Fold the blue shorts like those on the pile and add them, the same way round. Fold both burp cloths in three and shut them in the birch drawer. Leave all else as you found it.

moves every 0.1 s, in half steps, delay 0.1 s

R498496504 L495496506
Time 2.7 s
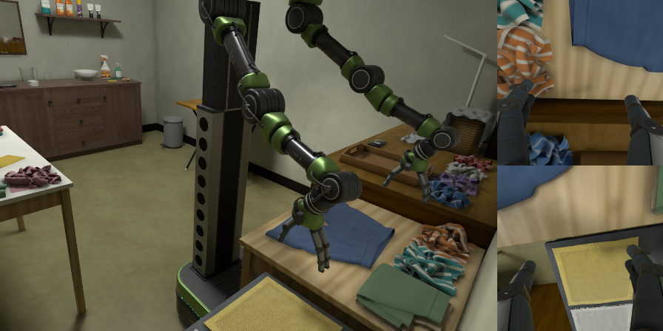C523 R546635432500600500569500428126t500425646i512574647m488574647e512550487 L655624517500600500431500572126t500575645i512426647m488426647e611532561

R500496500497500496500 L501496503497500496500
R503496495495502493500 L509496496495498488500
R504494488488502487500 L522496489490494479500
R505488482482502482500 L531492482484492469500
R506482479478504477500 L538484479481490463500
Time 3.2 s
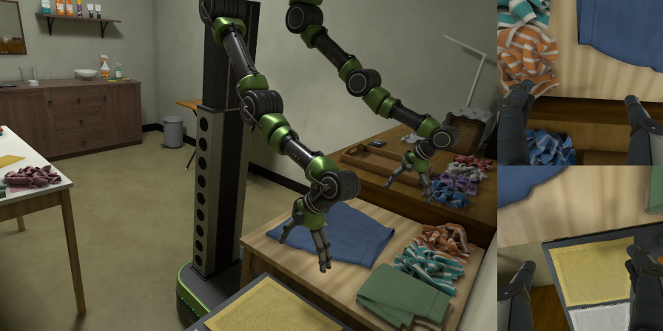C523 R547635431504600497568495427126t500425646i512574647m488574647e511551488 L657624516506600497430506571126t500575645i512426647m488426647e610536563

R507476477474504476500 L537476481478488460500
R506470479473504475500 L535466484476486459500
R505464482473504475500 L530458490474484458500
R501458485473502475500 L523446498474484458500
R499454488473502473500 L515438506472484459500
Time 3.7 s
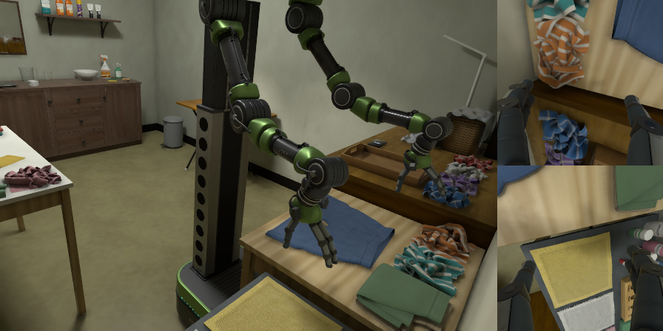C523 R549630426519596480564473428126t500425646i512574647m488574647e504560496 L665619512532594485430534562126t500575645i512426647m488426647e601550571

R496448491473502473500 L506428514472484459500
R493442496473502475500 L498420521471484460500
R491434500471502474500 L492410529471482460500
R488430505471502474500 L484402537470482462500
R486424511471502474500 L476394546467482463500
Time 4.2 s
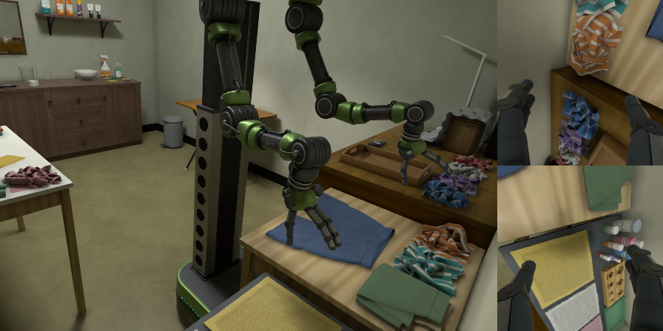C523 R548620424534587463557450435126t500425646i512574647m488574647e496568506 L667604514557578474436562546126t500575645i512426647m488426647e589564582

R484420514472502476500 L467390555466482465500
R481414520472502476500 L461386563468482466500
R479412523472502476500 L456384568467482467500
R478416525475502478500 L458394564472484472500
R481428524478500482500 L463412555475488478500
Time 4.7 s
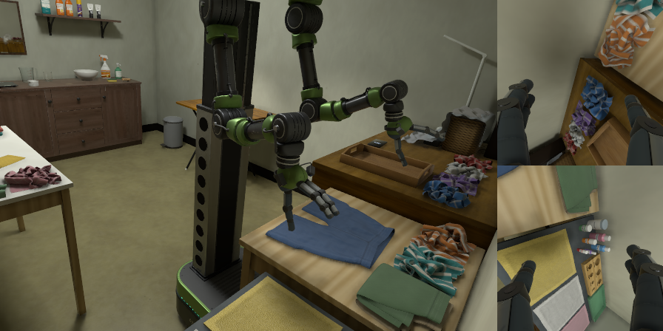C523 R546604426546572448546430445126t500425646i512574647m488574647e489574518 L661583524576557467449582524126t500575645i512426647m488426647e576573596

R486448518484500487500 L473438540483492485500
hold
R497486505 L492484512
L497494505
hold
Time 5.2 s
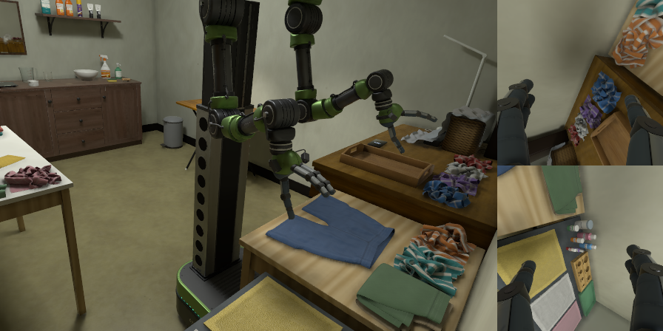C523 R544596428551564442541423451126t500425646i512574647m488574647e485576524 L657573530581547466455588514126t500575645i512426647m488426647e570576602

hold
hold
hold
hold
R498498504 L498498504
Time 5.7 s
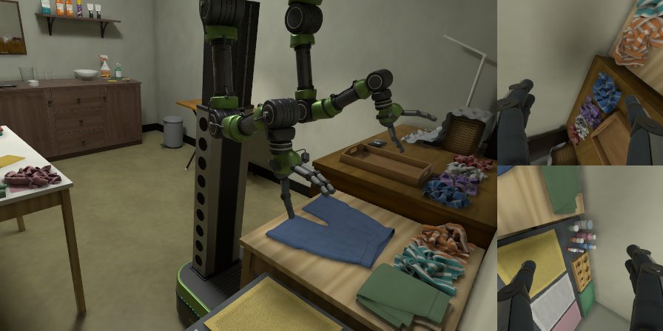C523 R544596428551564442541423451126t500425646i512574647m488574647e485576524 L657573531582547466455588513126t500575645i512426647m488426647e570576603

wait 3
R502496505499496502500 L498498499501504498500
R505496507496492503500 L496498495504510497500
R512494508494484504500 L495498488507516495500
R515494510493480505500 L492498485511522492500
R520494513492474507500 L489498478512530490500
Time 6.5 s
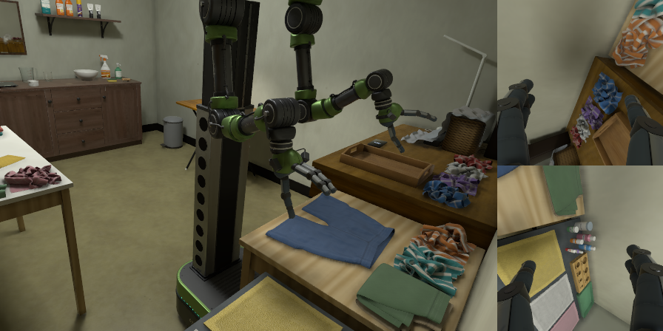C523 R544596429552564443544423454126t500425646i512574647m488574647e485576524 L656573530581546464456589516126t500575645i512426647m488426647e570576603

R523494516489470508500 L486498475514536489500
R526494520488464510500 L482500473517540489500
R528494524487462512500 L481500472521544486500
R528494524487460512500 L478502473521546486500
R527494525486458513500 L476504472522548484500
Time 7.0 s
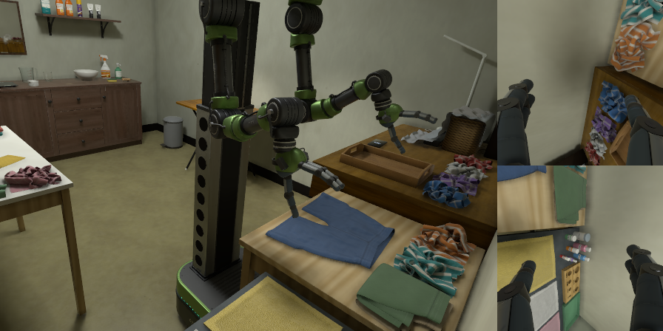C523 R549595432559563450556423469126t500425646i512574647m488574647e485576525 L654573525574545451468589534126t500575645i512426647m488426647e569576603

R527494525486458513500 L473506473522548487500
R527494527486458513500 L473508475523546485500
R524496528486458513500 L471508478523546485500
R521496529488458514500 L470510480523546485500
R519498528487458516500 L469510482524548488500
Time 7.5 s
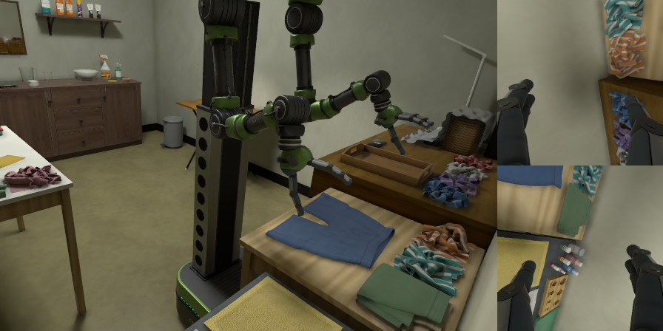C523 R555594437566565462568427492126t500425646i512574647m488574647e487576525 L649574519561547436491584553126t500575645i512426647m488426647e569576603

R519498530487458516500 L468512484524548488500
R517498529487458516500 L467514485524546488500
R515500528487458516500 L468516488525546486500
R512500529487458516500 L466516492527546487500
R510502528488460519500 L467516494527546487500
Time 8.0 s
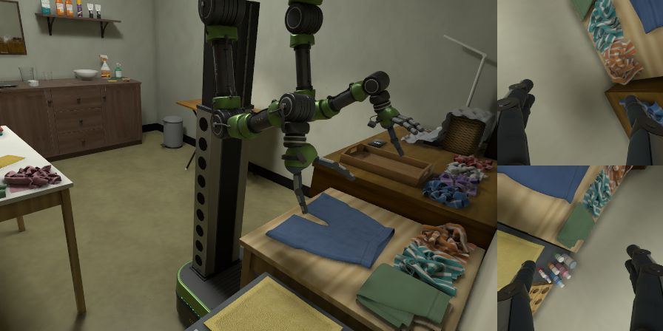C523 R558594442568569475574435518126t500425646i512574647m488574647e488576525 L643577515544553428516574565126t500575645i512426647m488426647e568576603

R510502530488460519500 L467518499527546487500
R508502529488460519500 L469518500527546487500
R506502528488460519500 L470520502527546487500
R504502527488460519500 L469520504527546487500
R502502526488460519500 L470520507529544488500
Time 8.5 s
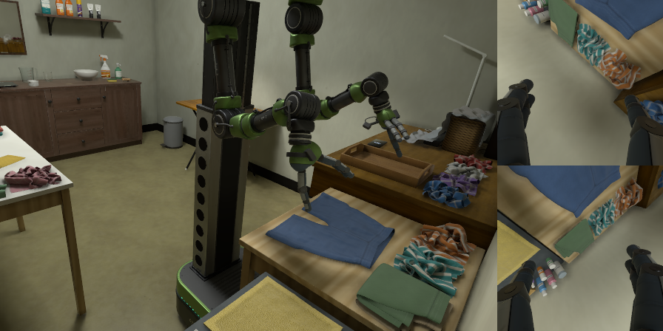C523 R560595447564576487573446542126t500425646i512574647m488574647e489576526 L636580514527563428543560568126t500575645i512426647m488426647e567576603

R501502525489460521500 L470520510529544488500
R499502524489460521500 L471520512529544488500
R497502523489460521500 L474520516529544488500
R497502523489460521500 L475520519529544488500
R495500522489460521500 L477518519531544489500
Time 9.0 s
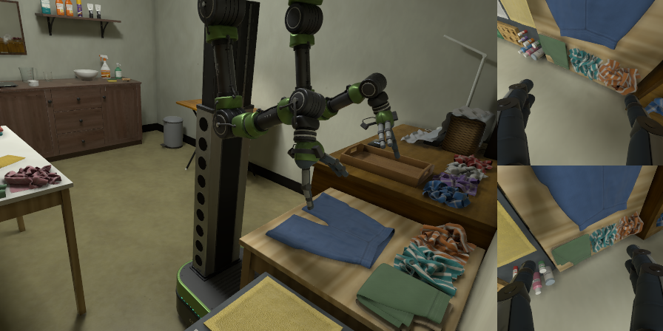C523 R561596452555583497565459564126t500425646i512574647m488574647e490576526 L631585516513575435566543562126t500575645i512426647m488426647e567576603

R492500520489462521500 L477518522531544489500
R492500520488462523500 L479518523531544489500
R491500518488462523500 L480518526531544489500
R489500517490462524500 L484518528531544489500
R488498514490462524500 L485516530532542490500
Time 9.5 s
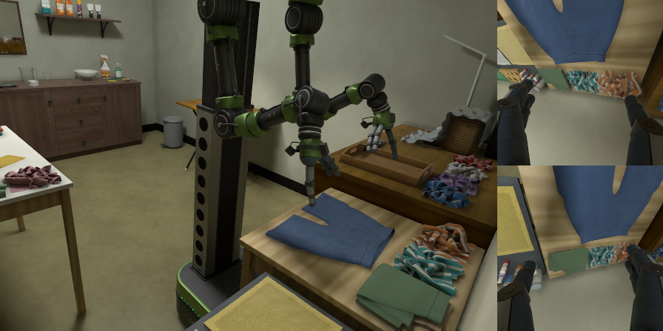C523 R559596456542591503551473582126t500425646i512574647m488574647e491576526 L626589520502586449585526546126t500575645i512426647m488426647e566576603

R488498514490462524500 L488514532532542490500
R486496513489462526500 L490514533532542490500
R486496511489464526500 L492512534532542490500
R484494510489464526500 L493512535533542488500
R485494508489464526500 L496510534533542488500
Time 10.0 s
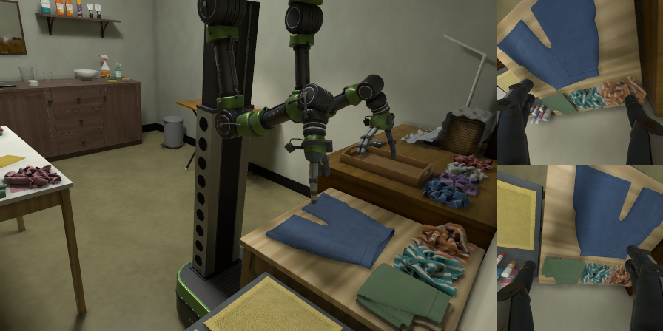C523 R557596458525597505532486594126t500425646i512574647m488574647e492575527 L624592526496595469596512525126t500575645i512426647m488426647e566576603

R485494508489466526500 L497508532532540490500
R486494506490468524500 L500504531530536490500
R487494504492472520500 L501502530527532491500
R487492503493476519500 L501502525523528494500
R490492502494480515500 L500502522519522494500
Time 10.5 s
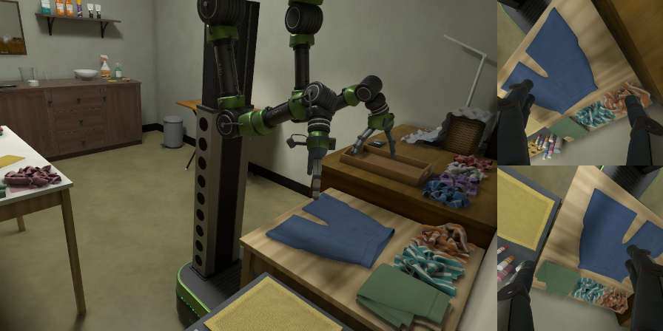C523 R554595459508600503512496599126t500425646i512574647m488574647e493575528 L624594532498599490600502501126t500575645i512426647m488426647e565576603

R492494503495484513500 L500500518516518495500
R495496502
L501498507
hold
hold
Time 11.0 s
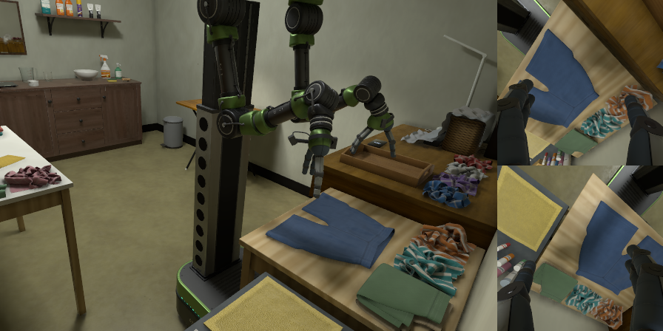C523 R552595459500600500503500600126t500425646i512574647m488574647e493575528 L624594536500600500599500489126t500575645i512426647m488426647e565577603

hold
L499500502
R497508501e501510498 L499510502e501510498
R497526501e501526498 L498526504e501526498
R497546501e500544500 L498546504e500544500
R499560502e499556502 L499560502e500554500
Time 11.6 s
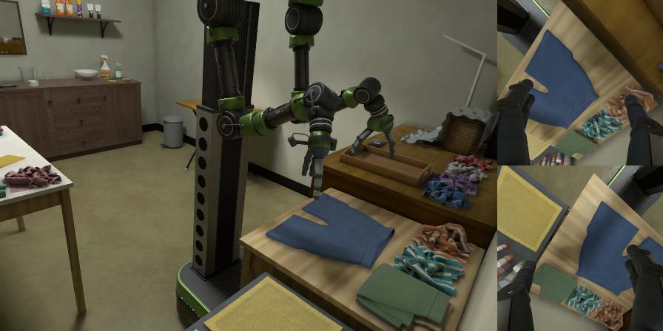C523 R552597459500600500502500600126t500425646i512574647m488574647e493576528 L624596536500600500599500489126t500575645i512426647m488426647e565578603

R499564502e499560502 L497564501e500558500
R499558502e500560500 L497558501e501560498
R498542504e504552497 L497542501e503552495
L499524502
hold
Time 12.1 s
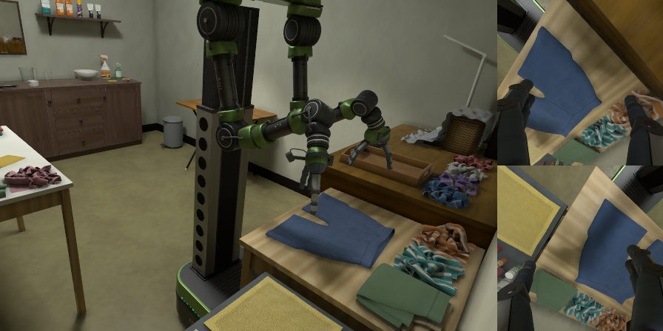C523 R552608459500600500502500600126t500425646i512574647m488574647e493587528 L624607536500600500599500489126t500575645i512426647m488426647e565588604

R499502502
hold
hold
R506502505500508491500t500507500i500493500m500493500 L499498493492494503500t500492500i500508500m500508500
R513504509502516483500t500512500i500488500m500488500 L500496482485486503500t500488500i500512500m500512500
R522504514504526475500t500511500i500489500m500489500 L502494470474476507500t500489500i500511500m500511500
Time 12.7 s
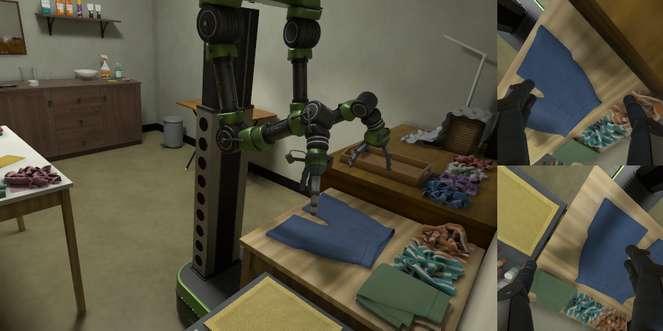C523 R553608459502600500504500600124t500429646i512569647m488569647e493589528 L624608535500600498600500490123t500571646i512431647m488431647e565590603

R529504517505532469500t500511499i500490499m500490499 L502494461469470509500t500489500i500511500m500511500
R534502517506536462500t500511500i500489500m500489500 L505492455464466509500t500489500i500511500m500511500
R537502519507538461500t500511500i500489500m500489500 L506490454463464510500t500489500i500511500m500511500
R537498516507538461500t500512500i500488500m500488500 L508488453463464510500t500489500i500511500m500511500
R537498515508538462500t500511500i500489500m500489500 L508488453462464512500t500489500i500511500m500511500
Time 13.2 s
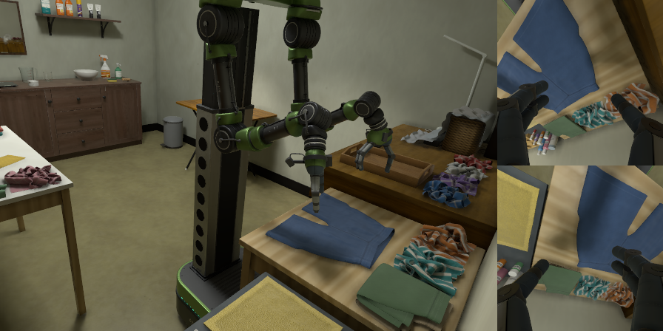C523 R559609462523597501524493597088t500447646i512552647m488552647e491590530 L625607527497597478599506510088t500553646i512448647m488448647e566590602

R538496513508538462500t500511500i500489500m500489500 L511488452462464512500t500489500i500511500m500511500
R537494512511540461500t500511500i500488500m500488500 L513488453463464515500t500489500i500511500m500511500
R537490512511540461500t500512500i500488500m500488500 L515486454465462516500t500489500i500512500m500512500
R535490511511540461500t500503500i500497500m500497500 L516486456465462516500t500498500i500502500m500502500
R534488508510538463500t500512498i500491499m500491499 L516486456465462516500t500489498i500509499m500509499
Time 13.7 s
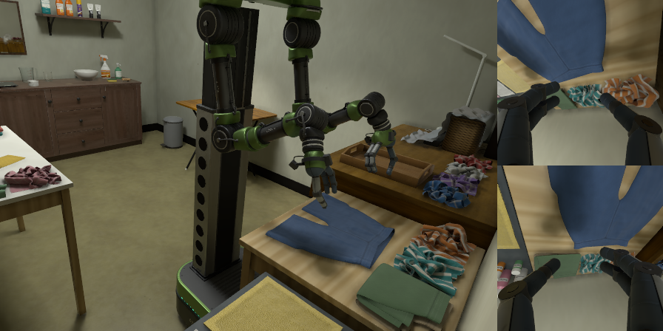C523 R567608464547588497545479587054t500464646i512535647m488535647e489591532 L628605517496589454593520530056t500537646i512464647m488464647e568589601

R532488507512538463500t500502500i500498500m500498500 L517486457466462518500t500498499i500501499m500501499
R533484506513538462500t500511498i500491499m500491499 L518486460466462518500t500489498i500509499m500509499
R531484505515540463500t500499500i500499500m500499500 L522486462468462519500t500500501i500501500m500501500
R529484504515540463500 L524486463468462519500t500494499i500505499m500505499
R528482503516540463500t500496501i500502500m500502500 L524486463469462520500t500503501i500499501m500499501
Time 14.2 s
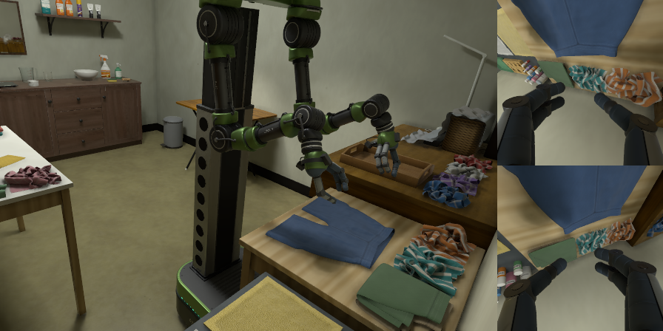C523 R574605465565575489558460571041t500471645i512529646m488529646e487591534 L631602508500576435580538546043t500530645i512470646m488470646e570589599

R526482502516538463500 L524486465469462520500
R526482502516538463500 L525488468471462521500i500498501m500498501
R522482500518538464500 L529488470470462523500
R521482502520540465500 L528490472472462524500
R518482500520540465500 L532490473472462524500
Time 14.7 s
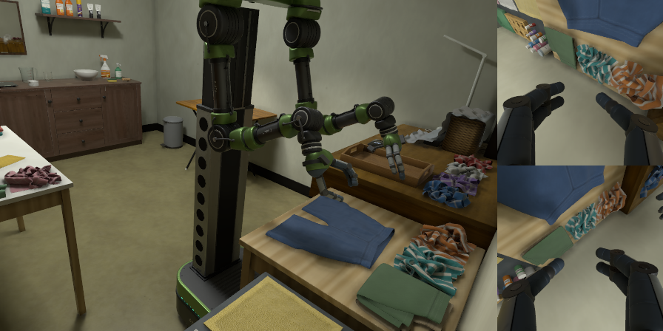C523 R580602465577560478561439550046t500468645i512531646m488531646e485591535 L637599501508563423560558554046t500532646i512469647m488469647e572588597

R518482500521540468500 L531492475474460525500
R513484500521540468500 L532492478474460525500
R513484500521538468500 L531494480474460525500
R511486501524538467500 L531494482476460526500
R509486500524538467500 L532496485476460526500
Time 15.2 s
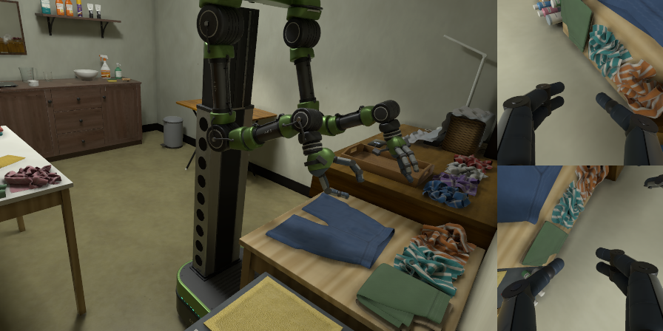C523 R583599464581546465556421524046t500468645i512531646m488531646e484592536 L643598496520551416535576555046t500532646i512469647m488469647e574587595

R509486500525538468500 L533498488477460527500
R507488499524538470500 L533500488479460528500
R506490501526538471500 L534502490478462529500
R504492502528538472500 L533502492478462529500
R503494504528538472500 L532504494480460530500
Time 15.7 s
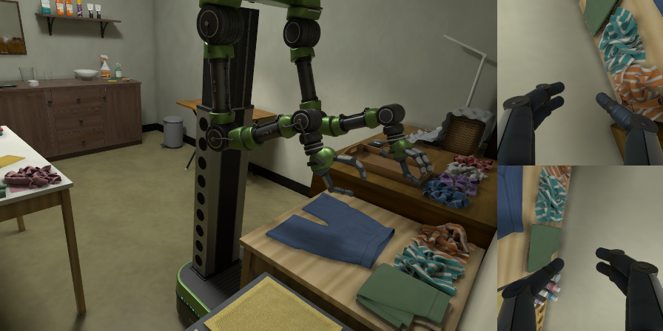C523 R585596464579537451541409498046t500468645i512531646m488531646e483592538 L650598493533544417506587548046t500532646i512469647m488469647e577586594

R502496505530538473500 L531506496481460528500
R502498505530538473500 L530508498483460529500
R501498507532538473500 L530510499483460529500
R500500509532538473500 L529512501484460532500
R499502511533538474500 L527514500484460532500
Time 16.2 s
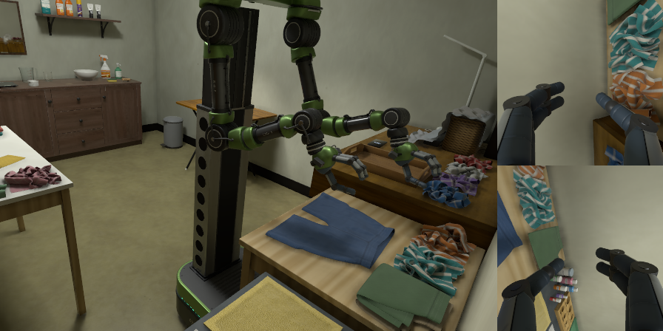C523 R585596464571534439520406472046t500468645i512531646m488531646e482592538 L657599492546542422477591535046t500532646i512469647m488469647e579585592

R498504513533536474500 L524518501485462533500
R498506513535536475500 L523522503485462533500
R500508518536534478500 L521524504487462534500
R503510524538534479500 L518526505488462537500
R508514533540532480500 L515528506490462537500
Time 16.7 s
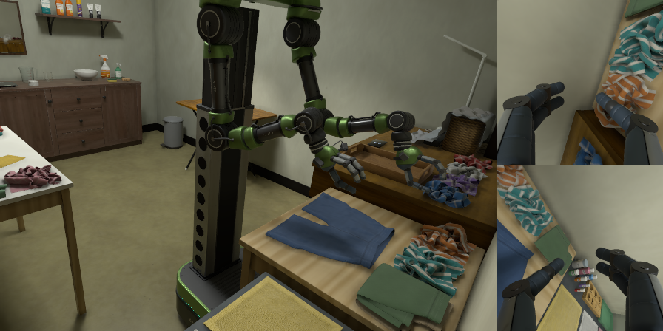C523 R585597466561538431496414449046t500468645i512531646m488531646e482592539 L662603493556546431451586517046t500532646i512469647m488469647e582583590

R515518541540530478500 L514532507490462537500
R519522550542528479500 L512534508491464536500
R522526558546526481500 L509536509493464537500
R524530568547524483500 L504538509494464538500
R526534576548522484500 L502540510496464538500
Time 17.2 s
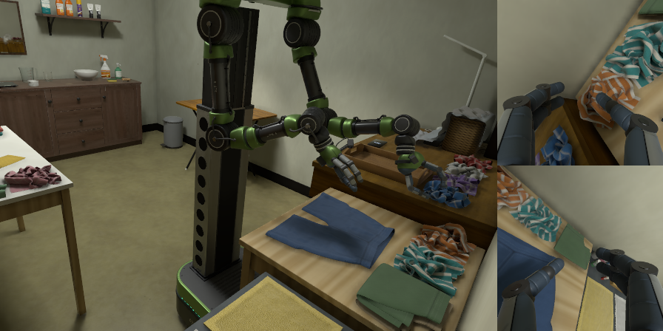C523 R588601474553550432474433431046t500468645i512531646m488531646e483592539 L665610494559556442430571498046t500532646i512469647m488469647e585582588

R529536584549520487500 L499540511496464538500
R528540591550520490500 L497540510496464538500
R528542595551518492500 L495542511498464539500
R527544601552518495500 L490544511500464540500
R526544608553518498500 L487546512501466541500
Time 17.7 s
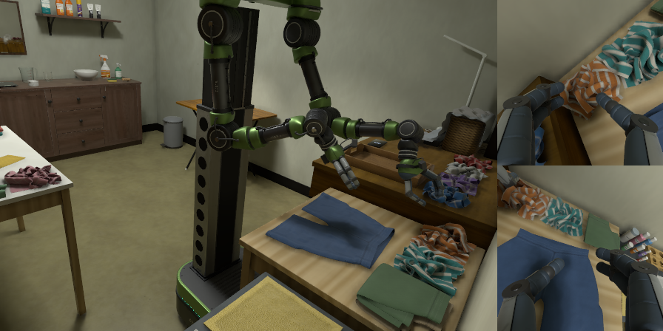C523 R594609491549566443459460418046t500468645i512531646m488531646e483592540 L665619496555570455417551478046t500532646i512469647m488469647e587580586

R523546613554518501500 L483546511504466540500
R518548619552518504500 L480546512504466540500
R514552622553518507500 L478546513507466539500
R509554624551518510500 L475544514507466539500
R505556626551520515500 L471542512509466540500
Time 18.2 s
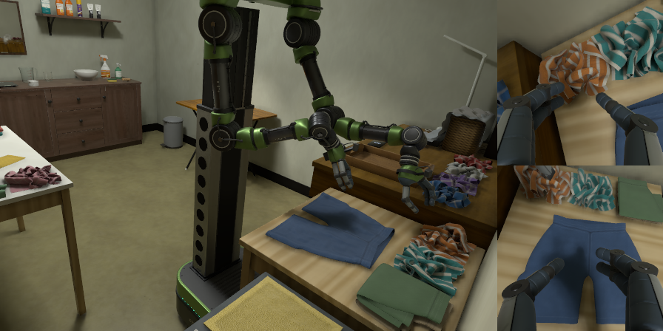C523 R598619513542583463448488415046t500468645i512531646m488531646e485592541 L662628498543584468413529459046t500532646i512469647m488469647e590578584

R500558628547522517500 L468542515511466539500
R496562631545522523500 L463542515511466539500
R500568632540522527500 L459544515514468539500
R506574633535520532500 L452546516516470540500
R513580633532518534500 L444550514519472541500
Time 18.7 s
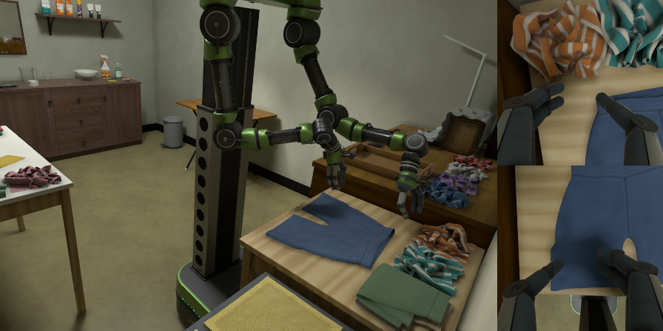C523 R599631537526595485437505423046t500468645i512531646m488531646e487592542 L655637501526595483419511442046t500532646i512469647m488469647e593576582

R518580631526516536500 L439550514520474540500
R514572622521514533500 L441544515520476535500
R511560607514512530500 L445536515519480530500
R502540575508508520500 L461522511514486521500
R500522543
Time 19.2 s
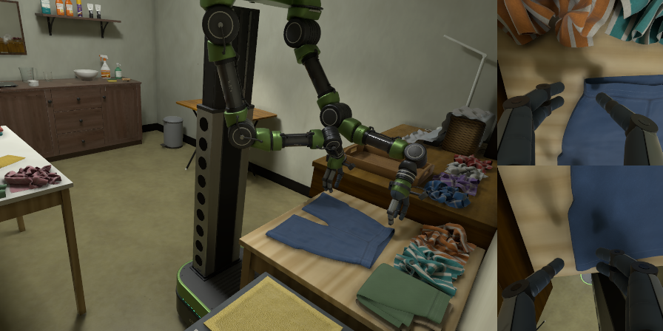C523 R601645561503600498429501430046t500468645i512531646m488531646e499589544 L644646504504600498428501430046t500532646i512469647m488469647e595573579

R497508519503502504500
L493500501
hold
R498498499
hold
hold
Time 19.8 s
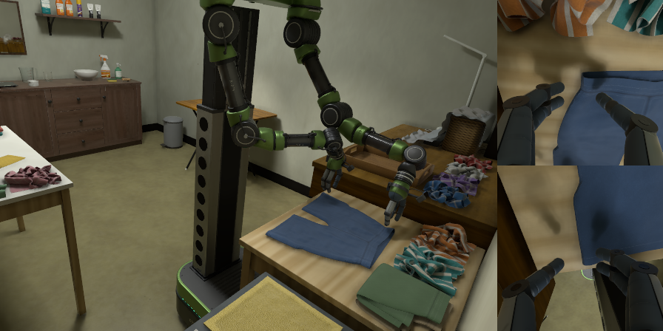C523 R601647565500600500428500431046t500468645i512531646m488531646e502588546 L642647505500600500430500429046t500532646i512469647m488469647e595572578

R498498499
R497498496 L496498498
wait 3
L497498501
hold
hold
R497508501 L496506500
R496516498 L494516499
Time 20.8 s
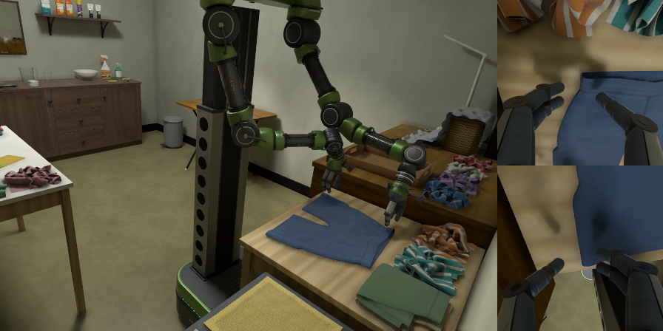C523 R601647564500600500428500431046t500468645i512531646m488531646e502588546 L642647504500600500430500429046t500532646i512469647m488469647e595572578

R495526497 L494526499
R495530497 L493530496
R493534496 L493532496
R493534496 L493534496
R493532496 L495532497
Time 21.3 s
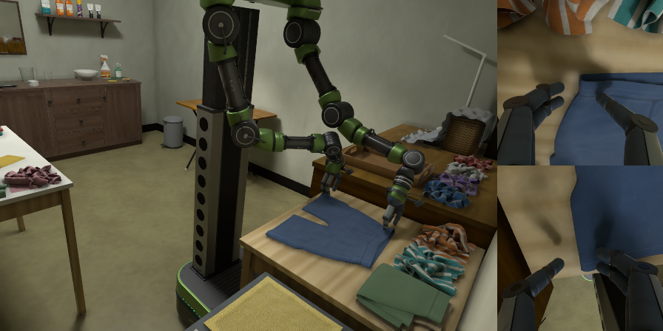C523 R601652564500600500428500431046t500468645i512531646m488531646e502588545 L641652504500600500430500429046t500532646i512469647m488469647e596571576

R495528497 L494528499500498500500
R496520498 L496520500
L496510500
L497508501500500500500
Ri500501501m500501501 Lt500502501
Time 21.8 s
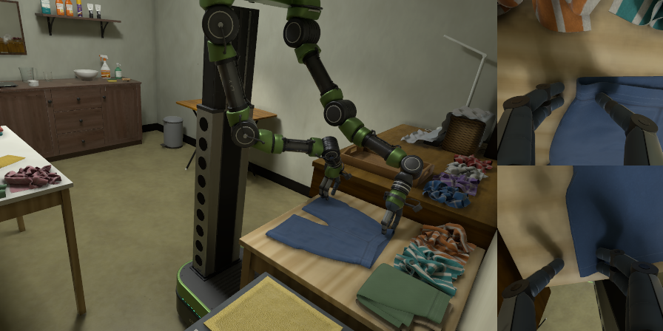C523 R600656563500600500428500431046t500468645i512530646m488530646e502588545 L641656503500600500430500428044t500530645i512469647m488469647e598569574

Lt500503501
hold
Rt500504500i500497501m500497501 Lt500498501i500505500m500505500
R495506497t500505500i500496501m500496501 L496506500t500496501
R493506496t500505500i500496500 L494506499i500506500m500506500
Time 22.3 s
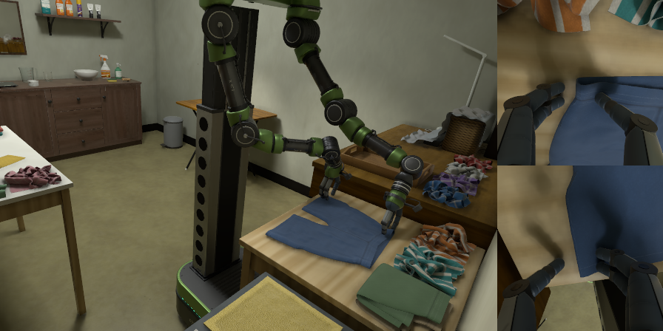C523 R600656563500600499428499431043t500470646i512530646m488530646e503588545 L641656503499600499430499429041t500530645i512471647m488471647e598568574

R492508494t500505500i500495500m500495500 L492508498t500496501i500506500m500506500
R492508494t500505500i500495500m500495500 L492508498t500495500i500506500m500506500
R492506494t500505500m500495500 L492508498t500495500i500506500m500506500
R492506494t500505500i500496500 L493508496t500495500i500506500m500506500
R492506494t500505500i500496500m500496500 L493506496i500506500m500506500
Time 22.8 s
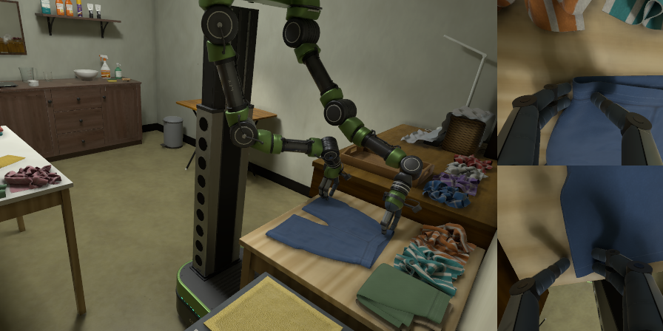C523 R599656562500600499427499431030t500477645i512524646m488524646e501588545 L640656502499600499430499429027t500523645i512480647m488480647e598568573

R492506494t500505500i500496501m500496501 L492506498t500496501i500506500m500506500
R492506494t500505500 L492506498t500496501i500506500m500506500
R492506494t500505500i500497501m500497501 L492506498t500496501i500506500m500506500
R492506494t500505500i500496501m500496501 L493506496t500495500i500506499m500506499
R492506494t500505500i500496501m500496501 L493508496t500495500i500507499m500507499
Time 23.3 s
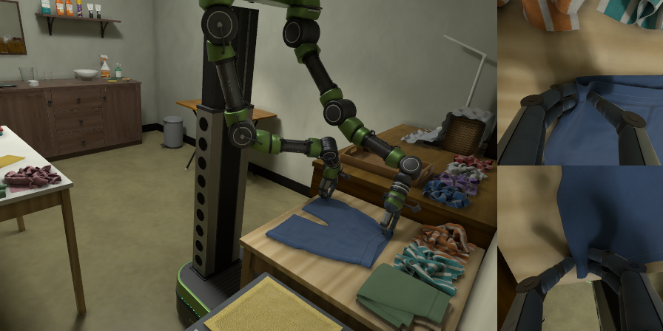C523 R598656561500600499428500431017t500484646i512518646m488518646e500589545 L638656501500600499430499429014t500517645i512487647m488487647e597568573

R492506494t500505500i500496501m500496501 L493508496t500501500i500506499m500507499
R491506495t500505500i500495500m500496500 L492506498t500502500i500506499
R493506496t500505500i500495500m500495500 L494506499i500506500m500506500
Rt500505500i500495500m500496500 Lm500507499
Rt500506499i500496500m500496500 Li500506499m500507499
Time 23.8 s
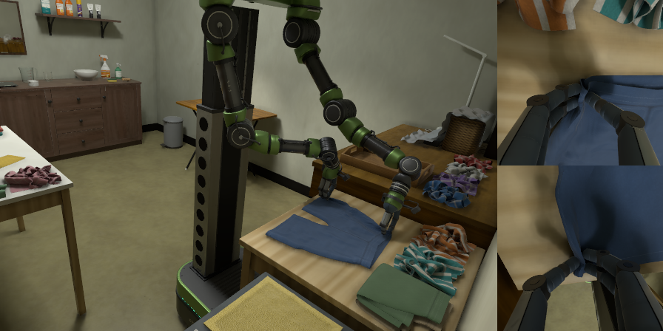C523 R597656560500600499428500431004t500491646i512512646m488512646e499589544 L638656500500600500430500428006t500515644i512493647m488492648e597568572

Rt500506499i500496500m500496500 Li500502499m500503499
Rt500506499i500495500m500496500 Lt500492498i500509496m500509496
Rt500501499m500496500 Lt500483493i500515492m500516492
Rt500506497i500497499m500497499 Lt500477489i500520489m500521489
Rt500516492i500489496m500490496
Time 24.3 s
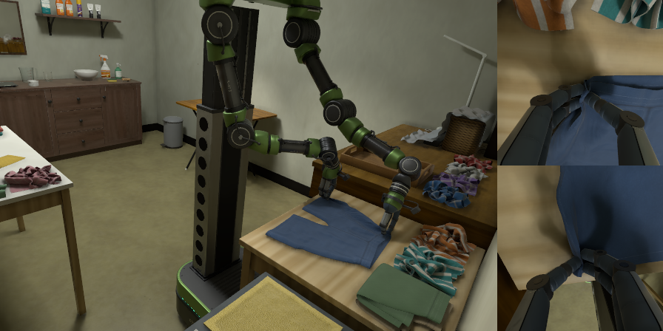C523 R597656560500600500428500431000t500492647i512509647m488509647e499589544 L637656500500600500430500429000t500514644i512497646m488496647e597568572

Rt500525486i500483492m500483492
Rt500526484i500481490m500481491
Rm500482491
hold
Ri500482491
R495502502 L496502503
R496490500501500498500 L496496503501500498500
R494474499504498497500 L496488503500498496500
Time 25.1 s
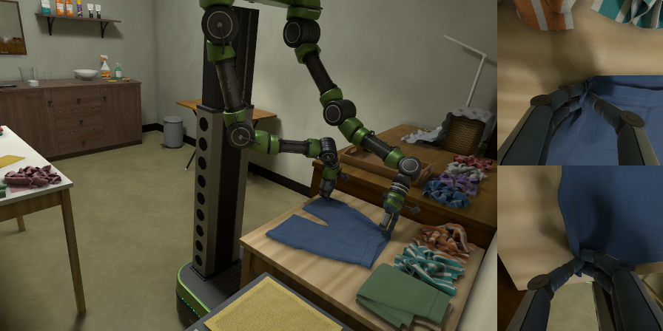C523 R597656560500600500428500431000t500497645i512508646m488507646e498589544 L637656500500600500430500429000t500514644i512497646m488497646e596568572

R491452495505498496500 L496476500499498493500
R490432493504498493500 L493464496499498493500
R486422488504498493500 L488456492497498492500
R480420483505498491500 L485454490498498490500
R476422477505498491500 L482456486498498490500
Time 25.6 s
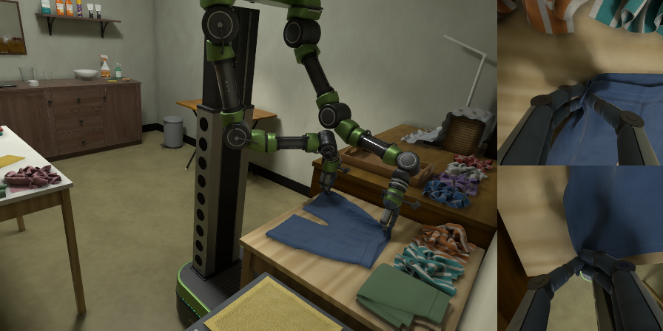C523 R596646558504600502429504430000t500497645i512508646m488507645e495590544 L637651499504600499431502428000t500513644i512497646m488497646e593572575

R473424470505496491500 L482458482498498490500
R468426466504496493500 L481460479498498490500
R466430460504498493500 L480462478497498492500
R461434458505498494500 L476466477497498492500
R458438454505498494500 L474468476499498493500
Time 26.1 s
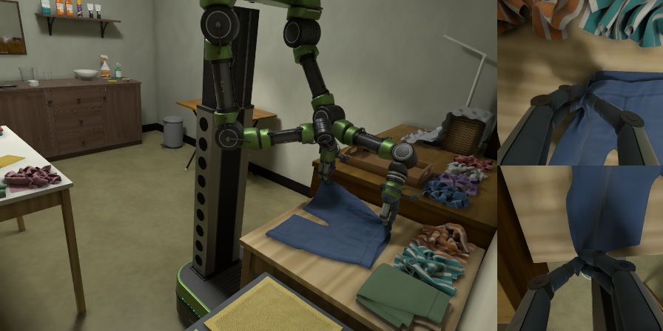C523 R591632552509599505430510429000t500497645i512508646m488507645e488591543 L634644495510599498432505427000t500513644i512497646m488497646e588575577

R456444450504498493500 L473470473500498491500
R455448448504498493500 L473472470500498491500
R452454444504498493500 L473476470497498492500
R450458443504498493500 L472478468497498492500
R449462442504496493500 L473480468497498492500
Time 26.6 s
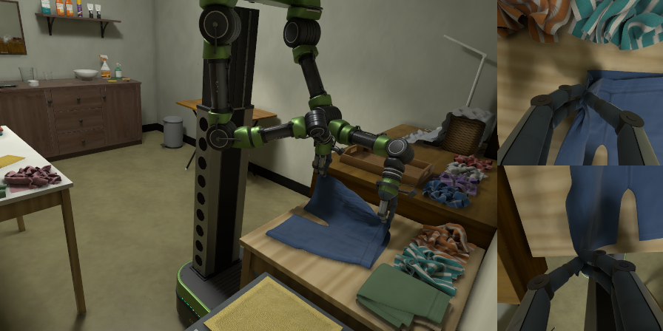C523 R583622542514599509432516429000t500497645i512508646m488507645e482592542 L629639490515599498433508426000t500513644i512497646m488497646e584576576

R450468445504498493500 L473482470497498492500
R458474451503498495500 L475484474
R465482462502498496500 L480490481498500495500
L487494486
R488494489 L494496495
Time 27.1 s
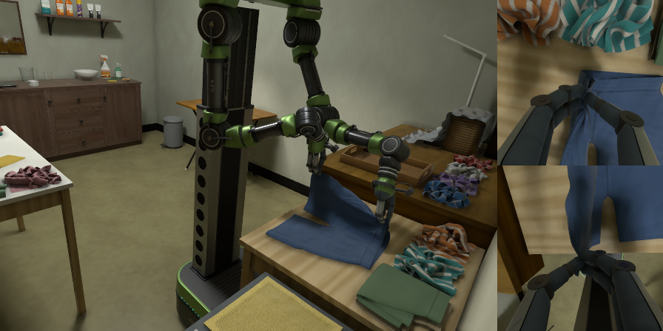C523 R575617533518598511434520428000t500497644i512508646m488507645e476592543 L625636485519598497434510425000t500513644i512497646m488497646e581576574

R495498497500500500500
hold
hold
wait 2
R498500504
hold
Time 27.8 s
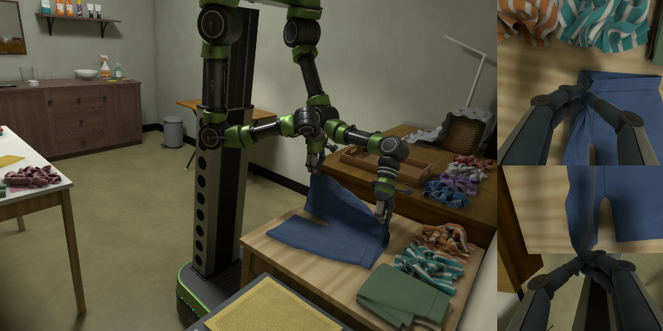C523 R574616532518598511434521428000t500497644i512508646m488507645e475592543 L624636484520598497434511425000t500513644i512497646m488497646e581576574

hold
R498500504
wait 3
R492496494501500498500 L495498497
R483494485 L491496491499500497500
R473492470502500496500 L486494484
R465490459503498495500 L480494478498498495500
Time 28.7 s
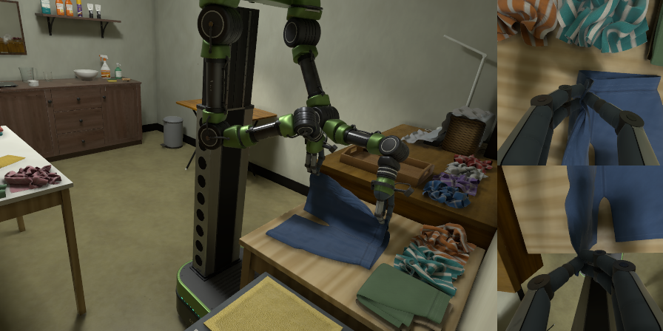C523 R573616531519598512434521428000t500497644i512508646m488507645e475592543 L624636483520598496434511425000t500513644i512497646m488497646e581576574

R457490449502498492500 L475494474498498495500
R450494443502498492500 L473496470499498493500
R448498440504498493500 L471496469499500493500
R446500439504498493500 L470498467497500492500
R448504440504498493500 L472498468497500492500
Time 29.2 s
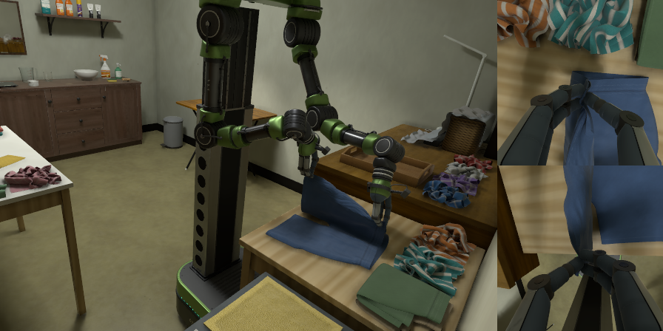C523 R564615521523596514436526428000t500497644i512508646m488507645e471592545 L619635478524597496435513425000t500513644i512497646m488498646e579575571

R448508440504498493500 L470500467497498492500
R447514441 L472502468497498492500
R447520441503498495500t500523486 L469506468
R449524442503498495500 L471508469497500492500
R450528443504498493500 L473510470497500492500
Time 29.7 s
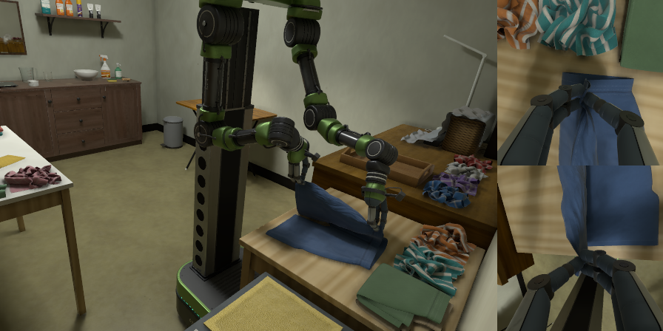C523 R555617509527595517438531428000t500497644i512508646m488507645e471592547 L614635472529596495437515424000t500513644i512497646m488498646e576574568

R452532444502500492500 L473512470497500492500
R453536447502500492500 L474514471497500492500
R455542448502500492500 L473516470497500492500
R456546450504498493500 L473520473497500492500
R459552452504498493500 L475522474497500492500
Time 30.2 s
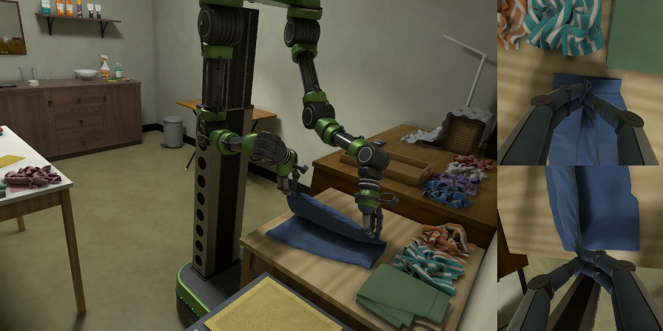C523 R546624498533593519440536428000t500497644i512508646m488507645e472592548 L609638465534594494438518424000t500513644i512497646m488498646e574572564

R462556456504498493500 L477524475497498492500
R464560461504498493500 L478526477497498492500
R468562466502498492500 L479530480497500492500
R472564472502500492500 L482532482496500491500
R478562477502500492500 L485530486496500491500
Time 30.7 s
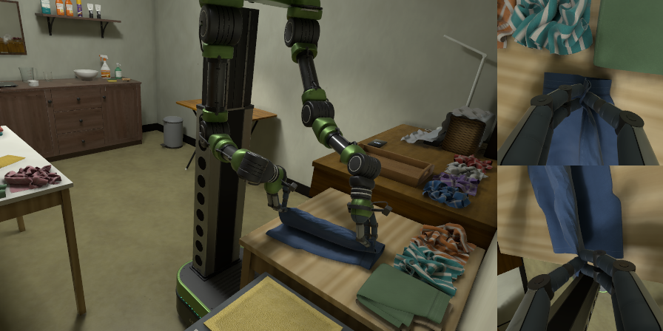C523 R539635490537590522443541428000t500497644i512508646m488507645e474592545 L605644460539592493439520423000t500513644i512497646m488498646e571569560

R484554483503500495500 L488528492497500492500
R488544487502500496500 L492520494
R492528494 L496512498
R496514498501500498500 L497506501499500497500
hold
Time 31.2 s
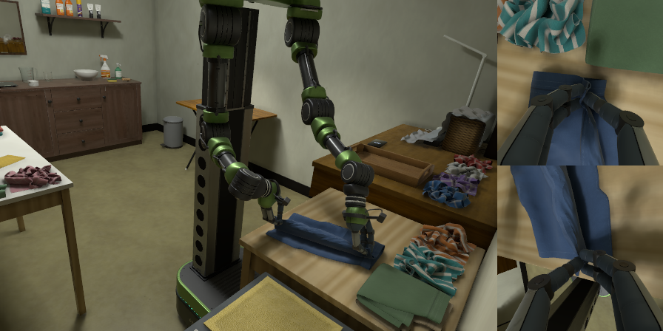C523 R536645487540589523445544429000t500497644i512508646m488507645e475592542 L603648458542590492440521423000t500513644i512497646m488498646e570566556

hold
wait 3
L501498503
R501498503 L503498504
hold
L502498505
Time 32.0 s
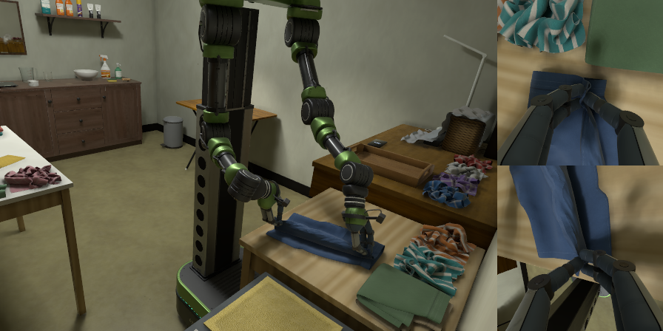C523 R536645487541588524445544429000t500497644i512508646m488507645e475592542 L603649458543590492440522423000t500513643i512497646m488498646e570566556

hold
hold
hold
R498506499498500499500 L499502502499500497500
R493514496 L496506498497500496500
R490522493497500496500 L493512496496502494500
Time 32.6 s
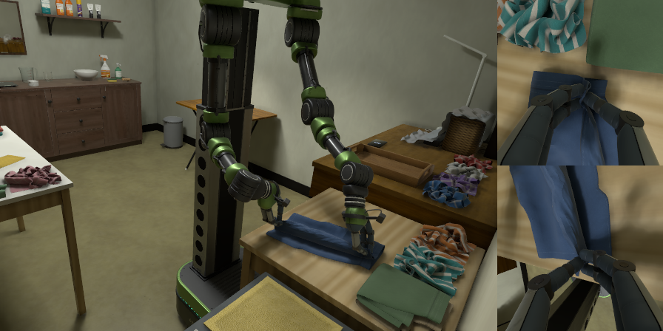C523 R536645486541588524445544429000t500497644i512508646m488507645e475592542 L603649458543590492440522423000t500513643i512497646m488498646e570566556

R488526489 L492514494495502493500
R488530489497502496500 L490514493493502492500
R486530488497502496500 L490514493493502492500
R488528489497502496500 L491514495493502492500
R488524492497502496500 L493512496495502493500
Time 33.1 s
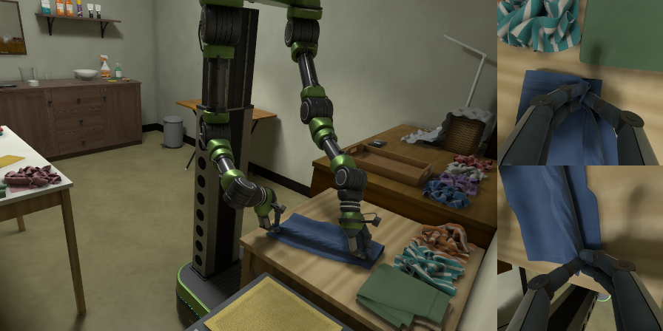C523 R534651484543588522446545429000t500497644i512508646m488507645e476592540 L602652457547587489441522423000t500513643i512497646m488498646e569565555

R491516495 L494508499
hold
R497504501
hold
hold
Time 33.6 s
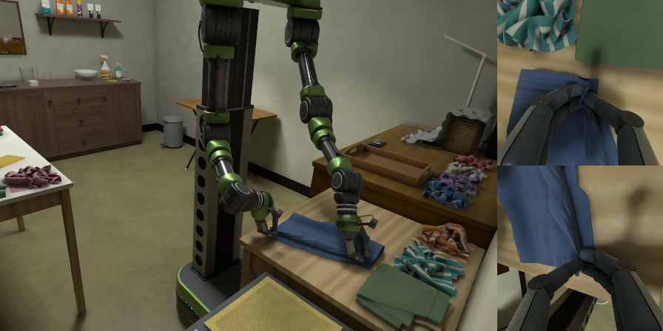C523 R533654483544587521446545429000t500497644i512508646m488507645e476592540 L601653456550586487441522423000t500513644i512497646m488498646e568564554

hold
R497498501t500522486m500483492 L499498502t500480490i500518490m500517490
R496496498t500512492i500491495m500492495 L498498499t500488494i500508494m500507494
R495494497t500491499i500507499m500508500 L496496498t500503499i500489499m500489499
R496494495t500478501i500515501m500516501 L495494497t500515502i500478500m500481501
R496494495t500474502i500521502m500522502 L495494497t500518503i500477501m500476502
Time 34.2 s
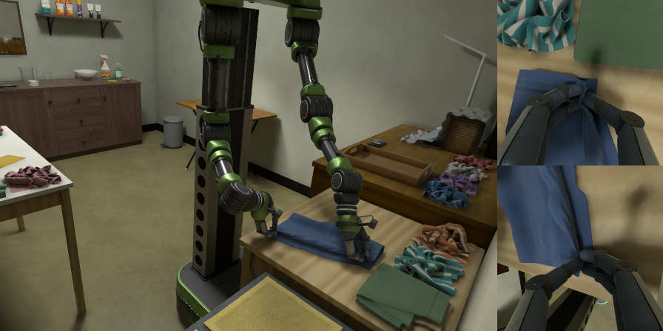C523 R533653482544587521446545429000t500494643i512510645m488510645e476592539 L600653455550586487441522423003t500513642i512493645m488494644e568563553

R496494495m500516501 L494494499i500481501m500480501
R494494495t500491500i500509500m500508500 L494494499t500506501i500491501m500489501
R493494496i500503500 L494494499i500497500m500496500
R493492496
R494492495 L495492497
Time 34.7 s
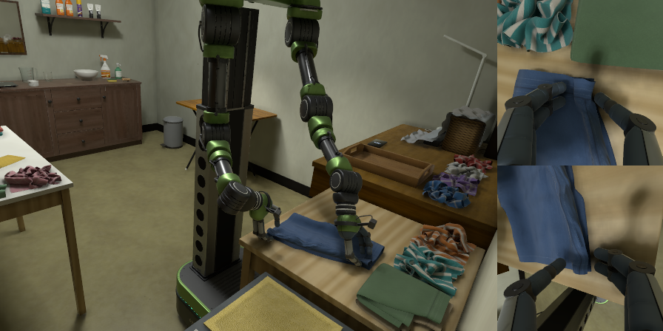C523 R531653481544587521446545429041t500471645i512528647m488528646e476592538 L599653454550586487441522423041t500530646i512472647m488472647e567562552

R489490490 L489490495499500497500
R483486485497500501500 L482484491497500496500
R477480479495500502500 L476476490
R477474479492502503500 L475468492495502497500
R483466485491504504500 L480462499494502499500
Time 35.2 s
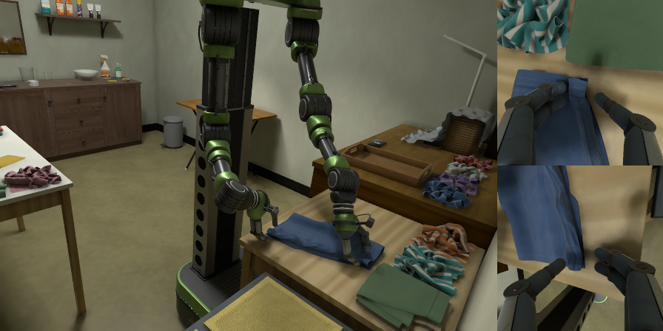C523 R529650478544588520445544428041t500471645i512528647m488528646e476592537 L597650452551585486441523423041t500530646i512472646m488472647e566562551

R489462495491506504500 L485458508493502501500
R496456500490508506500 L489454512494500504500
R498452504490510506500 L489452517494500504500
R499448506490510506500 L491450518493500505500
R498444508490510506500 L490448520493500505500
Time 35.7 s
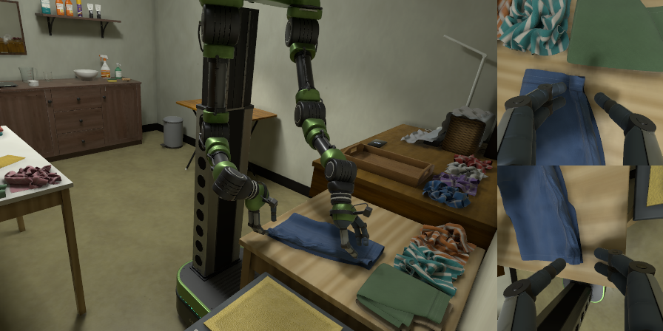C523 R527643476542590512441537428041t500471645i512528647m488528646e475592541 L594643453550585482440519422041t500530646i512472646m488472647e564570559

R496440507490510506500 L488446523493500505500
R496438507490512506500 L487444525
R496442507490510506500 L488448523494500504500
R498448508493508505500 L490454520
R499464506 L494468515496500503500
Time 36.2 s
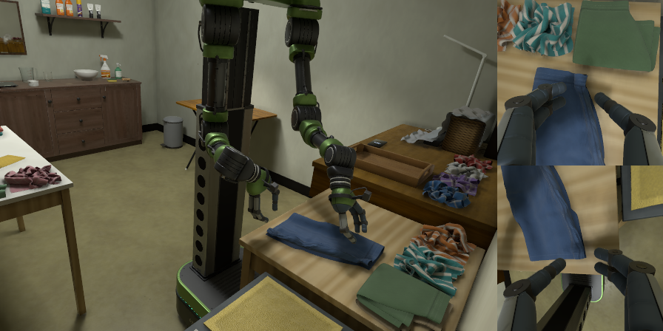C523 R526632477538592504434530431041t500471645i512528647m488528646e474592546 L592633457547586478439513422041t500530646i512472646m488472647e563576567

L497480510
L499492506
hold
hold
hold
R499498502499504502500t500491500i500509500m500509500 L517488506500506491500t500508500i500491500m500492500
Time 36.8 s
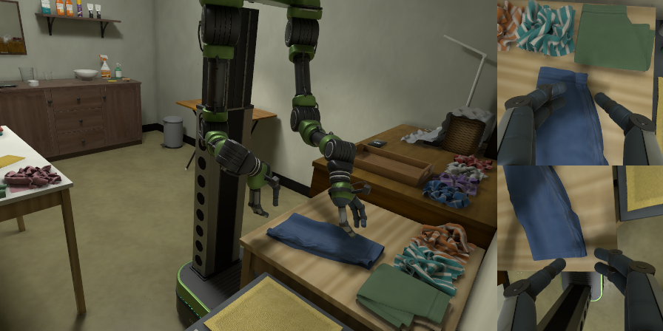C523 R526629477537593502433528431041t500471645i512528647m488528646e474592547 L591630458546586478439512421041t500530646i512472646m488472647e562578570

R500498500500506504500t500490500i500510500m500510500 L537478510498512481500t500510500i500490500m500490500
R501498498502510505500 L559466512498520470500t500508500
R501496498501510507500 L571460516499526463500
R502496496503512508500 L574454518499528459500
R502496496503512508500 L573450519500530455500
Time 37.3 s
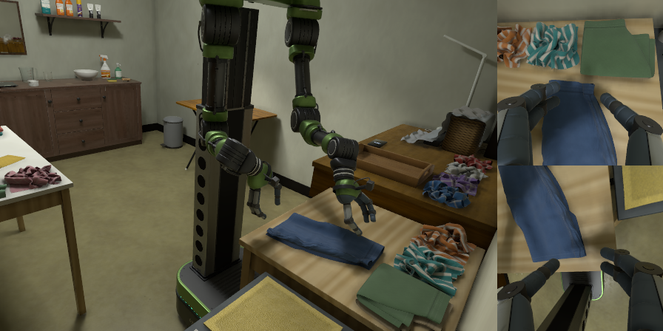C523 R526629477535594501430527434059t500461645i512537647m488537646e474592548 L598626459554579473435519426059t500538646i512463646m488463647e563579572

R502496496503514508500 L570446518500530455500
R501496498503514508500 L564446519501530454500
R501496498503514508500 L560444519503530454500
R503498499503514508500 L557444520503530454500
R504496497504512506500 L551444519504530453500
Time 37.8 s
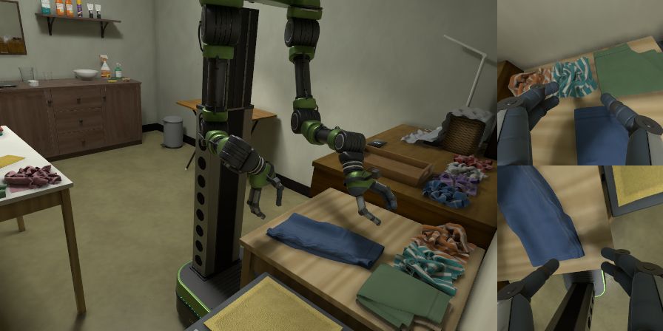C523 R526628475530595500423524441060t500461645i512538647m488538646e474592547 L612616462568562461430539440060t500539646i512462646m488462646e565582578

R504496497504514506500 L546444519506532454500
R504496497504514506500 L539446520506532454500
R504496497503514508500 L535446520508532454500
R504496497503514508500 L530448520509530455500
R504496497501512507500 L525450517509530455500
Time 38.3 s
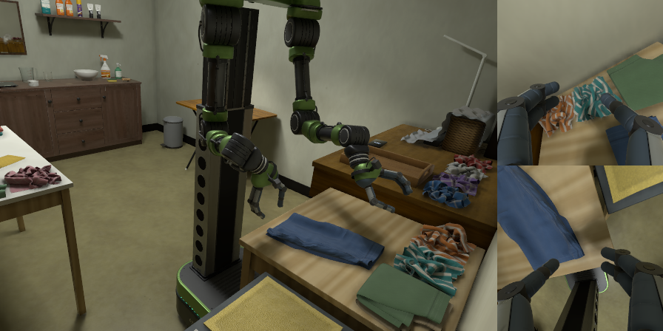C523 R527628475525597500417522449060t500461645i512538647m488538646e474592547 L621605464574541447435562456060t500539646i512462646m488462646e566584583

R503498499502514505500 L520452514511530456500
R503496499502514505500 L515454514511530456500
R503496499504514506500 L511458514513532457500
R504496497504514506500 L506460514513532457500
R505496498504514506500 L501464512515532458500
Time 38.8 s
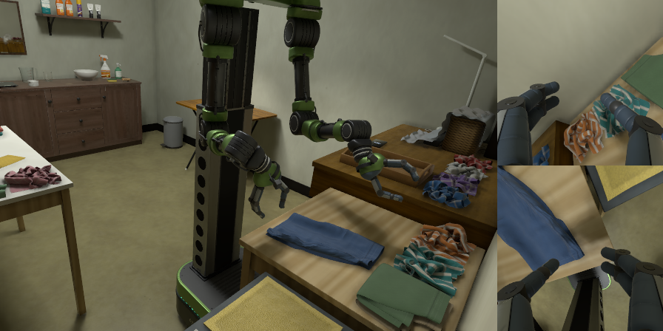C523 R527628474521598500412519457060t500461645i512538647m488538646e474592547 L624596467572524435448581474060t500539646i512462646m488462646e566586588

R505496498504514506500 L497466510515532458500
R505496498504514506500 L494472508515532458500
R505496498504514506500 L490474506516532459500
R504498500504514506500 L487480504518532460500
R506496501504514506500 L482484504517534462500
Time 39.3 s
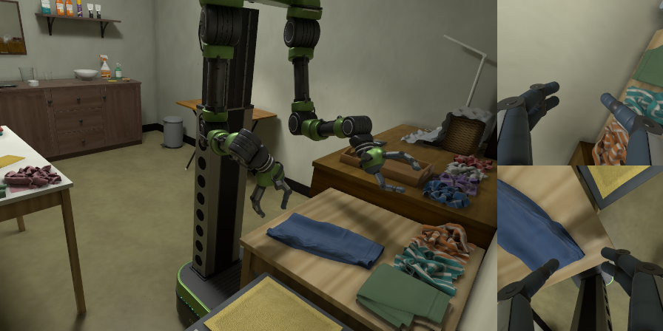C523 R528627473517599501408516466060t500461645i512538647m488538646e474592546 L624590468561513422469595491060t500539646i512462646m488462646e565587591

R506498501504514506500 L479488502519534463500
R507496499502514505500 L477492502519534463500
R506496501503514504500 L476496499521534464500
R507496499503514504500 L474502498521534464500
R508496502504514505500 L472506497521536464500
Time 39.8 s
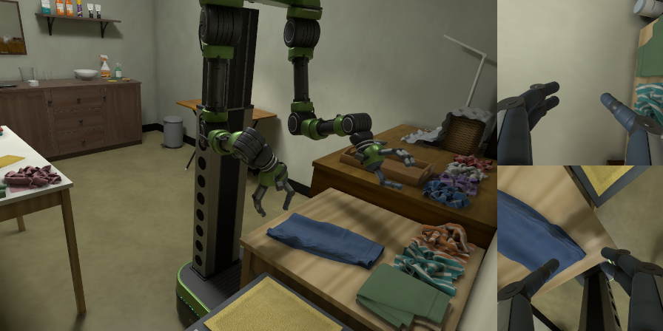C523 R530627473513599501404513474060t500461645i512538647m488538646e474592546 L620588467545510411494599508060t500539646i512462646m488462646e565588593

R508498502504514505500 L470508498523536464500
R508498502504514506500 L469510500523536464500
R508498502504514506500 L466512501523536464500
R508496502504514505500 L465516502522536466500
R511496501503514504500 L467518503522536466500
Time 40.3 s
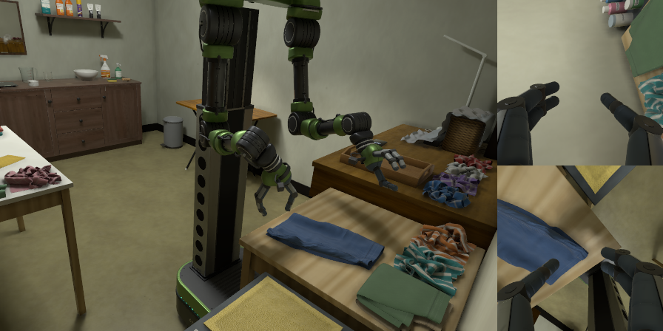C523 R531627472510599503402510484060t500461645i512538647m488538646e474592545 L614590467526515405520596521060t500539646i512462646m488462646e565588594

R511496501503516504500 L466520505524536467500
R511496501503516504500 L465520507524538467500
R511496501504516505500 L466522510524538467500
R513496502504514505500 L465522511524538467500
R513496502503514504500 L466524514524538467500
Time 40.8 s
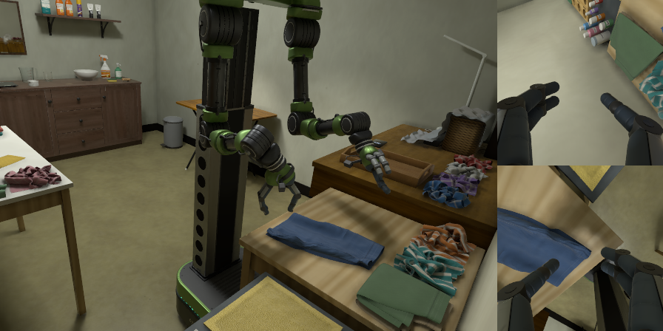C523 R533626472508600505400508494060t500461645i512538647m488538646e474592544 L607594467507526404546585526060t500539646i512462646m488462646e565588594

R513496500503514504500 L466524514524538467500
R515496501503514504500 L467526517524538470500
R516494499504514502500 L466526518524538470500
R516494499504516502500 L468528519524538470500
R519494498504516502500 L468528522524540470500
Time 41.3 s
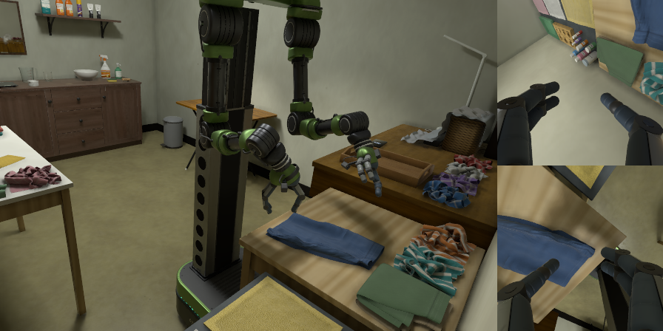C523 R536626472505600507400505503060t500461645i512538647m488538646e475592543 L600599470491541409569568524060t500539646i512462646m488462646e564588594

R519494498503516504500 L470528523524540470500
R521494499503514504500 L471528526524540470500
R521494498503514504500 L473526527523540469500
R523494498502516501500 L473526527522540471500
R526492498502516501500 L475526527524540472500
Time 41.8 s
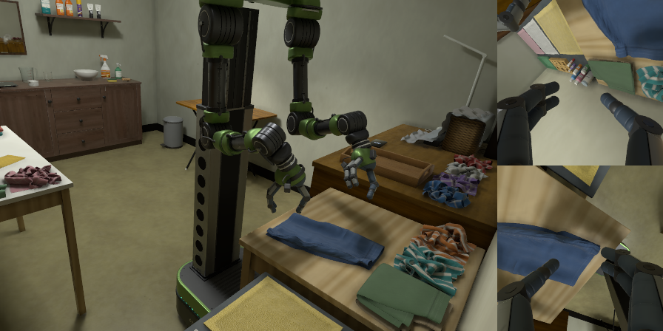C523 R539625471504600508401503513060t500461645i512538647m488538646e476592541 L594605474478558421586550513060t500539646i512462646m488462646e564588594

R526492498502516501500 L474526529524540472500
R527492496502516501500 L476526530524540472500
R529492497502516501500 L477524531524540472500
R529492497502516501500 L481524533524540472500
R530492498502514501500 L481522533524540472500
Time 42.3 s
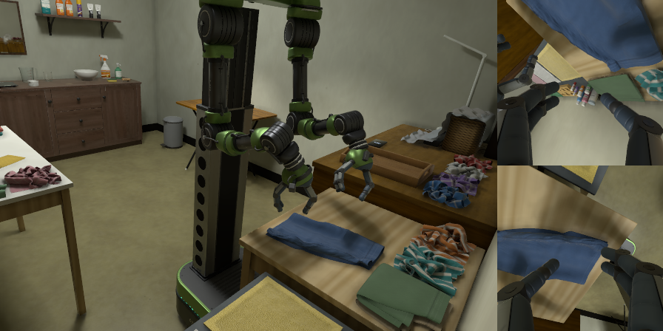C523 R544624470504599509403502524060t500461645i512538647m488538646e478592538 L589611479472573438595532495060t500539646i512462646m488462646e563588594

R532490499502514501500 L483522534524542472500
R533490497503514499500 L484520532524542472500
R535490498503516499500 L484518532524542472500
R537490499503516499500 L486516531523542473500
R537490499503516499500 L486514531523542473500
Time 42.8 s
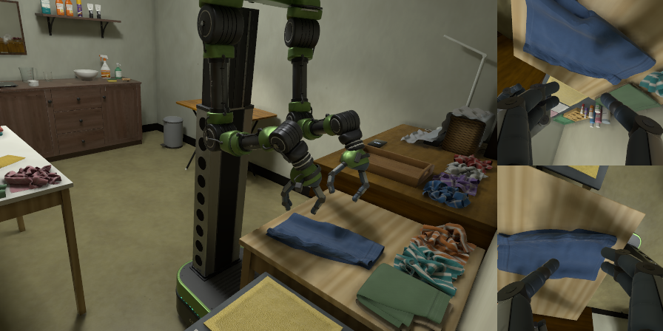C523 R551622470505599511406501533060t500461645i512538647m488538646e481592535 L586615486473587458595516473060t500539646i512462646m488462646e562588594

R541488499503516499500 L489514530521542472500
R541488499501516498500 L490512529521542472500
R540488500501516498500 L490510529521540472500
R538490501501514498500 L492508525519538476500
R533492501501512498500 L494506521517532480500
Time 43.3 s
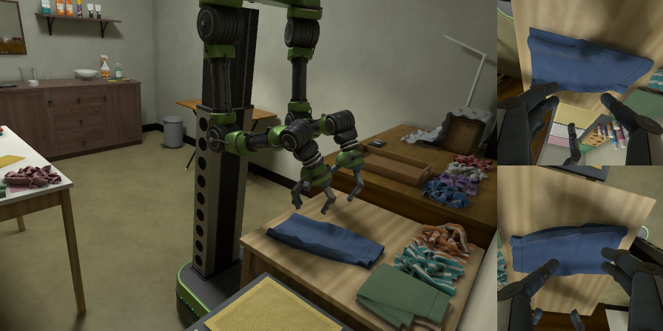C523 R558621469507599512410501543060t500461645i512538647m488538646e484591532 L584618491481595477586505449060t500539646i512462646m488462646e561589594

R523494503 L496502516512524486500
L497500510
hold
hold
hold
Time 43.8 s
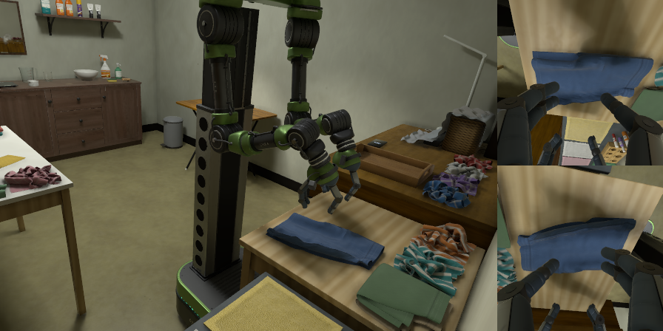C523 R563620469508599512412501548060t500461645i512538647m488538646e486591531 L584619494487598488577502437060t500539646i512462646m488462646e560589594

hold
R499502502 L499504502
R499514502e504514497 L499514502e501514498
R499532502e504532497 L499532502e501532498
R499550502e503548499 L499552502e501548498
R499566502e500556500 L499566502e500556500
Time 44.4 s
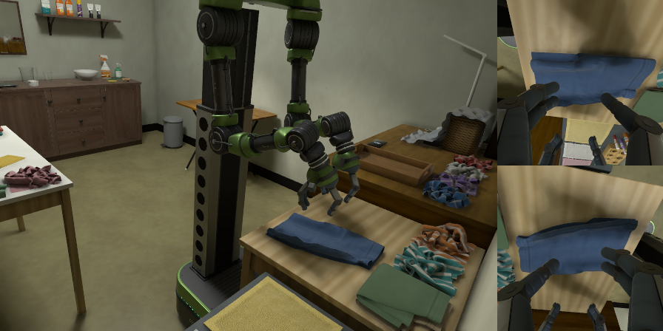C523 R563622469508599512412501548060t500461645i512538647m488538646e486592531 L584622494487598488577502436060t500539646i512462646m488462646e560590594

R499566502e500558500 L499566502e500558500
R499564502e501558498 L499564502e500558500
R501560503e501558498 L499558502e500558500
R501556503e504558497 L499556502e501558498
R501556503e504558497 L499556502e501558498
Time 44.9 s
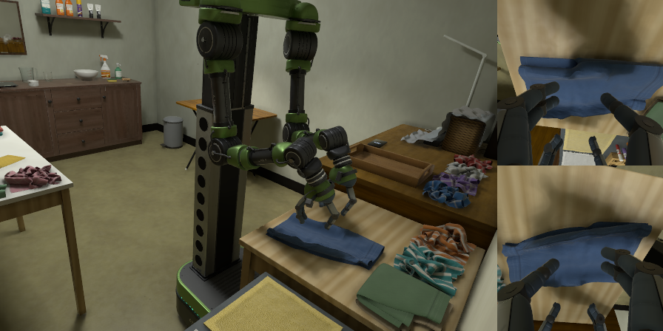C523 R563635469508599512412501548060t500461645i512538647m488538646e486603531 L584635494487598488577502437060t500539646i512462646m488462646e560601594

R499550502e504558497 L501552503e502558496
R499540502e505554494 L501540503e501554494
hold
hold
hold
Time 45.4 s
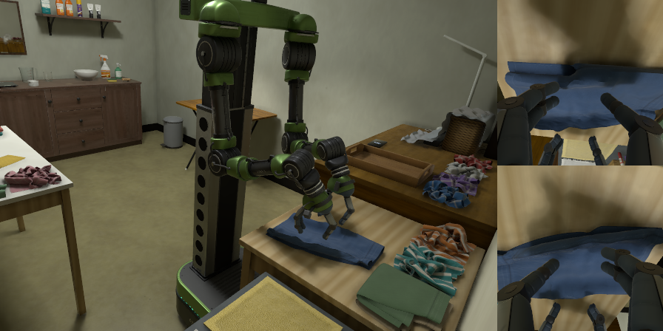C523 R563643469508599512412501548060t500461645i512538647m488538646e486614531 L584643494487598488577502436060t500539646i512462646m488462646e560611594

hold
R499508502 L499510502
R499516502 L499518502
R499526502 L499528502
R499534502 L499534502
R499536502 L499536502
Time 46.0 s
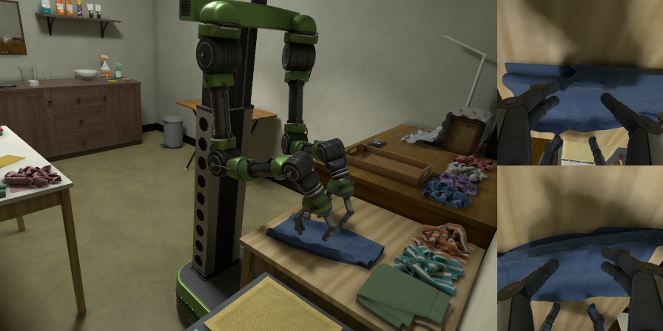C523 R563645469508599512412501548060t500461645i512538647m488538646e486614531 L584645494487598488577502437060t500539646i512462646m488462646e560612594

R499538502 L498538504
R499538502 L499540502
R499538502 L499538502
R499536502499500502500 L499536502
R499530502 L499532502
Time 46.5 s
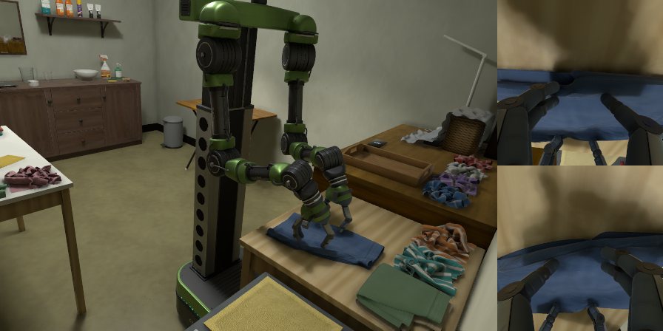C523 R563652469508599512412501548060t500461645i512538647m488538646e485615532 L584652494487598488577502436060t500539646i512462646m488462646e560613595

R499522502
R498512504500500500500
L498508504501500498500
R499508502 Lt500501500
Ri500500501
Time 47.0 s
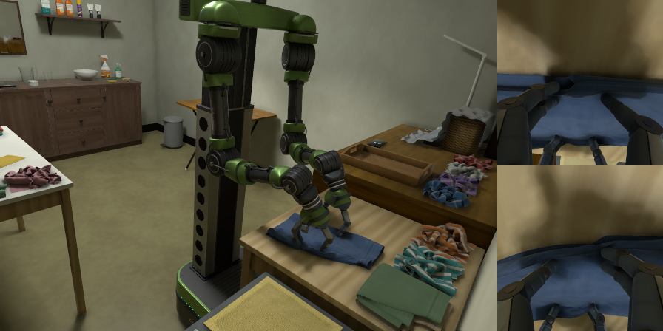C523 R563655469507599512412501548060t500461645i512538646m488538646e485615533 L584656494488598487577501437060t500539645i512462646m488462646e559613596

hold
Rt500504500i500496501m500496500 Lt500496500i500504500m500504500
Rt500505501i500495501 Lt500495500m500505500
Rt500505500m500495500 Li500505500
Rt500505500m500495500 Lt500495500m500505500
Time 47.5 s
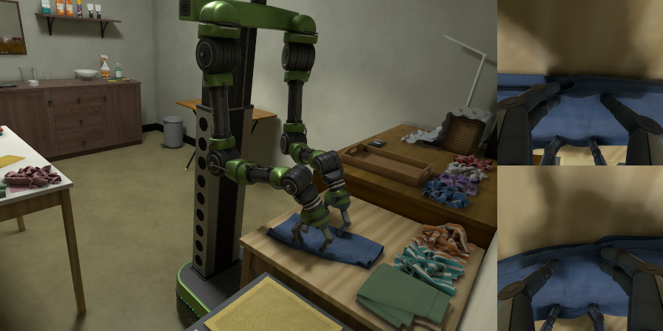C523 R563655469507599512412500548056t500463646i512538646m488535646e485615532 L584656494488599487577501437056t500537645i512464646m488465647e559613596

Rt500505500m500495500 Lt500495500i500505500m500505500
Rt500505500m500495500 Lm500505500
Rt500505500i500500501m500495500 Lt500495500m500505500
Rt500505500m500495500 Li500504500m500505500
Rt500505500m500495500 Lt500495500i500504501m500505500
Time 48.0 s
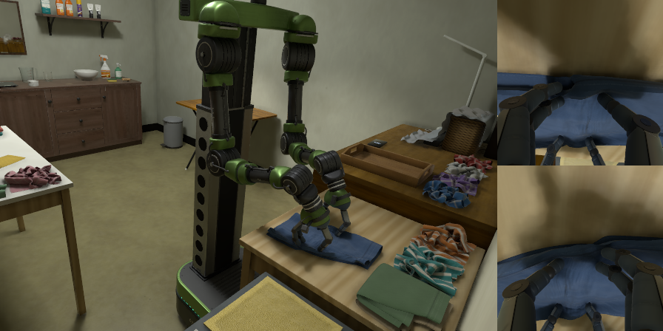C523 R563655469507599512412500548048t500469646i512538646m488529646e485615532 L584656494488598487577501437048t500534645i512467646m488471647e559613596

Rt500505500m500495500 Lt500495500m500505500
Rt500505500m500495500 Li500504500m500505500
Rt500505500m500495500 Lt500495500i500505500m500505500
Rt500506500m500495500 Lm500505500
Rt500506500m500495500 Lt500495500i500505500m500505500
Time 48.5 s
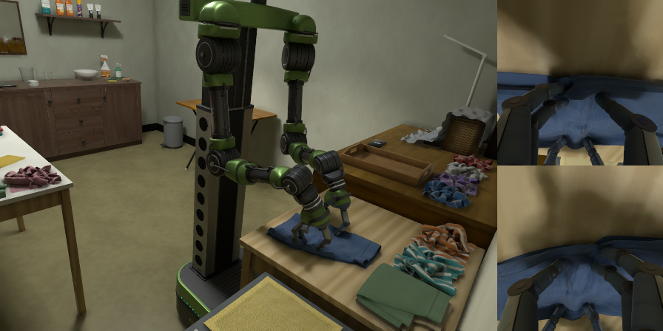C523 R563655469507599512412500548039t500474646i512539646m488522647e485615532 L584656494488598487577501437040t500530645i512469646m488477647e559613596

Rt500506499m500495500 Lt500495500i500505500m500505500
Rt500506499m500495500 Lt500495500m500505500
Rt500506500m500495500 Lt500495500i500505500m500506500
Rt500505500m500495500 Lt500495500i500505500m500506500
Rt500505500m500495500 Lt500495500m500506500
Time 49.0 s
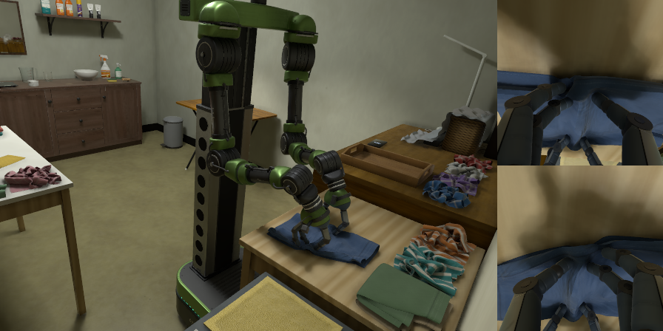C523 R563655469507599512412500548029t500481646i512539646m488516647e485615532 L584655494488598487577501437030t500525645i512472646m488484647e559613596

Rt500506500m500495500 Lt500495500i500505500m500506499
Rt500506500m500494500 Lt500495500i500505500m500506499
Rt500506499m500494499 Lt500495500i500505500m500506499
Rt500507499m500493499 Lt500495500i500505500m500506500
Rt500502499m500492498 Lt500499500i500505500
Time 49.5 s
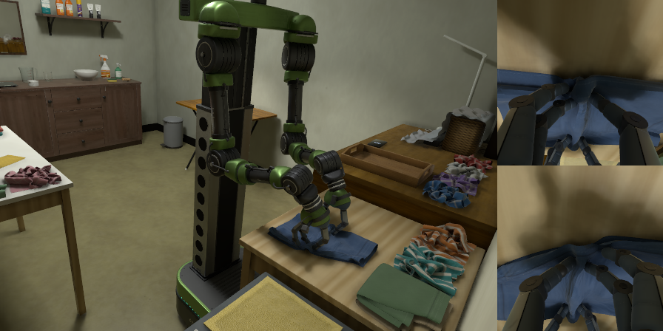C523 R563655469507599512412500548022t500486646i512538646m488512648e485615532 L584655494488598487577501437020t500520646i512476647m488490647e559613596

Rt500507497i500495500m500493497 Lt500501500i500505500m500506500
Rt500516492i500487498m500485493 Li500505500m500507499
Rt500525487i500480497m500478490 Li500505500m500508499
Rt500522487i500480496m500480490 Li500505500
Ri500485497 Li500505500
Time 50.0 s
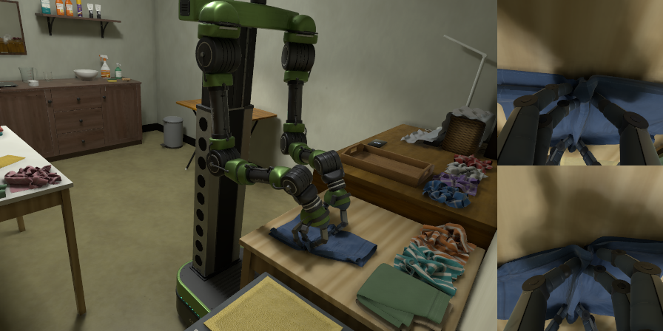C523 R563656469507599512412500548008t500494643i512528645m488509646e485615532 L583655494488598487577501436016t500521646i512481647m488495648e559613596

Rt500520489i500490498m500479490 Li500505500m500503499
Rm500478490 Li500506500
Rt500520489
Li500503500
Rt500521489m500477490 Lt500490497i500507497m500510495
Lt500481492i500514494m500517491
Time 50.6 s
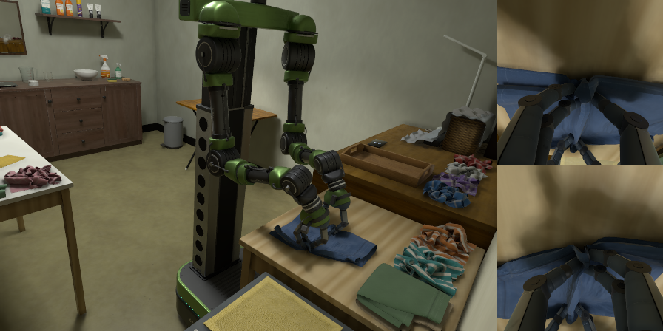C523 R563656469508599512412501547002t500495643i512519643m488509647e485615533 L583655494488598487577501436014t500521646i512485647m488496648e559613596

Ri500495499 Lt500474488i500520491m500522488
Rt500521488i500494499m500476489 Lt500477489i500517493
Rm500475489
hold
Rt500522488i500494498
hold
Rt500522487i500493498m500475488
Rt500522487m500474488
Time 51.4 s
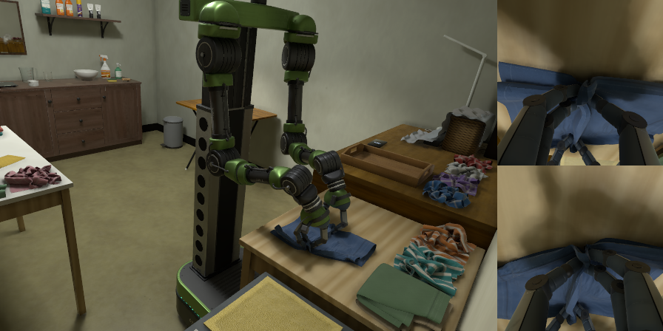C523 R563656469508599512412501547002t500496644i512519644m488510648e485615533 L583656494488598487577501436004t500516644i512493644m488498646e559613596

hold
hold
hold
hold
Rt500523487
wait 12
R496496503 L502496505
R496484503498500499500 L502484505501498498500
R497466501 L502466505499498497500
R497448501497500496500i500492497m500473487 L503448504497498496500m500521489
R497432501496500495500 L503434504496500494500
R498426499494500495500t500523486m500472487 L503426504496500494500
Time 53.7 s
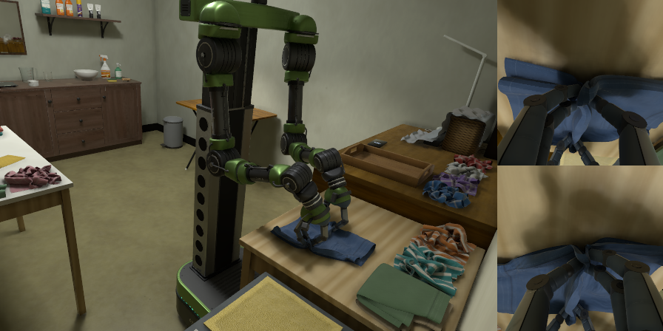C523 R563652469508599512412502547001t500496644i512519644m488510648e485615533 L583652494489598487577500437003t500516644i512494644m488498647e559613596

R498424499492500494500 L503424504495500493500
R499424497493500492500 L504424502493498492500
R500422496491500491500 L504424500492498489500
R500422496490500488500 L505422498491498487500
R503422495488502487500 L506422496489500486500
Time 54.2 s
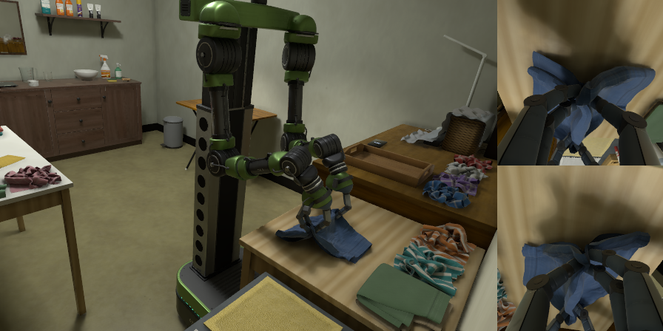C523 R563639468513599508412508547001t500496644i512518644m488509649e485615532 L584639493493598483577494437003t500516644i512494644m488498647e559613595

R504424493488502487500 L506422496489500486500
R505424491488500487500 L509422496489500486500
R505424489488500487500 L511424492489500486500
R507424486488500487500 L512424490489500486500
R508424484489500486500 L512424490489498486500
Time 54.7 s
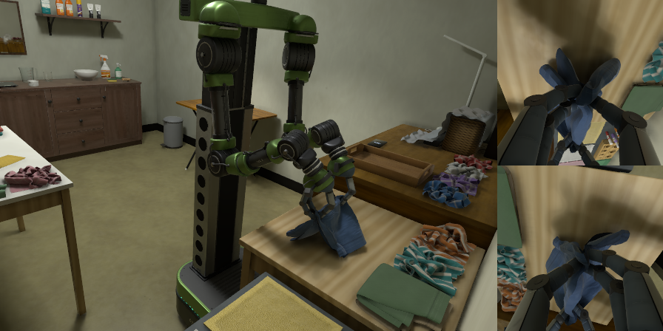C523 R565625467521598501413518546001t500496644i512518644m488509649e486614531 L585625492502597476576483437003t500516644i512494644m488498647e559612593

R510424485489500486500 L513424488488498487500
R510424485488500487500 L514424487488498487500
R511424483488500487500 L514426487488500487500
R511428483488500487500 L516428486491500487500
R510438485490500488500 L514436487490500488500
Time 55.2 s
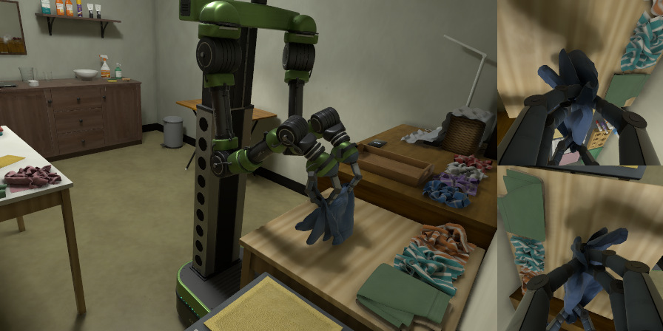C523 R567611464530595494415529545000t500496644i512518644m488509649e489613527 L587611489510595469574473439003t500516644i512495644m488498647e559611588

R508450488 L512450490494498490500
R505466491494502495500 L509466496
L506480501497498496500
hold
L502494505
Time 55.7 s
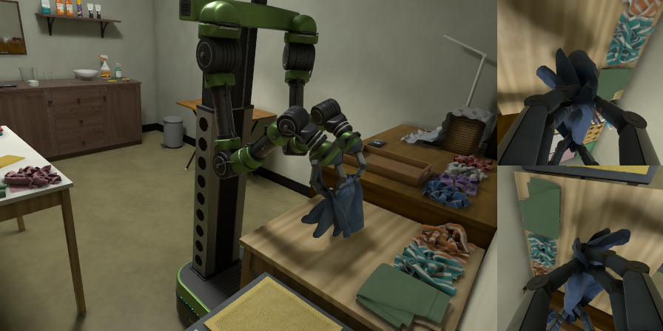C523 R569603461534593490417535543000t500496644i512518644m488509649e492612524 L589603486515593466573466440003t500516644i512495643m488498647e559609584

R497496501500500500500
hold
hold
hold
hold
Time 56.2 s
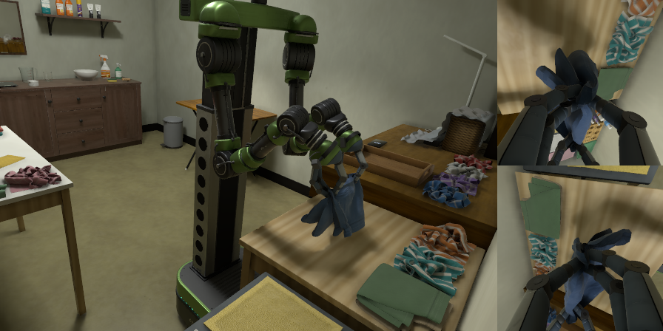C523 R569602461535593490417536543000t500496644i512518644m488509649e492612524 L589602486515593465573466440003t500516644i512495643m488498647e559609584

hold
hold
hold
hold
hold
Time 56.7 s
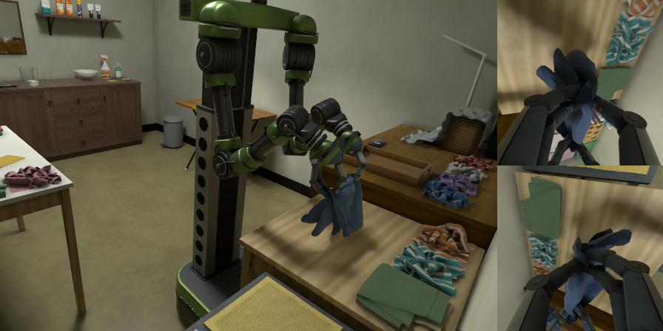C523 R569602461535593490417535543000t500496644i512518644m488509649e492612524 L589602486515593465573466440003t500516644i512495643m488498647e559609584

hold
hold
hold
hold
hold
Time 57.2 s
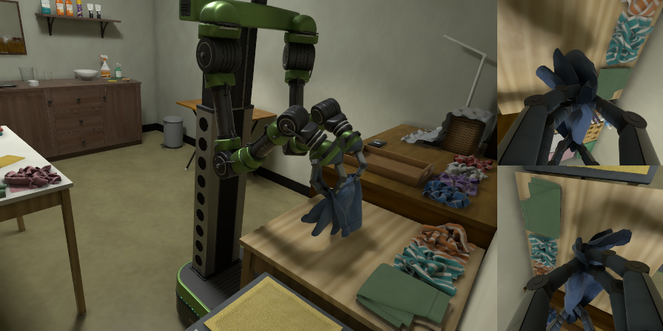C523 R569602461535593490417535543000t500496644i512518644m488509649e492612524 L589602486515593465573466440003t500516644i512495643m488498647e559609584

hold
hold
R499496497496500495500 L504496500496500495500
R504496493491500491500 L507496495492500489500
R506496488486500484500 L510496489486500484500
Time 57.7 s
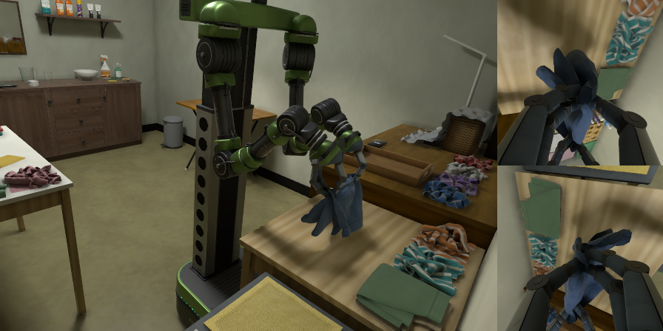C523 R569602461535593490417536543000t500496644i512518644m488509649e492612524 L589602486515593465573466440003t500516644i512495643m488498647e559609584

R509496482481500479500 L512496486484500478500
R509496478479502476500 L514496482479500476500
R510496476478502473500 L514496480478498473500t500479490
R510498476478502473500 L517498480478498473500
R510498476478500473500 L517496480479498471500
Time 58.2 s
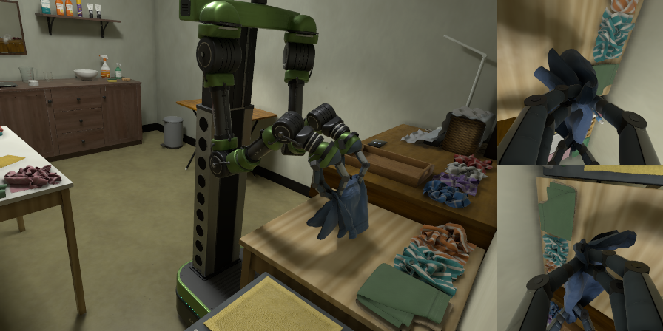C523 R571602457546586480423550539000t500496644i512518644m488509649e487614528 L591602482526586456567451445002t500516644i512495643m488498647e558611588

R512498477476500472500 L517496480477500470500
R513496475476500472500 L517496480476500472500
R513498475476500472500 L517496480476500472500
R513496475476500472500 L517496480476500472500
R511498474476502472500 L518498478476500472500
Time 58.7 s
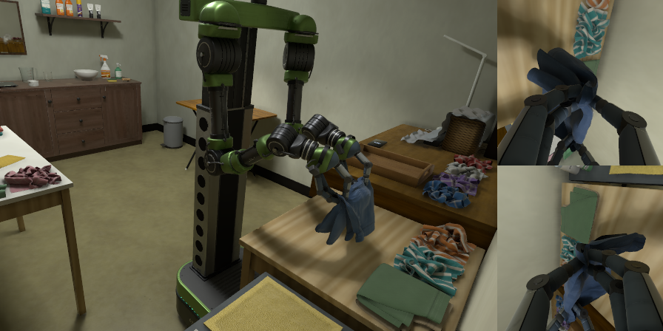C523 R574602452560573469433568530000t500496644i512518644m488509649e482615534 L595602477540573445557433453002t500516644i512495643m488498647e556612593

R511496474476502472500 L516498477476500472500
R511498474476502472500 L515498479476500472500
R511498474478502473500 L515498479478498473500
R509498478481502477500 L514498482481498475500
R506498480485502481500 L512496486483500480500
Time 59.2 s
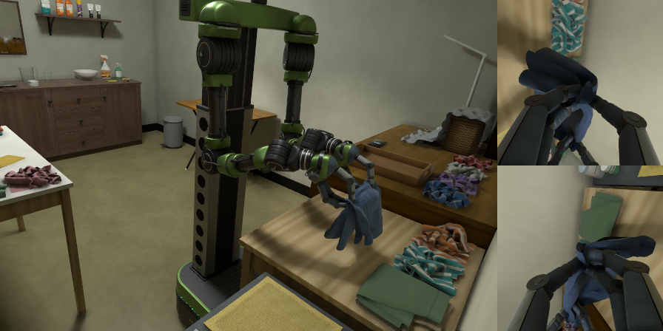C523 R577601448572556460446582519000t500496644i512518644m488509649e479616538 L598601472552556435544418464002t500516644i512495643m488499646e556613596

R502498487489502486500 L508496493489500486500
L505496498
hold
R498496499
hold
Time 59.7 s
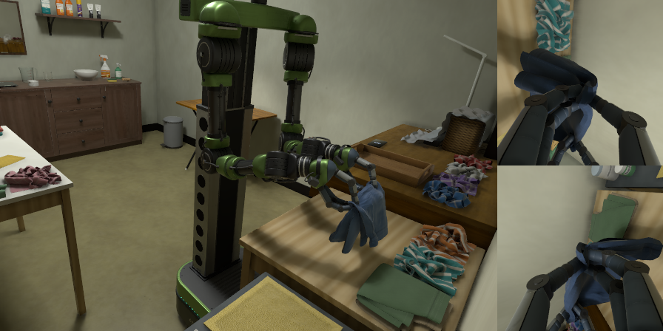C523 R579601445576547456454588514000t500496644i512518644m488509649e479616538 L599601470556547432536412469002t500516644i512495643m488499646e556613597

hold
hold
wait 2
R502496487 L507494490
R508496471 L514494473
R517494446 L521492450
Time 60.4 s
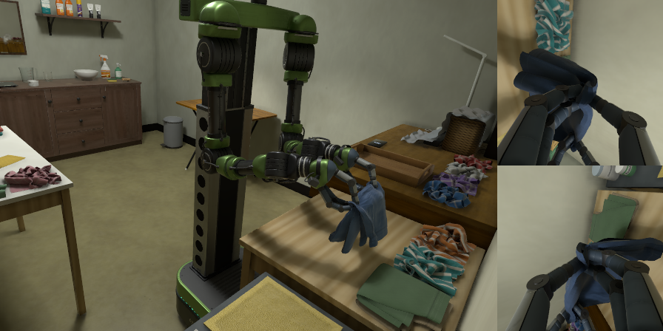C523 R579601445577547456454588514000t500496644i512518644m488509649e479616538 L599601470556547432536412470002t500516644i512495643m488499646e556613597

R524494427 L530492432
R530492414500502500500 L537490420498500499500
R535490410 L542490414498502499500
R538488412 L544488415
R542488414497502501500 L549488417
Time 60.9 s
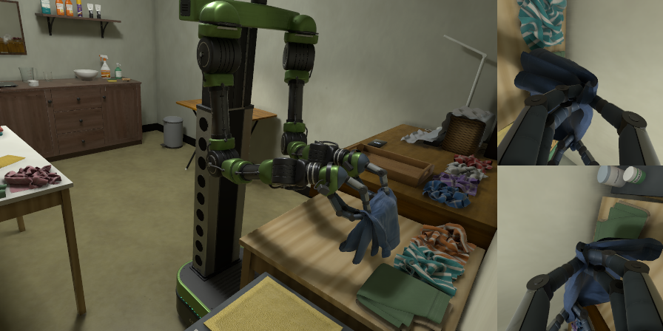C523 R584601432576547456454588514000t500496644i512518644m488509649e486614528 L604601457556546431536412470002t500516644i512495643m488499646e558609585

R547488416 L552488421
R551488418497504501500 L555488423
R554488422 L561488425500502500500
R558488426 L564486427
R561488428 L567486431
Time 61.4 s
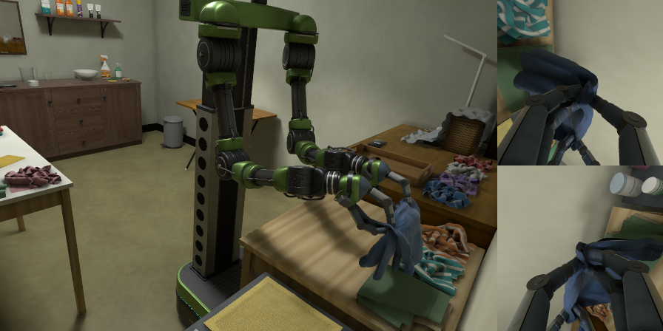C523 R593600416576547454454588514000t500496644i512518644m488509649e495609514 L613600441555546431535412469002t500516644i512495643m488499646e562601570

R565488430 L569486434
R566486433 L572486438
R569486436 L576486440
R570486437 L577484443
R570486442 L577484445
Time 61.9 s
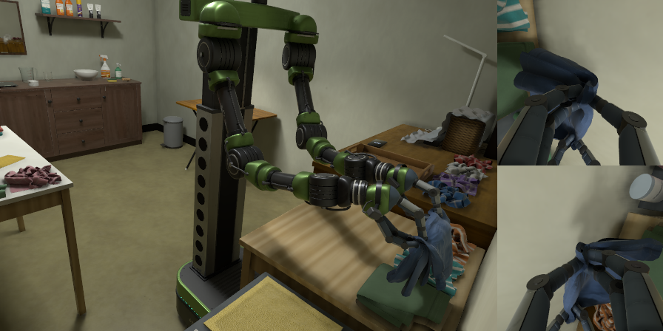C523 R605598402575547454454588514000t500497644i512518644m488509649e505600501 L625598427555547430535412469002t500516644i512495643m488499646e569590556

R563486451 L567486456
R550488463 L558486467
R532490476 L539488482
hold
hold
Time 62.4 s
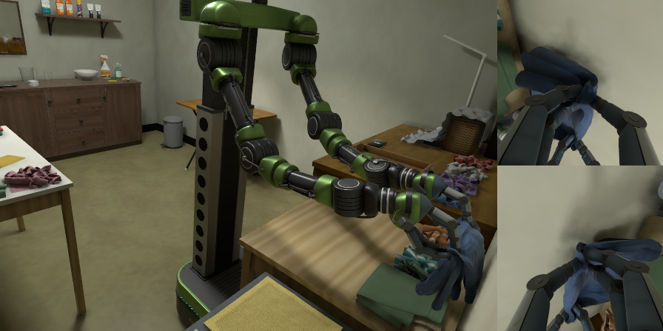C523 R616597393575547454454588514000t500497644i512518644m488509649e514590491 L637597417555547430535412469002t500516644i512495643m488499646e576575545

hold
hold
R499494502
hold
hold
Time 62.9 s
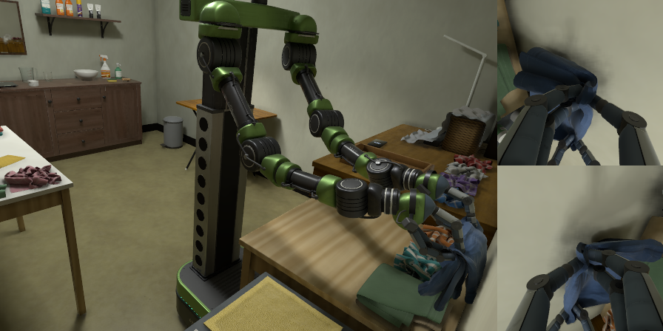C523 R617597392575547454454588514000t500497644i512518644m488509649e515588490 L638597417555547430535412469002t500516644i512495643m488499646e577573544

L503492508
hold
hold
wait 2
R496500503e502502496 L503498508e504500497
R496514503e502516496 L503512508e504514497
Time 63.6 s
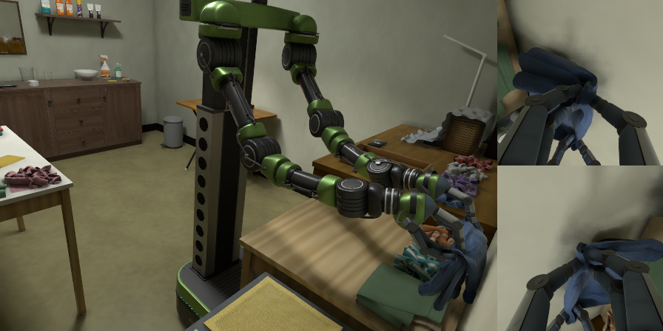C523 R618597392575547454454588514000t500497644i512518644m488509649e515588490 L638597417555547430535412469002t500516644i512495643m488499646e577573544

R496534503e502534496 L503532508e505530496
R496554503e502546496 L504550506e505540496
R497564501e502552496 L504562506e504546493
R497564501e502554496 L504560506e504548493
R497558501e502554496 L503558508e505550496
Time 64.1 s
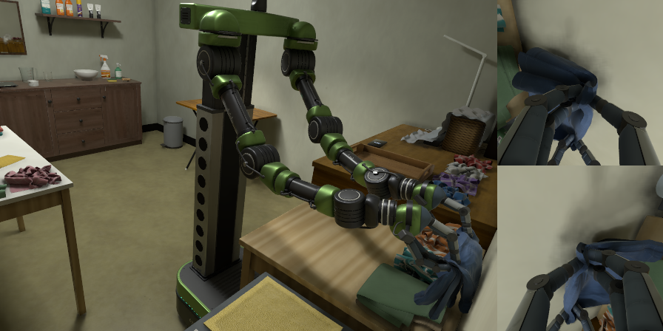C523 R617606392575547454454588514000t500497644i512518644m488509649e515595490 L638606417555547430535412469002t500516644i512495643m488499646e577579544

R496552503e502554496 L503550508e504550497
R496546503e502554496 L503544508e504552497
R496532503e502548496 L503530508e503550499
hold
hold
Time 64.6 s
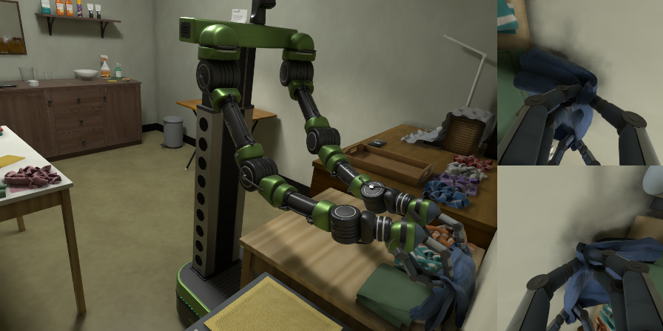C523 R617616392575547454454588514000t500497644i512518644m488509649e515606490 L638616417555547430535412469002t500516644i512495643m488499646e577590544

hold
hold
hold
hold
hold
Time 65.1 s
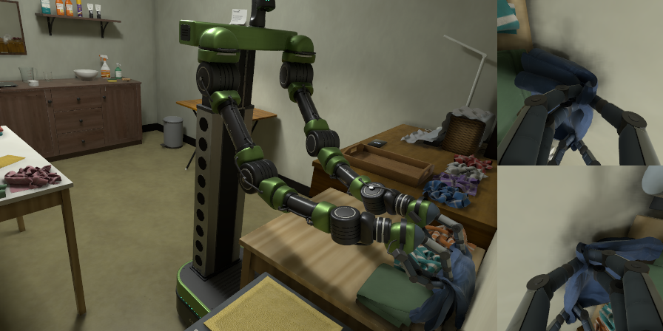C523 R617616392575547454454588514000t500497644i512518644m488509649e515608490 L638617417555547430535412469002t500516644i512495643m488499646e577593544

hold
hold
hold
R493506505 L499502511
R488516510 L494512515
R482522513 L488520519
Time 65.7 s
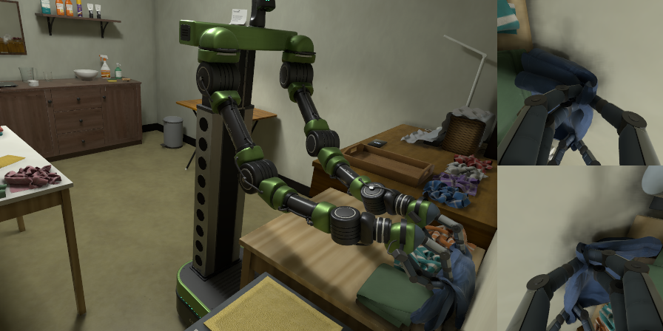C523 R617617392575547454454588514000t500497644i512518644m488509649e515608490 L638617417555547430535412469002t500516644i512495643m488499646e577593544

R477522518 L484520523
R474518520 L480518526
R469514525502500501500 L476512530499498502500
R468510527 L472510533
R465508529 L469506534
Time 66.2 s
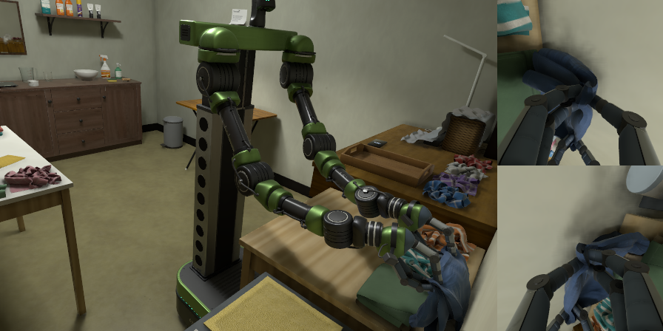C523 R614621395575547454454588514000t500497644i512518644m488509649e512612493 L635621420555547430536412469002t500516644i512495643m488499646e575598547

R465506529 L469506534502500501500
R465508529501502503500 L471508535
R466510527 L472510533501500503500
R468512527503502504500 L473512531501498503500
R468516527 L474514529501498503500
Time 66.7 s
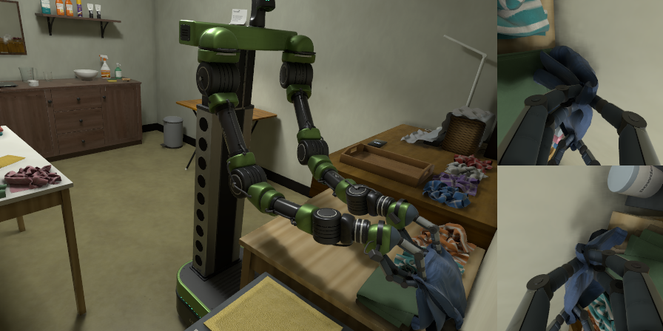C523 R608624400575548454453587515000t500497644i512518644m488509649e507618499 L629624425554548431537413468002t500516644i512495643m488499646e571606554

R469516525503500504500 L476516530503498504500
R470518523 L476516528
R473516522501500503500 L479516528
R480512517 L486510520
L493504514
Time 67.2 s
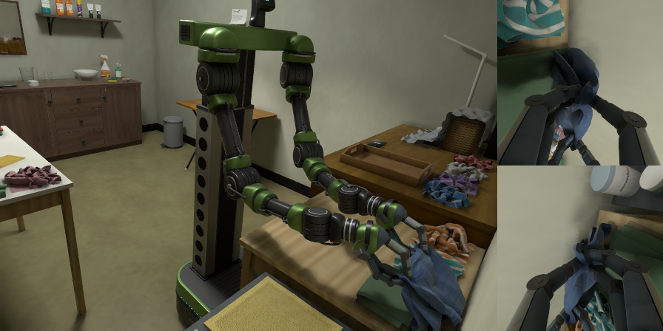C523 R603628405574551455451586517000t500497644i512518644m488509649e503622503 L624627429553550432539414466002t500516644i512495643m488499646e568612558

hold
hold
R497496501500500500500
hold
hold
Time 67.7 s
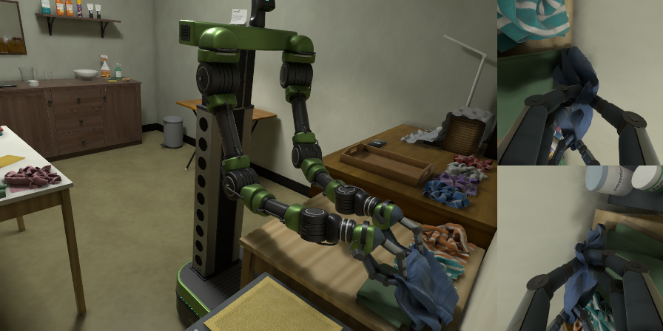C523 R602629406573551456451585517000t500497644i512518644m488509649e502623505 L622629431553551432539414466002t500516643i512495643m488499646e567613560

hold
R491500504 L497500510501498503500
R486508511501500503500 L490508515
R477516518503500504500 L484516523503498504500
R474522520504502505500 L480522526503500504500
R472526524504502505500 L477526527504500505500
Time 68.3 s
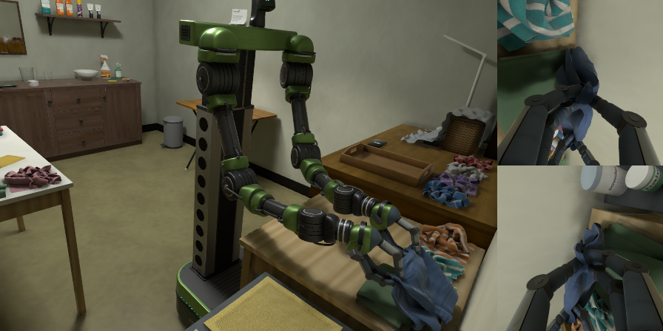C523 R600630407573553456450585518000t500497644i512518644m488509649e501623506 L621631432552552432540415465002t500516643i512495643m488499646e567614561

R473530522504502506500 L477528527504500505500
R474532520504500506500 L480532526504498506500
R475534519504500506500 L481534524504498506500
R477534518504500506500 L482534522505498507500
R477536518505500507500 L485536521
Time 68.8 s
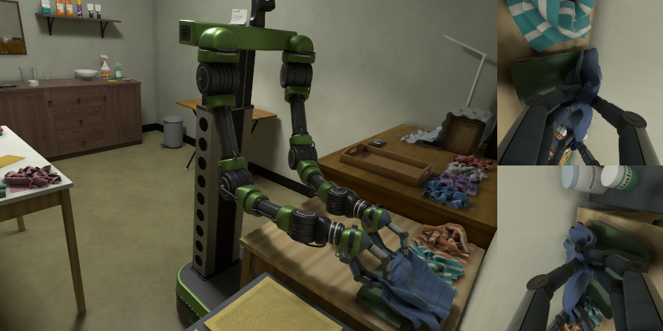C523 R595637411571556458447582521000t500497644i512518644m488509649e498626510 L616637436550556434543418463002t500516643i512495643m488499647e565617565

R480538517505500507500 L486538520506498505500
R481538515505500507500 L488538519505498507500
R485538512505500507500 L489538517505498507500
R488534510 L493534514505500507500
R490522506504502505500
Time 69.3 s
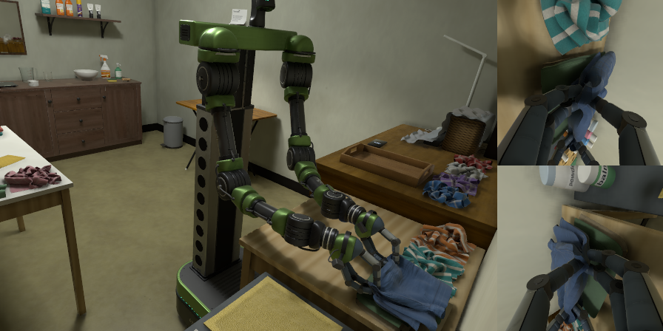C523 R592645414568561460443579523000t500497644i512518644m488509649e496628512 L613645439548560436547421460002t500516643i512495643m488499647e564619567

R494512504 L500512509
hold
Rm500472486 L504500506500498500500
hold
hold
R498496499498500499500
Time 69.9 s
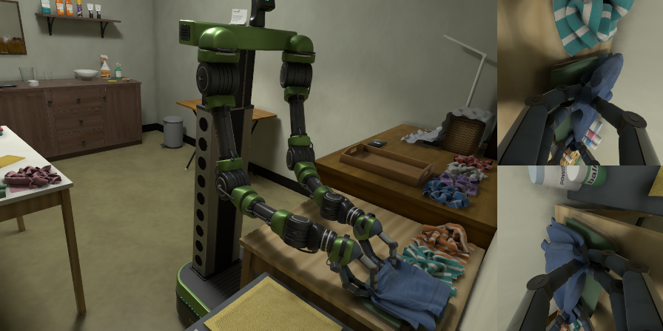C523 R591647415567563461442578525000t500497644i512517644m488509649e495628513 L612647439547562437547422459002t500516643i512495643m488499647e563619567

Rt500522487m500473487 Li500508496m500520489
R497496501t500510493i500498500m500484492 L502498505t500488495i500500499m500507494
Rt500490500i500505502m500504497 Lt500504500i500485502m500487499
R495498502t500477501i500509503m500517498 L501498507t500514502i500477504m500480500
R496496503501500503500t500475502i500510503m500520499 L499496506t500516502i500477503m500474500
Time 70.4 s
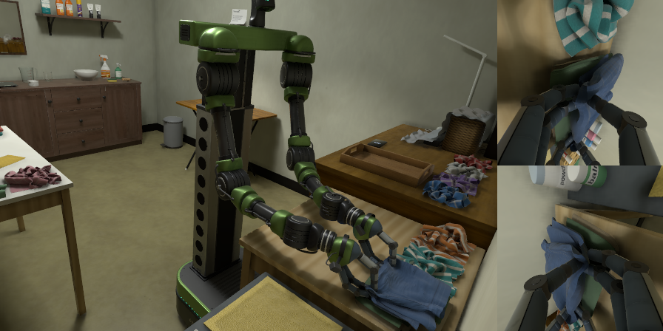C523 R591647415567562461442578525005t500492644i512519645m488510647e495628513 L612647440547562437548422459010t500517643i512488644m488492646e563619567

R497498505t500481501m500516500 L497496505t500514502i500481502m500479501
R497498505t500493501i500505501m500510500 L497498505501500503500t500505500i500486500m500489500
R497498505t500499500i500504500m500507500 L497500505t500501500
R497498505 L497500505t500499500i500492500
R495498504 L497500505i500494501
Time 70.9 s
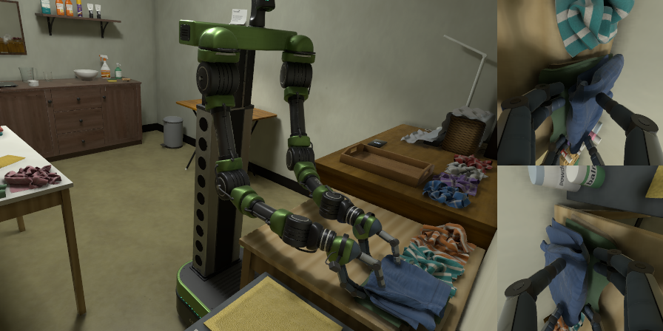C523 R591647415567563461441577525040t500471646i512528647m488527646e495628513 L612647440546563437548423459044t500531645i512469646m488471646e563619568

R495500504 Li500495501
R495500504 L495500504i500496501
R496500507502500501500 L495500506i500497501m500500501
R493498510i500500501 L491498509
R488498514m500502501 L486498513i500497501
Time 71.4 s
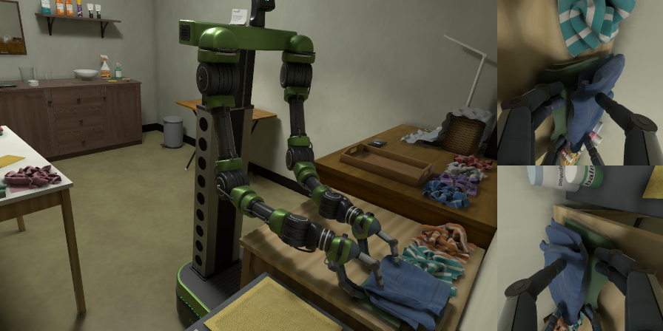C523 R590647415567564461441577525040t500471645i512529647m488529646e494628514 L611647441546563437548423458044t500531645i512469646m488471647e563620568

R478498520i500499500m500501501 L480498521i500498501
R471496526 L473498527502500501500
R463496533 L464496535i500500501
R458492539501500503500i500499500 L456492538501500503500
R453488543503500504500m500499500 L450488544503500504500i500502500
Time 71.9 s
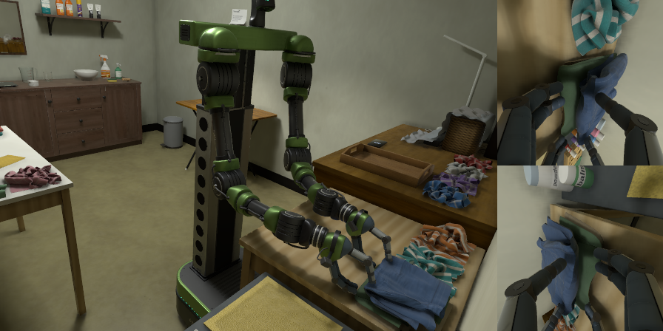C523 R585647419566564462441577526040t500471645i512528647m488529647e492630517 L607647445546564438549424458044t500530645i512468647m488471647e561622572

R449482546504500506500m500498500 L450482544504500505500i500503499
R453478543505500507500 L454478542507500508500i500503499
R460474538509500509500 L460474538509500509500
R468470531512500513500 L469468534510500512500
R476464526512500515500 L476466535512500515500
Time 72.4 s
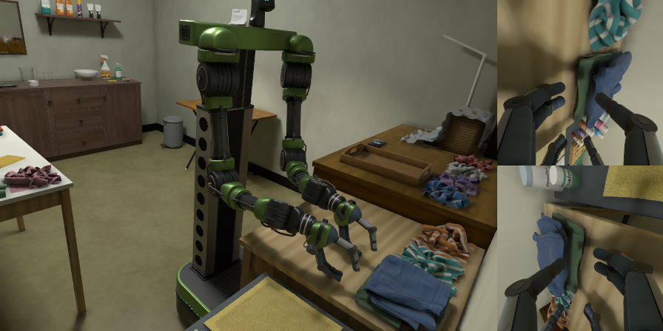C523 R577644427564568464438573528039t500471645i512527647m488527647e486633525 L598644452543568440552427455043t500530645i512470647m488471647e558626579

R479460523514500516500 L481462533514500516500
R482456522515500519500 L485456533515500519500
R484452523515500519500 L489452535515500519500
R485446521515500519500 L495446536515500519500
R488442519515500519500 L499442538516500517500
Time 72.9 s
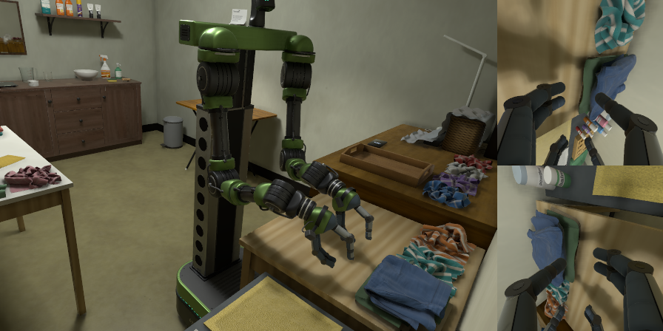C523 R573637431556578471430563534039t500471645i512527647m488527647e486633524 L595637458535577447560438449043t500530645i512471647m488471647e558627580

R489438517516502517500 L503438538516500517500
R492436516516502517500 L509434536516500517500
R494432515514502516500 L513434536514500516500
R498436513512500515500 L517436533512500515500
R502442510511500514500 L517442529511500514500
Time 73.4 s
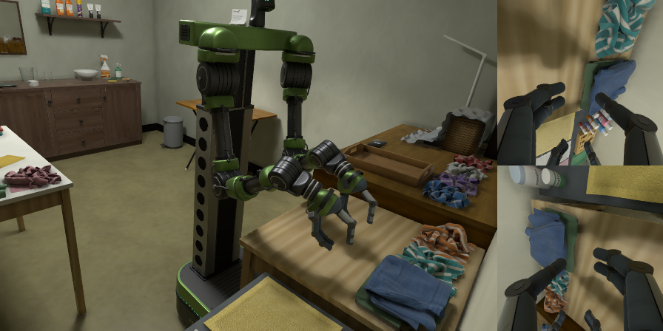C523 R571626434546586478424551541039t500471645i512527647m488527647e491630518 L596626465526585455566450444043t500530645i512471647m488471647e559625577

R503452508510500512500 L517452524510500512500
R504460506507500508500 L513462518507500508500
hold
hold
hold
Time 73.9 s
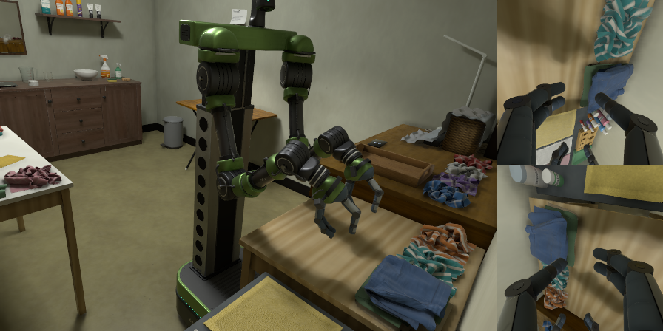C523 R571618435541590483421544543039t500471645i512527647m488527647e496627511 L598618468521589460569457441043t500530645i512471647m488471647e562623573

L501496503
hold
hold
R502502510498498499500t500495500i500505500m500505500 L518504514498496499500t500505500i500495500m500495499
R503504517496496495500t500487500i500514500m500513500 L536508527496492495500t500513500i500487500m500486499
R505510530491492491500t500479500i500521500m500521500 L563516548491486491500t500521500i500479500m500479500
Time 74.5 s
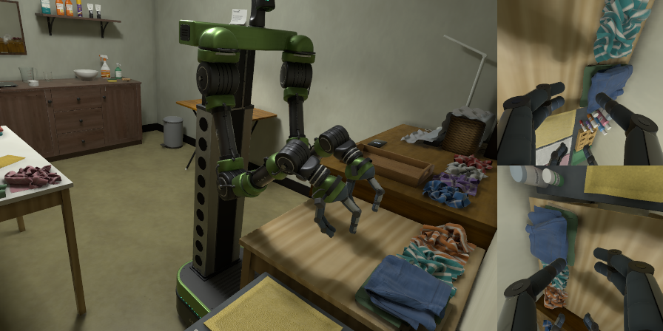C523 R571618436541590483421544543043t500469645i512529647m488529647e496627510 L599618469521589460569457442047t500533645i512469647m488469647e562623573

R507514539488490487500t500475500i500526500m500526500 L583520565488482487500t500524500i500476500m500476500
R508516547486490484500t500481499i500520499m500520499 L598522581485478486500
R507514553485490481500t500489500i500512499 L603522593484478483500
R506514555485490481500 L602518604485476481500
R502512557485490481500 L598516611486478479500
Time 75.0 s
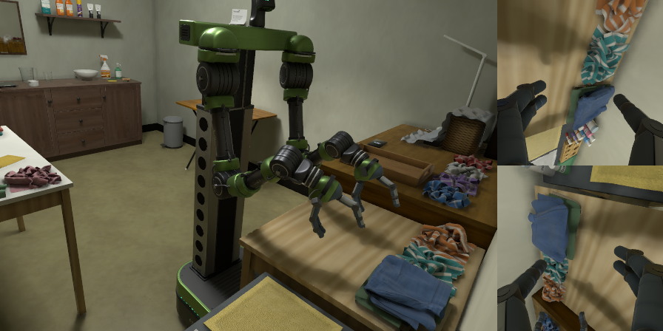C523 R573621443550584479423554534099t500442645i512557647m488557647e492631519 L616622482533583456572447454098t500558645i512443647m488443647e564628584

R499508558484492478500 L591512616486478479500
R496506561484494478500 L585510620487478478500
R491502561485496477500 L578506625488478476500
R487500561487498478500 L571502629489480477500
R482496561487500478500 L564498634490482475500
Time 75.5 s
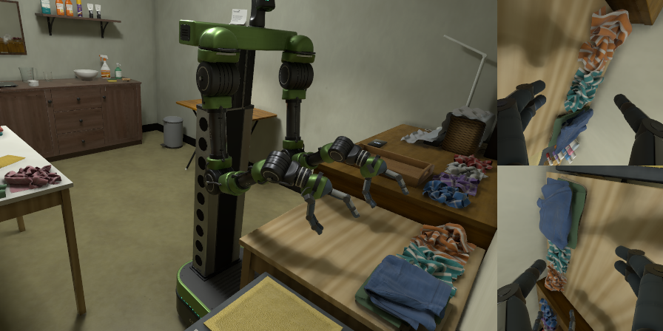C523 R573622453562574474430567525100t500441646i512558646m488558646e483634532 L633624503551573455569434470099t500559645i512443647m488443647e562634602

R478494561487502478500 L555494638490482475500
R473490561487504478500 L545490640493484474500
R467488560488506476500 L535484642493484474500
R462484557489508477500 L525480643496486473500
R456482556489510477500 L516476645498486474500
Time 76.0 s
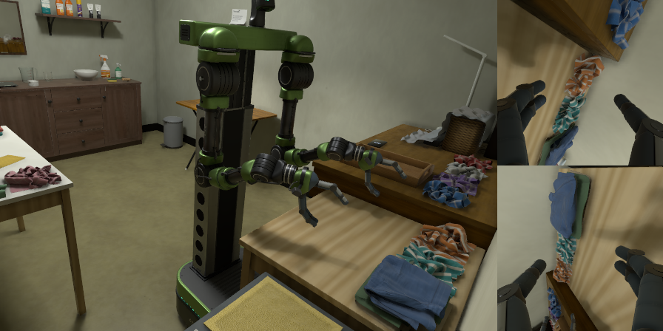C523 R569620465571562466441579520100t500441646i512558646m488558646e472635547 L644622529566561457560422481099t500559645i512443647m488443647e554635621

R451480551490512479500 L506474642499488475500
R449480548492514480500 L496472635501490476500
R453480539495514484500 L490474616502492479500
R460484529497512487500 L487476592504494484500
R473490518 L488484559503496490500
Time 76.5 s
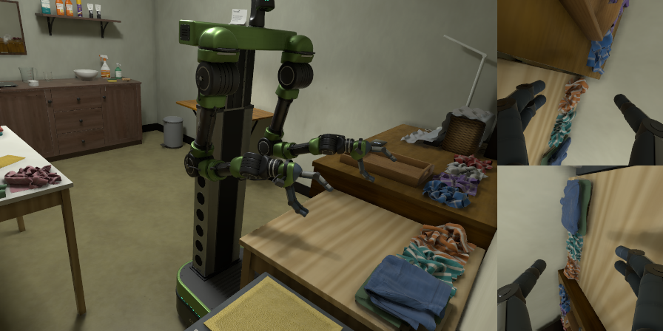C523 R560617473575550458454586519100t500441646i512558646m488558646e459632563 L645617555578550462548414485099t500559645i512443647m488443647e538632637

L493490530
hold
hold
hold
hold
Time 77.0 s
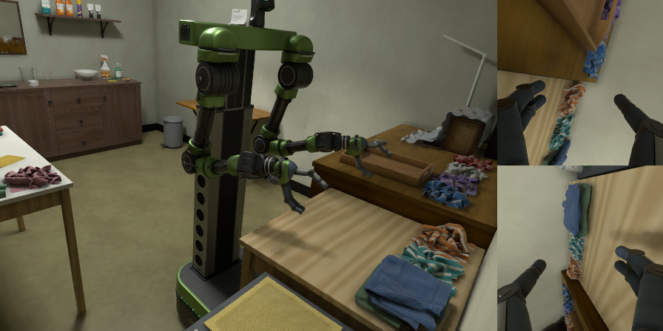C523 R558616475575548456456588520100t500441646i512558646m488558646e456630567 L644616560580548463546412484099t500559645i512443647m488443647e533630641

hold
R500492500 L499494502
R500482500e498484499 L499482502e500484500
R500468500e498468499 L499468502e499468502
R499452502e497450501 L500452500e499452502
R499438502e498444499 L500438500e500444500
R499428502e501440498 L499428502e504442497
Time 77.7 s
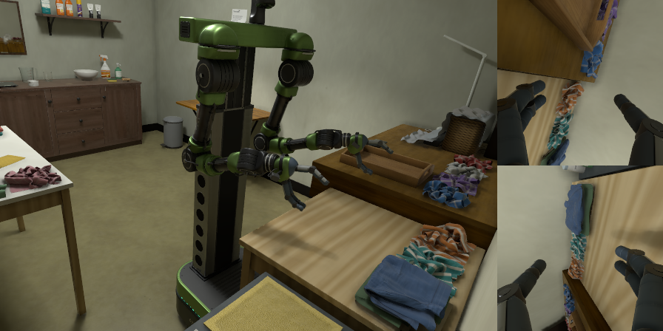C523 R558612475575548456456588520100t500441646i512558646m488558646e456627567 L644612560580548463546412484099t500559645i512443647m488443647e533627641

R499426502e502440496 L499426502e504440497
R500432500e501440498 L499432502e501440498
R500436500e498440499 L500436500e500440500
R500438500500502500500e498440499 L500438500e500440500
R499442502e497440501 L500440500e499440502
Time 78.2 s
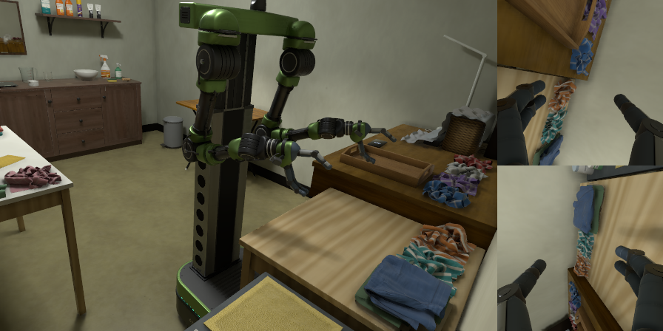C523 R558599475575548456456587520100t500441646i512558646m488558646e456616566 L644599560580548463546412484099t500559645i512443647m488443647e533616641

R499440502e497440501 L497440501e499440502
R499442502e499440502 L497440501e499440502
R499440502e500440500 L497440501e499440502
R499442502e500440500 L500442500e499440502
R497440501e500440500 L500442500e500440500
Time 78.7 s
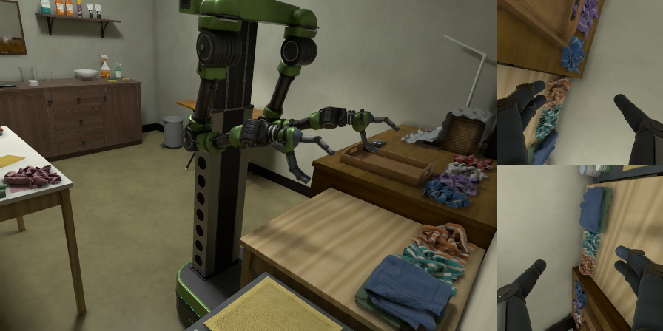C523 R558588475575548455456587521100t500441646i512558646m488558646e456604566 L644587560580548463546412484099t500559645i512443647m488443647e533604641

R498440499e500440500 L500442500e499440502
R498438499e502440501 L499438502e500440500
R500440500e500440500 L499438502e499440502
R499446502e499440502 L499444502e496438503
R499456502e495442504 L499456502e495442504
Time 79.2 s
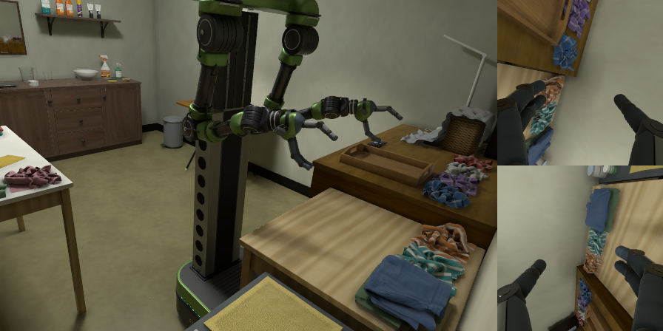C523 R558576475575548455456587521100t500441646i512558646m488558646e456593566 L644576560580548463546412484099t500559645i512443647m488443647e533593641

R499470502e497458505 L499472502e495458504
R499484502
hold
hold
hold
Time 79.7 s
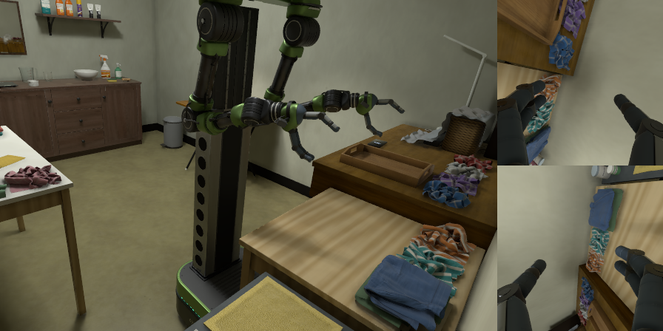C523 R558571475575548455456587521100t500441646i512558646m488558646e455586567 L644571560580548463546412485099t500559645i512443647m488443647e533585641

hold
B496500500
B488500500
B479500500
B471500500
B464500499
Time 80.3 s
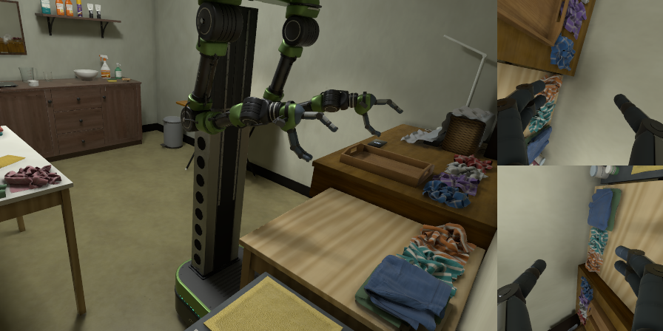C523 R556571477575549455456587521100t500441646i512558646m488558646e452585570 L642571563580548464546413484099t500559645i512443647m488443647e530585644

B456500499
L497498501 B449500499
B444500500
B439500499
B434500499
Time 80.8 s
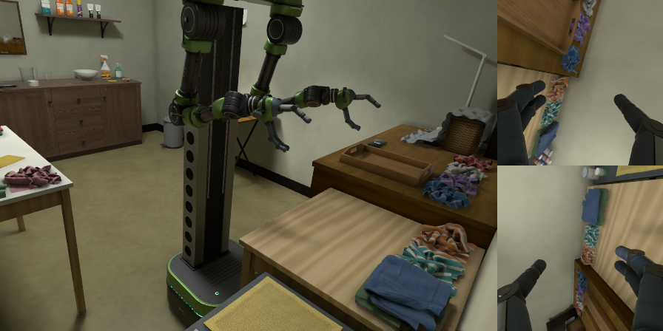C523 R539571494575548455456587521100t500441646i512558646m488558646e436585587 L625571580580548463546412484099t500559645i512443647m488443647e514585661

B430500499
B428500499
B426500499
B424500499
B424500499
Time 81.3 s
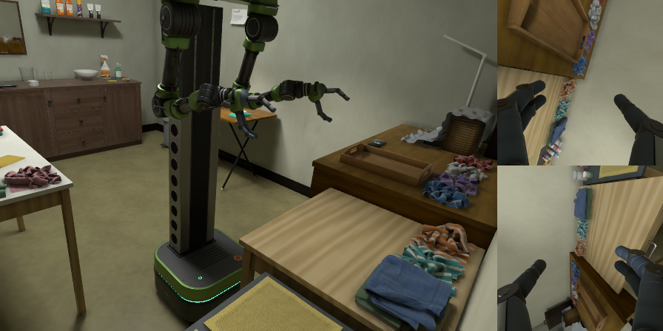C523 R513571520575548454456587521100t500441646i512558646m488558646e412585613 L600571605579548463546412484099t500559645i512443647m488443647e490585687

B425500499
B427500499
B430500499
B434500499
B438500500
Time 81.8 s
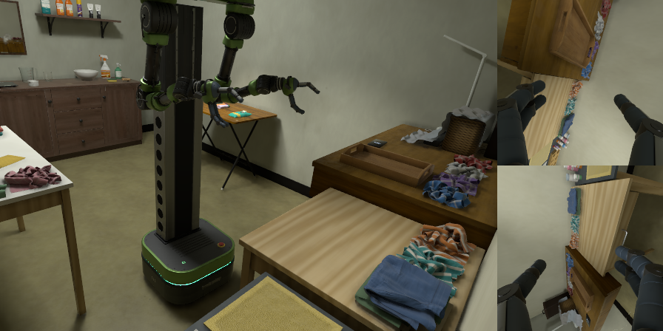C523 R487571548575548454456588521100t500441646i512558646m488558646e386585640 L574571633579548463545412484099t500559645i512443647m488443647e464585714

B443500500
B449500499
B456500499
B463500499
B471500500
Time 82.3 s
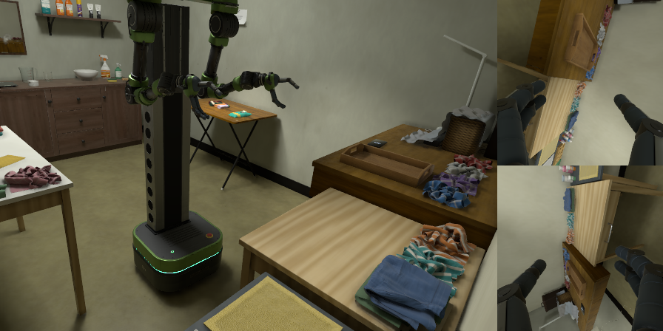C523 R467570569575548454457588521100t500441646i512558646m488558646e366585661 L554570653579548462545412484099t500559645i512443647m488443647e445585735

B478500500
L505502496500500500500 B487500500
hold
hold
hold
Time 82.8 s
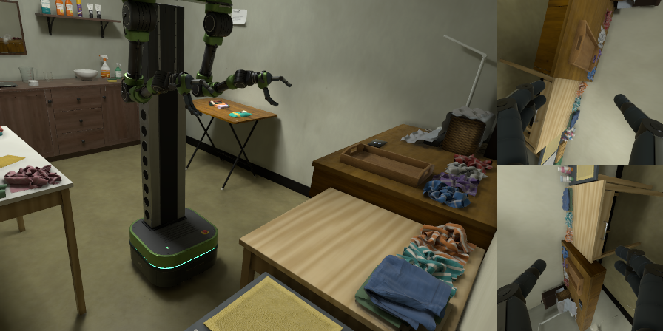C523 R460570576575548454457588521100t500441646i512558646m488558646e359585669 L547570660579548462545412484099t500559645i512443647m488443647e438585742

hold
hold
hold
hold
B500500503
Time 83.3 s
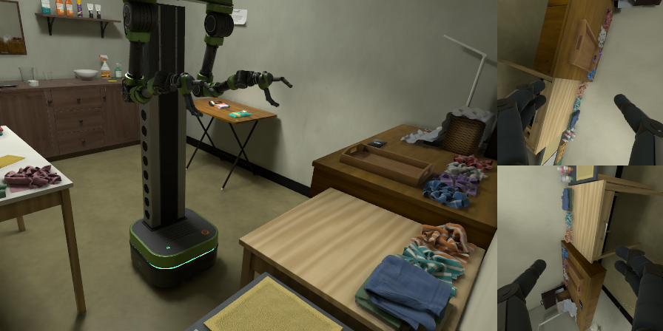C523 R461571575574548454456587521100t500441646i512558646m488558646e360585668 L548571659579548462545412484099t500559645i512443647m488443647e438585742

B500500507
B500500512
B500500517
B500500522
B500500527
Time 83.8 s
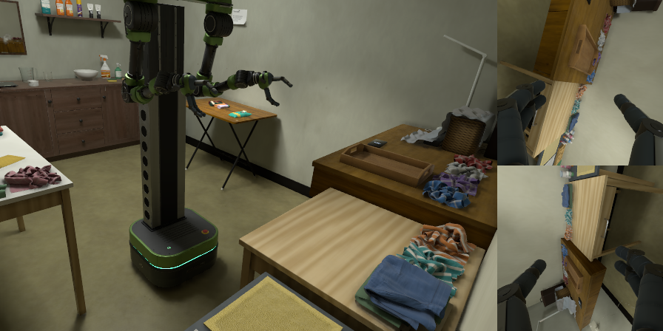C523 R465571577576548456456587520100t500441646i512558646m488558646e361585667 L549571664580548465546412485099t500559645i512443647m488443647e437585743

B500500531
B500500536
B500500541
B500500546
B500500550
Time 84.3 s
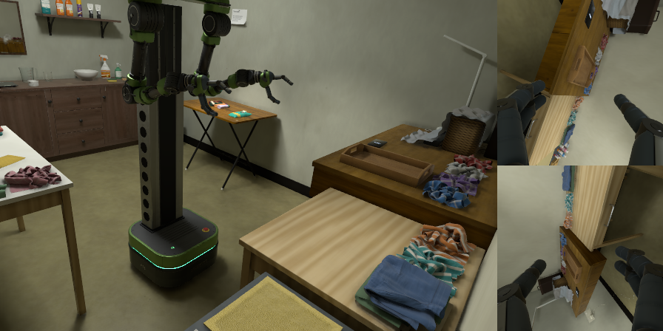C523 R478571585580548465454587515100t500441646i512558646m488558646e364585662 L552571681584548474547412491099t500559645i512443647m488443647e431585746

B500500553
B500500557
B500500561
B500500565
B500500569
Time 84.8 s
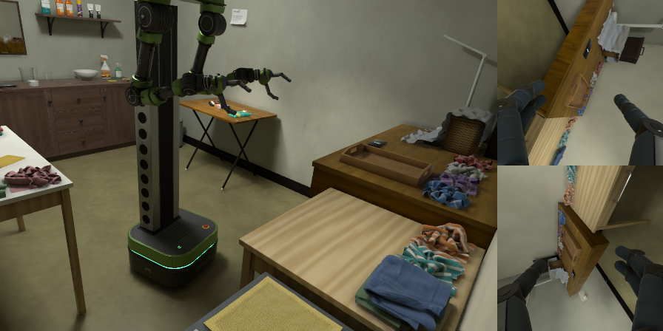C523 R499571601586548482452587505100t500441646i512558646m488558646e372585655 L552571710587548491548412500099t500559645i512443647m488443647e421585750

B500500572
B500500575
B500500578
B500500580
B500500583
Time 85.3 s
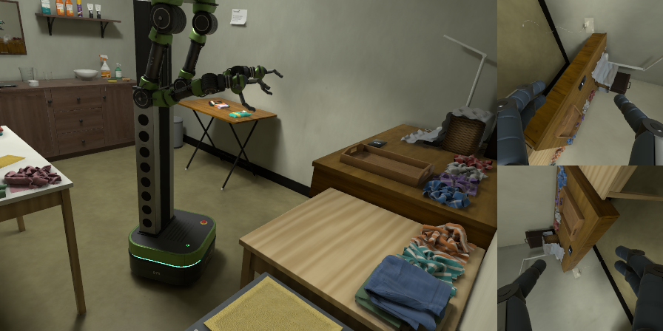C523 R520571628587548504452587493100t500441646i512558646m488558646e384585647 L544571747587548514546412513099t500559645i512443647m488443647e407585752

B500500585
B500500587
B500500588
B500500589
B500500591
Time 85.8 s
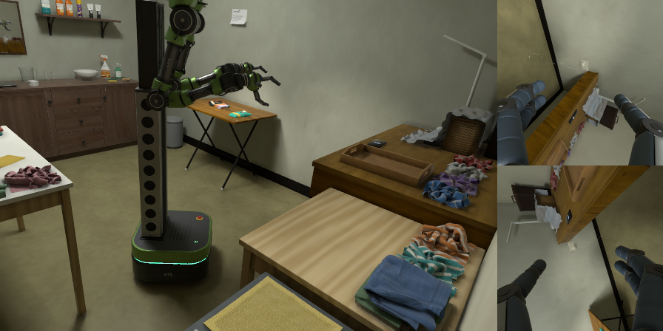C523 R536571666582548530456587479100t500441646i512558646m488558646e400586643 L523571786579548539540412526099t500559645i512443647m488443647e390585750

B500500592
B500500592
B500500592
B500500593
B500500593
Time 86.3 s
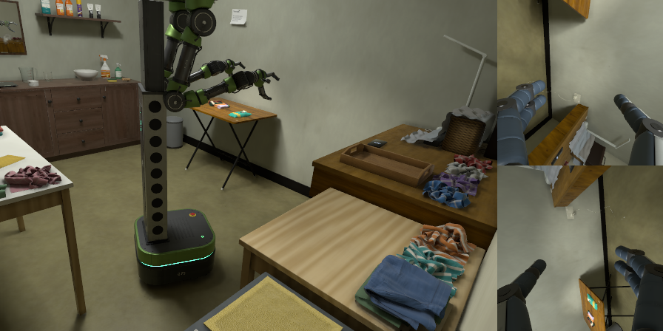C523 R539571709568548555466587466100t500441646i512558646m488558646e418586644 L488571820562548562530412538099t500559645i512443647m488443647e374585742

B500500592
B500500591
B500500590
B500500588
B500500587
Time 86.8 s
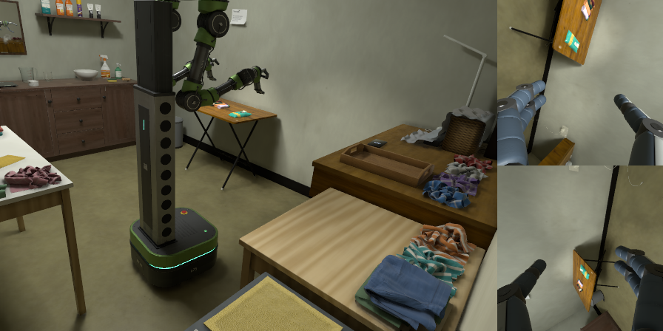C523 R528571752546548574479587456100t500441646i512558646m488558646e434586651 L444571840538548579516412545099t500559645i512443647m488443647e361585730

B500500585
B500500583
B500500581
B500500579
B500500576
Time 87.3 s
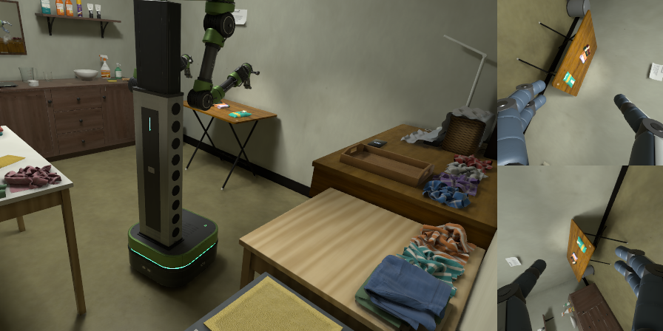C523 R506571786522548585493587452100t500441646i512558646m488558646e447586662 L400571844513548587502412548099t500559645i512443647m488443647e353585715

B500500572
B500500569
B500500566
B500500563
B500500559
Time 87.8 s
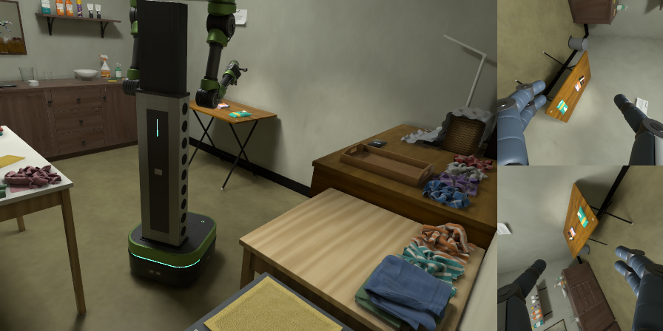C523 R480571808500548588505587452100t500441646i512558646m488558646e454585673 L362571838490548587490412547099t500559645i512443647m488443647e350585701

B500500554
B500500550
B500500546
B500500542
B500500537
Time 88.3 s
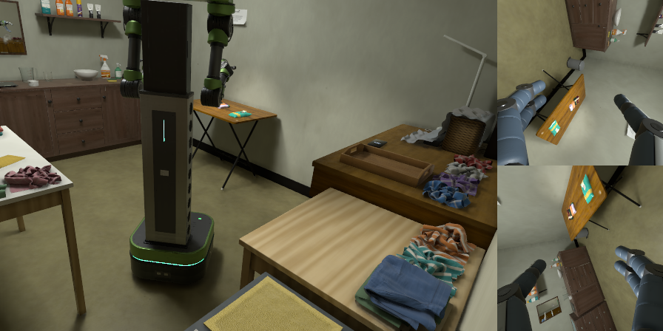C523 R457571820483548586514587454100t500441646i512558646m488558646e458585683 L336571827474548584481412544099t500559645i512443647m488443647e351585690

B500500533
B500500528
B500500523
B500500518
B500500514
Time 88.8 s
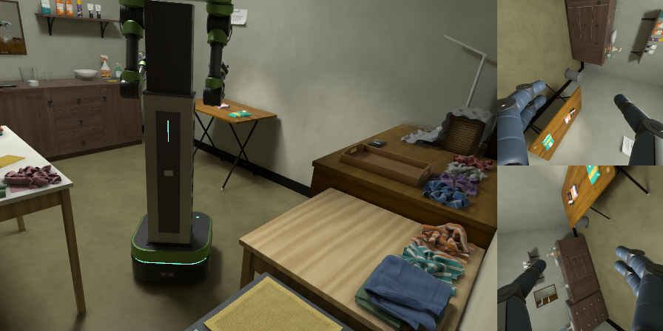C523 R443571825474548584519587455100t500441646i512558646m488558646e459585689 L322571819465548580476412542099t500559645i512443647m488443647e352585684

B500500509
hold
hold
hold
B500500502
B500500508
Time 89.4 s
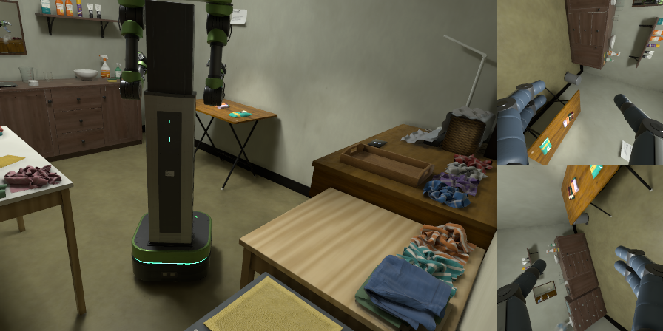C523 R440571826471548583520587456100t500441646i512558646m488558646e459585690 L319571816462548579475412541099t500559645i512443647m488443647e352585683

B500500517
B500500527
B500500536
B500500544
B500500551
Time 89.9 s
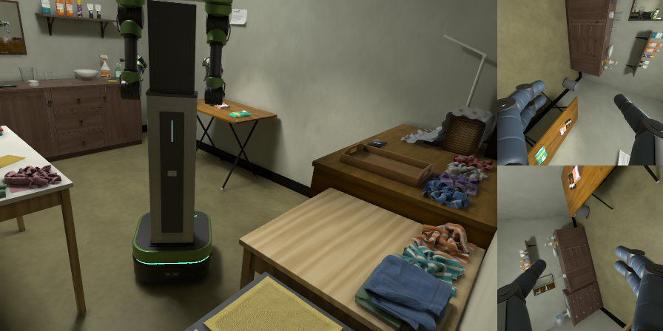C523 R428571829464548580524587458100t500441646i512558646m488558646e460585694 L309571808456548576471412539099t500559645i512443647m488443647e353585679

B500500559
B500500566
B500500572
B500500576
B500500580
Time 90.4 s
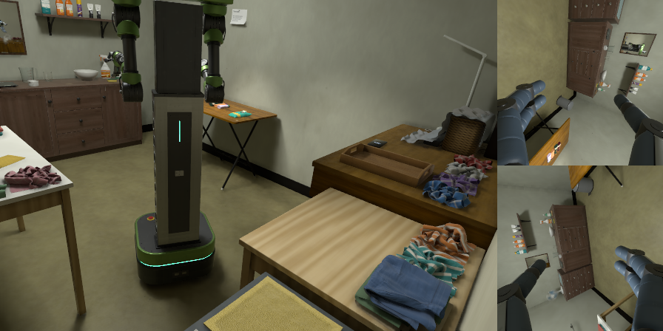C523 R398571831447548570533587464100t500441646i512558646m488558646e459586706 L286571784440548564463412531099t500559645i512443647m488443647e358585668

B500500584
B500500586
B500500587
B500500587
B500500586
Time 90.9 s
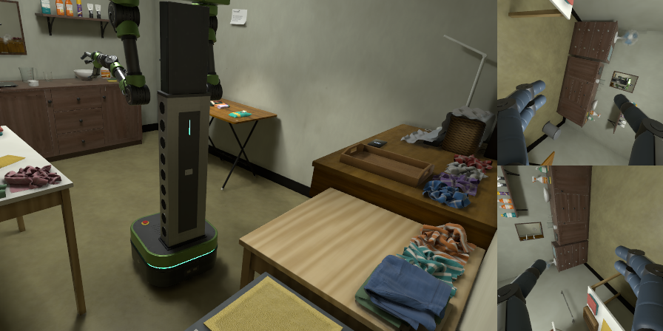C523 R358571822429548551542587476100t500441646i512558646m488558646e454586721 L266571744423548543456412519099t500559645i512443647m488443647e369585656

B500500584
B500500581
B500500578
B500500573
B500500567
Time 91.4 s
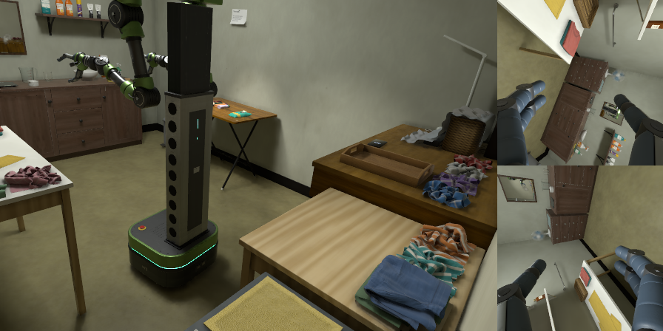C523 R324571803417548528547587489100t500441646i512558646m488558646e445586734 L258571702414548519452412505099t500559645i512443647m488443647e383585647

B500500560
B500500553
B500500545
B500500536
B500500527
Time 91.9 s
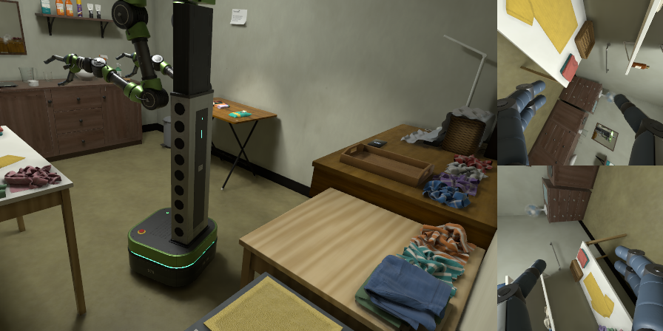C523 R305571786413548512548587499100t500441646i512558646m488558646e436585742 L260571673412548502452412496099t500559645i512443647m488443647e394585643

B500500519
B500500510
hold
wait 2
B500500502
B500500505
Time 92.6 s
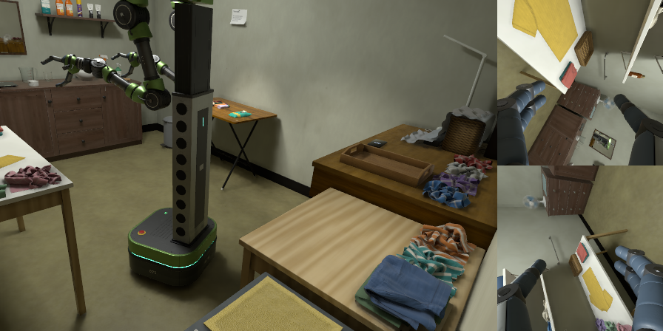C523 R301571781413548508548587501100t500441646i512558646m488558646e434585743 L261571666412548498452412494099t500559645i512443647m488443647e397585642

B500500509
B500500514
B500500519
B500500523
B500500527
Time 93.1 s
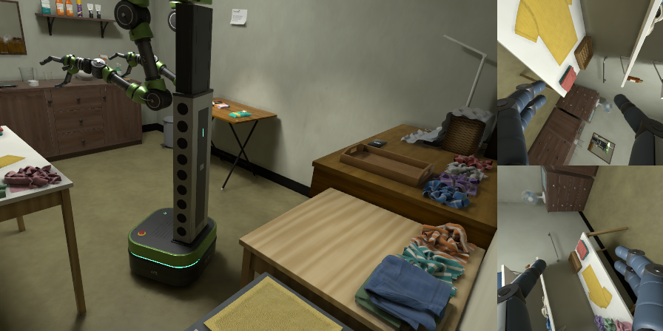C523 R298571777413548504548587503100t500441646i512558646m488558646e432585744 L263571661412548495453412492099t500559645i512443647m488443647e399585642

B500500531
B500500536
B500500540
B500500544
B500500548
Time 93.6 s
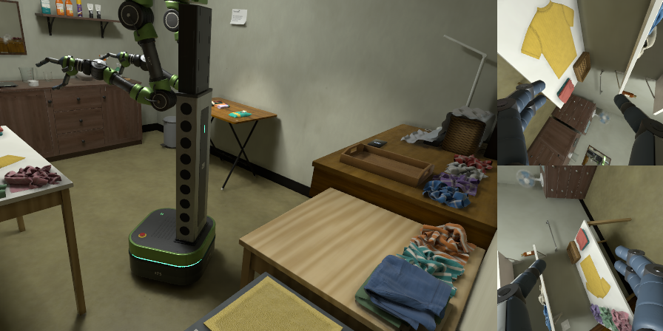C523 R290571764413548494548587508100t500441646i512558646m488558646e426585747 L268571644414548484454412487099t500559645i512443647m488443647e405585642

B500500552
B500500556
B500500559
B500500563
B500500566
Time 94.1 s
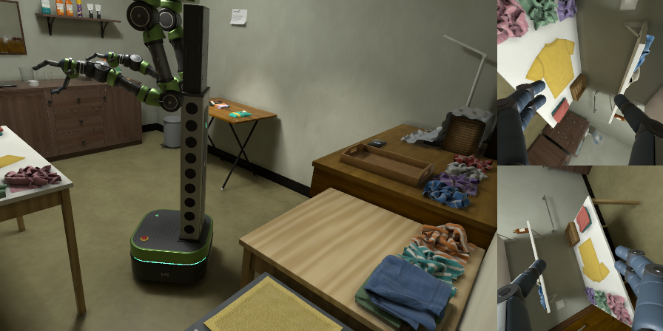C523 R279571741415548478545587517100t500441646i512558646m488558646e416585750 L280571619418548469457412478099t500559645i512443647m488443647e416585643

B500500569
B500500572
B500500575
B500500578
B500500580
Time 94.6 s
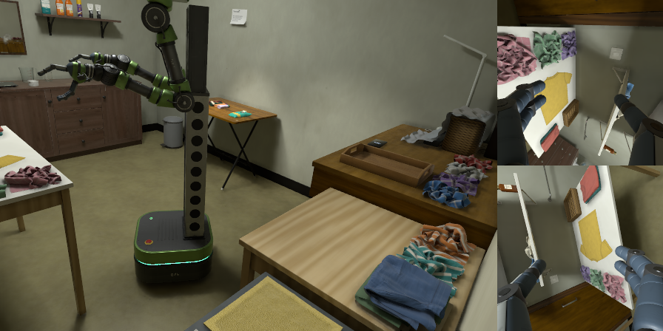C523 R272571708424548457540587528100t500441646i512558646m488558646e403586751 L303571591428548449464412468099t500559645i512443647m488443647e429585647

B500500583
B500500584
B500500586
B500500588
B500500590
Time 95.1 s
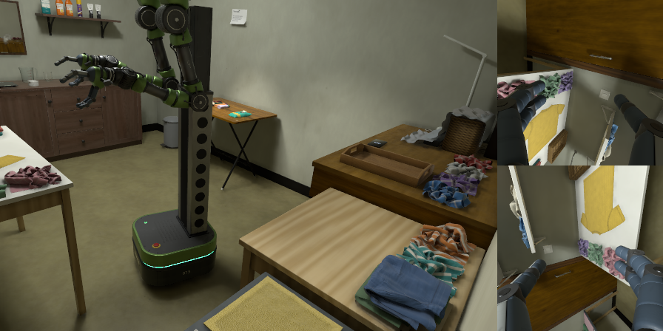C523 R275571669439548437530587538100t500441646i512558646m488558646e387586748 L339571566446548431475412459099t500559645i512443647m488443647e442585656

B500500590
B500500591
B500500592
B500500593
B500500593
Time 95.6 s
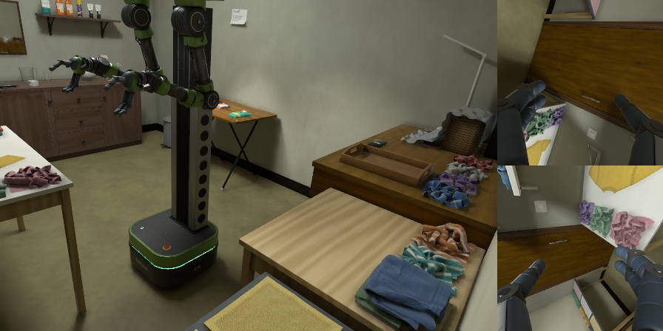C523 R291571628463548421516587546100t500441646i512558646m488558646e372586739 L384571551471548417489412453099t500559645i512443647m488443647e454585670

B500500593
B500500593
B500500592
B500500592
B500500591
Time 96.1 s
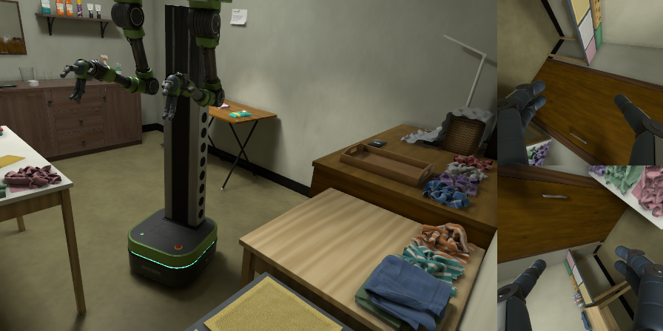C523 R319571595491548413500587549100t500441646i512558646m488558646e360586726 L433571552500548412505412452099t500559645i512443647m488443647e460585687

B500500590
B500500589
B500500587
B500500586
B500500583
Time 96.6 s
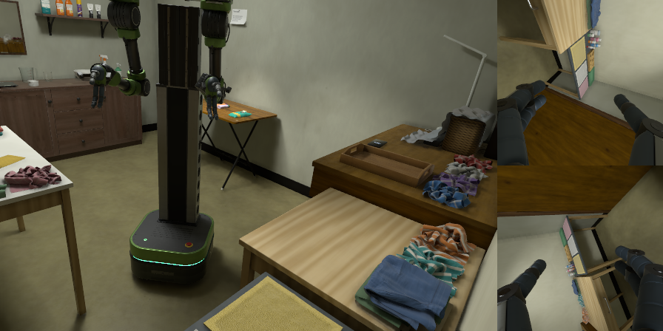C523 R356571573519548414485587546100t500441646i512558646m488558646e353586710 L478571568528548417520412456099t500559645i512443647m488443647e460585705

B500500582
B500500579
B500500577
B500500574
B500500571
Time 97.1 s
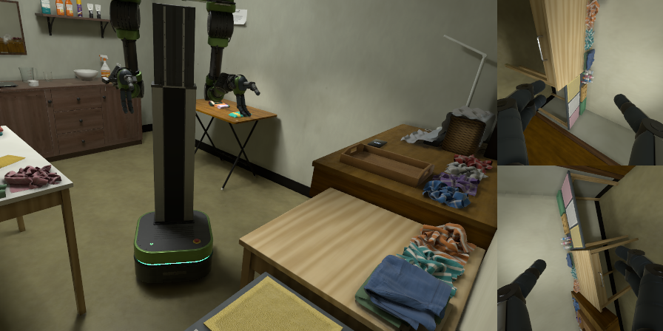C523 R394571564542548423472587540100t500441646i512558646m488558646e351585695 L511571594550548428532412464099t500559645i512443647m488443647e456585720

B500500568
B500500565
B500500562
B500500558
B500500554
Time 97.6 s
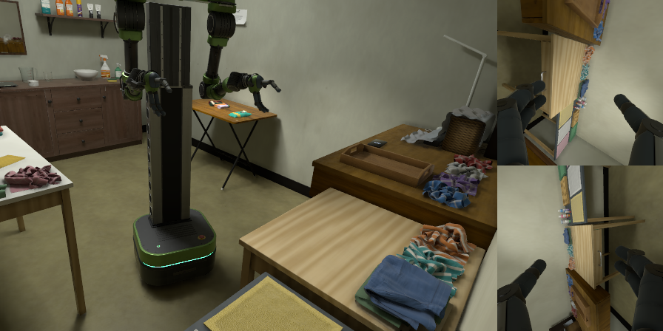C523 R426571565559548436464587532100t500441646i512558646m488558646e354585682 L533571623566548442539412472099t500559645i512443647m488443647e449585732

B500500551
B500500547
B500500543
B500500538
B500500534
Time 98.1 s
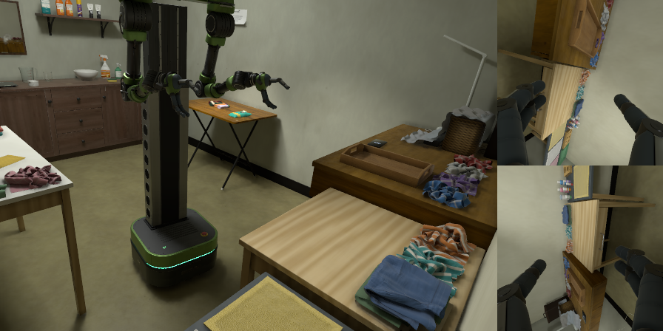C523 R449571571570548447459587525100t500441646i512558646m488558646e357585673 L544571646575548455544412480099t500559645i512443647m488443647e442585739

B500500530
B500500526
B500500521
B500500517
B500500512
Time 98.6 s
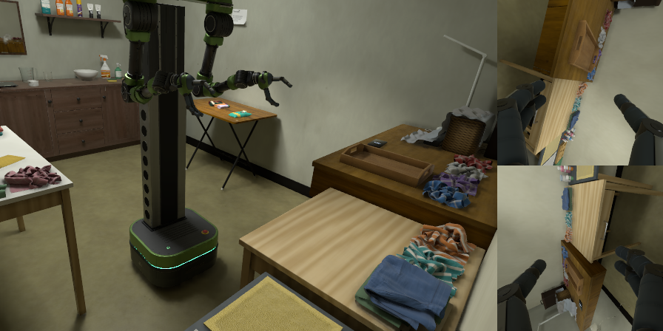C523 R462571576575548455456587521100t500441646i512558646m488558646e360585668 L549571661580548463545412484099t500559645i512443647m488443647e438585742

B500500508
hold
hold
hold
B502500500
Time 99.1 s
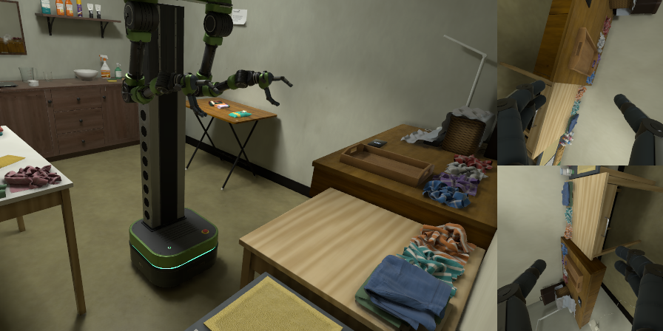C523 R465571577576548457456587520100t500441646i512558646m488558646e361585667 L549571665581548465546412486099t500559645i512443647m488443647e436585743

B506500500
B513500501
B520500501
B528499501
B534499500
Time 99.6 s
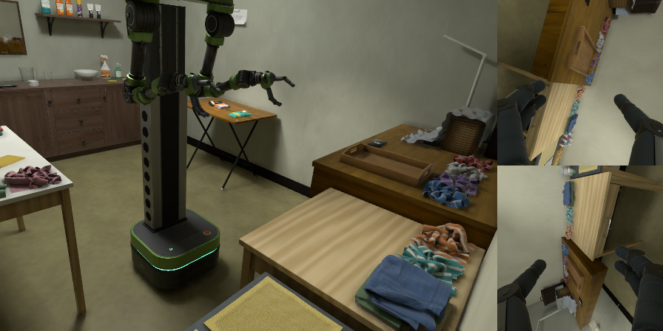C523 R469570574576548457456588519100t500441646i512558646m488558646e364585663 L553570661581548465546412486099t500559645i512443647m488443647e439585740

B541499500
B546499500
B551499501
B556499501
B560499501
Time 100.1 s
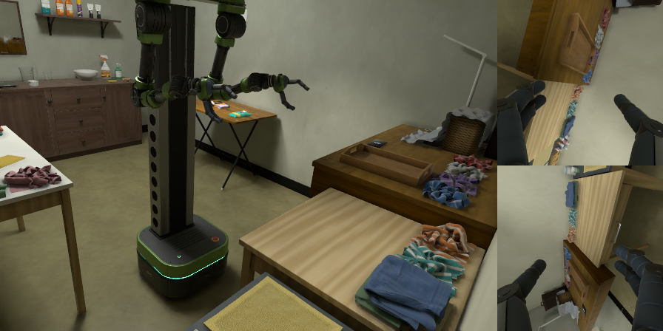C523 R485571557576548457456588519100t500441646i512558646m488558646e379585648 L569570645581548465546412486099t500559645i512443647m488443647e454585724

B564498501
B566498501
B569499501
B570499501
B570499502
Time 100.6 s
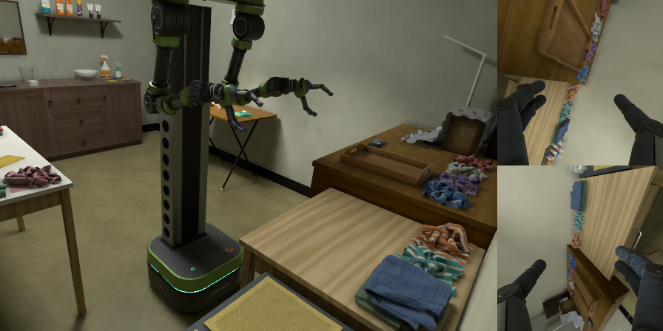C523 R509571533576548457456587519100t500441646i512558646m488558646e402585624 L593571621581548466546412486099t500559645i512443647m488443647e477585701

B570498502
B569499501
B568498501
B565499501
B562499501
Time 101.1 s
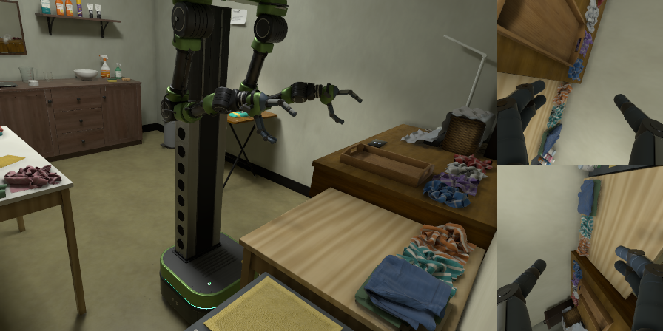C523 R535571508577548458455587519100t500441646i512558646m488558646e427585598 L618571596581548466546412486099t500559645i512443647m488443647e502585675

B558499501
B554498501
B549499501
B543499500
B537499500
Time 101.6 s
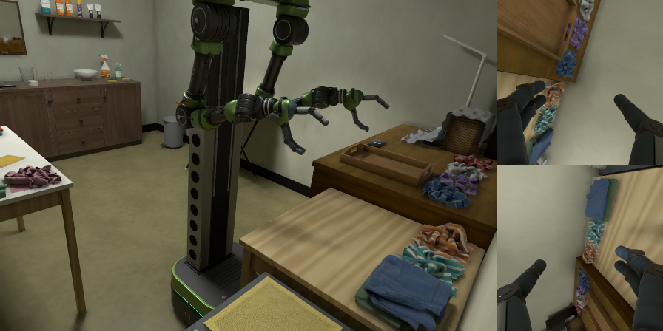C523 R555571488577548458455587519100t500441646i512558646m488558646e447585577 L638571576581548466546412486099t500559645i512443647m488443647e522585655

B531499500
B524500501
B517500501
B510500500
hold
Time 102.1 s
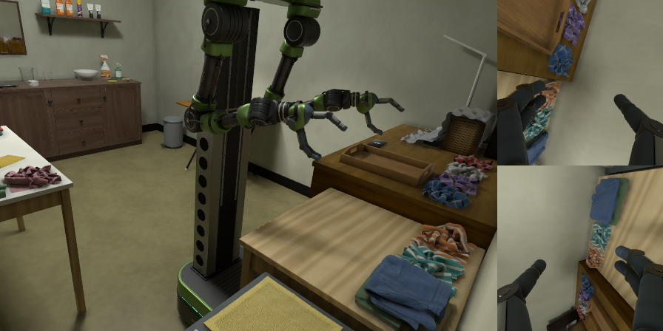C523 R564571478577548458455587519100t500441646i512558646m488558646e458585567 L647571567581548467546412486099t500559645i512443647m488443647e532585644

hold
hold
hold
hold
hold
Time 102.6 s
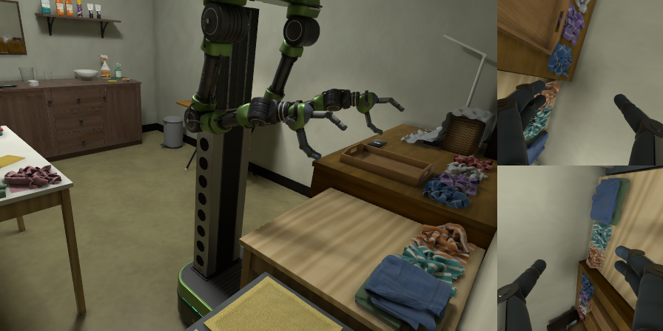C523 R564571479577548458455588519100t500441646i512558646m488558646e458585566 L647570567581548466546412486099t500559645i512443647m488443647e533585644

R516514495503496504500t500506500i500493500m500493500 L512516486502498505500t500493500i500506500m500506500
R532530490504492509500t500511500i500488500m500487500 L524532472502498510500t500488500i500511500m500512500
R557554482505486516500t500511499i500488500m500487500 L542556449503496520500t500488500i500512500m500512500
R577572472509482522500t500511499i500488500m500487500 L555576427505496525500t500488500i500512500m500512500
R594584465512480529500t500511500i500488500m500488500 L562588406508496533500t500488500i500512500m500512500
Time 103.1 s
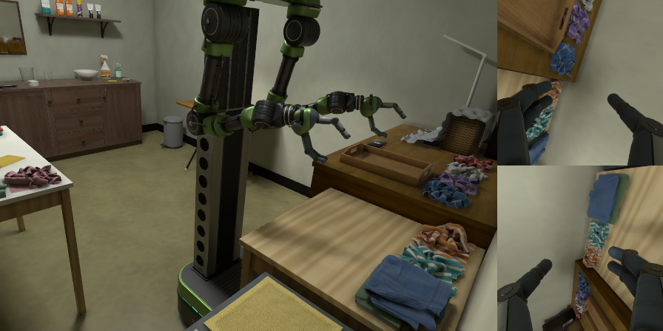C523 R569576477576553462450585518078t500451645i512547646m488546646e461587563 L651576563579553468551415486077t500548645i512453647m488453647e537587640

R604588459514480534500t500512500i500488500m500488500 L562592392510498537500t500488500i500512500m500512500
R607588458517480538500t500512500i500488500m500488500 L554588382515500541500t500488500i500512500m500512500
R606582455518482540500t500511500i500490500m500495500 L547582373517502542500t500498500i500502500m500502500
R601574455520484544500t500505500i500495500m500495500 L534570367520506544500t500489498i500508499m500508499
R597562455520486544500t500501500i500499500m500499500 L524560362521510547500t500498500i500502500m500502500
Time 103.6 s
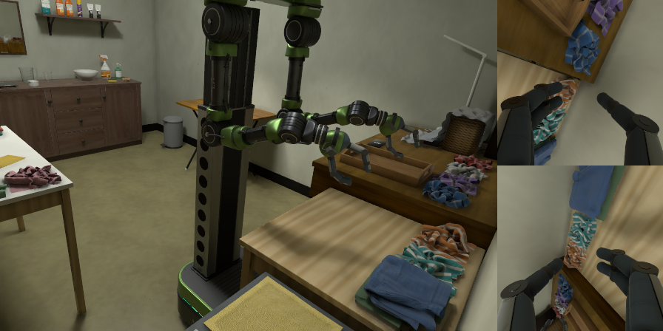C523 R589593469566572478430569518046t500468645i512530647m488531646e478591544 L662594541564573474570432481050t500534646i512467647m488467647e556591623

R590550456521490547500t500504499i500496499m500495499 L509546359523514548500t500489498i500509499m500508499
R584538458521494547500t500502500i500498500m500498500 L499534358524516546500t500500501i500502500m500502500
R576522460521498547500t500505499i500496499m500497499 L487518363525520544500t500494499i500505499m500505499
R571508462519502546500t500499500i500501500m500501500 L475504368525522544500t500503501i500499500m500499500
R562492467518504548500t500500501i500501500m500500501 L464488376526526542500
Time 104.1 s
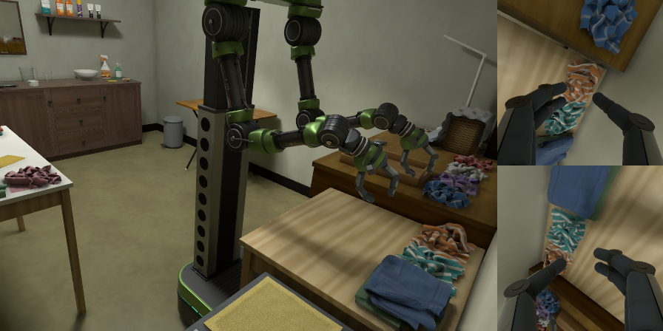C523 R605603461542590493412543522039t500472645i512527646m488528646e501586524 L663603515537591483584459465035t500525645i512473646m488473646e575585598

R556480470517508547500t500499501i500501501m500500501 L456476383526528542500
R549466474517510547500 L449464393525530540500m500499501
R542456479516514544500 L445458402523530539500
R531452482512514538500 L447456419519528532500
R522454489509512531500 L455458439516524526500
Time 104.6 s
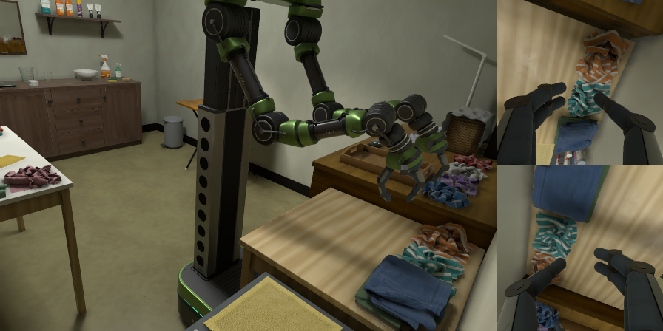C523 R615599455513599502405512530040t500471646i512528647m488528647e523572510 L654598493509599495583489445040t500529645i512472646m488472647e587572577

R512468495 L469470464
hold
R501490503500502504500 L491492495
hold
hold
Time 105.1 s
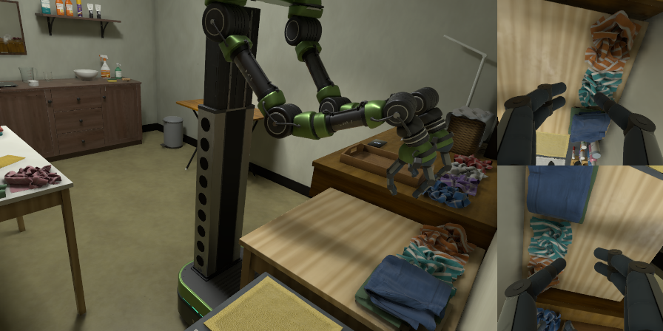C523 R617594454502600505406500535040t500471646i512528647m488528647e532564506 L649594487500600500578500438040t500529645i512472646m488472647e590565568

hold
L499498502
hold
R497498501
hold
R495498502
R496498503
hold
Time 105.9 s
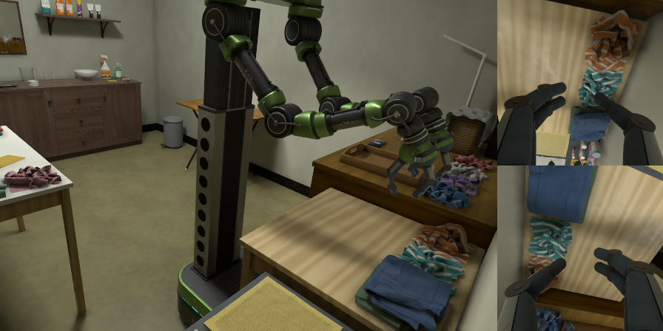C523 R617594454502600505406500535040t500471646i512528647m488528647e532564506 L649594487500600500578500438040t500529645i512472646m488472647e590565568

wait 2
R499504502e504502497 L499506502e505502496
R499516502e504514497 L499516502e505514496
R499532502e504530497 L499534502e505530496
R497550501e502544496 L499548502e504544497
R497564501e501554498 L499564502e503552499
R497568501e501558498 L499568502e501556498
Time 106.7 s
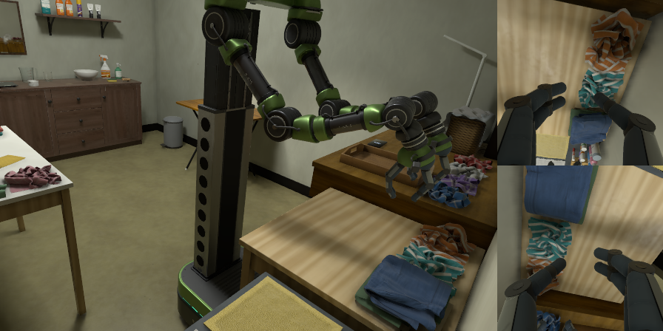C523 R617598454502600505406500535040t500471646i512528647m488528647e532568506 L649598487500600500578500438040t500529645i512472646m488472647e590568568

R498564504e501558498 L496566503e503558499
R498560504e501556498 L496560503500500500500e504556497
R498558504e504556497 L496556503e504554497
R499558502e502556496 L499556502e504554497
R499558502e504556497 L499556502e505556496
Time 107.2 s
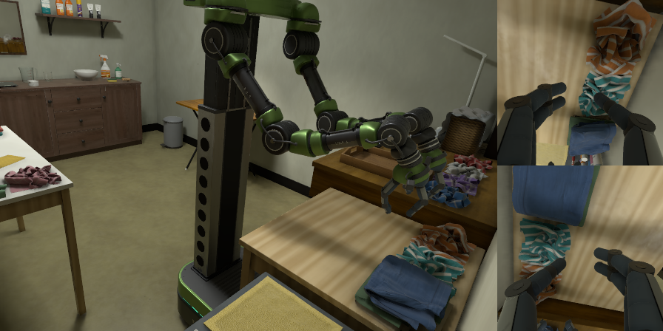C523 R617611454502600505406500535040t500471646i512528647m488528647e532579506 L649611487500600500578500438040t500529645i512472646m488472647e590580568

R499558502e504556497 L499556502e504556497
R497556501e504556497 L499556502e504556497
R497556501e502556496 L499556502e504556497
R496556503e502556496 L499558502e504556497
R498556504e502556496 L499556502e504556497
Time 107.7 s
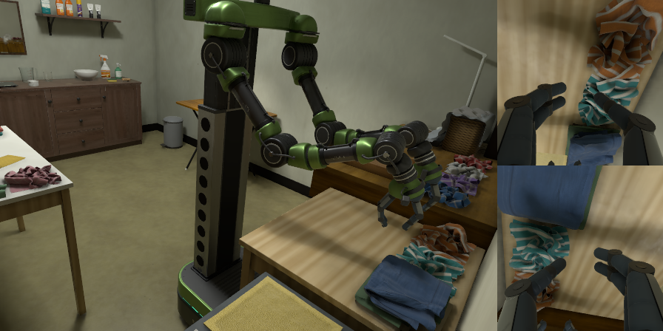C523 R617622454502600505406500535040t500471646i512528647m488528647e532591506 L649622487500600500578500438040t500529645i512472646m488472647e590591568

R499554502e504556497 L499554502e504556497
R499546502e505554496 L499546502e505554496
R499532502e505540496 L497532501e505540496
hold
hold
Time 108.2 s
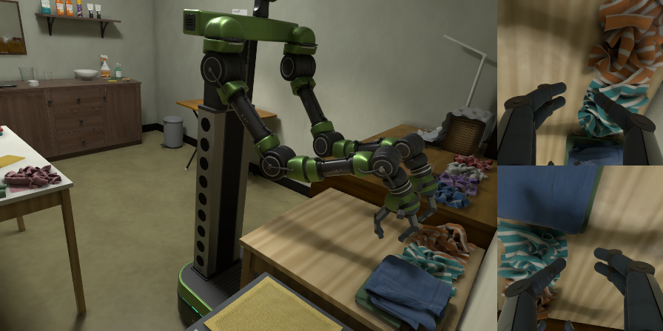C523 R617632454501600505406500535040t500471646i512528647m488528647e532602506 L649632487500600500578500438040t500529645i512472646m488472647e590602568

hold
L498500504
hold
hold
hold
R499506502 L497508501500502500500
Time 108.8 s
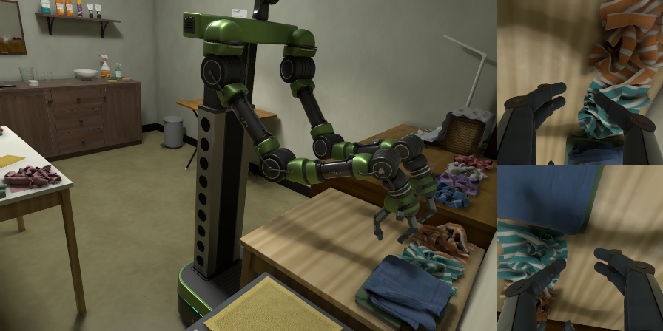C523 R617633454502600505406500535040t500471646i512528647m488528647e532603506 L649633487500600500578500438040t500529645i512472646m488472647e590603568

R499516502502502501500 L497518501501504503500
R499530502503502504500 L496530500503506504500
R499538502504502505500 L496538498503506504500
R499544502504502506500 L497542496504506505500
R502544501504502506500 L497546496504508505500
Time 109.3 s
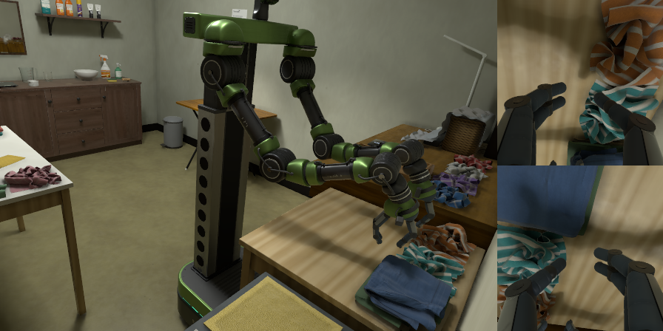C523 R617637454500600506407498536040t500471646i512528647m488528647e532603506 L649637487498600501577502436040t500529645i512472646m488472647e591603568

R502544501 L497544496504508505500
R504544502503502504500 L497544496504508505500
R504542502503504504500 L500542496504508506500
R504540502504504506500 L501540494504508506500
R507538499 L504538493
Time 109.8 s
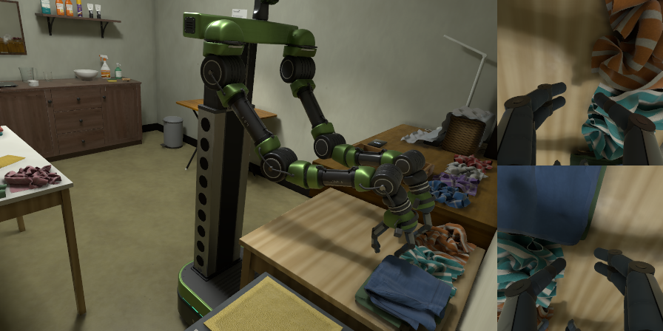C523 R618646454497600509407494537040t500471646i512528647m488528647e533602505 L648646486495600505573507432040t500529645i512472646m488472647e591602567

R511538497 L505538489501504503500
R514538494 L509538487
R516534490 L513536484500502500500
R516530490 L512530486
R510526494 L509526491
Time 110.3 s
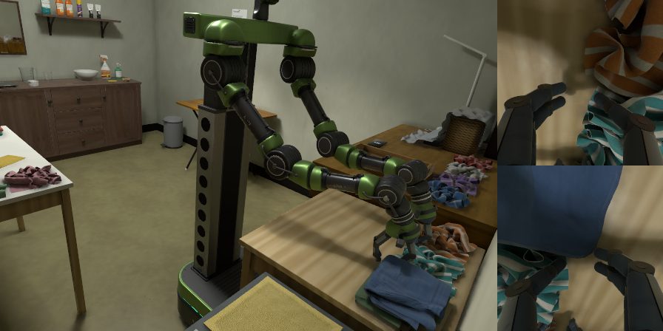C523 R620653453495599510408491538040t500471646i512528647m488528647e536599504 L650653483493600506571509430040t500529645i512472646m488472647e593599565

R506518496 L505518496
hold
L499504502
Lt500502501
Rt500499500
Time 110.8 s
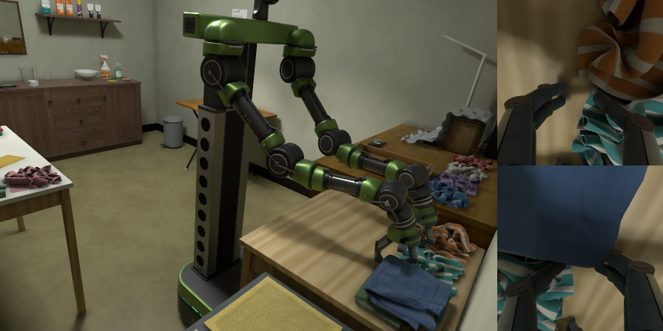C523 R622656452495599509408492538040t500472645i512528647m488528647e537597503 L651656482494600506571509430039t500527645i512472646m488472647e594597563

Lt500503501
R496502503
R493502505t500498500 L494504508t500504501
R487504512 L489504512t500505501
R481504520 L481506520
R473504527 L475506527
R467504533 L469506534
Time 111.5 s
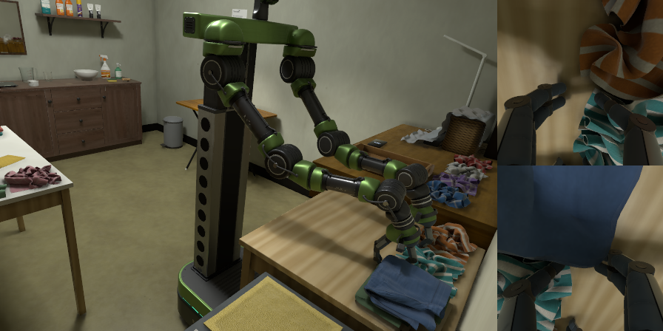C523 R621656453496599509408492538042t500470645i512528647m488528647e536599504 L650656483494600505571508430042t500531646i512472646m488472647e593599565

R462504535t500501501 L467506539t500499500
R461504536 L466506541t500498500
R460504534t500502501 L467506542t500497500
R460504534 L468506540t500496500
R459504531 L471506539t500495500
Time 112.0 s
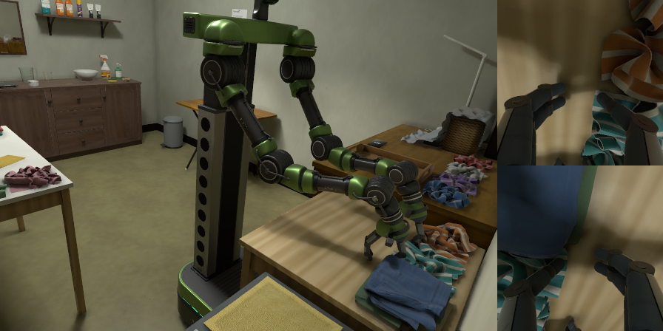C523 R615656458496600509408493538042t500469646i512528647m488528647e530606509 L645656489494600505571507430044t500533646i512472646m488472647e589606571

R458504530t500503500 L473506540
R460506526 L475506541t500496499
R457506523t500503499 L478506543
R456506520 L482506545t500497499
R453504517 L485504546
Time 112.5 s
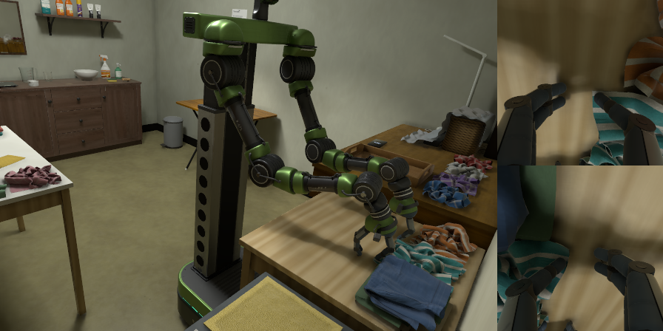C523 R608656463496600509408493538040t500471646i512528647m488528647e523612513 L641656495494600505571508430040t500529645i512472646m488472647e585612577

R451504513 L487504547t500499500
R448504509 L491504549
R447504507t500501500 L494504551t500500501
R447504502t500499500 L496504552
R450504501 L499504551t500501501
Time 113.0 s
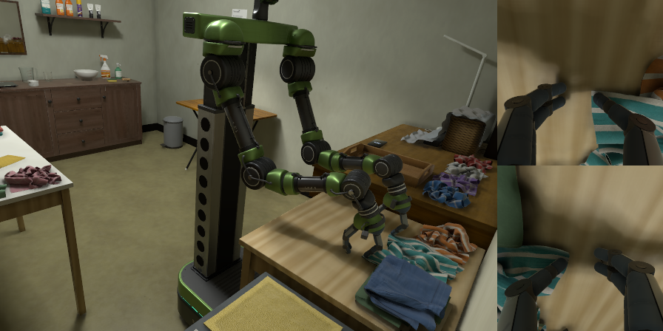C523 R600656465496600509408493538039t500472645i512528647m488528647e517617516 L639656503494600505571508430039t500528645i512472646m488472647e582616583

R455504500 L500506545
R462504499 L501506537
R473504500 L498506526
L498506517
hold
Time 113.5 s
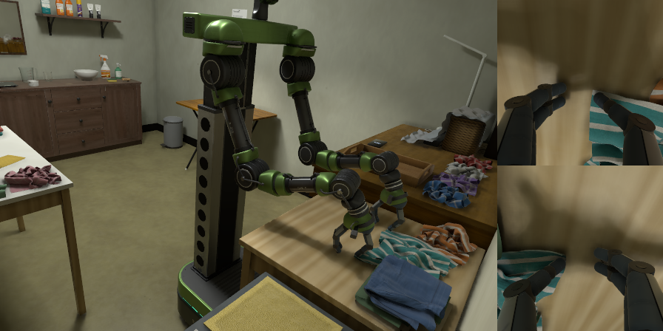C523 R592656465496599509408493538041t500470645i512528647m488528647e512619518 L639656510494600505571508430040t500528645i512472646m488472647e581619588

Rt500502501
Lt500501501
hold
R495504502 Lt500501500
R489504503 L493506510
R481504506 L487506516502496501500
R469504511501502503500 L478506525502494501500
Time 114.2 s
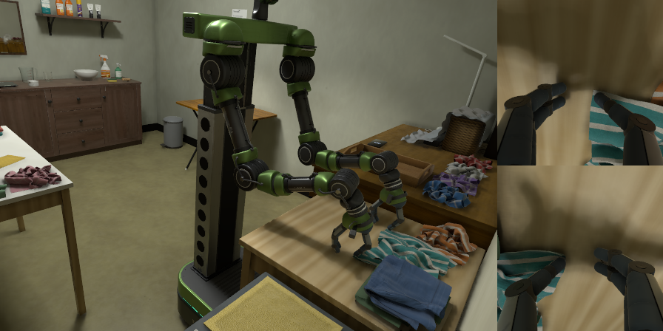C523 R592656465496600509408493538041t500470646i512528647m488528647e511620518 L639656511494600505571508430041t500529645i512472646m488472647e580619589

R459504515 L469506534502492501500
R450504519501504503500 L464506540504492502500t500498500
R447504520t500502499 L460504543503492504500
R444504521t500502499 L458504543503492504500
R444504521501502503500 L458504543503490504500
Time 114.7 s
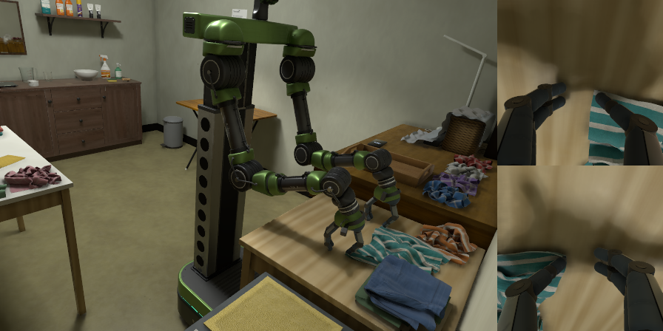C523 R585656467496600509408493539040t500471646i512528647m488528647e506622521 L635656516494600505574507433042t500531645i512472646m488472647e577622593

R443502523 L457504545502490501500t500497501
R445502524498504504500 L458504546502490501500
R445502524 L457504545502492501500t500497500
R445502524 L457506545503492504500
R445502524 L458506543503492504500
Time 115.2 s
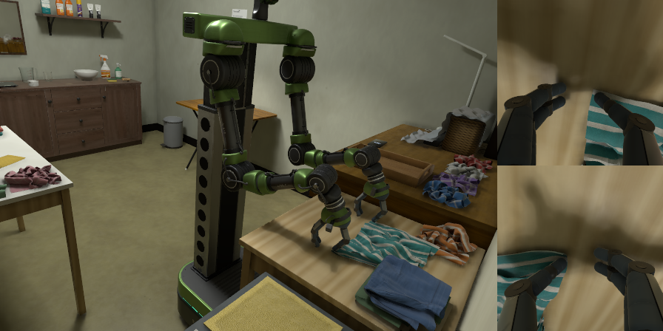C523 R575656471495600508409492541039t500472645i512528647m488528647e499625526 L628656524494600504578507438040t500529646i512472646m488472647e571625600

R445502524502502501500t500500501 L458504543
R444502525 L458504543502494501500
R444502525502504501500 L457504545
R445504528 L455504544502496501500
R445504528 L455504544502496501500t500499500
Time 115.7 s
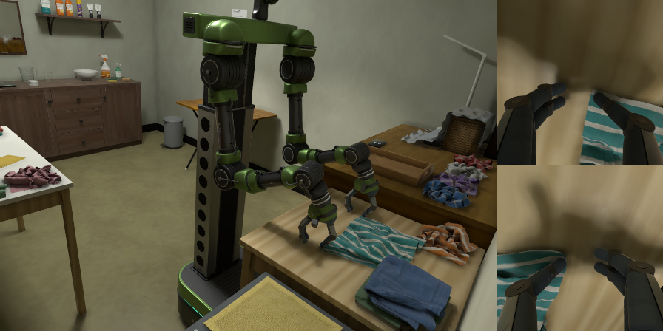C523 R566656475496600508409492542040t500471646i512528647m488528647e492628532 L621656531494600504580508441039t500528645i512472646m488472647e565628608

R446504526501502503500t500501500 L456504543501494503500t500501500
R446504526501502503500 L457504541
R448504527 L457504541503496504500
R451504526501502503500t500501499 L459504537504496502500t500499500
R457504523 L465504534504496502500
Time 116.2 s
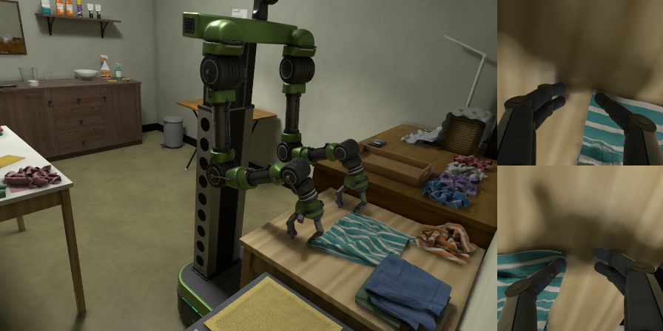C523 R556656480496600508410493543040t500471646i512528647m488528647e484629538 L613656539493600504582507443041t500530645i512472646m488472647e560629616

R466504518 L470504527
R478502513 L479504519t500498500
R487502509 L486504513
hold
hold
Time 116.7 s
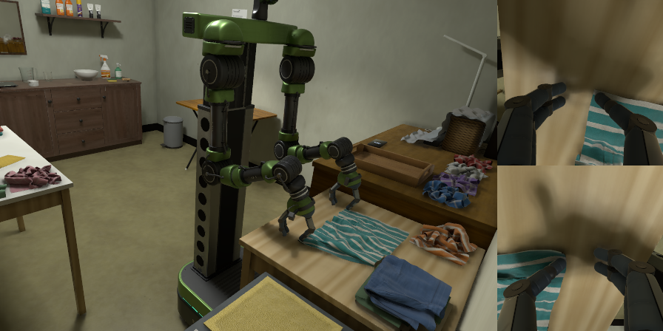C523 R551656483495600508411492544040t500471645i512528647m488528647e480629542 L608656543493600504583508445041t500530645i512472646m488472647e557629620

Rt500500501
Lt500497500
hold
R491504504502502501500 L494504508
R484504505t500501500 L491504513
R476504508 L489504521
R469504509501502503500 L486504527
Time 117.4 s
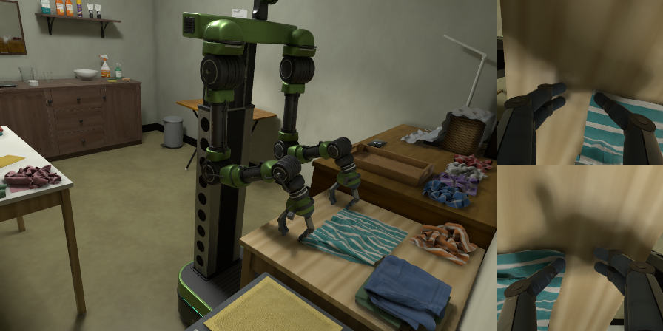C523 R550656483496600508411492544041t500470646i512528647m488528647e479629543 L608656544493600504583508445040t500529645i512472646m488472647e557629621

R466504510499504502500 L485504530
R463504510 L483504534
R463504510499504502500 L483504534t500499501
R463504510t500502500 L483504534t500500501
R464504509500504504500 L482504531
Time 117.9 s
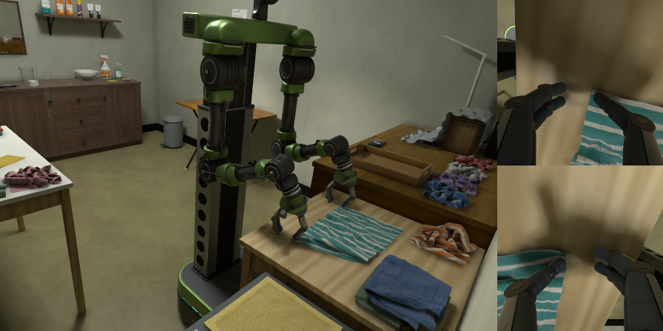C523 R544656484496600508411493546041t500470646i512528647m488528647e476629547 L606656548493600504583508445039t500528645i512472646m488472647e554629625

R464504509 L482504531
R463504510500504504500 L483504534
R465504511 L483506534
R468504510 L485506530
R471504508501502503500 L485506526t500500499
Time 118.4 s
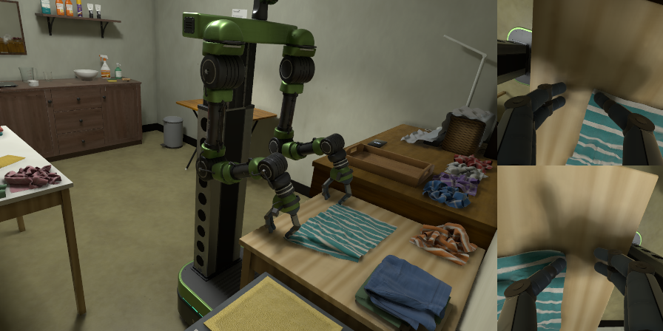C523 R539656485495600507413492548040t500471645i512528647m488528647e473629551 L603656554493600504583508445040t500529646i512472646m488472647e551629631

R478504507
hold
L495504509
hold
hold
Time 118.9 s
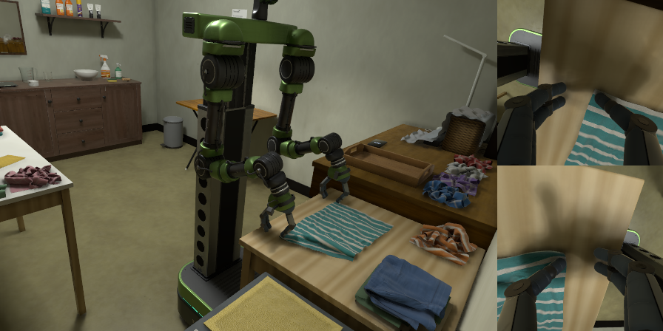C523 R535656486495600507413492548040t500471645i512528647m488528647e471628553 L602656556493600504583508445041t500530645i512472646m488472647e549628633

Lt500498501
R496500503 L498500504
R496486500 L498484504501498503500
R496466495501502503500 L501466503
R498444490 L507444499
R505430487t500499500 L513430496t500501500
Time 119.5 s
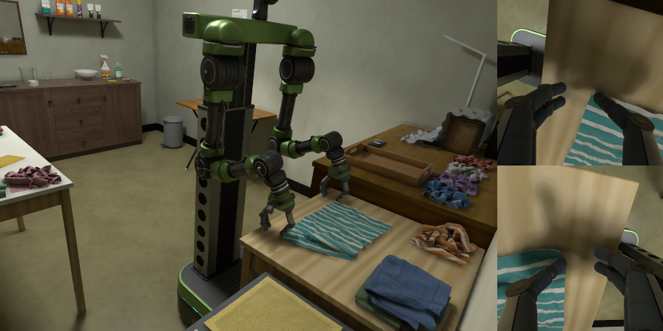C523 R535653486494600507413491549039t500472645i512528647m488528647e471629552 L602653557492600505583509445039t500528646i512472646m488472647e550629633

R514428482500498500500 L522428489502500501500
R523428476 L528428481
R533432467 L538432470
R542434461500496500500 L546434463
R552438455 L557438455
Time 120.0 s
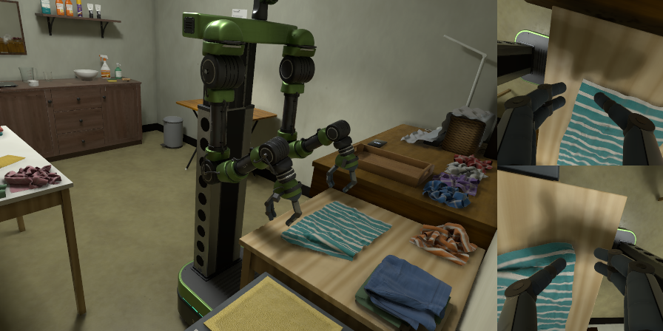C523 R538640482494600507413491548040t500471645i512528647m488528647e479629543 L607640553492600505583510445040t500529646i512472646m488472647e556629623

R562442449 L566442446500502500500
R573448441500496500500 L573450436
R581454434 L581456429
R593462428500496500500 L590464420
R599470425 L595470416
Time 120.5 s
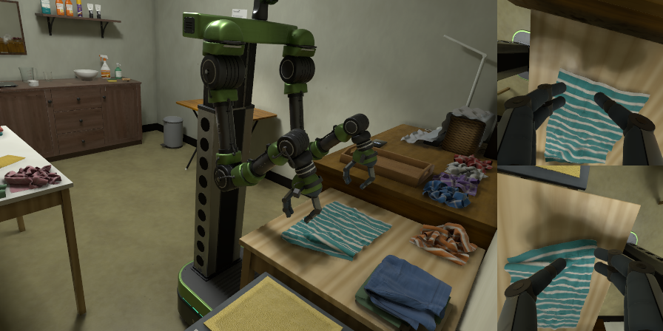C523 R551630471493599507412491546040t500471645i512528647m488528647e493627527 L620630542492599506583510445040t500529646i512472646m488472647e568627605

R596480430500498500500 L590480420
R584486442 L578486432
R556492461 L551492454
R531494480 L528494476
hold
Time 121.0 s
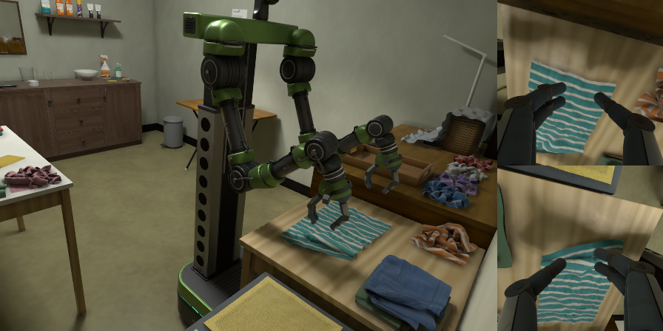C523 R567627459493599508411490545040t500471645i512528647m488528647e507620514 L635627528491599506583510445040t500529646i512472646m488472647e581620591

hold
hold
hold
hold
hold
L497500501
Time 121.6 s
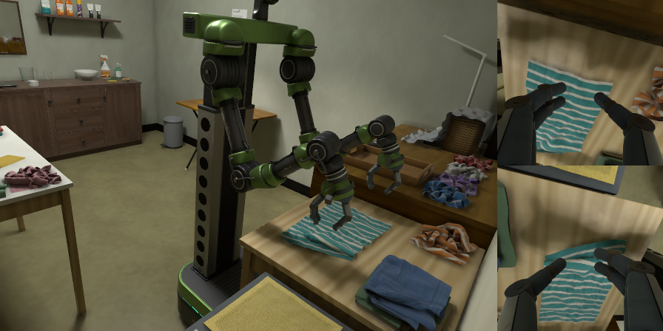C523 R568627458493599508411490545040t500471645i512528647m488528647e508619513 L636627528492600505583510445040t500529646i512472646m488472647e582619590

hold
hold
R502510505500498500500 L496510494500502500500
R506522510 L496522487
R511538514501498503500 L495536479502502501500
R516548517 L495546475501502503500
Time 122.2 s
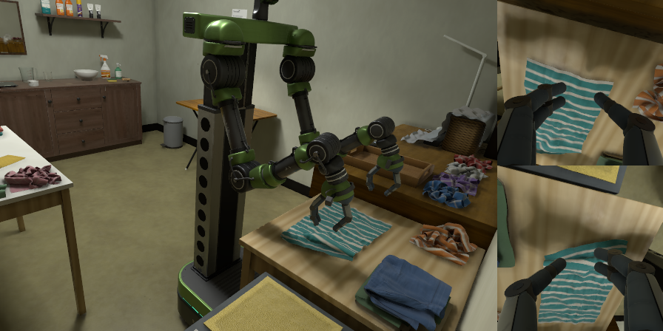C523 R569629459493599508411490544040t500471645i512528647m488528647e507620514 L635629526492600506582510444040t500529646i512472646m488472647e581620590

R518556518501500503500 L496552473501502503500
R518558518501500503500 L496556473501502503500
R517558520501500503500 L497558476501502503500
R517558520 L499558479501502503500
R517560520501498503500 L499560484501502503500
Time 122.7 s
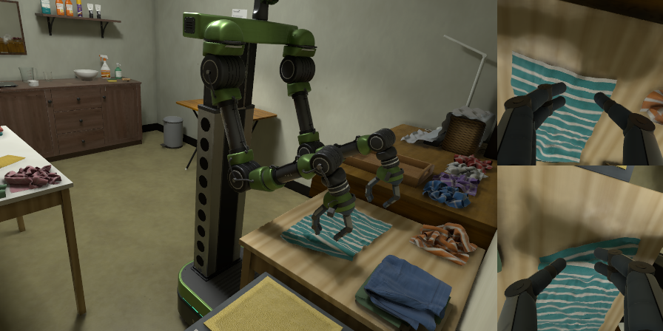C523 R572639462491599508411488544040t500471645i512528647m488528647e506621517 L635639521490599507581512443040t500529646i512472646m488472647e580620590

R518560518501498503500 L499560488501502503500
R519560516 L501562494
R517558515 L502560496
R516554513 L501554498
R513546509 L501546498
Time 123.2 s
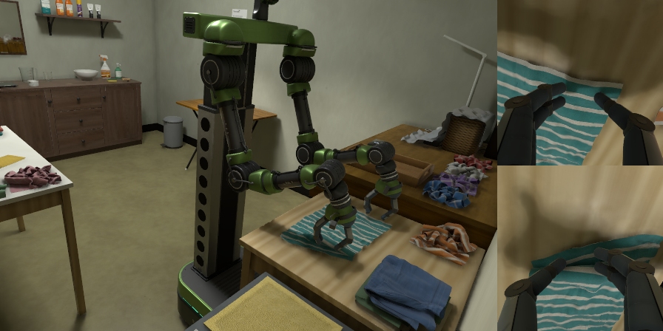C523 R576651465489599509411486543040t500471645i512528647m488528647e505623521 L635651519488599508581514442040t500529646i512472646m488472647e579621591

R510530507 L500530500
hold
L499506502
hold
Rt500498501 Lt500501500
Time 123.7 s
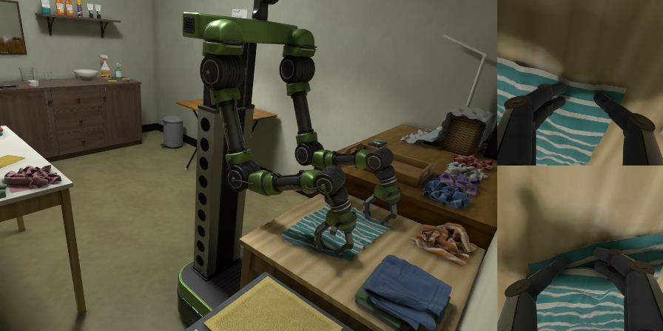C523 R577655465490599509411487543039t500472645i512528647m488528647e504623522 L635655519489599507581513442040t500529646i512472646m488472647e578621592

L498504504502500501500
R497504501t500497501
R496504495 L498504504
R494504490
R491504482501502503500t500496501
R488504476
R483504471t500496501 L501504503
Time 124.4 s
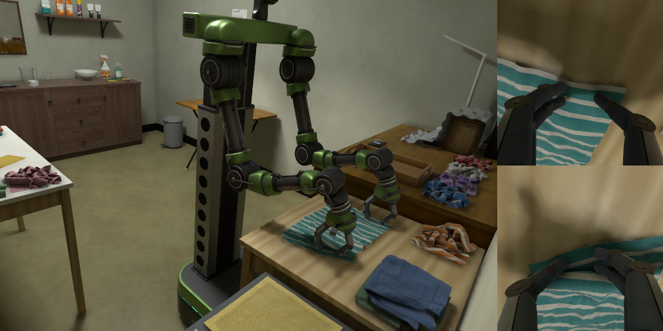C523 R577655464490599509411487543039t500472645i512528647m488528647e504623521 L635655519489599507581513442040t500529645i512472646m488472647e578621592

R482504469t500495501 Lt500502501
R480504469502502501500 L500504504
R480504469 L500504504
R477504470501504503500
R476506472499504502500 L502504505
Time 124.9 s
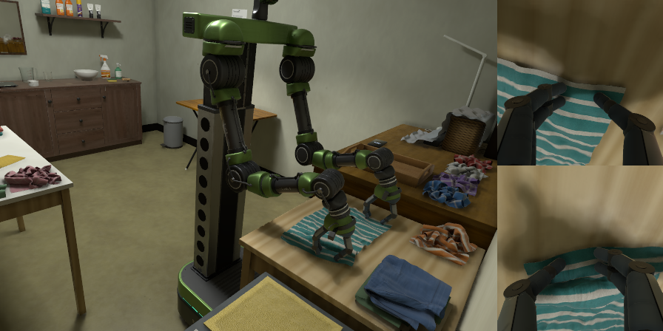C523 R574655458490599509411487544041t500470645i512528647m488528647e505622519 L635655519489599507581513442040t500528645i512472646m488472647e578621592

R475506474499504502500 Lt500503501
R475506474499504502500t500498501
R473506473501504503500
R473504473501504503500t500499501 L500506504
R476506477501504503500 Lt500504501
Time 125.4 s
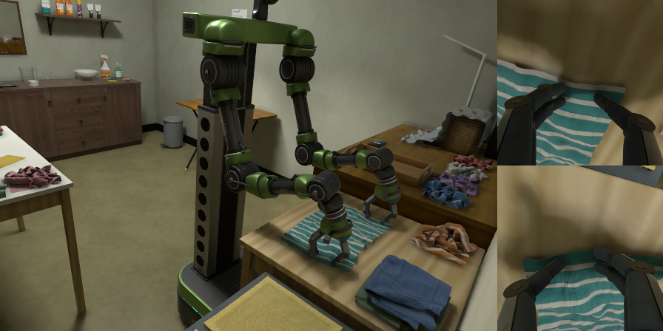C523 R570655453491599509412488546041t500470646i512528647m488528647e504622517 L636655519489599507581513442040t500528645i512472646m488472647e578621592

R479506480501504503500 L502506505
hold
R489506495
hold
hold
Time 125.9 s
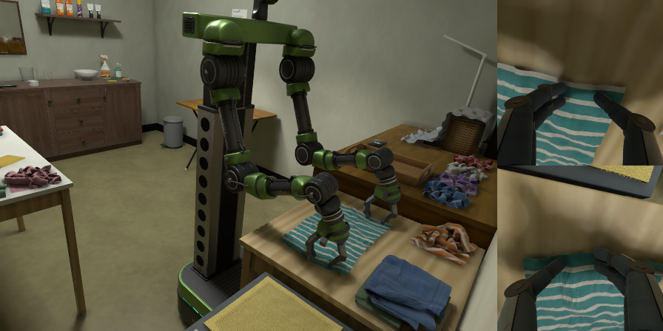C523 R568655450491599509413488548041t500470646i512528647m488528647e503622516 L636655519489599507580513442040t500528645i512472646m488472647e578621592

Rt500499501
Rt500499500
R496504500 L498504504
R496498500e501492498 L498498504t500505501e501492498
R496486500e501478498 L498486504e501480498
R497468501t500500501e501462498 L501468503t500505500e501462498
R497446501e504448497 L501448503t500503500e504448497
R498428504t500501500e505440496 L499430502t500498500e505440496
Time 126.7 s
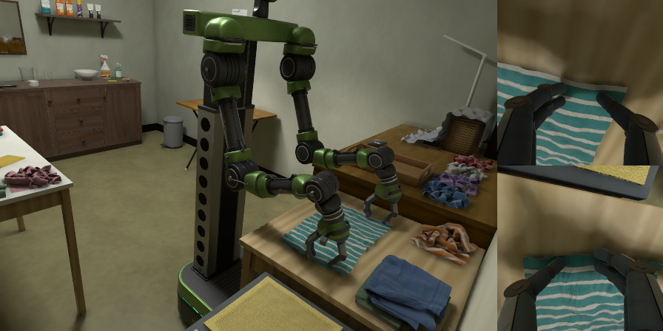C523 R567653450490599510413486548041t500470646i512528647m488528647e503620516 L636653519489599508581514442044t500533646i512472646m488472647e578619592

R498424504e505438496 L498426504t500496500e505438496
R499430502e505438496 L498430504e502438496
R500436500e504438497 L499436502e502438496
R500440500e502438496 L499440502e501438498
R497442501e501438498 L499440502e501438498
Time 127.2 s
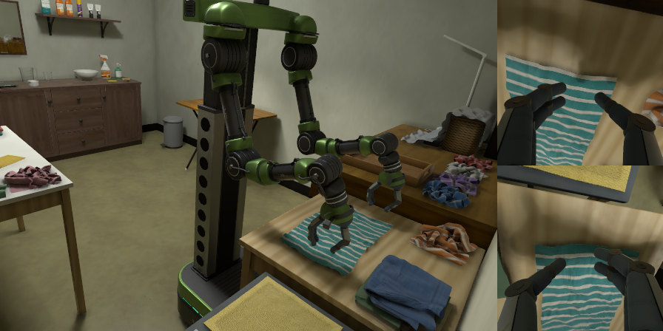C523 R567640450490599509413486548040t500471646i512528647m488528647e503609516 L636640520489599508581514442041t500530646i512472646m488472647e578608592

R497440501e501438498 L499440502e501438498
R496438503e501438498 L499438502e501438498
R499440502e501438498 L499440502e501438498
R499440502e501438498 L499440502e501438498
R499442502e501438498 L499442502e501438498
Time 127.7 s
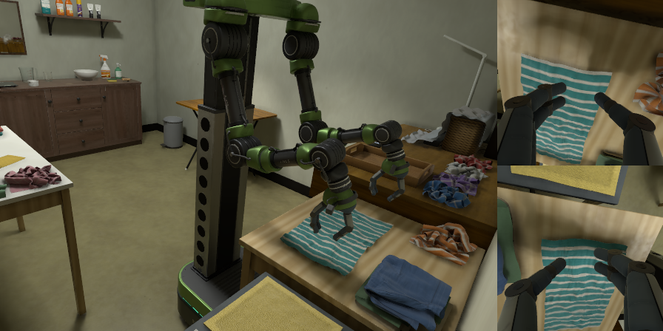C523 R567629450490599509413486548040t500471646i512528647m488528647e503597516 L636629519489599508581514442041t500530646i512472646m488472647e578597592

R499450502e500440500 L499450502e500440500
R499464502e500452500 L499464502e500454500
hold
hold
hold
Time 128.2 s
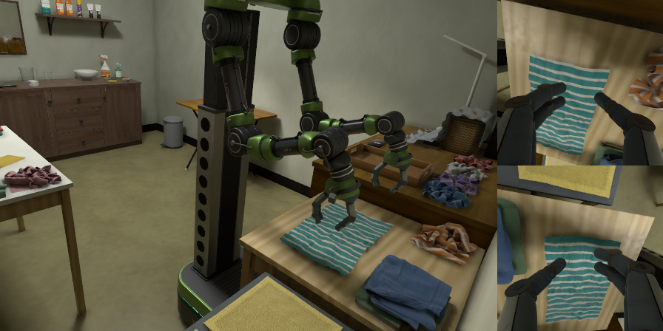C523 R567621450490599509413486548040t500471646i512528647m488528647e503587516 L636621520489599508581514442041t500530646i512472646m488472647e578587592

R499496502
hold
hold
hold
R500498504 L490496493494492504500
L485494481487482507500
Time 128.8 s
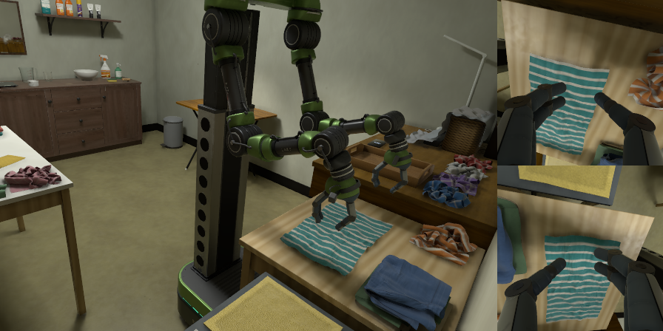C523 R567621450490599509413486548040t500471646i512528647m488528647e503587516 L636621519489599508581514442041t500530646i512472646m488472647e578586592

R504498506500498500500 L478492468481470511500
R504498506 L475488460478462513500
R504498509499496497500 L473486457474458516500
R505498512 L474484455471456517500
R507498513499496497500 L474484453471456517500
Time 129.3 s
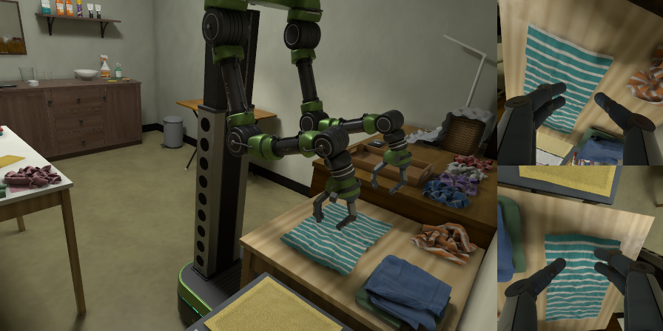C523 R568621451490599509413487547040t500471646i512528647m488528647e503587516 L632620513481598492590514458041t500530646i512472646m488472647e578586592

R508498515499494497500 L477482452472456519500
R511498517498494499500 L479480453472456519500
R512498520499492497500 L483478453472456519500
R514498521499492497500 L485478454471456521500
R513498522499492497500 L489476456473456522500
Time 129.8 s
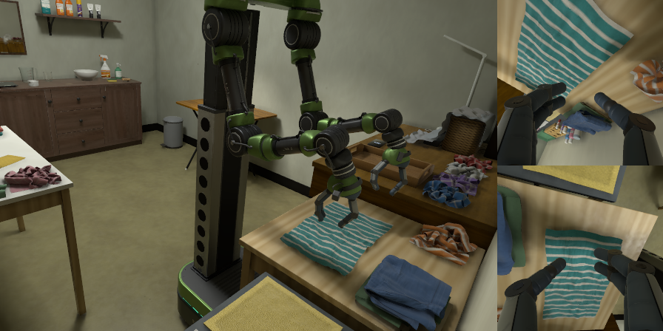C523 R570621453491599508411488544040t500471646i512528647m488528647e503587517 L628616503475592468596520483041t500530646i512472646m488472647e577586592

R513498522497492496500 L490476459473456522500
R515498523497490496500 L493474461473456522500
R517496524497490496500 L495474461473456522500
R517496524497490496500 L498472461473456522500
R516496526499490497500 L501472462474456525500
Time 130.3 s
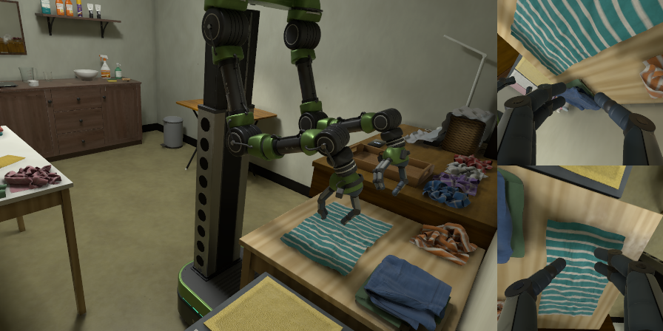C523 R573621457492600506408491538040t500471646i512528647m488528647e502588519 L626612494475580446594533506041t500530646i512472646m488472647e577586592

R517498529499490497500 L502472465474458525500
R517498529499488497500 L506472467474458525500
R518498531497488496500 L507472470474458525500
R518498531498488495500 L510472471476456526500
R518498531498488495500 L511472474476456526500
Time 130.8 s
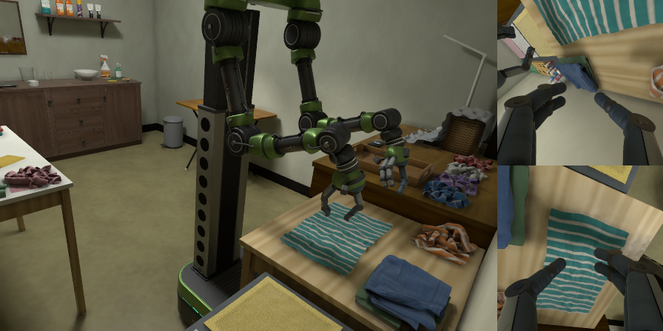C523 R577621462494600505405493532040t500471646i512528647m488528647e502589521 L627606486481566427583550524041t500530646i512472646m488472647e577586592

R518498531498488495500 L513472475476456526500
R518498531497486496500 L514472478476458526500
R518498534497486496500 L516472481477458527500
R520498535497486496500 L520474483477458527500
R519498537497486496500 L521474486476458528500
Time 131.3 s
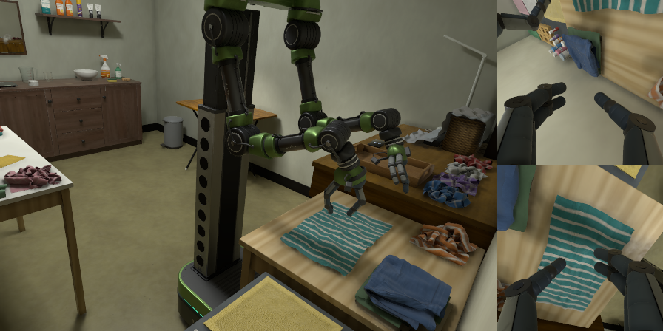C523 R580621468496600503403496523040t500471646i512528647m488528647e502589524 L630601481494551414564568536041t500530646i512472646m488472647e576587592

R519498537498486495500 L522476489476458528500
R518500539498486495500 L522478491476458528500
R518500539500486496500 L524478492478456529500
R518500539499486497500 L525480495478456529500
R518500539499486497500 L524482497478458529500
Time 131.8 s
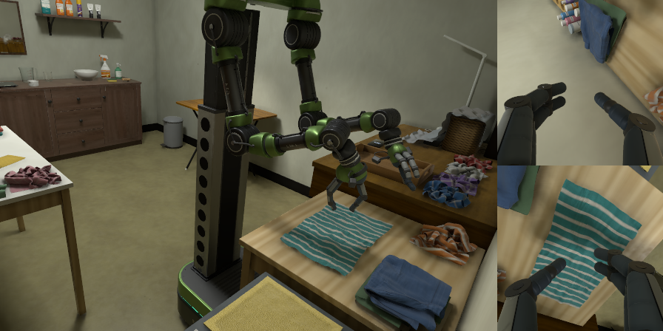C523 R584621475499600501401499515040t500471646i512528647m488528647e501590526 L635596479511538408539583539041t500530646i512472646m488472647e576587592

R520500540497484496500 L525484499480458530500
R519500541497484496500 L526486502480458530500
R518500543498484495500 L529488506482458531500
R518500543498484495500 L528492507482458531500
R520500544498484495500 L529496508481460533500
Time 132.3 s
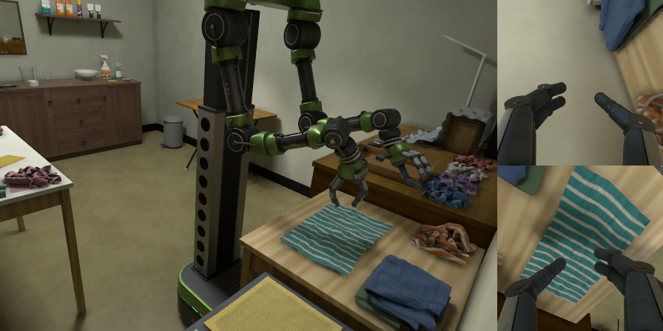C523 R588621482501600500400501504040t500471646i512528647m488528647e501590529 L641594479530530409510593535041t500530646i512472646m488472647e576586592

R520502544497482496500 L529500510483460534500
R520502544497482496500 L530502511483460534500
R519502546499482497500 L531506514484460535500
R518502548499482497500 L530510515485460537500
R518504548499482497500 L529512517485462537500
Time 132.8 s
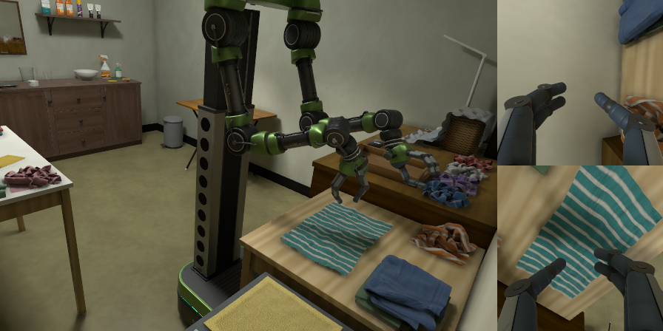C523 R592621490503600499400503493040t500471646i512528647m488528647e501591531 L647594480546529416481596523041t500530646i512472646m488472647e577586591

R517504549497482496500 L529516517487462538500
R517506549497482496500 L527518518487462538500
R518506552499482497500 L527522518489462539500
R517506551499482497500 L524524519491462540500
R517506551499482497500 L523528521491462540500
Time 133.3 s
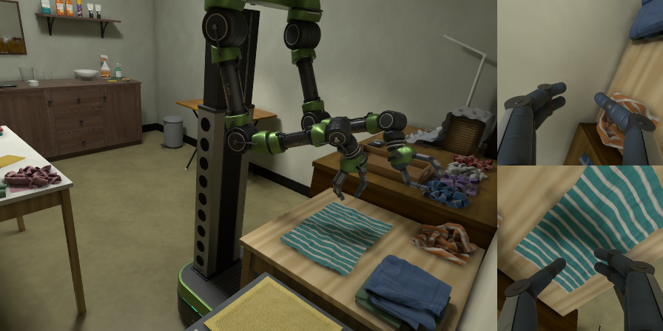C523 R596623499505600498402505481040t500471646i512528647m488528647e501591533 L653598484558536427454588507041t500530646i512472646m488472647e579585590

R517506551499480497500 L521530524492462541500
R516506553497480496500 L519534525492462541500
R515506555497480496500 L517536524495464540500
R514506556497480496500 L514536525495464540500
R514508556499480497500 L511538526497464541500
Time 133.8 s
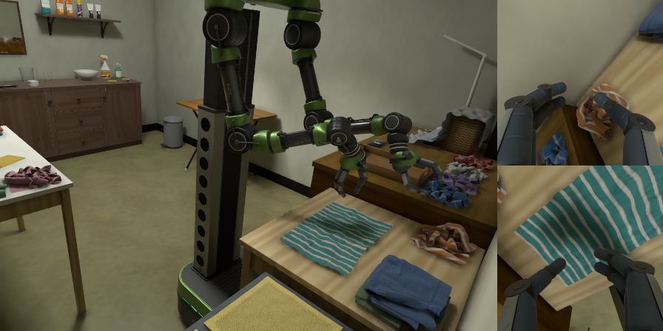C523 R600624509507600497405506469040t500471646i512528647m488528647e501591535 L658604488563549440432573489041t500530646i512472646m488472647e582584590

R513508558499480497500 L509538527497464541500
R511508557499480497500 L507540526499464542500
R511510557499480497500 L502540526499464542500
R511510557499478497500 L502542528500464543500
R510510559499478497500 L496542529500464543500
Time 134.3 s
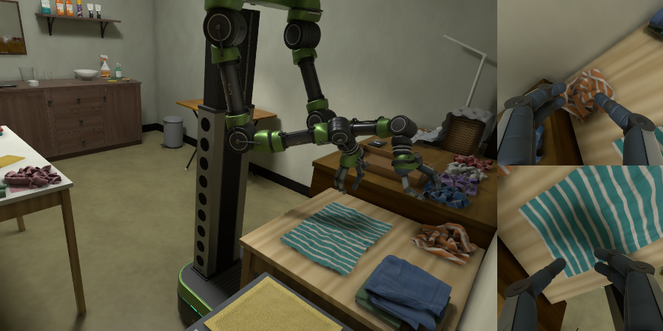C523 R602626520509600498410507456040t500471646i512528647m488528647e500592537 L660613493560566454420552470041t500530646i512472646m488472647e584583589

R509512561498478495500 L494542529503464542500
R509514561497480496500 L489542530503464542500
R510516559499480497500 L489544530505464543500
R508520558498480499500 L484550532507464544500
R509526556500480500500 L481556533509466543500
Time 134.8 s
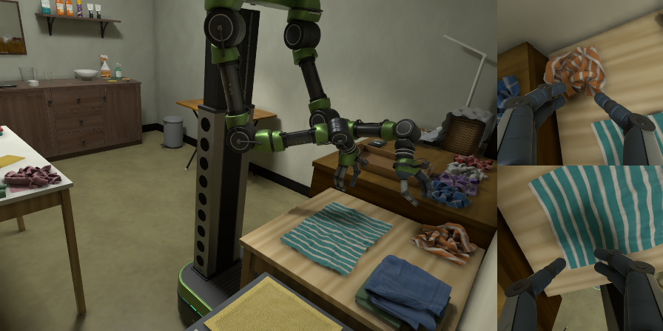C523 R605629531511599498417508444040t500471646i512528647m488528647e500592539 L658622499548582469418530451041t500530646i512472646m488472647e587582588

R508532554501480503500 L476562535512468542500
R509536552500480504500 L472566537514468543500
R508542549501482507500 L467568542516470544500
R508546547501484507500 L464570544516470544500
R506552541502486510500 L459568544518470543500
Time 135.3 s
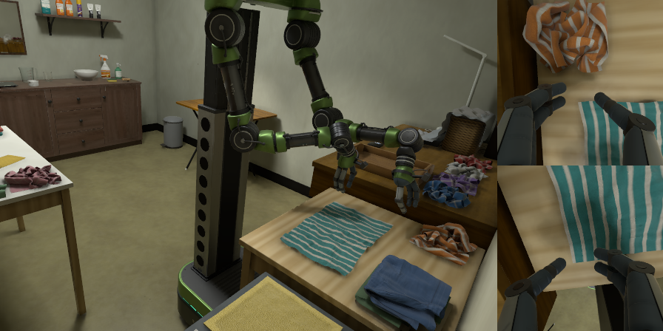C523 R607635541509600499425506434040t500471646i512528647m488528647e503591540 L654634506528595485424512436041t500530646i512472646m488472647e590580588

R504554536501488512500 L458564543518472543500
R503554529501490512500 L459556540517474538500
R501550521501492512500 L464546535515478532500
R500536513 L474530525511484523500
hold
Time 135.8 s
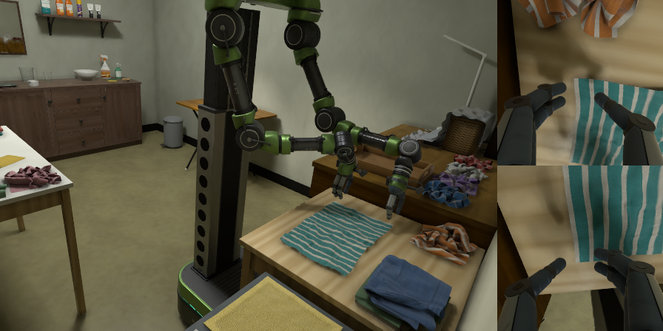C523 R608646547501600500430501429040t500471646i512528647m488528647e508590541 L646646514504600498435501424041t500530646i512472646m488472647e592579588

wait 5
L497498501
hold
hold
hold
R496508500 L498506499
R496516500 L498516499
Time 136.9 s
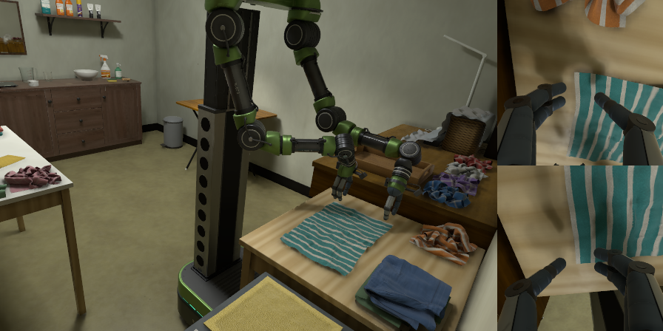C523 R608647547500600500430500428040t500471646i512528647m488528647e509589541 L645647515500600500437500422041t500530646i512472646m488472647e593579588

R494526499 L497524496
R494530499 L496530498
R494532499 L497532496
R493534501499498502500 L497532496
R493532501 L497530496
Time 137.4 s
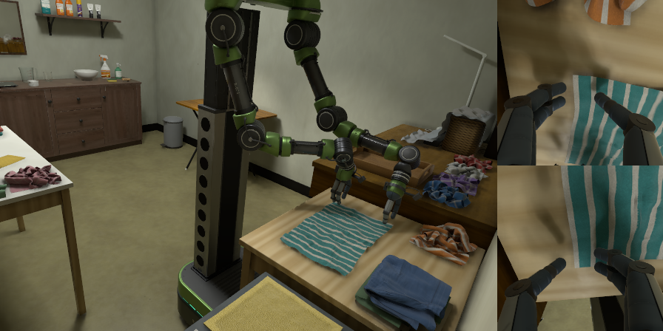C523 R607652547500600500430500428040t500471646i512528647m488528647e509589541 L645652515500600500437500422041t500530646i512472646m488472647e594578587

R495528502 L497526496
R496518500500500500500 L496520498
hold
R496506500
Lt500501500
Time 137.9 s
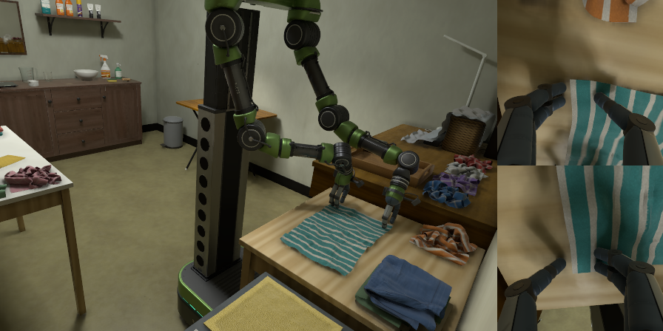C523 R607656547499600500431499428040t500471646i512528647m488528646e509589541 L645656514500600500437500422040t500529646i512472646m488472647e595577585

hold
hold
R496504500t500506500i500495500m500495500 L496504500t500496500i500504500m500505500
R493504496 L495504497
R491506495i500495500 L493504496t500496500i500504500
R490506493t500506500i500495500m500496500 L493504496t500496500i500504500m500505500
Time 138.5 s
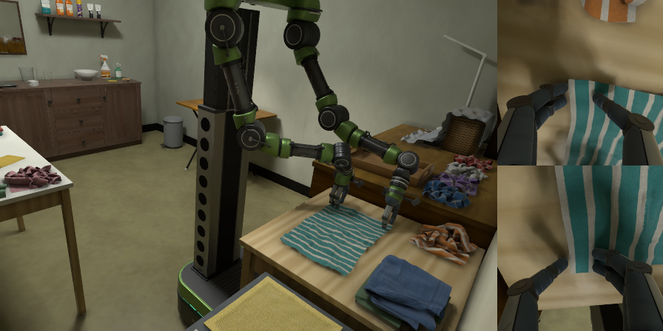C523 R606656547500600500431500428033t500475646i512524647m488524646e509589541 L644656514500600500437500422034t500526645i512475646m488474647e595577585

R490504493t500506500i500495500m500496500 L493504496t500496501i500504501m500505500
R490504493t500506500i500495500m500496501 L491504495t500496501i500504501m500505500
R490504493t500506500i500495500m500496501 L491504495t500496500i500504500m500505500
R490506493t500506499i500495500m500496500 L491506495t500495500i500506500m500505500
R490506493t500506500i500495500m500495500 L493506496t500495500i500506500m500505500
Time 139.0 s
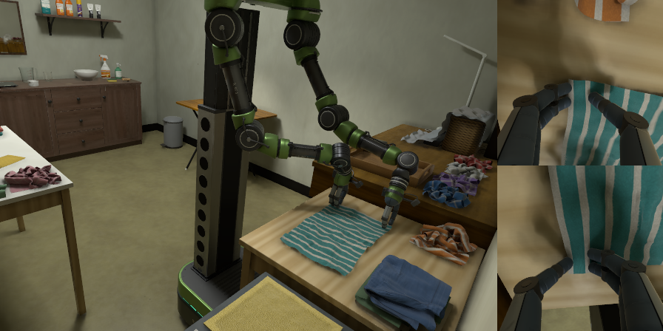C523 R605656546500600500431500428019t500482646i512518647m488518646e508590541 L643656512500600500437500422023t500520645i512480647m488481647e595577584

R490504493t500506500i500495500m500496500 L493504496i500505500m500505500
R492504494t500505500i500496500m500496500 L493504496t500496501i500506500m500505500
R490504493t500505500i500495500m500496500 L491504495t500496501i500506500m500505500
R490504493t500505500i500495500m500496501 Lt500496501i500506500m500505500
R490504493t500505500i500495500m500496501 L492506498t500495500i500506500m500505500
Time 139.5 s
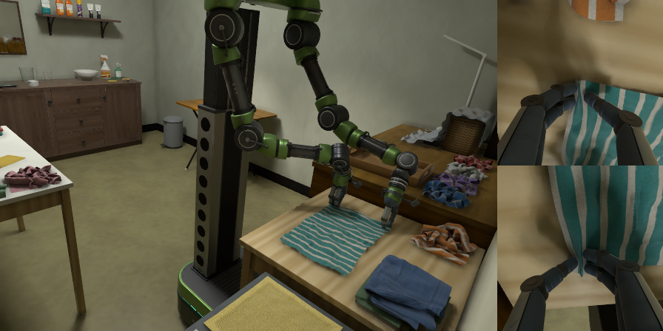C523 R604656545500600500431500428006t500489646i512512646m488512646e507590541 L642656511500600500437500422008t500513645i512488647m488488647e595576584

Rt500506500i500495500m500496501 L494506499t500495500i500506500m500506500
Rt500506500i500495500m500495500 Lt500495500i500506500m500506500
Rt500507499i500495500m500495500 Lt500501500i500507499m500506499
Rt500502498i500494499m500494499 Lt500500499i500508499m500507499
Rt500505498i500497499m500497499 Lt500498499i500506498m500505499
R496508498t500514494i500490496m500490496 Lt500488496i500509496m500508496
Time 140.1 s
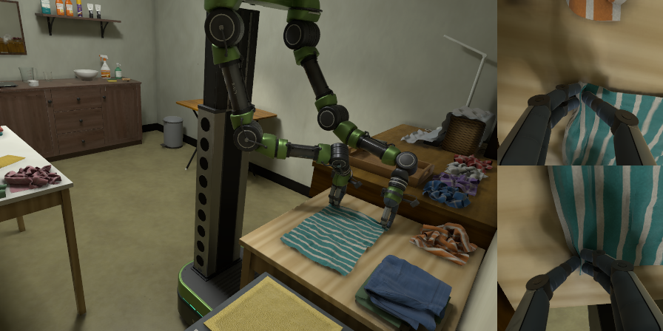C523 R604656544500600500431500428000t500491647i512508648m488508648e506590541 L642656511500600500437500422001t500511646i512493648m488494647e594576583

Rt500524488i500484492m500484492 Lt500479490i500515492m500515492
Rt500530483i500479489m500479489 Lt500473485i500521488m500520488
Li500520489m500520489
Rt500529483 L496504503
Li500517490
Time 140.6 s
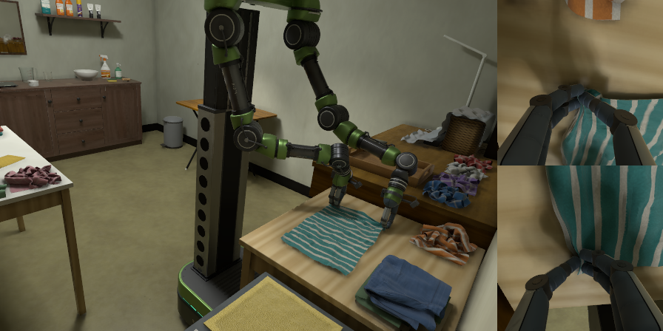C523 R604656544500600500431500428000t500492647i512507647m488508647e506590540 L642656510500600500437500422000t500507644i512497646m488495646e594576583

R496502500500500500500 L496498503501500498500
R494492499501500498500 L496488500502500496500
R493476496502500496500 L494474499503502495500
R489460495504500493500 L491458495504502493500
R487448491505500491500 L487448491505502491500
R480444486505498489500 L482444486505500489500
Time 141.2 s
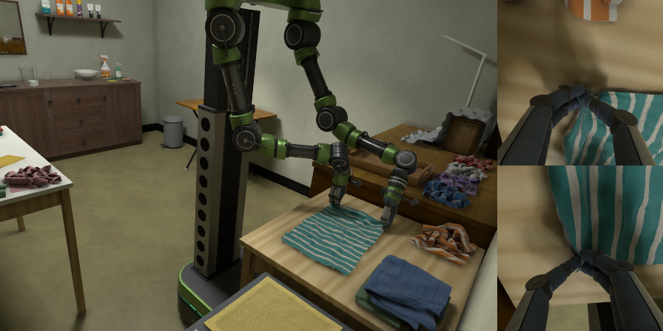C523 R603654543501600501431502428000t500492647i512507647m488508647e504591540 L641654510502600501437502423000t500507644i512498645m488495646e592578584

R479444480505498489500 L477444479504500488500
R473450473505498489500 L473448475505500489500
R472452472507498490500 L470452471505500489500
R467458467506500492500 L467456467505500489500
R466460465505498491500 L466460465505502489500
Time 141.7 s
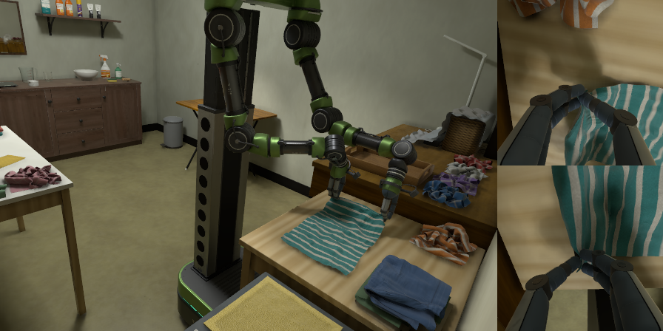C523 R599644540508600505432509428000t500492647i512507647m488508647e498592540 L637644506509600504437509423000t500507644i512498645m488495646e588580584

R463466463505500491500 L463464463505502489500
R465470464505498491500 L463470463505502491500
R465478467504498493500 L465476467504500493500
R473484473503500495500 L473484473503500495500
R483492485502500496500 L484490483
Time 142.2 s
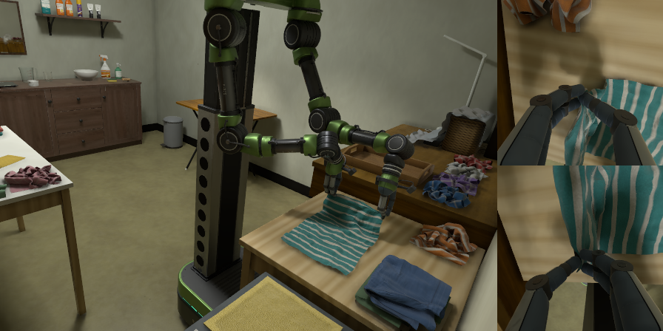C523 R593637533514599508433516427000t500492647i512507647m488508647e491593540 L631637500515599507437516424000t500507644i512498645m488495646e585579580

R492496494
hold
L497498501
hold
R497498501
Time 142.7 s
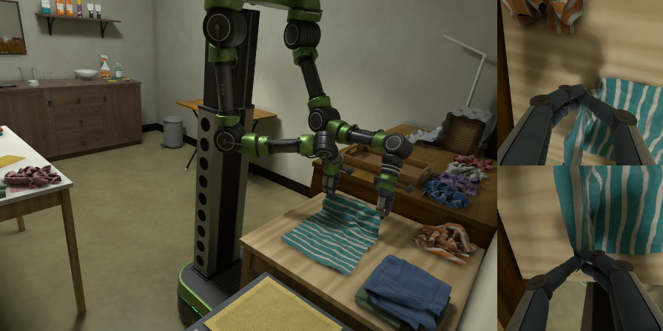C523 R592636531516598509433517428000t500492647i512507647m488508647e489594540 L629636497517598508437517424000t500507644i512498645m488495646e584579579

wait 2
R493498496 L496496495501500498500
R485496490501500498500 L491494487502500496500
R474492480503498495500 L482492473503500495500
R465492471504498493500 L474490464504500493500
R460492464505498491500 L466492458503500490500
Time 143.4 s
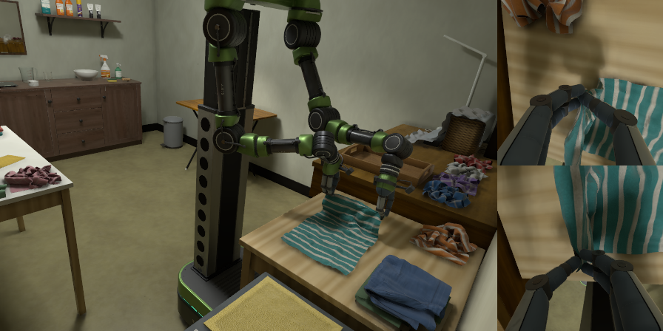C523 R590636529516598509433518428000t500492647i512507647m488508647e488594540 L628636496518598509437518424000t500507644i512498645m488495646e583578578

R458496458505498491500 L462494456503500490500
R457500458506498492500 L458498454503500490500
R457504458506498492500 L457502456505500491500
R457508458505498494500 L457508456505500491500
R458512458505498491500 L457512456505500491500
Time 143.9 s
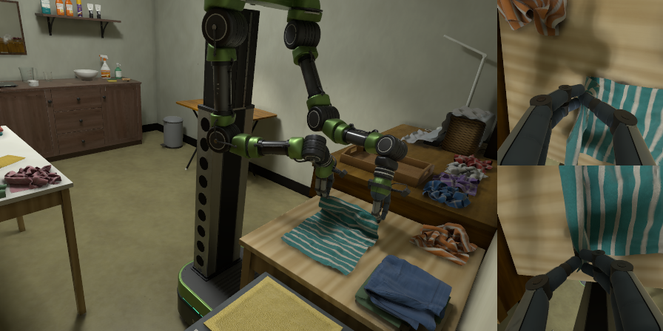C523 R583635521522597513436524427000t500492647i512507647m488508647e483594541 L622635488523597512439524425000t500507644i512498645m488495646e581575572

R458518458505500491500 L459516457503500490500
R459524461505500491500 L460520459504500488500
R461526462505498491500 L462524460505500489500
R463530463505498491500 L465530464505500489500
R465536467505498491500 L466536465505500489500
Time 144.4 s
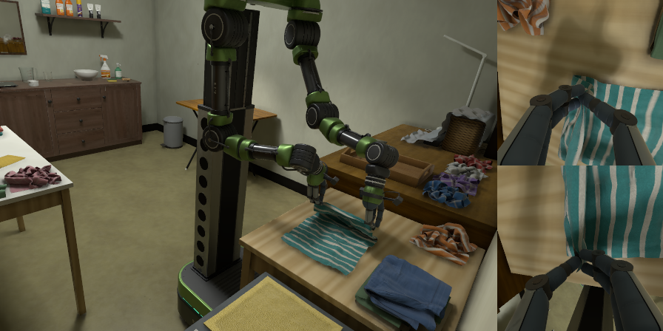C523 R575639513527595516438530428000t500492647i512507647m488508647e479594543 L614639479529594515440530426000t500507644i512498645m488495646e577571565

R468542470505498489500 L471542469504500488500
R473546475505498489500 L473544473504500488500
R477548479505498489500 L480546478504500488500
R483546485505498491500 L483542485505500491500
R488538492504498493500 L490532493
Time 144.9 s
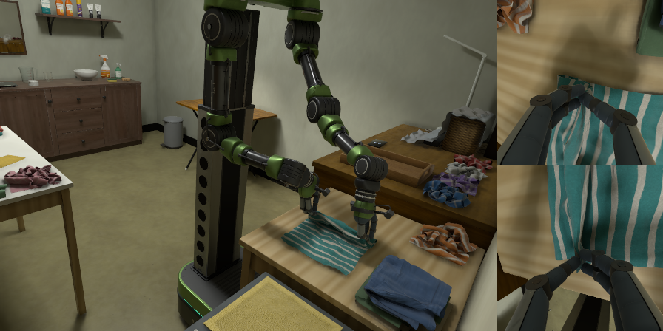C523 R570646507534592520441537428000t500492647i512507647m488508647e479594544 L609647473536591519443537427000t500507644i512498645m488495646e575562555

R493526496 L494518499502500496500
hold
R498506504
hold
hold
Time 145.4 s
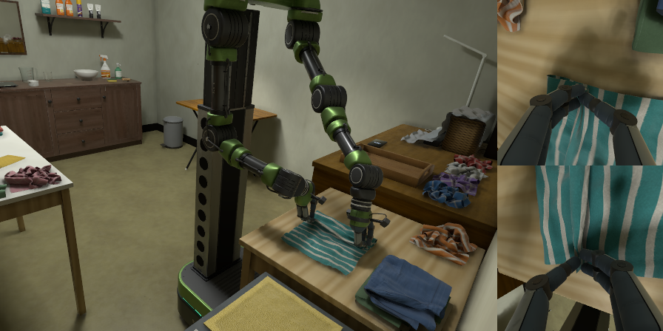C523 R568651506537590522443540429000t500492647i512507647m488508647e479594543 L607651472539590520444540428000t500507644i512498645m488495646e576551546

hold
R500502504497500505500 L501502503493502501500
R502504505494500512500 L502502505487504504500
R504504506491502518500 L503504511481504506500
R505506507489502521500 L503502515476504508500
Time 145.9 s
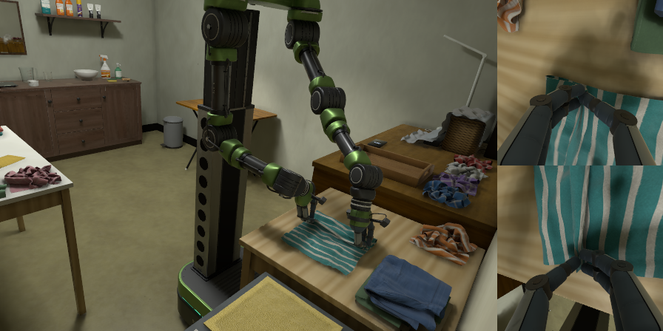C523 R568652506535591521442539428000t500492647i512507647m488508647e479594543 L607652471538591518443538427000t500507644i512498645m488495646e575555549

R504506506488502523500 L506502514476504508500
R504506506489502521500 L504504513477506506500
L504502509484504505500
R501502503494500508500
hold
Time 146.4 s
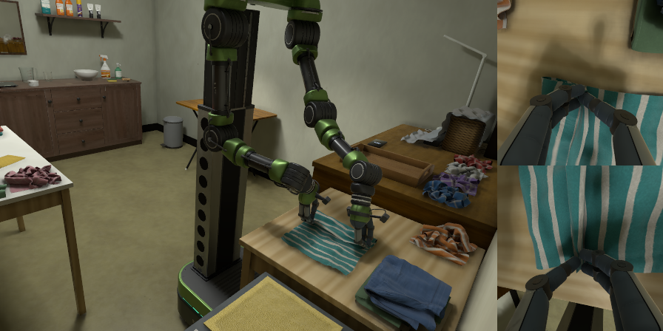C523 R569653506522596515437526427000t500492647i512507647m488508647e481594542 L608653473534594504440525424000t500507644i512498645m488495646e574570563

L499498502
hold
hold
R499498502495502504500t500525485i500482490m500482490 L499498502494502504500t500481490i500513493m500516492
R497498501492502507500t500509493i500496496m500495496 L497498501490502506500t500495497i500500498m500502497
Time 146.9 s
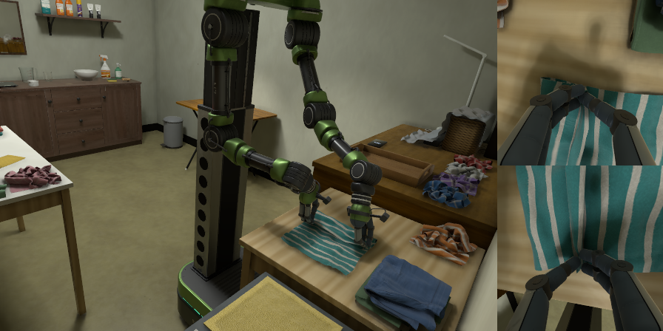C523 R569654506521597513437524426000t500492647i512507647m488508647e481594542 L608653473533594502439523424000t500507644i512498645m488495646e574571564

R496500498488502510500t500490498i500511499m500510499 L496498498488504510500t500512501i500486501m500487500
R496500498487500512500t500483499i500517500m500515500 L496498498487504512500t500518501i500480501m500482500
R496500498486500513500t500481501i500519501m500518501 L496500498487504512500t500521502i500478501m500480501
R496498498486502513500t500489501i500510501m500510501 L496500500486504513500t500511501i500487501m500489501
R495500497485502512500 L495500497485504512500i500495500m500496500
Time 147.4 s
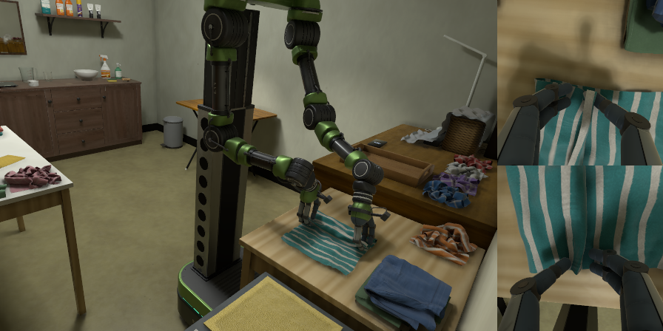C523 R568654506514599506435514426030t500476645i512523646m488523647e480594542 L608653472527596495436514424030t500524645i512478646m488477646e575573567

R495500497485502512500 L494500499485504512500t500499500
R495500497486502511500 L494500499486504511500t500499500
R496500495487502512500 L495500497487504512500
R491500491491500509500 L489498490489504508500
R484500483m500499500 L483500485492504507500
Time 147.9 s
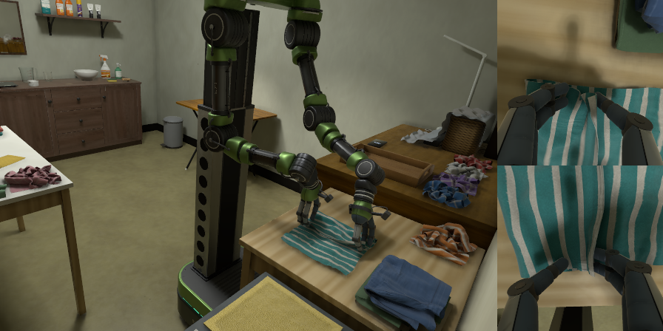C523 R567654505507600497433502426033t500474645i512524647m488525647e480594542 L606653471520597485434502425032t500525645i512476646m488476646e576575570

R477500475 L476498477
R471498469 L470498471495502502500
R467498467 L465498468493502501500
R465498467 L463498467493502501500
R465494467 L460494468493502501500
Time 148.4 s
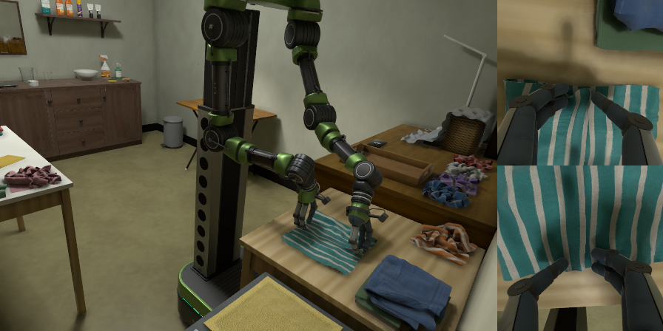C523 R563654499505600496433500425033t500474645i512524647m488524647e480594542 L602653466517597481432497426032t500525645i512476646m488476646e576574567

R465492467 L461488467491502500500
R469486468 L464484473
R473482470 L473482482493500501500
R477476475 L480478494
R480472478 L487472504
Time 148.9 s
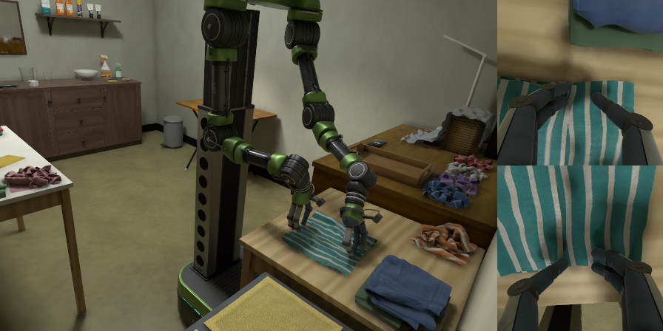C523 R557652493505600496433500425033t500474645i512524647m488524647e480594542 L595651460517596476432494427032t500525645i512476646m488476646e574572565

R482466482 L487466512499500502500
R483462485 L487460516501500503500
R485454486 L483456520
R488450489 L481452524504500502500
R490448493 L480452526
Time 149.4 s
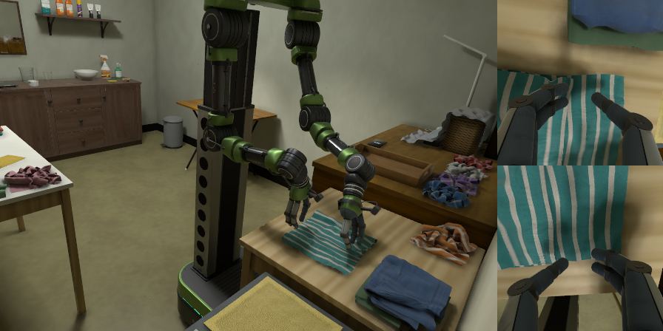C523 R553646489505600496433500425033t500474645i512524647m488524647e480594542 L592645462516596476432493427032t500525645i512476646m488476646e572576569

R493452496 L481454524
R496464498 L486466520501500503500
hold
hold
hold
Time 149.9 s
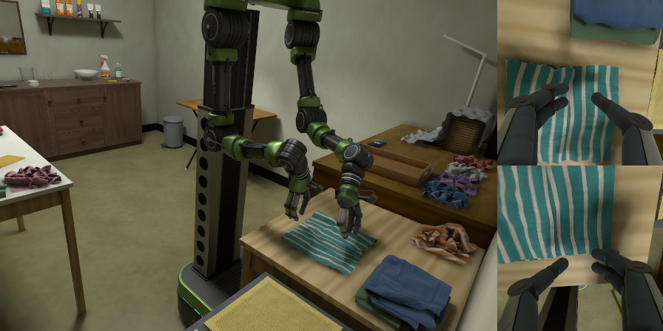C523 R552639488505600495433500426033t500474645i512524647m488524647e481594541 L590638465515596477432493427032t500525645i512476646m488476646e570579574

hold
hold
hold
R500498504
R502498505
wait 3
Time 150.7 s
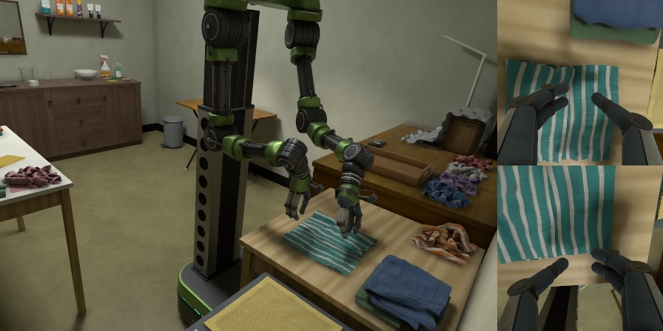C523 R553638488505600496433500425033t500474645i512524647m488524647e481594541 L590638465514596477432493427032t500525645i512476646m488476646e570579574

hold
R491498491t500496500i500504500m500504500 L513496518502500501500t500504500i500496500m500496500
R481496477502500501500 L528492537504500505500
R468496452503500504500t500497500i500503500 L542488562509500509500
R464494434504502505500 L548486581512500511500
R467494425505502507500 L533488584513500514500
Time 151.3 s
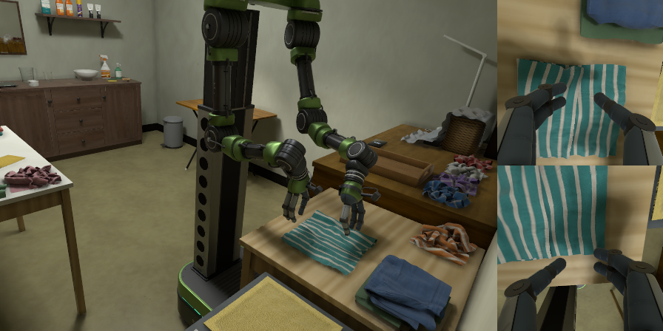C523 R550638484504600497433500425040t500471645i512528647m488527647e481594540 L593637470512597479432493427040t500529645i512472646m488472646e571581576

R476494420505500507500 L509492579513500514500
R490496423504500505500 L475496575512500513500
R505496424504500502500 L444500575511500510500
R521498423 L421504579511500510500
R534498421503500499500 L411506578509500509500
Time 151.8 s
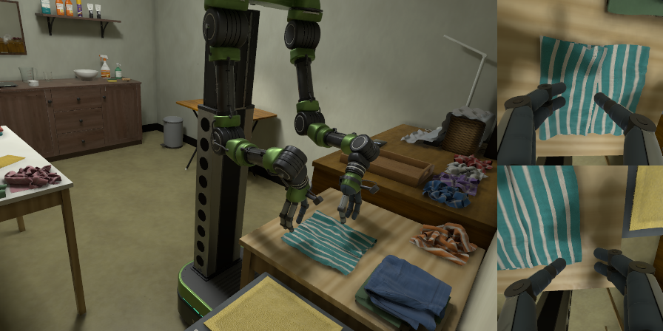C523 R547638469501600500433501426040t500471645i512528647m488528647e488593530 L592636485504599487433493426040t500529645i512472646m488472646e571585585

R546500418503500499500 L411508564509500509500
R555500418504500497500 L414510546508500506500
R562502424 L408514518509500505500
R566502428 L399518495509500505500
R571506435498500499500 L393520472510500503500
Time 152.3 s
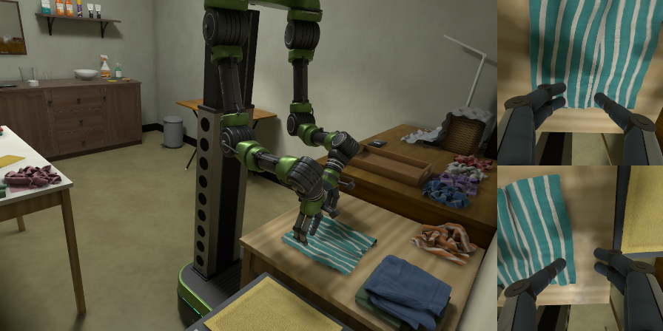C523 R556638454502600503433503426040t500471645i512528647m488528647e497588514 L575638495500600493433494426040t500529645i512472646m488472646e564590595

R577510443497500501500 L391522458508500502500
R579516451 L399524446506502501500
R578520461497500501500 L408526442504502500500
R575526476496498500500 L417526438505502498500
R570532491495496502500 L424526438504502497500
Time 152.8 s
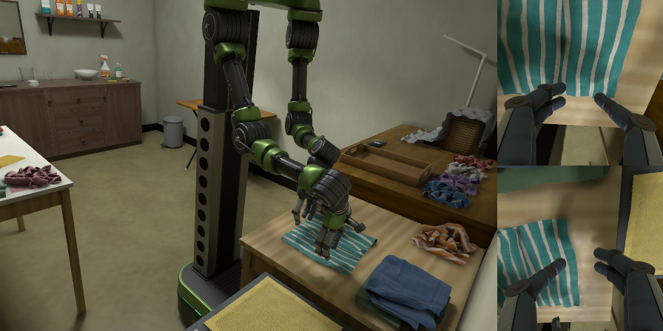C523 R571641443501600502433502426040t500471645i512528647m488528647e508579501 L556643486499600498433498426040t500529645i512472646m488472646e560587588

R558532505495494502500 L433522446
R546530512 L446518457501502498500
R529520513497496501500 L466510474
L482504486
hold
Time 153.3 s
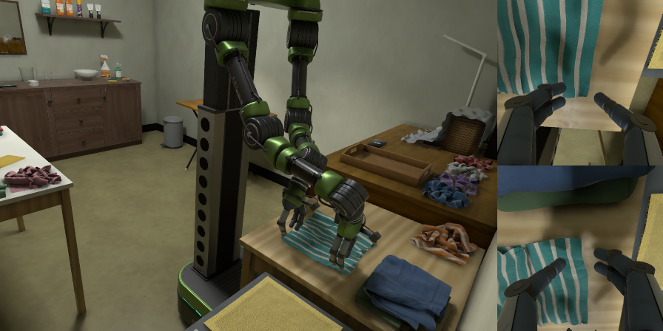C523 R580647443500600500435500424040t500471645i512528647m488528647e516573496 L545647477500600500432501427040t500529645i512472646m488472646e556582576

hold
R500498504 L499498502
hold
R500500504 L499500502
R500506504 L499506502
R501514507 L499514502
R501522507 L499524502
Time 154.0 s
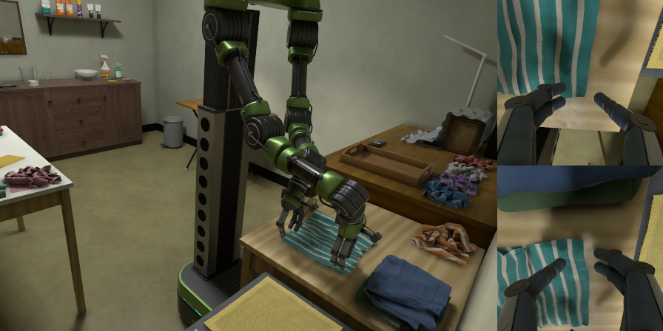C523 R581648443500600500435500424040t500471645i512528647m488528647e517572496 L544648476500600500432500427040t500529645i512472646m488472646e556581575

R500528509 L499530502
R500532509 L498532504
R500532509 L498532504
R500530509 L498530504
R501526507 L499528502499500502500
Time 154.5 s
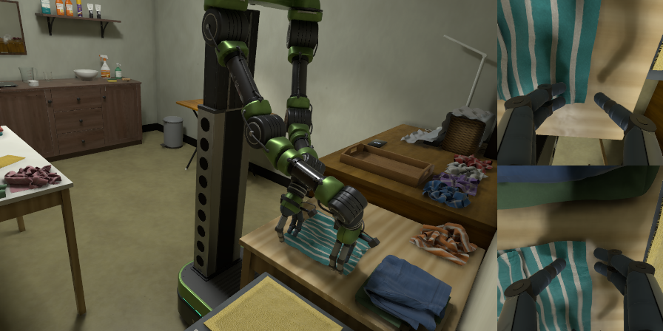C523 R581653444500600500435500424040t500471645i512528647m488528647e517571496 L544653476500600500432500427040t500529645i512472646m488472646e556581574

hold
R500508504 L499510502
hold
hold
R498504504502500501500 Li500500501
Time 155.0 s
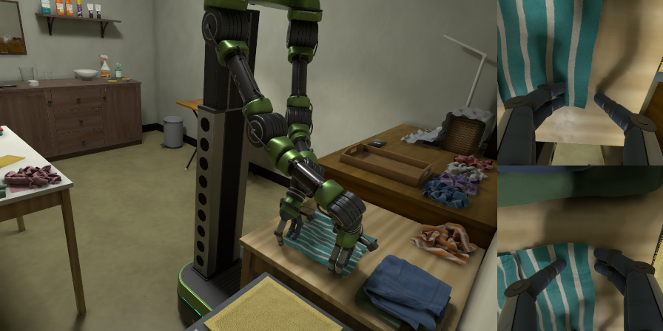C523 R581656445500600499435500424040t500471645i512528647m488528647e519570494 L544656476500600500432500427040t500529645i512472646m488472646e556580573

Lm500501501
hold
Li500501501
Rt500499501m500501500 Lm500501501
Rt500503501i500496500m500496500 Lt500496500i500504500m500504500
R499502506t500504500i500495500m500495500 L502506505i500505500m500505500
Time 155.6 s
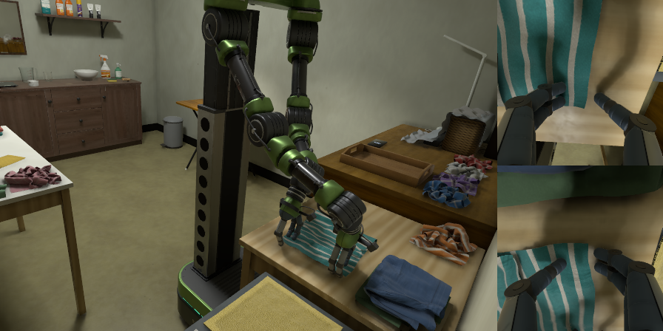C523 R581656445500600500435500424040t500472645i512528647m488528647e519569494 L544656476500600500432500427040t500529645i512472647m488472646e556580572

R501504507t500505500i500495500m500495500 L504506506t500496500i500505500m500505500
R503504508t500505500i500495500m500495500 L504506509t500496500i500505500m500505500
R503504508t500505500i500495500m500495500 L506506510t500496500i500505500m500504500
R504504509t500505500i500495500m500495500 L506506510t500496500i500505500m500504500
R504504509t500505500i500495500m500495500 L506506510t500496500i500505500m500504500
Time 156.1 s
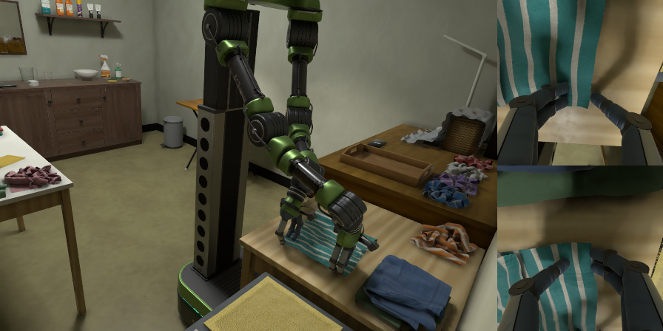C523 R582656446500600501436501424028t500477645i512521647m488521647e519569494 L545656476500600500432500427029t500523645i512477646m488477646e556580573

R504504509t500504500i500495500m500495500 L506504510t500496500i500504500m500504500
R504502509t500504500i500495500m500495500 L506504510t500496500i500504500
R504502509t500504500i500495500m500495500 L506504510t500496501i500504501m500503501
R503502511t500504501i500495500m500495500 L506504510t500496500i500504501m500503501
R503502511t500504501i500495500m500495500 L507504513t500495500i500504501m500503501
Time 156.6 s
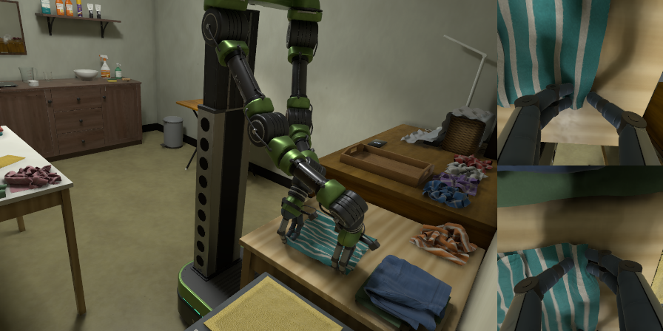C523 R583656447500600500436500424015t500483645i512514647m488515647e520570495 L546656477500600500432500427018t500518645i512483646m488482646e556581575

R503504511t500504501i500495500m500495500 L507506513t500494499i500505500m500504500
R503504511t500505500i500495500m500494500 L507506513t500494500i500505500m500504500
R503504511t500505500i500495500m500493499 Lt500495500i500504500m500504500
Rt500506500i500494500m500492499 L504504509t500495500i500504501m500503501
Rt500506500i500494500m500492499 Lt500495500i500504501m500503501
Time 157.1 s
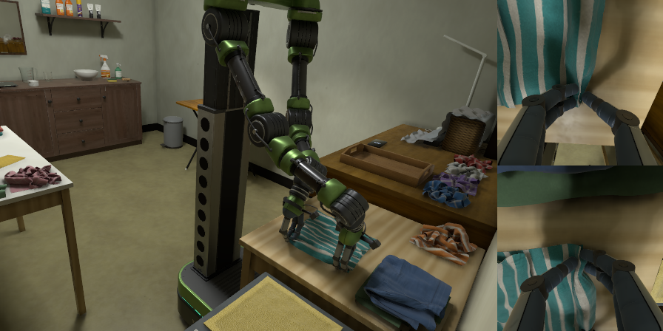C523 R584656448500600500435500424005t500489646i512508647m488512648e520570496 L547656479500600500432500427004t500511646i512490646m488489646e557582576

Rt500500499i500493499m500497498 Lt500495500i500504501m500504501
Rt500507497i500493497m500492497 Lt500494500i500505500m500504500
Rt500517492i500486493m500486494 Lt500498499i500506500m500505500
Rt500525486i500481489m500479490 Li500507499m500506499
Rt500526485i500479488m500479489 Li500503499m500507499
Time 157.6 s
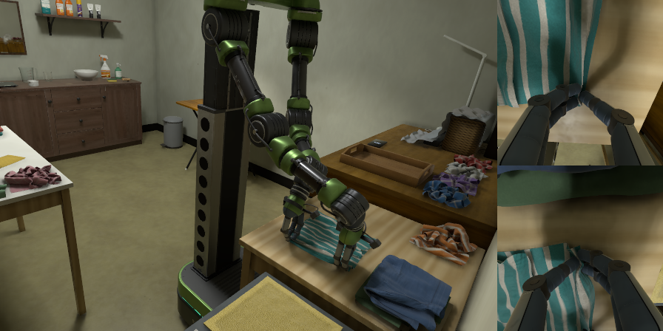C523 R584656448500600500435500424000t500491645i512505647m488507647e520570496 L547656479500600500432499427000t500508647i512493648m488491647e557582577

Rm500481490 Lm500507499
Lt500493497i500506498m500504498
Lt500483492i500513494m500511494
R500502504 Lt500475486i500520490m500517490
R500494504498500499500 L499496506497500501500t500472484i500522488m500520489
R502482505494500499500 L500484509496500503500
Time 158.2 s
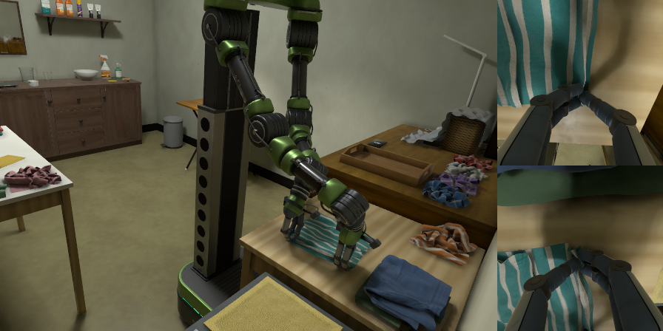C523 R584656448500600500435500424000t500493645i512505647m488505646e520570496 L547656479500600500432500427000t500508646i512496647m488495646e557582577

R504468509491500500500 L503470513492500503500
R509454513487500500500 L505456516490500506500t500475485
R515448519486502502500 L511452523488500505500
R519448523484502501500 L515452528487500507500
R525452526484502501500 L519456532488500505500
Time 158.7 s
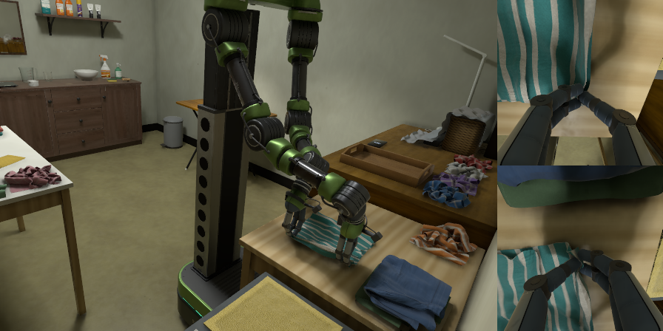C523 R585651449500600495435496424000t500493645i512505647m488505646e517575502 L548651480498600495432495427000t500508645i512496647m488495646e557585582

R527458530485502499500 L523460534488500505500
R531462532487502500500 L526464538488500505500
R532466534487502500500 L527470539490500506500
R533470533487502500500 L526476538491500504500
R529478531489502499500 L523480534491500504500
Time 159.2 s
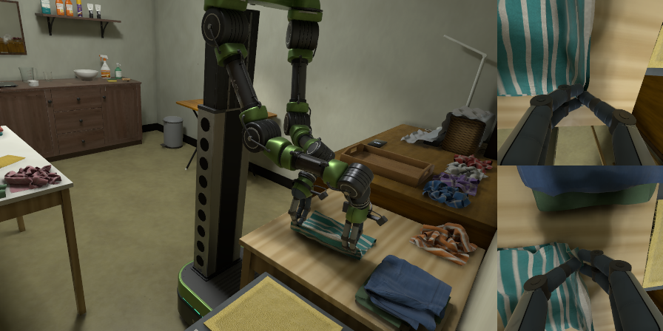C523 R590644454499599486435489425000t500493645i512505647m488505646e516579509 L553644486494599487433487427000t500508645i512496647m488495646e559589592

R520484522 L516488526
hold
hold
R504496502498500499500
hold
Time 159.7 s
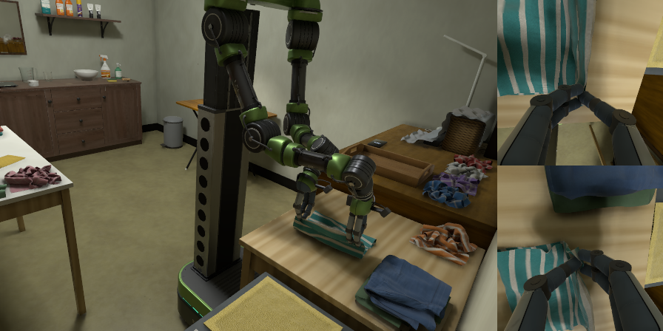C523 R593641458499598481434485426000t500493645i512505647m488505646e516580512 L556641490493598483433482428000t500508645i512496647m488495646e559591598

hold
R508494506496500500500 L503498511499502502500
R514492512494502499500 L509496518
R522490523491502500500 L518494527495502504500
R529490531491502500500 L525494535494500504500
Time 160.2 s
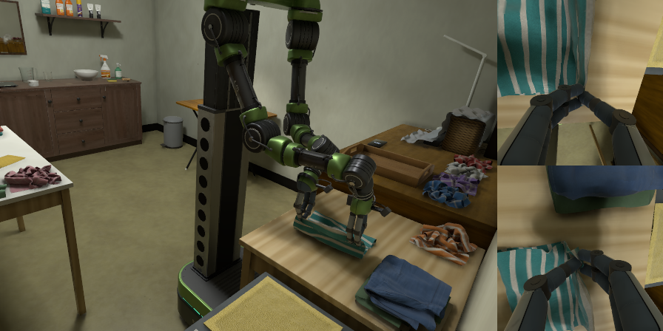C523 R594641459499598480434484426000t500493645i512505647m488505646e516581512 L557641490492598482433482428000t500508645i512496647m488495646e559591599

R533490537489502499500 L528496541491500504500
R536494539487502500500 L532498543491500504500
R537498541487502500500 L531502545490502506500
R538502540487504500500 L532506543490502506500
R538506540487504498500 L532512543490502506500
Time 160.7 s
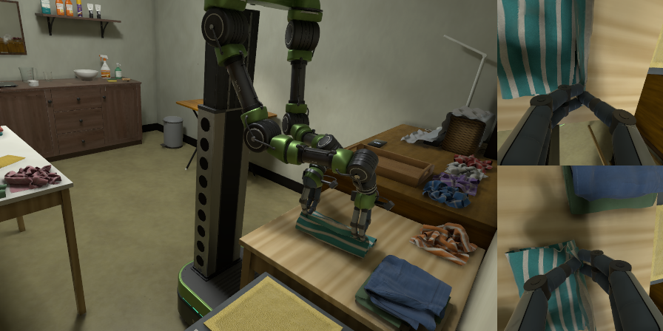C523 R600640465498596474433479428000t500493645i512505647m488505646e518582517 L562640497490597477433476429000t500507645i512496647m488495646e560593606

R536508539486504497500 L532514543488502505500
R535514538485502499500 L530520542488500505500
R533518537485502499500 L528524541488500505500
R530524533485504499500 L526528538488500505500
R529530531485504499500 L525534535488502505500
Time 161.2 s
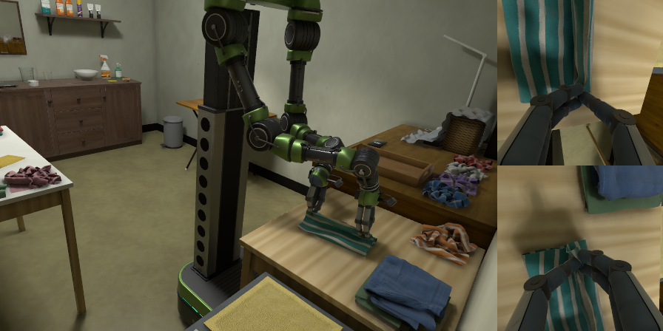C523 R606643472497594466432473432000t500493645i512505647m488505646e519582521 L569643504486594470434469432000t500507645i512496647m488495646e559594614

R525536526483504498500 L520540531487502507500
R520538522483504498500 L516544526487502507500
R515536514483504498500 L511542519490502506500
R511530510487504498500 L504536513491502504500
R507520504 L500524509
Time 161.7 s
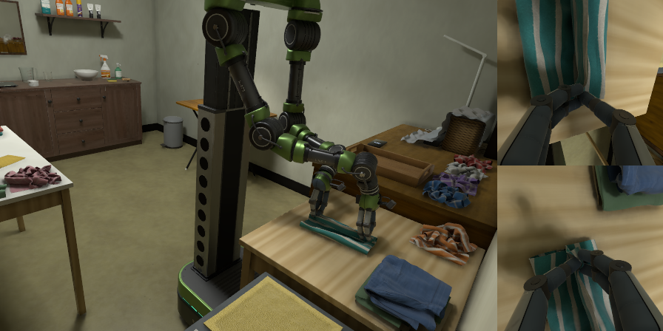C523 R610650477496590457430467437000t500493645i512505647m488505646e521582525 L573649509482591462435460435000t500507645i512496647m488495646e558594619

hold
R503502499496500498500
hold
hold
hold
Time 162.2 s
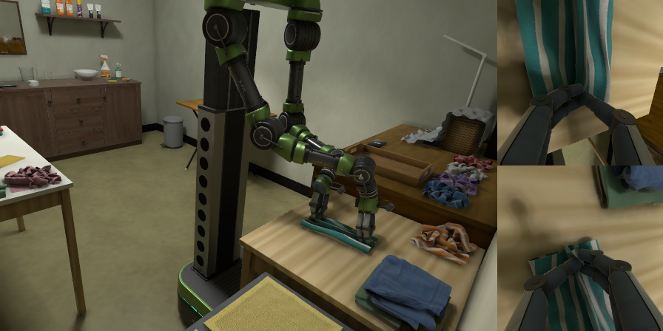C523 R611653478496588454430464439000t500493645i512505647m488505646e522582526 L574652509481590460435458437000t500507645i512496647m488495646e557594619

R503496499506498496500 L495502504507500499500
R504496500513498496500 L498502504513500496500
R504496500521496495500 L498502504520498492500
R506498501523494494500 L498502504525498490500
R504498500525494495500 L498502504525498490500
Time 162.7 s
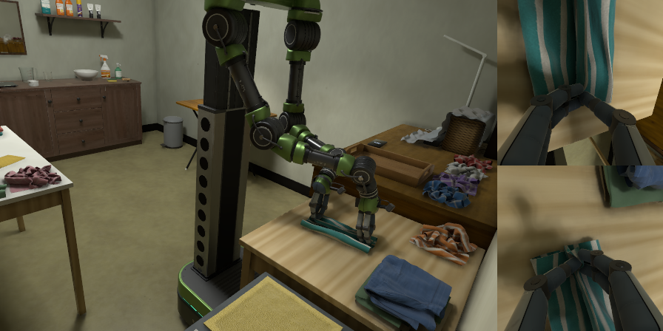C523 R611653478497591458430468436000t500493645i512505647m488505646e522582525 L574652510483592464435462435000t500507645i512496647m488495646e558594618

R504498500523494494500 L498502504524498492500
R504496500518496496500 L496502503519498494500
hold
L496500503505500498500
R503496499
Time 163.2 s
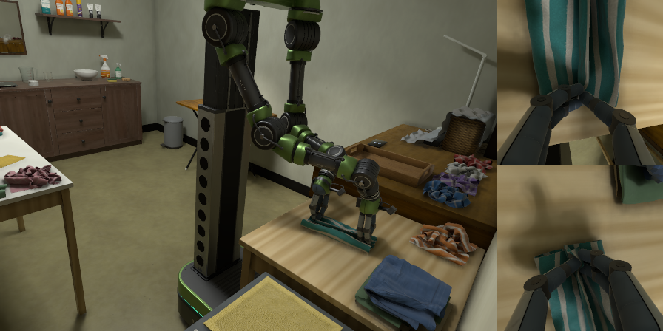C523 R612653479501596471431479430000t500493645i512505647m488505646e523580521 L574653510488596476434475429000t500507645i512496647m488495646e559594615

hold
hold
R503496499502500496500t500524486i500479489 L497500505505500496500i500520489m500518491
R504496500506498492500t500515491i500488493m500490494 L499500506508500493500t500485491i500511493m500510494
R505496503509498491500t500497498i500505498m500506499 L499500506512500490500t500503498i500494498m500493499
R505496503510498489500t500484500i500517499m500517500 L499500506514500489500t500516500i500482500m500482501
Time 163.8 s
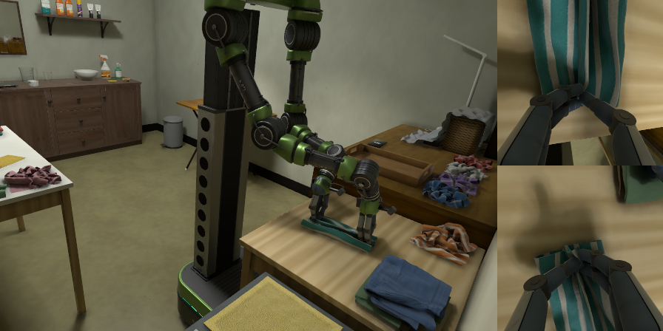C523 R612653479503596473432482429000t500493645i512506647m488506646e523580521 L575653510491597479434478428000t500507645i512496646m488495646e559594615

R505498503511498488500t500481501i500519500m500519501 L501500507515498488500t500519501i500479501m500481501
R503500504511496488500t500484502i500516501 L502500505515498488500i500484501
R502500505513496488500t500494501i500507501m500507501 L504500505514498487500t500506500m500494500
R502498505512496490500m500501500 L504500505514498487500t500501500i500498500
R502498505512498490500 L503500504514500487500
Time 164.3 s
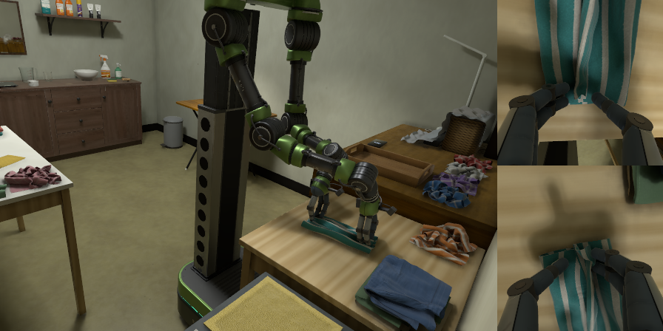C523 R613653479510597480432492427033t500474645i512524646m488525647e521581520 L575653512498599488433490426032t500525645i512476646m488476646e559594613

R504500506510498489500 L504500506513500488500
R509500513508498493500 L509500513509500491500
R516500522 L516498522
R523498530 L523498530
R528496537 L529498535
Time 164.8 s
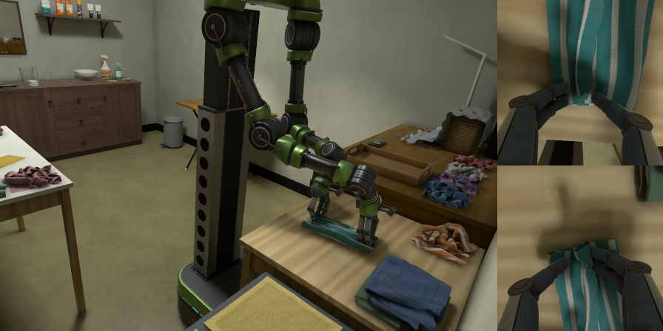C523 R615653481515598486433500426033t500475646i512524647m488524647e521580519 L577654514505600495433499426032t500525645i512476647m488476646e559594612

R532494539499500497500 L532496539
R534492540500500496500 L534494540
R533490541501498494500 L534490540
R532486539502498492500 L534486540
R524480532502498492500 L529482535
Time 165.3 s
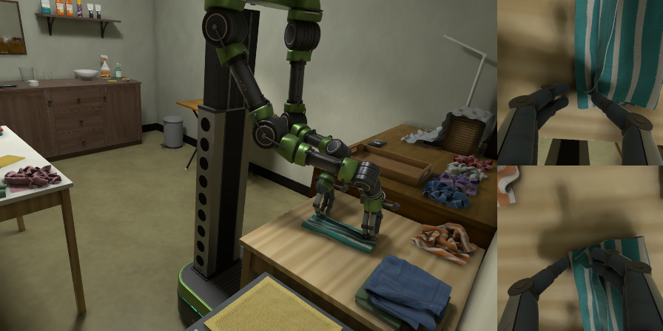C523 R621652489517598486433501426033t500475646i512524647m488524647e524579521 L583653521505600495433499426032t500525645i512476647m488476646e558594616

R513476522 L524478532
R503470513501500494500 L518472527
R495466506 L514466525
R492460503502500496500 L512460524
R487456498 L509456522
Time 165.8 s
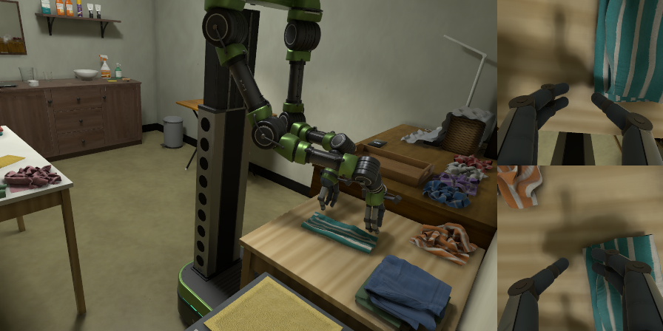C523 R624647492521597487434505425033t500475646i512524647m488524647e523580523 L588648526505600495433499426032t500525645i512476647m488476646e557594619

R484452496503498499500 L507450522
R480448492503498499500 L503448520
R477446488 L501446516
R475448487501500498500 L497450514
R480462492501500498500 L496462507
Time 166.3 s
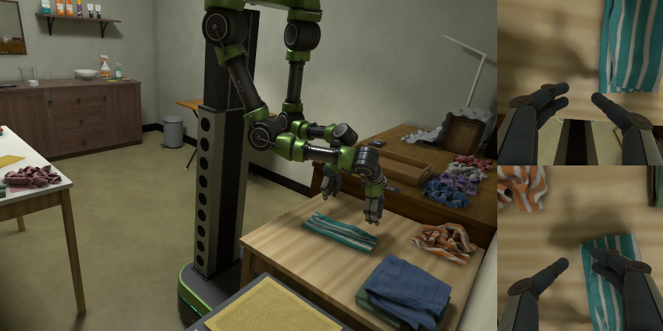C523 R621638491522597489434506425033t500475646i512524647m488524647e520582523 L589639530505600494433499426032t500525645i512476647m488476646e557594621

L497478505
hold
hold
hold
hold
hold
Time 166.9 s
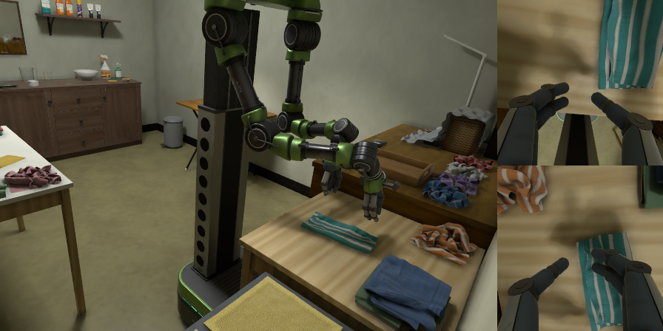C523 R619635490523597489434507425033t500475646i512524647m488524647e518583523 L589635531505600495433499426032t500525645i512476647m488476646e557594621

R498498499 L497498501
hold
R498498499
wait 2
R478494495496496500500t500503499i500498499m500498499
R454490490492490498500t500506498i500495499m500496499
R419486483487482498500t500501500i500499500m500499500
R391484480483476498500
R370482481476468499500
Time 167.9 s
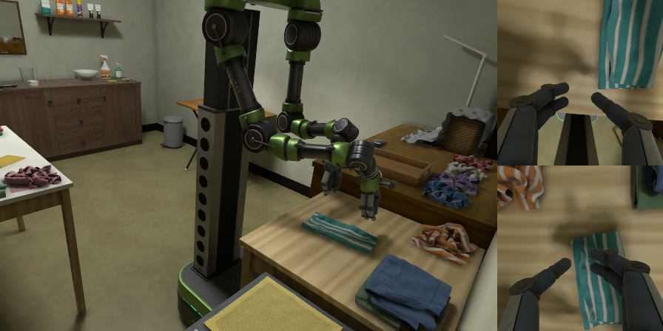C523 R614634488524596487437505422026t500479644i512522646m488522646e514585524 L589635531505600495433499426032t500525645i512476647m488476646e557594621

R360484489471464499500
R360488505470462498500t500499500
R367494522469460495500
R375500537465460493500
R381504549464460491500
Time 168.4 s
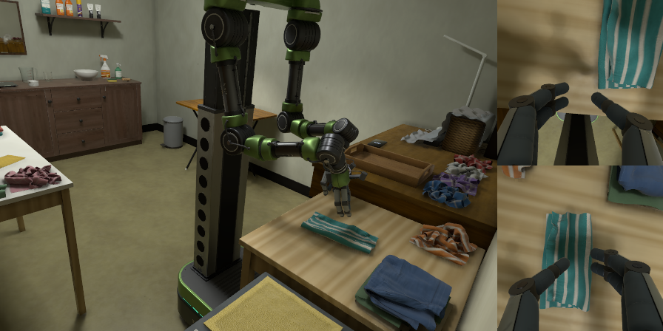C523 R590631487530592476456491410030t500476645i512523647m488522646e495592532 L589635531505600495433499426032t500525645i512476647m488476646e557594621

R385506558463460490500
R390508565465460489500
R395510570463460488500
R402512573463460488500
R412516576462462492500
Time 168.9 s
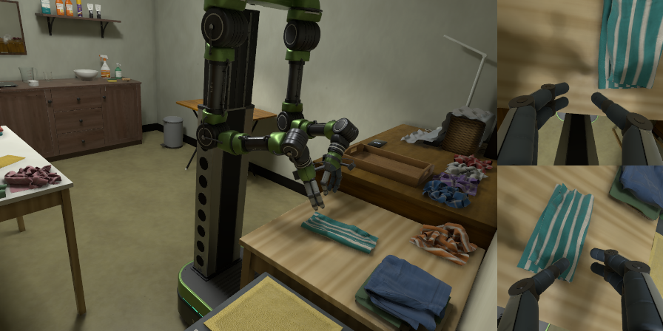C523 R568632497544583465479472406030t500476645i512523647m488522646e471594549 L589635531505600495433499426032t500525645i512476647m488476646e557594621

R420520582461464493500
R429526587458464494500
R435532592455466495500
R440538595455466495500
R445542593455466495500
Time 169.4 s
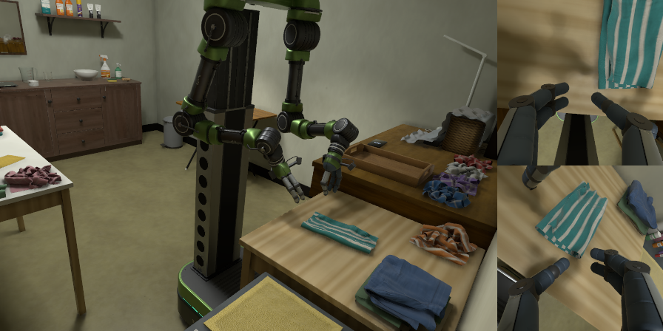C523 R554636512557570457500448414030t500476645i512523647m488522646e446587561 L589635531505600495433499426032t500525645i512476647m488476646e557594621

R453548588455466495500
R461552581455468495500
R470558572454472494500
R480562566451476495500
R486568562450478492500
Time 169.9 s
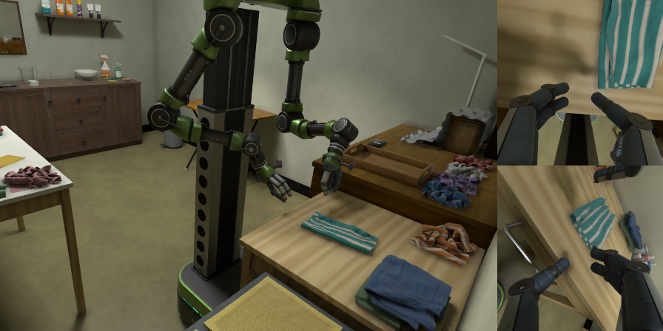C523 R545645528568555451514425435030t500476645i512523647m488522646e427579543 L589635531505600495433500426032t500525645i512476647m488476646e557594621

R492576559448480491500
R500584552449482490500
R506592546449484490500
R510598537453488492500
R514600530457490492500
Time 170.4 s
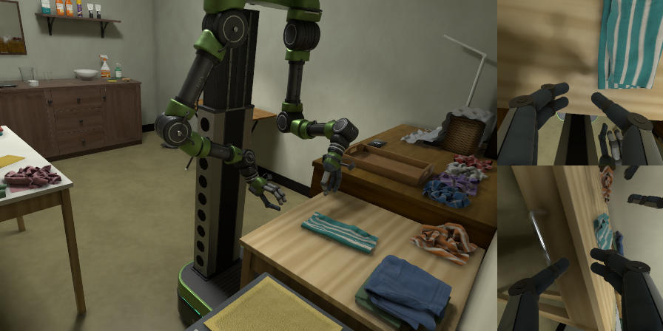C523 R544660538576535445517408465030t500476645i512523647m488522646e444583517 L589635530505600495433500426032t500525645i512476647m488476646e557594621

R514592521465494493500
R513580514473494495500
R509554509
R504530505491498500500
hold
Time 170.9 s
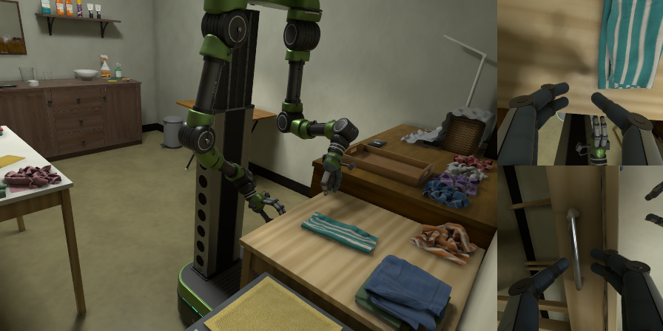C523 R547677542580518443514402489030t500476645i512523647m488522646e462591525 L589635531505600495433500426032t500525645i512476647m488476646e557594621

hold
hold
hold
R504500497
R509500491
R514502487
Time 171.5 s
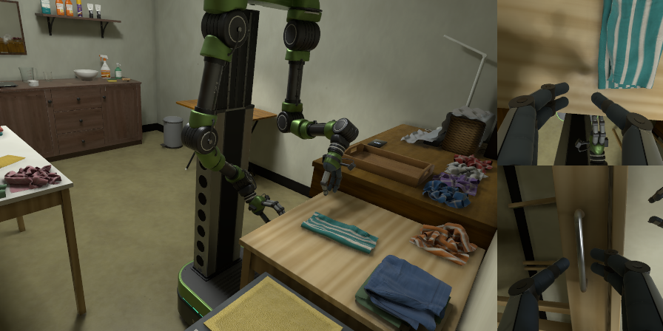C523 R547678542580517443514401490030t500476645i512523647m488522646e463591526 L589635530505600495433500426032t500525645i512476647m488476646e557594621

R517502484
R518502482
R521502481
R519502480
R517502484
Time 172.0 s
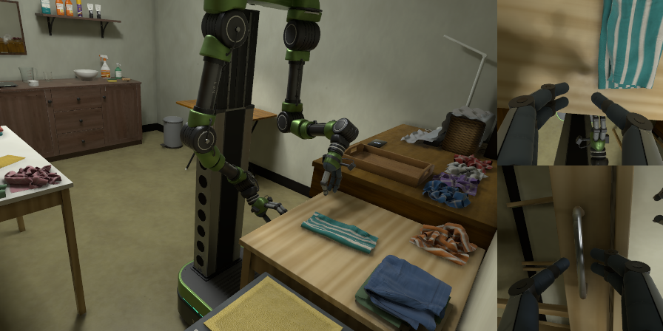C523 R550679539580517443514402490030t500476645i512523647m488522646e461591528 L589635530505600495433500426032t500525645i512476647m488476646e557594621

R512500490
hold
hold
hold
hold
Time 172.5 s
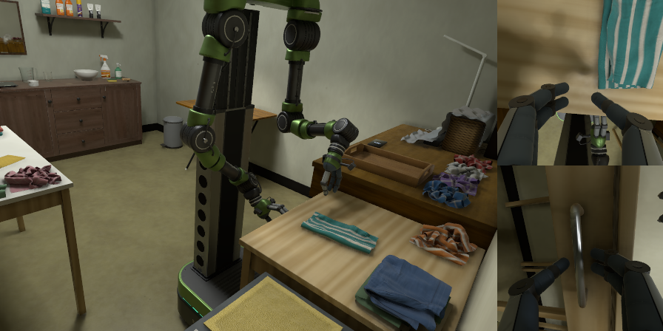C523 R553679536580517443514402490030t500476645i512523647m488522646e461592530 L589635530505600495433500426032t500525645i512476647m488476646e557594621

Rt500505500i500495500m500496500
hold
Ri500495500m500496500
Rt500505500i500495500m500496500
Ri500495500m500496500
Rt500505500i500495500m500496500
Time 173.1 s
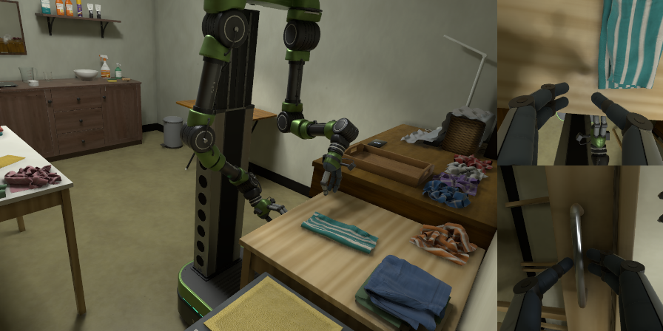C523 R553679536580517443514402490018t500482645i512517647m488517646e461592530 L589635530505600495433500426032t500525645i512476647m488476646e557594621

Rt500505500i500495500m500496500
Rt500505500i500495500m500496500
Rt500505500i500495500m500496500
Rt500505500i500495500m500496500
Rt500499500i500495500m500496500
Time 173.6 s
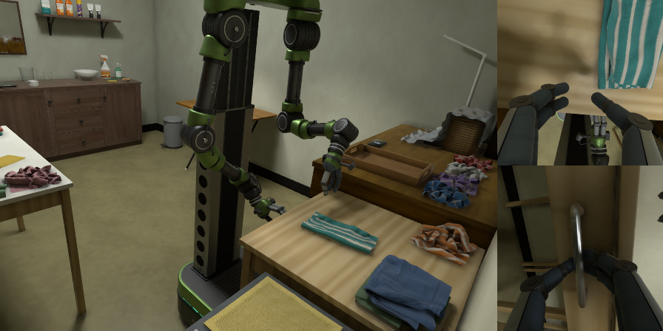C523 R553679536580517443514402490005t500489646i512510647m488512646e461592530 L589635530505600495433500426032t500525645i512476647m488476646e557594621

Rt500499500i500495500m500496500
Ri500499499m500496500
Ri500500499m500495500
Rt500504498i500496498m500499499
Rt500510495i500491496m500495497
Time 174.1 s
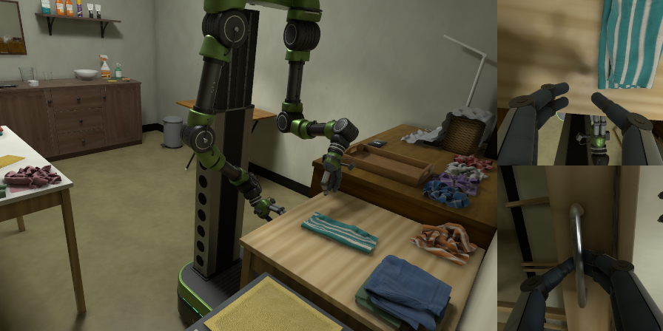C523 R553679536580517443514402490002t500488646i512507647m488506646e461592530 L589635530505600495433500426032t500525645i512476647m488476646e557594621

Rt500516492i500486494m500491495
Rt500516493i500486494
Rt500514493
R493498505t500513494
R488498510i500487494
R484498514
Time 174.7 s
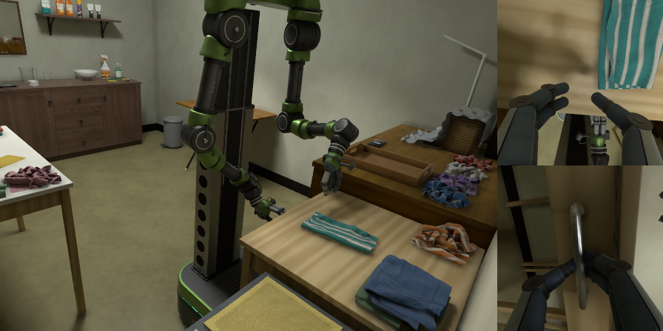C523 R553679536580517443514402490000t500492644i512504646m488503644e461592531 L589635530505600495433499426032t500525645i512476647m488476646e557594621

R479496519m500493497
R475496523
R471496526
R471498526
R474498525
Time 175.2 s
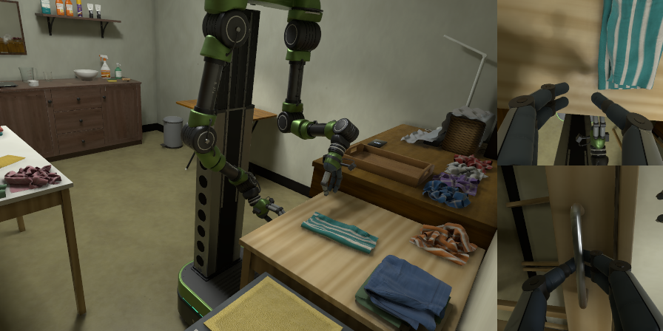C523 R551679538580517443514402490000t500492644i512504647m488503645e461592529 L589635530505600495433499426032t500525645i512476647m488476646e557594621

R478498520
hold
hold
hold
hold
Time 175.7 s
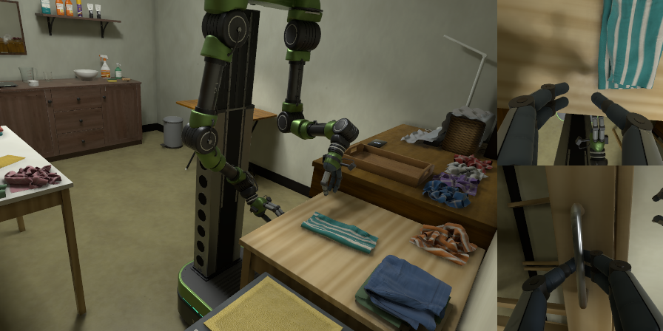C523 R549679540580517443514401490000t500492644i512504647m488503645e463592527 L589635530505600495433500426032t500525645i512476647m488476646e557594621

B499500500
B492500500
Rt500512494i500485492 B478500500
B462500500
Rt500513493i500487493 B449499501
B441499501
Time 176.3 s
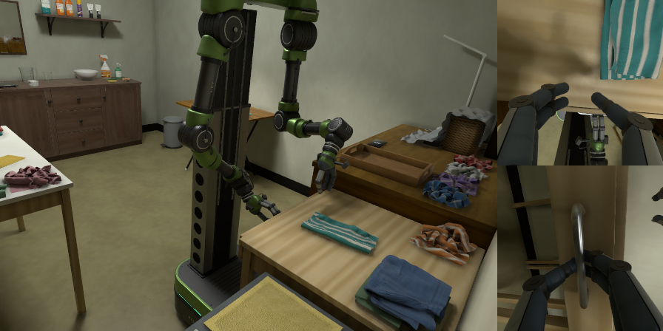C523 R542679546580518443514402489000t500493644i512505647m488504645e457591533 L582636537505600495433500426032t500525645i512476647m488476646e551594627

B438499501
R493496510 B441500500
B449499501
B461499501
B476500500
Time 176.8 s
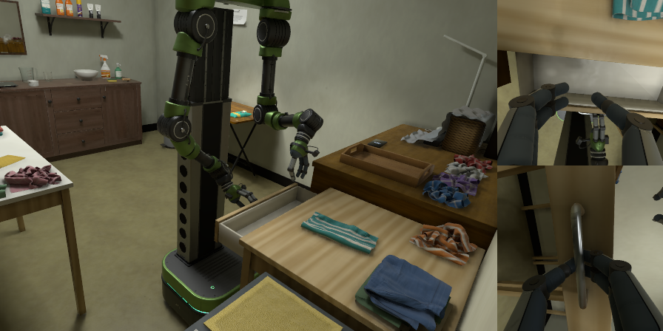C523 R519679568580517443514401490000t500492644i512504646m488503645e436592553 L560635558505600495433500426032t500525645i512476647m488476646e529594647

hold
hold
L505502498502500501500
hold
Ri500490496m500494497
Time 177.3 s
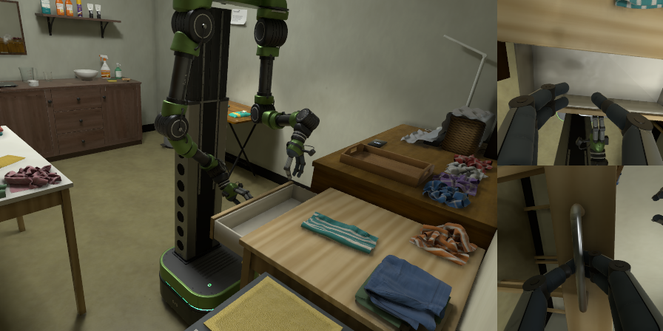C523 R517679570580518443514402490000t500494643i512502645m488501644e431591557 L558635560505600495433500426032t500525645i512476647m488476646e525594651

Ri500490496
hold
Ri500489495
Rt500513494i500489494m500494497
hold
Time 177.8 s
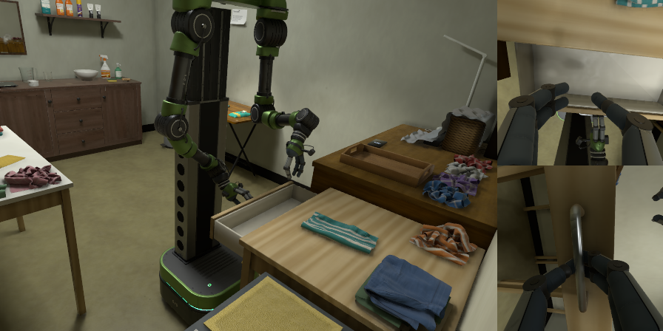C523 R517679570580517443514401490000t500494643i512501646m488501644e431591557 L558635561505600495433500426032t500525645i512476647m488476646e525594651

hold
R499498502
Ri500489494m500493497 B499500500
B497500500
B495500500
R495498504i500488494 B493500500
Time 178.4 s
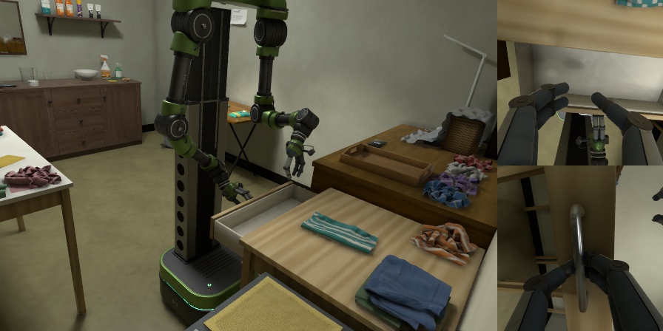C523 R517679570580517443514402490000t500494644i512501646m488501644e431591557 L557635561505600495433500426032t500525645i512476647m488476646e525594651

B491500500
Ri500486493 B490500500
B490500500
B491500500
R494498508500500500500 B492500500
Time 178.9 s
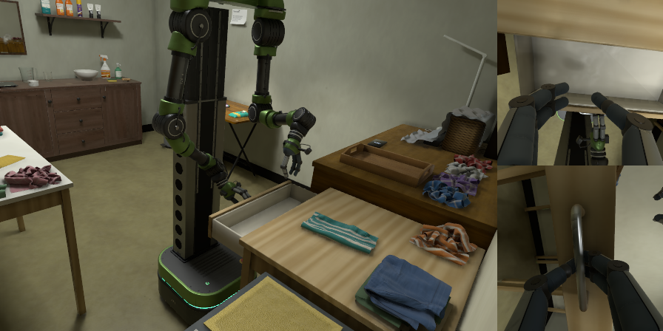C523 R514679573580517443514401490000t500494644i512502646m488501645e428591561 L554635564505600495433500426032t500525645i512476647m488476646e522594654

R494498508 B494500500
hold
hold
hold
R499498502
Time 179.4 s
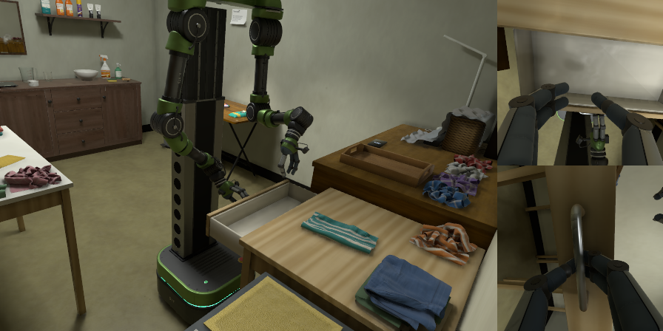C523 R512679575580517443514401490000t500494644i512502646m488501644e426591562 L552635566505600495433500426032t500525645i512476647m488476646e520594656

B499500500
B496500500
B494500500
B492500500
Rt500512494i500485492m500492496 B491500500
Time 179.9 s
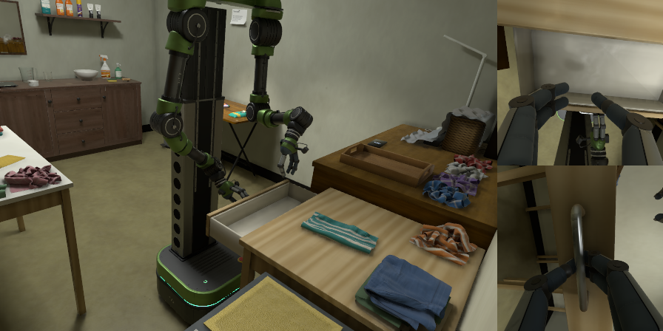C523 R512680575580517443514402490000t500495644i512502646m488501645e425591564 L552635566505600496433500426032t500525645i512476647m488476646e519594657

B489500500
B490500500
B491500500
B493500500
B495500500
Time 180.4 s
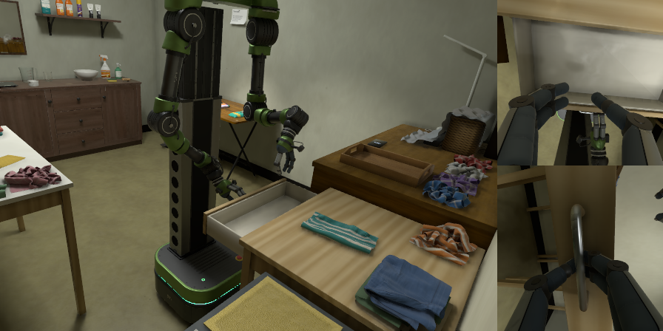C523 R508679578580517443514401490000t500494644i512502646m488501644e421591567 L548635570505600495433500426032t500525645i512476647m488476646e516594660

hold
hold
hold
R499498502500500500500
Ri500484491 B498500500
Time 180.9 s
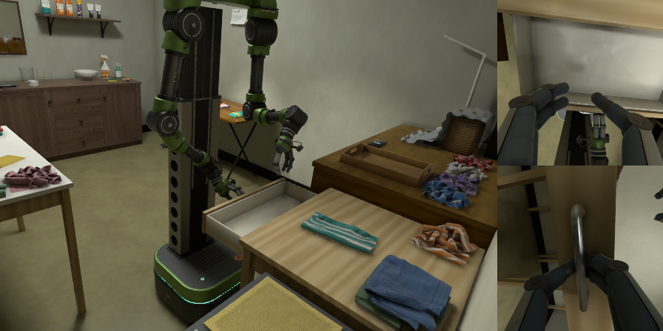C523 R507680579580517443514402490000t500494644i512502646m488501644e420591568 L547635570505600496433500426032t500525645i512476647m488476646e515594661

B495500500
B493500500
B491500500
B490500500
B490500500
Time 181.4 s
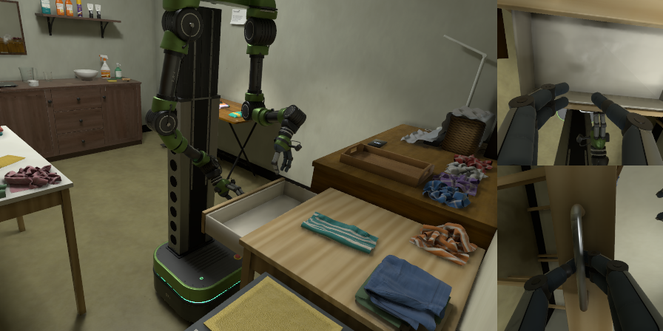C523 R507680580580517442514402489000t500495644i512502646m488501644e418592570 L546635572505600496433500426032t500525645i512476647m488476646e513594663

B491500500
B492500500
B494500500
B496500500
hold
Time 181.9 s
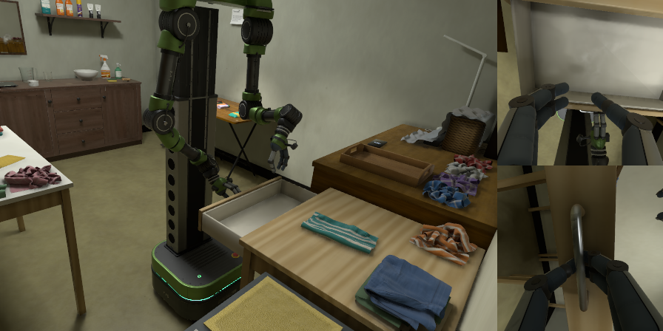C523 R503679583580517442514402489000t500494644i512501646m488501644e415592573 L542635575505600495433500426032t500525645i512476647m488476646e510594666

hold
hold
R499498502500500500500t500506497i500491495m500496498 L500498500500502500500t500504500i500496500m500496500
Rt500501500i500499500m500499500 L502498496501506498500
Rt500499500i500501500m500501500 L505498489502510496500
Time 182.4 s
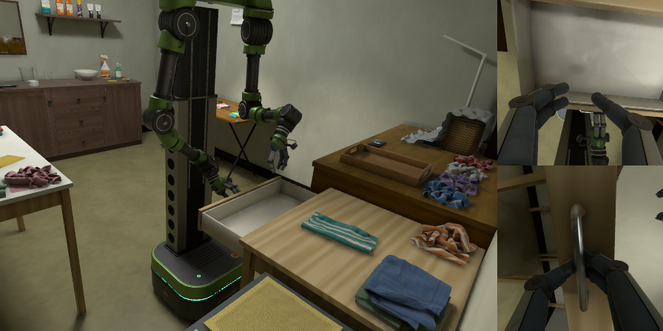C523 R503680583580518442514402489000t500494644i512502646m488501645e415591573 L542635576505600496433500426033t500526645i512475647m488476646e510594666

Rt500497500i500503500m500503500 L508498484502512496500
Rt500496500i500504500m500504500 L512500477503516495500
Rt500492500i500511499m500508500 L514500473503518495500
Rt500483500i500519499m500517501 L515498470502520492500
R495500504t500481501i500521500m500521502 L515498470502522492500
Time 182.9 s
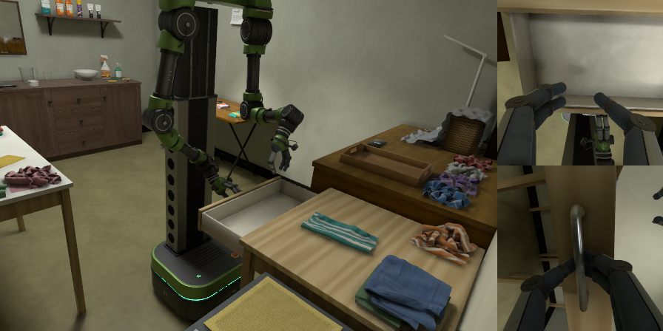C523 R503679583580518442514402489000t500489644i512507646m488506645e414591574 L544635572507600496427503431040t500529645i512472647m488472646e512594661

R483498516t500487501m500517502 L518498469502522492500
R470496527m500510501 L518500469502524492500
R467486530504500500500m500505500 L519498467504524493500
R470474523513502502500t500499500 L517498466505524491500
R478446513522504505500 L517498466505524491500
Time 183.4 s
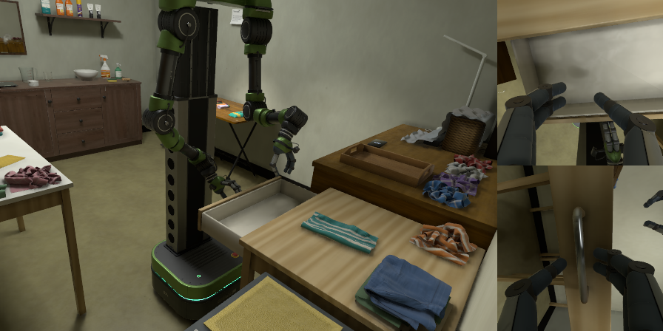C523 R500679586580518443514402489038t500472645i512527646m488527647e416591571 L548635566512599496418508443040t500529645i512472647m488472646e516593653

R483420503533506506500 L517498466503524490500
R487406495542510506500 L517498466502524492500
R490408493546514503500 L517500466502524492500
R494416490548518502500 L519498467504524493500
R497426487548520502500 L518500469504524493500
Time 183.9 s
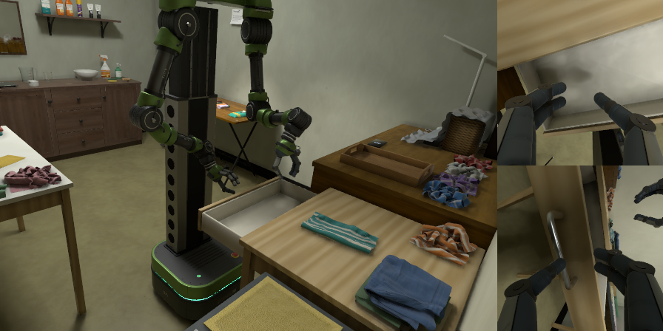C523 R496666587576533444516407468040t500471645i512528646m488528647e404586562 L551635559517599497411514457040t500529645i512472647m488472646e520591645

R499434484549522500500 L519498467502524492500
R502438483549524500500 L518498469502524492500
R503444481547524500500 L518498469503524490500
R504448479547524500500 L519498467503524490500
R506454479547524500500 L518500469505524491500
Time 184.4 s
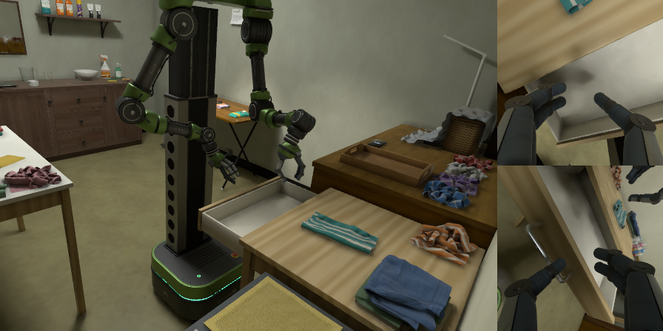C523 R496654583567552447511422438040t500471645i512528646m488528647e388581567 L555635553521598496406519472040t500529645i512472647m488472646e523588638

R506458479547526500500 L519500467504524493500
R509460478546530499500 L519498467504524493500
R511462479541534499500 L519498467504524493500
R513464475538538499500 L519498467502524492500
R514466473538540501500 L518500469502524492500
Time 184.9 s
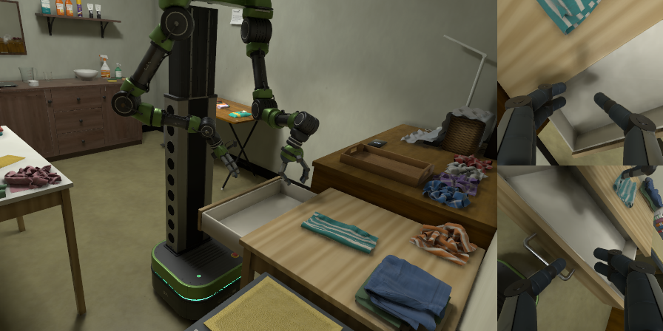C523 R497647579558567454497445417040t500471645i512528646m488528647e380579585 L559635546526597494404525487040t500529645i512472647m488472646e526584630

R515468472537540503500 L520500470502522492500
R515468470537540503500 L519498467503522490500
R515470470535540502500 L521498468503522490500
R516472468535540502500 L519498467503524490500
R519474467537540503500 L518500469504524493500
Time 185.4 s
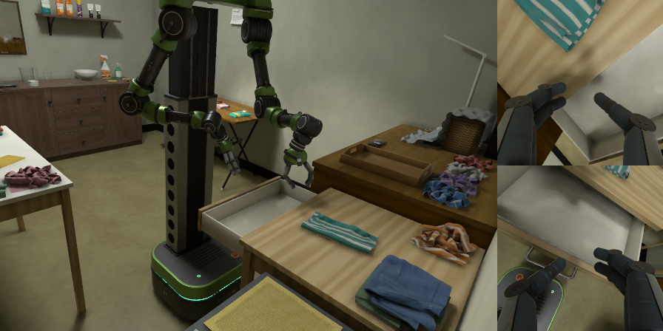C523 R499641573546578458475466409040t500471645i512528646m488528647e385581598 L562635539530595492405530503040t500529645i512472647m488472646e528580623

R522476466538542501500 L516498468504524493500
R522478466538542501500 L518498469504524493500
R523482469537542503500 L518498469502524492500
R523486469535540502500 L518498469502524492500
R524490472534540504500 L517498471504522493500
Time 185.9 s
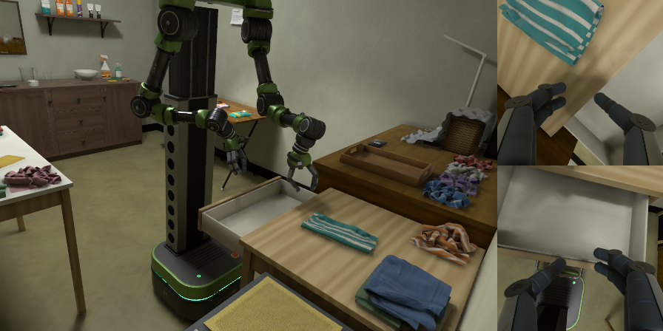C523 R503637567535588468451488414040t500471645i512528646m488528647e395586604 L566635533533594489408535518040t500529645i512472647m488472646e530575615

R525492473528544507500 L515498474504520493500
R526492475523546512500 L514498478503518495500
R528494476518548518500 L511500483503514495500
R528496476515548519500 L509498487500510496500
R530496477512550520500
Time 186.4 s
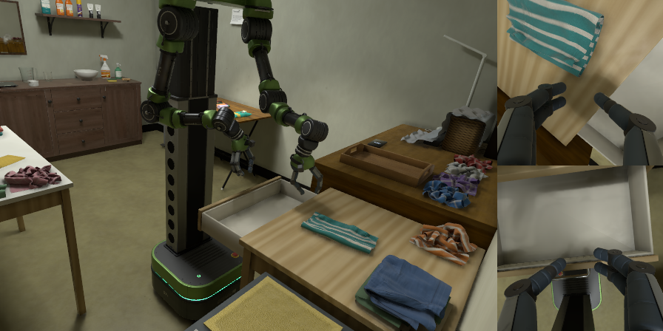C523 R507636562522595477428499430040t500471645i512528646m488528647e406590602 L569635527536592487413538531040t500529645i512472647m488472646e532570609

R530496477512550520500 L502498496
R532496478514550521500 L500498500500502500500
R532494476514550521500
R532496476514550521500 L499498502
R532496476512548520500
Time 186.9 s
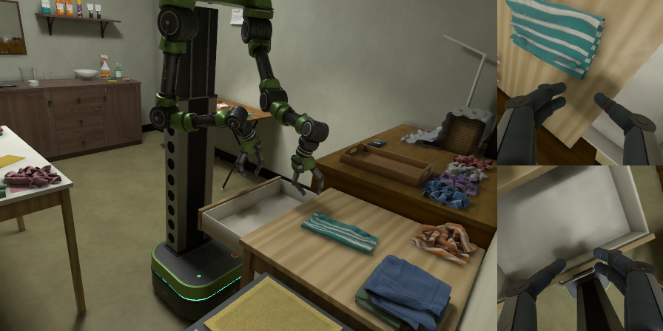C523 R513636557501598482410493457040t500471645i512528646m488528647e418593595 L570636526536592486414539533040t500529645i512472647m488472646e532569608

R532496478513546518500
R531496480511544517500
R529496483511538514500
R525498486509534513500
R519498489508528511500
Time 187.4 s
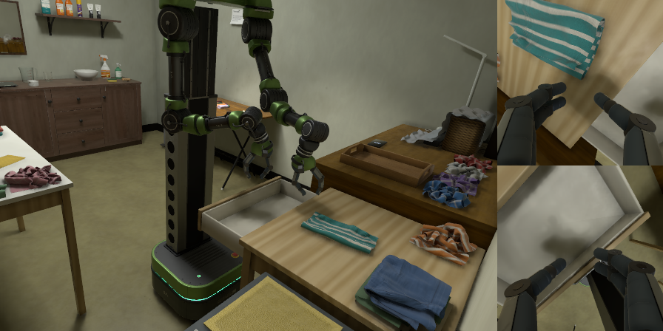C523 R518635553485599493403484484040t500471645i512528646m488528647e432594589 L570636526536592486414539533040t500529645i512472647m488472646e532569608

R515498492506522510500
R510498494
hold
hold
hold
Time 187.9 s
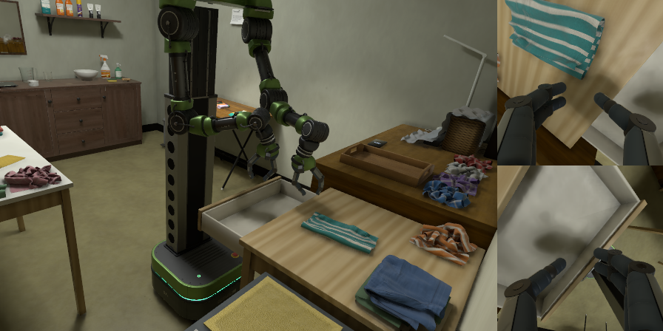C523 R521635551479598499402479497040t500471645i512528646m488528647e438594586 L570636526536592486414539533040t500529645i512472647m488472646e532569608

hold
B502500500
B508500500
B517500500
B528500500
B537500500
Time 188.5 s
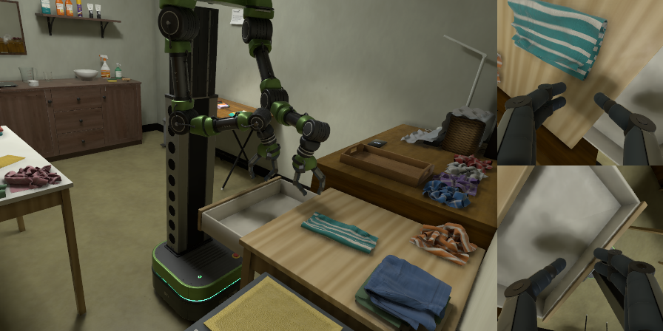C523 R523635549479598499402479497040t500471645i512528646m488528647e441594583 L572635525537592486414539533040t500529645i512472647m488472646e535569606

B544500499
B549500499
B553500500
B556500500
R497498505 B556500500
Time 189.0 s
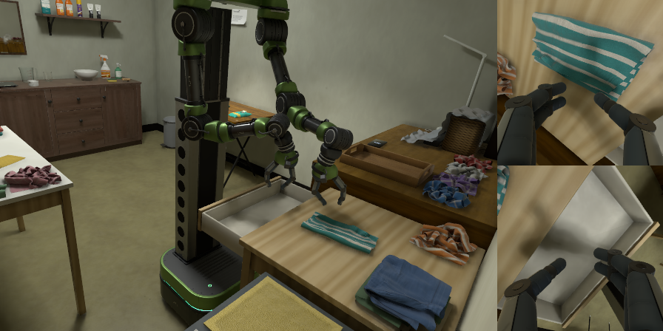C523 R540635533479598499402479497040t500471645i512528646m488528647e457594568 L589636508536592486414539533040t500529645i512472647m488472646e551569590

B555500499
B552500500
B548500500
B541500500
B534500499
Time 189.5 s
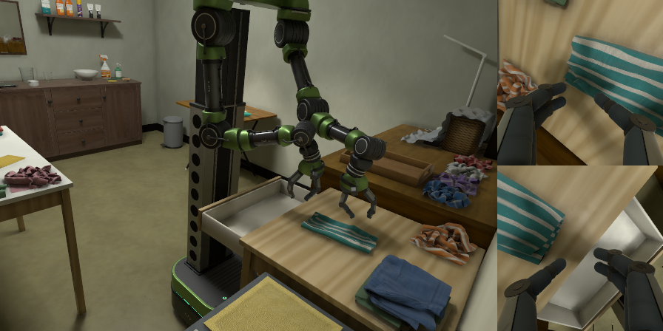C523 R560635513479598499402479497040t500471645i512528646m488528647e476594549 L608636489536592486414539534040t500529645i512472647m488472646e570569571

B525500499
B516500500
hold
hold
hold
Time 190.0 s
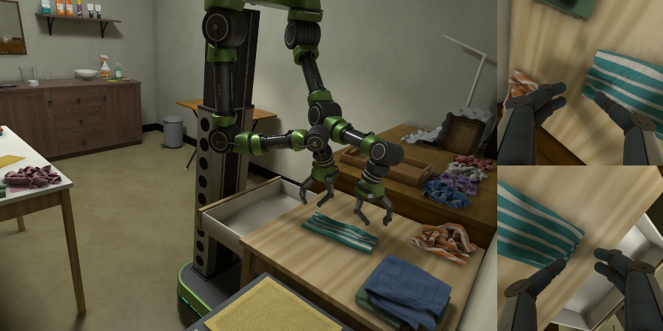C523 R568635505479598499402479497040t500471645i512528646m488528647e484594541 L616636480536592486414539534040t500529645i512472647m488472646e579569563

hold
hold
hold
hold
hold
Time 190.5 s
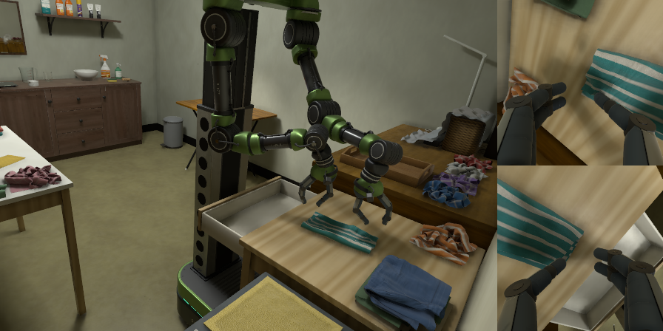C523 R567635506479598499402479497040t500471645i512528646m488528647e485594541 L616636481536592486414539534040t500529645i512472647m488472646e579569563

hold
R498500504 L498500504
R501516503 L499514502
R505536503 L503532499
R509558505 L504552497
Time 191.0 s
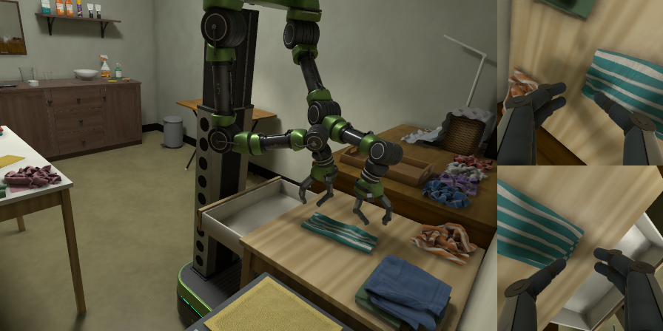C523 R567636506479598499402479497040t500471645i512528646m488528647e484594541 L616636481536592486414539534040t500529645i512472647m488472646e579569563

R510572507 L504564497
R509576509 L501566498
R507570508 L501560498
R504554506 L500548500
R503540504 L499536502
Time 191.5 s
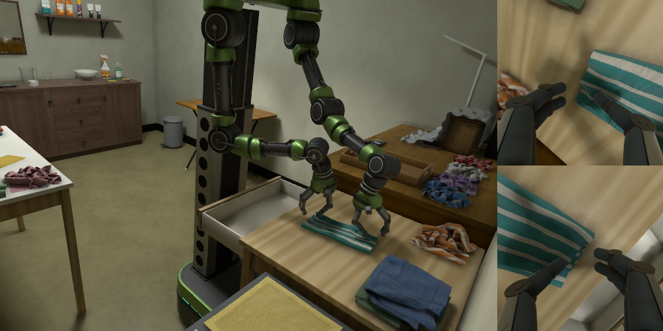C523 R569648507479598499402479497040t500471645i512528646m488528647e484594541 L617647480536592486414539534040t500529645i512472647m488472646e580565559

R501528503 L498526504
R499520502 L498518504
R499512502 L498512504
R499508502 L499506502
L499502502
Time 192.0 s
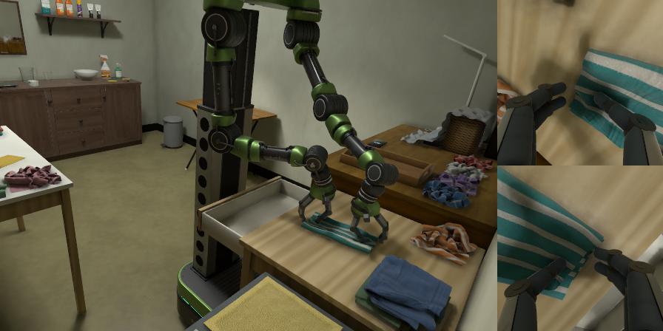C523 R570654507479598499402479497040t500471645i512528646m488528647e484594541 L617653480536592486414539534040t500529645i512472647m488472646e582561556

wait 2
Lt500501501
Rt500499501 Lt500502501
hold
Rt500498501 L500500504
R495502497500498500500 L501500507500496500500
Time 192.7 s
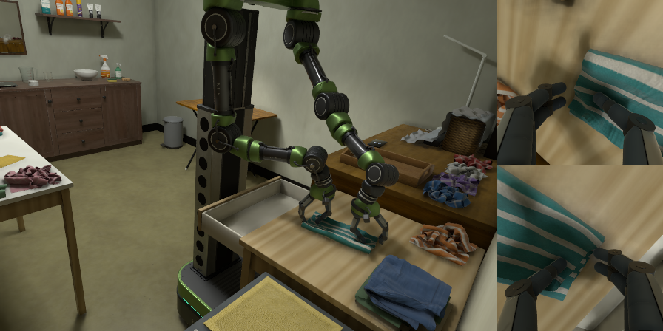C523 R570654507480598499402479497039t500472645i512528646m488528647e484594541 L617653480536592486414539534039t500528645i512472647m488472646e582559555

R492502494500494500500 L503502513500492500500t500503501
R488502489500490500500 L506502519501484503500
R485502486500486500500t500498500 L509502527502478505500
R481504479501482498500t500498500 L511502535502472505500
R481504475499480497500 L511504539503468508500
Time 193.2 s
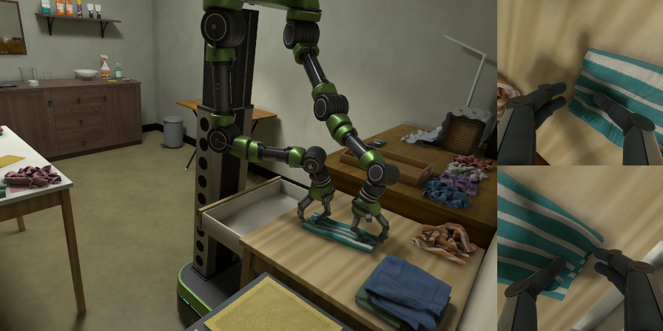C523 R568654505480598498402480492040t500471646i512528646m488528647e484594541 L618653482535593489411537527039t500528646i512472647m488472646e582561556

R481504470499478497500 L509504543503466508500
R482502469499476497500 L509504545503464508500t500503500
R483502467501476498500 L507504544501466507500
R486502470501478498500 L505504543501468507500
R489502474500482500500 L503504538501472507500
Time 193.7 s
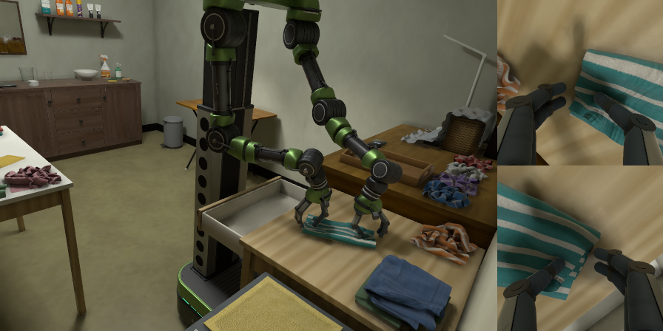C523 R566655499483599496404483478041t500470645i512528646m488528647e483594541 L620654489532595497406532507040t500529645i512472647m488472646e583567563

R490502479500484500500 L501504532501476507500
R494502486 L499502524
Rt500500501
L497502510500496500500
hold
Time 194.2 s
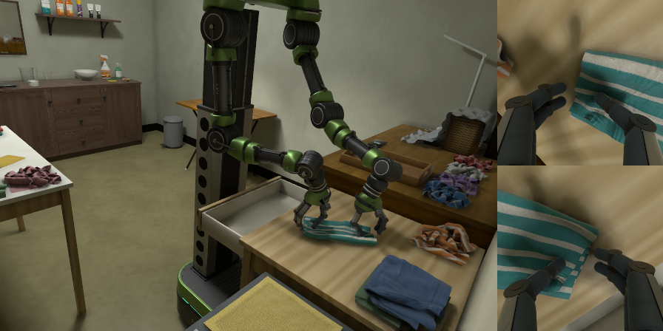C523 R565655496484599495406484470041t500470646i512528646m488528647e484594540 L620654493529596501404529495040t500529645i512472647m488472646e583571568

hold
Lt500502501
Rt500501500
R497502496499498502500 L498502508500496500500
R495502493500494500500 L500502513500492500500
R496502487500490500500 L498502521501484503500
R494502481500486500500 L498502530500480504500
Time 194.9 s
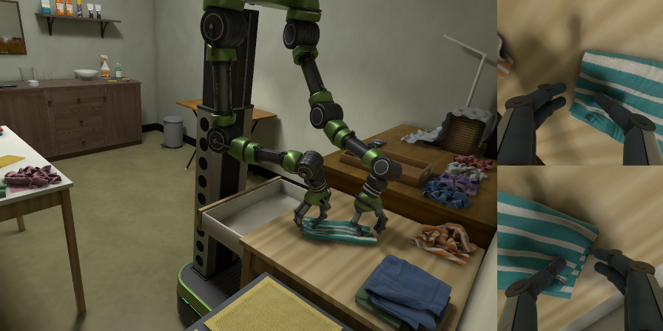C523 R564655495484599495406484469040t500471646i512528646m488528647e484594540 L620654494528596501404528493040t500529646i512472647m488472646e583572569

R496502473501482498500 L494504538499474506500
R498502470501478498500t500499500 L494504542498468508500
R499502466501476498500 L490504546498464508500
R502502465501474498500 L488504550500462509500
R503502463501474498500t500499500 L484504553497460510500
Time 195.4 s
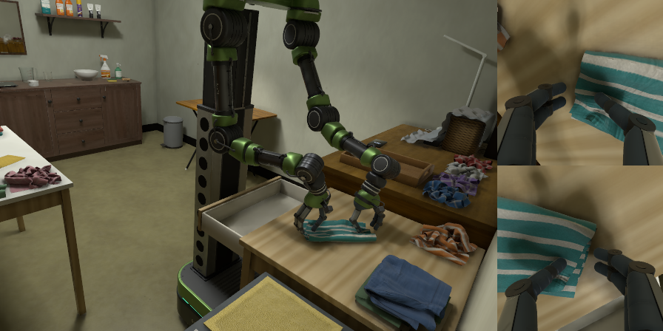C523 R564655491487599494410485458039t500472646i512528646m488528647e486594538 L619654500524597505406524477040t500529646i512472647m488472646e581577575

R506502462501474498500 L483504552497460510500
R509502464501474498500t500499500 L478504552497458510500
R511502465501474498500 L474504550495460509500
R513502466502474496500 L474504547495460509500t500501500
R514500469502474496500t500498500 L473504544496462507500
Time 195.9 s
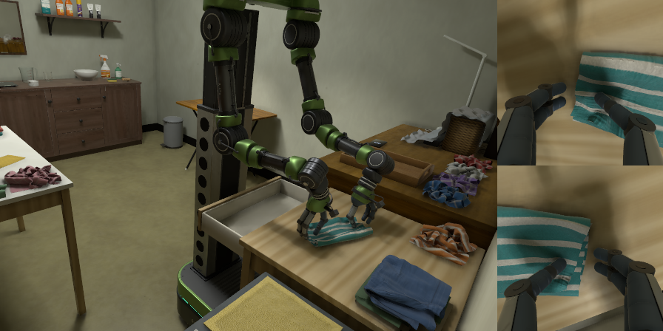C523 R565655484489599493418487444040t500471645i512528646m488528647e490593533 L616654509516598508414518453041t500530646i512472647m488472646e578584586

R515500472501476498500 L473504540496466507500
R515500476501478498500 L473504536497468505500
R514500482501482498500 L476504530497474505500
R512500486501486498500t500499501 L478504525495478504500
R510500489500490500500 L483502520496482503500t500501500
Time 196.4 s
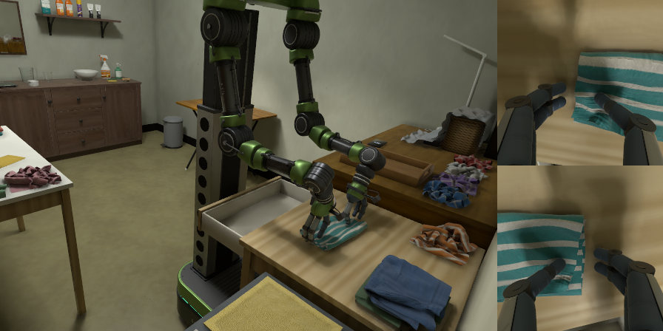C523 R568655479492599493428489432041t500470645i512528646m488528647e495591528 L611655516510599508426513434040t500530646i512472647m488472646e572588595

R506500492500492500500t500500501 L487502516499486502500
L492502512
L495502506500496500500
hold
R500502500 Lt500500501
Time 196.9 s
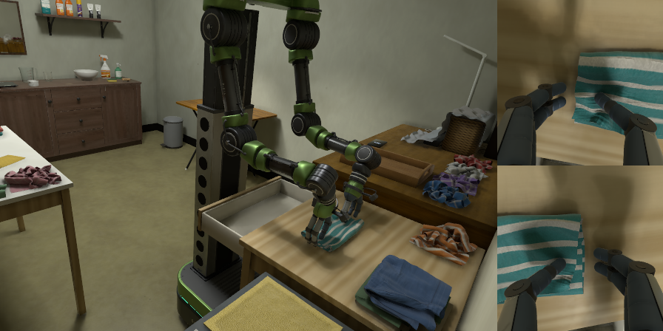C523 R570655477493599493432490428040t500471646i512528646m488528647e497591526 L609655518507599507432510428041t500530645i512472647m488472646e570590599

hold
hold
R498504499505500496500 L498504504495500504500
R498506499509500491500 L500508504490500511500
R496510498514500487500 L501510507486500515500t500501500
R496510498514500485500 L501512507486500515500
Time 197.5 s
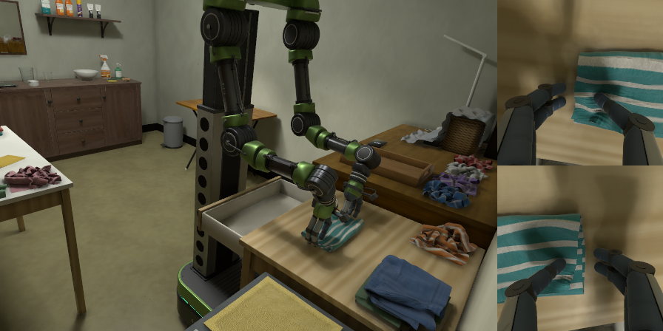C523 R570655477495600495432492427040t500471646i512528646m488528647e497590526 L609655518506600505432508427040t500529646i512472647m488472646e570590600

R496508498513500488500t500499500 L499510506489500512500
Lt500501500
L498506504
R499504502
Lt500502500
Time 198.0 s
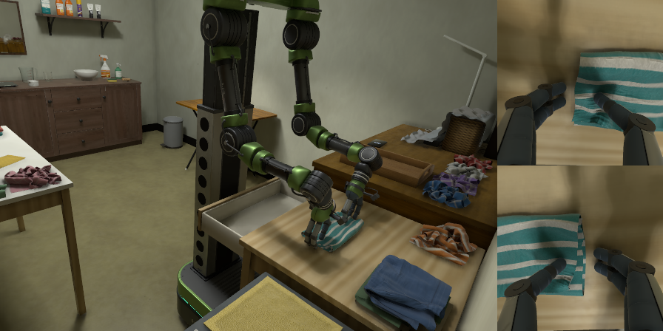C523 R570656477502600502432503427040t500471645i512528646m488528647e497590524 L609656518498600498432497427039t500529645i512472646m488472646e571590601

hold
Rt500504500i500496500m500496500 Lt500497500i500504500m500504500
R500504504t500505500i500495500m500495500 L496504500t500496500
R502504505 L494504499i500504500m500504500
R503504508t500505500i500495500m500495500 L493504496t500496500i500504500m500504500
R503504508t500504500i500495500m500495500 L493504496t500496500i500504500m500504500
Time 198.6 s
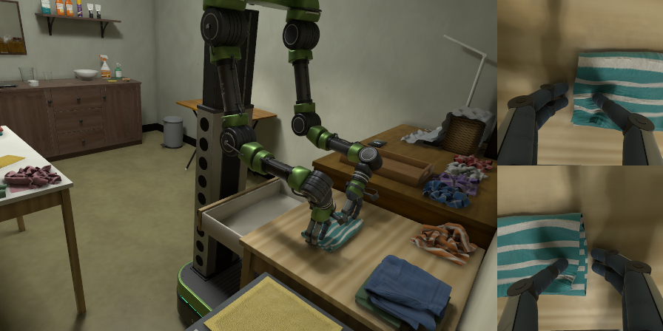C523 R570656477502600502432503427032t500475645i512523646m488523646e497590524 L609656518498600498432497427033t500526645i512476646m488476646e571590601

R503504508t500504500m500495500 L493504496t500496500i500504500m500504500
R503504508t500504500i500495500m500495500 L493504496t500496500i500504500m500504500
R504504509t500504500i500495500m500495500 L491504495i500504500m500504500
R504504509t500504500m500495500 L491504495t500497500i500504500m500504500
R504504509t500504501i500495500m500495500 L491504495t500497501i500504500m500504500
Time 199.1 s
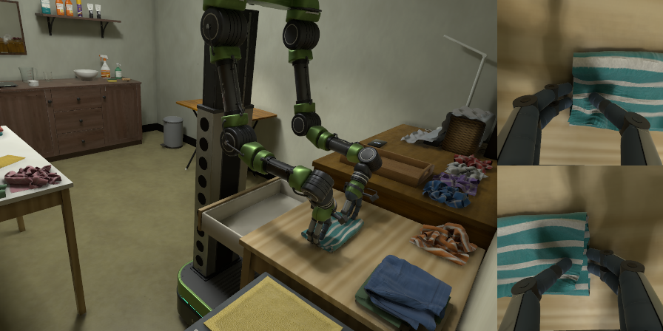C523 R571656478502600502432503427019t500480645i512517647m488516647e497590524 L608656517498600498432497427022t500521645i512481646m488482646e571590601

R504504509i500495500m500495500 L491504495t500497501i500504500m500504500
R504504509t500504501i500495500m500494500 L491504495t500497501i500504500m500504500
R504504509t500505500i500494499m500493499 L491504495t500497501i500504500m500504500
R504504509t500505500i500494499m500493499 L493504496t500497501i500505500m500505500
R504504509t500505500i500494500m500493499 L493504496t500497501i500505500m500506500
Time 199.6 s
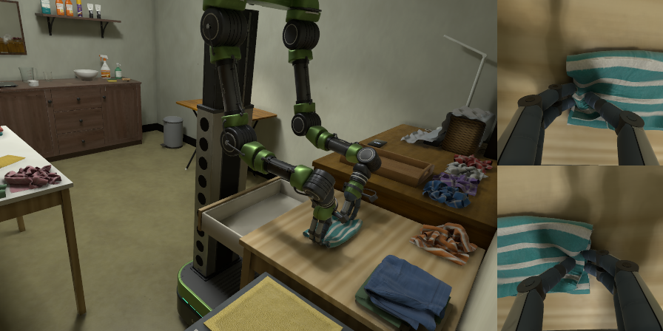C523 R572656479502600502432503427009t500486645i512511647m488512647e497590525 L607656516498600498432497427012t500515645i512485647m488485647e571590600

Rt500505500i500495500m500493499 Lt500496501i500505500
Rt500499500i500494500m500497499 Lt500496500i500506500m500507499
Ri500493499 Lt500495500i500506500m500508499
Ri500492499 Lt500500499i500507499
Rt500505498i500495497m500494497 Lt500501500i500507499m500507499
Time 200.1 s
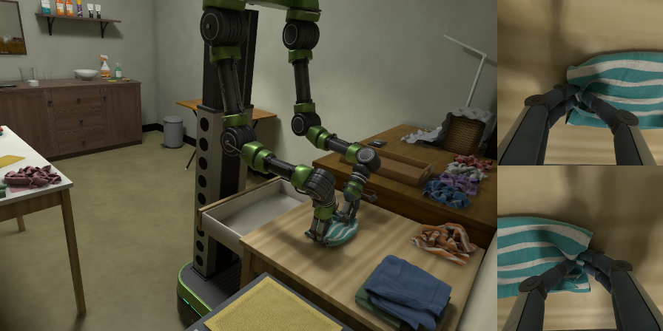C523 R573656480502600502432503427006t500486646i512507648m488510648e498590525 L606656515498600498431497427003t500510646i512490648m488491648e571590600

Rt500515494i500489494m500487495 Li500508499m500508499
Rt500524488i500483490m500481491 Li500507499m500508499
Rt500524487i500481489m500480490 Lt500496498i500506497m500506497
R499504502 Lt500485494i500513494m500512494
Rt500520489 Lt500477488i500519489m500518489
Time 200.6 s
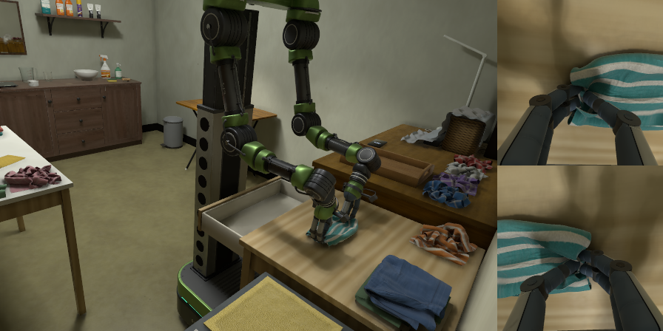C523 R573656480502600502432502427000t500492643i512505647m488506646e498590525 L606656515498600498432497427000t500512645i512494647m488496647e571590600

Lt500474486i500521489m500520489
Lt500477487
hold
L496504503
R497502501 L496502503
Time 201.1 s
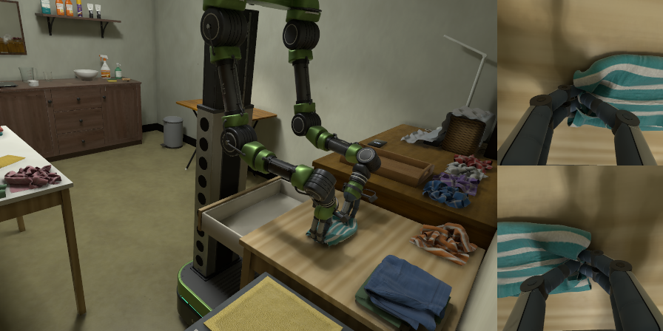C523 R573656480502600502432502427000t500492643i512505646m488505646e498590525 L606656515498600498432497427000t500509644i512497646m488498646e571590600

R497496501498502499500 L498496504501500498500
R496486503 L498488504
R495474502496500500500 L497474505500500496500
R494462504493500501500 L496462507501500494500
R490456506492500498500i500481490 L494454512497500492500
R486452511493500496500 L489454517496500491500
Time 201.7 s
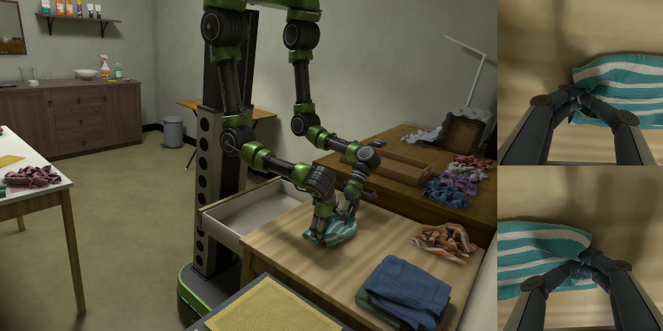C523 R573653480502600500431501427000t500493642i512505646m488505645e496591526 L606653515500600498432499427000t500508643i512497646m488498646e570591601

R479454519494500495500 L483456520494500490500
R477458522492500494500 L479460523495500493500
R477466522494500495500 L479466523495500493500
R481476520496500495500 L483474520
R486486513497500496500 L488484514
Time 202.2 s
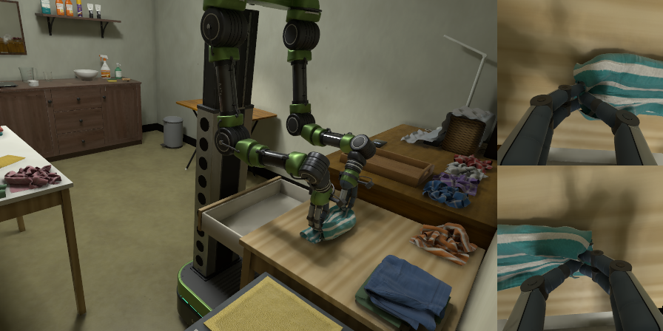C523 R569645483505600495431500427000t500493642i512505646m488505645e491593531 L603645519505600495432500427000t500508643i512497646m488498646e565592607

R494492508 L494492508498500499500
hold
hold
hold
hold
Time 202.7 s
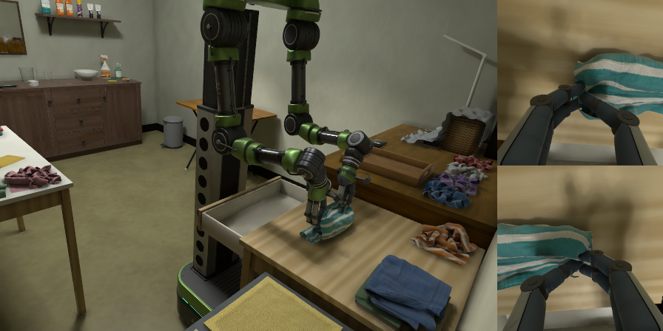C523 R568643484506600494431500427000t500493642i512505646m488505645e489593533 L602644520506600494431500427000t500508643i512497646m488498646e564593609

hold
R500504500 L500504500
R501508498502500501500 L501508498502500501500
R505516496 L505516496
R505524494503500504500 L506524492503500504500
R509530491503500504500 L509530491
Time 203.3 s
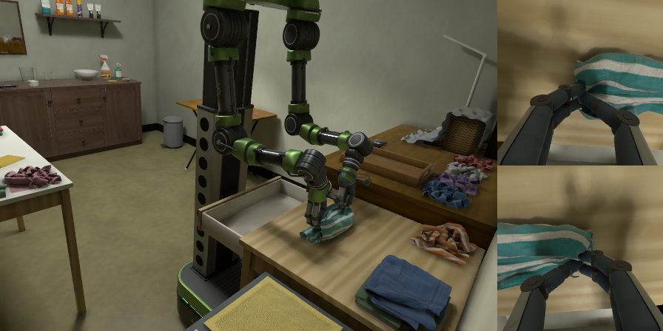C523 R568645484506600495431500427000t500493642i512505646m488505645e489593533 L602645520506600495432500427000t500508643i512497646m488498646e564593609

R509532491503500504500 L509532491503500504500
R509532491504500505500 L508534493504500505500
R508534493504500505500 L506534492504500505500
R508534493504500505500 L506534492504500505500
R507532495504500505500 L505532494504500505500
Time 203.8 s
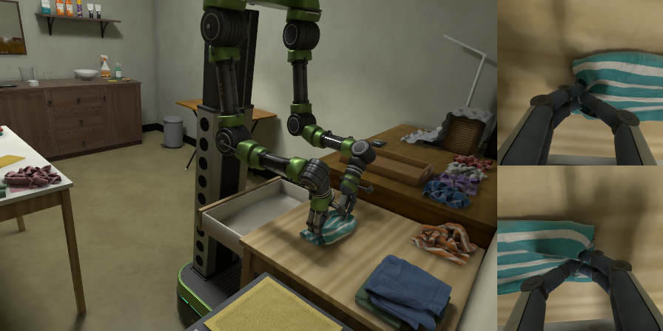C523 R570651482503600497431500427000t500493642i512505646m488505645e493592530 L604651518503600497432500427000t500508643i512497646m488498646e567592605

R506528496504500505500 L505528496504500505500
R504522497 L502520496504500505500
L501514498
hold
R499502502 Lm500518490
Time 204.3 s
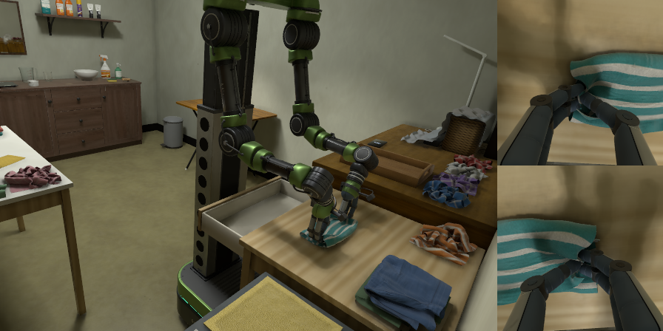C523 R571656481501600499431500427000t500493642i512505646m488505645e496591527 L605656517500600500432500427000t500508643i512497646m488498646e569591602

hold
hold
R498502499502500501500t500515492i500484491m500487493 L501504503t500482491i500515492m500514492
R496502498t500501498i500499497m500501498 L502504505t500497497i500499497m500499497
R496502495t500485502i500517500m500517501 L505504507t500514501i500482500m500483500
R494500495t500478503i500520500m500522501 L504502509t500521502i500481500m500477501
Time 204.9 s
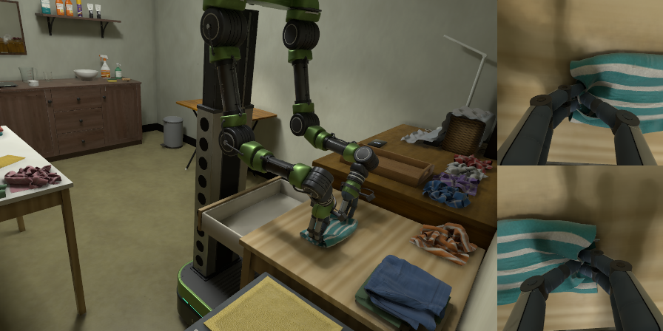C523 R571656481501600500431500427000t500493642i512505646m488505645e496591527 L605656517500600500432500427000t500508643i512496646m488497645e569591601

R492500494t500478504i500525502m500523502 L506500510t500523503i500475501m500473502
R491500495t500484502i500521501m500520501 L504500509t500518502i500478501m500478501
R491502495t500489501i500517500m500515500 L504502509t500514501i500489500m500492500
R491502495i500512500m500511501 L505502507t500510501i500499500m500500501
R492502494t500497500i500505500m500502500 L505502507t500506501m500503501
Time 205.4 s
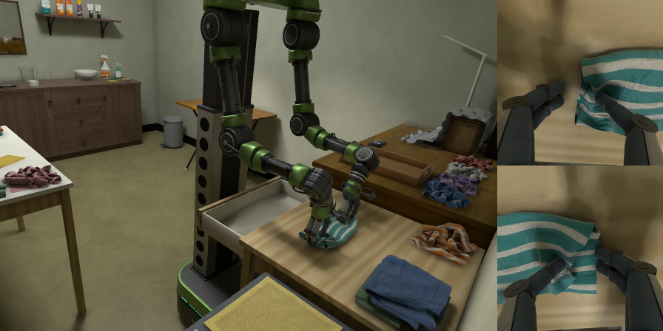C523 R570656480501600500431501427046t500469645i512531646m488532646e496591526 L606656518500600500432500427046t500532645i512468646m488469646e569591602

R492502494499500502500t500509498i500491499m500491499 L504502509t500503501i500503501
R491502495t500503500i500497500m500497500 L504502509t500501501
R491502495t500503501i500496501m500496501 L504502509t500499501
R492500494t500500501i500500501m500500501 L504502509t500496501i500501500
R492502494t500510498i500492499m500492499 L504504509t500494501
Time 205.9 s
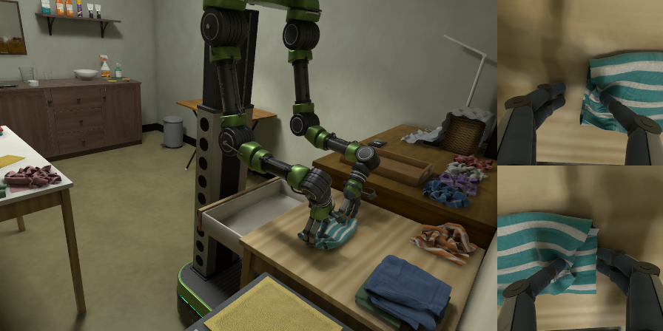C523 R569656478500600500431500427045t500470645i512532646m488531646e496591526 L607656519500600499431499427049t500537646i512471647m488471647e570591602

Rt500501500i500497500m500497500 Lt500493500
Rt500505499i500496499m500495499 Lt500493499
Rt500496502i500501501m500501501 Lt500492499
Rt500496501 Lt500492499
hold
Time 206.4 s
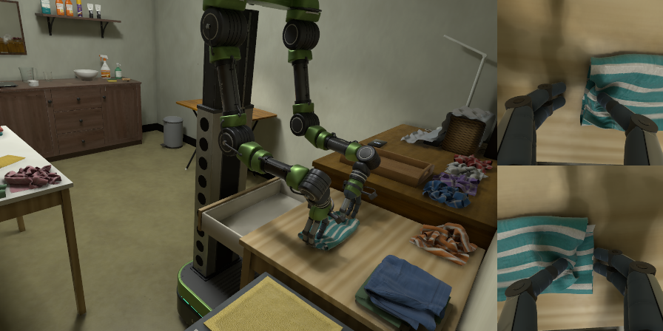C523 R568656478500600500431500427037t500473645i512527646m488526646e495591526 L608656520500600499431499427045t500533646i512472647m488472647e570591603

Rt500497501m500501500 Lt500493499
Rt500498501
R499500502496500503500 L500502504504500497500t500494499
R498498504493500505500 L500500504508500493500t500495499
R499498506488500510500 L497498505512500490500
R495496513486500513500 L493496510514500487500t500496499
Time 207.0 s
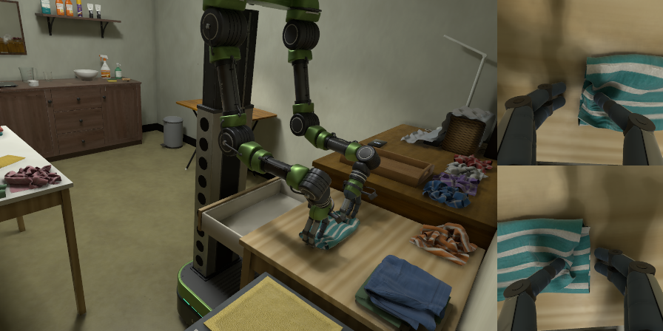C523 R568656477500600499431499427042t500469646i512529647m488528647e495591526 L608656520500600500431500427040t500528645i512472647m488472647e570591602

R488498519486500513500t500501500 L487496516514500487500
R481498528490500511500 L480498526510500489500t500499500
R472500537492500507500 L471498535508500493500
R466500544t500501500 L465498543t500501501
R461502550 L462500548t500502501
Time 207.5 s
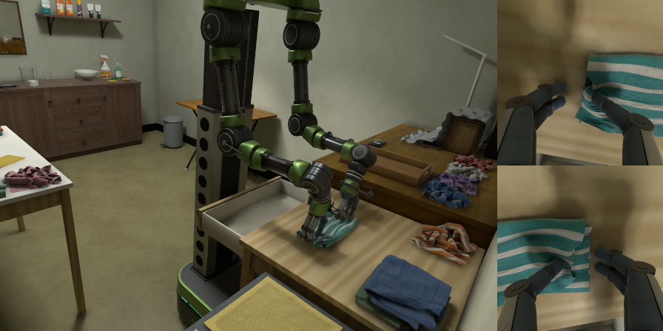C523 R566655480493599492432490428042t500470646i512529647m488528647e494592530 L606655523507599507432510427037t500525645i512472647m488472647e567592604

R457502552 L459500553
R456502556 L457502557t500502500
R455502558 L455502558t500503500
R454502559 L455502558
R452502559 L454502559
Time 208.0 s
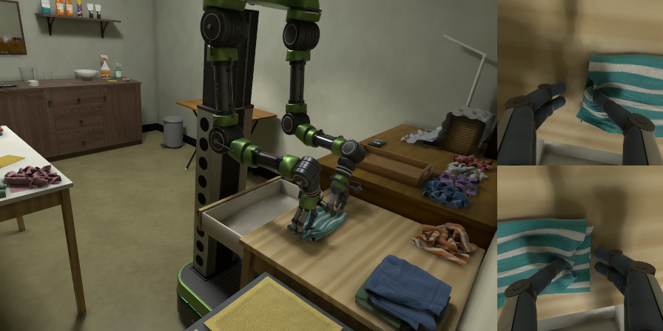C523 R559655490493599491432488428040t500471645i512529647m488528647e485594538 L599655532508599508432512428039t500528645i512472647m488472647e560594614

R453502557 L455502558
R456502556 L457502557t500502501
R459500553 L460502552
R464502549 L464502549
R467502542 L467502542
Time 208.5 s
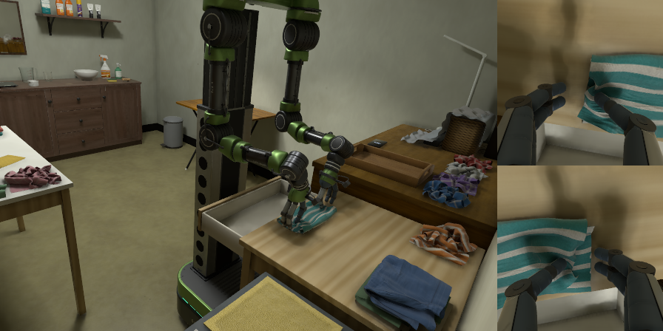C523 R551655500493599491432488428040t500472645i512529647m488528647e475594546 L591655542508599508432512428041t500529645i512472647m488472647e554594625

R475502532 L475502532t500501500
R482502522 L482502522
R488502514t500498501
L494502508
hold
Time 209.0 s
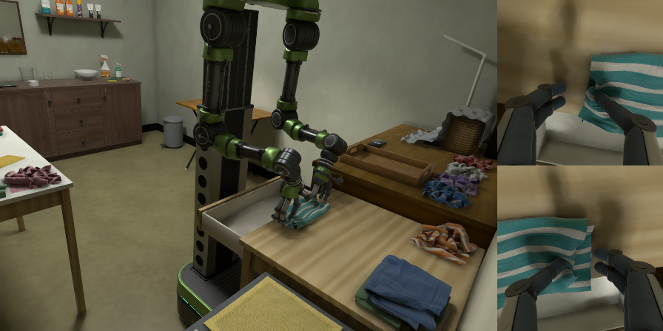C523 R547655506493599491432488428040t500472645i512529647m488528647e470594550 L586655548508599508432512428041t500530645i512472647m488472647e550594631

L498502504
hold
Rt500497500
R496492503 L498492504t500500501
R496472500 L502472505
R492456498499496502500 L504456506499504497500
R493448496496490498500t500501500 L505448507497510496500t500499500
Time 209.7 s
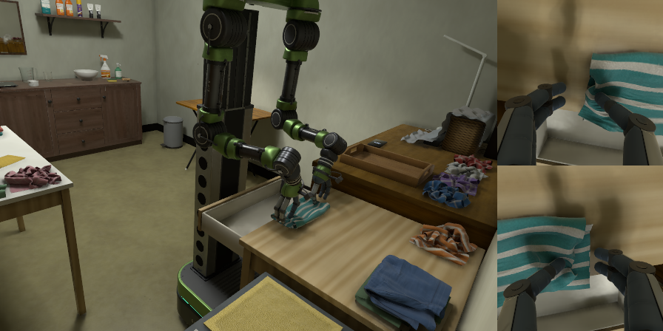C523 R546653506492599491432488428042t500469646i512529647m488528647e470594550 L586653549508599509432512428041t500530646i512472647m488472647e550594631

R488452496496482495500 L504452509495520493500
R487460498491470491500 L503460513491530491500
R485468499488460487500 L502468514490540488500
R482474500487454486500 L500474518488546487500
R481478502487452486500 L499478520488548485500
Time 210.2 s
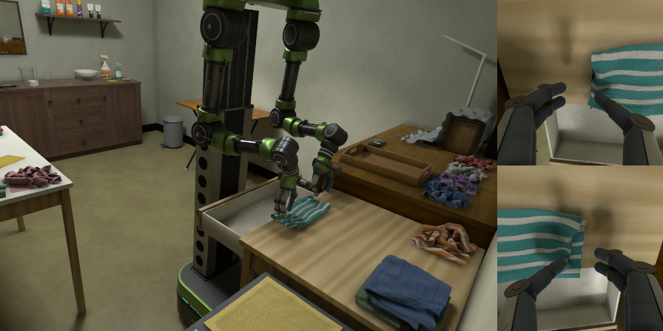C523 R544645505499599486444487418041t500470646i512529647m488528647e468593551 L587645550514599502422512439041t500529646i512472647m488472647e549594633

R480480503487450486500 L497482519488550485500
R478484507487450486500 L494486520488550485500
R478488509487450486500 L494488520487550486500
R479490510487450486500 L492490520487550486500
R479492510485450486500 L492492520485550486500
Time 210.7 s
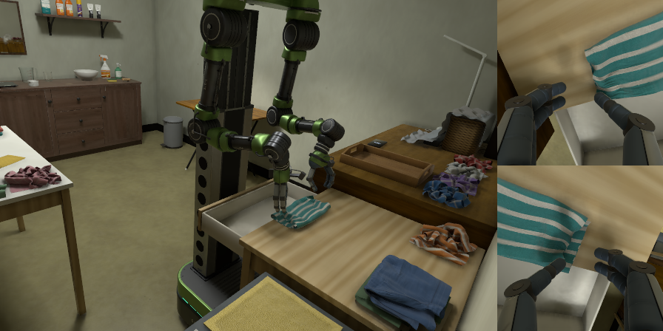C523 R541642505514597479471483406041t500470646i512529647m488528647e464592556 L587642554522597488407517466041t500529646i512472647m488472647e545593638

R481494511485450486500 L490494520486550484500
R483496511484452487500 L490496520487550482500
R484498514481452488500 L487498516489548481500
R486500515478454491500 L486500515491546478500
R485502517475454492500 L484502514493544474500
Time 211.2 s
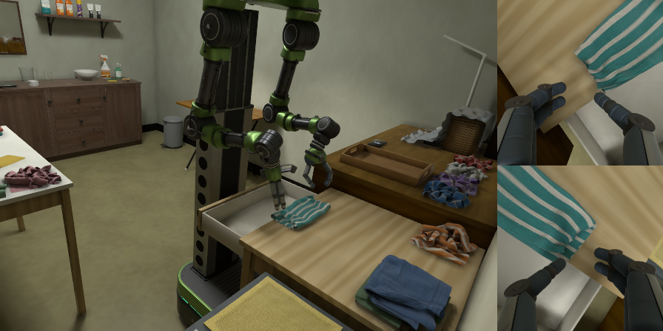C523 R538641507529592476501474403041t500470646i512529647m488528647e459591561 L585641556526592472403526495041t500529646i512472647m488472647e541591644

R486504518472456493500 L482504513495544470500
R486504518470456493500 L482504513496544469500
R487506520470456493500 L481506511496544469500
R489506521468456493500 L478508511496544469500
R490508524470456493500 L478508509495544470500
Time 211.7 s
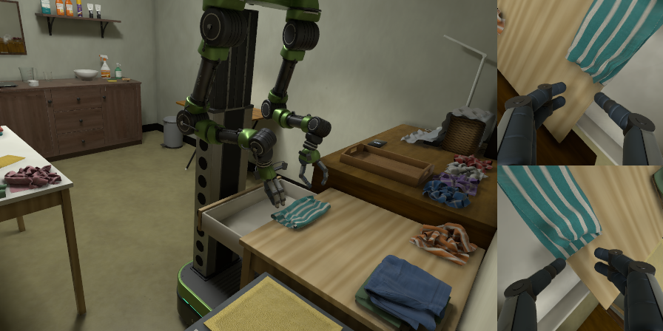C523 R536642510542586470526457414041t500470646i512529647m488528647e451588565 L582642558533585460413544521041t500529646i512472647m488472647e539588652

R490510524471456492500 L476510508495544470500
R490512524471456492500 L476510508493544470500
R490512524470456493500 L474512507494544468500
R491514527468456493500 L473514509494544468500
R493516530468458493500 L470516507496542469500
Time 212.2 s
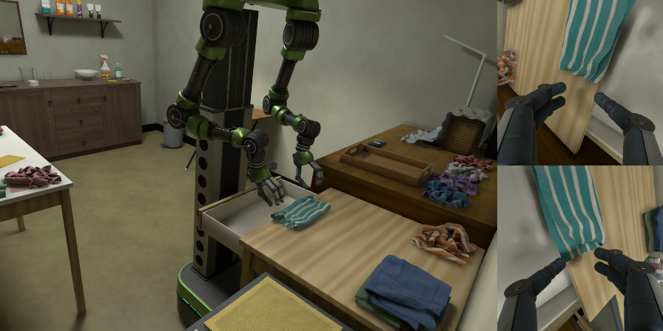C523 R535644515555577467546440435041t500470646i512529647m488528647e441583568 L578644560536577447433561542041t500529646i512472647m488472647e540585662

R496522534468458493500 L465522502496542469500
R501528537470460493500 L462528499496540469500
R505534539471464494500 L459534492498536470500
R508536538473470495500 L462534492498530474500
R510532534479476496500 L465532489498524479500
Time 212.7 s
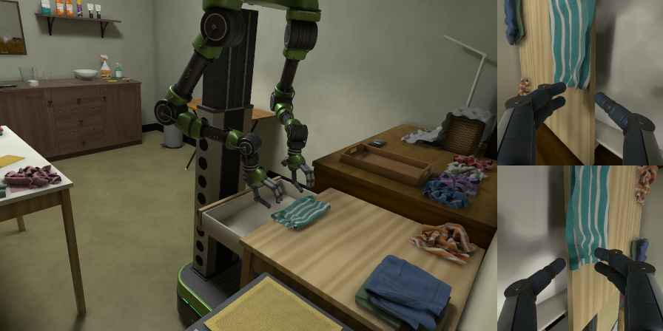C523 R535648521567568469557427462041t500470646i512529647m488528647e430579564 L571648559535568436459573555041t500529646i512472647m488472647e548582670

R507524526484482496500 L475524492497518485500
R505514516 L485516494
L492506498
hold
hold
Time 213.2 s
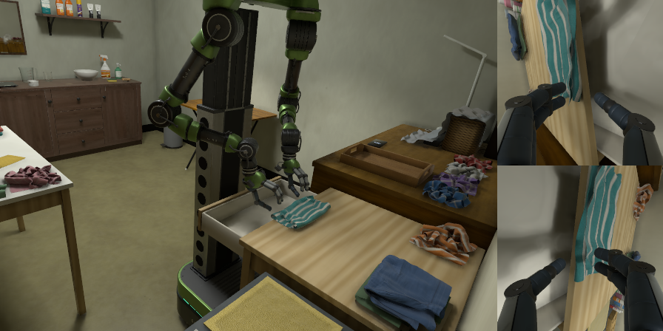C523 R536652525571564470558423474041t500470646i512529647m488528647e426578554 L567652558535564431471577557041t500529646i512472647m488472647e557582670

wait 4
R501502498499500502500 L501502498
R501504498
hold
hold
hold
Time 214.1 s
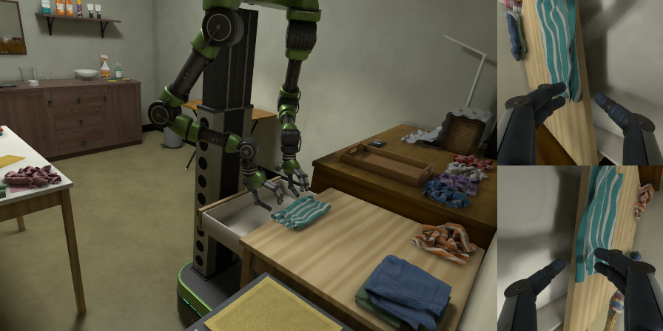C523 R536652525570564469559423475041t500470646i512529647m488528647e427578554 L567652558534564431471577557041t500529646i512472647m488472647e557582670

hold
R507506499 L501508494
R514514498 L503516486
R524524497 L505526478
R529530492 L507530472
R531534487 L513532471
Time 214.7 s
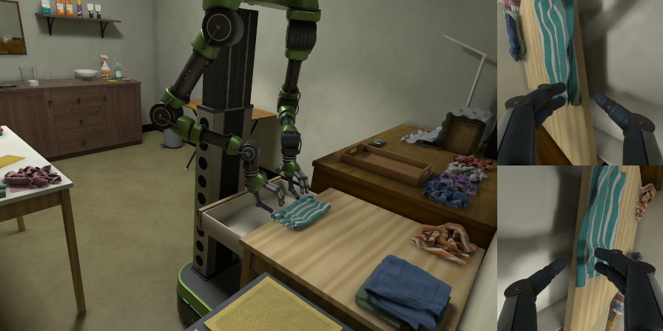C523 R539655525570564469559423475041t500470646i512529647m488528647e428580553 L568655556534564431471577557041t500529646i512472647m488472647e557583668

R530532481 L517532471
R526528480 L521526472
R522522480 L521522477
R517518484 L517518484
R510516489 L512516490
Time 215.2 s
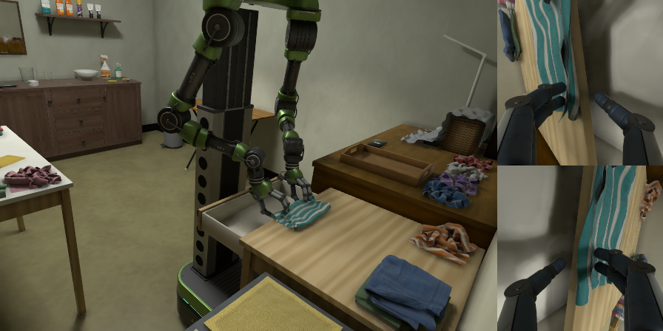C523 R544660522570564469559423475041t500470646i512529647m488528647e435583554 L571660551534564431471577557041t500529646i512472647m488472647e553586662

R505514494 L505514494
R501510498 L502510496
R500506500
hold
R500502500i500499500
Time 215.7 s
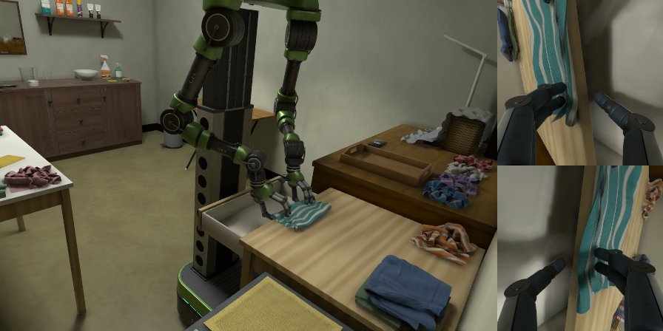C523 R545662521570564469559423475041t500470646i512529647m488528647e437584555 L572662549534564431471577557041t500529646i512472647m488471647e552587660

Lm500501499
hold
Rm500499500
Rt500504500i500495500m500495500 Lt500494500i500505500m500505500
R499500502t500505500 L499500502t500494499
R498498504t500505500i500494500m500494500 L496498503t500494499i500505500
R497498505t500505500i500494500m500494500 L495498504t500494500i500506500m500506500
R496496507t500505500i500493499m500493499 L495496504t500495500i500506500
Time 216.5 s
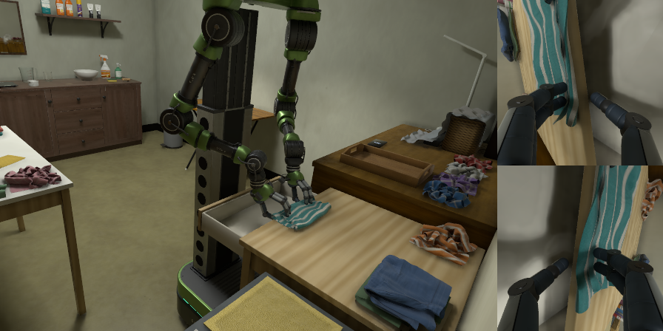C523 R545662521571564469559423475034t500475646i512527647m488526647e437584555 L572662550535564431471577557033t500523645i512474647m488473647e553587660

R496496507t500505500i500493499m500493499 L495496504t500495500i500507499m500506499
R496496507t500505500i500493499m500493499 L494494504t500495500i500507499m500507499
R496496507t500505500i500494499m500493499 L494494504t500495500i500507499
R496494507t500505500i500494500 L494494504t500495500i500507499m500506500
R496494507t500505500i500494500m500494500 L494494504t500495500i500506500m500506500
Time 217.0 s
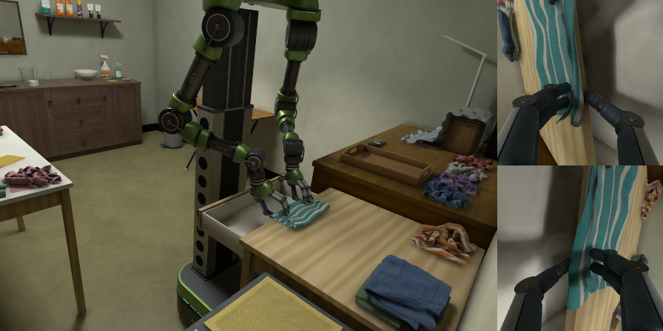C523 R544661522571564469559423475022t500483646i512522647m488521647e436584554 L571661550535564431471577557020t500516646i512479647m488478647e553586661

R496494507t500505500i500494500m500494500 L494494504t500495500i500506500m500506500
R496494507t500505500i500493499m500494500 L494494504t500495500i500506500m500506500
R497494505t500505500i500493499m500493499 L494494504t500495500i500507499m500507499
R497494505t500505500i500493499m500493499 L495494504t500495500i500507499m500507499
R497494505t500505500i500493499m500493499 L495494504t500495500i500507499m500507499
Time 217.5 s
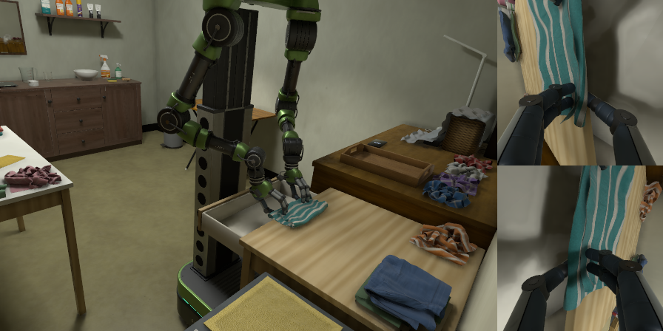C523 R544660523570564469559423475008t500490646i512515647m488515647e435583553 L570660551535564431471577557007t500508646i512485647m488484647e554586662

Rt500506500m500493500 Lt500494499i500507499m500507499
Rt500506499i500493499m500493499 Li500507499m500507499
Rt500506499m500493499 Lt500495499i500507499m500507499
Rt500503499i500497499m500496498 Lt500494498i500506498m500506498
Rt500512494i500490496m500488495 L500500500t500484492i500514494m500513494
Rt500521488i500482492m500481491 Lt500475485i500521490m500521490
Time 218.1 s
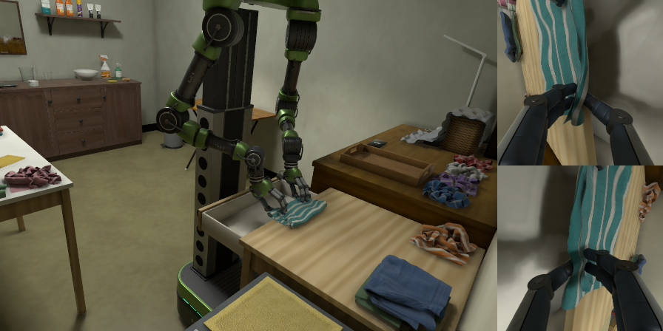C523 R544659524570564469559423475002t500494647i512513648m488512648e434583552 L569659551535564431471577557001t500506647i512488648m488488648e555586662

Rt500527483i500477489m500476488 Lt500473483i500523488m500522489
Rt500525484
Rt500523485i500479490m500477489
Rt500519489i500482493m500480492 Li500523489
R497502501t500515492i500485494m500483493
R497498501t500511495i500489496m500487495 L499496502502500501500
R495492502501500503500t500509496i500491497m500489496 L496492503
R493484505503500504500t500510495i500490496m500488495 L495484506504500502500
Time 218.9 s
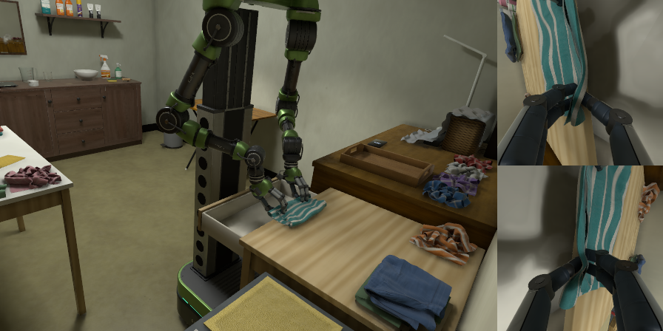C523 R544658524571564469559423475000t500497645i512512647m488511647e434583552 L569659551534564431471577557000t500505646i512489648m488489647e555586662

R489478508503500504500t500511495i500489496 L491476509504500500500
R487472512503500504500t500511494m500487495 L489472512505500503500
R486470513502500505500t500512494i500488495m500487495 L486468513
R484468514502500505500m500486495 L486468515505500503500
R484468514504500505500t500514493i500487494m500485494 L483468516504500505500
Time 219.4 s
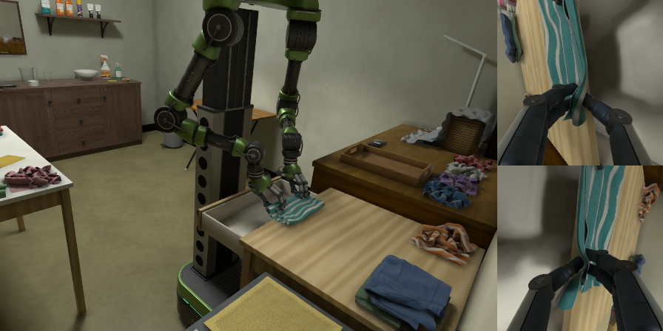C523 R542655525569566470561425474000t500498645i512512647m488511647e432582552 L567655553534566433470575559000t500504646i512489648m488490646e556585664

R483468516504500505500t500514492i500486494 L483468516506502505500
R480470517506498505500t500515492m500484494 L482472518506502505500
R479476519506498505500t500516491i500485494m500484493 L481476520505502507500
R478482520506498505500i500485493m500483492 L480484521505502507500
R476494521508498506500t500517490i500484493 L477494522505500507500
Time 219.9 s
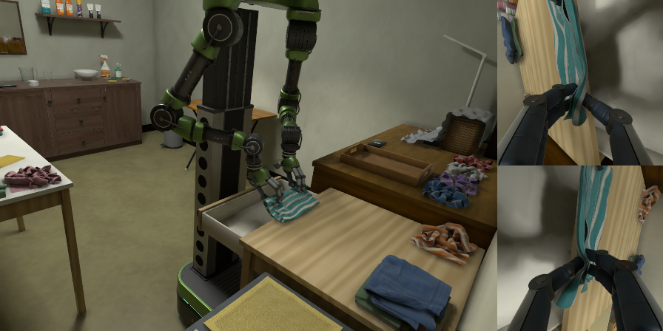C523 R538649529567569473563428472000t500498645i512511647m488510647e429580551 L564649556531569435468572562000t500504646i512489648m488490646e557584666

R475504523508500506500t500518490m500482492 L475504523505500507500
R476514521508500506500t500519489i500483492 L477514522505500507500
R482520518508500506500i500482492m500481491 L482520518505502507500
R487524512505498507500t500520488m500480491 L489524512505502507500
R494528504t500521487i500481491m500480490 L495528506506502505500
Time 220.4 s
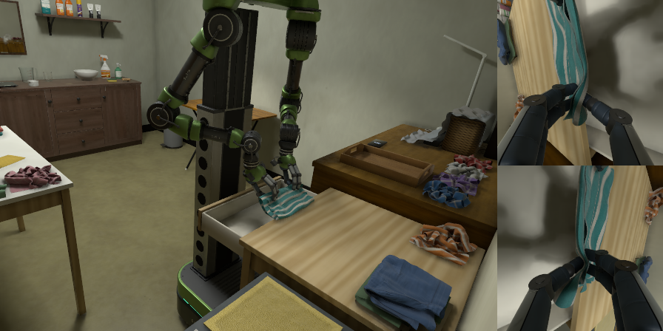C523 R534650533564573476566432469000t500498645i512511647m488510647e426579549 L560650560527573437465568564000t500504646i512489648m488490646e560583668

R500530500504500506500m500479490 L499530502
R504532497t500522486i500480490 L503534499505500503500
R504530497503500504500t500523485i500479490m500478489 L504532497
R502526496 L505526496504500502500
R502518496 L504516497
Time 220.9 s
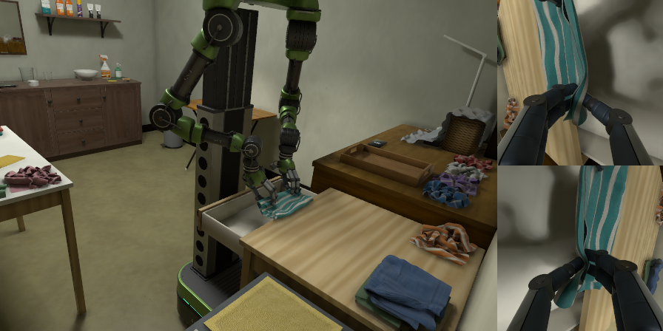C523 R534655533562576478568435468000t500498645i512511647m488510647e429580550 L559655561525575439464565566000t500504646i512489648m488490646e558583667

hold
L502504501
hold
hold
hold
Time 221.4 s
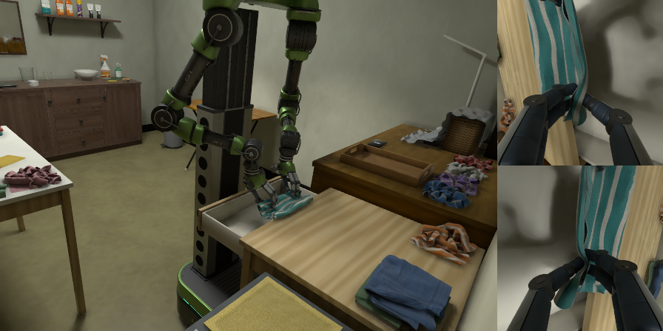C523 R534658533561576479569435467000t500498644i512511647m488510647e430581550 L560658560525576440464565567000t500504646i512489648m488490646e557584666

R494500504 L495500504
R488502510 L490500511498500499500
R483504516499500497500 L485504517
R479506519497500496500 L480506521496500498500
R479510519497500496500 L481510520495500497500
R480514517498500495500 L482514518495500497500
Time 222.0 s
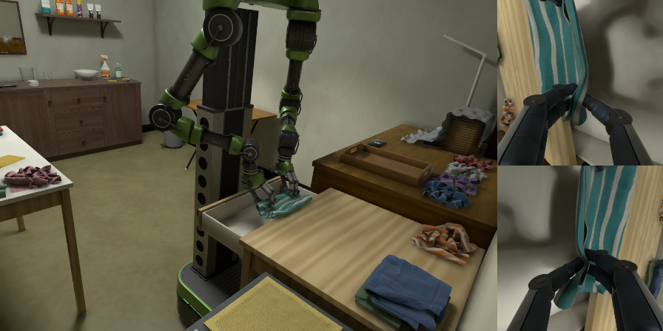C523 R532658535562575478568435468000t500498644i512511647m488510647e428580548 L558658562525575439464565566000t500504646i512489648m488490646e560583667

R485520512496500494500 L486520513495500497500
R488524510496500494500 L490524511494500495500
R492530507495498493500 L494530508494500495500
R494532504495498493500 L495532504494502495500
R497532501 L499532502494502495500
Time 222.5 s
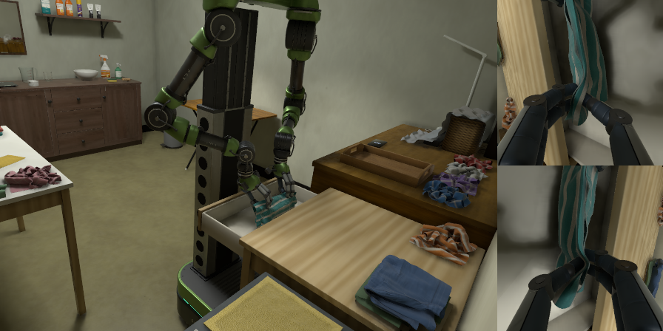C523 R530662537565573477566431469000t500498644i512511647m488510647e425578542 L555662564527572437466569564000t500504646i512489648m488490646e566582668

R501530498496500495500 L503530499494502495500
R506526492496500495500 L507528495
R511524488496500495500 L512524490496500495500
R514520487 L515520488
R514514487497498496500 L515516488497500496500
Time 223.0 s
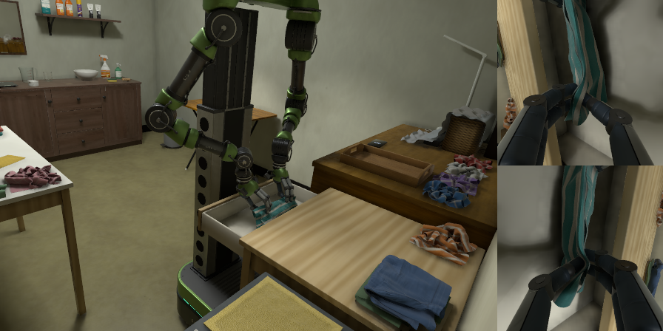C523 R530668536567569475564428472000t500498644i512511647m488510647e426579540 L556667564529569434468572562000t500504646i512489648m488490646e567583666

R510510489
L507504495
hold
hold
hold
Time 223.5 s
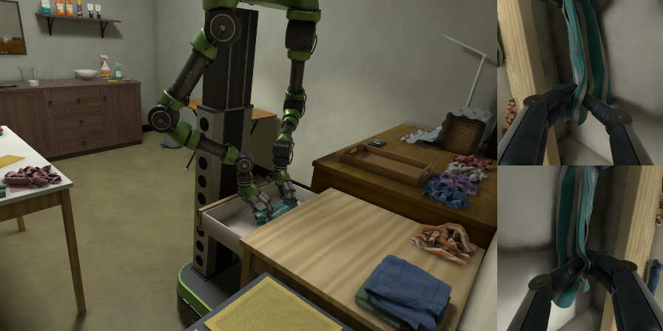C523 R532670534569568474563427473000t500498644i512511647m488510647e428580543 L558669562530568433469573561000t500504646i512489648m488490646e565584665

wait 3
R501494498500502500500 L503496499
R504490497 L504492497
R508484493498502499500 L508486493499500497500
R511482488 L512482490499498497500
R515484483496502498500 L517484484497498496500
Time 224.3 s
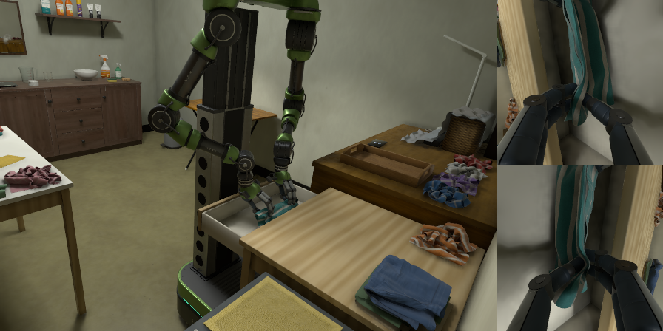C523 R533668534569568474562427473000t500498644i512511647m488510647e428580543 L559668561530568433470573561000t500504646i512489648m488490646e564584665

R519488480496502498500 L521486481497498496500
R523492478496502495500 L525492477496498495500
R526496475496502495500 L526496475496498495500
R523500478496502495500 L524500479496498495500
R517504484496502495500 L519504485497498496500
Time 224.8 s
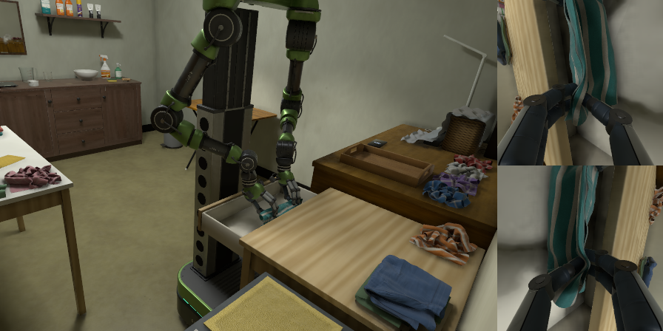C523 R537666530570566471560425474000t500498644i512511647m488510647e430581547 L563666557533565432471576559000t500504646i512489648m488490646e561584664

R509514491 L511514492497498496500
R504524497 L504524497
R497530501500502500500 L496530503501500498500
R493532505501500503500 L492532507502500501500
R488530510503500504500 L489530512504500502500
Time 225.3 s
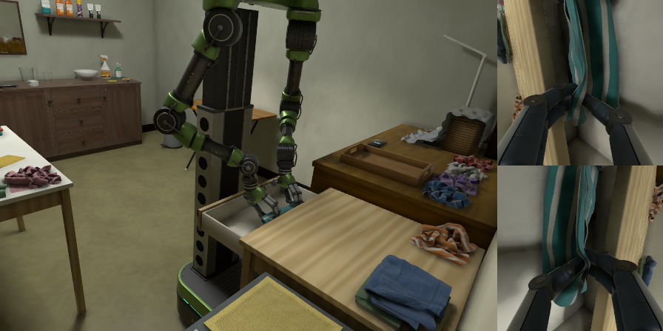C523 R539670528570564469559423475000t500498644i512511647m488510647e432583548 L564670556534564431471577557000t500504646i512489648m488490646e560585662

R484528514 L486528515504500502500
R482526518503500504500 L484528519505500503500
R479524519502500505500 L482526518
R479522519502500505500 L481524520505500503500
R479522519504500506500 L481520520
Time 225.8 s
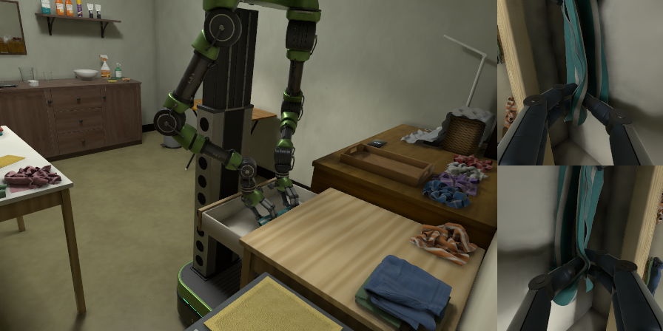C523 R536675531569566470561425474000t500498644i512511647m488510647e433583545 L561675558534566433470575559000t500504646i512489648m488490646e562586661

R479520519 L480518521504502505500
R479518519504498505500 L480518521504502505500
R477516519504498505500 L480518521504502505500
R477514518504498505500 L480516521505502503500
R480510517 L482512518505500503500
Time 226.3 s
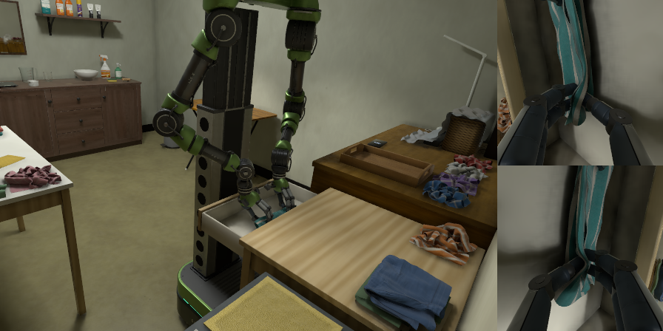C523 R532679535567569472563428473000t500498644i512511647m488510647e433583541 L558679562532569434469573561000t500504646i512489648m488490646e565586661

R484508514503500504500 L486508515
L490504511504500502500
hold
hold
hold
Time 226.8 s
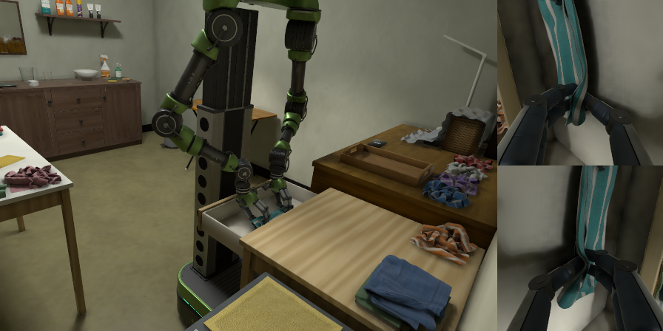C523 R530680537566571473565429472000t500498644i512511647m488510647e432582538 L555680564531570436468571563000t500504646i512489648m488490646e567586660

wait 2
R505500496498500499500 L505502498498500499500
R508502493497500496500 L510502494496500498500
R514504487496500495500 L514504489495500497500
R517504484496500494500 L518504487493500496500
R519504480495502493500 L520506483494498495500
R520504479495502493500 L521504481494498495500
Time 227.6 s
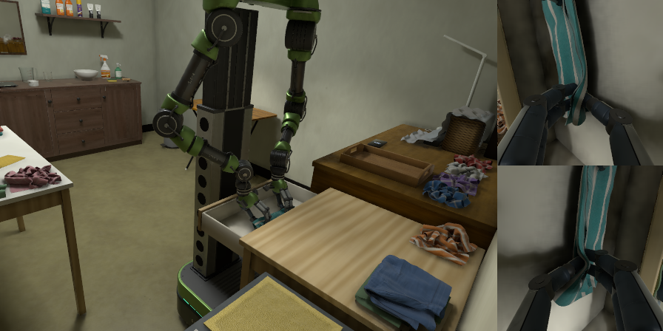C523 R531681535567569472563428473000t500498644i512511647m488510647e433583540 L557680563531569435469573562000t500504646i512489648m488490646e566586660

R520504479495502493500 L522504480494498495500
R523502478496500494500 L522502480494500495500
R523502478496500494500 L523502481493500496500
R523502478498500495500 L523502481495500497500
R522500480498500495500 L523502481495500497500
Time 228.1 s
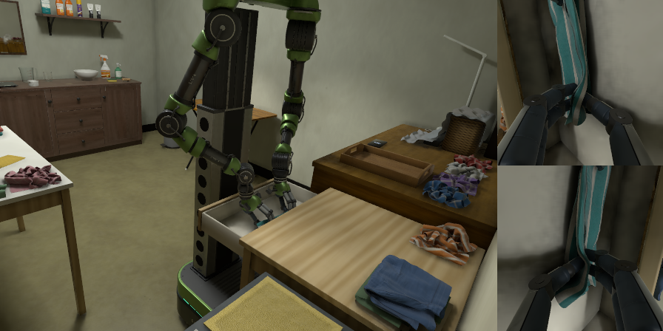C523 R535681531570565470560424475000t500498644i512511647m488510647e435584544 L561681559534565432471576558000t500504646i512489648m488490646e562587659

R520500479498500495500 L522500480495500497500
R519500480498500495500 L521500481495500497500
R515500483498500495500 L517500484
hold
R505500494 L507500495
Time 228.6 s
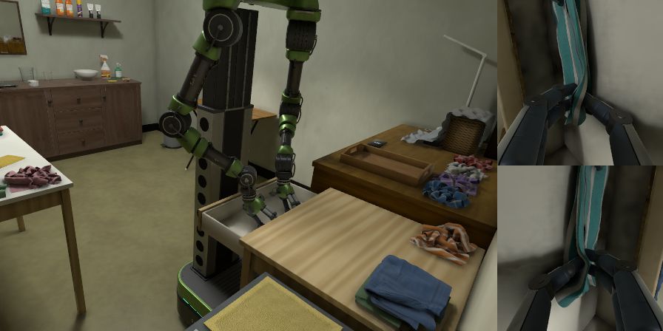C523 R539681528572562469557422475000t500498644i512511647m488510647e438585548 L565681555535562430472578555000t500504646i512489648m488490646e559588657

hold
hold
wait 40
R496500503 L495500504
R492500507499500502500 L494500508
R488500510501500503500 L489500512502500501500
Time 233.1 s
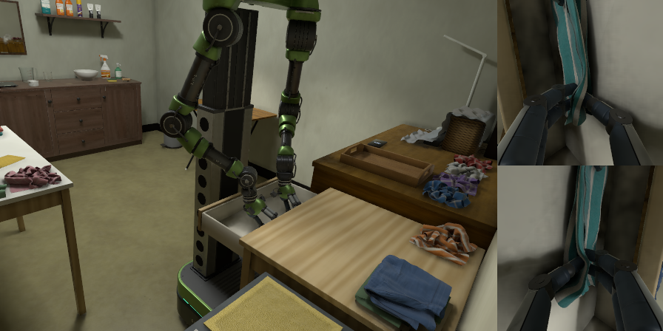C523 R540681527573561469556421476000t500498644i512511647m488510647e438585548 L566681554535562429472579555000t500504646i512489648m488490646e558588657

R486500513 L486500513
R484500514503500504500 L486500515504500502500
R484500514 L486500515
R484500514501500503500 L486500515504500502500
R487500512501500503500 L486500513
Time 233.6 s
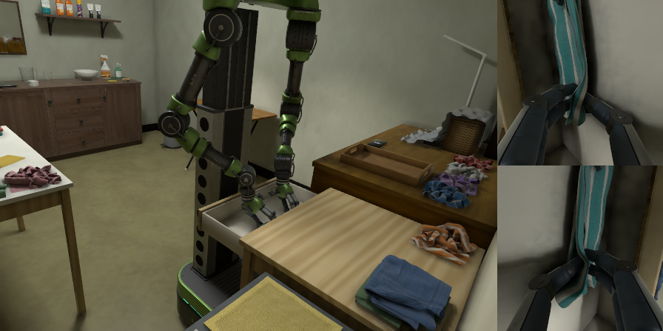C523 R538681529571563469558422475000t500498644i512511647m488510647e437585546 L563681557535563430472578556000t500504646i512489648m488490646e560587658

R489502508
R493502505
hold
hold
hold
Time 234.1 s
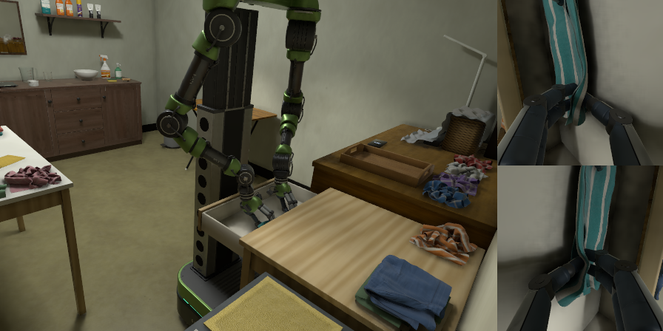C523 R536681531571564470559423475000t500498644i512511647m488510647e435584544 L562681558534564431471577557000t500504646i512489648m488490646e562587658

R500498500t500522486i500480490 L499498502t500475484
R500496500t500511492i500488494m500487493 L499496502t500486490i500514493m500511494
R500492500t500490499i500504498m500504498 L499492502t500508498i500497498m500495499
R498492499t500478501i500516500m500516500 L500492500t500521500i500485499m500483500
R497490501t500474502i500519500m500520500 L499490502t500525501i500482500m500480501
R499490502t500479502i500515501m500516501 L499490502
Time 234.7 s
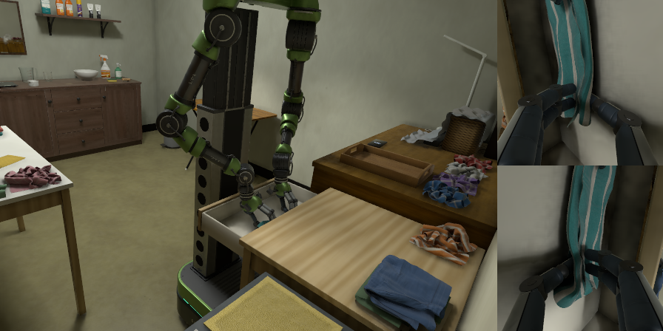C523 R536681531571564470559423475016t500485644i512518646m488518646e435584544 L562681558534564431471577557017t500516645i512482646m488482646e562587659

R496490503501500503500t500485501i500506500m500507500 L497490505502500501500i500493500m500493500
R491494504502500505500t500487501 L495494509505500503500t500509501
R483494507t500488501 L492492516t500508501
R476494512504500506500t500489501 L486492522507500504500t500508501
R468492515503500508500t500490501 L483490529507500504500
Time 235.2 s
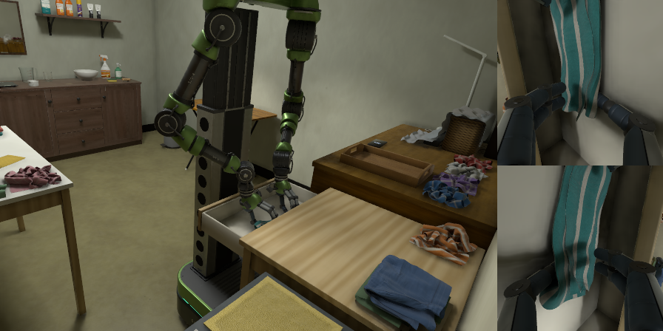C523 R535679532569565470560424474040t500471645i512528646m488528647e434583544 L561679560534565432471576558040t500528645i512472646m488472646e563586660

R464492518503500511500 L481490533509500505500
R461488518505502512500t500493501 L481486537511498505500
R462484517505504512500t500495501 L482482536512496506500t500501500
R462472512506506514500t500498501 L484472535514494507500t500497500
R467460508508506515500t500503500 L490460533516494508500t500496500
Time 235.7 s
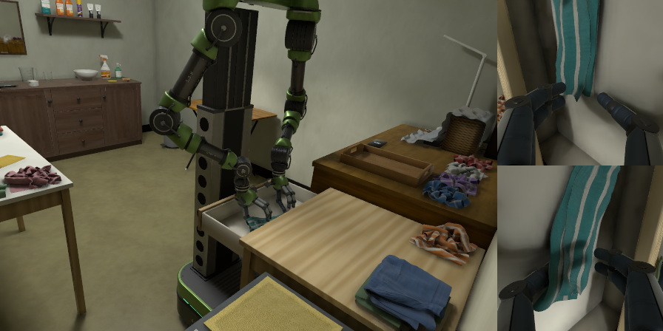C523 R528677535564571471565429471048t500463646i512528646m488528647e430581540 L557676566532571437468571563045t500534646i512472646m488472646e567584663

R472440502509508518500t500507500 L497442528518492509500t500496500
R479424496510510521500 L503424520520490510500
R490410488511512522500t500505500 L512410513520488513500
R498402481511514523500 L518402505522486514500
R507402474511512522500 L525402495520488513500
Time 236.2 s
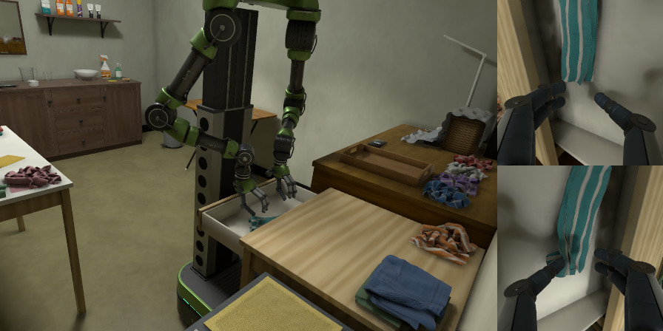C523 R523664534553580472571440463041t500470646i512528646m488528647e425578543 L557664571531580448459560569041t500529646i512472646m488472646e565582668

R512408472511510519500 L528408490519490512500
R514426473508508515500 L527426487515492510500
R512444477505506512500 L524444488511494505500
R508466484 L517466493
hold
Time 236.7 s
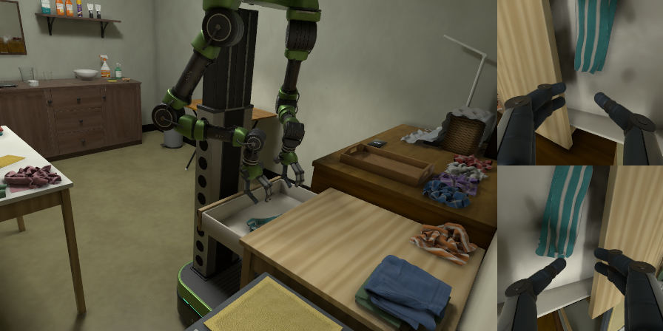C523 R525649530543587475575450456040t500471646i512528646m488528647e430581553 L562649570527587459451549572041t500529646i512472646m488472646e555584666

R502494496502502501500 L504494500502498501500
hold
hold
hold
R498506504504504502500t500497500i500502500m500502500 L496510495503502504500t500501500i500499500
R495514506509506505500 L491520491504504509500
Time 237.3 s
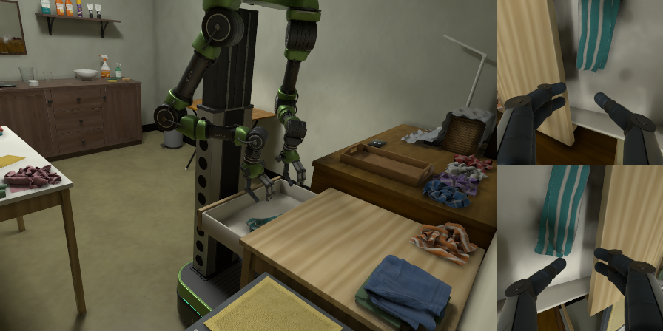C523 R525648529541587475575452454040t500471646i512528646m488528647e432581555 L563648569527587460450548572041t500529646i512472646m488472646e553584665

R491526509515510506500i500502500m500502500 L488532485508506515500
R488538510520514508500 L485542481510506521500
R488548510523516507500 L484550478511508523500
R488554510525518508500 L484558478511508526500
R490558511525518508500 L483562480511508526500
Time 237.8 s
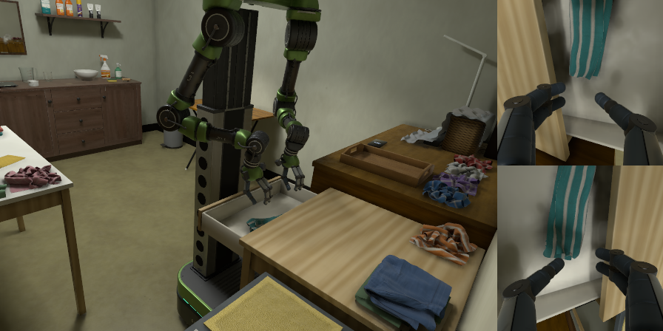C523 R523653531537591481573459445045t500468646i512530646m488530647e434583557 L561654567518591463449540576042t500530646i512471646m488472646e551587659

R491562509526518511500 L483564480513508527500
R492566507526518511500 L485568481514508525500
R495572506525516513500 L488570480516506522500
R496578507522516514500 L490574479518504518500
R499582506521514515500 L491576478517502515500
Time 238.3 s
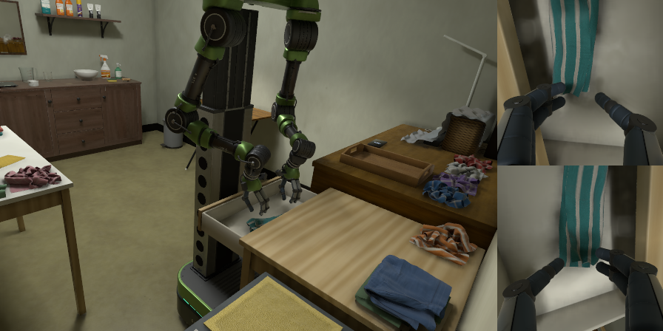C523 R521665532529595492568474432045t500468646i512530646m488530647e442586561 L557667563501596471447525581042t500530646i512471646m488472646e550591648

R499578506518512514500 L493572478516500513500
R500572504516510513500 L496564482515500510500
R500556504 L497550489
R501542503506504505500 L498538495
R499528502 L498528499
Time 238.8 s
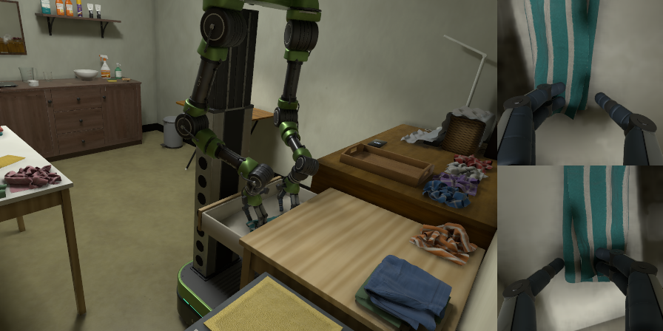C523 R521680534521598502564488424045t500468646i512530646m488530647e452589558 L556680560492598481446512584042t500530646i512471646m488472646e552594635

R499520502 L499520502
R499516502 L499516502
R500516500 Lm500500501
L500516500
R501516498
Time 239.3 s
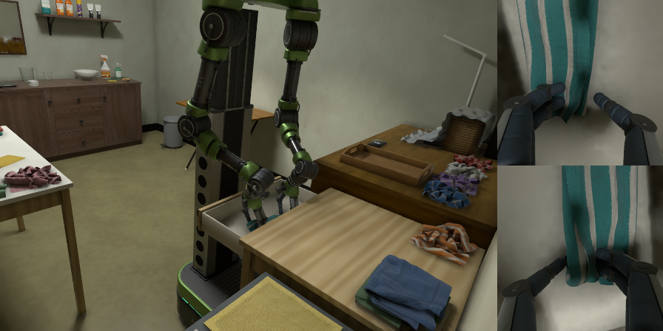C523 R521682534519598503564490423044t500470645i512530646m488531646e454590557 L555682560492598482446510584040t500528644i512471646m488471646e553594632

Rt500497501 Lt500503502
hold
Lt500504502
Rt500496502
Rt500501502i500496500m500496501 Lt500499501i500504500m500504500
R500512500t500503501i500495500 L503512499t500497501m500505500
R501508498m500495500 L503508499i500504500
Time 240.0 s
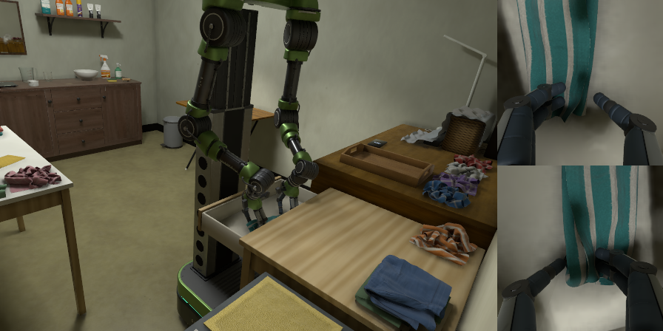C523 R521682534518598504564491423043t500470645i512529646m488531647e454590557 L555682560492598483446510584039t500528645i512472646m488471646e553594632

Rt500504501i500495500 Lt500497501i500504500
Ri500495500m500494500 Lt500496500i500504500m500505500
Ri500495500 Lt500496500i500504500
Rt500505500i500495500m500495500 Lt500496500i500504500m500505500
Ri500495500m500495500 L501508498t500496500i500504500
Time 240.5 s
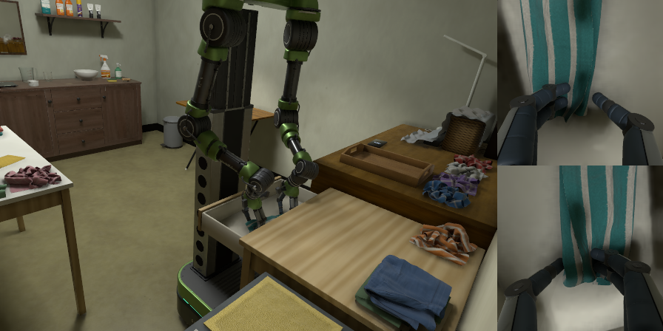C523 R521682534519598504564491423037t500471646i512523647m488527647e454590557 L555682560491598483446510584032t500526645i512478646m488475646e553594633

Ri500495500m500495500 Li500504500m500504500
R501510498t500505500i500495500m500495500 Lt500496500i500504500m500504500
Ri500494500m500495500 Lt500501500i500504500m500504500
Ri500494500m500495500 Li500504500m500504500
Rt500504500i500494499m500495500 Li500504500m500504500
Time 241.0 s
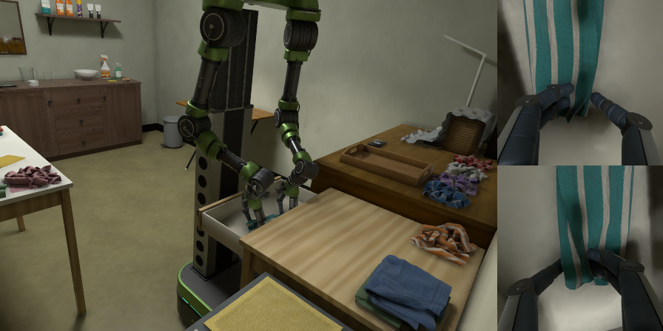C523 R521682534519598503564490423028t500475645i512517647m488523646e454590557 L555682560492598482446511584026t500524645i512484646m488479646e553594633

Rt500505500i500493499m500495500 Lt500502501i500504500m500504500
Ri500493499m500501500 Li500504500m500504500
Rt500504500m500501500 Lt500502501i500504500m500499500
Rt500504500i500494499 Li500504500
Rt500504500i500494499 Li500504500
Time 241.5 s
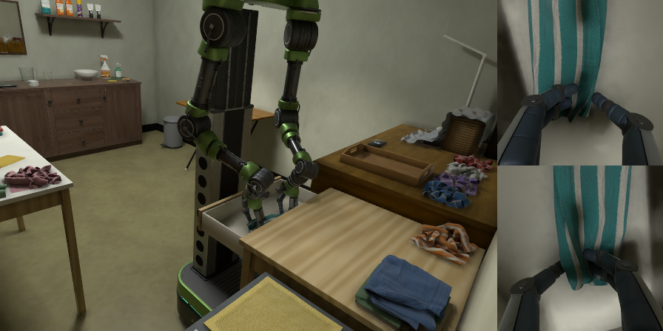C523 R521682534519598503563490423022t500478645i512512647m488521646e454590557 L556682560492598482446511584023t500525645i512489646m488481646e553594633

Rt500504500i500493499m500501501 Li500505500
Rt500504500i500498499 Li500505500
Rt500504500 Li500505500m500498501
Rt500505500 Li500505500
Rt500504499i500494498m500498500 Li500505500
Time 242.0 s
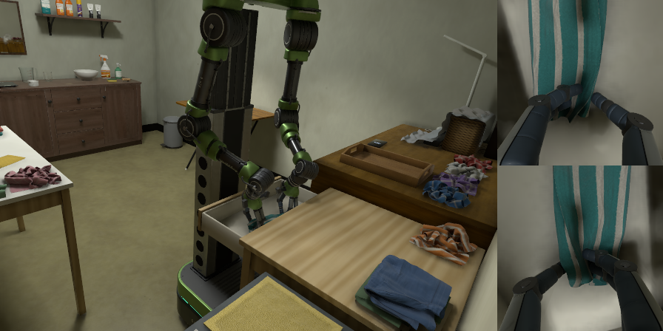C523 R521682534519598503563490423018t500481645i512512647m488520646e454590558 L555682560492598482446511584019t500524645i512496647m488481646e553594633

Rt500513495i500486495m500490498 Lt500492498i500506497m500506499
Rt500521490i500479491m500483495 Lt500483494i500512493m500513496
Rt500521489i500479490m500483494 Lt500475490i500516490m500519493
Rt500518491i500480491m500487495 Li500514492m500517494
Ri500480491 Lt500484493
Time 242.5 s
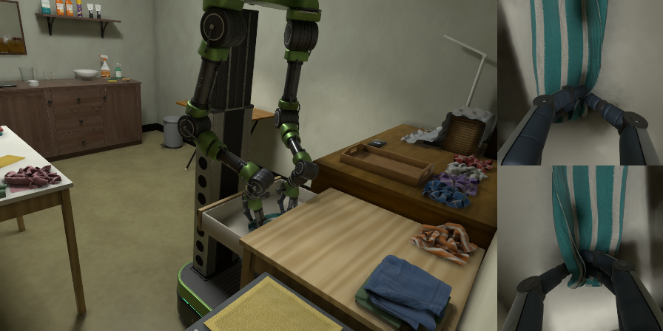C523 R522683534520598503563489423002t500490642i512507645m488510643e454590557 L556683559492598482446511584000t500514641i512502644m488493642e553594633

Lt500484493i500515492m500507498
Li500516492
R497504501
R497496501496498498500 L498492504498500499500t500484493m500507498
R497486501493494496500 L497482505495500497500
R497472501488490492500 L495470509490500493500t500483492m500507497
R497460501486488488500 L493460510485500490500i500517491m500506497
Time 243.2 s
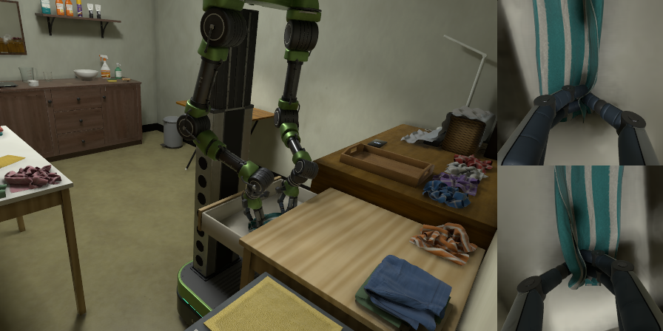C523 R521682534521598501564487424001t500490642i512506646m488510643e453590558 L555682560493598481446512584000t500513642i512502645m488498642e553594634

R500454500485486486500t500512495i500484493m500495498 L492454512481500488500t500483492
R500454500483484485500t500506498i500489496m500499500 L492454512480502487500
R503456499484482483500t500505499i500490497m500500501 L495458511480502487500
R504462497484484483500i500490496 L497462510480502487500m500506497
R504470497487486486500 L499470506483502489500
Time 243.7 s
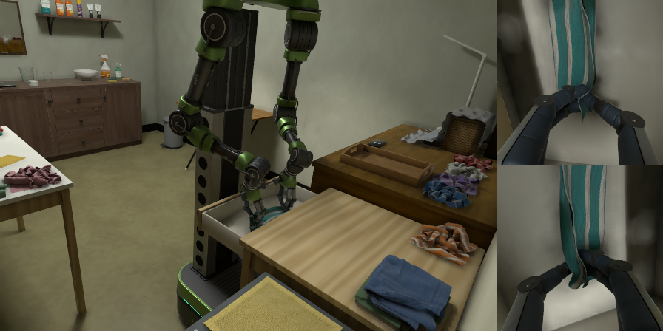C523 R522674533530595494569474433002t500489643i512506647m488511644e445587560 L554674562500595469449526582000t500512642i512502645m488498641e552592645

R504478497489488490500t500507498i500490496m500498500 L499478506486502493500
R501488498492492494500m500497499 L498486504491502495500
Ri500489495
R500498500t500507497
Ri500488495m500497499 L500500500
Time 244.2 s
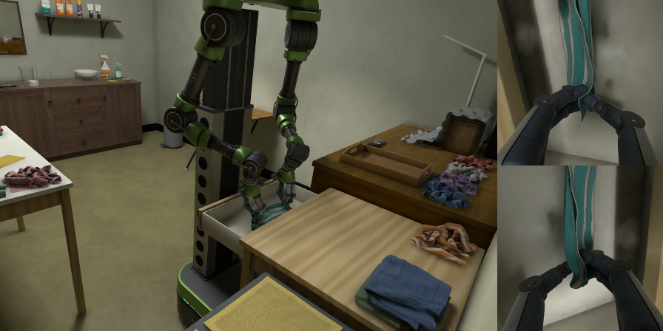C523 R522670533536593490572466439002t500489644i512506647m488511645e440585560 L554670562504593462451534580000t500512642i512502645m488498641e552590652

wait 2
R502490501499498497500 L502490501498500499500
R503478499498496495500 L504478502496500498500
R506460496495494493500 L505460503492500494500
R509444496492490489500 L506444501488500492500
R512430495490488488500 L509430500487500491500
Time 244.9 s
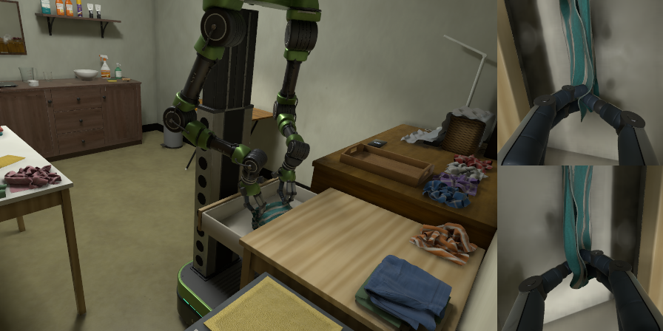C523 R523668533538592490572464441002t500489643i512506647m488511644e439584561 L555667562504592461451536579000t500512642i512502645m488498641e551589653

R514420494489486486500 L512422499485500490500
R518414491488486485500 L514416498485500490500
R518412491488488485500 L514414498483500489500
R521412490489488486500 L515412497485500490500
R522414489491490487500 L518414496485500490500
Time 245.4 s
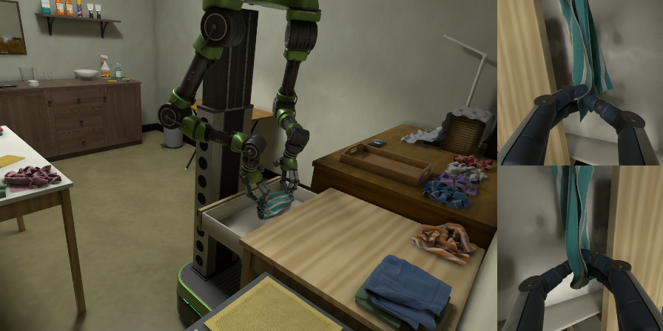C523 R526653531547587487573454450002t500489643i512506647m488510644e434582562 L557653562510587452454546575000t500512642i512502645m488498641e551587660

R522418489491490487500 L519418494487500491500
R522424489493492487500 L519424494488500494500
R518438491495492488500 L516438495489500495500
R515452492496494491500 L512452495491500495500
L506470496
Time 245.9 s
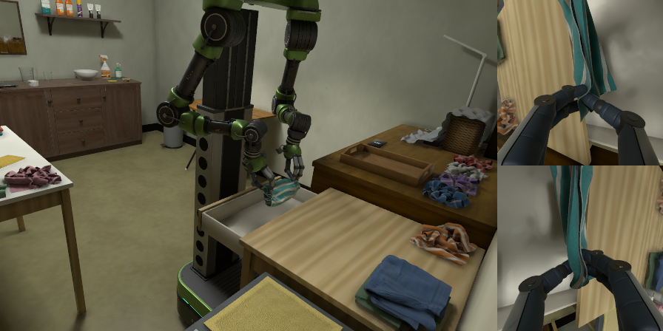C523 R530638529555582486571445457002t500489643i512506648m488510644e433580563 L560638561514582445456555571000t500512642i512502645m488498641e550585664

R505484496 L503484499
R501494498498500499500
hold
hold
hold
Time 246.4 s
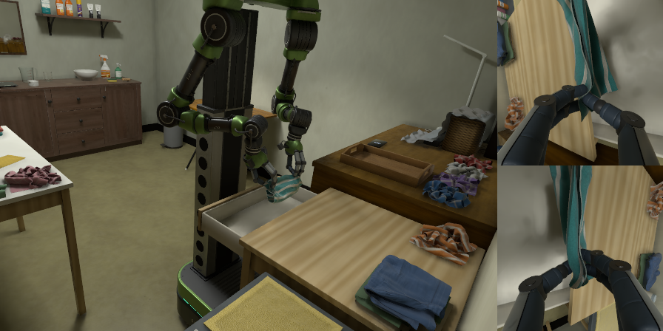C523 R531634528557581486571443459002t500490643i512506648m488510644e433580563 L561634560515581443457558570000t500512642i512502645m488498641e550584665

hold
R504512497 L504514497
R505528494 L505528496498498499500
R509548491499500497500 L508548493
R510564489497500496500 L510564489497496496500
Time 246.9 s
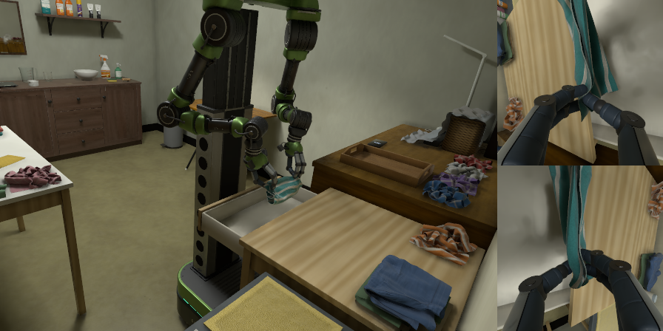C523 R532636528557581485571442459002t500489643i512506648m488510644e433581563 L561636560516580443457558569000t500512642i512502645m488498641e550584665

R507576490497500496500 L509576491497496496500
R506582492497500496500t500509497i500487494m500496499 L508582493497494496500
R503586495501502498500t500511495i500485493m500494498 L505586496498494499500
R501588498502504501500t500513494i500483492m500492497 L503586499502494501500
R499586502504506506500t500516492i500481490m500490496 L499586502506492505500
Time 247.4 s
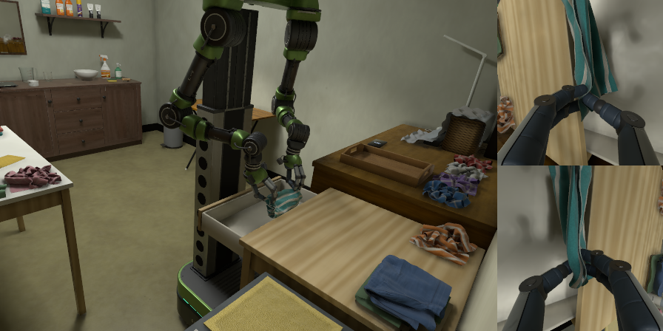C523 R533651526559579484569441459001t500490643i512506648m488510645e435582563 L563651558519579442456559567000t500512642i512502645m488498641e550585664

R496584503506508510500t500518491i500479489m500489495 L498584504510492507500
R491578509510508516500t500520489i500477488m500487494 L491580509514490512500
R486574515512510520500t500518491i500479489m500489495 L486574515518490514500
R479568523513510522500t500514493i500482491m500492497 L477568522521490515500
R474564529515510523500t500509497i500486494m500496499 L472562528523490516500
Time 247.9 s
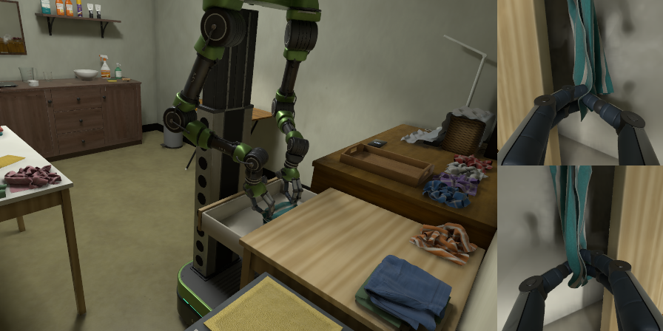C523 R532666528551585486571449453000t500490643i512506648m488509644e440585560 L562666560517584449448552568000t500512642i512502645m488498641e550587659

R470556532517510524500t500507497i500488494m500498499 L468556531522490518500
R469552534518510523500 L468552531522490518500
R469546534518510523500t500508497i500488495m500497499 L469546534521490520500
R470540532518508523500 L470540532520492519500
R472532528515508519500 L474532529519492516500
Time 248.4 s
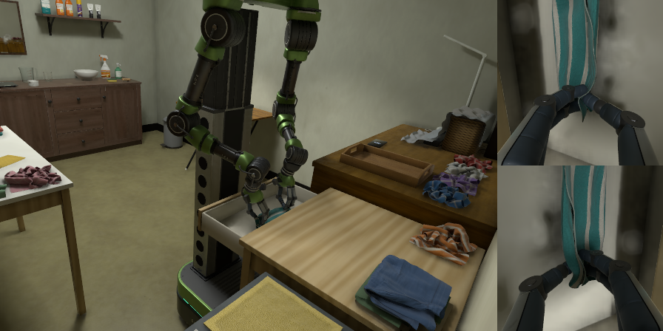C523 R526677534537592492574465443002t500490644i512506648m488510645e443587557 L556677566510592463439535571000t500512642i512502645m488498641e551589654

R477522522512506515500 L478524525516494513500
R486514515508504511500 L486514515
R491506509
hold
hold
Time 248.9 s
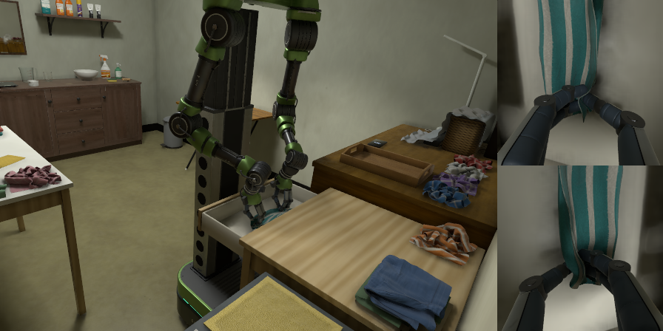C523 R523681538529596497575475439002t500489644i512506648m488510645e446588556 L552681569505596471434525571000t500512642i512502645m488498641e551590652

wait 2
Rt500507497i500490495m500498499 Lt500485494i500514492m500504499
Rt500500499i500500497m500503500 L499498502t500495499i500500498m500495502
R499498502t500492501i500511499m500509502 Lt500506502i500488500m500485504
R498498504t500489502i500515499m500511502 L495496504t500511503i500478501m500482504
R495496506502500501500t500488502i500515500 L495496506501500503500t500513503i500478501m500485503
R494496508503500504500t500494501i500509500 L492496507503500504500t500507502i500486501m500492502
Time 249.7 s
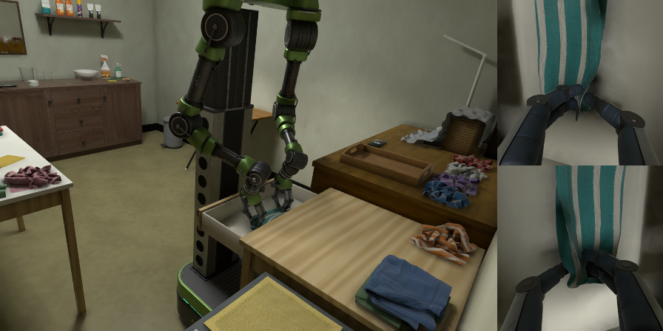C523 R522681538529596497575476439015t500483645i512514646m488517646e446588556 L552681570505596471434525571010t500516644i512492645m488487645e551590652

R489494512504502505500t500498500i500503500 L490494511504498505500t500502501i500495501
R486494513504504505500 L486494513504496505500
R483490516504504505500 L483490516504496505500
R482484518504502505500 L482484518504498505500i500501500
R485474517504500505500 L484474519504500505500
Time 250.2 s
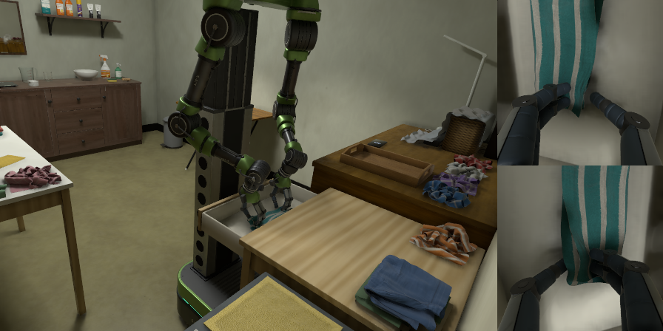C523 R520680540526596499575479437027t500478645i512522646m488521647e444587556 L550680572503596473433521571027t500523646i512478647m488479647e551589653

R488464514504500505500 L487464516504500505500
R493454510504502505500 L491454509504498505500
R498448504504504505500 L497450501504496505500
R504452497504504505500 L505452496506496505500
R506460492504502506500 L508460493
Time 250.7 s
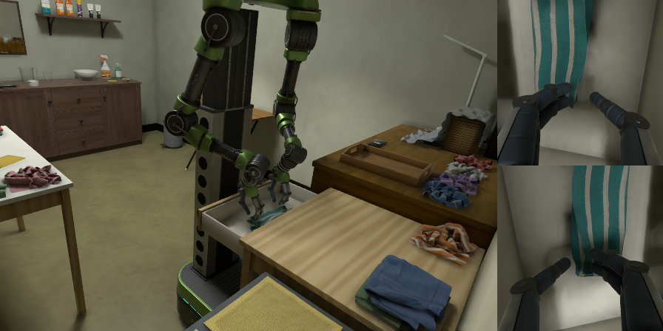C523 R518673542524597502575483436027t500478645i512522646m488521647e441586556 L548673574500597476432517571027t500523646i512479647m488479647e551588656

R506472492 L508472493
R505484494
hold
hold
hold
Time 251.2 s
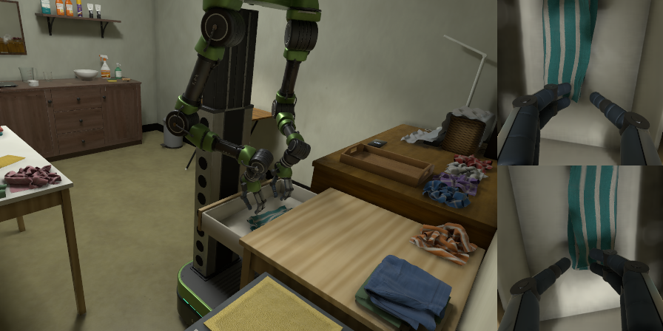C523 R519668541521598503575486435027t500478645i512522646m488521647e443586557 L549668573498598478431515570027t500522646i512479647m488479647e550588655

R503514495501504503500 L508512493504502502500
R505528489502508505500 L518526487505506503500
R508546484503514508500 L526544480509510505500
R509556482504516509500 L529554479510512503500
R510558485503514508500 L526558480508510502500
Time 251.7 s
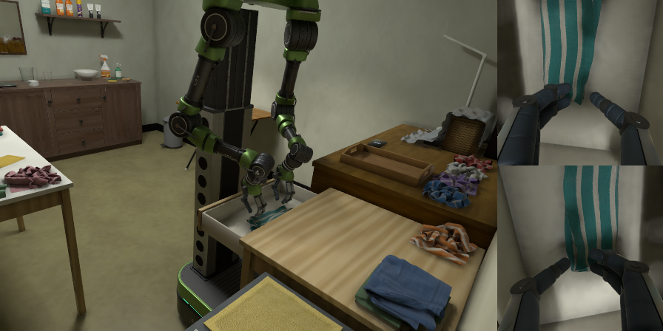C523 R520672540519598503572488432027t500478645i512522646m488521647e445588557 L551672571496598481433512573027t500522646i512479647m488479647e550590651

R508554488 L519556485
R505544494 L511546492
R502534496 L504536497
R500524500 L500524500
R497516501 L499516502
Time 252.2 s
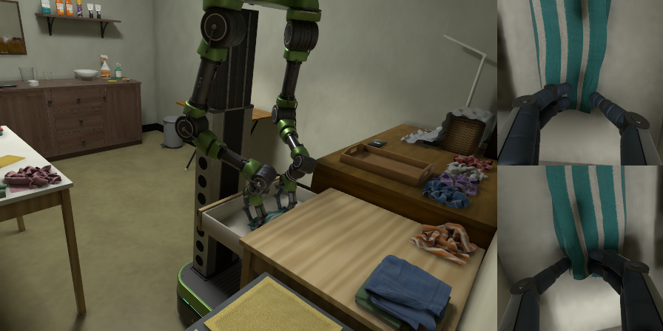C523 R521681538516599503569491428027t500478645i512522646m488521647e452590555 L554681569495599484435509576026t500522646i512479647m488479647e550592643

hold
L499506502
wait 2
Rt500504500i500496500m500496500 Lt500495500i500505500m500504501
Li500506500m500504500
Rt500505500i500495500m500495500 Lt500494500m500505500
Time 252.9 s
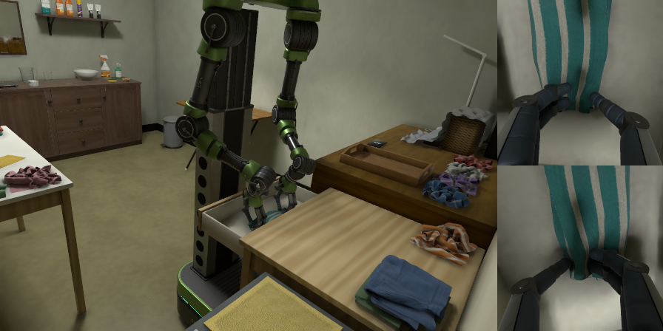C523 R521682538516599503569491428026t500478645i512521646m488521646e452590555 L554682569496599484435510575025t500521646i512480647m488480646e550592642

Rt500505500i500495500m500495500 Lt500494500i500506500m500505500
Rt500505500i500495500 Lt500494500i500506500
R499502502t500505500i500495500m500495500 Lt500494500i500506500m500504501
Rt500505500i500494500 Lt500494500i500506500m500504501
Rt500506500i500494499m500495500 Lt500494499i500506499m500504500
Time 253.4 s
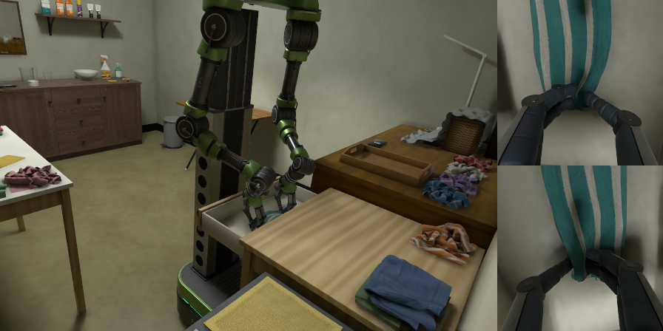C523 R521682538516599503569491428014t500485646i512516647m488515646e452590555 L554682569496599484435510576009t500513646i512489647m488485646e550592642

Rt500506499i500493499m500495500 Lt500493499i500506499m500505500
Rt500507499i500493499m500495500 Lt500493499i500506499m500500499
Rt500501499i500493499m500495500 Lt500499500i500506500
Ri500492499m500499500 Li500507499
Rt500506497i500494497m500496498 Lt500494497i500506497m500503499
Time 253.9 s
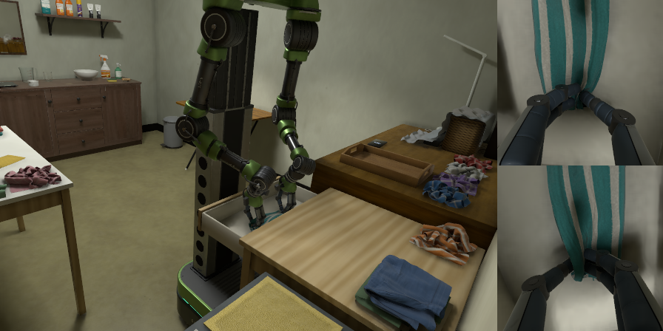C523 R521682538516599503569491428007t500488646i512513648m488512647e452590555 L554682569496599484435510576003t500508646i512492648m488486646e550592642

Rt500517493i500488494m500489495 Lt500484492i500512493m500510497
Rt500525487i500481490m500483492 Lt500476487i500518490m500517494
Rt500525486i500479489m500481491 Lt500475485i500521488m500519492
hold
Ri500479490
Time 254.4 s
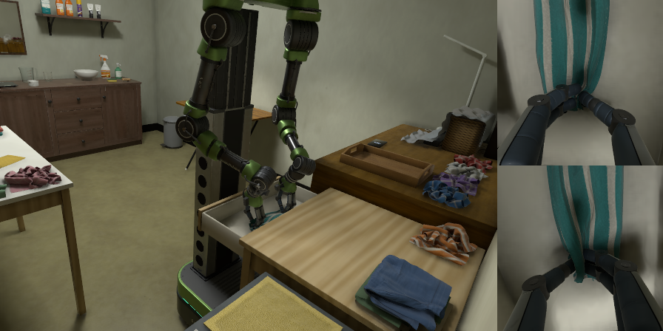C523 R521682538516599503569491428002t500492644i512511647m488510646e452590555 L554682569495599484435510576000t500506645i512493647m488489645e550592642

hold
Lm500516493
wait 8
R501494498499498497500 L499492502498500499500
R503482495496494495500 L502480501496500495500
R507464490493490492500 L503460499491498491500
R511448488490486488500 L504440497488498489500
R514430485486482484500 L505422494483498485500
R518418482482478482500 L508412493480498483500
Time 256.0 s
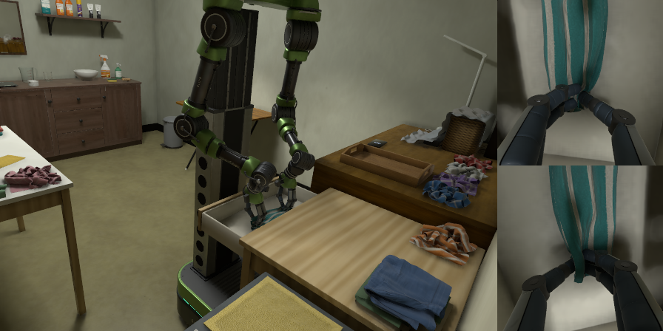C523 R522677536520598500572486432002t500492644i512511647m488510646e450589556 L555676568499598479435515575000t500506645i512493647m488490645e550591646

R518410482481480479500 L510404489479502480500
R516404481480482478500 L511402488477506479500
R515402483478486477500 L514400487478510477500
R515398483478488477500 L514402487478510477500
R514398485479488476500 L514402485478512477500
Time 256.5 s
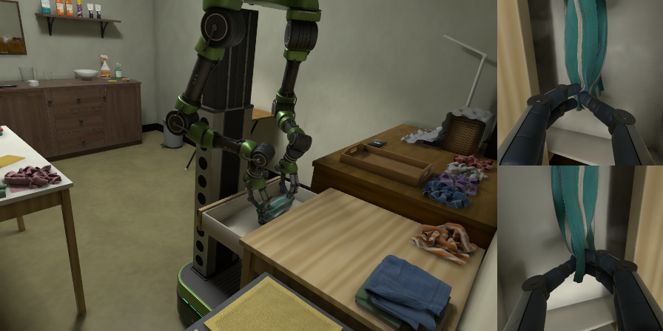C523 R526660533534594491576468444002t500492644i512511647m488510646e442586558 L557658566511593466440534573000t500506644i512493647m488490645e550588656

R514396485479488476500 L514402485478510477500
R514398485477490475500 L516402486476508477500
R514398485478492473500 L514402485476506477500
R512398486476494472500 L514402485474506476500
R513400484479496471500 L514402485474504476500
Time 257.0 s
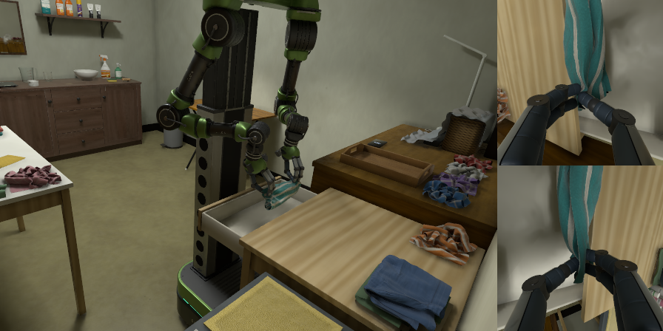C523 R529640529549585481573448455002t500492644i512511647m488511646e433582558 L560639563522585451451553570000t500505644i512493647m488490645e553585663

R512406486480496474500 L514408487475504478500
R511414488481496477500t500522488 L513418488479504480500
R510430489483496480500 L509434491483502485500
R508446493488498485500 L508450493487502486500
R505466494 L505468496
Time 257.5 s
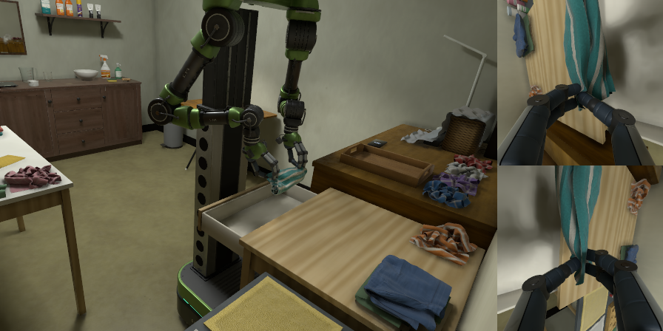C523 R531623527562573473564432465001t500493644i512511647m488511646e426577558 L563623560531573439461568562000t500505644i512493647m488490645e557583668

hold
hold
R500498500498500499500
hold
hold
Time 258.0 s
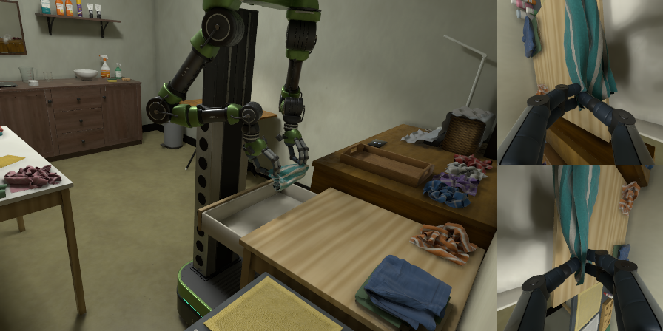C523 R532620526564571471562429466001t500493644i512511647m488511646e424576557 L563620560533571437463571560000t500505644i512493647m488490645e559582669

hold
R508500493 L508500493
R518500482 L518500482498500499500
R530502468 L532502469
R540504457499500497500 L540504457
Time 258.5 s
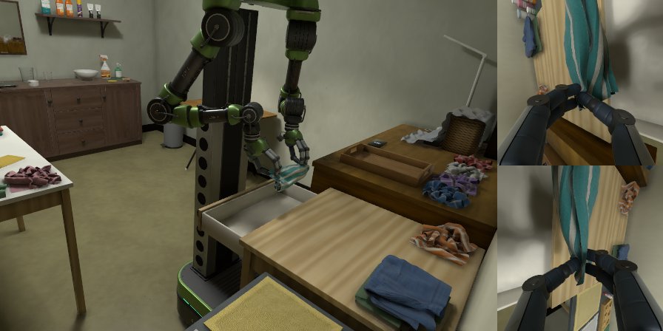C523 R533620525565570471562429467001t500493644i512511647m488511646e425577558 L565620558533570437463571560000t500505644i512493647m488490645e558583668

R550506447 L551506448498500499500
R558508440497498496500 L558508440497500496500
R562512435 L562512435
R563514434496500498500 L563514434497500496500
R563516434496500498500 L565516434
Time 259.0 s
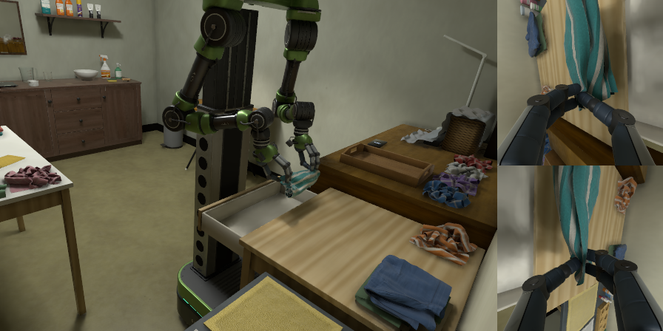C523 R543622515566569470561428468001t500493644i512511647m488511646e438584561 L574622548534569436464572559000t500505644i512493647m488490645e551587658

R563516434496500498500 L564516436497500496500
R565518430496500498500 L566518433
R569520427 L568520429
R572524425 L572524425500500496500
R572528425496502498500 L573530423
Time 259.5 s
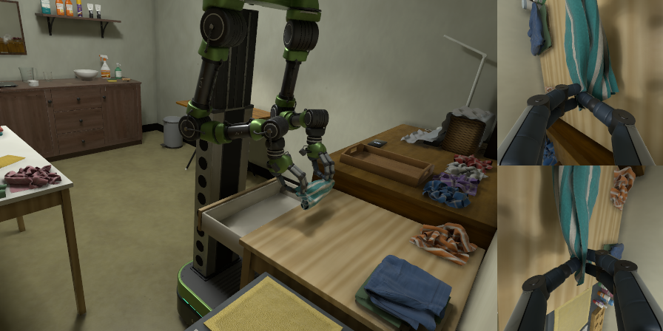C523 R556625501567568469561427469001t500493644i512511647m488511646e455590557 L587625535535568435465573558000t500505644i512493647m488490645e549592643

R568534429 L568534429
R558540440496502500500 L560538441499498497500
R540546457 L541546460
R522554480 L523554478499498497500
R501568498499500502500 L501568498501500498500
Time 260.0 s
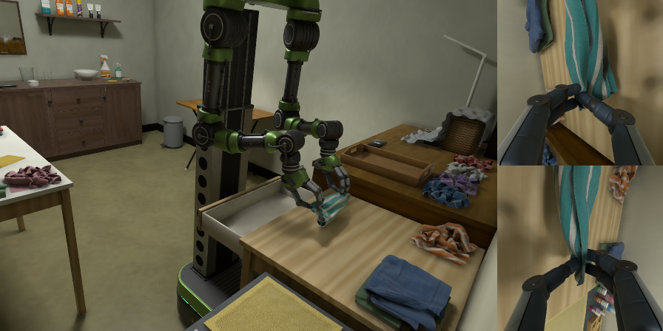C523 R567633489566567467560426470001t500493644i512511647m488511646e469594550 L599633523536567435466574558000t500505644i512493647m488490645e553594628

R486578513 L486578513503500499500
R475580527501500503500 L475580527504500502500
R466572536502500505500 L466572536505500503500
R460560543 L460560543
R457546545502500505500 L456548547505500503500
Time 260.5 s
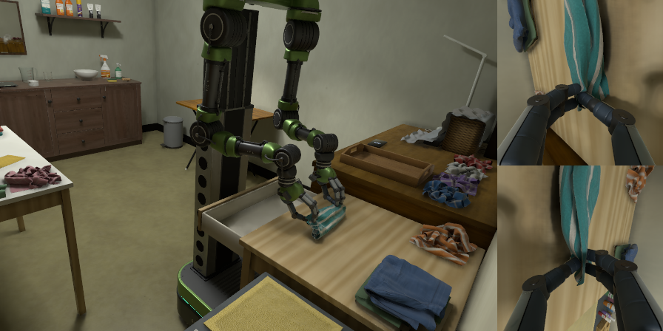C523 R564647492565569468561427470001t500493644i512511647m488511646e467593551 L596647525536569437466573560000t500505644i512493647m488490645e552594631

R458534543 L460534543
R465522538503500504500 L465522538504500502500
R476512526 L477512524
hold
hold
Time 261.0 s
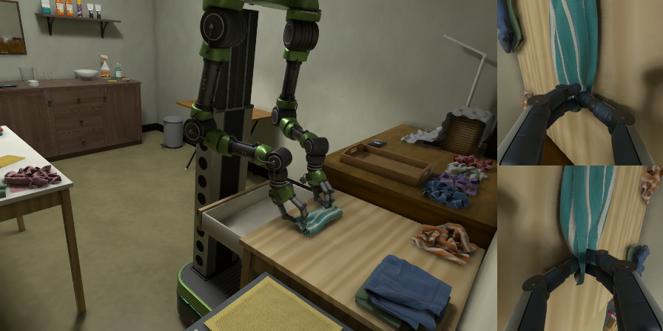C523 R558653499563571468563429468001t500493644i512511647m488511646e460592554 L589653533535570438465571561000t500505644i512493647m488490645e550593638

hold
hold
L498498504
hold
R498498504
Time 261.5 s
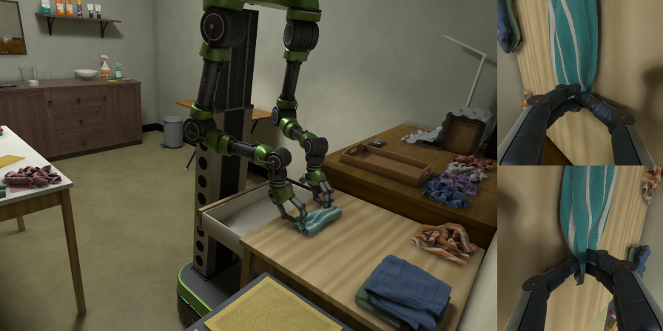C523 R557653499563571468563429468001t500493644i512511647m488511646e459592555 L589653533535571438465571561000t500505644i512493647m488490645e550593638

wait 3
Rt500521488m500481491
R497496501t500513493i500487493m500488494
Rt500496500i500501498m500502499
Rt500484502i500511499m500512500
Rt500481502i500513500m500514501
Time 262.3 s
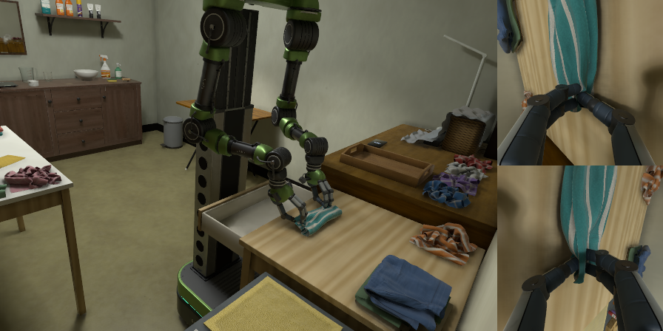C523 R557652500563571468563429468002t500492643i512512647m488511646e459592555 L589653533535571438465571561000t500505644i512493647m488490645e550593639

Rt500484502i500512501m500512501
Rt500494500i500506500m500505500
Rt500499500i500502500
hold
R499496502
hold
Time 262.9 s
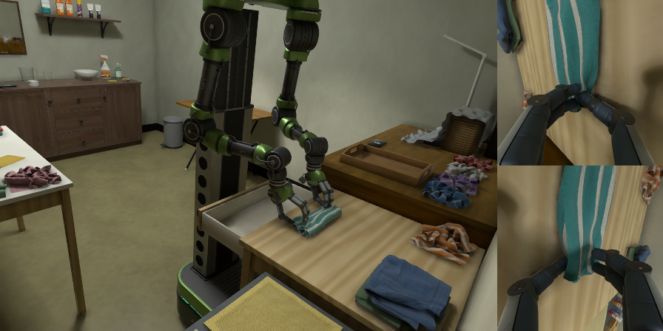C523 R557652500563571468563429468033t500474645i512524646m488524646e459592555 L589653533535571438465571561000t500505644i512493647m488490645e550593639

R498494504
R497492505
R493492510
R486492513
R478494520
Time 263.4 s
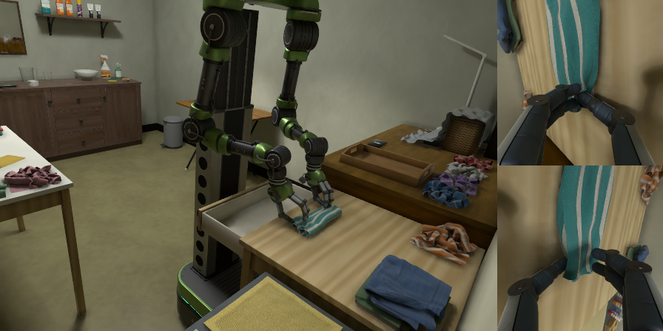C523 R557651500563571468563429468033t500475645i512524646m488524646e458592555 L589653533535571438465571561000t500505644i512493647m488490645e550593639

R473494527 L500498500
R470494532 L500492500
R469494534 L501482498
R471492530 L505468496
R476490526 L506454492
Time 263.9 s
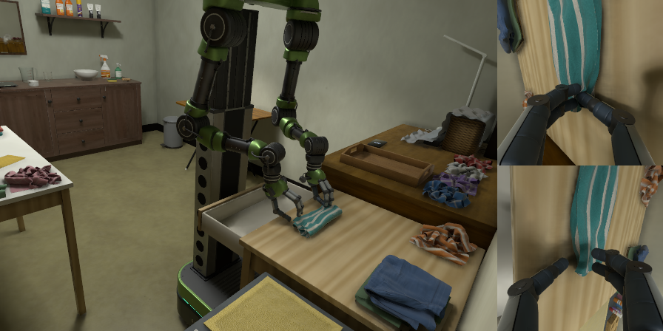C523 R552650505563571468563429468033t500475645i512524646m488524646e453590557 L589651533535570438465571561000t500505644i512493647m488490645e550593638

R482490518 L509442491
R487490512 L511434488
L514436487t500478487
L514440487
L510454489
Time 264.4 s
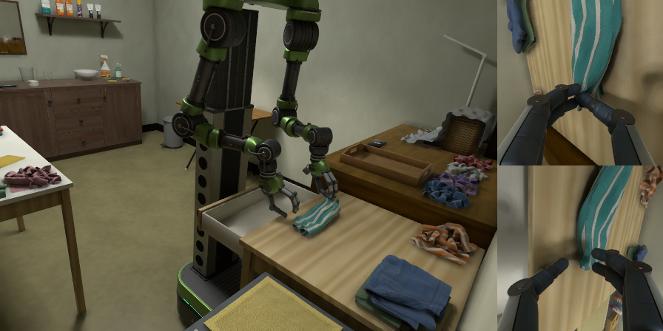C523 R549649508563571468563429468033t500475645i512524646m488524646e448588558 L591641531535570438465571561000t500505644i512493647m488490645e550593636

L508466493
L504480497
hold
hold
hold
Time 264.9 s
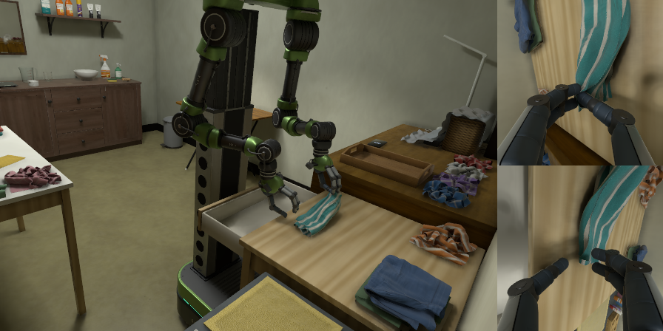C523 R549649508563571468563429468033t500475645i512524646m488524646e448588559 L592635529535571438465571561000t500505644i512493647m488490645e551594634

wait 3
L499498502
hold
hold
R511490505500496500500t500491500i500509500m500509500 L499500502500502500500
R523482507499492502500t500483500i500517500m500517500 L500500500500504500500
R538474508501488503500t500483500i500517500m500517500 L503502499500506500500
R548472507502486505500m500512500 L505502498500508500500
R552476509502484505500 L508504497500510500500
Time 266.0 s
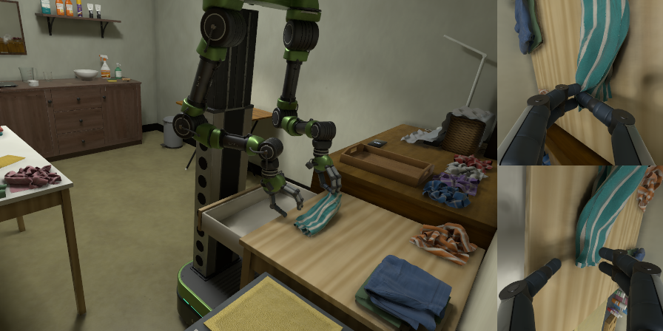C523 R552647509564571470565430470060t500461646i512537647m488537647e450589557 L592635529534571438466571562000t500505644i512493647m488490645e551594634

R553480507502482505500 L508504497500510500500
R550486508502482505500 L508504497500512500500
R547492504502482505500 L508502497500510500500
R545500505502482505500 L507502499500510500500
R541508503502480505500 L505502498500510500500
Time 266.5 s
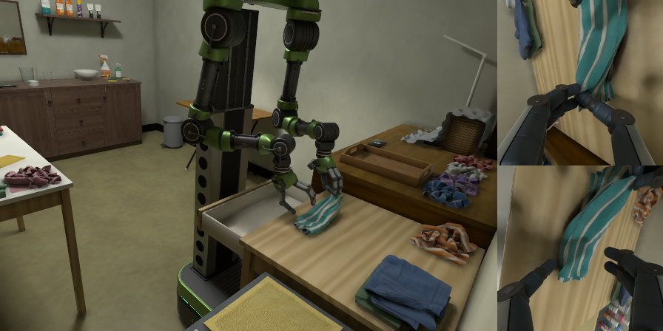C523 R561643510564574478570432477069t500456646i512542646m488543647e459592552 L594636528530571436470571564000t500505644i512493647m488490645e551594633

R538514501502482505500 L505504498500510500500
R535520498502484505500 L506504496500510500500
R533522492 L505502498500510500500
R530522490501494503500 L505500498498508499500
R522520491 L503500499498506499500
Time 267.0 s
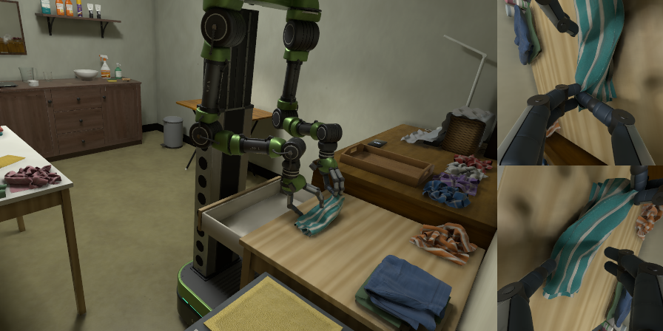C523 R569646510563576486575435484069t500456646i512542646m488543647e467594548 L595637528526571434475571566000t500504644i512493647m488490645e551594632

R514518494
R506514496
R503512499
L499498502
R500504500
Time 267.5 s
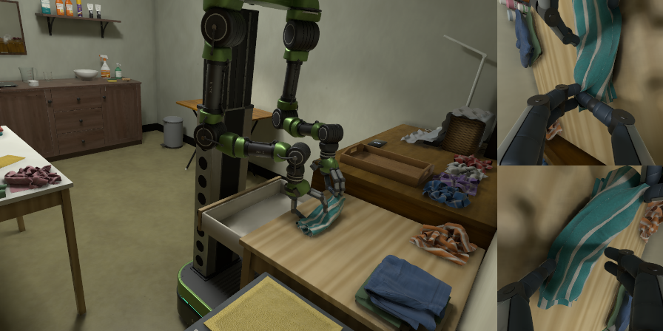C523 R572650509563577487575436485069t500457645i512542646m488543647e471594547 L596637527524570433476571566000t500504644i512493647m488490645e551594631

Rt500498500
hold
Rt500497500
hold
Rt500496500
L500494500
L503486499
Rt500496500 L506474496498498499500
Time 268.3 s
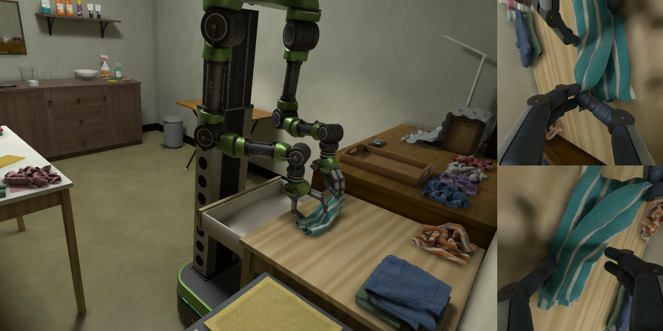C523 R572650508563577487575436485068t500457645i512542646m488543647e471594547 L596637528524570433476571566000t500504644i512493647m488490645e551594631

Rt500495501 L510466494496498498500
L511460492496496498500
L512456490496496498500
Rt500495500 L512454490494496499500
Rt500494500 L512456490
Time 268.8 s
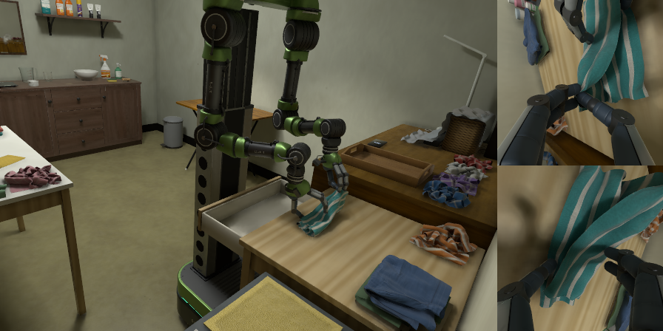C523 R572650508563577487575436485069t500457646i512542646m488543647e471594547 L598630526526569432476573564000t500504644i512493647m488490645e552594630

L510462494496498500500
L509470496496498498500
Rt500494500 L505480498
hold
hold
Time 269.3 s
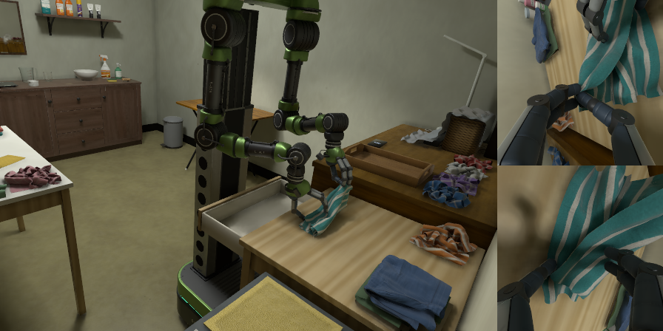C523 R572650508563577487575436485069t500457646i512542646m488543647e471594547 L600624525527567431475574562000t500504644i512493647m488490645e552594628

Rt500493500
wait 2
R497500501t500503500i500495500m500495500
R496494500t500504500
R496490498t500505500i500495500m500495500
R496486498t500505500i500495500m500495500
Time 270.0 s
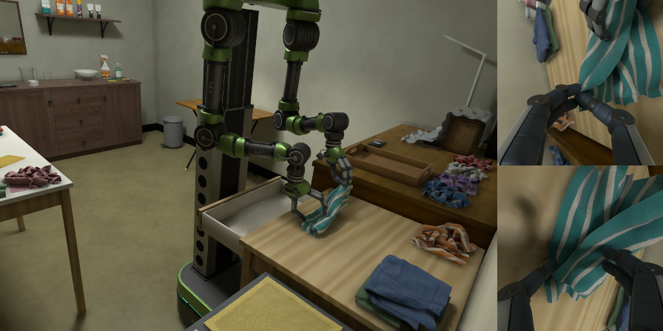C523 R572650508563577487575436485063t500459646i512539646m488539647e471594547 L600624525527567431475574562000t500504644i512493647m488490645e552594628

R496488498t500505500i500495500m500495500
R496490500t500505500i500495500m500495500
Rt500505500i500495500m500495500
Rt500505500i500495500m500495500
Rt500505500i500495500m500495500
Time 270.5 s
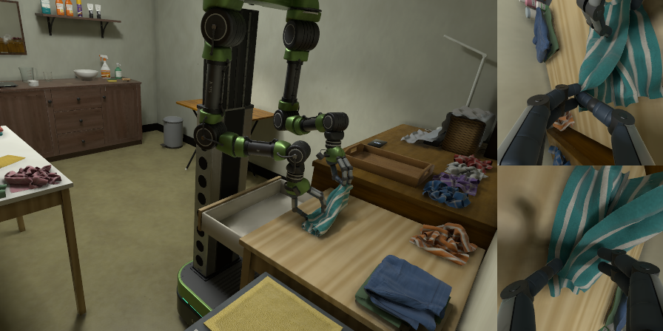C523 R572648508563577487575436485049t500466646i512532647m488532647e471594547 L600624525527567431475574562000t500504644i512493647m488490645e552594628

Rt500505500i500495500m500495500
Rt500506500i500495500m500495500
Rt500506500i500495500m500495500
Rt500506500i500495500m500495500
Rt500506500i500495500m500495500
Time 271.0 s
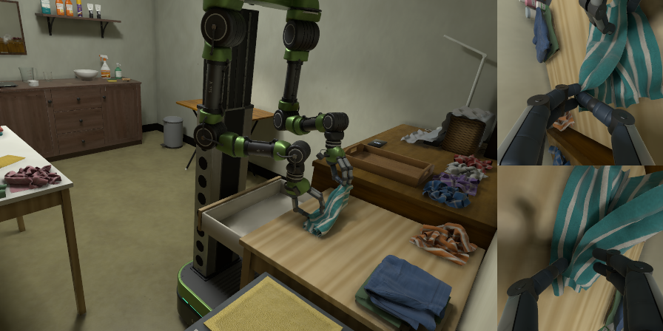C523 R572648508563577487575436485034t500474646i512525647m488525647e471594547 L600624525527567431475574562000t500504644i512493647m488490645e552594628

Rt500506500i500495500m500495500
Rt500506500i500495500m500495500
Rt500506500i500495500m500495500
Rt500506500i500495500m500495500
Rt500506500i500495500m500495500
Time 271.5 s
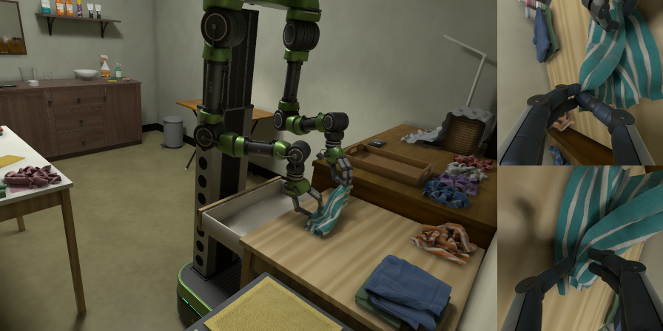C523 R572648508563577487575436485018t500483646i512518647m488518647e471594547 L600624525527567431475574562000t500504644i512493647m488490645e552594628

Rt500506500i500495500m500495500
Rt500506500i500495500m500495500
Rt500506500i500495500m500495500
Rt500506500i500495500m500495500
Rt500506500i500495500m500495500
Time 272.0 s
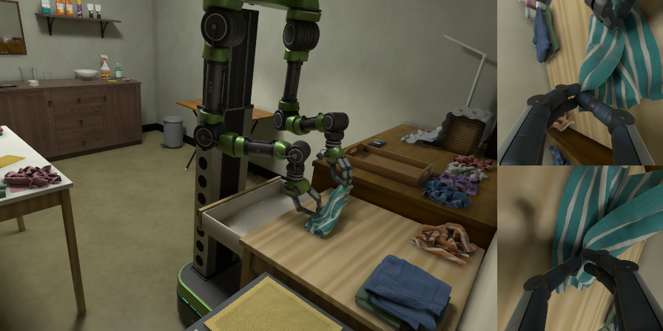C523 R572648508563577487575436485002t500492646i512511647m488511647e471594547 L600624525527567431475574562000t500504644i512493647m488490645e552594628

Rt500506500i500495500m500495500
Ri500495500m500494500
Ri500495500m500493499
Ri500494500m500492499
Rt500508496i500495498m500493497
Rt500517490i500489494m500486493
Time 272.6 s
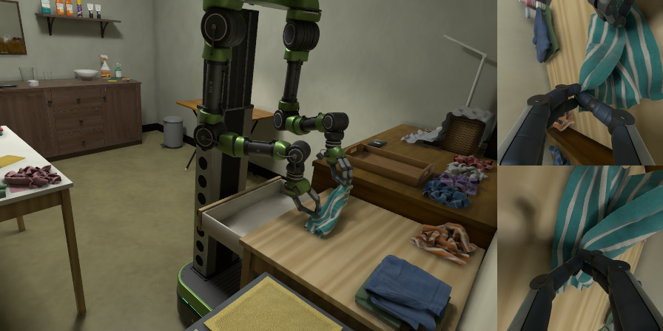C523 R572648508563577487575436485000t500495647i512504648m488508649e471594547 L600624525527567431475574562000t500504644i512493647m488490645e552594628

Rt500526484i500482490m500479489
Rt500527482i500481489m500476487
Rt500525484m500477488
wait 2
R498486495499502497500 L502492501498498499500
R497474487500504496500 L504484502498496499500
R496452478497508492500 L506470501496492498500
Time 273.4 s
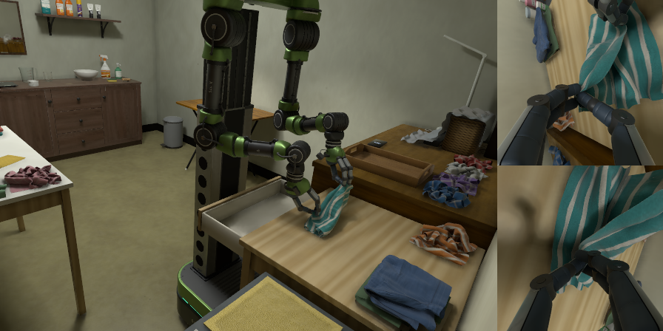C523 R572647508563577487575436485000t500499645i512502646m488507648e471594547 L600624525527567431475574562000t500504644i512493647m488490645e552594628

R496434469497512489500 L507460499495490497500
R495418461496516487500 L506448496495488497500
R495408457496518487500 L505442494493488496500
R494400454497518485500 L505436494493488496500
R495398453494518486500 L506434492493488496500
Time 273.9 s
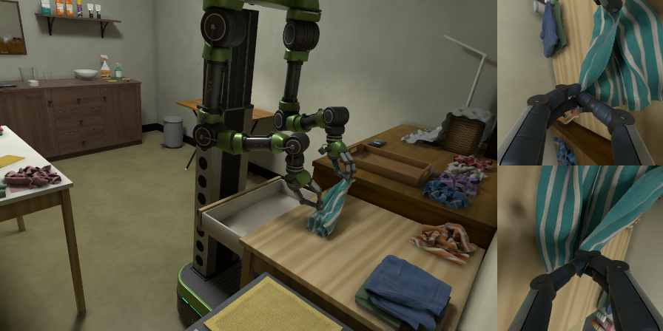C523 R571636502567572481569431480000t500499645i512502646m488507647e470594548 L601616524533564431473576558000t500504644i512493647m488490645e553594627

R495396453494518486500 L506434492493490496500
R497396453494518486500 L507434490491494495500
R500394457494516486500 L509436491491496495500
R503392463494516486500 L509434491491498495500
R508392471494512486500 L509434491491500495500
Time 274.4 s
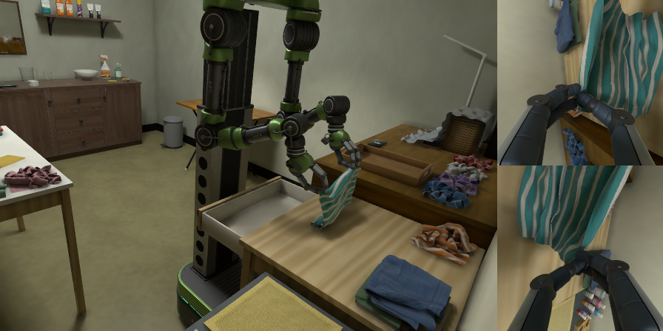C523 R571616492570565471560424475000t500499645i512502646m488506647e472594547 L603604522538560430472580553000t500504644i512493647m488491645e555594623

R512392477492506485500 L509436491491500495500
R514396480492502485500 L509438491491500495500
R515402483494500486500 L509444491491500495500
R511418488495500488500 L507452495
R509436491496500491500 L506464496495500497500
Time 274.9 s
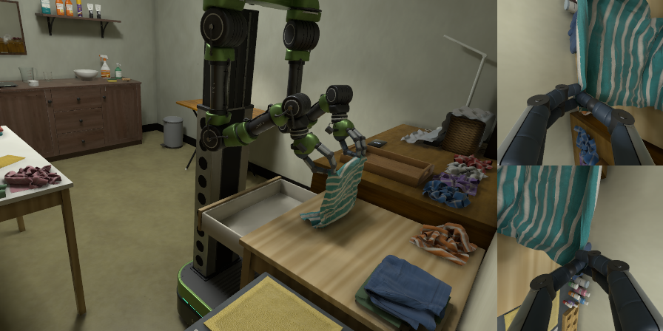C523 R573596487575557465551418476000t500499645i512502646m488506647e479594543 L605592520540555427474584548000t500504644i512493647m488491645e557594618

R505458496 L504476497
hold
hold
hold
hold
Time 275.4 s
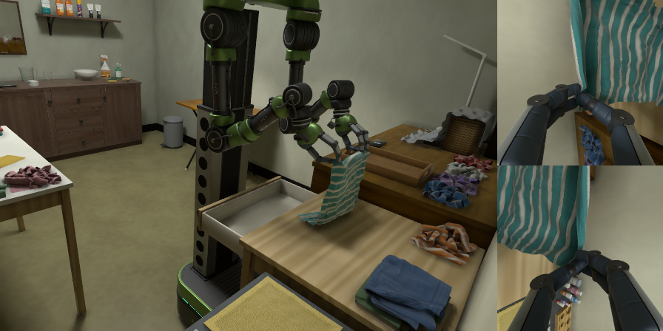C523 R575588486577553464548415477000t500499645i512502646m488506647e482594541 L606588519540553425475585546000t500504644i512493647m488491645e558594616

hold
hold
hold
hold
hold
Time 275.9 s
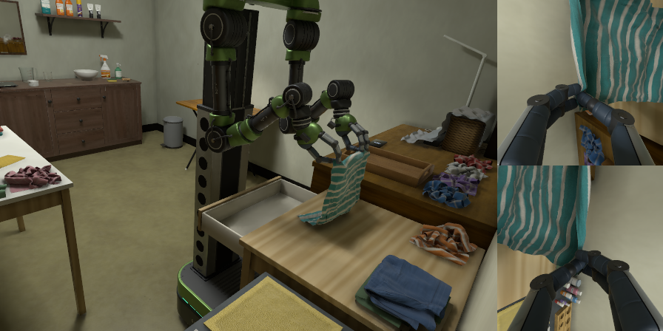C523 R575588486577553464548415477000t500499645i512502646m488506647e482594541 L606588519541553425475585546000t500504644i512493647m488491645e558594616

hold
hold
hold
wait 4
R504506500500502500500 L507504499
R514512498500504500500 L517510497502502501500
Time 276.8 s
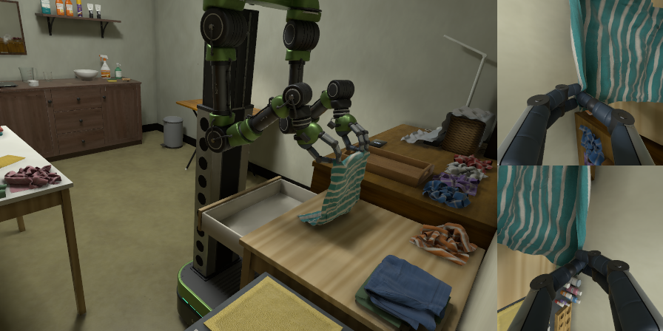C523 R575588486577553464548415477000t500499645i512502646m488506647e482594541 L606588519541553425475585546000t500504644i512493647m488491645e558594616

R527524496501506503500 L531520491502506501500
R538534492501508503500 L543530486502508501500
R547544488503510504500 L554540478504510502500
R553552484503512504500 L561548473504510502500
R553556480502512505500 L561552468506510501500
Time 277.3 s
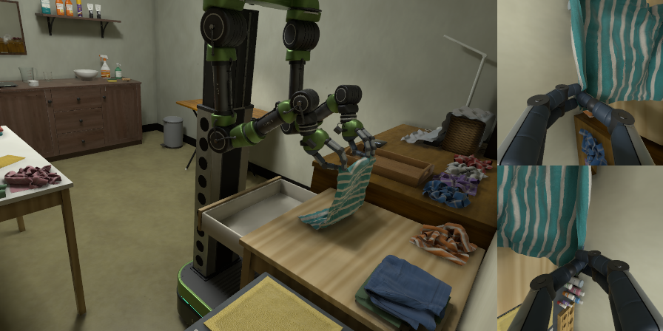C523 R581593484574555461548416474000t500499645i512502646m488506647e485594540 L613593516537554425476584549000t500504644i512493647m488491645e560594614

R549560474502510505500 L561556464506510501500
R548560468504508506500 L556558461506508501500
R545562465504506506500 L555560458505506503500
R544562462505504507500 L551562457507504504500
R544562462504504506500 L551562457507504504500
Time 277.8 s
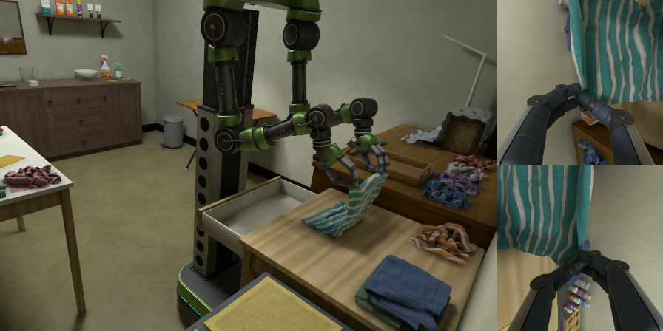C523 R590605478569558458550419470000t500499645i512502646m488506647e491593536 L624604509532558425478582553000t500504644i512493647m488491645e565592608

R543562459505504507500 L550562456510504503500
R542562458505502507500 L548564455508504502500
R540560457504502509500 L543564455510502503500
R539560459504500509500 L543564455509500505500
R536556460 L540560457509500505500
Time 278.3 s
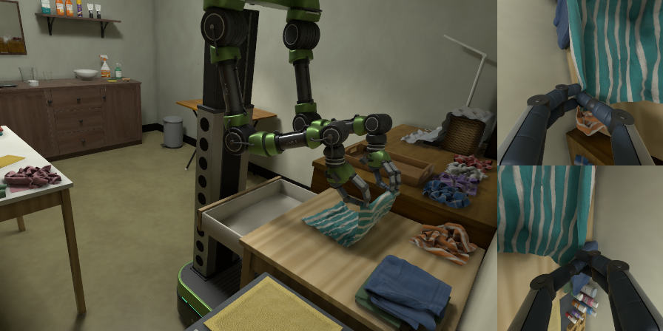C523 R599617470566563459553422466000t500499645i512502646m488506647e499591531 L634616500529562427477578558000t500504644i512493647m488491645e572590599

R533550463504500506500 L535554462507500504500
R524540470 L527544469506500501500
R518530478503500504500 L519532476504500500500
R509518487 L509520487
R503510495501500503500 L503510495502500501500
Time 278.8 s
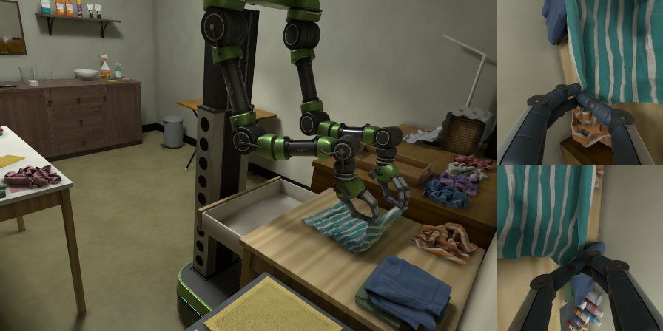C523 R605626464563566460556425465000t500499645i512502646m488506647e506588526 L640626493528566430476575562000t500504644i512493647m488491645e578586591

hold
hold
hold
hold
R505504496 L506506496
R512512490502500501500 L512512490502500501500
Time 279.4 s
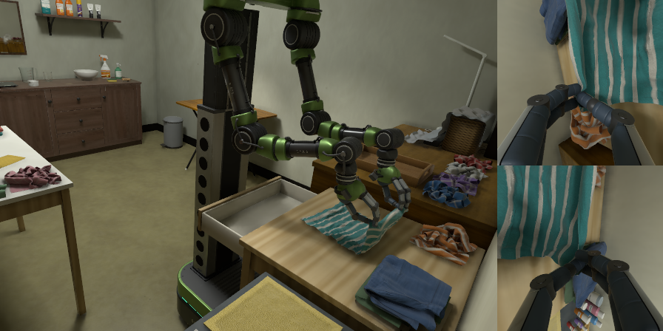C523 R605627463563567460557426464000t500499645i512502646m488506647e507588525 L640627492527567431475574562000t500504644i512493647m488491645e578585590

R519522485 L520522488
R523532485503500504500 L523530485504500502500
R522534489503500504500 L522534489504500500500
R515534497502500505500 L516534495506500501500
R502530510504500506500 L504530509506500501500
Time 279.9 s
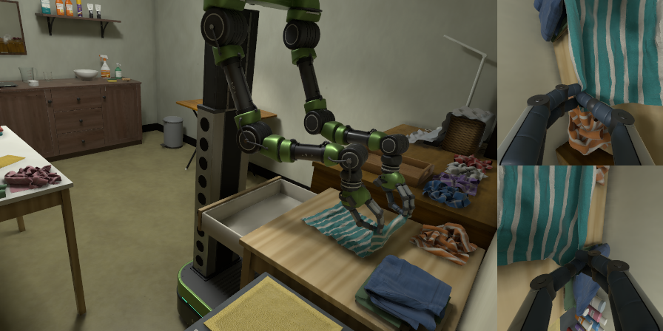C523 R609632461562568461558427463000t500499645i512502646m488506647e511586523 L644632490527568432475573563000t500504644i512493647m488491645e581583587

R491526522504502506500 L491526522508500502500
R477522536505502507500 L480524535509502505500
R469522543505502507500 L472522542509502505500
R466522544505502507500 L469522543509502505500
R467522542505502507500 L469524543508500502500
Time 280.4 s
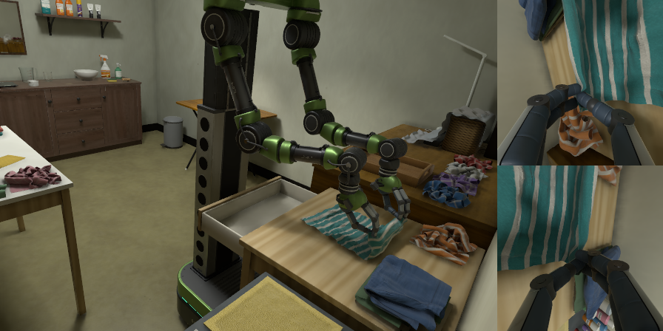C523 R606637466558572463561431461000t500499645i512502646m488506647e511586524 L642637494525572435474569567000t500504644i512493647m488491645e581583588

R468524540504502506500 L468524540508500502500
R468526540504500506500 L469526538
R469528538504500506500 L471528535505502503500
R470530536504500506500 L471530535505502503500
R472532533 L475532532505502503500
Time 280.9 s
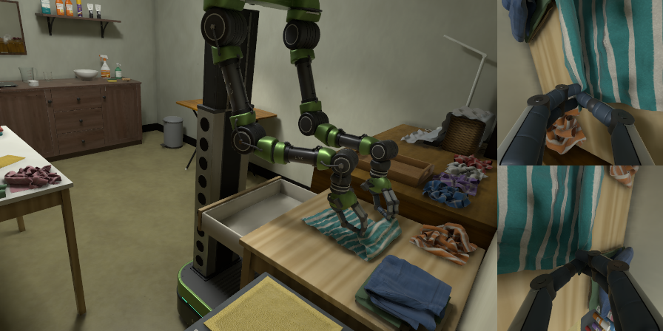C523 R601643473555576464563435459000t500499645i512502646m488506647e506589528 L636643502523575439473566571000t500504644i512493647m488491645e577587593

R476534530502500505500 L476534530506500501500
R477536527503500504500 L476538528506500501500
R478538525503500504500 L478536525
R483534520503500504500 L483532520504500502500
R486526515 L487526516
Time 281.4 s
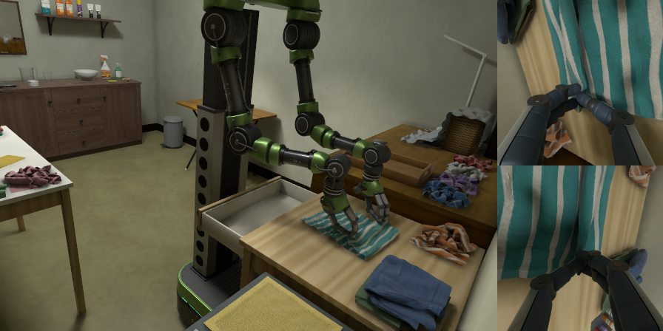C523 R596649478553578465565437457000t500499645i512502646m488506647e502590531 L632650507522578441473563573000t500504644i512493647m488491645e574589597

R490516511 L493516510502500501500
hold
hold
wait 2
R495500504 L495498504
R492500507 L493498510
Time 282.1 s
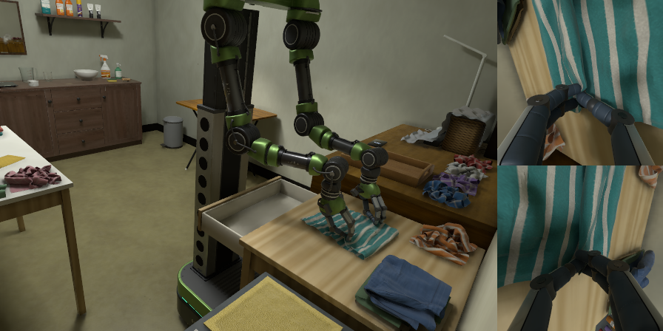C523 R595652480552578466566438457000t500499645i512502646m488506647e501591531 L631653508522579442472562573000t500504644i512493647m488491645e573589598

R488500514 L487500516
R484500519 L483500520
R482500522 L482500522
R480500521 L482500522
R483500520 L483500520
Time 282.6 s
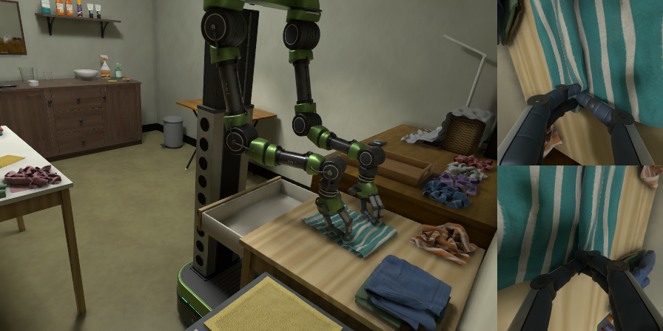C523 R593653482552579466566438457000t500499645i512502646m488506647e499591533 L629653511522579442472562574000t500504644i512493647m488491645e571590600

R485500517 L485502517
L490500511
hold
hold
hold
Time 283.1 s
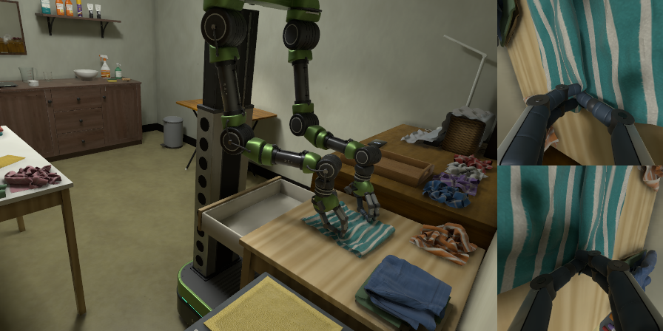C523 R591653485552578466566438457000t500499645i512502646m488506647e496592535 L626653513522579442472562573000t500504644i512493647m488491645e569591603

hold
Li500521489
Rt500515490i500490494m500486492 Lt500487492i500514492m500509496
Rt500496498i500506499m500502497 L499496502t500504499i500499498m500498500
Rt500482500i500517500m500513499 Lt500517501i500487499m500489501
Ri500519501m500515500 Lt500520502i500485500m500487502
R499498502t500479502m500516501 L499498502i500486501
Rt500489501m500508501 Lt500507501i500493500m500495501
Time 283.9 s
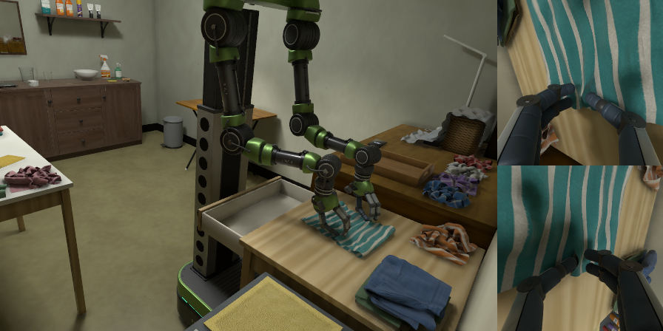C523 R591653485552579466566438457017t500484645i512517646m488517646e496592535 L626653514522579442472562574022t500520645i512482646m488481646e569591603

Rt500495500m500503500 Li500498500
Ri500501500
R499496502t500501500 L497496501
R496494503 L496496503
R495492504 L495494506
R492492507 L491492509
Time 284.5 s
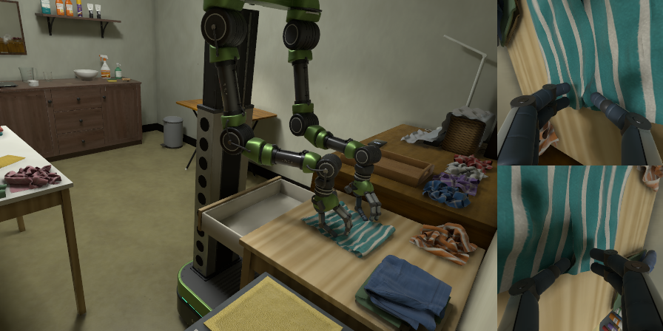C523 R591653485552578466566438457029t500477645i512522646m488522646e496592535 L626652514522579442472562574029t500524645i512478646m488478647e569591603

R488492514 L488492514
R484492519 L484492519
R478492525 L481492524
R476492528 L476490528
R473490531 L473490531
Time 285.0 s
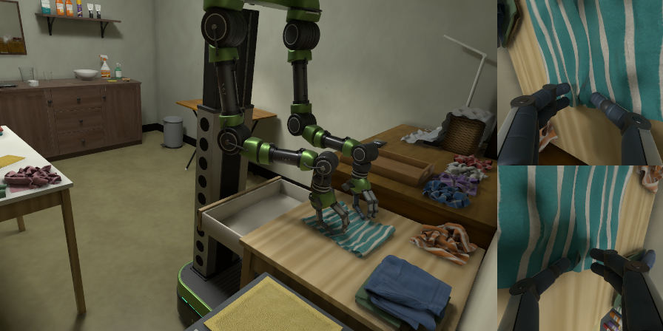C523 R588651488552579466566438457029t500477645i512522646m488522646e493593536 L624651517522579442472562574029t500524645i512478646m488478647e567592606

R475486532 L473486531
R474478529 L474478529
R478468525 L478468525
R480464521500496500500 L486464513
R482464518501490498500 L494462499500502500500
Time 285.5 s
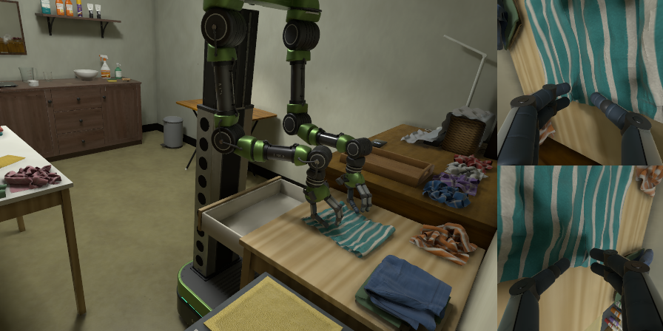C523 R584648493552578466566438457029t500477645i512522646m488522646e488594539 L619648522522579442472562573029t500524645i512478646m488478647e563593612

R480464521499482497500 L500460487500504500500
R476464526499476497500 L504456475500506500500
R473464531497472496500 L505460469500506500500
R470468536497470496500 L506466462500506500500
R468474544497474496500 L505474460500506500500
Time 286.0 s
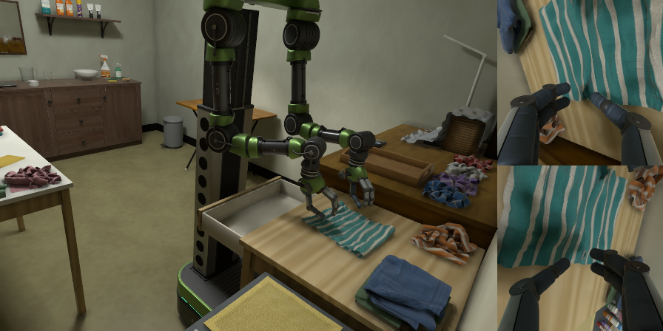C523 R580641498557577472570437466029t500477645i512522646m488522646e482594542 L620640518520579442474562574029t500524645i512478646m488478647e564593610

R467478551499480497500 L507480456500508500500
R468482562499486497500 L506484454500508500500
R468486571500488500500 L508486450500508500500
R468490580500490500500 L507490447500508500500
R469490587500488500500 L508492446500508500500
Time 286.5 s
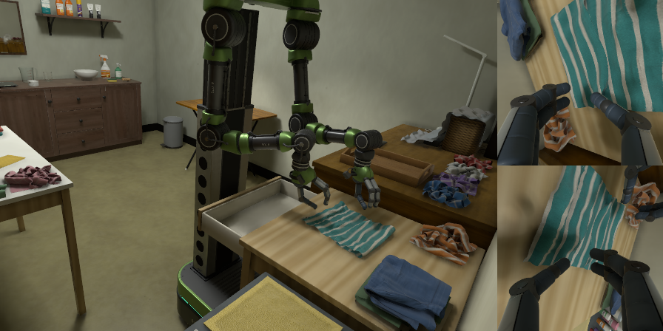C523 R574637509561576479572436475029t500477645i512522646m488522646e473594545 L621637510517579441478562576029t500524645i512478646m488478647e568591603

R471494586500490500500 L507494447500508500500
R475496579500490500500 L504496453
R482498556 L501496467500504500500
hold
hold
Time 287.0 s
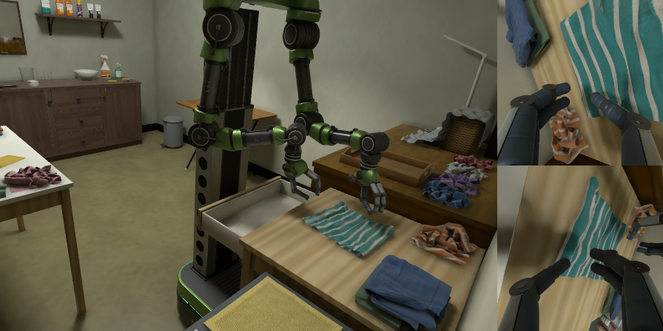C523 R570636523562576482574436480029t500477645i512522646m488522646e465593546 L622636501515579440481561577029t500524645i512478646m488478647e572588594

R497498505
L500498500
hold
R501500503
R518500505501500503500 L498504499500502500500
R541502508 L497510496
R573506511503498508500 L495522493502504501500
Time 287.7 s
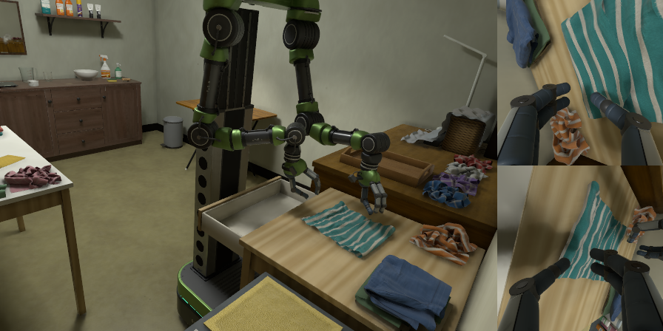C523 R570636524562577483574436480029t500477645i512522646m488522646e464593546 L622636500515579440481562577029t500524645i512478646m488478647e573588593

R599510513503496511500 L495532488504504500500
R606518512504496513500 L494540486504504500500
R601526509504496513500 L492542485504504500500
R582538506503496513500 L490542484504504502500
R562546502502496510500 L489540483504506502500
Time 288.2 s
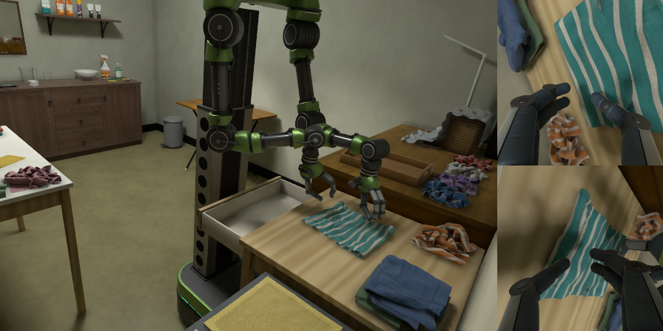C523 R586639526557581485578441480029t500477645i512522646m488522646e483594543 L622642498513580442483560578029t500524645i512478646m488478647e573587591

R540554500 L489534486
R525554499 L492530489504504500500
R512550499 L495526493
R504542500502500501500 L497528496
R500532500 L498528499
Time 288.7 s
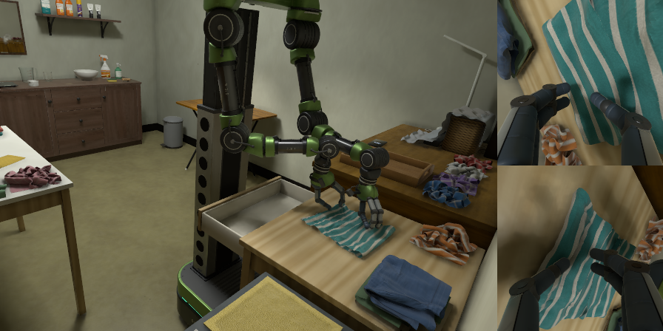C523 R595649526553584487581445481029t500477645i512522646m488522646e494593542 L620649495511582443485558580029t500524645i512478646m488478647e574585587

R500524500 L497526501
R496514503
R495508506
R488502510 L498504504
R486502515
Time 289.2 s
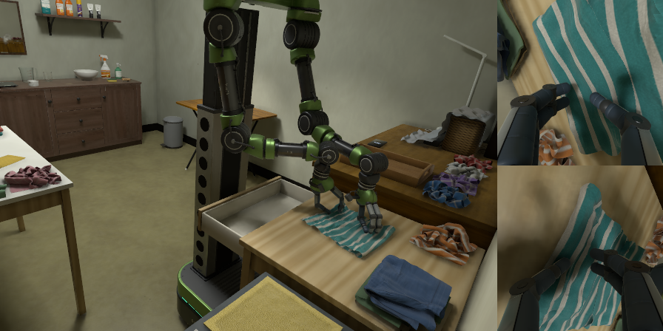C523 R595654526553584488581445480028t500478645i512522646m488522646e494593541 L620653494511582444485557580028t500522645i512478646m488478647e575585587

R483500516
R482500518t500498501 Lt500502501
R481500520
R481500520t500497501 Lt500503501
R484500519
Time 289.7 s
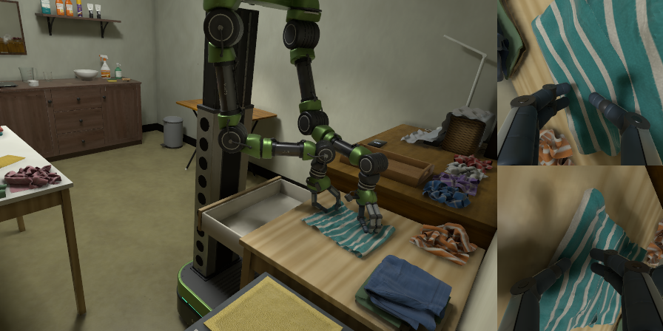C523 R593654529553584487582445480027t500479645i512522646m488522646e492593542 L620654495511582444485557581026t500521645i512478646m488478647e575585587

R486500515 Lt500504502
Rt500496501
R493502505 Lt500505502
hold
Rt500495501 Lt500505501
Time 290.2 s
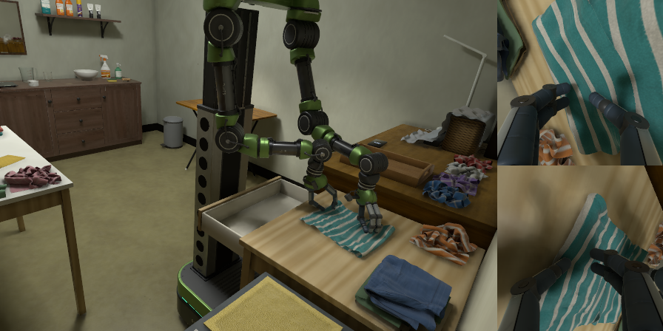C523 R590654531553584487581445480027t500479645i512522646m488522646e489594543 L620653495511582444485557581027t500521645i512478646m488478647e575585587

hold
Lt500506501
Rt500494501
R495500502t500493502 L495502502
R491500504 L492500503
R482502504500498500500t500493502 L486500506t500506501
R474502507500496500500 L478502511500498500500
R466502510 L470502514
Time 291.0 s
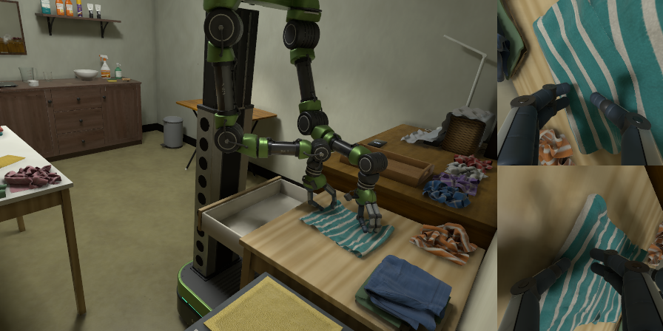C523 R589654531553584488581445481027t500478645i512522646m488522646e488594543 L619653495511582444485557580029t500524645i512478646m488478647e575585587

R459502510500494500500t500493501 L464502518
R453502512 L460502518500498500500
R451502513500494500500t500492501 L457502518
R449502512499494502500 L456502520500496500500
R448504514499492502500t500493502 L453504521
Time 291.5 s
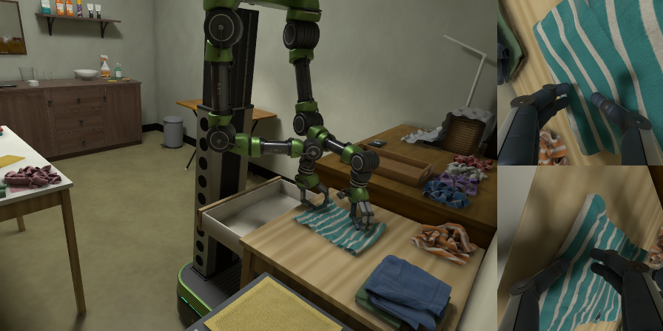C523 R582654533554584489582445483028t500477645i512522646m488522646e481594543 L613653498512582444484557580029t500524645i512478646m488478647e571587591

R448504514 L455504522499496502500t500503502
R448504514500494500500 L456504520
R449504512500494500500 L459502519
R452504511500494500500t500492502 L460502518500498500500
R457504509500494500500 L464504518
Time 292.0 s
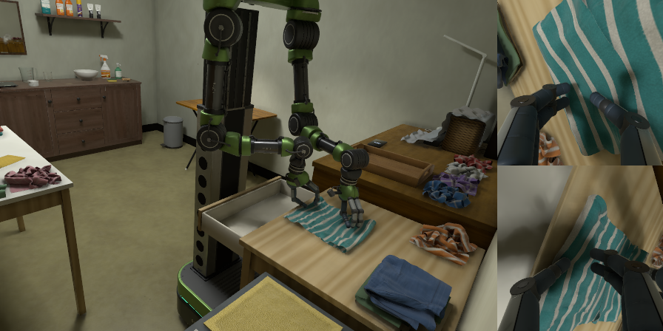C523 R573654536554584491583445487028t500478645i512522646m488522646e472594544 L605653501512582444482557580028t500523646i512478646m488478647e567590596

R464502509 L468504515500496500500
R471504508 L476504512
R478504507500498500500t500491502 L482502509t500505500
hold
L493502505
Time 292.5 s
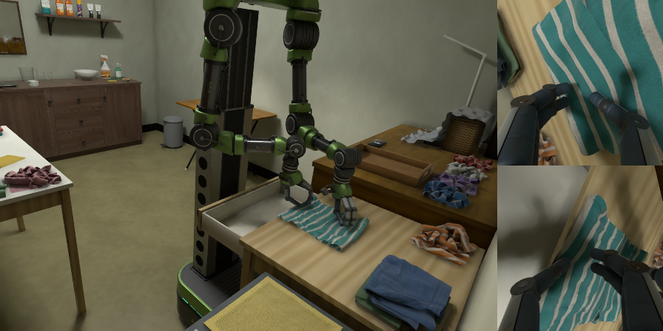C523 R567654537555583492583445489028t500478646i512522646m488522646e466593544 L600653503514582444480557580028t500523646i512478646m488478647e564591600

R495504502
hold
hold
R490484502t500487501i500503500m500503500 L499480506t500508501i500496500m500496500
R484466501t500481500i500508500m500508500 L501458512t500514501i500492500m500492500
R474454498499504497500t500481500 L502440526496498498500t500514500
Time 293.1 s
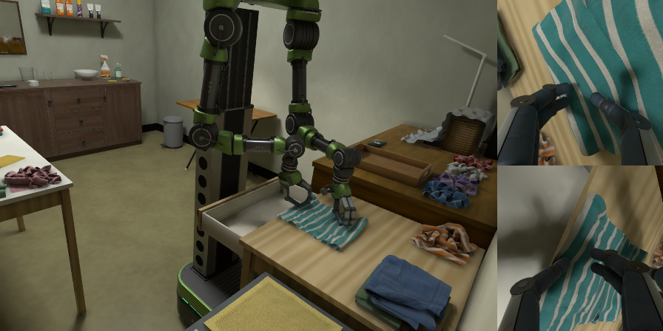C523 R566653537554584493583445489030t500476646i512523646m488523646e465593544 L600653504513582444480557580031t500525645i512477646m488477647e564591601

R463456493497508492500 L502436544493496496500t500504500
R449466485497514485500t500504500 L501446577488492496500t500497499
R438478477497518480500t500509500 L497458606487490495500
R428486470496520478500t500509500 L489468631485488494500t500496500
R422492464494522477500 L477476641485488494500t500498500
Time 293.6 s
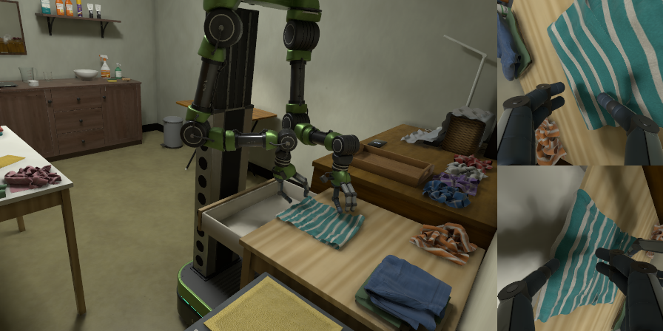C523 R559646535558580489579441485050t500464646i512530647m488530646e455591545 L600643513516579441479561576046t500533645i512470647m488470647e560593611

R416498462494522477500 L460486635485488494500
R417506460492522476500 L443494621485486494500
R422520460494522477500 L425502612485486494500
R432534461493520478500 L411508607485486494500
R453546465495516484500 L409514604487486495500
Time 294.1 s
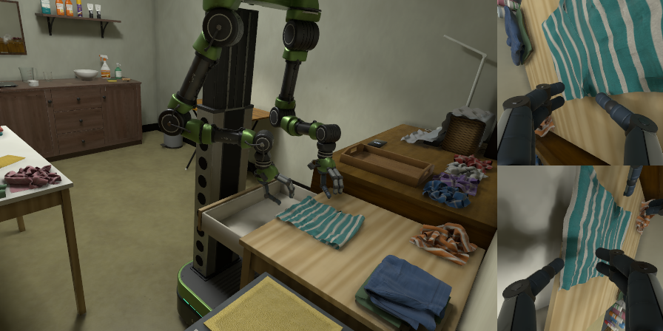C523 R545646527567570477567429477045t500468646i512530647m488530646e435583551 L593640537524572435475569568044t500531645i512470647m488470647e547593639

R475550469494512490500 L412522597487486495500
R490538479 L424538582488488496500
L438554565490490497500
R501510494 L454566542492494498500
R503506495 L468572524495496497500
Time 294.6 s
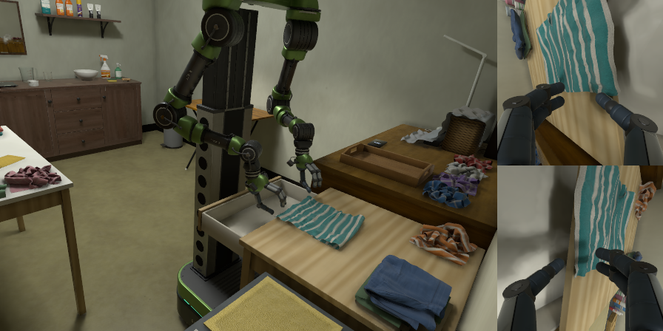C523 R539654522570564470559423475045t500468646i512530647m488530646e431580557 L577645554533566432472575560044t500531645i512470646m488470647e545584665

R511520492 L486572502
R518536487 L500566487
R523544482 L511556479
R521542481 L515546479
R514534485 L513536484
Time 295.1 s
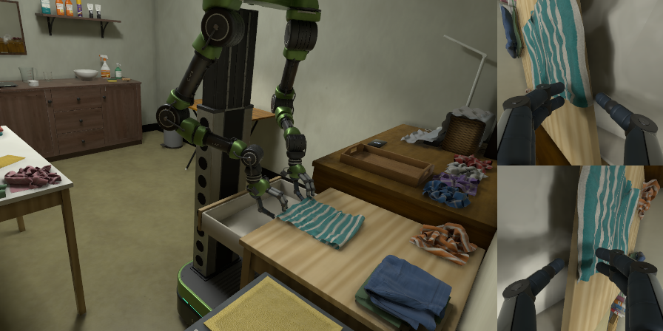C523 R541658520570564469559423475045t500468646i512530647m488530646e434582558 L574658556535564431472577557044t500531645i512470646m488470647e549584666

R506526492 L509526491
R502516496 L503516495
R501508498 L501510498
R500504500
hold
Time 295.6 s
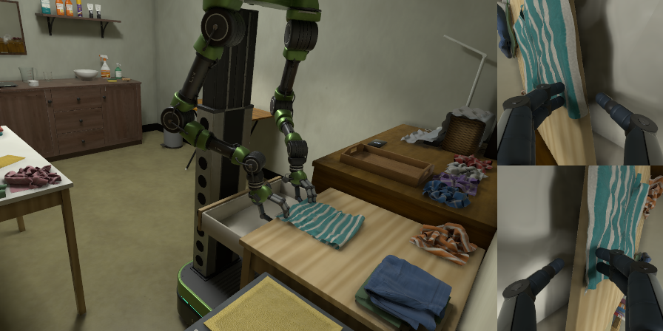C523 R543663518570564469559423475045t500468646i512530647m488530646e438584558 L576663553535564431472577557044t500531645i512470646m488470647e548586662

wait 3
Li500501500m500501500
R501502498
Ri500499500 Lm500502500
hold
Rm500499500
hold
Li500502500
Rt500501500m500498501 L500500500m500503499
Rt500505499i500495500m500496500 Lt500496500i500505500m500506499
R499500502t500506500m500495500 L499500502t500495500i500505500m500505500
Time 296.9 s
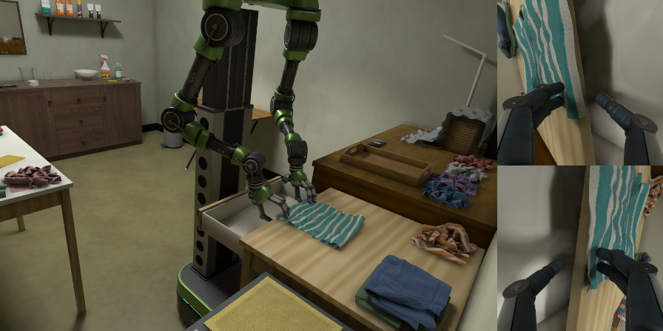C523 R543663518570564469559423475046t500468646i512531647m488531647e438584558 L576663553535564431472577557045t500531645i512470647m488469647e548586662

R498500504i500495500m500494500 L496498503t500495500i500505500m500505500
R497498505t500505500i500495500 L496498503t500495500i500506500m500505500
R496496507t500505500i500494500m500494500 L494496504t500495500m500506500
R496496507t500506500m500493500 L494494504t500495500i500506500
R496494507t500505500i500494499m500493499 L494494504t500495500i500507499m500506499
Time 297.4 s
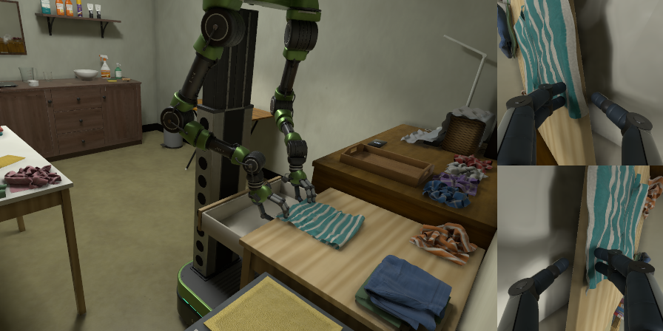C523 R543662519570564469559423475035t500476646i512528647m488528647e437584558 L576662554535564431472577557035t500524645i512472647m488472647e549585662

R497494505t500505500i500493499m500493499 L494494504t500495500i500507499m500507499
R497494505t500505500m500493499 L495494502t500495500i500507499
R499494506t500505500i500494500m500493500 L495494502t500495500i500506500m500505500
R499494506t500505500i500495500 L496494503t500495500i500506500m500505500
R499494506t500505500i500495500m500493499 L495492504t500495500i500506499m500505500
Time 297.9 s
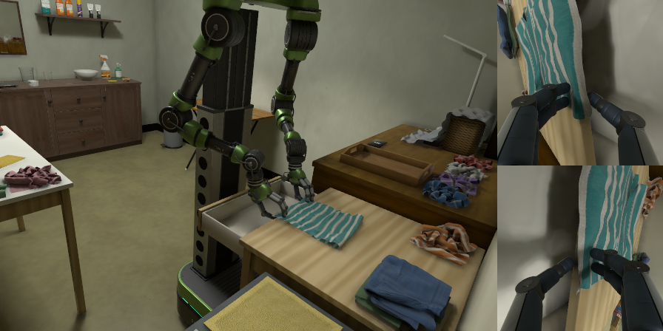C523 R542661520570564469559423475021t500484646i512522647m488522647e436583557 L574661554535564431472577557022t500517645i512478647m488478647e550585664

R497494505t500505500i500494500m500493499 L494492504t500495500i500507499m500506500
R496494507t500505500i500494500m500493499 L494492504t500495500i500507499m500506500
R496494507t500505500i500494500m500493500 L495492502t500495500i500506500m500506500
R496494507t500505500i500493500m500494500 L496494503t500495500i500505500m500506500
R497494505t500505500i500493499m500493499 L496494503t500495500i500506500m500506500
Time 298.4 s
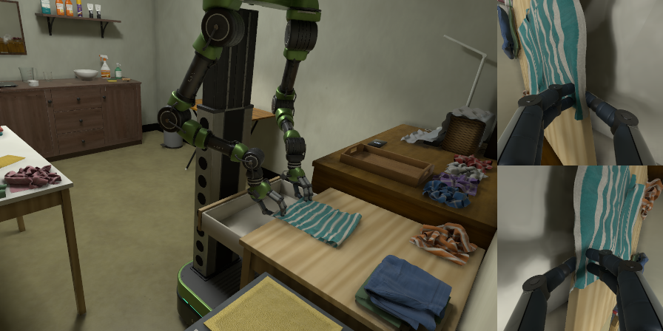C523 R542660521570564469559423475008t500491646i512516647m488516647e435583556 L573660555534564431472577557007t500509645i512486647m488485647e550584665

R498494504t500506500i500493499m500492499 L496496503t500495500i500506499m500506499
Ri500492499m500493499 Lt500495500i500507499m500507499
Rm500492499 Li500507499m500507499
Rt500502499i500492499m500497498 Li500507499m500507499
Ri500491498 Li500503499m500503499
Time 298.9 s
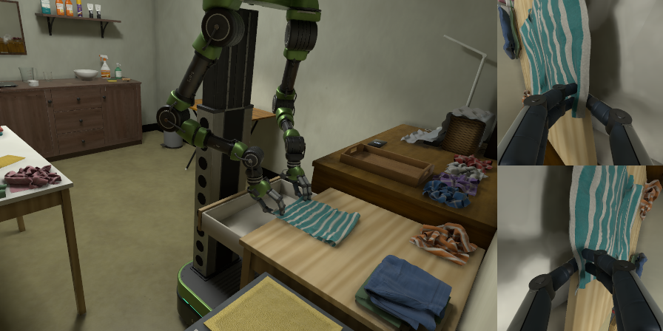C523 R541659522570564469559423475000t500495647i512510648m488512649e434583556 L573659555535564431472577557000t500505647i512489648m488490648e551584665

R500502500t500508497i500493497m500491497 Lt500490495i500509496m500508496
Rt500517491i500486493m500484494 Lt500489495m500509496
Rt500525485i500479489m500477490 Lt500491496m500508497
Rt500527482i500477487m500475488
Ri500477488 Lt500491496
Lm500509496
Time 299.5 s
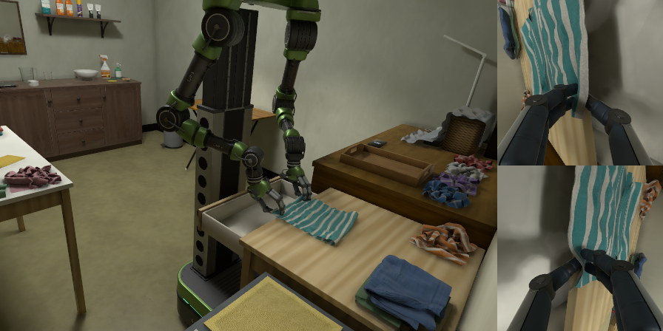C523 R542659522570564469559423475000t500496646i512509648m488513648e434582556 L573659555535564431472577557000t500504646i512491647m488490648e551584665

Lt500489495i500508497m500510496
R500498500 L500496500i500509497
R500490500502500501500 L501488498502500501500t500490495i500508497m500509496
R503476499t500523485i500479489m500479490 L502476496t500492496i500507497m500508497
R505460494503500504500i500478489m500479490 L505462494504498502500t500491496
R509448491 L509450491504498502500t500492496
R514440487502500505500 L514440487505498503500
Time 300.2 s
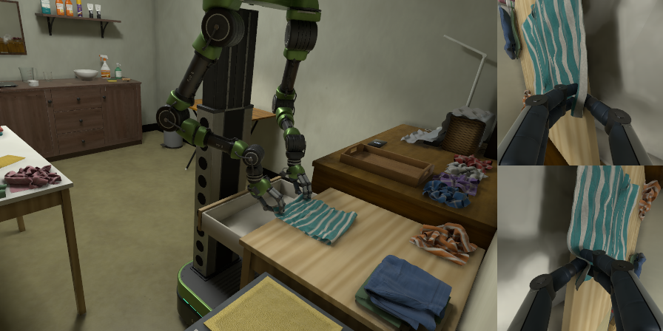C523 R542656522570565470560424474000t500499644i512508647m488508647e434582556 L573656555534565432471576558000t500504646i512491647m488490648e551584666

R521436481502500505500 L518436482507498504500t500491496m500509497
R529436474504500506500 L526436475507498504500t500490495i500508497
R535438466504502506500 L534438468507498504500t500489495m500510496
R543444459504502506500 L541444460507498504500i500509497
R548450455503502508500 L545450456507496504500t500488494i500510496m500511495
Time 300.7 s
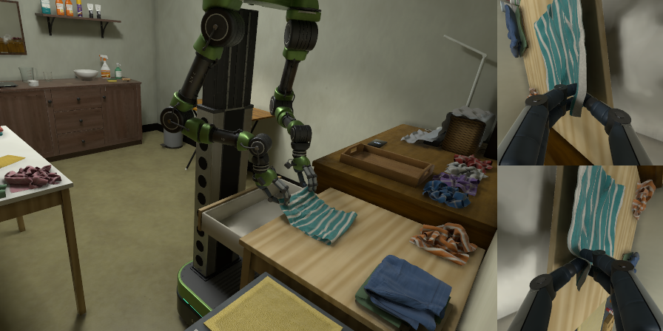C523 R545645518567568471562427473000t500499644i512508647m488508647e438584558 L577645552534568435469573561000t500504646i512491647m488490648e548586661

R551458452504502509500 L547458452507496504500t500487493m500512495
R552464450503502511500 L550464451509496505500t500486493i500511495
R553470449503502511500 L553470449509496505500
R554476447503502511500 L554474447511496505500
R554482447505502512500 L554480447511496505500
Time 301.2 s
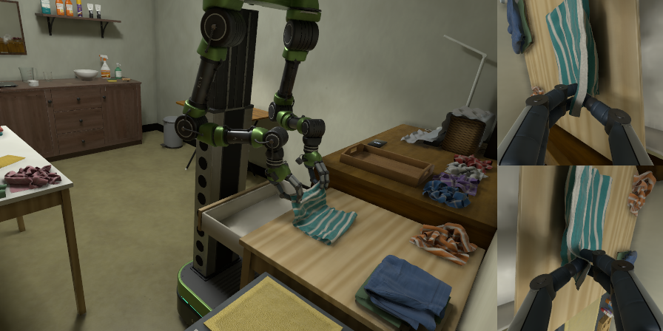C523 R555637509563573472566431471000t500499644i512508647m488508647e453590555 L585637543533572439466569564000t500503646i512492647m488490648e547591647

R557490446507500513500 L554488447512496508500
R557500446509498513500 L554498447512498511500
R557508446511498514500 L554510447513498514500
R555518445512498515500 L554518447513500514500
R553524449512498515500 L553526449513500514500
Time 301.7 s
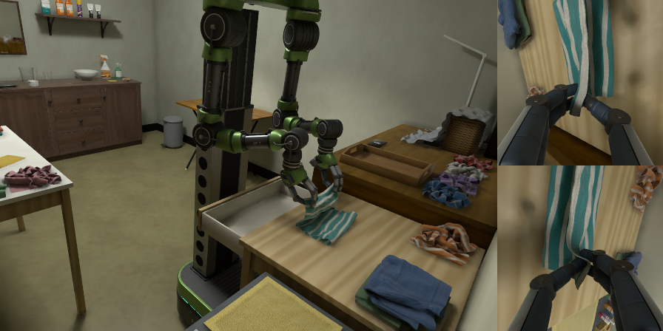C523 R565636499557579476572438468000t500499644i512508647m488508647e471594547 L596635533530579446461562568000t500503646i512492647m488490648e552594629

R550530451513498514500 L550530451513500514500
R545534456513498514500 L547534457513498514500
R542542458512500513500 L542540461512498513500
R537546463510500512500 L538546465512496513500
R534548468510502512500 L531550471510496512500
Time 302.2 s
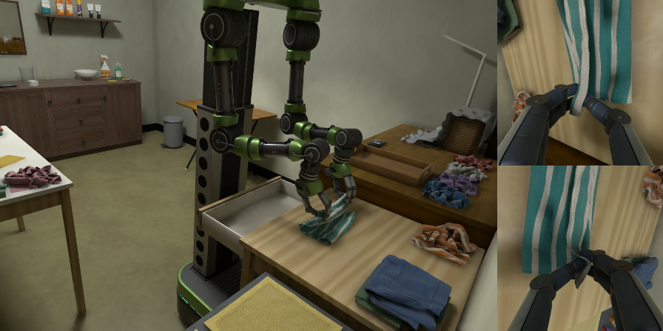C523 R575642489549586483578448464000t500500644i512508647m488508647e488594537 L605642523522585453455552573000t500503646i512492647m488490648e560594613

R528546476509502509500 L525546477508498511500
R521538481507502508500 L518540482505498507500
R513528488 L513528488504498505500
R505516494 L505516494
hold
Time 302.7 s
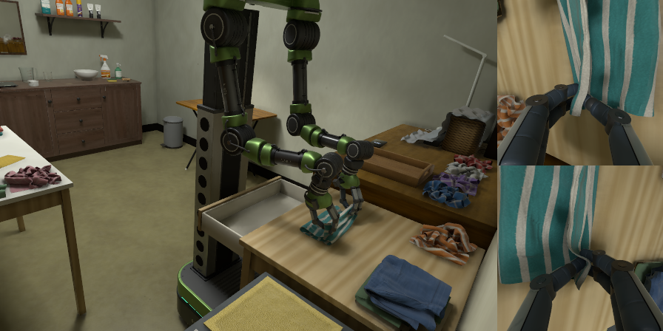C523 R580651484543589488580456460000t500500644i512508647m488508647e497591531 L610650519518589458451545575000t500503646i512492647m488490648e566592604

R500502500 L500502500
hold
hold
hold
R496492503 L495492504498500499500
R493486505499498497500 L492484507
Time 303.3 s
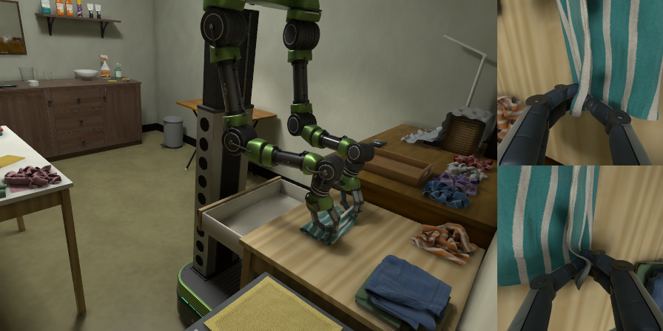C523 R581652484543589488580456460000t500500644i512508647m488508647e498591531 L611651518517589459450544575000t500503646i512492647m488490648e566591603

R487476512497498496500 L486474513496500495500
R483468516496496494500 L481466520494500495500
R478464520495496493500 L477464524494500495500
R477464524493496492500 L473464527492498494500
R473468527493496492500 L468468531492498494500
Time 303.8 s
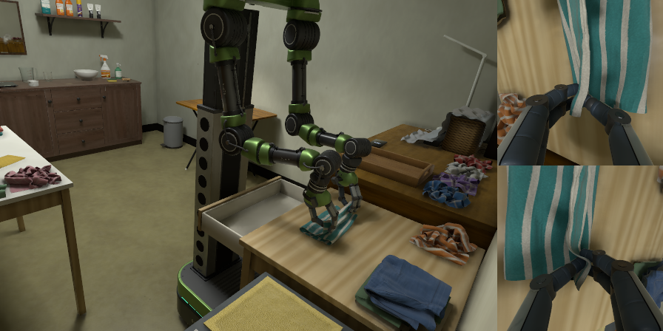C523 R579648485546588487580453462000t500500644i512508647m488508647e495592533 L609647520519588457451547573000t500503646i512492647m488490648e564593607

R471470530494494490500 L467472535493496492500
R471474530496494491500 L463478537492494494500
R475482527497492492500 L467484535492494494500
R488498514499494497500 L477496522496492498500
R502516501503494504500 L491510509501492503500
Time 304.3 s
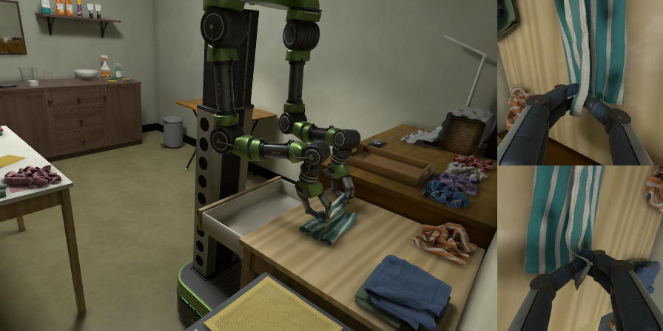C523 R574642491551585486578448466000t500500644i512508647m488508647e486594538 L603642526524585453451553570000t500503646i512492647m488490648e558594617

R514530489507496508500 L505524496507492508500
R521538481508496511500 L514536487508494511500
R524538479506496510500 L518540482511496510500
R521536481503498511500 L517538484509496509500
R517528484503498508500 L516532486508498506500
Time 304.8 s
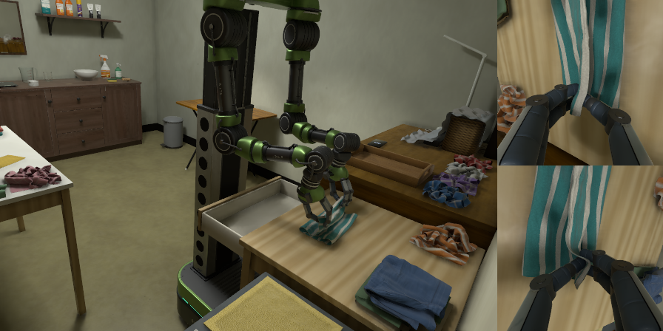C523 R576647489548587490581452467000t500500644i512508647m488508647e491593535 L603646526523587457446549569000t500503646i512492647m488490648e559594615

R513520488503500508500 L513524488506498505500
R508512493 L508516493
R505506496501500503500
hold
hold
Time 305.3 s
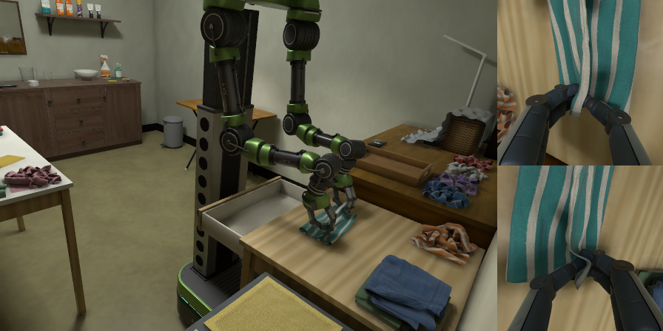C523 R579651487544590492584456467000t500500644i512508647m488508647e496592532 L606651524520589460444544570000t500503646i512492647m488490648e562593609

L499498502
hold
hold
hold
R498498504
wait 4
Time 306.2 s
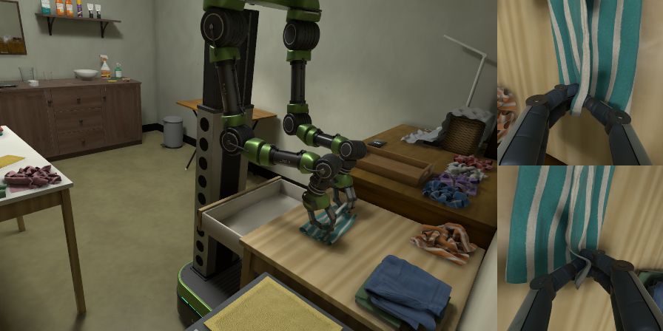C523 R579652487544590492584456467000t500500644i512508647m488508647e496592532 L606651524520590460444544570000t500503646i512492647m488490648e562593609

R501498498500502500500 L503500499500502500500
R502498496 L507498495500504500500
R504498493500506500500 L512498490500506500500
R505498491500506500500 L514498487500506500500
R506498492500508500500 L515498483500506500500
R506496492 L515498483500506500500
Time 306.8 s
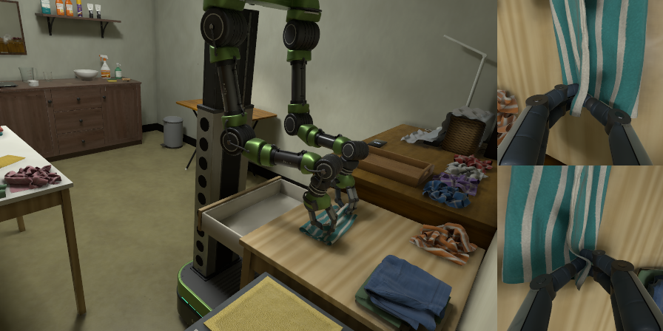C523 R579652486543590491583457465000t500500644i512508647m488508647e497592532 L607651522519590460446544572000t500503646i512492647m488490648e563593608

R506496492498508499500 L515498483500508500500
R506498492498508499500 L514498485500508500500
R506498492 L514496485498508499500
R505498494500506500500 L513498488
L509498491
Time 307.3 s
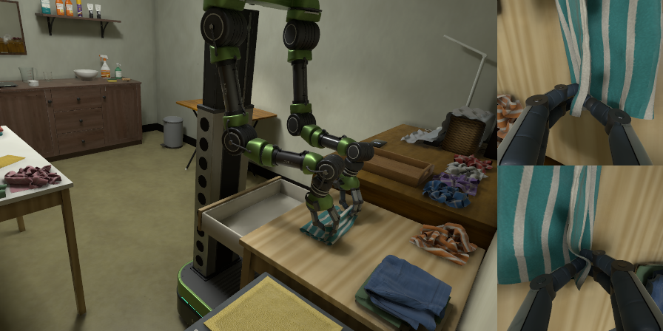C523 R581651484543590489581456462000t500500644i512508647m488508647e498591531 L610651519517590459449544574000t500503646i512492647m488490648e566592604

hold
L501498498
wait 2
R500498500 L500498500
R503496499t500515490i500485491m500486492 L501498498t500492495i500506497m500508496
R505496496t500496498i500499497m500500497 L505496496t500506498i500496498m500497498
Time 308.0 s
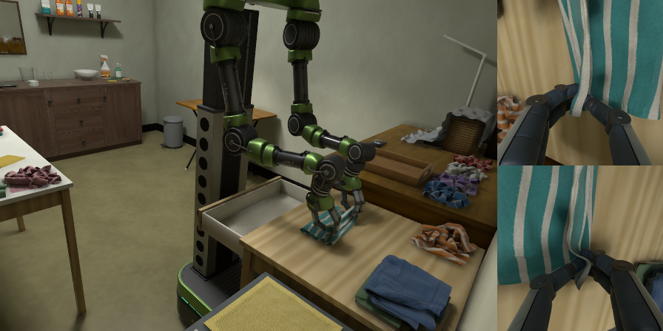C523 R581651483543590488581456460000t500500644i512508647m488508647e499591530 L611651518517589458450544574000t500503646i512492647m488490648e567591602

R508496493t500482501i500512499m500513500 L508496493t500518499i500487499m500488499
R510496489t500482502i500515500m500516501 L510496489t500521500i500485500m500486500
R514496487t500478502i500515501m500515501 L514498487t500516501
R515498483t500488501i500508500m500507500 L515498483t500507500
R519500480t500494500i500502500m500502500 L519498480t500502500m500498500
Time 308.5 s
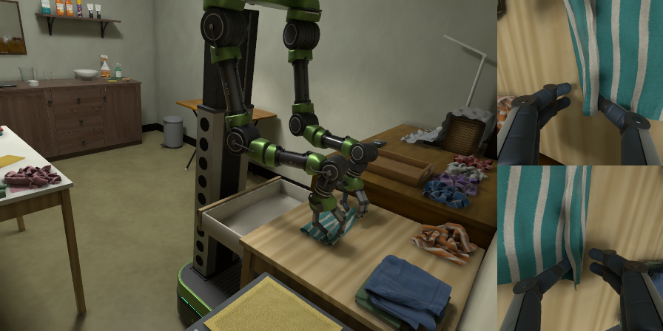C523 R583651481543590488581456460027t500478645i512522646m488522647e501590529 L613651516517589458450544574029t500523645i512478646m488478647e568591601

R521500477 L523500478
R524500474t500501500 L524500474
R525500473 L527500473
R528498472 L527498473
R527498473 L528496472
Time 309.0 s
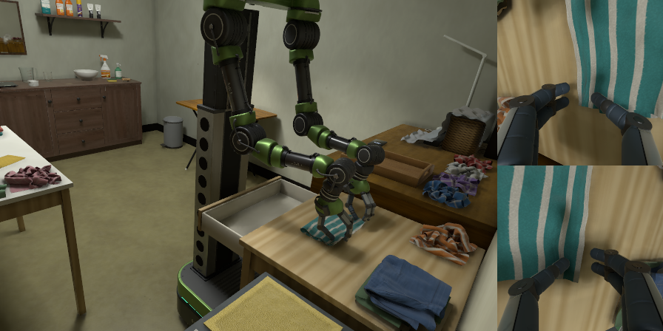C523 R587651477543590488581456460030t500476645i512523646m488523647e506588525 L618651511517589458450544574030t500524645i512477646m488477647e571589595

R527494473 L525494473
R523490476 L523490476
R519482480 L519482480500502500500
R506476492498498499500 L507474490499504497500
R495468504496496498500 L493468501500508496500
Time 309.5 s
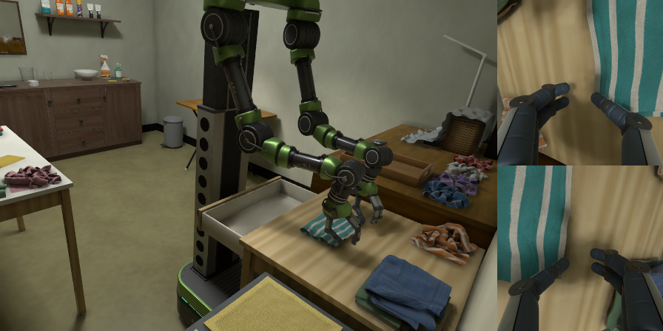C523 R592650472543590488581456460030t500476645i512523646m488523647e511585521 L623650506517589458450544575031t500524645i512477646m488477647e576586590

R483464520495494497500 L478464511498512495500
R474462529493492496500 L468462519497514492500
R470470536493490496500 L462470526497516492500
R467480539494490495500 L459482528496516491500
R466492544494488495500 L456492529495516493500
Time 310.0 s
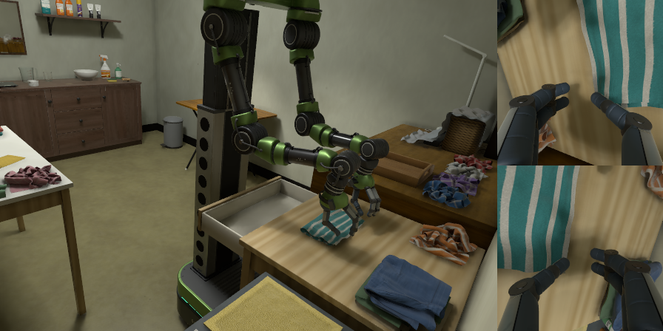C523 R589644475545588487582453466030t500476645i512523646m488523647e507587524 L618643508517588456458547578031t500524645i512477646m488477647e573588593

R466498545494488495500 L453498530495514493500
R465502547494488495500 L451502531495514493500
R464504549494488495500 L450504533495514493500
R461506550495488493500 L446506535494514495500
R462508552495488493500 L444508534494514495500
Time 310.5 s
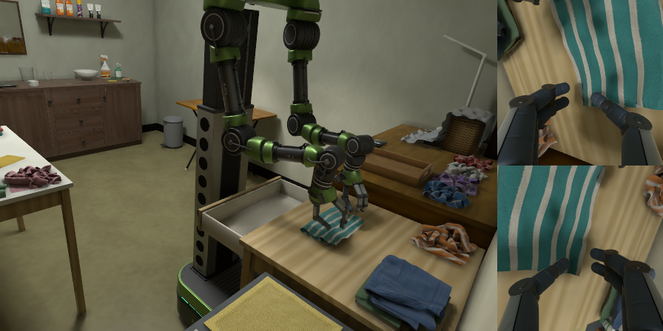C523 R583643484549586487582449474030t500476645i512523646m488523647e498591531 L610643514517586451468551580031t500524645i512477646m488477647e566591602

R464510549495490493500 L448510532496512495500
R469510543494492495500 L457510527496510495500
R478508529 L469508520497508496500
hold
hold
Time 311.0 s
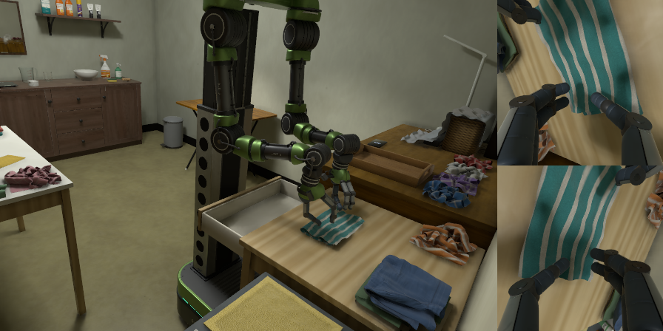C523 R577645492553584487582446480030t500476645i512523646m488523647e488594538 L601645519516584448475554580031t500524645i512477646m488477647e560593611

hold
hold
R499498502
hold
R499506502 L497504501
R499514502 L497512501
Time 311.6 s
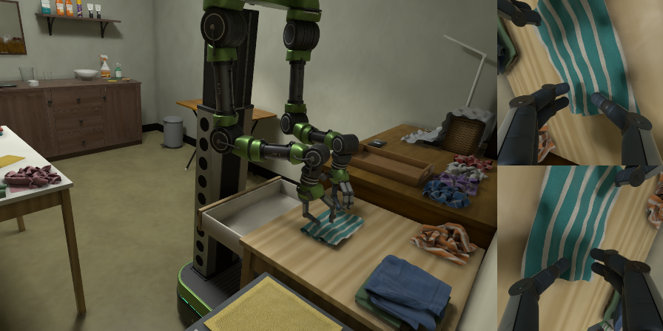C523 R577645492553584487581445481030t500476645i512523646m488523647e487594539 L601645519516584448476555580031t500524645i512477646m488477647e560594612

R499522502 L499522502
R499526502 L499526502
R499528502 L499528502
R499528502 L499528502
R497526501 L497526501
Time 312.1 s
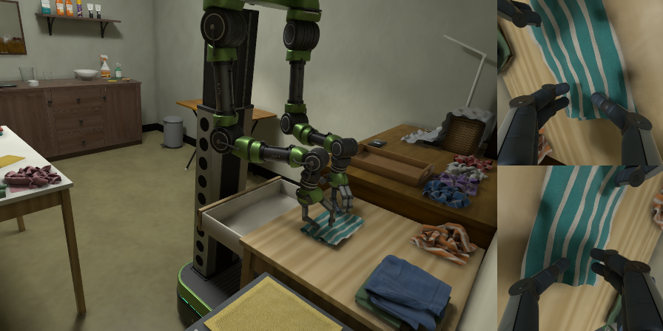C523 R577650492553584487581445481030t500476645i512523646m488523647e487594539 L601650519516584448476555580031t500524645i512477646m488477647e560594613

R496524503 L496524503
R491516509 L491516509
R485510517 L485510517
R475504527 L475504527
R466502536501500498500t500498501 L467502535498500499500
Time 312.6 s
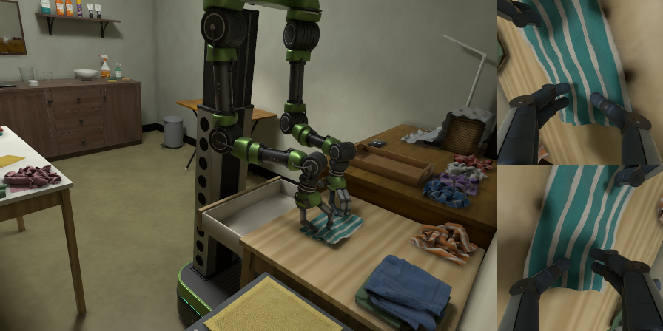C523 R576653493553584487581445481028t500478645i512523646m488523647e486594539 L600653520516584448476555580029t500523645i512477646m488477647e559594613

R459500540t500497501 L461500541t500502501
R458500543499500497500t500496501 L460500543t500503501
R457500545t500495501 L460500543498500499500
R457500545t500495501 L460500543t500504501
R457500545t500495501 L460500543497500501500
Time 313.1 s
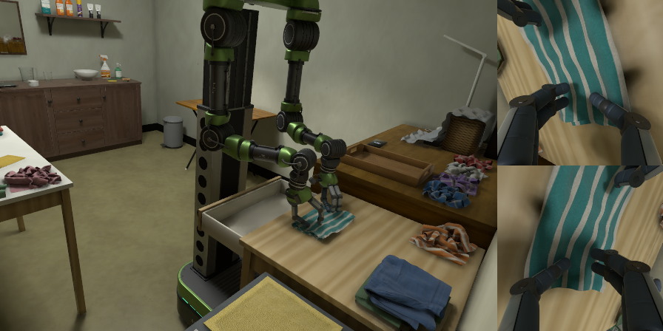C523 R569653501554583487581444481028t500478645i512523646m488523647e477594544 L593653527516583447477556580029t500522645i512477646m488477647e555594622

R457500545501500498500t500494501 L459502544
R457500545 L459502544497500501500t500504501
R457502545 L459502544498500499500
R455502544499498497500t500495502 L459502544t500505502
R458502543 L459502544498500499500
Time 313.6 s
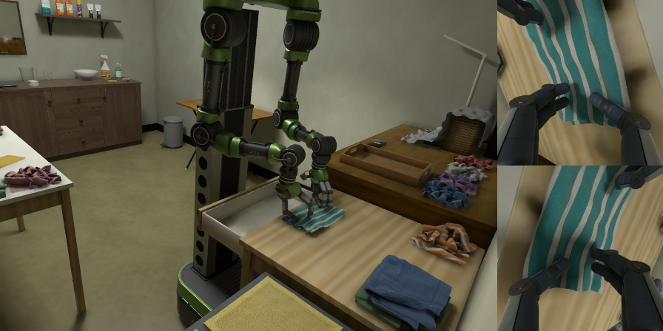C523 R561653509555583487580444481029t500477645i512523646m488523647e468594549 L586653535516582446476557579029t500522645i512477646m488477647e552594631

R461502541t500494502 L464502540t500506502
R467502533501500498500 L469502534
R477502524 L479502523t500507501
Rt500493501
Lt500507501
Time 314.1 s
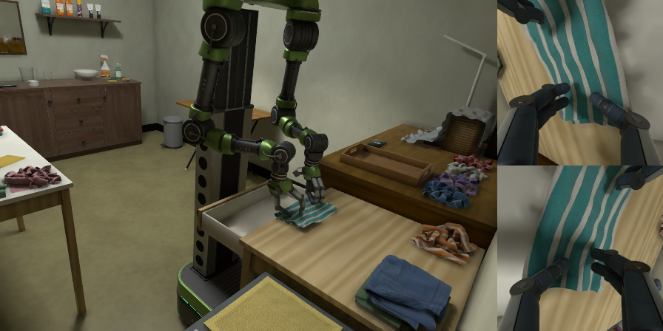C523 R555653515556582487580442481029t500477645i512523646m488523647e459592552 L580653541516582445477558578029t500523646i512477646m488477647e550593640

hold
hold
R497494501499502497500t500488501i500504500m500504500 L498494504498498499500t500511501i500496500m500496500
R496482503t500484501i500507500m500507500 L497482505496496498500t500516501i500493500m500493500
R493468505497504492500t500484501 L494468508492494498500t500517500
R491458509497506489500t500487501 L492458512490494497500
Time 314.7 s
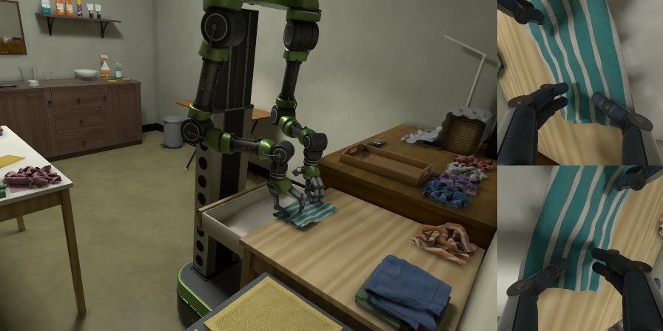C523 R555652515557581486579442481037t500472645i512526646m488526647e457592552 L579652541517581444476558578037t500528646i512474646m488474647e549592641

R487458512496508487500 L490458515487492495500
R486464515496510487500t500504500 L489464517487492495500t500496500
R479478519496510487500t500508499 L483478525485490494500t500492500
R471490521497510485500t500508499 L480490530485490494500t500492500
R462498526495510484500t500505499 L475498541485490494500t500495500
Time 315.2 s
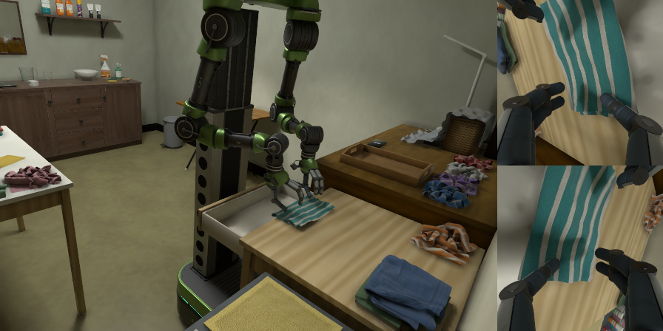C523 R553646517561577481574436478049t500464646i512530646m488530647e450590554 L578645544522577440474564572049t500536646i512470646m488470647e548591648

R456502529495510484500 L472502546486490493500
R453504530494510486500 L470504550486490493500
R451506529494510486500 L470506550486490493500
R459508524494510486500 L474508543485490494500
R468510519496510487500 L480510535487490495500
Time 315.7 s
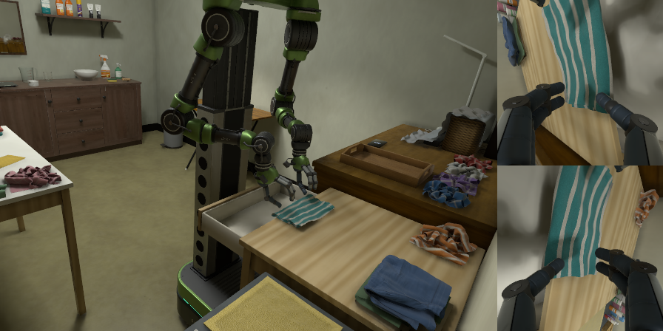C523 R545646522567570475565428476045t500468645i512530646m488530647e437584555 L573646552529570434473572564045t500531646i512470646m488470647e549586662

R480518512497508489500 L487520520488492496500
R490528506 L495530509
R498542499 L502542501
R504550493 L505548494
R511552488501500498500 L510550489
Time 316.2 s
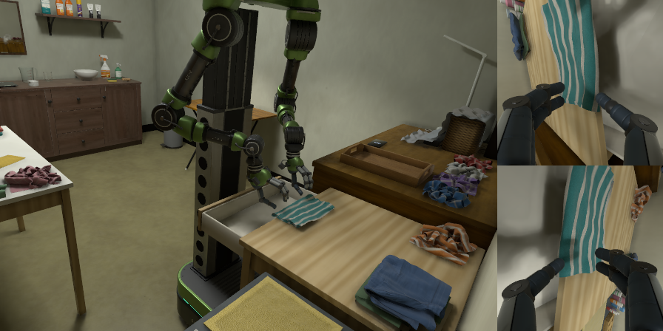C523 R541649525570565470560424475045t500469645i512530646m488530647e430581553 L571649556534564431471577558045t500531646i512470646m488470647e553583668

R514550485 L514550485
R516546481 L517548484
R517544484 L518544482
R514538485 L514538485
R510530489 L511530488
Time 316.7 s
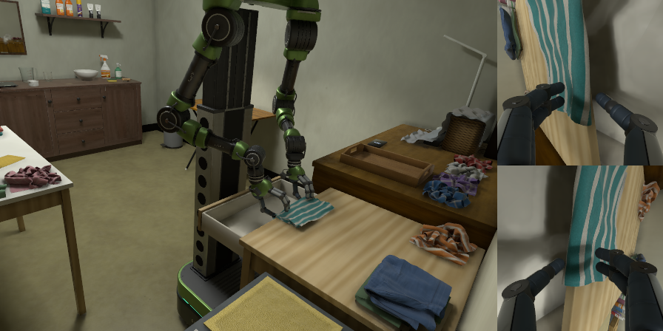C523 R543659522571564470559423475045t500469645i512530646m488530647e435583555 L573659554534564431471577557045t500531646i512470646m488470647e551585664

R506518492
hold
hold
hold
hold
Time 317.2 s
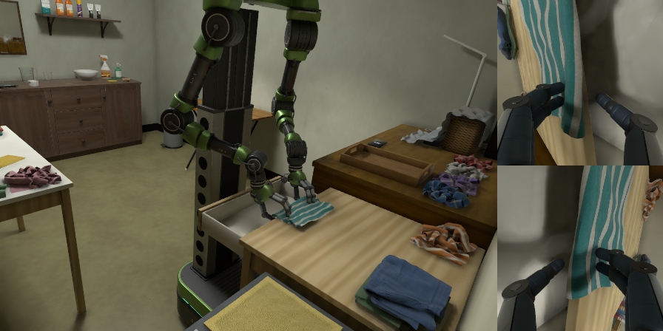C523 R545663520571564470559423475045t500469645i512530646m488530647e438585555 L575662552534564431471577557045t500531646i512470646m488470647e550586661

hold
hold
R503502499 L501502498m500501500
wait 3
R500500500t500504500i500496500m500496500 L500500500t500495500i500504500m500505500
R499498502i500495500m500495500 L497498501i500505500
R498496504t500505500m500495500 L496496503t500495500m500505500
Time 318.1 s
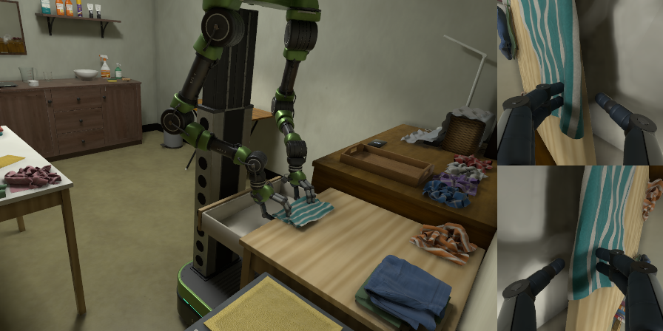C523 R545663520571564470559423475042t500470645i512529646m488530647e438585555 L575662552534564431471577557042t500529646i512471646m488470647e550586661

R497494505t500504500i500495500m500495500 L495496504t500495500i500505500m500506500
R496494507t500504500i500495500m500494500 L495494504t500495500i500505500
R496494507t500504500i500495500m500494500 L494494504t500495500i500505500m500506500
R496494507t500504501i500495500m500494500 L494494504t500495500i500505500m500506500
R496494507t500504501i500495500m500494500 L494494504t500495500i500506500m500506500
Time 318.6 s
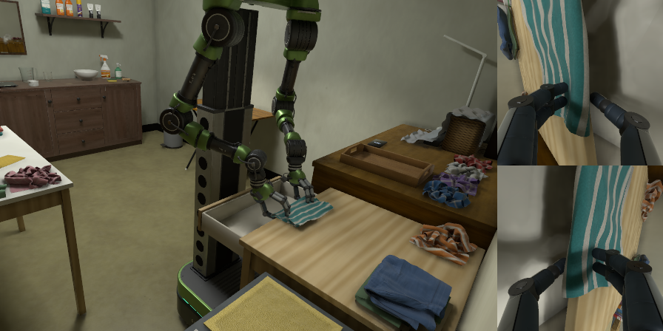C523 R545662521571564470559423475031t500477645i512524647m488524647e437584555 L574661552534564431471577557030t500522646i512475647m488475647e550586662

R496494507t500505500i500494500m500493499 L494494504t500495500i500506500m500507499
R496494507t500506499i500494499m500493499 L495494504t500495500i500506500m500507499
R497492505t500506499i500494499m500493499 L495494504t500495500i500506499m500507499
R497492505t500505500i500494500m500494500 L495494504t500495500i500507499m500507499
R497492505t500504500m500494500 L494492504t500495500
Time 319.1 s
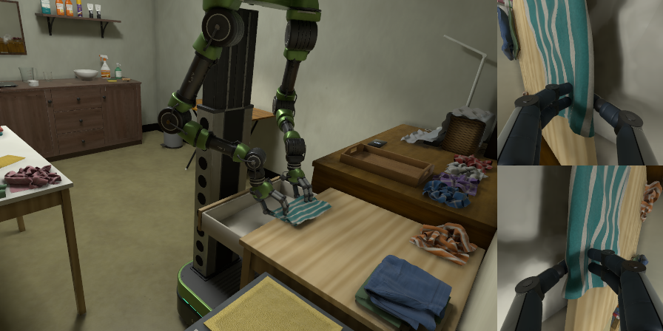C523 R544660522571564470559423475017t500484645i512518647m488518647e436584554 L573660553534564431471577557016t500514646i512482647m488481647e551585663

R497494505t500504500i500495500m500494499 L495492502t500495500i500506500m500506500
R499494506t500505500i500494499m500493499 L495492502t500495500i500505500m500506500
R499494506t500505500i500494499m500493499 L495494502t500495500i500505500m500506500
Rt500505500i500494500 Lt500494500i500506500m500506500
Rt500505500i500495500m500494500 L497498501t500494499i500506499m500507499
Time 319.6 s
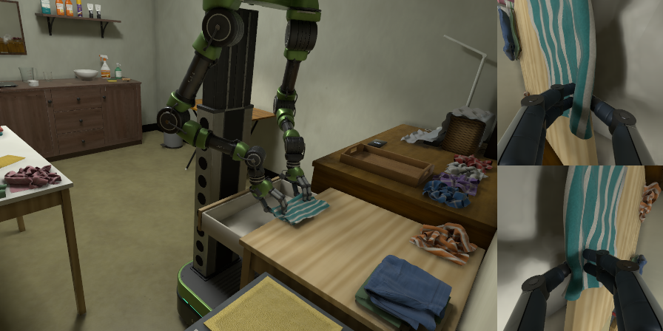C523 R544659524571564470559423475004t500490645i512512647m488511647e435583553 L572659553534564431471577557004t500508646i512487647m488487648e552585664

Rt500505500i500494500m500494500 Lt500494499i500507499m500508499
Rt500506500i500493499m500493499 Lt500496498i500504498m500505498
Rt500507499i500492499m500496498 Lt500487494i500512495m500512495
Rt500508496i500492496m500491496 Lt500478487i500519491m500519491
R500502500t500517491i500484493m500482493 Lt500473483i500524489m500524488
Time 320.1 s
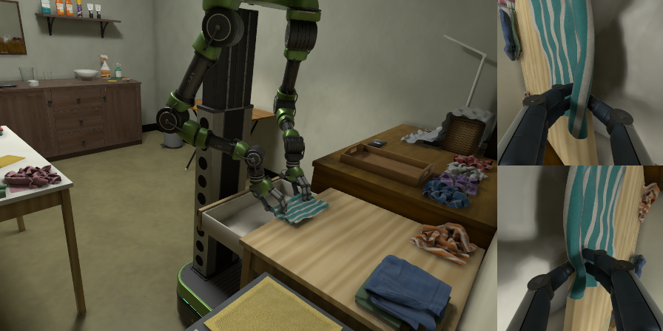C523 R544658524571564470559423475000t500494647i512511649m488511648e434583553 L572658553534564431471577557000t500506646i512488648m488489648e552585664

Rt500525484i500477488m500475488 Lt500477487i500521491m500520491
Rt500526484i500475488m500474488 Lt500482490i500517493m500516493
Lt500486493i500514495m500513495
Rt500522486i500478489m500478489 Lt500490495i500511496m500510496
Rt500518490i500481492m500481491 Lt500493497i500508497m500507497
R494498499t500517491i500483493m500483492 L499496502t500492497i500509497m500508497
R490486502500500504500m500482492 L494484504504500502500t500491496
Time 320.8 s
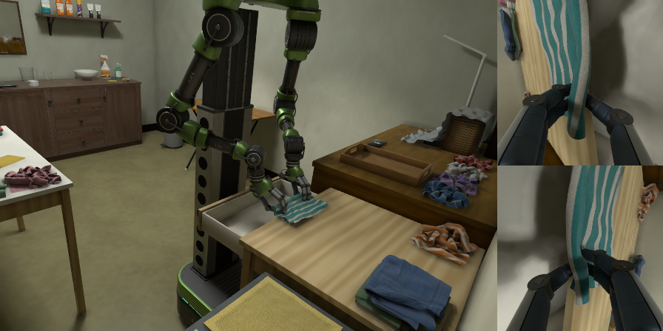C523 R544658524571564470558423475000t500496645i512509648m488509648e434583553 L571658553534564431471577557000t500505646i512488648m488489647e552585664

R484472501502500505500t500518490i500482492m500481491 L487468503505500503500t500490496i500510497m500509497
R479456498503500508500t500519489i500481491 L480454499507500504500t500489495i500511496m500510496
R473446491504502509500t500520489m500480491 L475446492509502505500i500512496m500511496
R469442482506502510500t500520488i500480491m500480490 L471442483508504506500t500488494i500512495
R464444473508502511500t500521487i500480490m500479489 L464444473510506507500t500487494i500513495m500512496
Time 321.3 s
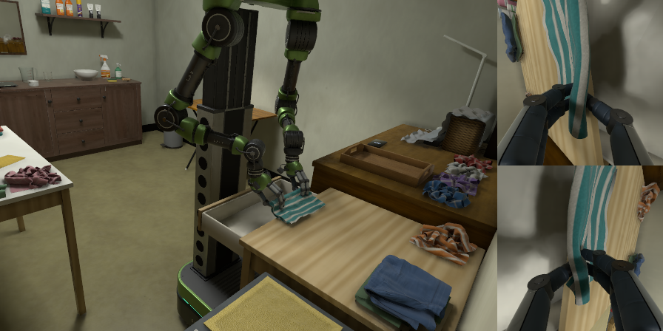C523 R541652523568567471562426473000t500496645i512509648m488508648e432582554 L568652553533567433470574560000t500505646i512488648m488489647e554585665

R459448466508502511500t500522487i500479490m500478489 L461446467509508509500t500486493m500512495
R457450462508502511500t500523486i500479489 L457450460510508507500t500485492i500514494m500513494
R456454459509500509500i500478489m500477489 L456454459511508510500t500484492i500515494
R454456458509500509500t500524485m500477488 L454456458510508507500m500514494
R450458457509500509500m500476488 L452458458509506509500t500483491i500516493
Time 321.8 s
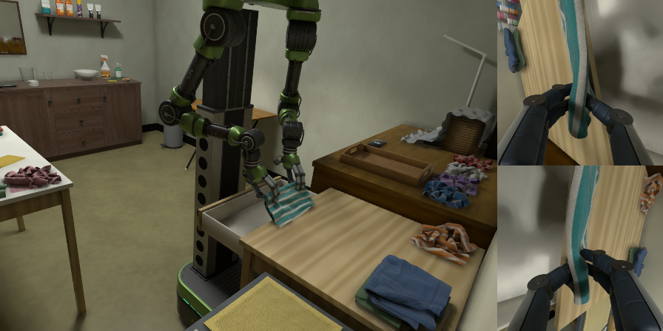C523 R533642517563573474566432469000t500496645i512508648m488508648e434580567 L561642547526573436469569566000t500505646i512488648m488490647e557588658

R449460458507500508500 L449462458510506507500t500482491i500517493m500515494
R447466459506500510500 L448466460509506509500t500481490m500516493
R445474463506500510500 L445472463509506509500t500481489i500518492
R448482469507500508500 L442480468509506509500t500480489m500517492
R461490480 L451488477508506506500t500479488i500519491
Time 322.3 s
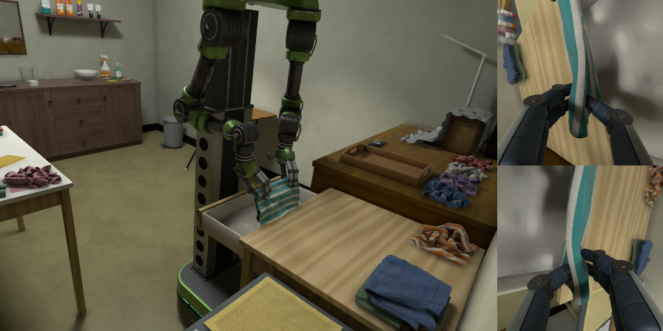C523 R523636510559578478570437466000t500496645i512508648m488508648e445580580 L551636539519578440469563571000t500505646i512488648m488490647e558591646

L467494485i500520491m500518492
L483498494t500478487m500519491
Ri500478489 Lt500480489i500518492m500517492
Lt500486493i500513495m500512495
Lt500487494
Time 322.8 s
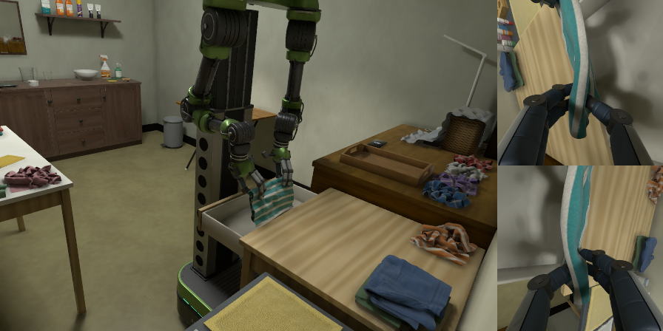C523 R519635508558579480571439464000t500496645i512508647m488508648e450581584 L545635537516580442469560574000t500505646i512489648m488490647e558593640

hold
hold
hold
hold
hold
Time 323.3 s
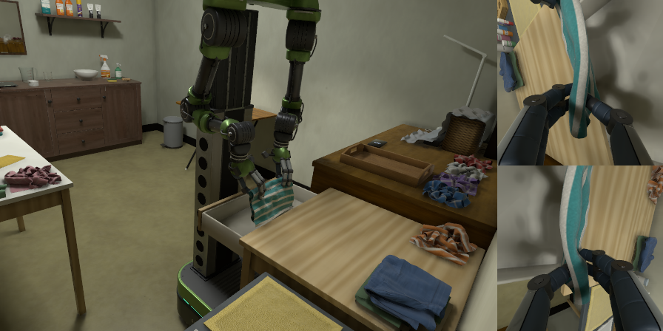C523 R519635508558579480571439465000t500496645i512508647m488508648e450581584 L545635537516580442469560574000t500505646i512488648m488490647e558593640

hold
hold
hold
hold
hold
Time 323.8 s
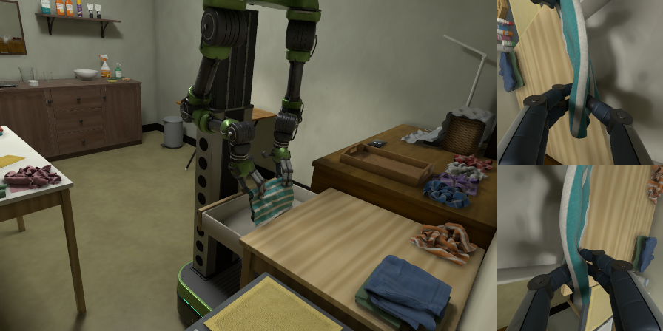C523 R519635508558579480571439464000t500496645i512508647m488508648e450581584 L545635537516580442469560574000t500505646i512488648m488490647e558593640

hold
L501500503
R503500504 L503500504 B500498500
R505500507 L505500507 B500496500
R510500512 L509500509 B500494500
R512500513 L512500513 B500492500
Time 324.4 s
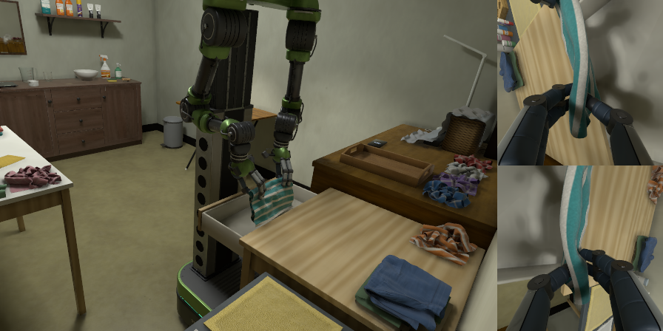C523 R519635508558579480571439465000t500496645i512508647m488508648e449581583 L545635537516580442469560574000t500505646i512488648m488490647e558593640

R514500516 L516498517 B500490500
R517500520 L519498521 B500489500
R522500523 L522500523 B500488500
R525498526 L525500526 B500486500
R527498530 L528500528 B500485500
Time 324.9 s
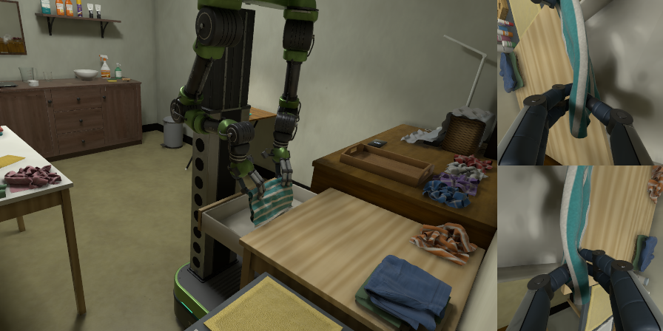C523 R518635507558579480571439465000t500496645i512508647m488508648e441580576 L545635536516580442469560574000t500505646i512488648m488490647e554592640

R527500530 L527500530 B500484499
R529500531 L529498531 B500484499
R531500532 L530500533 B500483500
R532500534 L532500534 B500483500
R532500534 L532500534 B500482500
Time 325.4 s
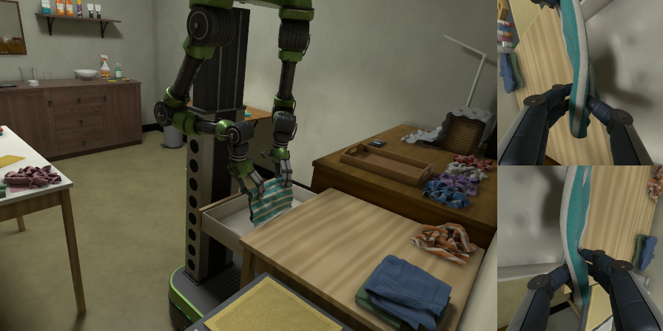C523 R518635507558579479571439464000t500496645i512508647m488508648e429581562 L545635536516580442469560574000t500505646i512488648m488490647e547590641

R532500534 L532500534 B500483500
R530498533 L530500533 B500483500
R530498533 L531500532 B500484499
R528498532 L529498531 B500485499
R527500530 L527500530 B500486500
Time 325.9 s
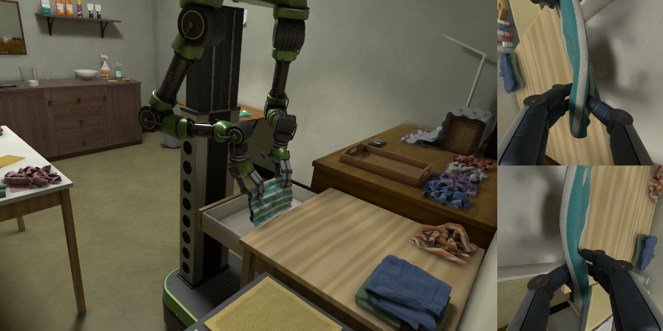C523 R518635507558579479571439464000t500496645i512508647m488508648e419582546 L544635536516580442469560574000t500505646i512488648m488490647e538588641

R527500527 L527500527 B500487500
R523500525 L523500525 B500488500
R520500522 L520498522 B500490500
R518500518 L518498518 B500492500
R515500514 L514500516 B500494500
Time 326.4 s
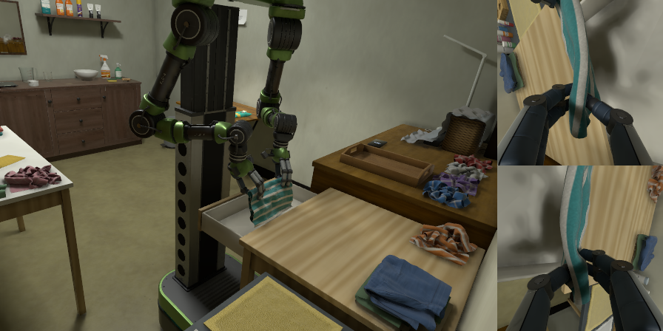C523 R518635507558579479571439464000t500496645i512508647m488508648e415584534 L545635536516580442469560574000t500505646i512488648m488490647e529586641

R512500513 L512500513 B500495500
hold
hold
hold
hold
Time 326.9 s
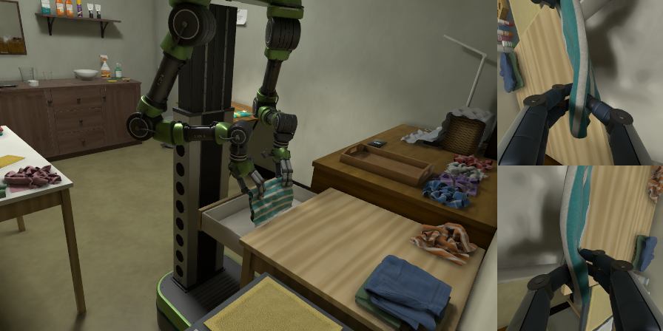C523 R519635508558579480571439464000t500496645i512508647m488508648e415584530 L545635537516580442469560574000t500505646i512488648m488490647e525585641

R502498501
hold
L500500500
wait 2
R495510502501498503500 L496510503504498502500
R489520503503496508500 L492520503508494502500
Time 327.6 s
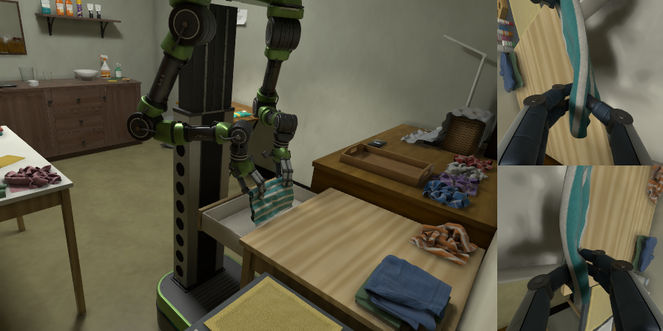C523 R519635508558579480571439464000t500496645i512508647m488508648e415584530 L545635537516580442469560574000t500505646i512488648m488490647e525585641

R484534501505494512500 L488534501512492504500
R485544499506492514500 L489544499513490505500
R487554495508494515500 L490554497512492506500
R489558495506494514500 L493560496512494508500
R492560494507494513500 L496562495512496508500
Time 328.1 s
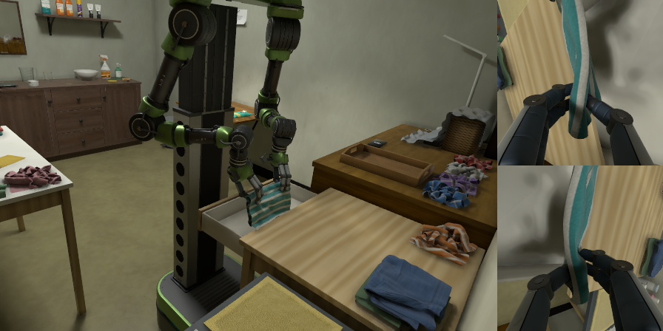C523 R517641508553583484576445465000t500496645i512508647m488508648e417585531 L544641537517584448464555576000t500505646i512488648m488490647e527586638

R492562494508496511500 L497562496510498507500
R497562492507496508500 L500562496508500506500
R501562489 L504562493t500484492i500515494m500514494
R504556488504498505500 L508556493504502506500t500482490i500517493m500515493
R506548488 L509548491t500479488i500519491m500517492
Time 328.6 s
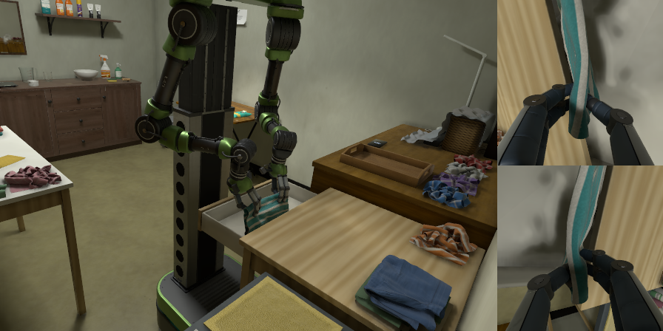C523 R516653507548587489580452465000t500496645i512508648m488508648e422587533 L543653536514587453461548578000t500505646i512488648m488490647e527588633

L507532495t500477487i500521491m500519491
R503518495 Lt500475485i500523489m500521490
Lt500474484m500522489
hold
hold
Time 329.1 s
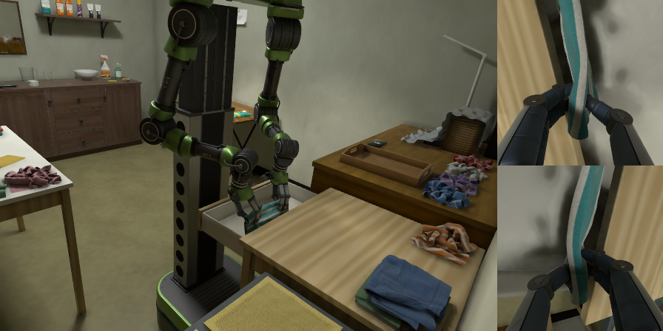C523 R517659505547588491581453465000t500496645i512508648m488508648e425588533 L544659535511588454460547579000t500505646i512488648m488490647e527589630

hold
R497506501 L501506503
R496514503 L497514505
R492526507 L494526508
R486534511499500497500 L489534512498500499500
R481540515 L485540517496500498500
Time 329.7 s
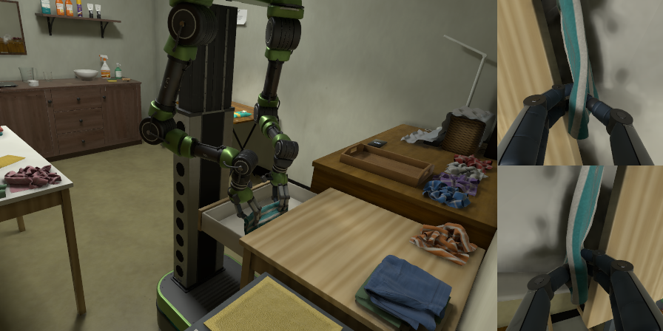C523 R516661505547588491581453465000t500496645i512508648m488508648e425588533 L544661535511588454460547579000t500505646i512488648m488490647e527589630

R477540518498500495500 L480542521
R475540523 L477540527496500498500
R472538524497500496500 L475538527496500498500
R471536526 L474536529497500496500
R470534527496500498500 L472534528
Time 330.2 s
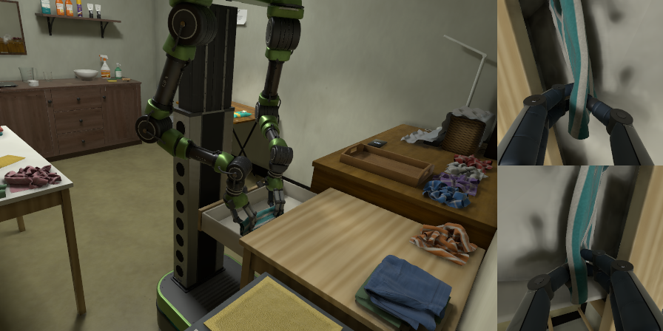C523 R513669509549587490580451465000t500496645i512508648m488508648e421587532 L541669538512587452461549578000t500505646i512488648m488490647e528588633

R468532527 L471532530499498497500
R468530528497502501500 L471532530501498498500
R468530528 L468530531
R467530530 L470530532
R467528530 L469528534501500498500
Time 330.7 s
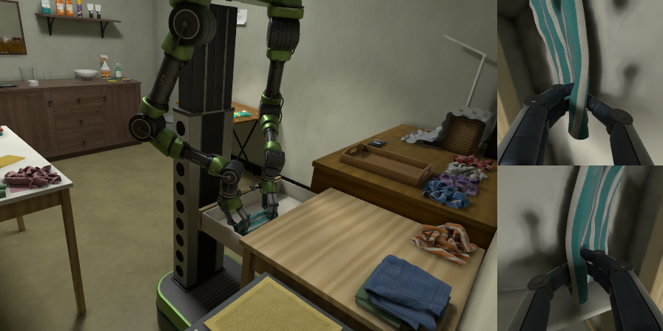C523 R508675514549586488580450466000t500496645i512508648m488508648e416585529 L535675543514586452461550577000t500505646i512488648m488490647e532587637

R467524530497500501500 L470524532
R468520527 L472520528502500496500
R474516520497502501500 L477516524
R482510513 L485510517501498498500
hold
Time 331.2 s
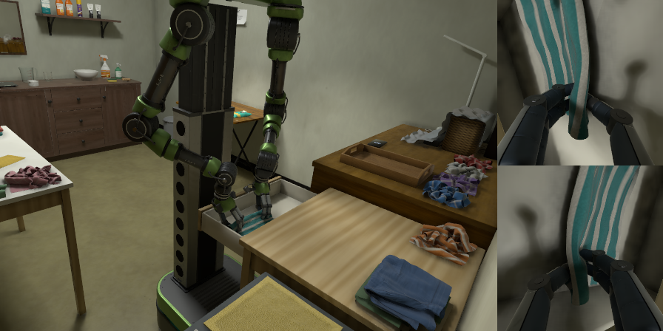C523 R502680519549586487580450466000t500496645i512508648m488508648e412583523 L530680549516586452461550578000t500505646i512488648m488490647e539586639

hold
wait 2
Rm500477488 Lt500475484m500521489
R497498501t500515491i500486492m500485492 L500498504t500484490i500516492m500514493
Rt500496498i500501497m500501497 Lt500503497i500502497m500500497
Rt500483500i500512499m500512499 Lt500516500i500492499m500490499
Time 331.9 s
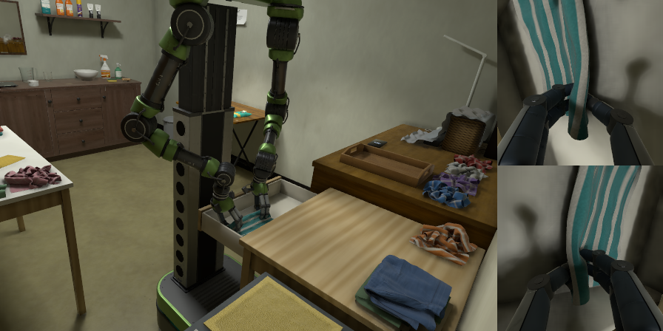C523 R501681520549586487579450465000t500496645i512508647m488508648e412583522 L529680550516586452461550577000t500505645i512489647m488490647e540586639

Rt500481501i500513499m500514499 Lt500518501i500489500m500488500
Rt500484502i500512501m500513501 Lt500516501m500488501
Rt500494501i500506501m500506501 Lt500506500i500495500m500495500
Ri500502500m500501500 Lt500501500m500499500
Lt500499500
R498498504501500503500 L499500502502500501500
R497498505 L495498504504500502500
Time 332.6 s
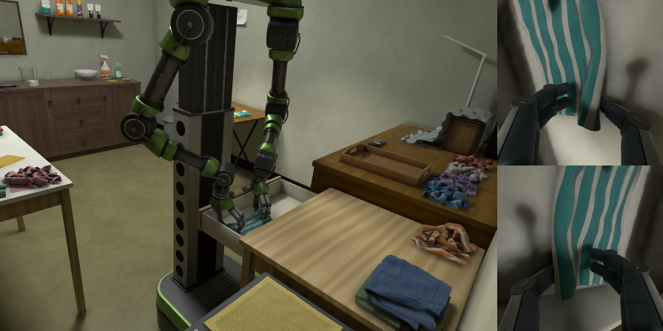C523 R501680520548586486579450465027t500477646i512521646m488521647e412583521 L529680550516586452461550577027t500523645i512479646m488479646e540586639

R495498506504500506500 L493498505507500504500
R491498509504498509500 L489496508509500505500
R490498511507498513500 L488498510512500506500
R486498513505500516500 L486498513514500507500
R488498514507500517500 L485498512516500508500
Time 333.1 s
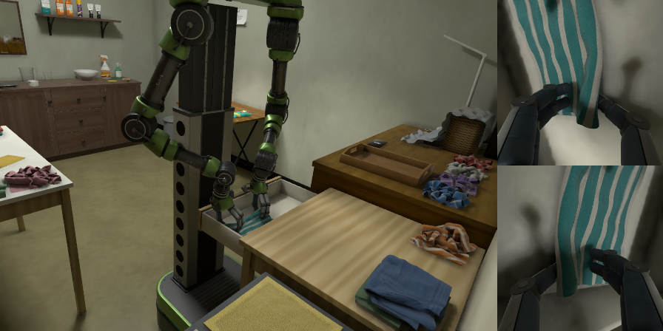C523 R499680521545589489582454465027t500477646i512521646m488521646e412583521 L527680551514589456460546579027t500523645i512479646m488479646e540586639

R486498515507500517500 L485498512518500509500
R488498514509500518500 L486498511518500509500
R487498512509500518500 L487498512518500509500
R490496511507500517500 L488496510516500508500
R491494509506500514500 L491494509514500507500
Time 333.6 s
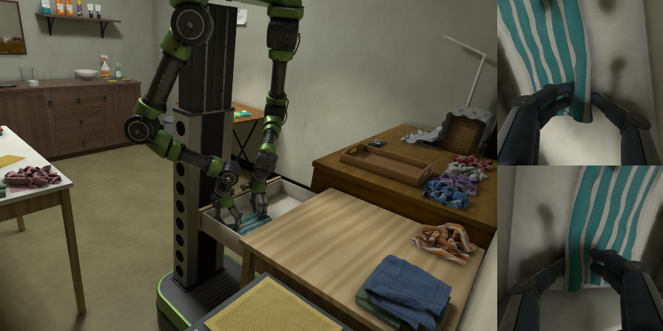C523 R497680524534594493586465463027t500477646i512521646m488521646e415585521 L525680554509594466458534584027t500523645i512479646m488479646e539587636

R495486506503500511500 L493486505
R495476504 L495476504
R499462502500500500500 L499462502
R500448500499500497500 L502448501496500498500
R504434497497500489500 L505434496491500495500
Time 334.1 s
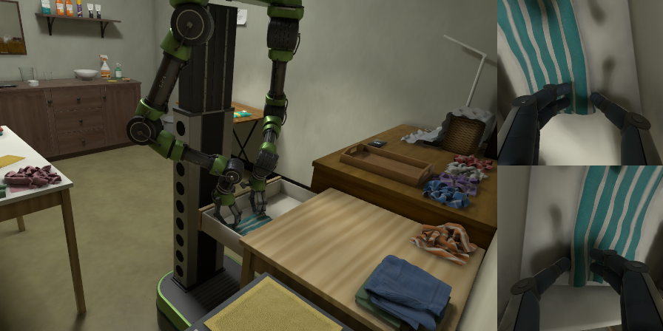C523 R495677525528596495588472462027t500477646i512521646m488521646e416585522 L523677555506596472457528586027t500523645i512479646m488479646e538587635

R509422491493500483500 L509422491484500492500
R518414482489500478500 L520414483480500487500
R528412472484502474500 L529412474475500483500
R535422466483502476500 L537422467476498481500
R536438465483504476500 L538438465478498482500
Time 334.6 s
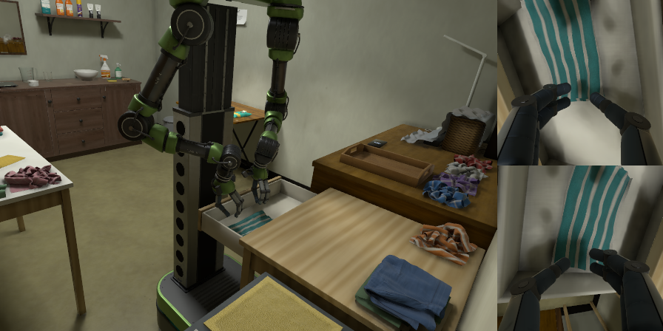C523 R498663523538592491585462463027t500477646i512521646m488521646e409582521 L526663553511592463459538583027t500523645i512479646m488479646e540585642

R530460473 L530460473484498487500
R517478484
hold
hold
hold
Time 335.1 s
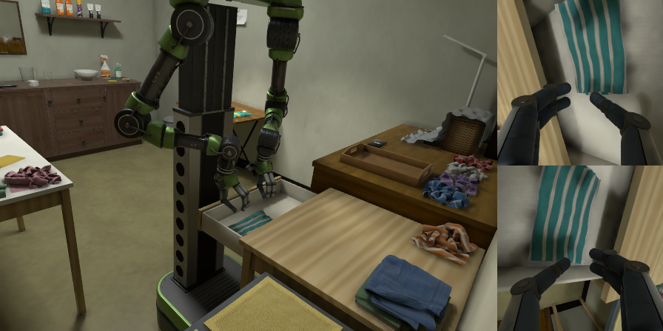C523 R503655518547587484580451465027t500477646i512521646m488521646e407580522 L531655548519587454461549578027t500523645i512479646m488479646e540583644

hold
B500504500
B500514500
B501530500
B501544500
B502554500
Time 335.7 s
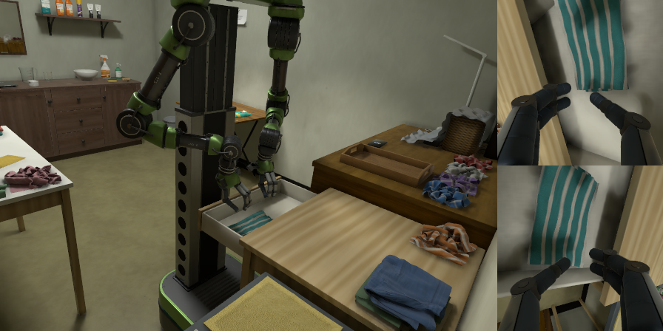C523 R506655521547587484579450465027t500477646i512521646m488521646e410580526 L534654551519587454462549578027t500523645i512479646m488479646e543583648

B501559500
B502559500
B501552500
B501540500
B500526500
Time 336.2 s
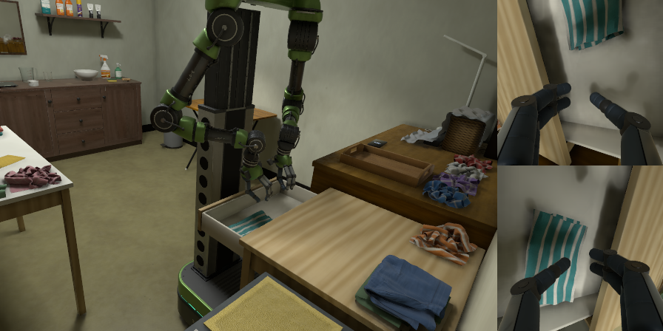C523 R528654543547587483580451465027t500477646i512521646m488521646e431580545 L556655572519587454461550578027t500523645i512479646m488479646e564583668

hold
hold
hold
hold
hold
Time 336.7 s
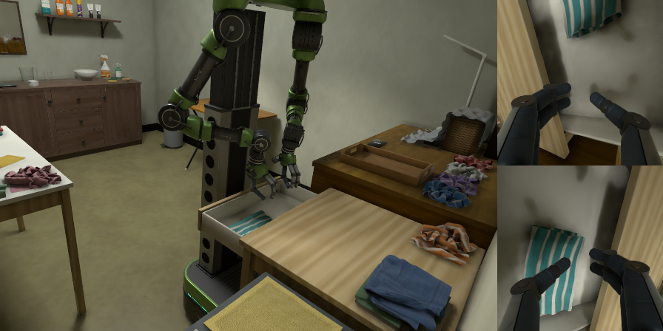C523 R531655546547587484580450465027t500477646i512521646m488521646e435580550 L559654576519587454461550578027t500523645i512479646m488479646e569584672

hold
hold
hold
hold
hold
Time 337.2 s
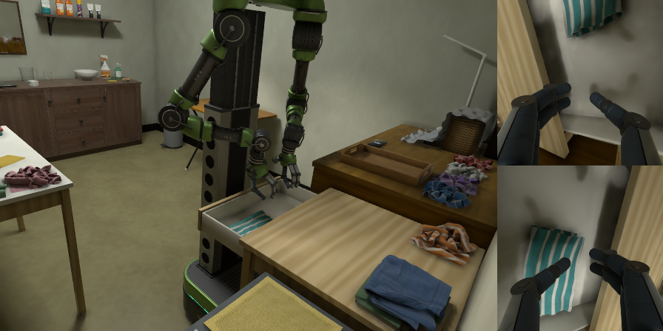C523 R532654547547587483580450465027t500477646i512521646m488521646e435580550 L560655576519587454461550578027t500523645i512479646m488479646e569583672

hold
hold
hold
R510484494497500496500t500498499i500502500m500502500 L512484495496498498500t500501500i500498500m500498500
R520466483496500491500 L524466488492498494500
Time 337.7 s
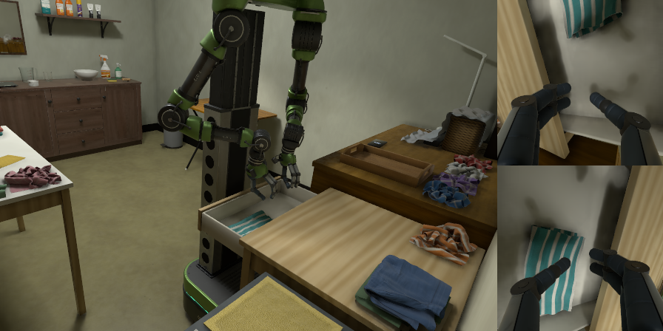C523 R532654546547587484580450465027t500477646i512521646m488521646e435580550 L560654576519587454461550578027t500523645i512479646m488479646e569583672

R534442468490498484500t500499500 L541440476485496490500
R547424457489498478500 L558422467480494486500t500501500
R561412446484498474500 L575412460475492483500
R574410439484498474500 L588410451474490480500
R585414431485496477500 L598414445477488484500
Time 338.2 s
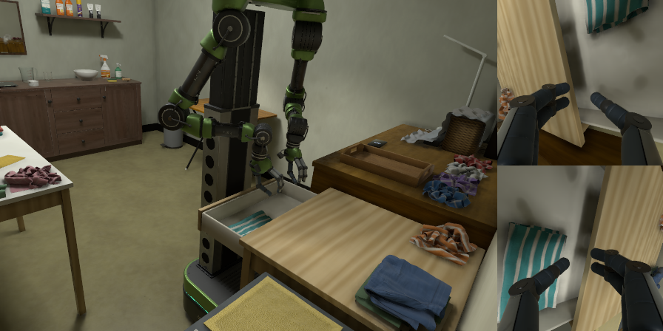C523 R538644541555581480575441469030t500476645i512523646m488523646e436580554 L568644572525581447463559572030t500524645i512477646m488477646e564583674

R592422426491494482500 L606422437484488487500
R599430420493492487500 L613430432488488492500
R605436417497492489500 L620438429492488494500
R610440412496492491500 L625442427492488494500
R613444412496492491500 L628446426492488494500
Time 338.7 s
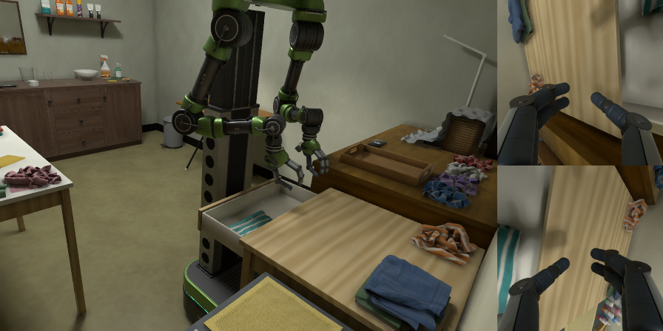C523 R556629527565572477568431476030t500476646i512523646m488523646e450587561 L587629560535572441463569562030t500524645i512477646m488477646e553587664

R614448413496492491500 L629450424492486494500
R616452413497490492500 L628452422494486495500
R615454415498490495500 L624454420496486495500
R614454413497490496500 L622456419497486496500
R614456414498490499500 L621456418498486499500
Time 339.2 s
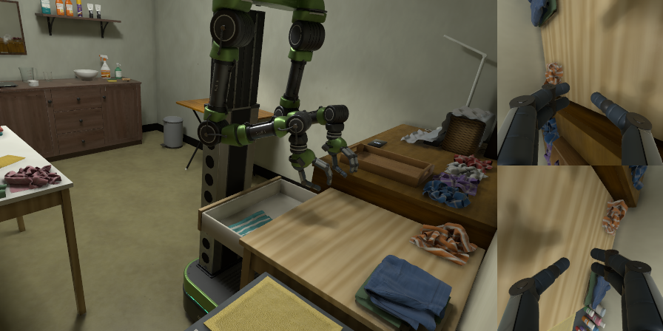C523 R578620510570568480566427481030t500476646i512523646m488523646e476594554 L612620545542568441460573556030t500524645i512477646m488477646e556593641

R615456415500490500500 L621458418500484500500
R615458415501490503500 L619458417502484501500
R615458415501490503500 L620460415504484502500
R615462415500490504500 L618462414504484502500
R614464417500490504500 L619464413504484502500
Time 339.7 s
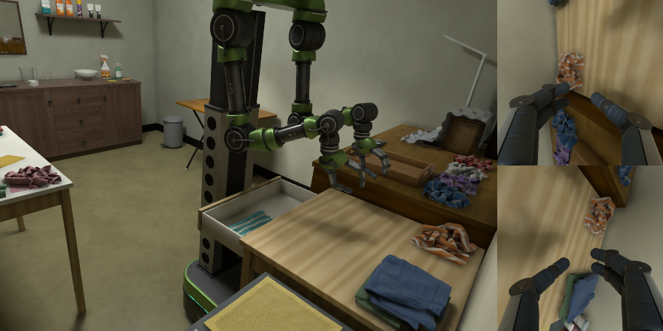C523 R600612494571569485567427485030t500476646i512523646m488523646e502592540 L635612529548569445455573552030t500524645i512477646m488477646e571593616

R613466421500490504500 L614466414502484501500
R605470426499490502500 L606468420502484501500
R589474436499492502500 L590474434502488501500
R568480450 L569480448502490501500
R543486468 L541486467
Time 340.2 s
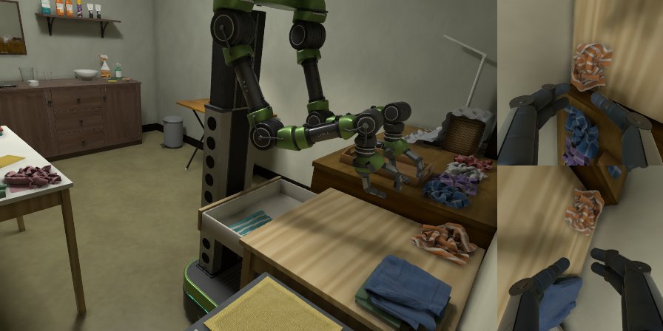C523 R621607479570570490570429490030t500476646i512523646m488523646e524582526 L657607513552571452448571548030t500524645i512477646m488477646e587585596

R521492486500498500500 L520492483
R506496496
hold
hold
hold
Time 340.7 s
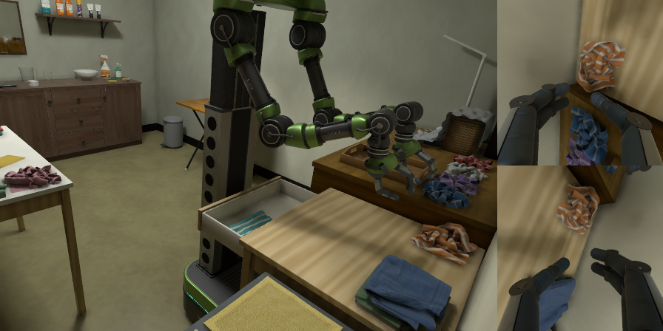C523 R627605475570571491570429491030t500476646i512523646m488523646e530578522 L662605508553571453447571547030t500524645i512477646m488477646e591581591

hold
L499498502
L498496504
R496496503
hold
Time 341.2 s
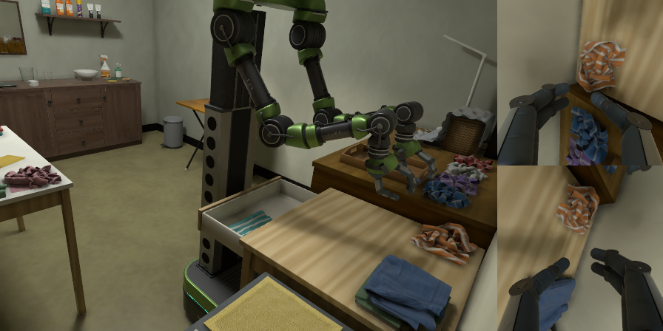C523 R627605474570571491570429491030t500476646i512523646m488523646e530578522 L662605508553571453447571547030t500524645i512477646m488477646e591581591

hold
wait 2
R499506502e503506499 L497504501e504506497
R498518504e503518499 L497518501e504518497
R498536504e503536499 L497534501e504536497
R497552501e501550498 L499552502e503550499
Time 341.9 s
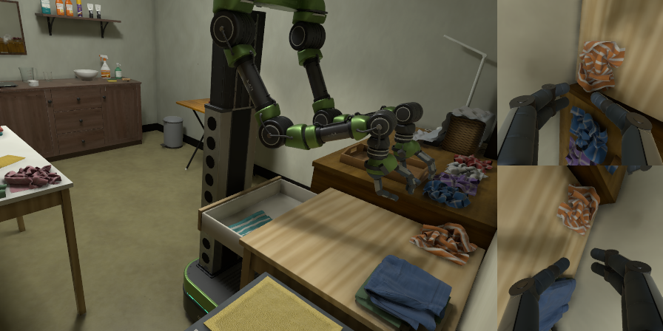C523 R627606475570571491570429491030t500476646i512523646m488523646e530579522 L662607509553571453447571547030t500524645i512477646m488477646e591582591

R497566501e500558500 L499566502e500558500
R497570501e500560500 L499570502e500560500
R499566502e500558500 L497566501e500560500
R499560502e503558499 L497560501e501558498
R499556502e504558497 L497558501e503558499
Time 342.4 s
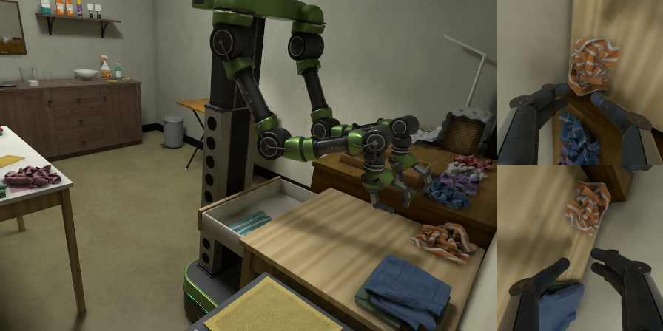C523 R627619475570571491570429491030t500476646i512523646m488523646e529590522 L662619509553571454447570547030t500524645i512477646m488477646e591593591

R497558501e503558499 L499558502e503558499
R497558501e504558497 L499558502e503558499
R497558501e504558497 L499558502e504558497
R499558502e504558497 L499558502e504558497
R499556502e504558497 L497556501e504558497
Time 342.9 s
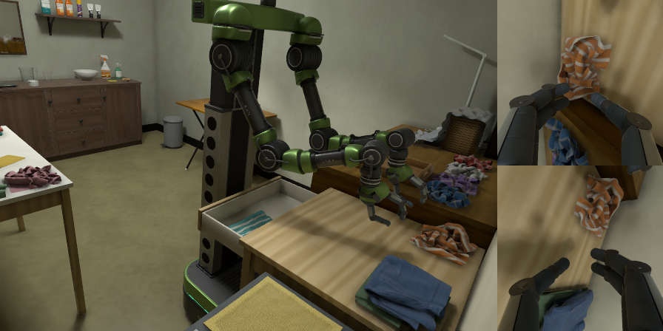C523 R627630475570571491570429491030t500476646i512523646m488523646e529601522 L662630509553571453447571547030t500524645i512477646m488477646e591604591

R499552502e504558497 L497552501e504558497
R497544501e505554496 L497542501e505554496
R497528501e505538496 L499528502e505538496
hold
L499504502
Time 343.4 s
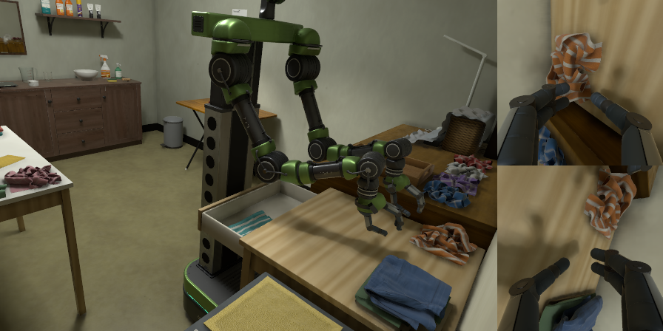C523 R627639475570571491570429491030t500476646i512523646m488523646e529612522 L662639509553571453447571547030t500524645i512477646m488477646e591615591

hold
hold
R512500508500498500500t500494500i500506500m500506500 L509500505500498500500t500506500i500494500m500493500
R525502517502496501500t500493500i500507500m500507500 L521500506500496500500t500507500i500493500
R544502527503494499500 L537500510502492501500
R557504534503492499500 L547502513503492499500
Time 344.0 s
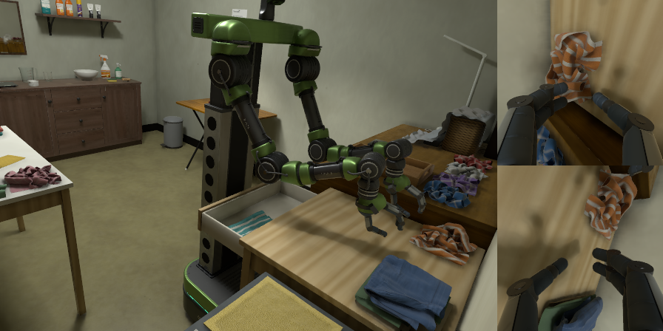C523 R628639475570571492570429491038t500472646i512527646m488527647e530612522 L663639509553571454447571547039t500528645i512473647m488473646e592615591

R563506535503490499500 L554502514503490499500
R567506536503490499500 L555502510503490499500
R566510534503490499500 L554504508503490499500
R566510534503490499500 L552506504503490499500
R567512532503492499500 L549508500503492499500
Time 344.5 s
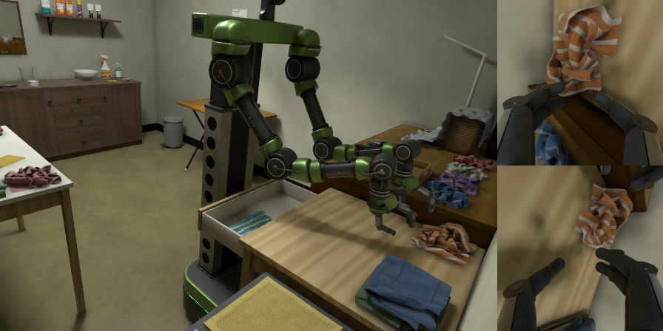C523 R640641482571571497571429494044t500469646i512530646m488530647e538607522 L673640511556572458444570545044t500531645i512470647m488470646e597612589

R566516529503494499500 L547510500503492499500
R567520527 L547516495
R567524523 L546522494
R560524519 L540524491
R550522517 L533524492
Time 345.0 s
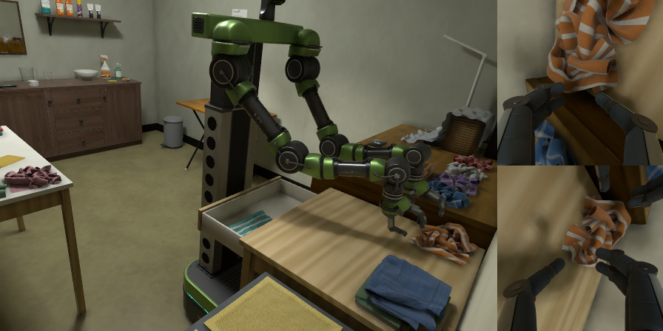C523 R653644487571571501571429496044t500469646i512530646m488530647e547600522 L683643510558572462442569543044t500531645i512470647m488470646e602608586

R530516511 L521516495
hold
hold
hold
R497498501
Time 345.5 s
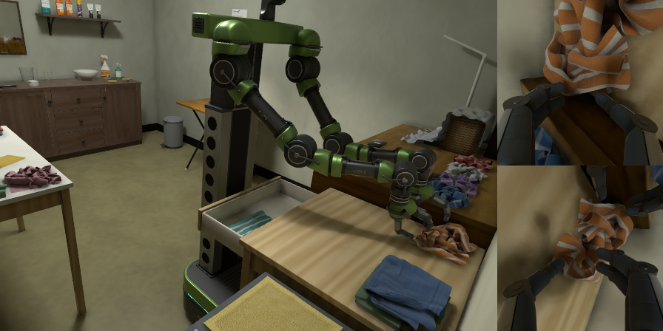C523 R660648489571570501570429496044t500469646i512530646m488530647e552594521 L688646509558572462442569543044t500531645i512470647m488470646e605606584

hold
hold
hold
L496498498
hold
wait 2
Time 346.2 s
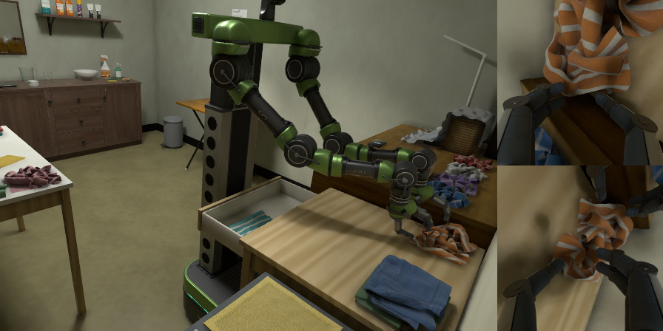C523 R660648489571570501570429496044t500469646i512530646m488530647e553594521 L688646509558572462442569543044t500531645i512470647m488470646e605606584

hold
R500504500 L501506498
R505510498 L505516496
R508516497 L505524494
R510518498 L505526494
R510516498 L503522495
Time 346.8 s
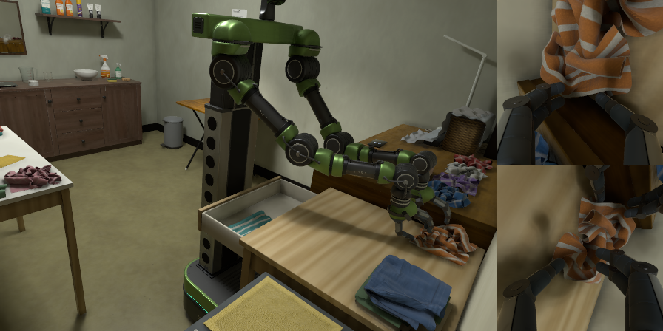C523 R661649489571570501570429496044t500469646i512530646m488530647e553593521 L688649508558572462442569543044t500531645i512470647m488470646e606605584

R507514499 L502518496
R504508500 L499512497
R503504499 L499508497
R498504499t500499500
hold
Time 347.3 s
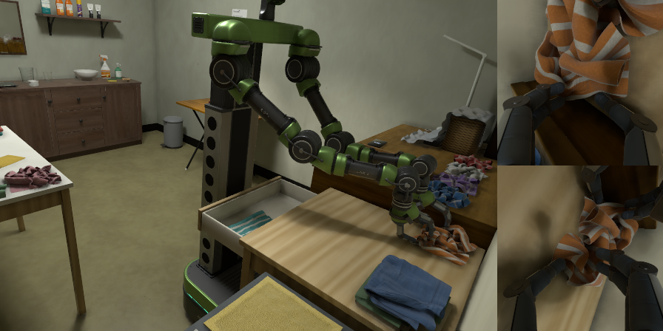C523 R663652488571570501570429496043t500470645i512530646m488530647e556589520 L689652507558572462442569543042t500529645i512470647m488470646e606604583

hold
Lt500503501
Rt500497501 Lt500504501
Rt500496501
L497502501t500505501
R489502499t500495501 L494502504
R481502497 L489502508
R464502495t500494501 L479504514t500506501
R452502493 L470504519
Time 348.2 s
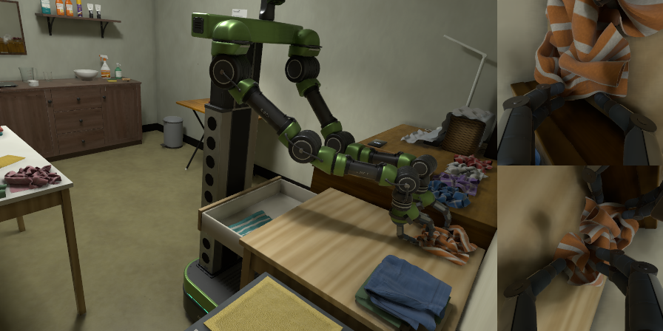C523 R662652488571570501570429496042t500471645i512530646m488530647e555590520 L689652507558572462442569543042t500529645i512470647m488470646e606604583

R442502491500502500500 L465504520500502500500
R437502488500504500500t500493501 L462504521t500507501
R436504485500508500500 L462504521500504500500t500507502
R434504484500510500500t500493501 L460504522500504500500t500508502
R434504484499512502500 L458504521500506500500
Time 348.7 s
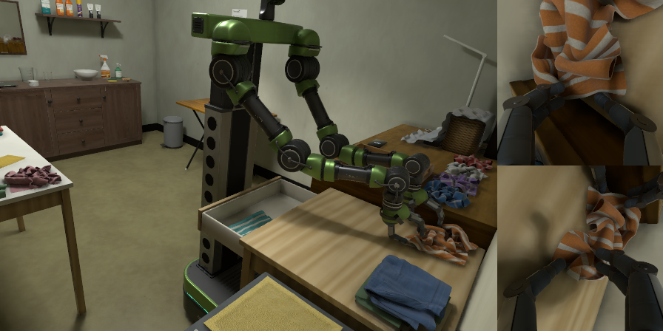C523 R653652486571570500570429495043t500470645i512530646m488530647e547600522 L683652511558572461443570543042t500529645i512470647m488470646e602609587

R434504484499512502500t500493501 L458504521499506502500t500509501
R434504484499514502500 L459504519499506502500
R434504484500514500500t500493501 L459504519499506502500t500509501
R434504484499514502500t500492501 L459506519499508502500t500509501
R434504484497514501500 L458506521499508502500t500509501
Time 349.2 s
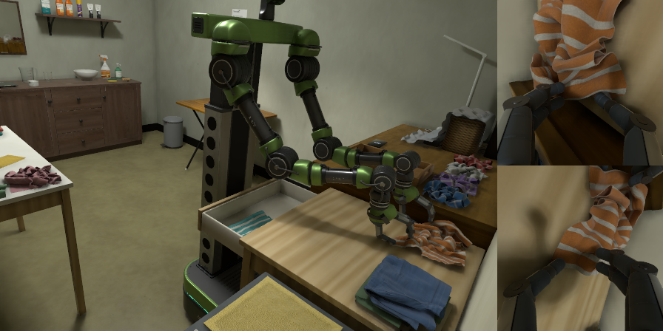C523 R641652483571570494570429490043t500470645i512530646m488530647e537608523 L676652514557571459444570545043t500530646i512470647m488470646e596614592

R434504484497514501500 L458506521499508502500
R434506484499514502500 L458506521501508503500
R435506487499514502500t500492501 L458506521501510503500
R435506487499514502500 L460506522499510502500t500510500
R435506487498514504500 L460506522499510502500
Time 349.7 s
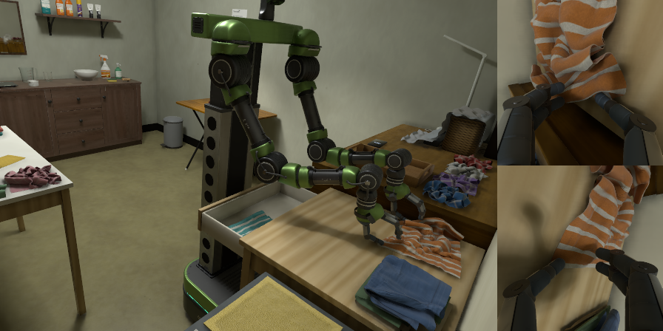C523 R630652480570571487569429484044t500469645i512530646m488530647e528615526 L669652518554572455446570547043t500530646i512470647m488470646e592618596

R433506486498514504500 L460506522499508502500
R436506485498514504500 L461506523499508502500t500510501
R439506487499514502500t500491501 L464506522499508502500
R449506490499512502500 L468506519
R457506492499510502500 L474506516499506502500
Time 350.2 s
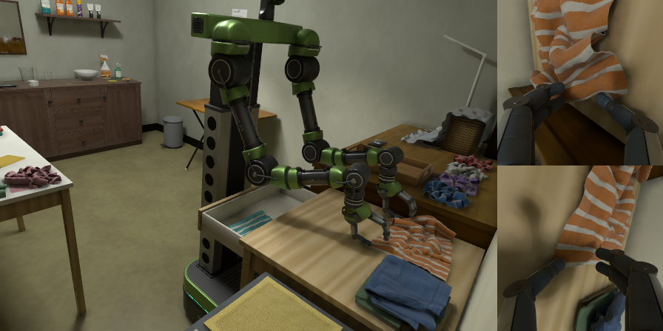C523 R618652477567571480568430479044t500470645i512530646m488530647e521619528 L662652521551571452448570549044t500531645i512470647m488470646e587621601

R471506496 Lt500509502
hold
L494506504
Lt500510502
Rt500490501 L495506502502500501500
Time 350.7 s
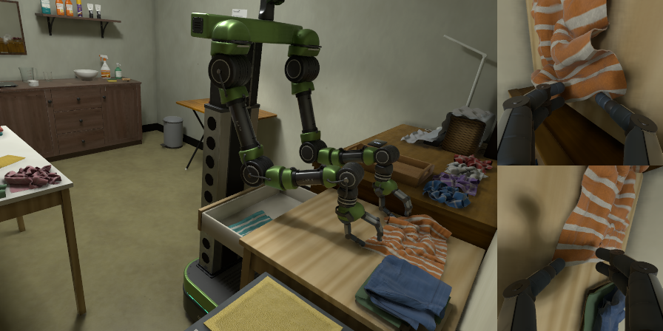C523 R613652476566572477567430476044t500470645i512530646m488530647e517621529 L660651523549571450449570550044t500531645i512470647m488470646e585622604

hold
hold
R487506498500502500500 L491506504
R477506497 L484506510500502500500t500511501
R462504494500506500500 L473506513
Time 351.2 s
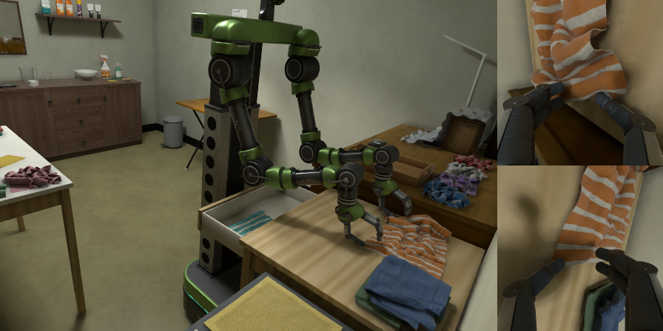C523 R613652476566571477567430476044t500469645i512530646m488530647e517621529 L659651523549572450449570551044t500531646i512470647m488470646e585622603

R451504495499508502500 L464506518500504500500
R442504495499510502500 L458506521
R439504496499510502500t500490502 L455506522502504501500t500511500
R437504497502510501500 L454506524
R437506497502510501500 L454506524502504501500
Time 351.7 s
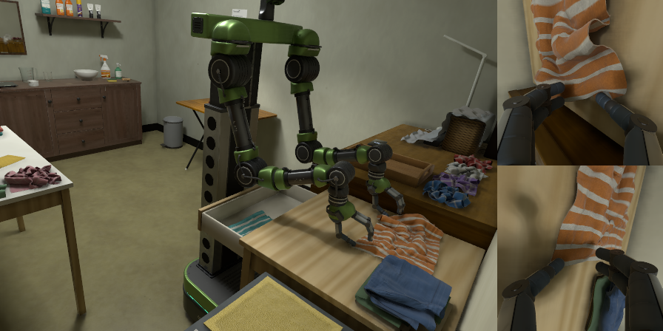C523 R604651475565572473566430473045t500468646i512530646m488530647e512623532 L653651526548571449451570551044t500531646i512470647m488470646e581624607

R436506499502510501500t500491501 L455506526
R436506501500508500500 L455506526t500509501
R437506504500508500500 L456506529500504500500
R437506504 L456506529
R436506506499506502500t500491501 L456506529
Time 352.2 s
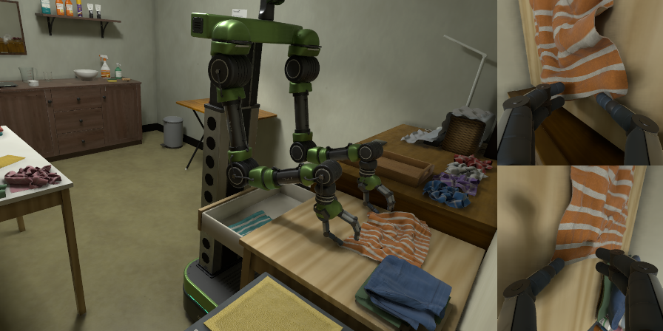C523 R593651475563571470564430469045t500468646i512530646m488530647e504626535 L645651531547571449452570553045t500532645i512470647m488470646e575626612

R436506507499506502500 L458506530
R437506508499508502500 L458506530501502503500
R436506510 L458506530501504503500t500508502
R438506511500506500500t500491500 L458506530
R440506512502506501500 L459506531500504500500
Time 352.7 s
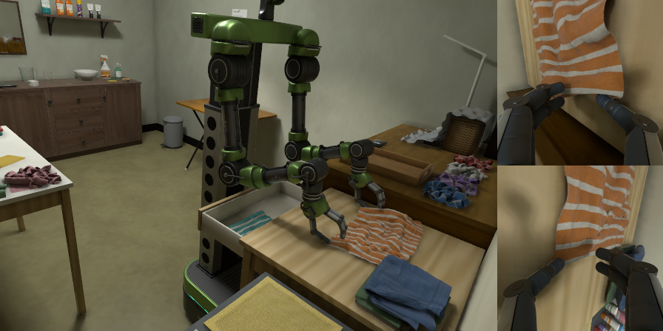C523 R582651476562572468563430467045t500469646i512530646m488530647e497628540 L638651536546572448452570553044t500531645i512470647m488470646e570628619

R447506511t500491500 L466506527
R456504511 L472504524
R471504508499504502500 L481504515
Rt500492501
hold
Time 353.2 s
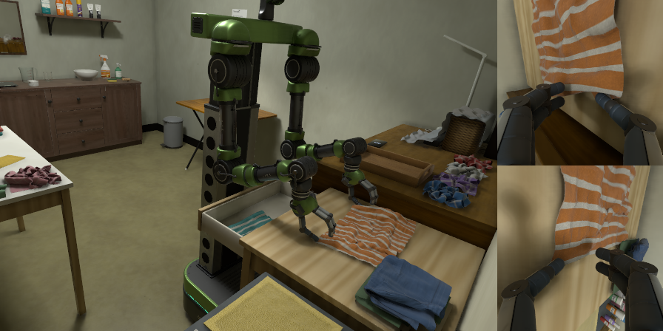C523 R574651478561572466563430465045t500468645i512530646m488530647e491628545 L632651540546571447453570554044t500531646i512470647m488470646e566629624

R495504502500500500500
Rt500492502 Lt500509500
hold
R495504502 L495506504
R489506503 L492504507
R478506507500502500500t500492501 L485504512500502500500
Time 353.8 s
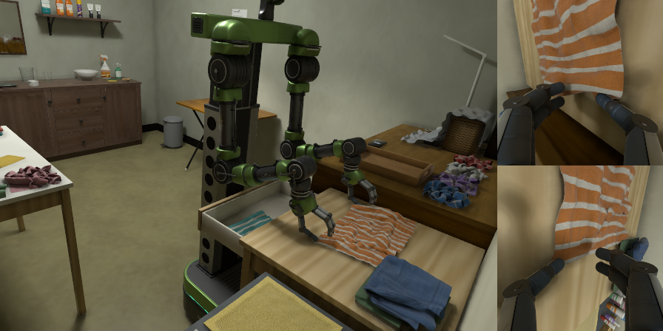C523 R573651478561572466562430465045t500469646i512530646m488530647e490629545 L632651540546571447453570554044t500531645i512470647m488470646e565629624

R468504510 L475504519
R459504515500504500500t500492501 L467504526
R455504517498504499500 L462504530500502500500
R452504520498504499500 L459504533498502499500
R452504520498504499500 L459504533
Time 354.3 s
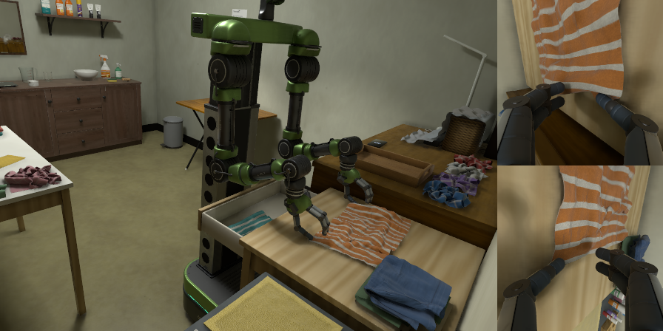C523 R568651480561571465562430464044t500469646i512530646m488530647e486629548 L628651543545571447454570554045t500532645i512470647m488470646e562629628

R451504522498504499500 L459504533498502499500t500508502
R451504522500506500500 L459504533
R452504523 L459504533500502500500
R452504523 L459504533
R453504526500504500500 L460504534500502500500
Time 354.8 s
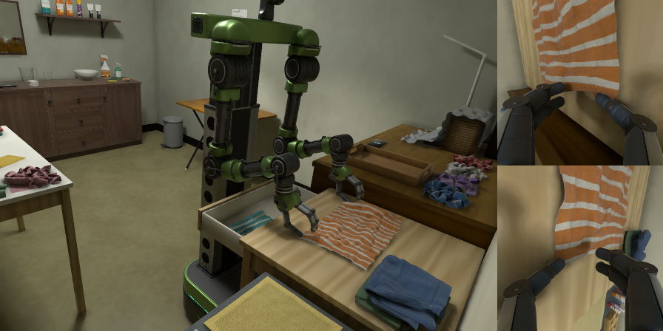C523 R560651484560571463560429463044t500469646i512530646m488530647e479628555 L621651549545570445455571554044t500531646i512470647m488470646e557628636

R453504526500504500500 L460504534
R455504526500504500500t500491500 L463504533500502500500
R459504524500504500500 L465504529
R467504521 L471504526502502501500
R478504513 L480504517t500508500
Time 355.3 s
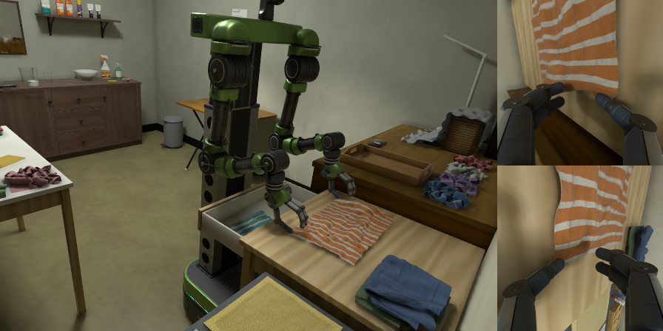C523 R552651488560570462559429462044t500469645i512530646m488530647e473627562 L614651555545570445455571554044t500531646i512470647m488470646e552627644

hold
Rt500492501
R495504502 L496504503
hold
hold
Rt500493502 L499504506500496500500
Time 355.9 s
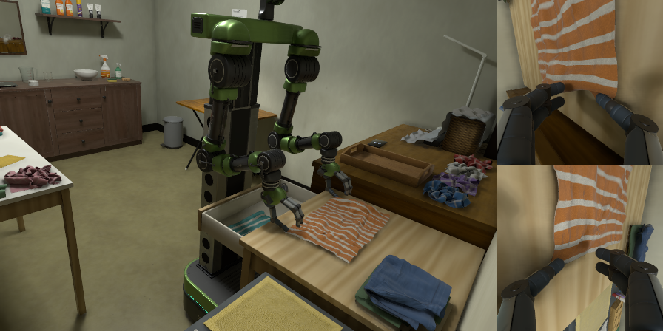C523 R549651489560570461559429461045t500468645i512530646m488530647e471627565 L612651557544571445455571555044t500531645i512470647m488470646e551626647

L500504509500490500500
L501504512500484500500
L502504514500478500500
L503504517500476500500t500507501
L504504518500476500500
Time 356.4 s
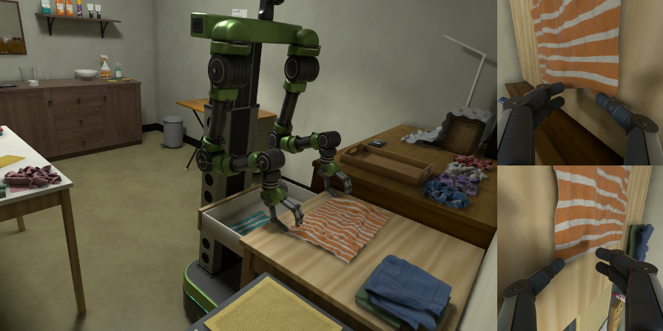C523 R549651490559570461559429461044t500469646i512530646m488530647e471626565 L612651558549570448451571551045t500532645i512470647m488470646e550626648

R498506499 L504504518500478500500
L504504518502480501500
L503504513502486501500
Rt500492501
Lt500507502
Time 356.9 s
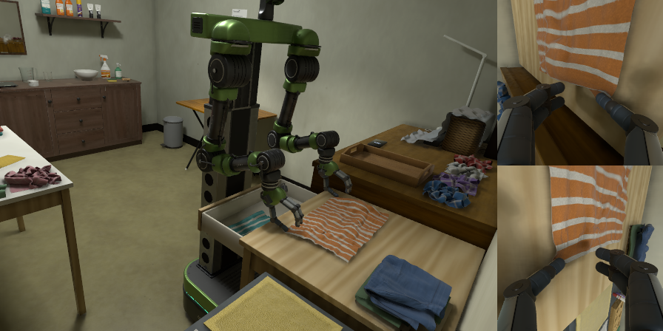C523 R549651490559570461559429461044t500469646i512530646m488530647e471626565 L613651561555571455445571544045t500532645i512470647m488470646e550626649

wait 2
Lt500506501
R498504499
R497498501t500492500 L498498499499500497500
R499490502499500497500 L497490496
R499480502497500496500 L497482496496500494500
R501474503496500494500 L498474495t500505500
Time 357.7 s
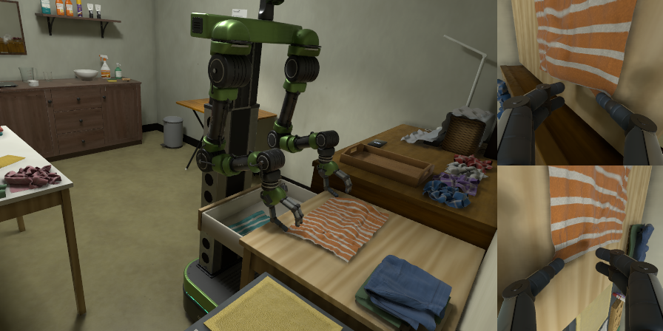C523 R549651489559570461559429461046t500467646i512530646m488530647e471627565 L613651561556570456445571543046t500533646i512470647m488470646e550626649

R501470503495500493500 L500470496495500493500t500502500
R501470503t500504500 L500470496t500496499
R500478500t500507500 L501480498t500494499
hold
L500494500498500499500
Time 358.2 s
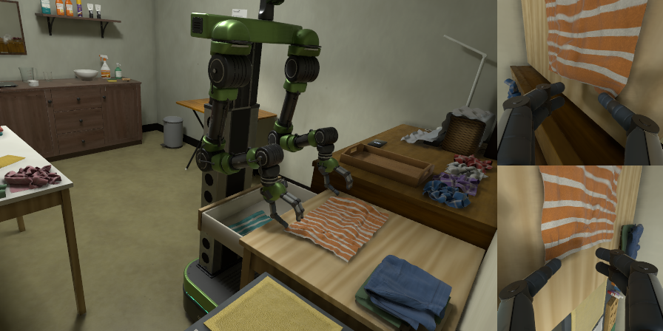C523 R549646490562567460556426463048t500465646i512530646m488530647e471626566 L613646560558567454447574542047t500534646i512470647m488470646e551626649

hold
hold
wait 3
L499502502
hold
hold
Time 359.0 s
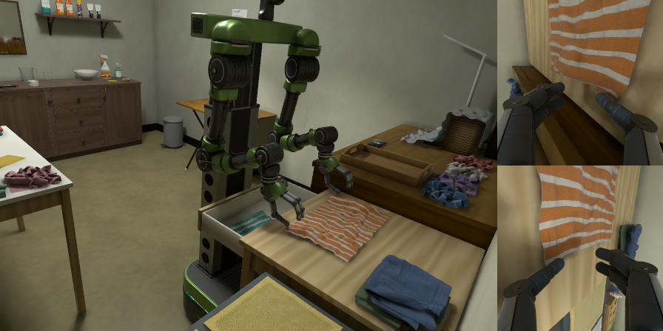C523 R549646489562567460556426463045t500468646i512530646m488530647e471626565 L613645560558567454447574541044t500531646i512470647m488470646e551626649

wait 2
R499496502 L500496500
R499486502e499486502 L500486500e500486500
R499470502e499470502 L500470500e500470500
R500452500e499452502 L499452502e500454500
R499436502e501444498 L499436502e502444496
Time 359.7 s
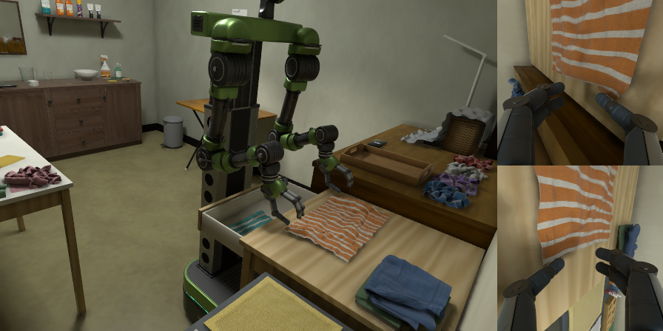C523 R549643490562567460556426463045t500468646i512530646m488530647e471625565 L613643560558567454447574541044t500531646i512470647m488470646e551624649

R499428502e501440498 L499428502e502442496
R499426502e501440498 L499428502e503440495
R500432500e500440500 L499434502e501440498
R500438500e499440502 L499440502e500440500
R500440500e499440502 L499440502e500440500
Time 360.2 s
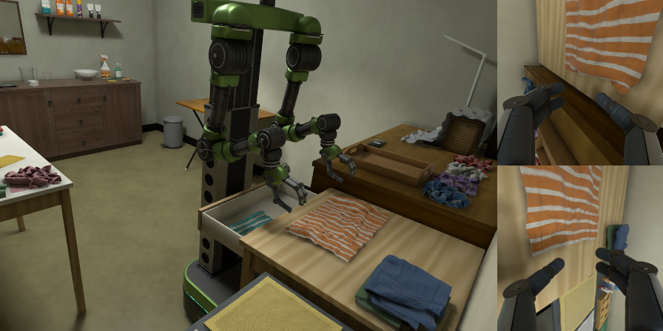C523 R549630490562567459556426463045t500468646i512530646m488530647e471614565 L613630560558567454447574541044t500531646i512470647m488470646e551614649

R499440502e499440502 L499440502e500440500
R499440502e498440504 L499440502e500440500
R499440502e499440502 L499440502e500440500
R499444502e496440503 L499444502e499440502
R499454502e495440506 L499454502e497440505
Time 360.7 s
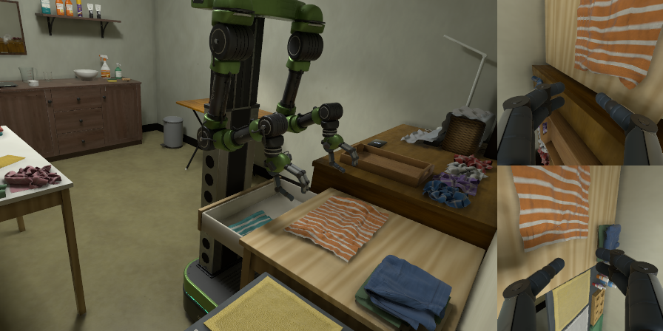C523 R549619490562567460556426463045t500468646i512530646m488530647e471603565 L613619560558567454447574541044t500531646i512470647m488470646e551602649

hold
hold
hold
hold
hold
R509502496503510495500t500493500i500507500m500508500 L507512481496492503500t500507500i500492500m500492500
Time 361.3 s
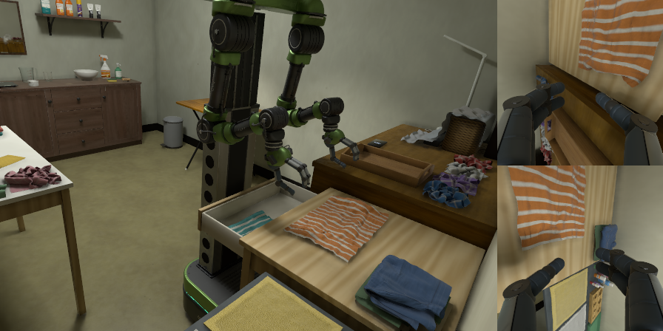C523 R549615490562567460556426463045t500468646i512530646m488530647e471595565 L613615560558567454447574541044t500531646i512470647m488470646e551595649

R522508493506518492500t500484500i500516500m500516500 L514526460494484508500t500516500i500484500m500484500
R534516490514530487500t500477500i500523500m500523500 L524546436488474514500t500523500i500477500m500476500
R543522491517538484500t500479499i500522500m500522500 L529556421487468520500t500522500i500478500m500478500
R548528493522544484500 L531562413485464524500
R549530496523546485500 L530562410485462526500
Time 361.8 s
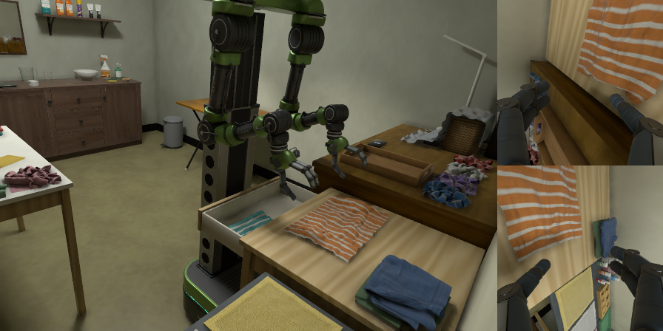C523 R554617488560566454545425451092t500445646i512554647m488554647e472596563 L616621551559569458437572530092t500555646i512446647m488446647e554596643

R546532501525546486500 L529560414486462527500
R544532507527546487500t500499500 L525556416486460527500
R541532512528544490500 L522550421488460528500
R539534516530544490500 L519546424490460529500
R536534518530544493500 L515542427492462529500
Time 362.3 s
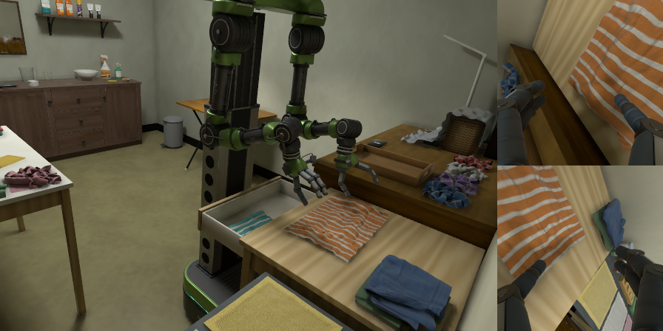C523 R563623488550569449520433429100t500441645i512558647m488558647e475597558 L622633535556576467421561505100t500559646i512442647m488442647e563598628

R536536523530544493500 L514540429493462528500
R533536528532544494500 L510538431494462529500
R533536533533544497500 L509534435494462529500
R531536536535542498500 L505530437496462529500
R529536540534542499500 L504526439496462529500
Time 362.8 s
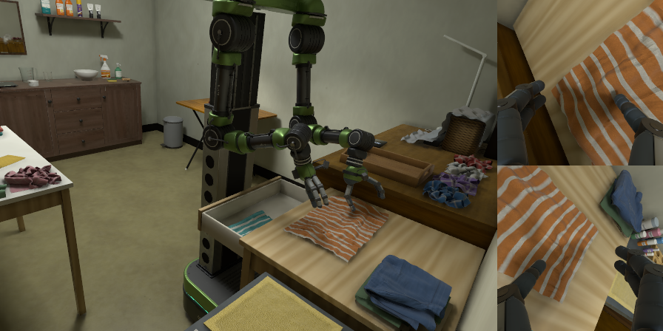C523 R569631492538578451495449414100t500441645i512558647m488558647e478597554 L624641521548584477413545482100t500559646i512442647m488442647e570596614

R527536543535540502500 L501522440498462530500
R526534547537540503500 L499520441498462530500
R525532553536540505500 L495516444498462530500
R524530555538540506500 L494512445500462531500
R524530559537540507500 L491508448500462531500
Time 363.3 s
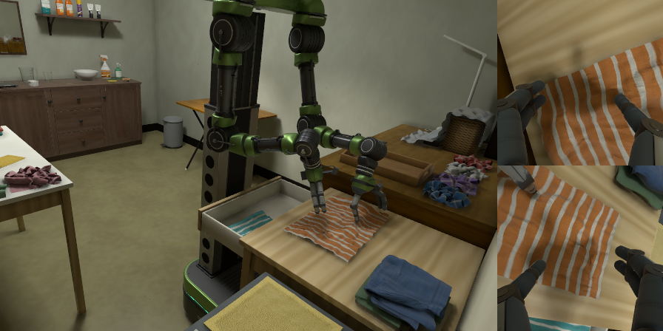C523 R575638501525589462471469409100t500441645i512558647m488558647e483598551 L624646510535593487413528459100t500559646i512442647m488442647e577592601

R522528563537538510500 L491506448501462532500
R523526566537538510500 L489502452501462532500
R519522568538536513500 L487498451501462532500
R520520571538536513500 L486494452503464533500
R517516572537536515500 L483492453504464531500
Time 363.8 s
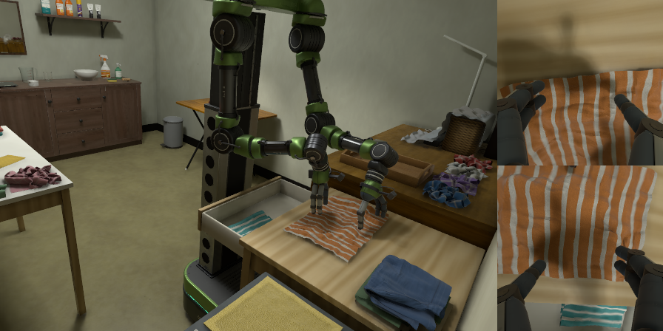C523 R579643513511597480450488414100t500441645i512558647m488558647e487598549 L622647500517598495422511438100t500559646i512442647m488442647e583587590

R515514566533532515500 L485490459503468529500
R513510558529526513500 L486490466503472524500
R509506540520518508500 L490492479503482517500
L494494490
hold
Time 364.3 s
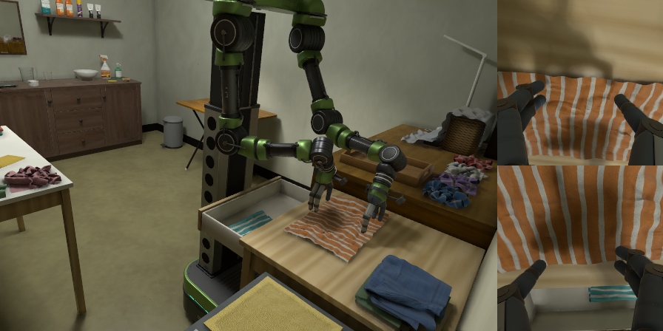C523 R581646524501600499435499424100t500441645i512558647m488558647e491597547 L619646493501600500434501425100t500559646i512442647m488442647e588581582

hold
hold
hold
R496514503 L496514503
R495528506 L496530503
R492540507 L495544504
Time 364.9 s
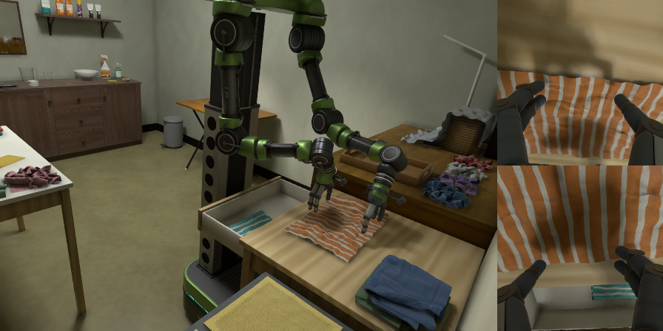C523 R581647525501600500434500425100t500441645i512558647m488558647e491597547 L619646493500600500435500424100t500559646i512442647m488442647e588581581

R492544507 L495548504
R495542504 L495544504
R496536503 L498536504
R499528502 L499526502
R499518502 L499516502
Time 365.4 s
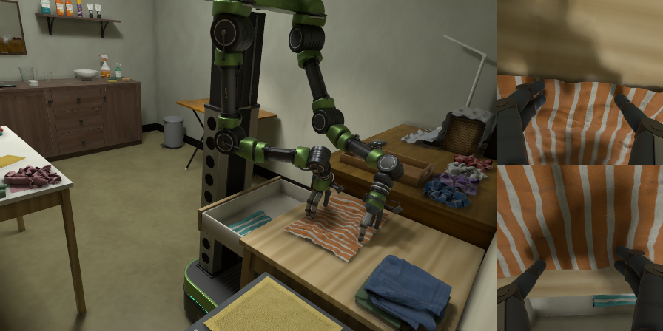C523 R580655526500600500434500425100t500441645i512558647m488558647e489598548 L618655493500600500435500424100t500559646i512442647m488442647e589580581

R498510504 L500508500
R495504504 L503502499
R493500505 L504500497
R493500505 L505500498
R492500507 L505500496i500501500
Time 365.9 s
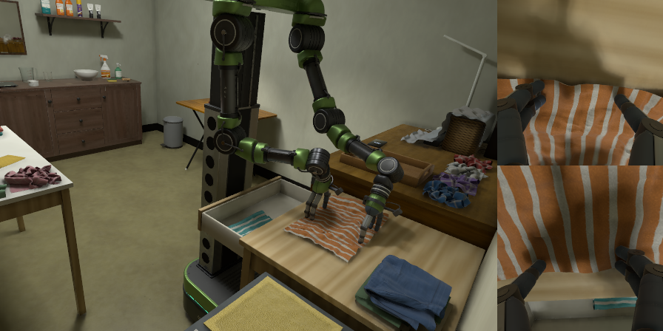C523 R580656526500600500434500425100t500441645i512558647m488558647e489598548 L619656493500600500435500424101t500559646i512442647m488442647e589579580

L504500497t500499500
L504500497
Lt500499499
hold
Rm500499500
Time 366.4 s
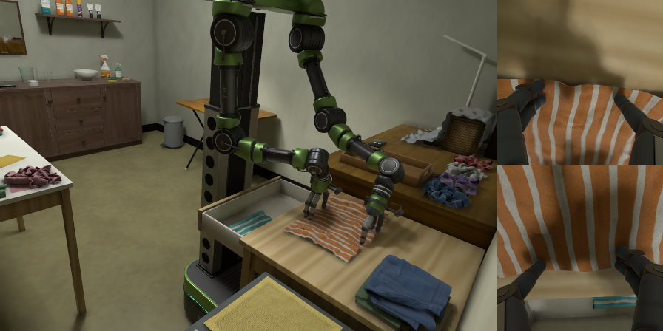C523 R579656527500600500434500424100t500441645i512558647m488558647e488598548 L620656492500600500435500424100t500559645i512442647m488442647e590578578

L499500502
Lt500501501
hold
R498502504 L499500502
R496502503 L500502500
R495502504 L503502499
R495500506 L503500499
R495496504 L503494499
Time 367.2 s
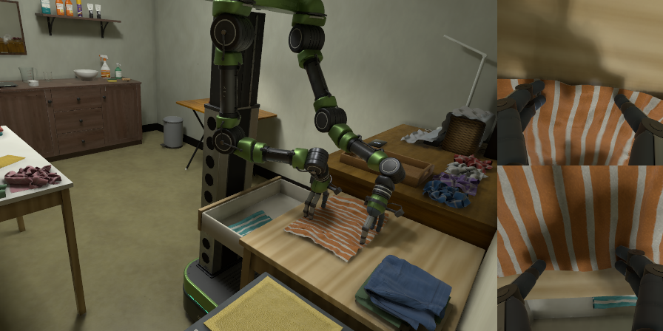C523 R579656527500600500435500424100t500441645i512558646m488558646e488598548 L620656492500600500435500424100t500559646i512442647m488442647e590578578

R496488503 L502488501
R499474502 L499474502
R500464500 L496466503
R500468500 L496470503
R499480502
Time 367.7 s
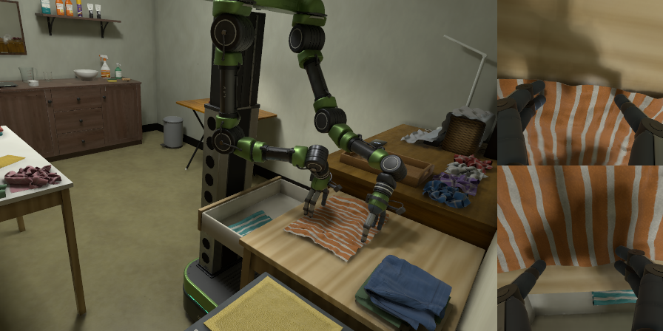C523 R579653527501600500434500425100t500441645i512558646m488558647e487598549 L620653492500600500435500424100t500560646i512442647m488442647e590578579

L499490502
hold
hold
hold
hold
hold
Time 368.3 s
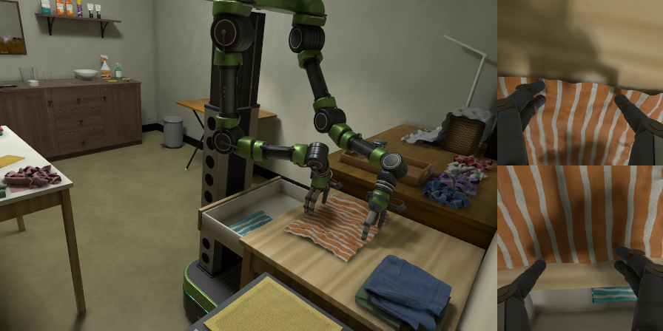C523 R579651527501600500434500425100t500441645i512558646m488558647e487598549 L620651492500600500435500424100t500560646i512442647m488442647e590579579

L498498504
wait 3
R507494508t500509500i500491500m500491500 L505492512t500493500i500508500m500508500
R518486518t500513500i500488500m500488500 L511484522t500489500i500512500m500512500
R532478530t500513500i500488500m500488500 L521476538t500489500i500512500m500512500
R540472541t500513500i500488500m500488500 L530472551t500489500i500512500m500512500
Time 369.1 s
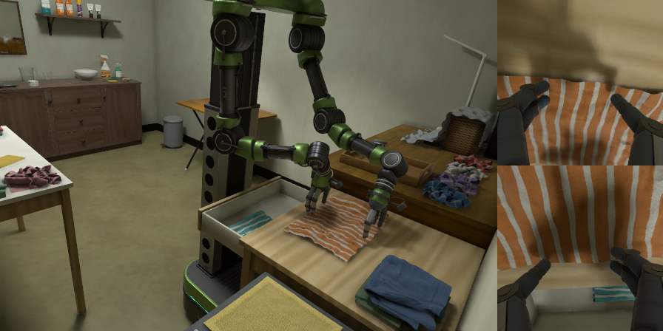C523 R580651529501600500434500425082t500450645i512549646m488549647e488598548 L621650493500600500435500424084t500552646i512451647m488451647e590579580

R548472547t500513500i500488500m500488500 L538472558t500489500i500512500m500512500
R552476551t500512500i500488500m500488500 L542476562t500489500i500512500m500512500
R553482554t500511500i500488500m500488500 L542482562t500489500i500512500m500512500
R553488554t500503500i500498500m500498500 L544488563t500488500i500505500m500505500
R555492555t500511498i500492499m500492499 L544492563t500495500i500505500m500505500
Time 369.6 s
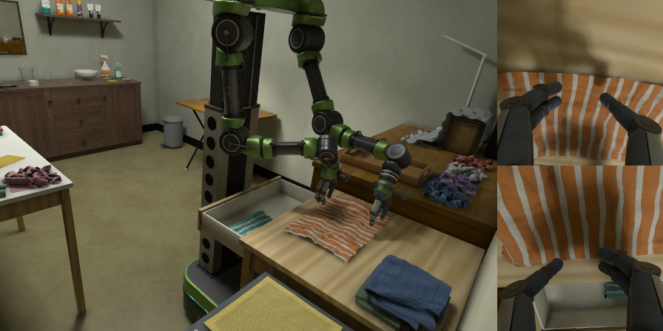C523 R590646537500600500434500425048t500468645i512533647m488532647e494597547 L628646504500600500435500424052t500536646i512467647m488467647e590583588

R555494555t500501500i500499500m500499500 L546494564i500501500m500501500
R554496557t500509498i500492499m500492499 L548496565t500495498i500506499m500505499
R554496557t500498501i500498500m500498500 L549496563t500497500i500503500m500503500
R554498557t500505499i500496499m500496499 L549498563t500495499i500503499m500503499
R555498555t500496502i500501501m500501501 L549500563t500501500i500500501m500499500
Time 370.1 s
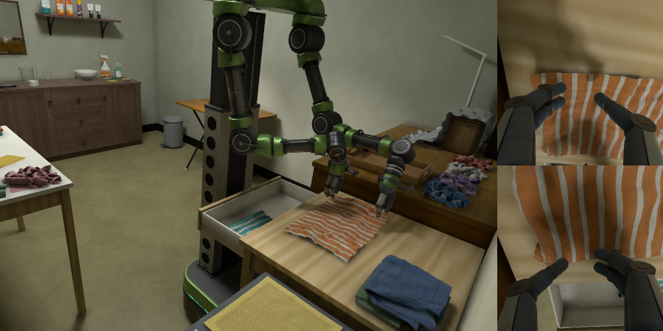C523 R600646548500600500434500425037t500474645i512527646m488527646e502596547 L638645516500600500435500424040t500529645i512472646m488472646e592586594

R555504555t500497501 L547504562t500501500m500500501
R553506554 L546508559i500499500
R545510548 L539510551m500501500
R535512538 L532510543
R521508524 L519508528
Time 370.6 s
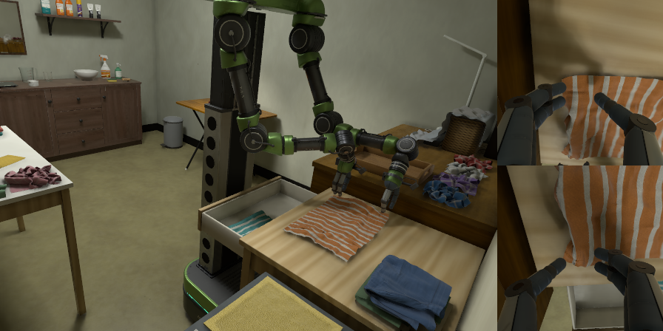C523 R611647557500600500434500425041t500471646i512528647m488528647e512594548 L647646527500600500435500424040t500529645i512472646m488472647e594587599

hold
hold
hold
hold
hold
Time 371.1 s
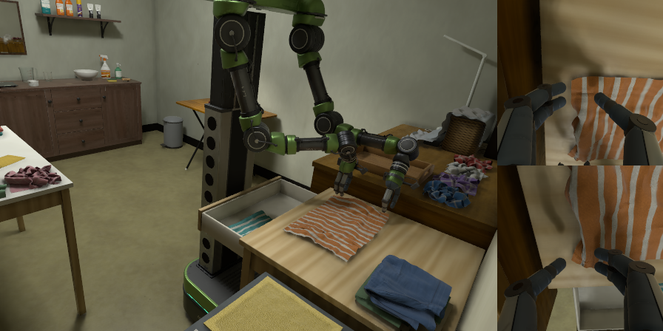C523 R613648560500600500434500425041t500471646i512528647m488528647e514593549 L649647529500600500435500424040t500529645i512472646m488473646e595587600

hold
hold
L496498498
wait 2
R497506501 L497506501
R496516503 L497514501
R495524504 L496524503
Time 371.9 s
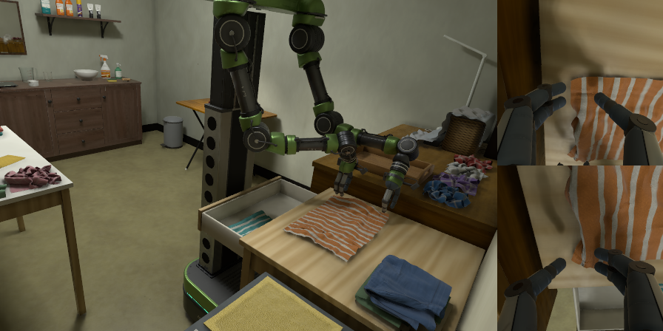C523 R613648560501600500434500425041t500471646i512528647m488528647e514593549 L649648529500600500435500424040t500529645i512472646m488473646e595587600

R495530506 L496528503
R495532506 L496532503
R495532506 L495532504
R495530504500498500500 L496530503
R495526504 L496528503
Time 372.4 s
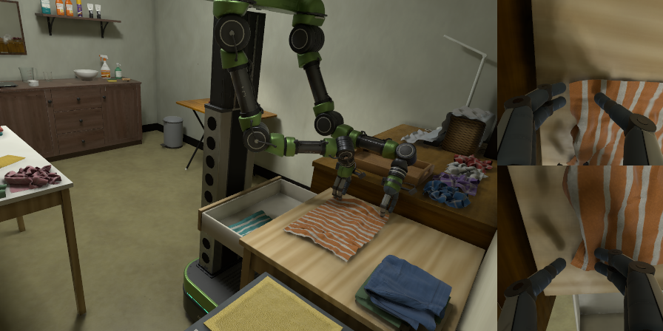C523 R612654561500600500434500425041t500471646i512528647m488528647e514593549 L649654530500600500435500424040t500529645i512472646m488473646e595587600

R496518503
R496510503500500500500 L497510501
hold
hold
Ri500499500
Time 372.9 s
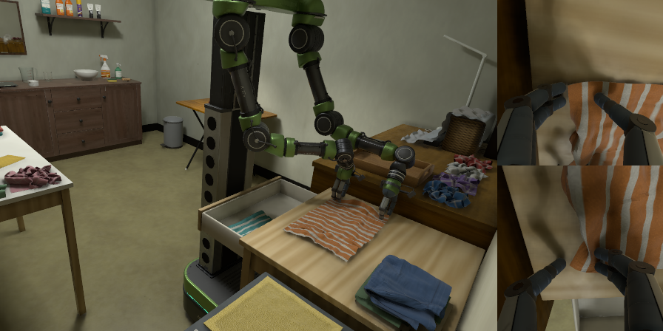C523 R612656561500600499435500424041t500471646i512528647m488528647e514593549 L648656530500600500435500424040t500529645i512472646m488473646e596586599

Lt500501501
Rt500504500i500495500m500496500 Lt500497500i500504500m500504500
R496504498t500505500i500494500m500495500 L496504500t500496500
R495504497t500505500 L495504497i500504500m500504500
R494504495t500505500i500494500m500495500 L493504496t500496500i500504500m500504500
R492504494t500505500i500495500m500495500 L493504496t500496500i500504500m500504500
R492504494t500505500i500495500 L493504496i500504500m500504500
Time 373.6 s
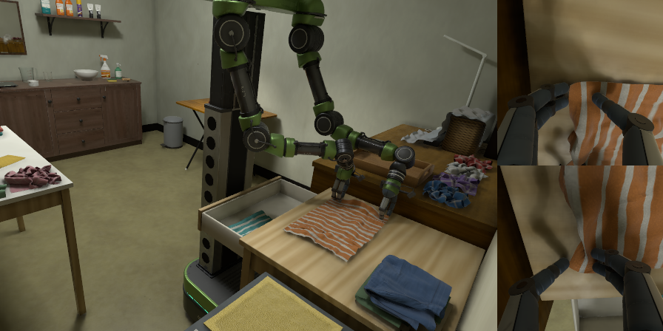C523 R612656561500600499435500424031t500476646i512523647m488524646e514593549 L648656529500600499435499424032t500525645i512476646m488477646e595586599

R492504494t500505500i500495500m500496500 L493504496t500497500i500504500m500504500
R492504494t500505500i500495500m500496500 L492504494t500497500i500504500m500504500
R492504494t500505500i500495500m500496501 L492504494t500497501i500504500m500504500
R490504493t500505500i500495500m500496501 L492504494t500497501i500504500m500504500
R490504493t500505500i500495500m500496500 L492504494t500497501i500504500m500504500
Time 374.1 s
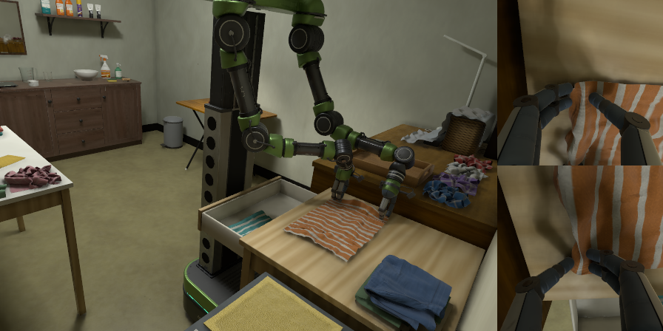C523 R611656559500600500435500424017t500483646i512516647m488518646e513593549 L647656528500600500435500424022t500520645i512481646m488482646e595586599

R490504493t500505500i500495500m500496500 L492504494t500497500i500504500m500504500
R492504494t500505500i500495500m500496500 L491504495t500497500i500504500m500504500
R490504493t500505500i500495500m500496501 L491504495t500497501i500504500m500504500
R490504493t500505500i500495500m500496501 L491504495i500504500m500504500
Rt500506500i500495500m500496500 Lt500498501i500504500m500504500
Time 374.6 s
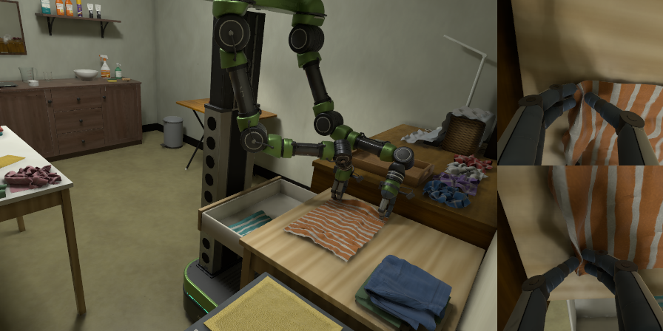C523 R610656558500600500435500424004t500490646i512510647m488512646e512594549 L646656527500600500434500424010t500514644i512487646m488488646e595586598

Rt500504500i500494500m500495500 Lt500497501i500504500m500504500
Rt500501499i500494500m500494500 Lt500497501i500505500m500504500
Ri500493499 L497504501t500496501m500505500
Ri500493499m500493500 Lt500496500i500507499m500505500
Rm500493499 Lt500501500i500507499m500506500
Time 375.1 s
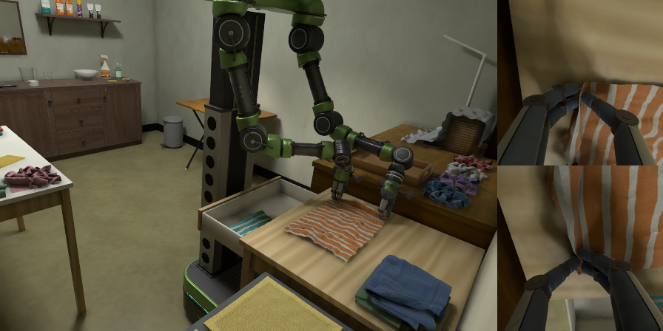C523 R609656557501600500435500424000t500490646i512506648m488508647e511594548 L645656526500600500435500424002t500510646i512489648m488492647e595586598

Rt500506497i500494497m500495498 Lt500501500i500507499m500507499
Rt500517492i500488493m500489494 Li500507499m500502499
Rt500525486i500481489m500482490 Li500507499
Rt500527485i500479489m500480489 Lt500489495i500508496m500508496
Lt500480490i500514492m500516492
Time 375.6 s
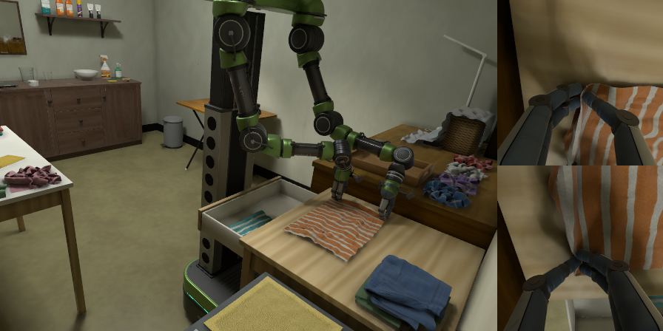C523 R609656558500600500435500424000t500492645i512503647m488505646e511594548 L646656526500600500435500424000t500512646i512495648m488494647e595586598

Lt500474485i500520489m500522489
hold
Li500519490
hold
Lt500477487
R496498500 L496496498501500498500
R493490501501500498500 L496488498502498496500
R489476499503500495500 L496474494503498495500
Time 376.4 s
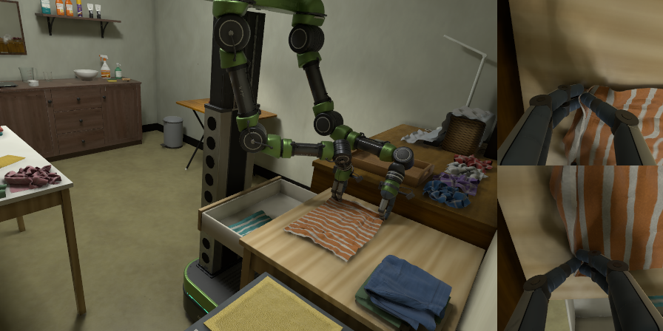C523 R609656557500600500435500424000t500493645i512503647m488504646e511594548 L645656526500600500435500424000t500509644i512496646m488496647e595586598

R487462495505500494500i500479488 L494460490503500490500
R482452491506500492500 L490450484504500488500
R475450487507500490500 L484448478505500487500
R471454483507500490500 L482450473505500489500
R468456479507500490500 L479454467505500489500
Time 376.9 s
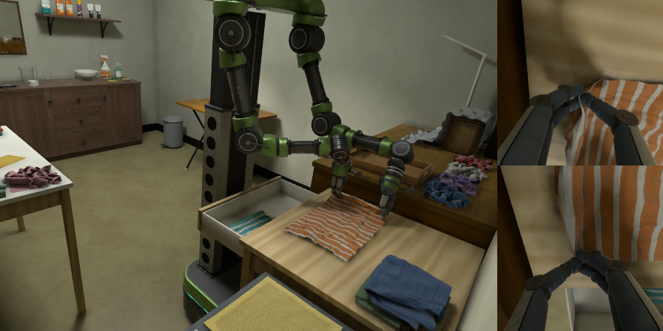C523 R607649556505600503435506424000t500493645i512503647m488504646e507595548 L644649524506600503435506424000t500509644i512497646m488496647e592587598

R464462475506500492500 L477458461504500488500
R463466472506500492500 L474462458504498488500
R457472469506498492500 L474466455505498487500
R456476468506498492500 L473470452505498487500
R454482467506498492500 L471476451504498488500
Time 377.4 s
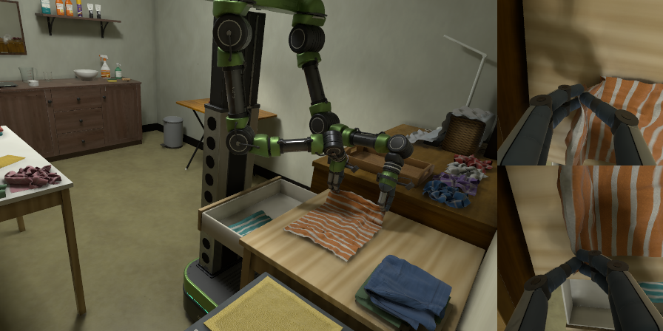C523 R601642550512599507435513425000t500493645i512503647m488504646e499597548 L639643518513599507436513424000t500508644i512497646m488496647e589587595

R454486467506498492500 L470480449504498488500
R455492466506498492500 L467486450504500488500
R455496466508498493500 L469490451502500487500
R457500469507498495500 L471494456501500489500
R464502475505498494500 L477496461501498489500
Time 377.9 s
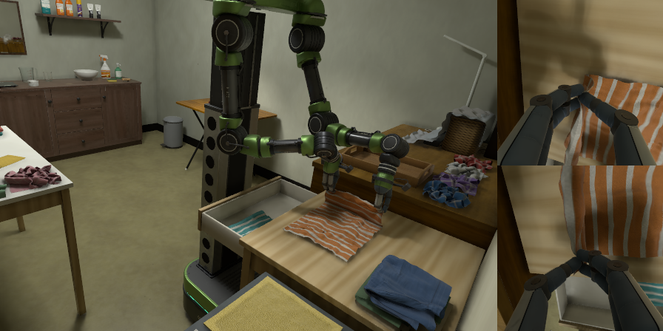C523 R594639543518598511437520425000t500493645i512503647m488504646e491597548 L633640509519598510437520425000t500508644i512497646m488496647e587586590

R472504484 L485498472
hold
hold
hold
hold
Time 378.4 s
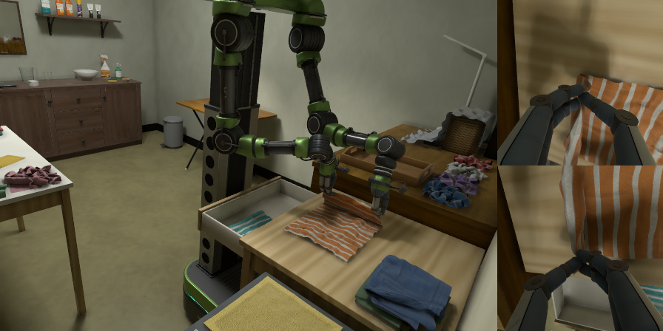C523 R591640539521597512438523425000t500493645i512503647m488504646e488598549 L630641506522597512438523425000t500508644i512497646m488496647e585585588

R488502501502500501500 L498496490497500496500
R486506493503498499500 L491498487498500495500
R479508485505498498500 L484502478501500494500
R474512480506498496500 L480506474502498492500
R471516478505498494500 L479510471503498490500
R472520476505498494500 L478514468503498490500
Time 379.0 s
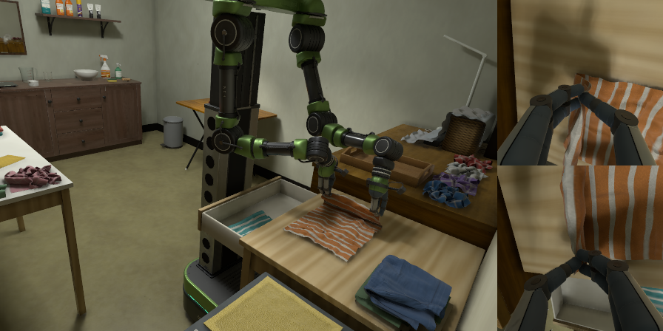C523 R589641537522597514438525426000t500493645i512503647m488504646e487598549 L628641504524596512439525425000t500508644i512497646m488496647e584585587

R472524479505498494500 L479518471503498490500
R474526480505498494500 L481520472503498490500
R475528483506500492500 L483524476501500489500
R477530484506500492500 L485526477501500489500
R480532487505500494500 L489526481501500489500
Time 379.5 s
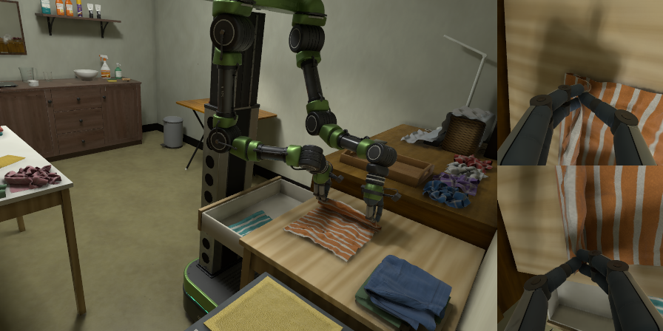C523 R585645532526595517440530426000t500493645i512503647m488504646e484598550 L623645499529594515441530425000t500508644i512497646m488496647e582583583

R484528492505498496500 L492524485503498490500
R487522498 L497516489
R492512503501498498500
L502502496
hold
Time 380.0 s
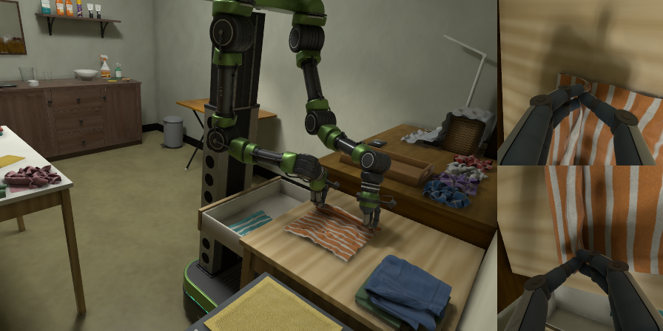C523 R583649530530593520441534427000t500493645i512503647m488504646e483598551 L621650497534592517443535426000t500508644i512497646m488496647e581582580

R495502506
hold
L504496497498500499500
R494506504498500504500 L502500496495500502500
R493510501495500509500 L500504496491502504500
R489514499491500513500 L498508495485502508500
R490516497489500517500 L498510495484502510500
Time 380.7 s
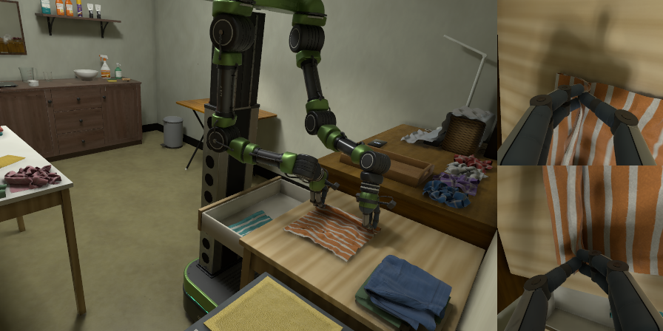C523 R583650529529594519441533427000t500493645i512503647m488504646e483598551 L621650496533593516443533425000t500508644i512497646m488496647e581582581

R488516496487500516500 L498512495482502509500
R490516497488500514500 L499510493484502510500
R492512498492500512500 L499508493487502507500
hold
hold
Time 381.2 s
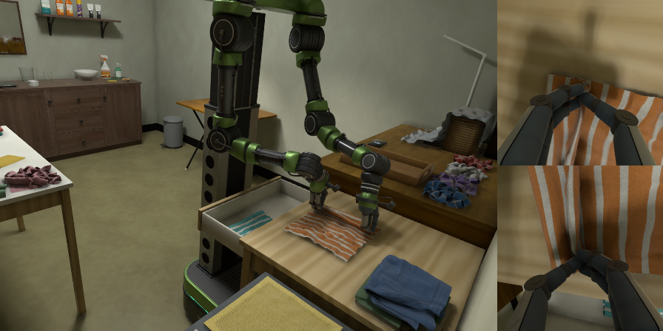C523 R582653528521597512438522425000t500493645i512503647m488504646e484598550 L620653495527596507440522424000t500508644i512497646m488496647e581584584

R495502504499500502500
hold
hold
R494500504496500503500t500523486i500480488 L501496498495500502500t500479488i500517490m500520489
R494500504494500508500t500514492i500489493m500490494 L501498498491502504500t500487493i500509494m500511493
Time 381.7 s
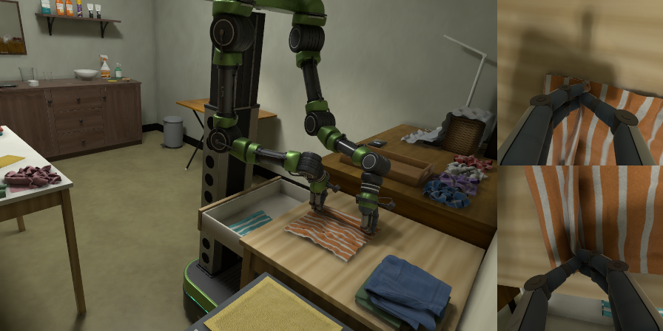C523 R582653528519598511437521425000t500493645i512503647m488504646e484598550 L620653495526596505439521423000t500507644i512497646m488496647e581584584

R493502501491500509500t500496498i500508498m500507499 L500498496489502508500t500504499i500492499m500493498
R493502501490500511500t500483501i500520500m500517500 L500498496487502509500t500516502i500483501m500482500
R493502501487500512500t500480502i500520500m500520501 L500498496487502509500t500519503i500479501m500480500
R496500498487502512500 L496500498488504510500t500516502i500484501
R496500498486502511500t500494501i500507500m500507501 L496500498488504510500t500506500i500492500m500493500
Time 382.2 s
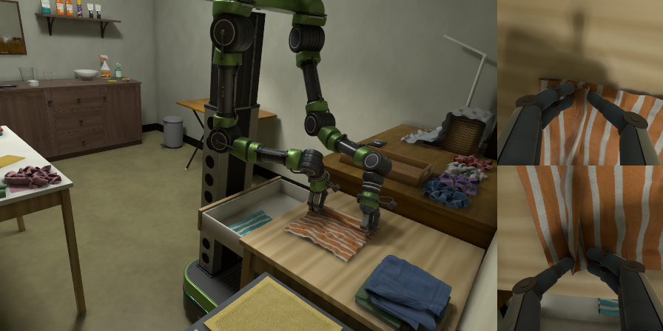C523 R581654527513599505436512424026t500478645i512521647m488520646e484598550 L620653494521598498437512423025t500522645i512480646m488480646e582585586

R496500498488502510500t500499500i500502500 L496500498488504510500t500501500i500498500
R496500498488502510500 L496500498488502510500
R496500495488500510500 L495500497488502510500
R489500490 L488500492489502508500
R484502483 L483500485
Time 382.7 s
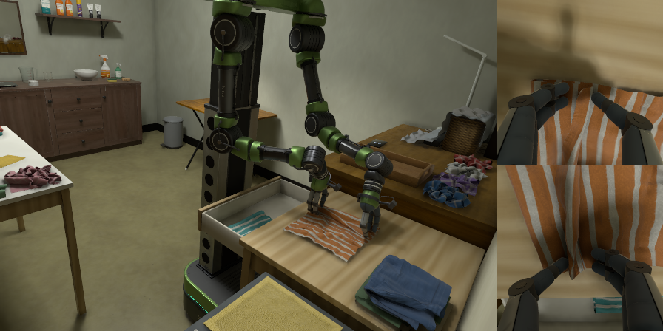C523 R580654526507600497435502424033t500475646i512524647m488524647e485598550 L619654493515598490435502424032t500525645i512476646m488476646e583586588

R477502475 L476500477494502504500
R471502469 L473500470495502502500
R470500467 L467500467493502501500
R468498466 L468498466493500501500
R468494466 L465494464491500500500
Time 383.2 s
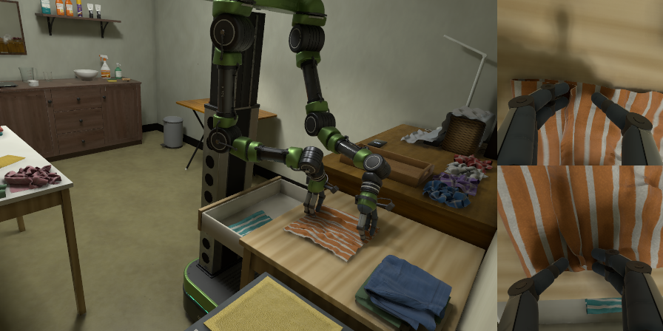C523 R575654521506600496435500424033t500475646i512524647m488524647e484598550 L614654488513598486434498425032t500525645i512476646m488476646e582585586

R466490465 L465490464491500500500
R469486468 L468484470491502500500
R473482470 L477480479
R476478477 L485476490
R480472478 L488474501497500501500
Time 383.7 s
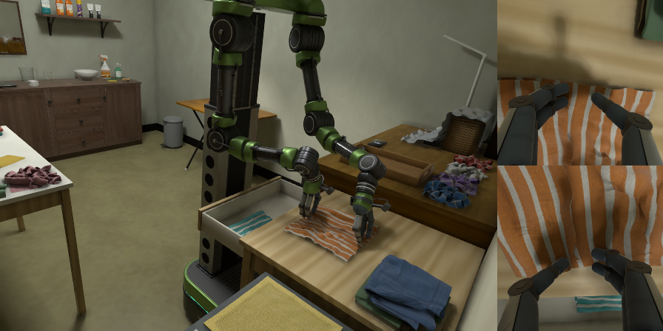C523 R570652515506600496435500424033t500475646i512524647m488524647e483598551 L609652482513597481434494425032t500525645i512476646m488476646e580585584

R482466482 L491468509499500502500
R484462483 L488462514
R485456486 L488456519
R488452489 L485454524
R491448491 L485452524502500501500
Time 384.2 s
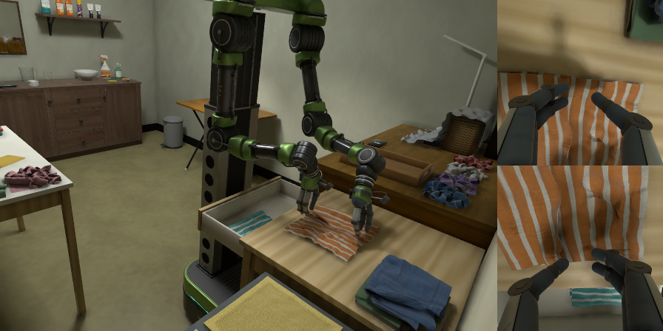C523 R567646511506600496435500424033t500475646i512524647m488524647e483598551 L607646483512597480434493425032t500525645i512476646m488476646e579586587

R494452495 L485454524
R496464498 L488466519
hold
hold
hold
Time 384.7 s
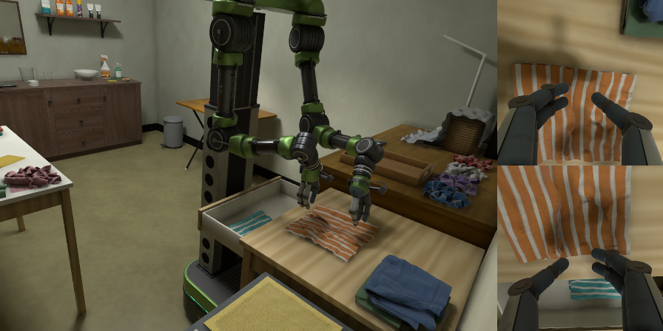C523 R566639510506600496435500424033t500475646i512524647m488524647e483598551 L604639486512598481434493425032t500525645i512476646m488476646e577588590

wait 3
L501498503
hold
hold
R486498488t500496500i500504500m500504500 L498496517501500503500t500504500i500496500m500496500
R473496473501500503500 L493494535504500505500
R457494449503500504500i500503500 L484492557507500508500
R448492431504500506500 L472492571510500512500
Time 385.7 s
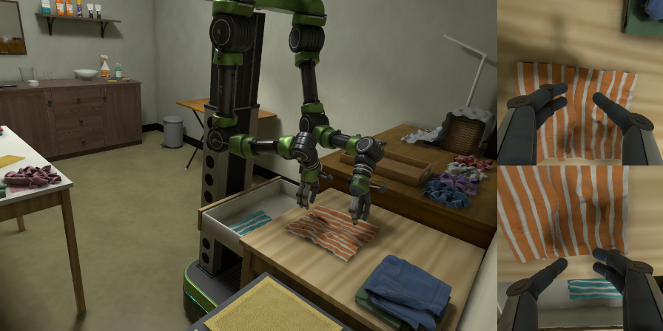C523 R564639508505600496435500424038t500472646i512527647m488527647e483598551 L604639488511598482434493425037t500528646i512473646m488473646e577589592

R446492416 L458492577511500514500
R452494410504500506500 L445496577512500513500
R462496411504500506500 L432500575510500512500
R478496412505500507500 L421506572509500509500
R493498413504500505500 L418510564507500508500
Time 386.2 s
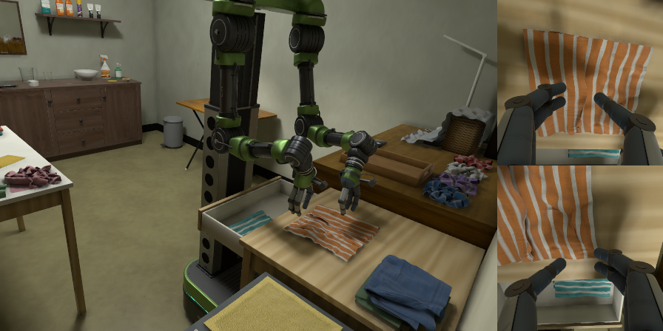C523 R555638493502600498435500424040t500471646i512528647m488528647e488598546 L597638502503599488434493425040t500529645i512472646m488472646e573593601

R509498412504498502500 L416512554507500508500
R525500407503496499500 L417514539508500506500
R540502404504494497500 L416516520
R553504406 L411518499507500504500
R563506413501496498500 L404522482506500501500
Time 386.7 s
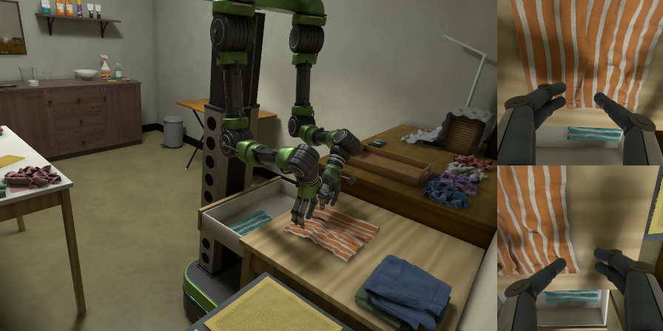C523 R557638476501600502436502423040t500471646i512528647m488528647e497595532 L581640511499600493435494424040t500529645i512472646m488472646e568596611

R573510423498496499500 L402524468506500501500
R580514431498494499500 L403526457506500501500
R586522443 L410526447504502500500
R586528454497494501500 L419526443504502500500
R584536471 L425526441504502497500
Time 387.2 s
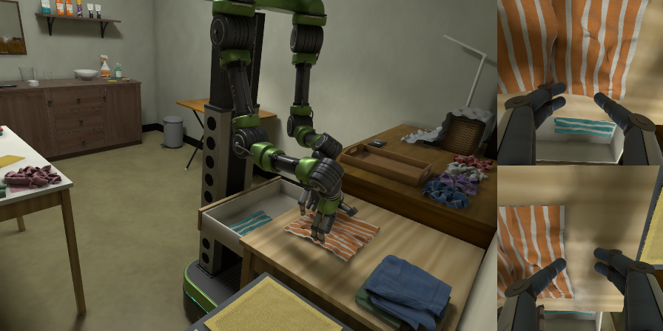C523 R570640461501600502439503421040t500471646i512528647m488528647e509588516 L563645505498600497435497424040t500529645i512472646m488472646e565595606

R578540488495494502500 L430526444504502497500
R566540502 L440522451
R550536512 L450518461501502498500
R532524512 L468510475
R518512509
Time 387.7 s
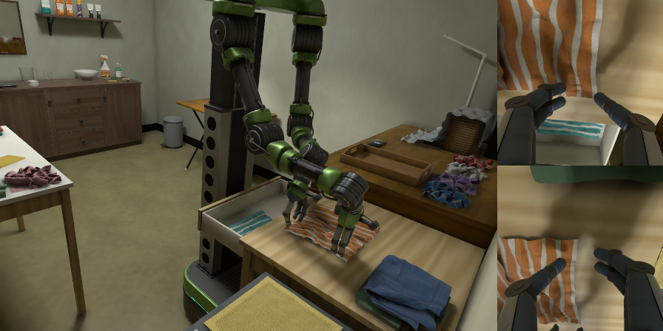C523 R585648457500600501441501419040t500471646i512528647m488528647e519581509 L550650495500600500434500425040t500529645i512472646m488472646e562591595

R508504506
hold
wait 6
R500496504
hold
hold
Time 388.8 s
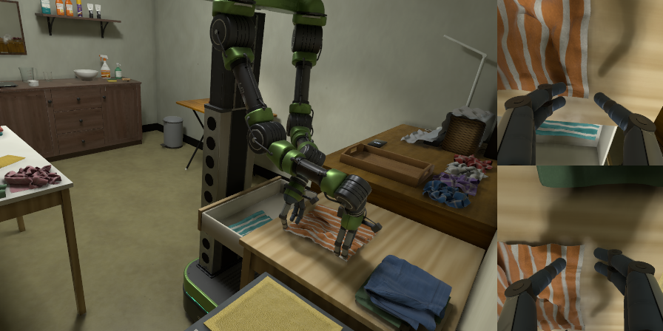C523 R587650458500600500441500419040t500471646i512528647m488528647e520581509 L548651493500600500433500425040t500529645i512472646m488472646e561590593

hold
R500504504 L499504502
R500510504 L500510500
R499518506499500502500 L500516500
R498520508 L501518498
R498522508 L501520498
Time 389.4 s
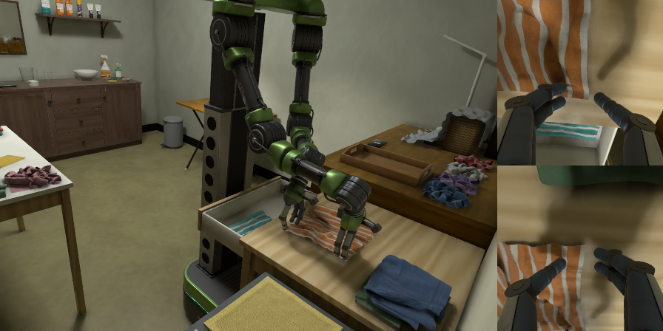C523 R587651458500600500441500419040t500471646i512528647m488528647e520581509 L548652493500600500433500425040t500529645i512472646m488472646e561590592

R497524510 L501520498
R498524508 L498518499
R498520508 L498516499
R499514506 L499512502
hold
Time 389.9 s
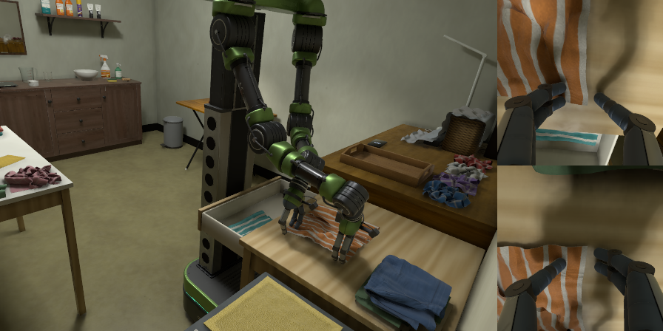C523 R587656460500600500441500419040t500471646i512528647m488528647e521581509 L548656492500600500434500425040t500529645i512472646m488472646e561590591

L501504503
hold
Lm500500501
hold
Rt500503501i500496500m500495500 Lt500496500i500503501m500503501
R500502504t500504501i500495500m500494500 L502504505t500495500i500504500m500504500
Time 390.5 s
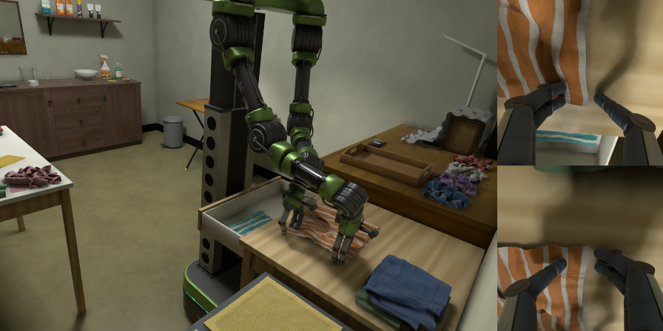C523 R587656460500600500441500419039t500472645i512528647m488528647e521580509 L548656492500600500434500425040t500529645i512472646m488472646e561590591

R501502507t500505500i500495500 L503504508t500495500i500505500m500505500
R503504508t500506500i500495500m500494500 L504504509t500495500i500505500m500505500
R503504508t500506500i500495500m500494500 L504504509t500495500i500505500m500504500
R504504509t500505500i500495500m500494500 L506504510t500495500i500505500m500504500
R504504509t500505500i500495500m500494500 L506504510t500495500i500505500m500504500
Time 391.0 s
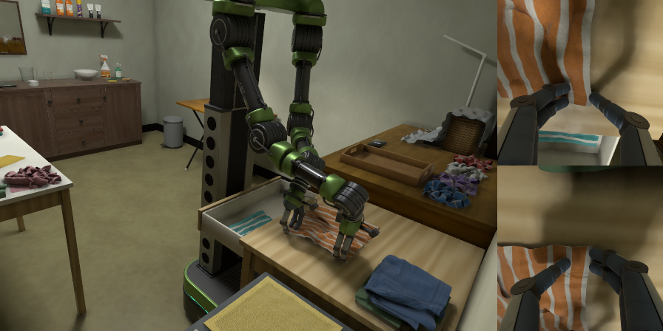C523 R587656461500600500441500419025t500478646i512520647m488519647e521581509 L549656492500600500434500425026t500521645i512478646m488477646e561590591

R504504509t500505500i500495500m500494500 L505504512t500495500i500504500m500504500
R504504509t500505500i500495500m500494500 L505504512t500495500i500504500m500504500
R504502509t500505500i500495500m500494500 L505504512t500495500i500504500
R504502509i500495500m500494500 L505504512t500495500i500504501m500503501
R504502509t500504501i500495500m500494500 L505504512t500495500i500504500m500503501
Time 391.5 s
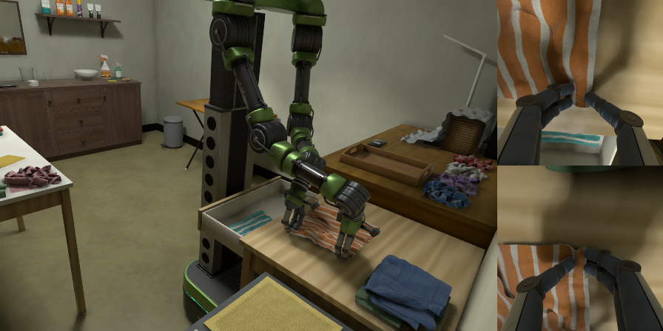C523 R588656462500600500441500419010t500485645i512513647m488511647e521581510 L550656493500600499433500425014t500515646i512484646m488483646e562591593

R504504509t500504500i500494499m500494499 L505504512t500495500i500505500m500504501
R504504509t500504500i500494499m500494499 L505504512t500495500i500505500m500504500
R504504509t500505500i500495500m500494499 L505504512t500495500i500505500m500504500
Ri500496500 L504504509t500495500i500505500m500504500
Rt500501500i500495500m500495499 Lt500495500i500505500m500504501
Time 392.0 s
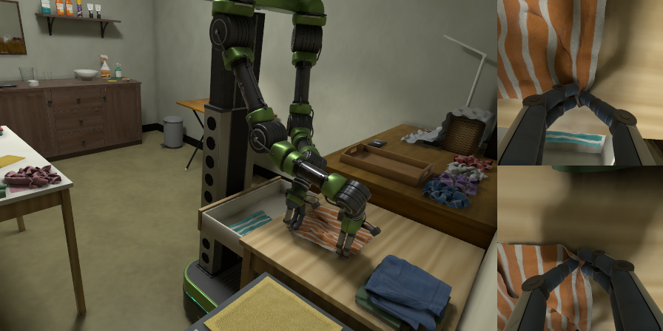C523 R589656463500600500441500419000t500490646i512507647m488508648e522581510 L551656495500600500433500425001t500508646i512490646m488489646e562591594

Rt500499500i500494500m500497499 Lt500494500i500505500m500504501
Rt500502499i500496499m500496498 Li500506499m500505500
Rt500511495i500492496m500489495 Lt500498499i500507499m500506499
Rt500520490i500486492m500482492 Li500503499m500507499
Rt500526485i500481488m500477488 Lm500507499
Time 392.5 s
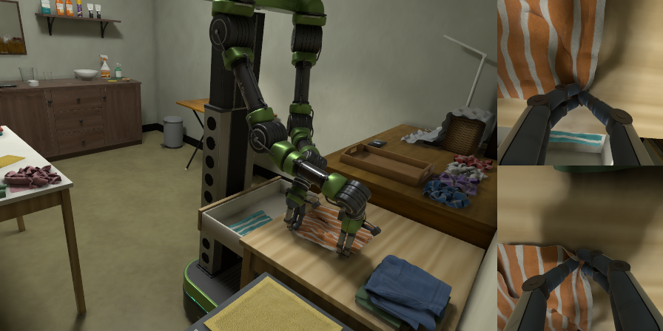C523 R590656463500600500441500419000t500491645i512505647m488507647e522581510 L551656495500600499433500425000t500507647i512493648m488493647e562591594

Ri500481489 Lt500496498i500503499m500504499
Rt500523487 Lt500487494i500510496m500508496
Lt500478488i500517492m500515492
Lt500472483i500522489m500520489
R501496503 L500498504499500502500i500521489
R501488503496500500500 L502490505
R504476506493500501500 L505478507496500503500
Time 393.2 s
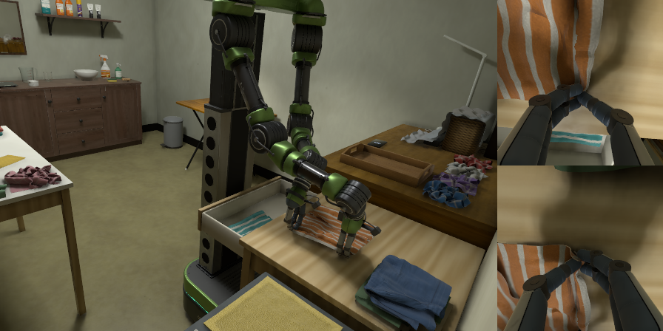C523 R590656463500600500441500419000t500493644i512504647m488506647e522581511 L551656495500600500433500425000t500505645i512495647m488496646e562591594

R507464508491500500500m500479489 L506466510494500504500
R511456514488502501500 L511456514491500504500
R516450517488502501500 L512452520489500503500
R519452523488504501500 L519452523489500503500
R523454525487504500500 L522456527489500503500
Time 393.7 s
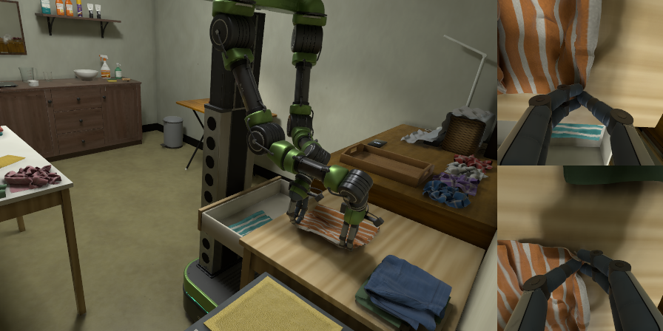C523 R591650465499600494441494420000t500493644i512504647m488506647e520583514 L553649497498600495434495425000t500505645i512495647m488496646e563593599

R527460530487504500500 L527460530490500506500
R528464532487502500500 L530464533490500506500
R532468534488502501500 L531468536491500504500
R535470538489502499500 L534472540491500504500
R535476541489504499500 L533476541491500504500
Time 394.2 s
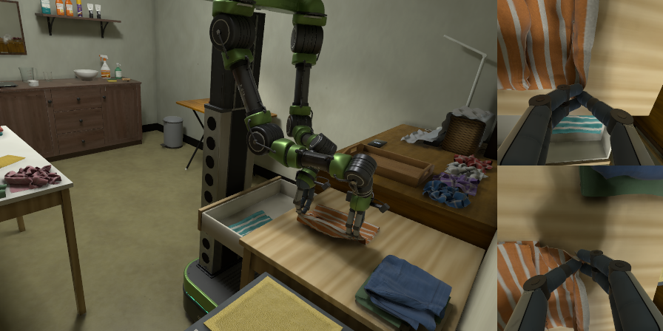C523 R597642470499599485439488421000t500494644i512504647m488506647e520585519 L558642502494599488434487426000t500504645i512495647m488496646e564595607

R535482541489504499500 L534482542491500504500
R537486541489504499500 L536486543491500504500
R537490541488504501500 L536490543491500504500
R537494541489504499500 L536496543491500504500
R539498542487502498500 L536498543491500504500
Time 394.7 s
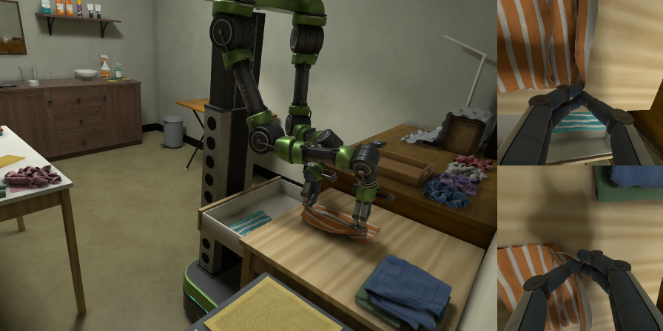C523 R604639477498598478437482424000t500494644i512504647m488506647e522586524 L565639510491598482434481427000t500504645i512495647m488496646e564597616

R538502544487502498500 L536504543491500504500
R536506543487502498500 L535508545491500504500
R534512542487504500500 L534512542491500504500
R533518541487504500500 L532518543491500504500
R531524541487504500500 L531524541491500504500
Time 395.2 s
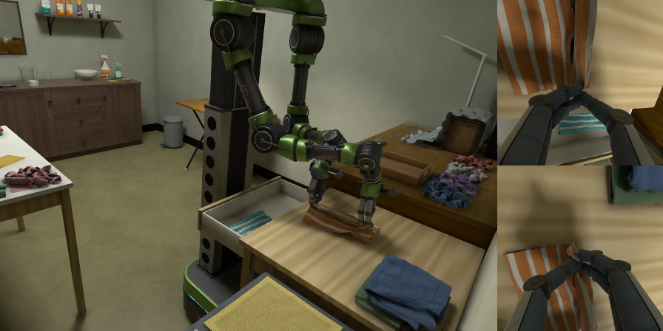C523 R611641485498596471436476427000t500494644i512504647m488506647e524586528 L572640517488596476435474428000t500504645i512495647m488495646e563598625

R530528538487504498500 L530528538489500503500
R526530533487504498500 L526532533489500503500
R520532526487504498500 L521534529489500503500
R514530521487504498500 L514532521491500504500
R508526515 L510526516494500504500
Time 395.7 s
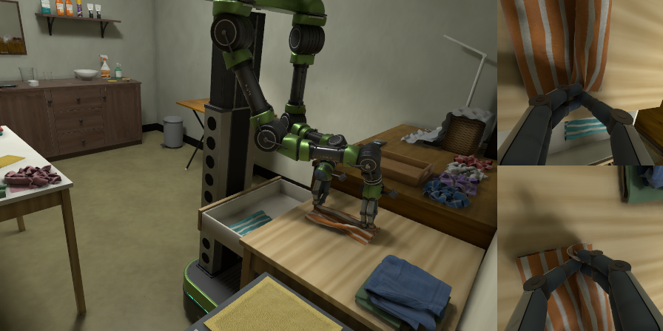C523 R616646491497593463434471431000t500494644i512504647m488506647e526586532 L578646524486594470436468430000t500504645i512495647m488495646e561598631

R504516509 L504516509
R502508505496502498500
hold
R499500502
hold
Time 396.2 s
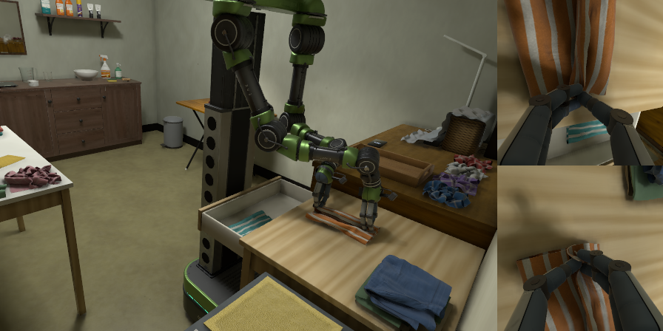C523 R617649492497591460433469433000t500494644i512504647m488506647e526587534 L579649525484593468436465431000t500504645i512495647m488495646e560598633

hold
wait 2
R498500499 L497500501
hold
L496500500
R498498499
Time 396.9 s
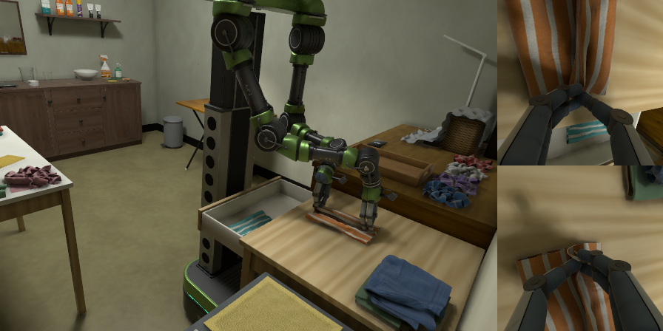C523 R617649492498591460433469433000t500494644i512504647m488506647e526587534 L579649525484593468436466431000t500504645i512495647m488495646e560598633

hold
hold
R501502503505500498500 L502502505503500499500
R504506505508498497500 L506506510506500496500
R505510507513498496500 L510510512513498493500
R507514508513498496500 L511514514515498492500
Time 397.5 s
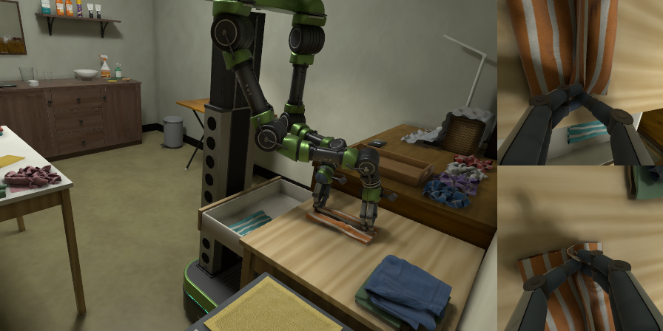C523 R618650492498592462433471432000t500494644i512504647m488506647e526587533 L579649526485594469436467431000t500504645i512495647m488495646e560598632

R507514508516498495500 L511514514515498492500
R505512507513498496500 L509514513513498491500
R504508506511498497500 L506508510510500494500
hold
hold
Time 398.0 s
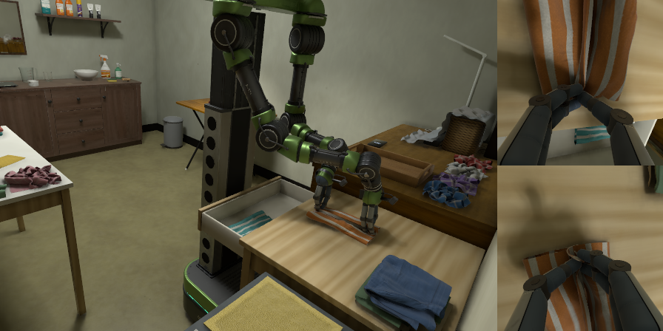C523 R619652494501595470433479429000t500494644i512504647m488506647e527586532 L581652528490597478435477427000t500504645i512495647m488496646e561598631

R499500502
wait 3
R499500502504500497500t500519489i500484491m500482490 L499500502504500497500t500479487i500516491m500515491
R501500503505498494500t500505496i500498496m500496496 L500500504508498493500t500495495i500503496m500502497
R501500503509498491500t500488501i500513499m500512499 L500500504512498490500t500514500i500487500m500487500
R500500504512496490500t500481502i500519500m500518500 L500500504513498488500t500516501i500486500m500486501
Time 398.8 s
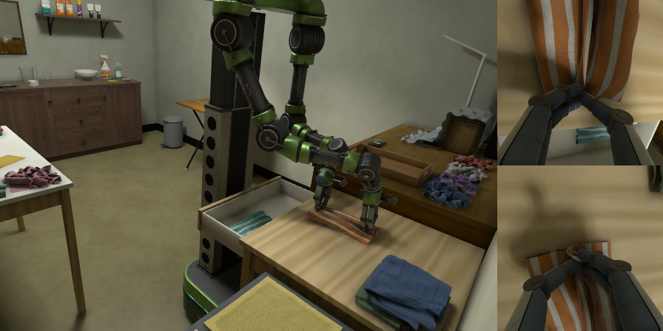C523 R619653494502596472433481428000t500494643i512505646m488506647e527586531 L582652528491598480435479427000t500504645i512494646m488495646e561598631

R500500504512496490500t500479503i500520501m500519501 L500500504513498488500t500522502i500481501m500480501
R500500504512496490500t500489501i500512501m500511501 L503500504513498488500t500513501i500488501m500488501
R502500505512496490500i500504500m500504500 L503500504513500488500t500506500i500494500m500494500
R502500505513498488500 L503500504513500488500
R502500505513498488500t500501500i500499500m500499500 L502500505513500488500
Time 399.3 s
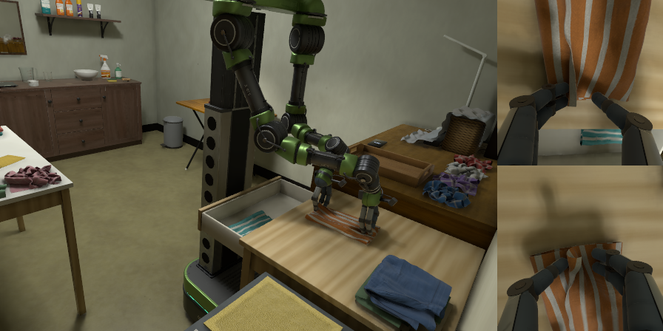C523 R620653495509597479434490426034t500474645i512525646m488525647e526586530 L582653529499599488435490425033t500526646i512476647m488476647e562598630

R502500505512498490500 L504502506513498488500
R508500511508498493500 L507500513
R514500521505498496500 L514500521
R521500529 L521498529
R526498536 L527498534
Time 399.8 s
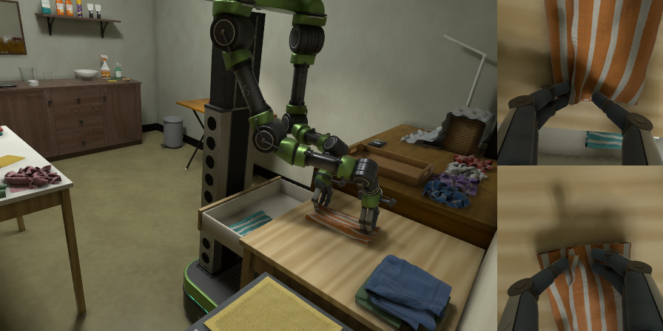C523 R621653496515598486435499424032t500475645i512524646m488524647e525586530 L584653531505600495435499424033t500525645i512476646m488476647e562598628

R530496538 L528498537
R532496539501500498500 L530496538
R534496542500498496500 L530494538
R534494542501498494500 L532492539
R531490541500498491500 L529488535
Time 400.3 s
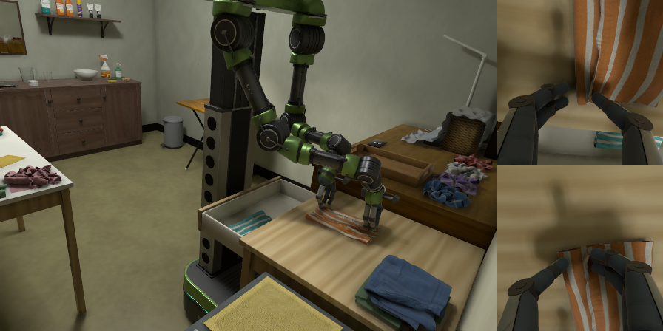C523 R627653503516598486435500424032t500475645i512524646m488524647e528585531 L589653537505600495435499424033t500525645i512476646m488476647e561598632

R524486532 L526486533
R513482522501500494500 L520480531
R503478515 L517476529
R496470507502500496500 L513468527
R490462502502498496500 L512462524
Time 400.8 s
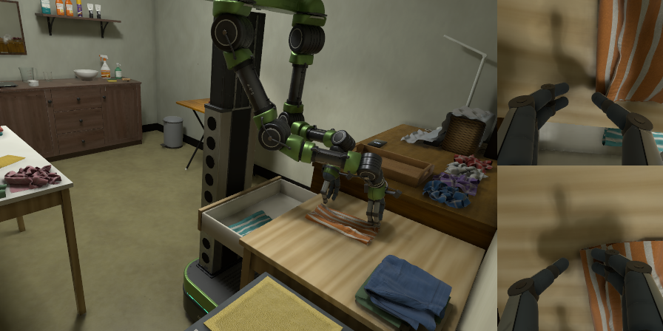C523 R632651509520597487435503424032t500475645i512524646m488524647e529585533 L594650544505600495435499424033t500525645i512476646m488476647e559597634

R487454498504498497500 L509456522
R482448495 L505452521
R480446494504500497500 L503450517
R480448492 L500452513
R484460492 L498464508
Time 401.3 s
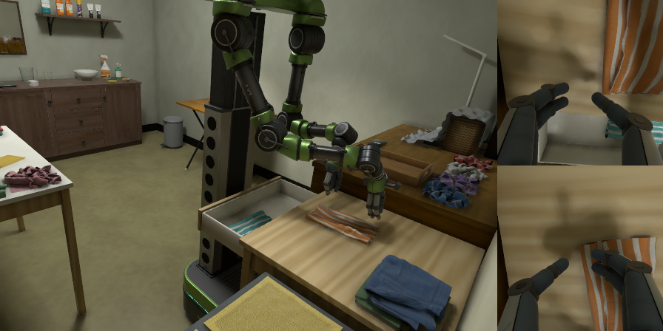C523 R630643509522597489436505423032t500475645i512524646m488524647e526587533 L596642548505600495435499424033t500525645i512476646m488476647e558597636

hold
hold
L499496502
hold
hold
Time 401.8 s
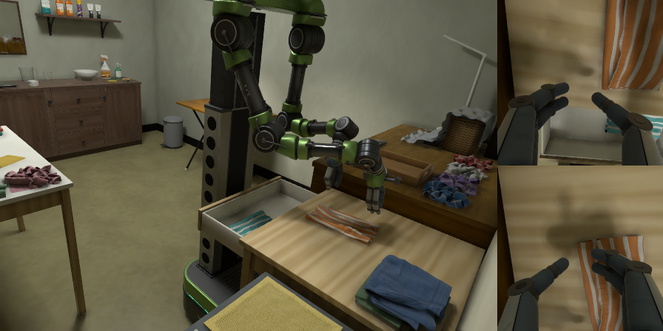C523 R628638508522597489436506423032t500475645i512524646m488524647e525587533 L596638549505600495435500424033t500525645i512476646m488476647e557597636

R497500492492492498500t500502500i500499500m500498500 L504502497499510493500t500498500i500501500m500502500
R497502483484484496500t500505498i500496499m500496499 L510504494498518486500t500494499i500504499m500504499
R497502471475474496500t500502500i500499500m500499500 L515506488498530479500t500498500i500501500m500502500
R498502465469470495500t500499500m500501500 L520508483496538473500t500501500m500499500
R499502463464464495500t500498501 L522508480495542470500
R499502463464462495500 L523508478496544469500m500499500
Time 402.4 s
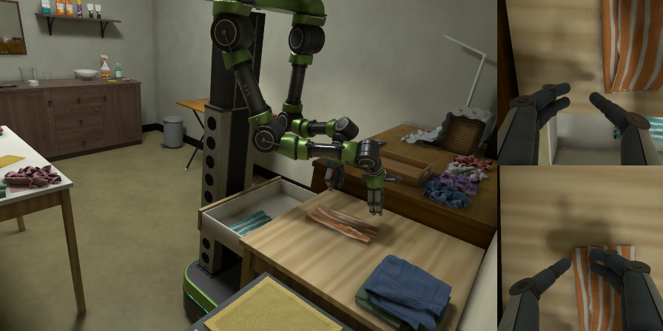C523 R628638504526595482444499417028t500477645i512522646m488522646e524587533 L599638547513599493426505433028t500523645i512478646m488478646e558597635

R498500465464462495500 L519504476496546469500
R499500466464460495500 L517504475496546469500
R499498468464460495500 L515502474496546469500
R499498470466460496500 L511502474497548471500
R498496472467458499500 L509502473497548471500
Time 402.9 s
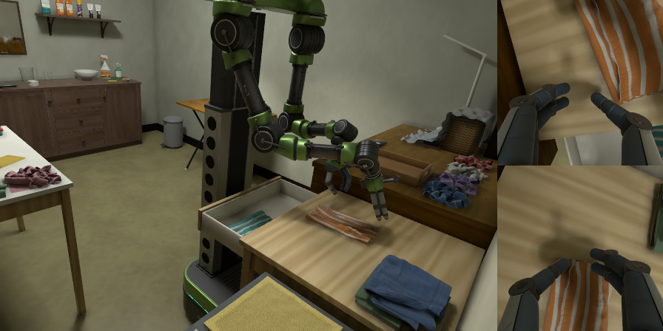C523 R629639497535588468466480408030t500476645i512522646m488523646e524588533 L603640542530594483412520456030t500524645i512477646m488477646e559598633

R499496475467458499500 L507500472498548474500
R500496478467458499500 L504500471498548474500
R501496480469458500500 L502500470498550474500
R499496484470456501500 L498500470498550474500
R498498486470456501500 L497500471499550475500
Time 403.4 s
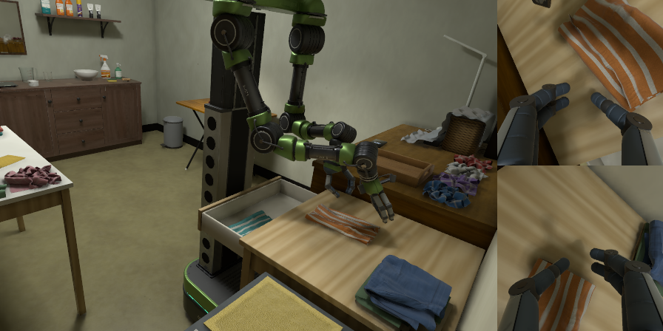C523 R629638492546580461492460409030t500476645i512522646m488523646e523588533 L605640537539587471408536485030t500524645i512477646m488477646e561598632

R497498487472454502500 L493498470498550477500
R498500490472454502500 L490498470500550478500
R496500494473454504500 L488500471500550478500
R496502495473454504500 L485500472500550478500
R492502498475454505500 L482502473501552480500
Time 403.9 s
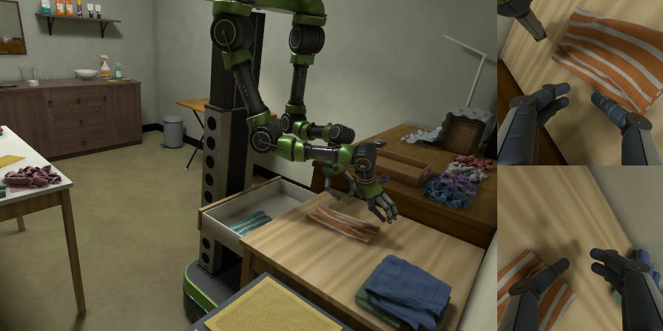C523 R629638489557573462518444419030t500476645i512522646m488523646e522588533 L604640530540581457414550514030t500524645i512477646m488477646e562598630

R491502500475454505500 L480500474501552480500
R490502502477452506500 L477502475503552481500
R489504503478452507500 L474502476503552481500
R487506504478452507500 L473504477503552481500
R486508506480452508500 L472504479502552483500
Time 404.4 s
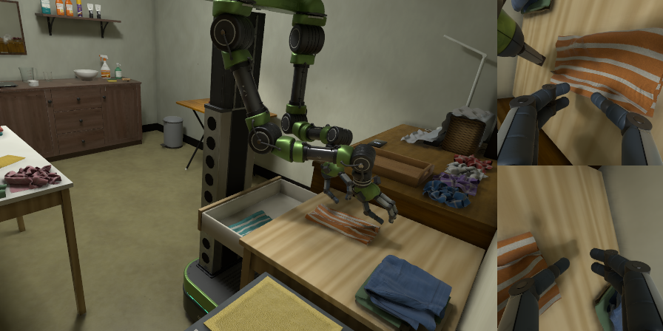C523 R628638489565569470543433439030t500476645i512522646m488523646e521589533 L601640525533577445431560541030t500524645i512477646m488477646e562598628

R483508507481452511500 L469504482504552484500
R482508509481452511500 L468504484506554485500
R479510510483450511500 L467506485506554485500
R477510511485450512500 L466508487506554485500
R474512511485450512500 L465508489506552485500
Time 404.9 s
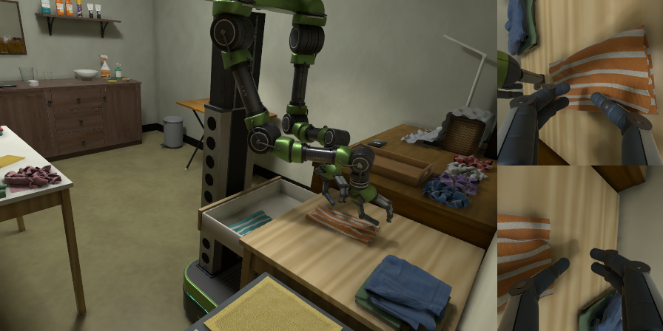C523 R626640491569570482562430465030t500476645i512522646m488523646e520589532 L595641521521575437457565563030t500524645i512477646m488477646e563598626

R470512514486450513500 L463508493507552486500
R468512515488450514500 L462508496509554487500
R466512514488452514500 L462510499508552488500
R467512512491456513500 L464510500507548490500
R469514511494462512500 L469510500506542492500
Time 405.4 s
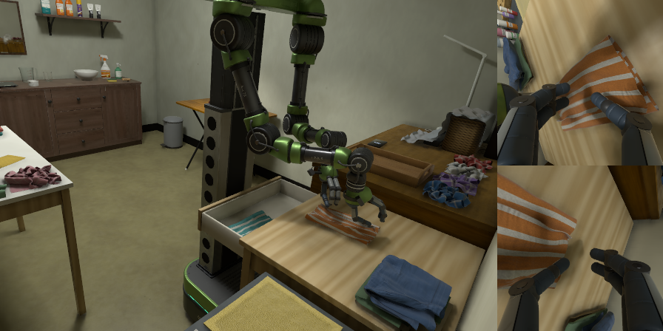C523 R620643493566575498575434494030t500476645i512522646m488523646e520589532 L588643519506577436487564576030t500524645i512477646m488477646e563598624

R480524508495472509500 L478520495505530494500
R493534505 L488532494
R499540502 L493540492
R501540503 L497540496
R499532502 L498534499
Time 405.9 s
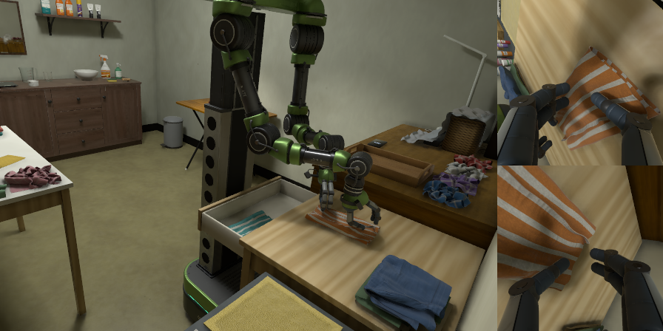C523 R617648495561579507578439510030t500476645i512522646m488523646e520589532 L584648518496579438504562579030t500524645i512477646m488477646e564597623

R499526502 L499526502
R499518502 L499518502
L499512502
R499506502
L499504502
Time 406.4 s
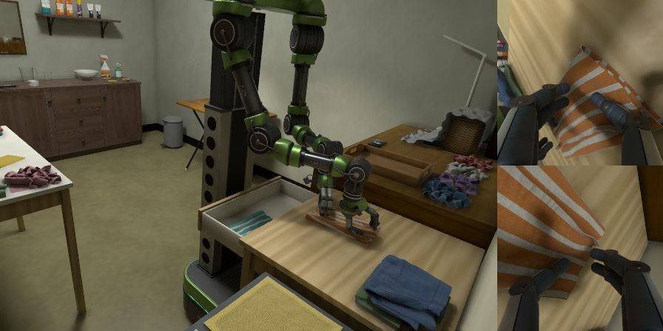C523 R617653495561579507578439510029t500477645i512522646m488523646e520589532 L584653518496579438505562579030t500524645i512477646m488477646e564597622

Rt500498500
Rt500497501
Lt500502501
Rt500496501
Lt500503501
R496502500500502500500t500495501 L497502501500498500500t500504501
R494504499t500495502 L498502504t500504502
R488504496500504500500t500495502 L497502505500496500500
R485504494499504502500t500494502 L498502508502496501500t500505502
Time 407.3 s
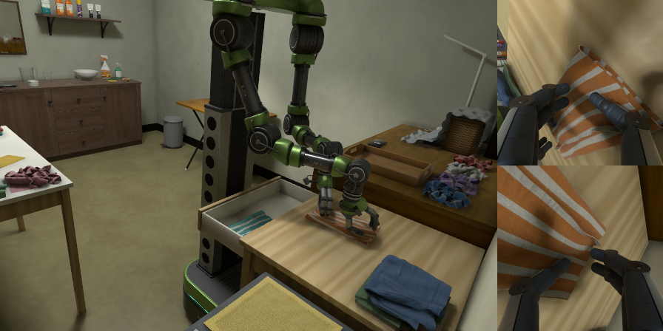C523 R617653495561579507579439509028t500478645i512522646m488523646e520589532 L584653518497579439504562579028t500522645i512477646m488477646e564597622

R480502494501506503500 L499502511503494499500
R477502493501506503500t500493502 L500502513503494499500t500506501
R472502493501508503500t500492502 L501502516503494499500t500507501
R468504493501508503500t500492502 L502502519503494499500
R465504493500508504500 L503502520502492501500t500508501
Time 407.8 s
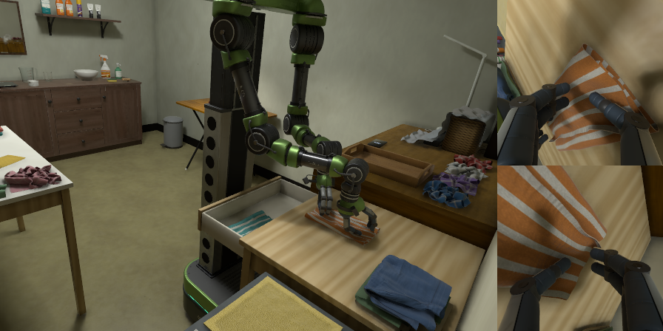C523 R614653493560580505579440507028t500478645i512522646m488523646e518590532 L584653520499579439502561579028t500522645i512477646m488477646e563598624

R463504493500508504500t500492501 L505502521504492502500
R462504494t500491501 L505504521504492502500t500508502
R460504495501508503500 L507504522504492500500
R456504498499508502500t500491502 L508504524503492499500
R454504499499508502500 L508504524503492499500
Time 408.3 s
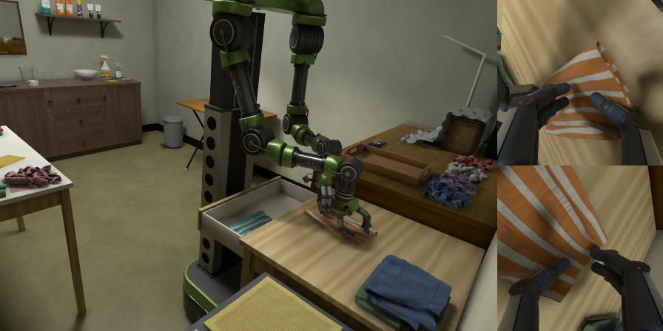C523 R608653492559581502581441503029t500477645i512522646m488523646e514591533 L585653523501580441498559580029t500523645i512477646m488477646e563598626

R452504502500508504500 L510504525503492499500t500508502
R450504506500508504500 L510504525504492500500
R448506509500508504500 L510504525504492500500
R446506513501508503500 L510504525504492500500
R444506516501506503500 L511504526503492499500
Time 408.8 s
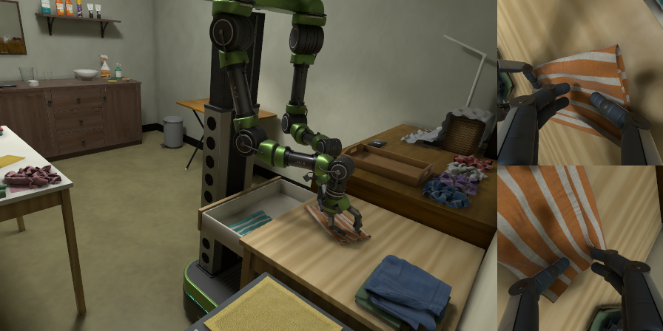C523 R600653492558582499582442499030t500476645i512522646m488523646e508594536 L587653527504582442494558581029t500523646i512477646m488477646e562598628

R444506521501506503500 L510504528503492499500t500509501
R445506524500508504500 L510504528502492501500
R445506528500508504500 L510504528504492502500
R445504533501508503500 L512506529t500508502
R448504536502508501500 L512506529503494499500
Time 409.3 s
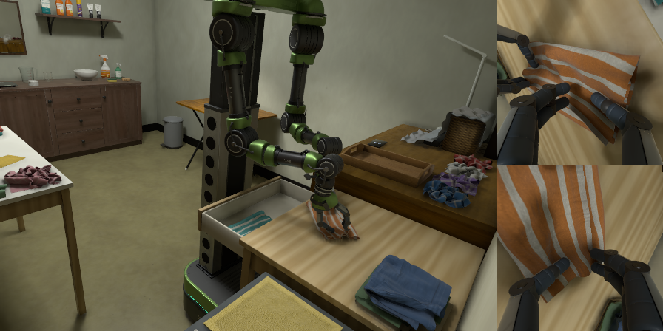C523 R590653495556583496583444496030t500476645i512522646m488523646e500596541 L589653531507582444490557582030t500524645i512477646m488477646e561598631

R450504540502508501500 L514506530501492498500
R451504542 L514504530501492498500
R453504548500506500500 L514504530500492500500
R456506551500508500500 L516504531500492500500
R459506553500508500500 L516504531500492500500
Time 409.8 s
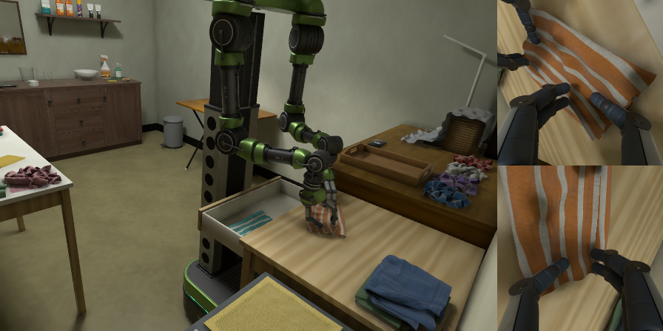C523 R581653502556583494583444492030t500476646i512522646m488523646e490597547 L591653536509583445486556582030t500524645i512477646m488477646e560597634

R463506555502508501500 L516504531500492500500
R465504556502508501500 L515504532500492500500
R468504558 L515506532500492500500
R472506560500506500500 L515506532500492500500
R476504560500506500500 L516506531500492500500t500509502
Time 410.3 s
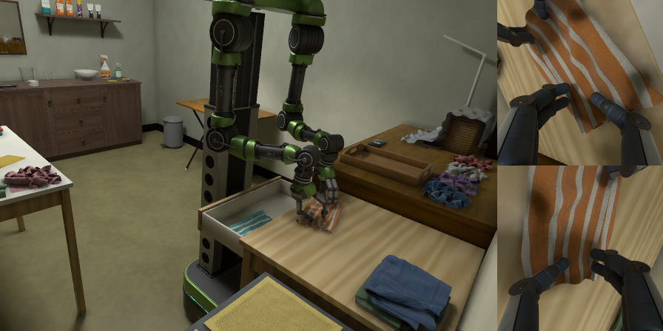C523 R575653511555583491582444487030t500476646i512522646m488523646e481598552 L594653542512583445482556581030t500524646i512477646m488477646e558597638

R481506560500508500500 L517506533501492498500
R483506559502508501500 L517506533501492498500
R489506557502508501500 L518506534501492498500
R491506556502508501500 L518504534500492500500
R500506549 L518504534
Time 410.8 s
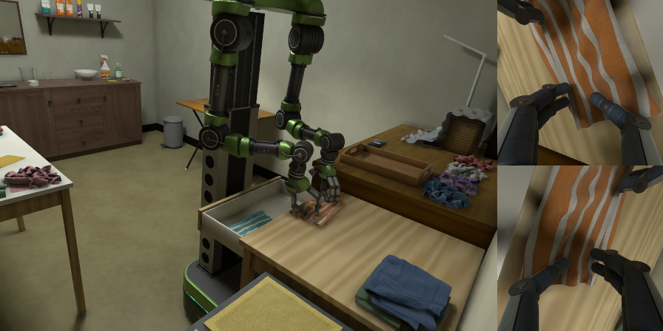C523 R572653522555583488581444484030t500476646i512522646m488523646e474597553 L597653547515583446478556580030t500524646i512477646m488477646e556597641

R505504543500506500500 L517506533502494501500
R510504534500506500500 L516506531502494501500
R511504531500506500500 L515506528502492501500
R511504523 L512506524
R511506519503504499500 L511506522
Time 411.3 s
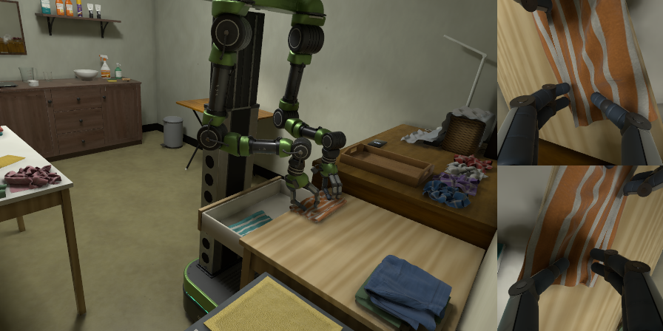C523 R572653529554583486581444480030t500475646i512522646m488523646e473597552 L600653552516583446475556579030t500524646i512477646m488477646e554596644

R507506513
L504506509501498498500
hold
R501506503500500500500t500493501 Lt500509501
hold
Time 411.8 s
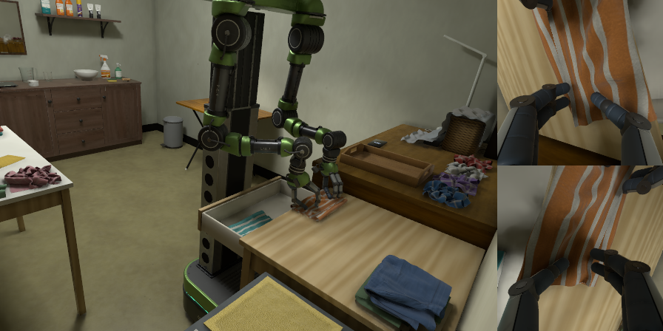C523 R574653531554583485580444479031t500475646i512522646m488523646e473597552 L602653555518583447474556579030t500524646i512477646m488477646e553596644

Rt500494501
hold
R497504505t500494502 L499504506
R495504506 L497504510
R491504509 L494504512t500508502
R488504510 L492504516
R488504510 L490504515
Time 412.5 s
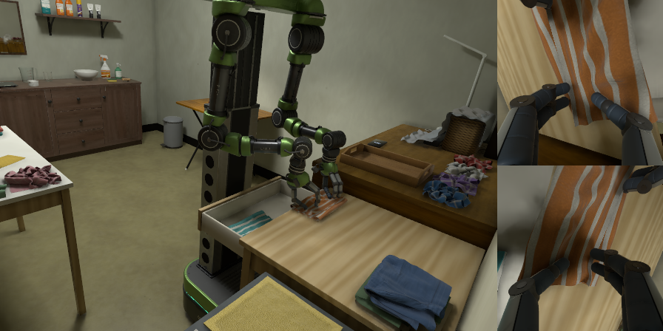C523 R573653532554583485580444479030t500476646i512522646m488523646e473597552 L602653555518583447474556579031t500525645i512477646m488477646e552596645

R489504508 L491504513
L493504510
hold
hold
R496504503
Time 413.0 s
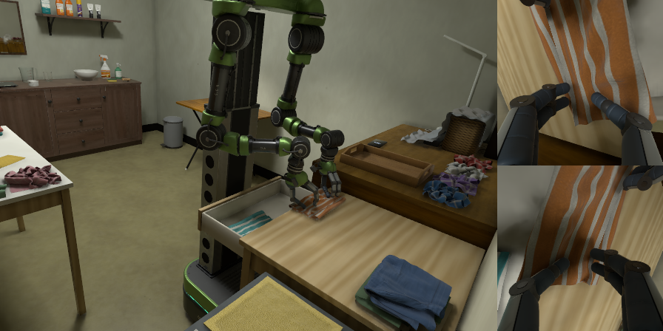C523 R572653533554583485580444479030t500476646i512522646m488523646e471597552 L601653557518583447474556579031t500525645i512477646m488477646e551595647

Lt500507502
hold
R496502503t500489501i500505500m500504500 Lt500512502i500495500m500495500
R495494502499502497500t500484500i500509500m500508500 L496494503497500501500t500517501i500492500m500492500
R494484504t500483500 L494484504496498500500t500519501
R491470504497504492500t500484500 L490470506492496498500t500518500
R489458508497504489500t500488500 L488460510488496496500t500514500
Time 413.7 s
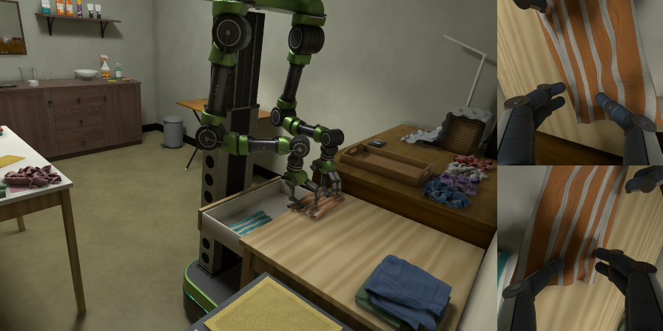C523 R572652533554582485580443478047t500466645i512530646m488530646e471597552 L600651557518582446473557578047t500534646i512470646m488470647e551595648

R487456509496504487500 L485456512487496495500
R483460511497506485500t500504500 L483460516485494494500t500496500
R476474517495506484500t500509500 L477474522485494494500t500490500
R470486519495508484500t500509500 L471486530483492494500t500489499
R461496523495508484500t500506500 L464496540484492492500
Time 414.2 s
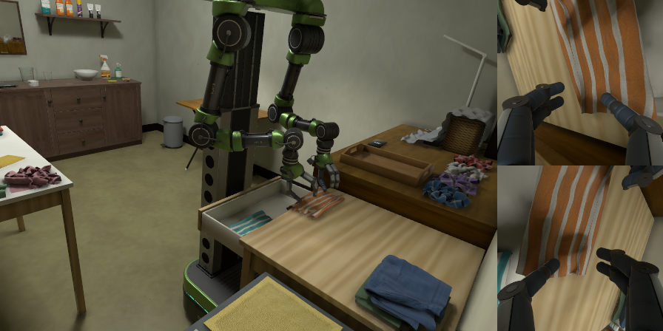C523 R569645535561577481574436477051t500464646i512531646m488531646e464595553 L597645560523577440472564572051t500537646i512469646m488469647e547593654

R453502526495508484500 L458502548486490493500t500497500
R448508527495510484500 L455506553486490493500
R448510527495510484500 L453510552485490494500
R454514524495510484500 L458512548485492494500
R463516519494508486500 L466516541485492494500
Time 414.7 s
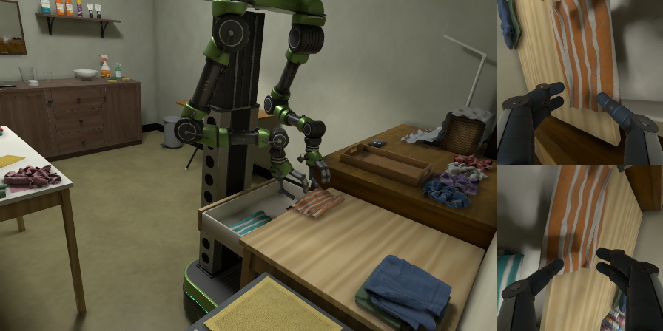C523 R560645540567570474565428476047t500468646i512531646m488531646e450591550 L590645569530570435471572563046t500533646i512469646m488469647e543586670

R477524511497506489500 L477522527489494495500
R488532505497504492500 L488530514491494495500
R498542499 L498542504
R503550495 L505550496
R510552489 L510554489
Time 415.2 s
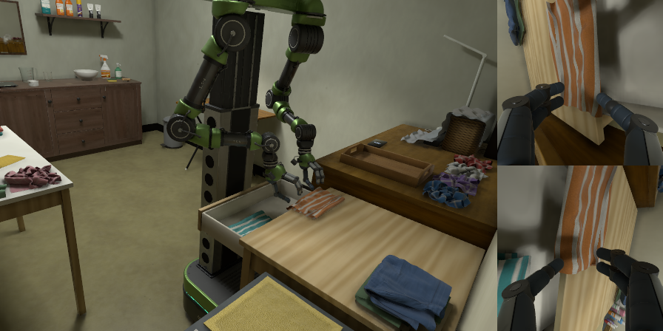C523 R557650541570564470559423475047t500468646i512531646m488531646e443588546 L586650573535564432471577557046t500532646i512469646m488469647e544581680

R515550483 L515552483
R516548481 L518548482
R516544481 L518544482
R513538484 L514538485
R511530488 L510532489
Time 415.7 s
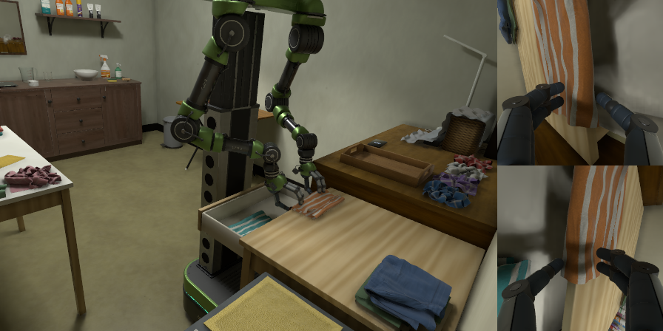C523 R560660538570564470559423475047t500468646i512531646m488531646e447590549 L589660570535564431471577557046t500532646i512469646m488469647e544584674

L506520492
hold
hold
R500502500
hold
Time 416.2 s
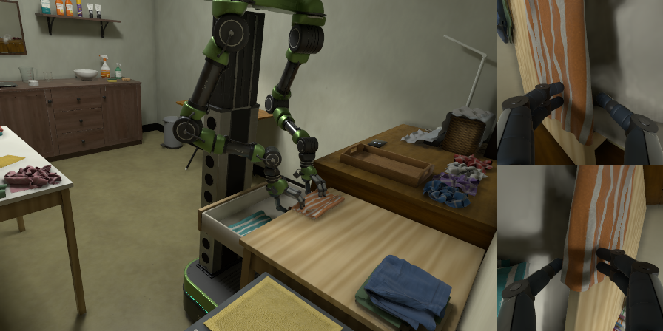C523 R561663537570564470559423475047t500468646i512531646m488531646e449590550 L590663569535564431471577557047t500532646i512469646m488469646e544585672

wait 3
R502502501
Ri500499501 Li500500501
R503502499
hold
Rm500498501 Li500501500m500501500
hold
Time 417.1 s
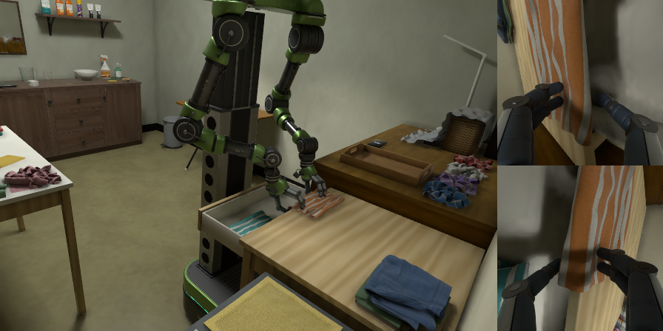C523 R561663537571564470559423475047t500468646i512532647m488532647e449591550 L590663569535564431471577557047t500532646i512468647m488469646e544585672

hold
R499500502t500502500i500497500m500497500 L499500502t500498500i500503500m500502501
R498500504t500505500i500494499m500493499 L497498501t500494500i500506500m500505500
R497498505t500505500 L496496503
R497496505t500505500i500494499 L496494503t500494500i500506500m500506500
R496494507t500505500m500494500 L494494504t500494500i500507500m500506500
R496494507t500505500i500495500 L494494504t500494500i500507499m500506500
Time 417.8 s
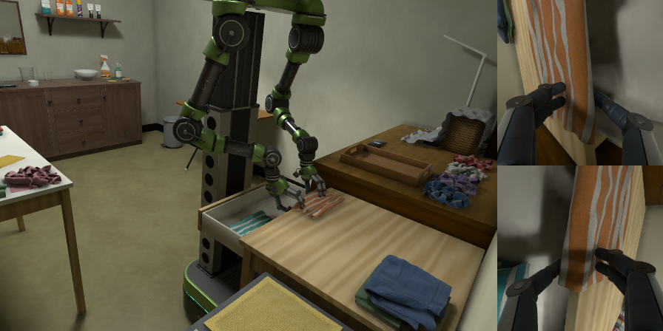C523 R561662538571564470559423475039t500473646i512528647m488529647e449590549 L590662569535564431471577557037t500526646i512472647m488472647e544585672

R496494507t500505500i500495500m500494500 L494494504t500494500i500507499m500506499
R497494505t500505500i500495500m500493499 L494494504t500494500i500507499m500507499
R497492505t500505500i500495500m500493499 L494492504t500494500i500507500
R497492505t500505500i500494500m500493499 L494492504t500494500m500506500
R496492507t500505500i500494500 L494492504t500494500i500507500m500505500
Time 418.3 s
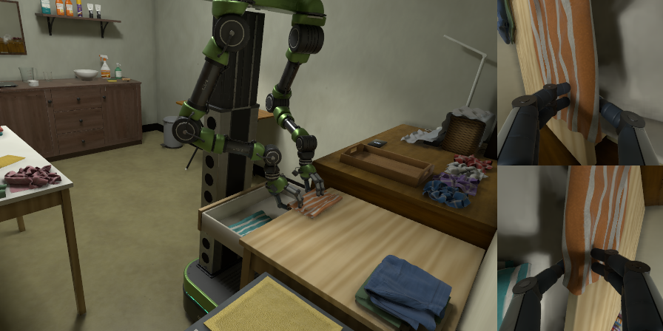C523 R560661539570564470559423475025t500481646i512523647m488523647e448590549 L589661570535564432471577557021t500517646i512479647m488479647e545584674

R496494507t500505500i500494500m500494500 Lt500494500i500507499m500505500
R496494507t500505500i500494500m500495500 L496494503t500494500i500507499m500506500
R497492505t500505500i500494500m500495500 L495492504t500494500i500507499m500506500
R497492505t500505500i500494500m500494500 L494492504t500499499i500507499m500506499
R499492506t500505500i500493499m500494500 L495492502t500501499i500507499m500507499
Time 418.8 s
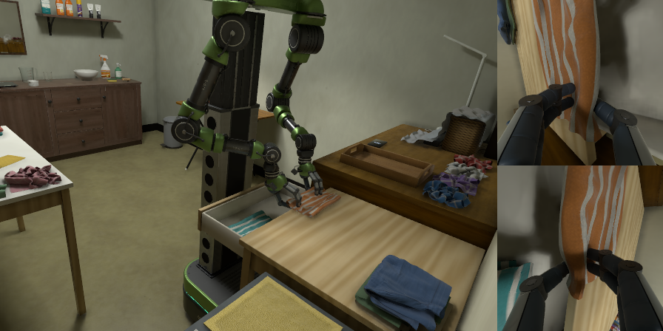C523 R560660540570564470559423475011t500488646i512516647m488516647e447590547 L588659570535564432471577557007t500509646i512486647m488485647e545584675

Rt500505500i500493499m500494500 Li500506499m500506499
Rt500505500i500493499m500493499 Li500506500m500506500
Rt500506499i500494499m500493499 Li500506500m500505500
Rt500507499i500493499m500493499 L499500502i500506500m500506500
Rt500502499i500495499m500497499 Li500507499m500507499
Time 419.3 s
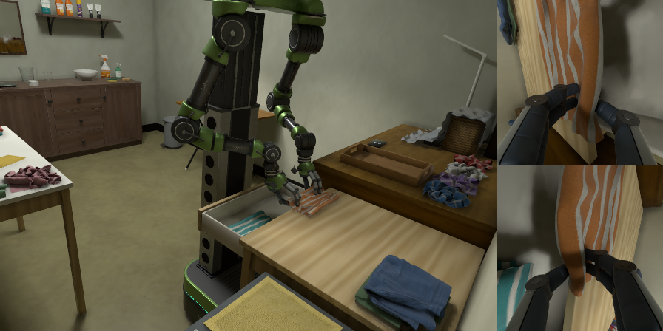C523 R560659541570564470559423475002t500493647i512511648m488512648e447590547 L587658570535564431471577557004t500512646i512491648m488491648e546583676

Rt500512495i500490496m500489496 Li500503499m500508499
Rt500521488i500482491m500481491 Lt500495498i500507497m500507497
Rt500528483i500476488m500476488 Lt500485493i500515493m500514493
Lt500477488i500521489m500520489
Rt500523486i500479490m500480490 Lt500476486i500522488m500522488
Rt500518489i500482492m500483492 Lt500477487
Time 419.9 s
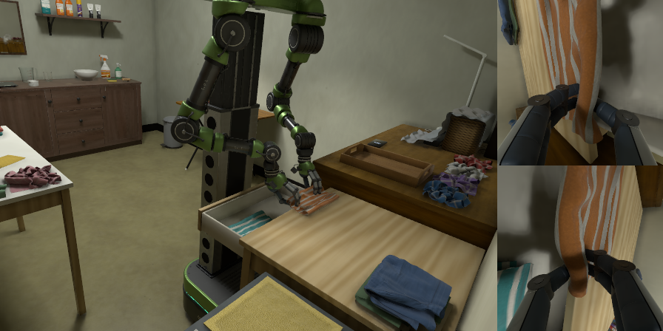C523 R560658541571564470559423475000t500496645i512509647m488509647e447590547 L587658570535563431471577557000t500510645i512494647m488493647e545583676

Rt500515492i500486494m500486494 Li500521489
Rt500511495i500489496m500490496
R497498501501500503500t500507497i500492497m500493497 L498500504504500502500
R495488502t500506497 L495490506
R493476505502500505500t500507497 L494476508505500503500
R492462507502500505500t500509496i500491496m500492497 L491464509507500504500
R492454507504500506500i500490496m500491497 L491452509508502506500
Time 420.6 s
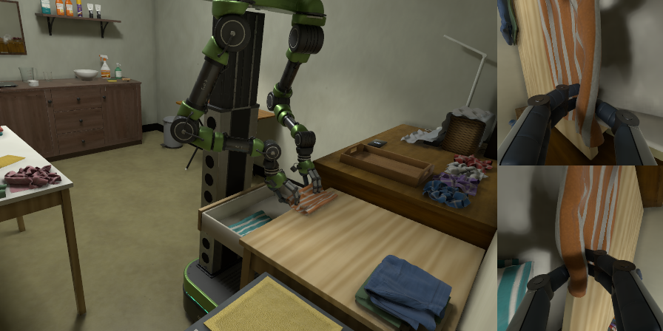C523 R559657541570565470560424475000t500495645i512510647m488509647e447590547 L586656571535565432471576558000t500509644i512494647m488494647e546583677

R492450507506500510500t500510495 L492446507510504507500
R493448505508500511500t500511495i500489496m500490496 L493444505511506510500
R494446504510500512500t500512494m500489495 L494444504511508510500
R494444504510500512500i500488495 L494444504512508511500
R494444504510500512500 L493442505512508511500
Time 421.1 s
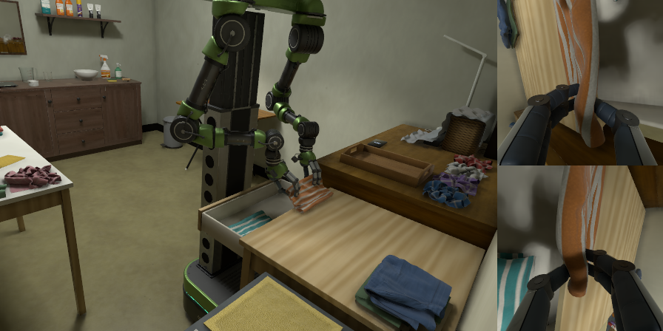C523 R557647543565571473565429472000t500496645i512509647m488509647e446589547 L585646572529571436469570564000t500509644i512494647m488495647e544582677

R492446507509500513500 L492448507513508509500
R488454510511500514500 L490458511513508509500
R487466512509502513500 L487472512513508509500
R485480512510502512500 L486484513511508510500
R488490510507502508500 L488492510
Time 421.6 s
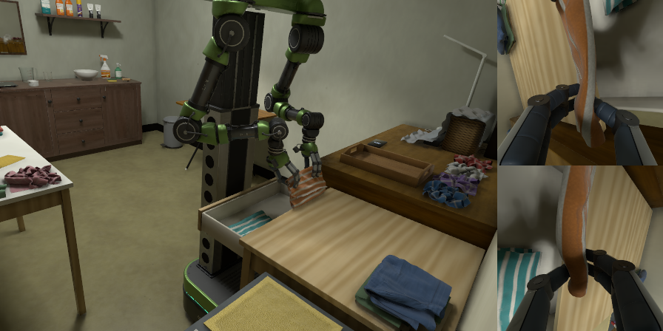C523 R555638544559578478570437467000t500496645i512509647m488509647e449590549 L583638574521578441468563571000t500509644i512494647m488495646e543584674

R492496507
hold
L499500502
hold
hold
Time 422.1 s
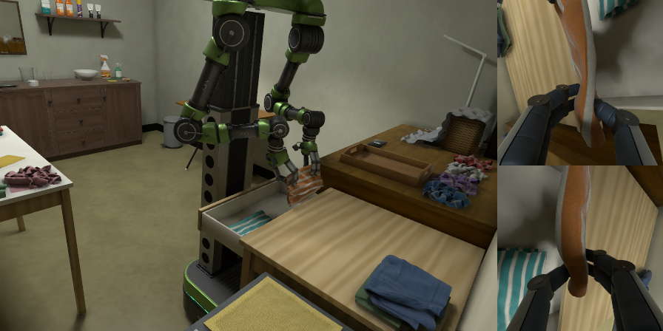C523 R554638545557580480572440465000t500496645i512509647m488509647e449591549 L582638575518579442468560573000t500509644i512494647m488495646e542584673

hold
hold
L502500501
hold
hold
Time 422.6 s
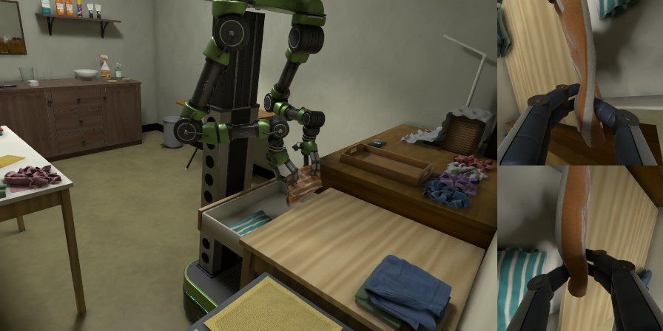C523 R554638545557580480572440465000t500496645i512509647m488509647e449591549 L582638575518579442468560573000t500509644i512494647m488495646e542584673

hold
hold
hold
hold
R497506501 L499506502502500501500
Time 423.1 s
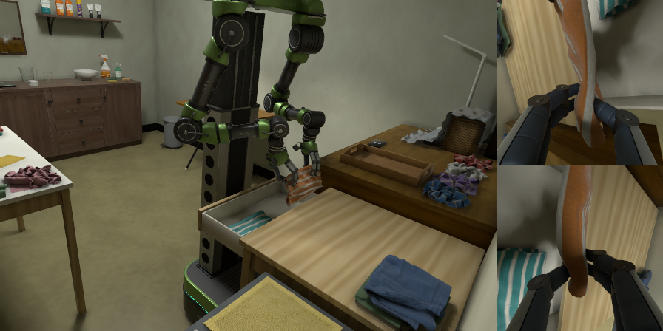C523 R554638545557580480572440465000t500496645i512509647m488509647e449591549 L582638575518579442468560573000t500509644i512494647m488495646e542584673

R497514501501500503500 L496512503
R495524502503500504500 L495522504505502503500
R494530504504498505500t500513493m500488495 L494530504504502505500
R494538504506498505500t500512494m500489496 L495538504506502505500
R494544504507498508500t500515492i500486494m500487494 L495544504508502506500
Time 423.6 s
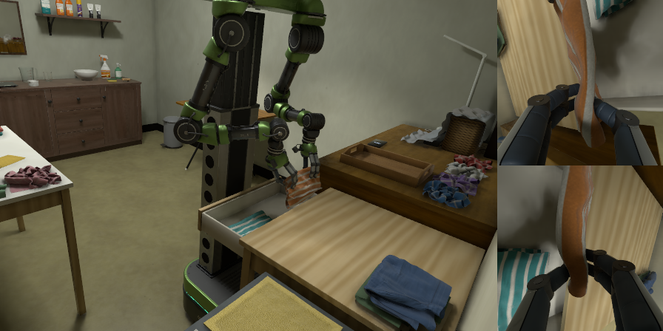C523 R553641546555581481573442464000t500496645i512509647m488509647e449591549 L581641576516581444467558574000t500509644i512494647m488495646e542584673

R495548502507498508500t500517491i500484493m500485493 L496548503508502506500
R497548501507498508500t500519489i500483492m500484492 L496550503510502507500m500519490
R498550499507498508500t500521488i500481491m500482492 L499550502510502507500
R498550499506500510500t500523486i500479490m500480490 L500550500508502506500
R498550499506500510500t500524485i500478489m500479490 L500550500509500505500
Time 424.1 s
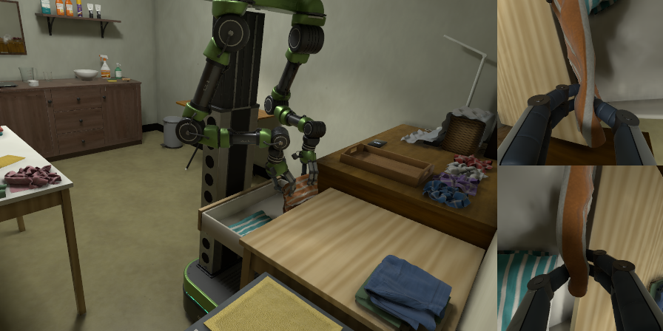C523 R553650546551585485576447463000t500496645i512509647m488508647e451591551 L580650576512584448466553578000t500509644i512494647m488495646e543586669

R497550501504500509500 L499550502509500505500
R497550501504500506500 L499550502507500504500
R497550501504500506500 L499550502507500504500
R495550502 L497550505
R493550505 L495548506
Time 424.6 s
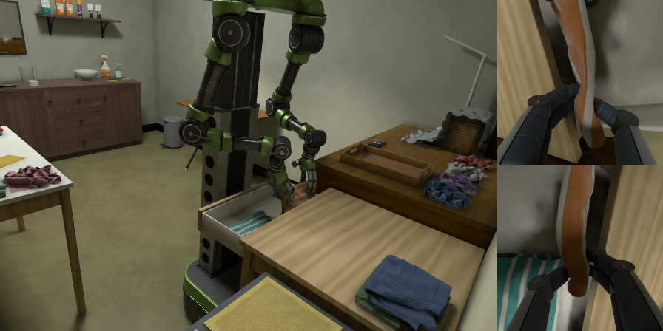C523 R553660546547587488579452461000t500496645i512509647m488508647e454593552 L580660576510587452464548580000t500509644i512494647m488495646e545588666

R488548510 L489548512500502500500
R484546514498502499500 L486546515498504499500
R477542518 L480542521497504496500
R473540522497504496500 L477540524
R472538524496504495500 L473536527497500496500
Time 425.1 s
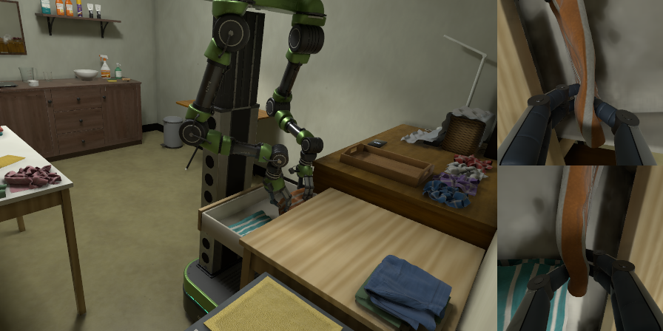C523 R550669549547588487579452461000t500496645i512509647m488508647e454593551 L578669578509587452465548581000t500509644i512494647m488495646e545588666

R471536526 L472536528497500496500
R468534527496502498500 L472534528
R468532527498502499500 L472532528499502497500
R468530528 L471530530
R468528528499504502500 L468528531
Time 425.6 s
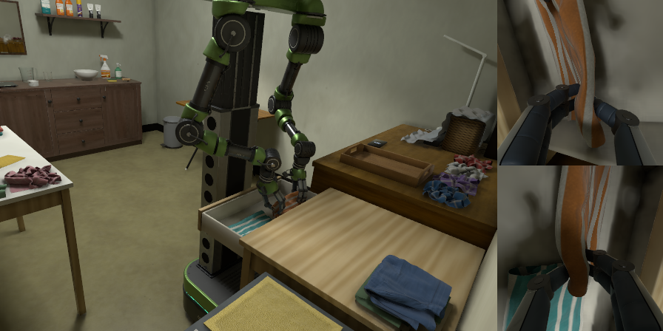C523 R545676553548586485577450460000t500496645i512509647m488508647e451591546 L573676583511586451467550580000t500509644i512494647m488495646e547586672

R468524528 L469524529501502498500
R471522526497504501500 L472520528
R473518522 L477516524501500498500
R480512517 L481512520
R486506511
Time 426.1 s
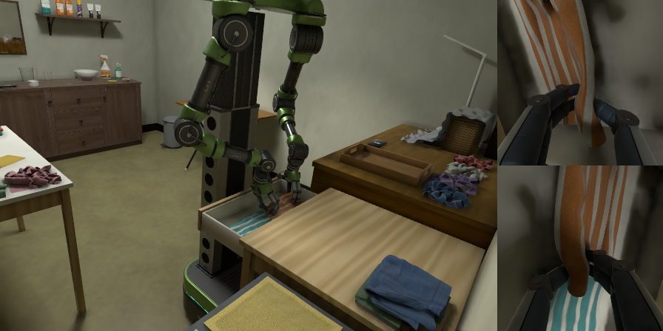C523 R540680558547586483576450459000t500496645i512509647m488508647e450590541 L568680588511586451468550580000t500509644i512494647m488495646e553584676

L493504510
hold
L498500504
R496500500
hold
Ri500479489m500480490
R498500499499498502500t500514491i500486493m500488493 L499498502501498498500t500486492i500513493m500511493
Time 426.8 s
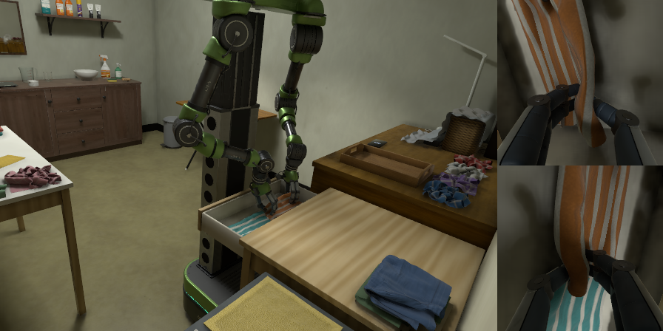C523 R539681560547586483576450459000t500496645i512509647m488508647e450590539 L566681589511586451468550580000t500509644i512494647m488495646e556584678

R497498501499496502500t500496498i500501498m500502498 Lt500501499i500497498m500496499
R496498500501496503500t500484500i500511499m500512499 L498496504503496499500t500512501i500487499m500485500
R494496504503498504500t500481501i500513500m500514501 L495496504504498502500t500514502i500485500m500483501
R493496505504498506500t500484502i500512501 L493496505505498503500t500513502
R491496509504500509500t500493501i500505501m500505501 L489496508509500505500t500505501i500494501m500494501
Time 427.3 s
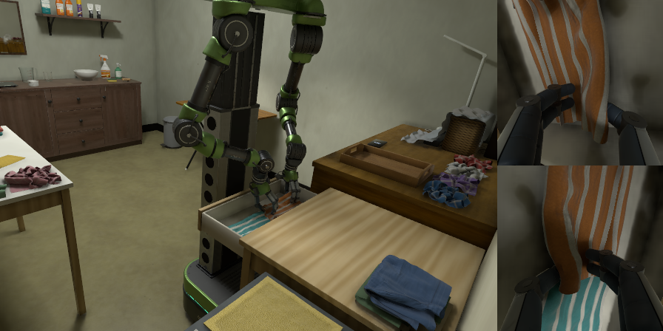C523 R538681560546587484578451460021t500481645i512518646m488518646e450590539 L566680590512587452466549581020t500519645i512482646m488482646e557584678

R490496511505500512500t500499500 L488496510512500506500
R488498514508500515500 L487498512515500506500
R488498514510500516500 L485498512517500506500
R486498515509500518500 L485498512519500507500
R486498513509500518500 L485498512519500507500
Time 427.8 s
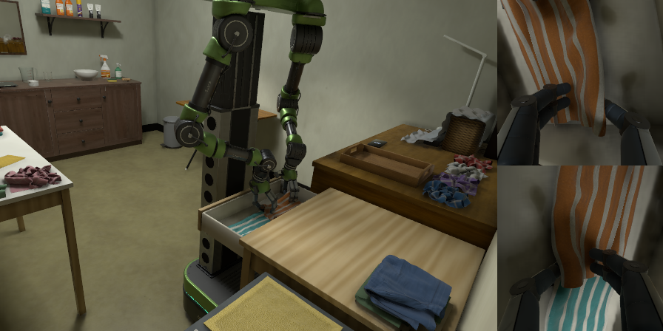C523 R536680562539591488582460458027t500477645i512521647m488521647e451591540 L564680592509591460465541584027t500522645i512478647m488479647e558584677

R486498513509500518500 L485498512518500509500
R487496512508500515500 L487496512516500508500
R491494509506500514500 L489494508514500507500
R495486506 L493486505
R496478503 L496478503
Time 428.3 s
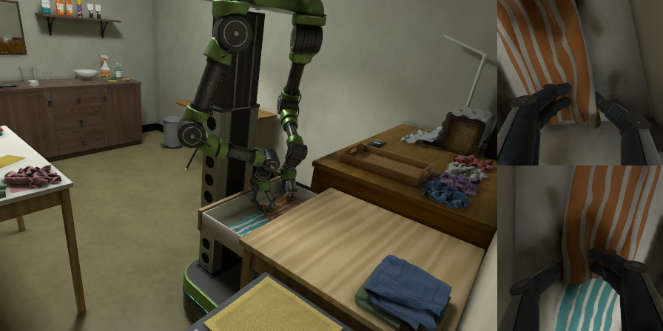C523 R533680565529595493585471457027t500477645i512521647m488521647e453592542 L561680594505595470463529588027t500522645i512478647m488479647e558586674

R497464501 L499464502
R500450500499500497500 L500450500496500498500
R504434497495500488500 L504434497488500494500
R508422493490500479500 L508422493480500490500
R515414483486500475500 L519414485475500487500
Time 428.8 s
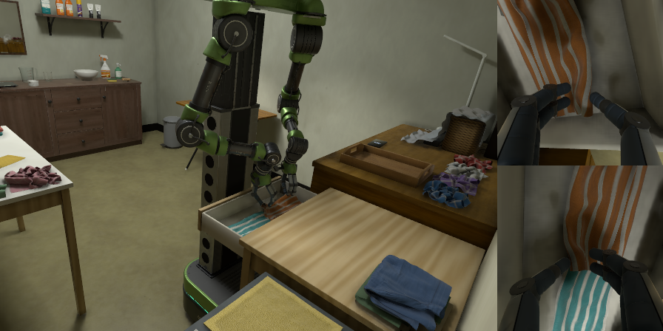C523 R533671565530595492585470457027t500477645i512521647m488521647e451591542 L561671594505595469463531588027t500522645i512478647m488479647e558585676

R526412475482502473500 L526412475472498484500
R534418468481502472500 L532418469471498483500
R534430468481502475500 L534430468472498484500
R526452475485502481500 L526452475480498487500
hold
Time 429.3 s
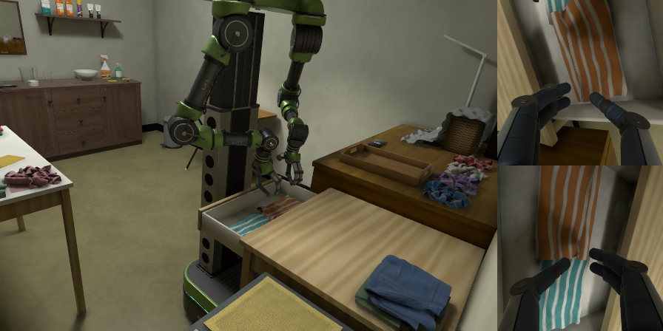C523 R538656560545587482578451461027t500477645i512521647m488521647e446588538 L566656589515587453466549580027t500522645i512478647m488479647e558579685

hold
L503496499
hold
hold
B499500500
B493500500
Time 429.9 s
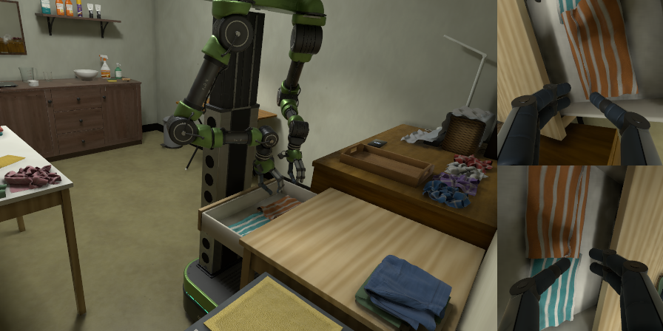C523 R540654558548585479576447462027t500477645i512521647m488521647e445588537 L568654588517585450467553578027t500522645i512478647m488479647e558578686

B481500500
B467500500
B455500499
B445500499
B439500499
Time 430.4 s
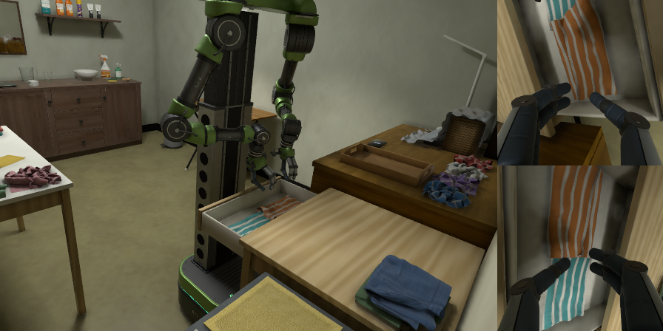C523 R530654568548585479576448461027t500477645i512521647m488521647e437588544 L558654598517585450467553578027t500522645i512478647m488479647e550578695

B436500500
B437500500
B442500500
B450500499
B460500499
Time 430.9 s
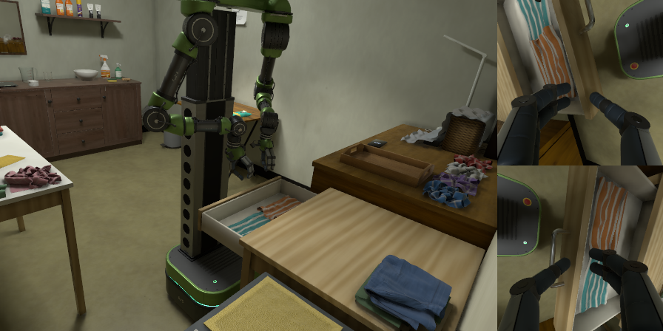C523 R507654591548585478576447462027t500477645i512521647m488521647e414588567 L535654621517585450468553578027t500522645i512478647m488479647e527578716

B472500500
B486500500
hold
hold
hold
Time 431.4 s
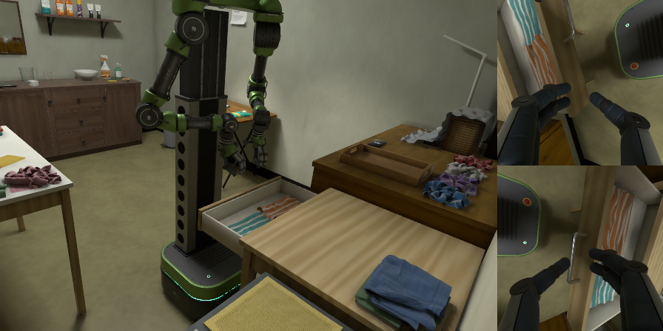C523 R500654597548585478576447461027t500477645i512521647m488521647e405588576 L528654627517585450468553578027t500522645i512478647m488479647e518578725

hold
hold
hold
hold
hold
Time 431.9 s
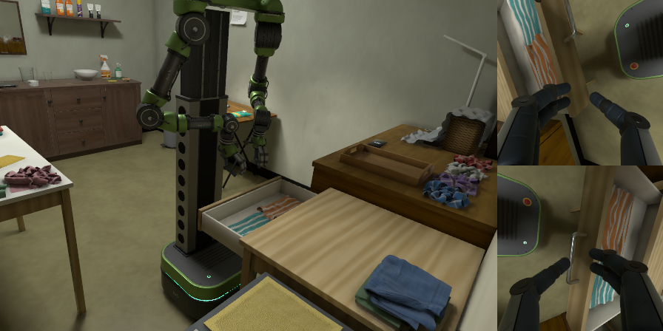C523 R500654597548585478576447461027t500477645i512521647m488521647e405588576 L528654627517585450468553578027t500522645i512478647m488479647e519578725

hold
R489500486498504499500t500504500i500494500m500495500
R476502472497506496500
R461504453496512495500t500504500i500494500m500495500
R450506440494514495500t500504501i500494500m500495500
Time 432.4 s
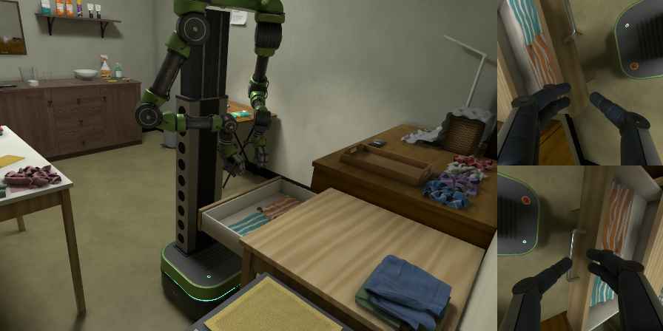C523 R498654595548585477575447460020t500481645i512517647m488517647e404587576 L528654627517585450468553578027t500522645i512478647m488479647e519578725

R443508431492516494500t500504500i500494500m500495500
R441512427491518491500t500505500i500494500m500495500
R439516422491520491500t500506500i500494500m500494500
R437522421492520489500t500505500i500494500m500494500
R439530422492520489500t500505500i500495500m500494500
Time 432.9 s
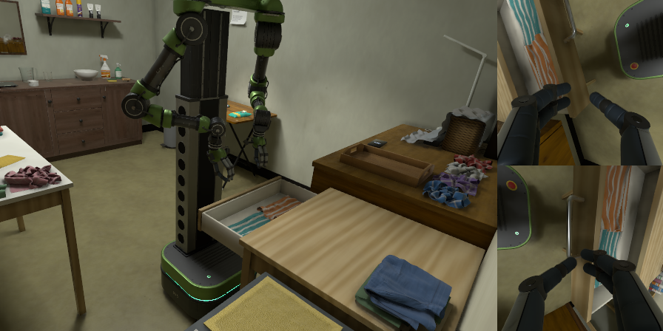C523 R488656581549581468567441455005t500487646i512509647m488510647e391580582 L528654627517585450468553578027t500522645i512478647m488479647e518578725

R443540426490518488500t500505500m500495500
R457550435490518488500t500505500i500498499
R469562446489516490500t500506497i500494497m500495497
R487576455489516490500t500513494i500489495m500489495
R499584462489514490500t500520488i500484491m500483491
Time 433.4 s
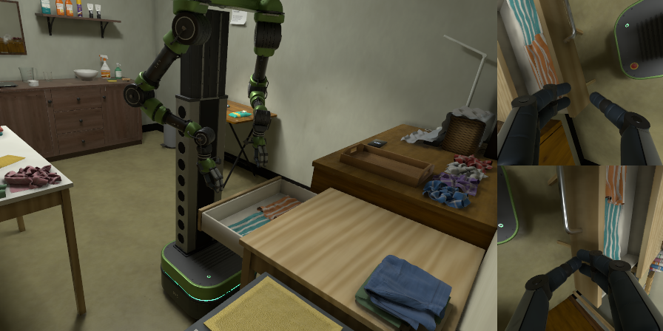C523 R479665568551575457557434451000t500494645i512503646m488504646e386575607 L528654627517585450468553578027t500522645i512478647m488479647e519578725

R511576465489510490500t500515492i500488494m500487494
R518560469t500508496i500493497m500493497
R516538477496502495500t500500499i500499500m500499500
R511520488t500498500i500501500m500501500
Rt500499500
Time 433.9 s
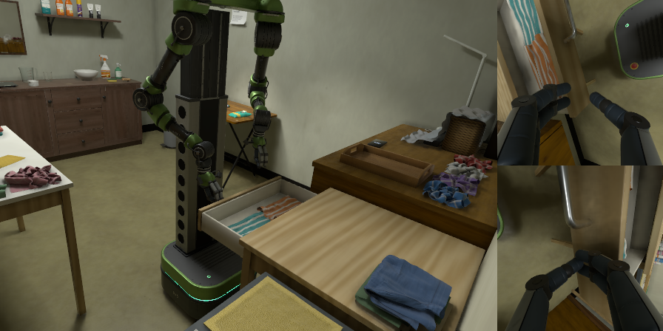C523 R481677562552570451551428452000t500495644i512502646m488502646e394579612 L528654627517585450468553578027t500522645i512478647m488479647e519578725

hold
hold
R505500496
R510500489
R518500482
R525500477i500499500m500499500
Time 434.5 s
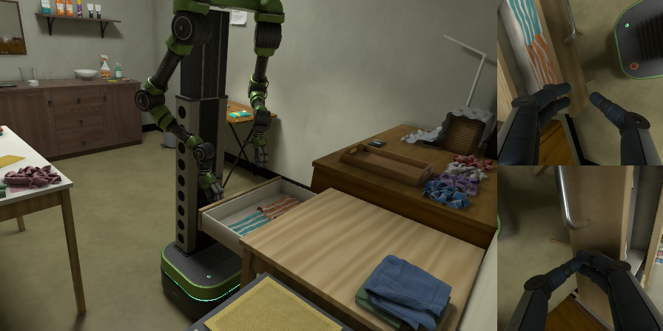C523 R482677561552570451551428452000t500494644i512503646m488503646e396580613 L528654627517585450468553578027t500522645i512478647m488479647e519578725

R533500470499500497500
R539500464t500501500
R543500459497500496500
R556500448
R563502442497500496500i500503501
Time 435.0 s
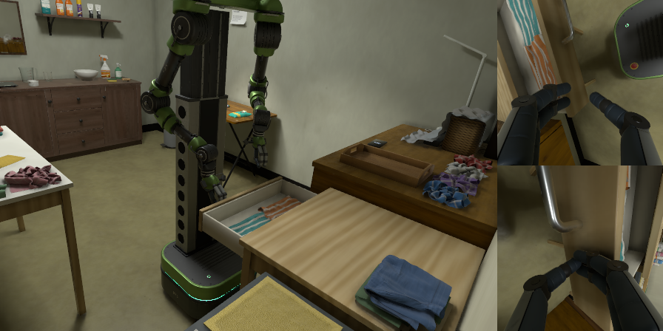C523 R486677557553569450550427453000t500493645i512499645m488500645e402583615 L528654627517585449468553578027t500522645i512478647m488479647e519578725

R565502439t500502499m500503501
R564502441497500496500
R561502442496500495500
R561502442494500495500i500503501
R561502442495500493500
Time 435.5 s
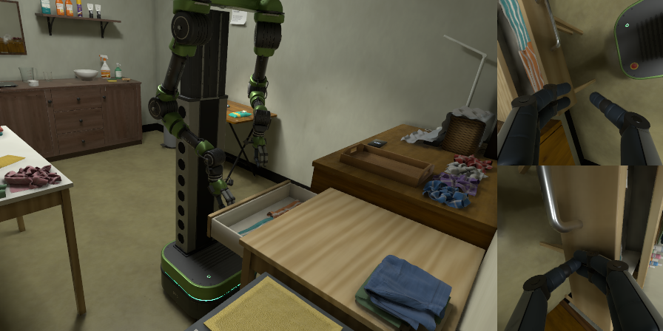C523 R496677548555566449548425455000t500493645i512500645m488500645e411588613 L528654627517585450468553578027t500522645i512478647m488479647e518578725

R562504440495502493500m500503501
R562504440495502493500
R562502440495500493500i500504501
R561502442495500493500t500501499m500503501
R561502442493500492500
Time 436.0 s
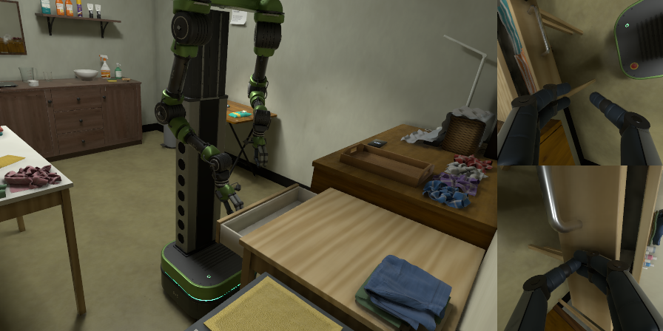C523 R506678539558561446545421458000t500493644i512500645m488500645e419592608 L528654627517585450468553578027t500522645i512478647m488479647e518578725

R560502441493502492500
R561502442491502491500
R560502441491500491500
R562500440492500489500
R561500439492500489500
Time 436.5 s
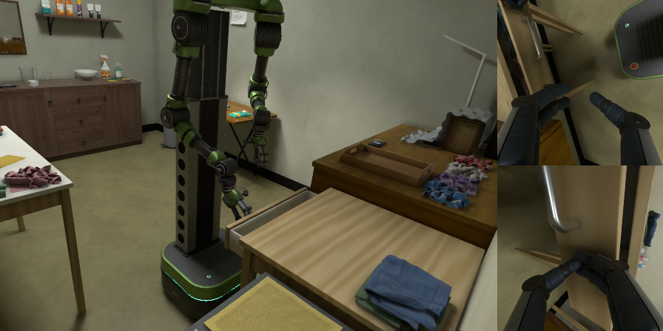C523 R515678531561555443540416463000t500492644i512499644m488499644e426595603 L528654627517585450468553578027t500522645i512478647m488479647e519578725

R562500440492502489500i500505502m500504502
R561500439491502491500m500505502
R560500441491500491500
R556500443491500491500t500501500
R551500448491500491500i500506503
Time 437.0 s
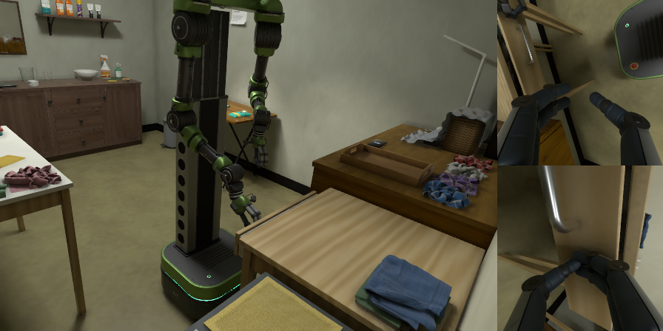C523 R524678522564548440535412467000t500492644i512499643m488499643e434597597 L528654627517585450468553578027t500522645i512478647m488479647e519578725

R547498452493502492500
R539498459495502493500
R533498465
R525498473497500496500
hold
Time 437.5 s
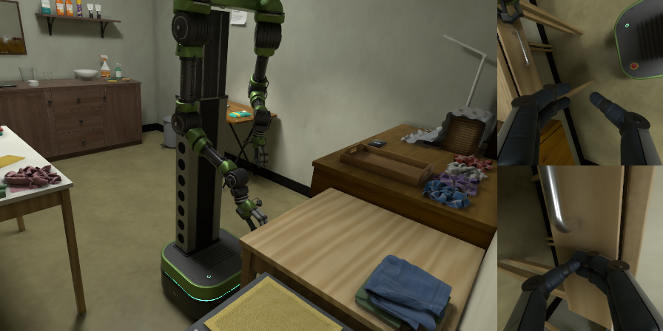C523 R530678516565544438532410470000t500492644i512499643m488499643e440597593 L528654627517585450468553578027t500522645i512478647m488479647e519578725

Rm500506503
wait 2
R513498484497502496500i500507503
R516500481496502495500t500500499
R518502478493500492500
R521504477491500491500
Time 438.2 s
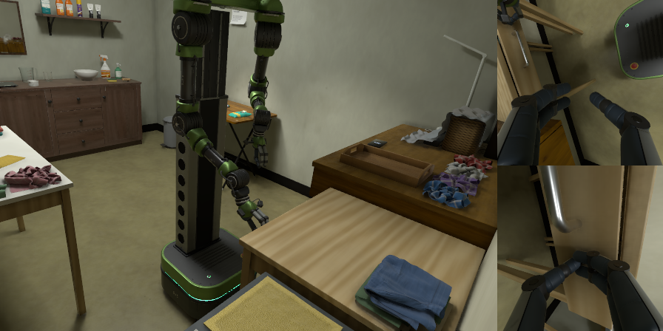C523 R531678515566543438531410471000t500491644i512499643m488499643e441598592 L528654627517585450468553578027t500522645i512478647m488479647e519578725

R521506477493500492500
R521506477493500492500
hold
hold
hold
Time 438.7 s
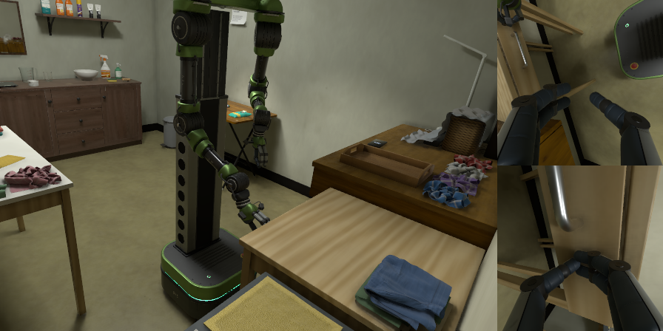C523 R533679513568537436527407475000t500491643i512500643m488500643e443598590 L528654627517585450468553578027t500522645i512478647m488479647e519578725

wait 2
R514500487i500505503
R514502485
R518504482497500496500
R519504480496500495500
R522506480494500495500
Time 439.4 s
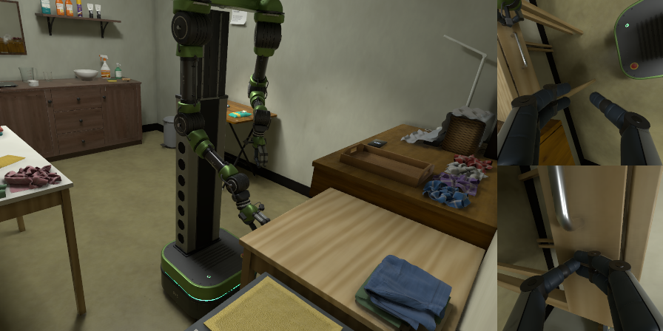C523 R534679513568536436526407475000t500491643i512500643m488500643e444598590 L528654627517585450468553578027t500522645i512478647m488479647e519578725

R522506480494500495500
R523506478
R522506480496500494500t500501501
R522506480
R520504483497502496500
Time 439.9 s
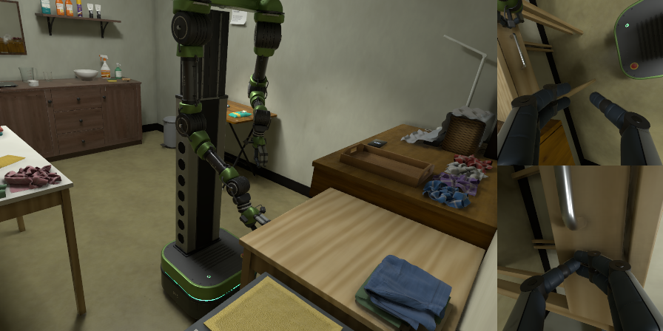C523 R535680511569532435524405479000t500492643i512500643m488500643e446598588 L528654627517585450468553578027t500522645i512478647m488479647e519578725

R518502482497502496500t500504498i500501501m500501501
Rt500513494i500493498m500494498
R518500482t500521488i500487494m500487494
Rt500521489i500487494m500487494
hold
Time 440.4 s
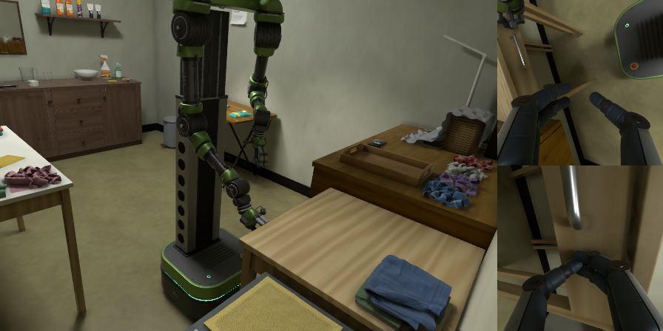C523 R536682510569531435522405479000t500495642i512499643m488499643e447598587 L528654627517585450468553578027t500522645i512478647m488479647e518578725

Rm500487494
R516492486m500488494
R509492491t500507497i500500499m500500499
R499492502t500484503i500516503m500522503
R482492518498500499500t500469504i500537504m500537504
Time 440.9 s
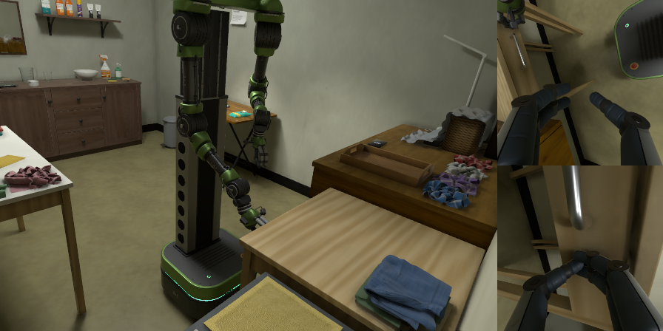C523 R536682510569531435522405479000t500496642i512499643m488499644e447598587 L528654627517585450468553578027t500522645i512478647m488479647e519578725

R464494535500500500500m500535504
R447490551502500501500t500477501i500534502m500532502
R434488563504500505500i500526499m500525499
R423480571507500508500i500509500m500508500
R422468570510500512500t500498500i500499500m500500501
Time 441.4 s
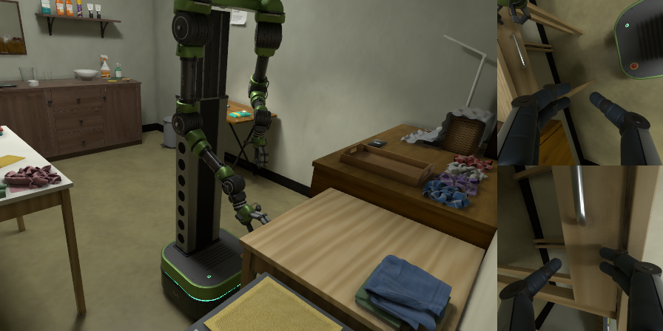C523 R529680516569532435523405478059t500463646i512539646m488539646e439597593 L528654627517585450467553578027t500522645i512478647m488479647e519578725

R423454566512500513500m500496501
R425444563513500514500m500497500
R430436558513500514500
R433432556512500513500
R438428551512500511500m500499500
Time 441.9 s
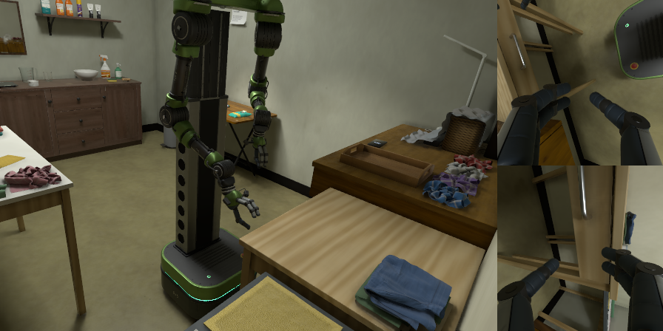C523 R515673529566542437531409471061t500461646i512539646m488539647e423593606 L528654627517585450468553578027t500522645i512478647m488479647e518578725

R440426550511500510500
R443420545511500510500
R447416542510500512500
R451416538508500511500
R459420533509500509500
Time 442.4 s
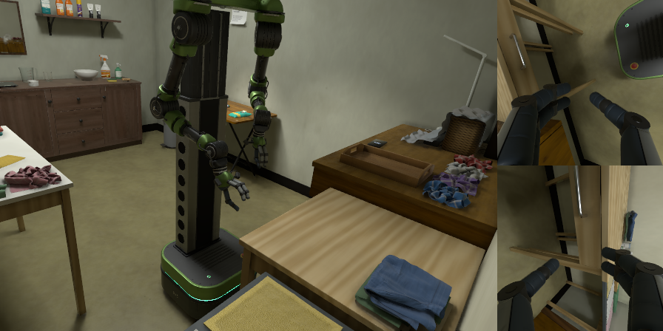C523 R503659539562552441537414464061t500461646i512538646m488538647e411587615 L528654627517585450468553578027t500522645i512478647m488479647e519578725

R468432524507500508500
R476446517
R487466509
R493482505
hold
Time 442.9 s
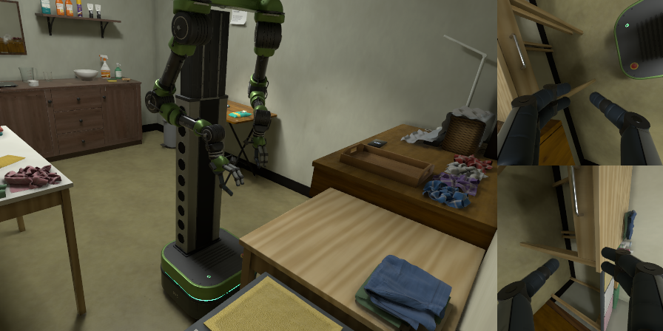C523 R497646544559557444542418461061t500461646i512538646m488538647e405583620 L528654627517585450468553578027t500522645i512478647m488479647e519578725

hold
hold
hold
hold
hold
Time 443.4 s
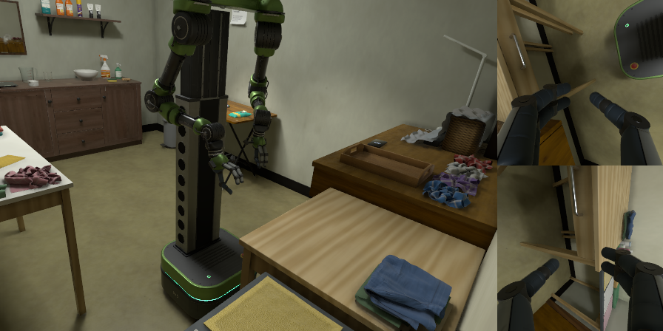C523 R497645544559557443542418461061t500461646i512538646m488538647e404582620 L528654627517585450468553578027t500522645i512478647m488479647e519578725

hold
hold
hold
hold
hold
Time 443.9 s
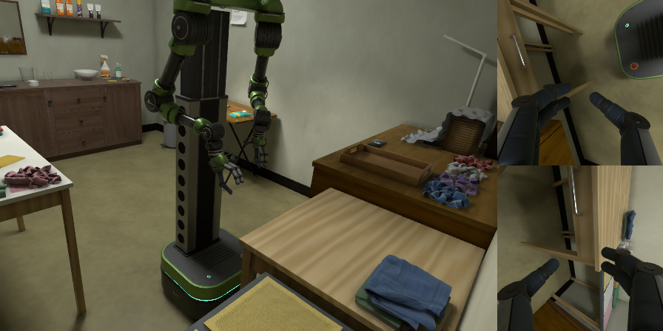C523 R497645544559557443542418461061t500461646i512538646m488538647e404582620 L528654627517585450468553578027t500522645i512478647m488479647e519578725

done
